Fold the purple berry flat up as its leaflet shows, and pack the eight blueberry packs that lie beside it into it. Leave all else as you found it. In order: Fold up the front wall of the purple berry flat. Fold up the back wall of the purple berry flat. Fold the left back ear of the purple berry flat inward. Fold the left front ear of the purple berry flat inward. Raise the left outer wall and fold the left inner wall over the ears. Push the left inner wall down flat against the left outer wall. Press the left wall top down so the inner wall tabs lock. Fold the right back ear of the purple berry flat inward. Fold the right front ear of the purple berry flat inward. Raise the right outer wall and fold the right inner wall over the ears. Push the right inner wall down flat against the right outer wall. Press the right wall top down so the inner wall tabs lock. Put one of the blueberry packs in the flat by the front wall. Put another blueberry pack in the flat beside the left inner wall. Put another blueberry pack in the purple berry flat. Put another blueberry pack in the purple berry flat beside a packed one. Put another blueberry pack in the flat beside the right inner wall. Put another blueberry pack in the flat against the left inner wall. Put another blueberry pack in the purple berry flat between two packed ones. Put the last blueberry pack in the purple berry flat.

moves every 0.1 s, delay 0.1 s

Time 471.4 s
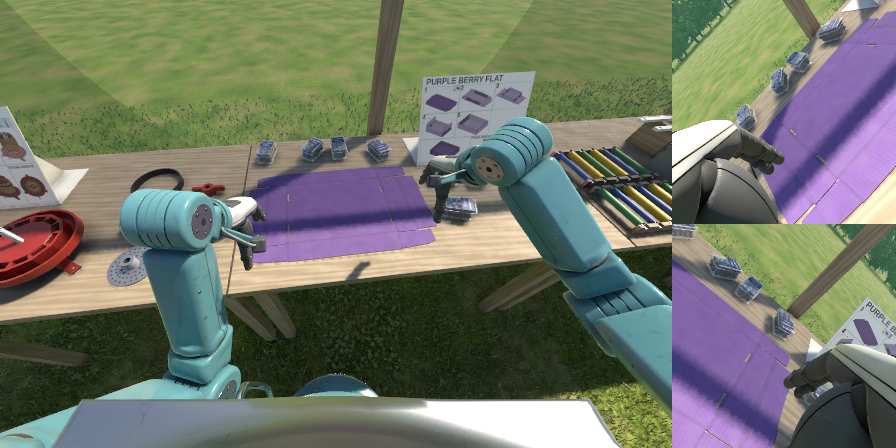C553 R553595339500600500499500600096t515488623i521606624m504606625e599583271 L457599313500600500501500400096t515512623i521394624m504394625e447608248 E500553

hold
Lm500502500
Li498500500m500519499
Li496500500m500544485
Li495500500m501556462
Lm502543456
Li498500500m502519468
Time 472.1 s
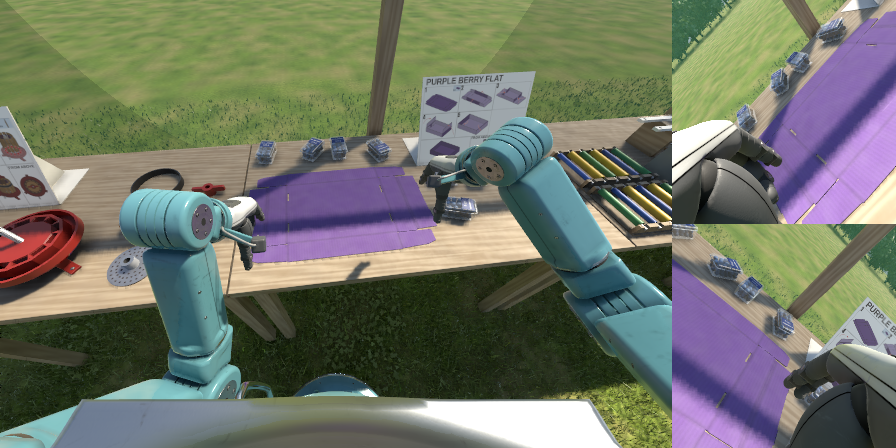C553 R553595339500600500499500600096t515488623i521606624m504606625e599583271 L457599313500600500501500400077t515512623i517395624m505446601e447608248 E500553

hold
Lm500502493
Li499501500m500500495
R491504502500496500500t500506501i500494501m500494500 L494505504500503500500t500494501i499506501e488501499
R478511506500490500500t500511501i500489501m500488500 L486513509500508500500t500489501i500511501e468503497
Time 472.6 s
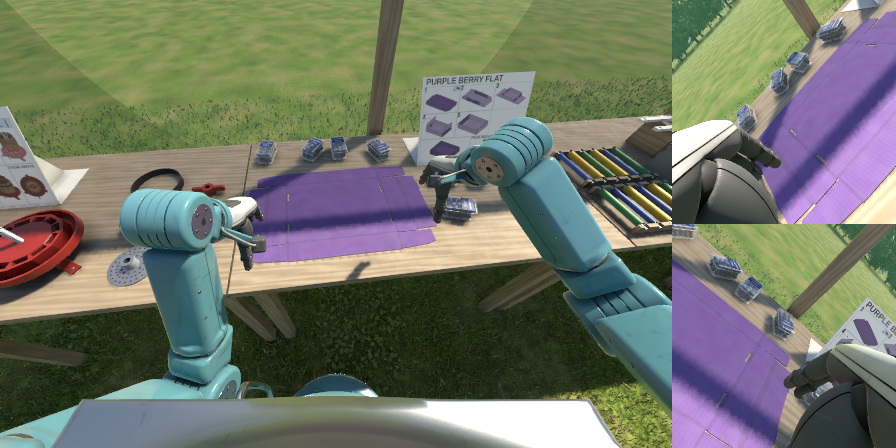C553 R552595339500600500499500600096t515488623i521605624m504606625e599583271 L456599313500600500500500400071t515512623i515396624m506457575e447608248 E500553

R466517509500485500500t500511501i500488501m500488500 L477522515500513500500t500488501i500514499e449502495
R460519511500482500500t500513500i500488500m500488500 L471526519500516500500t500489499i500513493e438498493
R458520512500481500500t500512500i500489500m500488500 L469528520500517500500t500489494i500513486e437492492
R458521512500481500500t500512500i500489500m500488500 L468528520500517499500t500487486i501512485e450491492
R459521511500481501500t500513500i500489500m500488500 L471527518500516499500t500489484i500504492
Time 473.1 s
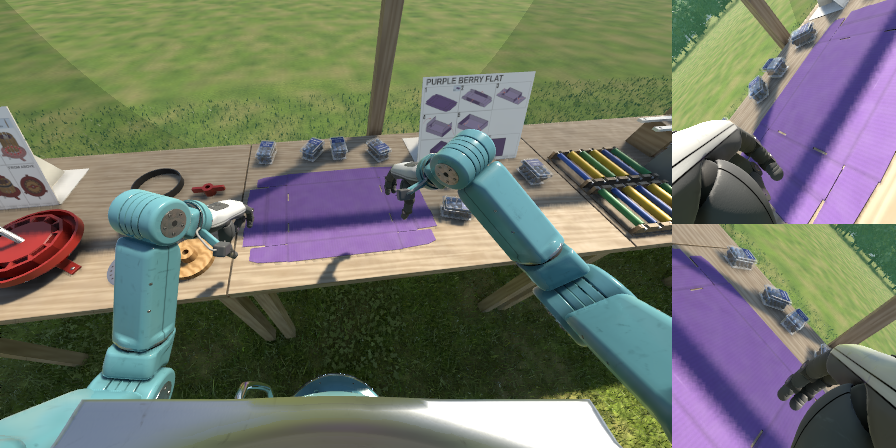C553 R534604344501600499470501595065t515507624i521586626m504587625e591585275 L443611321499600499475499403041t516493621i515418615m506456575e422607246 E500553

R459521511501480501500t500511500i500489500m500488500 L475523517501514499500t500496491i501503495
R458520511501480501500t500510500i500488500m500488500 L483515511501510500500t500496494i500501498
R458520511500481500500t500509500i500487500m500488500 L492507505t500498500i500502499m500500499
R460519511500482500500t500509500i500487500m500488500 Lt500499498i500501500m500501500
R464518510501484500500t500510500i500487500m500488500 Lt500499500i500503499m500500499
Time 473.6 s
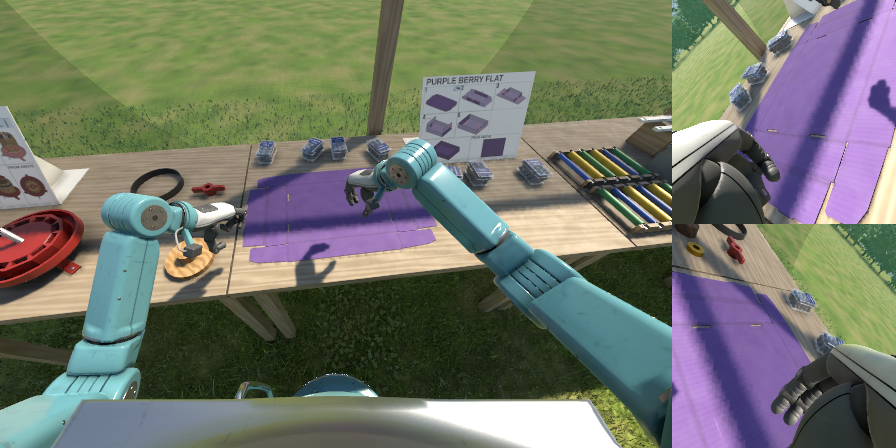C553 R512615350501600499439501579032t515522625i521568626m504569626e578585282 L434619327500600500458500409029t516484608i516423608m506456574e411604244 E500553

R475512507501489501500t500511500i500493500m500494500 Lt500495499i501506498m500500497
R489505503500495501500t500510500i500495500m500494500 Lt500499499i500499500m500499500
Rt500503499i500495499m500498499 Lm500500501
Rt501510496i499491497m500493498
Rt500501500i500499500m500499500
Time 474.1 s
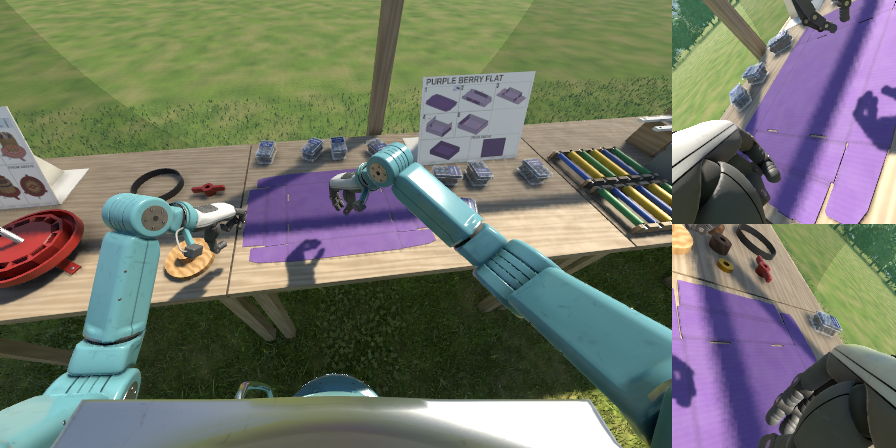C553 R503619352500600500429500570008t515534624i521556625m504558625e570584285 L434619327500600500458500409027t516482607i516424608m506456574e411604244 E500553

Rt500506499i500498499m500498500 B505503496
Rt501508498i500496498m500498499 B516509486
Rt500497500i500502500m500501500 B530516473
Rt499496502i500505502 B540521465
R499502502i500505502 L499501502 B543523463
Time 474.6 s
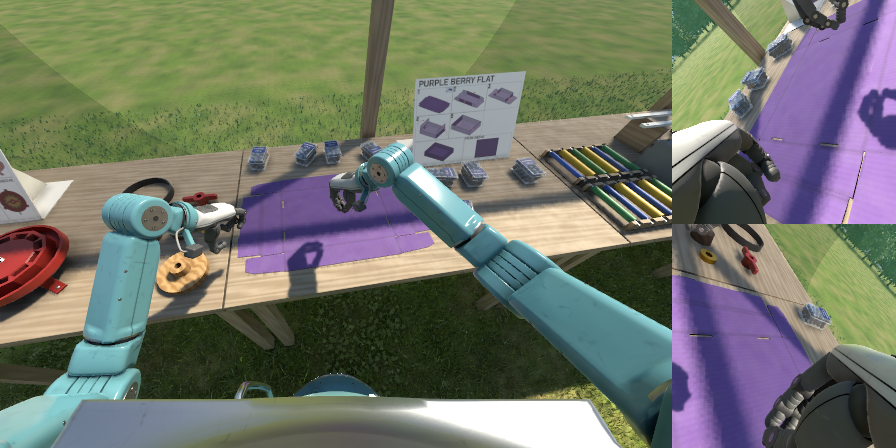C553 R503619352500600500429500570000t516539623i521554624m504556624e570584284 L434619327500600500458500409028t516483607i516423608m506456574e412604241 E500553

B537520468
B525513478
hold
hold
hold
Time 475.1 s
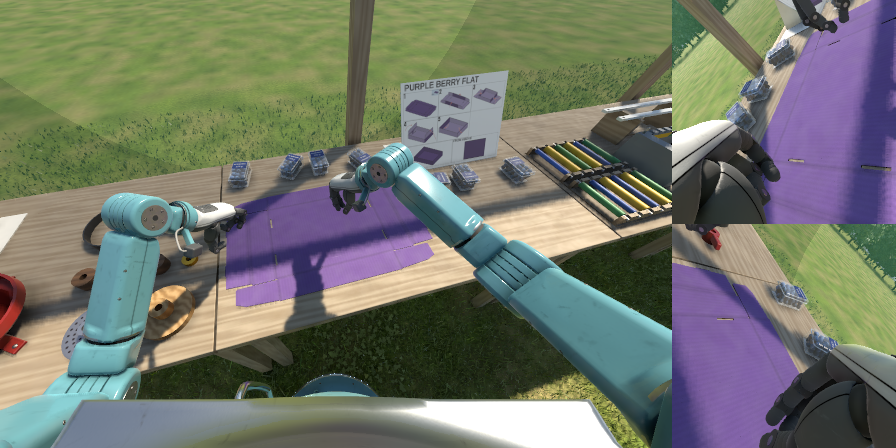C553 R503620352500600499429500570006t515536625i521558626m504557625e570584284 L434620327500600500458500409028t516483607i516423608m506456574e411604244 E500553

hold
hold
hold
hold
hold
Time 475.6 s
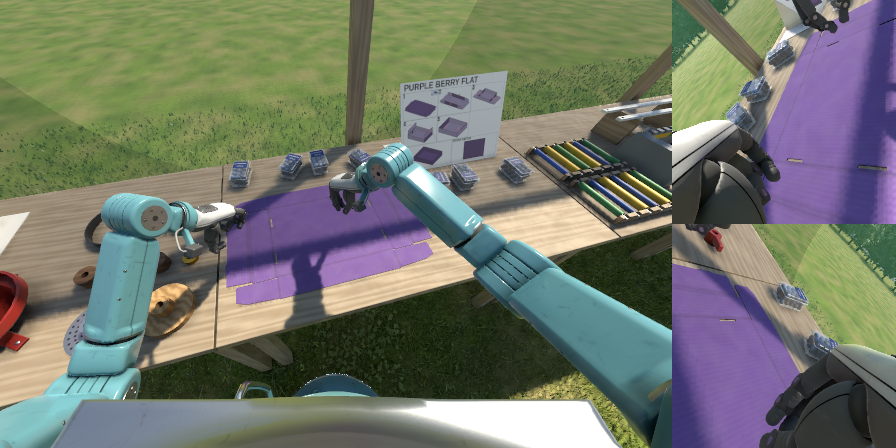C553 R503619352500600500429500570006t515536625i521558626m504557625e570584285 L434619327500600500458500409028t516483607i516423608m506456574e411604244 E500553

R500502500 L501500502
R500512501 L509500512501498500500
R501524502 L519500524502496499500
R501533501 L531500532502493499500
R501536500 L540500532503492499500
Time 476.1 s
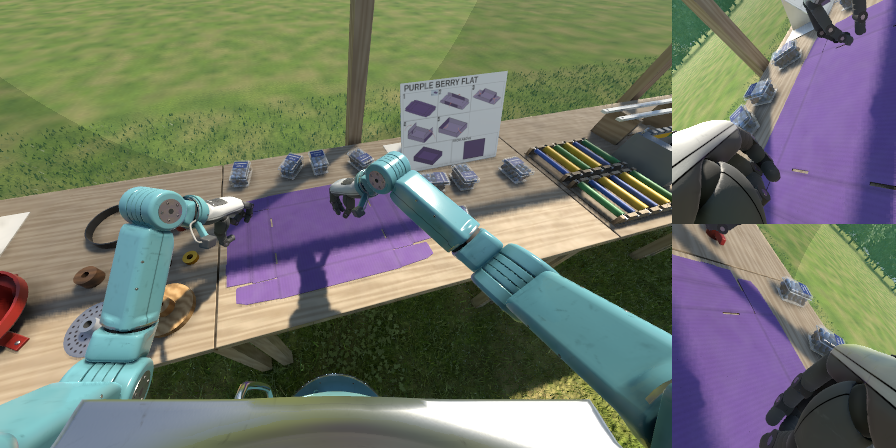C553 R503626353500600500429500570006t515536625i521558626m504557625e569585284 L439619334501600501462502408028t516483607i516423608m506456574e414604248 E500553

R500535500 L547500520504490499500e530502515
R500532500 L551499505505489499500e518502505
R500524500 L550499487505490499500e505503496
R500516500 L546500473504491499500e502505489
R500510500 L541501463503492498500e502506484
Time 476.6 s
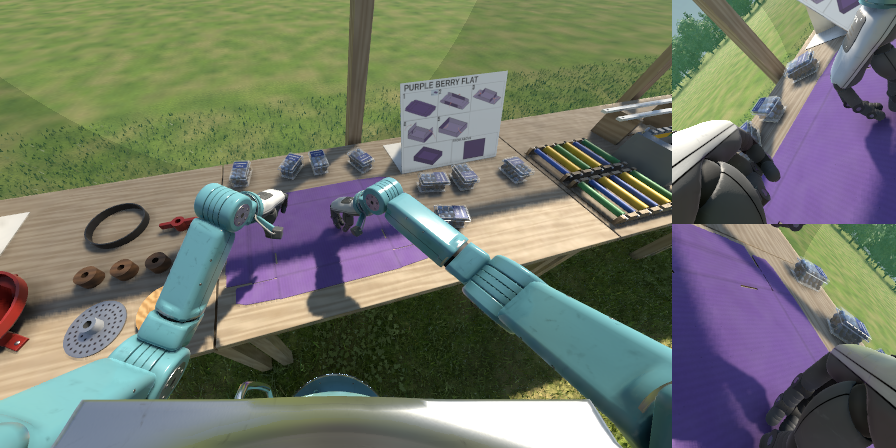C553 R503642352500600500429500570006t515536625i521558626m504557625e566589281 L464619338501600509479509403028t516483607i516423608m506456574e425605255 E500553

R500508500 L539500458503493498500e502506484
R500508500 L536501457503494499500e504505486
R500511499 L534503458502494500500e506504490
L531511463501494500500e509505487
Rt501502499 L526521470501495499500e511507481
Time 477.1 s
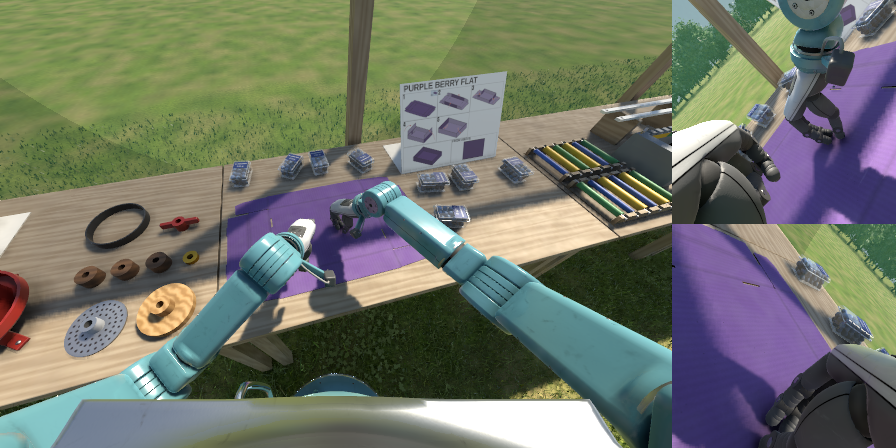C553 R503644353500600500429500570008t514535625i521558626m504557625e565589281 L484620317501599514491514401028t516483607i516423608m506456574e427608248 E500553

L516531481501497499500e505506479
Rt501503499 L507536492
L502535499
L500530501
Rt502504499 L500519501
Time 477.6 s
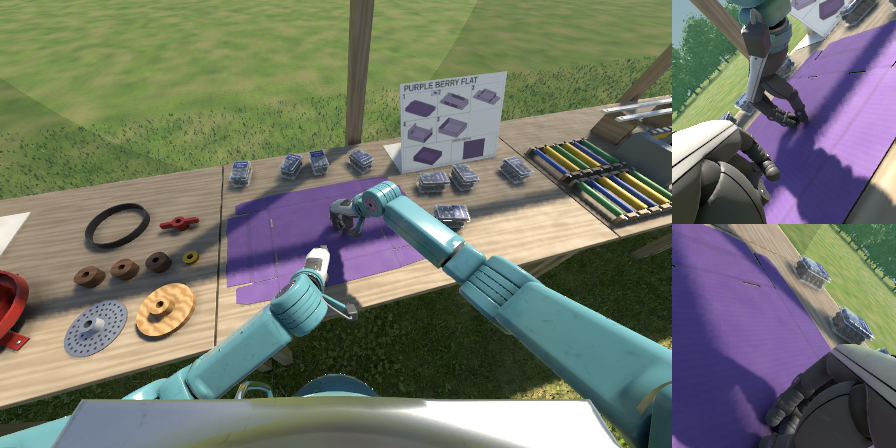C553 R503644353500600500429500570008t514534624i521557626m504557625e565589281 L490636310501599516495516401028t516483607i516423608m506456574e429610239 E500553

Rt502505499
Ri501500499
Rt502506499
hold
R501511499
Rt502506499 L499500502
Ri499500501 L499500503
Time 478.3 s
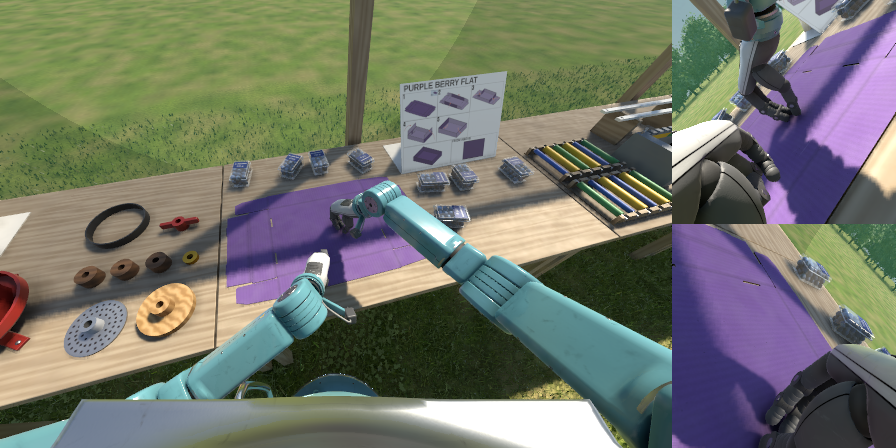C553 R503644353500600500429500570007t515535624i522557625m504557625e565589281 L490639310501599516495516401028t516483607i516423608m506456574e428610238 E500553

hold
hold
hold
Rt502507499 L500510502
L500520503
L499524503
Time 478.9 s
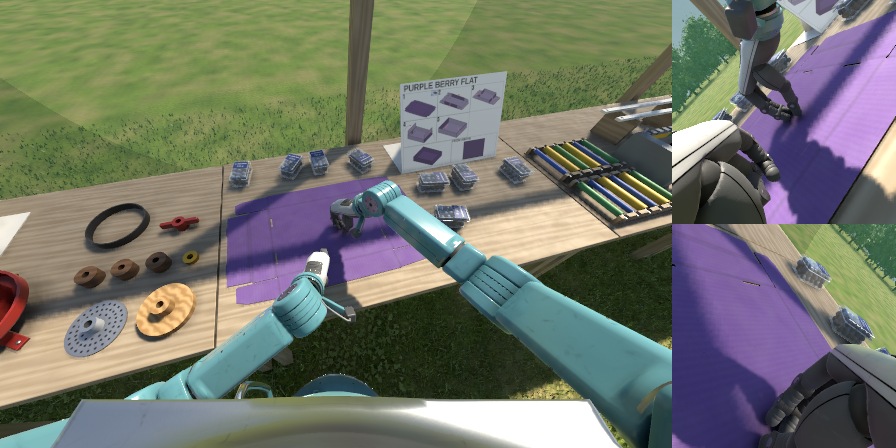C553 R503644353500600500429500570007t515535625i521557626m504557625e565589281 L490640310501599516495516401028t516483607i516423608m506456574e428610238 E500553

L499521503
L498513504
Rt501507498 L498505506e498499506
L497503509
L497503510
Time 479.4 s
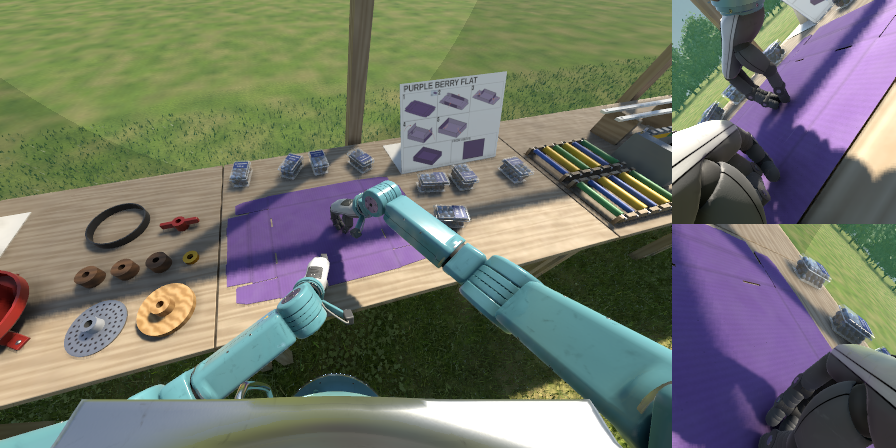C553 R503644353500600500429500570006t515536625i521557626m504557625e565589282 L489648312501599516495516401028t516483607i516423608m506456574e428610238 E500553

Lt499500500
L498503505
Rt501503499i501502500 L498501504
Rt501502499 L498499504t499498499
Rt501501499 L498498504
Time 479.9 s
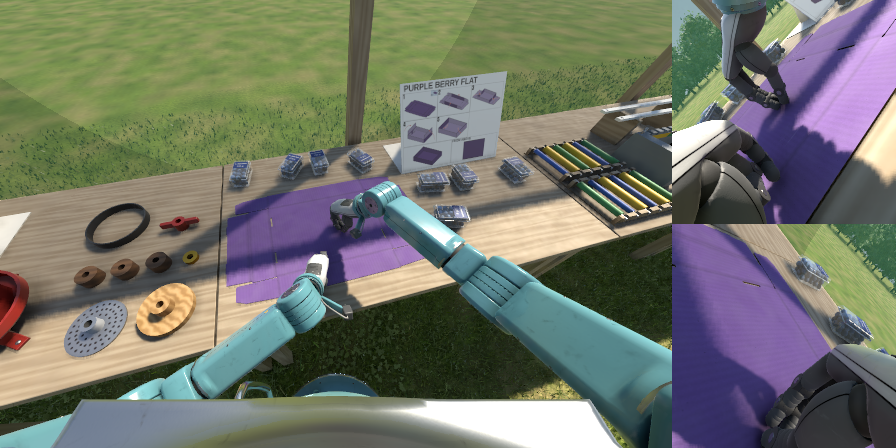C553 R503644354499600500429499570002t516540624i521556625m504557625e565589281 L489648313501599515495515401030t516484607i516423608m506456574e427610239 E500553

Rt501499500 L499497503
Rt500498500 L501497497
Rt500498501i500502501m500501501 L502498492t498497498
Rt500499500i500501500 L502502492
Rt500503500i500499500m500499500 L501505497t500501500
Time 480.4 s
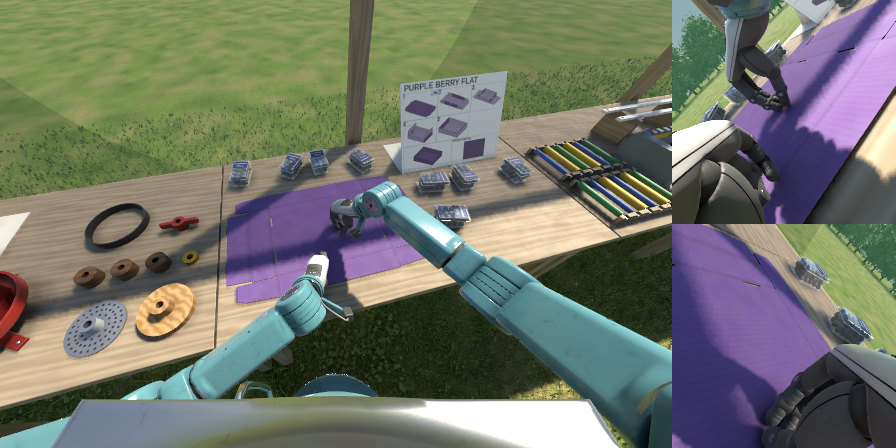C553 R503644353499600501429499570001t516540623i521556624m504557625e565589281 L489647311501599516495516401028t516482606i516423608m506456574e427610237 E500553

L500506502
L499504506
Ri500498500 L498503509
Rt500500499 L497503511t501500500
Rt500499500i500499500 L497503508
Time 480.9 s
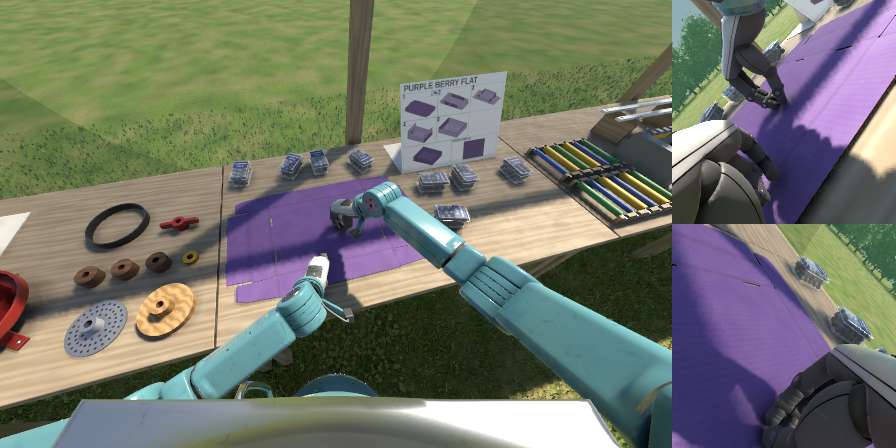C553 R503644354499600501429499570000t516541623i521556625m504556625e565589281 L489648312501599516495516401028t515483606i516423608m506456574e428610238 E500553

Rt500498500m500501500 L498502505t501500500
Ri500501500 L498499504503499500500
L499496503507499500500
L499493502510500500500
Rt500500501i500499500 L499491502511500500500t499498499
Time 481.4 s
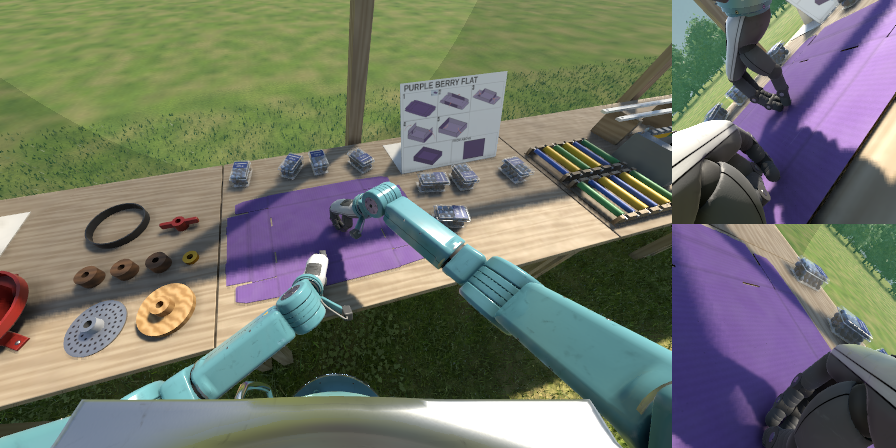C553 R502644354499600501429498570000t516541623i521555624m504556624e565589281 L489647314501598519496519402030t517485607i516423608m506456574e427610237 E500553

Rt500502500m500499500 L499491503508500499500t498497499
Ri500498500 L499491505
Rt500501500i500498500 L499489506500500500500t498497498
Rt500499500i500499500 L498487507498500501500t498496498
Rt500498500m500501500 L498485510497500500500t498496497e500498514
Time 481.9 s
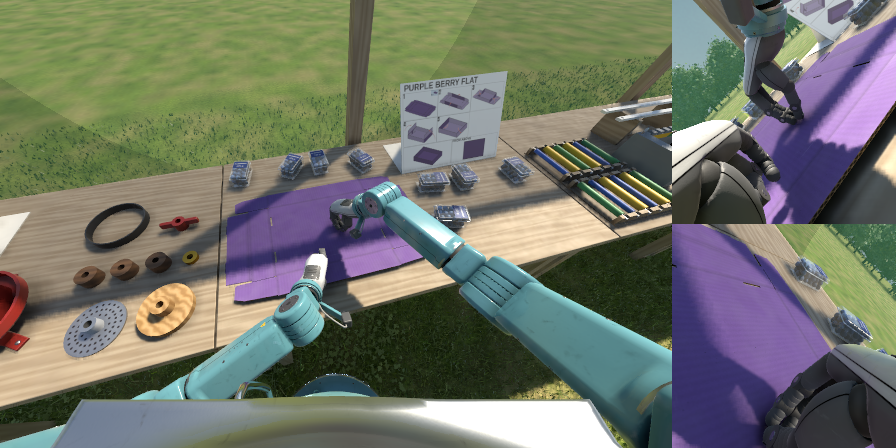C553 R502644354499600501429498570000t516542623i521555625m504556624e565589281 L488643314501596528496528404030t517485608i516423608m506456574e426610235 E500553

Rt500497501i500501500m500501501 L498485512496500500500t498495497
L498484514496500500500t498495496
L498483516496500500500
L496484519496500500500
L495487522495500500500
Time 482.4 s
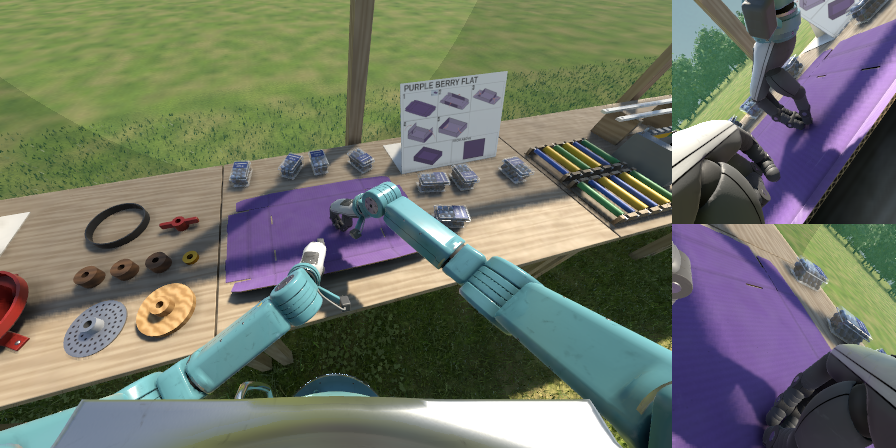C553 R503644354499600501429498570000t515542623i521556625m504556625e565589281 L487637318501598521495521402029t515483607i516423608m506456574e427609242 E500553

Rt500497501 L495490524496500500500t500497497
L495493525498500500500
Rt500496501 L495498523499500500500
Rm500501500 L494503522
L493506523t500500498
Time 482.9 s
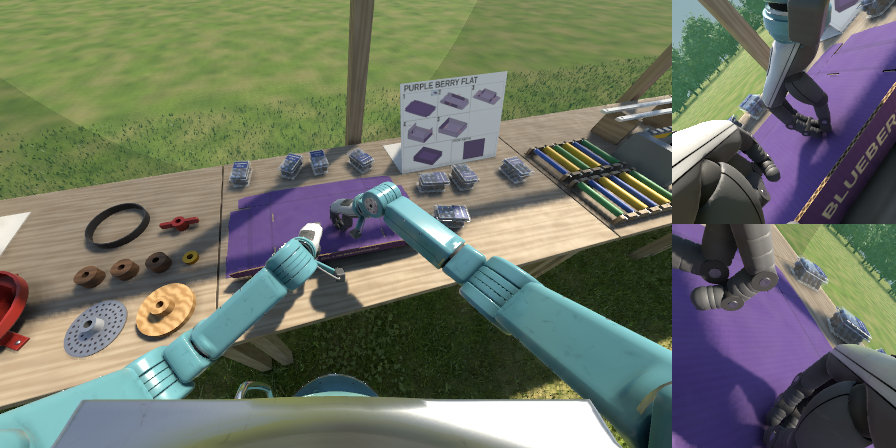C553 R503644354499600501429498570000t515542623i521556625m504556625e565589281 L485634328501599516495516401026t516481606i516423608m506456574e428607250 E500553

L493508524
Rt500498501 L494511521t499501499
Ri500499500 L495513517t499502499
Rt501499500 L495512513t499503500
L496510510
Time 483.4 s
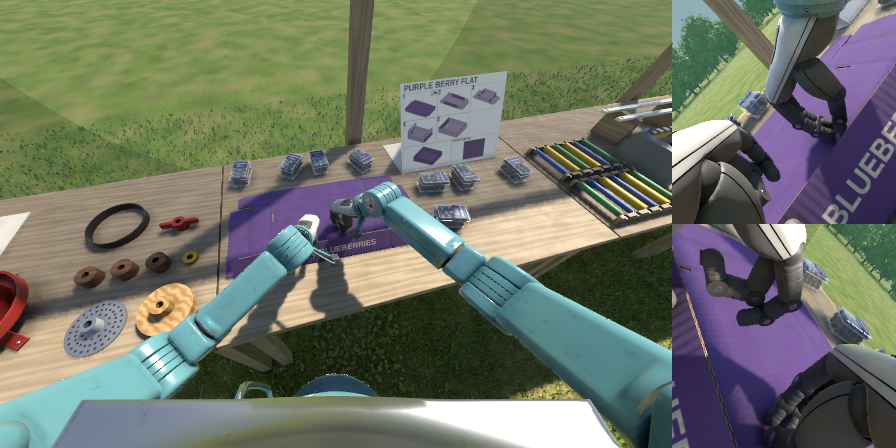C553 R503644354499600501429498570000t515542623i521556625m504557625e565589281 L482637337501599516495516401025t517480605i516423608m506456574e429606255 E500553

Rt501498501 Lt499504500e497498503
L498504501
Rt500500501i500498500m500499500 L500497493t499504500
Ri500499500 L503491485
Rt500499500 L506489478
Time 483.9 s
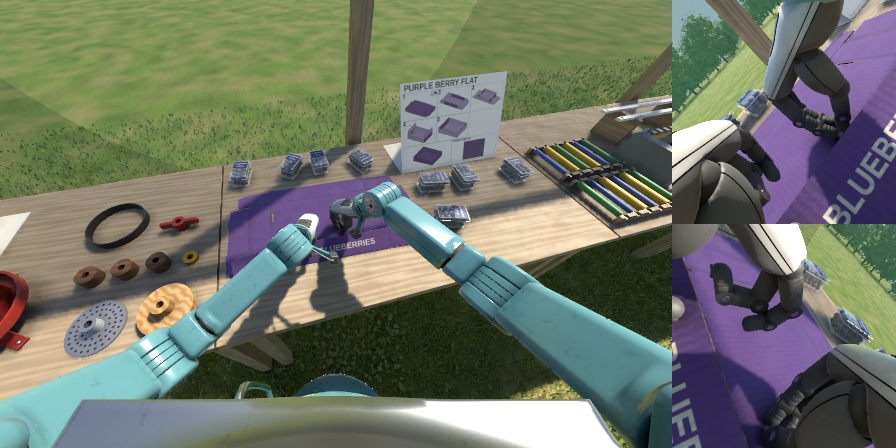C553 R502644354499600501429498570000t515541623i521556625m504557625e565589281 L482638338501599515495515401028t516483606i516423608m506456574e428605256 E500553

Rt500497500 L507491474t499502499
Ri501500500m500501500 L506487476t499501499
Rt500497501 L505484481
L503488489t500500499
Rt500499500i500499500 Lt501499500
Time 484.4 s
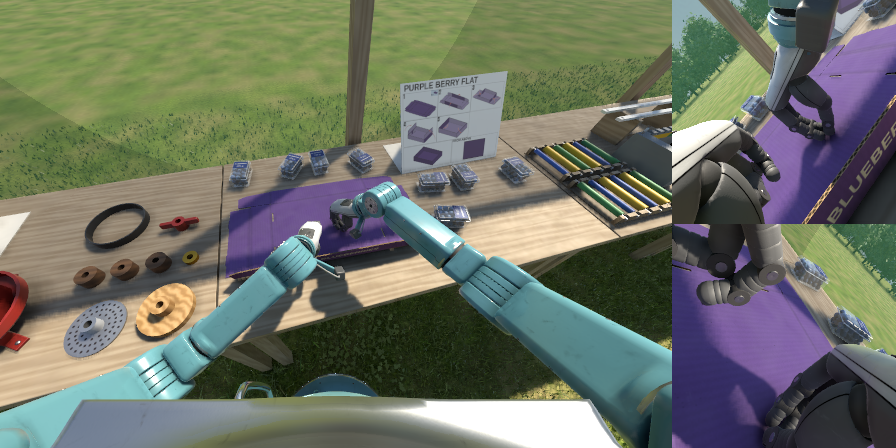C553 R503644354499600501429498570000t515541623i521556624m504556624e565589281 L485631326501599516495516401029t515484607i516423608m506456574e428607250 E500553

hold
Rt500499500
Rt500500501m500499500
Rt500502500i500499500
Ri500498500
Rt500501500i500499500 L501501500
Rt500499500
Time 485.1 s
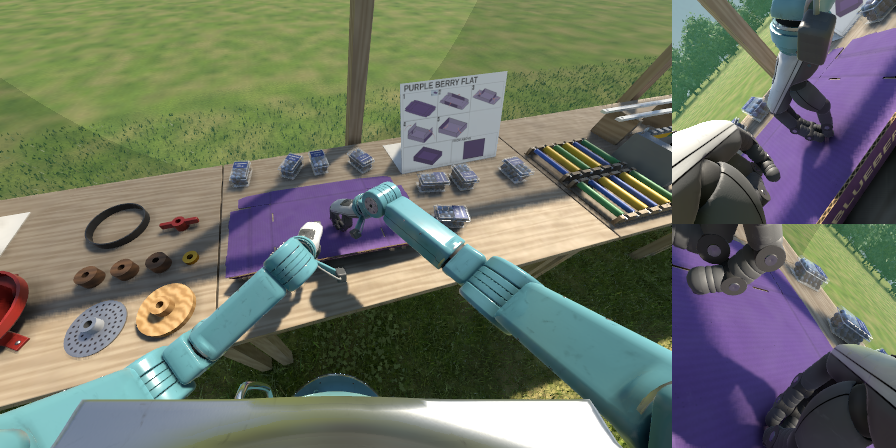C553 R502644354499600501429498570000t515541623i521555625m504556624e565589281 L485630325501599516495516401029t516483607i516423608m506456574e429608250 E500553

Rt500498500i500501500m500501500
Rt500497501
hold
R503501496t500499501i500500501 L500492502e499498506
R502486496i500499500 L499479503499500500500e495493518
R501468498 L495472514497501500500e493487531
R500452501t500496501i500502500m500501501 L489476532493504501500e495481539
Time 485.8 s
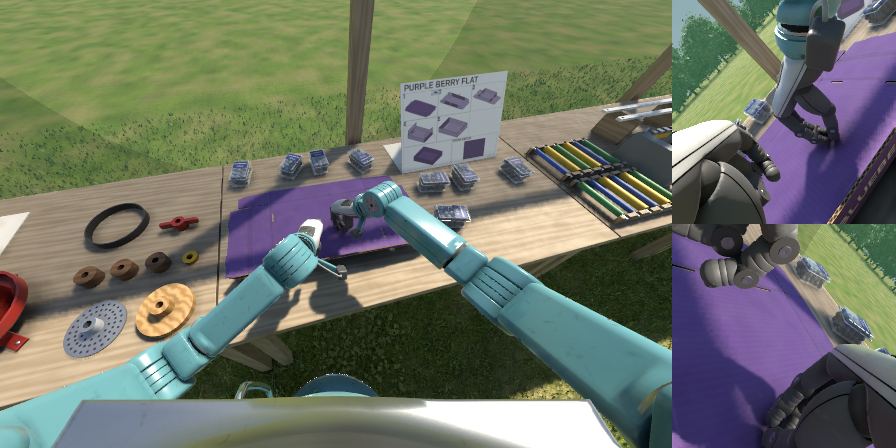C553 R503642352500600500429500570001t515540623i521556625m504556624e566589280 L485626325501599515495515401029t516483607i516423608m506456574e428606252 E500553

R500451501 L484485548490506501500e498477542
R500457501 L481493555489506501500
R500471500 L481498556489506501500
R500486499 L482500557489507501500e501462544
L482500554489507502500e503458543
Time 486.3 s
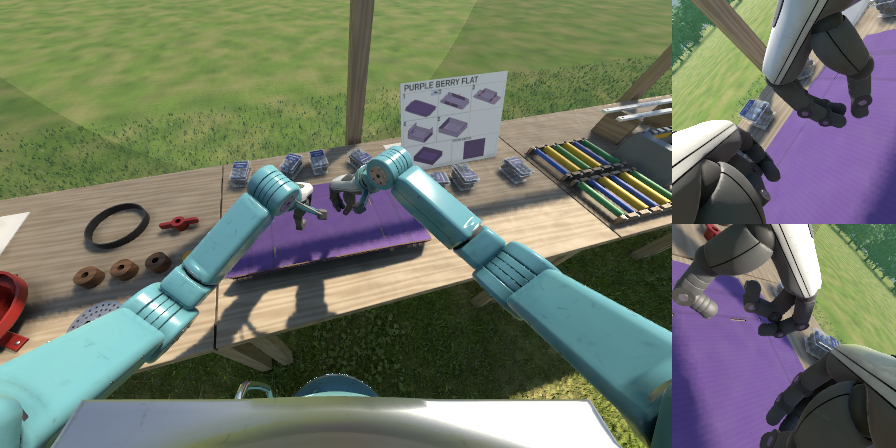C553 R503620352500600500429500570006t515537624i521558625m504557625e569584285 L477619348499600499486498401029t516483607i516423608m506456574e427594273 E500553

L482500549491505502500e511460536
L489501534494504501500
L495500516
hold
R500500500
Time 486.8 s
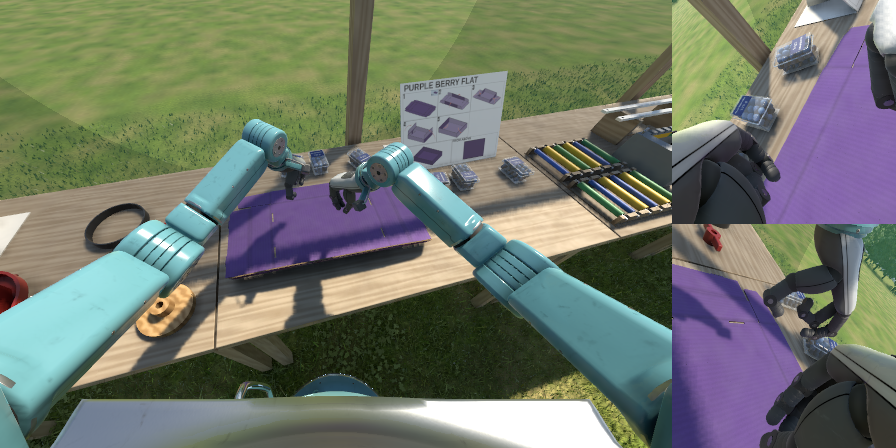C553 R503619352500600500429500570006t515536624i521558625m504557625e569584285 L470619368497599484478484404029t516483607i516423608m506456574e431577289 E500553

hold
hold
L500501500
L500501499
hold
hold
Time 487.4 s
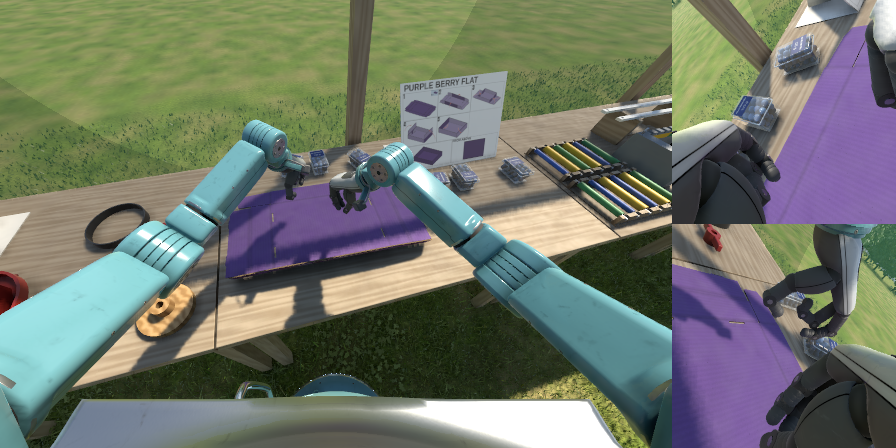C553 R503619352500600500429500570006t515536624i521558625m504557625e569584285 L470619368497599485478484404029t516483607i516423608m506456574e431578289 E500553

hold
B503498502
B513494507
L500501501 B528489515
B541484521
B549480526
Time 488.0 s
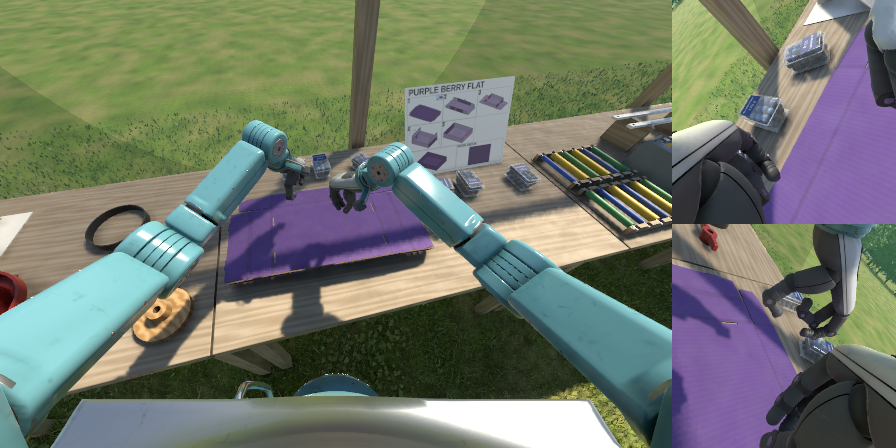C553 R503619353500600500429500570006t515536624i521558625m504557625e569584283 L470619368497599485478485404029t516483607i516423608m506456574e431578288 E500553

B551479527
B549480526
B542483522
B530488516
B515494508
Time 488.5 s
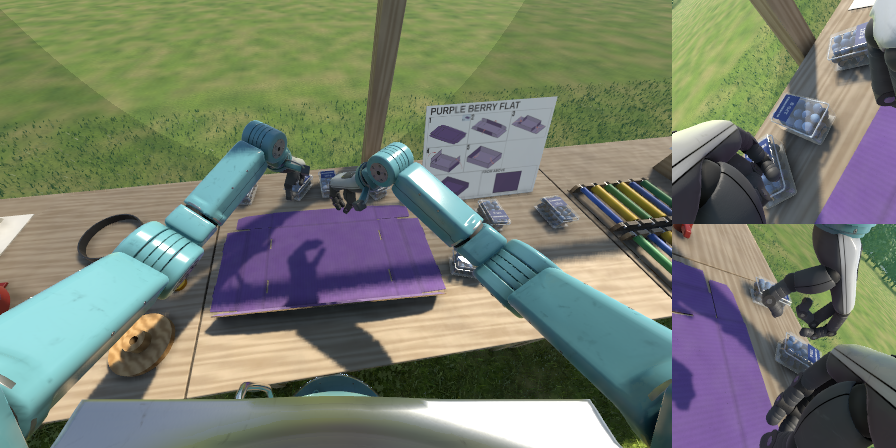C553 R503620352500600499429500570006t515536624i521558625m504557625e569584282 L470620367497599485478484404029t516483607i516423608m506456574e431578287 E500553

hold
hold
hold
hold
hold
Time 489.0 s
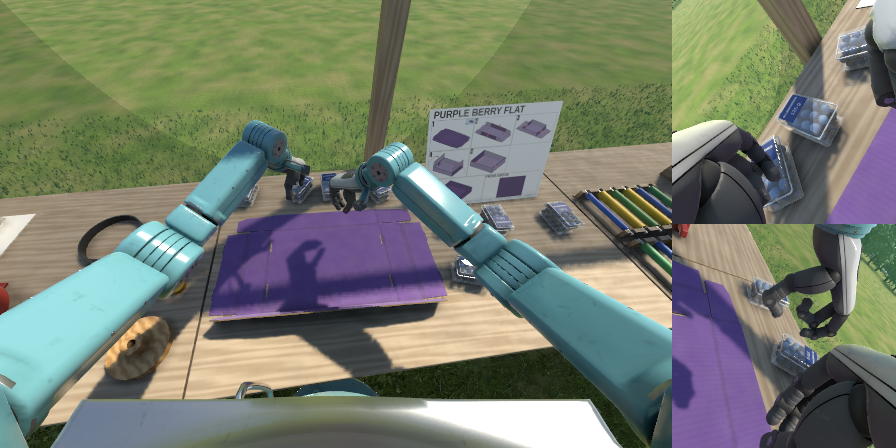C553 R503619352500600500429500570006t515536624i521558625m504557625e569584285 L470620368497599485478484404029t516483607i516423608m506456574e431578289 E500553

hold
R500500489503503503500 L501512499
R501501477506505506500 L501523498
R501501467509507508500 L501524498
R501503462511509509500 L501518499
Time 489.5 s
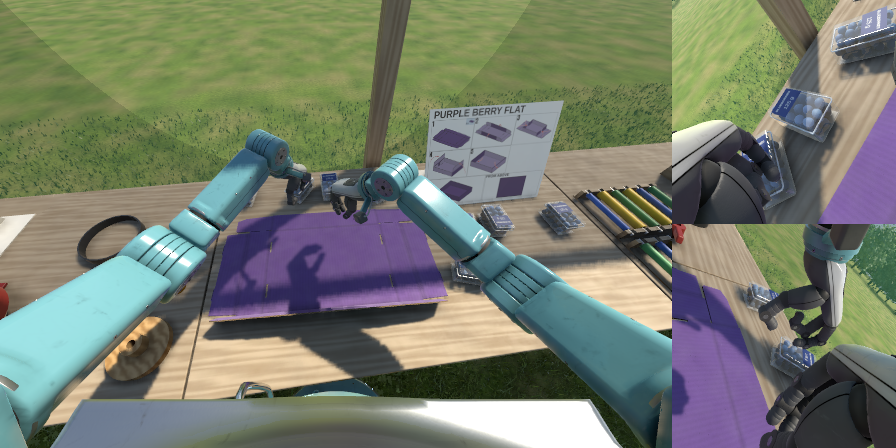C553 R503619346494600506433492573006t515536624i521558625m504557625e573588280 L471626367497599485478484404029t516483607i516423608m506456574e432579288 E500553

R500512462511509508500 L500515500
R500522467509508507500 L500514500
R500531479506505505500 L500513500
R500536490 L500513500
R500537497 L500512500
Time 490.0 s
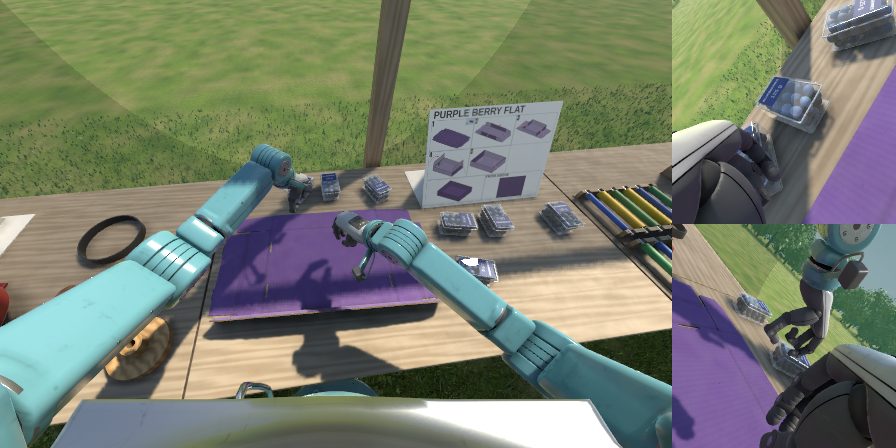C553 R503629332484596523445472579006t515536624i521558625m504557625e580602259 L471633367497599485478484404029t516483607i516423608m506456574e433581287 E500553

R500534500 L500512500
R500525500 L500511500
R500517500 L500510500
R500511500
R500508500
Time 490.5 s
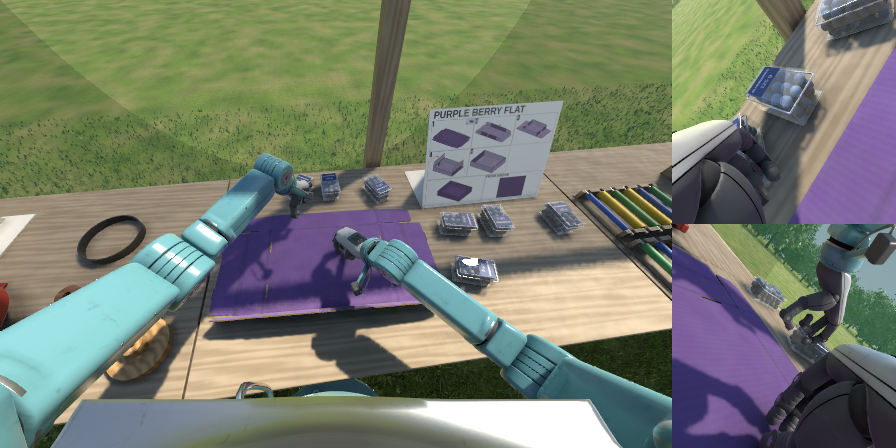C553 R503643331484596523445472579006t515537624i521558625m504557625e579604254 L471639367497599485478484404029t516483607i516423608m506456574e435582286 E500553

R500510500
R500513500
hold
R501512501t501496501
Rt501492502
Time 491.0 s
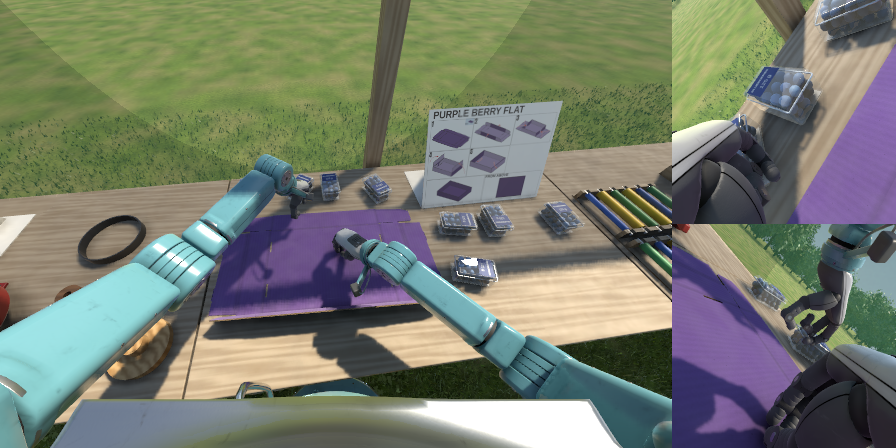C553 R503644332484596523445472578000t515542622i521558625m504557625e578604254 L471639367497599485478485404029t516483607i516423608m506456574e435583287 E500553

Rt500490503
Rt500488504
Rt500486505
Rt500485505 L500501502
Rt500484505 L499501502
Rt499483504
Rt499482504 L500500501
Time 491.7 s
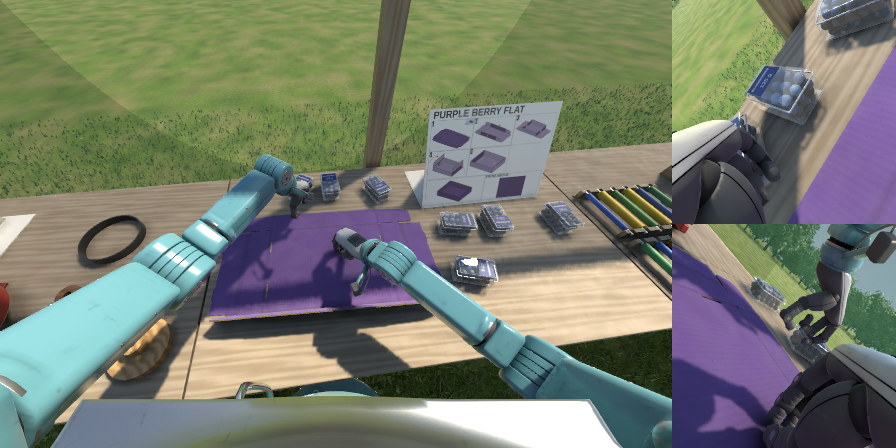C553 R502644332483596523445471578000t516542623i521558625m504557625e578604254 L470639368497599485478485404029t516483607i516423608m506456574e435582287 E500553

Rt499481504
Rt499480504
Rt499479504 L500505500
Rt499478504 L500514499
Rt499477504 L500521498
Rt499476504 L501522498
Rt499476504 L501517498
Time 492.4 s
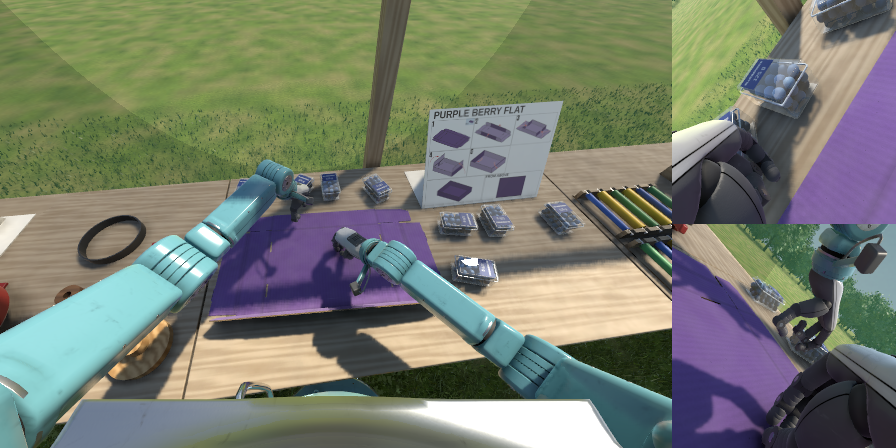C553 R502643332483596524445471578002t516541623i521558625m504557625e578604254 L470644367497599485478484404029t516483607i516423608m506456574e436583286 E500553

Rt499475504 L501509496
R503512497t499474503 L500503495
L500502493
Rt499473503 L500501493
hold
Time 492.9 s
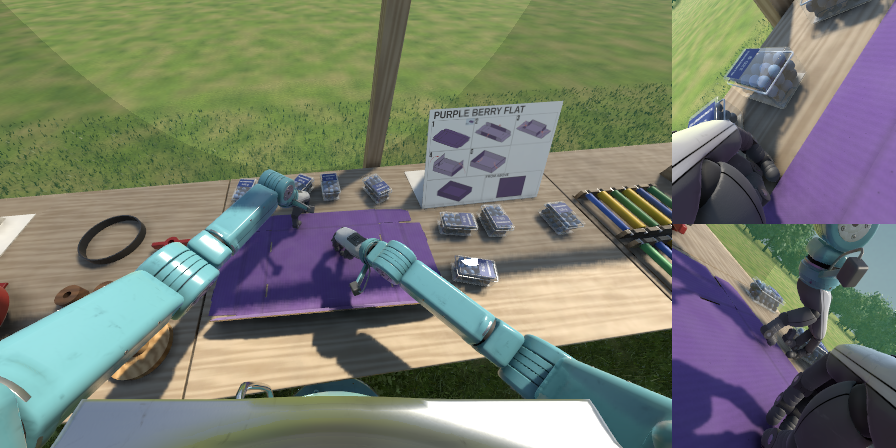C553 R502643332483596524445471578003t516539623i521558625m504557625e578604254 L471648365497599485478485404029t516483607i516423608m506456574e436586284 E500553

Rt499474504 L500500499i500501500
Rt499474504 L500499500
L500497500i500503500
L500497500i500503499
Rt498474503 L500497504
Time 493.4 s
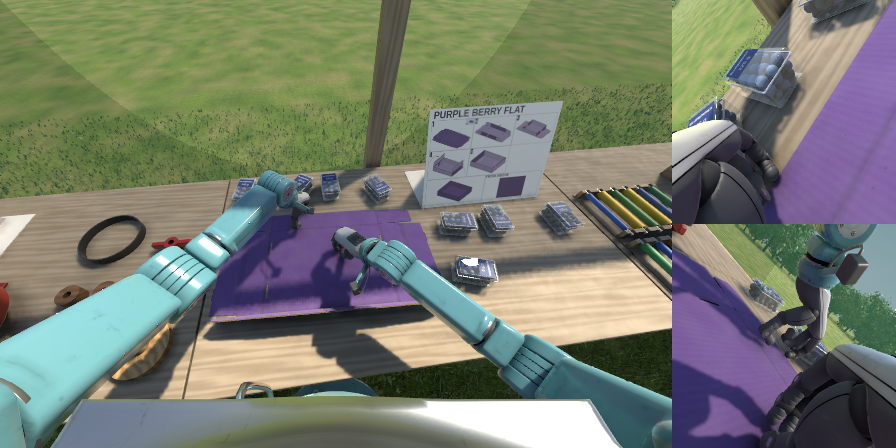C553 R502643332483596524445471578006t515537624i521558625m504557625e578604254 L471647363497599485478485404029t516483607i516421608m506456574e435586283 E500553

L500498509i501504499
L500500511
L500504508i500499500
L500505503
Rt498475503 L500505497
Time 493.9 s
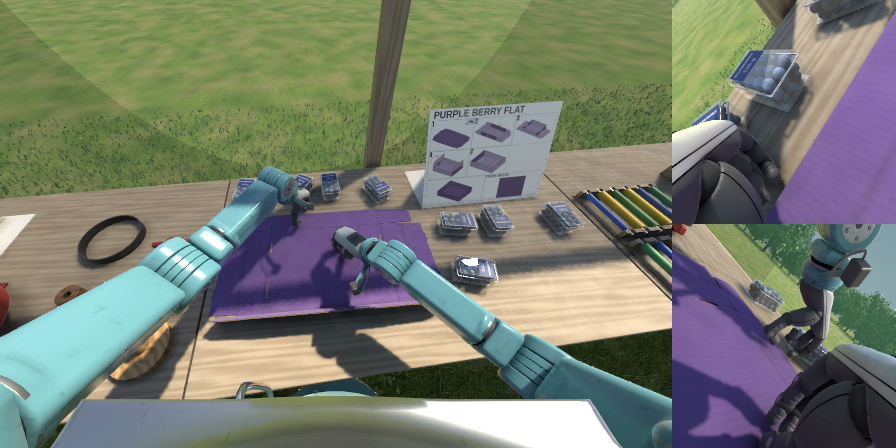C553 R502643332483596524445470578006t515537624i521558625m504557625e578604254 L471647367497599485478484404028t516483607i517425607m506456574e437583286 E500553

L501504493
L501502491
L500501492
Rt499476503 Li500500501
L501500499
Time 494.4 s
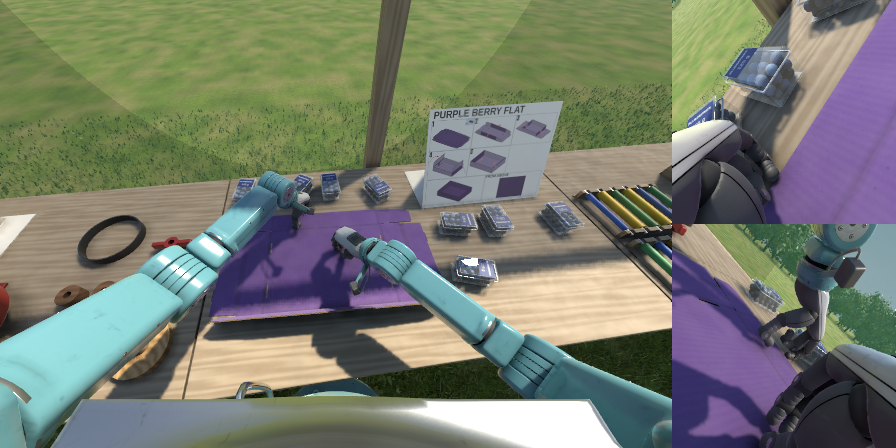C553 R502643332483596524445471578006t515536624i521558625m504557625e578604254 L471648364497599485478485404029t516483607i516422607m506456574e435587283 E500553

L501498499
Rt499477502 L500496500i500502500
Rt499478502 L500494500
L500493500i500504499
L500493500
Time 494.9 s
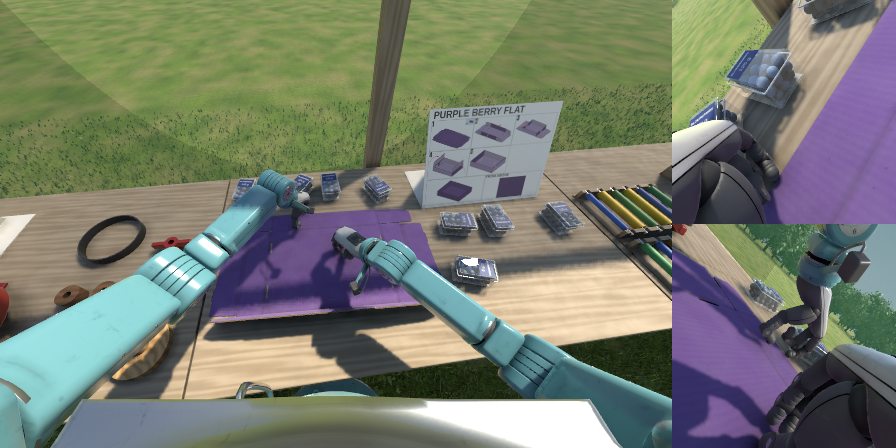C553 R502643332483596524445471578007t515536624i521558625m504557625e578604254 L471646363497599485478484404029t516483607i516421608m506456574e434587283 E500553

Rt499479503 L500492499i500501500
L501490498i500499500
L501489495
L501489494
Rt499480503 L500488492
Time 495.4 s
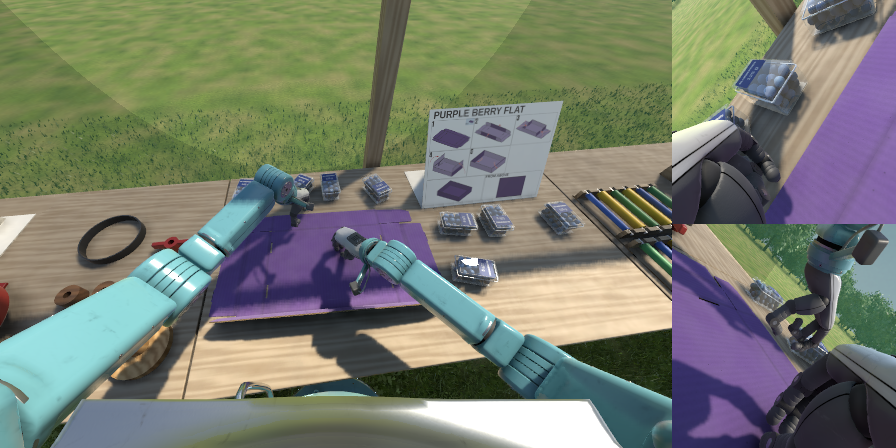C553 R502643332483596524445471578006t515536624i521558625m504557625e578604254 L471641362497599485478485404028t516483607i516424608m506456574e432587282 E500553

L501488490
L501488488
Rt498481504 L501490485e488504494
L502491483
L502494480
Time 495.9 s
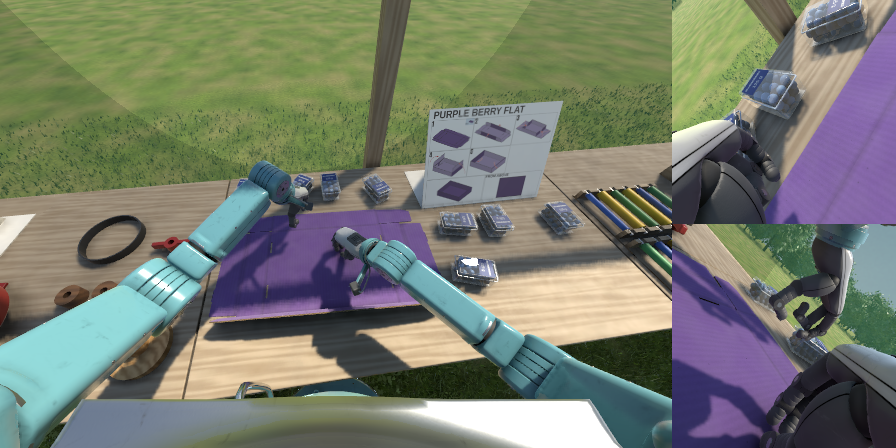C553 R502643332483596524445471578006t515537623i521558625m504557625e578604254 L471635356497599485478485404028t516483607i516423608m506456574e427590279 E500553

L502498480
Rt499481503 L501503482
L502506483
L502509481
L502510481
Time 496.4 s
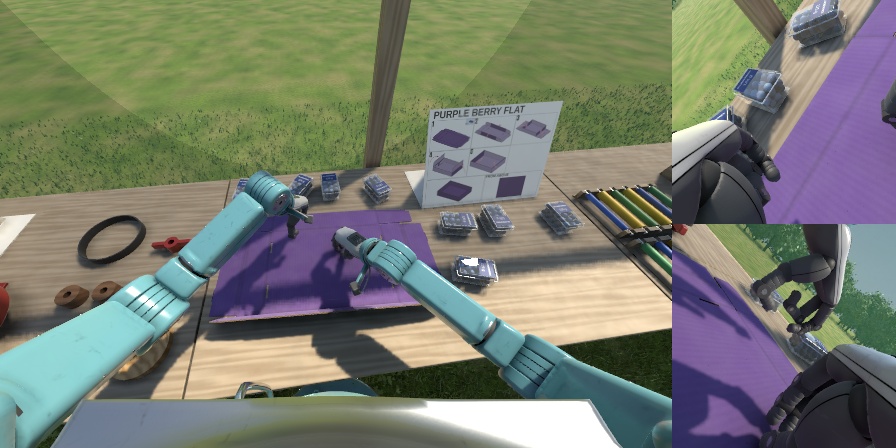C553 R502643332483596524445471578006t515537625i521558625m504557625e578604254 L472634345497599485478485404028t516483607i516423608m506456574e423594273 E500553

L502511484
Rt499482502 L501511489
L501510492
L500507496
hold
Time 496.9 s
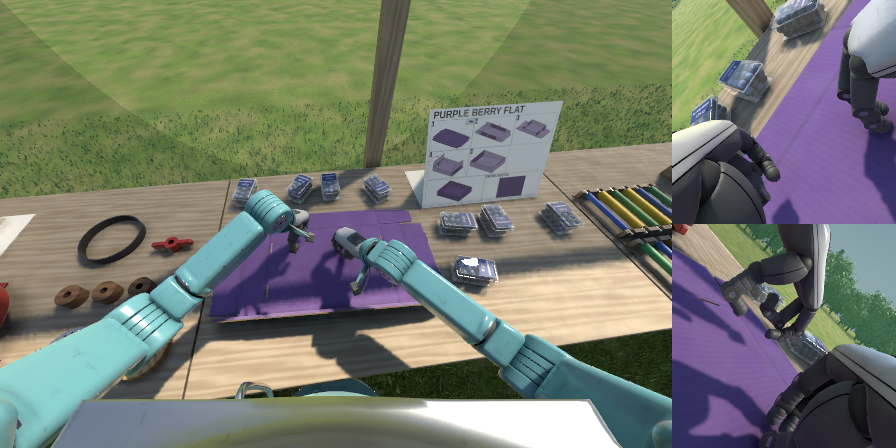C553 R502643332483596523445471578006t515536624i521558625m504557625e578604254 L473639337497599485478485404028t516483607i516423608m506456574e421598267 E500553

L500497505
L499489513
L498486522
Rt499483503 L498489529
L498489529
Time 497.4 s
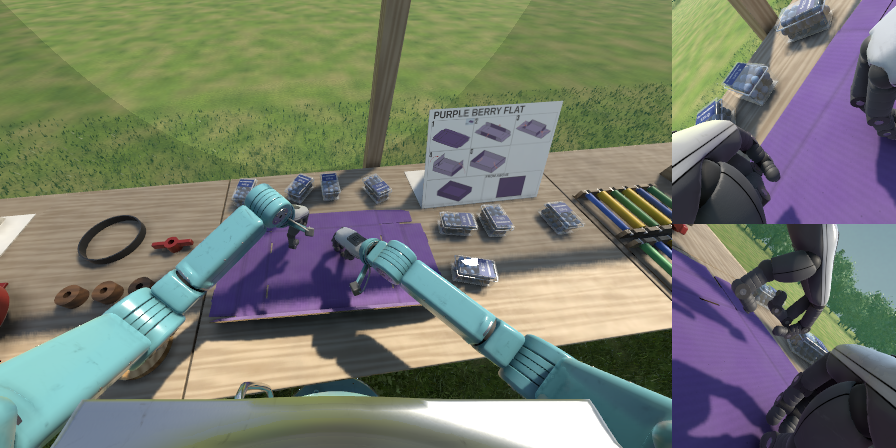C553 R502643332483596523445471578006t515536624i521558625m504557625e578604254 L473636341496599485478485404028t516483607i516423608m506456574e422596271 E500553

L498485524
L499486516
Rt499484503 L500492508
hold
hold
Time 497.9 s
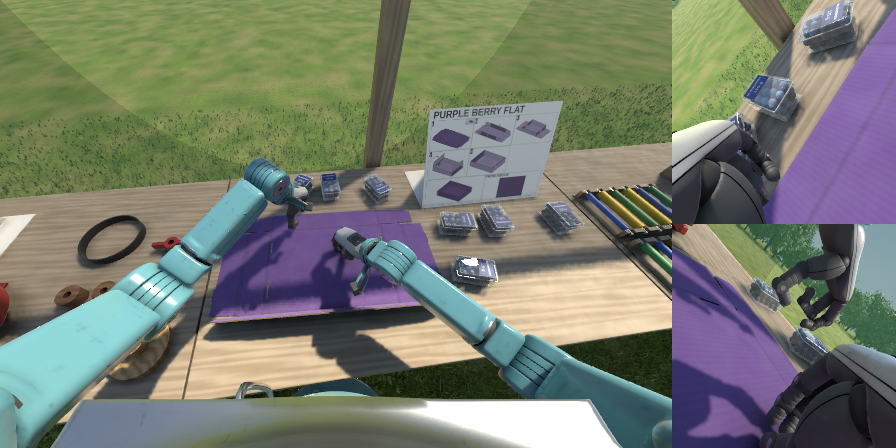C553 R502643332483596523445471578006t515536624i521558625m504557625e578604254 L472630351497599485478484404028t516483607i516423608m506456574e425590278 E500553

hold
hold
hold
Rt499485503 L499502501
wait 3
L500511514
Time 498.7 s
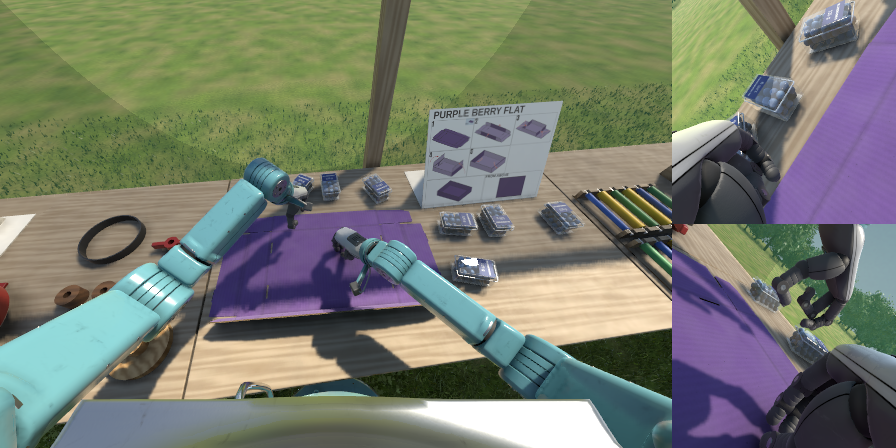C553 R502643332483596523445471578006t515536624i521558625m504557625e578604254 L472630352497599485478485404028t516483607i516423608m506456574e425590278 E500553

L499522527
Rt499486503 L499530535
L499533535
L500531523
L500527509
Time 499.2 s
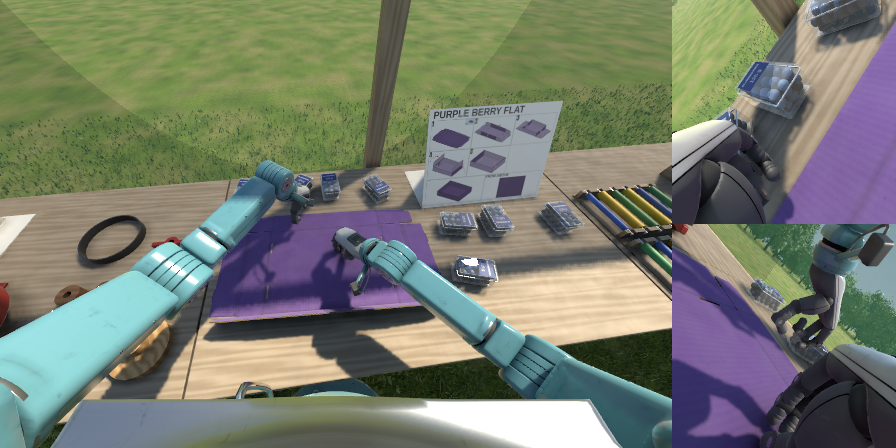C553 R502643332483596523445471578006t515537624i521558625m504557625e578604254 L471643365497599484478484404028t516483607i516423608m506456574e434585284 E500553

L500517500
L500508496
L500503494
L500502493
L501502495
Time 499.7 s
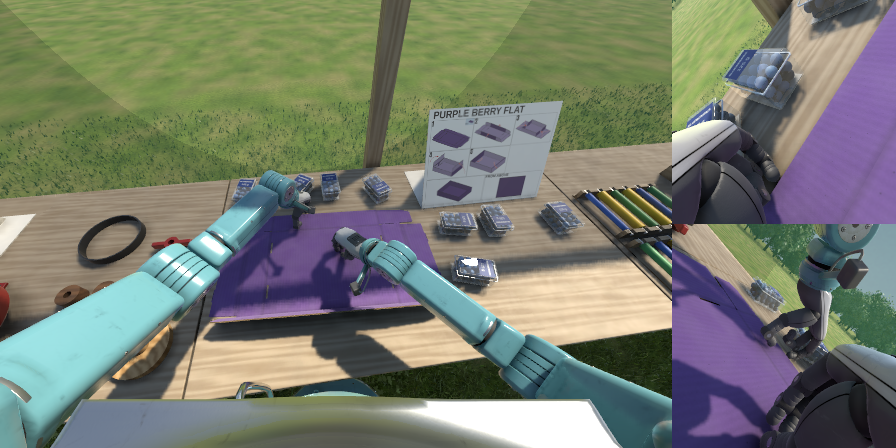C553 R502643332483596523445471578006t515537624i521558625m504557625e578604254 L471648364497599485478485404028t516483607i516423607m506456574e436586284 E500553

L501501498
L500500500
L500498500i500501500
Rt499487503 L500497501
L500497502
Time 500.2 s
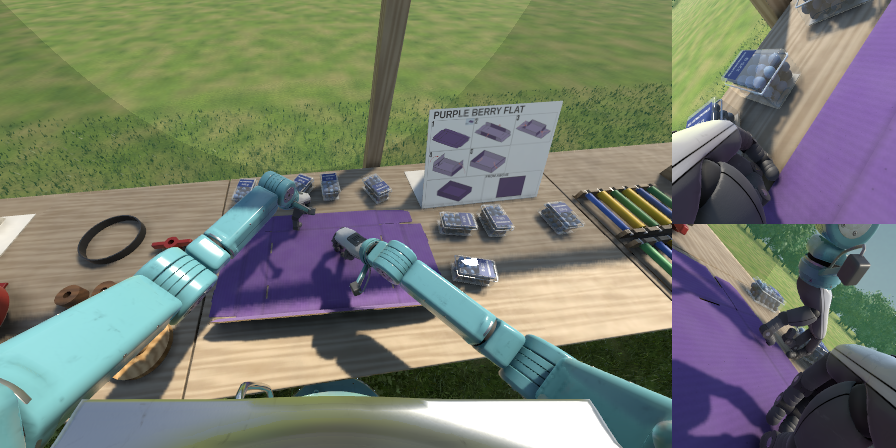C553 R502643332483596523445471578006t515537624i521558625m504557625e578604254 L471647363497599485478485404029t516483607i516421608m506456574e435587283 E500553

L500498507i500503499
L499500512
L499503511i500501500
L500506505
L500506500i500499500
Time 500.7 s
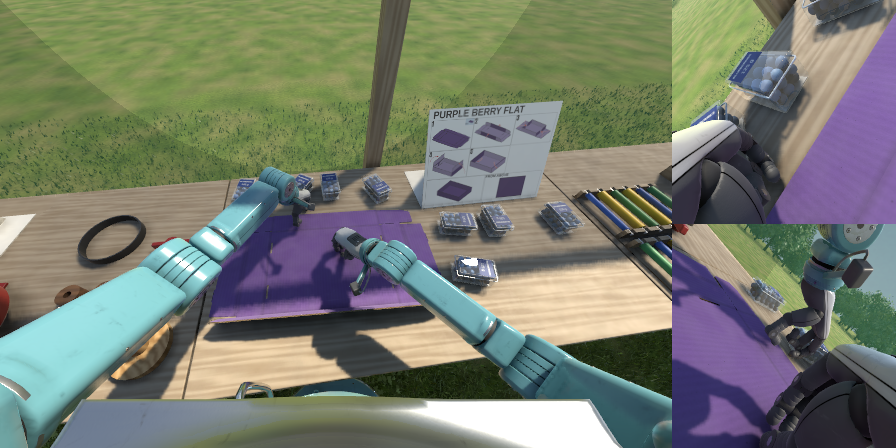C553 R502643332483596523445471578006t515537624i521558625m504557625e578604254 L471647366497599485478484404028t516483607i516424607m506456574e437584285 E500553

L500504496
L501503492
L500502491
Rt499486503 L500502494
L500501498
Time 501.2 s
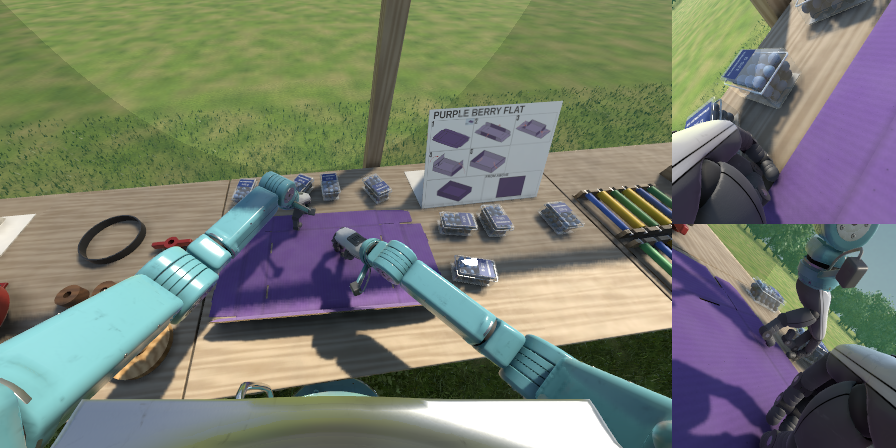C553 R502643332483596523445471578006t515537624i521558625m504557625e578604254 L471648363497599485478485404029t516483607i516422607m506456574e436587283 E500553

L500500499
L500497500
L500495500i500503500
L500494501
L500493500i501504500
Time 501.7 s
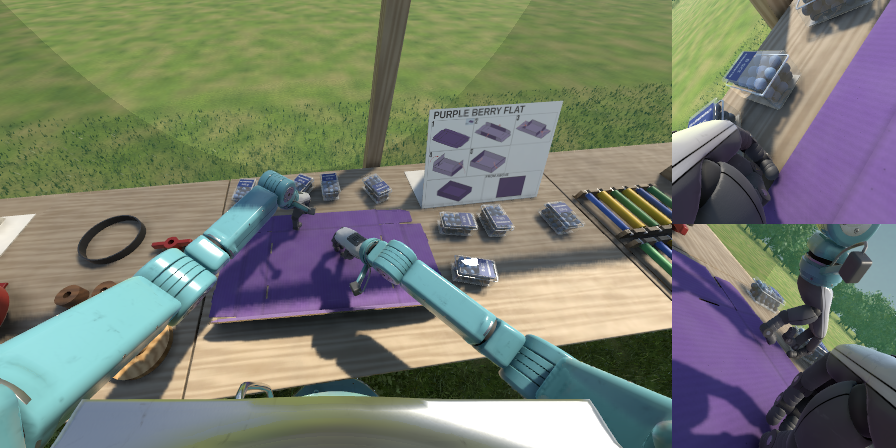C553 R502643332483596523445471578006t515537625i521558625m504557625e578604254 L471646363497599485478485404030t516483607i516421608m506456574e435587283 E500553

L500491500i501505499
L500490499
L501489497i501506498
Rt498486502 L501487495i501507497
L502486493i501508496
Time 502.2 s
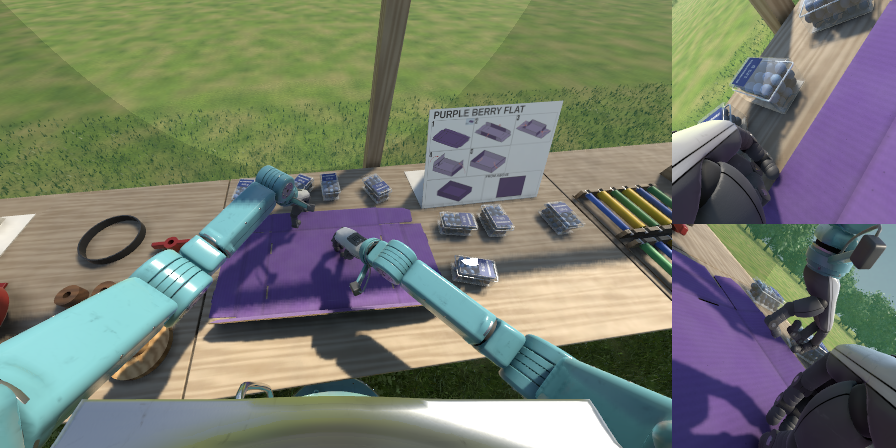C553 R502643332483596523445471578006t516536625i521558625m504557625e578604254 L471642361496599484478484404031t516483607i515419610m506456574e433587282 E500553

L502485490i501510496e488502496
L502486488i502510496
Rt498487502 L502487484i502511496
L503489481i502511496
L503492479i502511496
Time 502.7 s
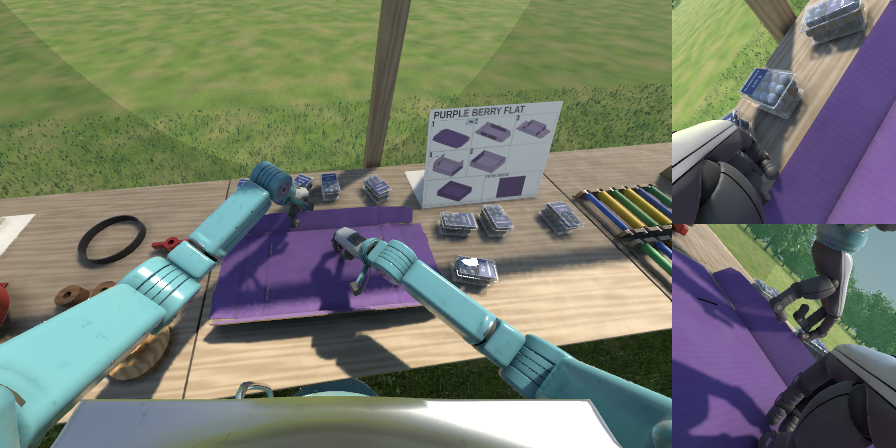C553 R502643332483596523445471578007t516535625i521558625m504557625e578604254 L472635356496599485478485404030t516483607i516421608m506456574e428589280 E500553

Rt497488501 L503497477i502510496
L503502477
Rt497489502 L503506478
L503509478i501505499
L502511477i500503500
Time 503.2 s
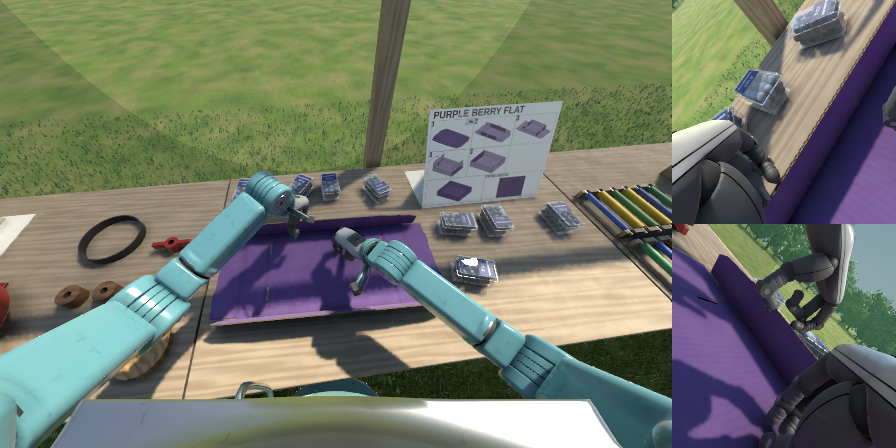C553 R502643332483596523445472578007t516536623i521558625m504557625e578604254 L473634345497599486478485403026t516483607i517428605m506456574e424593274 E500553

Rt497490503 L502514480i500502501
L502515484i500501502
L501514488i499499502
Rt497490502 L501512491i499498503
Li499497503
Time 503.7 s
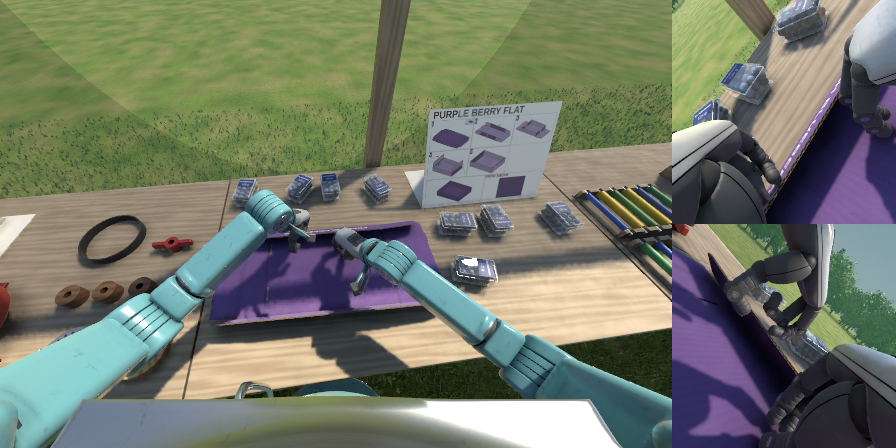C553 R502643332483596523445471578006t515536624i521558625m504557625e578604254 L474638338497599486478486403026t516483607i517428605m506456574e421598268 E500553

L500507498i499497503
L500501506i499496504
L499494515
L498492524i499497503
Rt497490502 L497492529
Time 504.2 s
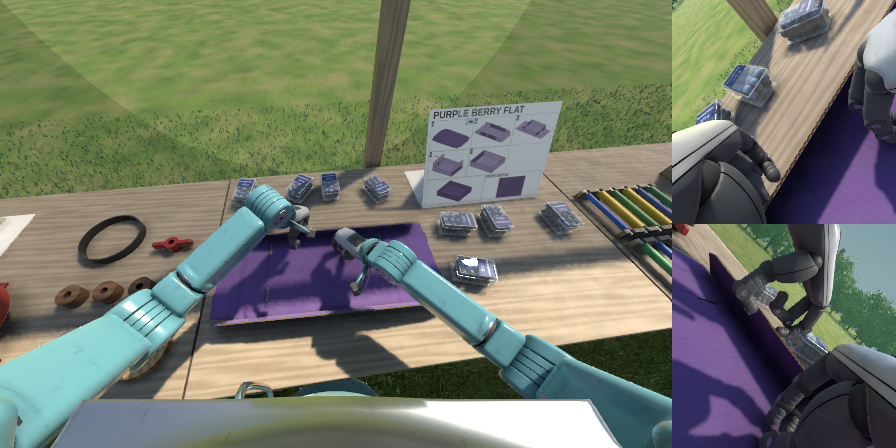C553 R502643332483596523445472578006t515536624i521558625m504557625e578604254 L473636341497599486478485404029t516483607i516423609m506456574e422597269 E500553

L498488527i500499500
L499484522i500500499
L500488513
Li500501499
Li500501499
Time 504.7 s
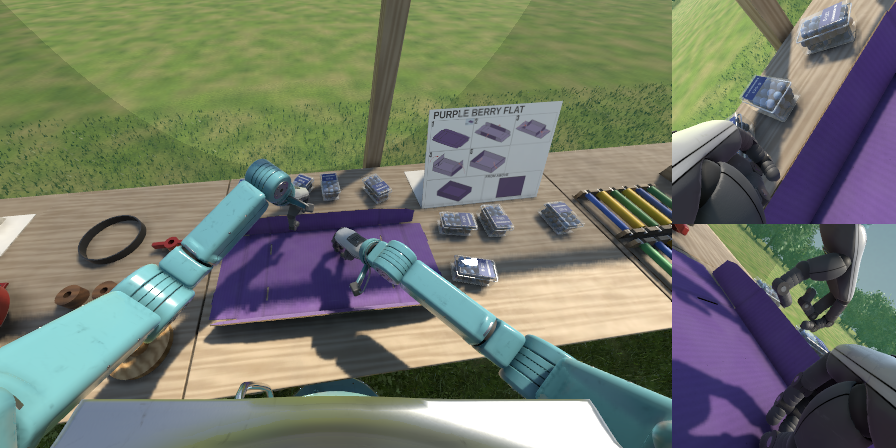C553 R502643332483596523445471578006t515537624i521558625m504557625e578604254 L473630351497599485478484404029t516483607i516422609m506456574e425591278 E500553

hold
Rt497490502
hold
hold
Re502500500
Re509494509
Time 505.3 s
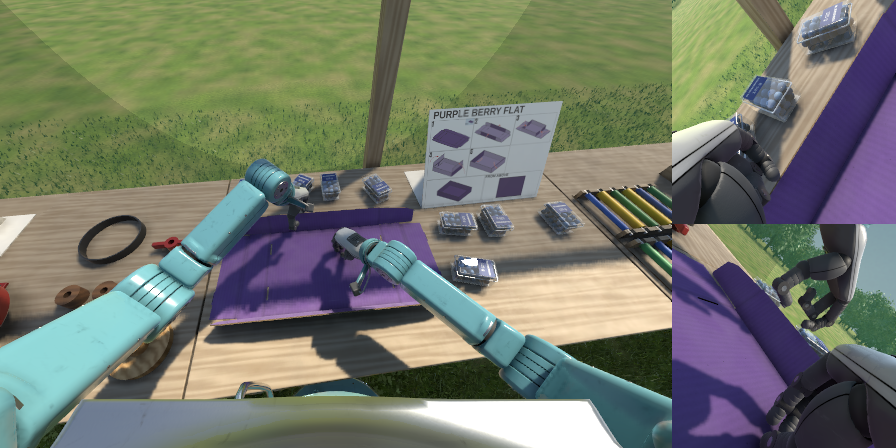C553 R502643332483596523445471578006t515537624i521558625m504557625e578604254 L473630351497599485478485404029t516483607i516423608m506456574e425591278 E500553

Re516487518
Re518482523
Rt498490502e516481524
Re513480524
Re510480523
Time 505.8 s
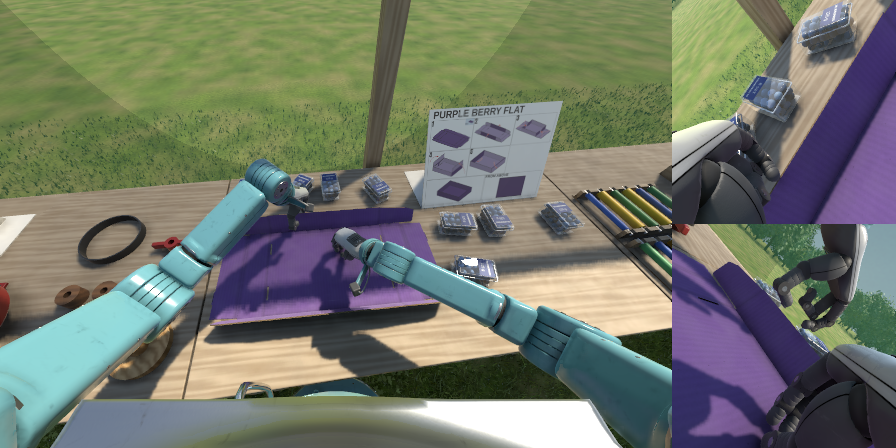C553 R502643332483596523445471578005t514537624i521558625m504557625e586597264 L473630351497599485478485404029t516483607i516423608m506456574e425591278 E500553

Re507479523
Rt499489503e505478523
Re502478522
Rt500488503e500479522
Re497478521
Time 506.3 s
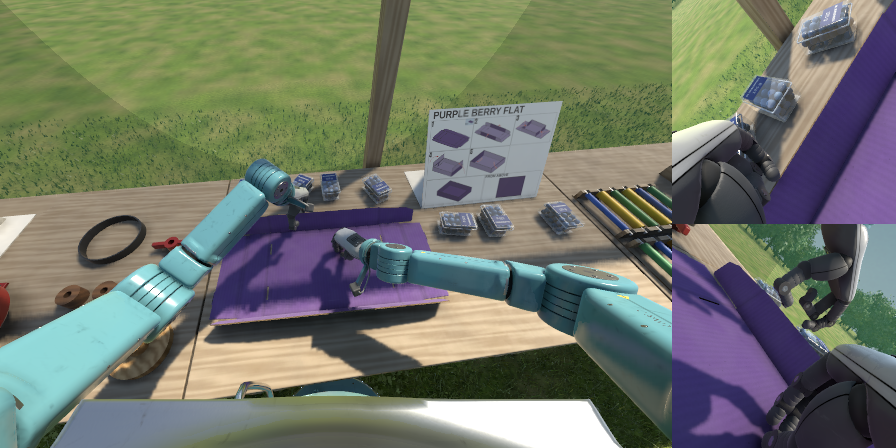C553 R502643332483596523444472578004t514538624i521558625m504557625e590585277 L473630351497599485478485404029t516483607i516423608m506456574e425591278 E500553

Re494478521
Re493483516
Rt500487502
hold
Rt500486503
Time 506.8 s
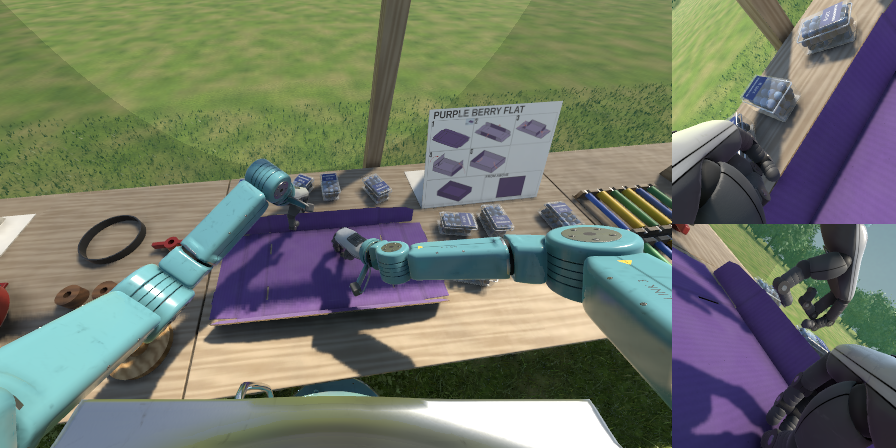C553 R502643332483596523444472578004t515538624i521558625m504557625e589573287 L473630351497599485478485404029t516483607i516423608m506456574e425591278 E500553

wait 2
Rt500485503
R503513500
R504512495497502497500 L499491501t499506506i499494506
R506511489493503495500t499485503 L499478502500501500500t499510513i499489515
R507509481490504493500e497491507 L493472505503505499500t500514516i500487516
R510507475487505491500t499481504 L486475508507510498500t500516511i500484510
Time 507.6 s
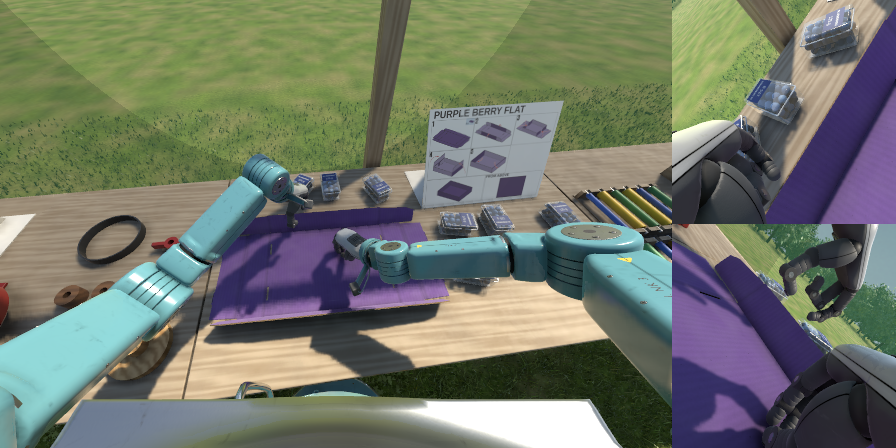C553 R503643330486597519445476580002t516541623i521558625m504557625e589572287 L472626351497599485477485404037t516488613i515417615m506456574e425590278 E500553

R510506475487504490500t499480504 L479485512510513497500t501517505i501485503
R509505477488504491500 L477494514511514496500t502513500i500489499
R507509483491503494500t499483503 L477500513511515495500t501508499i501494498
R504515491 L477501513511515494500t499504499i500497499
R503519496t500489502 L476502514510515493500
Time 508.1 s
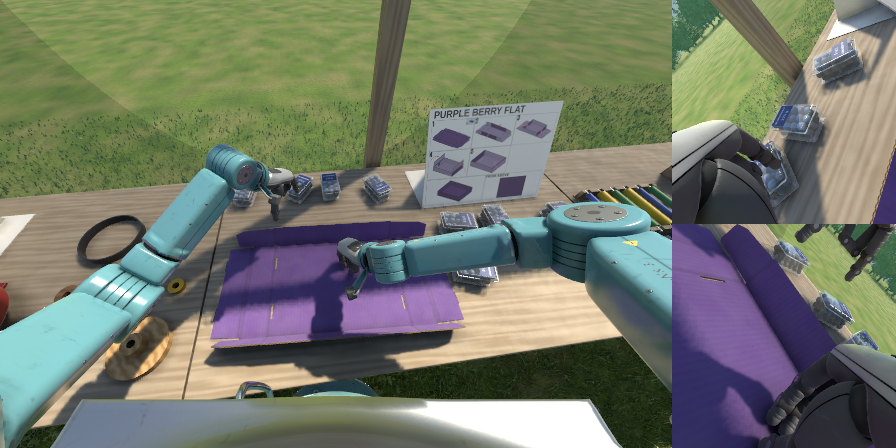C553 R507643319500600501449499586010t514532625i521558625m504557625e587566291 L463618357501600502456503410069t517510624i515396624m506456574e413588275 E500553

R504522496 L476502515510515493500
R505523496t502491502 L475502516510515493500
R500501502500500500500t503492502 L501502501499499500500
R500501502500500500500t504493502 L511501496495493503500
Rt503495501
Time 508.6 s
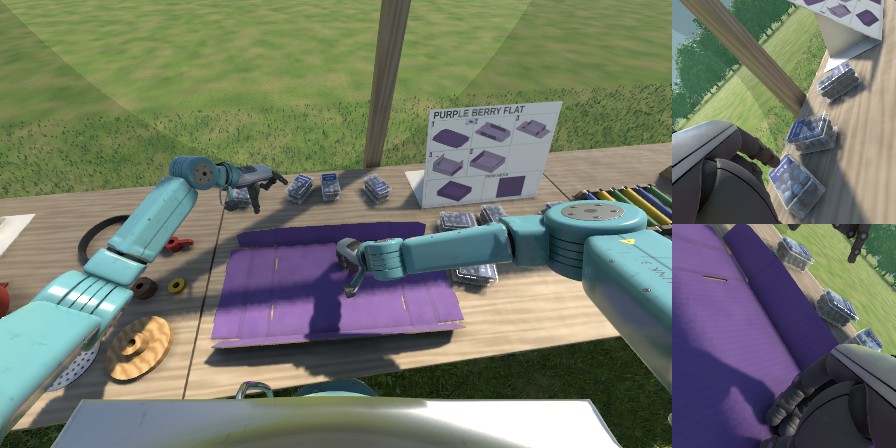C553 R507643320501600499449501586012t513531626i521558625m504557625e587566292 L453619363512598514440518422072t515512623i515394623m506456574e406586273 E500553

Rt501506499 L500499499
Rt500508498
Rt500509498
Rt501510498
Rt501509498
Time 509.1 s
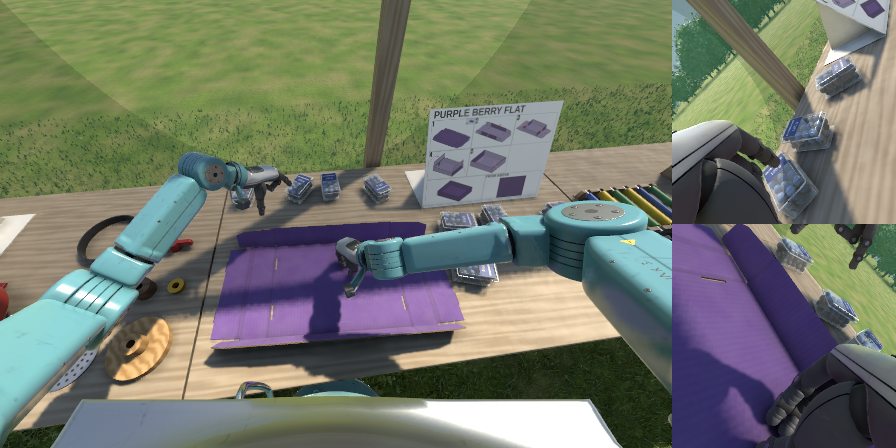C553 R506643320500600500449500586012t515530626i521558625m504557625e586566291 L455619362509599512443515419072t515512623i515394623m506456574e407586273 E500553

Rt501507498
Rt500505498
hold
Rt500499500 L500500500
Rt500497501
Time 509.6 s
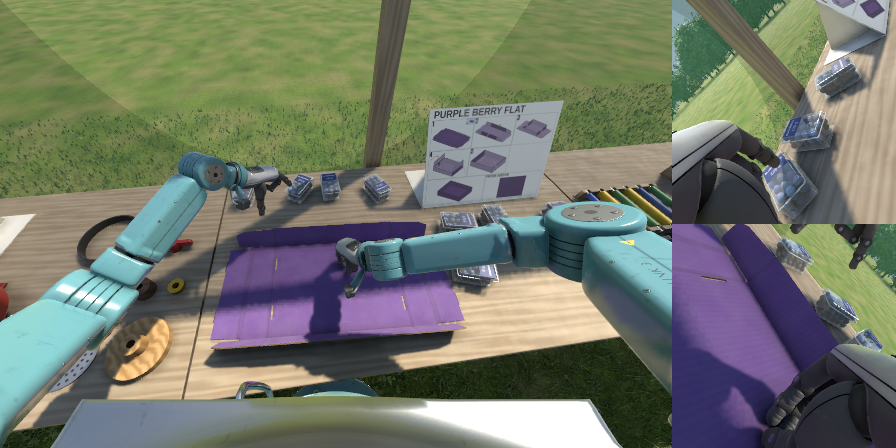C553 R506643320500600500449500586004t516539623i521558625m504557625e586567291 L456619361509599512443515419072t515512623i515394623m506456574e407586273 E500553

hold
Ri500500501
Rt500499501
hold
Rt500499500
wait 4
Ri501501499
hold
hold
hold
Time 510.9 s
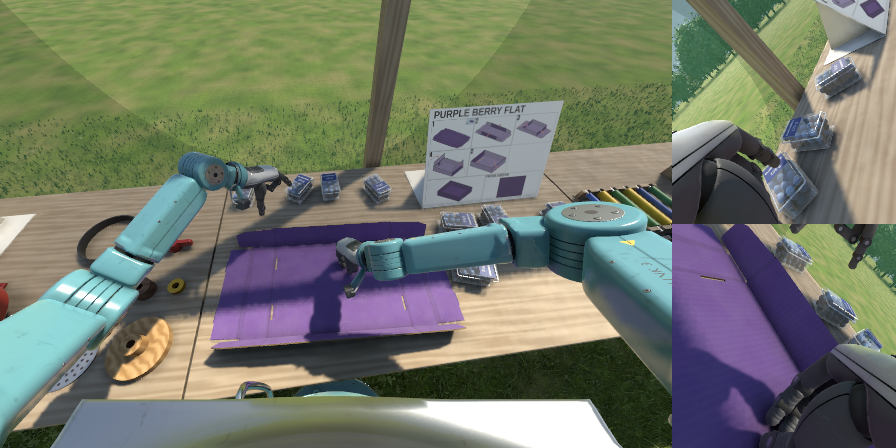C553 R506643320500600500449500586006t515536624i522558625m504557625e586567291 L456619362509599512443515419072t515512623i515394623m506456574e407586273 E500553

Ri499500501
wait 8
Ri501500499
hold
hold
hold
Ri499500501
hold
Rt499500501
hold
hold
hold
hold
Rt500499499
hold
hold
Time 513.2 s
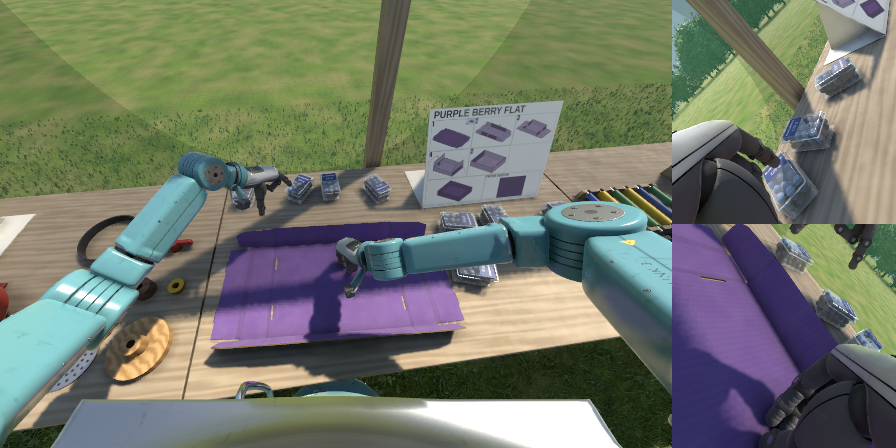C553 R506643320500600500449500586006t515536625i521557626m504557625e586566291 L456619362509599512443515419072t515512623i515394623m506456574e407586273 E500553

hold
hold
hold
Ri501501500
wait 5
Ri500501500
hold
hold
Ri499501500
Rt500501501
hold
R500501500
R500504500i500499500
R500507501
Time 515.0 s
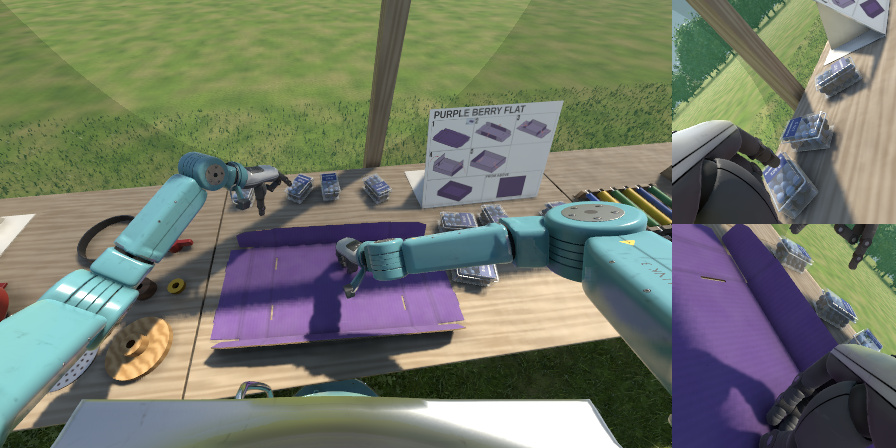C553 R506643320500600500449500586007t515536625i521558625m504557625e586567291 L456619362509599512443515419072t515512623i515394623m506456574e407586273 E500553

R497508506
R493508512
R491508516t502504499
R491509518
R491508517t503509497e485500505
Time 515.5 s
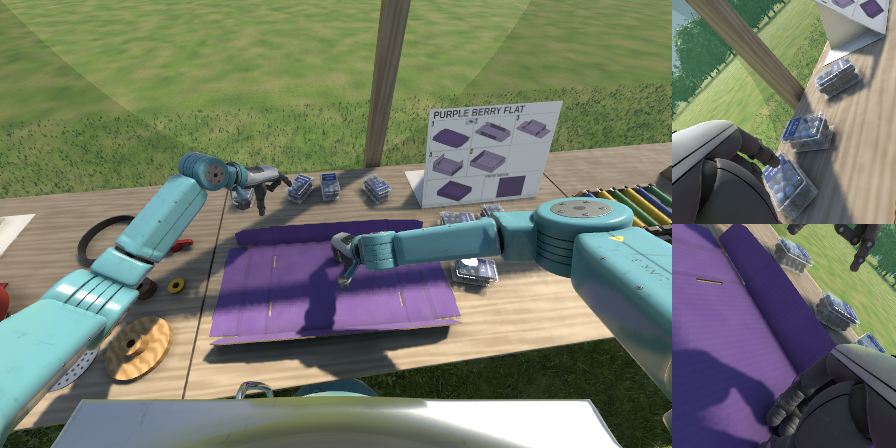C553 R503643324500600499449501586013t513529626i521557625m504557625e583566293 L456619362509599512443515419072t515512623i515394623m506456574e407586273 E500553

R491508517t503512497
R490508518t503513496
R491507517t503511497
R494504511t502510497
R498499505i501502501
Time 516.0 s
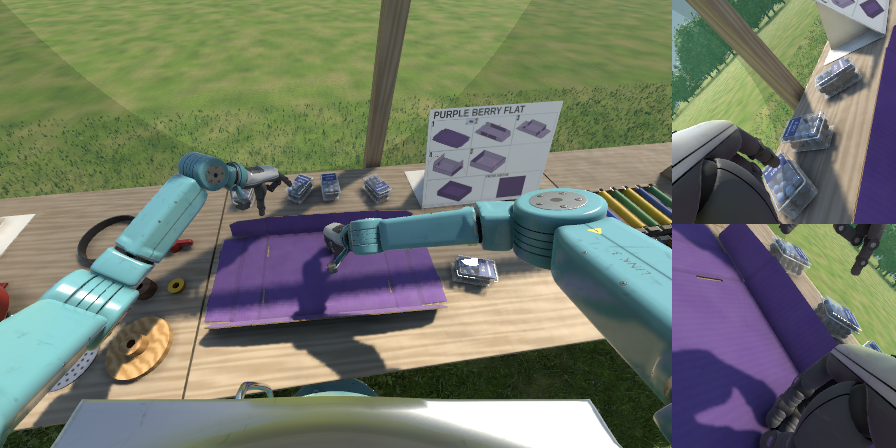C553 R498644332500600499449501586001t516539623i521555624m504556625e575565295 L456619362509599512443515419072t515512623i515394623m506456574e407586273 E500553

R500493502t500500501i501504502
R501488501t499495502i501503501
R500490500i500501500
Rt499496501
Ri500499500
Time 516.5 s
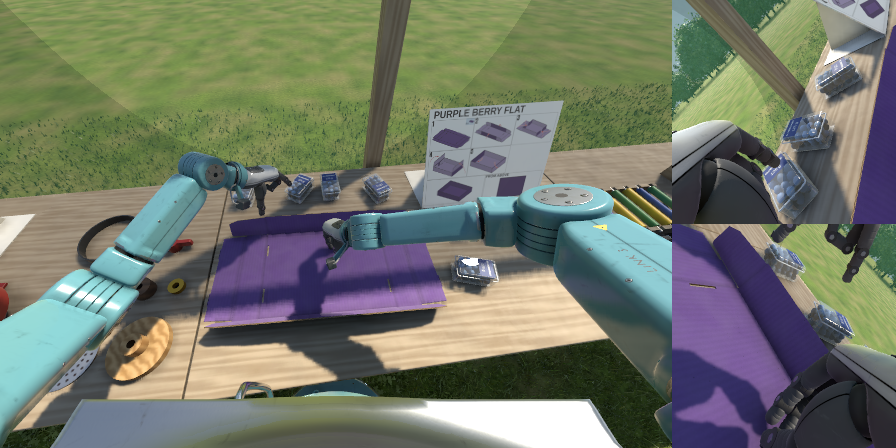C553 R498640333500600500449500586005t516538624i521558626m504557625e576563296 L456619362509599512443515419072t515512623i515394623m506456574e407586273 E500553

hold
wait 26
R507501484 L493500503503504498500
R514503468e520504492 L485500506505509496500
R518504461500501500500e524506490 L478501508507512494500
R516504463e521507489 L476500510508514493500
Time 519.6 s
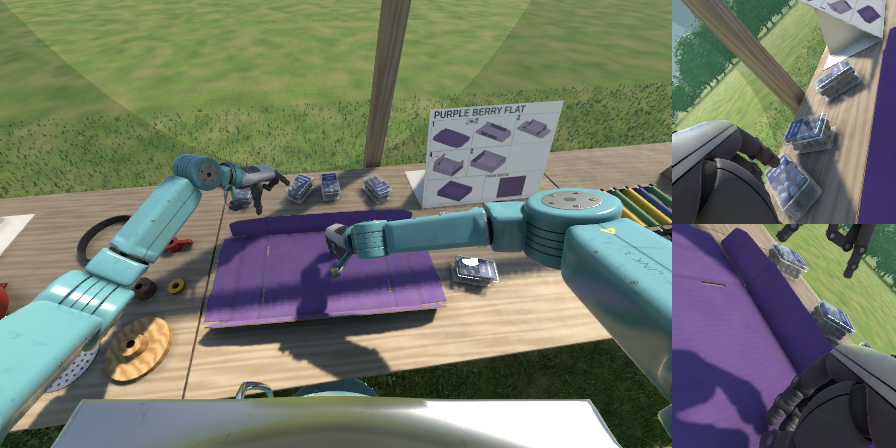C553 R500641326500600500449500586005t516537624i521557626m504557625e580564294 L453619363513598515439520424072t515512623i515394623m506456574e405586272 E500553

R510508476e512508492 L477501510507512494500
R504511491 L483499508506510495500
R501512499 L491501504503506497500
R500510500
hold
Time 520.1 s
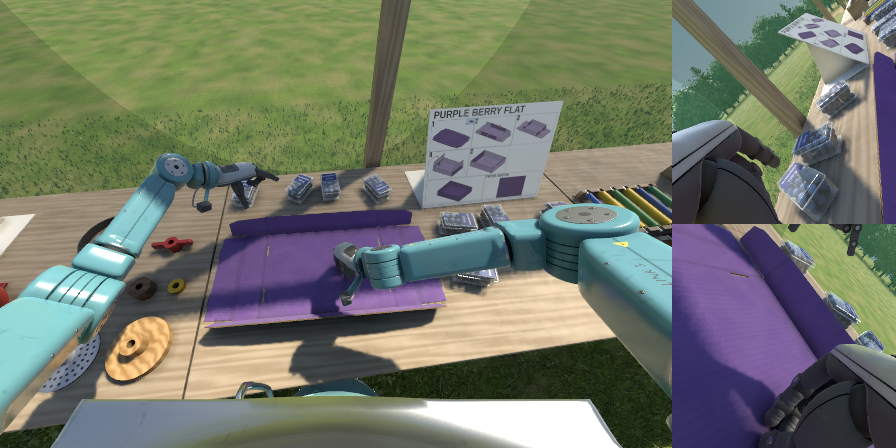C553 R505644316500600500450499586005t515536624i521556625m504557625e585568291 L443619367526594522428534439072t515512623i515394623m506456574e404583274 E500553

R501510500i500502500 L500501501500500500500
hold
hold
hold
Rt500500501i499502501
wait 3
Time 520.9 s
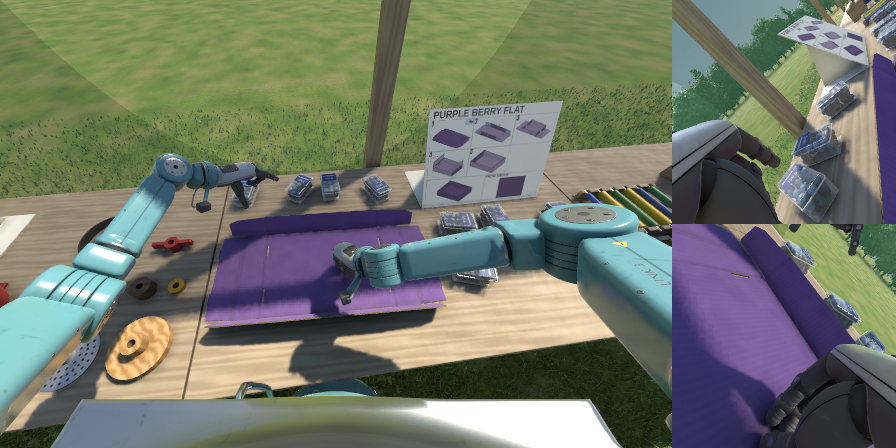C553 R504644317500600500449500586006t514536625i520557625m504557625e585568291 L444619367526594522428534440072t515512623i515394623m506456574e404583274 E500553

hold
Ri501501500
hold
Rt501499500
hold
Ri500499500
hold
Rt501500500
hold
hold
hold
Rt502501500
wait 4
L500512501
L499523501
Rt502502501 L500529500
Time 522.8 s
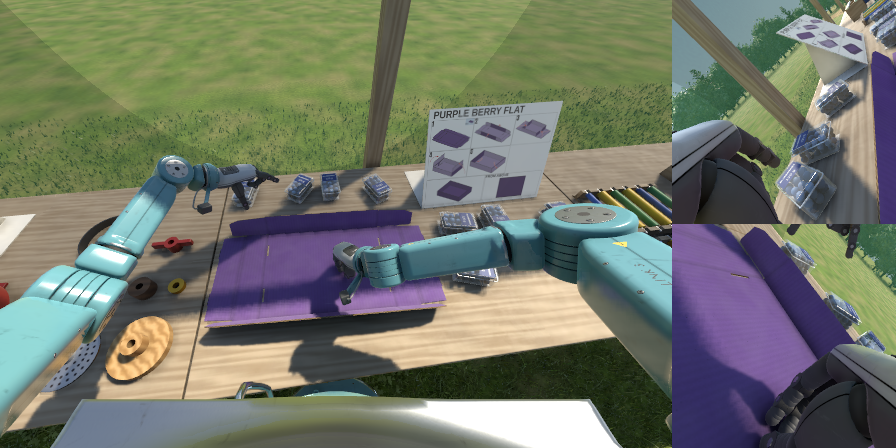C553 R504644317500600500449500586007t515535624i521557625m504557625e585568291 L443622367526594522428534440072t515512623i515394623m506456574e404584274 E500553

Ri499500500 L500528501
L500528501
Rt502501500 L500526499
Ri501500500 L497513491500502500500
Ri501500500 L496499482500504500500
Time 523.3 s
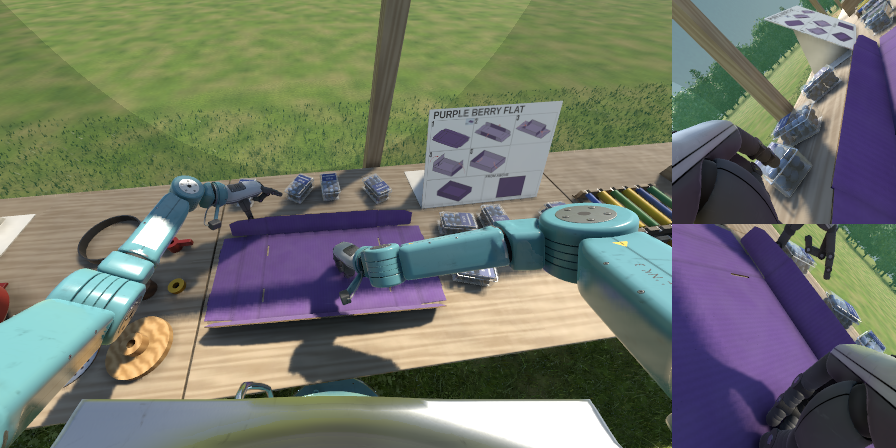C553 R504643317500600500449500586006t515537625i520557625m504557625e585567291 L443635366526594522428534440072t515512623i515394623m506456574e409587274 E500553

L498491477500504500500
L503491475500504500500
L508491475500505500500t500501500
Rt502500499 L512492477499505500500
L516493481499505500500
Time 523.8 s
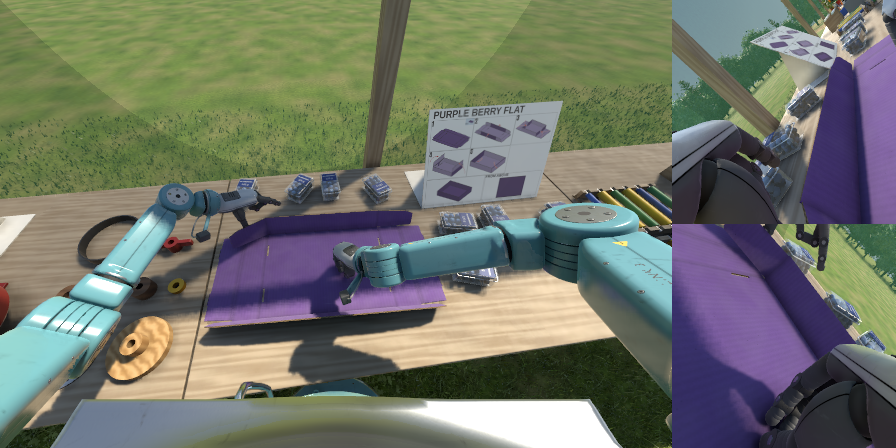C553 R504644317500600500449500586006t515537625i521557625m504557625e585567291 L445631354528594520423534446072t514512623i515394623m506456574e402590265 E500553

L520493484500505500500t501501500
L523495487500504500500
L525497491500504499500t502500500
Rt502502500 L527499495499505499500
L527500500499505500500
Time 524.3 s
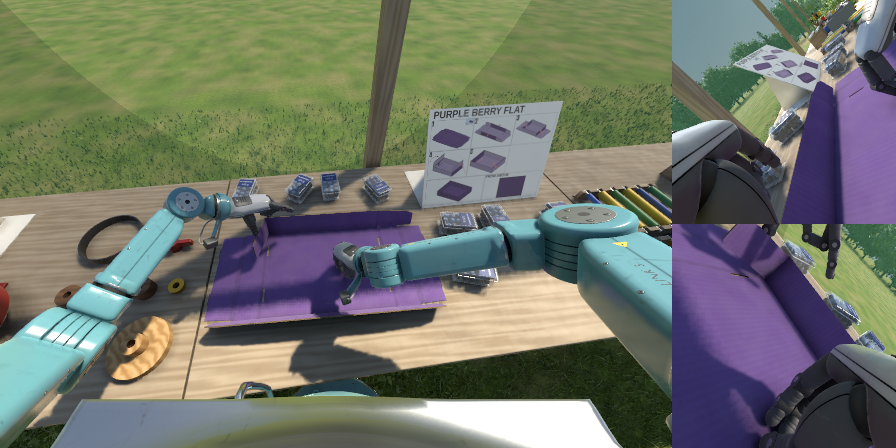C553 R504644317500600500449500586006t515535624i521557625m504557625e585568291 L456628346529594518419534452073t515513623i515394623m506456574e401592261 E500553

Ri499502500 L527501505500505500500
Rm500501500 L525503509500504500500
Rt502502501 L522506513500504500500t501498501
Ri500501501 L519507515500503500500
L513506514500502500500
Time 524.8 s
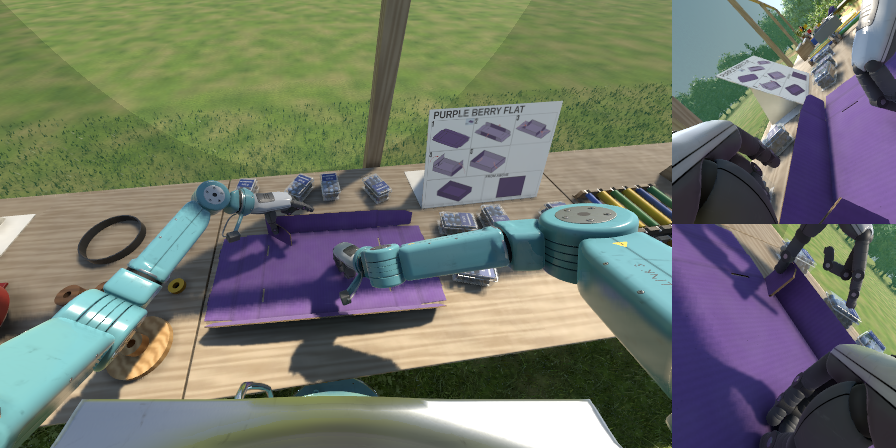C553 R504644317500600500449500586007t515536624i520558625m504558625e585568291 L469629350531594515415534459073t516513623i515394623m506456574e409592268 E500553

L507504511
Ri501500500 L498500500
Ri501500500 L489496489500499500500t499498500
L479495484500497500500
L474495486500495500500t498499500
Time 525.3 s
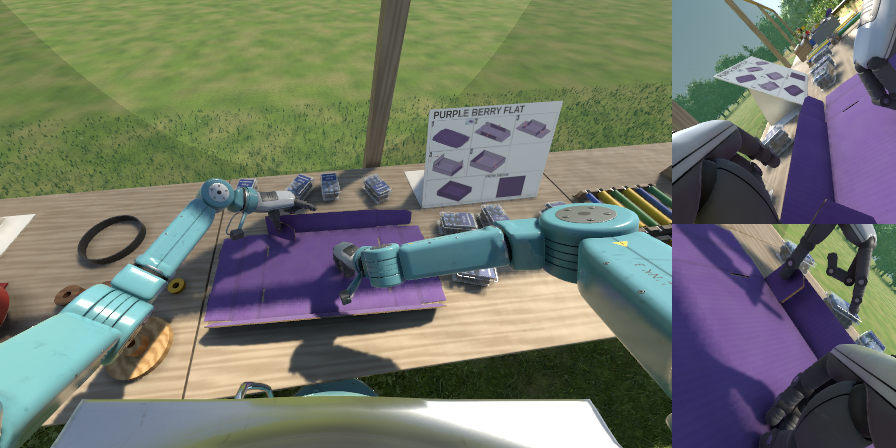C553 R504644317500600500449500586006t515537625i521558626m504558625e585567291 L469629350530594515415534459071t517511623i515394623m506456574e411592270 E500553

Ri500499500 L469497491500494499500t499501500
L467499497500494499500
Rt501501499 L471500502500495500500t500501500
L479497505500497500500
L489485504499498500500
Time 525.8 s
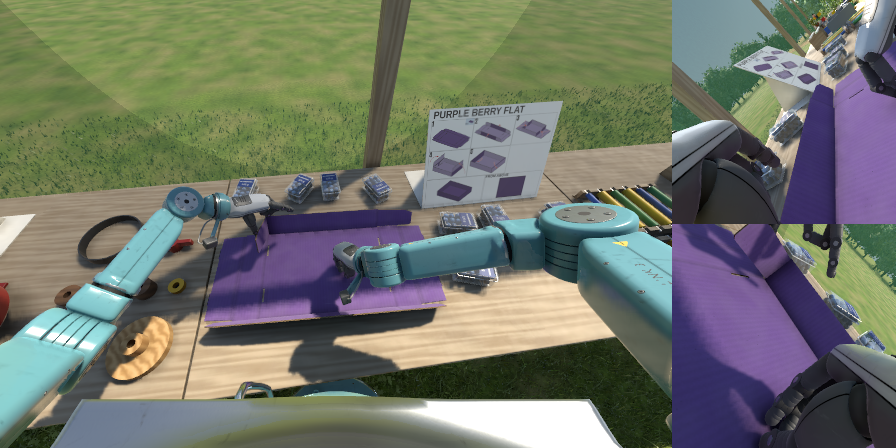C553 R504644317500600500449500586006t515536625i521557626m504558625e585567291 L454627347529594518420535451072t515512623i515394623m506456574e401592261 E500553

L496473499499500500500
L500473484500504500500e482490494
L501480468500508500500e479492484
Ri499501499 L501491456500511500500
L501499451500512500500
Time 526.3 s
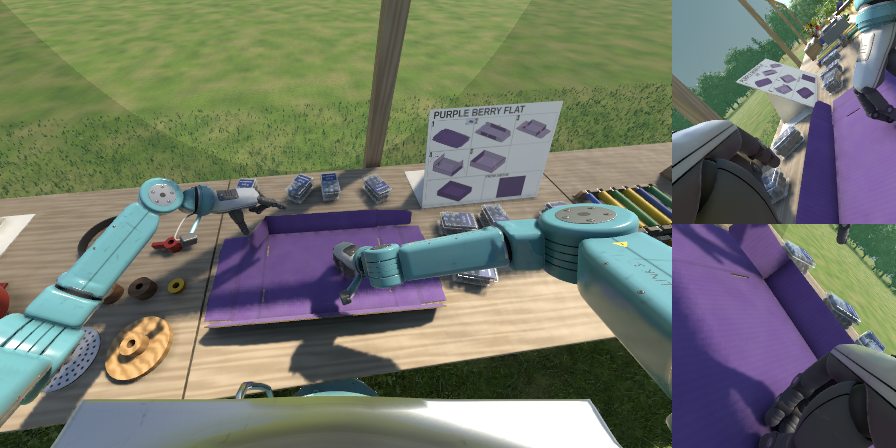C553 R504644317500600500450500586007t515535624i521557625m504558625e585568291 L452616338530594516417534457072t515512623i515394623m506456574e393588258 E500553

L501503448499513500500
L501504448499513500500
Ri501500501m500499500 L501504449499513500500
L501504449499513499500
L501503449499513499500
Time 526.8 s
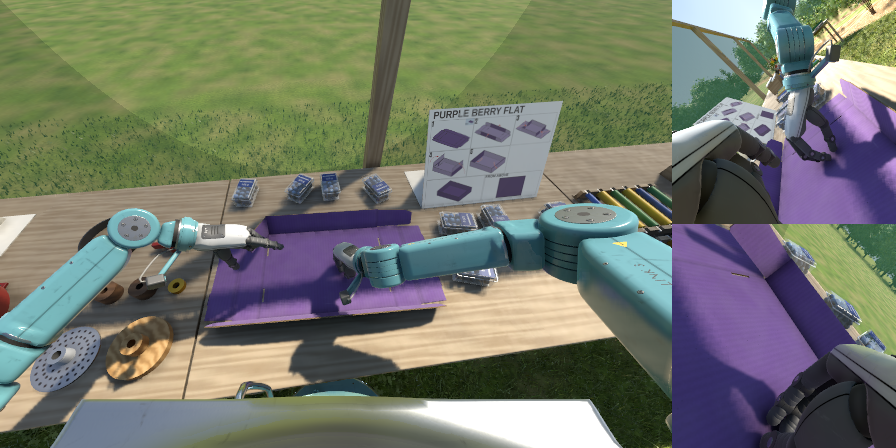C553 R504644317500600500449500586006t515536624i521557625m504558625e585568291 L453617310533594509409534477072t515512623i515394623m506456574e384586242 E500553

L501503449500513500500
Rt501502500 L501504448500513500500
L501504449499513500500
L501503454499512500500
Rt501502500i500501500 L501502462499510500500
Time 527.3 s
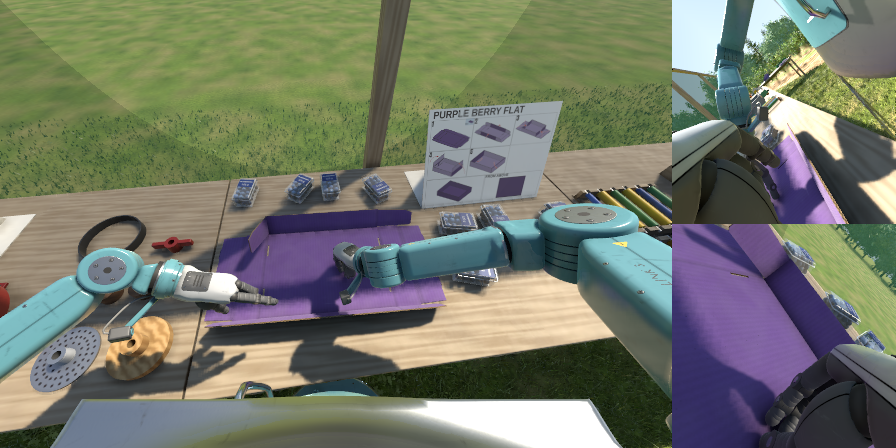C553 R504644317500600500450500586006t516536624i521557625m504557625e585568291 L454619282534594502406534498072t515512623i515394623m506456574e376578227 E500553

L500501478499506500500
L500501493
Rt501502501
hold
hold
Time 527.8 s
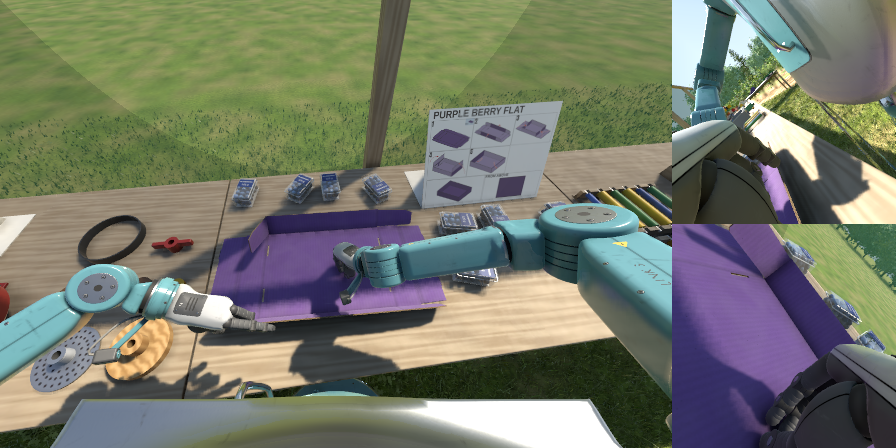C553 R504644317500600500449500586006t515537625i521557625m504557625e585568291 L454619274534594499406534505072t515512623i515394623m506456574e374574223 E500553

Rt501501500
hold
L500500502
hold
hold
Rt501500499
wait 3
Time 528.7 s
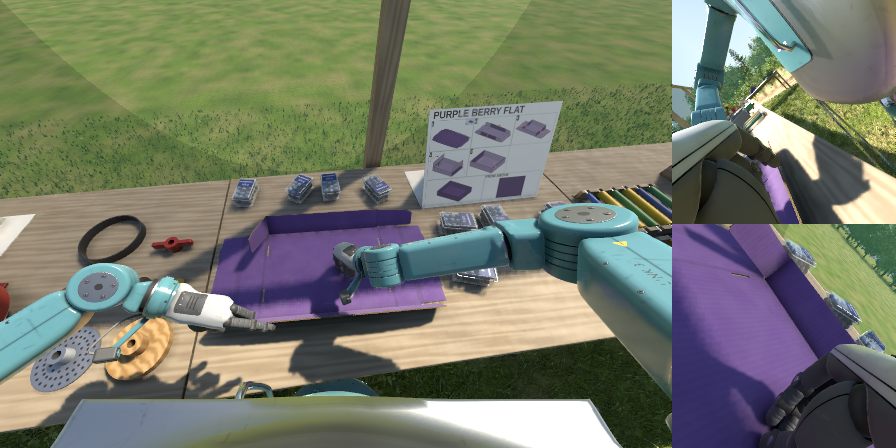C553 R504644317500600500449500586006t515536624i521557625m504557625e585568291 L454619274534594498406534505072t515512623i515394623m506456574e374575223 E500553

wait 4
Rt501501501
hold
Ri500501501
hold
Ri500499500
hold
hold
hold
Rt501500500
hold
hold
Ri500501500
Rt501500500
hold
L500501501
L500509501
L500519501
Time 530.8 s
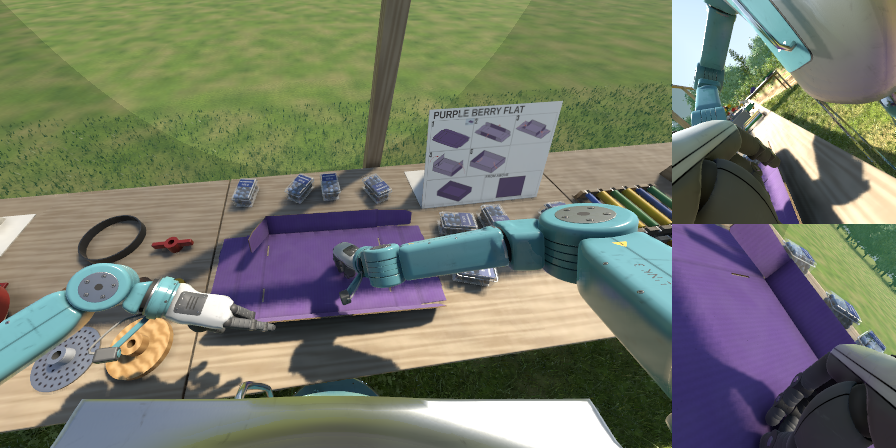C553 R504644317500600500449500586006t515536624i521557625m504557625e585568291 L454619274534594499406534505072t515512623i515394623m506456574e374575223 E500553

L500526501
L500529501
L500529501
L499527501
L496516508
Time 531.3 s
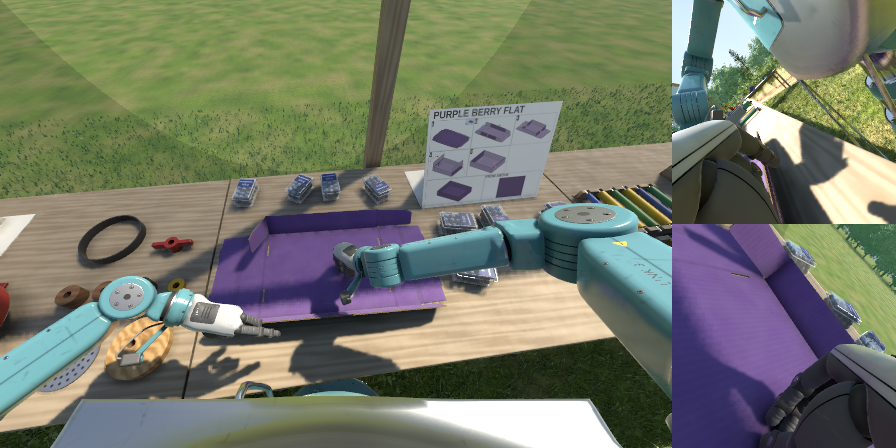C553 R504644317500600500449500586006t515536624i521557625m504557625e585568291 L454633274534594498406534505072t515512623i515394623m506456574e378581222 E500553

L493502517500499500500
L493492524500498500500
L496489526500497500500
L501489526500497500500
L506490525500498500500t499500500
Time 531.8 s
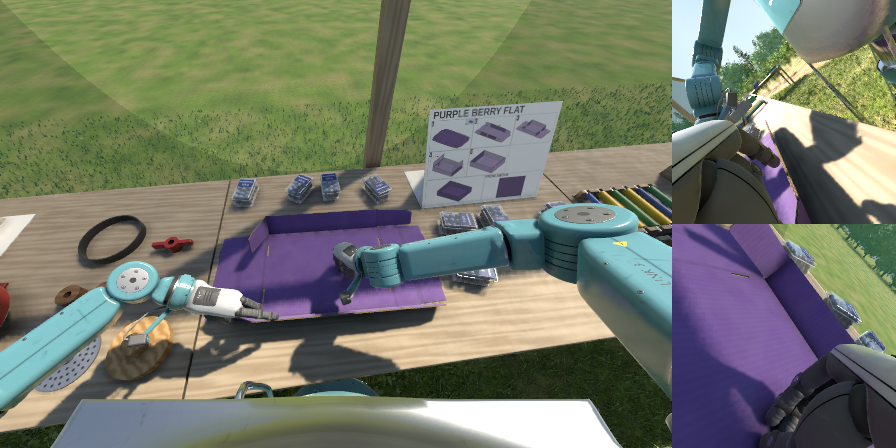C553 R504644317500600500449500586006t515536624i521557625m504557625e585568291 L452632284534594500406534502072t516512623i515394623m506456574e380584226 E500553

L511491524500498500500
Rt502499500 L515492522500497500500
L519494518500497500500t498500500
L522495515
Ri499502501 L525497511500498500500
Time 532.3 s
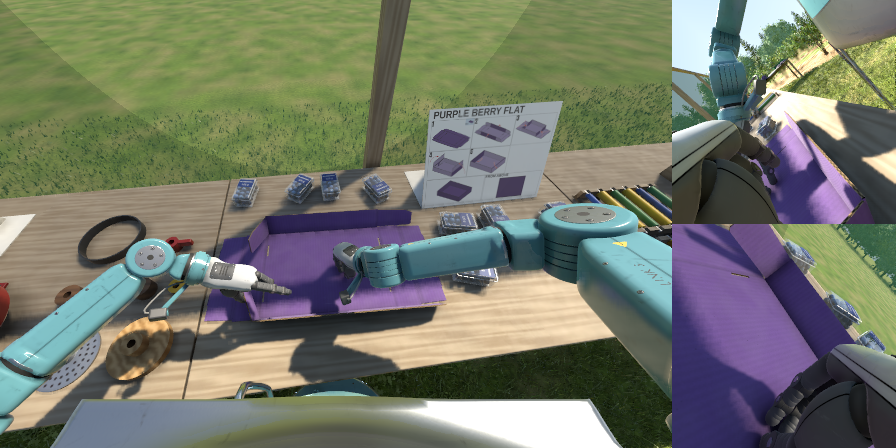C553 R504644317500600500449500586006t515536624i521557625m504557625e585568291 L459628295534594501406534498072t516512623i515394623m506456574e385588235 E500553

L526499506500497500500
Rt502500501 L526502501500497500500
L526503497500497500500
Rt502501501i500503501 L524505493
L521507489500498500500
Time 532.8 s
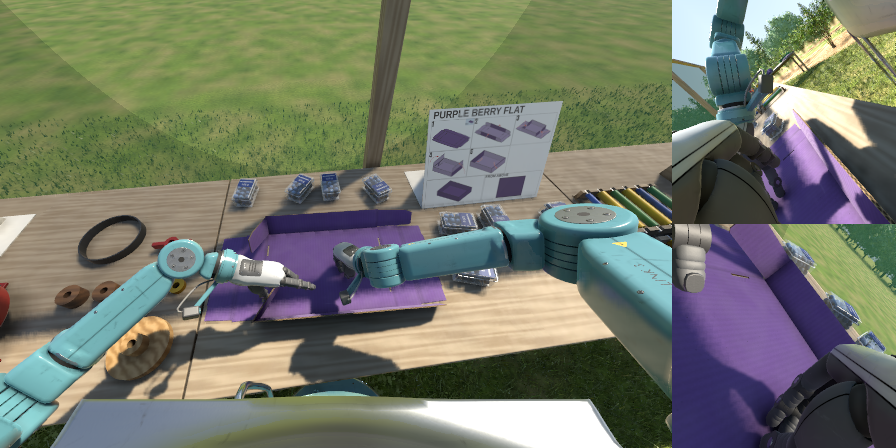C553 R504644317500600500449500586006t515536624i520557625m504557625e585568291 L472628296534594503406534493073t514513623i515394623m506456574e391593239 E500553

Rt502500501 L516508488
L511506490t501498500
Ri501502500 L501501499
L491497509
Rt502499500 L481494515500501500500t501500500
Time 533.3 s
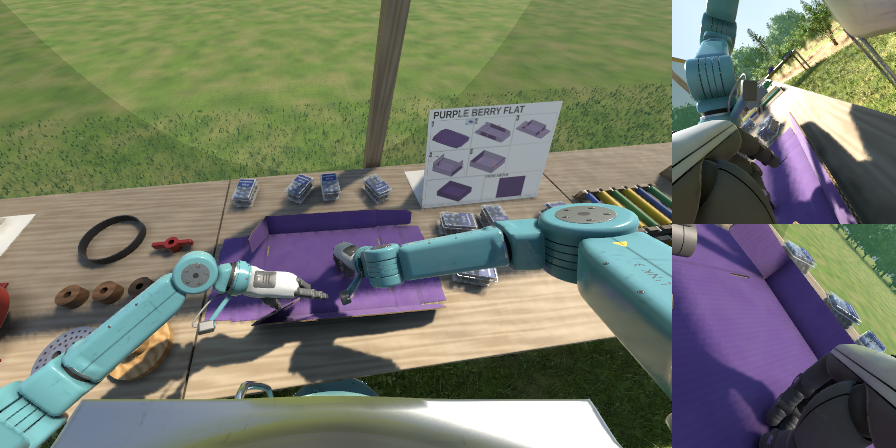C553 R504644317500600500449500586006t515537625i521558626m504557625e585568291 L477630292534594503406534492071t514511623i515394623m506456574e394596237 E500553

Ri500499500 L474493515500503500500
L468495510500503500500t501501500
L466498503500503500500t500501500
Rt502500500i500499500 L470500497500503500500
L478500494t500496501i500504501
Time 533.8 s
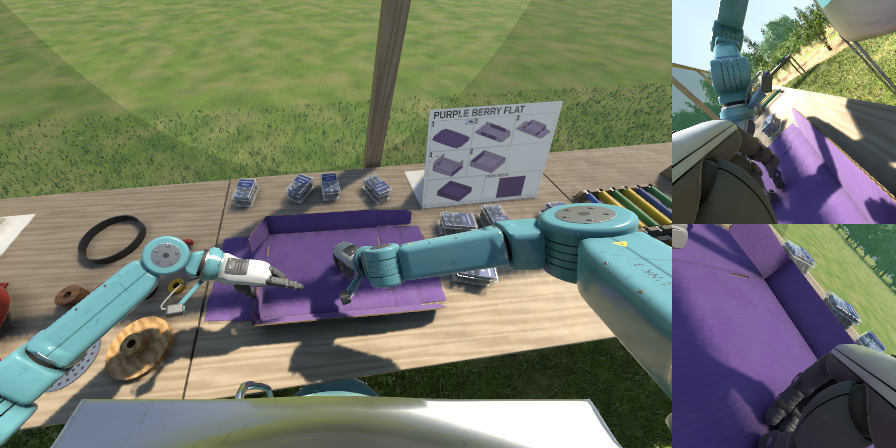C553 R504644317500600500449500586007t515536625i521558626m504557625e585568291 L463627296534594502406534496072t515512623i515394623m506456574e387590238 E500553

L487489496500501500500t500487502i500513502
Rt502500499m500501500 L493475500t500484501i500518497
R502501499t502493499i500506499m500507500 L487475510499500502500t500485496i500515494
R502488499t502488499i499512499m500511500 L474486522499499504500t500488491i500512487
R501475510500502500500t500490500i499512499 L464499530499498506500t501488483i501510486
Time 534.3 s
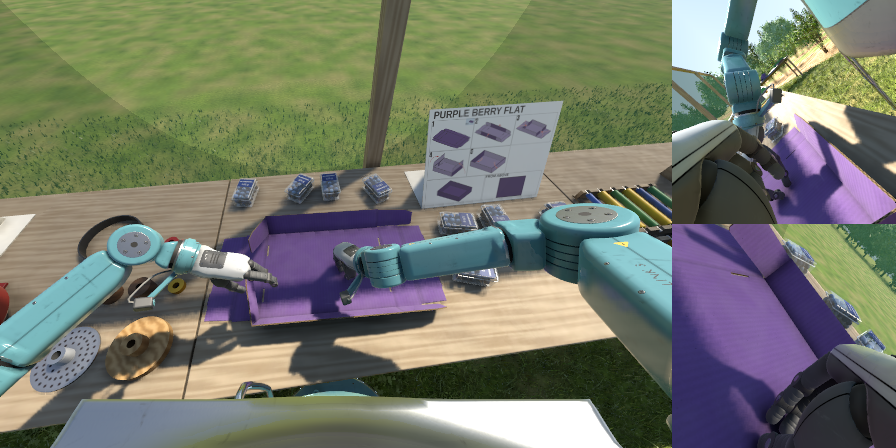C553 R505643316500600500450500586013t517533624i521560625m504561625e585567291 L455619297532595501405532497044t515495623i515414620m506456574e382584237 E500553

R502470525500505500500t498495500i500506500e501478509 L460507533500498506500t501491486i500504492
R504476540500508500500t498500501e496478510 L459511534500498507500t500496492i501503495
R506482551500510500500i500498501e492483510 L459512534500498507500t499500500i499500500
R507486555500510500500e489487509 L460512533500498507500t499497500i500504498m500500499
R507487556500510500500i500499500e486490508 L461513533500498507500t500498499i500501499m500500501
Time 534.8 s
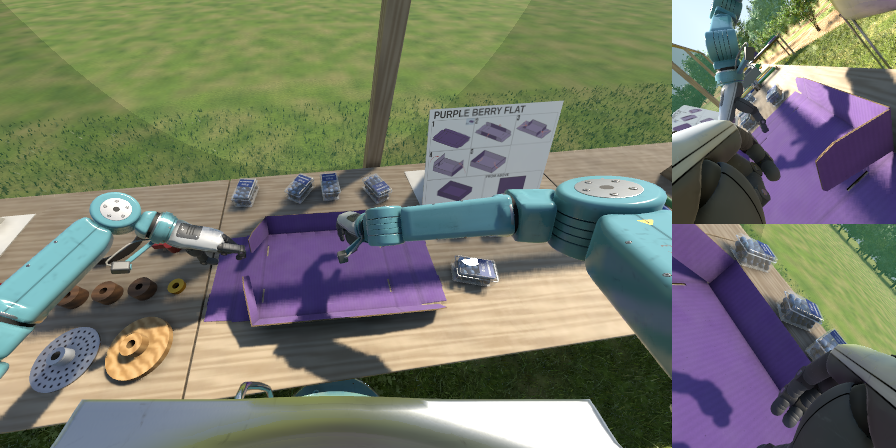C553 R507631334500600500461500592028t515526625i521568625m504568625e585558295 L433623314522598501403522494031t516485609i516422609m506456574e381581246 E500553

R506487556500511500500e481490508 L467519528500498506500t500497498i500502499m500500499
R506488555501511500500e478492508 L476527520500499505500t500500498i500499499m500500501
R505496545501509500500e479498506 L487532511
R504507531501506500500t500502500m500499500e482505503 L496531504
R503517513t500506500i500494500m500494500 L500521501
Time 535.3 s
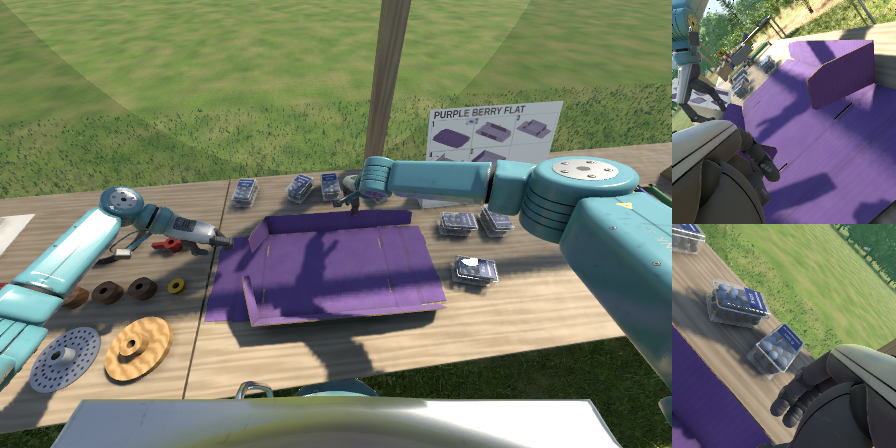C553 R510627361500600499477501597027t515526625i521568625m504568625e575554299 L420635325514599501401514492028t516483607i516423607m506456575e386581256 E500553

R501521498i500490500m500490500 L500509500
R501523490502500500500t500505500m500495500
R501522488503500501500t500505500i500495500m500495500 L501500499
R502521488505501501500t500501500i500499500m500499500
R501519488506500501500t500507498i500497499m500497499 L500500500
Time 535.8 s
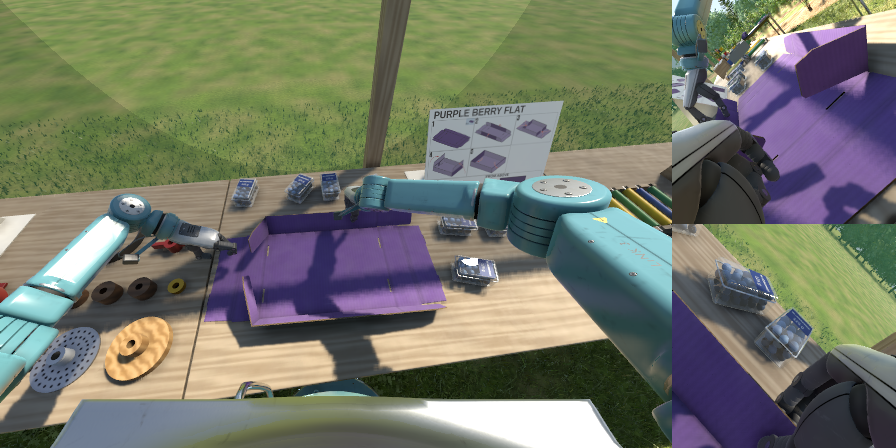C553 R510637359499600503479497598011t515533625i521558625m504560625e573561297 L420639325514599502401514492028t516483607i516423607m506456575e388583257 E500553

R501517490507500501500t500501500i501500500m500499500
R501514492507500502500t500506498i500497499m500498499
R501512494506500502500t501509497i499494498m500498499e504510494
R501510495506500501500t501511497i499493498m500497499
R501509497504500500500
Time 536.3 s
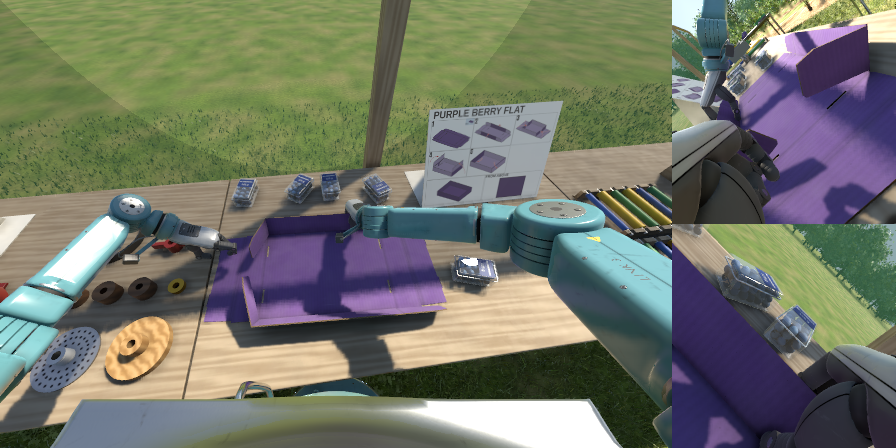C553 R511644356496599515479485597003t515538623i521555624m504557624e576568294 L420639325514599502401514492028t516483607i516423607m506456575e388583257 E500553

R501509498503500500500
R501509500t501504499
Ri500497499m500501500
R501509501500500500500t501502499
Ri500498499
Rt501502500
Rt501503500i500497499 L500507501499500501500
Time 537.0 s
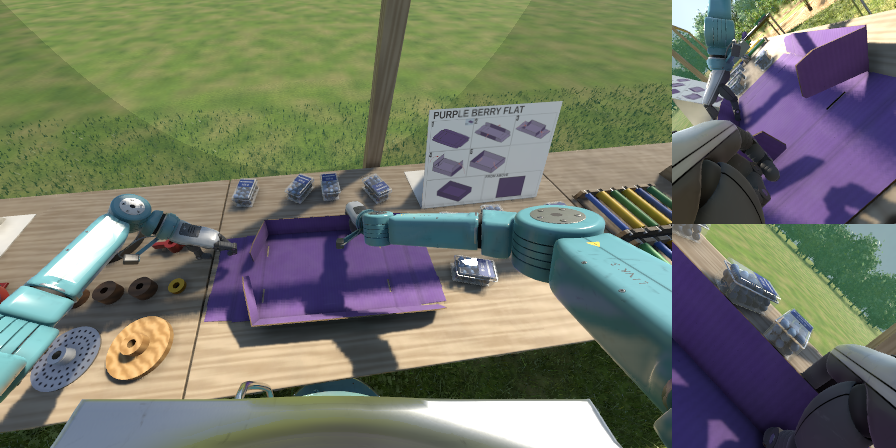C553 R511644355495598519480481596000t515541622i521555624m504556624e577570293 L420639325514599502401514492028t516483607i516423607m506456575e388583257 E500553

Rt501505499i500495499m500499500 L501517501499500502500
L502523501500500502500
L502523500500500502500
Rt501504499i500496498 L503516500
Rt501503499i500497498m500501500 L505508501
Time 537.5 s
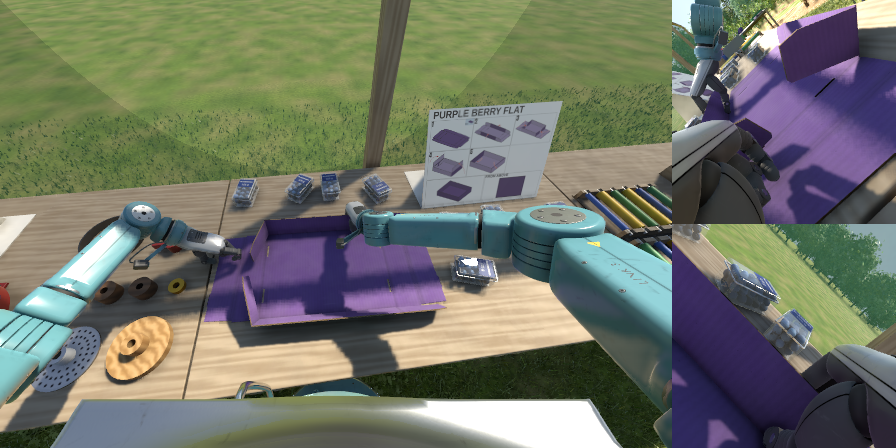C553 R511644355495598519480481596000t515541622i521555625m504555624e577570293 L421647325511599501401511492028t516483607i516423607m506456575e391586258 E500553

Rt501502500i499498499 L507503502
Ri499497499 L508503501
Rt501503500i499495499 L508501501t500499500
Rt501503499m500499500 L506499500
L505496501
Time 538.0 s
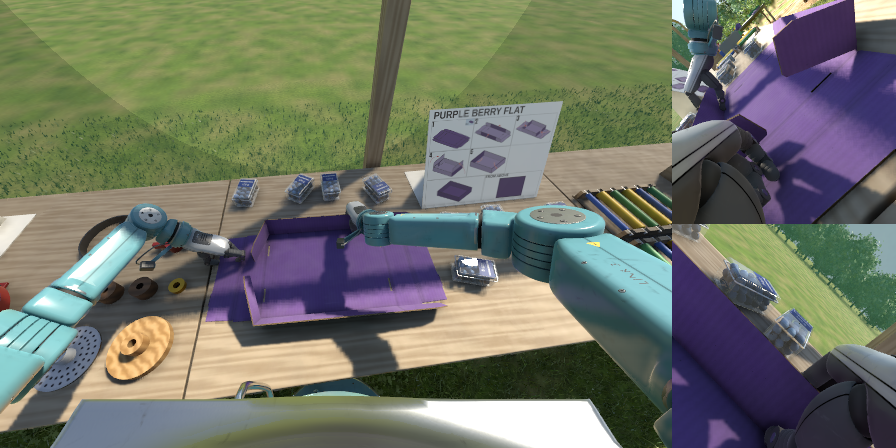C553 R511644355495598519480481596000t515542622i521557625m504556624e577570293 L422648325510600501401510491030t516485607i516423607m506456575e392586258 E500553

Rt502502500i500496498 L504493501t499497499
Rt502501500m500500499 L504492501
Rm500501500 L504492501t498496498
Rm500499500 L501497501
Rt502502500i500494499 L497504501t498496497
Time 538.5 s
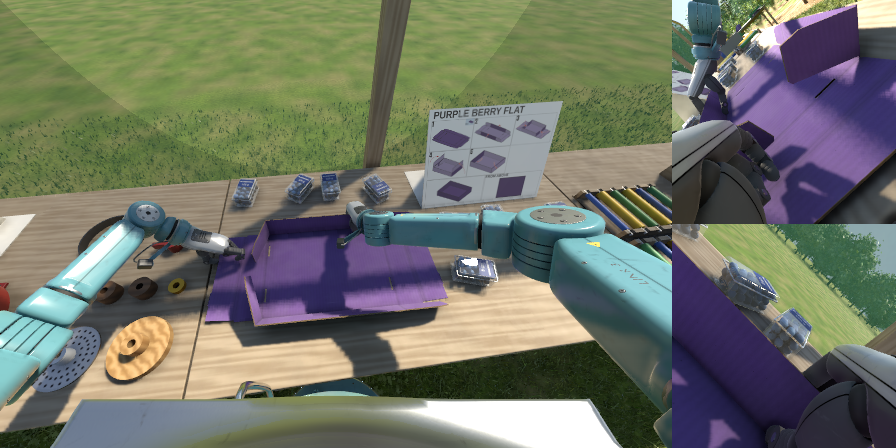C553 R511644355496598519480480596000t514543621i521557624m504557624e577570293 L423645325510599501401510491030t517485608i516423607m506456575e391586258 E500553

Rt502504499i500493498 L496509501500500499500t498496498
Rm500499499 L497510501500500497500
Rt502502500i500495498 L502508501500500497500t499499499
L507504501
Rt502501500 L508500501t499500500
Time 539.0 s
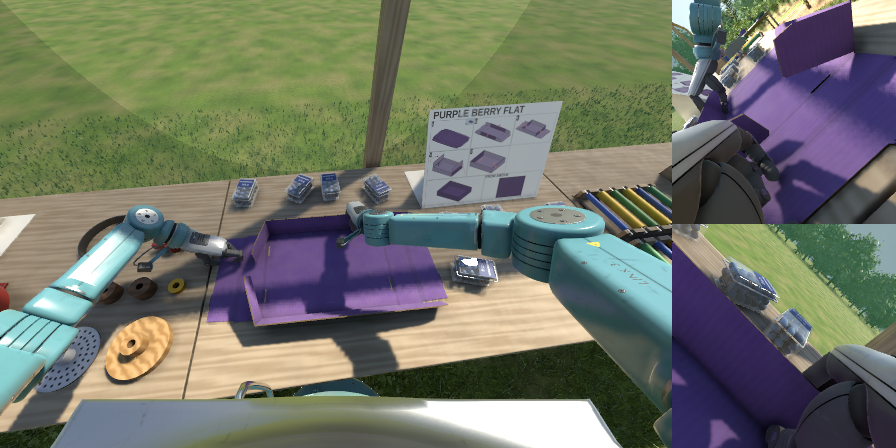C553 R511644355496598519480481596000t514543621i521557625m504556624e577570293 L421648325513599501401513491026t516481606i516423607m506456575e392586258 E500553

L507498501t499500500
L504494501500500495500
Rt502502500 L503490501501500489500t500499499
L502488501501500485500
L502488501501501483500
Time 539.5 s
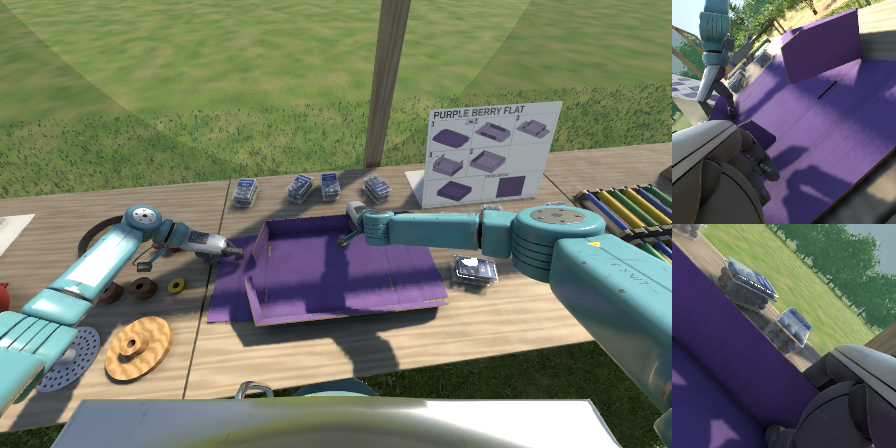C553 R511644356496598519480480596000t514543621i521557625m504556624e577570293 L423646325520598502402520491029t516484607i516423607m506456575e392587258 E500553

L502488501501501484500t499497498
L503487501501500485500
L504486501501500487500
L506485501501501489500
L508485501
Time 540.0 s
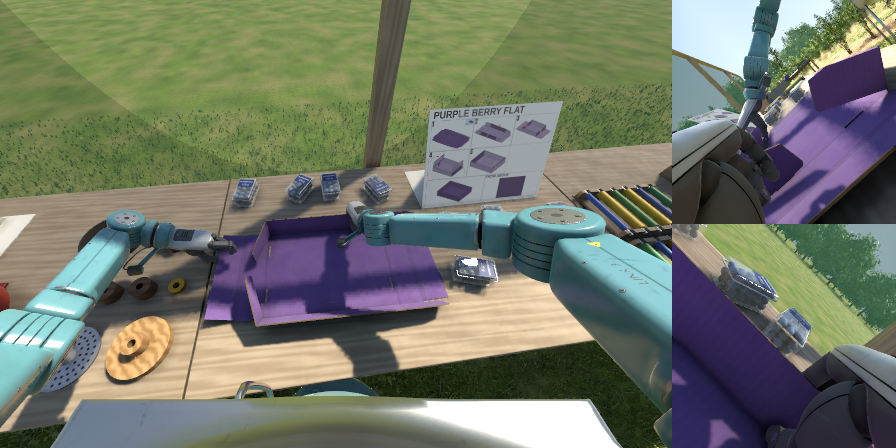C553 R511644356496598519480480596000t514543621i521557625m504557624e578570293 L423639325544589504411545492028t516483606i516423607m506456575e394587260 E500553

L509484502500500497500
L510484502
L511484501
L510483501t501502501
L511484501
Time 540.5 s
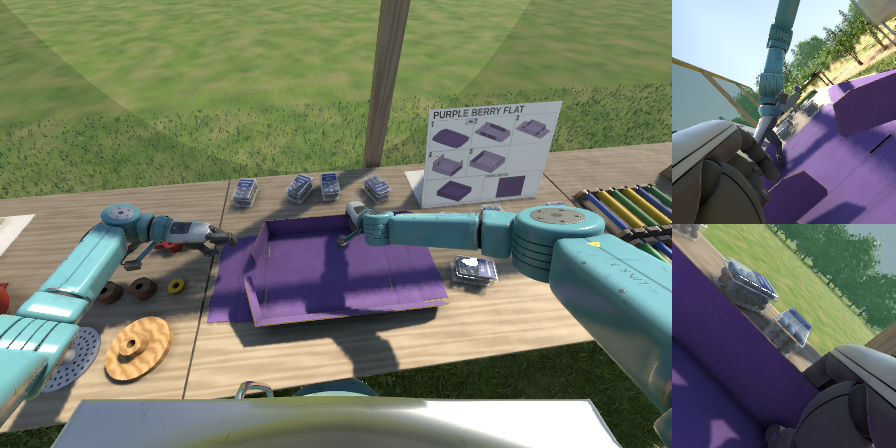C553 R511644355495598519480480596000t514543621i521557625m504557624e577570293 L427630325549587505414550492026t515481606i516423607m506456575e392587257 E500553

L513485502500500501500e495497498
L516486502500500503500t500502500i500499500
L518486502500500505500t500502500
L521487502499500506500
L523487503499500507500t499504503i499497504
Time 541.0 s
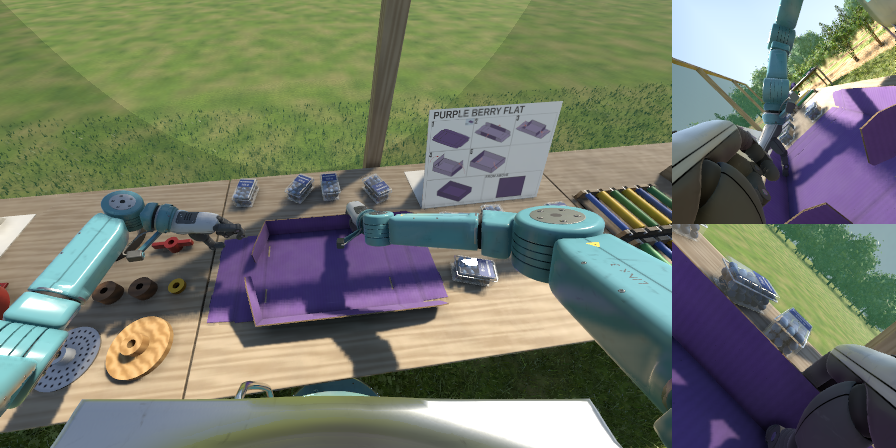C553 R511644356496598519480480596000t514543621i521557625m504557624e577570293 L435622326546589505412546492029t516483607i516422607m506456575e390586256 E500553

L525488503499500508500t499501501i499499501
L527489503499500509500t499505506i499495507
L528491503499500509500
L520495503500500506500t500503505
L509498502t500501502
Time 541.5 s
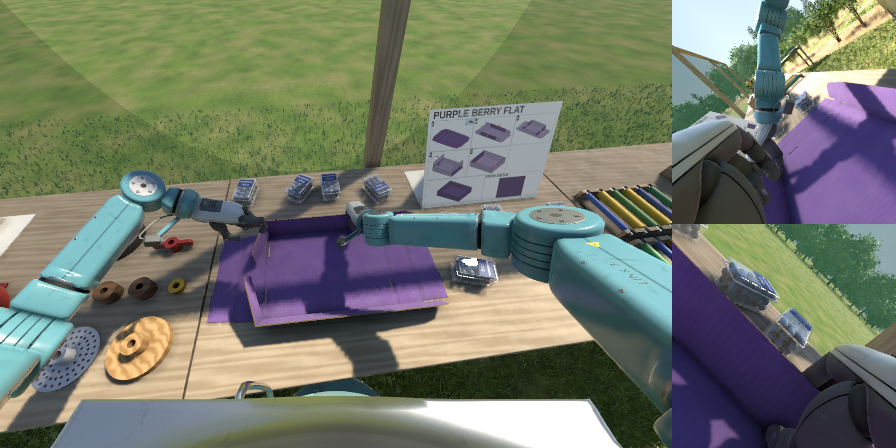C553 R511644355495598519480480596000t514543621i521557625m504557624e577570293 L448616327531595503405531491037t515488612i515417614m506456575e391585260 E500553

hold
L500501501500500500500
hold
L499501500t500499498i501502498
L489502499499500502500t500495493i501505493
L475505498499500504500i501505493
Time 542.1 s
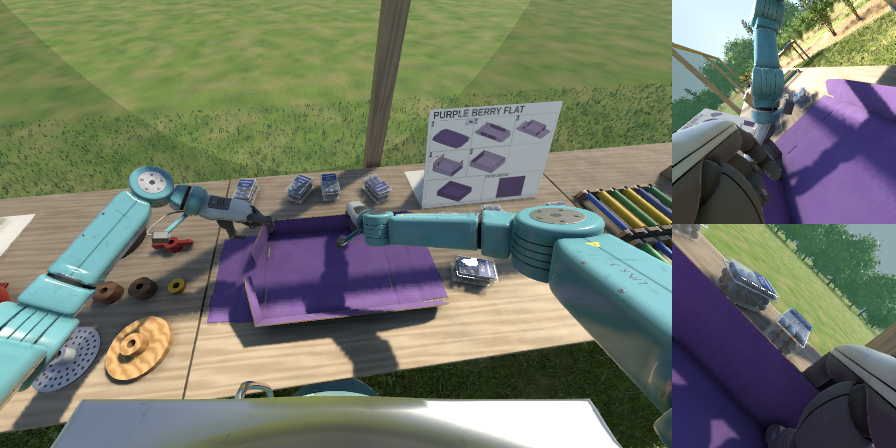C553 R511644355495598519480480596000t514543621i521557625m504557624e577570293 L450616327529596503405529491038t515489614i515417615m506456575e392585261 E500553

L462508497499499506500t501496495i501504495
L453511496499499507500t500498500i500502499m500500499
L452514495499499507500t501500500i500500499
L456519496499499507500t500499499i500501500
L468525497499499506500
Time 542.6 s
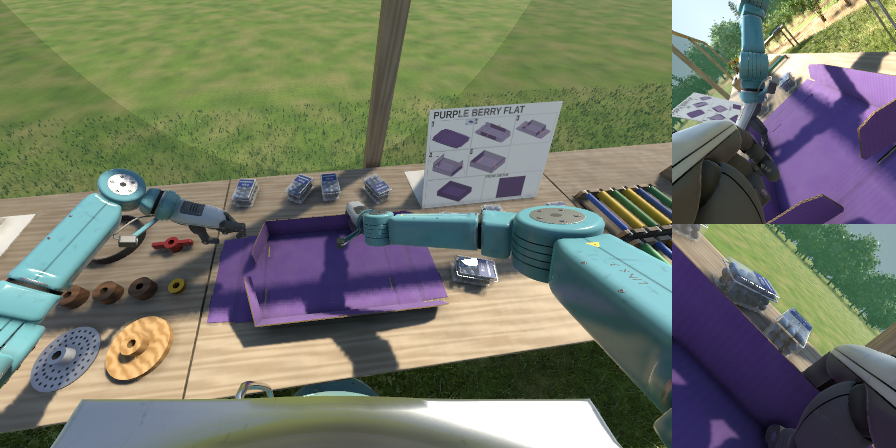C553 R511644355495598519480480596000t514543621i521557625m504557624e577570293 L430620325519598502402520490029t516484608i516423608m506456574e385581256 E500553

L482530498500500505500
L494532500500500503500
L500531501500500502500
L502529501
L503529501500500502500
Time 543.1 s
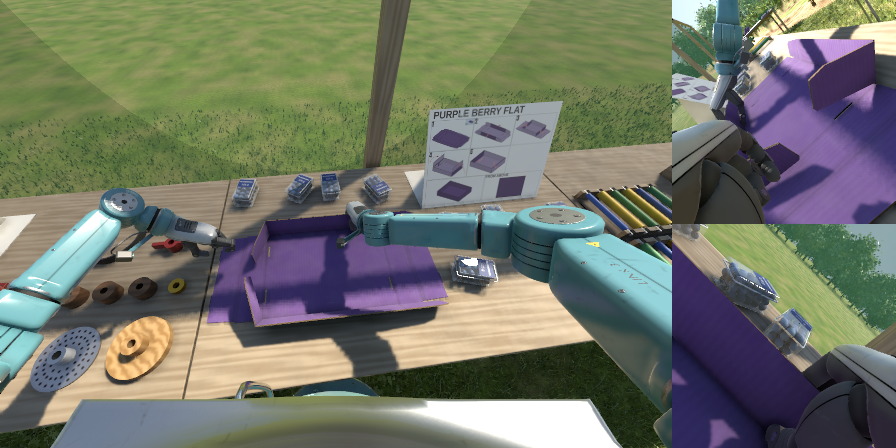C553 R511644355495598519480480596000t515543621i521557625m504557624e577570293 L421635324512599502401513489028t516483606i516423608m506456574e386582255 E500553

L502529501
L502527501
L504519501500500501500
L506509501
Rt501501500m500499500 L507505501
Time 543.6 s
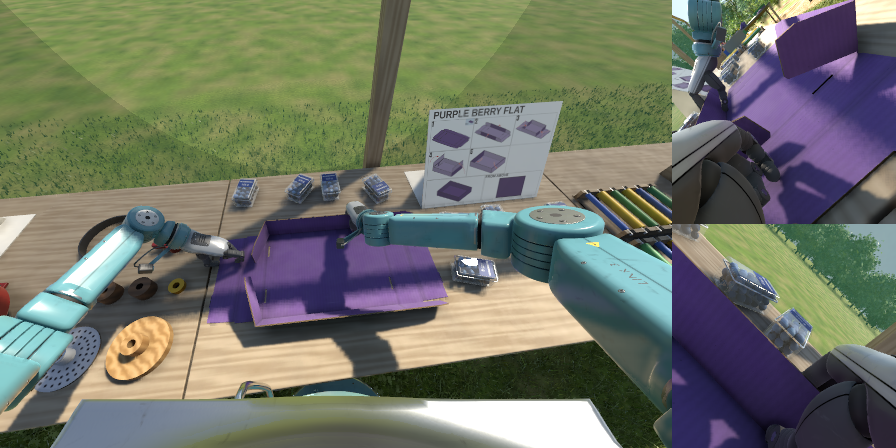C553 R511644355495598519480480596000t515543621i521557625m504557624e577570293 L422648324511599502401511489028t516482606i516423608m506456574e391587256 E500553

L508505501
L507503501
L505501500
L503498500t500501500
L502495500
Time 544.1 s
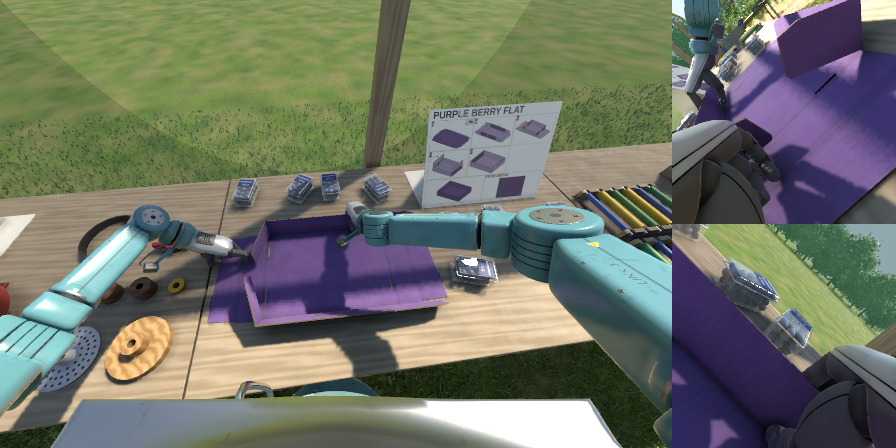C553 R511644355495598519480480596000t514543621i521557625m504557624e577570293 L425648325509600502401509489028t516483606i516423608m506456574e391587257 E500553

L500492501
Rt501500501 L500492501
L497498500
Ri500495499 L493506500
Ri500496499 L493510500500500498500
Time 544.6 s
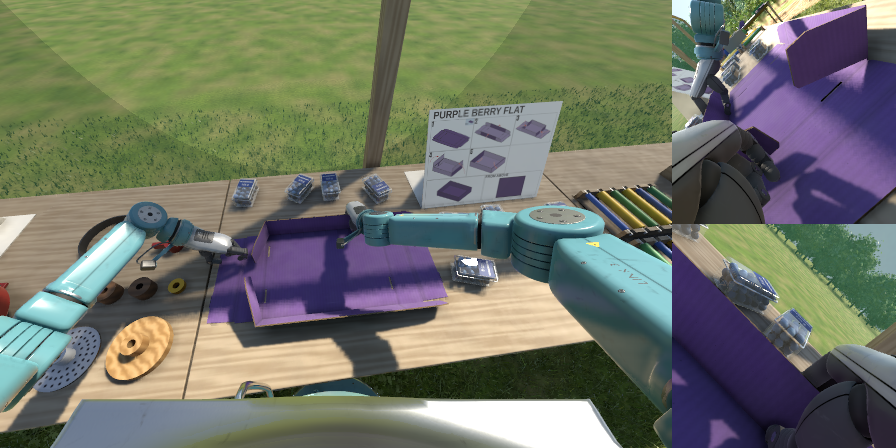C553 R511644355495598519480480596000t514543622i521557625m504557624e577570293 L425645324510599502401510489028t516483607i516423608m506456574e390586256 E500553

Rt500499501 L497510500500500497500
Rt500498501 L502508501500500497500
Rt500497501i499497499m501500500 L506506501
L507504501e500500501
L506501500
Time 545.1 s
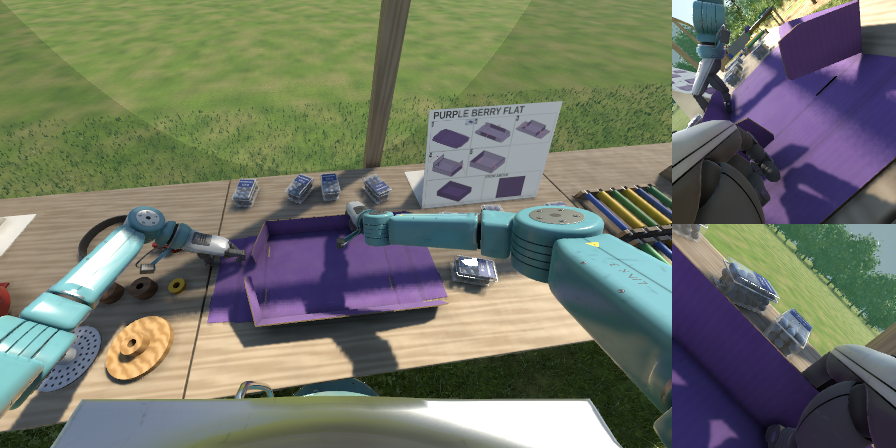C553 R511644356495598519480480596000t514543622i521557625m504557624e577570293 L423648325513599502402513489028t516483607i516423608m506456574e391587257 E500553

Rm499500500 L503497500500500495500t500499500
Rt501498501i500496499 L500493500501500489500
Rt501499501 L499489501501500485500
L499488501501500484500
L499488501502500484500
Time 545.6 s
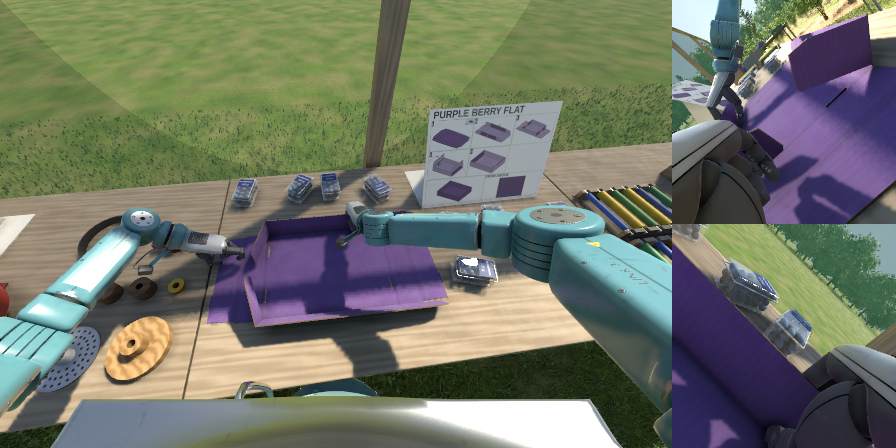C553 R511644355495598519480480596000t514543621i521557625m504557625e577570293 L425644324526597503404526489028t516483607i516423608m506456574e391587256 E500553

L499488500502500485500t500501500
L501488500501500488500
Rt501498501 L502486501501500491500
Ri500497499 L503485502500500495500
L505484501
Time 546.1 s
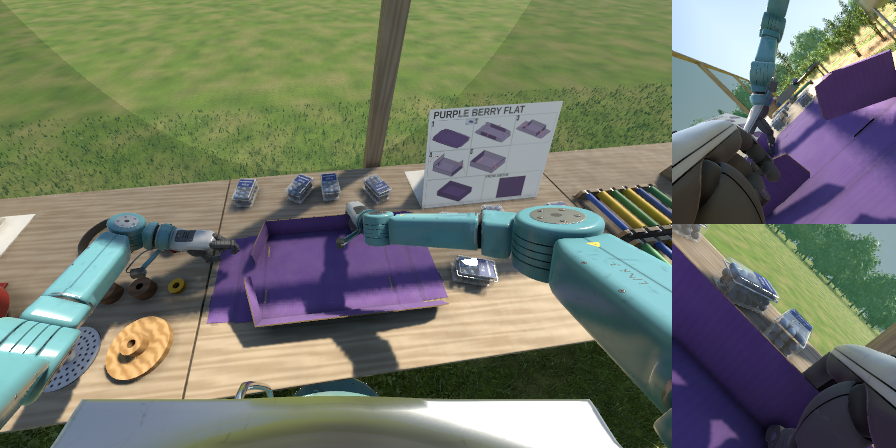C553 R511644355495598519480480596000t514543622i521557625m504557625e577570293 L426637324548588506413548490028t516483607i516423608m506456574e393588257 E500553

L507484501
L508484502
L509484502
L511485502
L514485502
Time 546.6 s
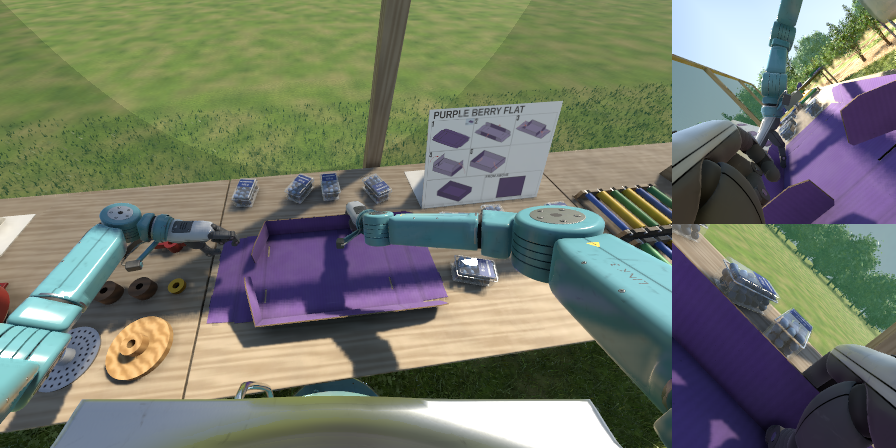C553 R511644355495598519480480596000t514543621i521557625m504557625e577570293 L430628325549587506414549490028t516483607i516423608m506456574e391587255 E500553

L516486503500500502500t500501500i500499500
L518486503500500505500i500498500
L520487503499500507500i500499500
L523488503499500508500t499503504i499496504
L525488504499500508500t500501501i500499501e499494508
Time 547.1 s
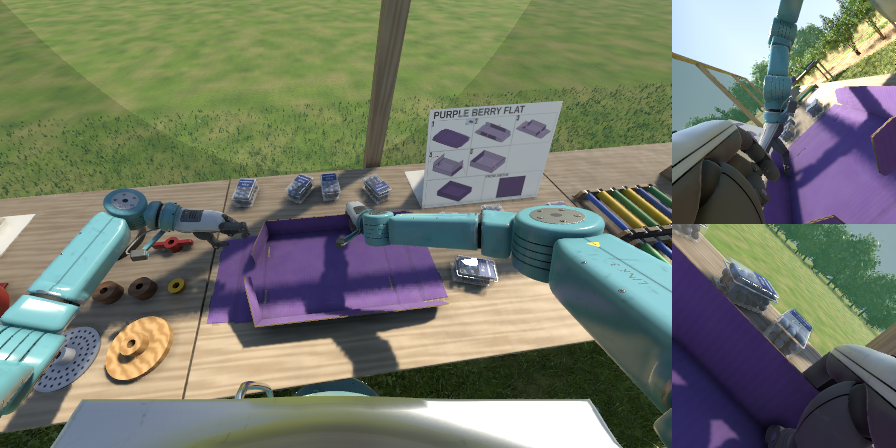C553 R511644355495598519480480596000t514543621i521557625m504557625e577570293 L438621326543590505411544490030t516484607i516422608m506456574e390586255 E500553

L527489504499500509500t499505506i499495507
L527491504499500509500
L520495503499500506500
L509498502
L502500501500500500500t500501501
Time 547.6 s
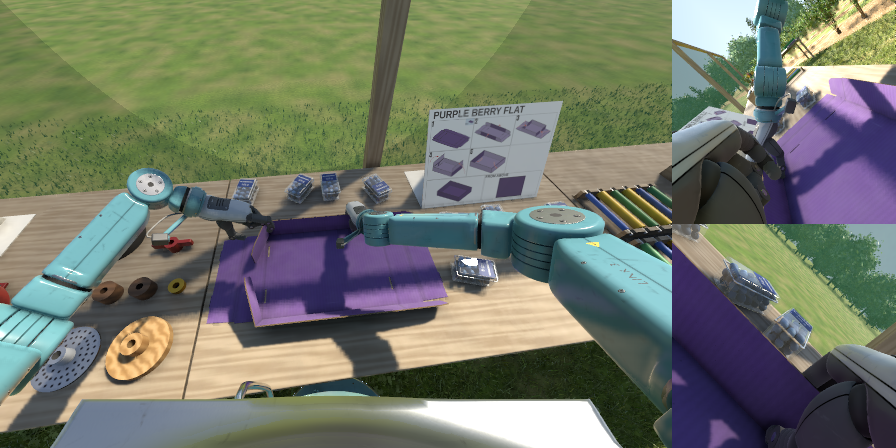C553 R511644355495598519480480596000t514543621i521557625m504557625e577570293 L451616327529596504405529489038t515489613i515416615m506456574e391584260 E500553

hold
L499501501t500499499i500501498
L489503499500500501500t501494493i501505493
L475506498499500504500i501505492
L461508496499500506500i501505495
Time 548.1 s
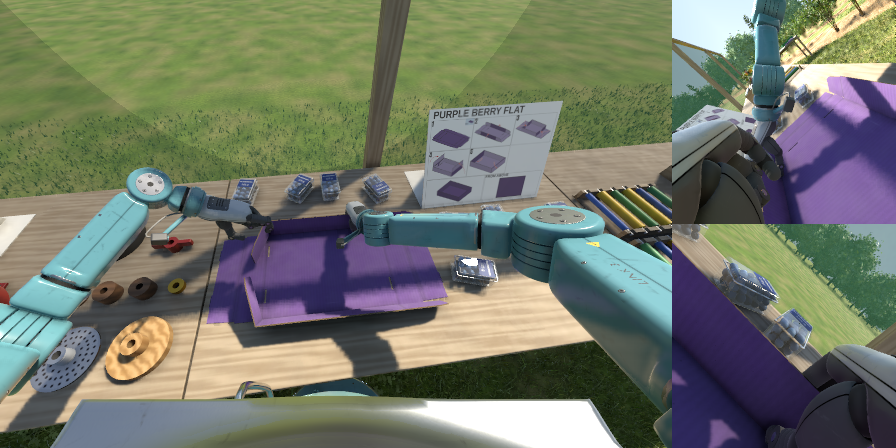C553 R511644355495598519480480596000t514543621i521557625m504557625e577570293 L448616327528596504405528489033t515486610i516420611m506456574e390584260 E500553

L452510495499500507500t500499500i500502499
L450514495499500507500t500500499i500500499
L453518496499500507500t500499499i500501500
L465524497499500506500
L480529498499500505500
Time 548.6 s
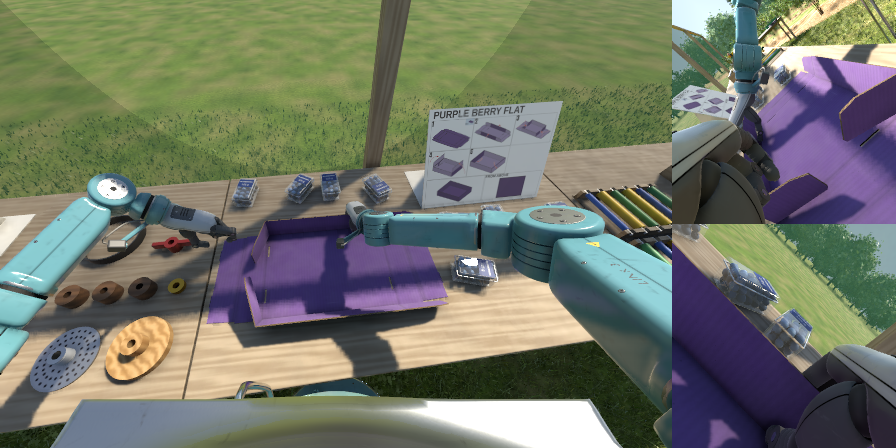C553 R511644355495598519480480596000t514543621i521557625m504557625e577570293 L424623324516599502402516489029t516483607i516423607m506456574e383579255 E500553

L492532500
L498531501500500502500
L501531501500500502500
L502530501500500502500
L503529501
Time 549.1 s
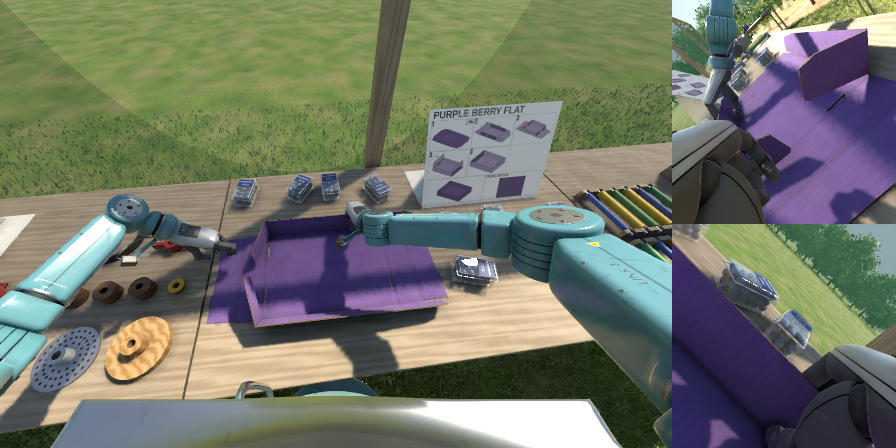C553 R511644355495598519480480596000t514543621i521557625m504557625e577570293 L421639324512599501401512489028t516483607i516424608m506456574e386583255 E500553

L502527501500500501500
L503520501
L505509502500500501500
L506503501
L508503501
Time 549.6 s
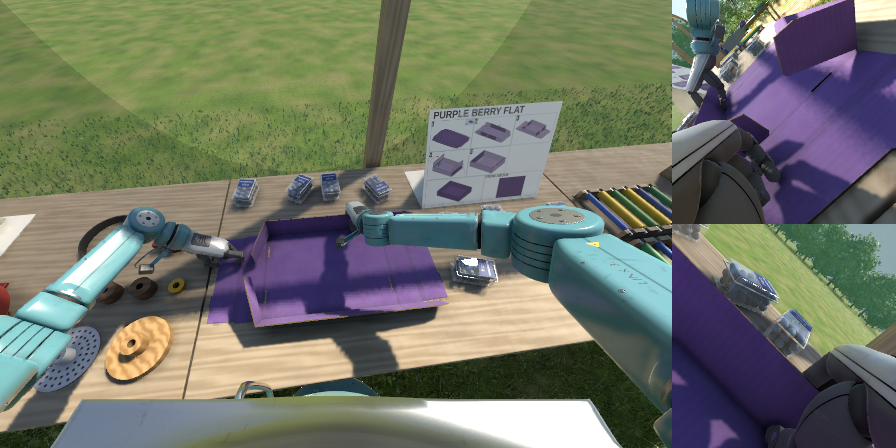C553 R511644355495598519480480596000t514543621i521557625m504557625e577570293 L422648324510599502401510489028t516483607i516424608m506456574e390586256 E500553

L507501501
L506499500
L505496500
L504493501t500497499
L504491501
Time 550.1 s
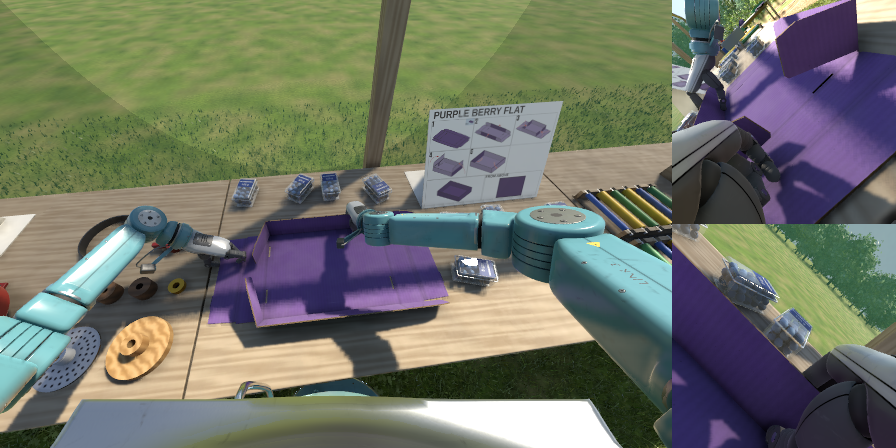C553 R511644356496598519480480596000t514543621i521557625m504557625e577570293 L423647324510600501401510489030t517485608i516424608m506456574e390586256 E500553

L504492501t499496498
L501497501
L497504500t499496498
L497509500500500498500
L498510501500500496500t499498499
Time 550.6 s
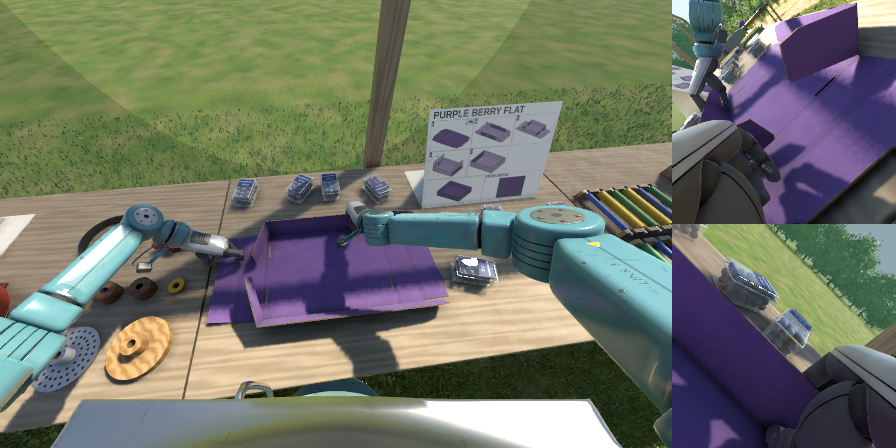C553 R511644356495598519480480596000t514543621i521557625m504557625e577570293 L422647324510599501401510489027t517482606i516424608m506456574e390586256 E500553

L502507501t499499499
L506503502
L508501502
L507498501t498500500
L505494501501501495500
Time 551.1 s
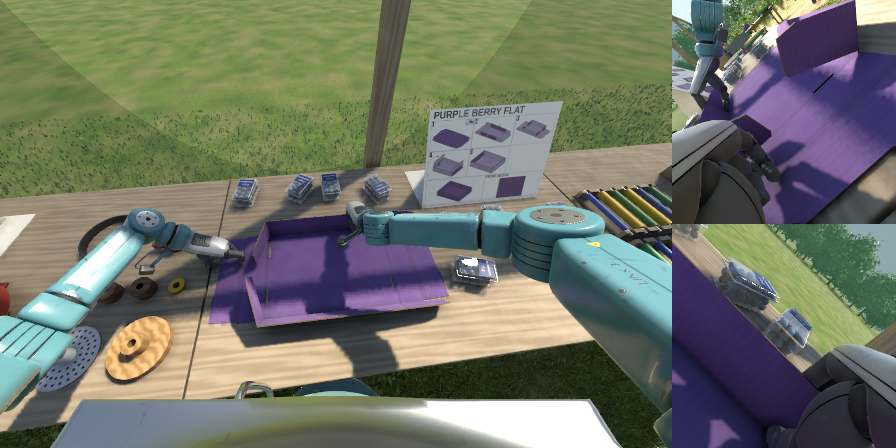C553 R511644356496598519480480596000t514543621i521557625m504557625e577570293 L423648324513599502402513488028t517483606i516424608m506456574e391587256 E500553

L503490501501500489500
L502488502502500485500
L502487502502500483500t498497498
L503487502502501483500
L503487502502501484500
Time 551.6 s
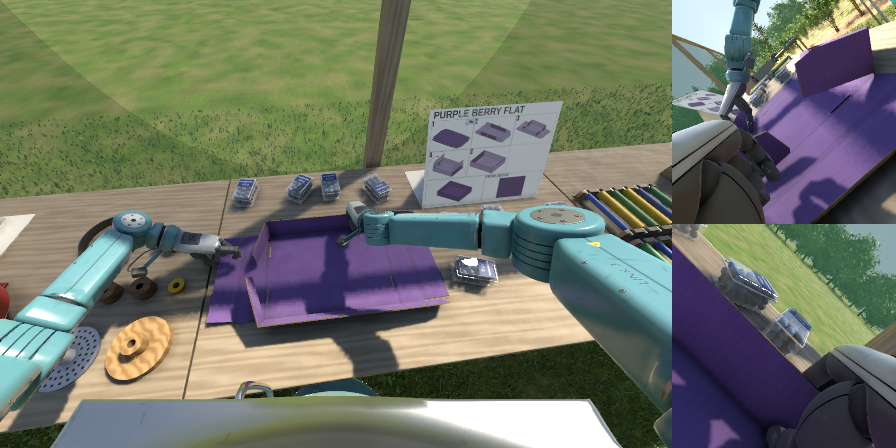C553 R511644356496598519480480596000t513543621i521558625m504557625e577570293 L423643324534594504407534489029t516484607i516424608m506456574e391587256 E500553

L505486502501501487500
L505485501500500491500t499498499
L507484501500500494500e496498498
L508483501
L510483502
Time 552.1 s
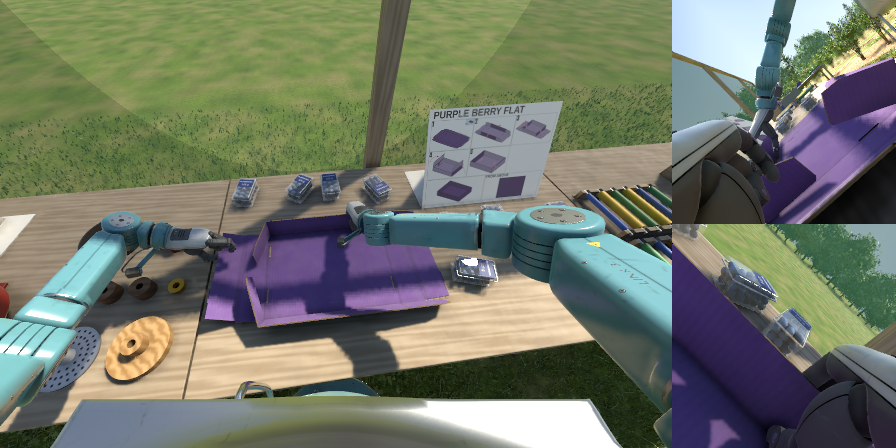C553 R511644356496598519480480596000t513543621i521558625m504557625e577570293 L425635324549587506414549490027t515482606i516424608m506456574e392587256 E500553

L511483502
L513483502
L514484502
L517485502500501501500
L519485503500500503500t500501500i500499500
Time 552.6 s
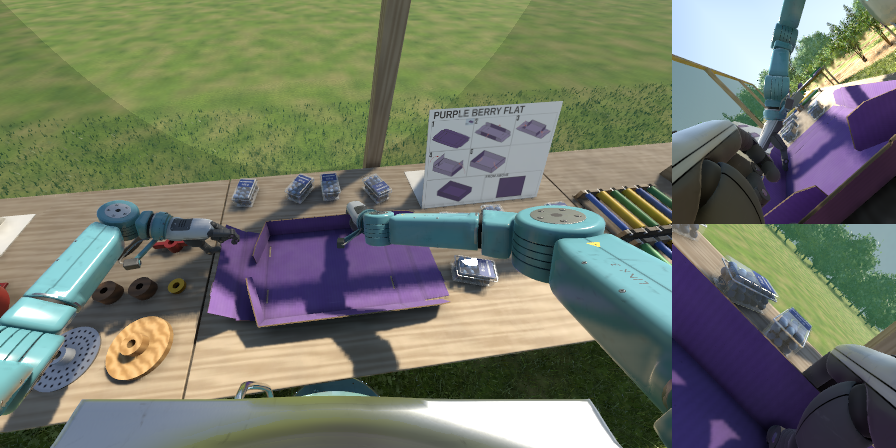C553 R511644356496598519480480596000t513543621i521558625m504557625e577570293 L431626325549587506414549490027t515482606i516424608m506456574e390586254 E500553

L521486503500500504500t500502501i500498500
L523487503499500506500t500502500i500499500
L526488503499500507500t500505504i499496504
L527488503499500508500t500503501i500499500
L528489503499500509500t498508508i499495506
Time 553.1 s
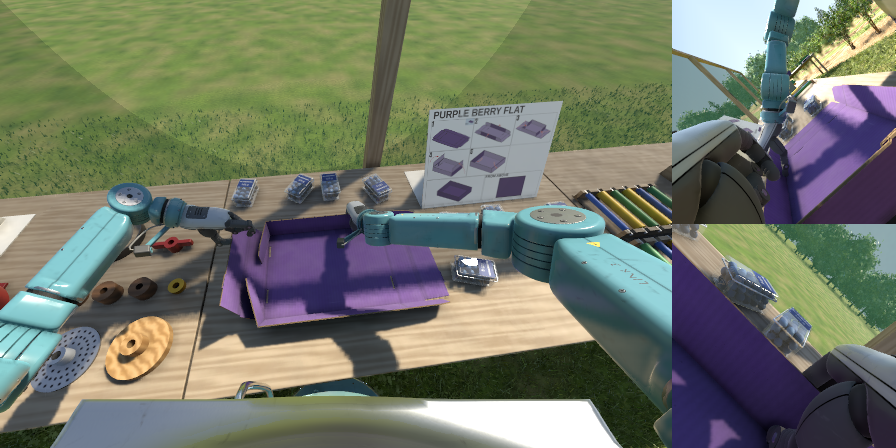C553 R511644356496598519480480596000t513543621i521558625m504557625e577570293 L442619326539592505409540489032t516485608i516421610m506456574e389585255 E500553

L529491504499500509500t498507507
L521495503499500506500
L509498502t499501503
hold
Lt500497501
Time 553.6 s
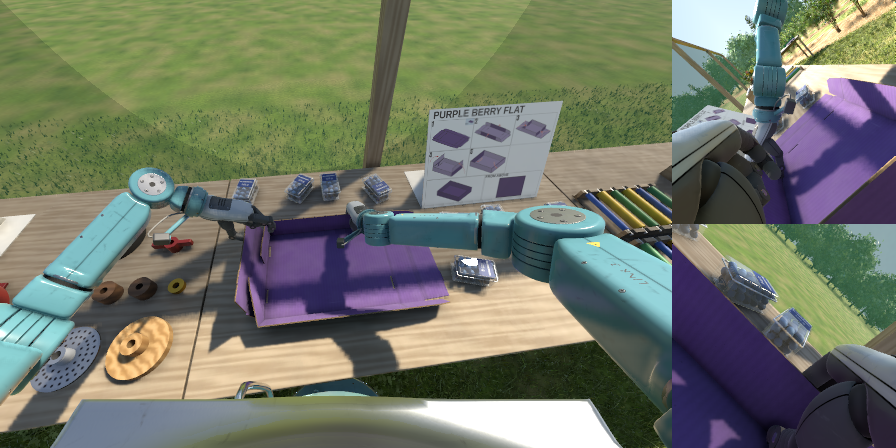C553 R511644356496598519480480596000t513543621i521558625m504557625e577570293 L451616327529596503405529489043t513495616i515417615m506456574e391584260 E500553

L501501501500500500500t500496500
R500507499503498501500 Lt501496499
R502507501509497502500 Lt501497500i500498503
R503508501513497502500 L509500502500500503500t501499502i500497504
R503508500513498502500t502500501i500496499 L522499504499500507500t501499502i500499502
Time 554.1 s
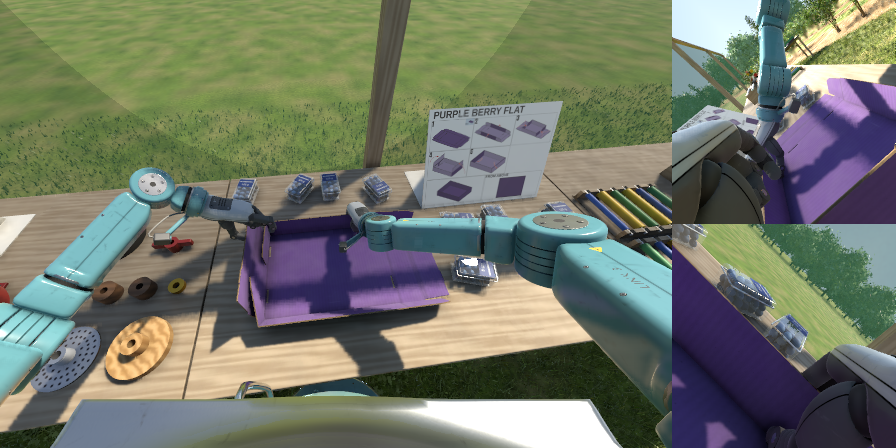C553 R511644356493596527478472593000t514543621i521558625m504557625e579572291 L451616327529596504405529489041t514492616i515415616m506456574e391584260 E500553

R502508499509499502500 L531499505499500508500t501503506i500497506
L532501505499499507500t502500505i500499503
Rt501500500 L531503505499499506500t502499505i501495506
L530504504499500505500t498496503i500498502e516500517
Rt501499501 L527507504500500503500t501496503i500495503
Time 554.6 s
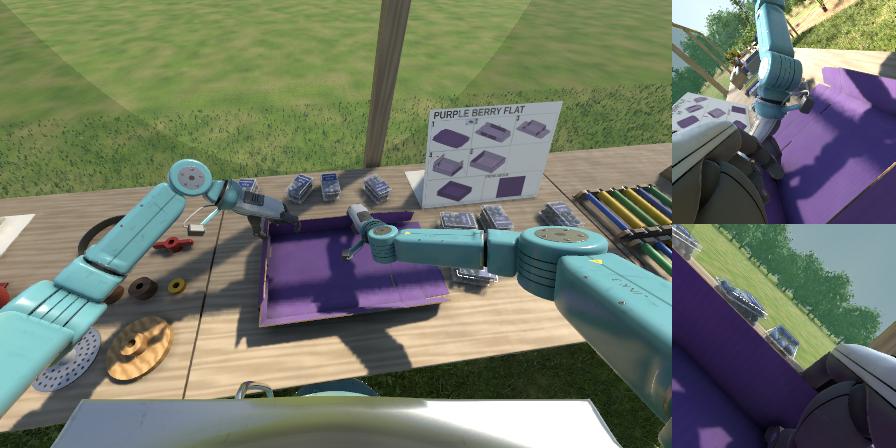C553 R512644356491593536478463590000t514542622i521558625m504557625e581576288 L466616329516599502402516488051t515499622i515410623m506456574e398585268 E500553

Rt501500501 L523511503500500501500t500491501i500501501
Rt501501500i499494498m500499499 L517515503t504496501i500496501
L513518502t503493500i500501500
Ri500495498 L509519502t503499501i500495501
L507518501t502497501i500497501
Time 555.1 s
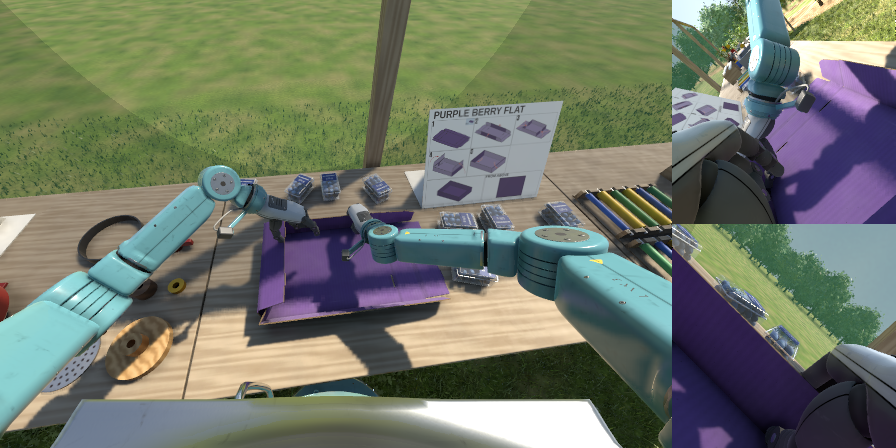C553 R511644356490593536478463590000t514542622i521557625m504557624e581576288 L475622330513599502402513488052t516499624i515407625m506456574e405586272 E500553

Rt502503500i500494498 L504515501t502500501i501496500
Rt501503499m500499500 L502513500t501502501i500495499
R502507501499500499500t501501500i500497499 L501510500t501502501i500496499
R501505502495500498500t500499500i500501500m500501500
R501503503492500498500t500498500e495489508 Lt501501500
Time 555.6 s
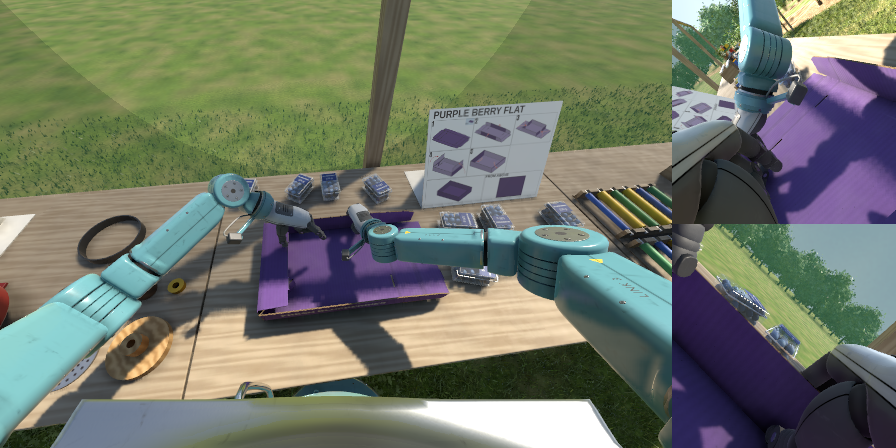C553 R511644356491594534477465591000t515543621i521558625m504556624e581576288 L477626331513599502402513488060t516503625i515400625m506456574e407588272 E500553

R501501503491500498500t500499500i500499500m500500499 Lt500502500
R501491502494500498500t499498501i499500500m500501500
R500477501t499497501i500502500m500503500 Lt500503499
R500465500t499489502i500509500m500509501
R500461499t500488502m500509501e511476507 Lt499503499
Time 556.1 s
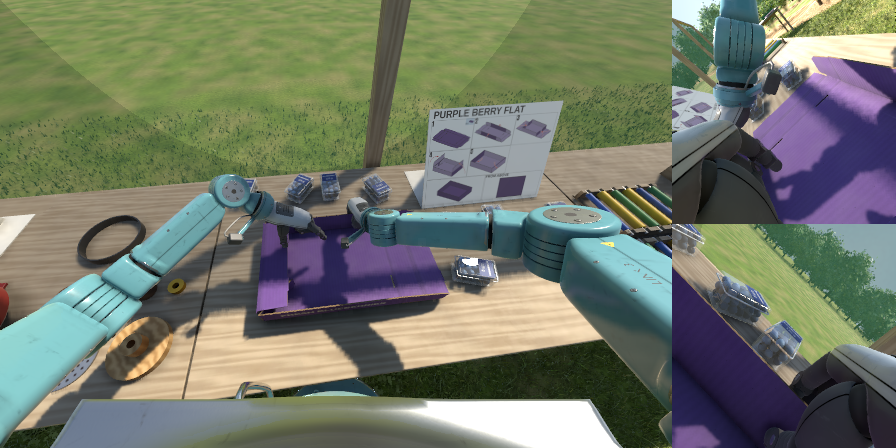C553 R512638356494597525477475594005t514540622i521560625m504559624e581569292 L477627330513599502402513488062t517504625i515399625m506456574e407588271 E500553

R501466489498500499500t501489502i500507500
R503474475495500499500t501493501i500503500 Lt499503499
R504485460493500498500
R506494451492500498500e516494495
R506500446491500498500i500499500e514496495 Lt499501500
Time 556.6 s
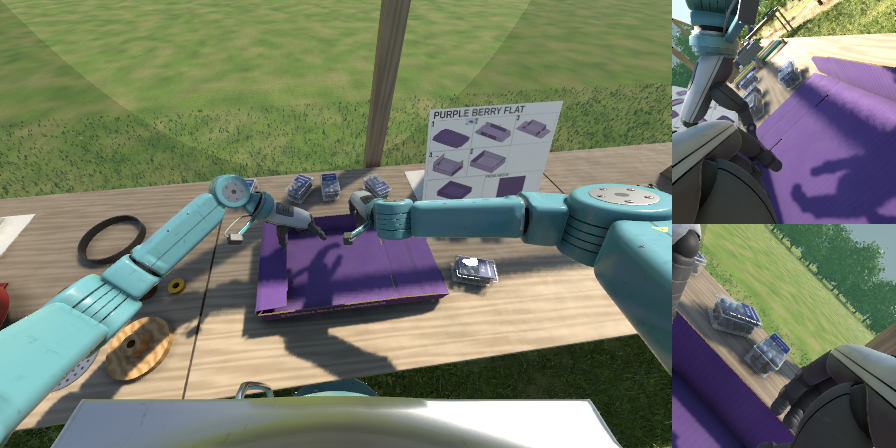C553 R513624343495598518476481595026t515527624i521568625m504567625e589560293 L477627330513599502402513488064t516507624i515399625m506456574e407588271 E500553

R506501445490500498500t500499500e512499494
R506501444490500497500e510502494
R506501444490500497500m500501500e508503495 Lt498500499
R506502444490500498500e506504495
R506502445491500498500e503506495
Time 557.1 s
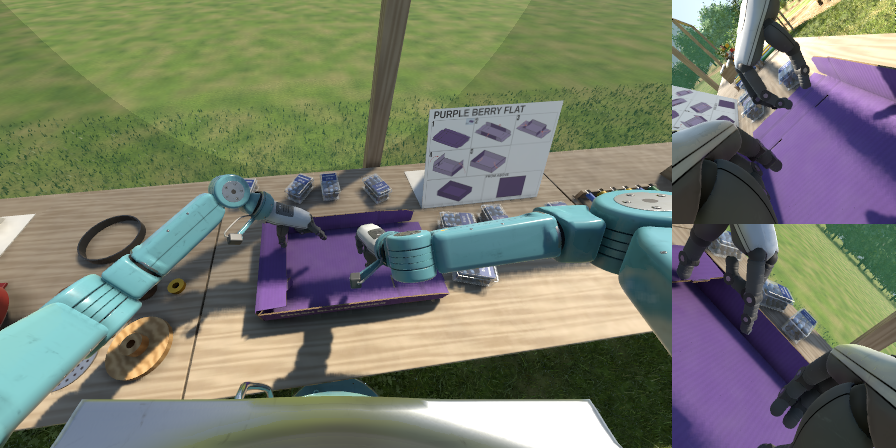C553 R517624314499600502476498597026t515526624i521567625m504568625e595559290 L477626330513599502402513488064t516507624i515399625m506456574e407588271 E500553

R505502449491500498500e501507496 Lt498499500
R505502457492500498500e499508497 Lt498497501
R503502472495500498500e498506498
R501501488 Lt499496501
hold
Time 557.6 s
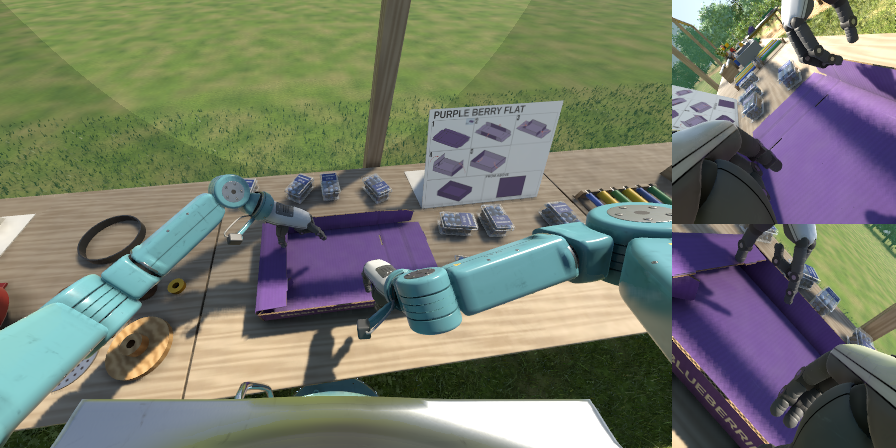C553 R520625292502600490476510597027t515526624i521567625m504568625e596563288 L477627330513599502402513488063t516506624i515399625m506456574e407588271 E500553

hold
hold
Lt498498500
R500501501
R501505501
R501511502t500503500i500498500m500497500
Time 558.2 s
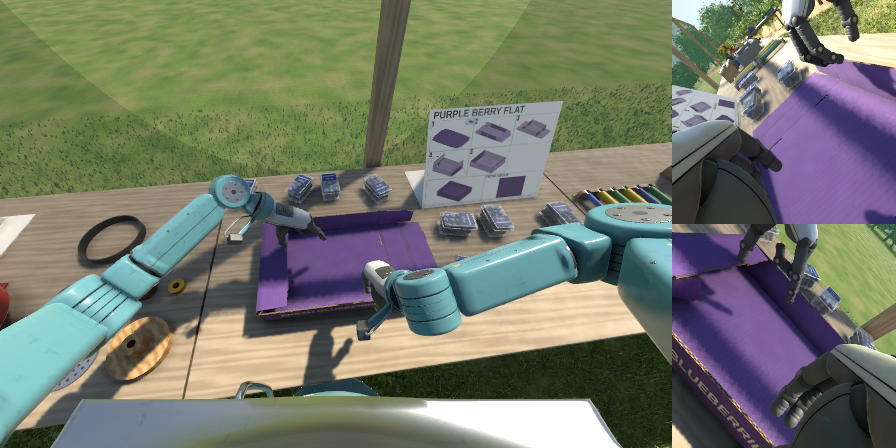C553 R520625292502599490476510596027t515526624i521567625m504568625e596563288 L477627330513599502402513488062t516505624i515399625m506456574e407588271 E500553

R501519502t500504500i500496500m500496500
R500526503499500500500m500496500
R499528504496499500500t500503500i500496500m500496500
R499528505494500499500i500499500m501500500e495505501
R499525505492500498500t500498500i500501500m501500500
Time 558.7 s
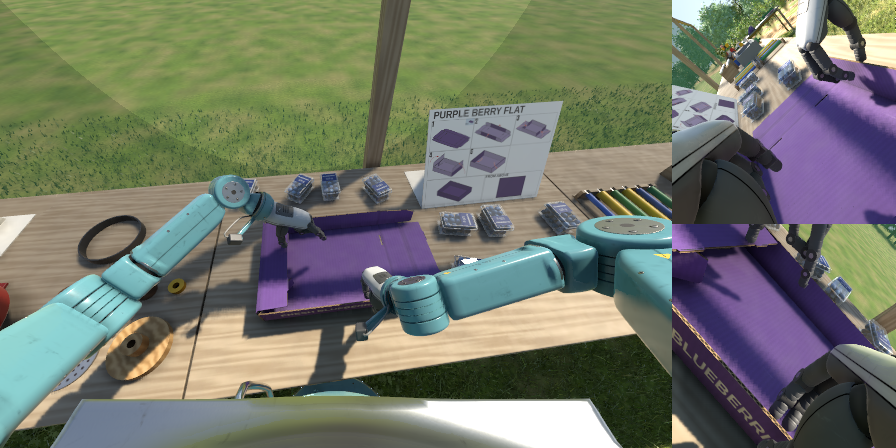C553 R520635293503599488475513596019t515530624i521563625m504564625e596568285 L477627330513599502402513488062t516505624i515399625m506456574e407588271 E500553

R499521505491500498500t500499500i500501500
R500515504491500498500t501508498i500495499m500497499
R500510502492500498500t502516495i499489497m500494498
R501508499493500498500t502519494i499490497m500494498
R501506499494500498500t501511497i500497499m500498500
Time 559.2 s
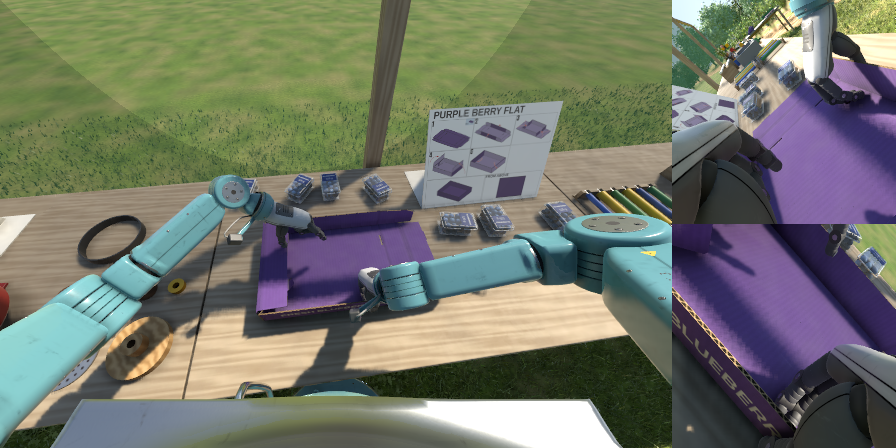C553 R519644295506596474476527593010t515534623i521557623m505560623e593568287 L477627330513599502402513488062t515504624i515399625m506456574e407588271 E500553

R501504501494500498500
R500504502495500499500t500506498i500501501 L498504501i500499500
R500504501497500499500t500505499m500503503 L497509501500500501500t499501499i500497500
Rt500504499i500503502m500504503 L497514500500499502500t499499500i500499500
R501504500t500502500i500504502m500505503 L497515500500499502500t499503499i500498500
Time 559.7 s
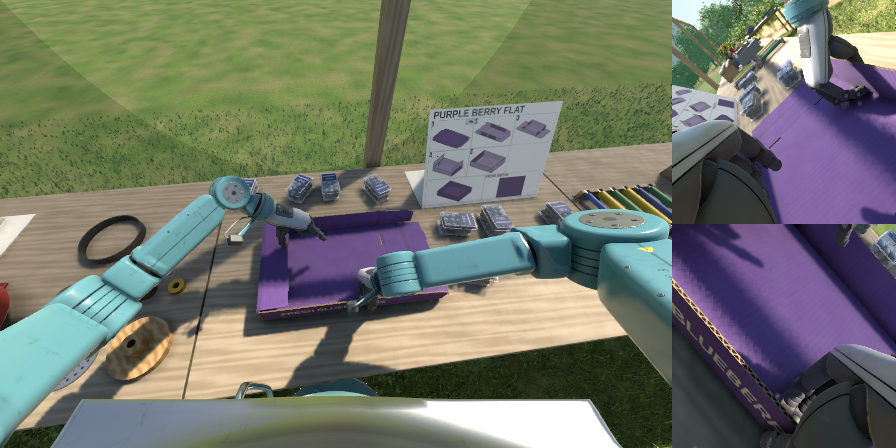C553 R519644295508594466476535591002t516537623i520553622m505555621e591567289 L477628330513599502402513488062t515504624i515398625m506456574e407589271 E500553

Rt500501500i501506502m500506503 L497512500499500501500t500502499
Rt500499501i501507503m499507504 L498507501t501502499
Ri501508503 L498504501500500500500
Rt500498500
Lt501501500
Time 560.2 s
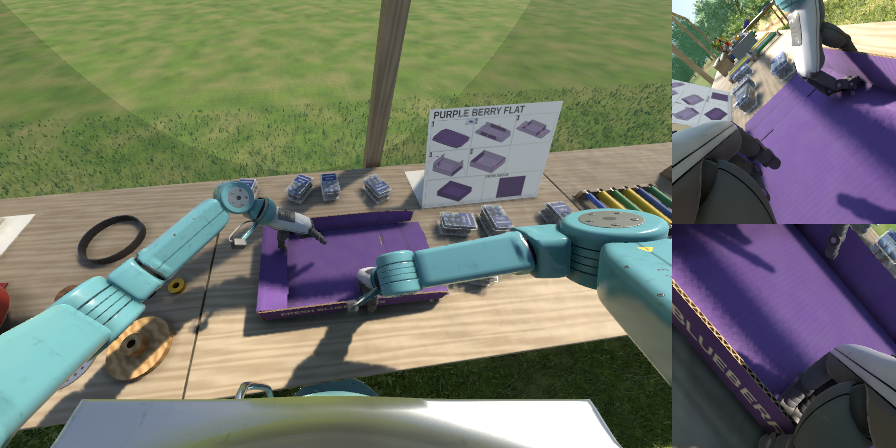C553 R519644295508594466476535591004t515534624i521553622m504555622e591567289 L477632330510599502401510487064t515505623i515396624m506456574e408589271 E500553

Rt500498500i500508503
hold
Rm500507503 Lt501501500
L498505500499500501500t501497502i500503501
Rt500499500 L500511500499500504500t502503500i500498500
L500517500499500505500t502503499
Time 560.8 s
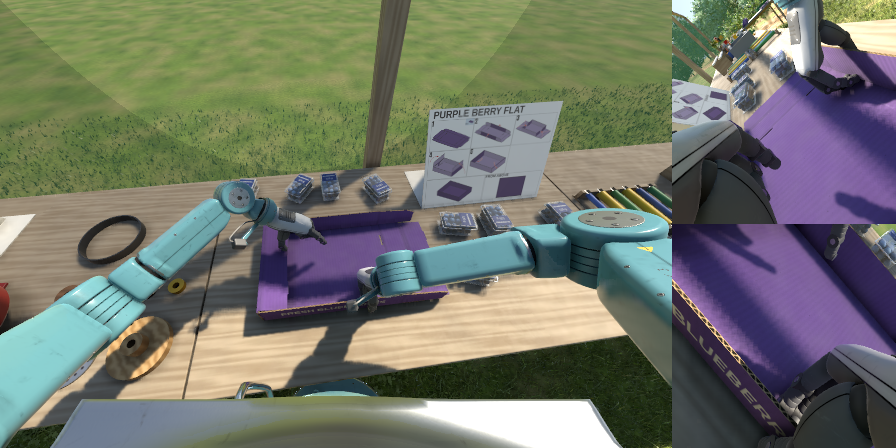C553 R519644295508593465476536590007t515532624i520553622m504555622e591567289 L476633331508600501401509487063t516505624i515397624m506456574e408589271 E500553

Ri501509503 L496519500499500505500
Ri501511503m500508504 L492518499499500505500
Rt500500501i501513504m499510505 L490517499499500506500t502501500
Ri501514504m499511505 L490516499499500506500t502501500
Ri501515505m499512506 L491515499499500506500
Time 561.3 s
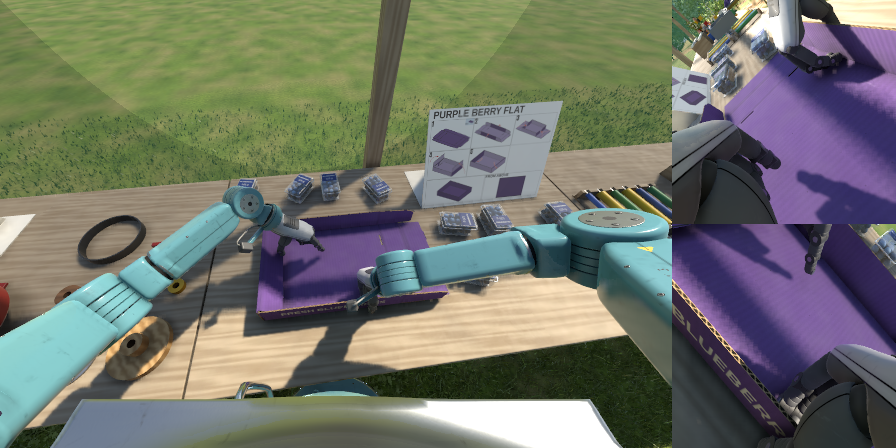C553 R519644295508593465476536590008t515531624i521554623m504555622e591567289 L474640330498600500401498487066t517507623i515396624m506456574e410589273 E500553

Rt500501500i501517505m499513506 L492514499499500507500
Ri501518505m499514506 L493512499499500507500
Ri501519504m499515505 L495509500499499505500
Ri501520504m499516505
Ri501521504m499516505 L496508500499500502500
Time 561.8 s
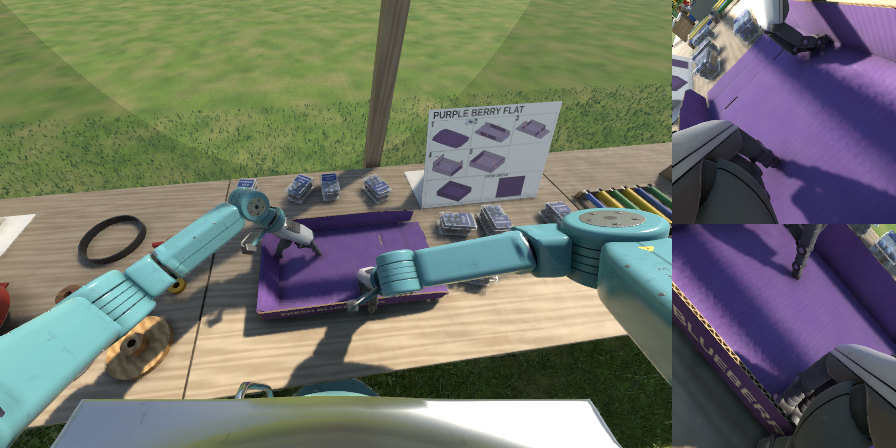C553 R519644295508593466476535590010t515532625i521556624m504557624e591567289 L472643330488599499402488487064t518504623i515394624m506456574e412589274 E500553

Ri502521504m499517505
Ri502522505
Ri502523505m499518506
Ri502524504m499518506
Ri502525504m499518506 Lt500503499
Ri502526503
Rm500518505 Li501500500
Ri502527503m500519505 Lt500503500
hold
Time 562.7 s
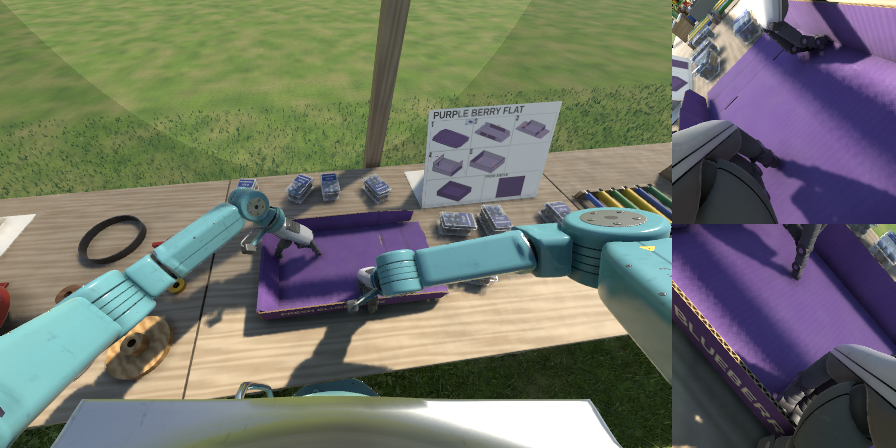C553 R519643295509593465476536590012t515532625i521559624m504560625e591567289 L472643331489599499401489487064t518504623i515394624m506456574e412589274 E500553

Ri502527504
Rm500519506
hold
Ri502528503 Lt499503499
Rm499519505
Ri502529503
Li500501500
hold
Ri502530502
hold
Ri502530502
Ri502530503
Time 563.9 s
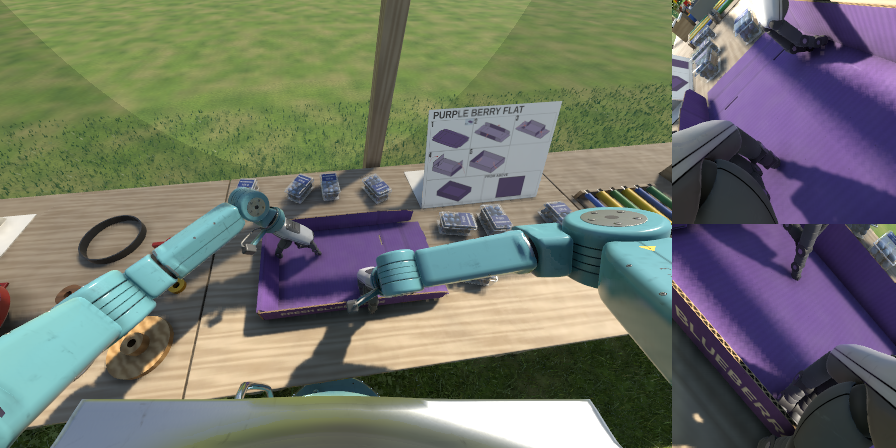C553 R519643295508593465476536590014t515532625i521561625m504562625e591567289 L472643331489599499401489487064t518505623i515395624m506456574e412589274 E500553

Li501499500
L496508500
R501509503504501500500t500495500i502536501m500524504
R502507501511500502500i502537500 Lt499503500
R502499501512500503500i502537499m500523503 Li501501500
R502488501e505496499
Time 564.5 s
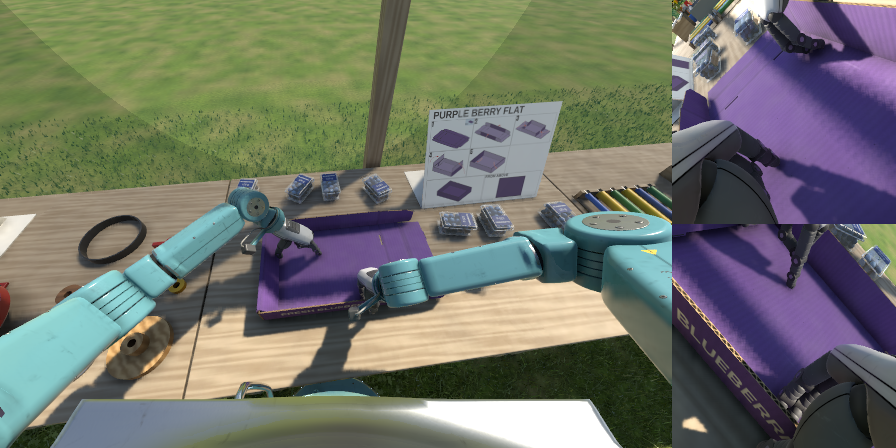C553 R519642295506597475475526593029t515528625i522572627m504572627e593568288 L472643330489599499401489487065t518505623i515393623m506456574e412589274 E500553

R501476502t500499500i501518498m500510501e503486505
R500463501i499485501m500492499e503480507
R496465507501501500500t500506500i498496500m500488497e500482508 Lt498503499
R488474520502502502500t500505500i498490500m500482497e493487509 Li499502501
R478488530503503504500t500504500i499493499m500483498e485495510 Li499503501
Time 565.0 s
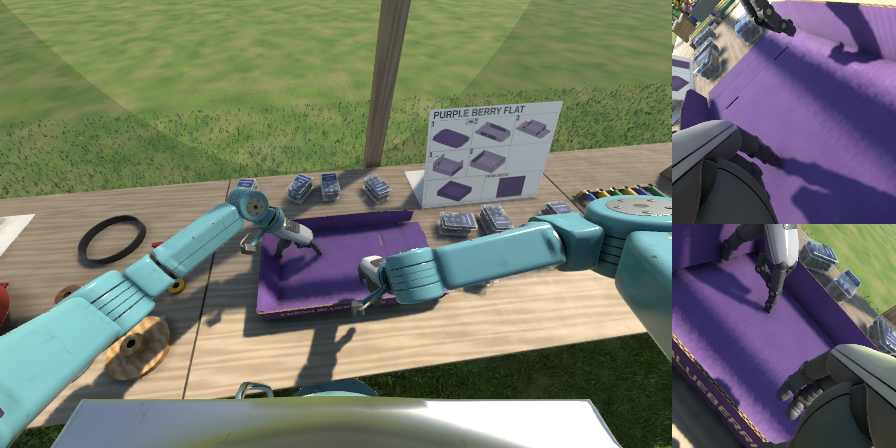C553 R518628297504598479476522595038t515529625i522588626m504576627e595561289 L472643330489599499401489487065t518504623i516393623m506456574e411589274 E500553

R470501533504504505500t500502500i500490500m500486499e477504510
R463512525505504506500t500502500i500489500m500493499e470514508
R458520512505504506500t500503500i500488500m500494500e465522505
R455524502505503506500t500504500i500488500m500496500e461526501 Li500503501
R454525496505503505500i500487500e460527497
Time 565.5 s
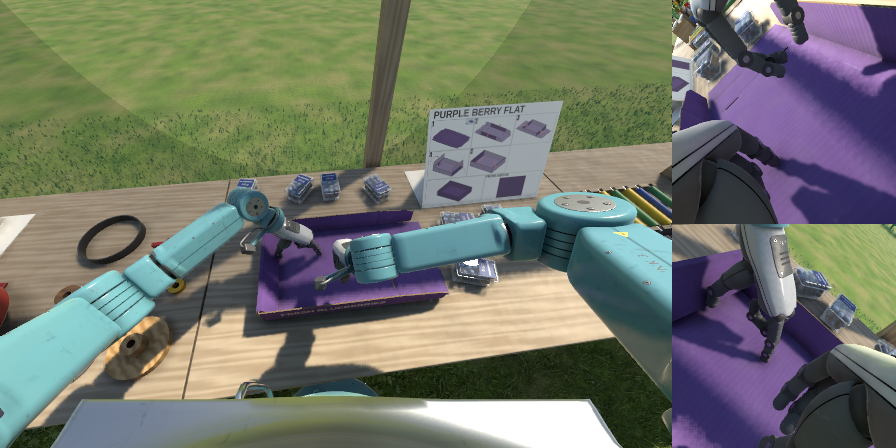C553 R500631308494599486481513597018t515534625i521573626m504560626e582565294 L472643330489599499401489487065t517505623i515394623m506456574e411589273 E500553

R454523494505503505500i500487500e459526495
R454519493505503505500t500503499i500498499m500499499e458523493 Lt498503499
R455513493505503505500t501508498i500498499m500498499e460518492
R458507494505503505500t500499500i500496500m500501500e463513492 Li500504501
R466506495t500498500m500501500 Li499504501
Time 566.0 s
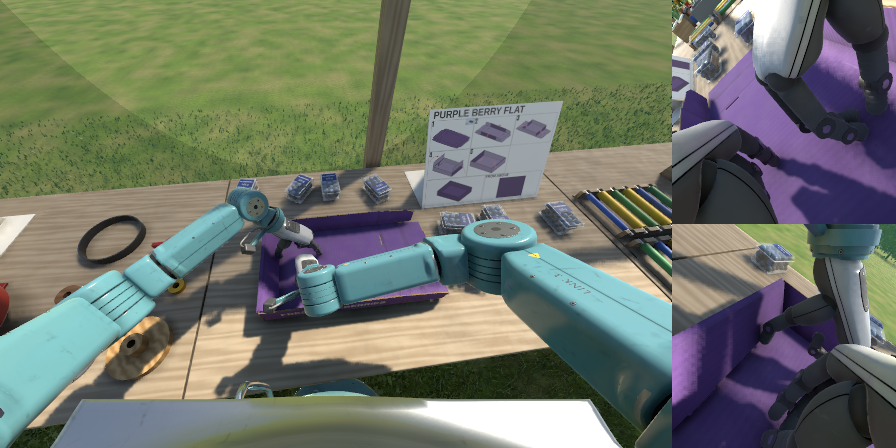C553 R475641305485599495486503599004t515540624i521562625m504556625e560577291 L472643330489599499401489487065t517505623i516394623m506456574e411589273 E500553

R476508497502501502500
R485509499e488512490 Lt498502500
R492509499e495513490 Li500506502
R497508501e499509493 Li500507502
R499508500m500501502e500505496 Li500509502
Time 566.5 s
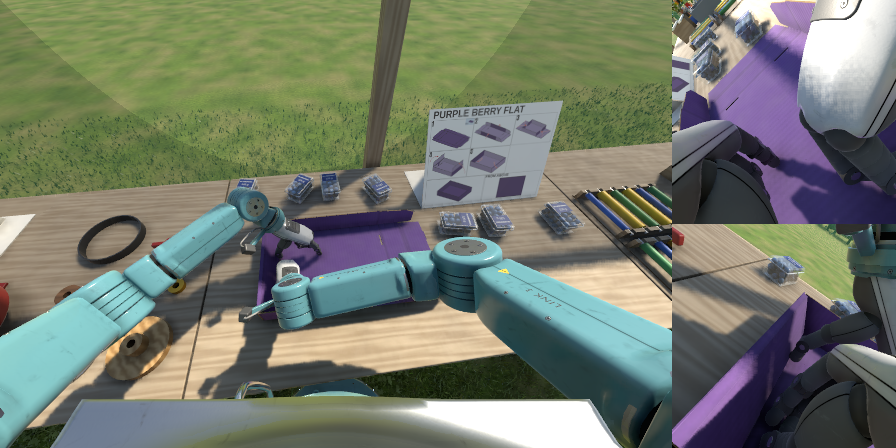C553 R466644304483598498487499599005t515536624i521557626m504556623e549582287 L472643330490599499401490487065t517505623i515394623m506456574e411589274 E500553

R500508499e500504497 L497505500499500501500i500510502
Rt500500501m500503503 L498498500500500497500i500510503
Rm500504503 L499487500500500495500i501511503
L500475500501500494500i500501501
Rt501500500m500505503 L499465501501500495500i500492498
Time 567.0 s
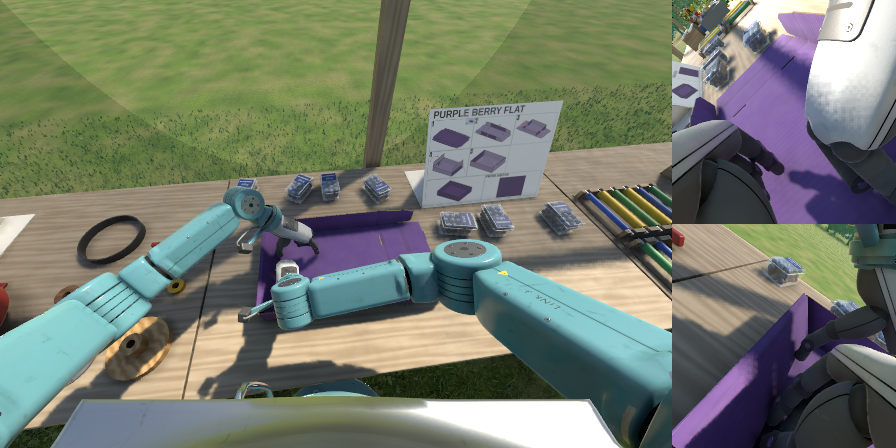C553 R466643304483598499487499599005t515536625i521557626m504555624e549583286 L473639330495600499401495487060t515506623i515405626m506456574e410589273 E500553

Rm500506504 L499457501500500496500t500505501i500490498
R500509499 L499455501t500505501i500492498
Rm500507504 L499459500t500504500
L499471500
Ri500500499m500508504 L499487501
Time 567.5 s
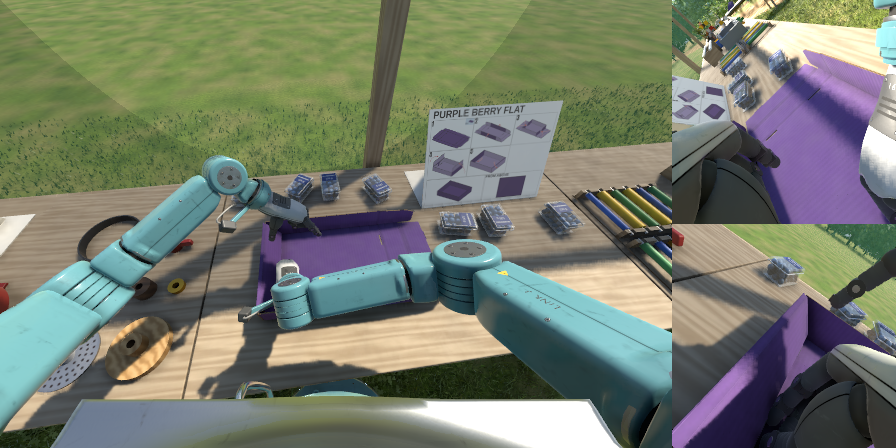C553 R466643304483598499487499599005t515536624i521557626m504555624e549583286 L473618330499600500401499487071t515511623i515394624m506456574e405584275 E500553

Rm499509505 L499497501
Rm499510505
L499501501
Rm500511505 Lm500500501
Rt502501500 Li502500500m499499512
Ri501500501m500512506 Li504500500m499490532
Li505500500m498461547
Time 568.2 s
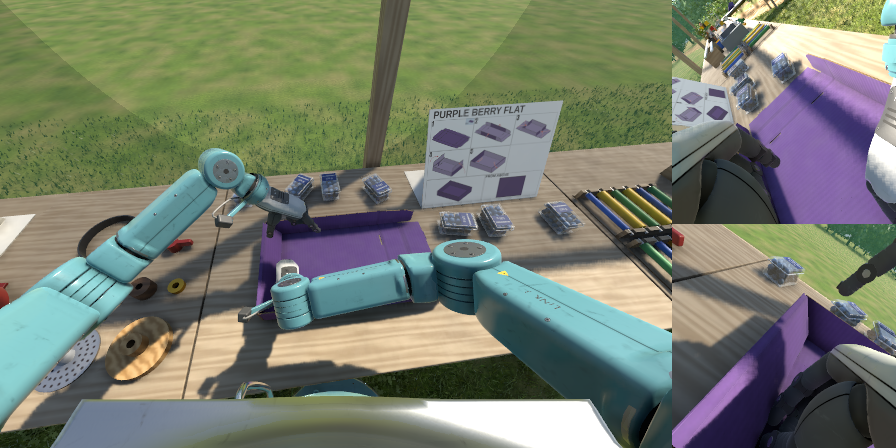C553 R466643304483598499487499599005t515536624i521557625m504555624e549583286 L472616330499600500401499487071t515512623i516395624m506457577e405583276 E500553

Rm499513506 Li504498500m499441538
Lm499447519
Rm499514507 Lm500474503
Rm499515507 Lm500489499
Rt501500500
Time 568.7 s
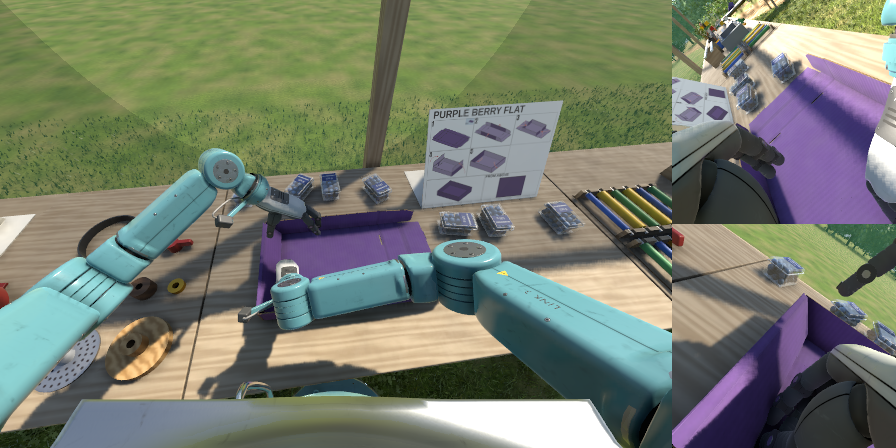C553 R466643304483598499487499599005t515537624i522558626m504555624e549583286 L472616330499600500401499487096t515512623i521395624m504397626e405583276 E500553

Rm499516507 Lm500497500
Ri499500499m499517507
hold
Rm499518508
Rt500499500
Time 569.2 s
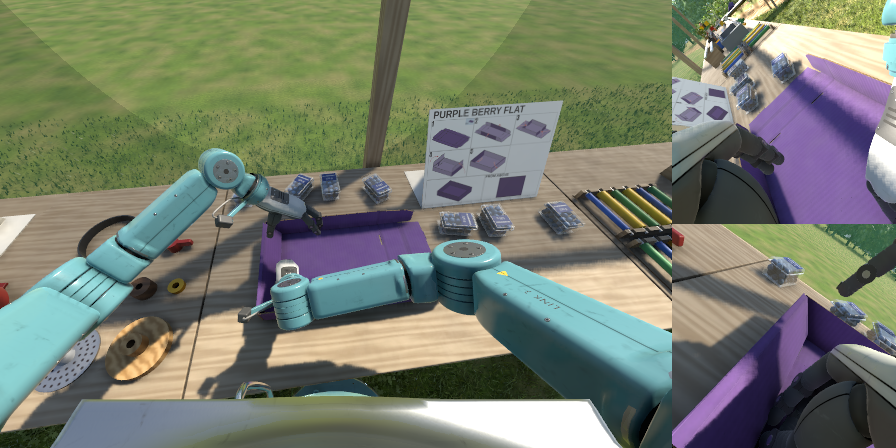C553 R465643304483598499487499599004t516537624i521557625m504555624e549583286 L473616330499600500401499487096t515512623i521395624m504394625e405583276 E500553

Rm500519508
Rt499500500i501500501m500520508
Rt499500500
Rm499521508
Ri500499500
hold
Rm499522508
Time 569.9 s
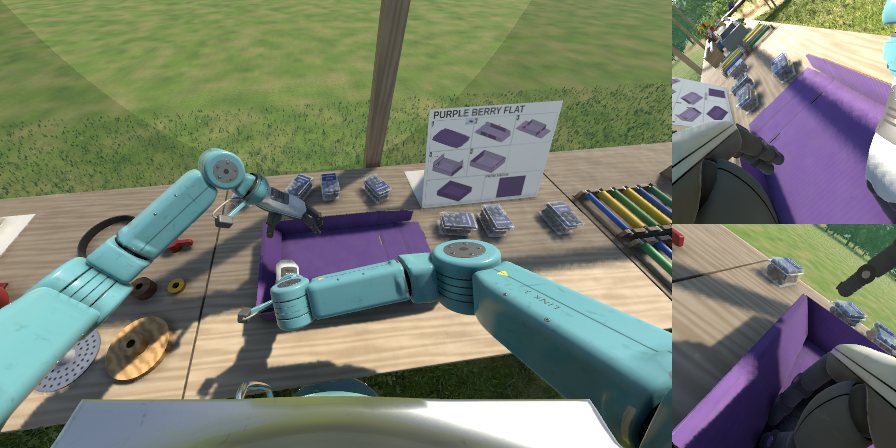C553 R465643304483599499488499599006t515536624i521558625m504556624e549583286 L472616330499600500401499487096t515512623i521395624m504394625e405583276 E500553

hold
Rm499523508
Ri500498499
Rm499524508
hold
Rm500525508
Ri501498499
Rm500526508
L498501501t500493501i500505501m500502500
L490503500t500488501i500511501m500508500
Rm499526508 L480505498500500499500t500484501i500514501m500512500
L476505498t500487500i500512500m500512500
Rm499527508 L477505498t500487500i500511500m500512500
Ri499497499 L480505499t500486500i500511500m500512500
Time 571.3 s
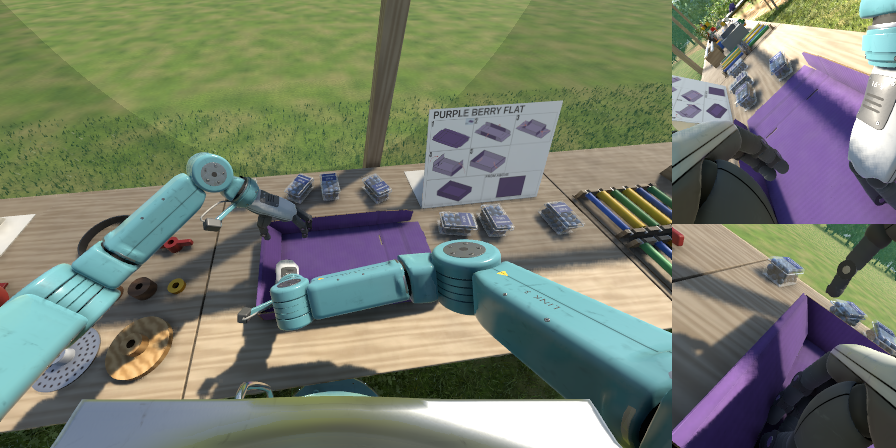C553 R466643304483599499488499599006t515536624i522558625m504556624e549583286 L466617329500600500401500487075t515496624i521409626m504405625e401583273 E500553

L480506498t500485500i500511500m500512500
Ri499496500m499527508 L481506499i500511500m500512500
L482507499t500497500i500505500m500512500
L485509499500500501500t500498500i500506500m500505500
Ri500496499m499527508 L487512499t500498500m500505500
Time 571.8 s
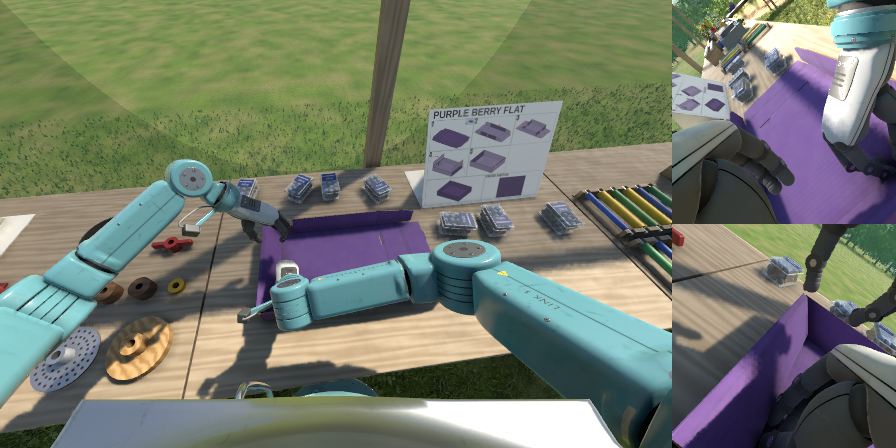C553 R465643304483599499488499599006t515536624i521558626m504556624e549583286 L456620328500600500401500487041t515480624i521425626m504423625e395582268 E500553

L491514500499500501500t500497499i500504499m500501499
Ri500496498 L495514501499500502500t499500500i500501500m500502500
Rm499528508 L498514501t500498500i500503500
L500514501500500502500t500492499i500506499m500503500
L500514501500500502500t500499500i500501500m499500500
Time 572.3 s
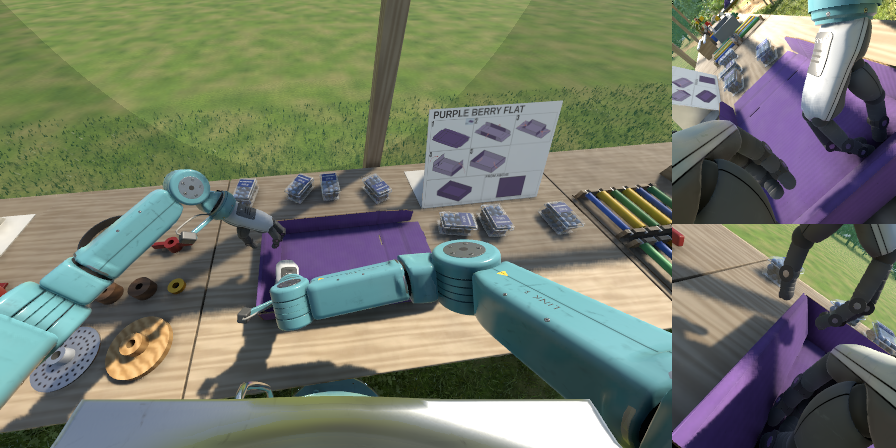C553 R465643304483599499488499599006t515536624i521557626m504556624e549583286 L452626327498600500401498487035t515478624i521429625m504427625e394583266 E500553

L499514501500500502500t500502500i500498500m500501500
Ri501496498 L499514501500500502500
L500515501
Ri501496499 L500515501499500502500
Rm499529508 L500514501
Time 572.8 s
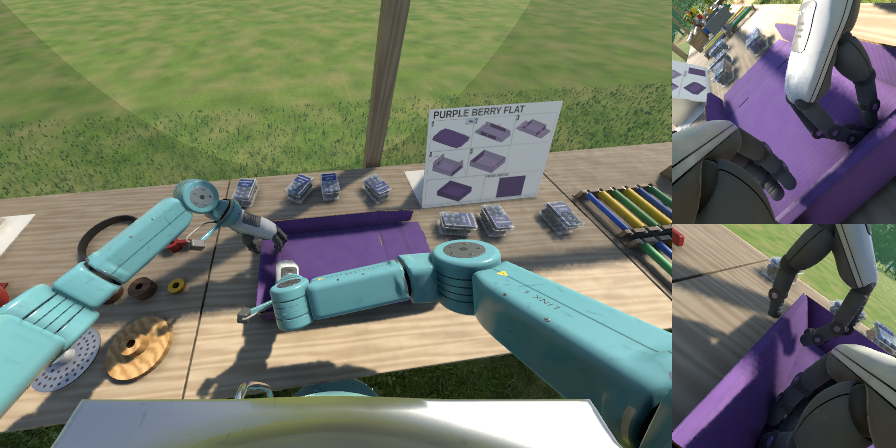C553 R465643304483599499488499599006t515536624i521557625m504556624e549583286 L452634327494600500401494487034t515478624i521429625m504429625e396585266 E500553

L499513501500500502500
L499514501
Ri499496499 L500514501500500502500
Ri499499500 L499515501
Ri499503501 L498511501
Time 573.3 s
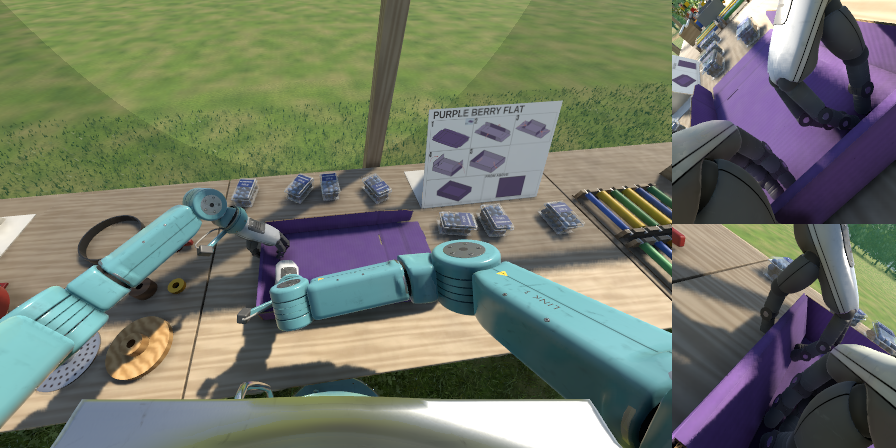C553 R465643304483598499488499599005t515536624i522554624m504558625e549583286 L452640327491600499401491487035t515478624i521429625m504428625e398587266 E500553

hold
Rm500527508 Li501500500m499500500
Lt500499500
Lt500496500
hold
Rm500526508 Lt500496500i499500500m501500500
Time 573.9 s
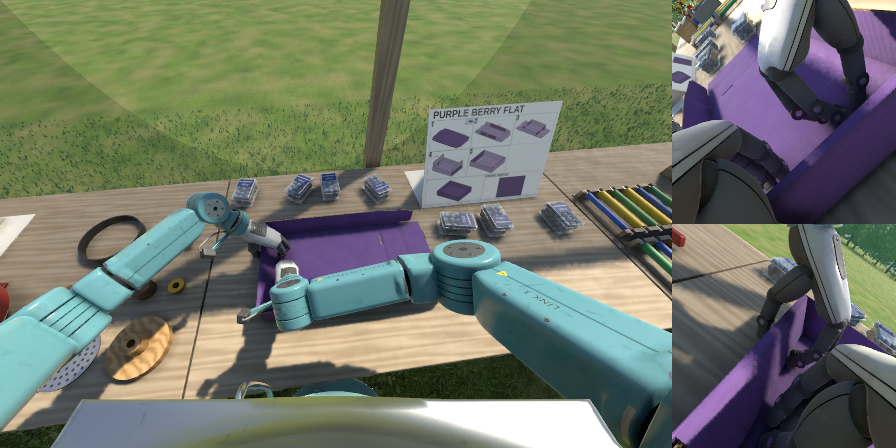C553 R465643304483599499487499599006t515536624i521557625m504558625e549583286 L452642327491600499401491487034t515477624i522428625m504428625e399587266 E500553

Lt500497500
Lt500501500
Lt501492498i500507499m500504499
Lt502482495i500514497m500508498
Lt503473491i500519495m500510497
Rm500525508 L499501501500500495500
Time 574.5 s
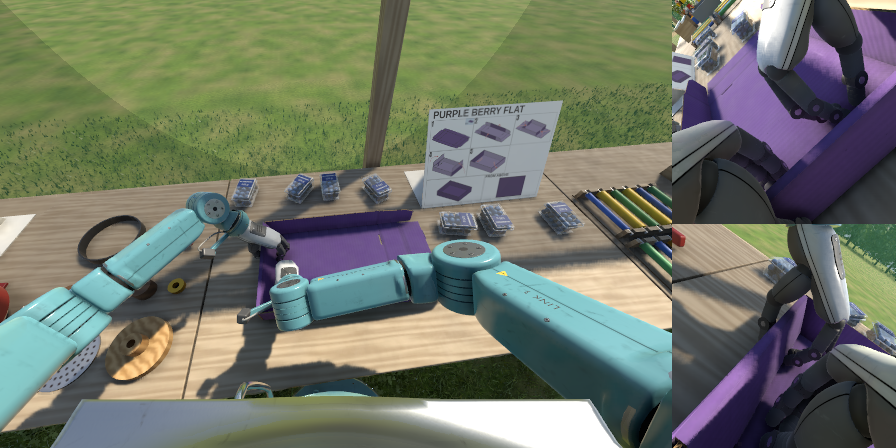C553 R465643304483599499487499599006t515536624i521557625m504558625e549583286 L452643327490600499401490487024t516471623i521432625m504431624e399587266 E500553

L498500500501500489500t502475491i499515495m500507498
L497500500502500486500m500507498
L497500501502500485500
L496501501502500485500i500515496
L496501501502500486500
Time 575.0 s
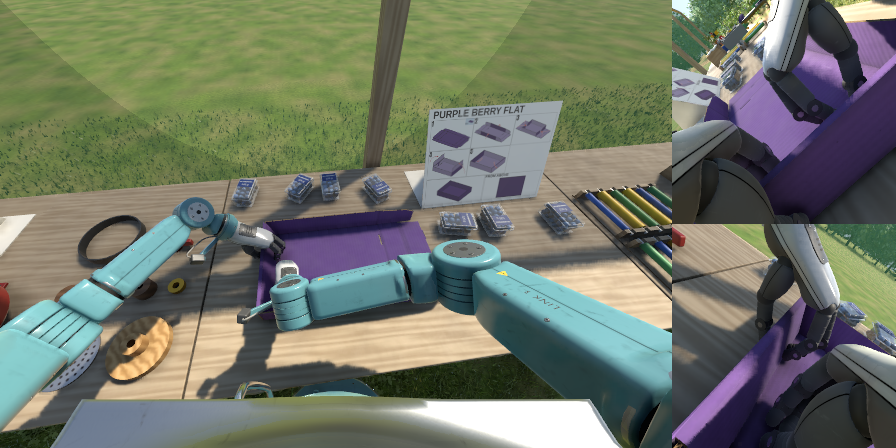C553 R465643304483599499487499599006t515536624i521557625m504558625e549583286 L451642327510599502401511487020t515468623i521433624m504433624e397588262 E500553

L496501501501500487500
L496500501501500487500t502480492i499516494m500508497
Rm499524508 L497500500501500490500
L497500501501500493500
L498499501500500495500
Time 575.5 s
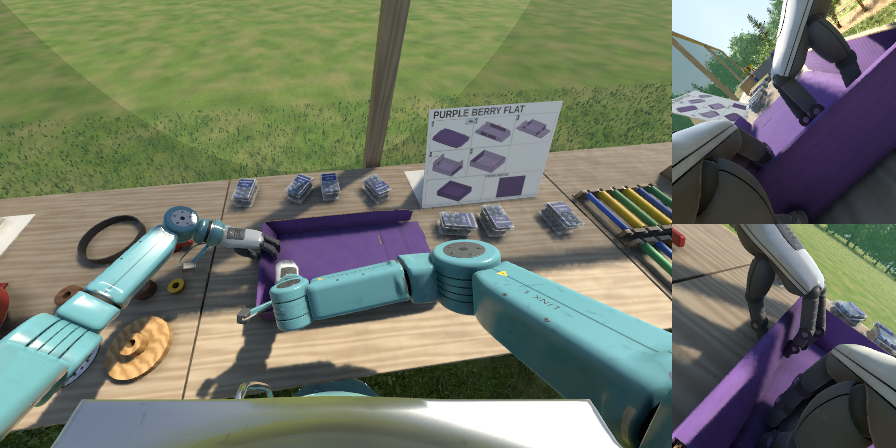C553 R465643304483599499487499599006t515536624i521557625m504558625e549583286 L450642327530595504406531488019t515466622i521432625m504432625e397591258 E500553

L498498501500500497500
hold
hold
Rm500523508 L499499501500500499500
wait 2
L500499500500500499500
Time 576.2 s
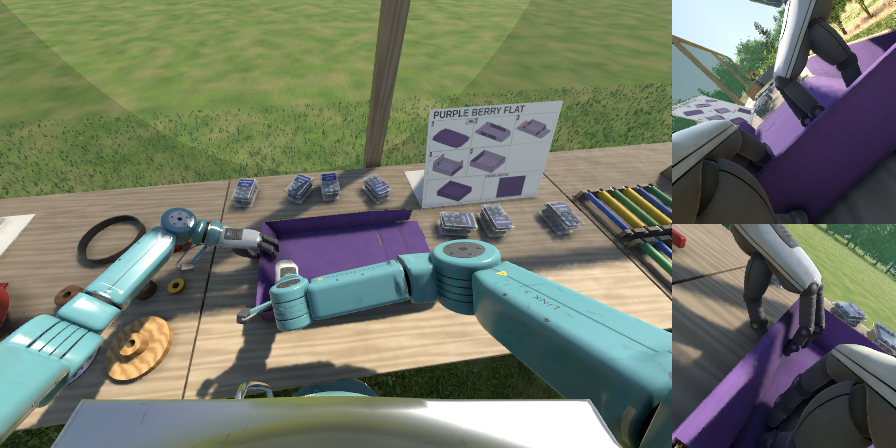C553 R465643304483598499487499599006t515536624i521557625m504558625e549583286 L450642327534594504407534488019t515466622i521433625m504432625e397591258 E500553

hold
L499498501500500498500
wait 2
L499498500500500498500
Rm499523507
Lt503479493i499518495m501510497
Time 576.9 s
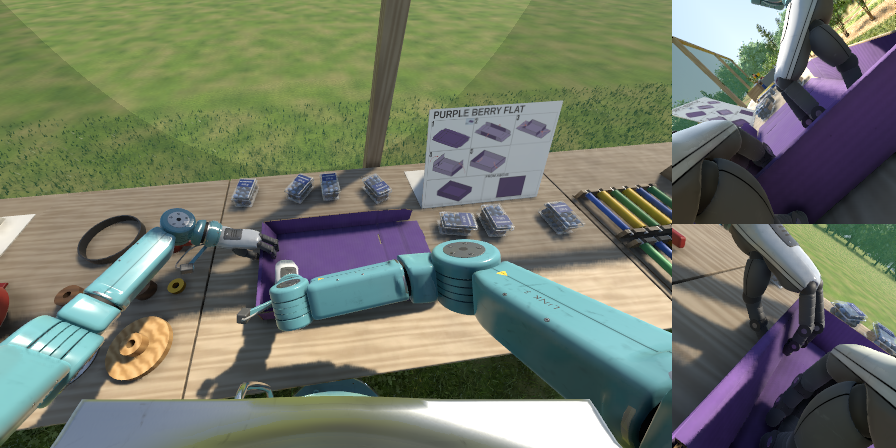C553 R465643304483598499487499599006t515536624i521557625m504558625e549583286 L450642327536593505407536488018t515466622i521433624m504433625e397592257 E500553

L499498501500500499500
hold
Lt504477491
Rm499522507
L499500501
L499500501500500500500
hold
L499501500500500501500
hold
Rm500522507 L499501501500500501500
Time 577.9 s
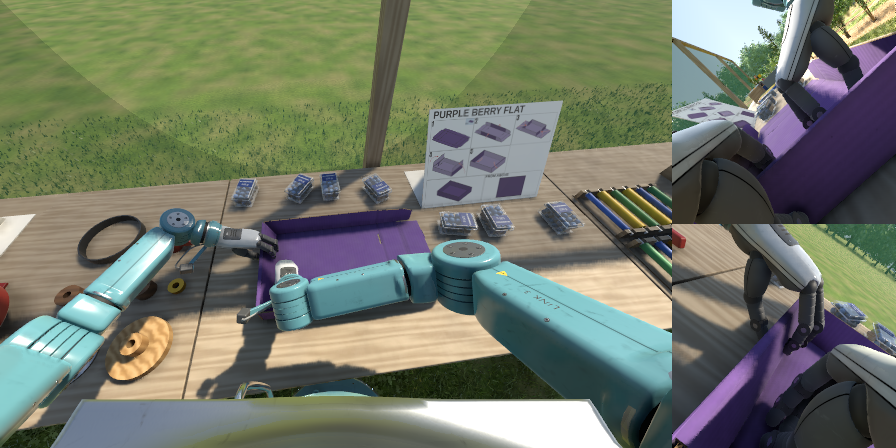C553 R465643304483598499487499599006t515536624i521557625m504558625e549583286 L450641327536593505407536488018t515467623i520434625m504434625e397592257 E500553

hold
hold
L499502501
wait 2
L501502501499500507500t502487496i500509497m500505498
L503502501498500513500t500499500i500501500m500501500
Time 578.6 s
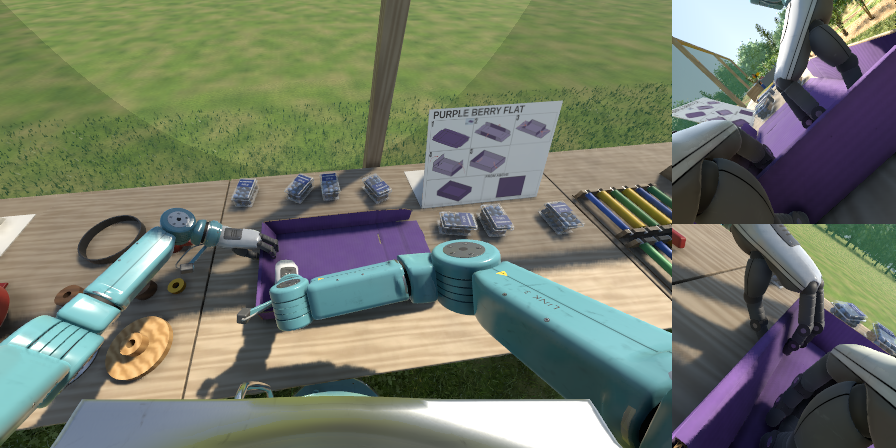C553 R465643304483598499487499599006t515536624i521557625m504558625e549583286 L450642327534594505407534488018t515467623i520434625m504434625e397592258 E500553

L505502501498500515500t500501500i500499500m500499500
Rm499521507 L505503501498500515500t500501499i500498500m500498500
L505503501497500516500t500500499i500498500m500498500
L505503501497500516500
L505503502498500515500e503493514
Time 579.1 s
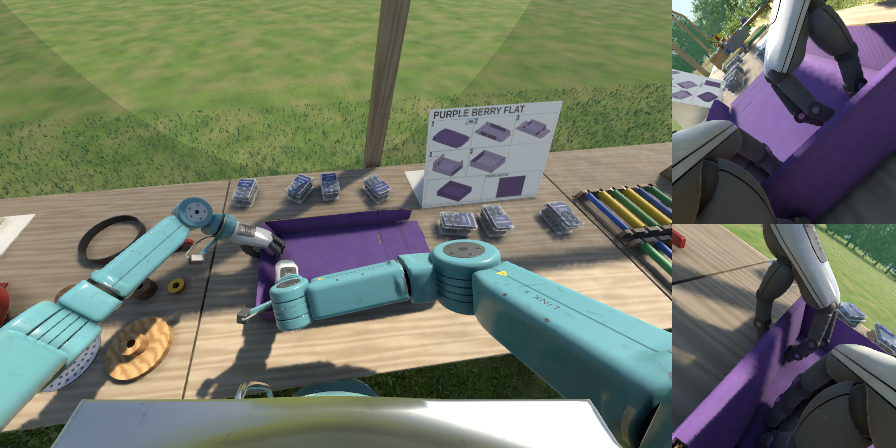C553 R465643304483598499487499599006t515536624i521557625m504558625e549583286 L451642327506600501401506487026t514472623i520431625m504431625e396589262 E500553

L505503502498500514500t501497500
L503502501499500509500t501498500i501501500
Lt501493499i501504499m500501500
hold
Lt501489498i500505499m500502500
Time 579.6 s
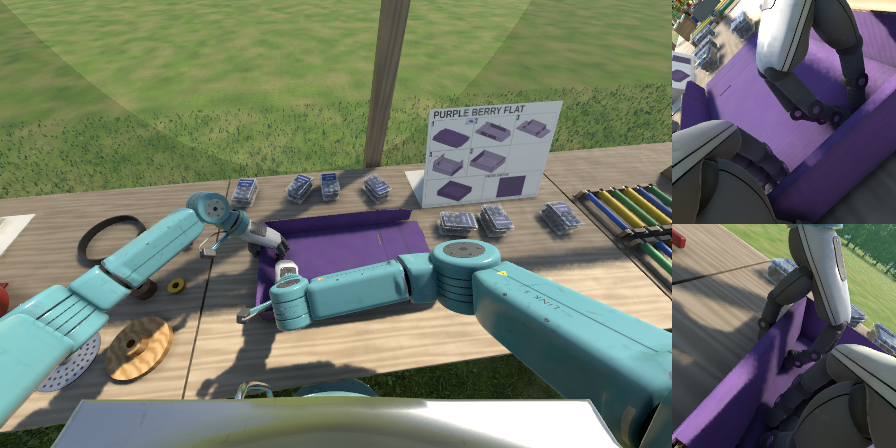C553 R465643304483598499487499599006t515536624i521557625m504558625e549583286 L452642327490599499401490487028t515474624i521431625m504431625e398586266 E500553

Lt502481495i499510498m500505499
Lt503472490i499516495m500508497
hold
L501501501500500499500t504472489i500515495m500508497
L500501501500500494500
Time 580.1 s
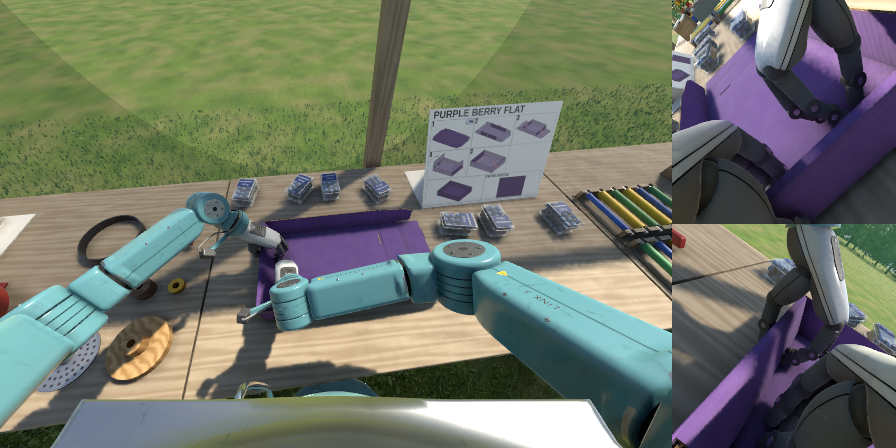C553 R465643304483598499487499599006t515536624i521557625m504558625e549583286 L452643327490599499401490487022t514471624i520435624m504434624e398586266 E500553

Rm500520507 L499500501501500488500
L498500501502500486500t503473490
L497500501502500485500
L497501500502500485500
L496501500502500485500
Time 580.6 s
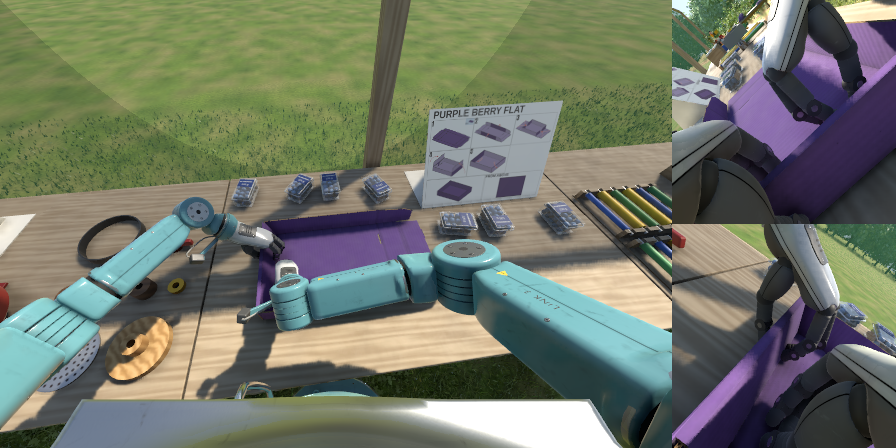C553 R465643304483598499487499599006t515536624i521557625m504558625e549583286 L451642327510599502401510487019t515469623i521435624m504434624e396588262 E500553

L496501500502500486500
L497501501501500487500
Rm499520507 L498500501501500490500t503478492i499517495m501509497
L498500501501500493500
L498499501500500495500
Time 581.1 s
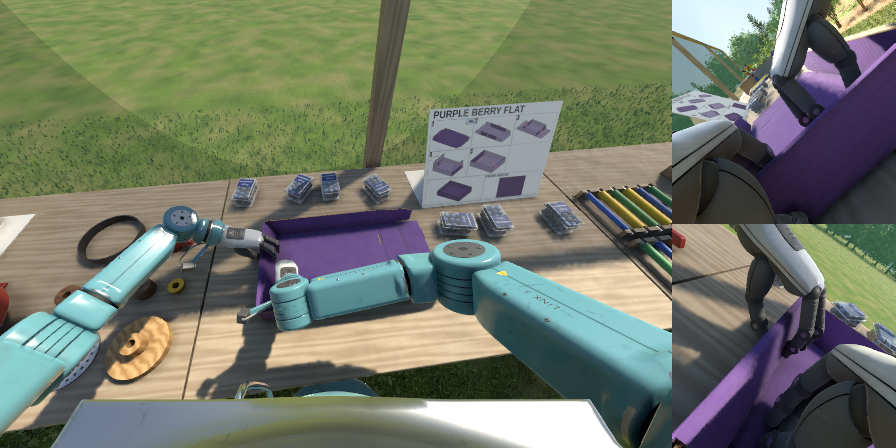C553 R465643304483598499487499599006t515536624i521557625m504558625e549583286 L450642327530595504406531488018t515467623i521434625m504433625e396590258 E500553

L499499501500500497500
L499499501500500498500
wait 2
L499499501500500499500
hold
L499499501500500498500
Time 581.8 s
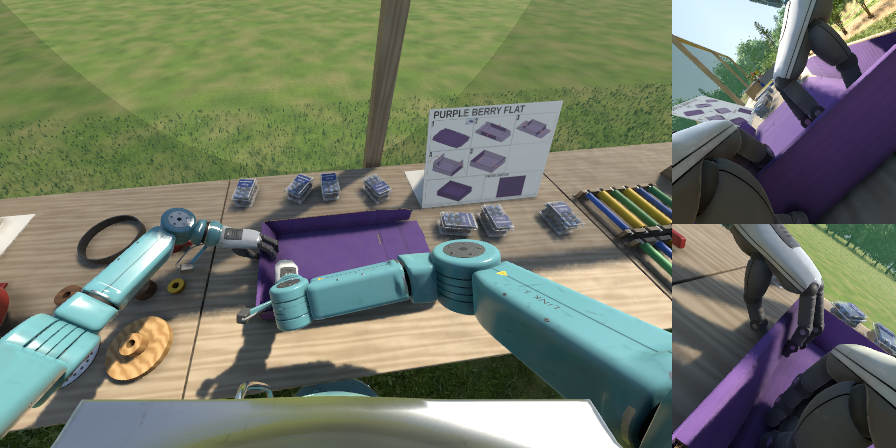C553 R465643304483598499487499599006t515536624i521557625m504558625e549583286 L450642327534594504407534488018t515467623i521434625m505433625e396591258 E500553

hold
hold
L499498501500500498500
hold
hold
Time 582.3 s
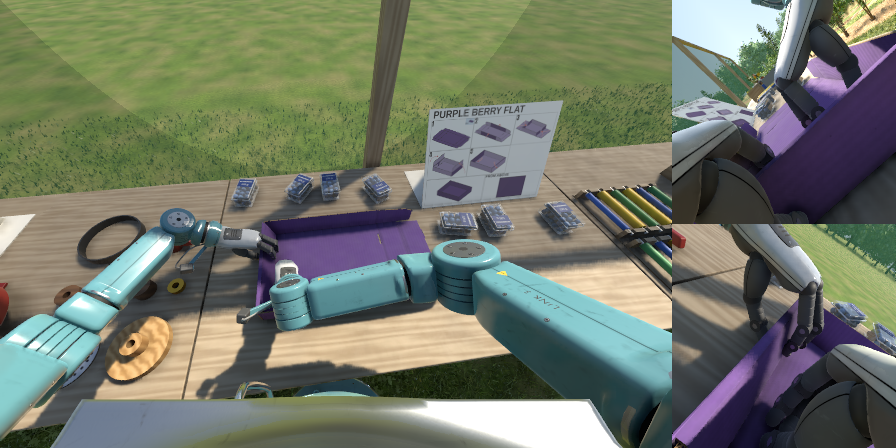C553 R465643304483598499487499599006t515536624i521557625m504558625e549583286 L450642327536593504407536488018t515467623i521434625m505434625e397591258 E500553

L499498501501500499500
L499498501501500498500
L499499501500500499500
Rm500519507
hold
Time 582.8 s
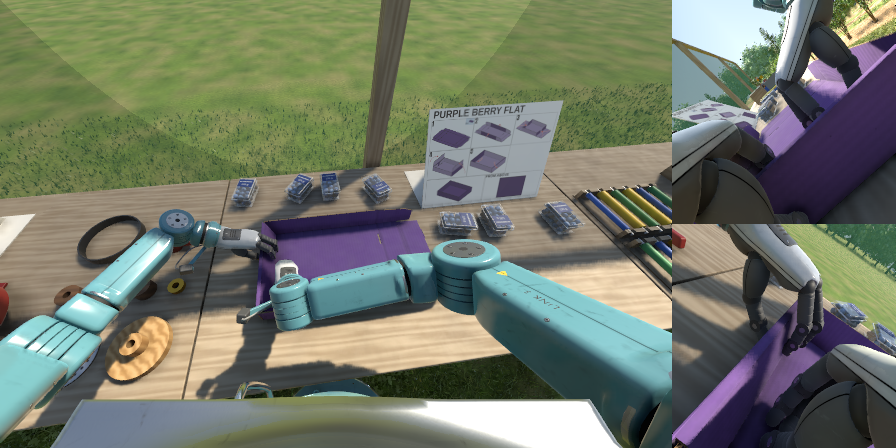C553 R465643304483598499487499599006t515536624i521557625m504558625e549583286 L450641327537593505408537488018t515467623i521434625m505434625e397591257 E500553

L499500500500500500500
L500500500500500501500
hold
hold
L499501501500500501500
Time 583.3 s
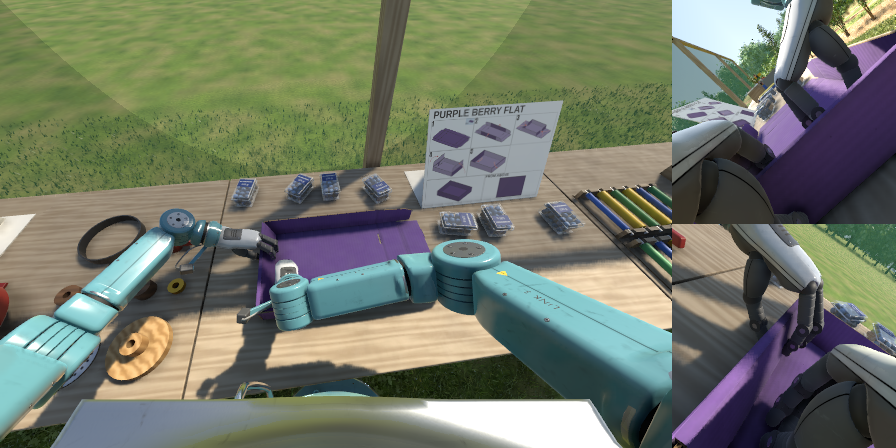C553 R465643304483598499487499599006t515536624i521557625m504558625e549583286 L450641327535593505407536488018t515467623i521435625m505434625e397591257 E500553

Rm499519507
hold
L499501501499500500500
hold
hold
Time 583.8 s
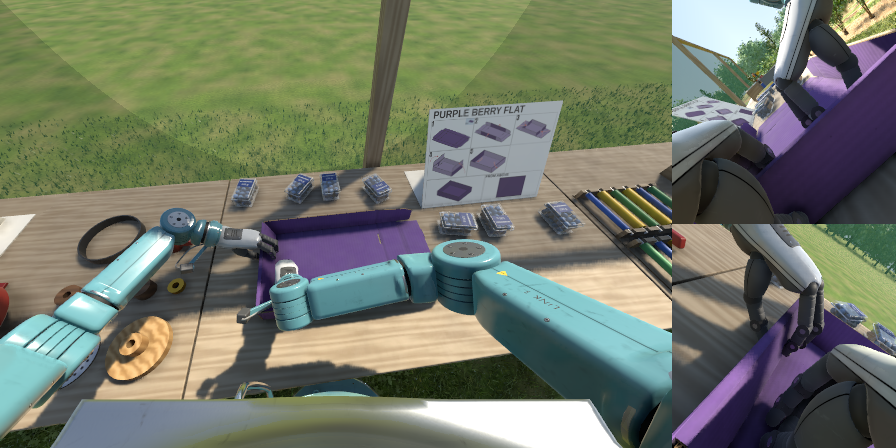C553 R465643304482598499487498599006t515536624i521557625m504558625e549583286 L450642327534594505407535488018t515467623i521435625m505434625e396591258 E500553

hold
L499500500500500499500
hold
L499500501500500499500
L499500501500500499500
L499499501500500498500
hold
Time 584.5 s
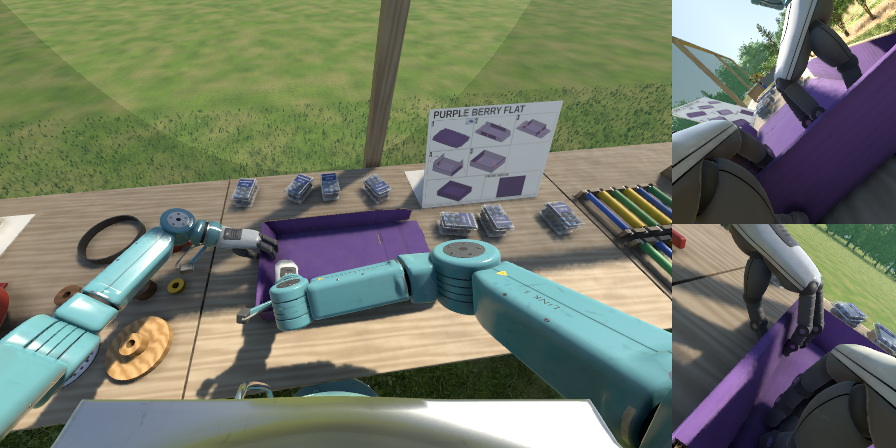C553 R465643304482598499487499599006t515536624i521557625m504558625e549583286 L450641327535593505407536488018t515467623i521434625m505434625e397591258 E500553

hold
L499499501500500499500
hold
hold
hold
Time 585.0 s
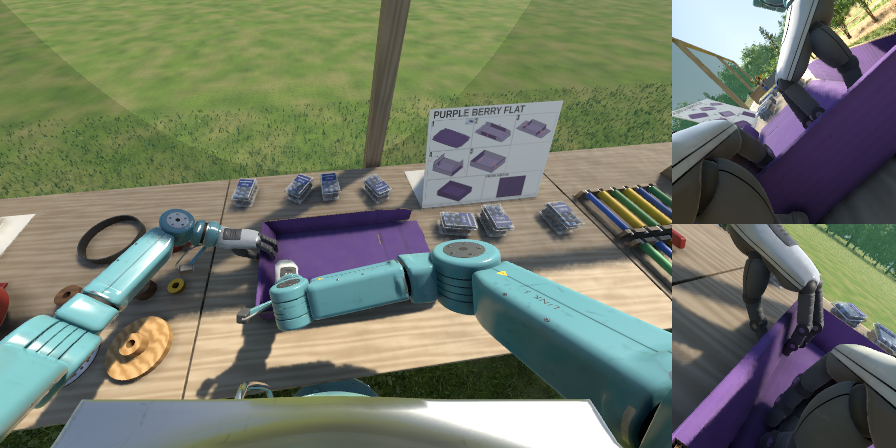C553 R465643304482598499487499599006t515536624i521557625m504558625e549583286 L450641327537593505408537488018t515467623i521435625m505434625e397591258 E500553

L500499501500500500500
hold
L500500500500500501500
Lt504478492i499517494m500509496
hold
L499501501
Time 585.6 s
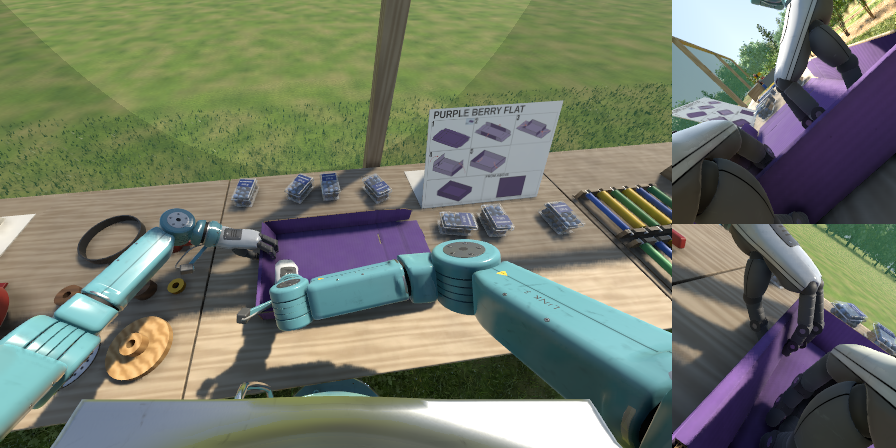C553 R465643304482598499487499599006t515536624i521557625m504558625e549583286 L450641327535593505407535488018t515467623i521435625m505434625e397591257 E500553

L499501501500500501500
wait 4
L499501500
hold
hold
L501501501499500506500t502489496i500509497m500504498
L503502501498500512500t501500500i500501500m500501500
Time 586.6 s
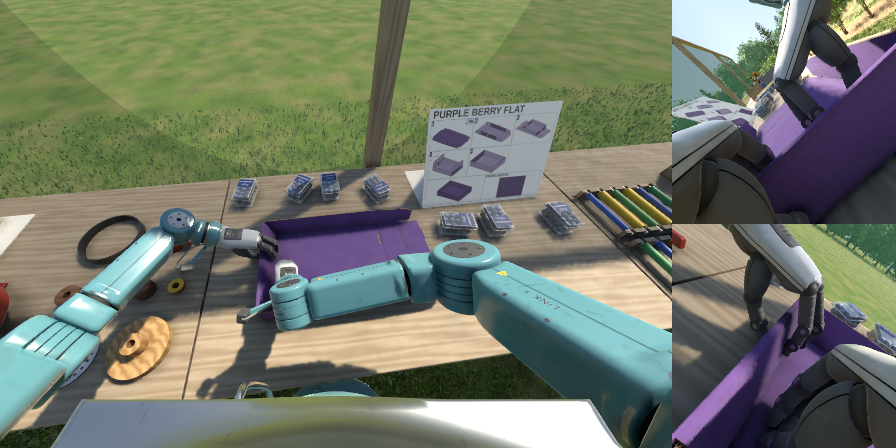C553 R465643304482598499487499599006t515536624i521557625m504558625e549583286 L450641327534594505407534488018t515467623i521435625m505434625e396591257 E500553

Rm500519507 L504502501498500515500t500501500i500499500m500499500
L504503501498500516500t500501500i500498500m500498500
L505503501497500516500t500501500i500498500m500498500
L505502501497500515500
L505502501498500515500
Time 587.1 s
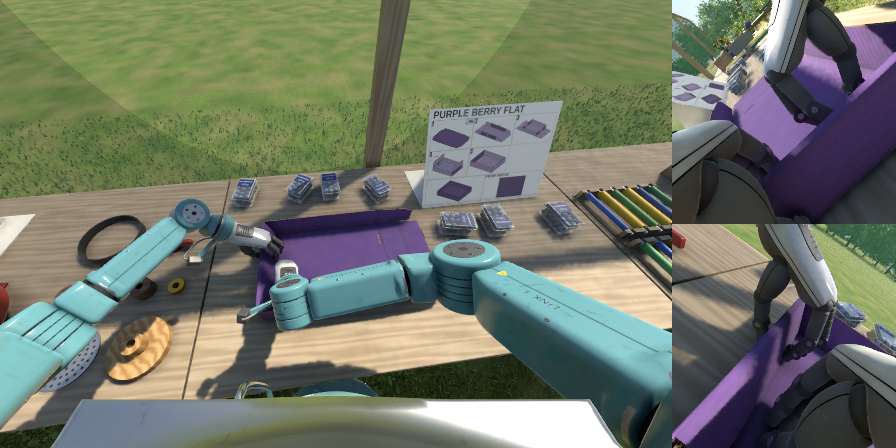C553 R465643304483598499487498599006t515536624i521557625m504558625e549583286 L451642327509600502401509487024t515471624i521432625m505432625e396588262 E500553

Rm499519507 L505503502498500514500t501498499
L503502502499500509500t501497499
Lt501495499
hold
L500501501t501496499i500504499
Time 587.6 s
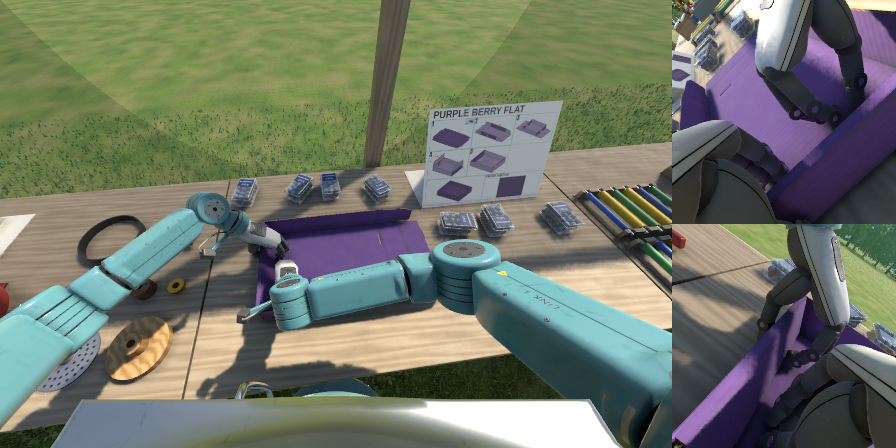C553 R465643304483598499487498599006t515536624i521557625m504558625e549583286 L452643327490599499401490487028t515474624i521431626m505431625e398586266 E500553

Lt502486497i500511498m500504499
Lt503476493i500517495m500508498
Lt503472490i499517494m500509497
L500500501500500499500t503472490i499516495
L499500500500500494500i499516495m500507498
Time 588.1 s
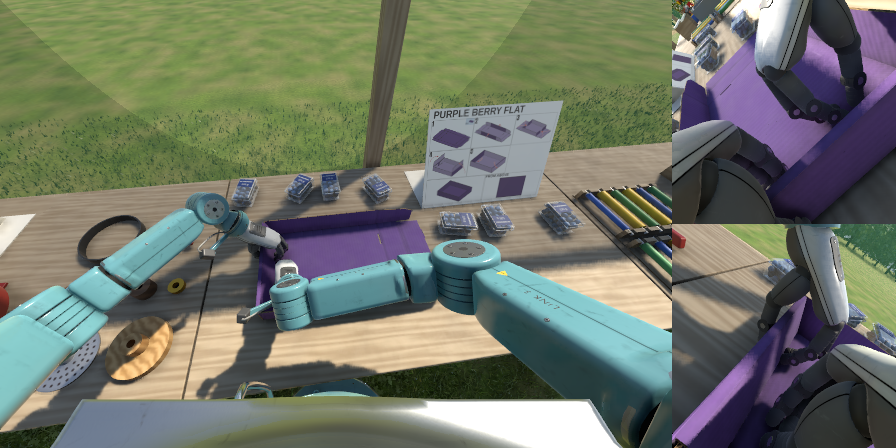C553 R465643304483598499487498599006t515536624i521557625m504558625e549583286 L452643327490599499401490487021t515471624i521436625m505435624e398586266 E500553

L498500500501500489500
L497500500502500486500
L497500501502500485500
L497500501502500485500
L496500500502500485500
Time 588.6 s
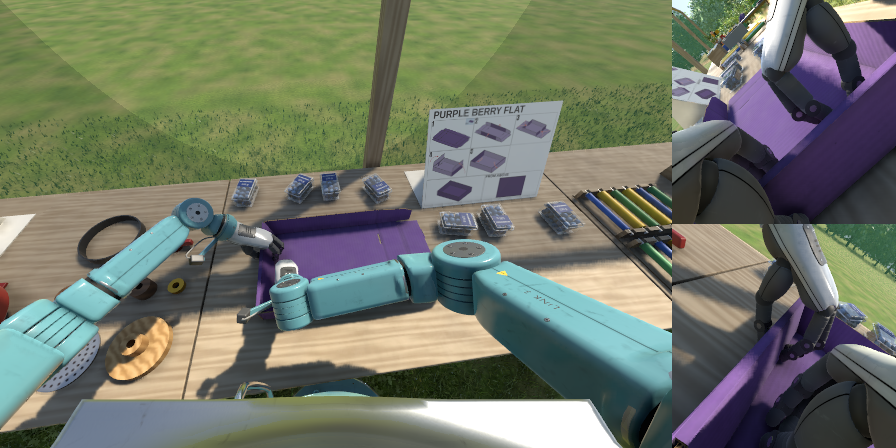C553 R465643304483598499487498599006t515536624i521557625m504558625e549583286 L451642327510599502401510487018t515468623i521436625m505435625e396588262 E500553

L496500500502500486500
L497500501501500487500t503478492i500517494m500508497
L498500501501500490500
L498499501501500493500
L498499500500500496500
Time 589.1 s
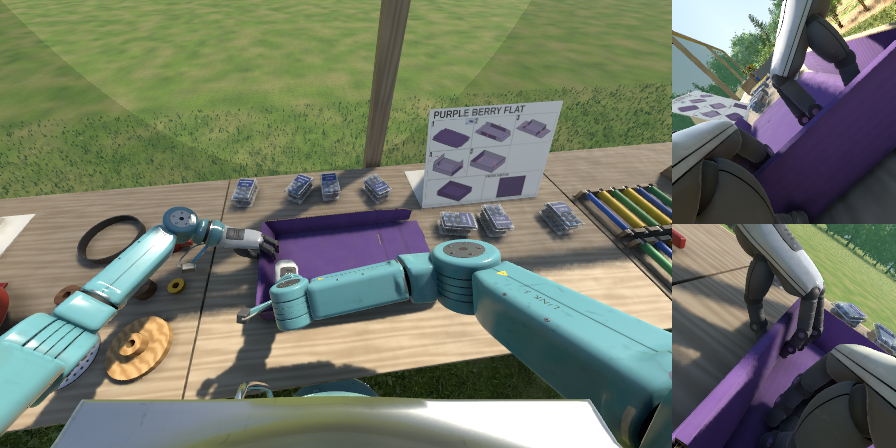C553 R465643304483598499487499599006t515536624i521557625m504558625e549583286 L450642327531595505406531487016t515466623i522436625m504435625e396590258 E500553

L499498500500501497500
hold
L499498501500500499500
Rm500519507
hold
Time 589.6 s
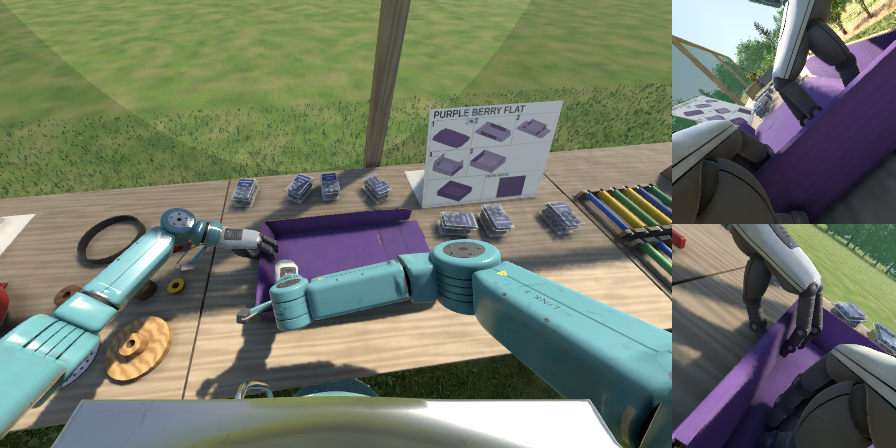C553 R465643304482598499487499599006t515536624i521557625m504558625e549583286 L450642327534594505407534488016t515466623i522436625m504435625e396591258 E500553

hold
L499499500500500499500
hold
L499498500500500498500
Rm499519507
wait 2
L499498501500500498500t502480492m500508495
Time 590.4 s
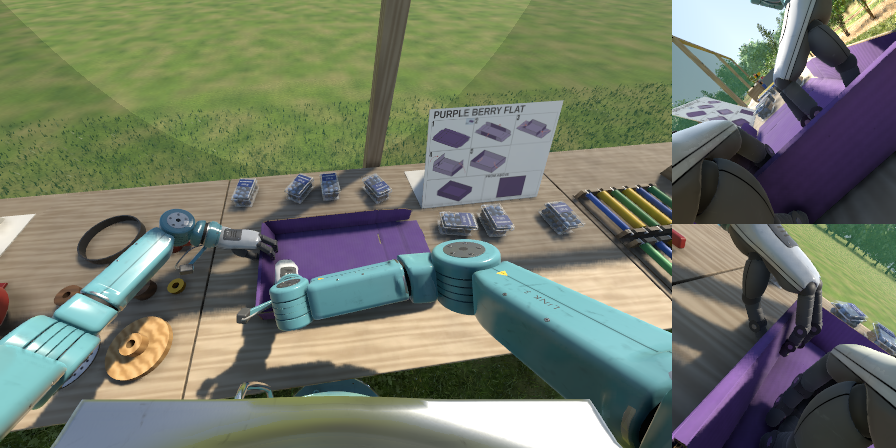C553 R465643304482598499487499599006t515536624i521557625m504557625e549583286 L450642326535594505407535487016t515466623i522436625m504435625e396591257 E500553

hold
hold
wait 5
L499499500500500500500
L499499500500500501500
hold
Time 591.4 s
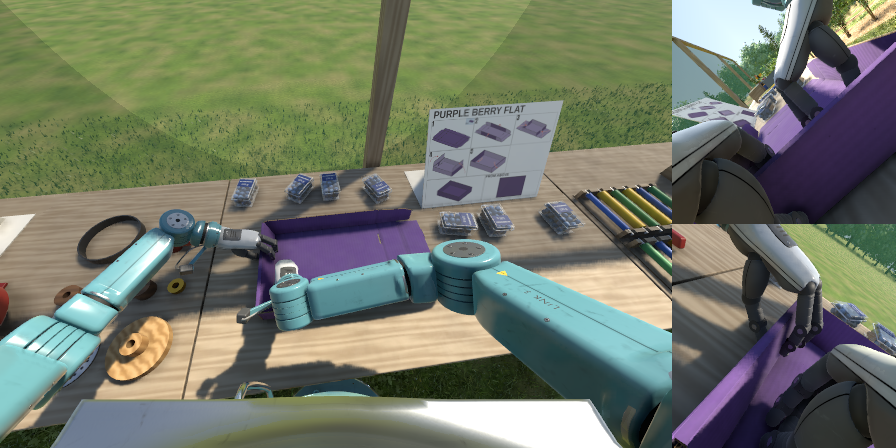C553 R465643304482598499487499599006t515536624i521557625m504558625e549583286 L450642327536593505408536487016t515467623i522436625m504436624e397591257 E500553

L499500501
L499500501500501500500
L499500500500501501500
hold
hold
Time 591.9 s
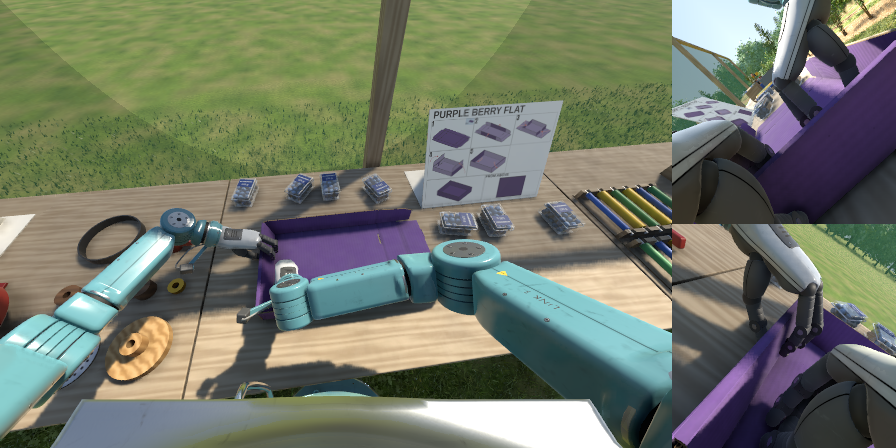C553 R465643304482598499487499599006t515536624i521557625m504558625e549583286 L450642327534594505407534488016t515467623i522436625m504436624e396591258 E500553

L501500501499499506500t502484495i498513495m500506498
L503501501498499512500t501495499i499504499m500502500
L504501501498500515500t500501500i500499500m500499500e495490509
L504502502498500515500i501498500m500498500
L505503501498500515500t500501499i501497500m500497500
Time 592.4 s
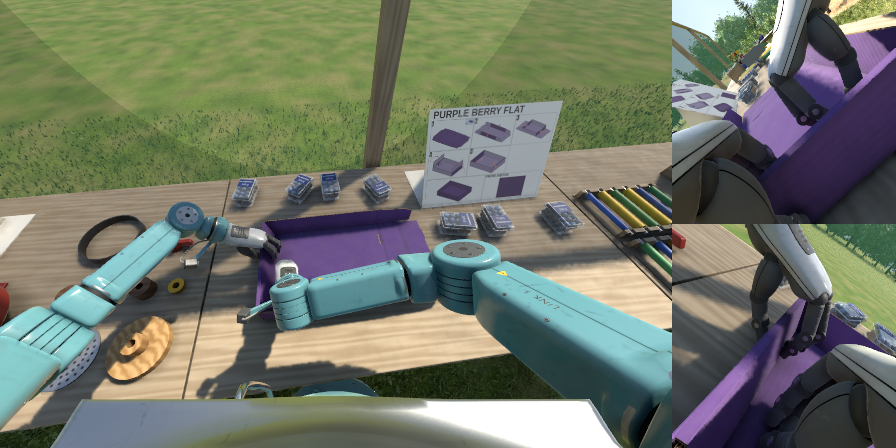C553 R465643304482598499487498599006t515536624i521557625m504558625e549583286 L450642327518598503402518487019t515469624i521436625m504435624e395589260 E500553

L506502501498500515500
L505502501497501515500
L504502502498500514500t500497499
L503502502499500509500t501496499
Lt501498500i499501500m500498501
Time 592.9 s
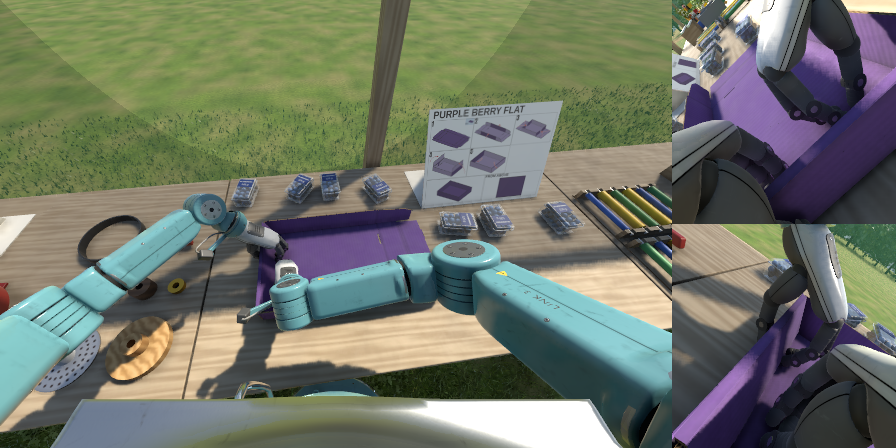C553 R465643304482598499487498599006t515536624i521557625m504558625e549583286 L452643327491600499401491487026t515473623i522432625m504433624e397586266 E500553

Lt501494499i499504499m500499501
Lt501489498i499507498m500501500
Lt502480495i499512497m500505499
Lt503473491i499516495m500508498
L500500500500500494500t502474491
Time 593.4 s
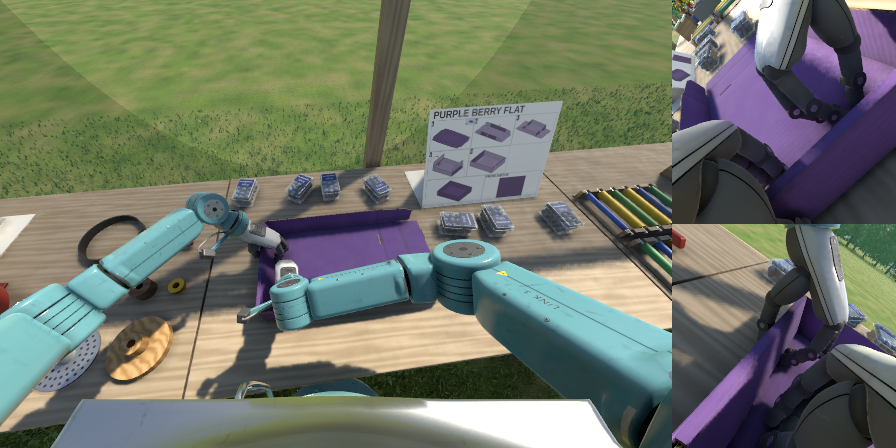C553 R465643304483598499487498599006t515536624i521557625m504558625e549583286 L451643327490599499401490487021t515471624i521436624m504434624e397585267 E500553

L499500500501500488500t502473490i499515495m500505498
L498500500502500486500
L497500500502500485500
L497500501502500485500t503476491
L497500501502500485500
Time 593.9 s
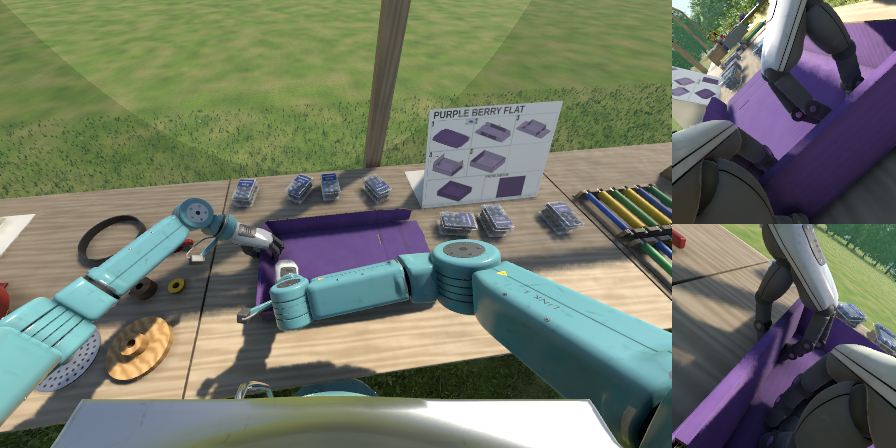C553 R465643304483598499487498599006t515536624i521557625m504558625e549583286 L450643327510599501401511487016t514468623i520437625m504436624e395587262 E500553

L497500501502500486500
L497500501502500487500
L498499501501500490500t502479492i500516494m501506498
L498499501501500493500
L499498501500500495500
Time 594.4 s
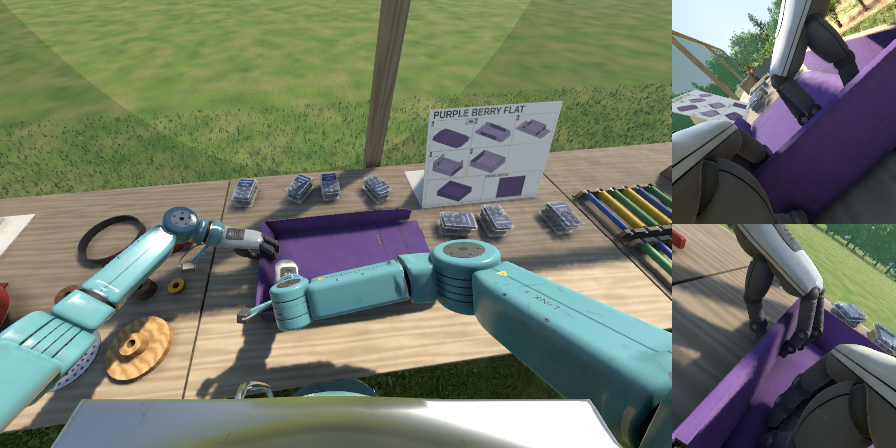C553 R465643304482598499487498599006t515536624i521557625m504558625e549583286 L450642327530595504406531487015t515466622i520436625m504435624e395590258 E500553

L499498501500500497500
hold
hold
L499498501500500498500
hold
Lt502478492i500518494m500509497
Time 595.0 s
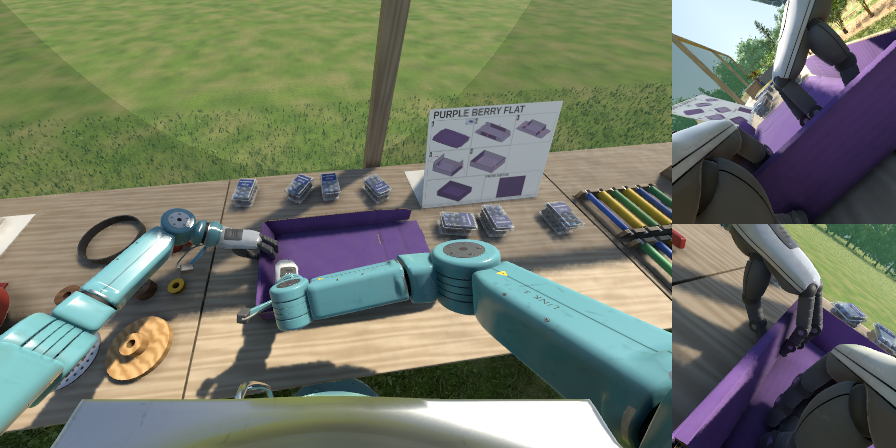C553 R465643304482598499487499599006t515536624i521557625m504558625e549583286 L450642327534594504407534487015t515466622i521436625m505435624e396590258 E500553

Rm500519507 L499498500501501499500
hold
L499498500500500498500
hold
hold
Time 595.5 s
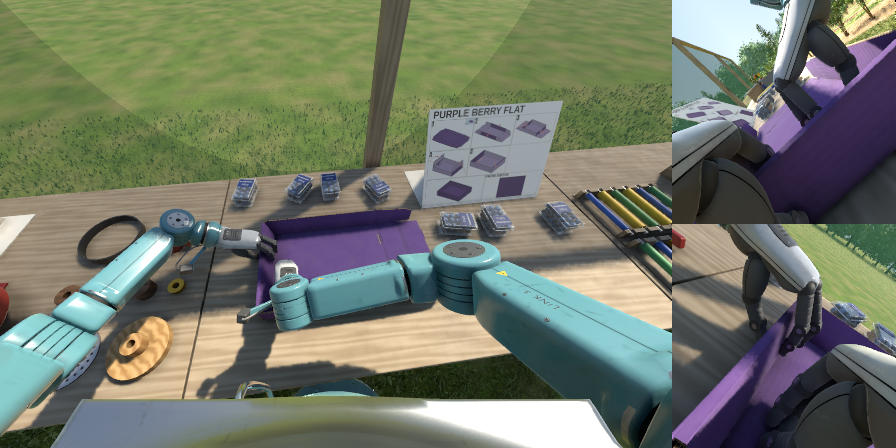C553 R465643304482598499487499599006t515536624i521557625m504558625e549583286 L449642327535593505407536488015t515466623i522437625m504436624e396590257 E500553

Rm499519507 L499498500500501498500
hold
L499498501500500499500
L500498501500500500500
L500499500500500501500
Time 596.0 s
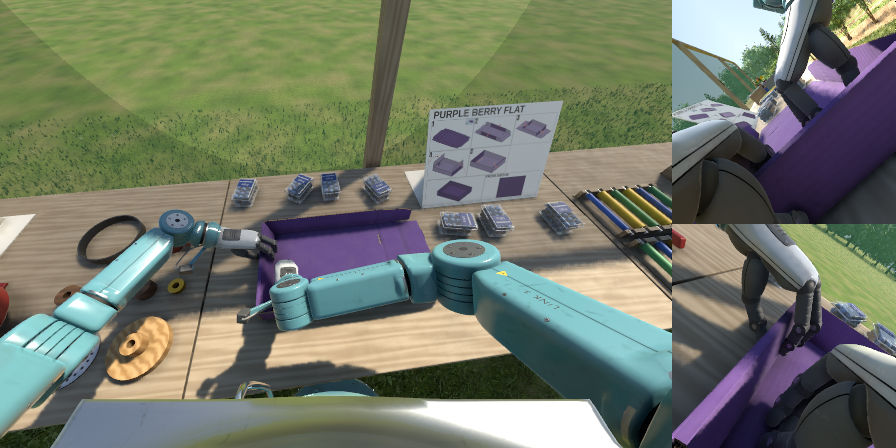C553 R465643304483598499487499599006t515536624i521557625m504558625e549583286 L450642327537593505408537488015t515466623i522437625m504436624e396591258 E500553

hold
hold
L499500500500500500500
hold
L500500500500501501500
hold
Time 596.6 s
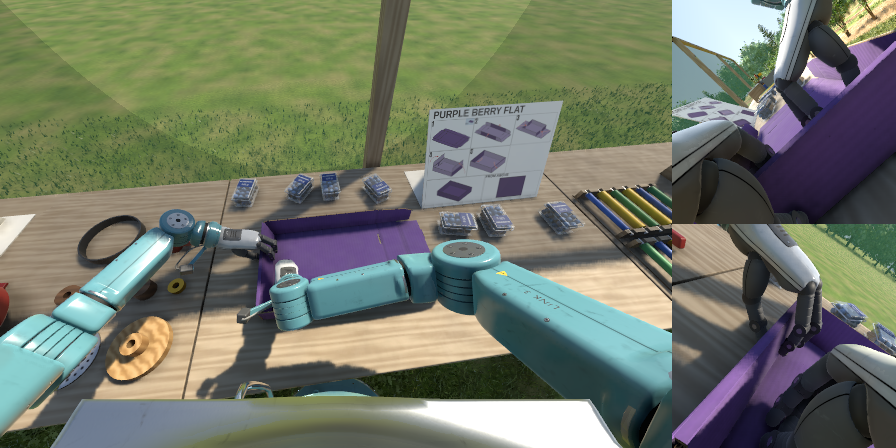C553 R465643304482598499487499599006t515536624i521557625m504558625e549583286 L450642327536593505408536487015t515466623i522437625m504437624e396590257 E500553

L499501501499500501500
hold
L499501500500500500500
hold
hold
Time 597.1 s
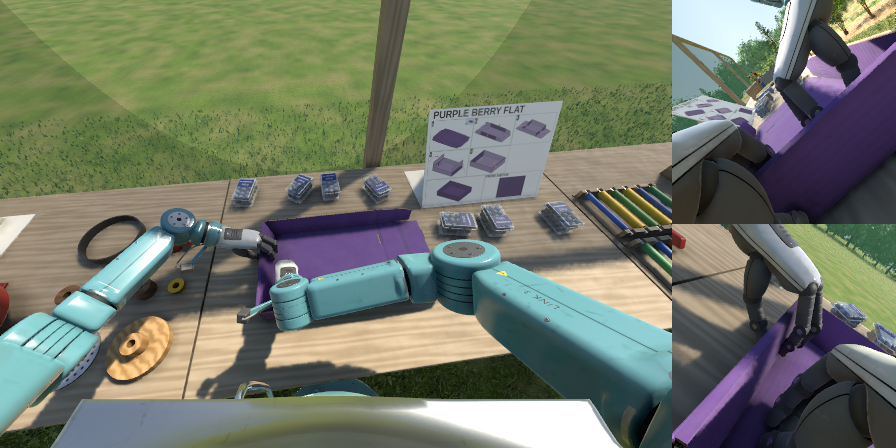C553 R465643304482598499487498599006t515536624i521557625m504558625e549583286 L450642327534594505407534487014t515466623i522437625m504437624e396590258 E500553

L499500500
L499500501500500499500
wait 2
L499499500500501499500
L499499500500501498500
hold
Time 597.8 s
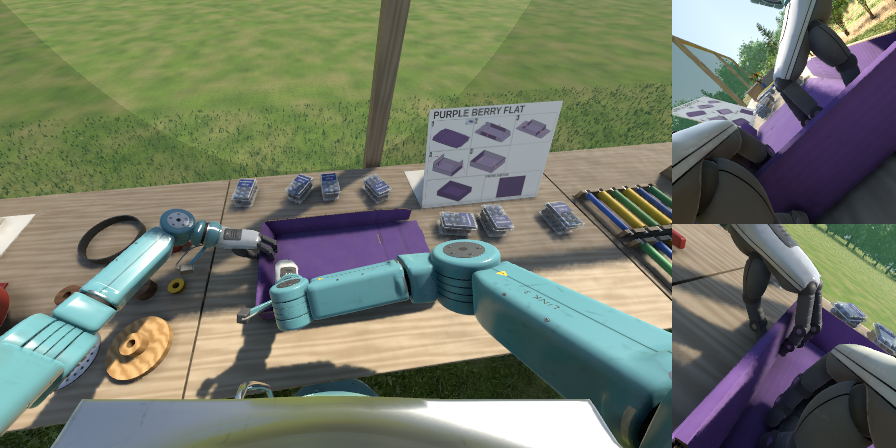C553 R465643304482598499487498599006t515536624i521557625m504558625e549583286 L449642327535594505407535488014t515466623i522437625m504437624e396590258 E500553

L499498500500500498500
hold
hold
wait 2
L500499501500500500500
Rm499520507
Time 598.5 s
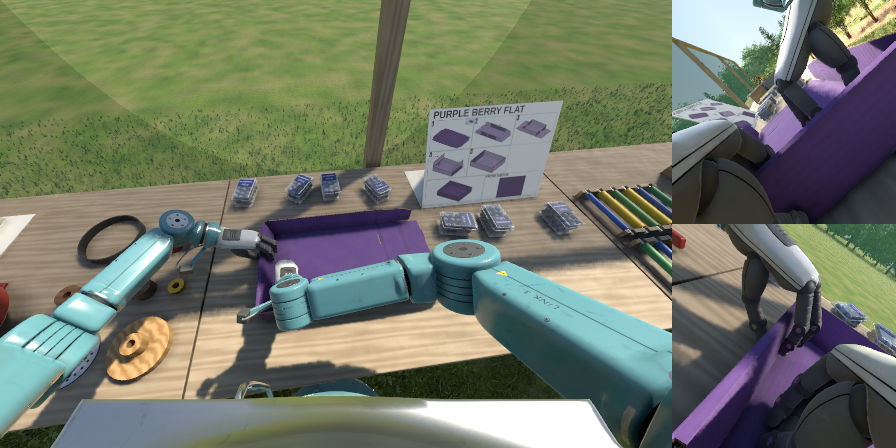C553 R465643304482598499487499599006t515536624i521557625m504558625e549583286 L449642327537593505408537488014t515466623i522437625m504437624e396591257 E500553

L500499500500500501500
hold
hold
L500500501500501500500
hold
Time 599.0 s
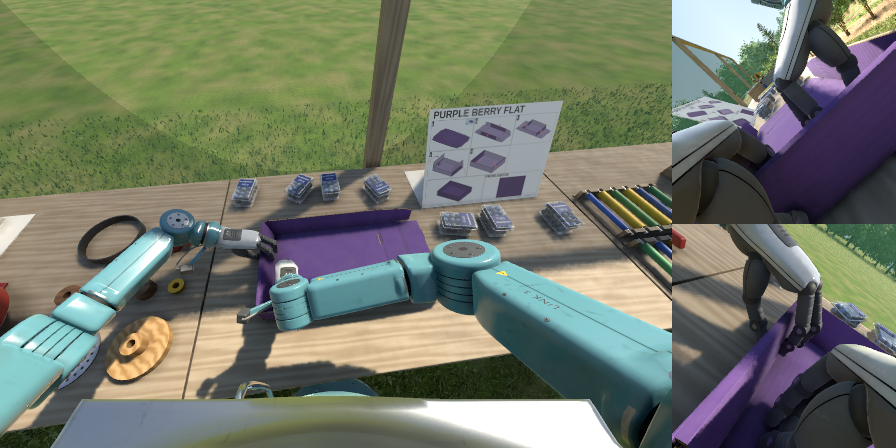C553 R465643304482598499487499599006t515536624i521557625m504558625e549583286 L450642327535594505407535487014t515466623i522437625m504437624e396590257 E500553

L500500500500500501500
hold
hold
L501501501499500506500t501483494i498512496m500506497
Rm500519507 L503501501498500512500t500494498i499504499m500502499
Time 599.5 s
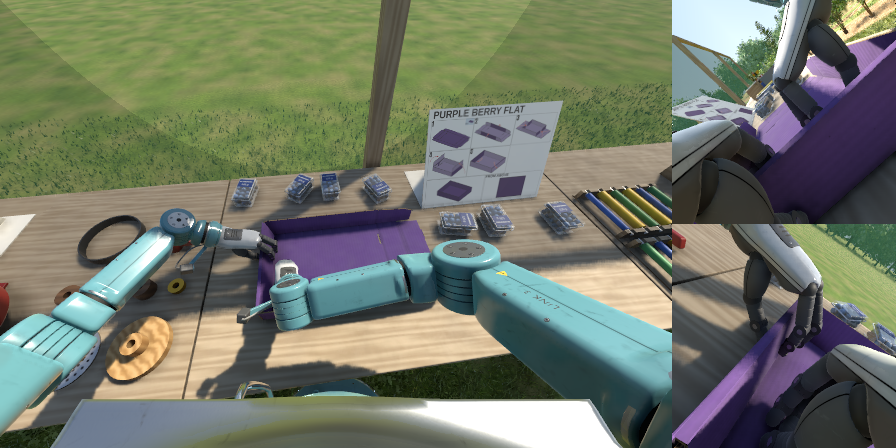C553 R465643304482598499487499599006t515536624i521557625m504558625e549583286 L450642327533594505407534487014t515466623i522437625m504437624e396590258 E500553

L505501501498501515500t500501500i500499500m500499500
L505502501498501515500t500501500i501498500m500498501
L505502502498500515500t500501500i501497500m500497501
L505503502498500515500t500500499i501498500m500497500
L505503502498500515500t500500499i500498500m500497500
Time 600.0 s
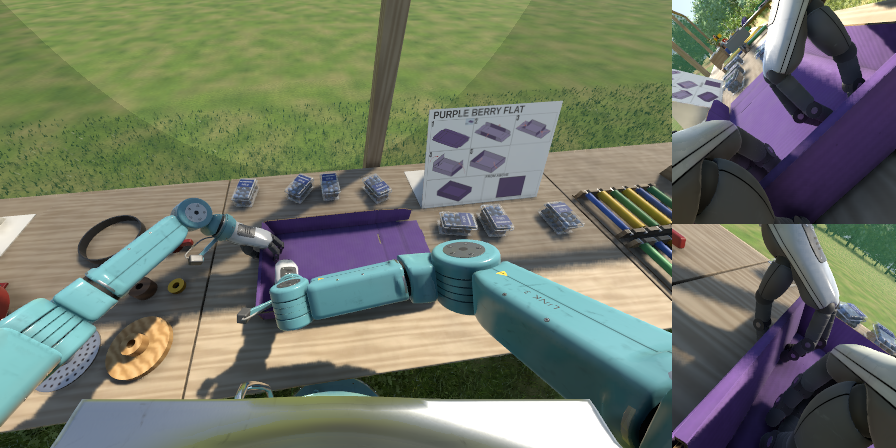C553 R465643304483598499487498599006t515536624i521557625m504558625e549583286 L451642327507600501401507487022t514471624i522434625m504434625e395587262 E500553

L505502501498500514500
L503501501499500509500t501497499
Rm499519507
L500501501t501500501i499500500
Lt501496500i499503499
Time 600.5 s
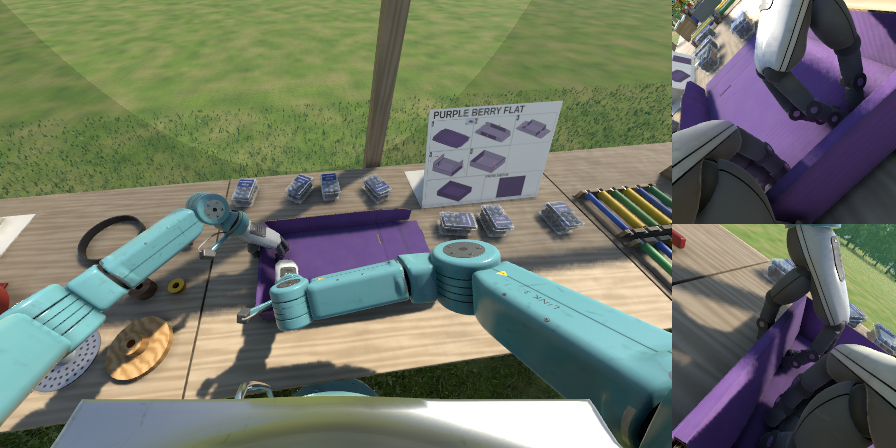C553 R465643304483598499487498599006t515536624i521557625m504558625e549583286 L452643327490600499401490487027t515474624i522432625m504432625e397586266 E500553

Lt501487497i498509497m500503499
Lt502476493i499515496m500507498
Lt503472490i499517494m500508497
Li500513496m500506498
L501500501500500494500t503474491i499513496m500505499
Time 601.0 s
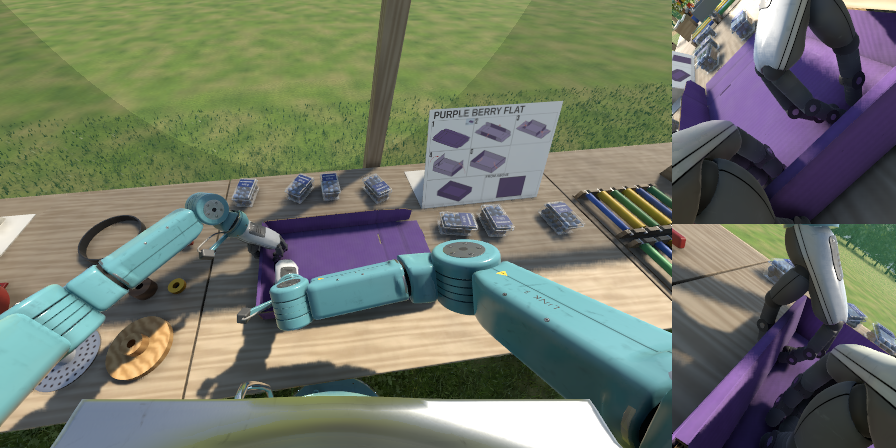C553 R465643304483598499487498599006t515536624i521557625m504558625e549583286 L451643327490600499401490487018t515470623i521438624m504437623e397585266 E500553

L499500501501500488500t502475491
L498500500502500486500i499513496
L498500500502500485500
L497500501502500485500i500514495e496503491
L497500501502500485500
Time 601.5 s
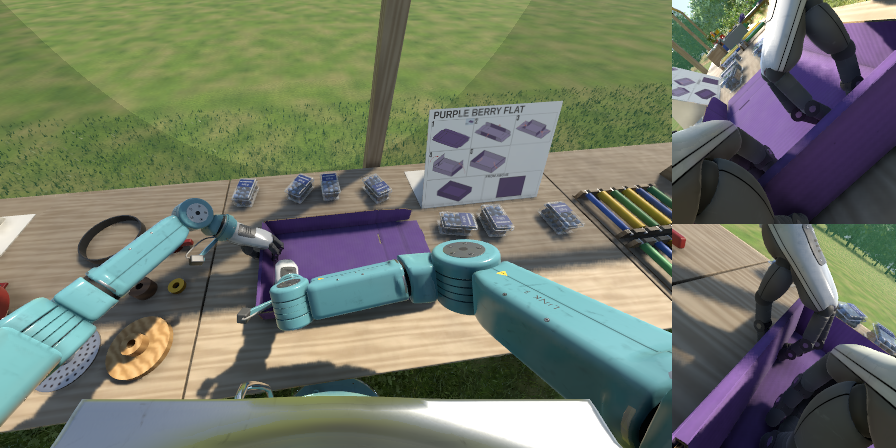C553 R465643304483598499487498599006t515536624i521557625m504558625e549583286 L451643327510599502401511487015t514468623i521438625m504437624e395587262 E500553

L497500501502500486500
L497500501501500487500
L498499501501500490500t502480492i499515494m500506497
L499499501501500493500
L499498501501500495500
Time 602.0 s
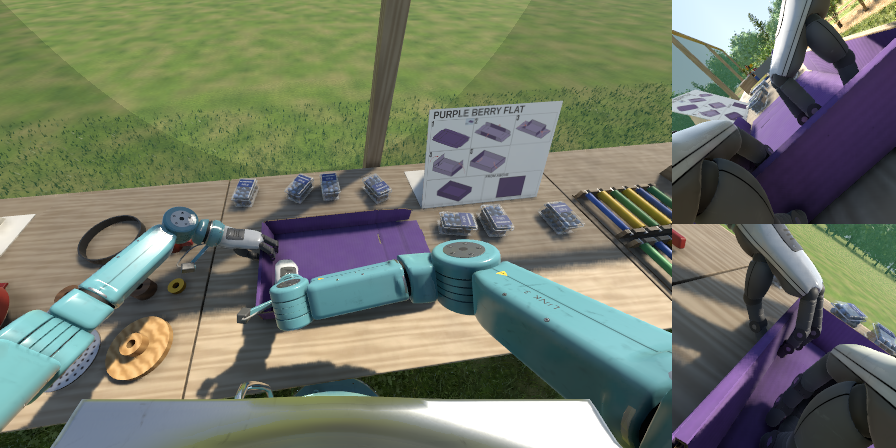C553 R465643304482598499487498599006t515536624i521557625m504558625e549583286 L450642327530595504406531487013t515465622i522437625m504437624e395589258 E500553

Rm499519506
L500498501500501498500t501482493m501507497
hold
hold
L500498501500500499500
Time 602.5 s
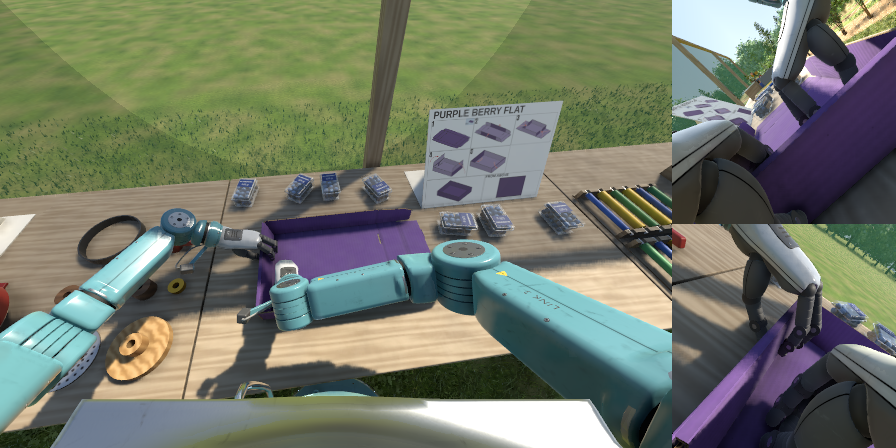C553 R465643304482598499487499599006t515536624i521557625m504558625e549583286 L450642327534594505407534488013t515466622i522438625m505437624e396590258 E500553

hold
Rm500518507 L499498501500500498500
hold
hold
L499497501500500498500
hold
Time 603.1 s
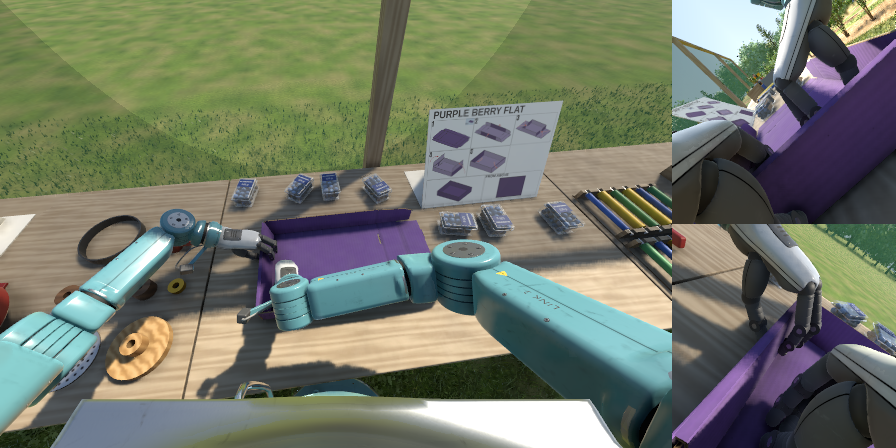C553 R465643304483598499487499599006t515536624i521557625m504558625e549583286 L450642327535593505407536488013t515466622i522438625m505437624e396590258 E500553

Lt501478492i499517494m500510496
Rm499518508 L499498501501500499500
hold
L499498500500500500500
hold
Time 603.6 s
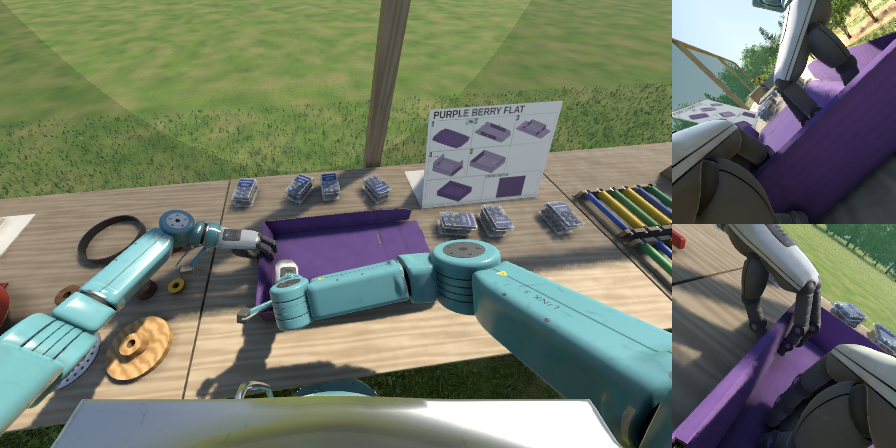C553 R465643304482598499487498599006t515536624i521557625m504558626e549583286 L450642327537593505408537488013t514467623i522439625m504438624e396590258 E500553

L499499501
L499499501500500501500
L500500501
hold
L499500501500501501500
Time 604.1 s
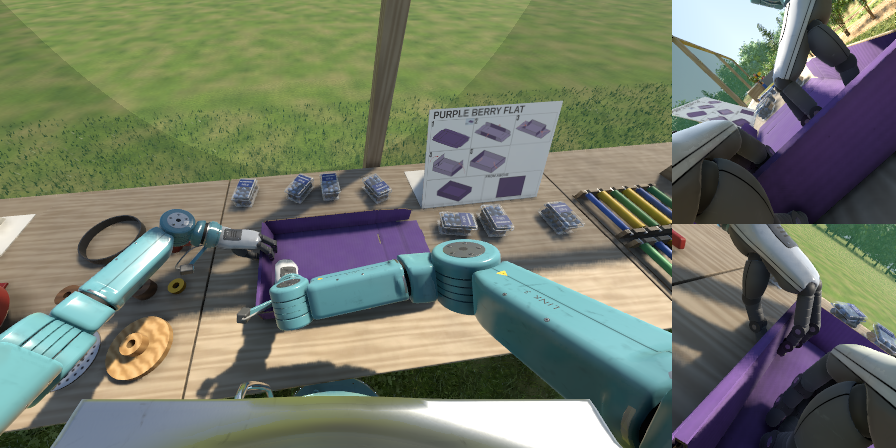C553 R465643304482598499487498599006t515536624i521557625m504557626e549583286 L450642327535594505407535487013t514466623i522439625m504438624e395590258 E500553

Rm499519506
hold
hold
R505500501498499500500t500495500i500506500m499524505
R508490503498498500500t500489500i500512500m500531504
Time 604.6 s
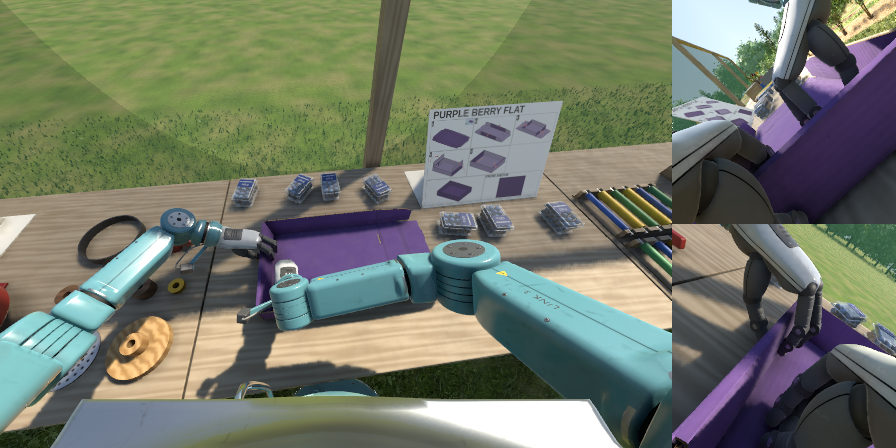C553 R465643304482598499487499599007t515536624i521557625m504559626e549583286 L450642327534594505407534488013t515466623i522439625m504438624e395590258 E500553

R506485504500493499500t500487500i500514500m500532501 L500500500
R501483501501486499500t500490500m501506497
R498485500501482499500m500489497
R498487500501480498500m500483497e509481513
R497488500501480498500m500488498e507480512
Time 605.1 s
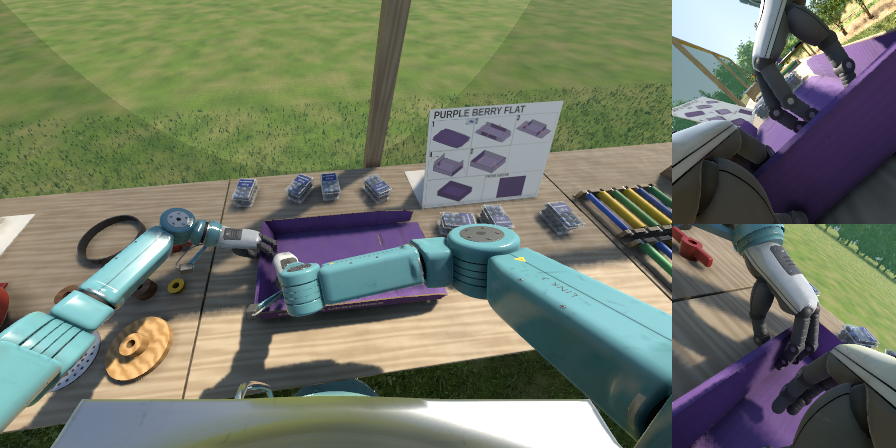C553 R467636304485599496467499594038t515523624i521571625m504581627e554578290 L450642327534594505407534488013t514466623i522439625m504438624e395590258 E500553

R497489500501480498500e507482511
R497488499502480499500e507483510
R497488499502480499500e506482509
R497489499502480499500m500499500e504481508 Li498515494m500510495
R496489499502480499500
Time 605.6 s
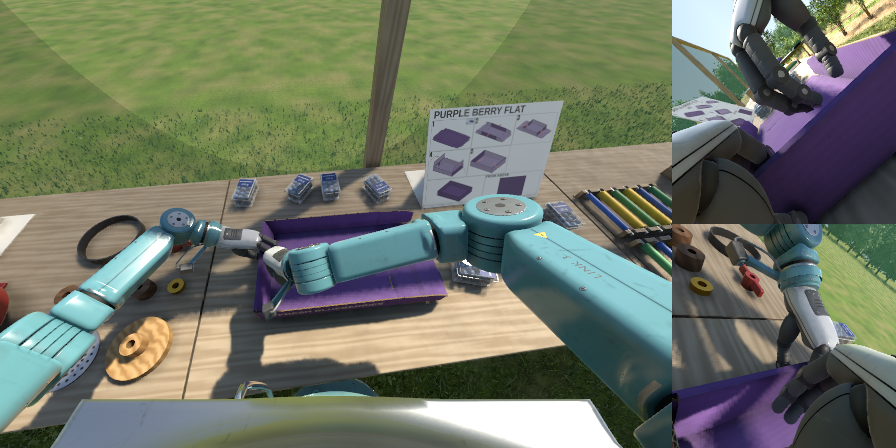C553 R465629304490599495435497576035t515522624i521572625m504572626e558568296 L450642326534594505407534488013t514466623i522439625m504438624e395590258 E500553

R496489500502481499500
R497489500502481499500
R497489499502480500500 L500500500
R496489499502480500500
R494492499502480500500
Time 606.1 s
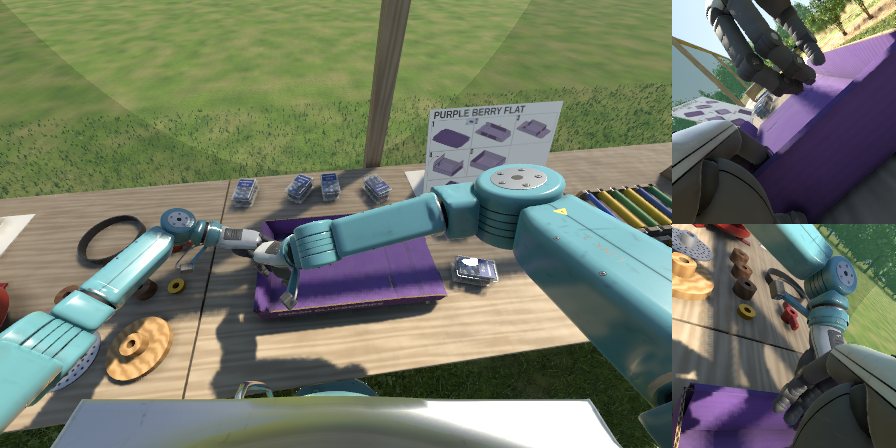C553 R463624304493600496412495548034t515522624i521572625m504571626e559558299 L450642326534594505407534488013t514466623i521439625m504438624e396590258 E500553

R491496498502480500500
R489499498502480500500e483478504
R488500498502480500500
R489500499502481500500e482487501
R489500499502481501500e489505498
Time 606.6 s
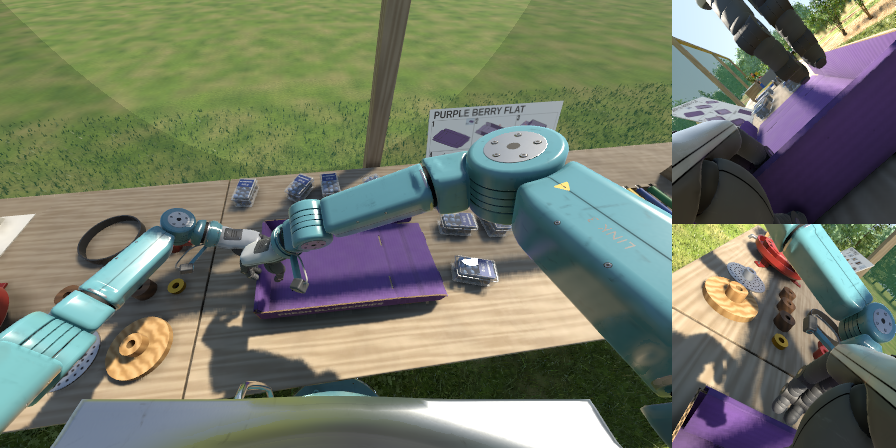C553 R458622303494600498401494513034t515522624i521572625m504571626e552547302 L450642326534594505407534488013t514466623i521439625m504438624e396590258 E500553

R489502499502482501500e493520496
R490505498502483501500e494527494
R494514498501489501500e496529493
R498521500e498529491
R500525500501499500500e499529490
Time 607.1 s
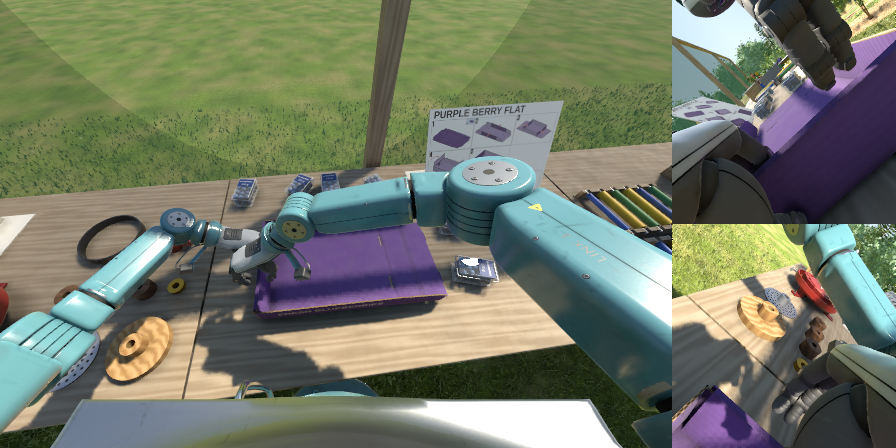C553 R454626302493600498401493487034t515522624i521572625m504571626e548556299 L450642326534594505407534488013t514466623i521439625m504438624e396590258 E500553

R500524500e499527490
R500524500e499527489
R501524500500500500500e498525488
R500524500e497524487
R500522500e496522487
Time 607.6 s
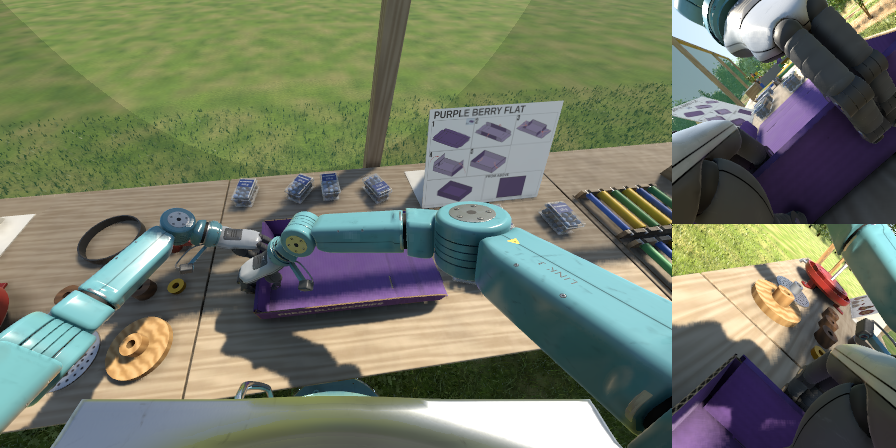C553 R454639302493600499401493486034t515522624i521572625m504571626e547570294 L450642326534594505407534488013t514466623i521439625m504438624e396590258 E500553

R500514500e498514491 Lt501479492m501511494
hold
hold
Rt500502500i500497500m500497500
Rt500505500i500495500m500494500
Ri500495500e500504498
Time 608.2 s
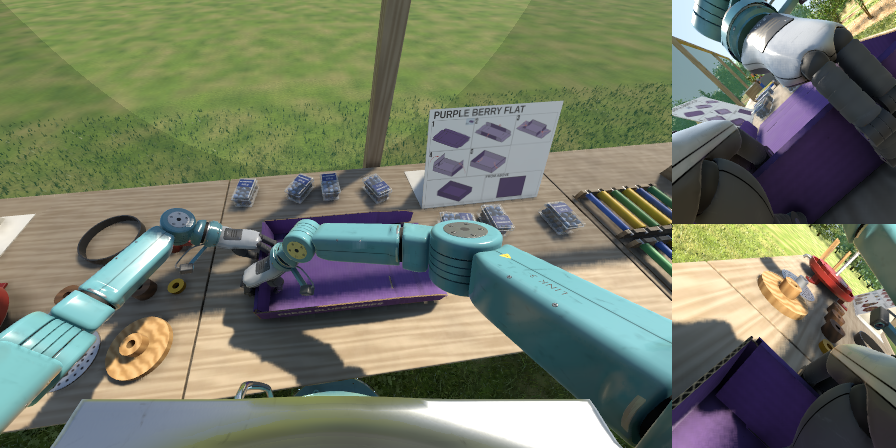C553 R454643302493600499401493486033t515522624i521570625m504570626e546576290 L450642326534594505407534488013t513466623i521439625m504439624e396590258 E500553

Rt500505500i500495500m500494500
Rt500504500i500495500m500494500
Rt500504500i500494500m500499500
Rt500504500i501500500
Rt500504500i500502500m500501499
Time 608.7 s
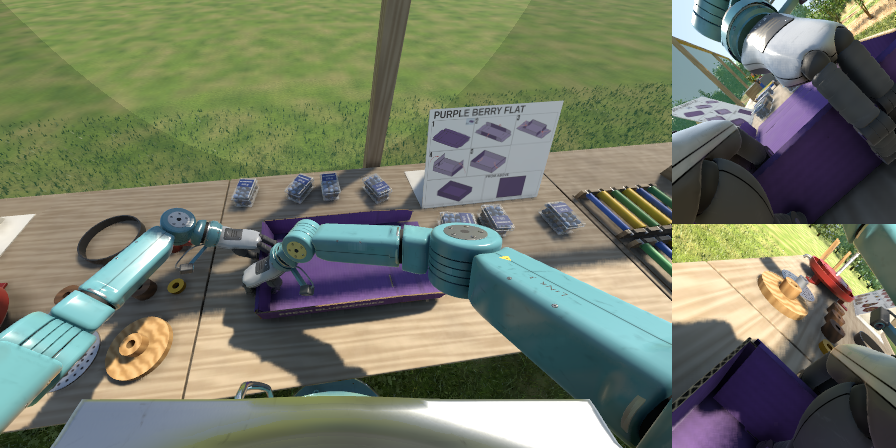C553 R454643302493600499401493486020t515529624i521563626m504564626e546577290 L450642326534594505407534488013t514466623i521439625m504439624e396590258 E500553

Rt500504500
Rt500505500
Rt500505500
Rt500503500
Rt500510497i500492498m500496499
Rt502520492i500485495m500492497
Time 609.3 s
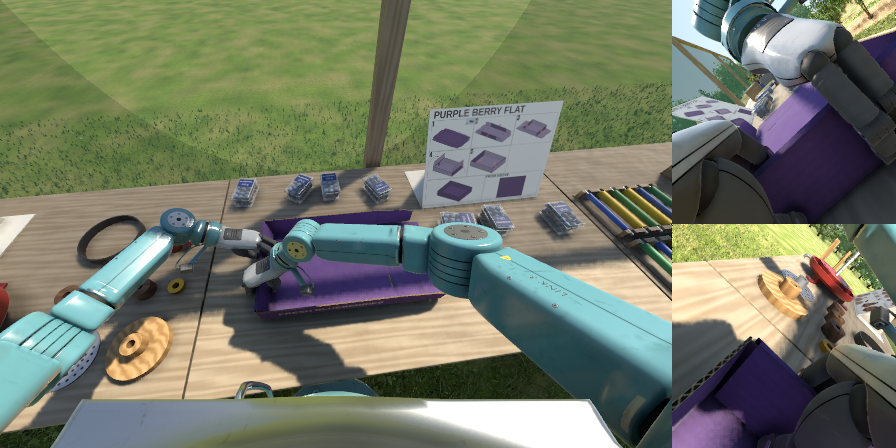C553 R454643302493600499401493486017t516533625i521566626m504566625e547577290 L450642326534594505407534488012t513466623i521439625m504439624e395590258 E500553

Rt503527488i499480493m500489496
Li500513495
Lt501481493i500512496m500510495
Rm501494498
Rm501493498
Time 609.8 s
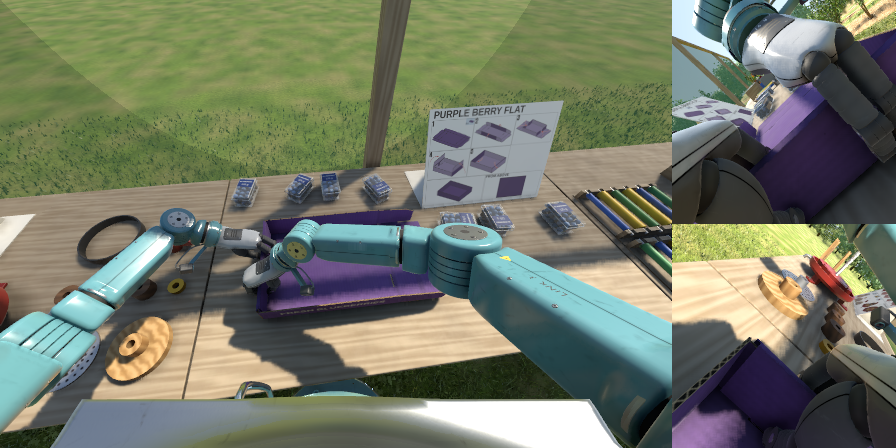C553 R454643302493600499401493486004t516541622i520559624m504560624e547577290 L450642326534594505407534488005t513463622i522443624m504442622e396590258 E500553

Ri500485495 Lt502481493
Re500504497
R499500500 L499500500
hold
hold
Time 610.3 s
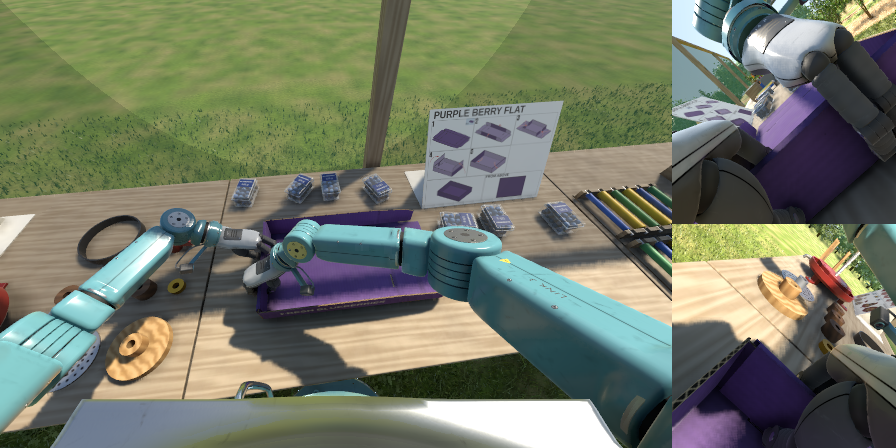C553 R454643302493600499401493486004t516541623i521559625m504560624e546578289 L449642326534594505407534488005t514462623i522443624m504442622e396590258 E500553

hold
R499500500 L499500500
hold
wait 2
R499500500
hold
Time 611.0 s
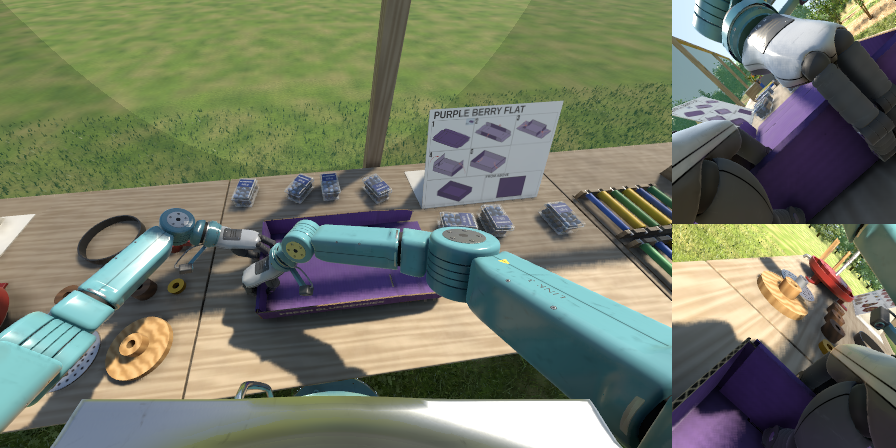C553 R453643302493600499401493486004t516541623i521559625m504560624e546578289 L449642326534594505407534488005t514462623i522443624m504442622e396590258 E500553

hold
hold
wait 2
L500499499
L501499499
hold
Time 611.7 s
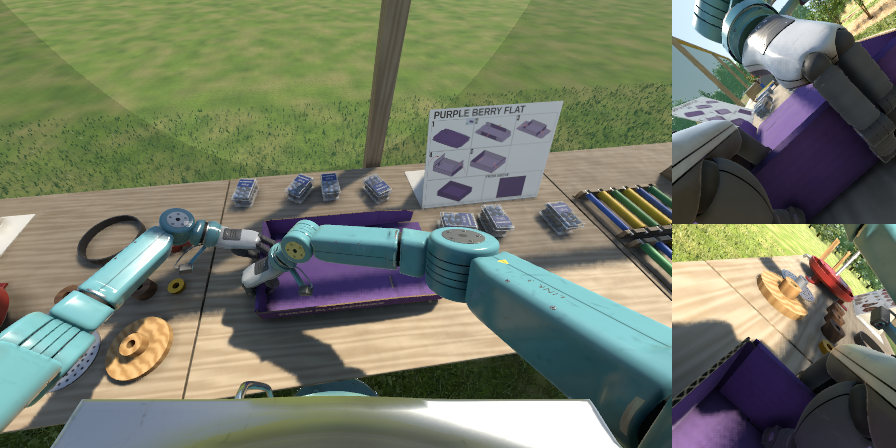C553 R453643302493600499401493486004t516540623i521559625m504559624e546578289 L449642326534594505407534488005t513462623i522443624m504442622e395590258 E500553

hold
hold
R500500500500500502500 L500500500499499505500
R501500500500500504500 L501501501498499511500t502480492m501510496
R501500500499500504500 L502502501498499516500
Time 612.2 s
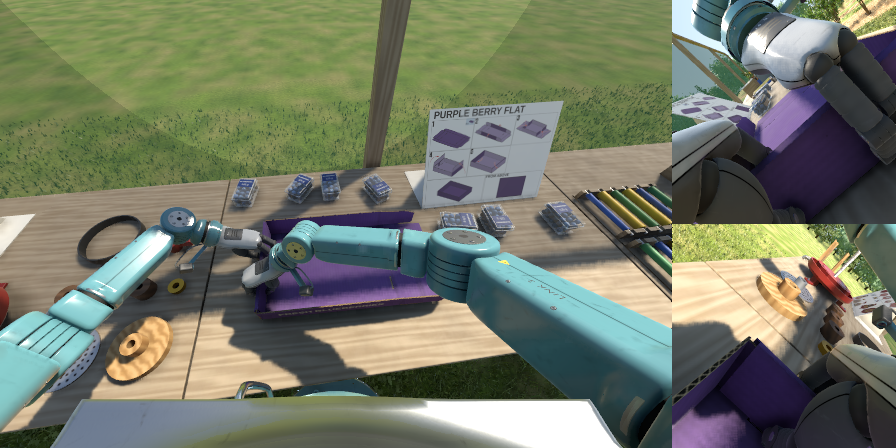C553 R453643302491600499401491486004t516540623i521559625m504559624e546578288 L449642326529596504405530487005t513463623i522443624m504442622e395589258 E500553

R501500500499500504500t501521491i499485494m500493497 L503502501498500517500
R500500500499500504500 L503503501498500518500
R500499500500500503500t501516493i500488495m500494497 L503504501498500517500t501484494i499508497m500507497
R500499500t501505498i500496499m500498499 L501504501498500511500t500494498i500502499m500502499
Rt501500500i500501500m500501500 L500504500499500504500t500500499i500499501m500499501
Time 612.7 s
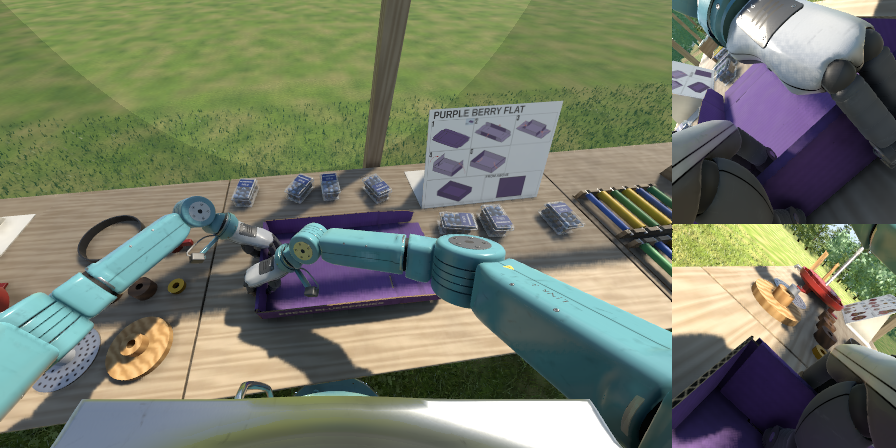C553 R453644302485599498402485487004t515540623i521559625m504560624e549581287 L450643327500600501401500486004t514463623i522445624m504444621e395585263 E500553

Rt500499500i500501500m500501500 Lt500501500i500498501m500498501
Rt501499500i500502500m500502500 Lt500501500i500498500m500497500
Rt500498500i500502500m500503500 Lt500502500i500497499m500497500
Rt500493500i500505500m500505500
Rt500491500i500505500 Li500498500
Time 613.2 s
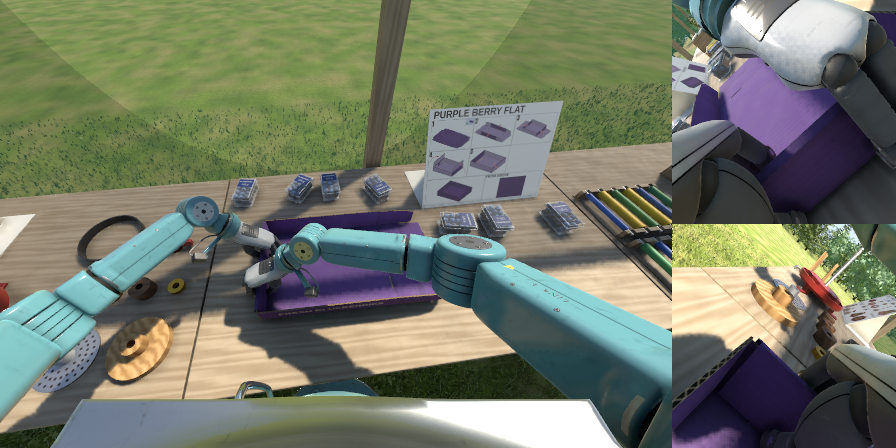C553 R453643302485599498402485487010t516537623i521562625m504563625e549581287 L450643327499600500401499486011t514466623i522441624m504440622e395585264 E500553

Rt500489501i500503501m500502501 Lt500502500
Rt500490501 Lt501503501i500497501m500498502
R500498500t500491501i500499500 L500497500t501504501i499497501m500497502
R500484500500500495500 L500482500500500499500i499497501m500497502
R499468500501500491500t499497501 L500466500500500498500t501502501m500498501
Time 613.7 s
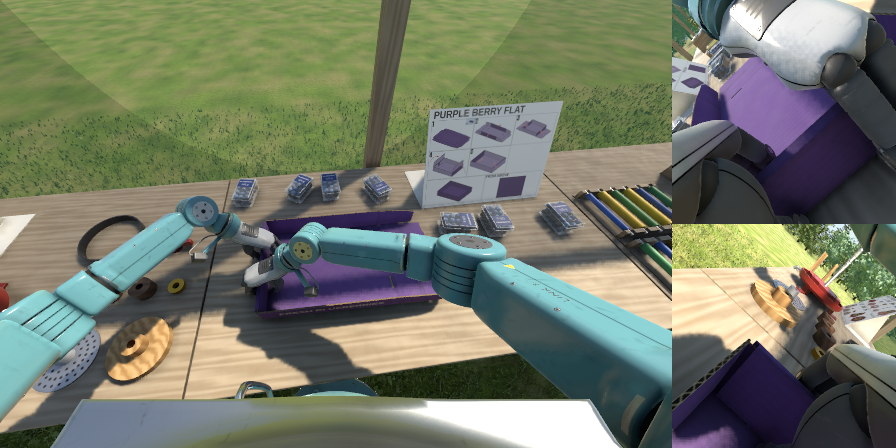C553 R453642302486599498402486487026t515525624i521565626m504566626e549581287 L450642327499600500401499486017t514469624i521437625m504437624e395585264 E500553

R498461499501500490500t500503501 L500461500
R500465500501500491500t500503500m500499500 L499465500i500499500
R505475501501500494500i500499500 L496475500500500500500e491488503
R508486501t500506498i500496499m500497499 L493486499
R510495501t500502500i501500500m500499500 L492495499m500499501
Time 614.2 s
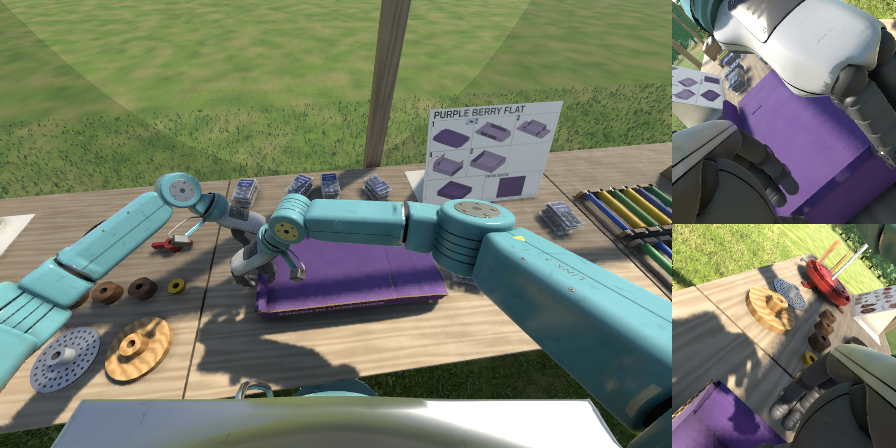C553 R455626302500600500401500487024t515526624i521565625m504565626e547569294 L449626327500600500401500486020t515471624i521436625m504436625e390580265 E500553

R511499502t500505499i500498499m500499499 L492499499
R507503501t500507499i500497499m500498499 L495503499
R503506501i500496499 L498506500
R500509500 L500509500
R499509500t500495501i500504501m500503501 L500510500
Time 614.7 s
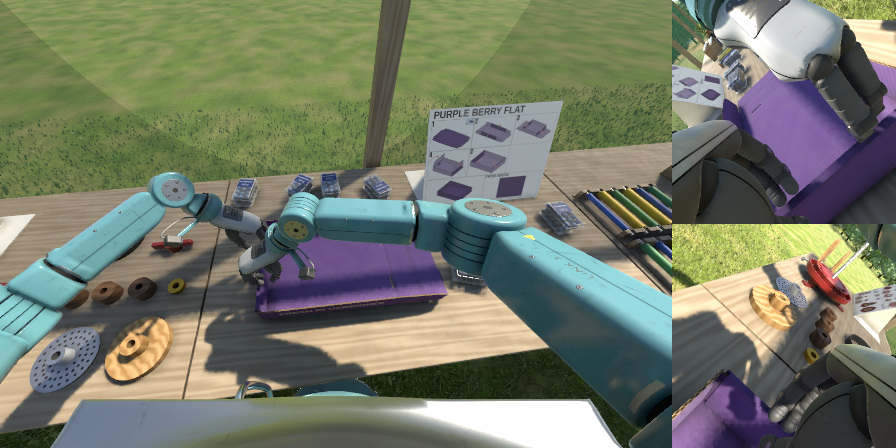C553 R458627303500600500401500486011t516535623i521560624m504562624e551569295 L446627326500600500401500486021t515471624i521435625m504435626e388579263 E500553

R500506500m500503501 L500507500
hold
R500502500i500502501m500503501
Rt500499501i500502501
Lm500498501
R498499499i500503501m500503502
R496498499m500504502
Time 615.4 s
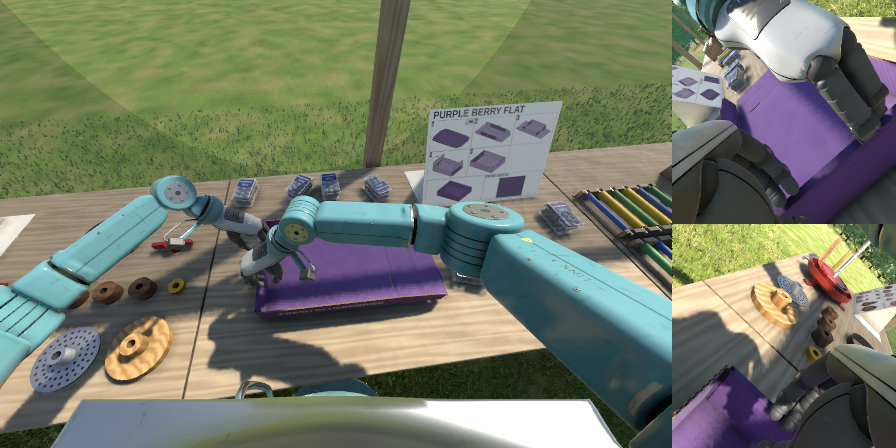C553 R458629303500600500401500486019t515529624i521563625m504563624e551570294 L446628326501600501401501486020t515471624i521435625m504437624e389579263 E500553

R496500499i500503501 Lm499497502
R498504500
R499506500 L499505500i500500501m499496503
R500509501 L499508500
R500510501i501504501 L499510500m500495503
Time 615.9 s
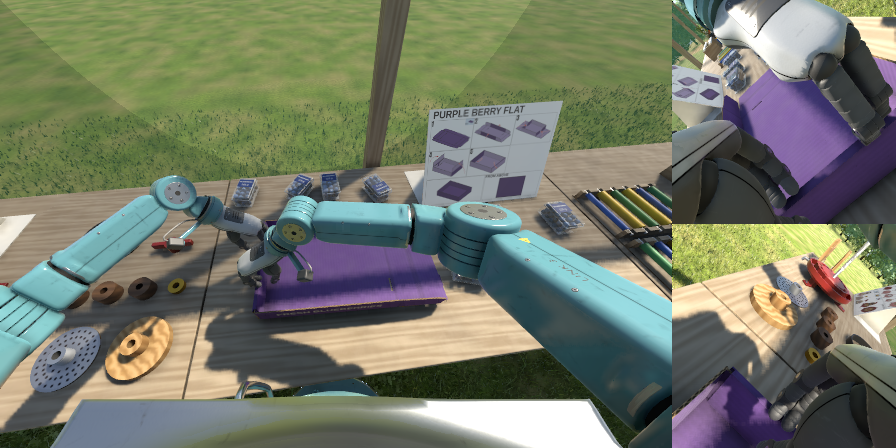C553 R457628303499600500401499486020t515529625i521563625m504564625e550570294 L446628327501600501401501486020t515471624i521435625m504437624e389579264 E500553

R500511501m500505502 L498511500m500494503
R500511501i501506501 L497511500m500493504
Li500500499m499492504
Ri500507502m500507503 Lm499491505
Ri500508502 Lm499490505
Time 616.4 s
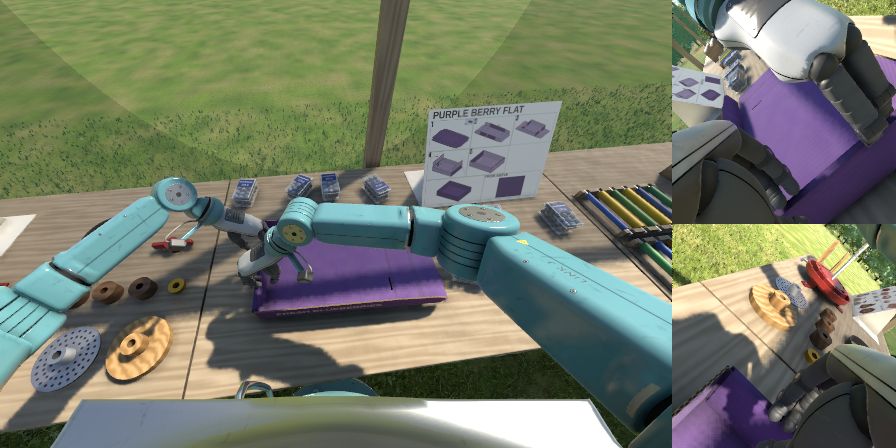C553 R456629303498600500401498486018t515529625i521562624m504562624e549571294 L446629327502600501401502486019t515471624i521436626m504439623e389580264 E500553

Ri500509502m500508504 Lm499489506
Lm499488506
Ri500510502m500509504
Lm499487507
R501508501i501511502m500509504 L497508500m499486507
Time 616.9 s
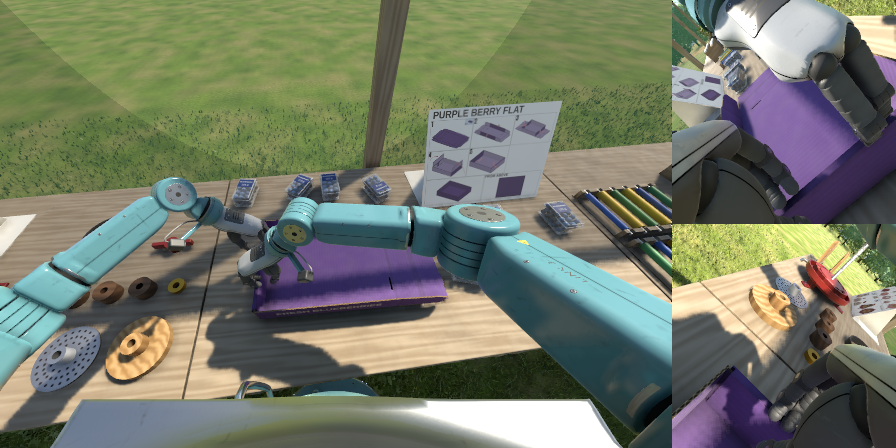C553 R456629303498600501401498486019t515529625i521562625m504563624e549571294 L446629327502600501401502486019t515471625i521436625m504438623e389580264 E500553

R501506501m500509504e498497502 L498506500m499485507
R501504500m500509504 L499505500
R500500500499500498500i500510502m500509504 L500503500m499485505
R500489500i500510502 L500499500
R501480500499502499500t500504500i500501501m500500501 L500495500
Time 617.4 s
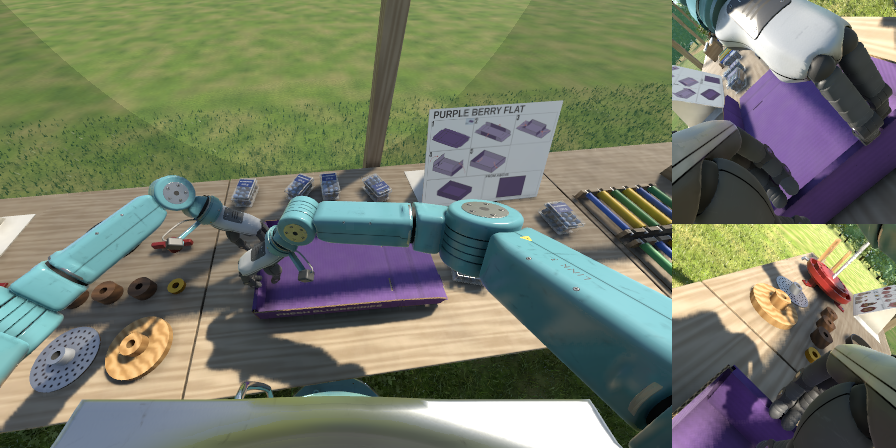C553 R457628303499600500401499487023t515529625i521567626m504566626e550569295 L446628326501600501401501486021t515471625i521436625m504435626e388579263 E500553

R508479503500508499500t500506500i500490499m500489498 L500486501m501505498
R515487504500515500500t500506500i500488499m500488497 L500480500m501511496
R519493506500519500500t500505500i500489499m500491498 L500477500m501511496
R520497506500520500500t500503499i500495499m500497499 L500478500
R519498505500520500500t500508497i499493497m500496498 L500486500
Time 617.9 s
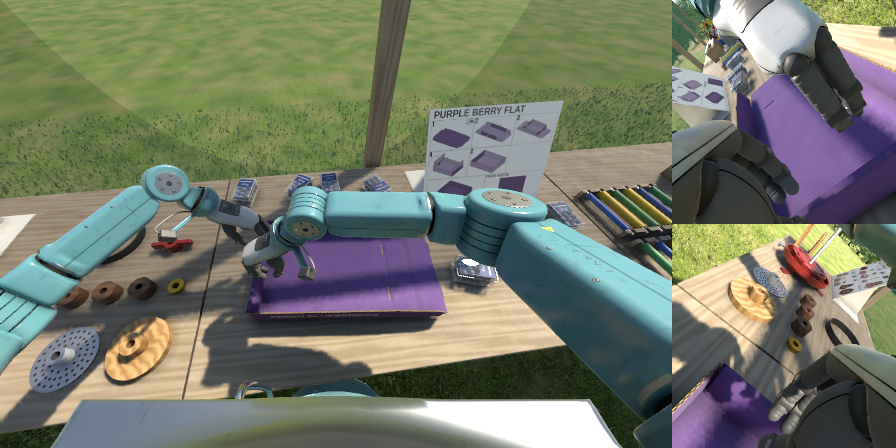C553 R462620304500600500400500505011t515535625i521561626m504560626e558566297 L446620326500600500401500486022t515471624i521436625m504433626e387577264 E500553

R519498505500520500500t499500500i500498500m500499500 L500495500
R520498506500520500500t500499501
R520498506500520500500
R520498505499520500500
R519498505500520500500
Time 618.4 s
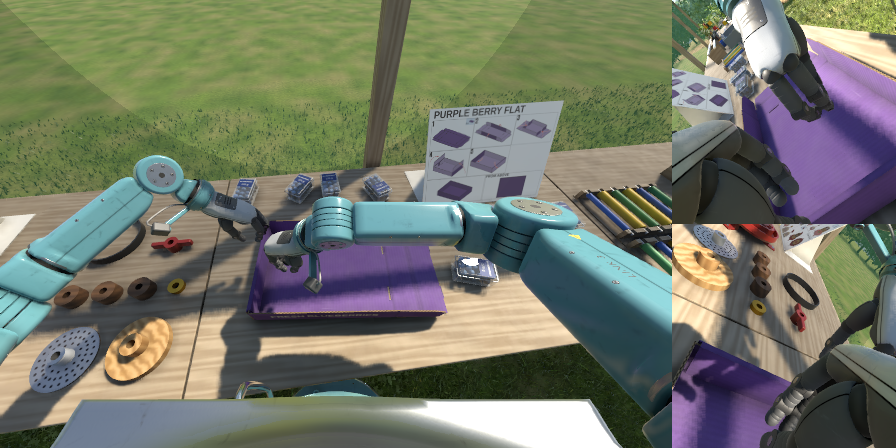C553 R473619307500600500409500540006t515537625i521557626m504558626e568569295 L446617326500600500401500486021t515471625i521436625m504435626e387576265 E500553

R519498505500520500500e511504496
R519497506500520500500
R520498506500520499500
R519498505500520499500
R518498505500519500500
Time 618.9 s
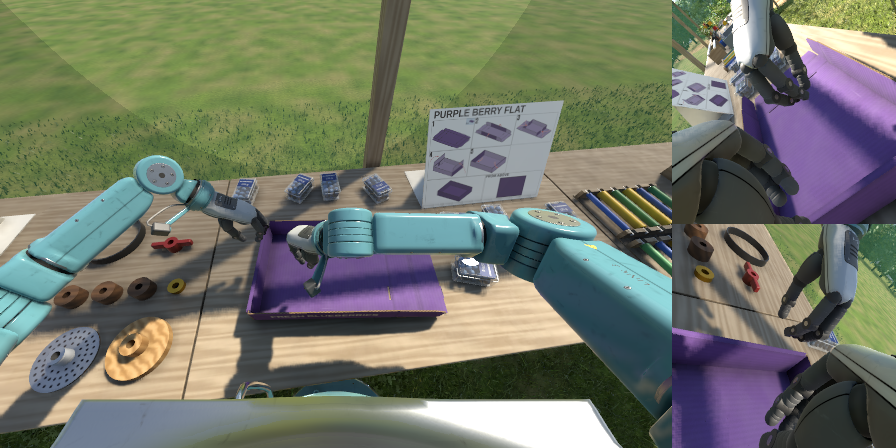C553 R483618310500600500429500571006t515537625i521557626m504558626e574572292 L446617326500600500401500486021t515471625i521436625m504435626e387576265 E500553

R516498505500517500500
R510499503500510500500
hold
hold
hold
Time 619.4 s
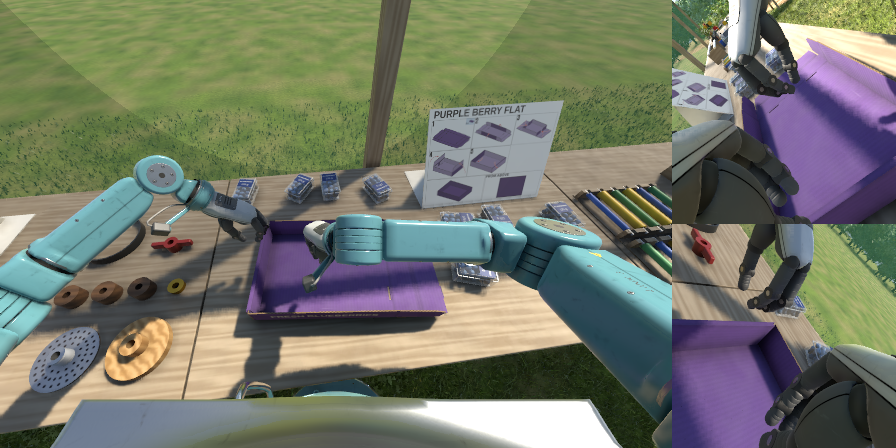C553 R489617312499600500447500585006t515537625i521557626m504558626e576574290 L446617326500600500401500486021t515471625i521436625m504435626e387576265 E500553

Rt500498500i500503500m500499499
Rt499488502i499515503m500494494
Rt499471502i497532502m501484475
Rt500463500i495540499m502486460
Rt501463497i495534495m502493459
Rt501475496m501500475
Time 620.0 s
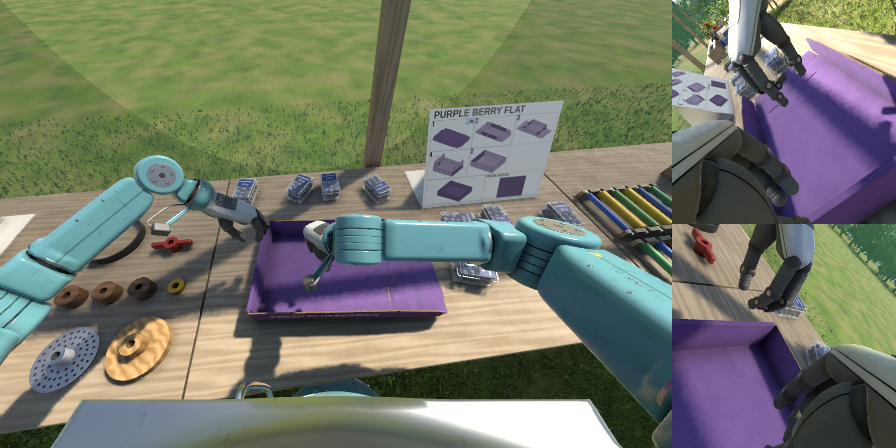C553 R489617312500600500447500585037t514513627i519586628m505542601e576574290 L446617326500600500401500486021t515471625i521436625m504435626e387576265 E500553

hold
Rm500501496
hold
hold
R501501502499499499500
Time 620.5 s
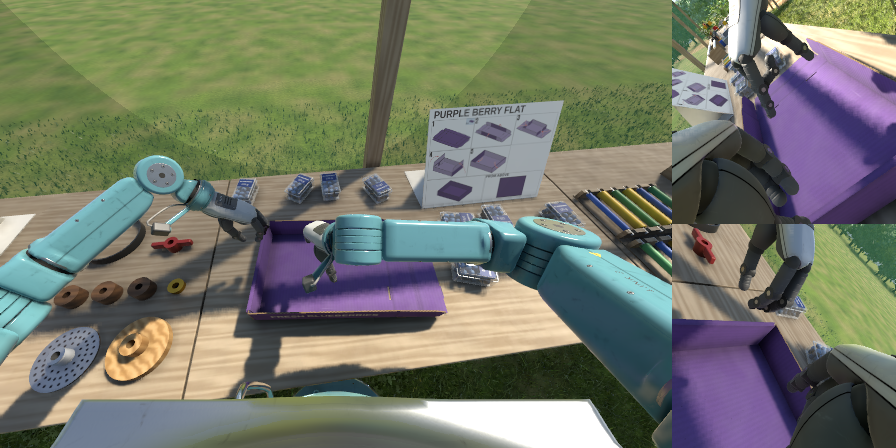C553 R489617312500600500447500585071t515488623i516605624m506543575e576574290 L446617326500600500401500486021t515471625i521436625m504435626e387576265 E500553

R503502506498497498500
R506503512497496497500e503501498
R509504516497494497500e504504496
R511504519496492497500e506504496
R513504523495490498500e507503496
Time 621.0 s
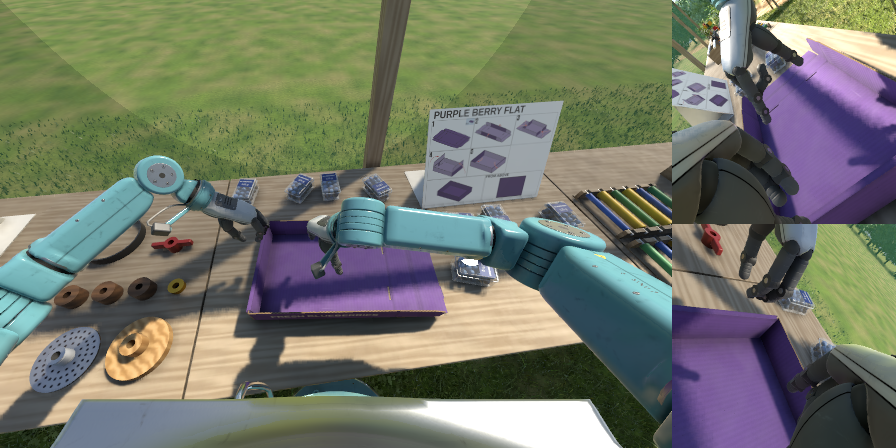C553 R492618317504600496441506581071t515488623i516605624m506543575e577574290 L446617326500600500401500486021t515471625i521436625m504435626e387576265 E500553

R515503528495488500500e508504495
R519502531496488502500e509505494
R522501533497488505500e510505493
R524499535499488508500e510504493
R527498536502489509500e511504493
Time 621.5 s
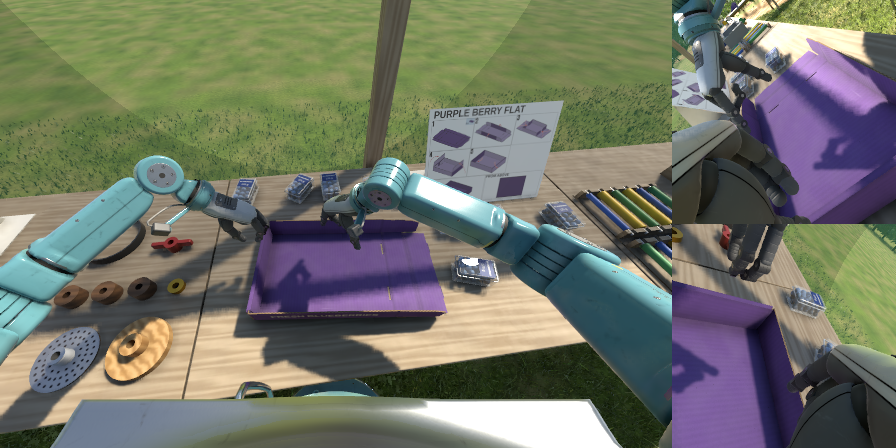C553 R502619333502599489425509566071t515488623i516605624m506543575e581576287 L446617326500600500401500486021t515471625i521436625m504435626e387576265 E500553

R530497538505490511500e511504493
R533496538508492512500e510505492
R535496538510495511500e510504492
R536496535511498510500e509503493
R536496532511499509500e508503494
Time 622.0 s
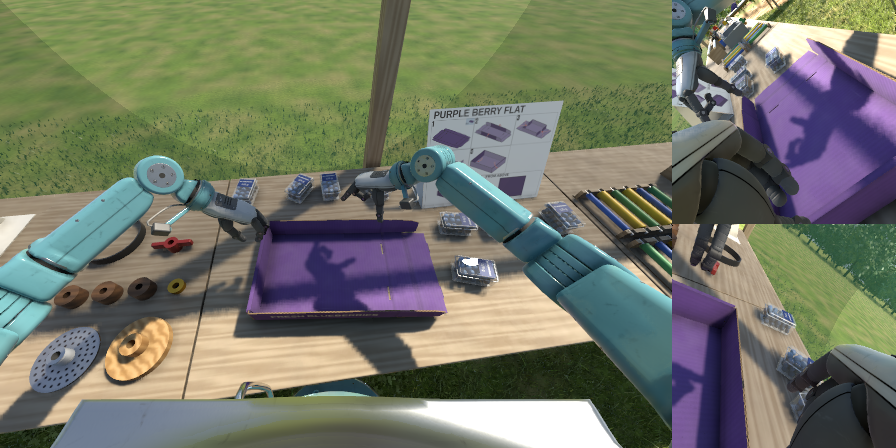C553 R517617353483599499417486554071t515488623i516605624m506543575e587578284 L446617326500600500401500486021t515471625i521436625m504435626e387576265 E500553

R534497528511501507500
R530498523511502506500
R525498518509502504500
R518499512506502502500
R510499507503501501500
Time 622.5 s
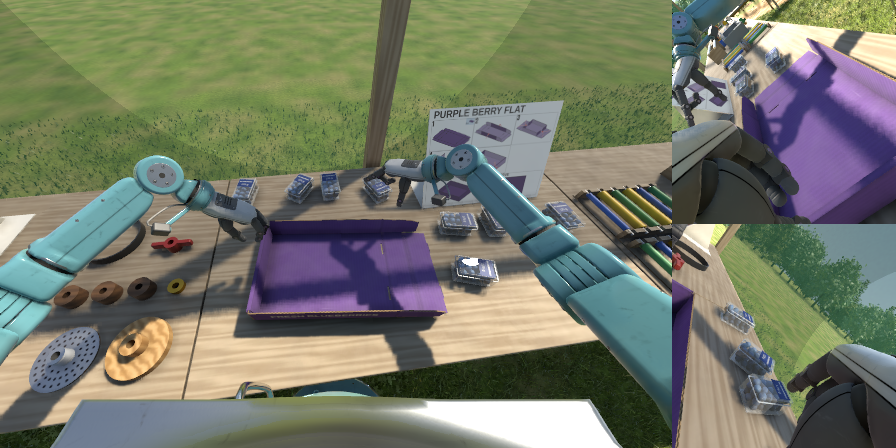C553 R533616366472595517421467552071t515488623i516605624m506543575e590579281 L446617326500600500401500486021t515471625i521436625m504435626e387576265 E500553

hold
hold
R500501500 L501500502500499500500i500499501m500501500
R500507500501501500500 L506500513500495500500t500495500i500503501m500506500
R500512500 L511500525500489500500i500504500
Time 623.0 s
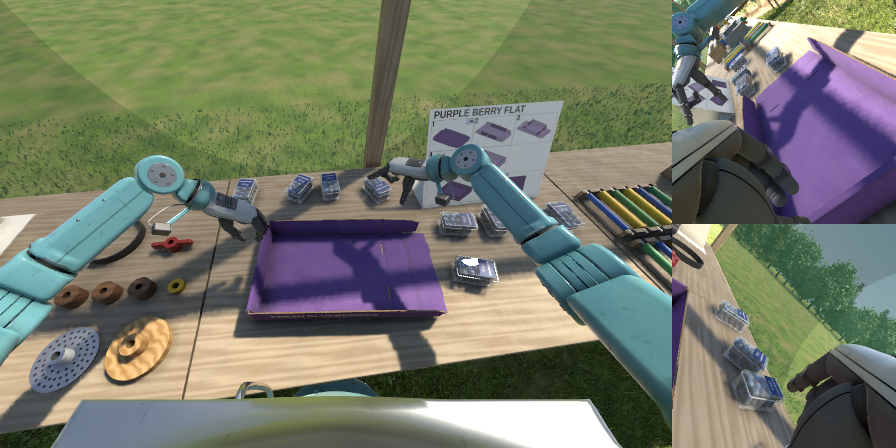C553 R534616367471594519422466552071t515488623i516605624m506543575e590579281 L446617327500600500401500485021t515471625i521435626m504436626e387576265 E500553

R500510500 L516500532500485500500t500495500i500507500m500506500
L519500532500482500500t500497499i500504499m500501499
L520500527501481500500t501492497i500507498m500503498
L521500519501480500500t500499500i500502500m500501500
L521500509501480500500t500495499i500504499m500503500
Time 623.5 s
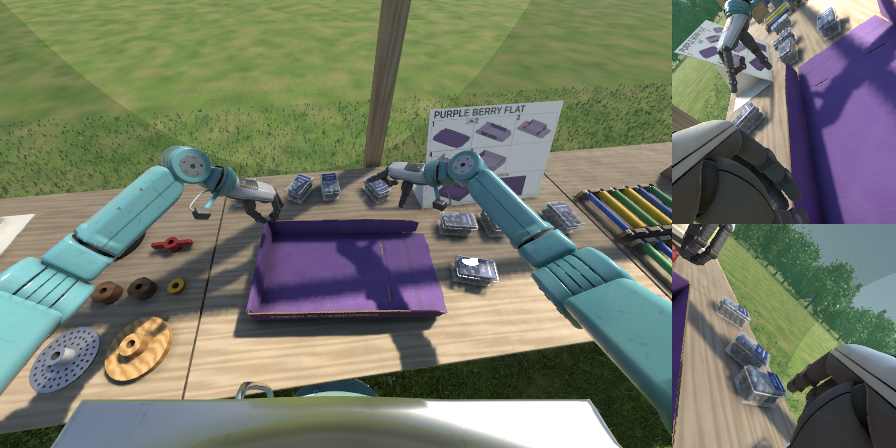C553 R534619367471594520422465552071t515488623i516605624m506543575e590581280 L455617342500600500410500457005t516462623i521444624m504442624e396578273 E500553

L521499500501481500500t501491497i499506498m500504499
L521500488500481500500t500501501i500499500m499500500
L523500477500481500500m500498501
L523501466500481500500
L523500458500481500500i500498501
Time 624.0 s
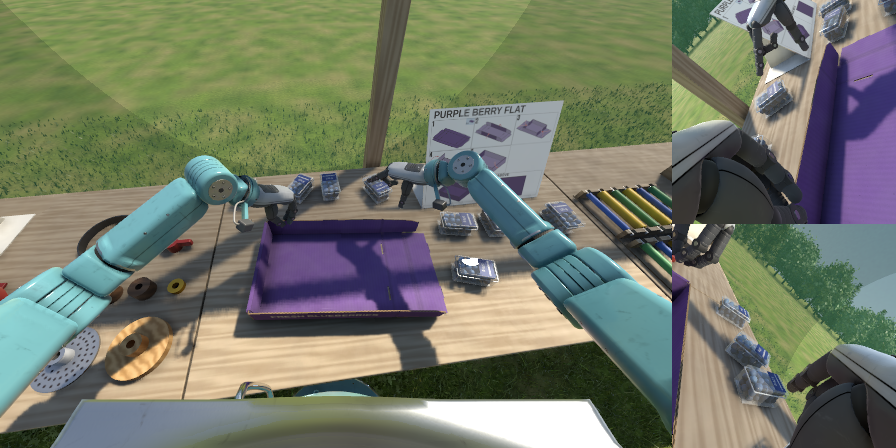C553 R534619367471594519422465552071t515488623i516605624m506543575e590581280 L467617337500600500430500428004t515462624i521444625m504443625e399582271 E500553

L522501454500481500500
L522505454500481500500
L519515462500484500500
L514526471500488500500
L508534483499493500500
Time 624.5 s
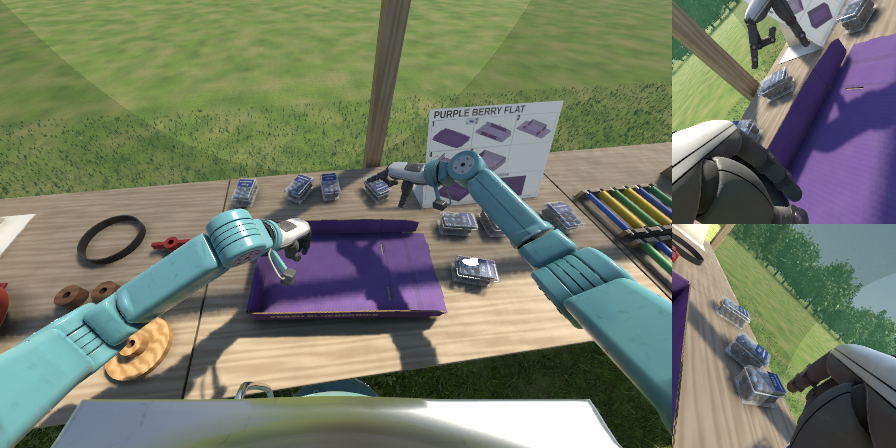C553 R534619367471594519422465552071t515488623i516605624m506543575e590581280 L478621315500600501456501410006t515463624i521442626m504442626e404593262 E500553

L503538493
L501538499500499500500
L500535500e499504489
L500526500
L499518500
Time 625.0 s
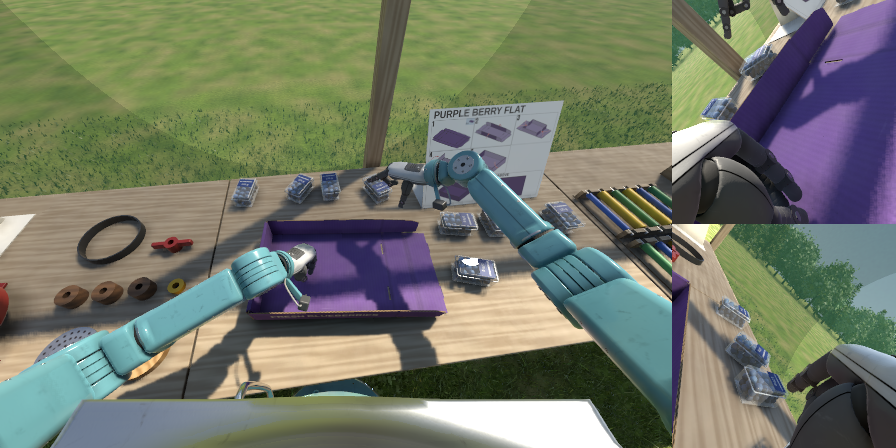C553 R534619367472594520422465552071t515488623i516605624m506543575e590581280 L479640312500600500460500408006t515463624i521442626m504442626e406599253 E500553

L500511500
L500508500
L500507500
L499509500
L499510500
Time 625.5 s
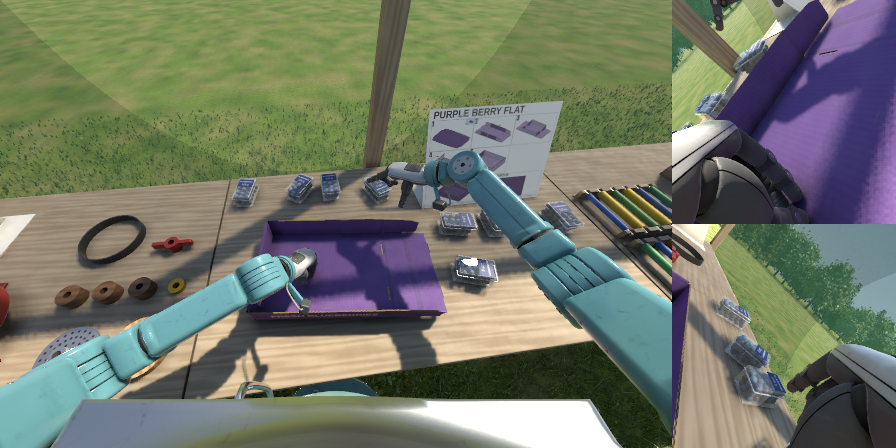C553 R534619367472594520422465552071t515488623i516605624m506543575e590581280 L479644312500600501460501408007t515464624i521442626m504442626e407600252 E500553

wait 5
R500500502
hold
hold
R500501501
R500503501 Lt502499500
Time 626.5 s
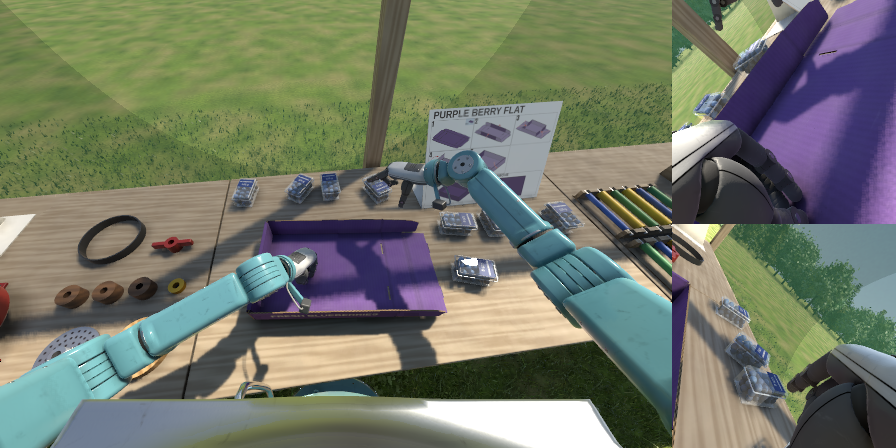C553 R534619368472594520422465552071t515488623i516605624m506543575e589581281 L480644313500600501460501408007t515464624i521442625m504442626e407600252 E500553

R500515501
R500527501 Li501501500
R500534501
R501532499 Lt502498500
R503520490500498500500
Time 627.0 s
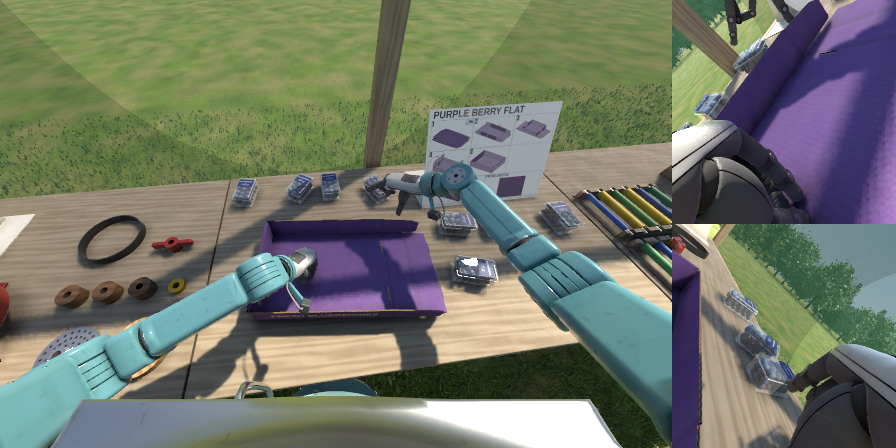C553 R534630368471594519422465552071t515488623i516605624m506543575e586583280 L479644313500600501460501408007t515464624i522443626m504442626e407600252 E500553

R506506481500496500500 L499510499i499500500
R505500474500495499500 Li499499500
R500499472500495499500
R494499473500495500500
R489499474499495501500e514503486
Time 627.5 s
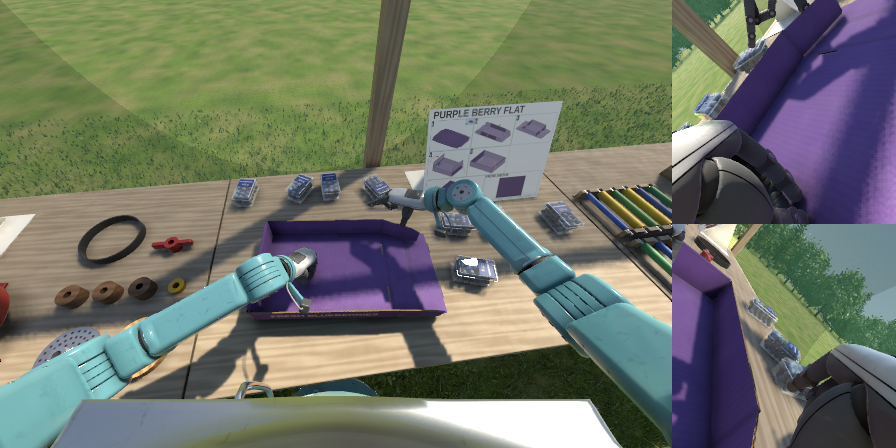C553 R536632356471594518418466546071t515488623i516605624m506543575e591588273 L480644313500600501460501408007t515464624i521443625m504442626e407600252 E500553

R484499476499495501500
R480499479499495500500
R477499484500495500500 Lt503498500
R475500489500495500500
R472501494500495500500 Lt503498499
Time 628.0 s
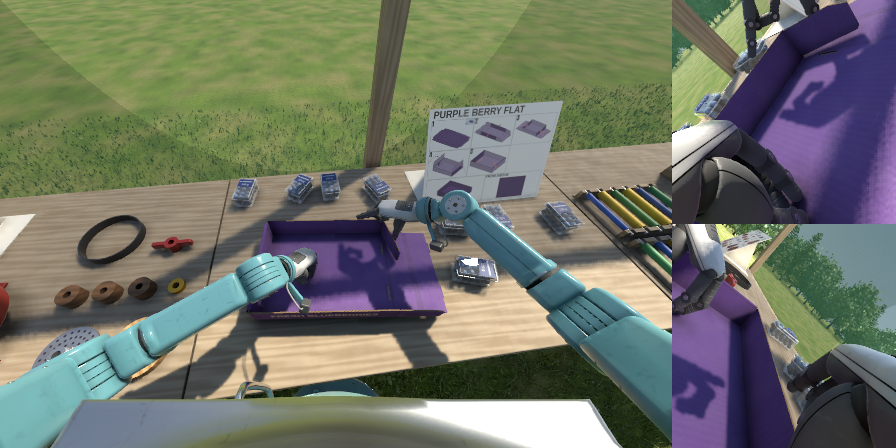C553 R526631344469594515414466539072t515488623i516605624m506543575e595589268 L480643313500600501460501408007t515464624i521442625m504442626e407600252 E500553

R472501499500496500500
R473501504500496501500
R475501509500495500500t501501500 Lt503497500
R477501514499496500500
R480502518500497500500 Lt504497500
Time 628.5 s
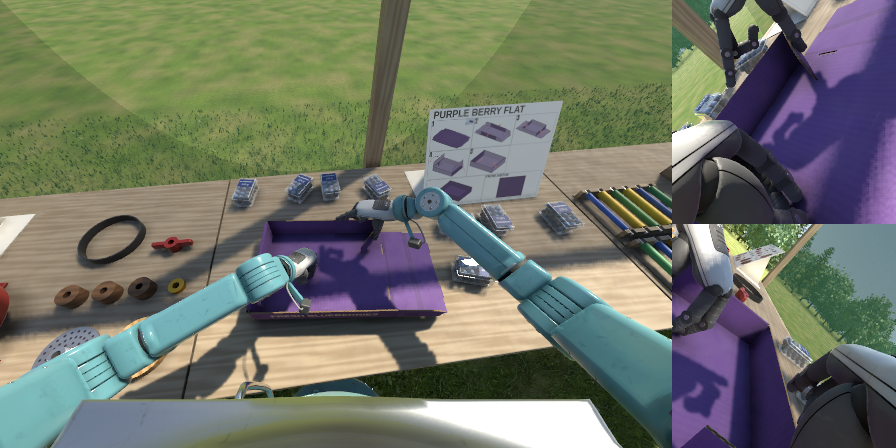C553 R512632345468594512411466531072t515487623i516605624m506543575e587590273 L479644313500600501460501408007t515465624i521443625m504443625e407600252 E500553

R486502517 Lt504497500
R493501511
R502500499 Li501500500
R511500488500501500500t500502501
R521500483500503500500t500501500
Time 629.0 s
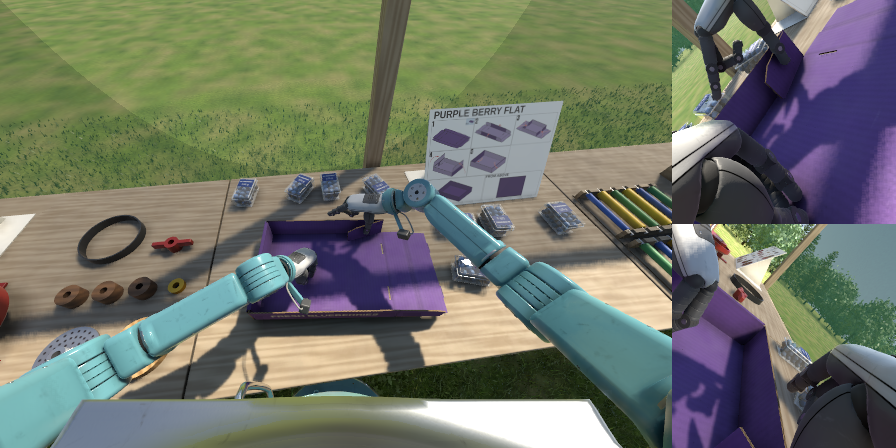C553 R508632349468594512411466530071t516488623i516605624m506543575e579589278 L480643312500600501460501408007t515464624i521442625m504442626e407600252 E500553

R528499484500505500500
R533500490499506500500t499500500 Li499500500
R535499498499506500500t499499500
R530493504500505500500
R522485507500503500500
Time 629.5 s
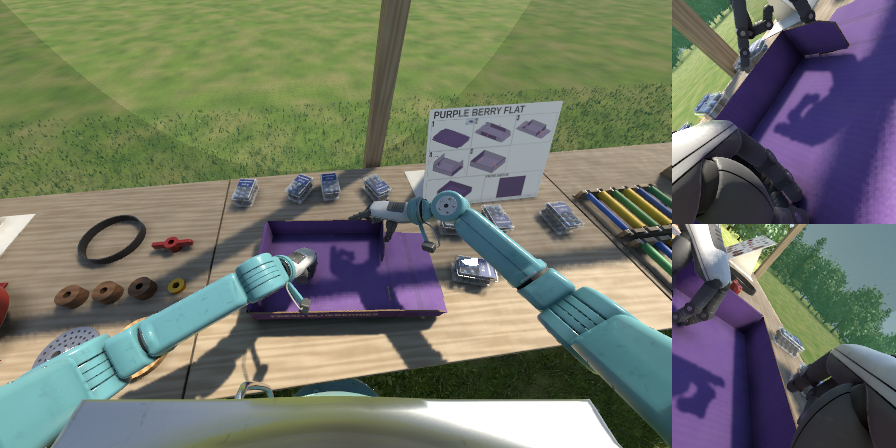C553 R524631344469594515414466538071t515488623i516605624m506543575e593590268 L479643313500600501460501408007t515464624i521443625m504442626e407600252 E500553

R511473504
R504467498
R503472481500495500500e519488495
R504482464500490500500
R505493452499487500500
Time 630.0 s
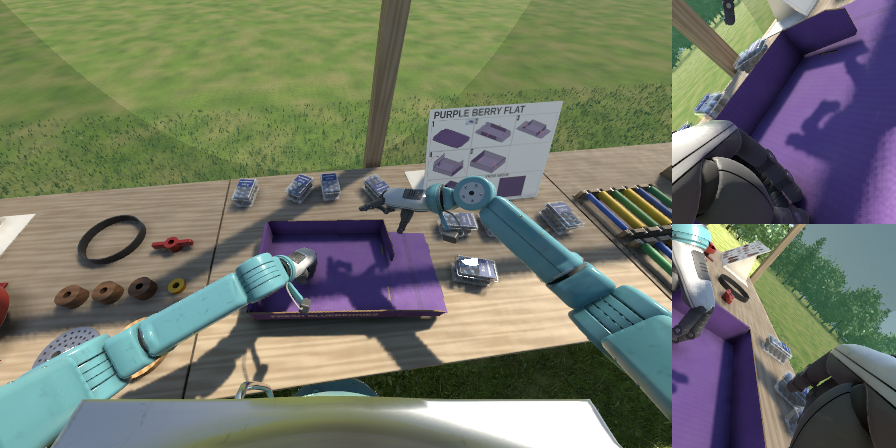C553 R529617340469594514413466536071t515488623i516605624m506543575e601585267 L479644313500600501460501408007t515464624i521443625m504442626e407600252 E500553

R505500447499485501500
R505504446499485501500 Lt503497499
R505505445499485500500
R505504445500485500500
R505504445500485500500
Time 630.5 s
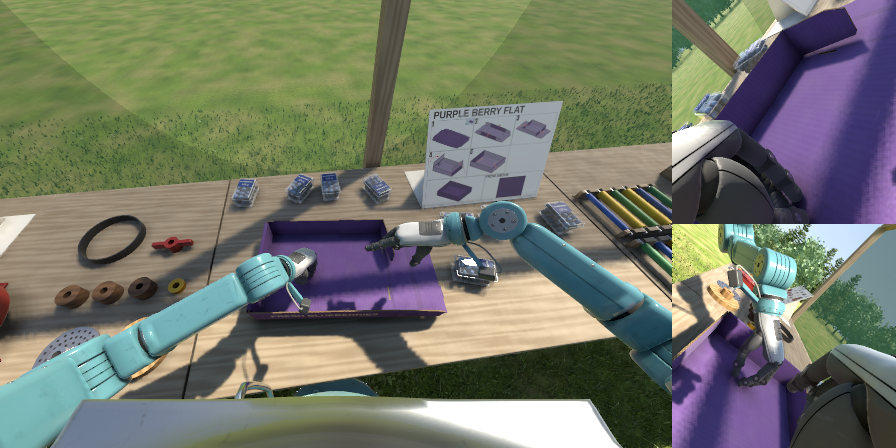C553 R531617311466594505407466512071t515488623i516605624m506543575e613583254 L479644313500600501460501408007t515464624i521443625m504443625e407600252 E500553

R505504446499485500500
R505504447499485500500 Lt503496500
R505504451499486500500 Li501500500
R504503459499488500500
R502502477499493501500
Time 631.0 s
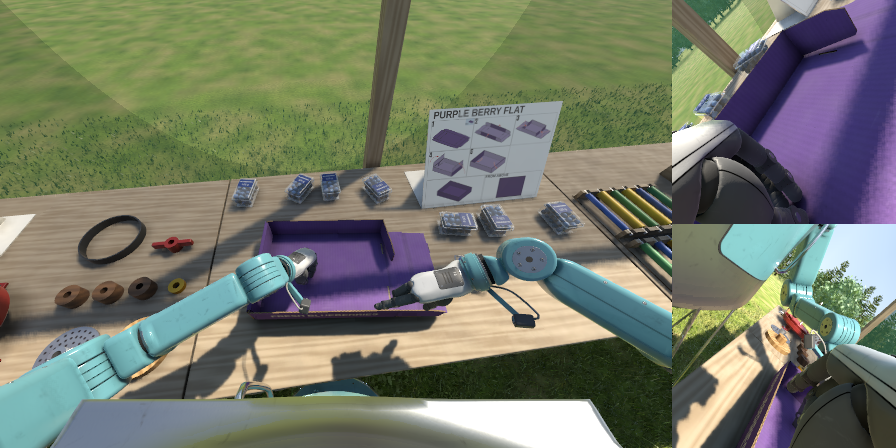C553 R534619283466594497407466488071t515488623i516605624m506543575e621577241 L479644313500600501460501408006t515464624i521443625m504442626e407600252 E500553

R501501493
Li499500500
hold
hold
hold
Lt503497499
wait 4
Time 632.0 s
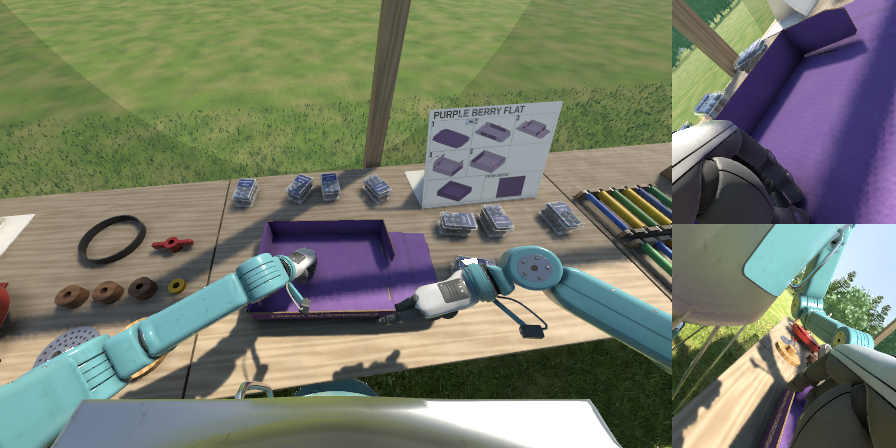C553 R534619279466594495407465485071t515488623i516605624m506543575e623575239 L479644313500600501460501408006t515464624i521443625m504443625e407600252 E500553

Li501500500
hold
hold
hold
Li500499500
Lm499500500
hold
Lt503497500
hold
hold
Lm501500500
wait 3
R500514500
R500528500
R500535501
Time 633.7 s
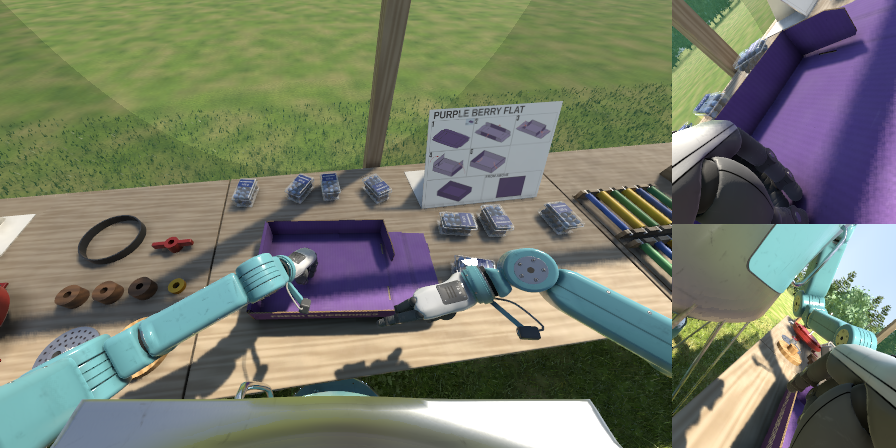C553 R534623279466594495407465485071t515488623i516605624m506543575e623576239 L479644313500600501460501408006t515464625i522442625m504443625e407600252 E500553

R501532503
R503520511500501499500 Lt503498499
R506506521500502499500e496503510
R504499528500503500500e495502515
R500498529 Li499500500
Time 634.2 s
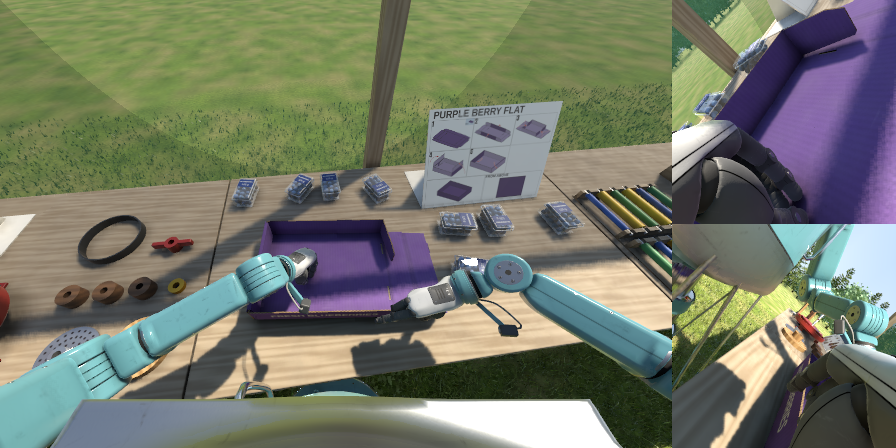C553 R536633284466594496407466487071t515488623i516605624m506543575e618582239 L479644313500600501460501408007t515464624i522442625m504443625e407600252 E500553

R494498528500502500500
R489498527500503500500 Lt503497500
R484499524500503500500
R481499521501503500500
R478499517
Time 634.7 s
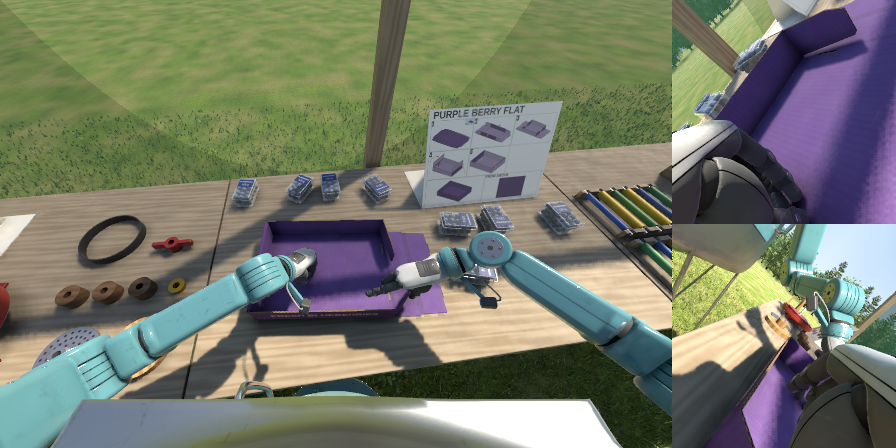C553 R530632298465594497407465491071t516488623i516605624m506543575e612586248 L479644313500600501460501408006t515464624i521442625m504443625e407600252 E500553

R475499512500502500500t498500500
R473500506500503500500
R473500501500503500500t498501500
R474501496500503500500
R476501492t500502501
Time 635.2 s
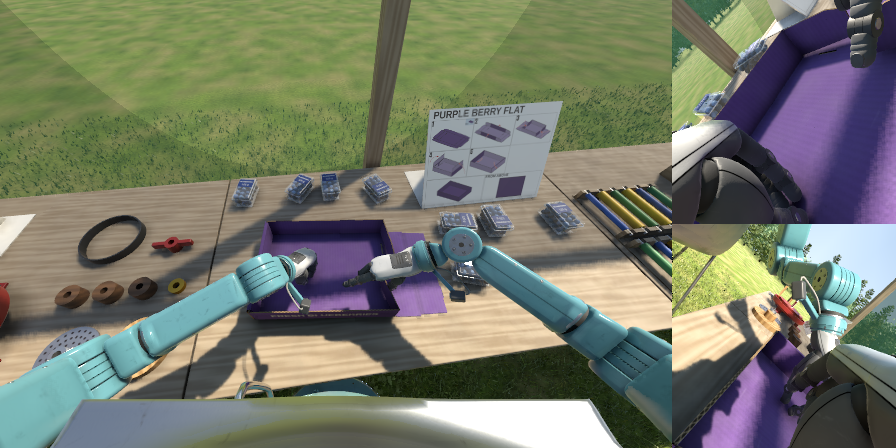C553 R517631301465594499406465495072t514487623i516605624m506543575e605591254 L479644313500600501460501408006t515464624i521442625m504443625e407600252 E500553

R478502486500502500500 Lt503497500
R482502483
R487502484500501500500
R493501490
R502501502t501501500
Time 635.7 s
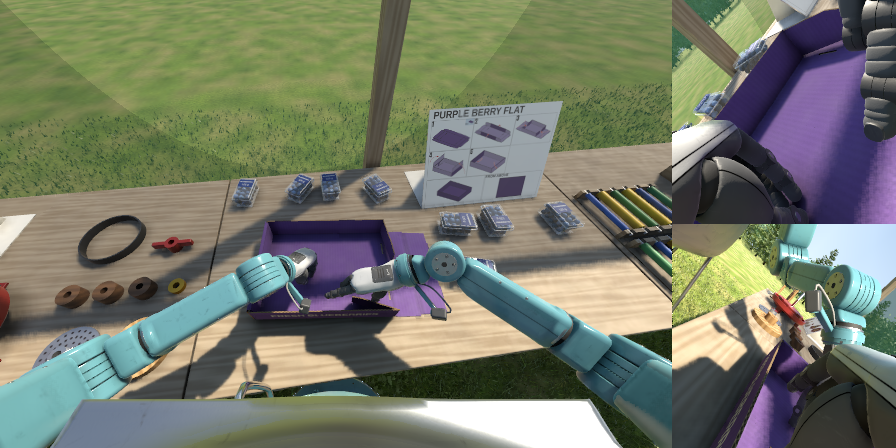C553 R508632294466594500406466498071t514488623i516605624m506543575e601594252 L479644313500600501460501408006t515464625i521442625m504443625e407600252 E500553

R510500514
R519499521500499500500 Lt503498500
R526499521500498500500
R532500514500497500500t501500500
R534499506499496500500t501499500
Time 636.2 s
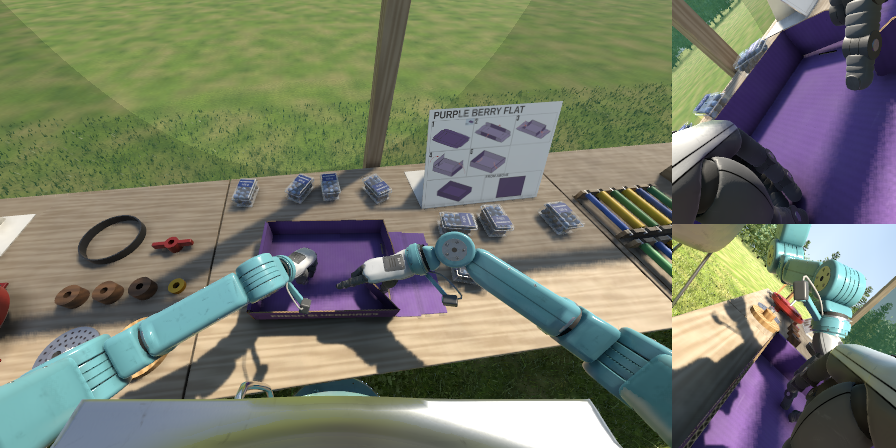C553 R516632301466594499406466496070t515489623i516605624m506543575e603592254 L479644313500600501460501408006t515464625i521442625m504443625e407600252 E500553

R529492500
R521484497500498500500t500505502i500497501
R512475497t500511501i500492501
R507470502t499514501i499488501
R515477514500501497500i500489500
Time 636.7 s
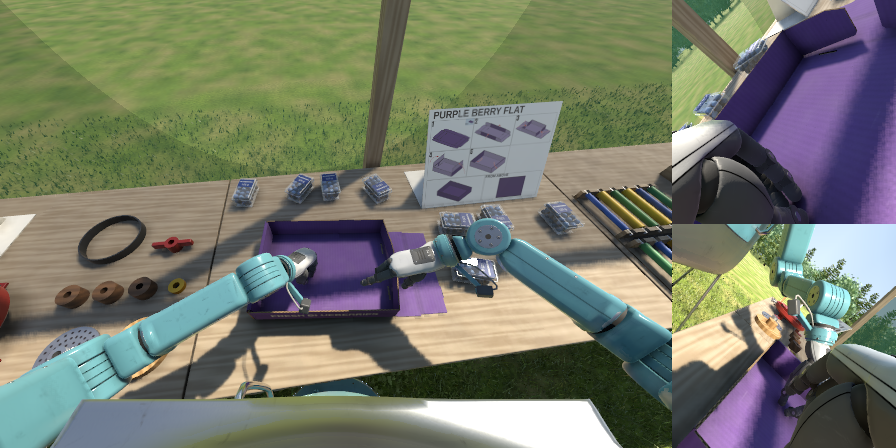C553 R528623300466594498406466492060t515496625i516598626m506543575e611586252 L479644313500600501460501408006t515464625i521442625m504443625e407600253 E500553

R527489525500501495500t500507496
R535502532500502494500t500509490i500493491 Lt503498499
R538509534500502494500t501512483i500489483
R539512534500502493500i501490483
R539512535500502493500t500504492i500498493 Lt503498500
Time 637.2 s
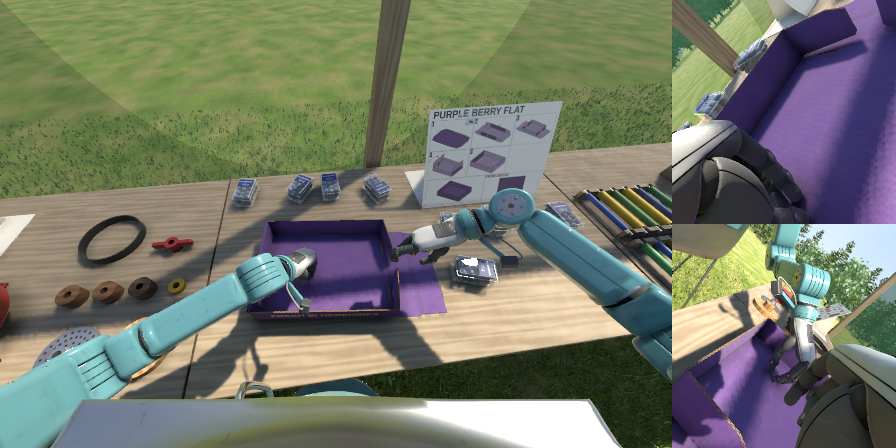C553 R544621314474597499404474494033t516513613i515580614m506543575e613580257 L479644313500600501460501408006t515464624i521442625m504443625e407600252 E500553

R538513534500502493500t499500499i499501500 Li501500500
R535515532500502493500t500503499i500498499m500500499
R528522525501502494500t500502498i500498497
R518529518501501496500t500502499i500498500
R508532509t501506498i501495498m500500498
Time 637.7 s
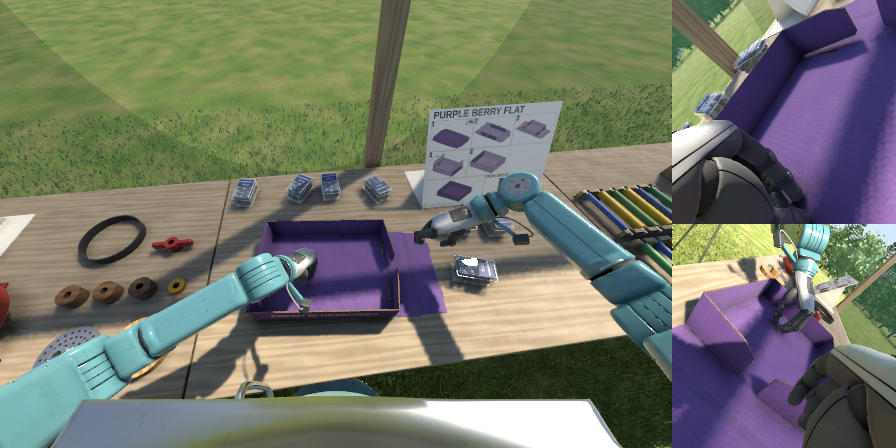C553 R561630329485599500401485498028t516517607i516577608m506543574e609579265 L479644313500600501460501408006t515464624i522442625m504443625e407600252 E500553

R502528504t500499500i500499499m500500501
R500518500t500499500m500500501
hold
hold
hold
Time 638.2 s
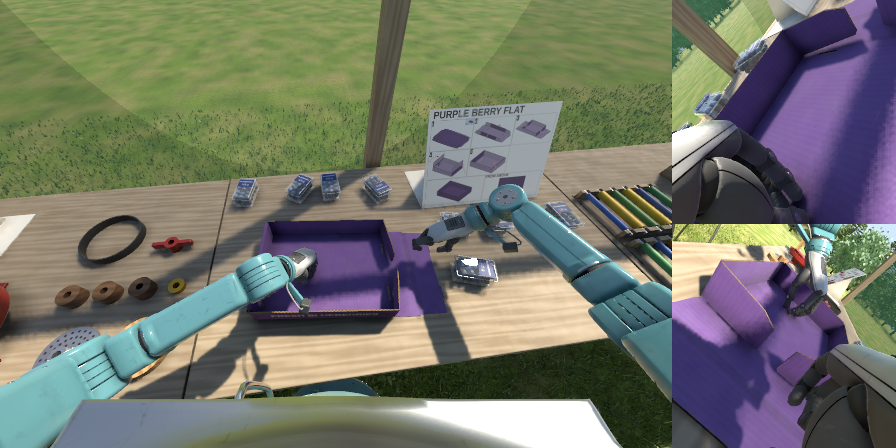C553 R563639330486599500401486497027t516518607i516576607m506543574e605582267 L479644313500600501460501408006t515464624i522442625m504443625e407600252 E500553

R499511502500500499500
R498520502500500498500
R497523501500500497500e493504504
R497521501e494503503
R496514501
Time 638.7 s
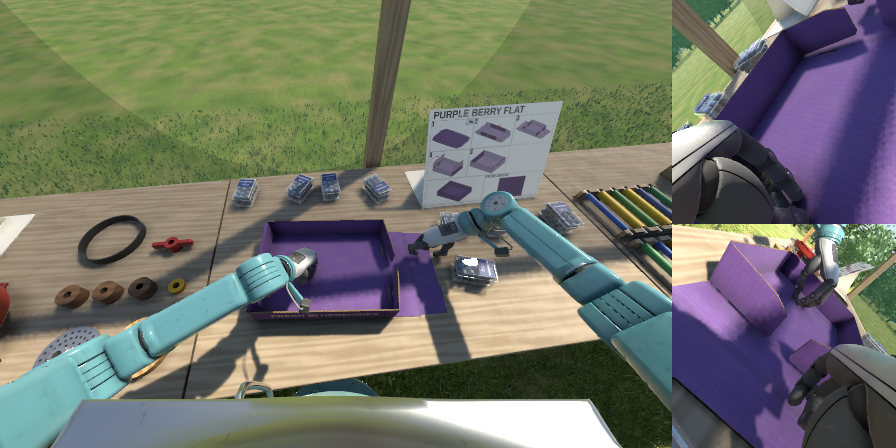C553 R562647330489599501401489497028t516517607i516576607m506543574e603583268 L479644313500600501460501408006t515464624i522442625m504443625e407600252 E500553

R494506500
R493503500
R493503500499500500500
R494501500
R494498499
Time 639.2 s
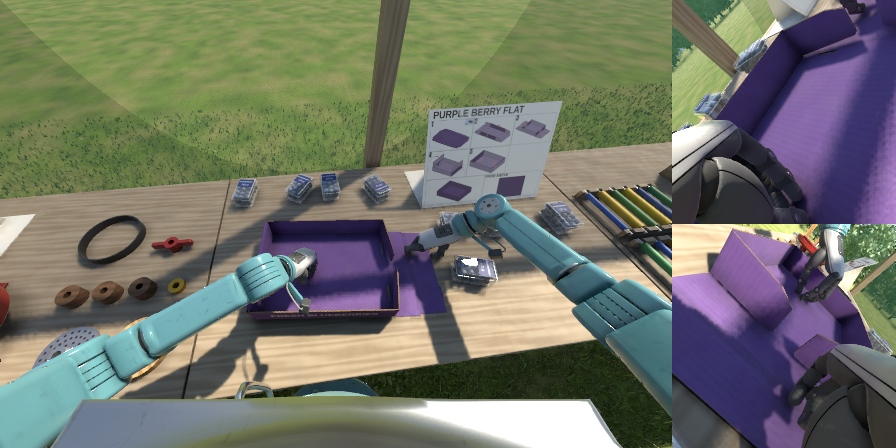C553 R560648331490600501401490498029t516516607i516576607m506543574e601584269 L479644313500600501460501408006t515464624i522442625m504443625e407600253 E500553

R495495500t500502499
R495493500t500503498
R495492500
R496493500t500504497
R499499500
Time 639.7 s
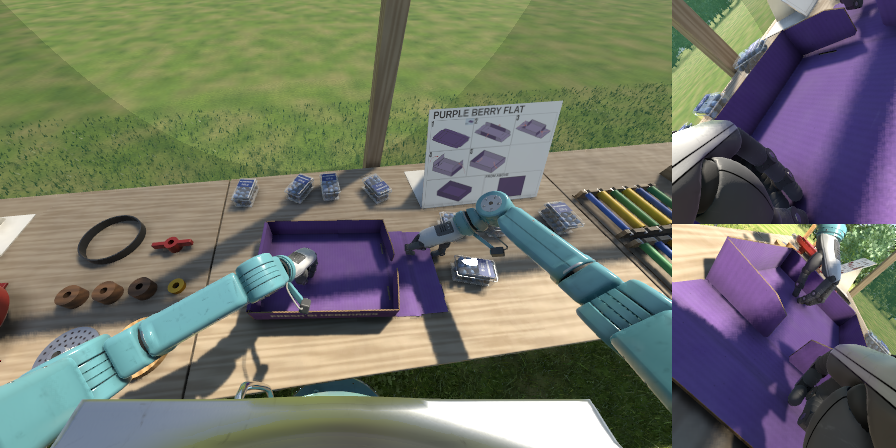C553 R560646331490599501401490498030t516515608i516576607m506543574e602583268 L479644313500600501460501408007t515464624i522442625m504443625e406600252 E500553

R502506500t501504497
R502510500500500502500t500503498 Lt504498500
R500510500500500504500
R495507500
R491502500t501500499
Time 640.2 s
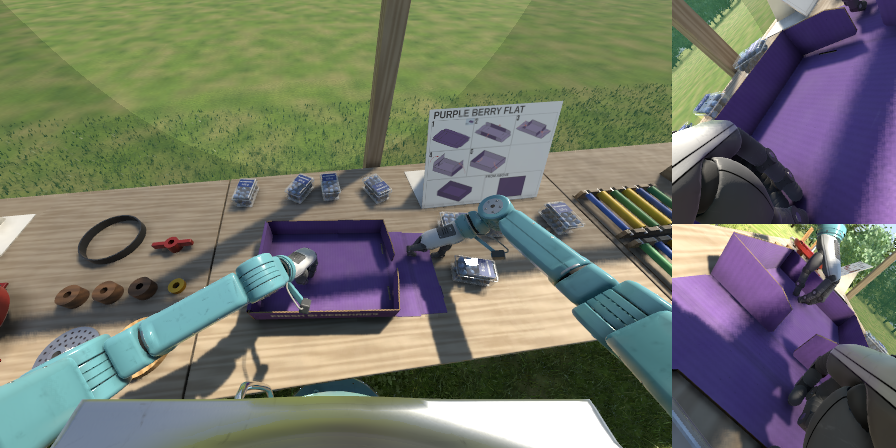C553 R561648331486599501401486498026t516519606i516576607m506543574e602584268 L479644313500600501460501408006t515464624i522442625m504443625e407600252 E500553

R491500500
R492497499499499502500t500501499
R493493499499499507500t500501499
R494489500499500513500
R495488500500500516500
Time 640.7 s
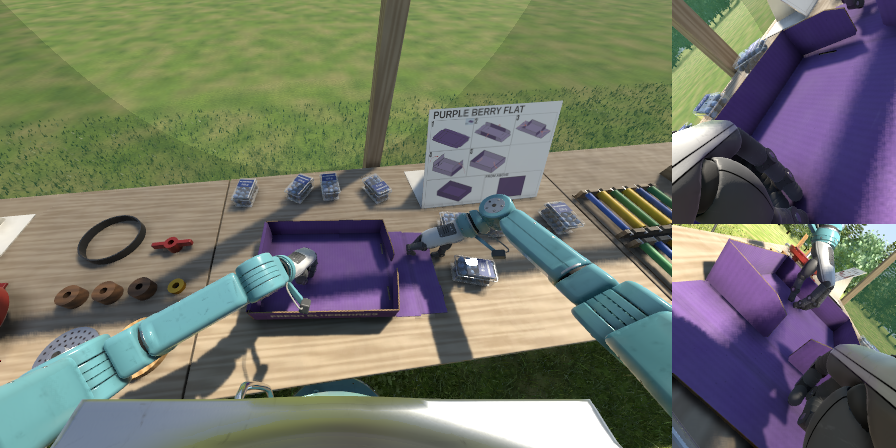C553 R560646331481598500402481498029t516516607i516576607m506543574e601584268 L479644313500600501460500408007t515464625i522442625m504443625e406600252 E500553

R495487500500499517500 Lt504497500
R495487500499499517500t501503498
R494487500499500516500
R493486499499500513500t500504498
R491486499499499509500
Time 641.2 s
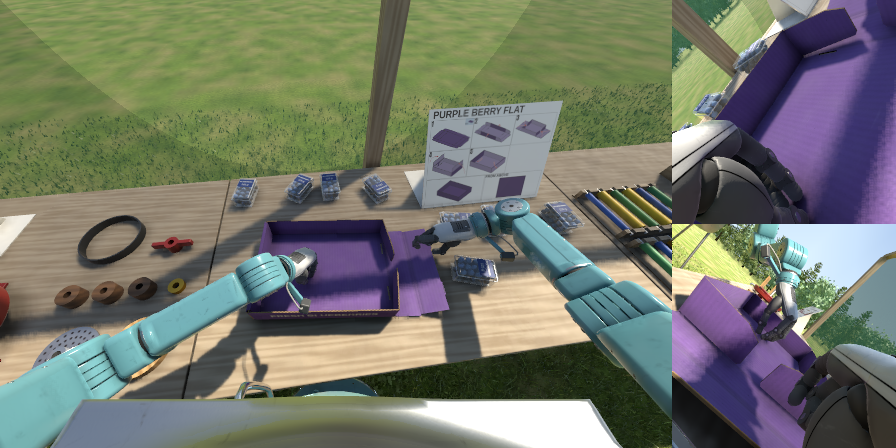C553 R560639331456590500410456499029t516516607i516576607m506543574e599585269 L479644313500600501460501408007t515464625i522442625m504443625e406600252 E500553

R490485499500499505500
R488484500500499503500t501502499
R487485500 Lt504498499
R487485500t501500499
R490484500t500498501
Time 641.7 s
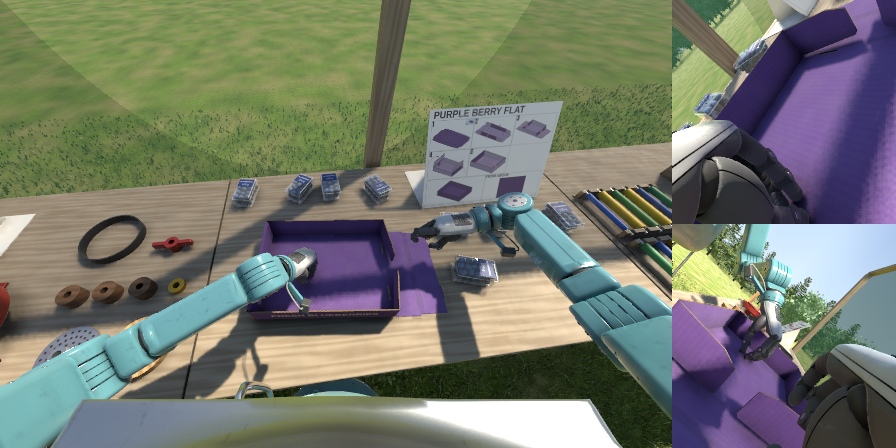C553 R555631330450587499413450497025t516520605i516576607m506543574e601585268 L479644313500600501460501408006t516464624i522442625m504443625e407600252 E500553

R489483500e507496496
R486484501500501499500t499497501
R483486501500500496500t500497501i500502500
R480487500500500495500
R478487500500500494500t499498501i499502501 Lt503498500
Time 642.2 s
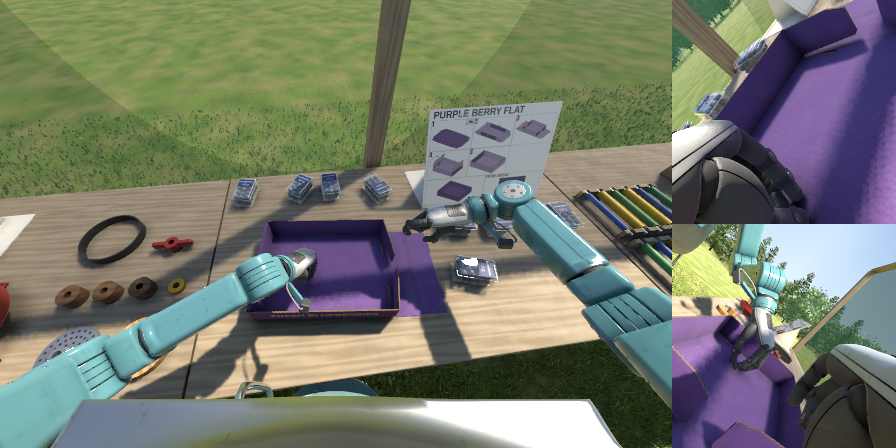C553 R548623330454589500411454498029t516516607i516577607m506543574e604584266 L479644313500600501460501408006t516464624i522443625m504443625e407600252 E500553

R476487500500500492500t499497503i499503504
R474488501500500491500
R473491501500500491500t500496505i500504506
R474492501500500492500t500497504
R483496500500500495500i500502503
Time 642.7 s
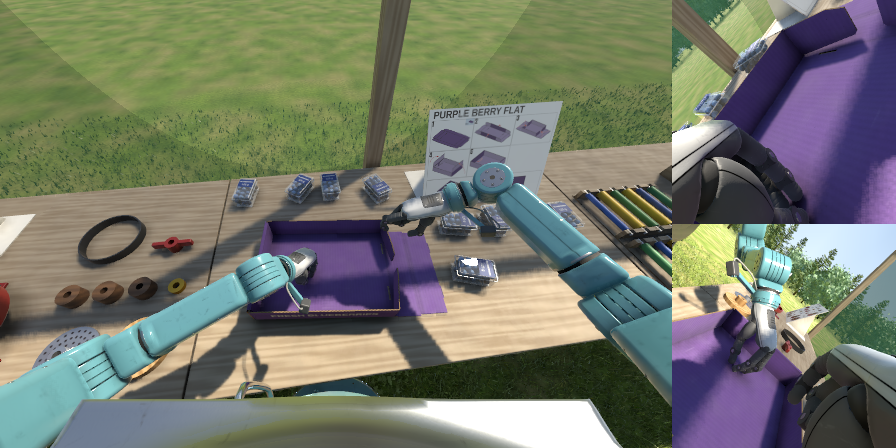C553 R535617330467595500405468498036t515512611i515582613m506543574e603582269 L479644313500600501460501408006t516464624i522443625m504443625e407600252 E500553

Rt500499502
Lt502498500
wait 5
R500501501
Lt503498501
hold
hold
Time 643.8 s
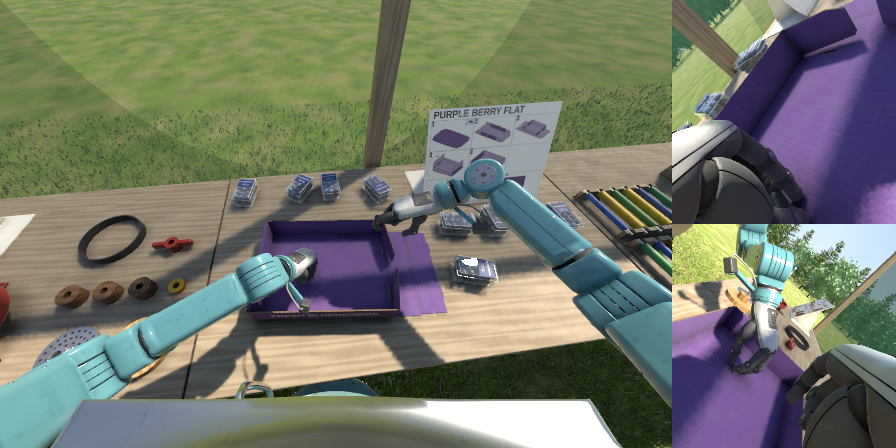C553 R532616330470595500405470498038t515510614i515583615m506543574e602581271 L479644313500600501460501408006t515464624i522443625m504443625e407600252 E500553

R514504502500500497500t501505493i501495493
R530507502500500495500
R544509502500500494500t500505494i500495494 Lt502499499
R550511502500500493500t500501499i500499499
R549515502500500492500t500504500i501495499m500500498e516488494
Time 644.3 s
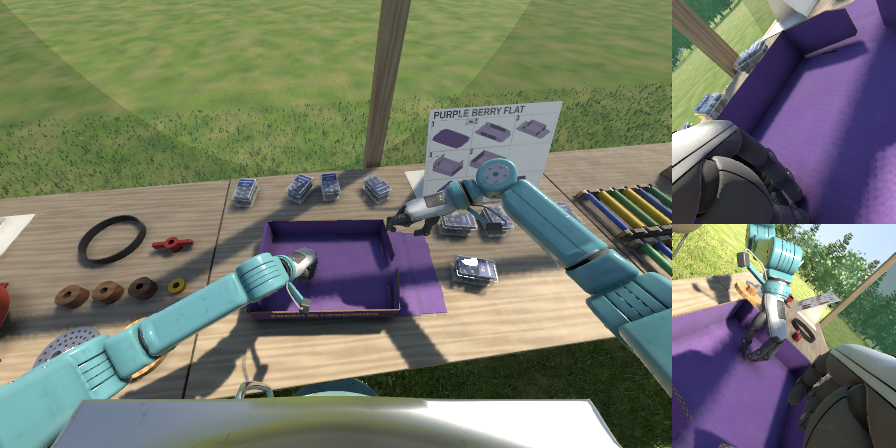C553 R543618330476597500403476497030t516516608i516578608m506543574e605579269 L479644313500600501460501408006t515464625i522443625m504443625e407600252 E500553

R543519502499500493500t500501500i500500499m499500500
R530525502499500494500t500504499i500497499m500500499
R516531501500500496500t500499499i500501500m500500501
R505533501500500497500 Lt503499500
R500532501500500498500
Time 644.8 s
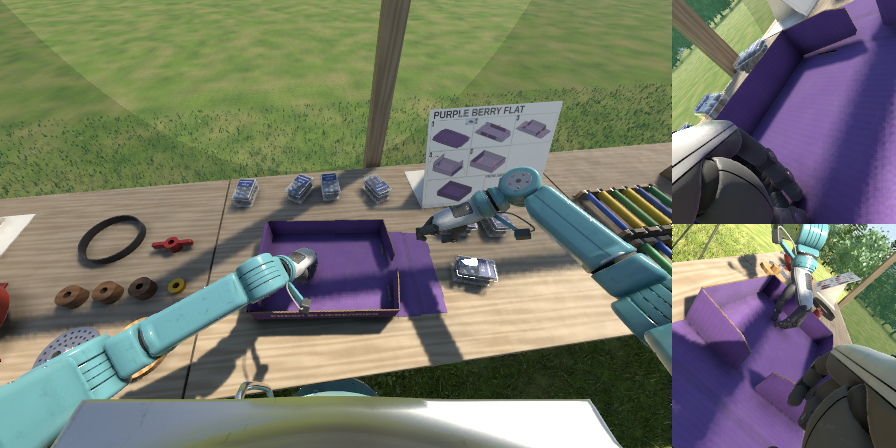C553 R562629330486599500401486498026t516519607i516575607m506543573e609577267 L479644313500600501460501408006t515464624i522443625m504443625e407600252 E500553

R497530501
R497530501500500499500
R498529501500500498500 L499510499
R497526501
R495516501
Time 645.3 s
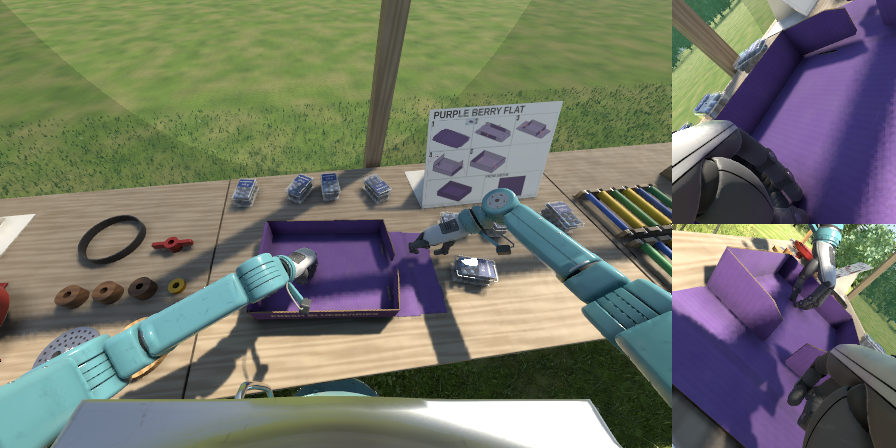C553 R562645330489599500401489497028t516517607i516576607m506543574e603582268 L479644313500600501460501408006t515464624i522443625m504443625e407600252 E500553

R494507500
R493504500
R492504500
R493501500t500501500
R494499499t500502499
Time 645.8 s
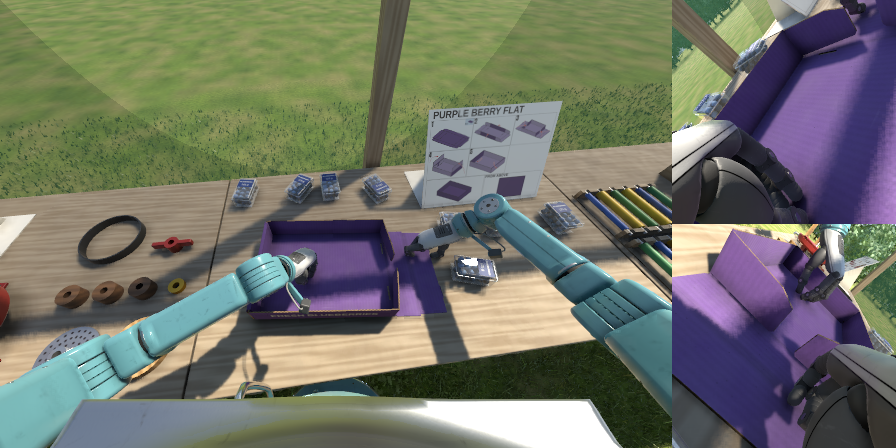C553 R560648331490600501400491498029t516515607i516576607m506543574e601584269 L479644313500600501460501408006t515464624i522443625m504443625e406600253 E500553

R494496500t500503499
R494493500t500504499
R494491500t500504498
R495493500t500505498
R498499500t500505497
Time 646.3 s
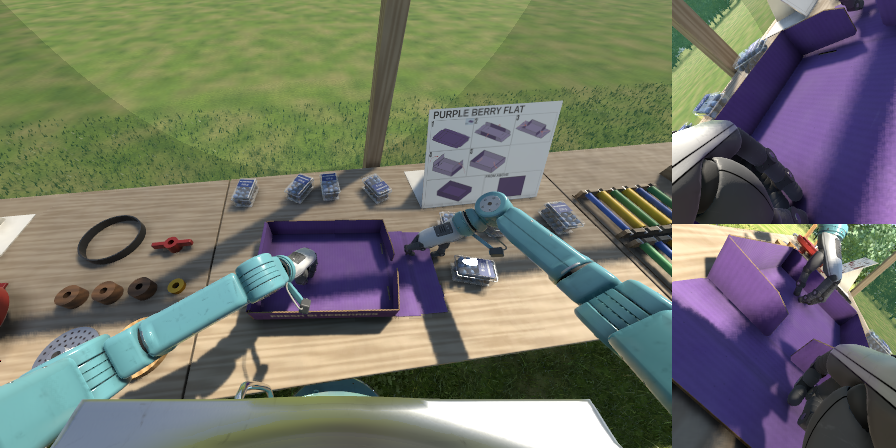C553 R560646330490600500401490498030t516514608i516576607m506543574e602583268 L479644313500600501460501408007t515464624i522443625m504443625e406600252 E500553

R501505500t500506497
R501509500500500503500
R499510500500500504500
R494506500
R490503500t500501499
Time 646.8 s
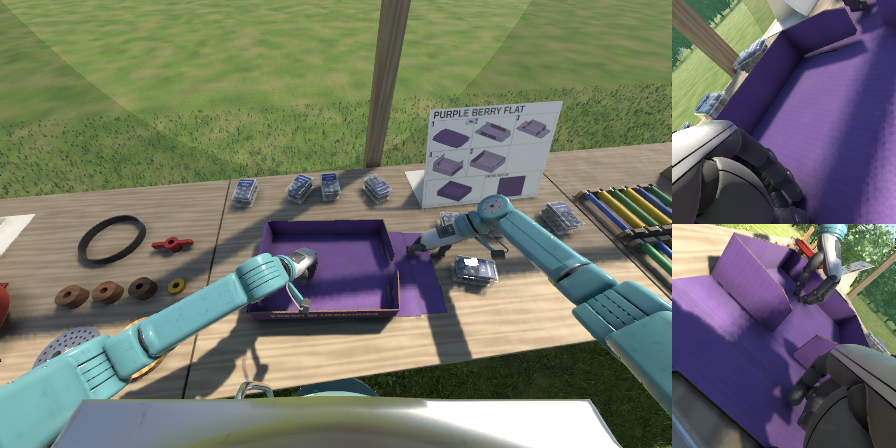C553 R561648331487599501401487498026t516519606i516576607m506543574e601584268 L479644313500600501460501408006t515464624i522443625m504443625e406600252 E500553

R489500500 Lt504499501
R491497500499499503500t500501499
R492493500499499508500
R493489500500500513500
R494488500500500516500
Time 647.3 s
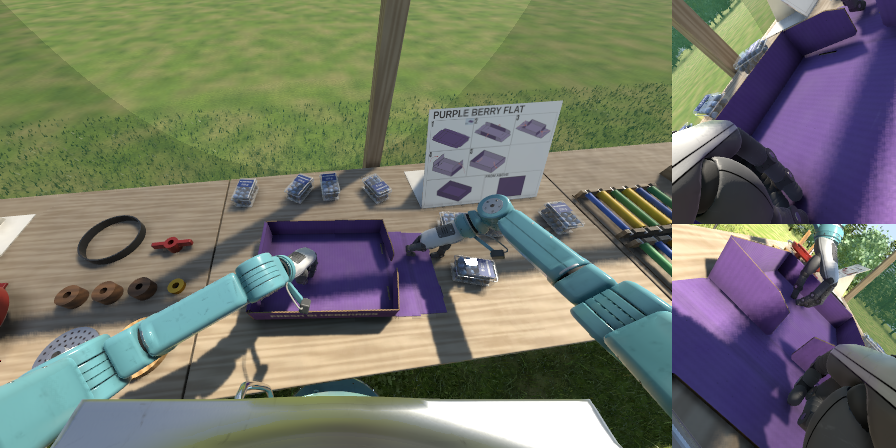C553 R560647330484599500401484498028t516516607i516576607m506543574e601584268 L479643313500600501460501408007t515464625i522443625m504443625e406600252 E500553

R495487500499499517500
R494487500499499517500 Lt505498499
R493486500500500516500
R492486500500500513500
R493485500499499509500
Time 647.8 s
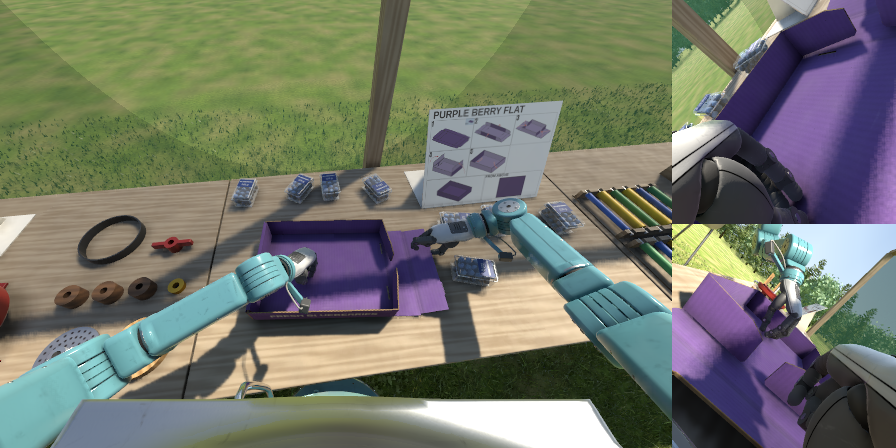C553 R559640331458591500409458498027t516517606i516576607m506544574e599585269 L479644313500600501460500408007t514465625i522443625m504443625e406600252 E500553

R491484500499499505500e504498499
R490484500e507497496 Lt506497500
R488483500
R487483500
R486484500t501500500
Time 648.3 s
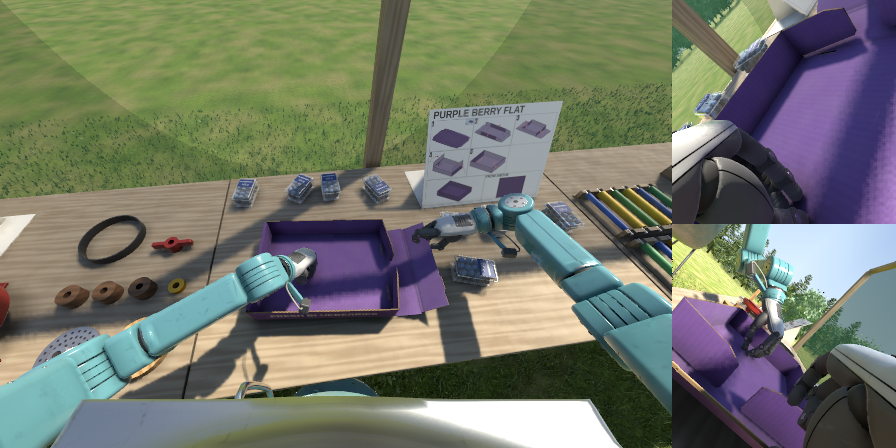C553 R556632330451587500413451498026t516519606i516576607m506544574e602584268 L479644313500600501460501408007t515465625i522443625m504443625e406600252 E500553

R485484500
R483484500500500500500t501499500
R481485500500500497500t500498500i499502500
R478486499500500495500t500497500
R475487500500500494500t499496501i499503501
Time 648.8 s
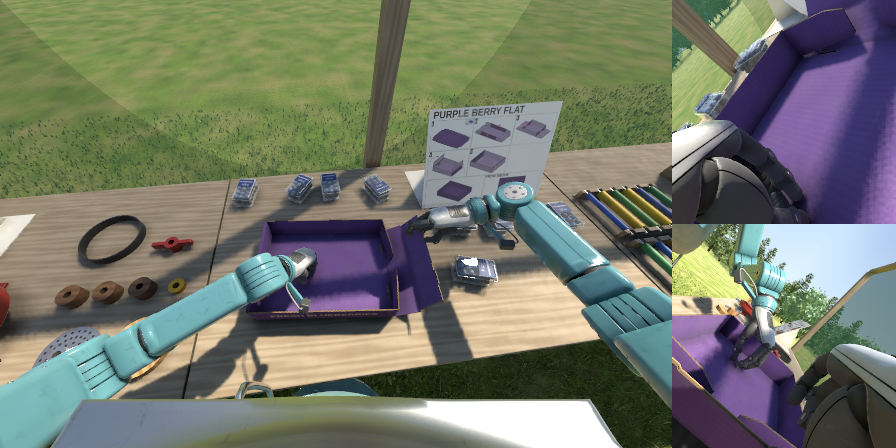C553 R549623330453588500412453498027t516518606i516576607m506544574e604583266 L479644313500600501460501408007t515464625i522443625m504443625e406600252 E500553

R473488500500500493500t500495503i499503504 Lt506497499
R472487500500500492500t499496503i499502503
R471489500500500491500t499493508i500504506
R472492500500500492500t499494507e495494513
R482496501500500495500t498496506
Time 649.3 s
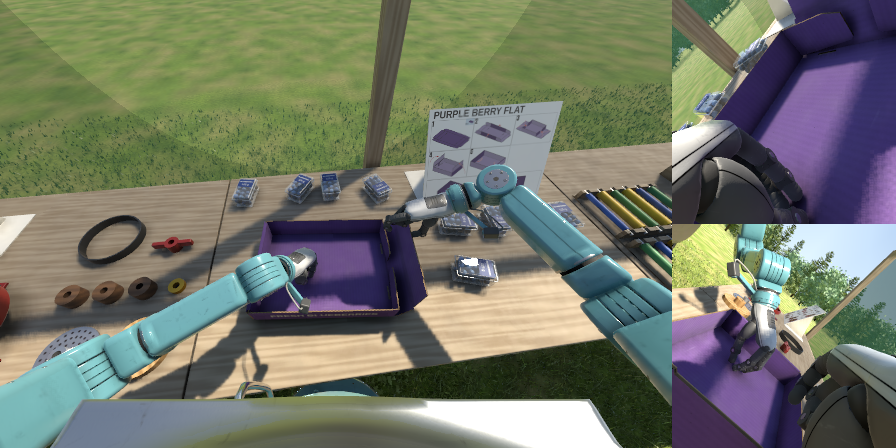C553 R537617330466594500406466498037t515510611i515581612m506544574e603582269 L479644313500600501460500408007t515464624i522443625m504443625e407600252 E500553

Rt498500503 Li499500500
Rt498503501 Lt506496500
Rt498505500
R498501501500500499500t499503502i499502504
R487500501500500496500t501501503
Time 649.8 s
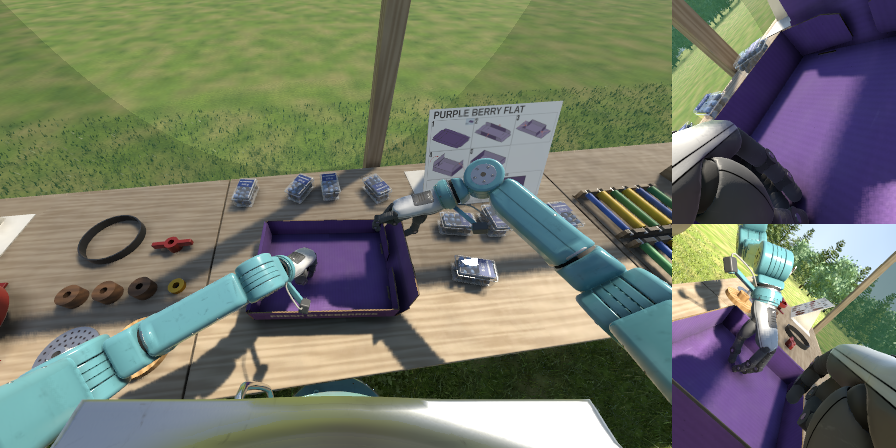C553 R532616330471596500404471498042t514506617i515583615m506543574e602580271 L479644313500600501460501408007t515464624i521442625m504443625e406600252 E500553

R475499502500499493500i500503505
R469500501500499492500t502501504i501503505
R468502500500500493500t501503503
R469504500500500494500t501502505i500504505
R469505500500500495500t501505503i500501503
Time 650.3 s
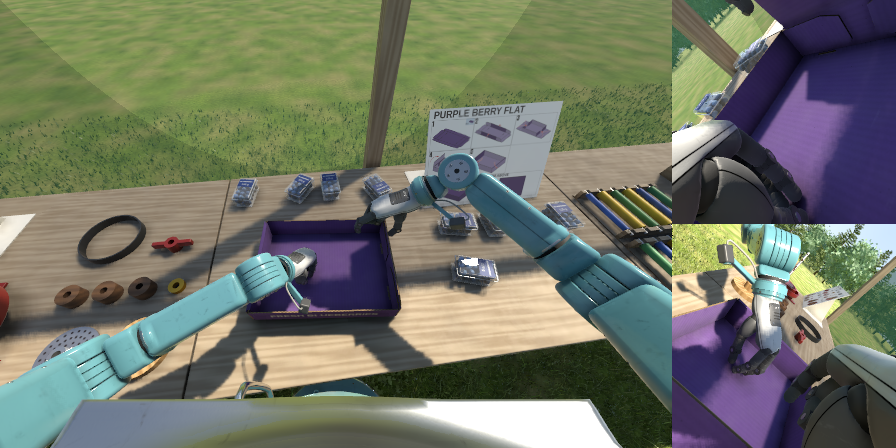C553 R521616330481598500402481497047t515504621i515589622m506544574e596580277 L479643313500600501460501408006t515464625i521442625m504443625e407600252 E500553

R472508500t498505502i500505502
R477511500t500509501i500501500
R484516501t501502501i500506500
R488519501t504503501i500501500
R492521501t503497501i500506500
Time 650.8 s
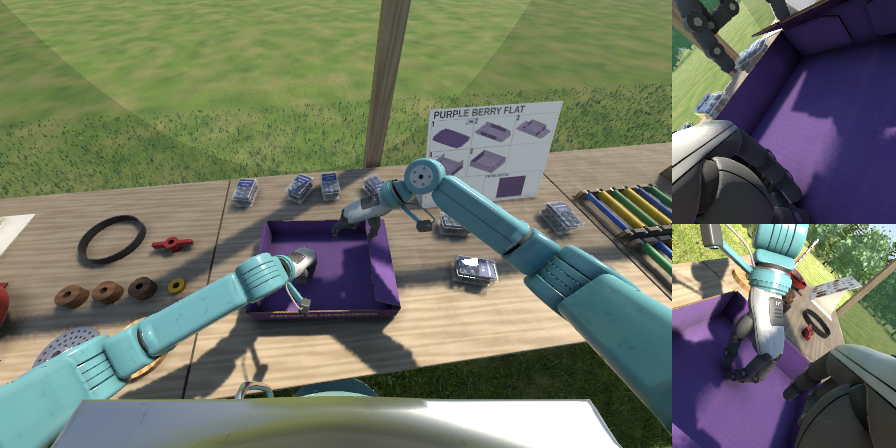C553 R509620329486599501401486497051t514503624i515594625m506544574e587582281 L479643313500600501460501408006t515464625i521442625m504443625e406600253 E500553

R494520500t503501501i500499500
R497519500499500499500t502496501i500505500
R499519500499500498500t502498500i500502500
R500518501500500497500t502493499i500507499
R501517501500500497500i500502500 Lt506497499
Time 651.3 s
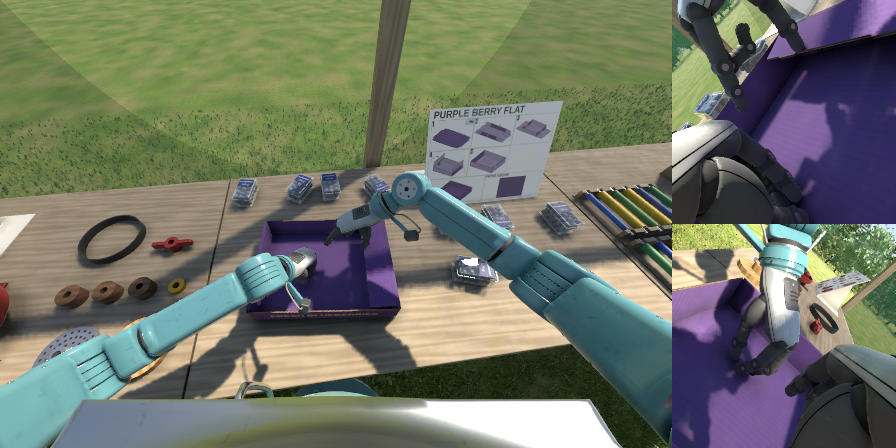C553 R506629329488599500401488497058t516499625i515601625m506544574e583584281 L479643313500600501460501408006t515464625i521442625m504443625e407600252 E500553

R503516501500500496500t502491498i500506498
R505516501500500495500t501491498
R507516501500501495500 Lt506497500
R509517501500501496500t501492497
R510516501500500495500t501493497 Lt504498500i501500500
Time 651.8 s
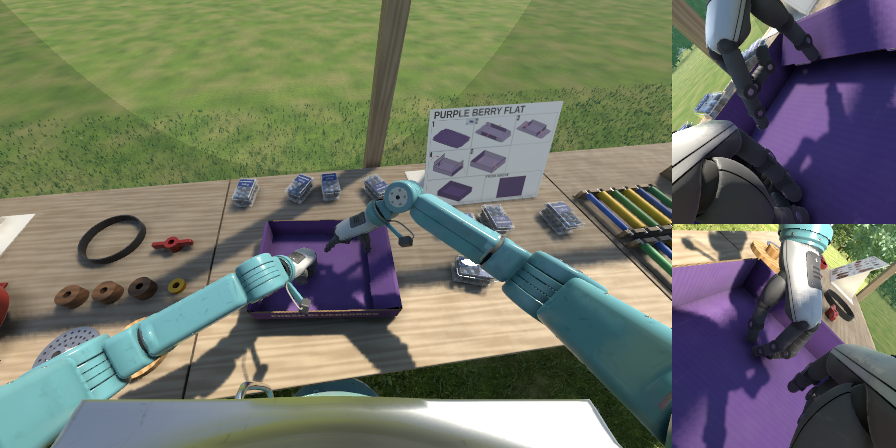C553 R507636329496600500400496497067t516492624i515605624m506544574e581585281 L479644313500600501460501408005t517463624i521442625m504443625e407600252 E500553

R510515501500500494500t502495498 Lt503500500
R509513501500500493500t503497499 Lt502500500
R508513501500500493500t503498500 Lt501501501
R506511501500500493500t502500500 Li500500501
R505509501500501494500t501501500 Lt500501501m499499500
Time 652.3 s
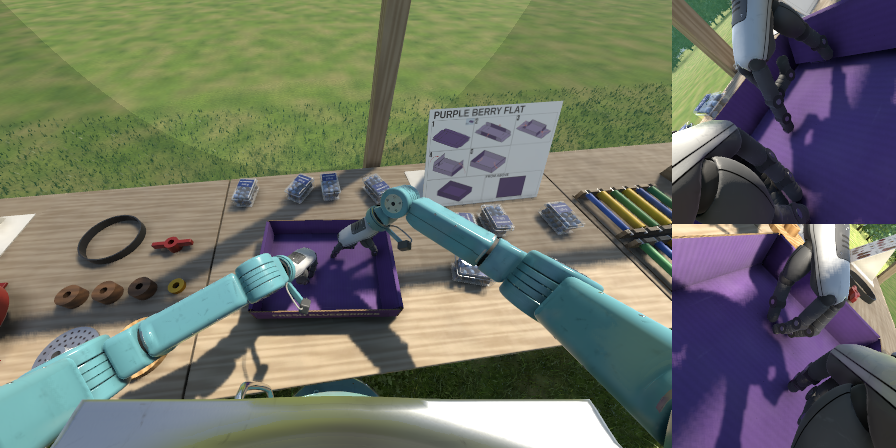C553 R511643329507600501400507497071t517489622i515605624m506544574e579585282 L479644313500600501460501408004t518462624i522443625m504443625e407600252 E500553

R504508500t501501500 Lt500502501
Rt501500500 Lt499503501
Rt501500500i500497501 Li500499500
Rt501501500 Lt499503500m501500500
Lt499504500
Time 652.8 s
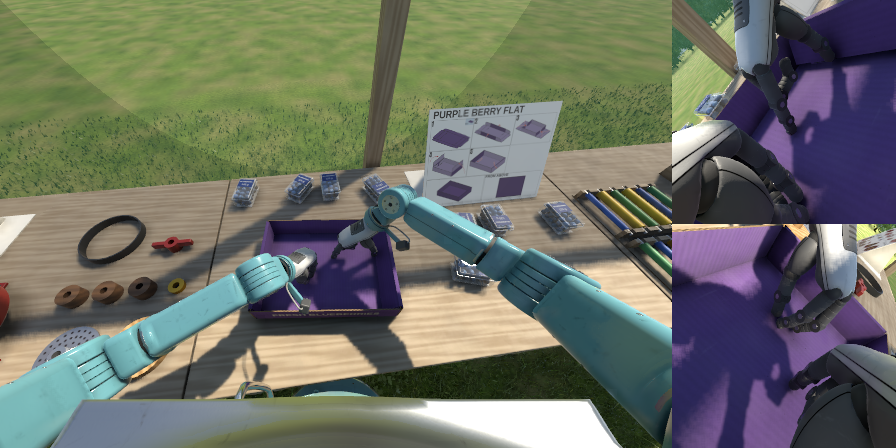C553 R512643330510599501401510497068t517493623i515608623m506543574e579585282 L479644313501600501460501408004t517462624i521443626m503442625e407600252 E500553

Ri500496502 Lt498504501
Lt498504501
Rt500498500 Lt498504501i500498500
Ri500496501 Lt498505501
Ri500496501
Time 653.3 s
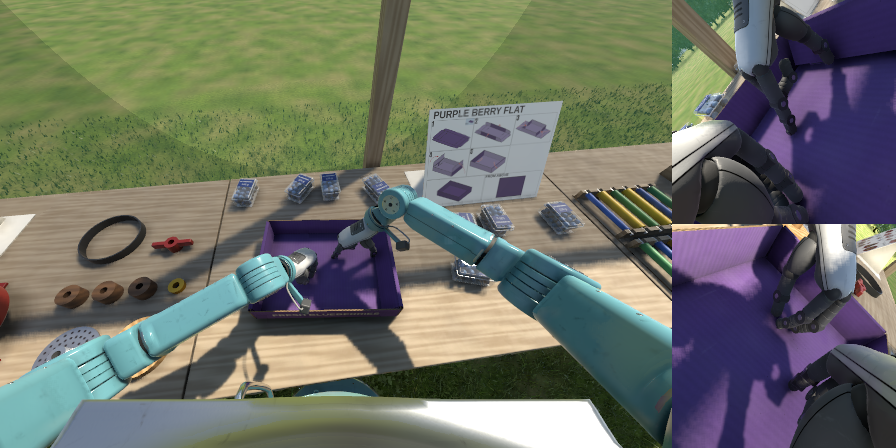C553 R511644330510599501401510497065t518495624i515606623m506544574e579585282 L480644313501600501460501408005t516462624i521443625m504442625e407600252 E500553

Lt497505501
R504508501t499499499 Lt497506502m499501500
Lt498504501
Lt499498500i500502500
Lt500496499i500503499m500501499
Lt500497499
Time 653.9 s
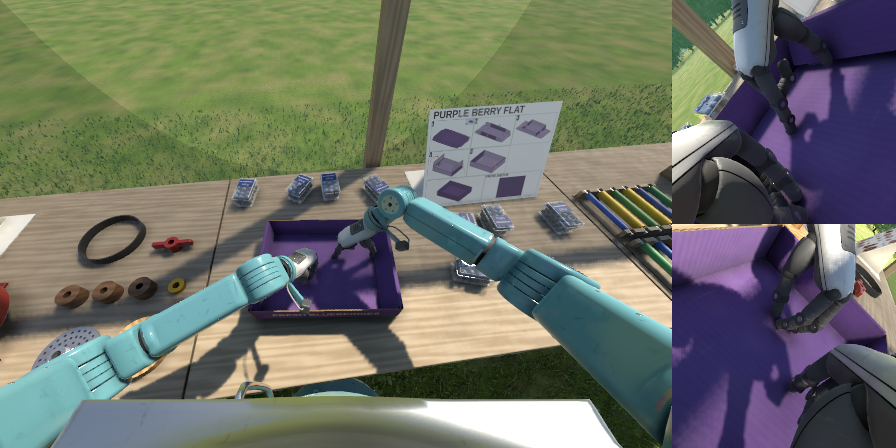C553 R511644330510600501401510497063t517496623i515605624m506543574e579585282 L480644313501600501460501408005t516462624i521442625m504443625e407600252 E500553

hold
Ri500499501 Lt499499500
hold
Lt500498500i500501500m500501500
Rt500497500
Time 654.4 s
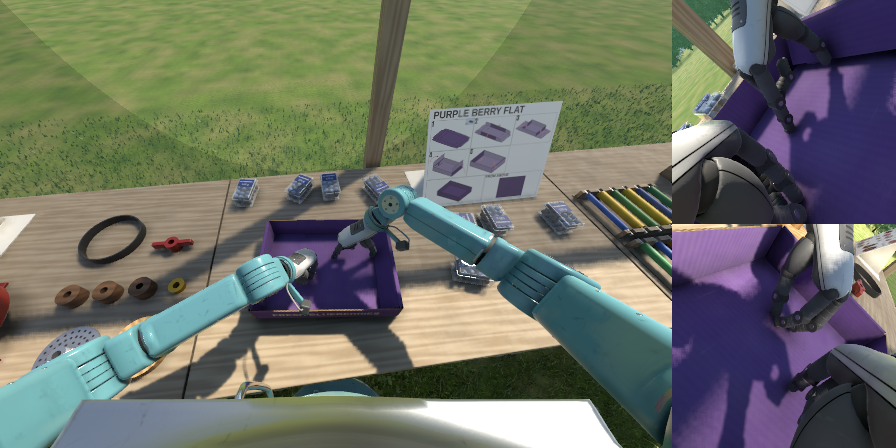C553 R511643330510600501401510497063t517496623i515606624m506544574e579585282 L480644312501600501460501408001t516460623i521445624m504444624e407600252 E500553

Lt499504501i500497501m500499501
Lt499505502i500497501
hold
R503508500500500496500 Lt499505502i500497501
Ri500496501 L498508500t499506502
L502500498499498500500
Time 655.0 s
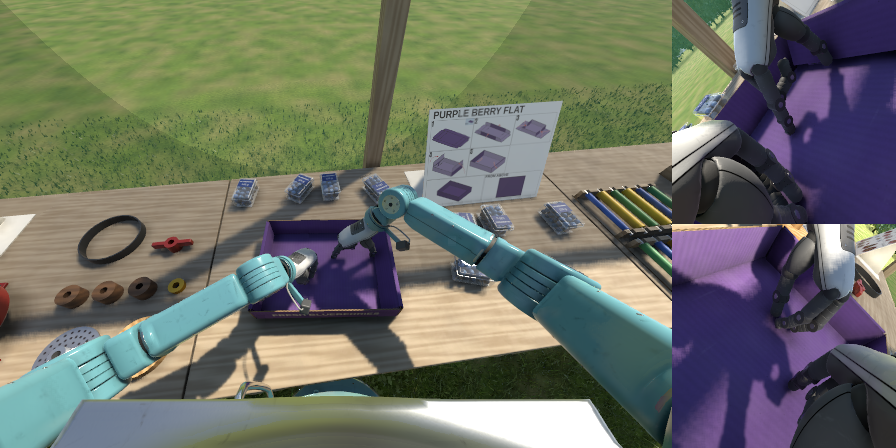C553 R511643330510600501401510497063t518497624i515607623m506544574e579585282 L480644313501600501460501408003t516461624i521443625m504443625e407600252 E500553

Ri500495502 L508491494499496499500
L523489487499492497500t499506501
L537492483499488496500t500499499i500501500
Ri499495501 L545497484498485495500e545517493
L547499490498485494500t501497499e548513494
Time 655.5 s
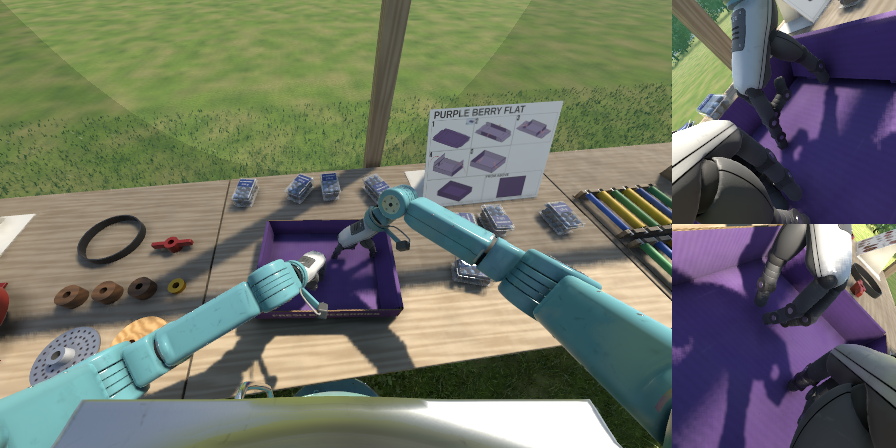C553 R511643330510600502401510497063t518497624i516606624m506544574e579585282 L489640307504600499470501404010t515467625i521442625m504443625e415604250 E500553

L548501495499485494500e550510495
L547502499500486494500t500499500
L544502500500487495500
L538503501500489496500
L529506501500494497500e524496505
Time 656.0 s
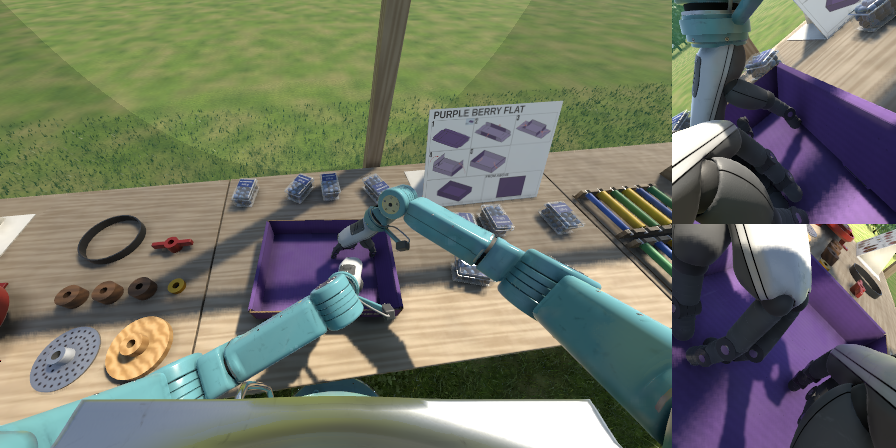C553 R511643329510600501401510497063t518497624i515606623m506544574e579585282 L513640305515599500497501400006t515464624i521443625m504443625e441609248 E500553

Ri499494501 L519509501e510495513
Ri499492502 L510510501500499499500e502496513
Ri499491502 L505509501e499498509
Rt499497499i500489503 L502507501e497498507
R505508501499501497500i500487503 L501507500m500498502e497498505
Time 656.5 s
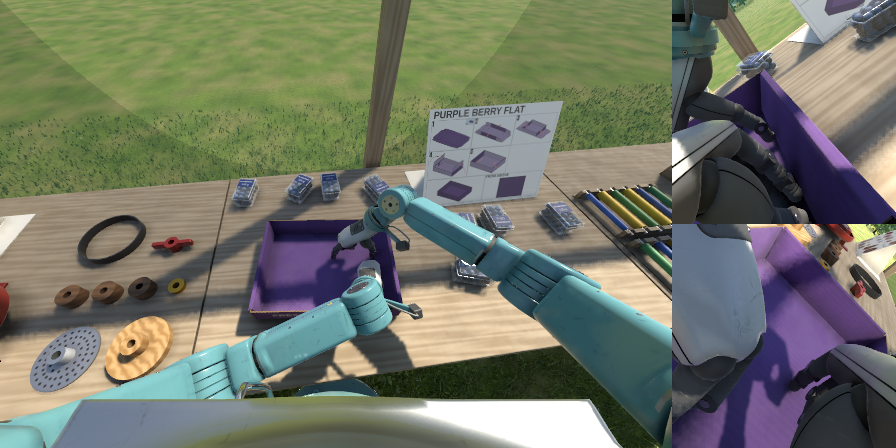C553 R511643329510600502401510497063t518496624i515606623m506544574e579585282 L523644305517598502503501400005t515464624i521443625m504445624e448607252 E500553

R505502501499501500500i500486504 L500508500m500497502e497499503
R505493501500501503500i501485504 Li500499500
R504481501500501505500 Lm501496503
R502469501500500505500i500504500 Lt501499500m501495503
R501459501500500504500t500496501i500512498e513487506 Lm500494503
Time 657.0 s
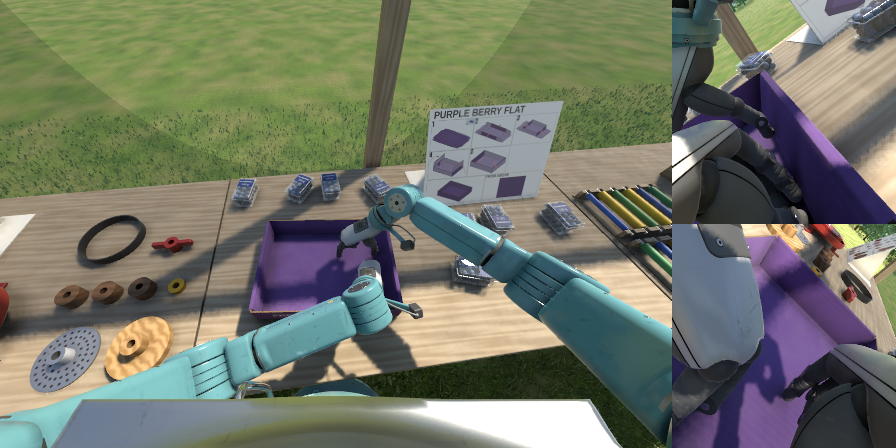C553 R512640329504600501400504498058t517495623i516591627m506544574e582585281 L523644305518598501503501400005t515464624i521443625m504445624e447606254 E500553

R501454501t499495501i500513497e512483508
R502457501499500501500 Lm500493504
R501464500t499497500 Lm500493504
R501480500 Lm500492504
R500493501
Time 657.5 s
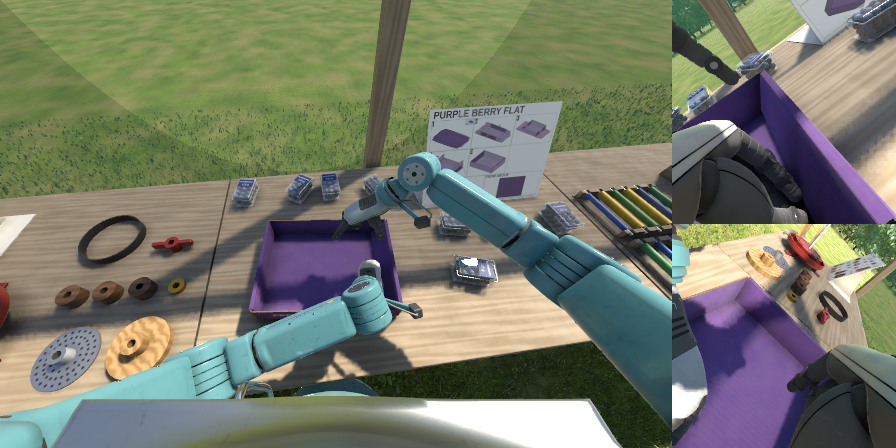C553 R512619329500600501400500498071t516489623i516605624m506544574e587578284 L523644305518598502503501400005t515464624i521443625m505445624e447606254 E500553

R500500501 Lm499491505
Lt502499500i501499501
Lm499490505
Rm500500504
Ri502501500m499503520 Lm499489505
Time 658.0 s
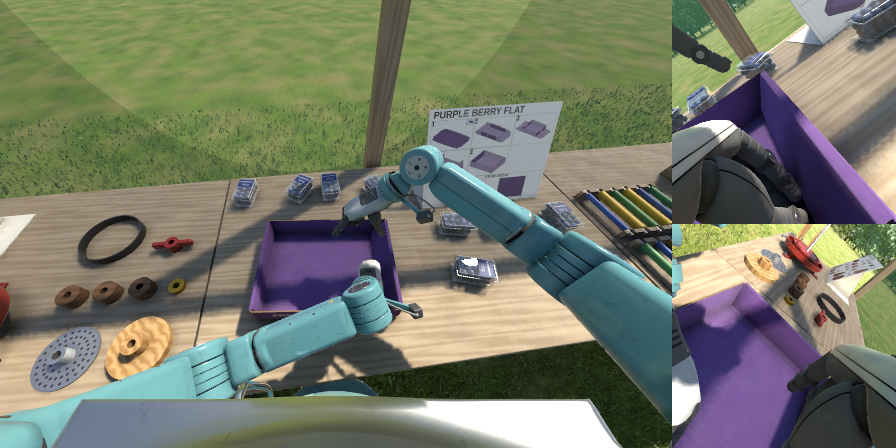C553 R512617329500600500400500498071t515488623i516605624m506544574e587577285 L523644305518598502503501400005t515464624i521443626m504445624e447606254 E500553

Ri504501500m498524542 Li500499500m499488506
Ri505501500m498555545
Rm499553530 Lm499487506
Ri502500500m500539510 Lt500501500i500499500
Rm500519500 Lm499486506
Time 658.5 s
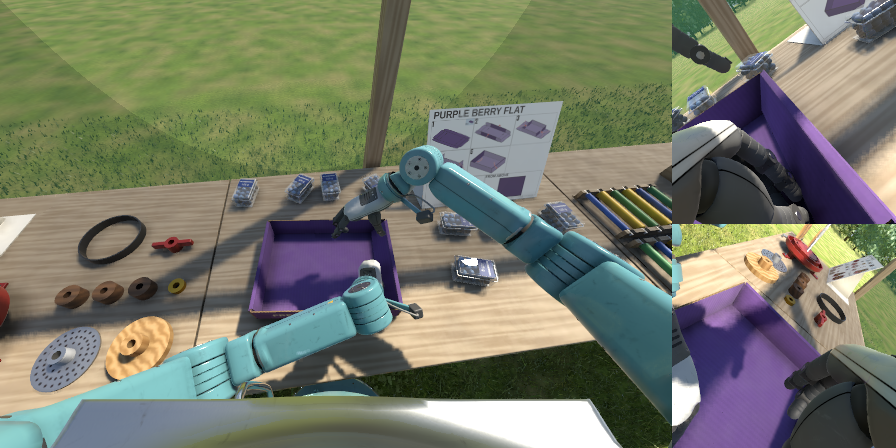C553 R512617329500600500400500498094t515488623i520605624m504588625e587577285 L523644305518598502503501400004t516463624i521443626m504445624e447606254 E500553

Lt499501500m500485507
hold
Lm500484507
hold
Lm499483507
hold
Lm499482507
hold
Lm499481507
hold
Lm499480507
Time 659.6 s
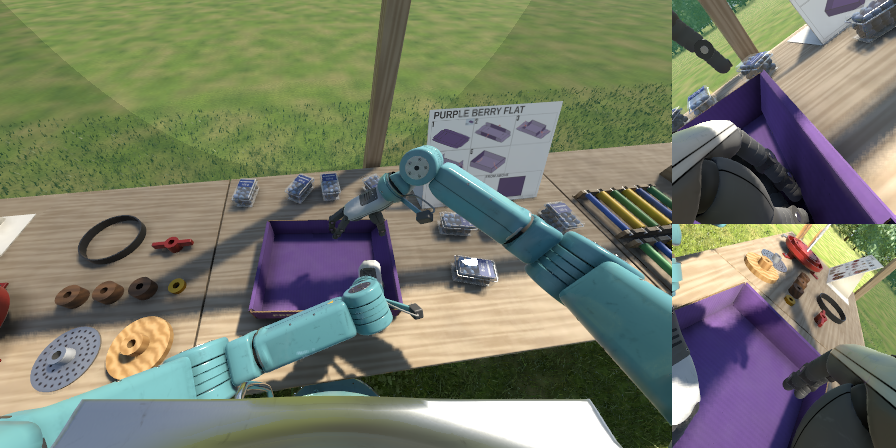C553 R512617329500600500400500498096t515488623i521603625m504606625e587577285 L523644305518598502503501400006t515464624i521442625m504444624e447606254 E500553

hold
Lm499480508
Lm499479508
hold
Li500501500
hold
Lm499478508
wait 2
Lm499477507
hold
R504501501t500510502i500497501m500495501 Li500501499
R514503501t500516502i500491501m500490501
R522505501t500517501i500489500m500488500 Lm499476507
R523506501t500513500m500489499 Lm499476508
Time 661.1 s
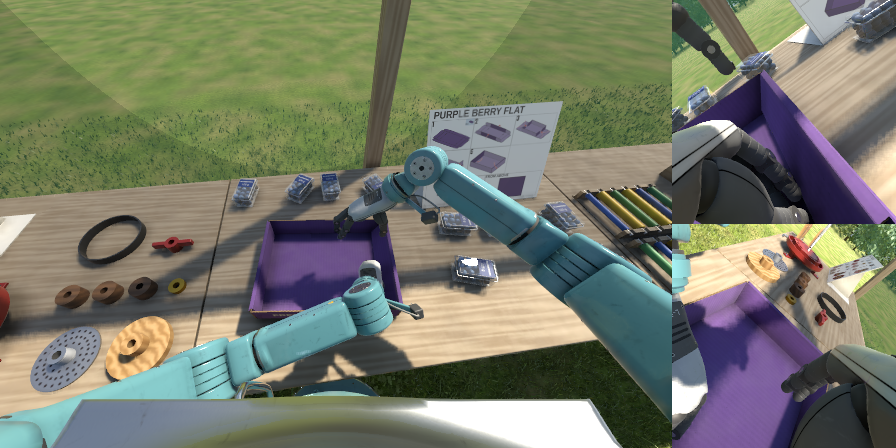C553 R516617329500600500400500498085t515499625i521597627m504600626e589577284 L523644305518598502503501400006t515464624i521442625m504444625e447606254 E500553

R521505502t500511500i500496498m500489500
R521504502t500513500i500494499m500488500
R520505501t500514500i500489500m500488500 Lm500475508
R519506501t500506500i500488500m500488500 Li501501500
R517507502t500502500i500488500m500488500
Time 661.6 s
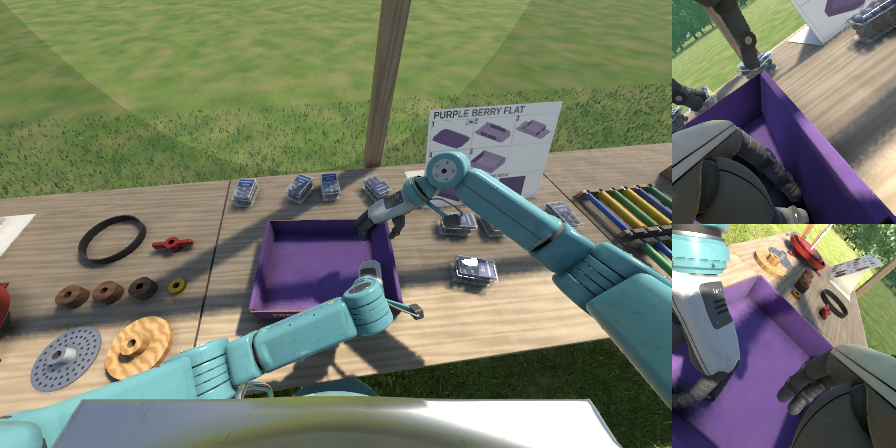C553 R527620330500600500400500498049t515518624i521584625m504582625e596577280 L523643305517598502503501400006t515464624i521442625m504443625e447606254 E500553

R515510502t500502500i500490500m500495500
R511513501500500499500i500495500m500495500 Li500501500
R507514501500501498500t500503500i500496500 Lm499475507
R504514501500500498500
R502514501500500498500t500499500i500499500 Lm499475507
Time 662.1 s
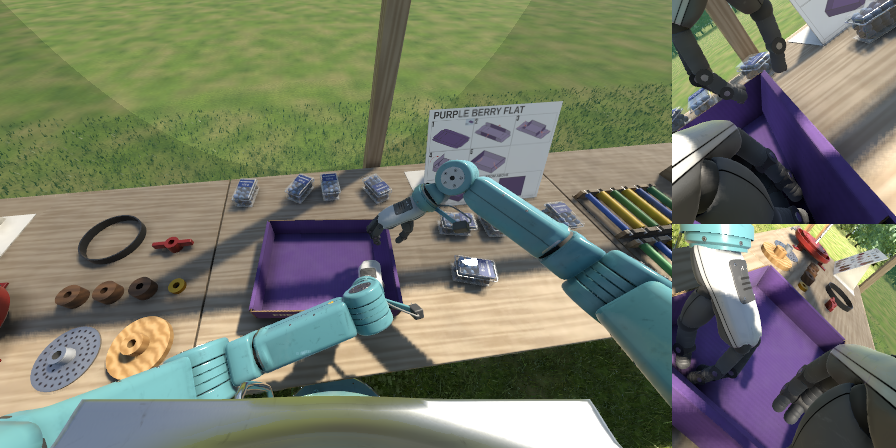C553 R533625330502600501400502498036t515521624i521573625m504572625e598578277 L523643305518598502503501400006t515464624i521443625m504442625e447606254 E500553

R501514501500500498500t500501500
R500514501 Lm499476507
R500514501500500498500
R500514501 Li500500501
R500514501500500498500i500499500
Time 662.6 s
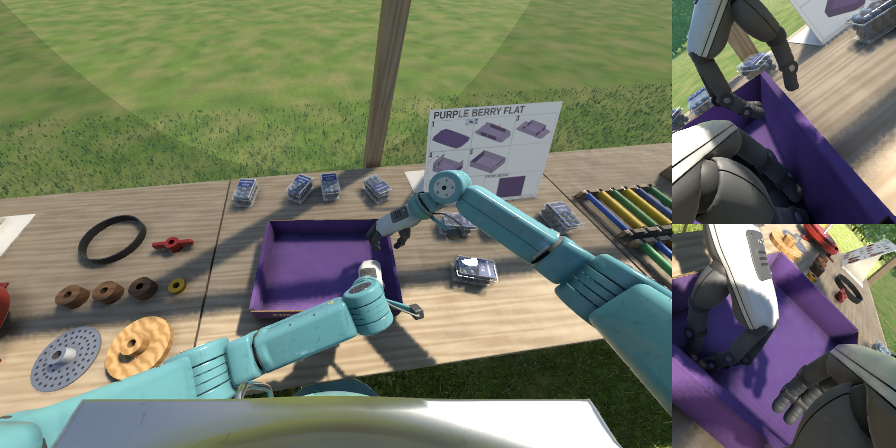C553 R533632330505600501400505498035t516522625i521572625m504571625e597580277 L523643305518598502503501400007t515464624i521443625m504442625e447606254 E500553

R500514501
R500514501500500498500 Li499500500
R501514501 Lm499477507
R500514501500500498500
R500515501500500498500
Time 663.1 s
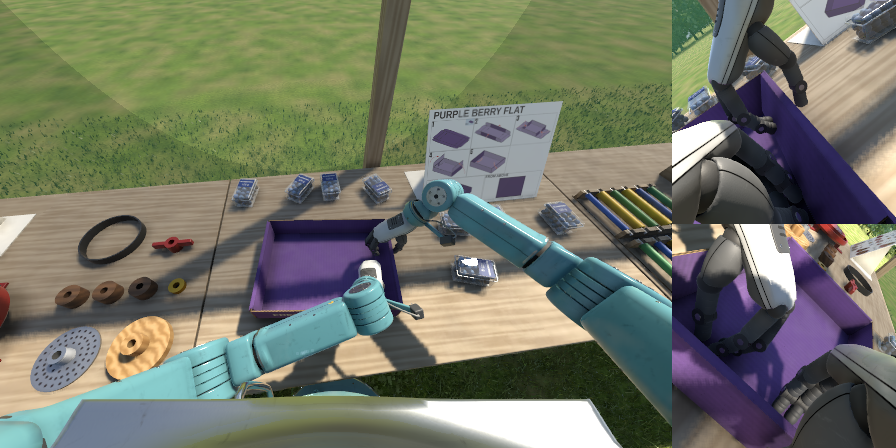C553 R533639330508600501400508498034t516522625i521571625m504572625e595582277 L523643305518598502503501400006t515464624i520443626m504442625e447606254 E500553

R501514501499500498500 Li501499499
R502509501
Lm499478507
hold
Rt500504500
Rt500505500
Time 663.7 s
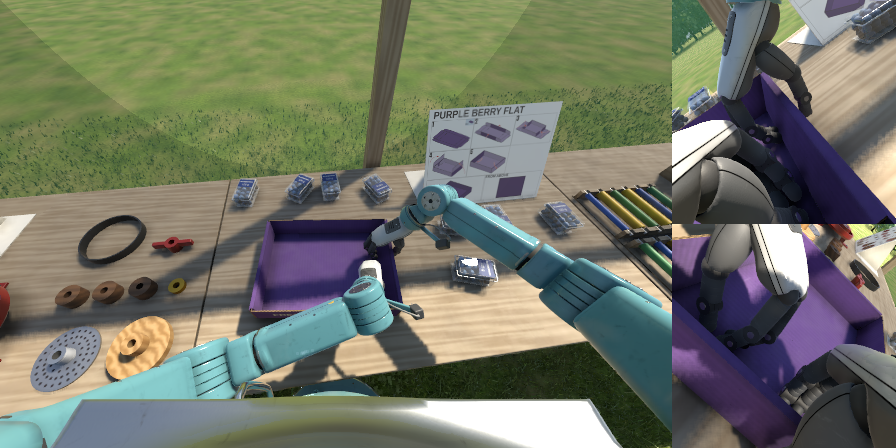C553 R533643330510600500400510498035t516522625i521572626m504572625e593583277 L524643305518598502503502400007t515464624i521442625m504442625e447606254 E500553

Rt500505500
Rt499505500
Rt499505500
Rt500506498i500495499m500497499 Lm500479507
Rt502516495i500488497m500493498
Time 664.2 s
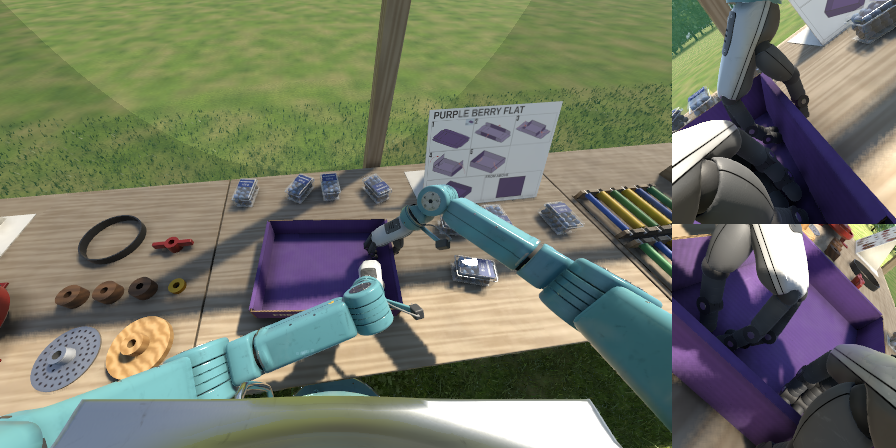C553 R533643330510600500400510498029t515528625i521572626m504572625e593583277 L524643305518598502503502400007t515464624i521442625m504442625e447606254 E500553

R501502501t503525491i500481495m500490497
R501501501500500502500t503525490m500491497
R502500501500500507500t503525490i499483495m500491497
R503500501500500511500
R504500501500500514500t502524491
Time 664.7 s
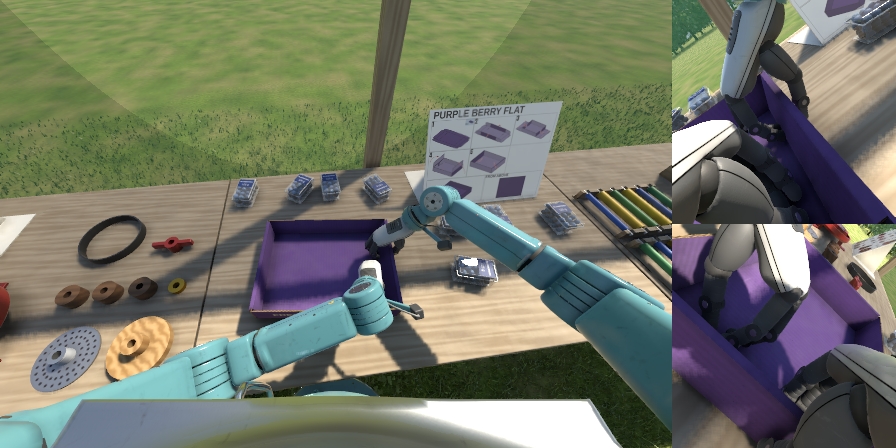C553 R533643330506600500400506498022t516531623i521568625m504569625e594584276 L523643305517598502503501400007t515464624i521442625m504442625e447606254 E500553

R505500501500500515500
R505500501500500514500
R505501502499500514500 Lm499480507
R505500502499500513500
R505500501500501512500
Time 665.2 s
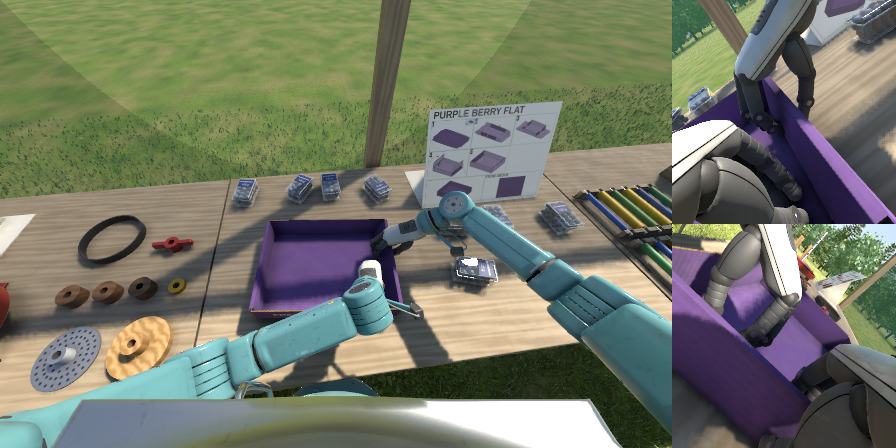C553 R534643330480598500402480498019t515534623i521568625m504569625e595587271 L523643305518598502503502400007t515464624i521442625m504442625e447606254 E500553

R504499501500501509500t502520492i500482494m501490496
R503499501500500506500
R502498501
R502498501500500502500
R502498501500500502500 Lm500481507
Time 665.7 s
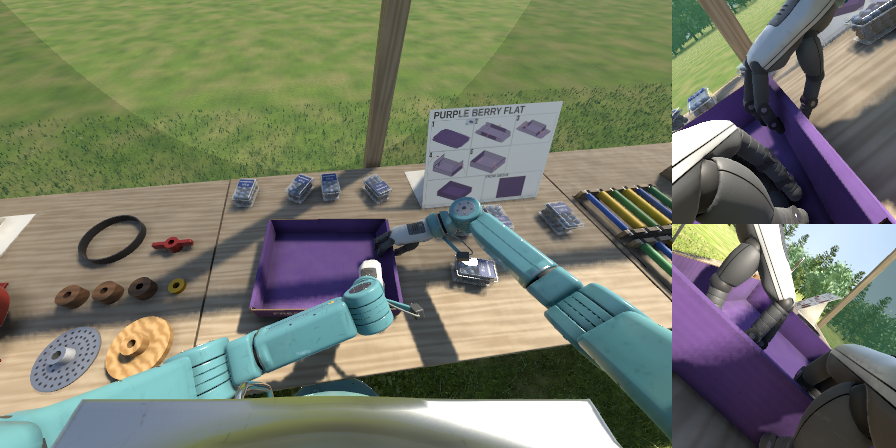C553 R535642330467594500406467498019t516535623i521568625m504569625e595588269 L524643305518598502503502400007t515464624i521442625m504442626e447606254 E500553

R501498501
hold
Lm499482506
L497507500t500504500i500496500m499477505
L494497501499502501500t500510500i500490500m499471504
L492488502499504501500t500515500i500485501m500467503
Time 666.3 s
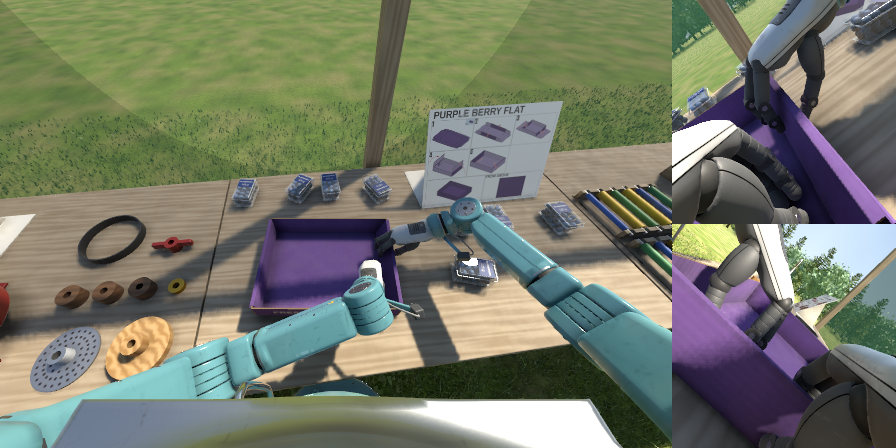C553 R535642330466594500406466498018t516534623i521568625m504568625e595589269 L523643305518598502503501400012t515466624i521440625m504437627e447606254 E500553

L494484502500510501500t500513500i500487501m500468499
L499484501500516501500t500509500i500492500m500501497
L502486500501519502500m500515497
L503488500501519502500m500520497
L503489500501520502500
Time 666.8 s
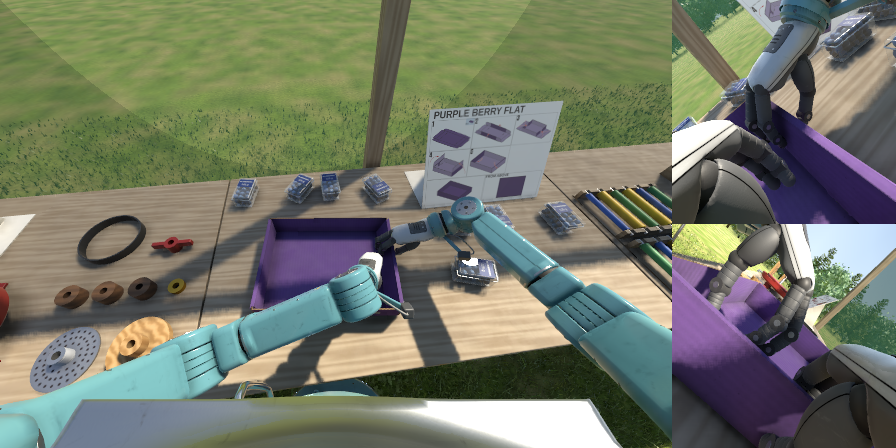C553 R536642330466594500406466498018t516534623i521568625m505568625e595588269 L522635305514599499479502402044t515480624i521426625m504418627e442605258 E500553

L503489500501520501500e488491518
Rt502519493i499482494m500491497 L504489500501520501500
L503490500502520502500m500501500
L503489500502520501500
L503489499502520501500
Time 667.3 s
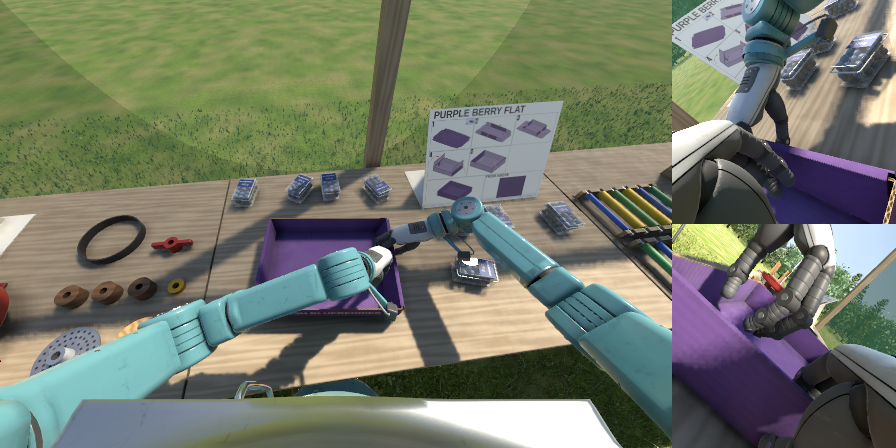C553 R535642330466594500406466498019t516534623i521567625m504568625e595588269 L524630305510599497445503416041t515481624i521426625m504425625e436600267 E500553

L503489499502520501500
L503489500502520501500
L503489500502519501500
L504490500502519501500
L506492500502520500500
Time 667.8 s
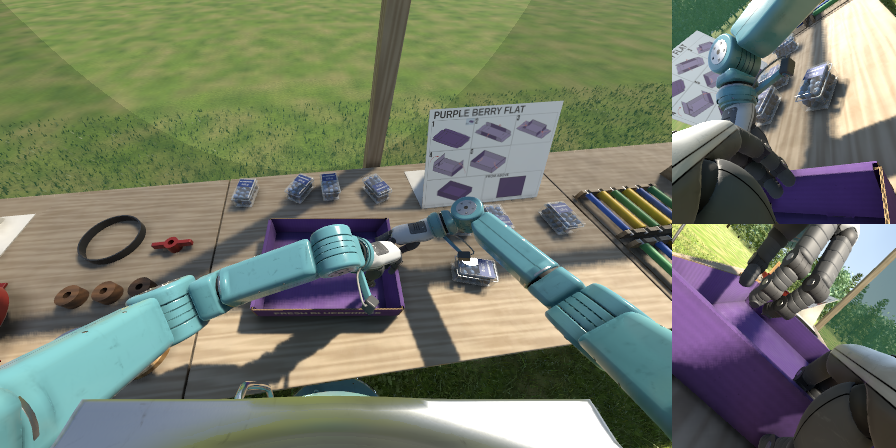C553 R536642330466594500406466498019t516534623i521567625m504568625e595588269 L525624304507600498419505441040t515481624i521426625m504426625e433594275 E500553

L508495500502520500500
L509498500502520500500
L511500499502520500500
L511500500502520500500
L511500500502519499500
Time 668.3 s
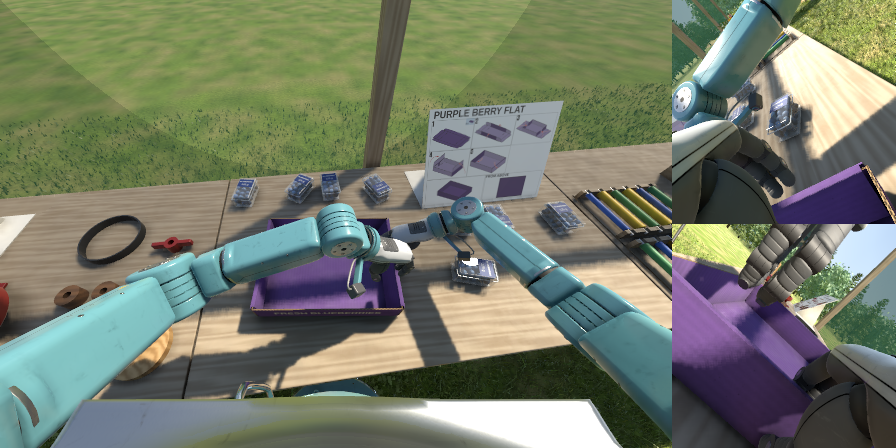C553 R536642330466594500406466498019t516534623i521567625m504568625e595588269 L530622304507600499404506474040t515481624i521426625m504426625e434588282 E500553

L510502500502518499500
L509507500501515499500
L505515500501509500500
L502522500
L500525499
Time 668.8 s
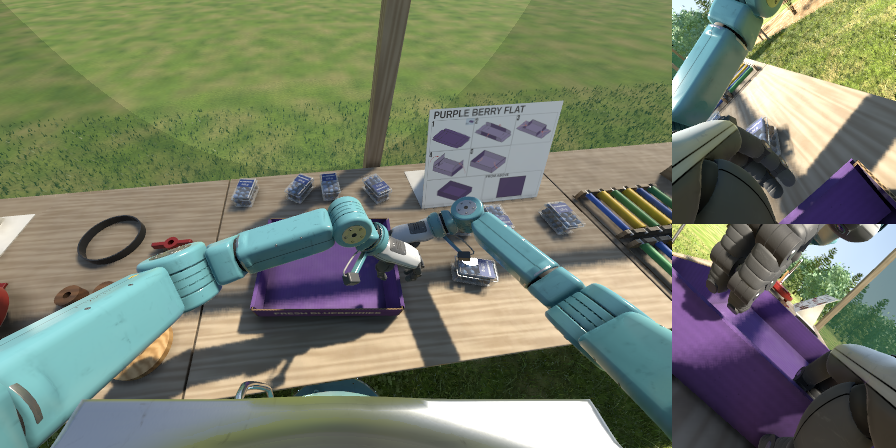C553 R535642330466594500406466498019t516534623i521567625m504568625e595588269 L534626305507600500400507499040t515481624i521426625m504426625e438584285 E500553

L500524500
L500524500
L500524500
L500524500
L500520500
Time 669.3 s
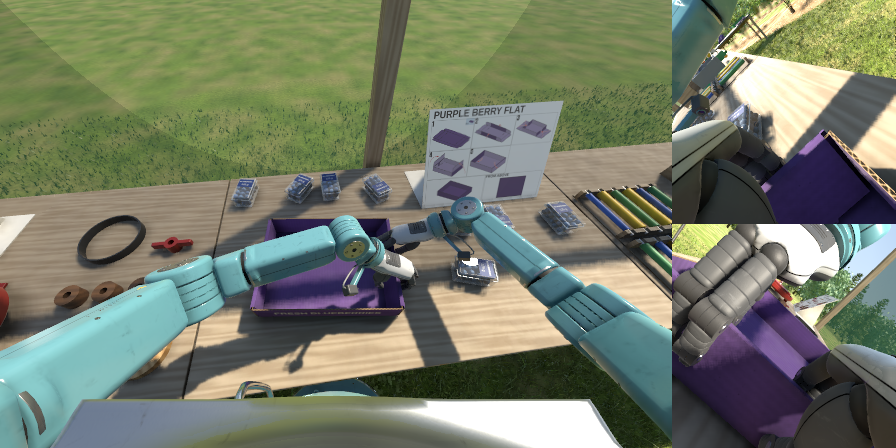C553 R535642330466594500406466498019t516534623i521567625m504568625e595588269 L534639305507600500400507499040t515481624i521426625m504426625e440588281 E500553

L500511500
hold
Lt500499500m500502500
Lt500495500i500504500m500505500
L500501500m500505500
Lt500495500i500504500m500505500
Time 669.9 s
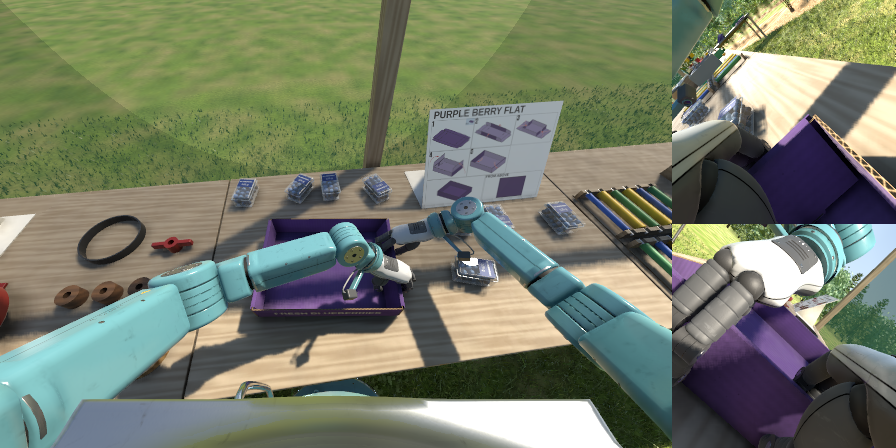C553 R536642330466594500406466498019t516534623i521567625m504568625e595588269 L534643305507600500400507499039t515480624i521426625m504427625e441590280 E500553

Lt500495500i500504500m500505500
Rt503520493 Lt500495500i500504500m500505500
Lt500495500i500504500m500501500
Lt500495499i500504500
Lt500495499i500504500
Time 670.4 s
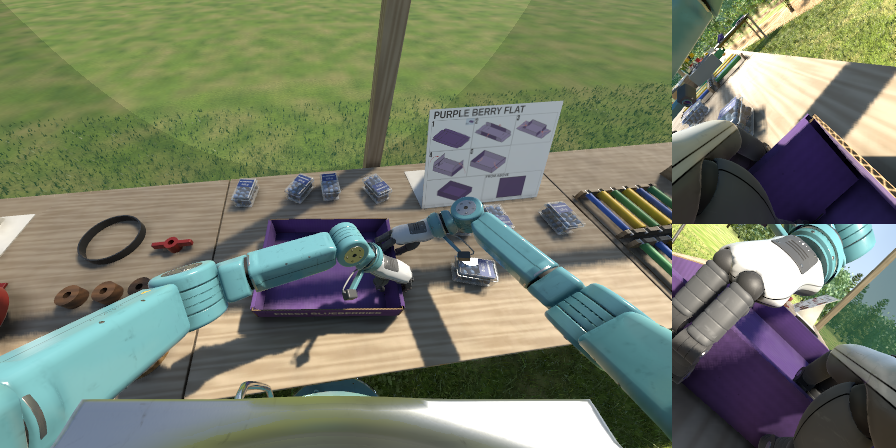C553 R535642330466594500406466498019t516534623i521567625m504568625e595588269 L534643305507600500400507499026t515474625i521433625m504433626e441590280 E500553

Lt500493498i500504499m500504498
Lt501483495i499510497m500508497
Lt502474491i499517494m501511496
Lt503473490i499517494
Li499517494m501510497
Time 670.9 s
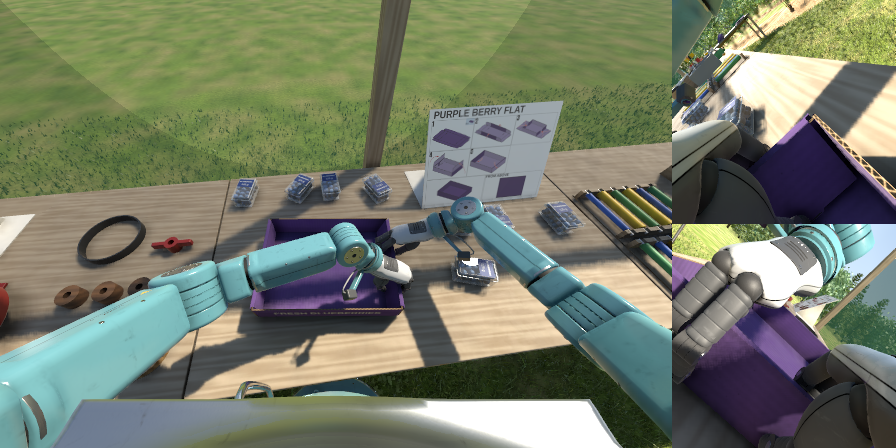C553 R535642330466594500406466498016t516535623i521566625m504566624e595588269 L534643305507600500400507499019t515469623i521436625m504435625e441590280 E500553

Rt503520492i499482494m500491497 Lm500509497
Li499515495m500508497
Lm500507498
Rt503517493i500487495m500497499 Lt502483494m500506499
Rt502517494m500496499 Li500512495m500507498
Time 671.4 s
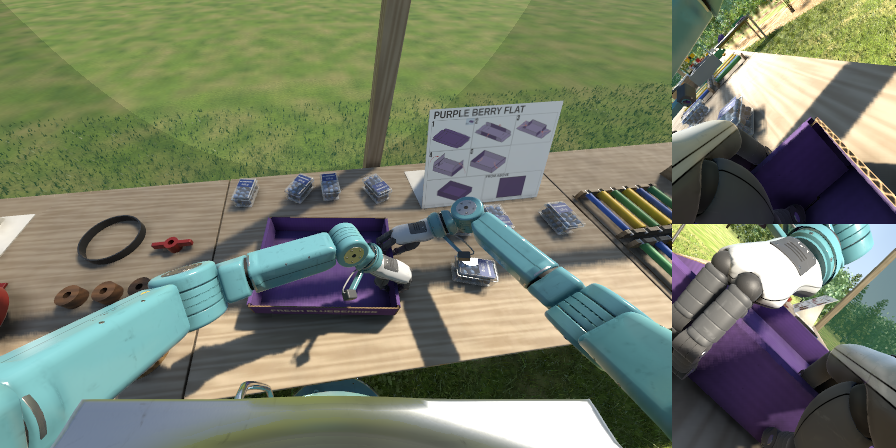C553 R535642330466594500406466498005t517540622i521559623m504560623e595588269 L534643305507600500400507499004t515461621i521442623m504441623e441590280 E500553

L501500500t502482493i500513495
Ri499486495m500495499 Lt503480492i499514495m500508497
Rt502518493i499485494m500494498 L502500500
R501500500
L501500500
Rt502519492i499485494m500493497 L501500500
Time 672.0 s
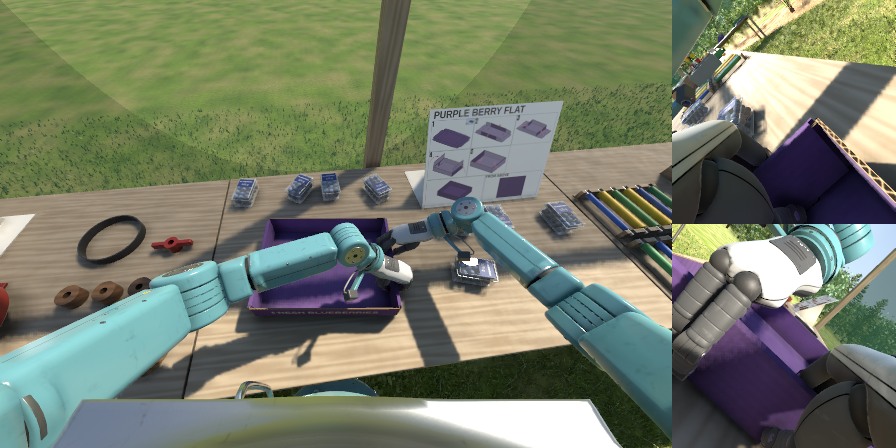C553 R536642330466594500406466498005t516540623i521559624m504560623e595588269 L535643305507600500400507499004t515461622i520443624m504442624e441590280 E500553

hold
L501500500
hold
R501500500 L501500500
L501500500
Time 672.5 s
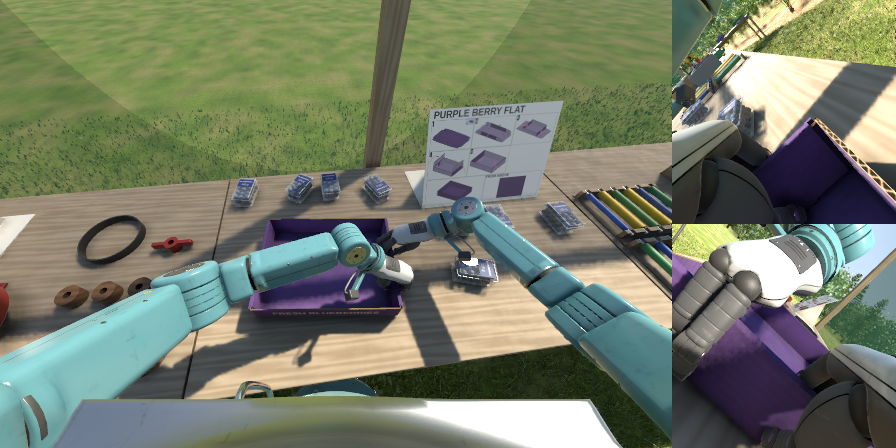C553 R536642330466594500406466498005t516540623i521559624m504560623e595588269 L535643305507600500400507499004t515461622i520443624m504442624e442590280 E500553

L501500500
L501500500
Rm501492496
R501499500 L501499500
L502499500
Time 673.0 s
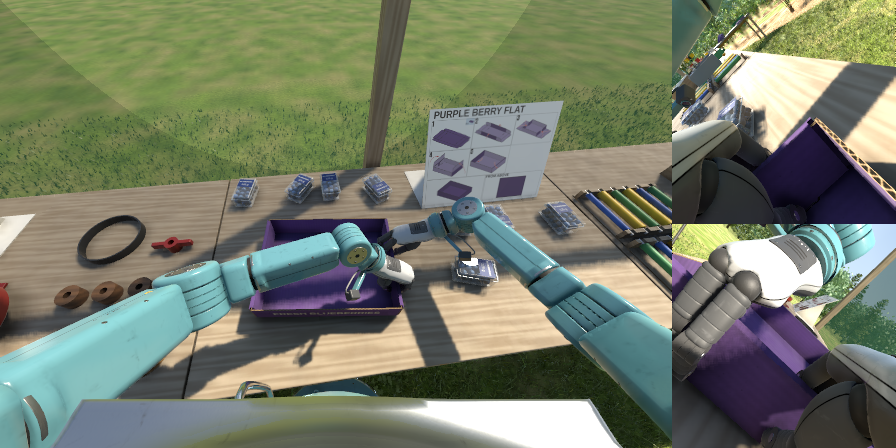C553 R536642330466594500406466498005t516540623i521559624m504560623e595588269 L535643305507600500400507499004t515462622i520443624m504443624e442590280 E500553

hold
hold
L500500500
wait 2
Lt502480492i500514494
R499500499
R499499498t502519493i499486495m500491496e503498501
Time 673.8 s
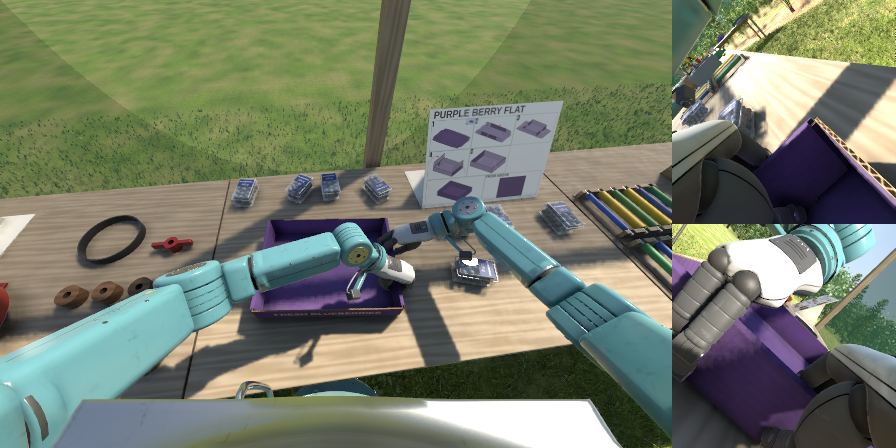C553 R536642330466594500406466498005t516539623i521559624m504560623e595588269 L536643305507600500400507499004t515462623i520443624m504443624e443590280 E500553

hold
hold
hold
R498501500500499494500 L500500501500499498500
R496502501500499488500m501490495 L499500501500497496500
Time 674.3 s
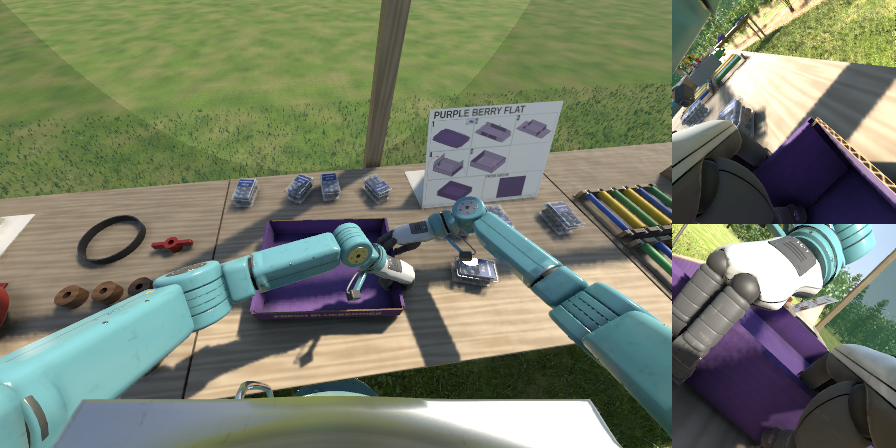C553 R536642329467594500406467498005t515539623i521558624m504559623e596588269 L536643304507600500400507499004t515462623i520443624m504443624e443590280 E500553

R494502500500499485500 L499500501500497495500
R495503500500500484500 L499500500500499495500e492502499
R496504499500500482500 L500499500500500496500
R496505499501500483500t502516494i500491497m500494497 L500499500500500497500t501485494i500511496m500506498
R498506499501500489500t500506498i500497499m500498499 Lt500495498i500504498m500502499
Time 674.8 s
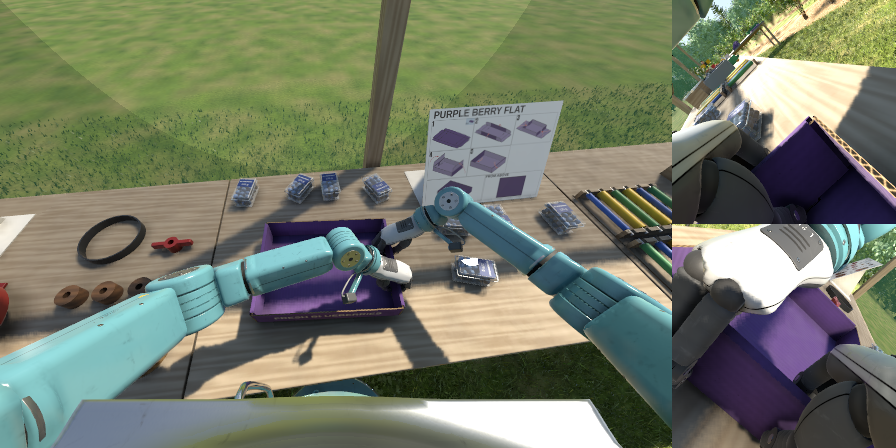C553 R535642330495600500400495497004t516538624i520556623m505557622e596584273 L536643305515599500401515496004t515462623i520443624m504442624e439591279 E500553

R499505499500500496500t499500500i500501501m500501501 Lt500501500i500499500m500499500
Rt500500499i500502500m500503501 Lt500501500i500499500
Rt500499500i500503500m500503501 Lt500502500i500498500m500498500
Rt500499500i500503500m500503501 Lt500502500i500498500m500497500
Rt500498500i500504500m500503500 Lt500506500i500494500m500494500
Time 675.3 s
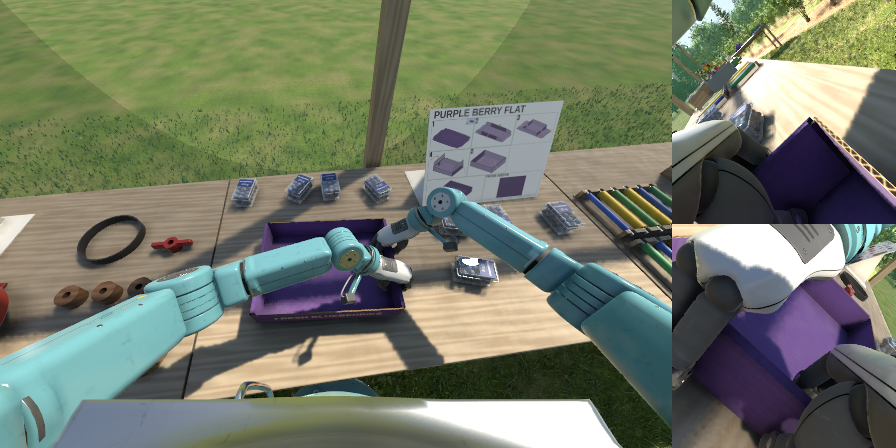C553 R535643330501600500400501497009t515535624i521559624m505560623e595583274 L536643305516599500401516496009t515465623i520441624m504441625e439591278 E500553

Rt501498500i500502500m500502500 Lt500508501i500493501m500494501
Ri500499500m500499500 Li501495501
Rt500496500i500499501m500499501 Lt500506501m500497500
R500497500i500501501m500501501 L500498500t500505501
R500482500500500501500t499497500i500503501m500503501 L500484500500500505500t500505501i500499500
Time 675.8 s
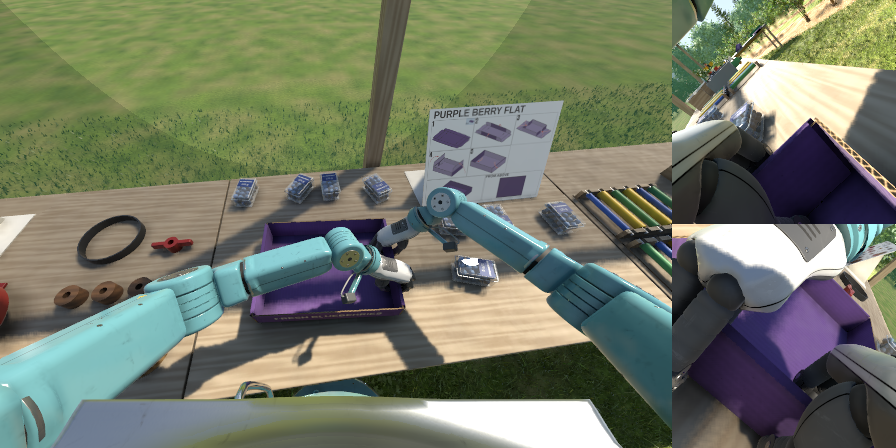C553 R534643330501600500400501497014t516532624i521561624m505561624e595583274 L536643305516599500401516496022t515471624i521434625m504434625e439591278 E500553

R500466501500500502500t500498500m500503501 L501467500500500509500
R501460501i500502500 L503456500500500510500t500499500
R501464500 L502455500500499509500t500496500i500502500m500502500
R505476500i500501500 L495465501500495506500t500494500i500507500m500508500
R508487500 L488477501499490503500t500495500i500509500m500509500
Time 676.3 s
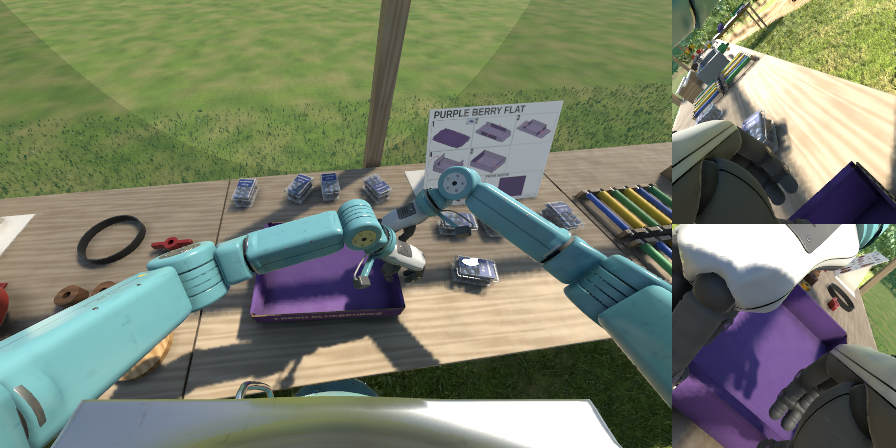C553 R535627330499600501400500497019t515529624i521564625m505564625e599579275 L536625305502600501400502495024t515473624i521434625m504434625e442584285 E500553

R510497500 L482489502499485501500t500495500i500504500m500504500
R509503500 L480495502500483500500t500495500i500504500m500503500
R506508500 L479498503500482500500
R502510500 L479498503500482500500t500498499i500501500m500501500
R500510500 L479498502500482500500t501493497i500505498m501503499
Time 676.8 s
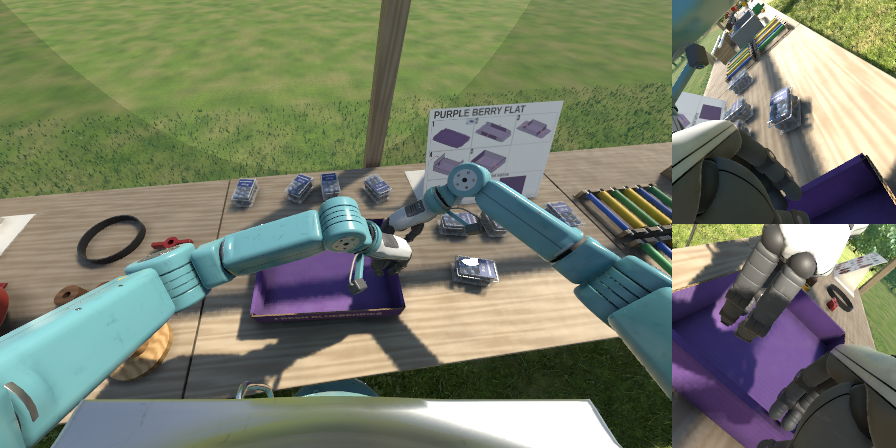C553 R539627330499600500400499497020t515529624i521564625m505564625e601578274 L526620306500600500406500467009t515466624i521442625m504442625e434585284 E500553

R500509500 L479498502500482500500t500498500i500501500m501500500
R501512500i500502501 L480498503500482500500t500495499i500503499m500501499
R501514500 L480498504500482500500t500493498i500504499m500502499
R502516500i500504502m499502501 L480498503500482500500t501490497i500506498m500503499
R503517500i500506502 L479499503500482500500t501494498i500503499e489504493
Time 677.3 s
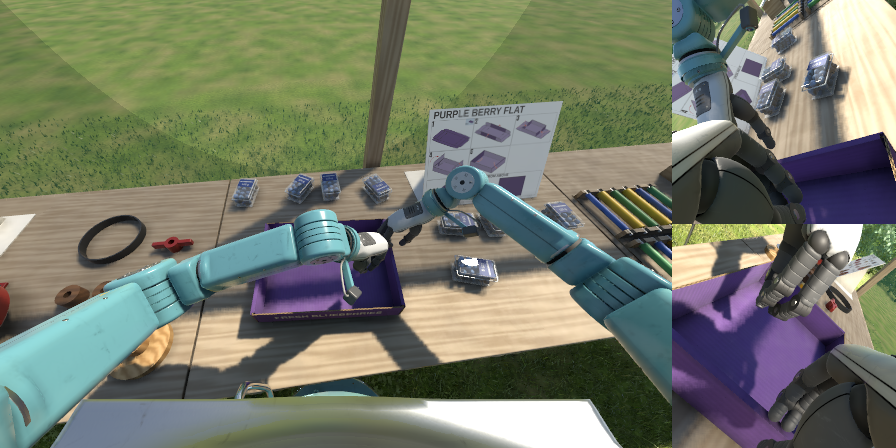C553 R538628330498600501400498497017t515529624i521561624m505563624e601579275 L515619307501600501422501438000t516458622i521446624m504444624e427589280 E500553

Ri500507503m499503502 L479498504499482501500t500507502i500496501m500497501
R504517500i500508503m499504502 L480498505499482501500m500497502
Ri500509503 L480498505500482500500i500497501
Ri500510503 L480499504500482500500
R503517500i500511503m500505502 L481499504500484501500t500501501
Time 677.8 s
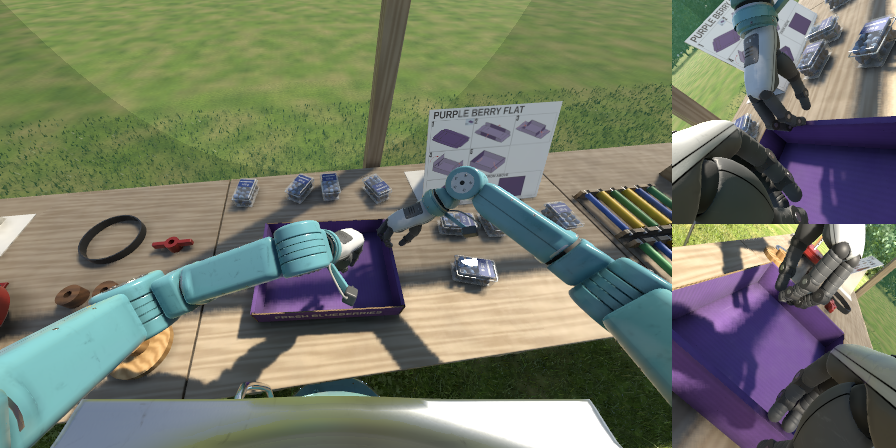C553 R538629331497600500400497497018t515529624i521561624m504563624e600579275 L504617309501600501446501416006t515464624i521443625m504442626e422591276 E500553

R503516500i500511504m500505503 L484499504500486501500
R503513500i500512504 L490499503500491500500
R503508500i500512504m500505503
R502503500i500512503e502496501
R500497500i500512502
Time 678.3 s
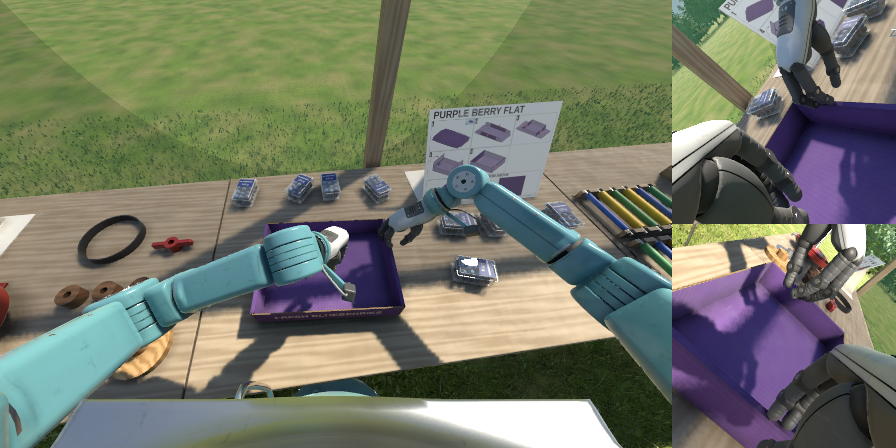C553 R539628330498600500400498497021t515529624i521564626m504566626e601578275 L498617309501600501461501408007t515464625i521443625m504442626e420593273 E500553

R499488500i500508501
R500479499i500495498m500500499
R500475499i500492497m500497498
R500477500i500493498
R500485501i500496499 L500501500
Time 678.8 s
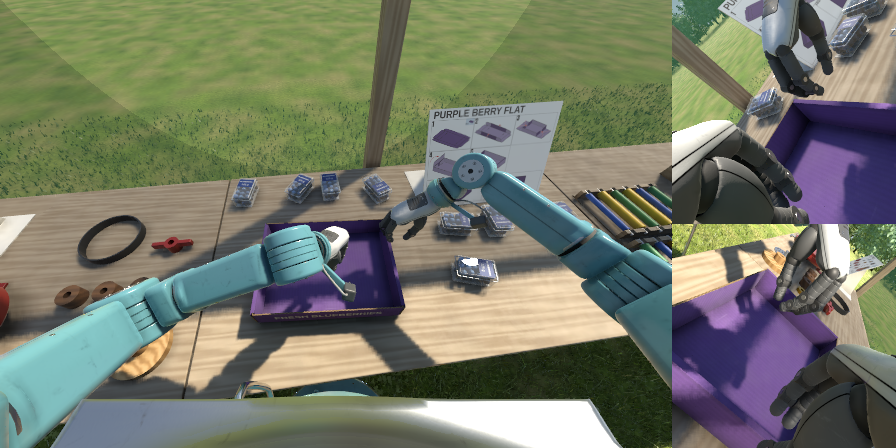C553 R539620330499600500400500497023t515529624i521567626m504566626e603575275 L498617309500600501461501408007t515464625i521443625m504442626e420593273 E500553

Rm500499500
Ri500499500
R500500500
R501500501500501500500t500496500i500504500m500503500 L497500501t500502500i500497501m500498500
R507500504500507499500t500491500i500509500m500509500 L482499504499503501500t500508500i500492501m500492500
R515501507500514499500t500486500i500514500m500514500 L465497509498507501500t500513500i500486500m500487500
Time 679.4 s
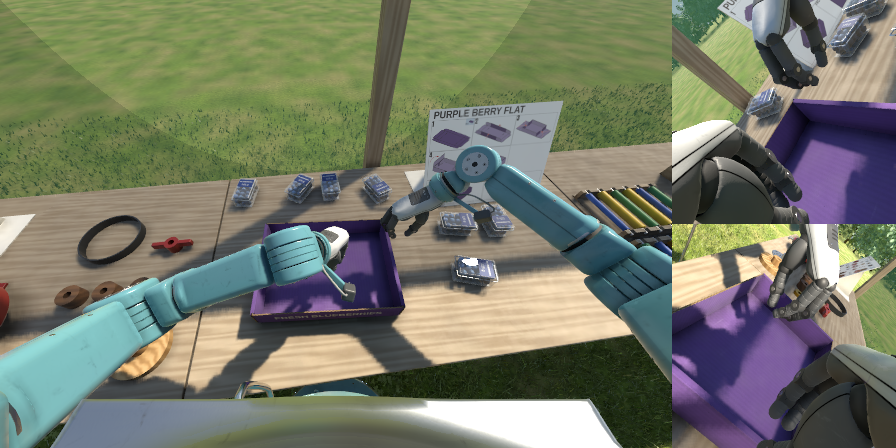C553 R539617330500600500400500497022t515529624i521565625m504566626e603574276 L498617309500600501461501408007t515464625i521442625m504442626e420593273 E500553

R519501509500517499500t500483500i500517500m500515500 L453495512498509501500t500517500i500483500m500484500
R520502510500518499500t500481500i500518500m500517500 L448495513498509501500t500518500i500482500m500483500
R521501510500519499500t500485500i500514500m500514500 L446495513498509501500t500519500i500482500m500482500e448472487
R521501510500519499500t500491500i500508500 L446495513498510501500t500517500i500484500m500483500
R521501510499519499500 L447495514498510501500
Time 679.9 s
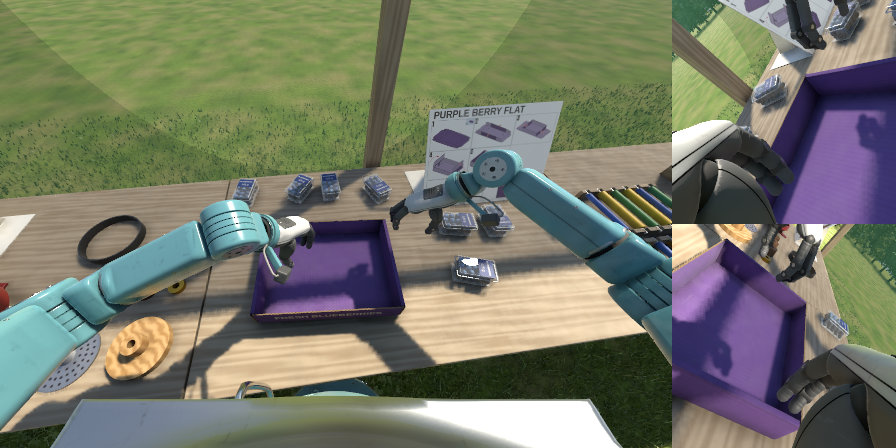C553 R548617335502600500404502527068t515505624i521589626m504588626e609573271 L474615314498600497448497415053t515487625i521419626m504419626e397583268 E500553

R521501510499519499500 L447495514498509501500
R521501511500519499500 L447495513498509501500
R520502510500518499500 L447495513498510502500
R521502510499518499500 L447495513499510502500
R521501511499519499500 L448495513499509502500
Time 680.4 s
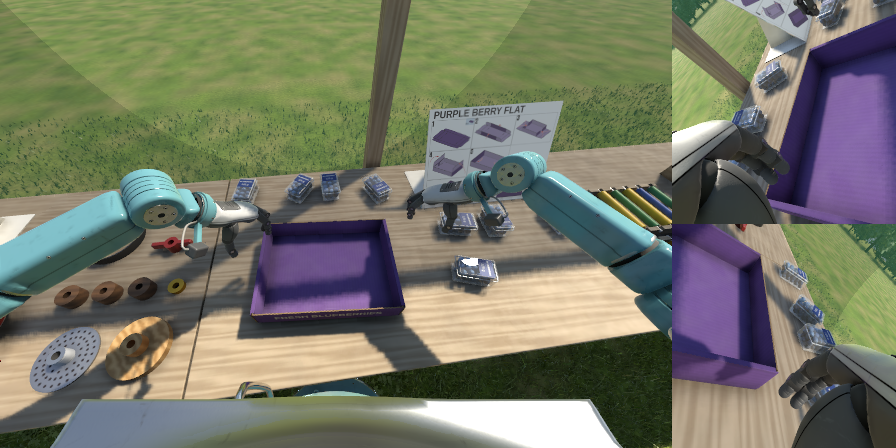C553 R559618340503600498418503558075t515502624i521592626m504592626e613571267 L446612321495600495434493425075t515498625i521408626m504408626e378568258 E500553

R521500511499519499500 L451496512498508501500
R521501510500519499500 L458497510498508501500
R521501510500519499500 L475498506
R521501510499518499500 L492499502500502501500
R521501510499518499500
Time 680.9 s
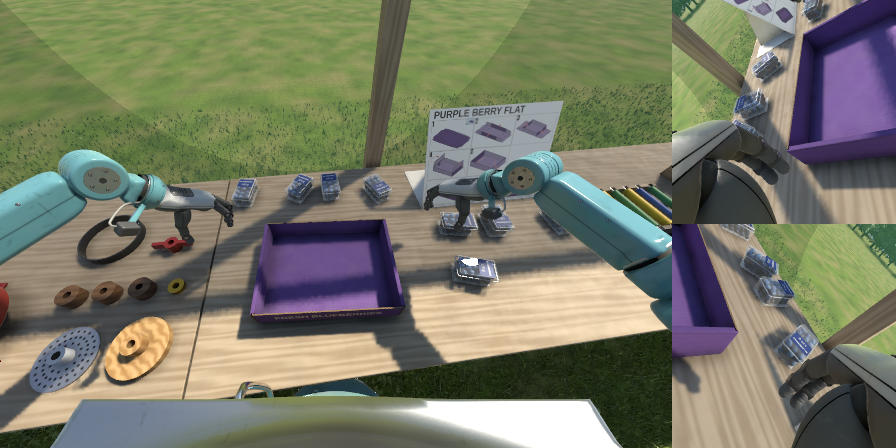C553 R570618345503600496443505582075t515502624i521592626m504592626e616570264 L424610327493600493424490435075t515498625i521408626m504408626e373560254 E500553

R521501511499519499500e502496501
R521501510499519499500
R521501510499518499500
R521501510499518500500 L500500500
R520501511499519500500
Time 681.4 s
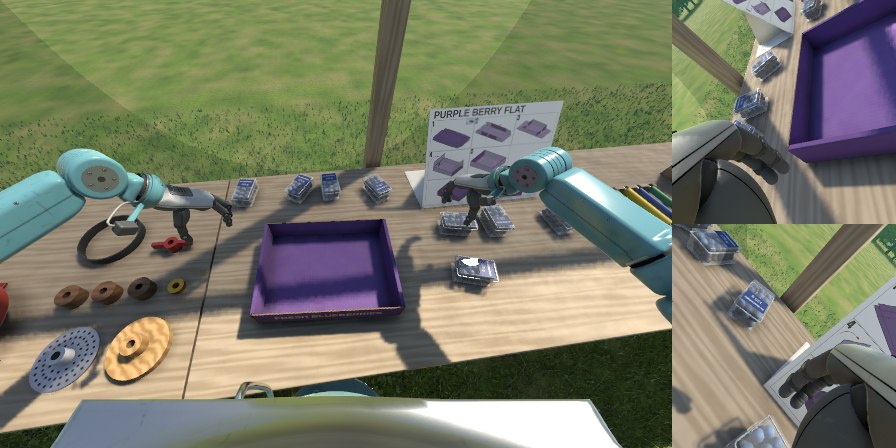C553 R582619351502600492474508596075t515502624i521592626m504592626e616569265 L423609327492600494424490436075t515498625i521408626m504408626e372560254 E500553

R520502510499519500500
R519504510499517499500
R514511507499512499500
R508517504500507500500
R503513501
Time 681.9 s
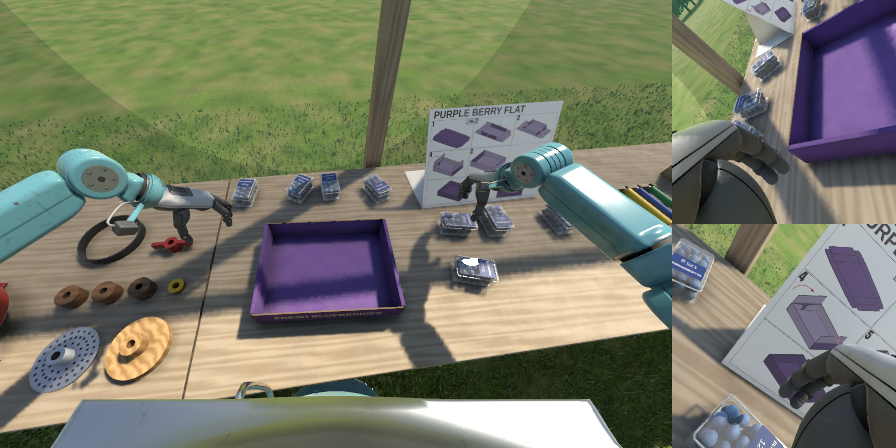C553 R591621356500599490504510599075t515502624i521592626m504592626e614570267 L423609327492600494424490436075t515498625i521408626m504408626e372560254 E500553

R501505500
hold
hold
R500511500
R500523500
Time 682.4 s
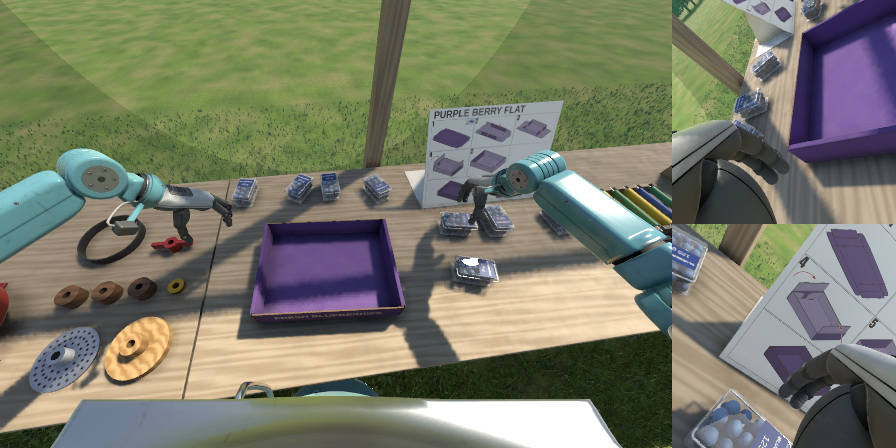C553 R592624356499600490506510599075t515502624i521592626m504592626e613571267 L423610327492600494424490436075t515498625i521408626m504408626e372560254 E500553

R500527500
R500524500t500503500i500498500m500497500
R500519500t500509500i500492500m500492500
R499513500t500508500i500494500
R500507499t500505500i500498500m500499499
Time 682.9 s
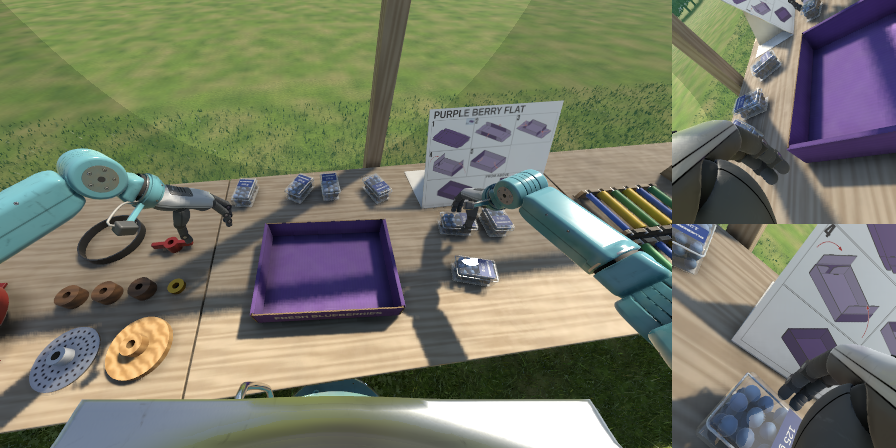C553 R592636356499600490506510599066t515506624i521587626m504587626e610575267 L423610327492600494424490436075t515498625i521408626m504408626e372560254 E500553

Rt500501500i500499500m500498500
Rt500504500i500496500m500495500
Rm500495500
Rt500504500i500496500m500495500
Rt500502500i500499500m500499500
Rt500507500i500497500m500498500
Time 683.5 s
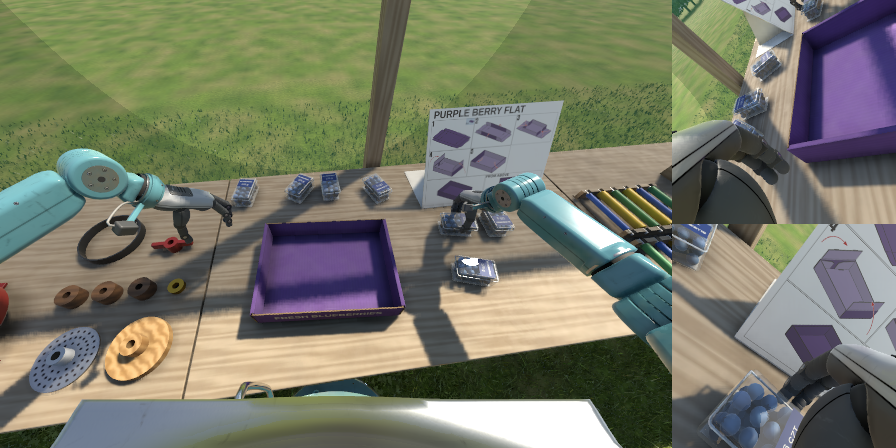C553 R592637356499600490506510599057t515511624i521583625m504583626e610576267 L423610327492600494424490436075t515498625i521408626m504408626e372560254 E500553

Rt500512499i500494499m500497499
Rt500513499m500496499
Rt501513499i500492500m500495499
Rm500494499
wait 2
R500485501
R499469500
R495456498500498500500
R489453494499494500500
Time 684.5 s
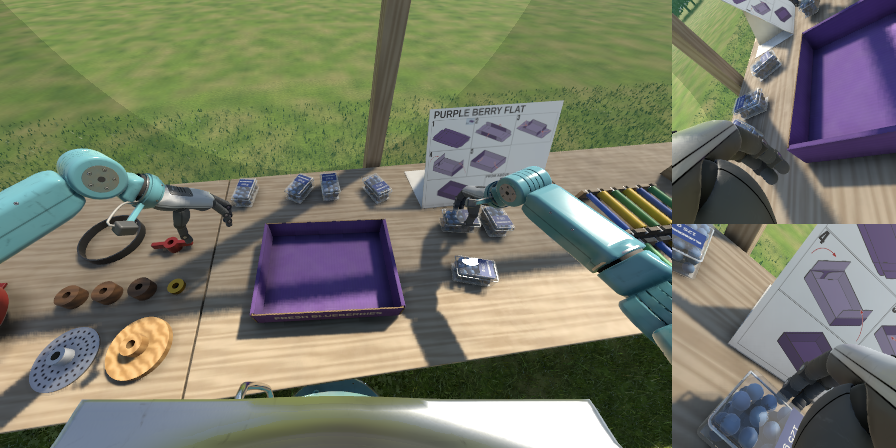C553 R592631356500600490506510599056t515512624i521582626m504582625e611574267 L423610327492600494424490436075t515498625i521408626m504408626e372560254 E500553

R478461488500488500500
R469475482500483500500e509490496
R464489479499481500500e506495496
R463496479499480500500e503499497
R462500478499480500500e500502497
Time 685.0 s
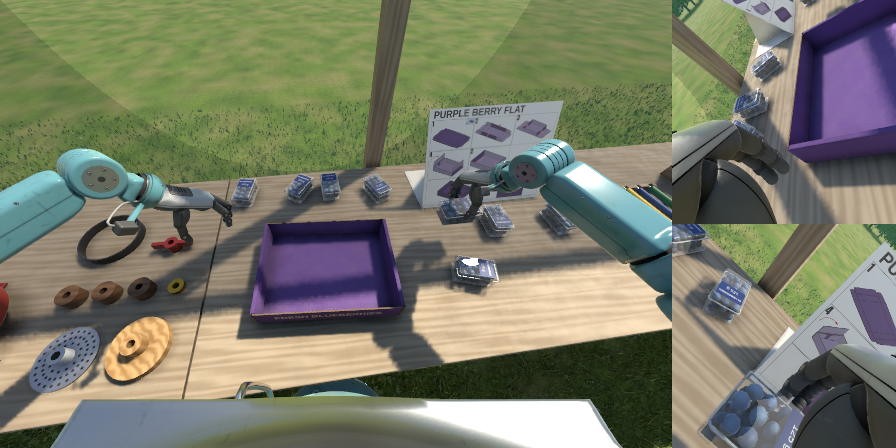C553 R580615349502600491484510598056t515512624i521582626m504582625e616568265 L423610327492600494424490436075t515498625i521408626m504408626e372560254 E500553

R463500478500480500500e499502498
R463500479500480501500
R463500479500480501500
R463500479500480500500
R462500479499480500500
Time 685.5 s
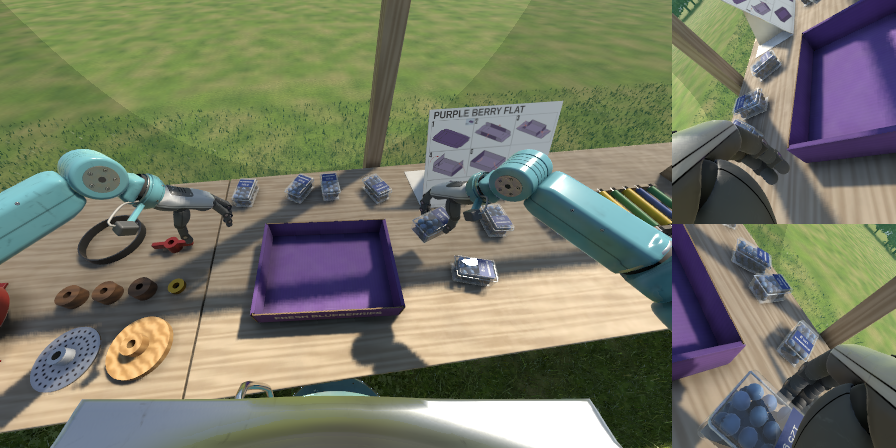C553 R561615338506600492450510586056t515512624i521582626m504582625e615570265 L423610327492600494424490436075t515498625i521408626m504408626e372560254 E500553

R462500479499480500500
R463499479500480501500
R464499478500480501500
R463499478500480500500
R463500479500480500500
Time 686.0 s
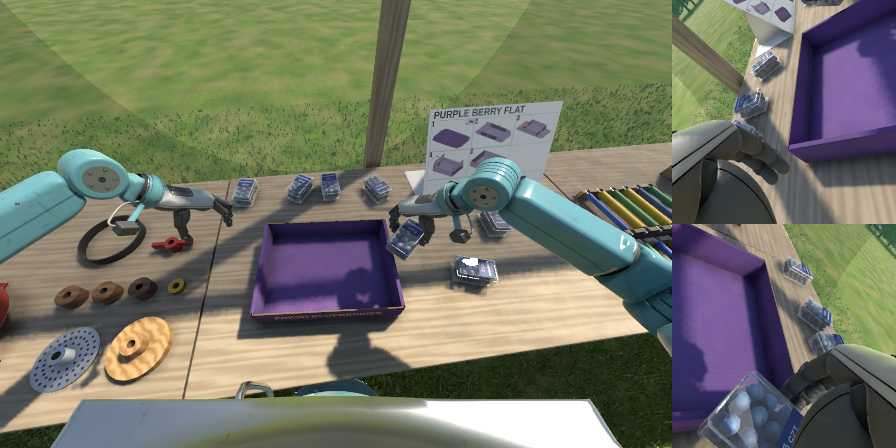C553 R541615326508600494422510562056t515512624i521582626m504582625e610573268 L423610327492600494424490436075t515498625i521408626m504408626e373560254 E500553

R463500479499480500500
R463500479499480500500
R463499479500481500500
R464499478500481501500
R464499478500480501500
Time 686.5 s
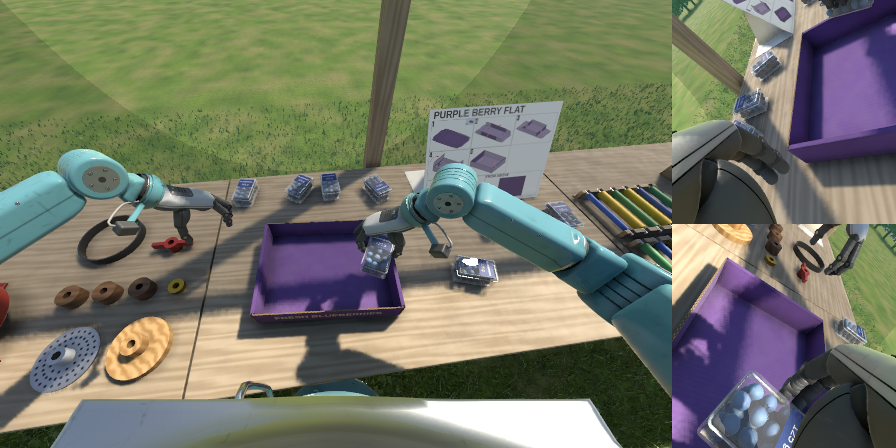C553 R522615315510599497405511530056t515512624i521582626m504582625e601577275 L423610327492600494424490436075t515498625i521408626m504408626e373560254 E500553

R464500479500480500500
R466502480500482500500
R475509485500487500500
R485515491500492500500
R494512496
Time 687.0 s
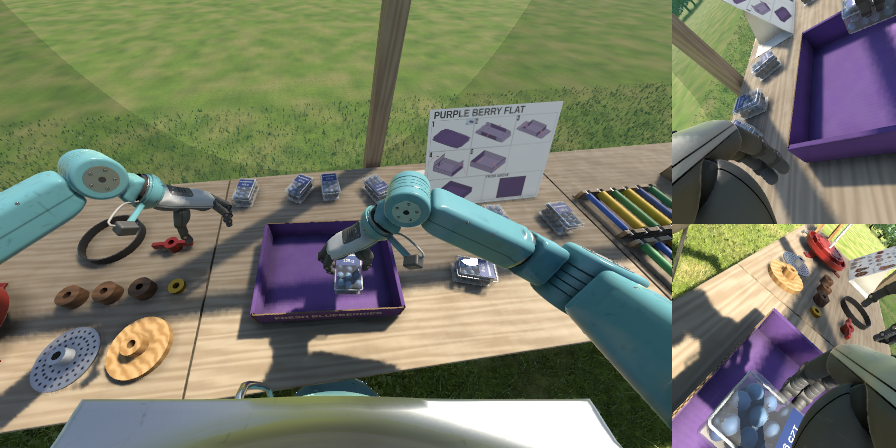C553 R505617305510599501401510498056t515512624i521582626m504582625e588580281 L423610327492600494424490436075t515498625i521408626m504408626e373560254 E500553

hold
R500500500
hold
R500501500
R500511500
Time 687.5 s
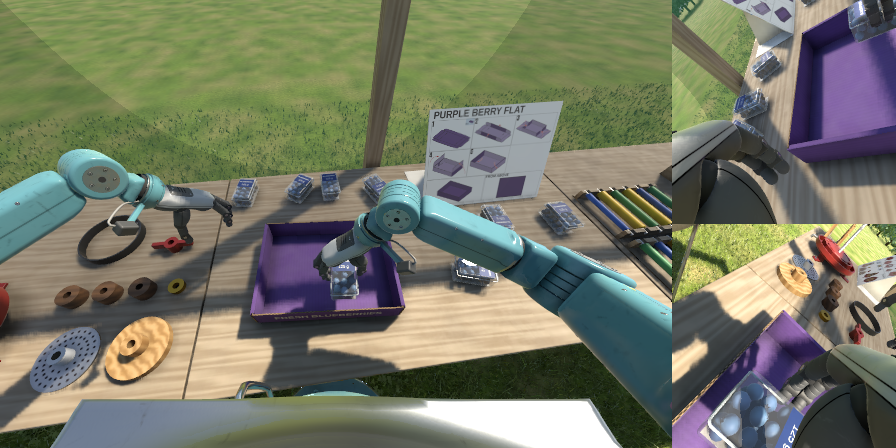C553 R503620304510599501401510495056t515512624i521582626m504582625e587581281 L423610327492600494424490436075t515498625i521408626m504408626e373560254 E500553

R500523500500499500500
R500529500
R500528501
R500523500
R500517500t500513499i499492499
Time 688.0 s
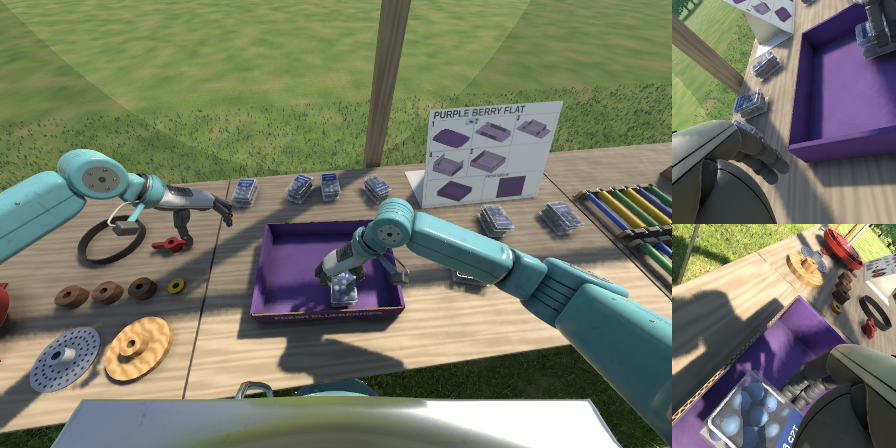C553 R503632304510599501401510494056t515512624i521582626m504582625e586585278 L423610327492600494424490436075t515498625i521408626m504408626e373560254 E500553

R500512500
R500508500t500509499i500494499m500496499
R500504500t500503500i500498500m500499500
Rt500499500i501501500m500501500
Rt500499500i500502500m500502500
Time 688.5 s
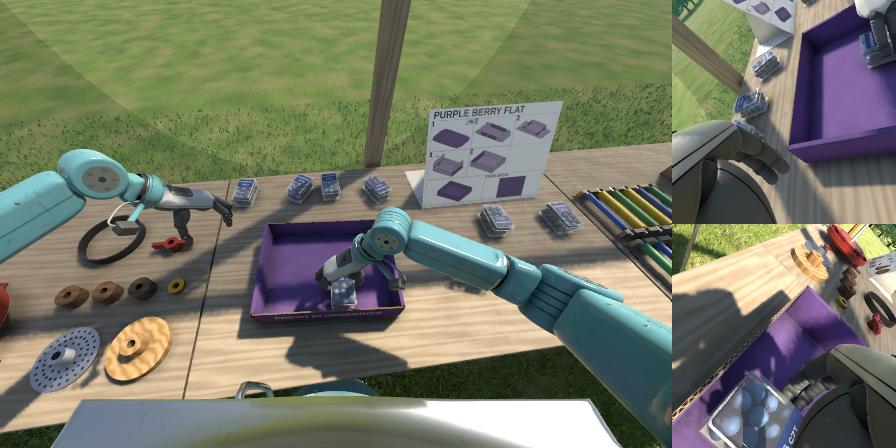C553 R503637304510599501401510494058t515510624i521583625m504583625e586587276 L423610327492600494424490436075t515498625i521408626m504408626e373560254 E500553

Rt500499500i500502500m500502500
Rt500499500i500502500m500502500
Rt500499500
hold
Rt500499500
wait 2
R500485500
R501470500500501500500
R506459501500504500500
R512459502499507500500t500497500i500503500m500503500e515483507
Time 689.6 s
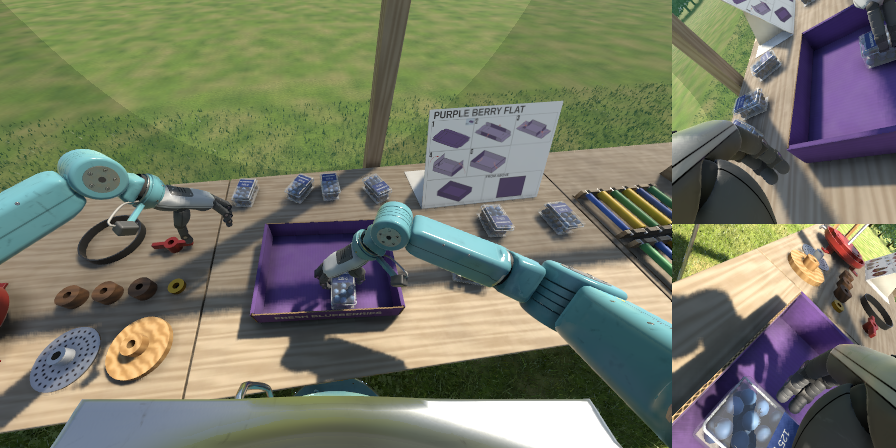C553 R503631304510599501401510495062t515508625i521585625m504585625e587585278 L423610327492600494424490436075t515498625i521408626m504408626e373560254 E500553

R521472503499512500500t500494500i500506500m500507500e522487499
R529489504500517500500t500494500
R533499504500520500500
R534500505500520500500
R533500505500519500500
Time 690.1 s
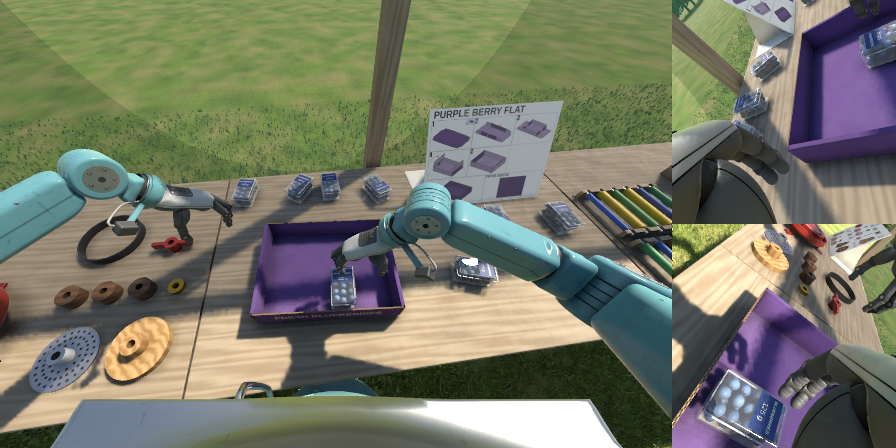C553 R515619306510600499402510519074t515503625i521591625m504592625e598580275 L423610327492600494424490436075t515498625i521408626m504408626e372560254 E500553

R533500505500519500500
R533500505500520500500
R533500505500520500500
R533501505500520499500
R533500505500519499500
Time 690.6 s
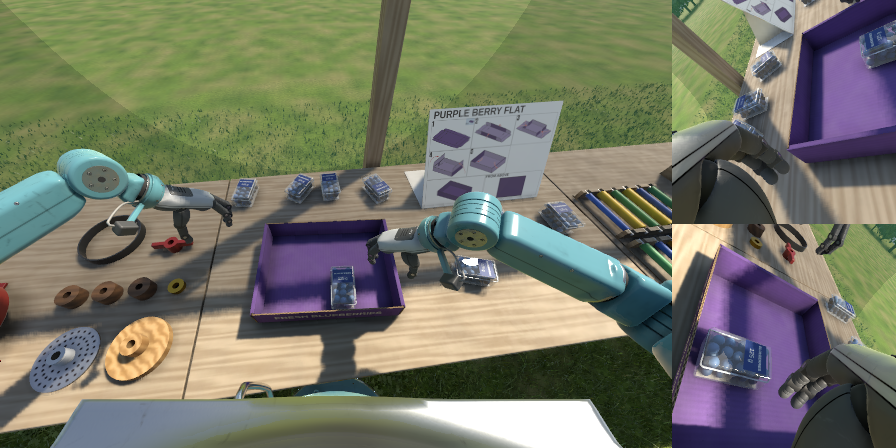C553 R532619308508600495415510552075t515502625i521591625m504592625e611577264 L423610327493600494424490436075t515498625i521408626m504408626e372560254 E500553

R533500505500519500500
R533500504500520500500
R533501504500520500500
R533500504500519500500
R534500505500519500500
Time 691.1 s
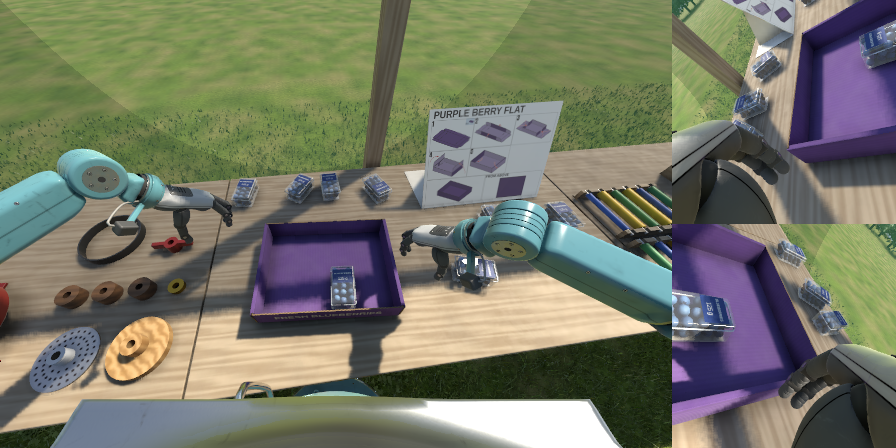C553 R550619311506600492439510579075t515502625i521591625m504592625e621571254 L423610327493600494424490436075t515498625i521408626m504408626e372560254 E500553

R534500505500520500500
R533500505500520500500
R533500505500520499500
R533500504500520499500
R534500504500519500500
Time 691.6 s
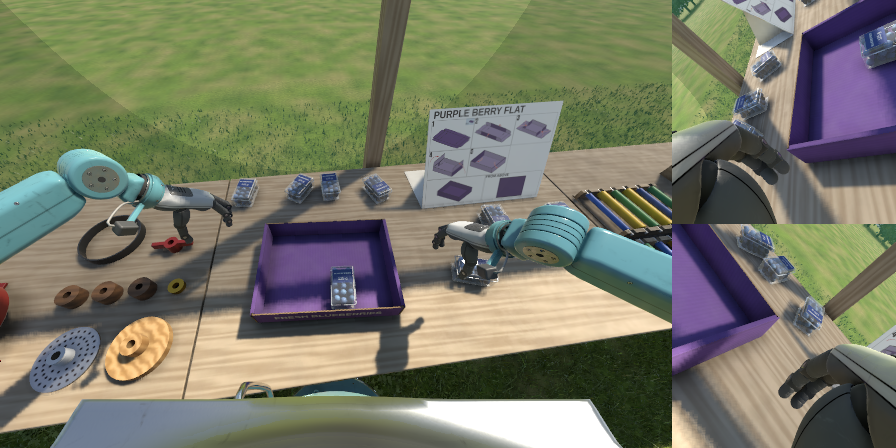C553 R567619313503600491471510595075t515502625i521591625m504592625e627564246 L423610327492600494424490436075t515498625i521408626m504408626e372560254 E500553

R533500504500519500500
R533501505500520500500
R533501505500520500500
R531503504499518500500
R522510503500513499500
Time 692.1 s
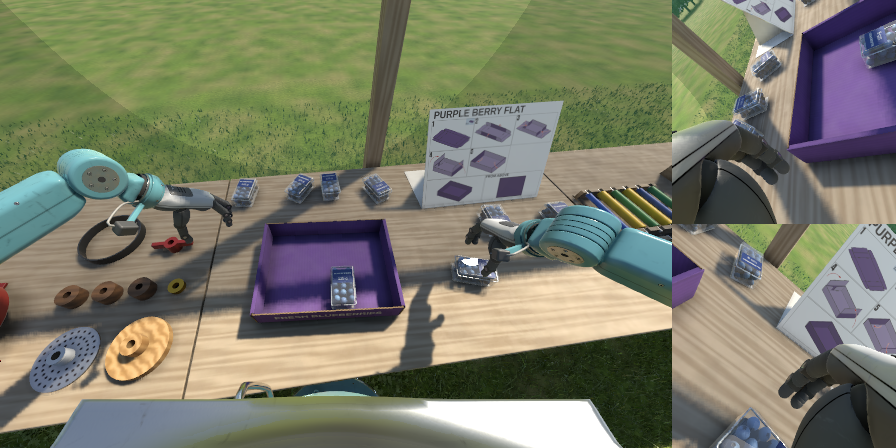C553 R584619316499600490507510599075t515502625i521591625m504592625e631557241 L423610327492600494424490436075t515498625i521408626m504408626e373560254 E500553

R513517501500507499500
R505513500500503500500
hold
R500501500
R500500500
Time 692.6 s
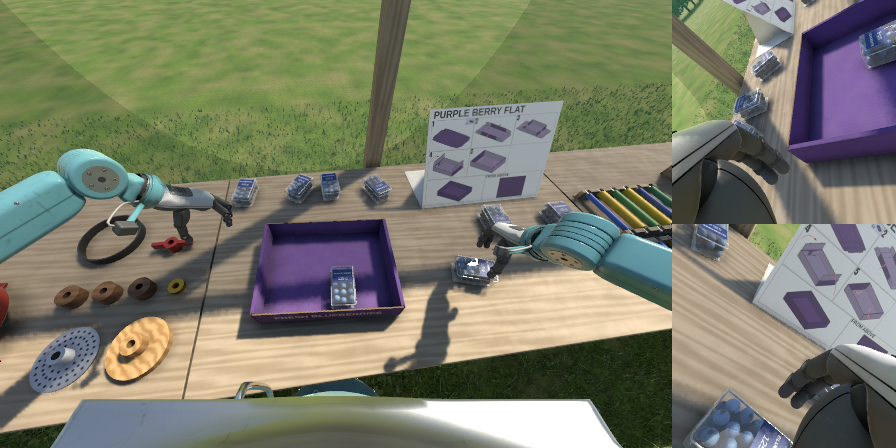C553 R591624316498599490520510597075t515502625i521591625m504592625e631558240 L423610327492600494424490436075t515498625i521408626m504408626e372560254 E500553

R500502500
R500511500
R500522500
R500526500
R500524500t500502500i500498500m500497500e496510502
R499518500t500508500i500492500m500492500
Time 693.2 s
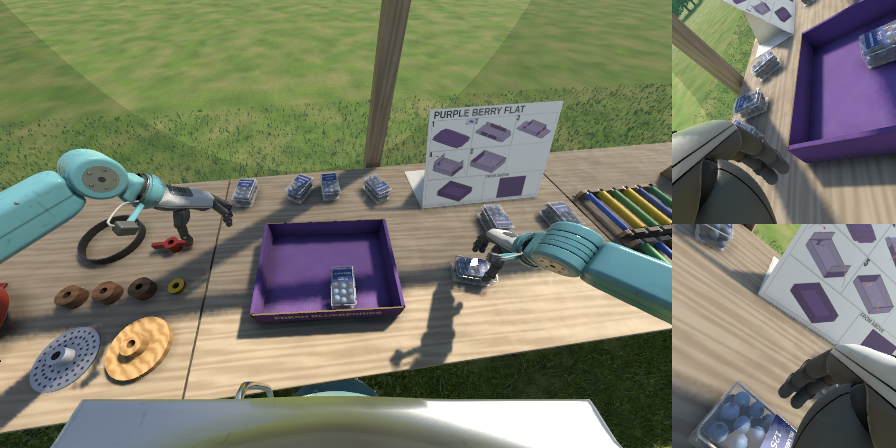C553 R591632316498599490520510597075t515502625i521591625m504592625e629562240 L423610327492600494424490436075t515498625i521408626m504408626e372560254 E500553

R500512500t500501500i500499500m501500500
R500507500t500505500i500497500m500499500
R500503500t500501500i500498500m500498500
Rt500504500i500496500m500495500
Rt500504500i500495500m500495500
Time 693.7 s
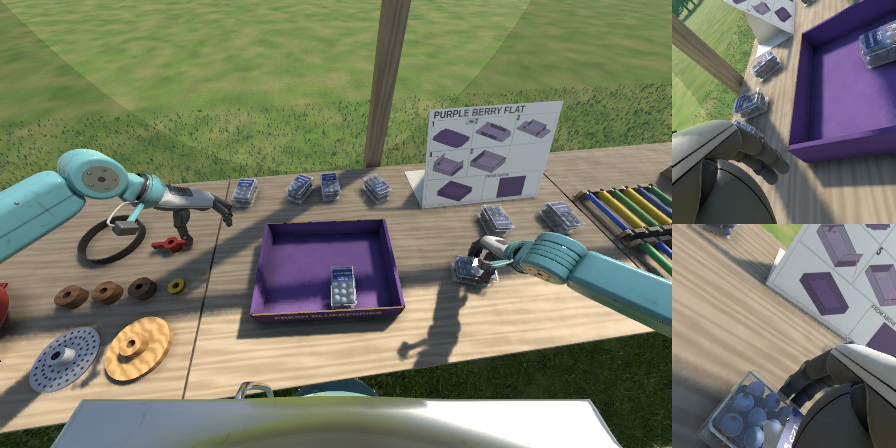C553 R591638317498599490520510598065t515507625i521586626m504588625e628565240 L423610327492600494424490436075t515498625i521408626m504408626e372560254 E500553

Ri500495500m500495500
Rt500504500m500495500
Rt500499500i500501500m500495500
Rt500503500i500498500m500499500
Rt500509499i500495499
Rt500514499i500492499m500498499
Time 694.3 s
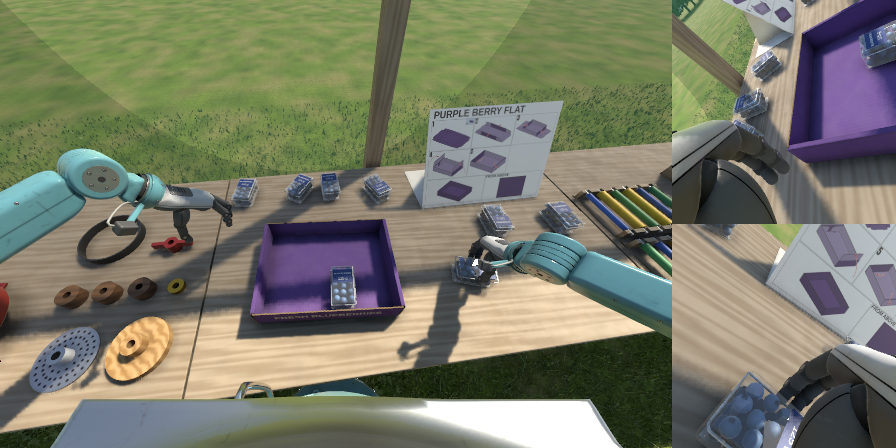C553 R591638316498599490520510597059t515509625i521583626m504582626e628565240 L423610327492600494424490436075t515498625i521408626m504408626e372560254 E500553

hold
Rt501513499i499491500m500494499
hold
hold
R500485500
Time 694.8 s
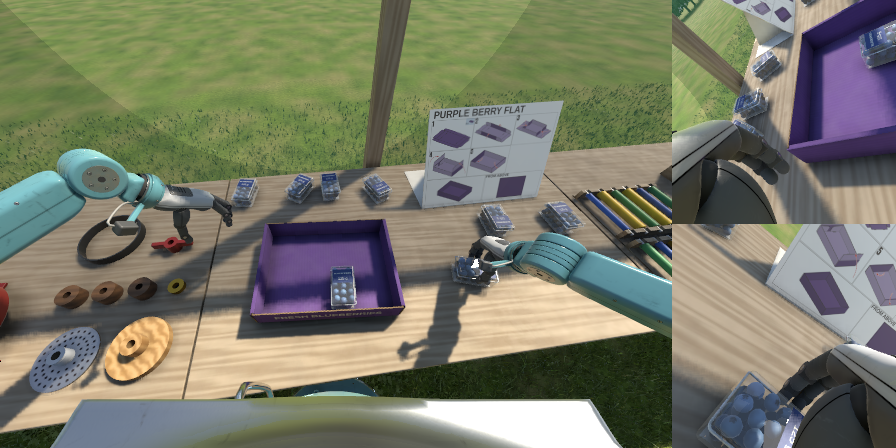C553 R591638316498599490520510597056t515511624i521581626m504582625e628565240 L423610327492600494424490436075t515498625i521408626m504408626e372560254 E500553

R499469500
R494456500500498500500
R486453499500494500500
R473462497500488500500
R461475496500484500500
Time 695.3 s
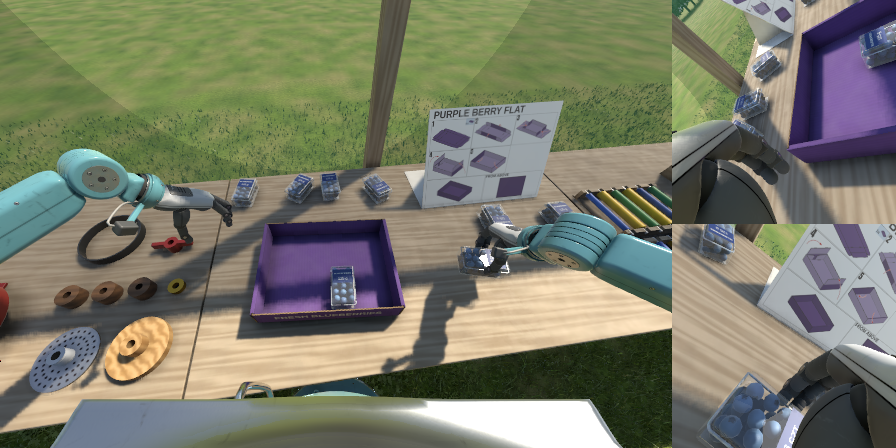C553 R588622316498599490516510598056t515511624i521581626m504582625e631557240 L423610327492600494424490436075t515498625i521408626m504408626e372560254 E500553

R454488495500481500500
R452496495500480500500
R452499495500480500500
R452500495500480500500
R453500495499480501500
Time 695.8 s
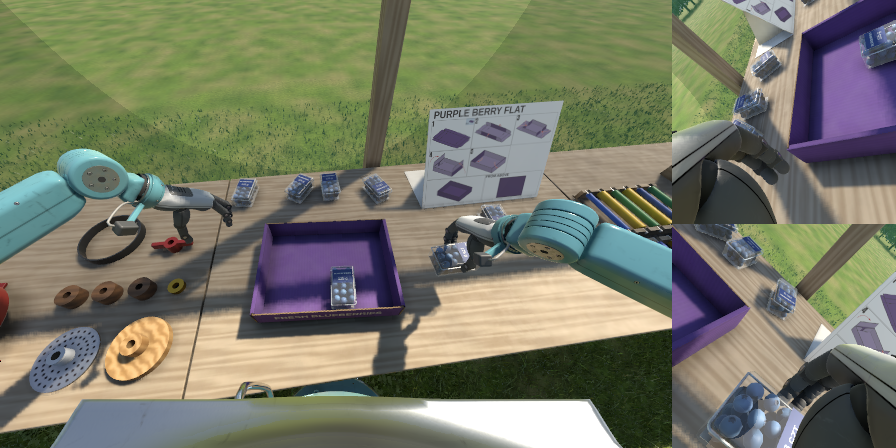C553 R566615314502600490483510598056t515511624i521581626m504582625e626566248 L423610327492600494424490436075t515498625i521408626m504408626e372560254 E500553

R453500495499480501500
R453500495500480500500
R452500494501480500500e476516526
R452499494500480501500e475513526
R453499495500480501500
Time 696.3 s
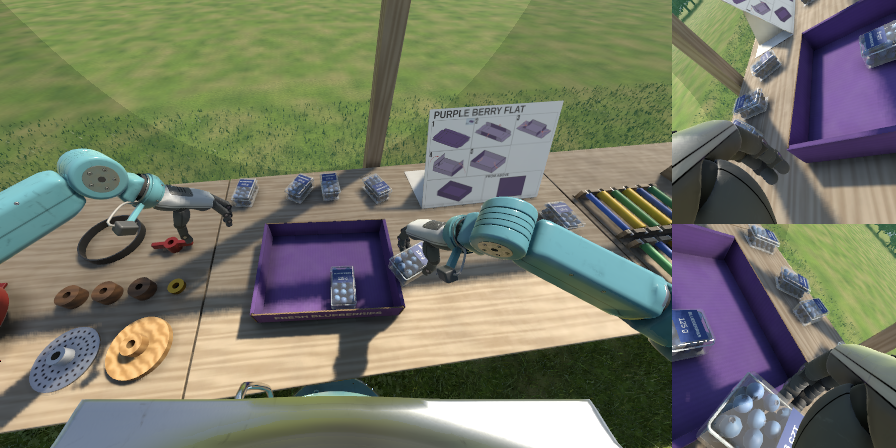C553 R541615311506599492449510586056t515511624i521581626m504582625e614576260 L423610327492600494424490436075t515498625i521408626m504408626e372560254 E500553

R453499495500480500500
R453500494500480500500
R453500494500481500500t499513499i500492499
R453500495500481501500
R453499495500480501500
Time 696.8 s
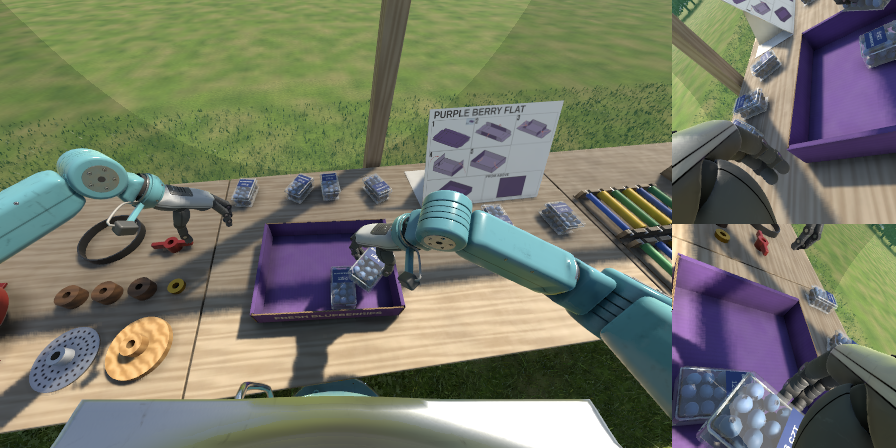C553 R516615308508599494422510562056t515511624i521581626m504582625e598582273 L423610327492600494424490436075t515498625i521408626m504408626e372560254 E500553

R453499495500480500500
R453499494500480500500
R453500494500480501500
R453500494500480501500
R453499494500481500500
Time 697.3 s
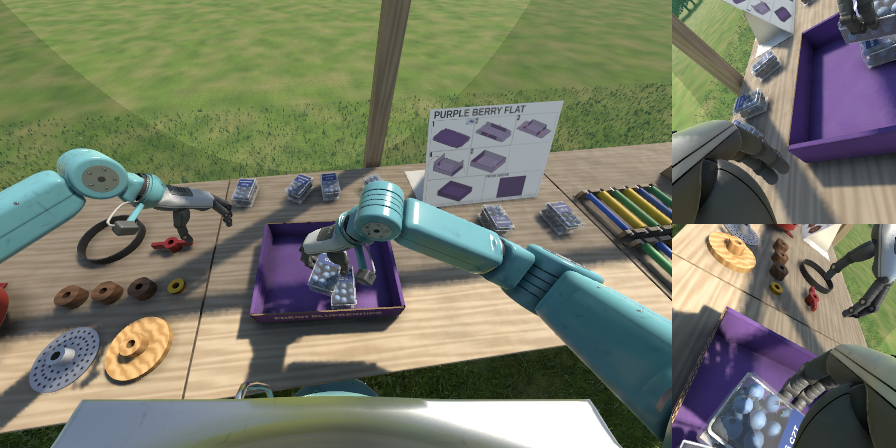C553 R491615305510599497405510529056t514511624i521581626m504582625e577583284 L423610327492599494424490436075t515498625i521408626m504408626e373560254 E500553

R453499495500481500500t502513499
R456501495500482501500
R468509496500486501500
R481515497500492501500
R493512499
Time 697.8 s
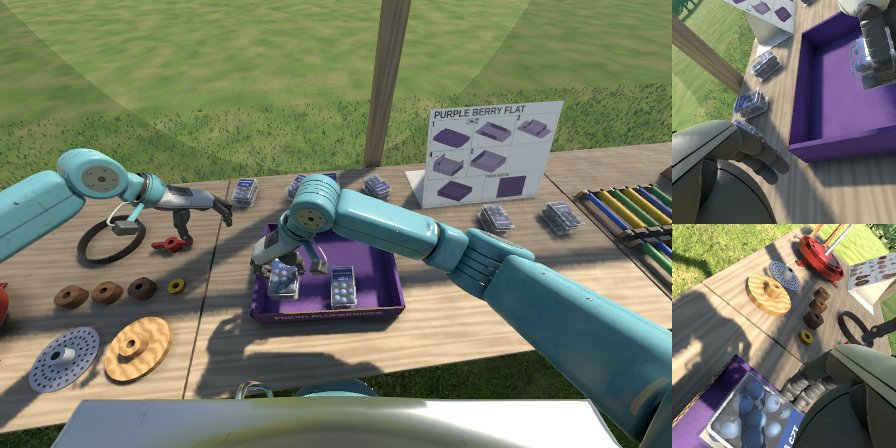C553 R469617302510599500401510497056t515511624i521581626m504582625e556580289 L423610327492600494424490436075t515498625i521408626m504408626e373560254 E500553

R498504500
R500500500501500500500
hold
hold
R501511500
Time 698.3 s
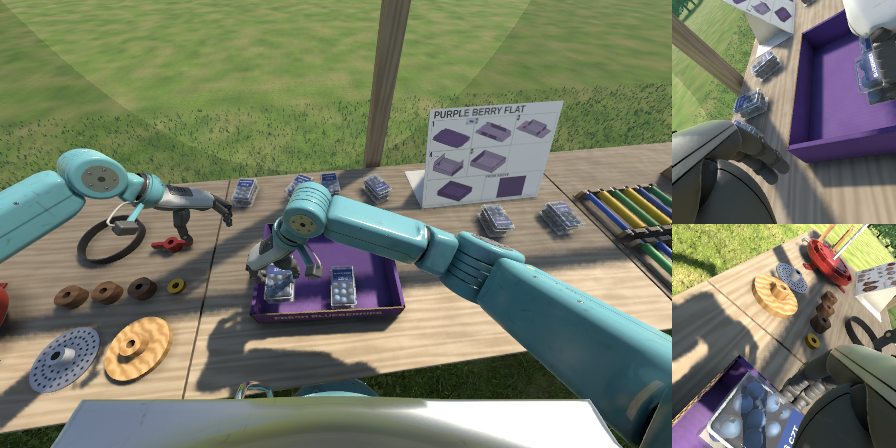C553 R467620302510600501401510495056t515511624i521581626m504582625e554581288 L423610327492600494424490436075t515498625i521408626m504408626e372560254 E500553

R501523501
R500530500
R499528500
R500523500
R500517500
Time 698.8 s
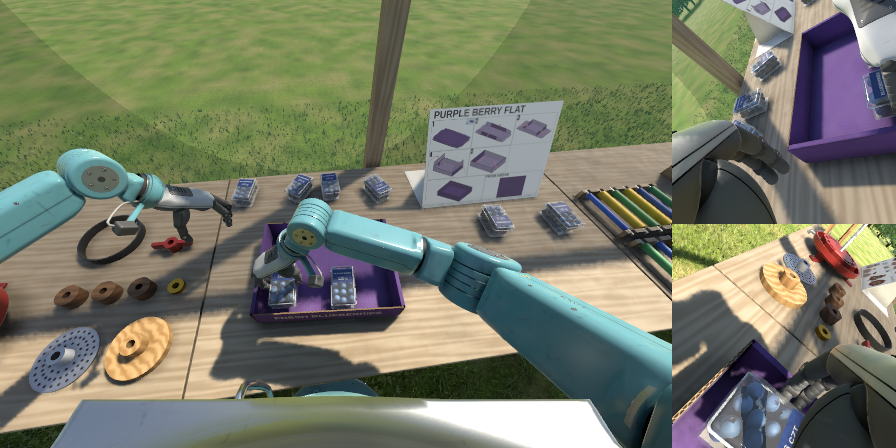C553 R467631302510599501401510495056t515511624i521581626m504582625e554585285 L423610327492600494424490436075t515498625i521408626m504408626e372560254 E500553

R500512500
R500508499t500510499i500494499m500497499
R500505500t500503500i500498500m500499500
Rt500499500i500501500m500501500
Rt500499500i500502500m500502500
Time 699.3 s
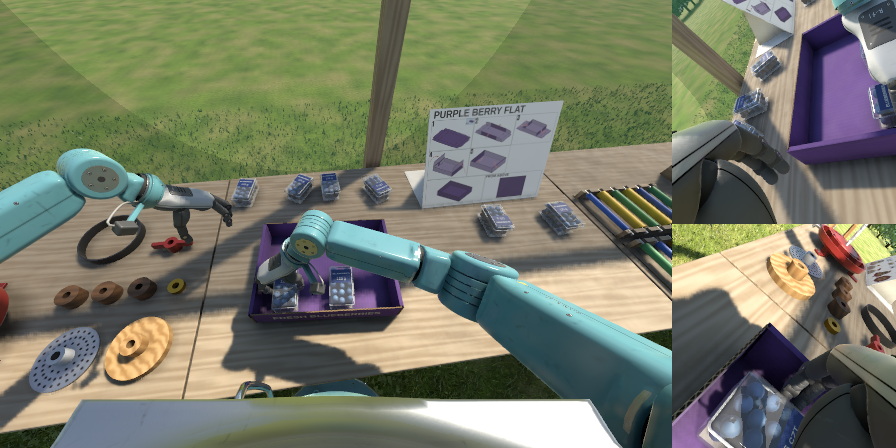C553 R467637302510600501401510495056t515510624i521581625m504582625e554587283 L423609327492600494424490436075t515498625i521408626m504408626e372560254 E500553

Rt500498500i500502500m500503500
Rt500498500i500502500m500503500
Rm500503500
Rt500499500i500501500m500503500
hold
hold
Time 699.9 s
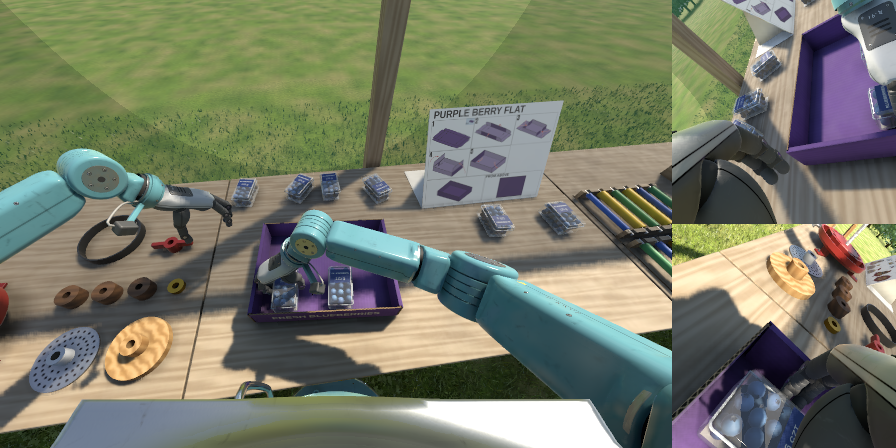C553 R467637302510600501401510495062t515507624i521584625m504584625e554587283 L423610327492600494424490436075t515498625i521408626m504408626e372560254 E500553

Rm500502500
hold
R500492500m500502500 L500495500
R500479500 L500486500
R500466500i500501500 L500475500
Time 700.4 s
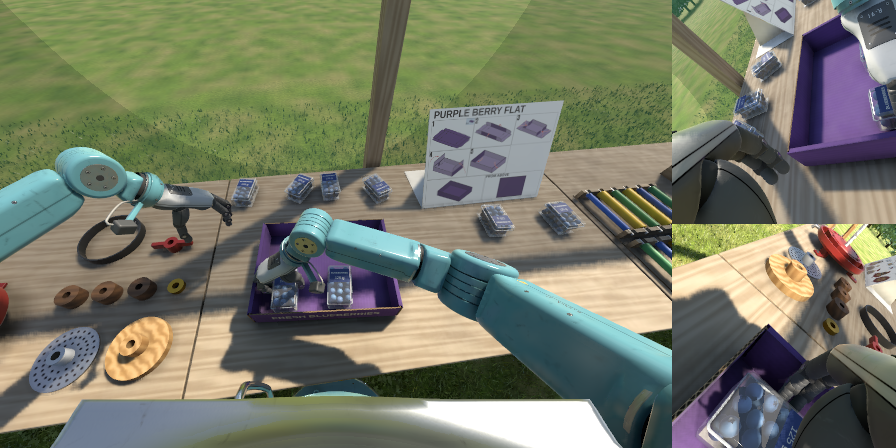C553 R467634302510600501401510495063t515507624i521585625m504586625e554586283 L423608327493600494424490436075t515498625i521408626m504408626e372560254 E500553

R500457499t500501500m500499500 L499468500
R500452500t500495500i500507500m500505500e500480515 L499467500
R500451500 L500471500
R500451500 L500480500
R500450500 L500491500
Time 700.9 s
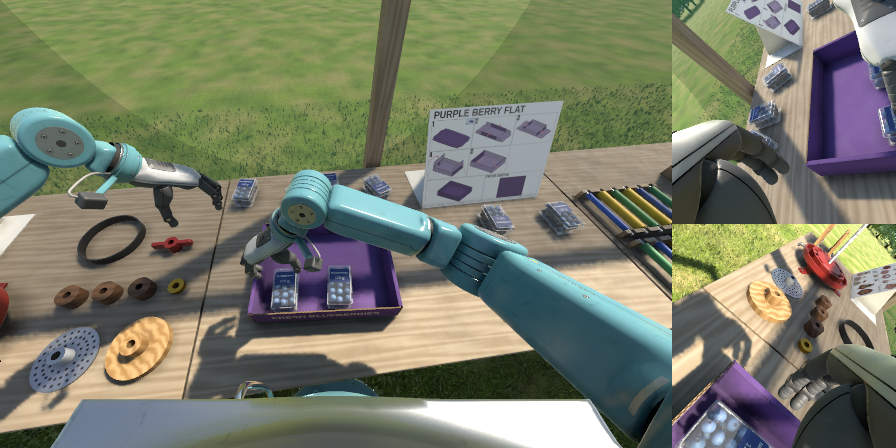C553 R467611302510600501401510495072t515503625i521591625m504591625e554578290 L423593327492600494424490436075t515498625i521408626m504408626e372555255 E500553

R500454500
R500462500
R500474500
R500487500
hold
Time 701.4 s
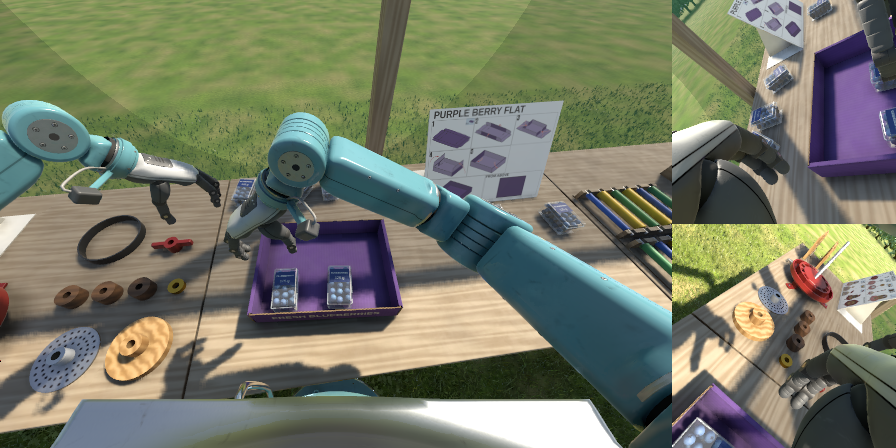C553 R467592302510600501401510495074t515502624i521591625m504592625e551569295 L423592327492600494424490436075t515498625i521408626m504408626e372555256 E500553

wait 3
B500499500
B501493499
B503482498
B505468496
L503499500 B507456495
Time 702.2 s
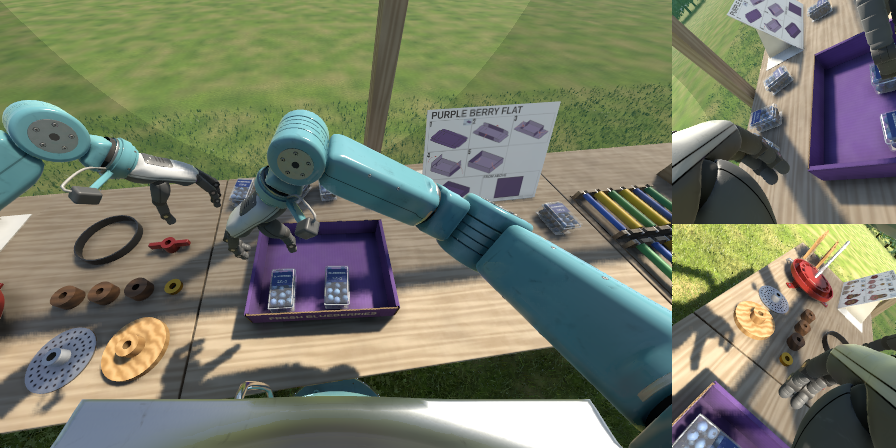C553 R467592302510599501401510495074t515502624i521592625m504592625e552568295 L424592327493600494424490436075t515498625i521408626m504408626e373555256 E500553

B508447494
B509442493
R500500500 B510439493
B510439493
B509443493
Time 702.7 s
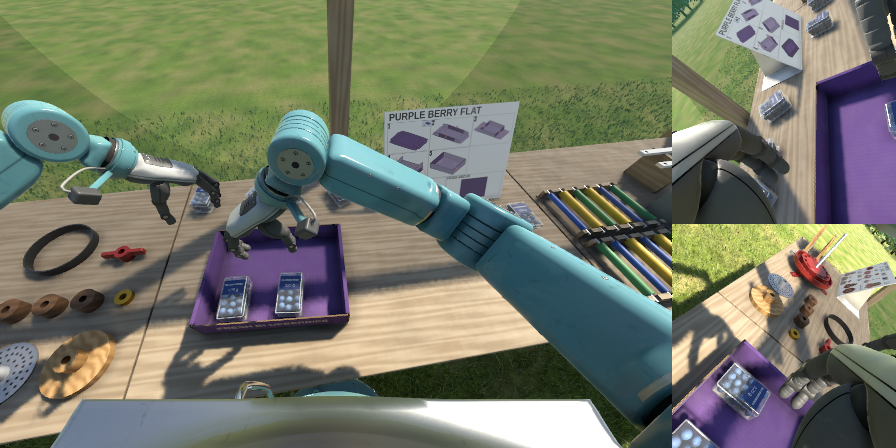C553 R467592302510600501401510495074t515502624i521592625m504592625e551568295 L423592327493600494424490436075t515498625i521408626m504408626e372555256 E500553

B507449494
B506458495
B505470496
B503483498
hold
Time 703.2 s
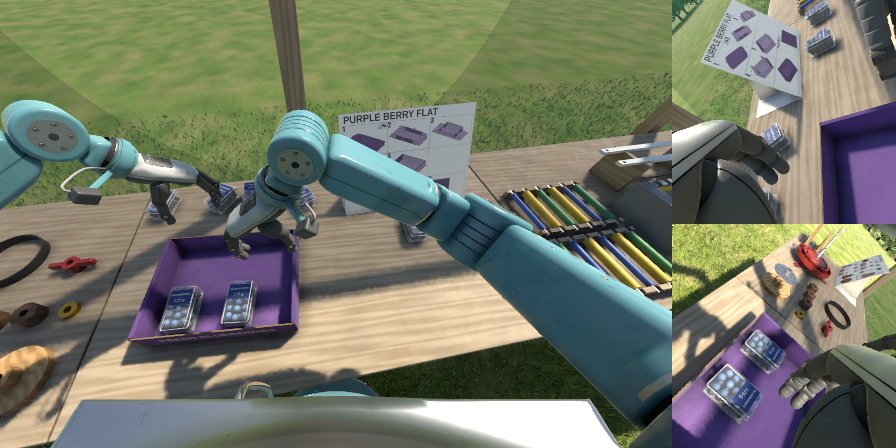C553 R467592302509600501401510495074t515502624i521592625m504592625e550568295 L423591326492599494424490436075t515498625i521408626m504408626e371555256 E500553

hold
hold
hold
hold
hold
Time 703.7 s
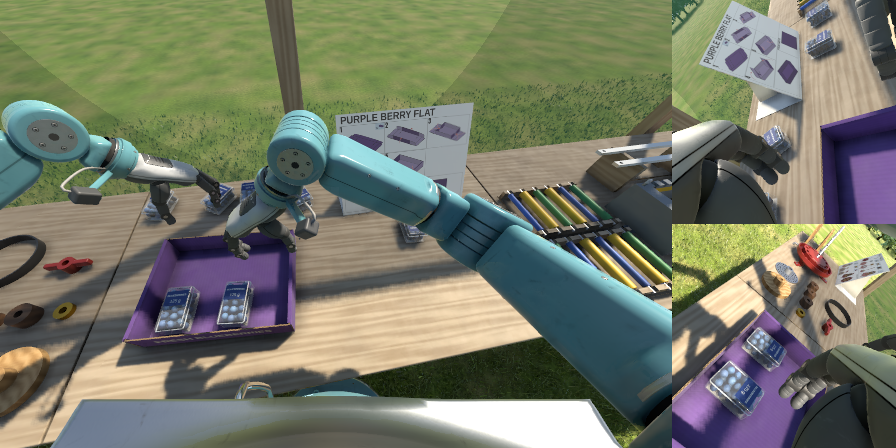C553 R467592302510600501401510495074t515502624i521592625m504592625e551568295 L423592326492600494424490436075t515498625i521408626m504408626e372555256 E500553

hold
R500501500 L500501500
R500507500e499508501 L500507500e501509501
R500515501e499518502 L500515501e501520502
R500522501499500500500e499525503 L500522501e501527503
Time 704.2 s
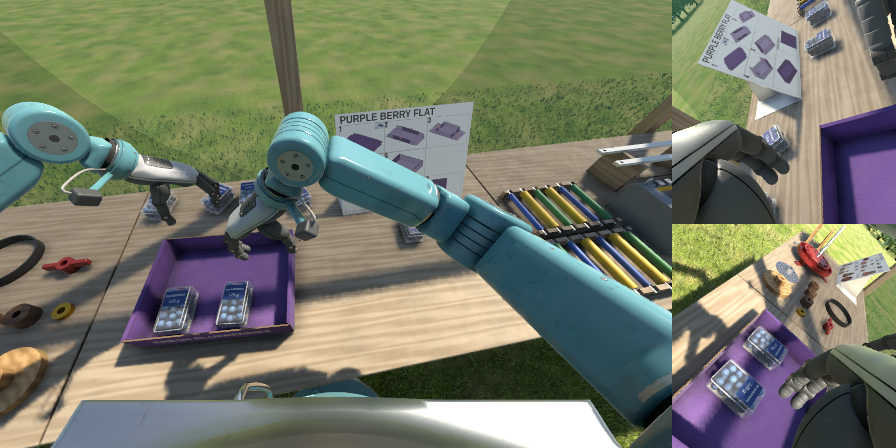C553 R467592301510600501401510495074t515502624i521592625m504592625e551568295 L423592326492600494424490436075t515498625i521408626m504408626e372555255 E500553

R500526501e500528503 L500527501499500500500e500527502
R500526500e500528504 L500526500e499526501
R500524500e499527505 L500523500e498525501
R500522500e499526505 L500522500e498524501
R500521500e499525505 L500521500e498522501
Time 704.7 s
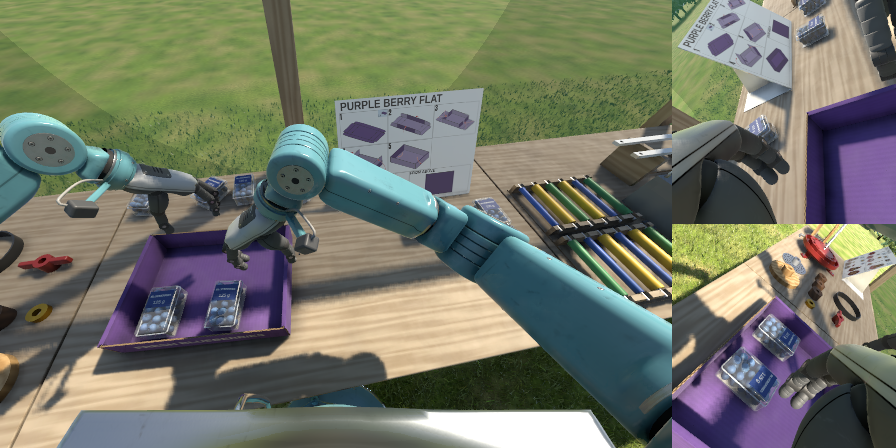C553 R467594297510600500401510495074t515502624i521592625m504592625e551570292 L423594322493599493424490436075t515498625i521408626m504408626e372557251 E500553

R500520500e499523506 L500520500e498521501
R500520500e499523506 L500520500e498521501
R500519499e498523506 L500519500e498521501
R500516499e498522507 L500516500e497519501
R500511499501500500500e497518508 L500511499501500500500e497517502
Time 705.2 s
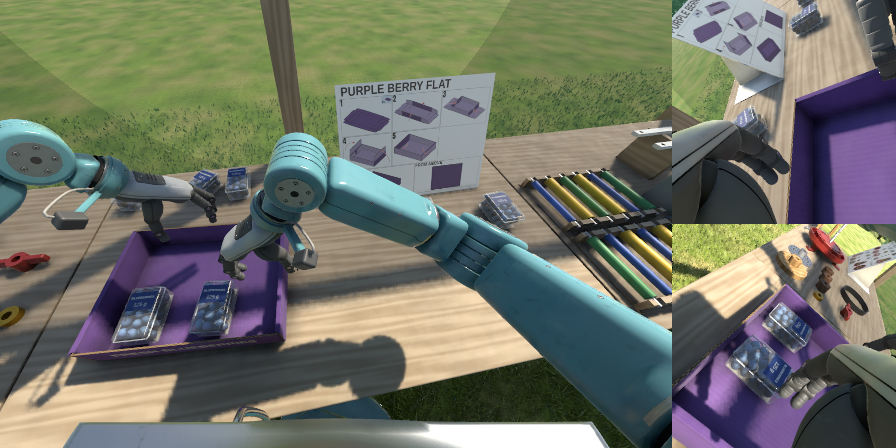C553 R467593292510600500401510495074t515502624i521592625m504592625e550572290 L423593317493599493424490436075t515498625i521408626m504408626e371557247 E500553

R500504500 L500504499
hold
hold
hold
hold
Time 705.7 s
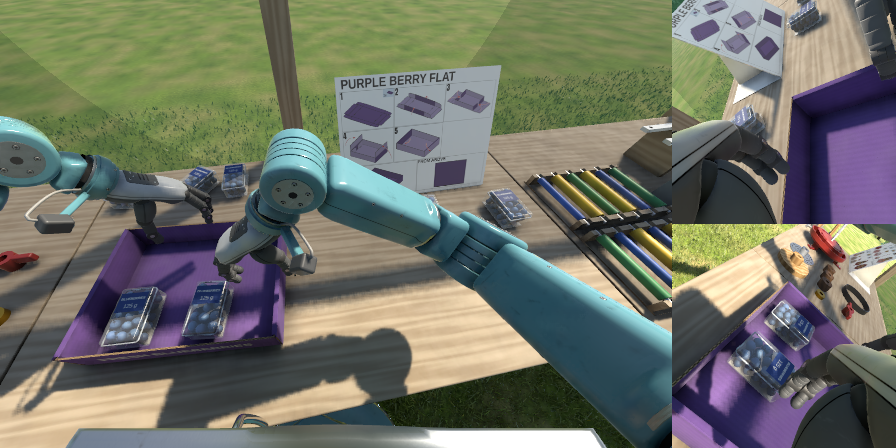C553 R467591290510600501401510495074t515502624i521592625m504592625e550572290 L423591315492600494424490435075t515498625i521408626m504408626e370557246 E500553

R517501510 L512501515502501502500
R534500519 L524500530504503504500
R545501526 L533500542506504505500
R547501527500499500500 L534500544507503506500
R547500527 L535500544507503506500
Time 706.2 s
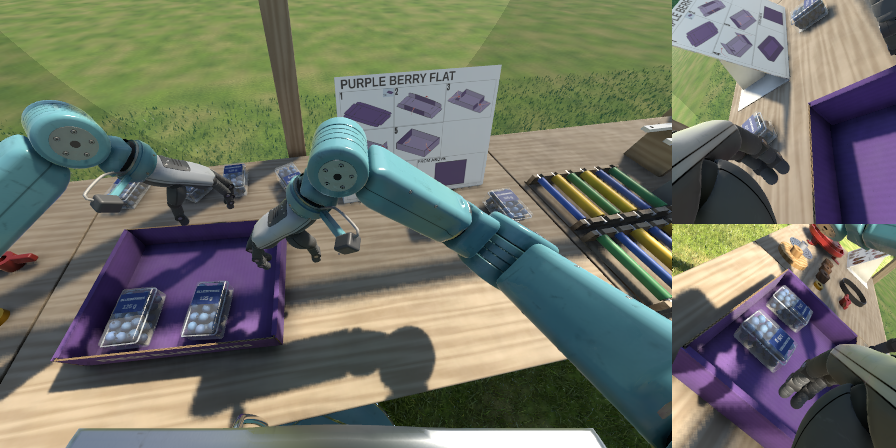C553 R481591298509600501401510495074t515502624i521592625m504592625e560573290 L433591327487599500422490438075t515498625i521408626m504408626e378564258 E500553

R547500528499499499500 L535501545507504505500
R547501528 L536501546507504505500
R547501527 L535501546508504505500
R548501527 L535500546508504505500
R548500527500499500500 L535501545508503505500
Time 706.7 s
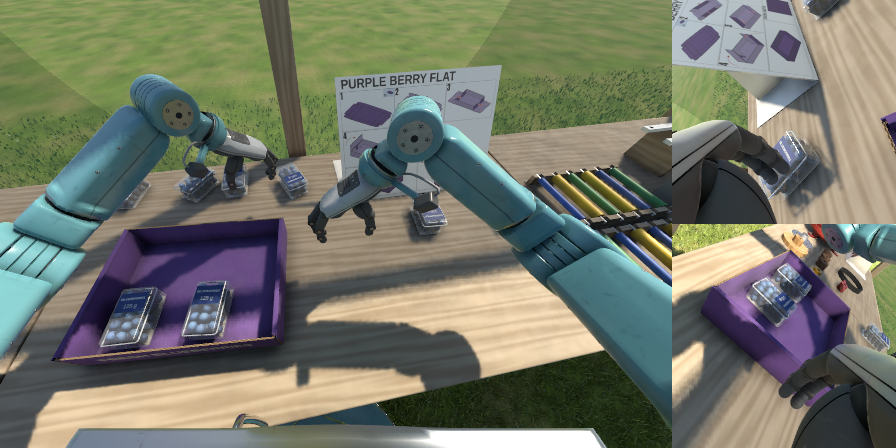C553 R506591313510599501401510493074t515502624i521592625m504592625e580572288 L451591352478597513419489442075t515498625i521408626m504408626e398566280 E500553

R547500528 L535502545508503505500
R547500528 L532504542508504505500
R547500528 L522511530506503503500
R547501527500499499500 L512518517504501502500
R547500527 L504515507
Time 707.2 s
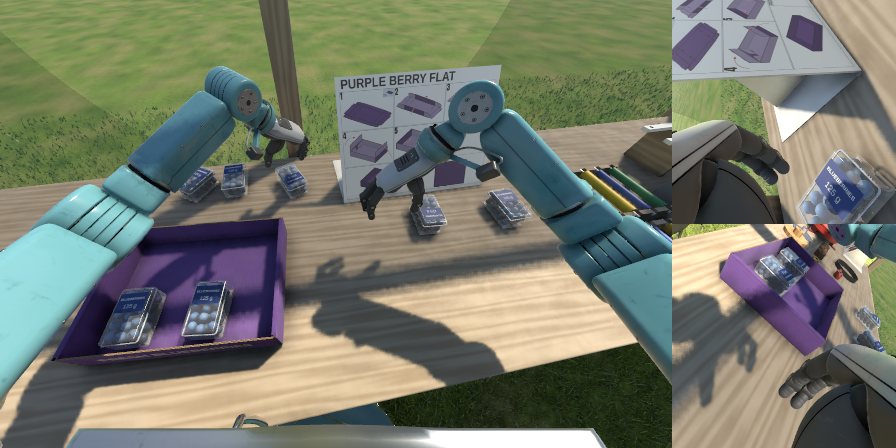C553 R531591327510600500401510492074t515502624i521592625m504592625e593568284 L466594372471593524417489445075t515498625i521408626m504408626e419562292 E500553

R547500528 L501506503
R546501527
R543504525
R530511517
R517516509501499499500
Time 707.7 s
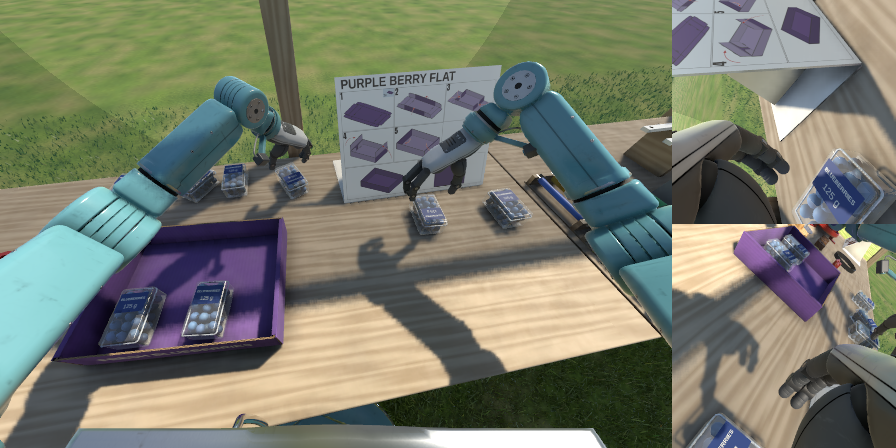C553 R554592341510600500401510491074t515502624i521592625m504592625e598562284 L467597373471592526417489445075t515498625i521408626m504408626e421563292 E500553

R507513504
hold
hold
hold
hold
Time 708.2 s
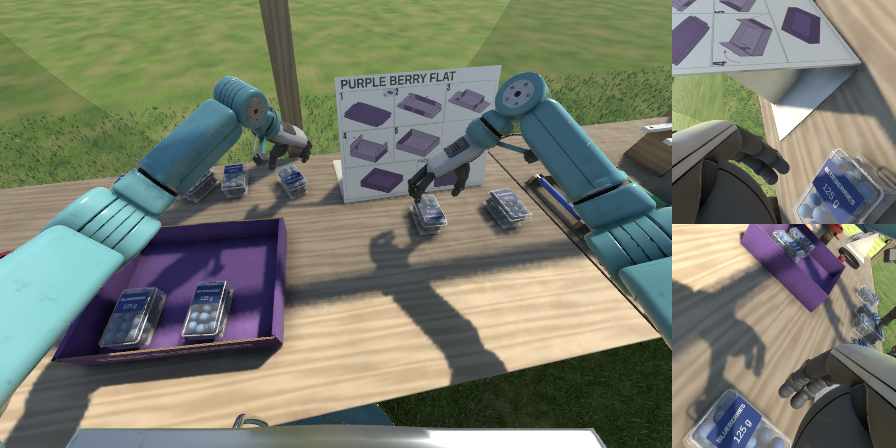C553 R557596343511599501401511491074t515502624i521592625m504592625e598563284 L467597373471592526417489445075t515498625i521408626m504408626e421563292 E500553

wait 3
R500511500 L499512500
R500523500 L499523501
R500527500 L499527501
R501524500t500503500i500497500m500497500 L499523501t500499500i500501500m500503500
R501518500t500508500i500492500m500492500 L499519500t500493500i500506500m500508500
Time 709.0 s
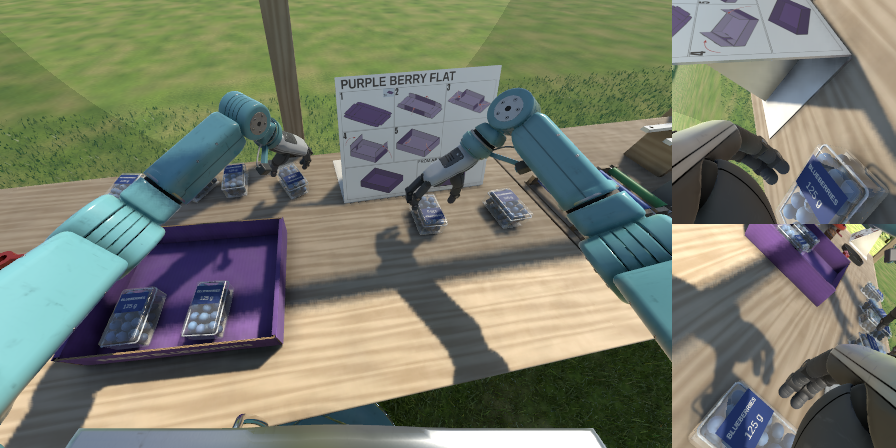C553 R557604342511599501401511490074t515502624i521592625m504592625e597566282 L466604373471592525417489445075t515498625i521408626m504408626e421566291 E500553

R500513500t500501500i500499500m501500500 L500514500t500490500i500510500m500511500
R500507500t500505500i500497500m500499500 Lt500490500i500510500m500505500
Rt500501500i500498500m500498500 L500502500t500498500i500503500m500500499
R500500500t500504500i500495500m500495500 Lt500502500i500499500m500501500
Rt500504500i500495500m500495500 Lt500497500i500501500m500503500
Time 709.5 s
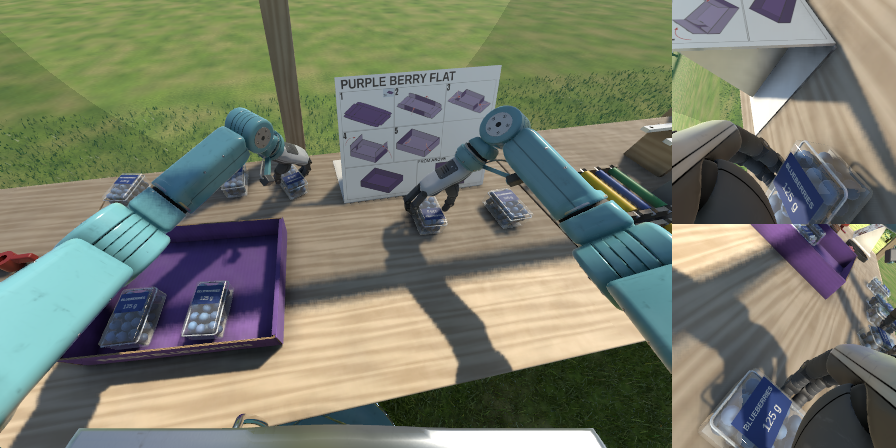C553 R557610343511599501401511490064t515508625i521586625m504588625e597568282 L466610373471592526417489445059t515490625i521417626m504416626e422569290 E500553

Rt500504500i500495500m500495500 Lt500492499i500505499m500505499
Rt500504500i500499500m500495500 Lt500489499i500507499m500505499
Rt500500499m500499500
Rt500505500i500497500 Lt500488499i500508499m500506499
Rt500510499i500494499m500498499
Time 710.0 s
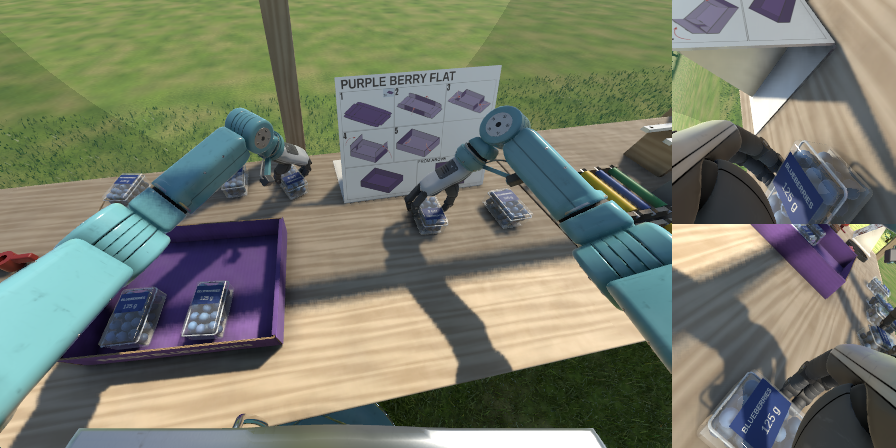C553 R557610343511599501401511491059t515509624i521583625m504583626e597568282 L466610373471592526417489445056t515489624i521418625m504418625e422569290 E500553

Rt500513499i500492499m500496499
hold
Rt501513499i500491499m500494499
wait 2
R500484500 L500486500
R499468500 L500472499
R494456497 L498459495500501499500
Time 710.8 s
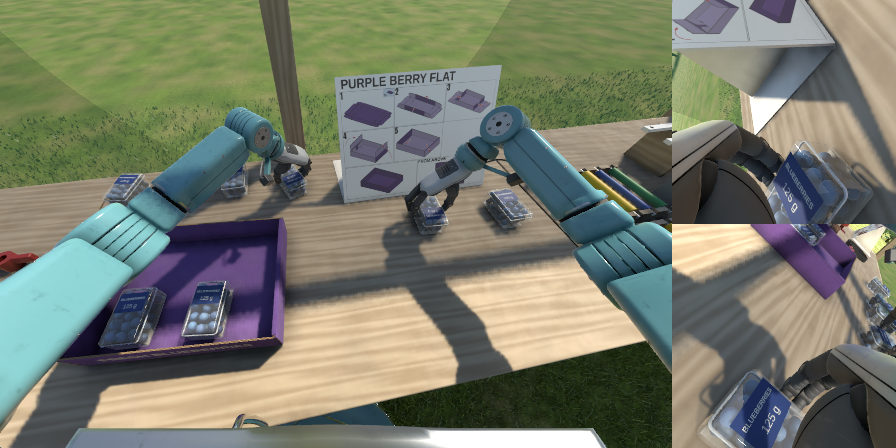C553 R557608342511599501401511490056t515511624i522581625m504582625e597567282 L466608373471592525417489445056t515490624i521419625m504419625e422568290 E500553

R486454491 L495456489500503500500
R472462483 L489460478500505500500e474489496
R460475476e497498503 L483472465500507500500
R452488472 L478485456499509500500
R450495471 L476495452499511500500
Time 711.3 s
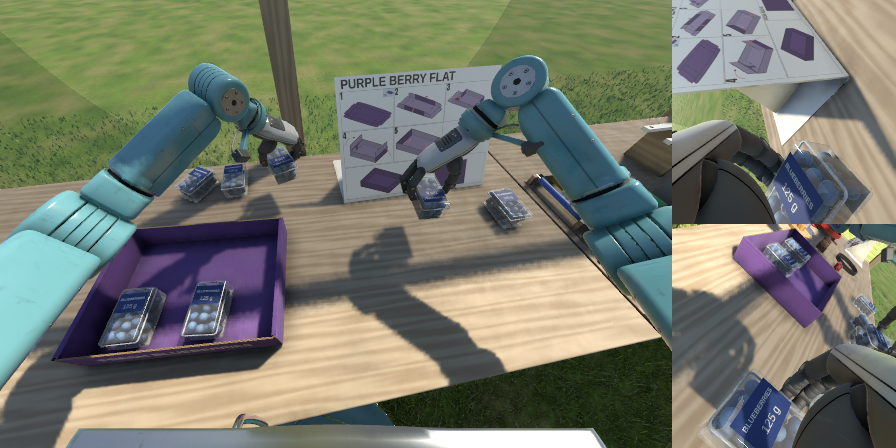C553 R547588336511599501401511491056t515511624i522581625m504582625e597563284 L462589365473592528414490451056t515490624i521419625m504419625e411563289 E500553

R450500470 L476500450499511500500
R450500470 L476501450499510500500
R449500470 L476500450499511500500
R449500470 L476501450499511500500
R450500470 L475501450499511500500
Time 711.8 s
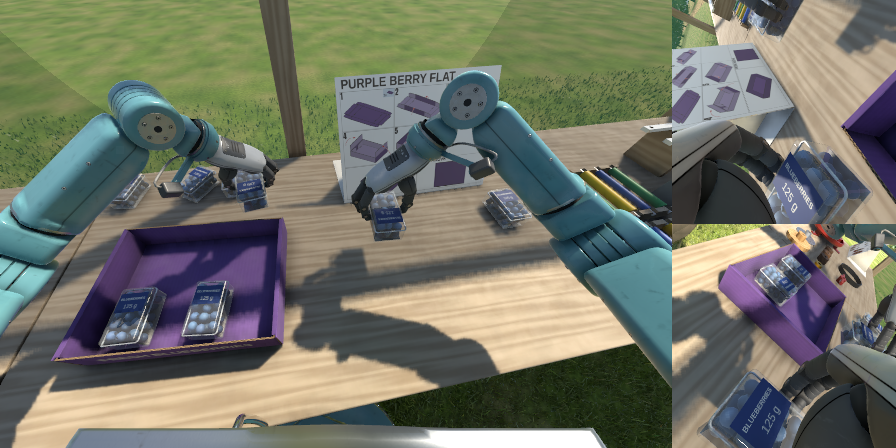C553 R520587320511599501401511491056t515511624i522581625m504582625e589567286 L450587339479592533406489468056t515490624i521419625m504419625e390566273 E500553

R450500470 L476501450499510500500
R449500470 L476501451499510500500
R449499470 L478503455499510500500
R450499470 L484509468499507500500
R450500470 L491515482499504499500
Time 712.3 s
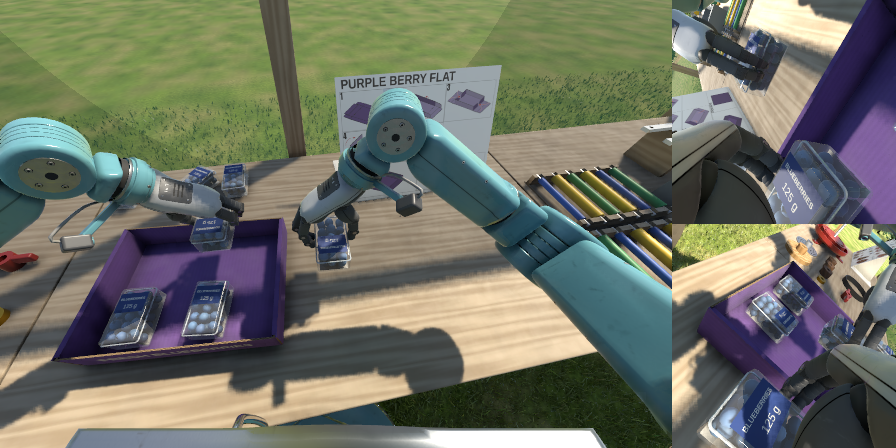C553 R494587305511599501401511491056t515511624i522581625m504582625e572570291 L438588314485592536402489486056t515490624i521419625m504419625e372559250 E500553

R450500471 L497512493
R450499471 L499505498
R450499471e462485505
R453501472e469474508
R466509480e481478506
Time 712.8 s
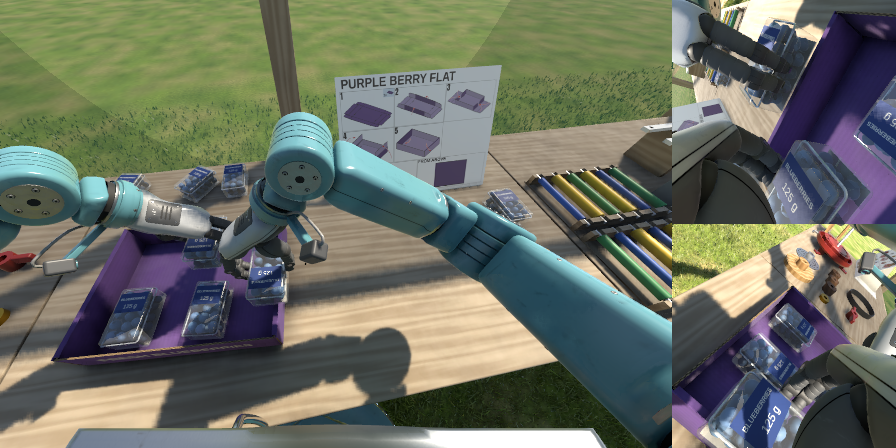C553 R467587289511599501401511491056t515511624i522581625m504582625e549568292 L436592309487592536401489490056t515490624i521419625m504419625e368555243 E500553

R481515488e492489502
R493512495499499501500e499497501
Re501499501
R500500501
hold
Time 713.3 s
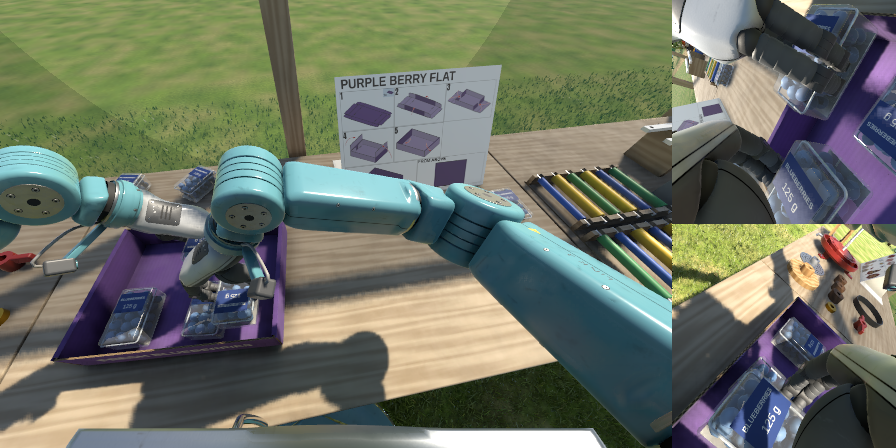C553 R457592282511599501401511490056t515511624i522581625m504582625e544561294 L436592309487593536401490490056t515490624i521419625m504419625e368555243 E500553

R500502500 L500501500
R500512500e504500500 L500511500
R500522500e507498502 L500523500
R500528501e507495503 L500529500
R500528501e506493504 L500529500
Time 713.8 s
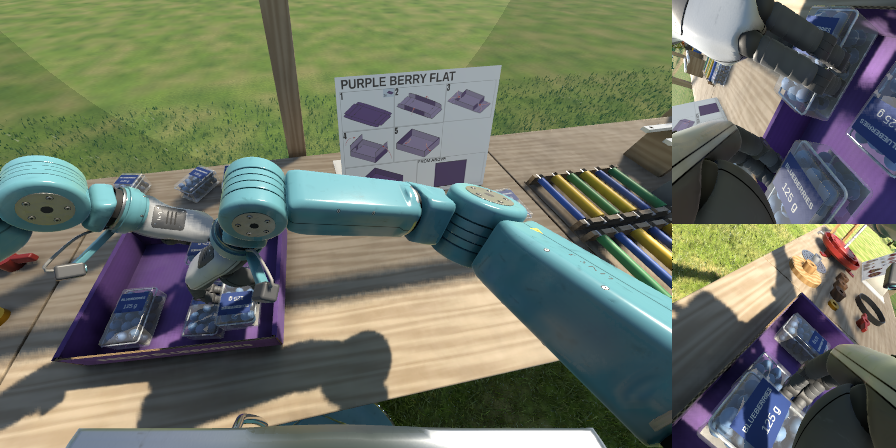C553 R457597283511599501401511490056t515511624i522581625m504582625e545561294 L436597309487593536401490490056t515490624i521419625m504419625e369557242 E500553

R501523501e504494503 L500523499
R501517500e502498501 L500517499
R500512500e501501500 L500511500
R500513500t500510500i499494500m500498500 L500509500t500491500i499505500m500504500
R501513500t500504500i500499500m500500501 Lt500497500i500502500m500501500
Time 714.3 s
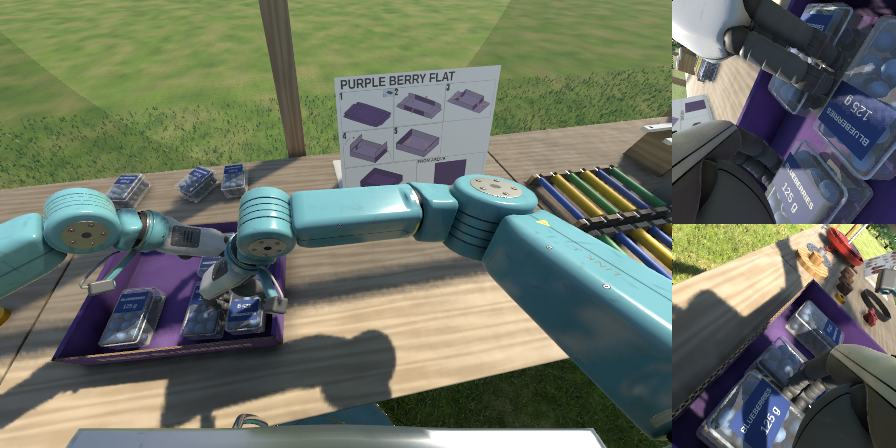C553 R456606283508600501401508490055t516510624i521581625m504580624e547559296 L436608309487592536401490490056t515490624i521419625m504419625e369560241 E500553

Rt500501500i500502500m500502501 L499502501t500501500i500499500m500499500
Rt500501500i500503500m500504501 L499500501t500501500i500499500m500499500
Rt499500500i500503500m500505501 Lt500502500i500498500m500498500
Rt499500500i500503500m500506501 Li500498500m500498500
Rm500507501
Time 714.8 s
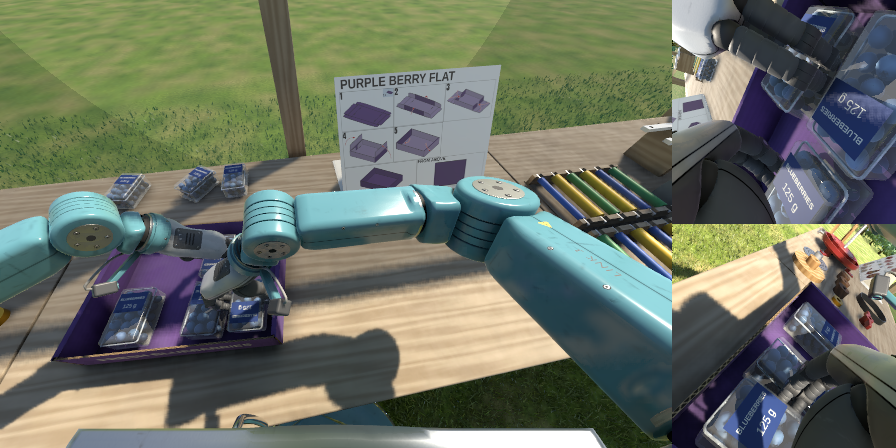C553 R456606283506600501401506490059t516507624i521582625m504579624e548560296 L436609309487592536401489490060t515492625i521417625m504417625e369561241 E500553

Rm500508502 Li500498500m500498500
Rm500509502
Rm500510503
Rm500511503 Lt500499500
Rm500511503
Rm500512502
Rm499512502 L498501501
Rm499513502
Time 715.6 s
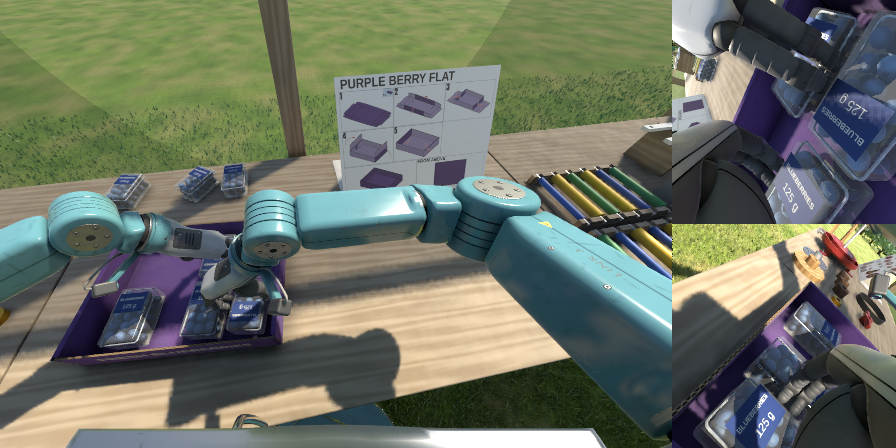C553 R456606283506600501401506490061t515507624i521584625m504581624e548560296 L436609309486592536401489490062t515492625i521415625m504415625e369561241 E500553

Rm499514502
hold
Rm499514502
Rm500514501
hold
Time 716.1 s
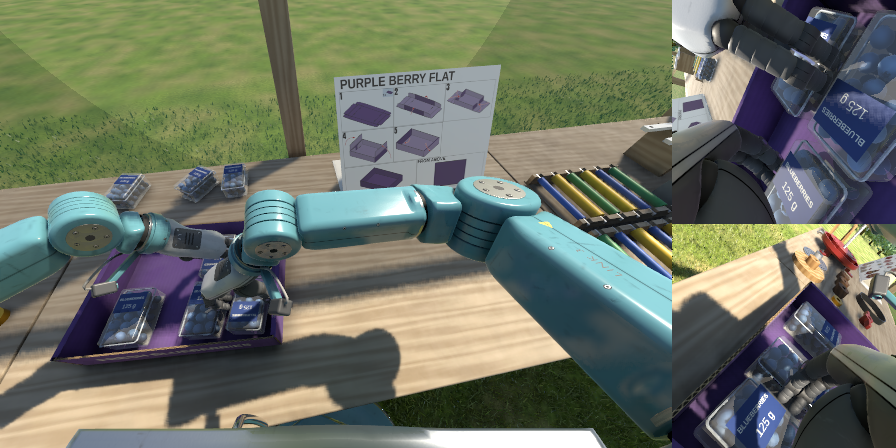C553 R456606283506600501401506490062t515507624i521584625m504584625e548560296 L435609309486592536401489490062t515492625i521415625m504415625e369560241 E500553

hold
hold
hold
Rm500509501 Le498493501
Rm500508501 Le497486504
Rm500507501 Le496483505
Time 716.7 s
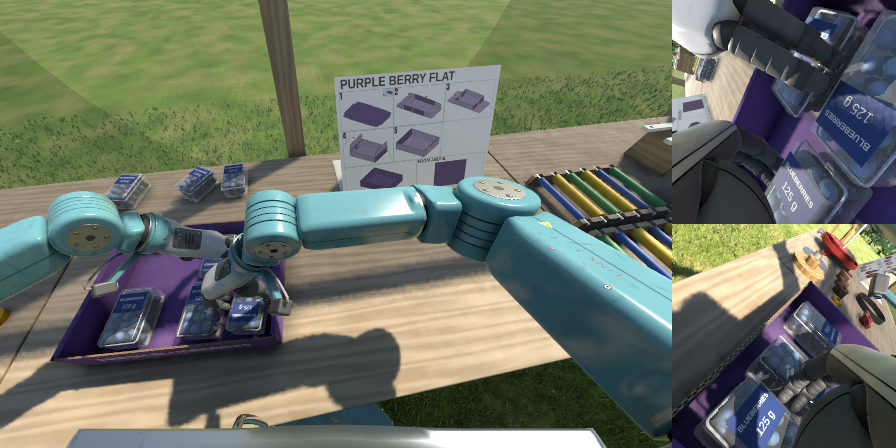C553 R456606283506600501401506490064t515507624i521584625m504587625e549560296 L435609309487592536401490490062t515492625i521415625m504415625e369560241 E500553

Le497484505
Rm500506501 L499501501500500500500e497485504
L499500501e498486504
Rm499505501 Le498487504
Le498488503
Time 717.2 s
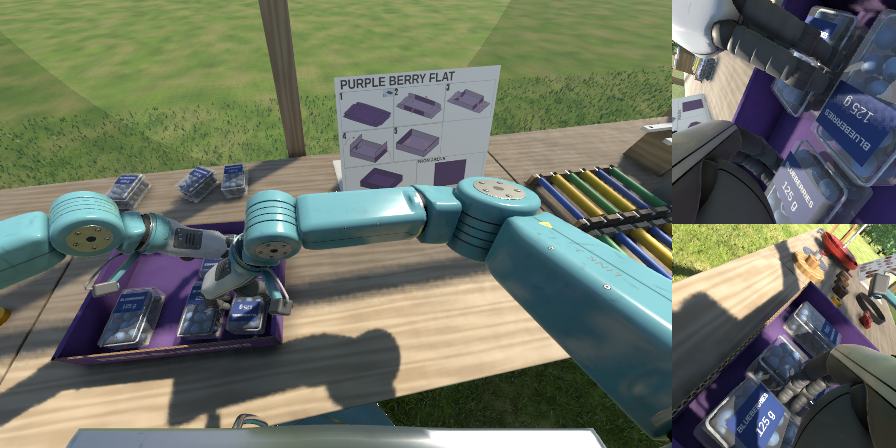C553 R456606283506600501401506490064t515507624i521584625m504587625e549560296 L435609310486592536401489490062t515492625i521415625m504415625e367552244 E500553

Rm500505501 Le499488504
Rm500504501
Le500492503
hold
Rm500503501
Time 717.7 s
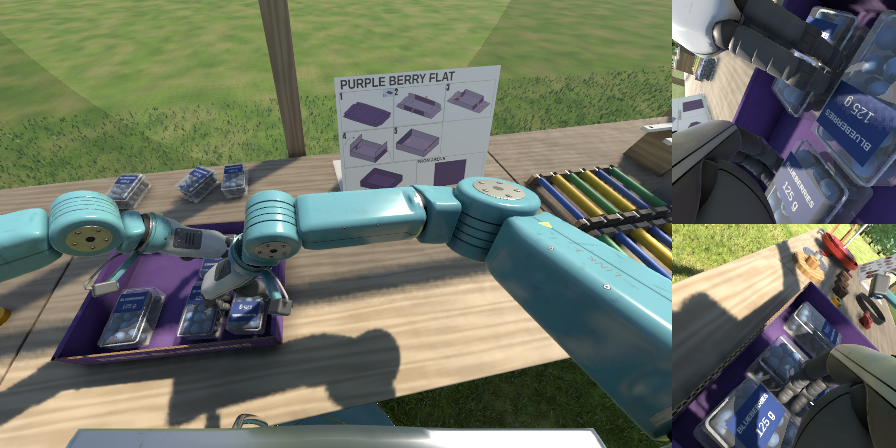C553 R456606283506600501401506490064t515507624i521584625m504587625e548560296 L435609310486592536401489490062t515492625i521415625m504415625e367546245 E500553

hold
hold
R501496499m500503500 L500486500
R502481500m500502500 L500471501501500500500
R507464503500500496500m500499500e500470508 L499460507
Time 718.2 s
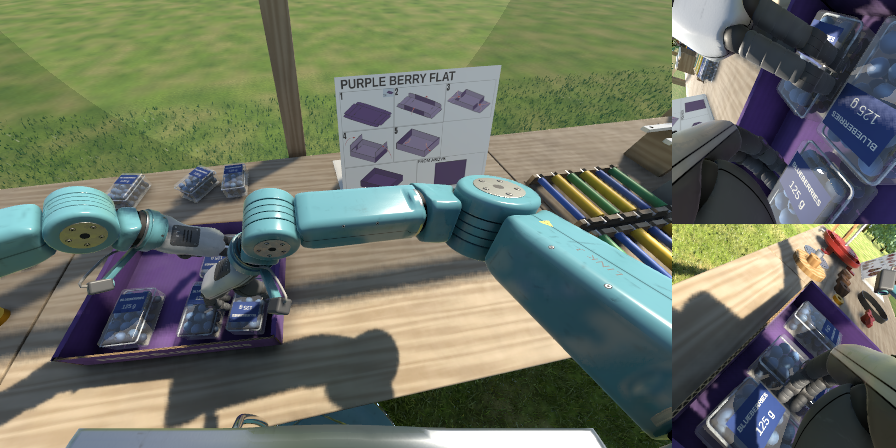C553 R457605283508600501401508490065t515507624i521584625m504589626e549559295 L436605309486592536401489490062t515492625i521415625m504415625e367545245 E500553

R518458507501500498500t500497500i500505500m500501500e514461511 L498459516t500503500i500497500m500497500
R534472513502499499500t500495500i500507500m500504500e532472508 L496472532t500506500i500494500m500493500
R547489518503498500500m500504500 L493488547t500506500m500494500
R553498522504499500500 L492497555500499500500
R554500522504499500500 L492500556e517505535
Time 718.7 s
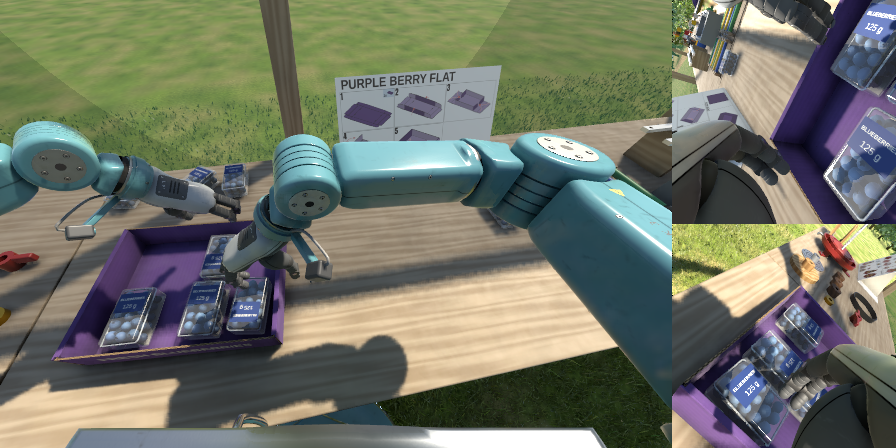C553 R473591289509599505401510489073t515503624i521591625m504591626e560547299 L433591325486592536401489490073t515497625i521409625m504409625e369543252 E500553

R554501521503499500500 L491501555500499500500e520503535
R554501521503498500500 L491500555e523503535
R554500522504498500500 L492500555
R553501522504499499500 L491501556501499501500
R553501522503499499500 L491502556
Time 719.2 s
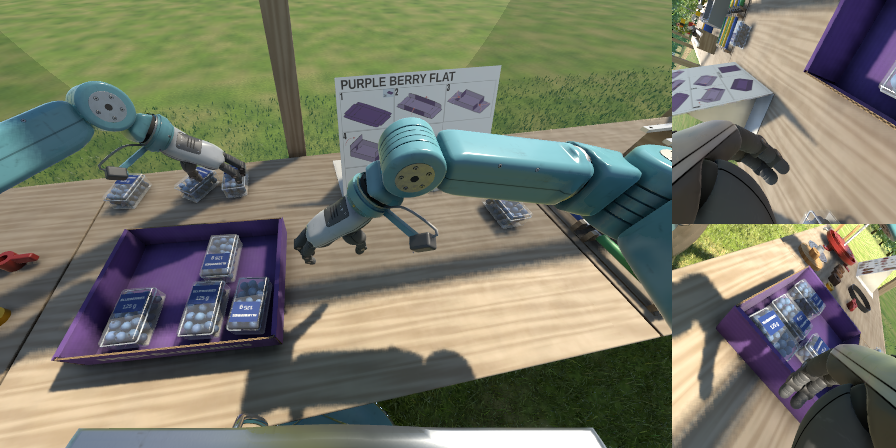C553 R501591301508599513401510487074t515502624i521591625m504592626e589547293 L429591354487592536401490489074t515498625i521409625m504408625e380545271 E500553

R554500522503499500500 L492504551501499500500
R554500521504499500500 L494512535
R554500521504499500500e535495472 L496517520501499501500
R553501522504498500500e531494472 L497514508
R553500522504498500500
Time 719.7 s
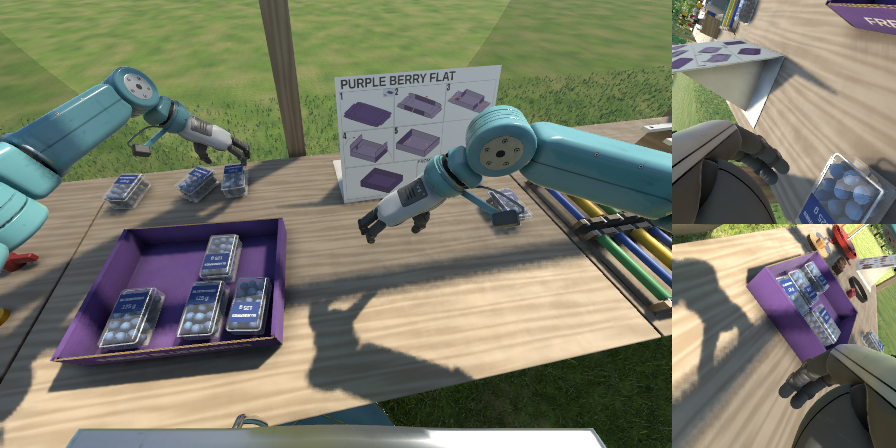C553 R529591313507598519402510486074t515502624i521591625m504592626e611546279 L426596373486592536401490488074t515498625i521409625m504408625e397547286 E500553

R554500522504499500500
R554500522504499500500
R554501522503499500500
R553501522504498500500
R553501521504498500500
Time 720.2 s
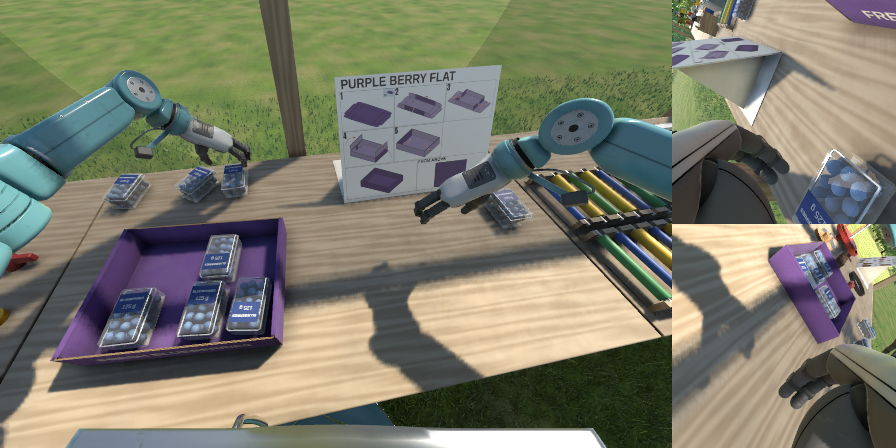C553 R558591325506596526402510484074t515502624i521591625m504592626e622545266 L425596373486592536401489488074t515498625i521409625m504408625e398548286 E500553

R553501521504499500500e507496489
R554500522504499500500e504496493
R554500522504499500500e502497497
R554500522504499500500
R554501522504499500500
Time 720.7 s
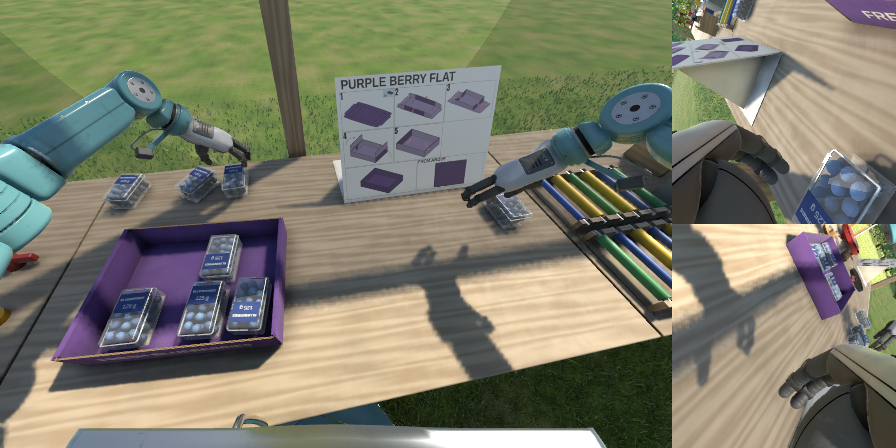C553 R586591336504595532402510482074t515502624i521591625m504592626e625544261 L425597373486592536401489488074t515498625i521409625m504408625e398548286 E500553

R552501522504498500500
R549503520504499500500
R535511515503499499500
R520517508
R508514503
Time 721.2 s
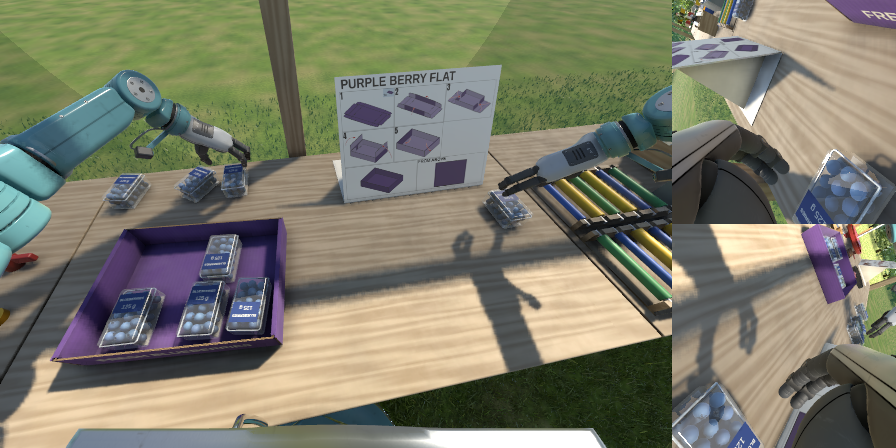C553 R609594346501592538402510480074t515502624i521591625m504592626e621545267 L425596373485592536401489488074t515498625i521409625m504408625e398548286 E500553

hold
hold
hold
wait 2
L501500500
hold
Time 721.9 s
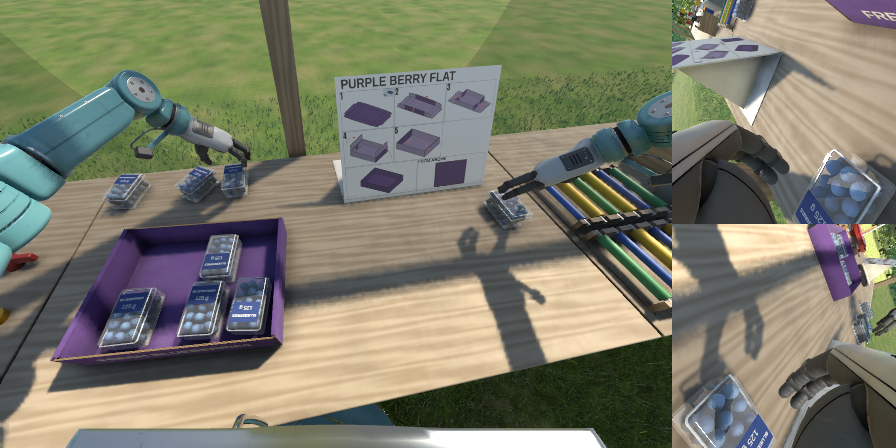C553 R610597347503592538403511480074t515502624i521591625m504592626e620546268 L425596373486592536401489488074t515498625i521409625m504408625e398548286 E500553

L501500500
hold
hold
R500511501 L500511501500499500500
R501522501 L500522502500498500500
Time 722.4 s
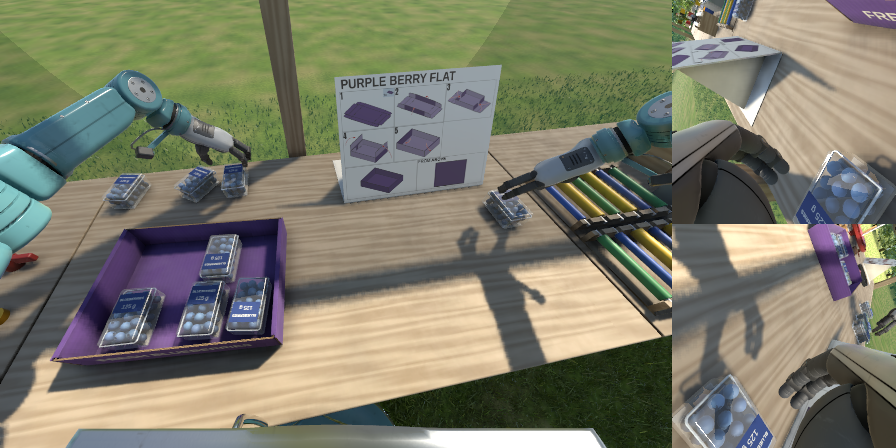C553 R610597347503592538403511480074t515502624i521591625m504592626e620546268 L426597373486592536401489487074t515498625i521409625m504408625e398548286 E500553

R501527502 L500527502500497500500
R501524501t500503500i500495501m500497500 L500524501t500498500i500504500m500503500e503507500
R500519500t500509500i500493501m500492500 L500518501500499500500t500493500i500509500m500508500
R500513500t500511500i500494500m500489500 L500513501t500496500i500501500m500503500
R500507500t500505500i500496500m500495500 L500508500t500495500i500503500m500501500
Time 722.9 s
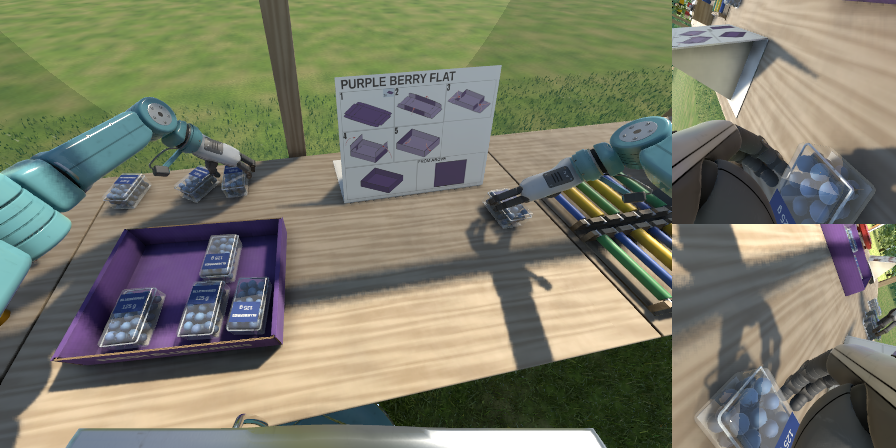C553 R610609347502592538403511480064t515507624i521586626m504587626e618551269 L426608374484592536402489484066t515494625i521414625m504413625e400552286 E500553

Rt500504500i500496500m500495500 Lt500499500i500503500m500502500
Rt500501500i500499500m500499500 Lt500496500i500505500m500505500
Rt500506500i500497500m500497500 Lt500496500i500505500
Rt500511499i500495499m500497499 Li500505500m500505500
Rt501512499i500494500m500496499 Lt500502500i499500500m500505500
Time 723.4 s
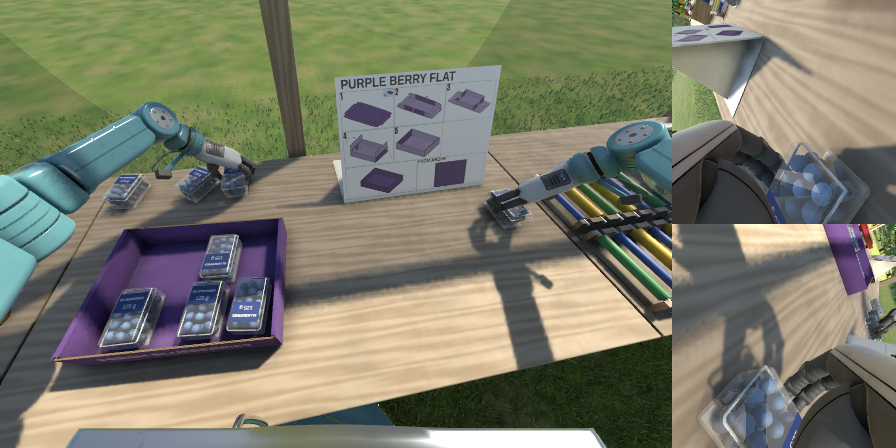C553 R610610347502592538403511480057t515510624i521583626m504583626e618552270 L426610374484592536402489484059t515491625i521417625m504417625e400553286 E500553

Rt501513499i500493500m500495499 Lm500505500
Ri500492500m500494499 Lt500497500i500502500m500499500
Lt500490500i500505500m500500499
Lt500485499i500508499m500501499
Lm500503499
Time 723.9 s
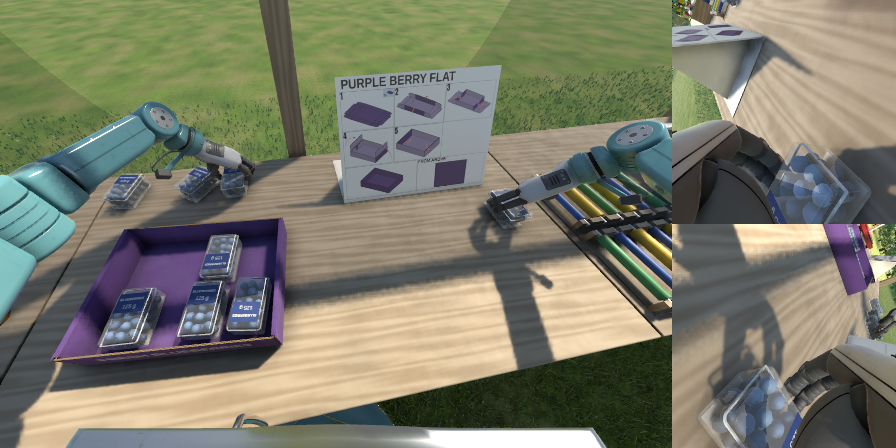C553 R610610347502592538403511480056t515512624i521583626m504582625e618552270 L426610374484592536402489484057t515491625i521418625m504419625e400553286 E500553

Li500509499m500505500
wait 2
R500486500 L500486500t501488499
R499470500e506485496 L500471499
R494457499 L498458495
R486454496 L495455488
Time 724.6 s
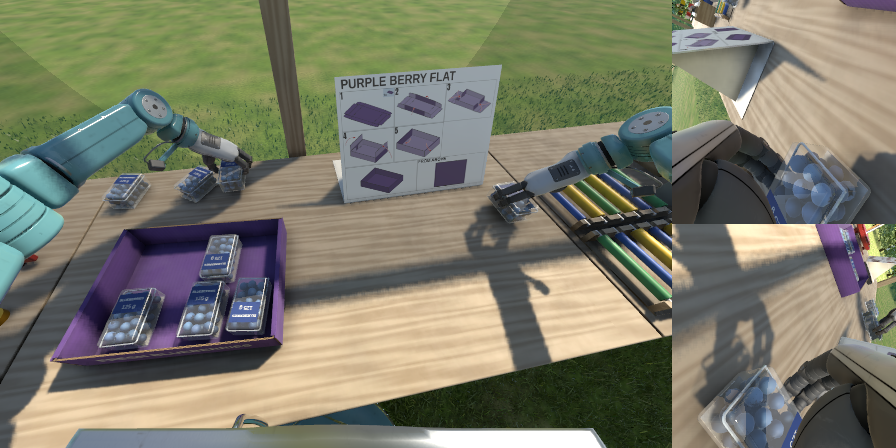C553 R610602347503592538403511480056t516512624i521583626m504582625e619549269 L426602373484592536402489484056t515490625i521419625m504419626e399551286 E500553

R472461493500501500500 L490461475
R458473490 L485472462500501500500
R449486488500501501500 L480485453e459493461
R446495488 L479495449499502499500e461494456
R444500487500501501500e502499497 L479500448
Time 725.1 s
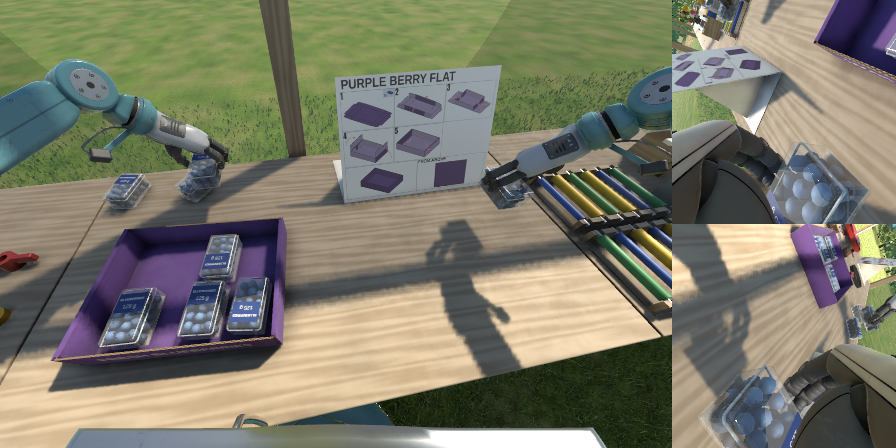C553 R591587343503592538402511482056t516512624i521583626m504582625e624544263 L419587356484592536402489485056t516490625i521419625m504419626e383544274 E500553

R444500487e499499502 L479501448
R444499487e496500506 L479500448500501500500
R444500487e493501511 L479500448500502500500
R444500488500501500500 L479501448499502500500
R444499488 L479501448499502499500
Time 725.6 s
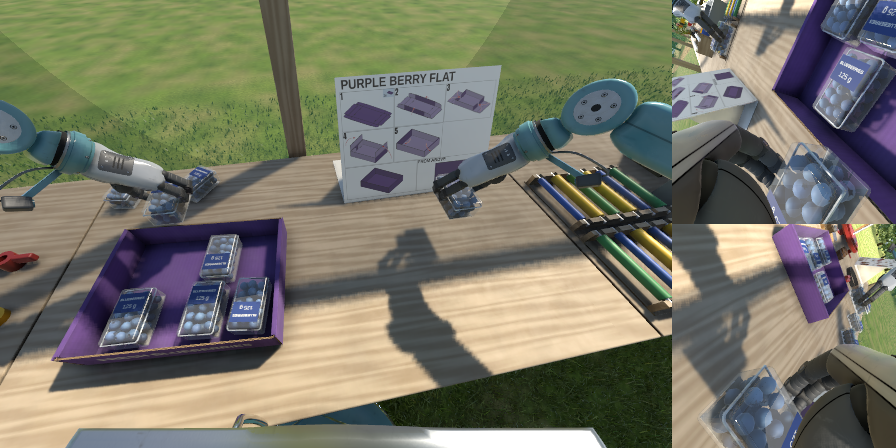C553 R562588336504592538402511483056t516512624i521583626m504582625e622543265 L408587329485592537401489488056t516490625i521419625m504419626e367541248 E500553

R444499487500501501500 L479500449
R444500487500501501500 L481502452499501500500
R444500487e478500525 L486509466
R445500487500501500500e475499526 L492516481500501500500
R445499488e471500527 L497512493
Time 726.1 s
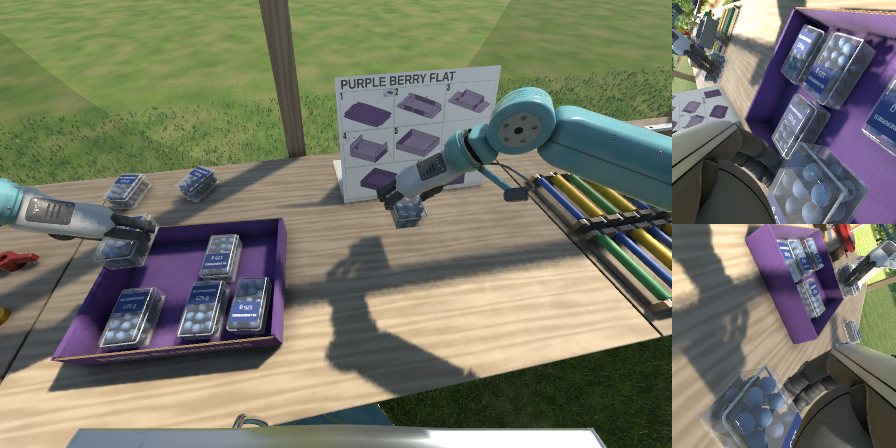C553 R532587329505592539402511485056t516512624i521583626m504582625e613545277 L399590307486592537401489490056t516490625i521419625m504420626e363533223 E500553

R444499488500501501500e467501527 L499505498
R444499487e463501526 L500500500499500500500
R445500487500501500500e460501525
R445500487500501500500e456501523
R445500487e454500521
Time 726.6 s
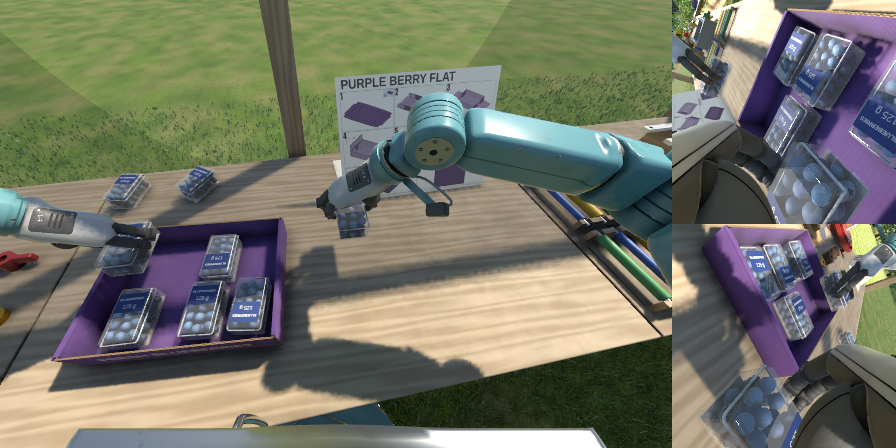C553 R503588322506592538401511487056t516512624i521583626m504582625e595545290 L399592305487592536401490490056t516490625i521419625m504420626e363533221 E500553

R444499487500501501500t499513498m501495499e450499518
R445499487
R445499487500501501500
R445500487
R445500488500501500500
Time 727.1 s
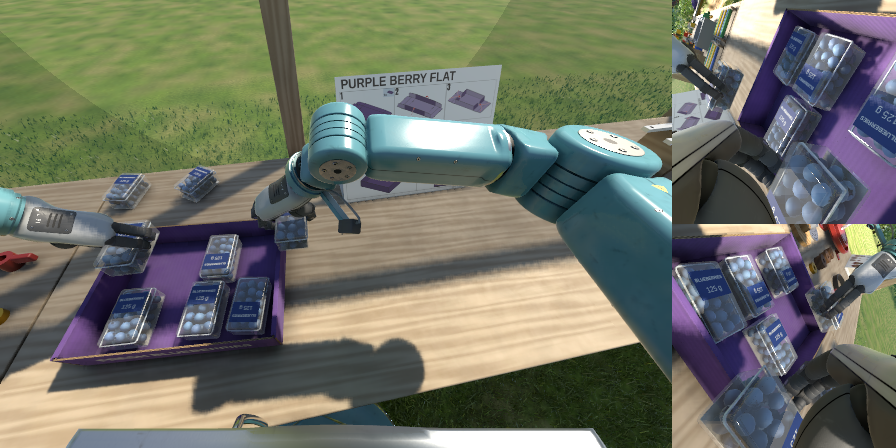C553 R474587315506592538401511489056t515512624i522583626m504582625e569545299 L399592305487592536401489490056t516490625i521419625m504420626e363533221 E500553

R448501488t501512499i499492499e449492499
R463508491e465489498
R480515495501500501500e481497498
R493512499
R498505500
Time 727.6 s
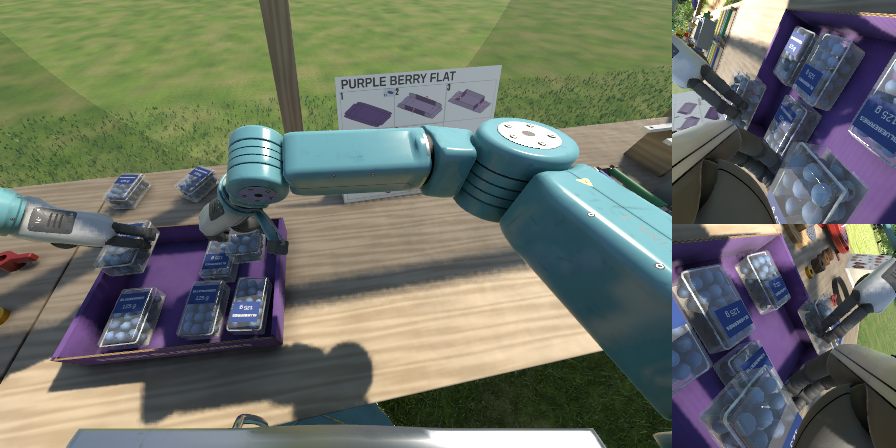C553 R454592311506592538401511490056t515512624i521582625m504582625e547542299 L399592305487592536401490490056t516490625i521419625m504420626e363533221 E500553

R500500500
hold
R501501500 L500502500
R501511500 L500511500
R500523500 L500522500
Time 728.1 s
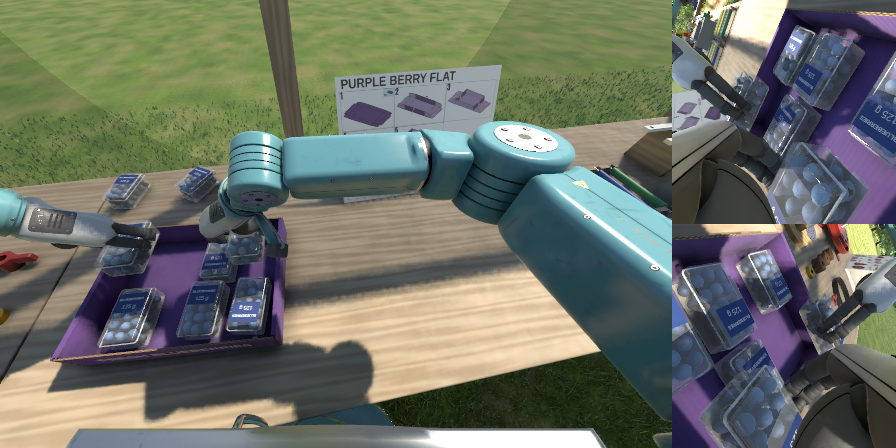C553 R454593311506592538401510490056t515512624i521582625m504582625e547543299 L399593305487592536401490490056t516490625i521419625m504420626e363533221 E500553

R500529500 L499529500
R500528500 L499529500
R501523500e500521496 L500523499
R500517500e500520495 L500517499
R500512500 L500511500
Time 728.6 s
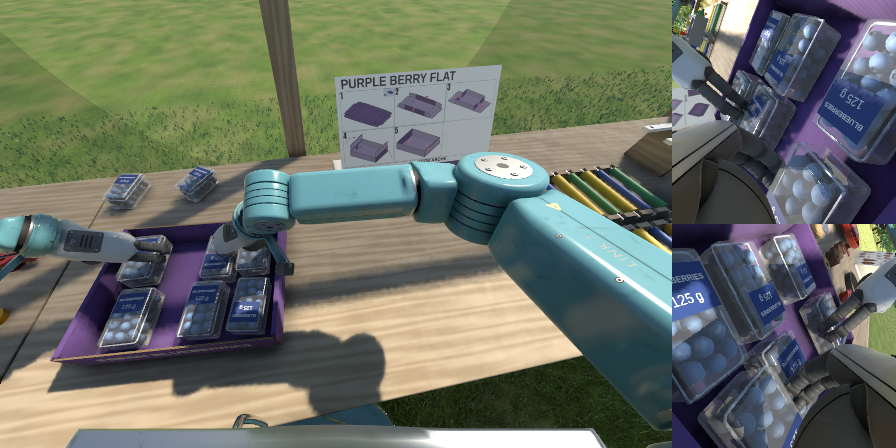C553 R454606311506592538401510490056t515511624i521582625m504582625e547552297 L398606305487592536401490490056t516490625i521419625m504420626e363535224 E500553

R501512500t501510500i500495500m500497500 L500508500t500491500i499506500m500503499
Rt500504500i500499500m500499500 L500505501t500497500i500502500m500501500
Rt500501500i500502500m501502501 Lt500501500i500499500m500499500
Rt499500500i500503500m501503501 Lt500501500
Ri501504500m501505501 L499500500t500502500i500498500m500498500
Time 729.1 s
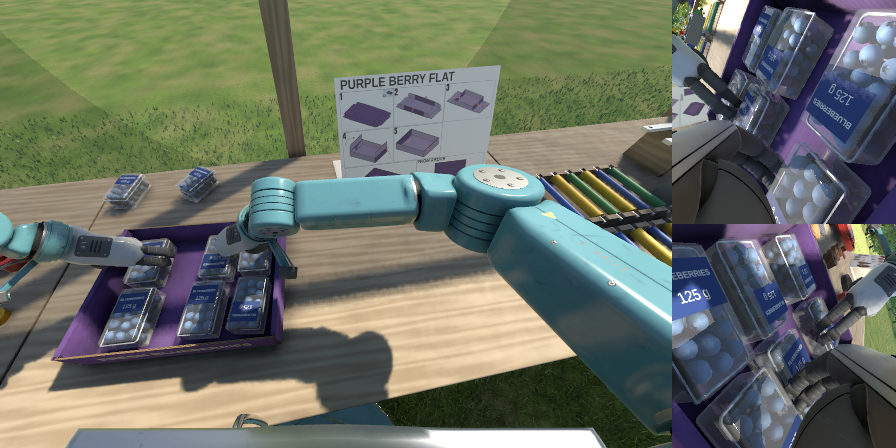C553 R454607311503592539401507490057t516508624i521581625m503580624e547556297 L398609306487592536401489490058t516491625i521418625m504419626e363536225 E500553

Rt500499500i501505500 Lt500502500i500498500m500497500
Rm501506501 Li500498500
Ri500505500m502506501 Lt500501500i500498500m500497500
Ri500505500m502507501 Lt500499500
Ri500505500m502507501
Ri501505500m502507501
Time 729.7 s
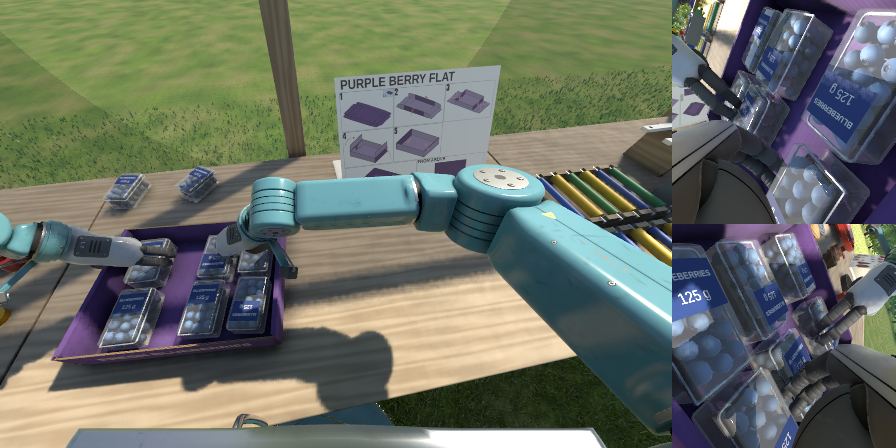C553 R454607311503592539401507490061t515507624i521584626m503582624e548556297 L398609305487592536401489490064t516493625i521415625m504415626e363536225 E500553

Ri501504499m502507501
R500508500m503507501
Ri500503499m503507501
hold
L499501501
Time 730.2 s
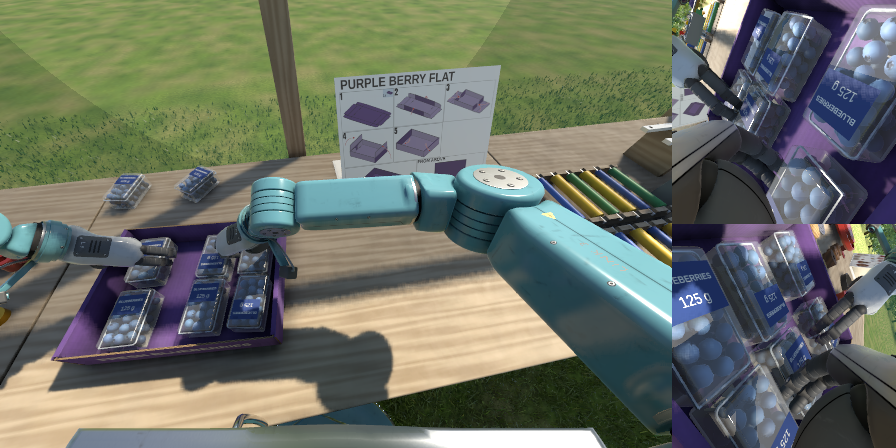C553 R454607312503592539401507490064t515507624i522587625m504585624e547556297 L398609305487592536401489490063t516492625i521415625m504414625e363536225 E500553

Ri500501500
Rt500501500m503506502 L499501501
hold
Ri499500501
Rm503505501
R501502499i499499501 L499495501
R501491499i500498500 L499483501
R500476499 L499470500
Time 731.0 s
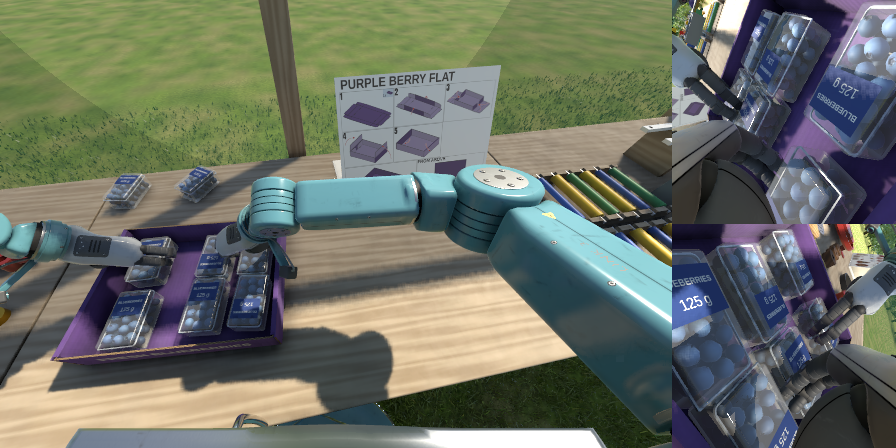C553 R454607311503592539401507490065t515508624i521588626m504587626e548556297 L398608306487592536401489490063t516492625i521415625m504414625e363536225 E500553

R499461500t500499500m500499500 L500460499
R500454500t500494500i500505500m498502499 L501456500
R500453500e498465505 L500455501
R500457500m498502499e499461504 L500458500
R500465500e499466501 L500465500
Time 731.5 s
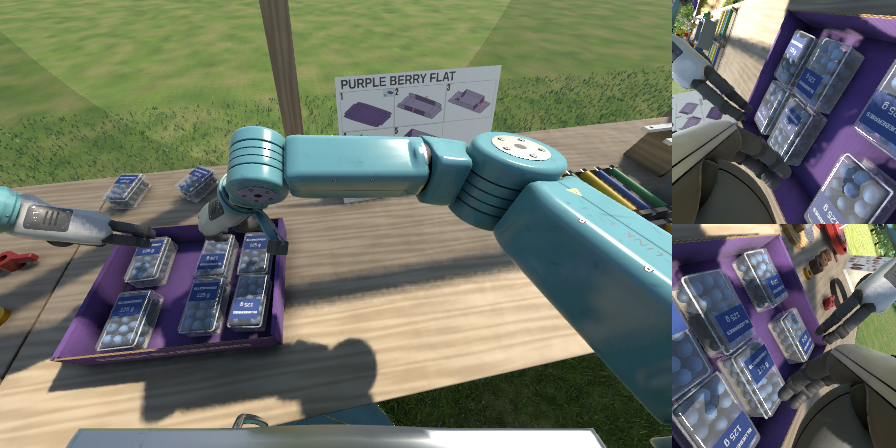C553 R454588311505592538401510490072t515504624i521590626m505591626e547544299 L398588306487592536401489490063t516492625i521414625m504414625e363532221 E500553

R500476500e499477500 L500477500
R500489500e500488500 L500490500
hold
hold
L500500500
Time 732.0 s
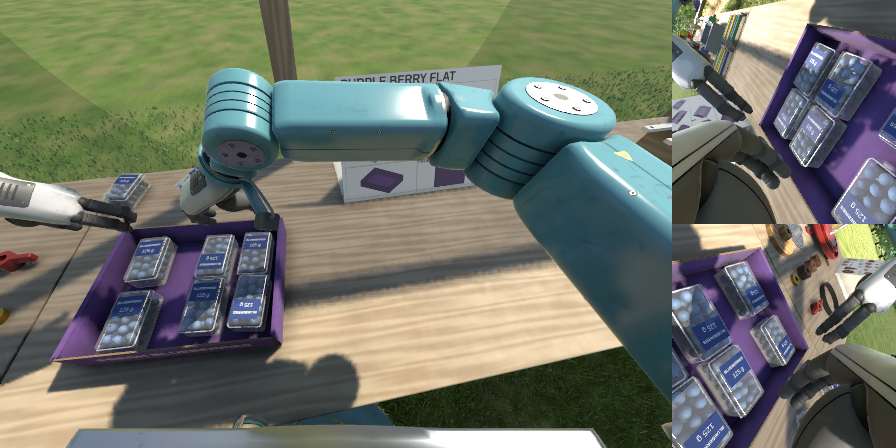C553 R454577311506592538401510490074t515502624i521591626m504592625e547533299 L398577305487592536401490490063t516492625i521414625m504414625e363532220 E500553

hold
hold
R500501501
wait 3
B500500502
B500500510
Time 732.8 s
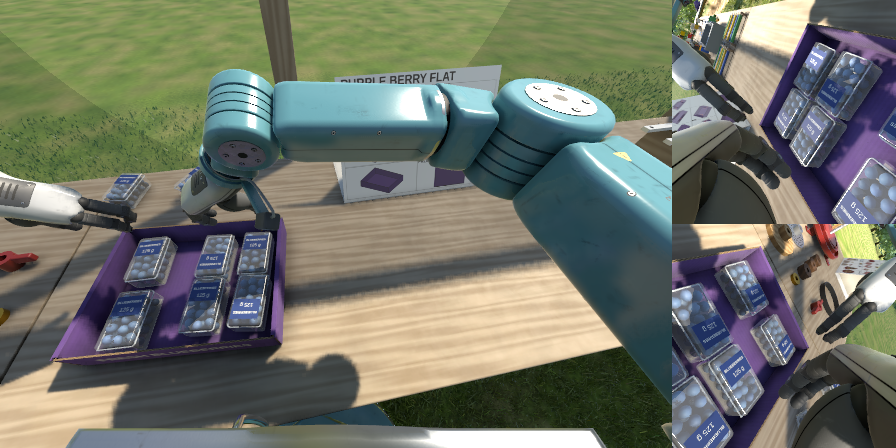C553 R454578311506592538401510490074t515502624i521591626m504592625e547533299 L398577305487592536401490490063t516492625i521414625m504414625e363532220 E500553

B499499520
B499497531
B499496541
L500500500 B499495550
B498494558
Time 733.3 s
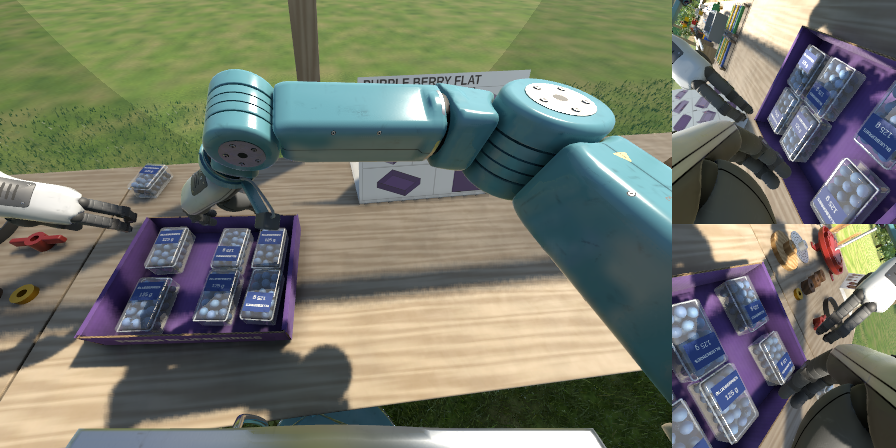C553 R454578311506592538401510490074t515502624i521591626m504592625e546533299 L398577305487592536401490490063t516492625i521414625m504414625e363532220 E500553

B498494565
B498494571
B498493575
B498492578
B498492579
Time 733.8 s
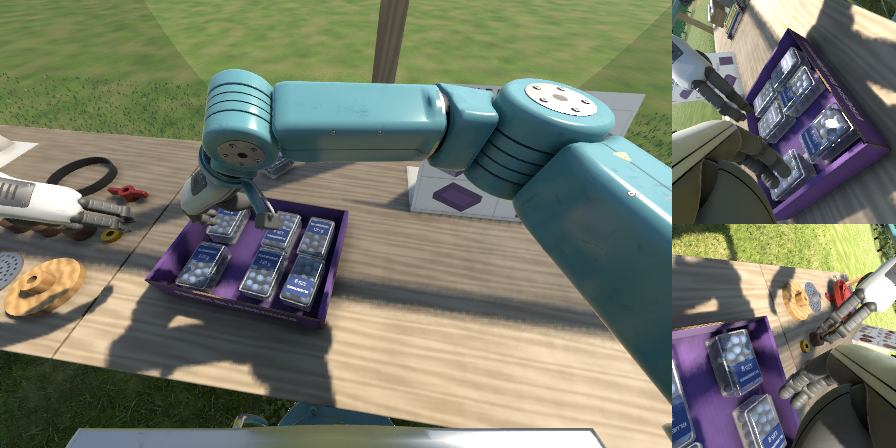C553 R454578311506592538401511490074t515502624i521591626m504592625e547533299 L398578305487592536401490490063t516492625i521414625m504414625e364532220 E500553

B498493579
B498493577
B498493574
B499493570
B499494564
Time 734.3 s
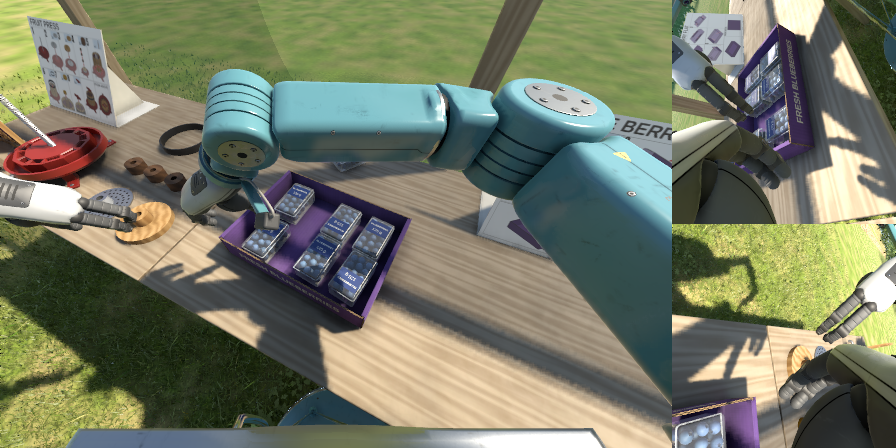C553 R454578311506592538401511490074t515502624i521591626m504592625e547533299 L398578305487592536401490490063t516492625i521414625m504414625e364532220 E500553

B499495556
B498496548
B499496539
B499497529
B499498518
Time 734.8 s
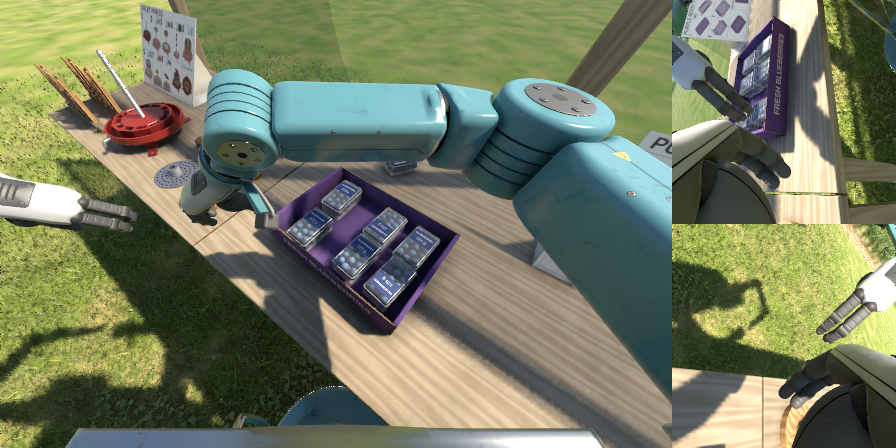C553 R454578311506592538401511490074t515502624i521591626m504592625e547533299 L398577305487592536401490490063t516492625i521414625m504414625e364532220 E500553

B500500508
R500500500
hold
hold
hold
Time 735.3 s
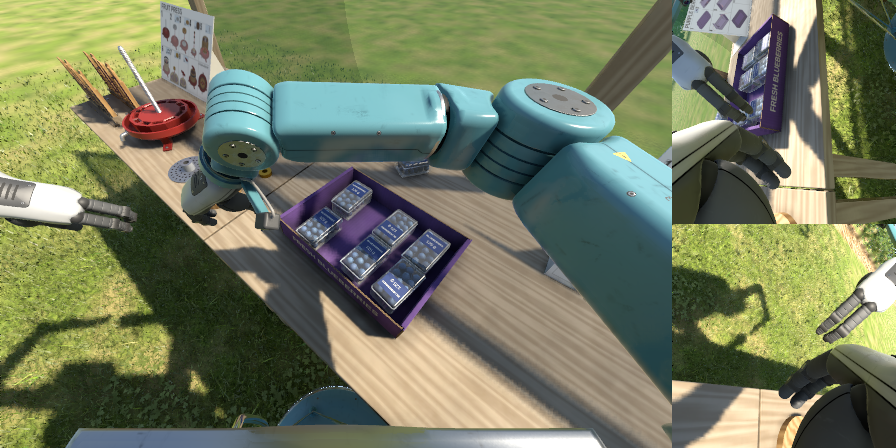C553 R454578311506592538401510490074t515502624i521591626m504592625e547533299 L398578305487592536401490490063t516492625i521414625m504414625e363532220 E500553

hold
hold
R500502500e500508501 L500502500
R500509500e498527503 L500509501e500502501
R500519501499500500500e496544505 L500519501499500500500e501505501
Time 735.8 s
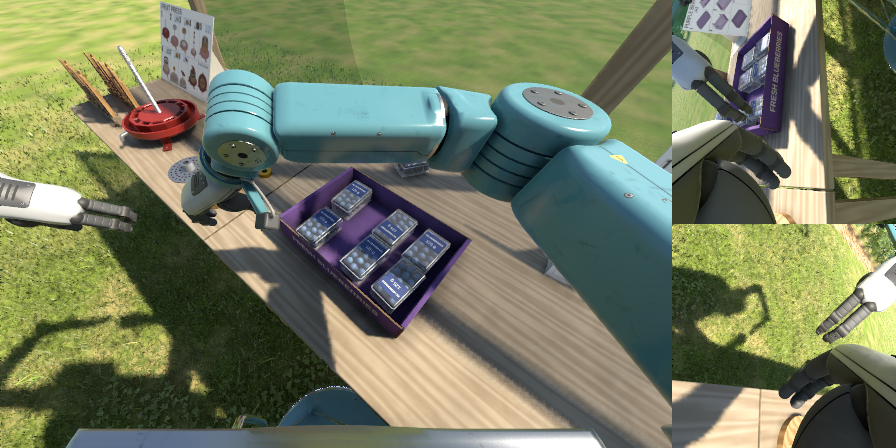C553 R454578311506592538401510490074t515502624i521591626m504592625e547534299 L398578305487592536401490490063t516492625i521414625m504414625e363531220 E500553

R500525502e496551506 L500525501e502508501
R500526501e495550506 L500525501e502509500
R500522500e494545505 L500522500e503509499
R500515499501500500500e493537505 L500515499501500500500e503508498
R500506498e494525501 L500506499e502502497
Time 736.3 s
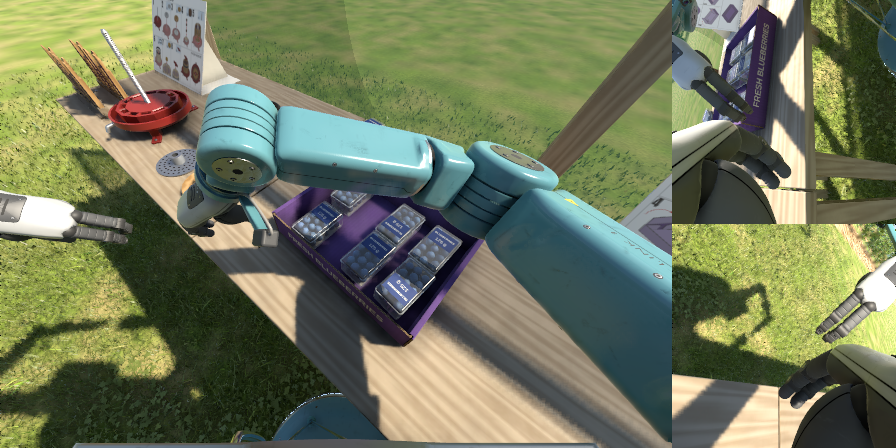C553 R454579305506593537401510490074t515502624i521591626m504592625e544547296 L398578300486592536401489490063t516492625i521414625m504414625e364524215 E500553

R500500499501500500500e496511499
hold
L500501500
hold
E499499
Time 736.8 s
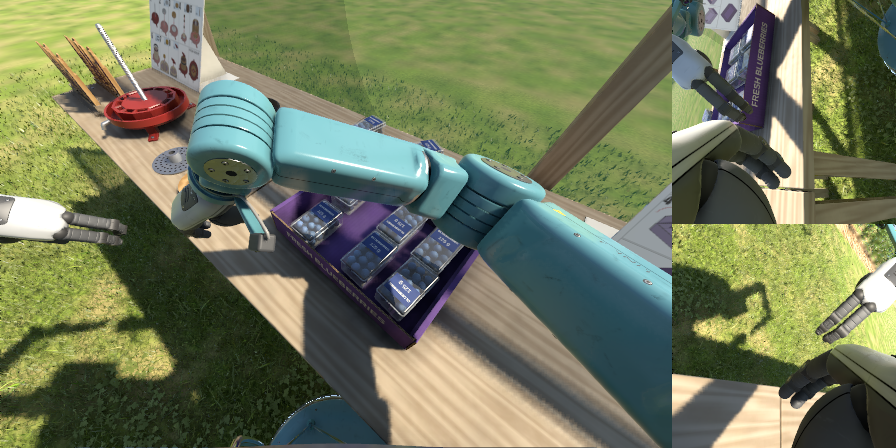C553 R454577304506592538401510490074t515502624i521591626m504592625e543551295 L398577298487592536401489490063t516492625i521414625m504414625e365522213 E500553

E487484
E465458
E444432
E436423
E448437
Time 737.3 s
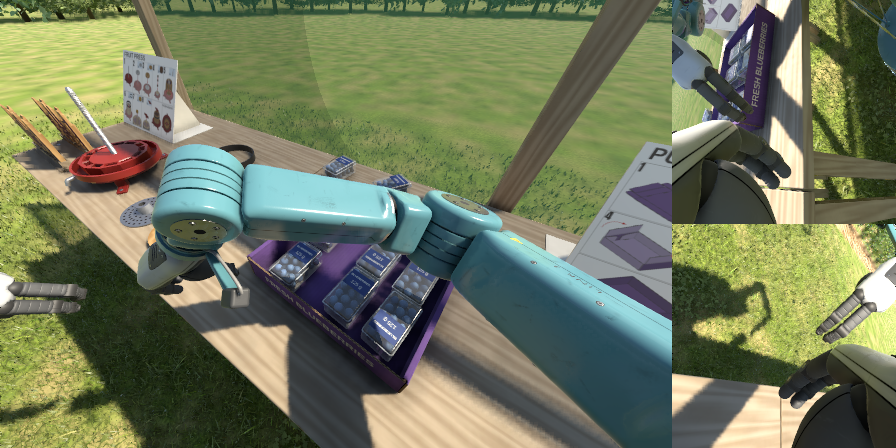C542 R443581294500592539404510475074t515502624i521591626m504592625e532556298 L389581279481592534404490475063t516492625i521414625m504414625e369527190 E491542

hold
hold
hold
hold
hold
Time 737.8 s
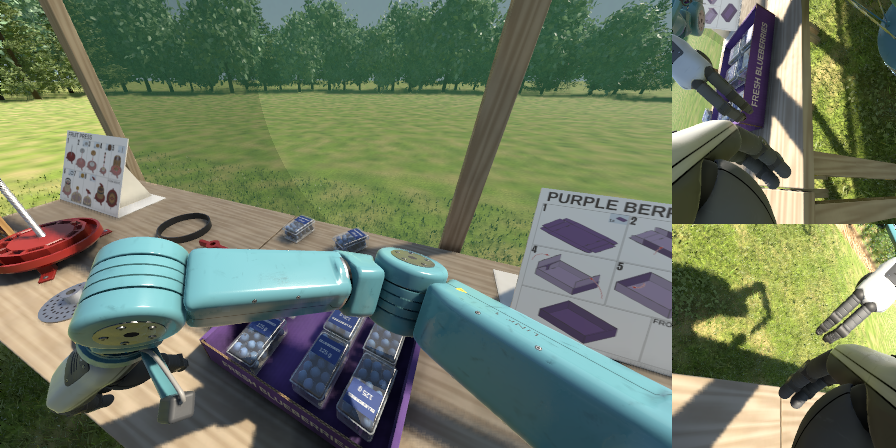C532 R434586284494592538408510461074t515502624i521591626m504592625e521560301 L382586261476592531408490461063t516492625i521414625m504414625e375531170 E483532

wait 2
Re501494502
Re503482506
R500500500e505472507
Re505469506
Re504468505
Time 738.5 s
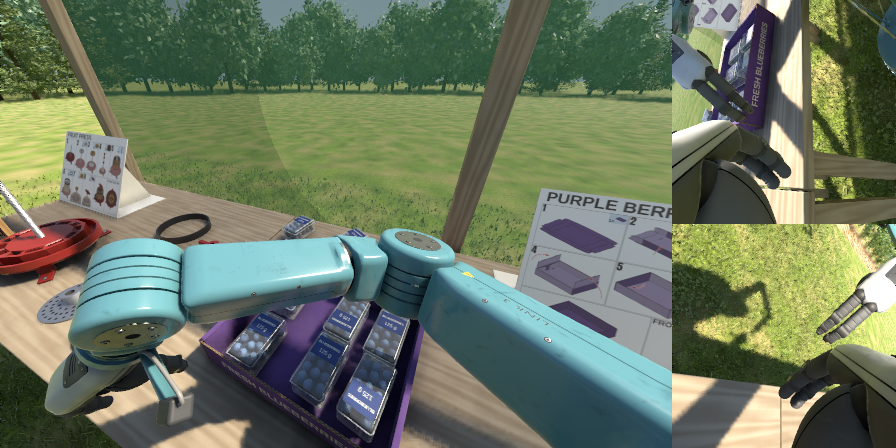C532 R434586283494592538408510461074t515502624i521591626m504592625e522554303 L382586261476592531408490461063t516492625i521414625m504414625e375531170 E483532

Re503477503
hold
hold
hold
hold
R509500515500505500500e511493505
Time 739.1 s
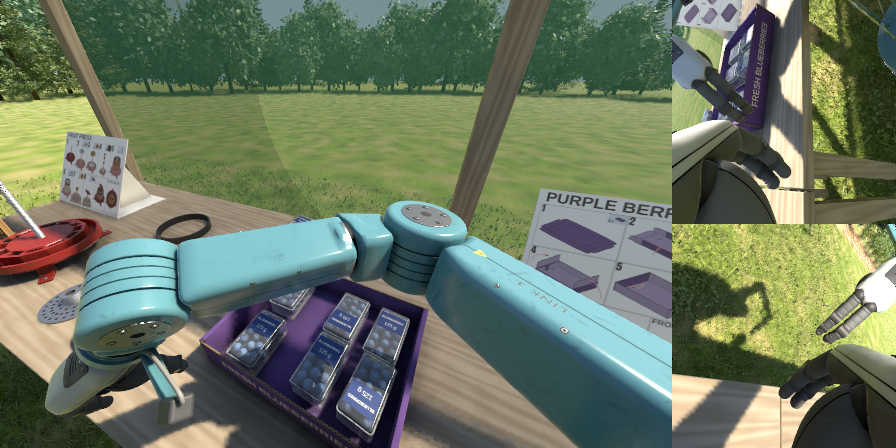C532 R434586283494592538408510461074t515502624i521591626m504592625e524544304 L382586261476592531408489461063t516492625i521414625m504414625e375531170 E483532

R519499531500511500500e522492510
R525499542500515500500e528495512
R527500546500516500500 L500500500
R529500549500517500500
R530500549500517500500
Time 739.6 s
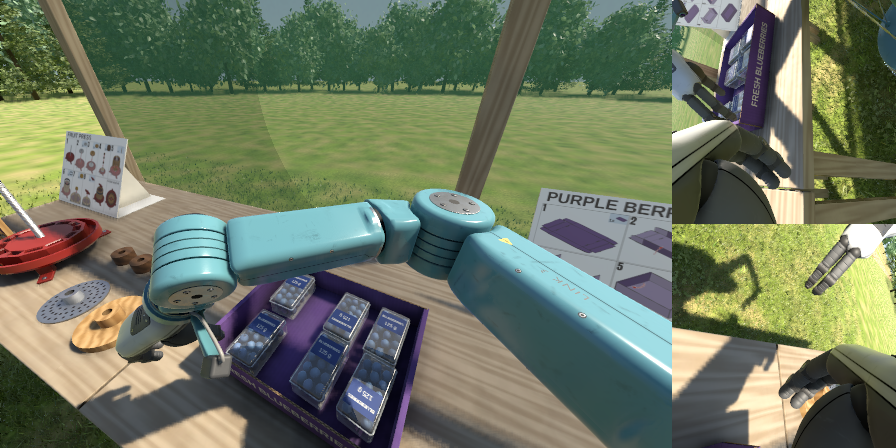C532 R443586299501592539403510479074t515502624i521591626m504592625e534542308 L382586261477592531408490461063t516492625i521414625m504414625e375531170 E483532

R529500549500517500500
R528500549500517499500
R529500549500517499500
R529500549500517500500e521497502
R530500549501517500500e519496501
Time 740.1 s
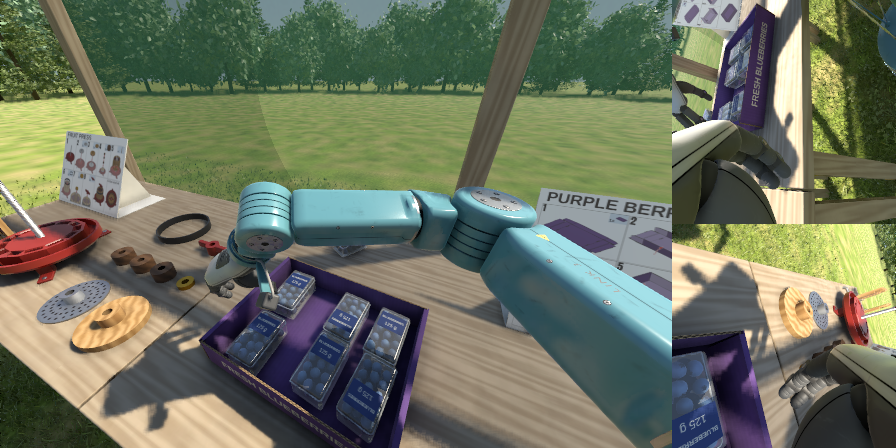C532 R459586325513592536401510510074t515502624i521591626m504592625e548543312 L382586261477592531408490461063t516492625i521414625m504414625e375531170 E483532

R530499549501517500500e516497501
R530500548500517500500
R531500549500517500500
R532500548500517500500
R532500547501517499500
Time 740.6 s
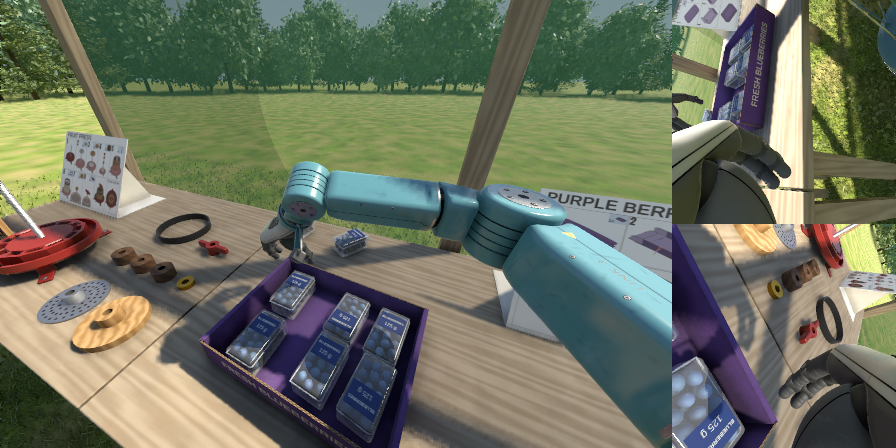C532 R475586351524593530409510540074t515502624i521591626m504592625e556542312 L382586261477592531408490461063t516492625i521414625m504414625e375531170 E483532

R533500547501518499500
R534500546500518500500
R536500544500517500500e500497500
R538500543501517500500e498496500
R538500541501517500500e495498500
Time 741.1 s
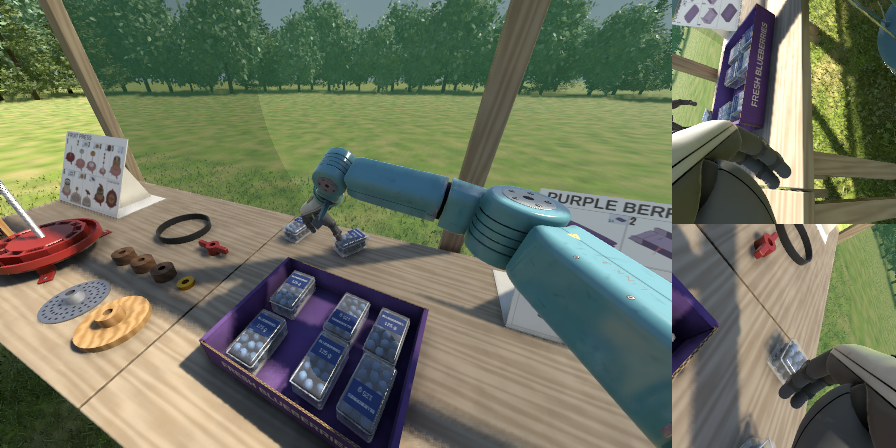C532 R493586375532592520426511567074t515502624i521591626m504592625e557542312 L382586261476592531408489461063t516492625i521414625m504414625e375531170 E483532

R536503537501515500500e491500501
R526511527501511500500
R515516515501506500500
R506513506
R501505502500501499500
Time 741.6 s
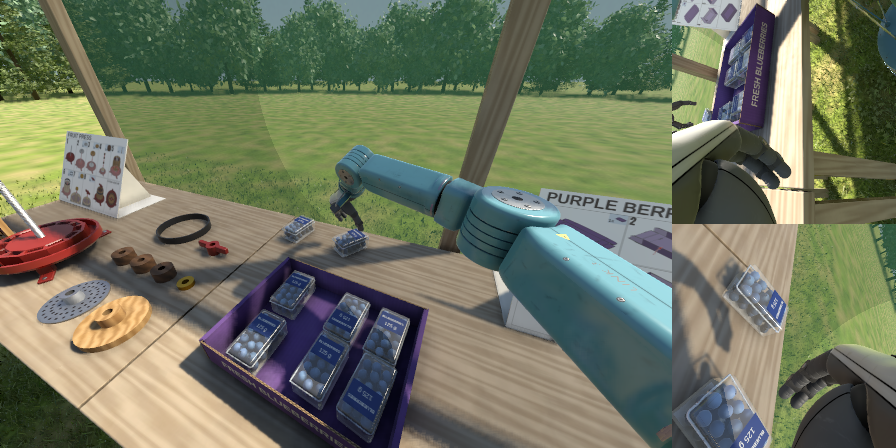C532 R509590391536592513443510582074t515502624i521591626m504592625e554543312 L382586261476592531408489461063t516492625i521414625m504414625e375531170 E483532

hold
hold
hold
hold
R500499500
R501499500
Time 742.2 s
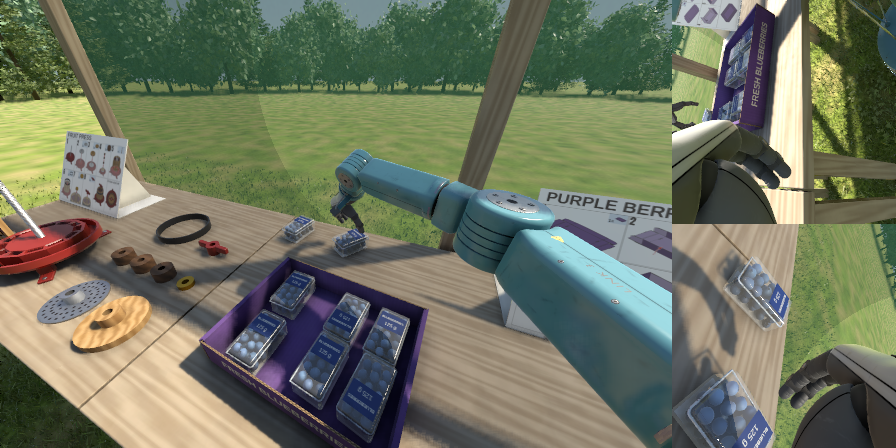C532 R509591391537592513444511582074t515502624i521591626m504592625e553544312 L382586261476592531408489461063t516492625i521414625m504414625e375531170 E483532

hold
hold
hold
R499511500500501500500
R499523500500502500500
R499528501500502500500
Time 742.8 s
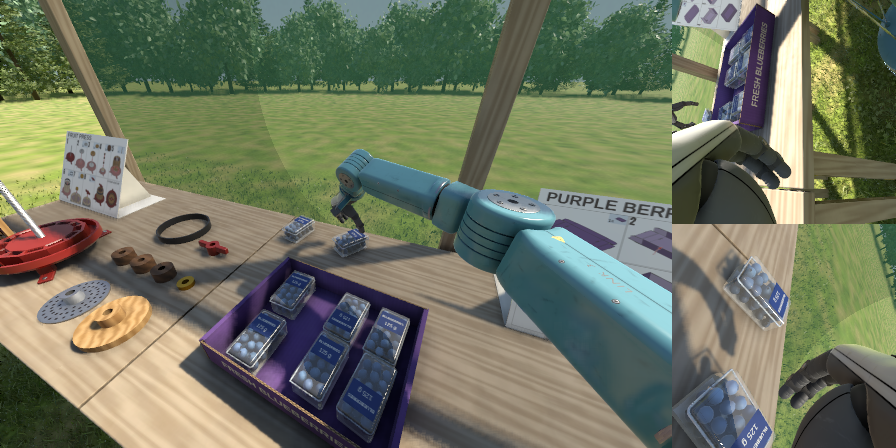C532 R509592392537592513445511583074t515502624i521591626m504592625e554545312 L382586261476592531408490461063t516492625i521414625m504414625e375531170 E483532

R499524501500502500500t500504500i500499500m500497500
R500518500t500509500i500493500m500492500
R500513500t500506500i500490500m500489500
R500507500t500505500i500491500m500495500
Rt500504500i500503500m500495500
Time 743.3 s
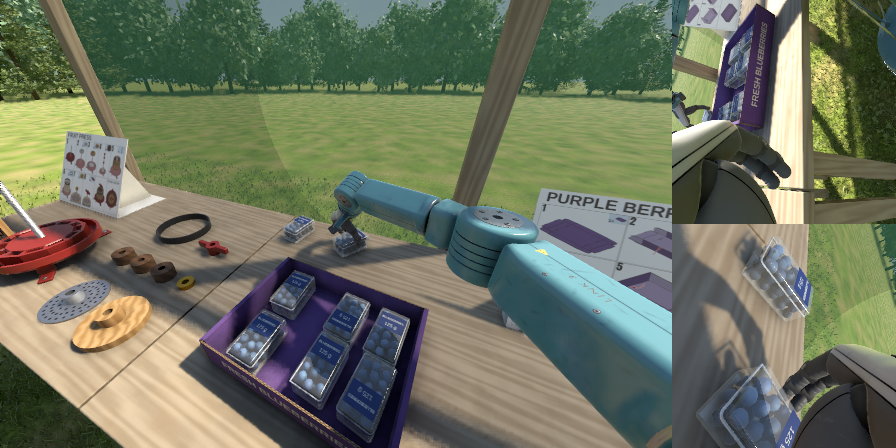C532 R509603392537592511447511584062t516508624i521586626m504585625e552550312 L382586261476592531408490461063t516492625i521414625m504414625e375531170 E483532

Rt499500500i500501500m500499500
Rt500504500i500497500m500498500
R500500500t500508499i500492499m500497499
Rt501512499i500491499m500496499
Ri500493499
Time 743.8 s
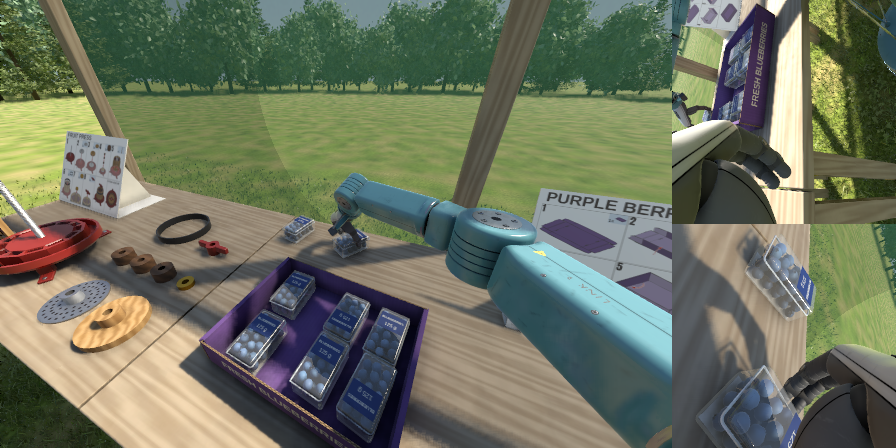C532 R509604392537592511447511584056t516510624i521582625m504582625e552551312 L382586261476592531408489461063t516492625i521414625m504414625e375531170 E483532

Rt500513499i500492499m500494499
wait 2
R500486500
R500471500
R499458497
R498455492500499500500
R494461479500496500500e519478500
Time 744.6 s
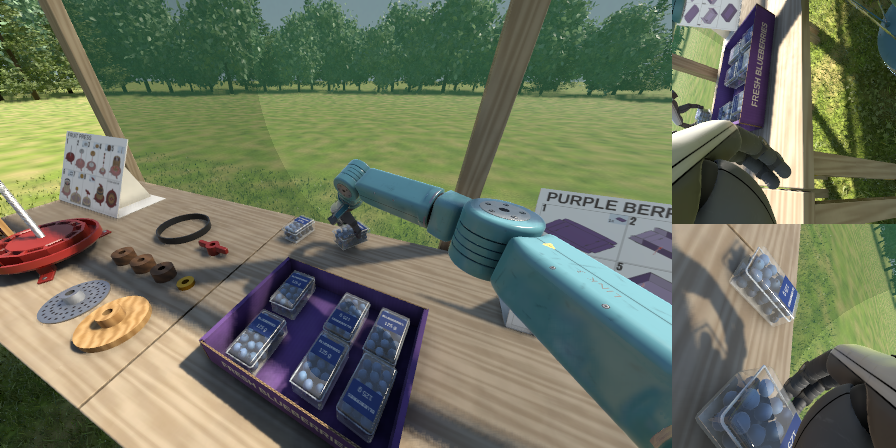C532 R509594391537592512447511584056t515510624i521581625m504581625e553546312 L382586261476592531408490461063t516492625i521414625m504414625e375531170 E483532

R490472465500494500500
R486485454500493500500
R483495450499492500500
R482500448499491500500
R481501448499491500500e514498498
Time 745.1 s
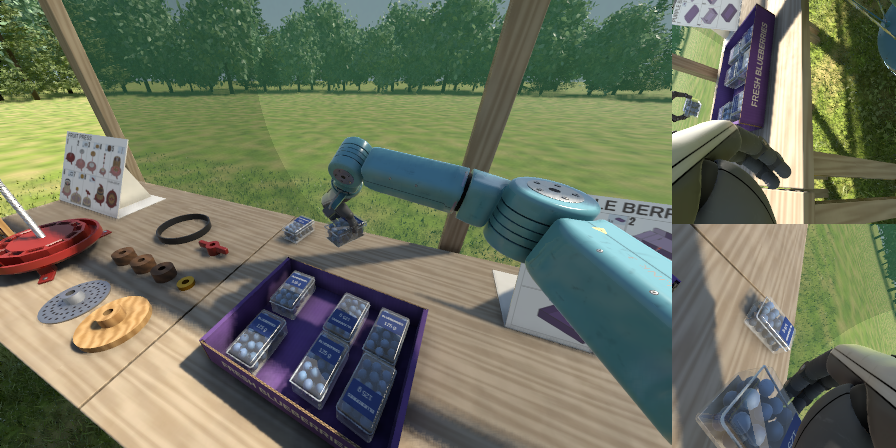C532 R503581373535592516438510578056t515510624i521581625m504581625e565540312 L382586261477592531408490461063t516492625i521414625m504414625e375531170 E483532

R480501448499491500500e507497499
R480501448499491500500e501498500
R480501448499491500500e498498500
R480500448499491500500
R479500448499491500500
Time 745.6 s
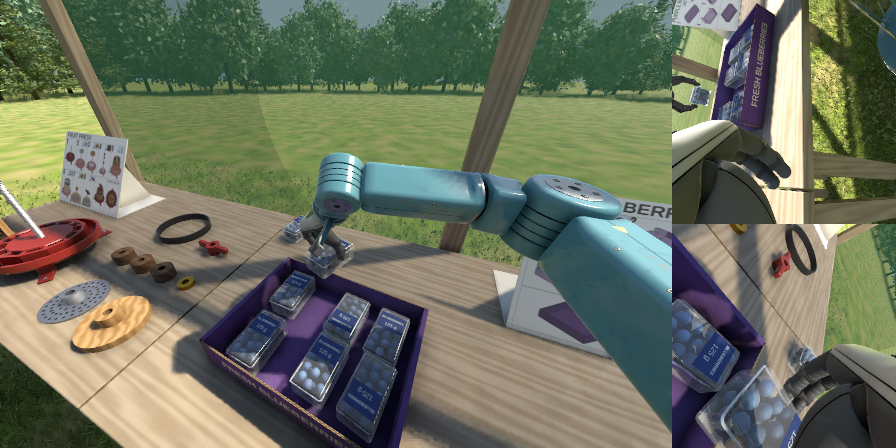C532 R493581346532592522426510566056t515510624i521581625m504581625e568539311 L382586261477592531408490461063t516492625i521414625m504414625e375531170 E483532

R479500448499491500500
R480500449499491500500
R481500449500491500500e480495501
R481501450500491500500
R482502454499492500500
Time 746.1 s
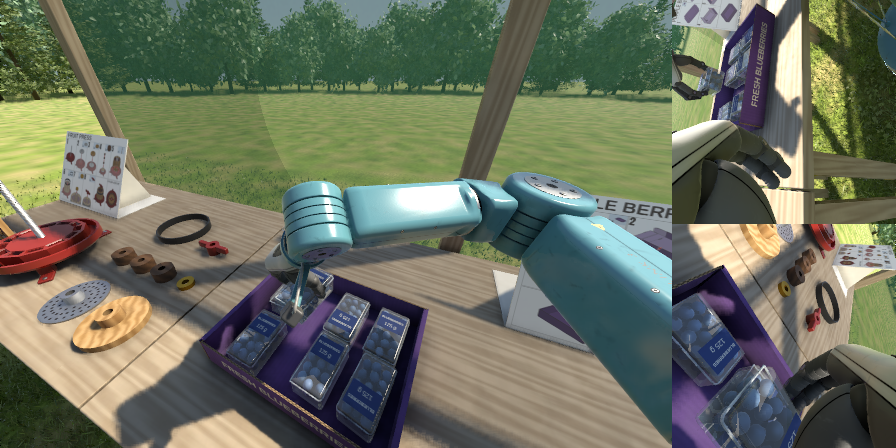C532 R483582319528592527416510553056t515510624i521581625m504581625e561538312 L382586261476592530408489461063t516492625i521414625m504414625e375531170 E483532

R487509467499495500500
R493515482500497500500
R497512493
hold
R500500499499500500500
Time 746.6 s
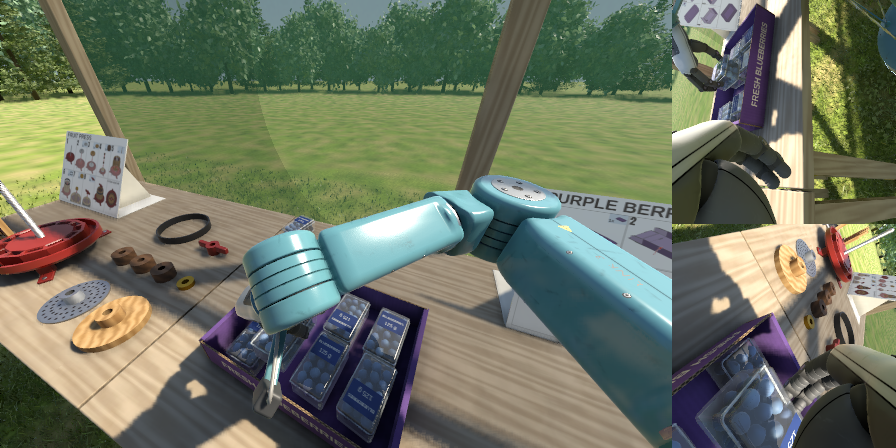C532 R477586305526592529412510546056t515510624i521581625m504581625e552539312 L382586261476592530408489461063t516492625i521414625m504414625e375531170 E483532

hold
hold
R500511500
R499523500
R500530500t501513500
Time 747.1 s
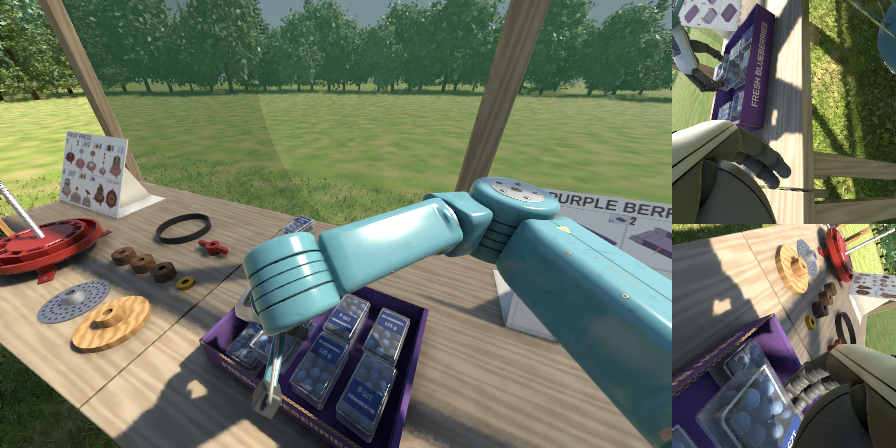C532 R477588304526592528412511546056t515510624i521581625m504581625e552540312 L382586261476592531408490461063t516492625i521414625m504414625e375531170 E483532

R500529500e499514500
R500523499
R500517499
R500512500
R501515501t503511499i500495500m500497500
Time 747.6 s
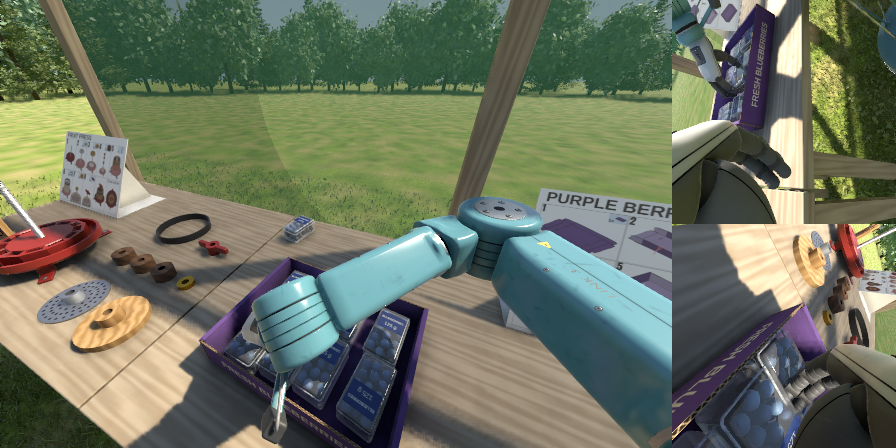C532 R477599304526592529412510546056t514509625i521581625m504581625e552547312 L382586261476592531408490461063t516492625i521414625m504414625e375531170 E483532

Rt503504500i500499500m500499500
Rt503501500i500502500m500501500
Rt504501501i500503500m500502500
Rt504500501i500504500m500503500
Rt505500501m500504500
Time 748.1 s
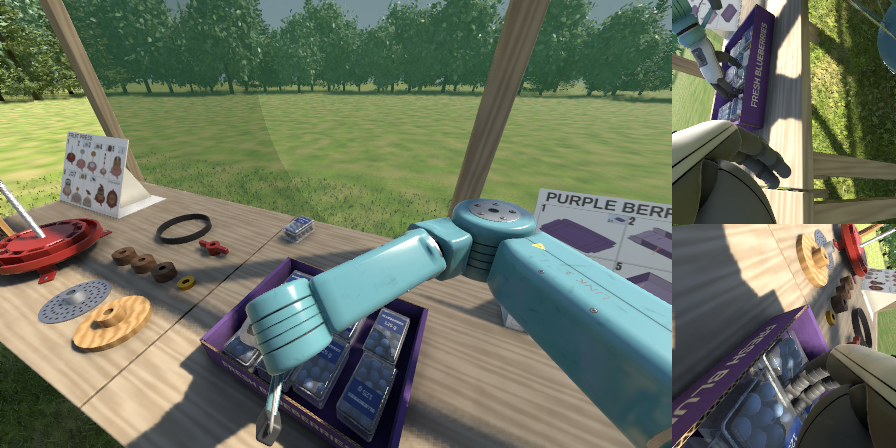C532 R476600304527592528412511546059t509506624i520580625m504580625e550547312 L382586261477592531408490461063t516492625i521414625m504414625e375531171 E483532

Rt507501501
R503511503500500500500t508503501i501504500
Rt509504501m501504500
R503511502t511505502m501504501
Rt512506502i501503500
Rt513507501i501503500
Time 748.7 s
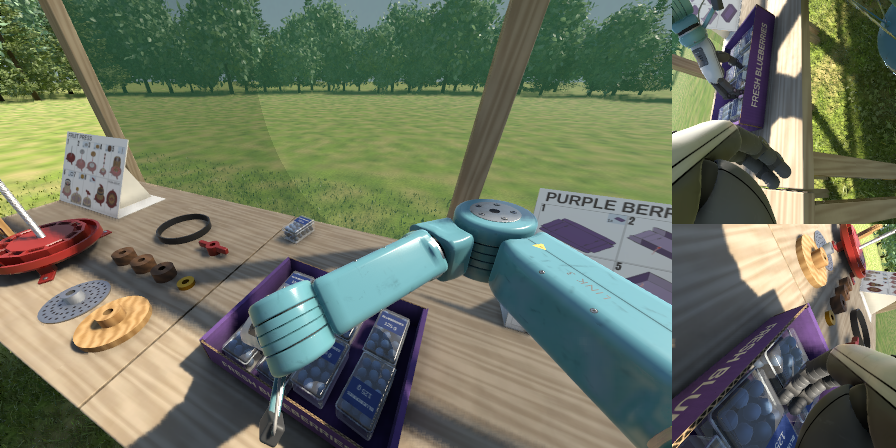C532 R476600304526592529412511546065t509503624i520583625m504583625e551548312 L382586261476592531408490461063t516492625i521414625m504414625e375531171 E483532

Rt513507501m500503501
R503510501t514508501
R503502501t515509501
R502491501t516509501m500503500
R501478501
R500468500t506500500i500504500m500504499
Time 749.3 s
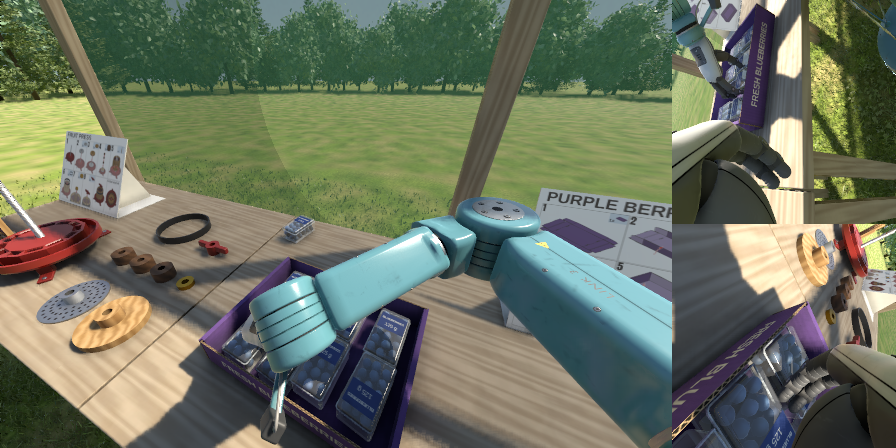C532 R477599304527592528412512545063t518508625i521586625m504586626e551546312 L382586261476592530408489461063t516492625i521414625m504414625e375531170 E483532

R500468500t494492500i500506500m500505500e502479499
R500474500t491491499
R500485500t492493499
hold
hold
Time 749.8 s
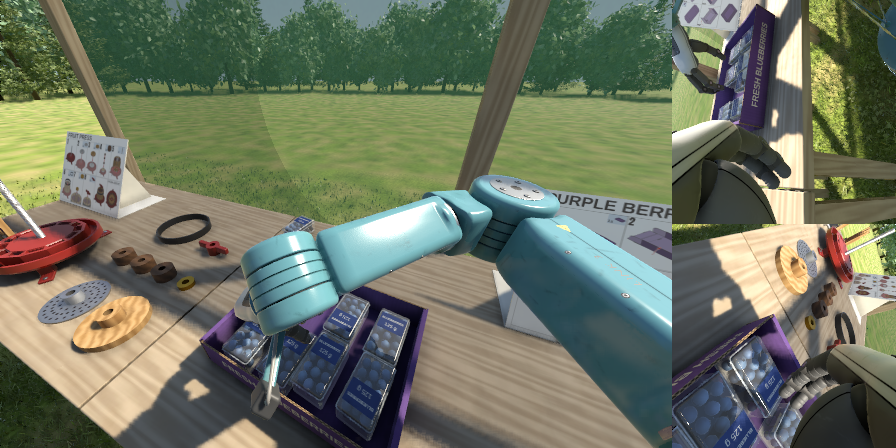C532 R477586304526592529412511546073t517503625i521592625m504591625e552539312 L382586261476592531408490461063t516492625i521414625m504414625e375531170 E483532

hold
hold
B502504500
B505511500
B509520500
B513528500
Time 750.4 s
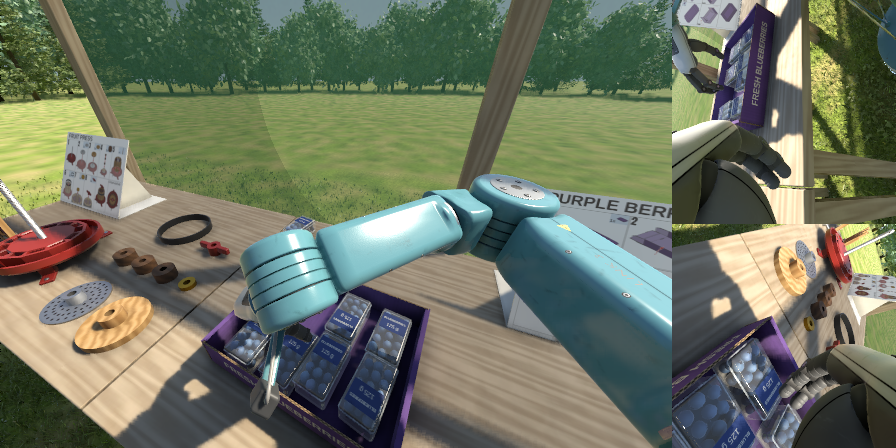C532 R477586304526592529412511546075t516502624i521592625m504591625e551539312 L382586261476592531408489461063t516492625i521414625m504414625e375531170 E483532

B517535500
B520541499
B522547499
B524553500
B526557500
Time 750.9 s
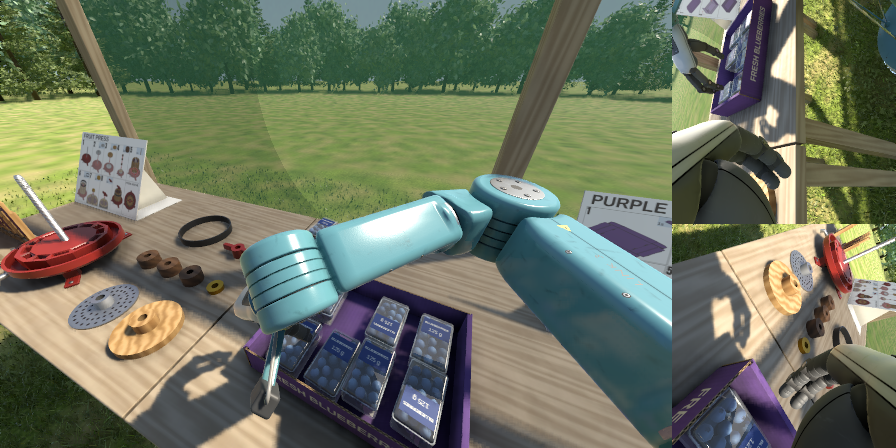C532 R477586304526592529412511546075t516502624i521592625m504591625e552539312 L382586261476592530408489461063t516492625i521414625m504414625e375531170 E483532

B528560500
B529562500
B529563500
B529563499
B529562499
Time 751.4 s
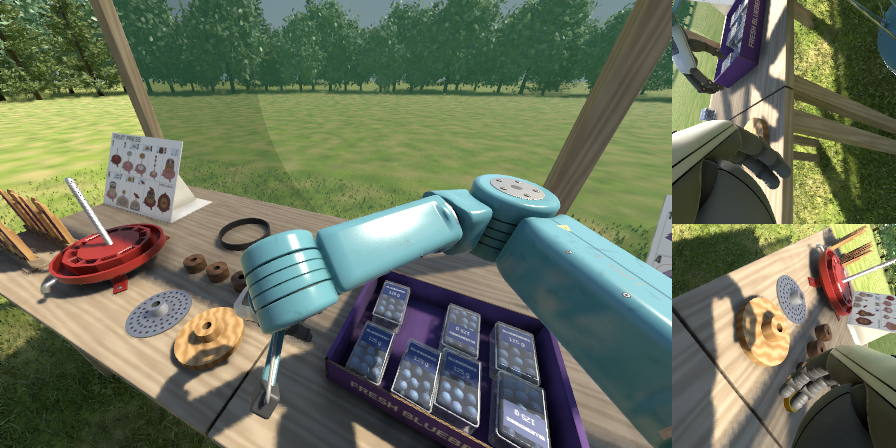C532 R477586304526592529412511546075t516502624i521592625m504591625e552539312 L382586261476592531408489461063t516492625i521414625m504414625e375531170 E483532

B528560500
B527556500
B525552500
B522548500
B520542500
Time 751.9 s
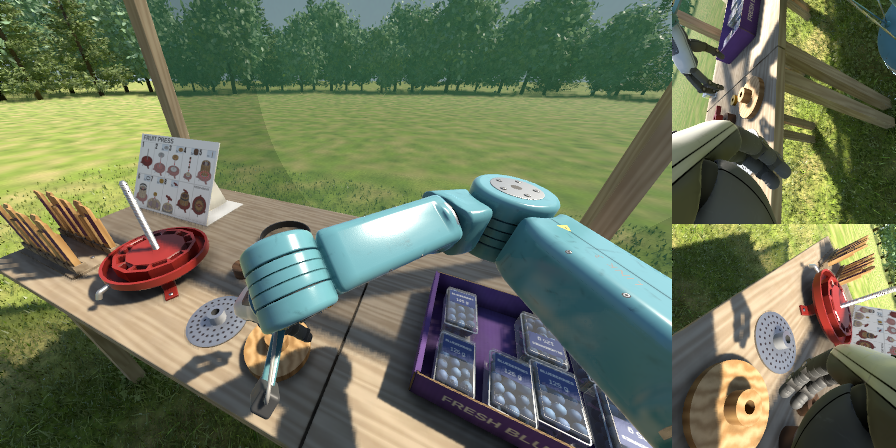C532 R477586304526592529412511546075t516502624i521592625m504591625e552539312 L382586261477592531408490461063t516492625i521414625m504414625e375531170 E483532

B517536500
B513529500
B509521499
B506513500
hold
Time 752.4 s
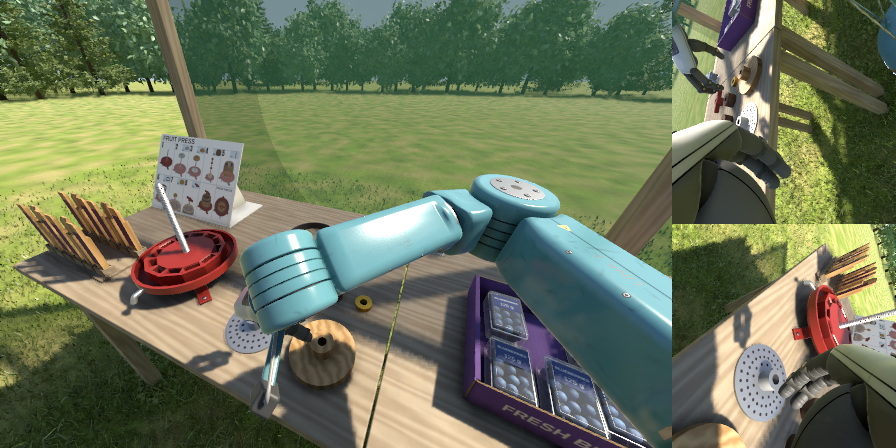C532 R477586304526592529412511546075t516502624i521592625m504591625e552539312 L382586261477592531408490461063t516492625i521414625m504414625e376531170 E483532

hold
hold
hold
hold
hold
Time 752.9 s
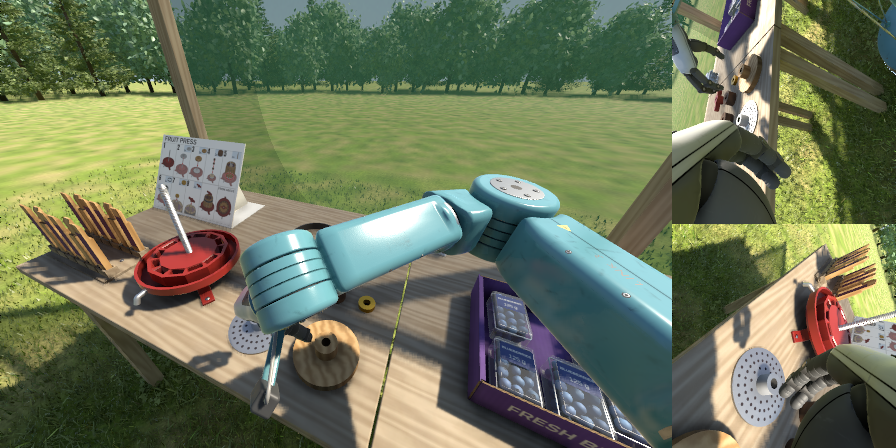C532 R477586304526592529412511546075t516502624i521592625m504591625e552539312 L382586261476592531408490461063t516492625i521414625m504414625e375531170 E483532

hold
E491500
E468500
E436500
E407500
E392500
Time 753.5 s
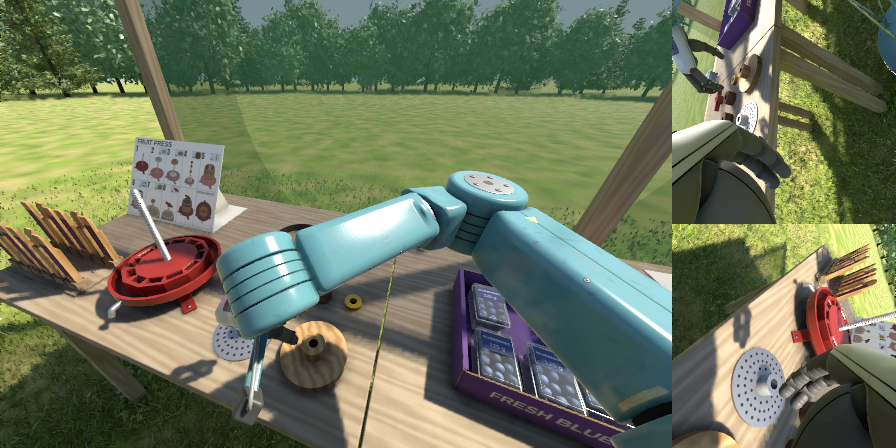C532 R468586301523592531407511535075t516502624i521592625m504591625e542539317 L378586248473592528413489451063t516492625i521414625m504414625e382531157 E476532

E396500
E419500
hold
hold
hold
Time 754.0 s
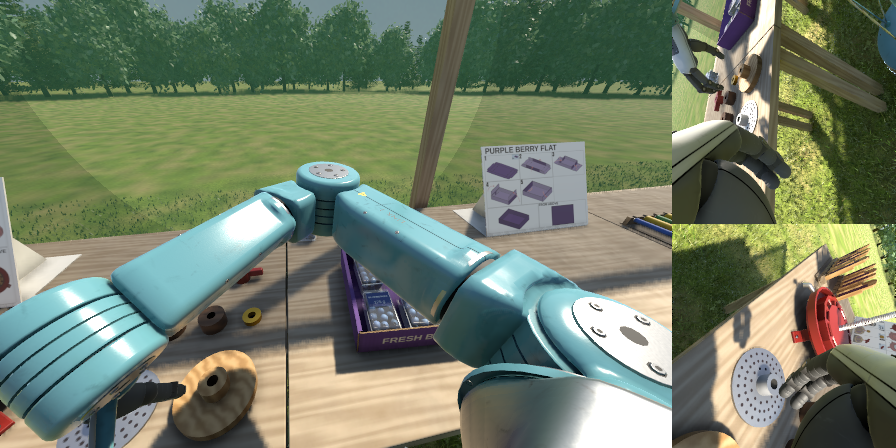C532 R435586278505592538401511488075t516502624i521592625m504591625e493539326 L381586189463592512446489416063t516492625i521414625m504414625e427531110 E449532

hold
hold
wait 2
R505500520
R510500540500501500500
R513500552500502500500
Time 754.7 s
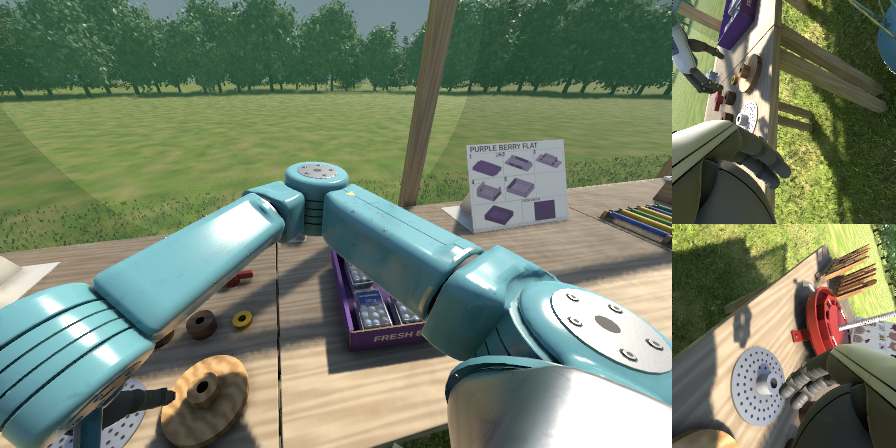C532 R435586279504592539402511485075t516502624i521592625m504591625e493539328 L382586186463592511448490415063t516492625i521414625m504414625e430531108 E447532

R513500552500502500500
R513500552500502500500e547501522
R513500553
R512500553500502500500
R512501553 L500500500
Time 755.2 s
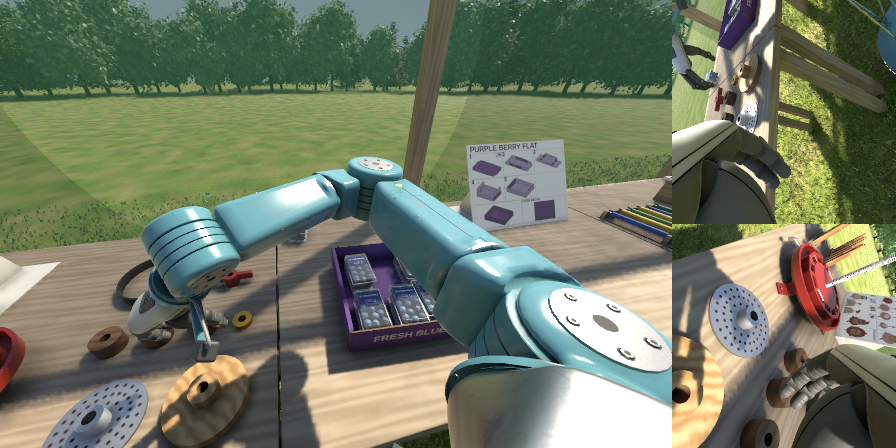C532 R441586306505592538401510488075t516502624i521592625m504591625e516541341 L382586186463592511448490415063t516492625i521414625m504414625e430531108 E447532

R512500553500502500500
R513500553
R513500553501502500500e532500503
R513500553e528499501
R513500553500502500500e524500500
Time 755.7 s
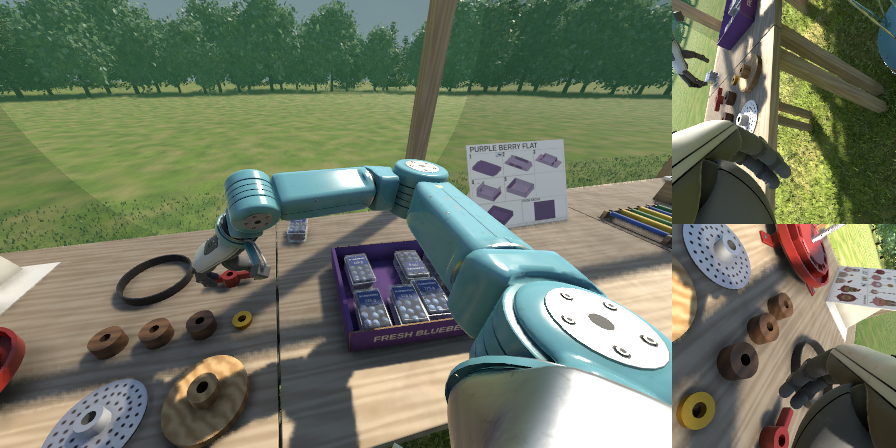C532 R447586334506592538401510491075t516502624i521592625m504591625e536543344 L382586186463592511448490415063t516492625i521414625m504414625e430531108 E447532

R513500552500502500500
R512500552
R512500553501502500500
R513500553
R513500553500502500500
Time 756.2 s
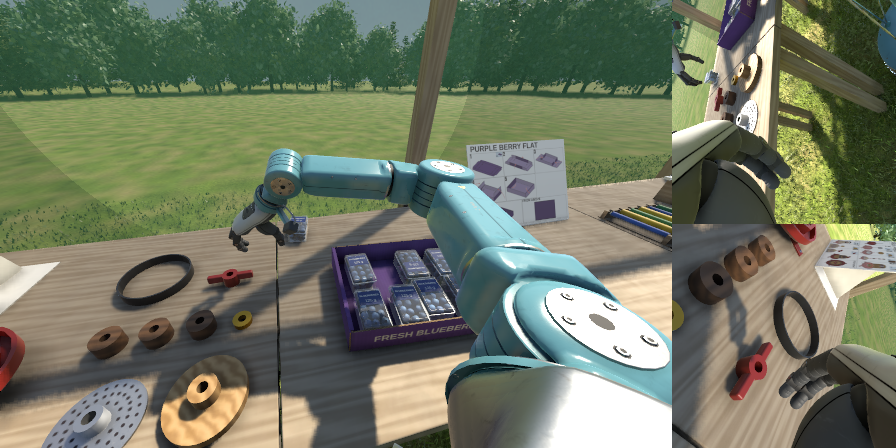C532 R454586362508592538401511494075t516502624i521592625m504591625e545543344 L382586186463592511448490415063t516492625i521414625m504414625e430531108 E447532

R513500553500502500500
R512500552e496498500
R512500552501501500500
R512499553501502500500
R513501552501502500500
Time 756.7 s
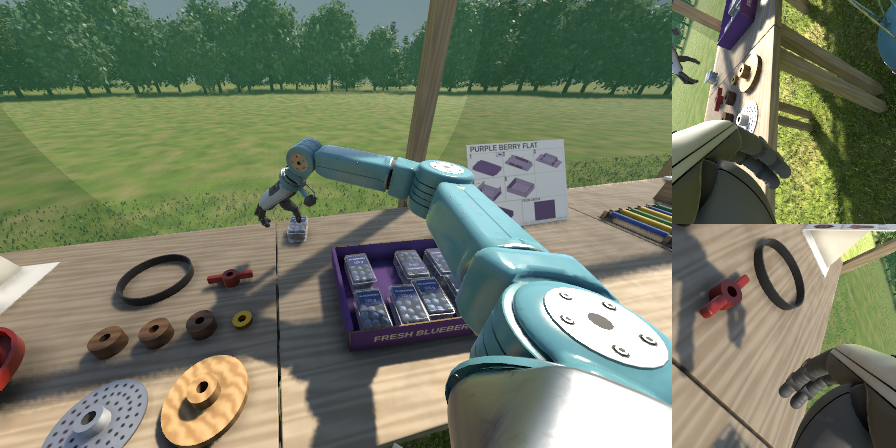C532 R461586390509592537401510497075t516502624i521592625m504591625e544543344 L382586186463592511448489415063t516492625i521414625m504414625e430531108 E447532

R512504548501502500500
R508511534
R504516518
R502512507
hold
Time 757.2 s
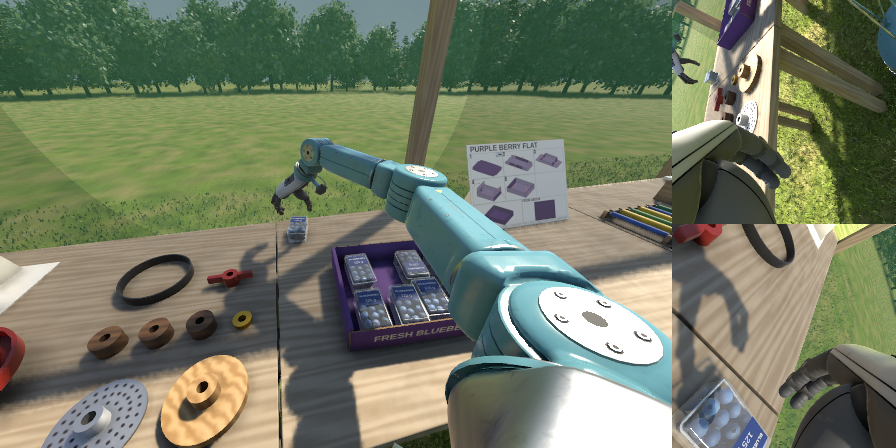C532 R465590410509592537401510499075t516502624i521592625m504591625e534546344 L382586186463592511448489415063t516492625i521414625m504414625e430531108 E447532

hold
hold
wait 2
L501500500
L501499501
L501499501
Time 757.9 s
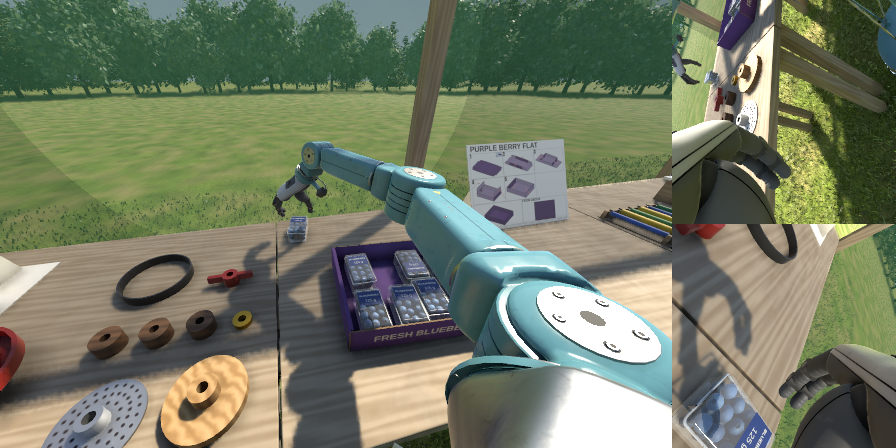C532 R466591411510592538401511499075t516502624i521592625m504591625e534546344 L382586186463592511448490415063t516492625i521414625m504414625e430531108 E447532

hold
hold
hold
R500512500500499500500
R501523500500498500500
R501527500500498500500
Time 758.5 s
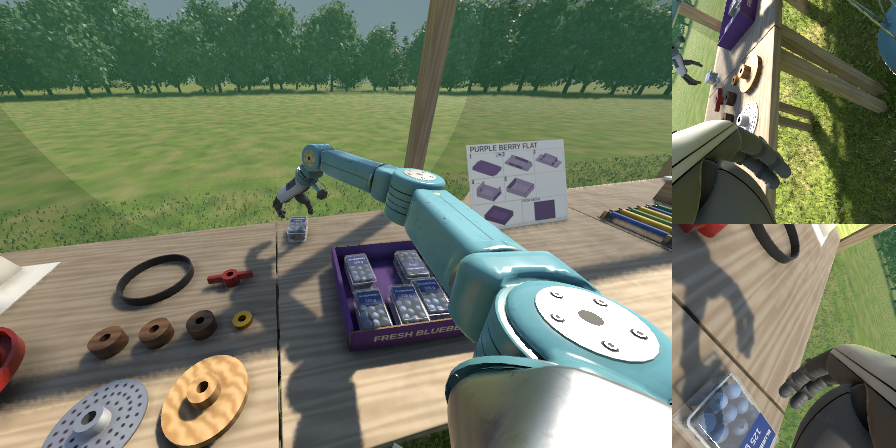C532 R466594411509592538401511499075t516502624i521592625m504591625e534547344 L382586186463592511448490415063t516492625i521414625m504414625e430531108 E447532

R501524500500498500500t499504500i500496500m500497500
R500518500t499509500i500493500m500492500
R500513500t500506500m500489500
R500507500t500505500i500494500m500495500
Rt500504500i500494500m500500499
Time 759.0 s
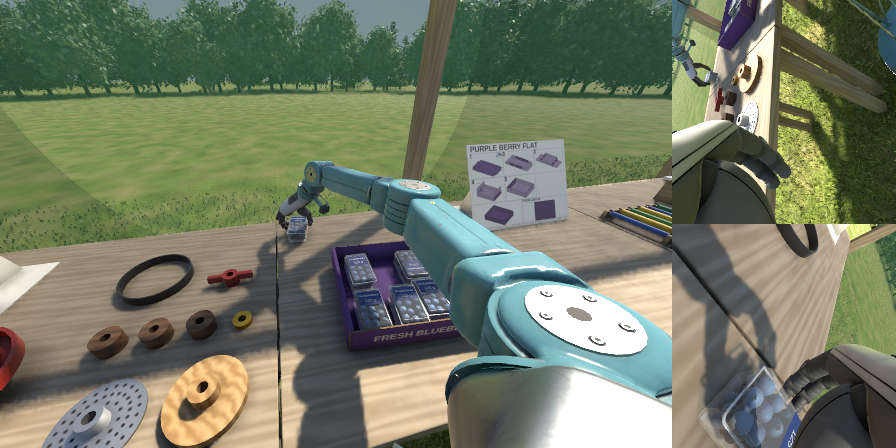C532 R466604411508592538401511496061t515508624i521585625m504583625e533552344 L382586186463592511448490415063t516492625i521414625m504414625e430531108 E447532

Rt500505500m500502500
Rt500503500i500498500m500498500
Rt501508500i500496500m500495500
Rt501512499i499493500m500494499
hold
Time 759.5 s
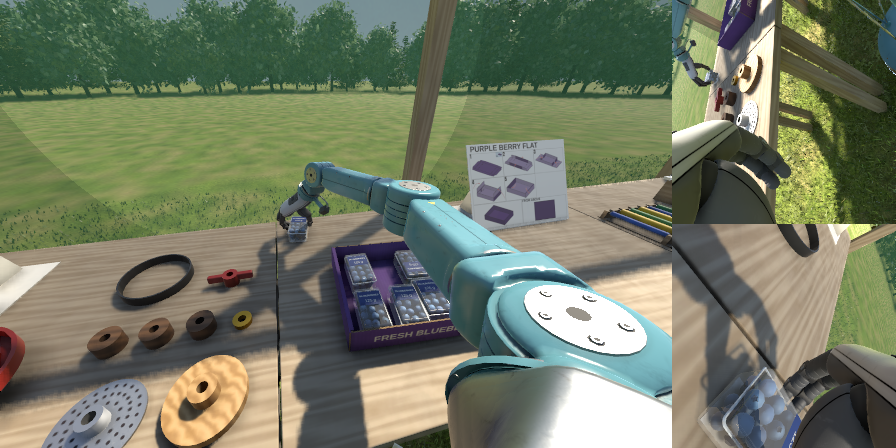C532 R466604411508592538401511496057t515510624i521582625m504582625e533552344 L382586186463592511448489415063t516492625i521414625m504414625e430531108 E447532

Rt501513499i500492499m500495499
Rt500512499i500491499
hold
R500498500
R500487500
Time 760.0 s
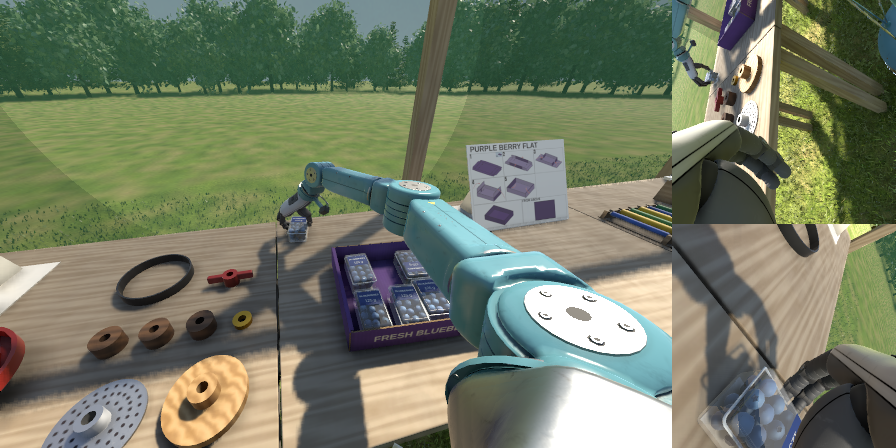C532 R466604411508592538401511496056t515511624i521582625m504582625e533552344 L382586186463592511448489415063t516492625i521414625m504414625e430531108 E447532

R500473500e503485501
R503460497
R509455493500499500500
R520461484
R530471476500498500500
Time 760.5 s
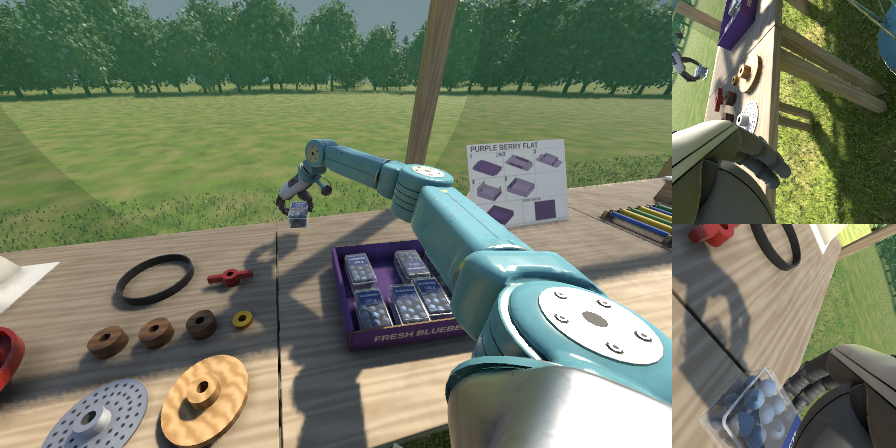C532 R469587409508592538401511496056t515511624i521582625m504582625e537545344 L382585186463592511448490415063t516492625i521414625m504414625e430531108 E447532

R537484470
R540494467499498500500
R542500466499498500500
R543501466499497500500
R543500466
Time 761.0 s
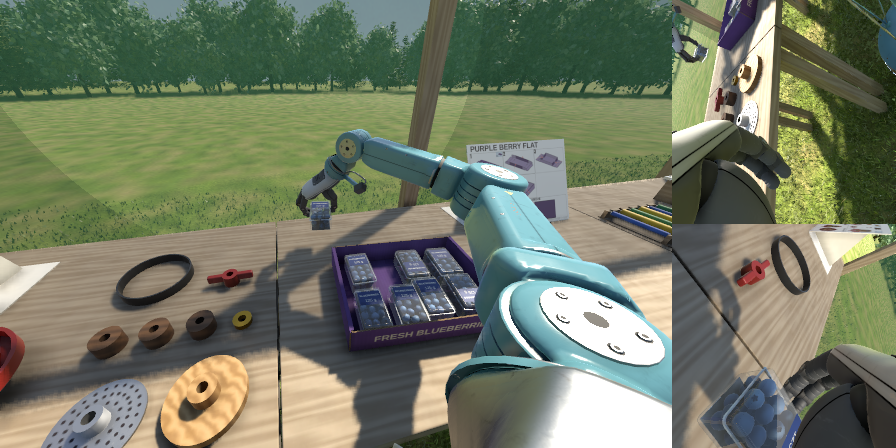C532 R489582393507592539401511492056t515511624i521582625m504582625e564544340 L382585186463592511448490415063t516492625i521414625m504414625e430531108 E447532

R542500465499498500500
R542500465499498500500
R542500466499497500500e542499468
R543500466e540502464
R542501466499498500500
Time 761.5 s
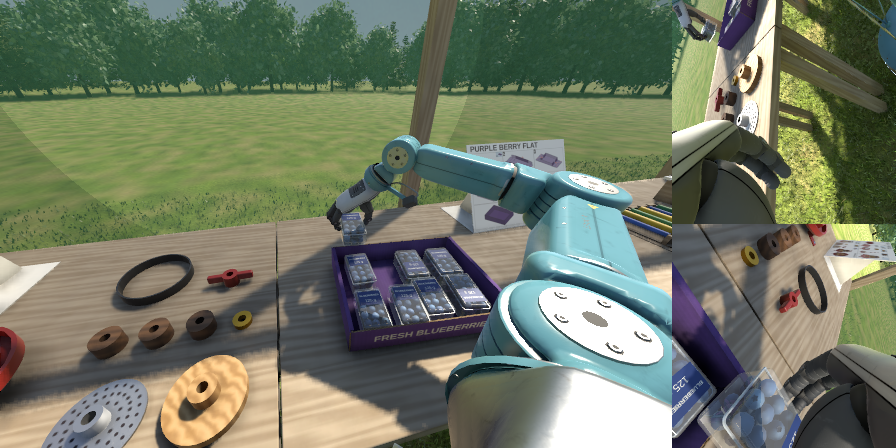C532 R511582375505592539401510488056t515511624i521582625m504582625e589543326 L382586186463592511448490415063t516492625i521414625m504414625e430531108 E447532

R542501467499497500500
R538503469
R527509478
R515515488
R506512495
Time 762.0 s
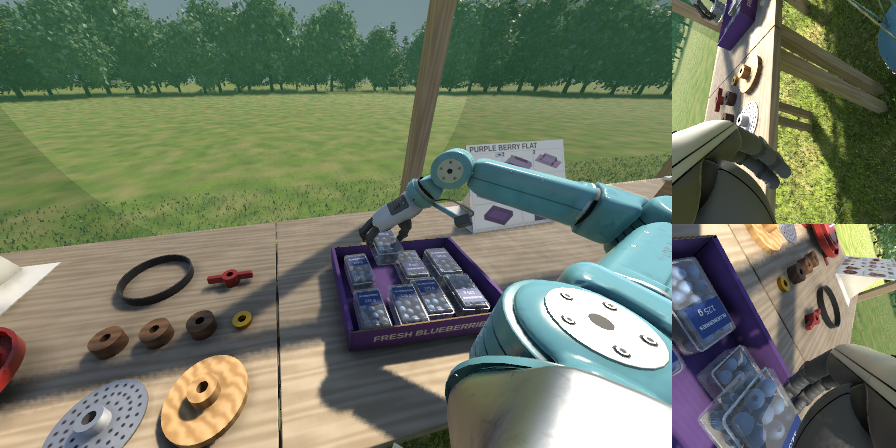C532 R529585361504592539402510486056t515511624i521582625m504582625e605544306 L382586186463592511448490415063t516492625i521414625m504414625e430531108 E447532

R502505499500499500500
hold
hold
R500511500e500503500
R500523499e500504499
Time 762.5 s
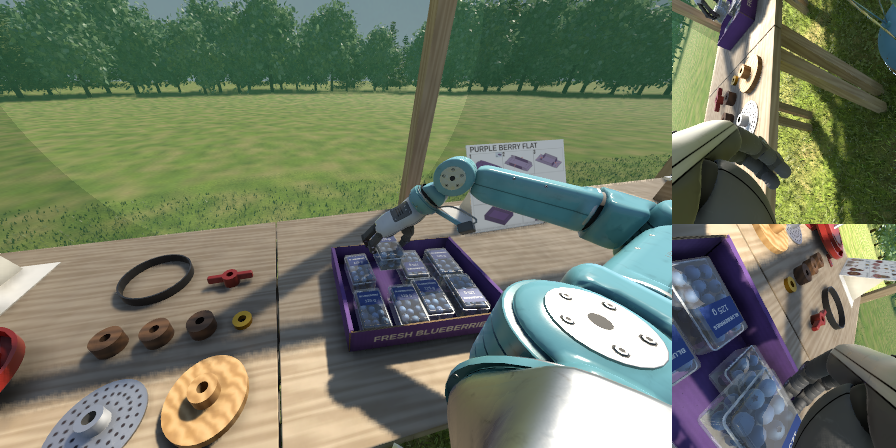C532 R530587360503592539402510485056t515511624i521582625m504582625e606544304 L382586186463592511448489415063t516492625i521414625m504414625e430531108 E447532

R501529499e501503498
R501528499e500501499
R501522499
R500517499
R500512500 L500500500
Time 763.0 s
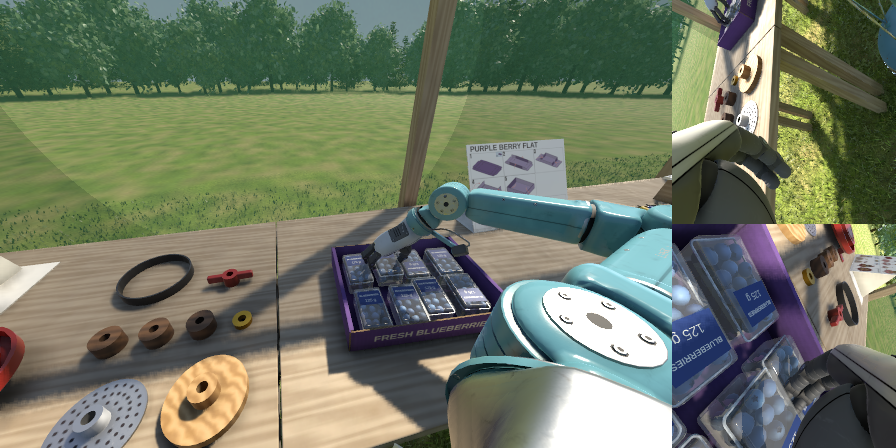C532 R530600359503592539402510485056t515511624i521581625m504581625e607545303 L382585186463592511448489415063t516492625i521414625m504414625e430531108 E447532

R500510499t500509500i500494500m500497500
R500508500t500503500i500498500m501499500
Rt500501500i500501500m501501500
Rt501500500i500502500m501503501
Rt500499500i500503500m501504501
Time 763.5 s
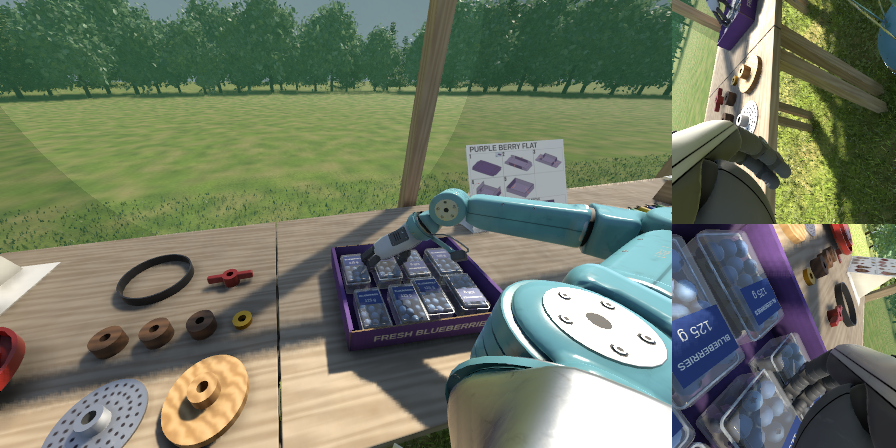C532 R530602360501592539401508485057t515508624i521581625m503580624e607545303 L382586186463592511448490415063t516492625i521414625m504414625e430531108 E447532

Rt500499500i500504500m501505501
hold
Ri500505500m501506501
hold
Rt500499500i501505500m502506501
Ri501504499m502506501
Rm502506501
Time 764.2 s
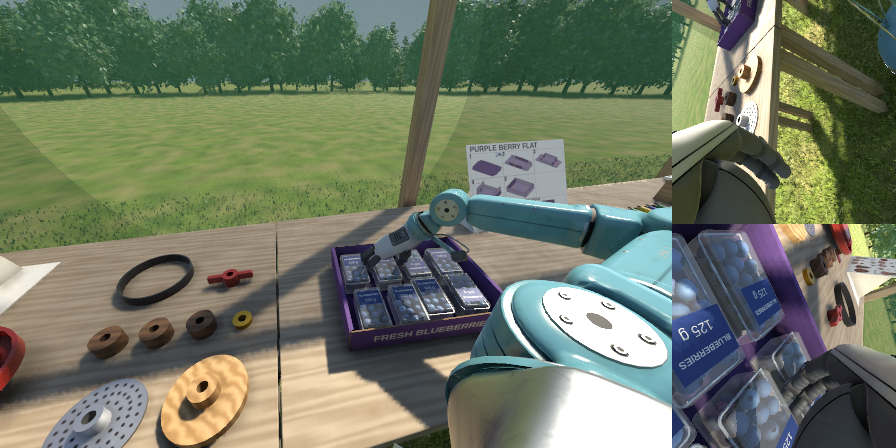C532 R530602360501592539401507485061t515507624i521584625m503583624e607545303 L382586186463592511448490415063t516492625i521414625m504414625e430531108 E447532

Rm502506501
Rt499499500i500503500
R500505500 L499498499t499503500i500497500m500497500
R500494500 L494489493t499508500i500491500m500491500
R500480500m502505502 L487478485t500514500i500489501m500486500
R503464500i500499500m501502501e501499499 L482468477t500516499i500487500m500483500
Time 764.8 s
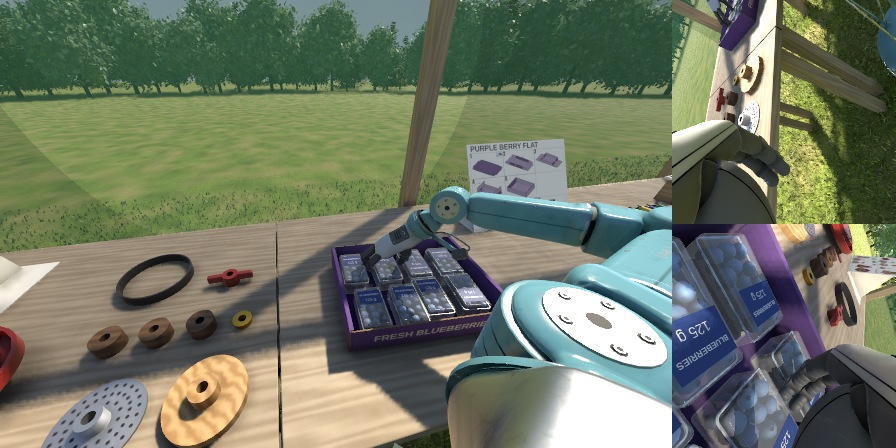C532 R530600359502592539402509485066t515507624i521587625m505588625e607545302 L381582184463592511448489415073t515497625i521409626m504409626e431531107 E447532

R509455499t500496500i500503501m499502500e502501496 L480464474t500512498i500491499
R520455499t500491500i500508501m499506499e505499489 L482466476i500492498m500493499
R529460499t501487500i500513500m499511499e505500487 L485474482
R534462499t501485499i500511500m500515500e506501485 L491485489m500499500
R535464499i500507500m500511500e505500487
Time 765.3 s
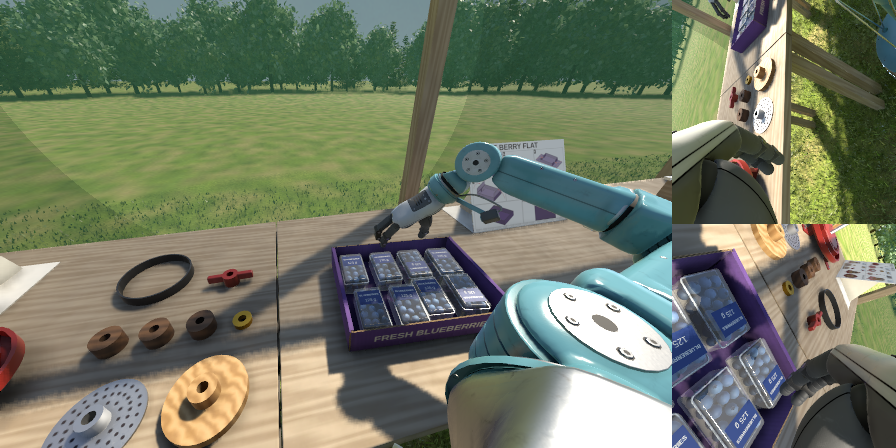C532 R539578359503592539402510484087t515496625i521598626m504597625e609545299 L372567172463592512448490415096t515512623i521395624m504394625e430531108 E447532

R531470500i500506499e504499490
R524477500e502499495
R513487500t500499500
R504496500
hold
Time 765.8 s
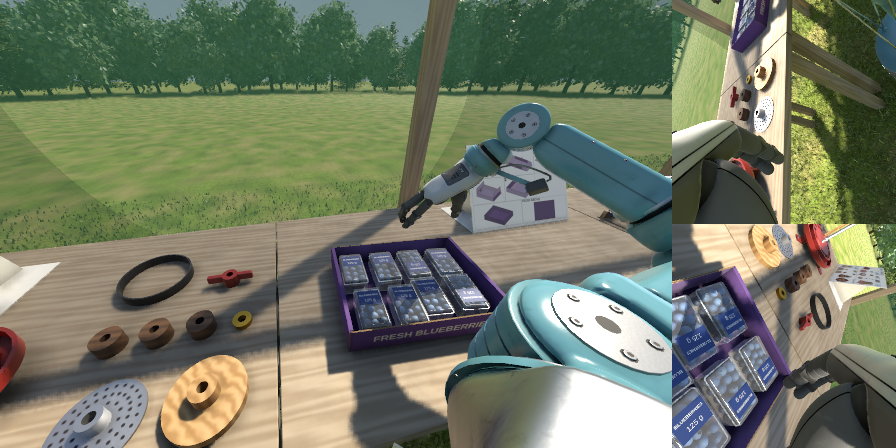C532 R551566359503592539402510484096t515488623i521606624m504606626e611545294 L372566172463592511448490415096t515512623i521394624m504394625e430531108 E447532

hold
hold
R500500500
hold
hold
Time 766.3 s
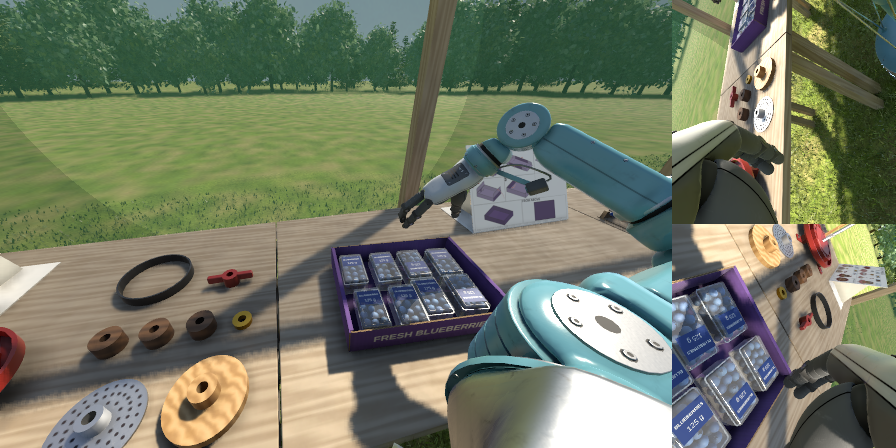C532 R551567359503592539402510485096t515488623i521606624m504606626e611545294 L372566172463592511448490415096t515512623i521394624m504394625e430531108 E447532

hold
hold
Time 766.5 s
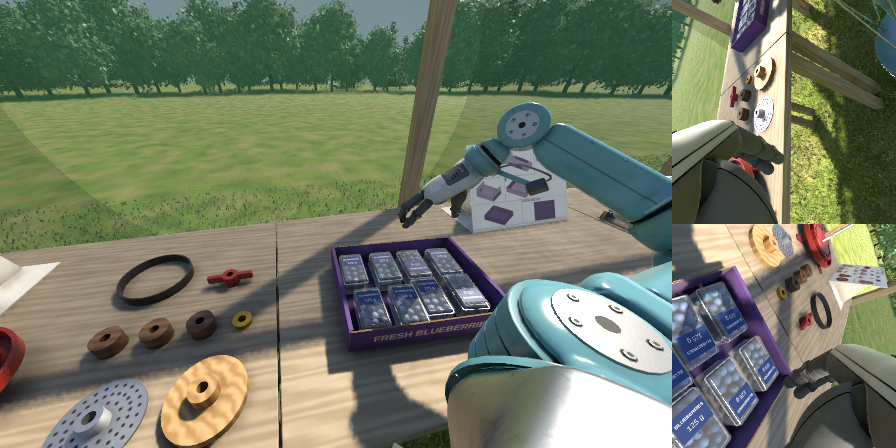C532 R551567359503592539402510485096t515488623i521606624m504606626e611545294 L372566172463592511448490415096t515512623i521394624m504394625e430531108 E447532

hold
hold
hold
hold
hold
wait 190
done
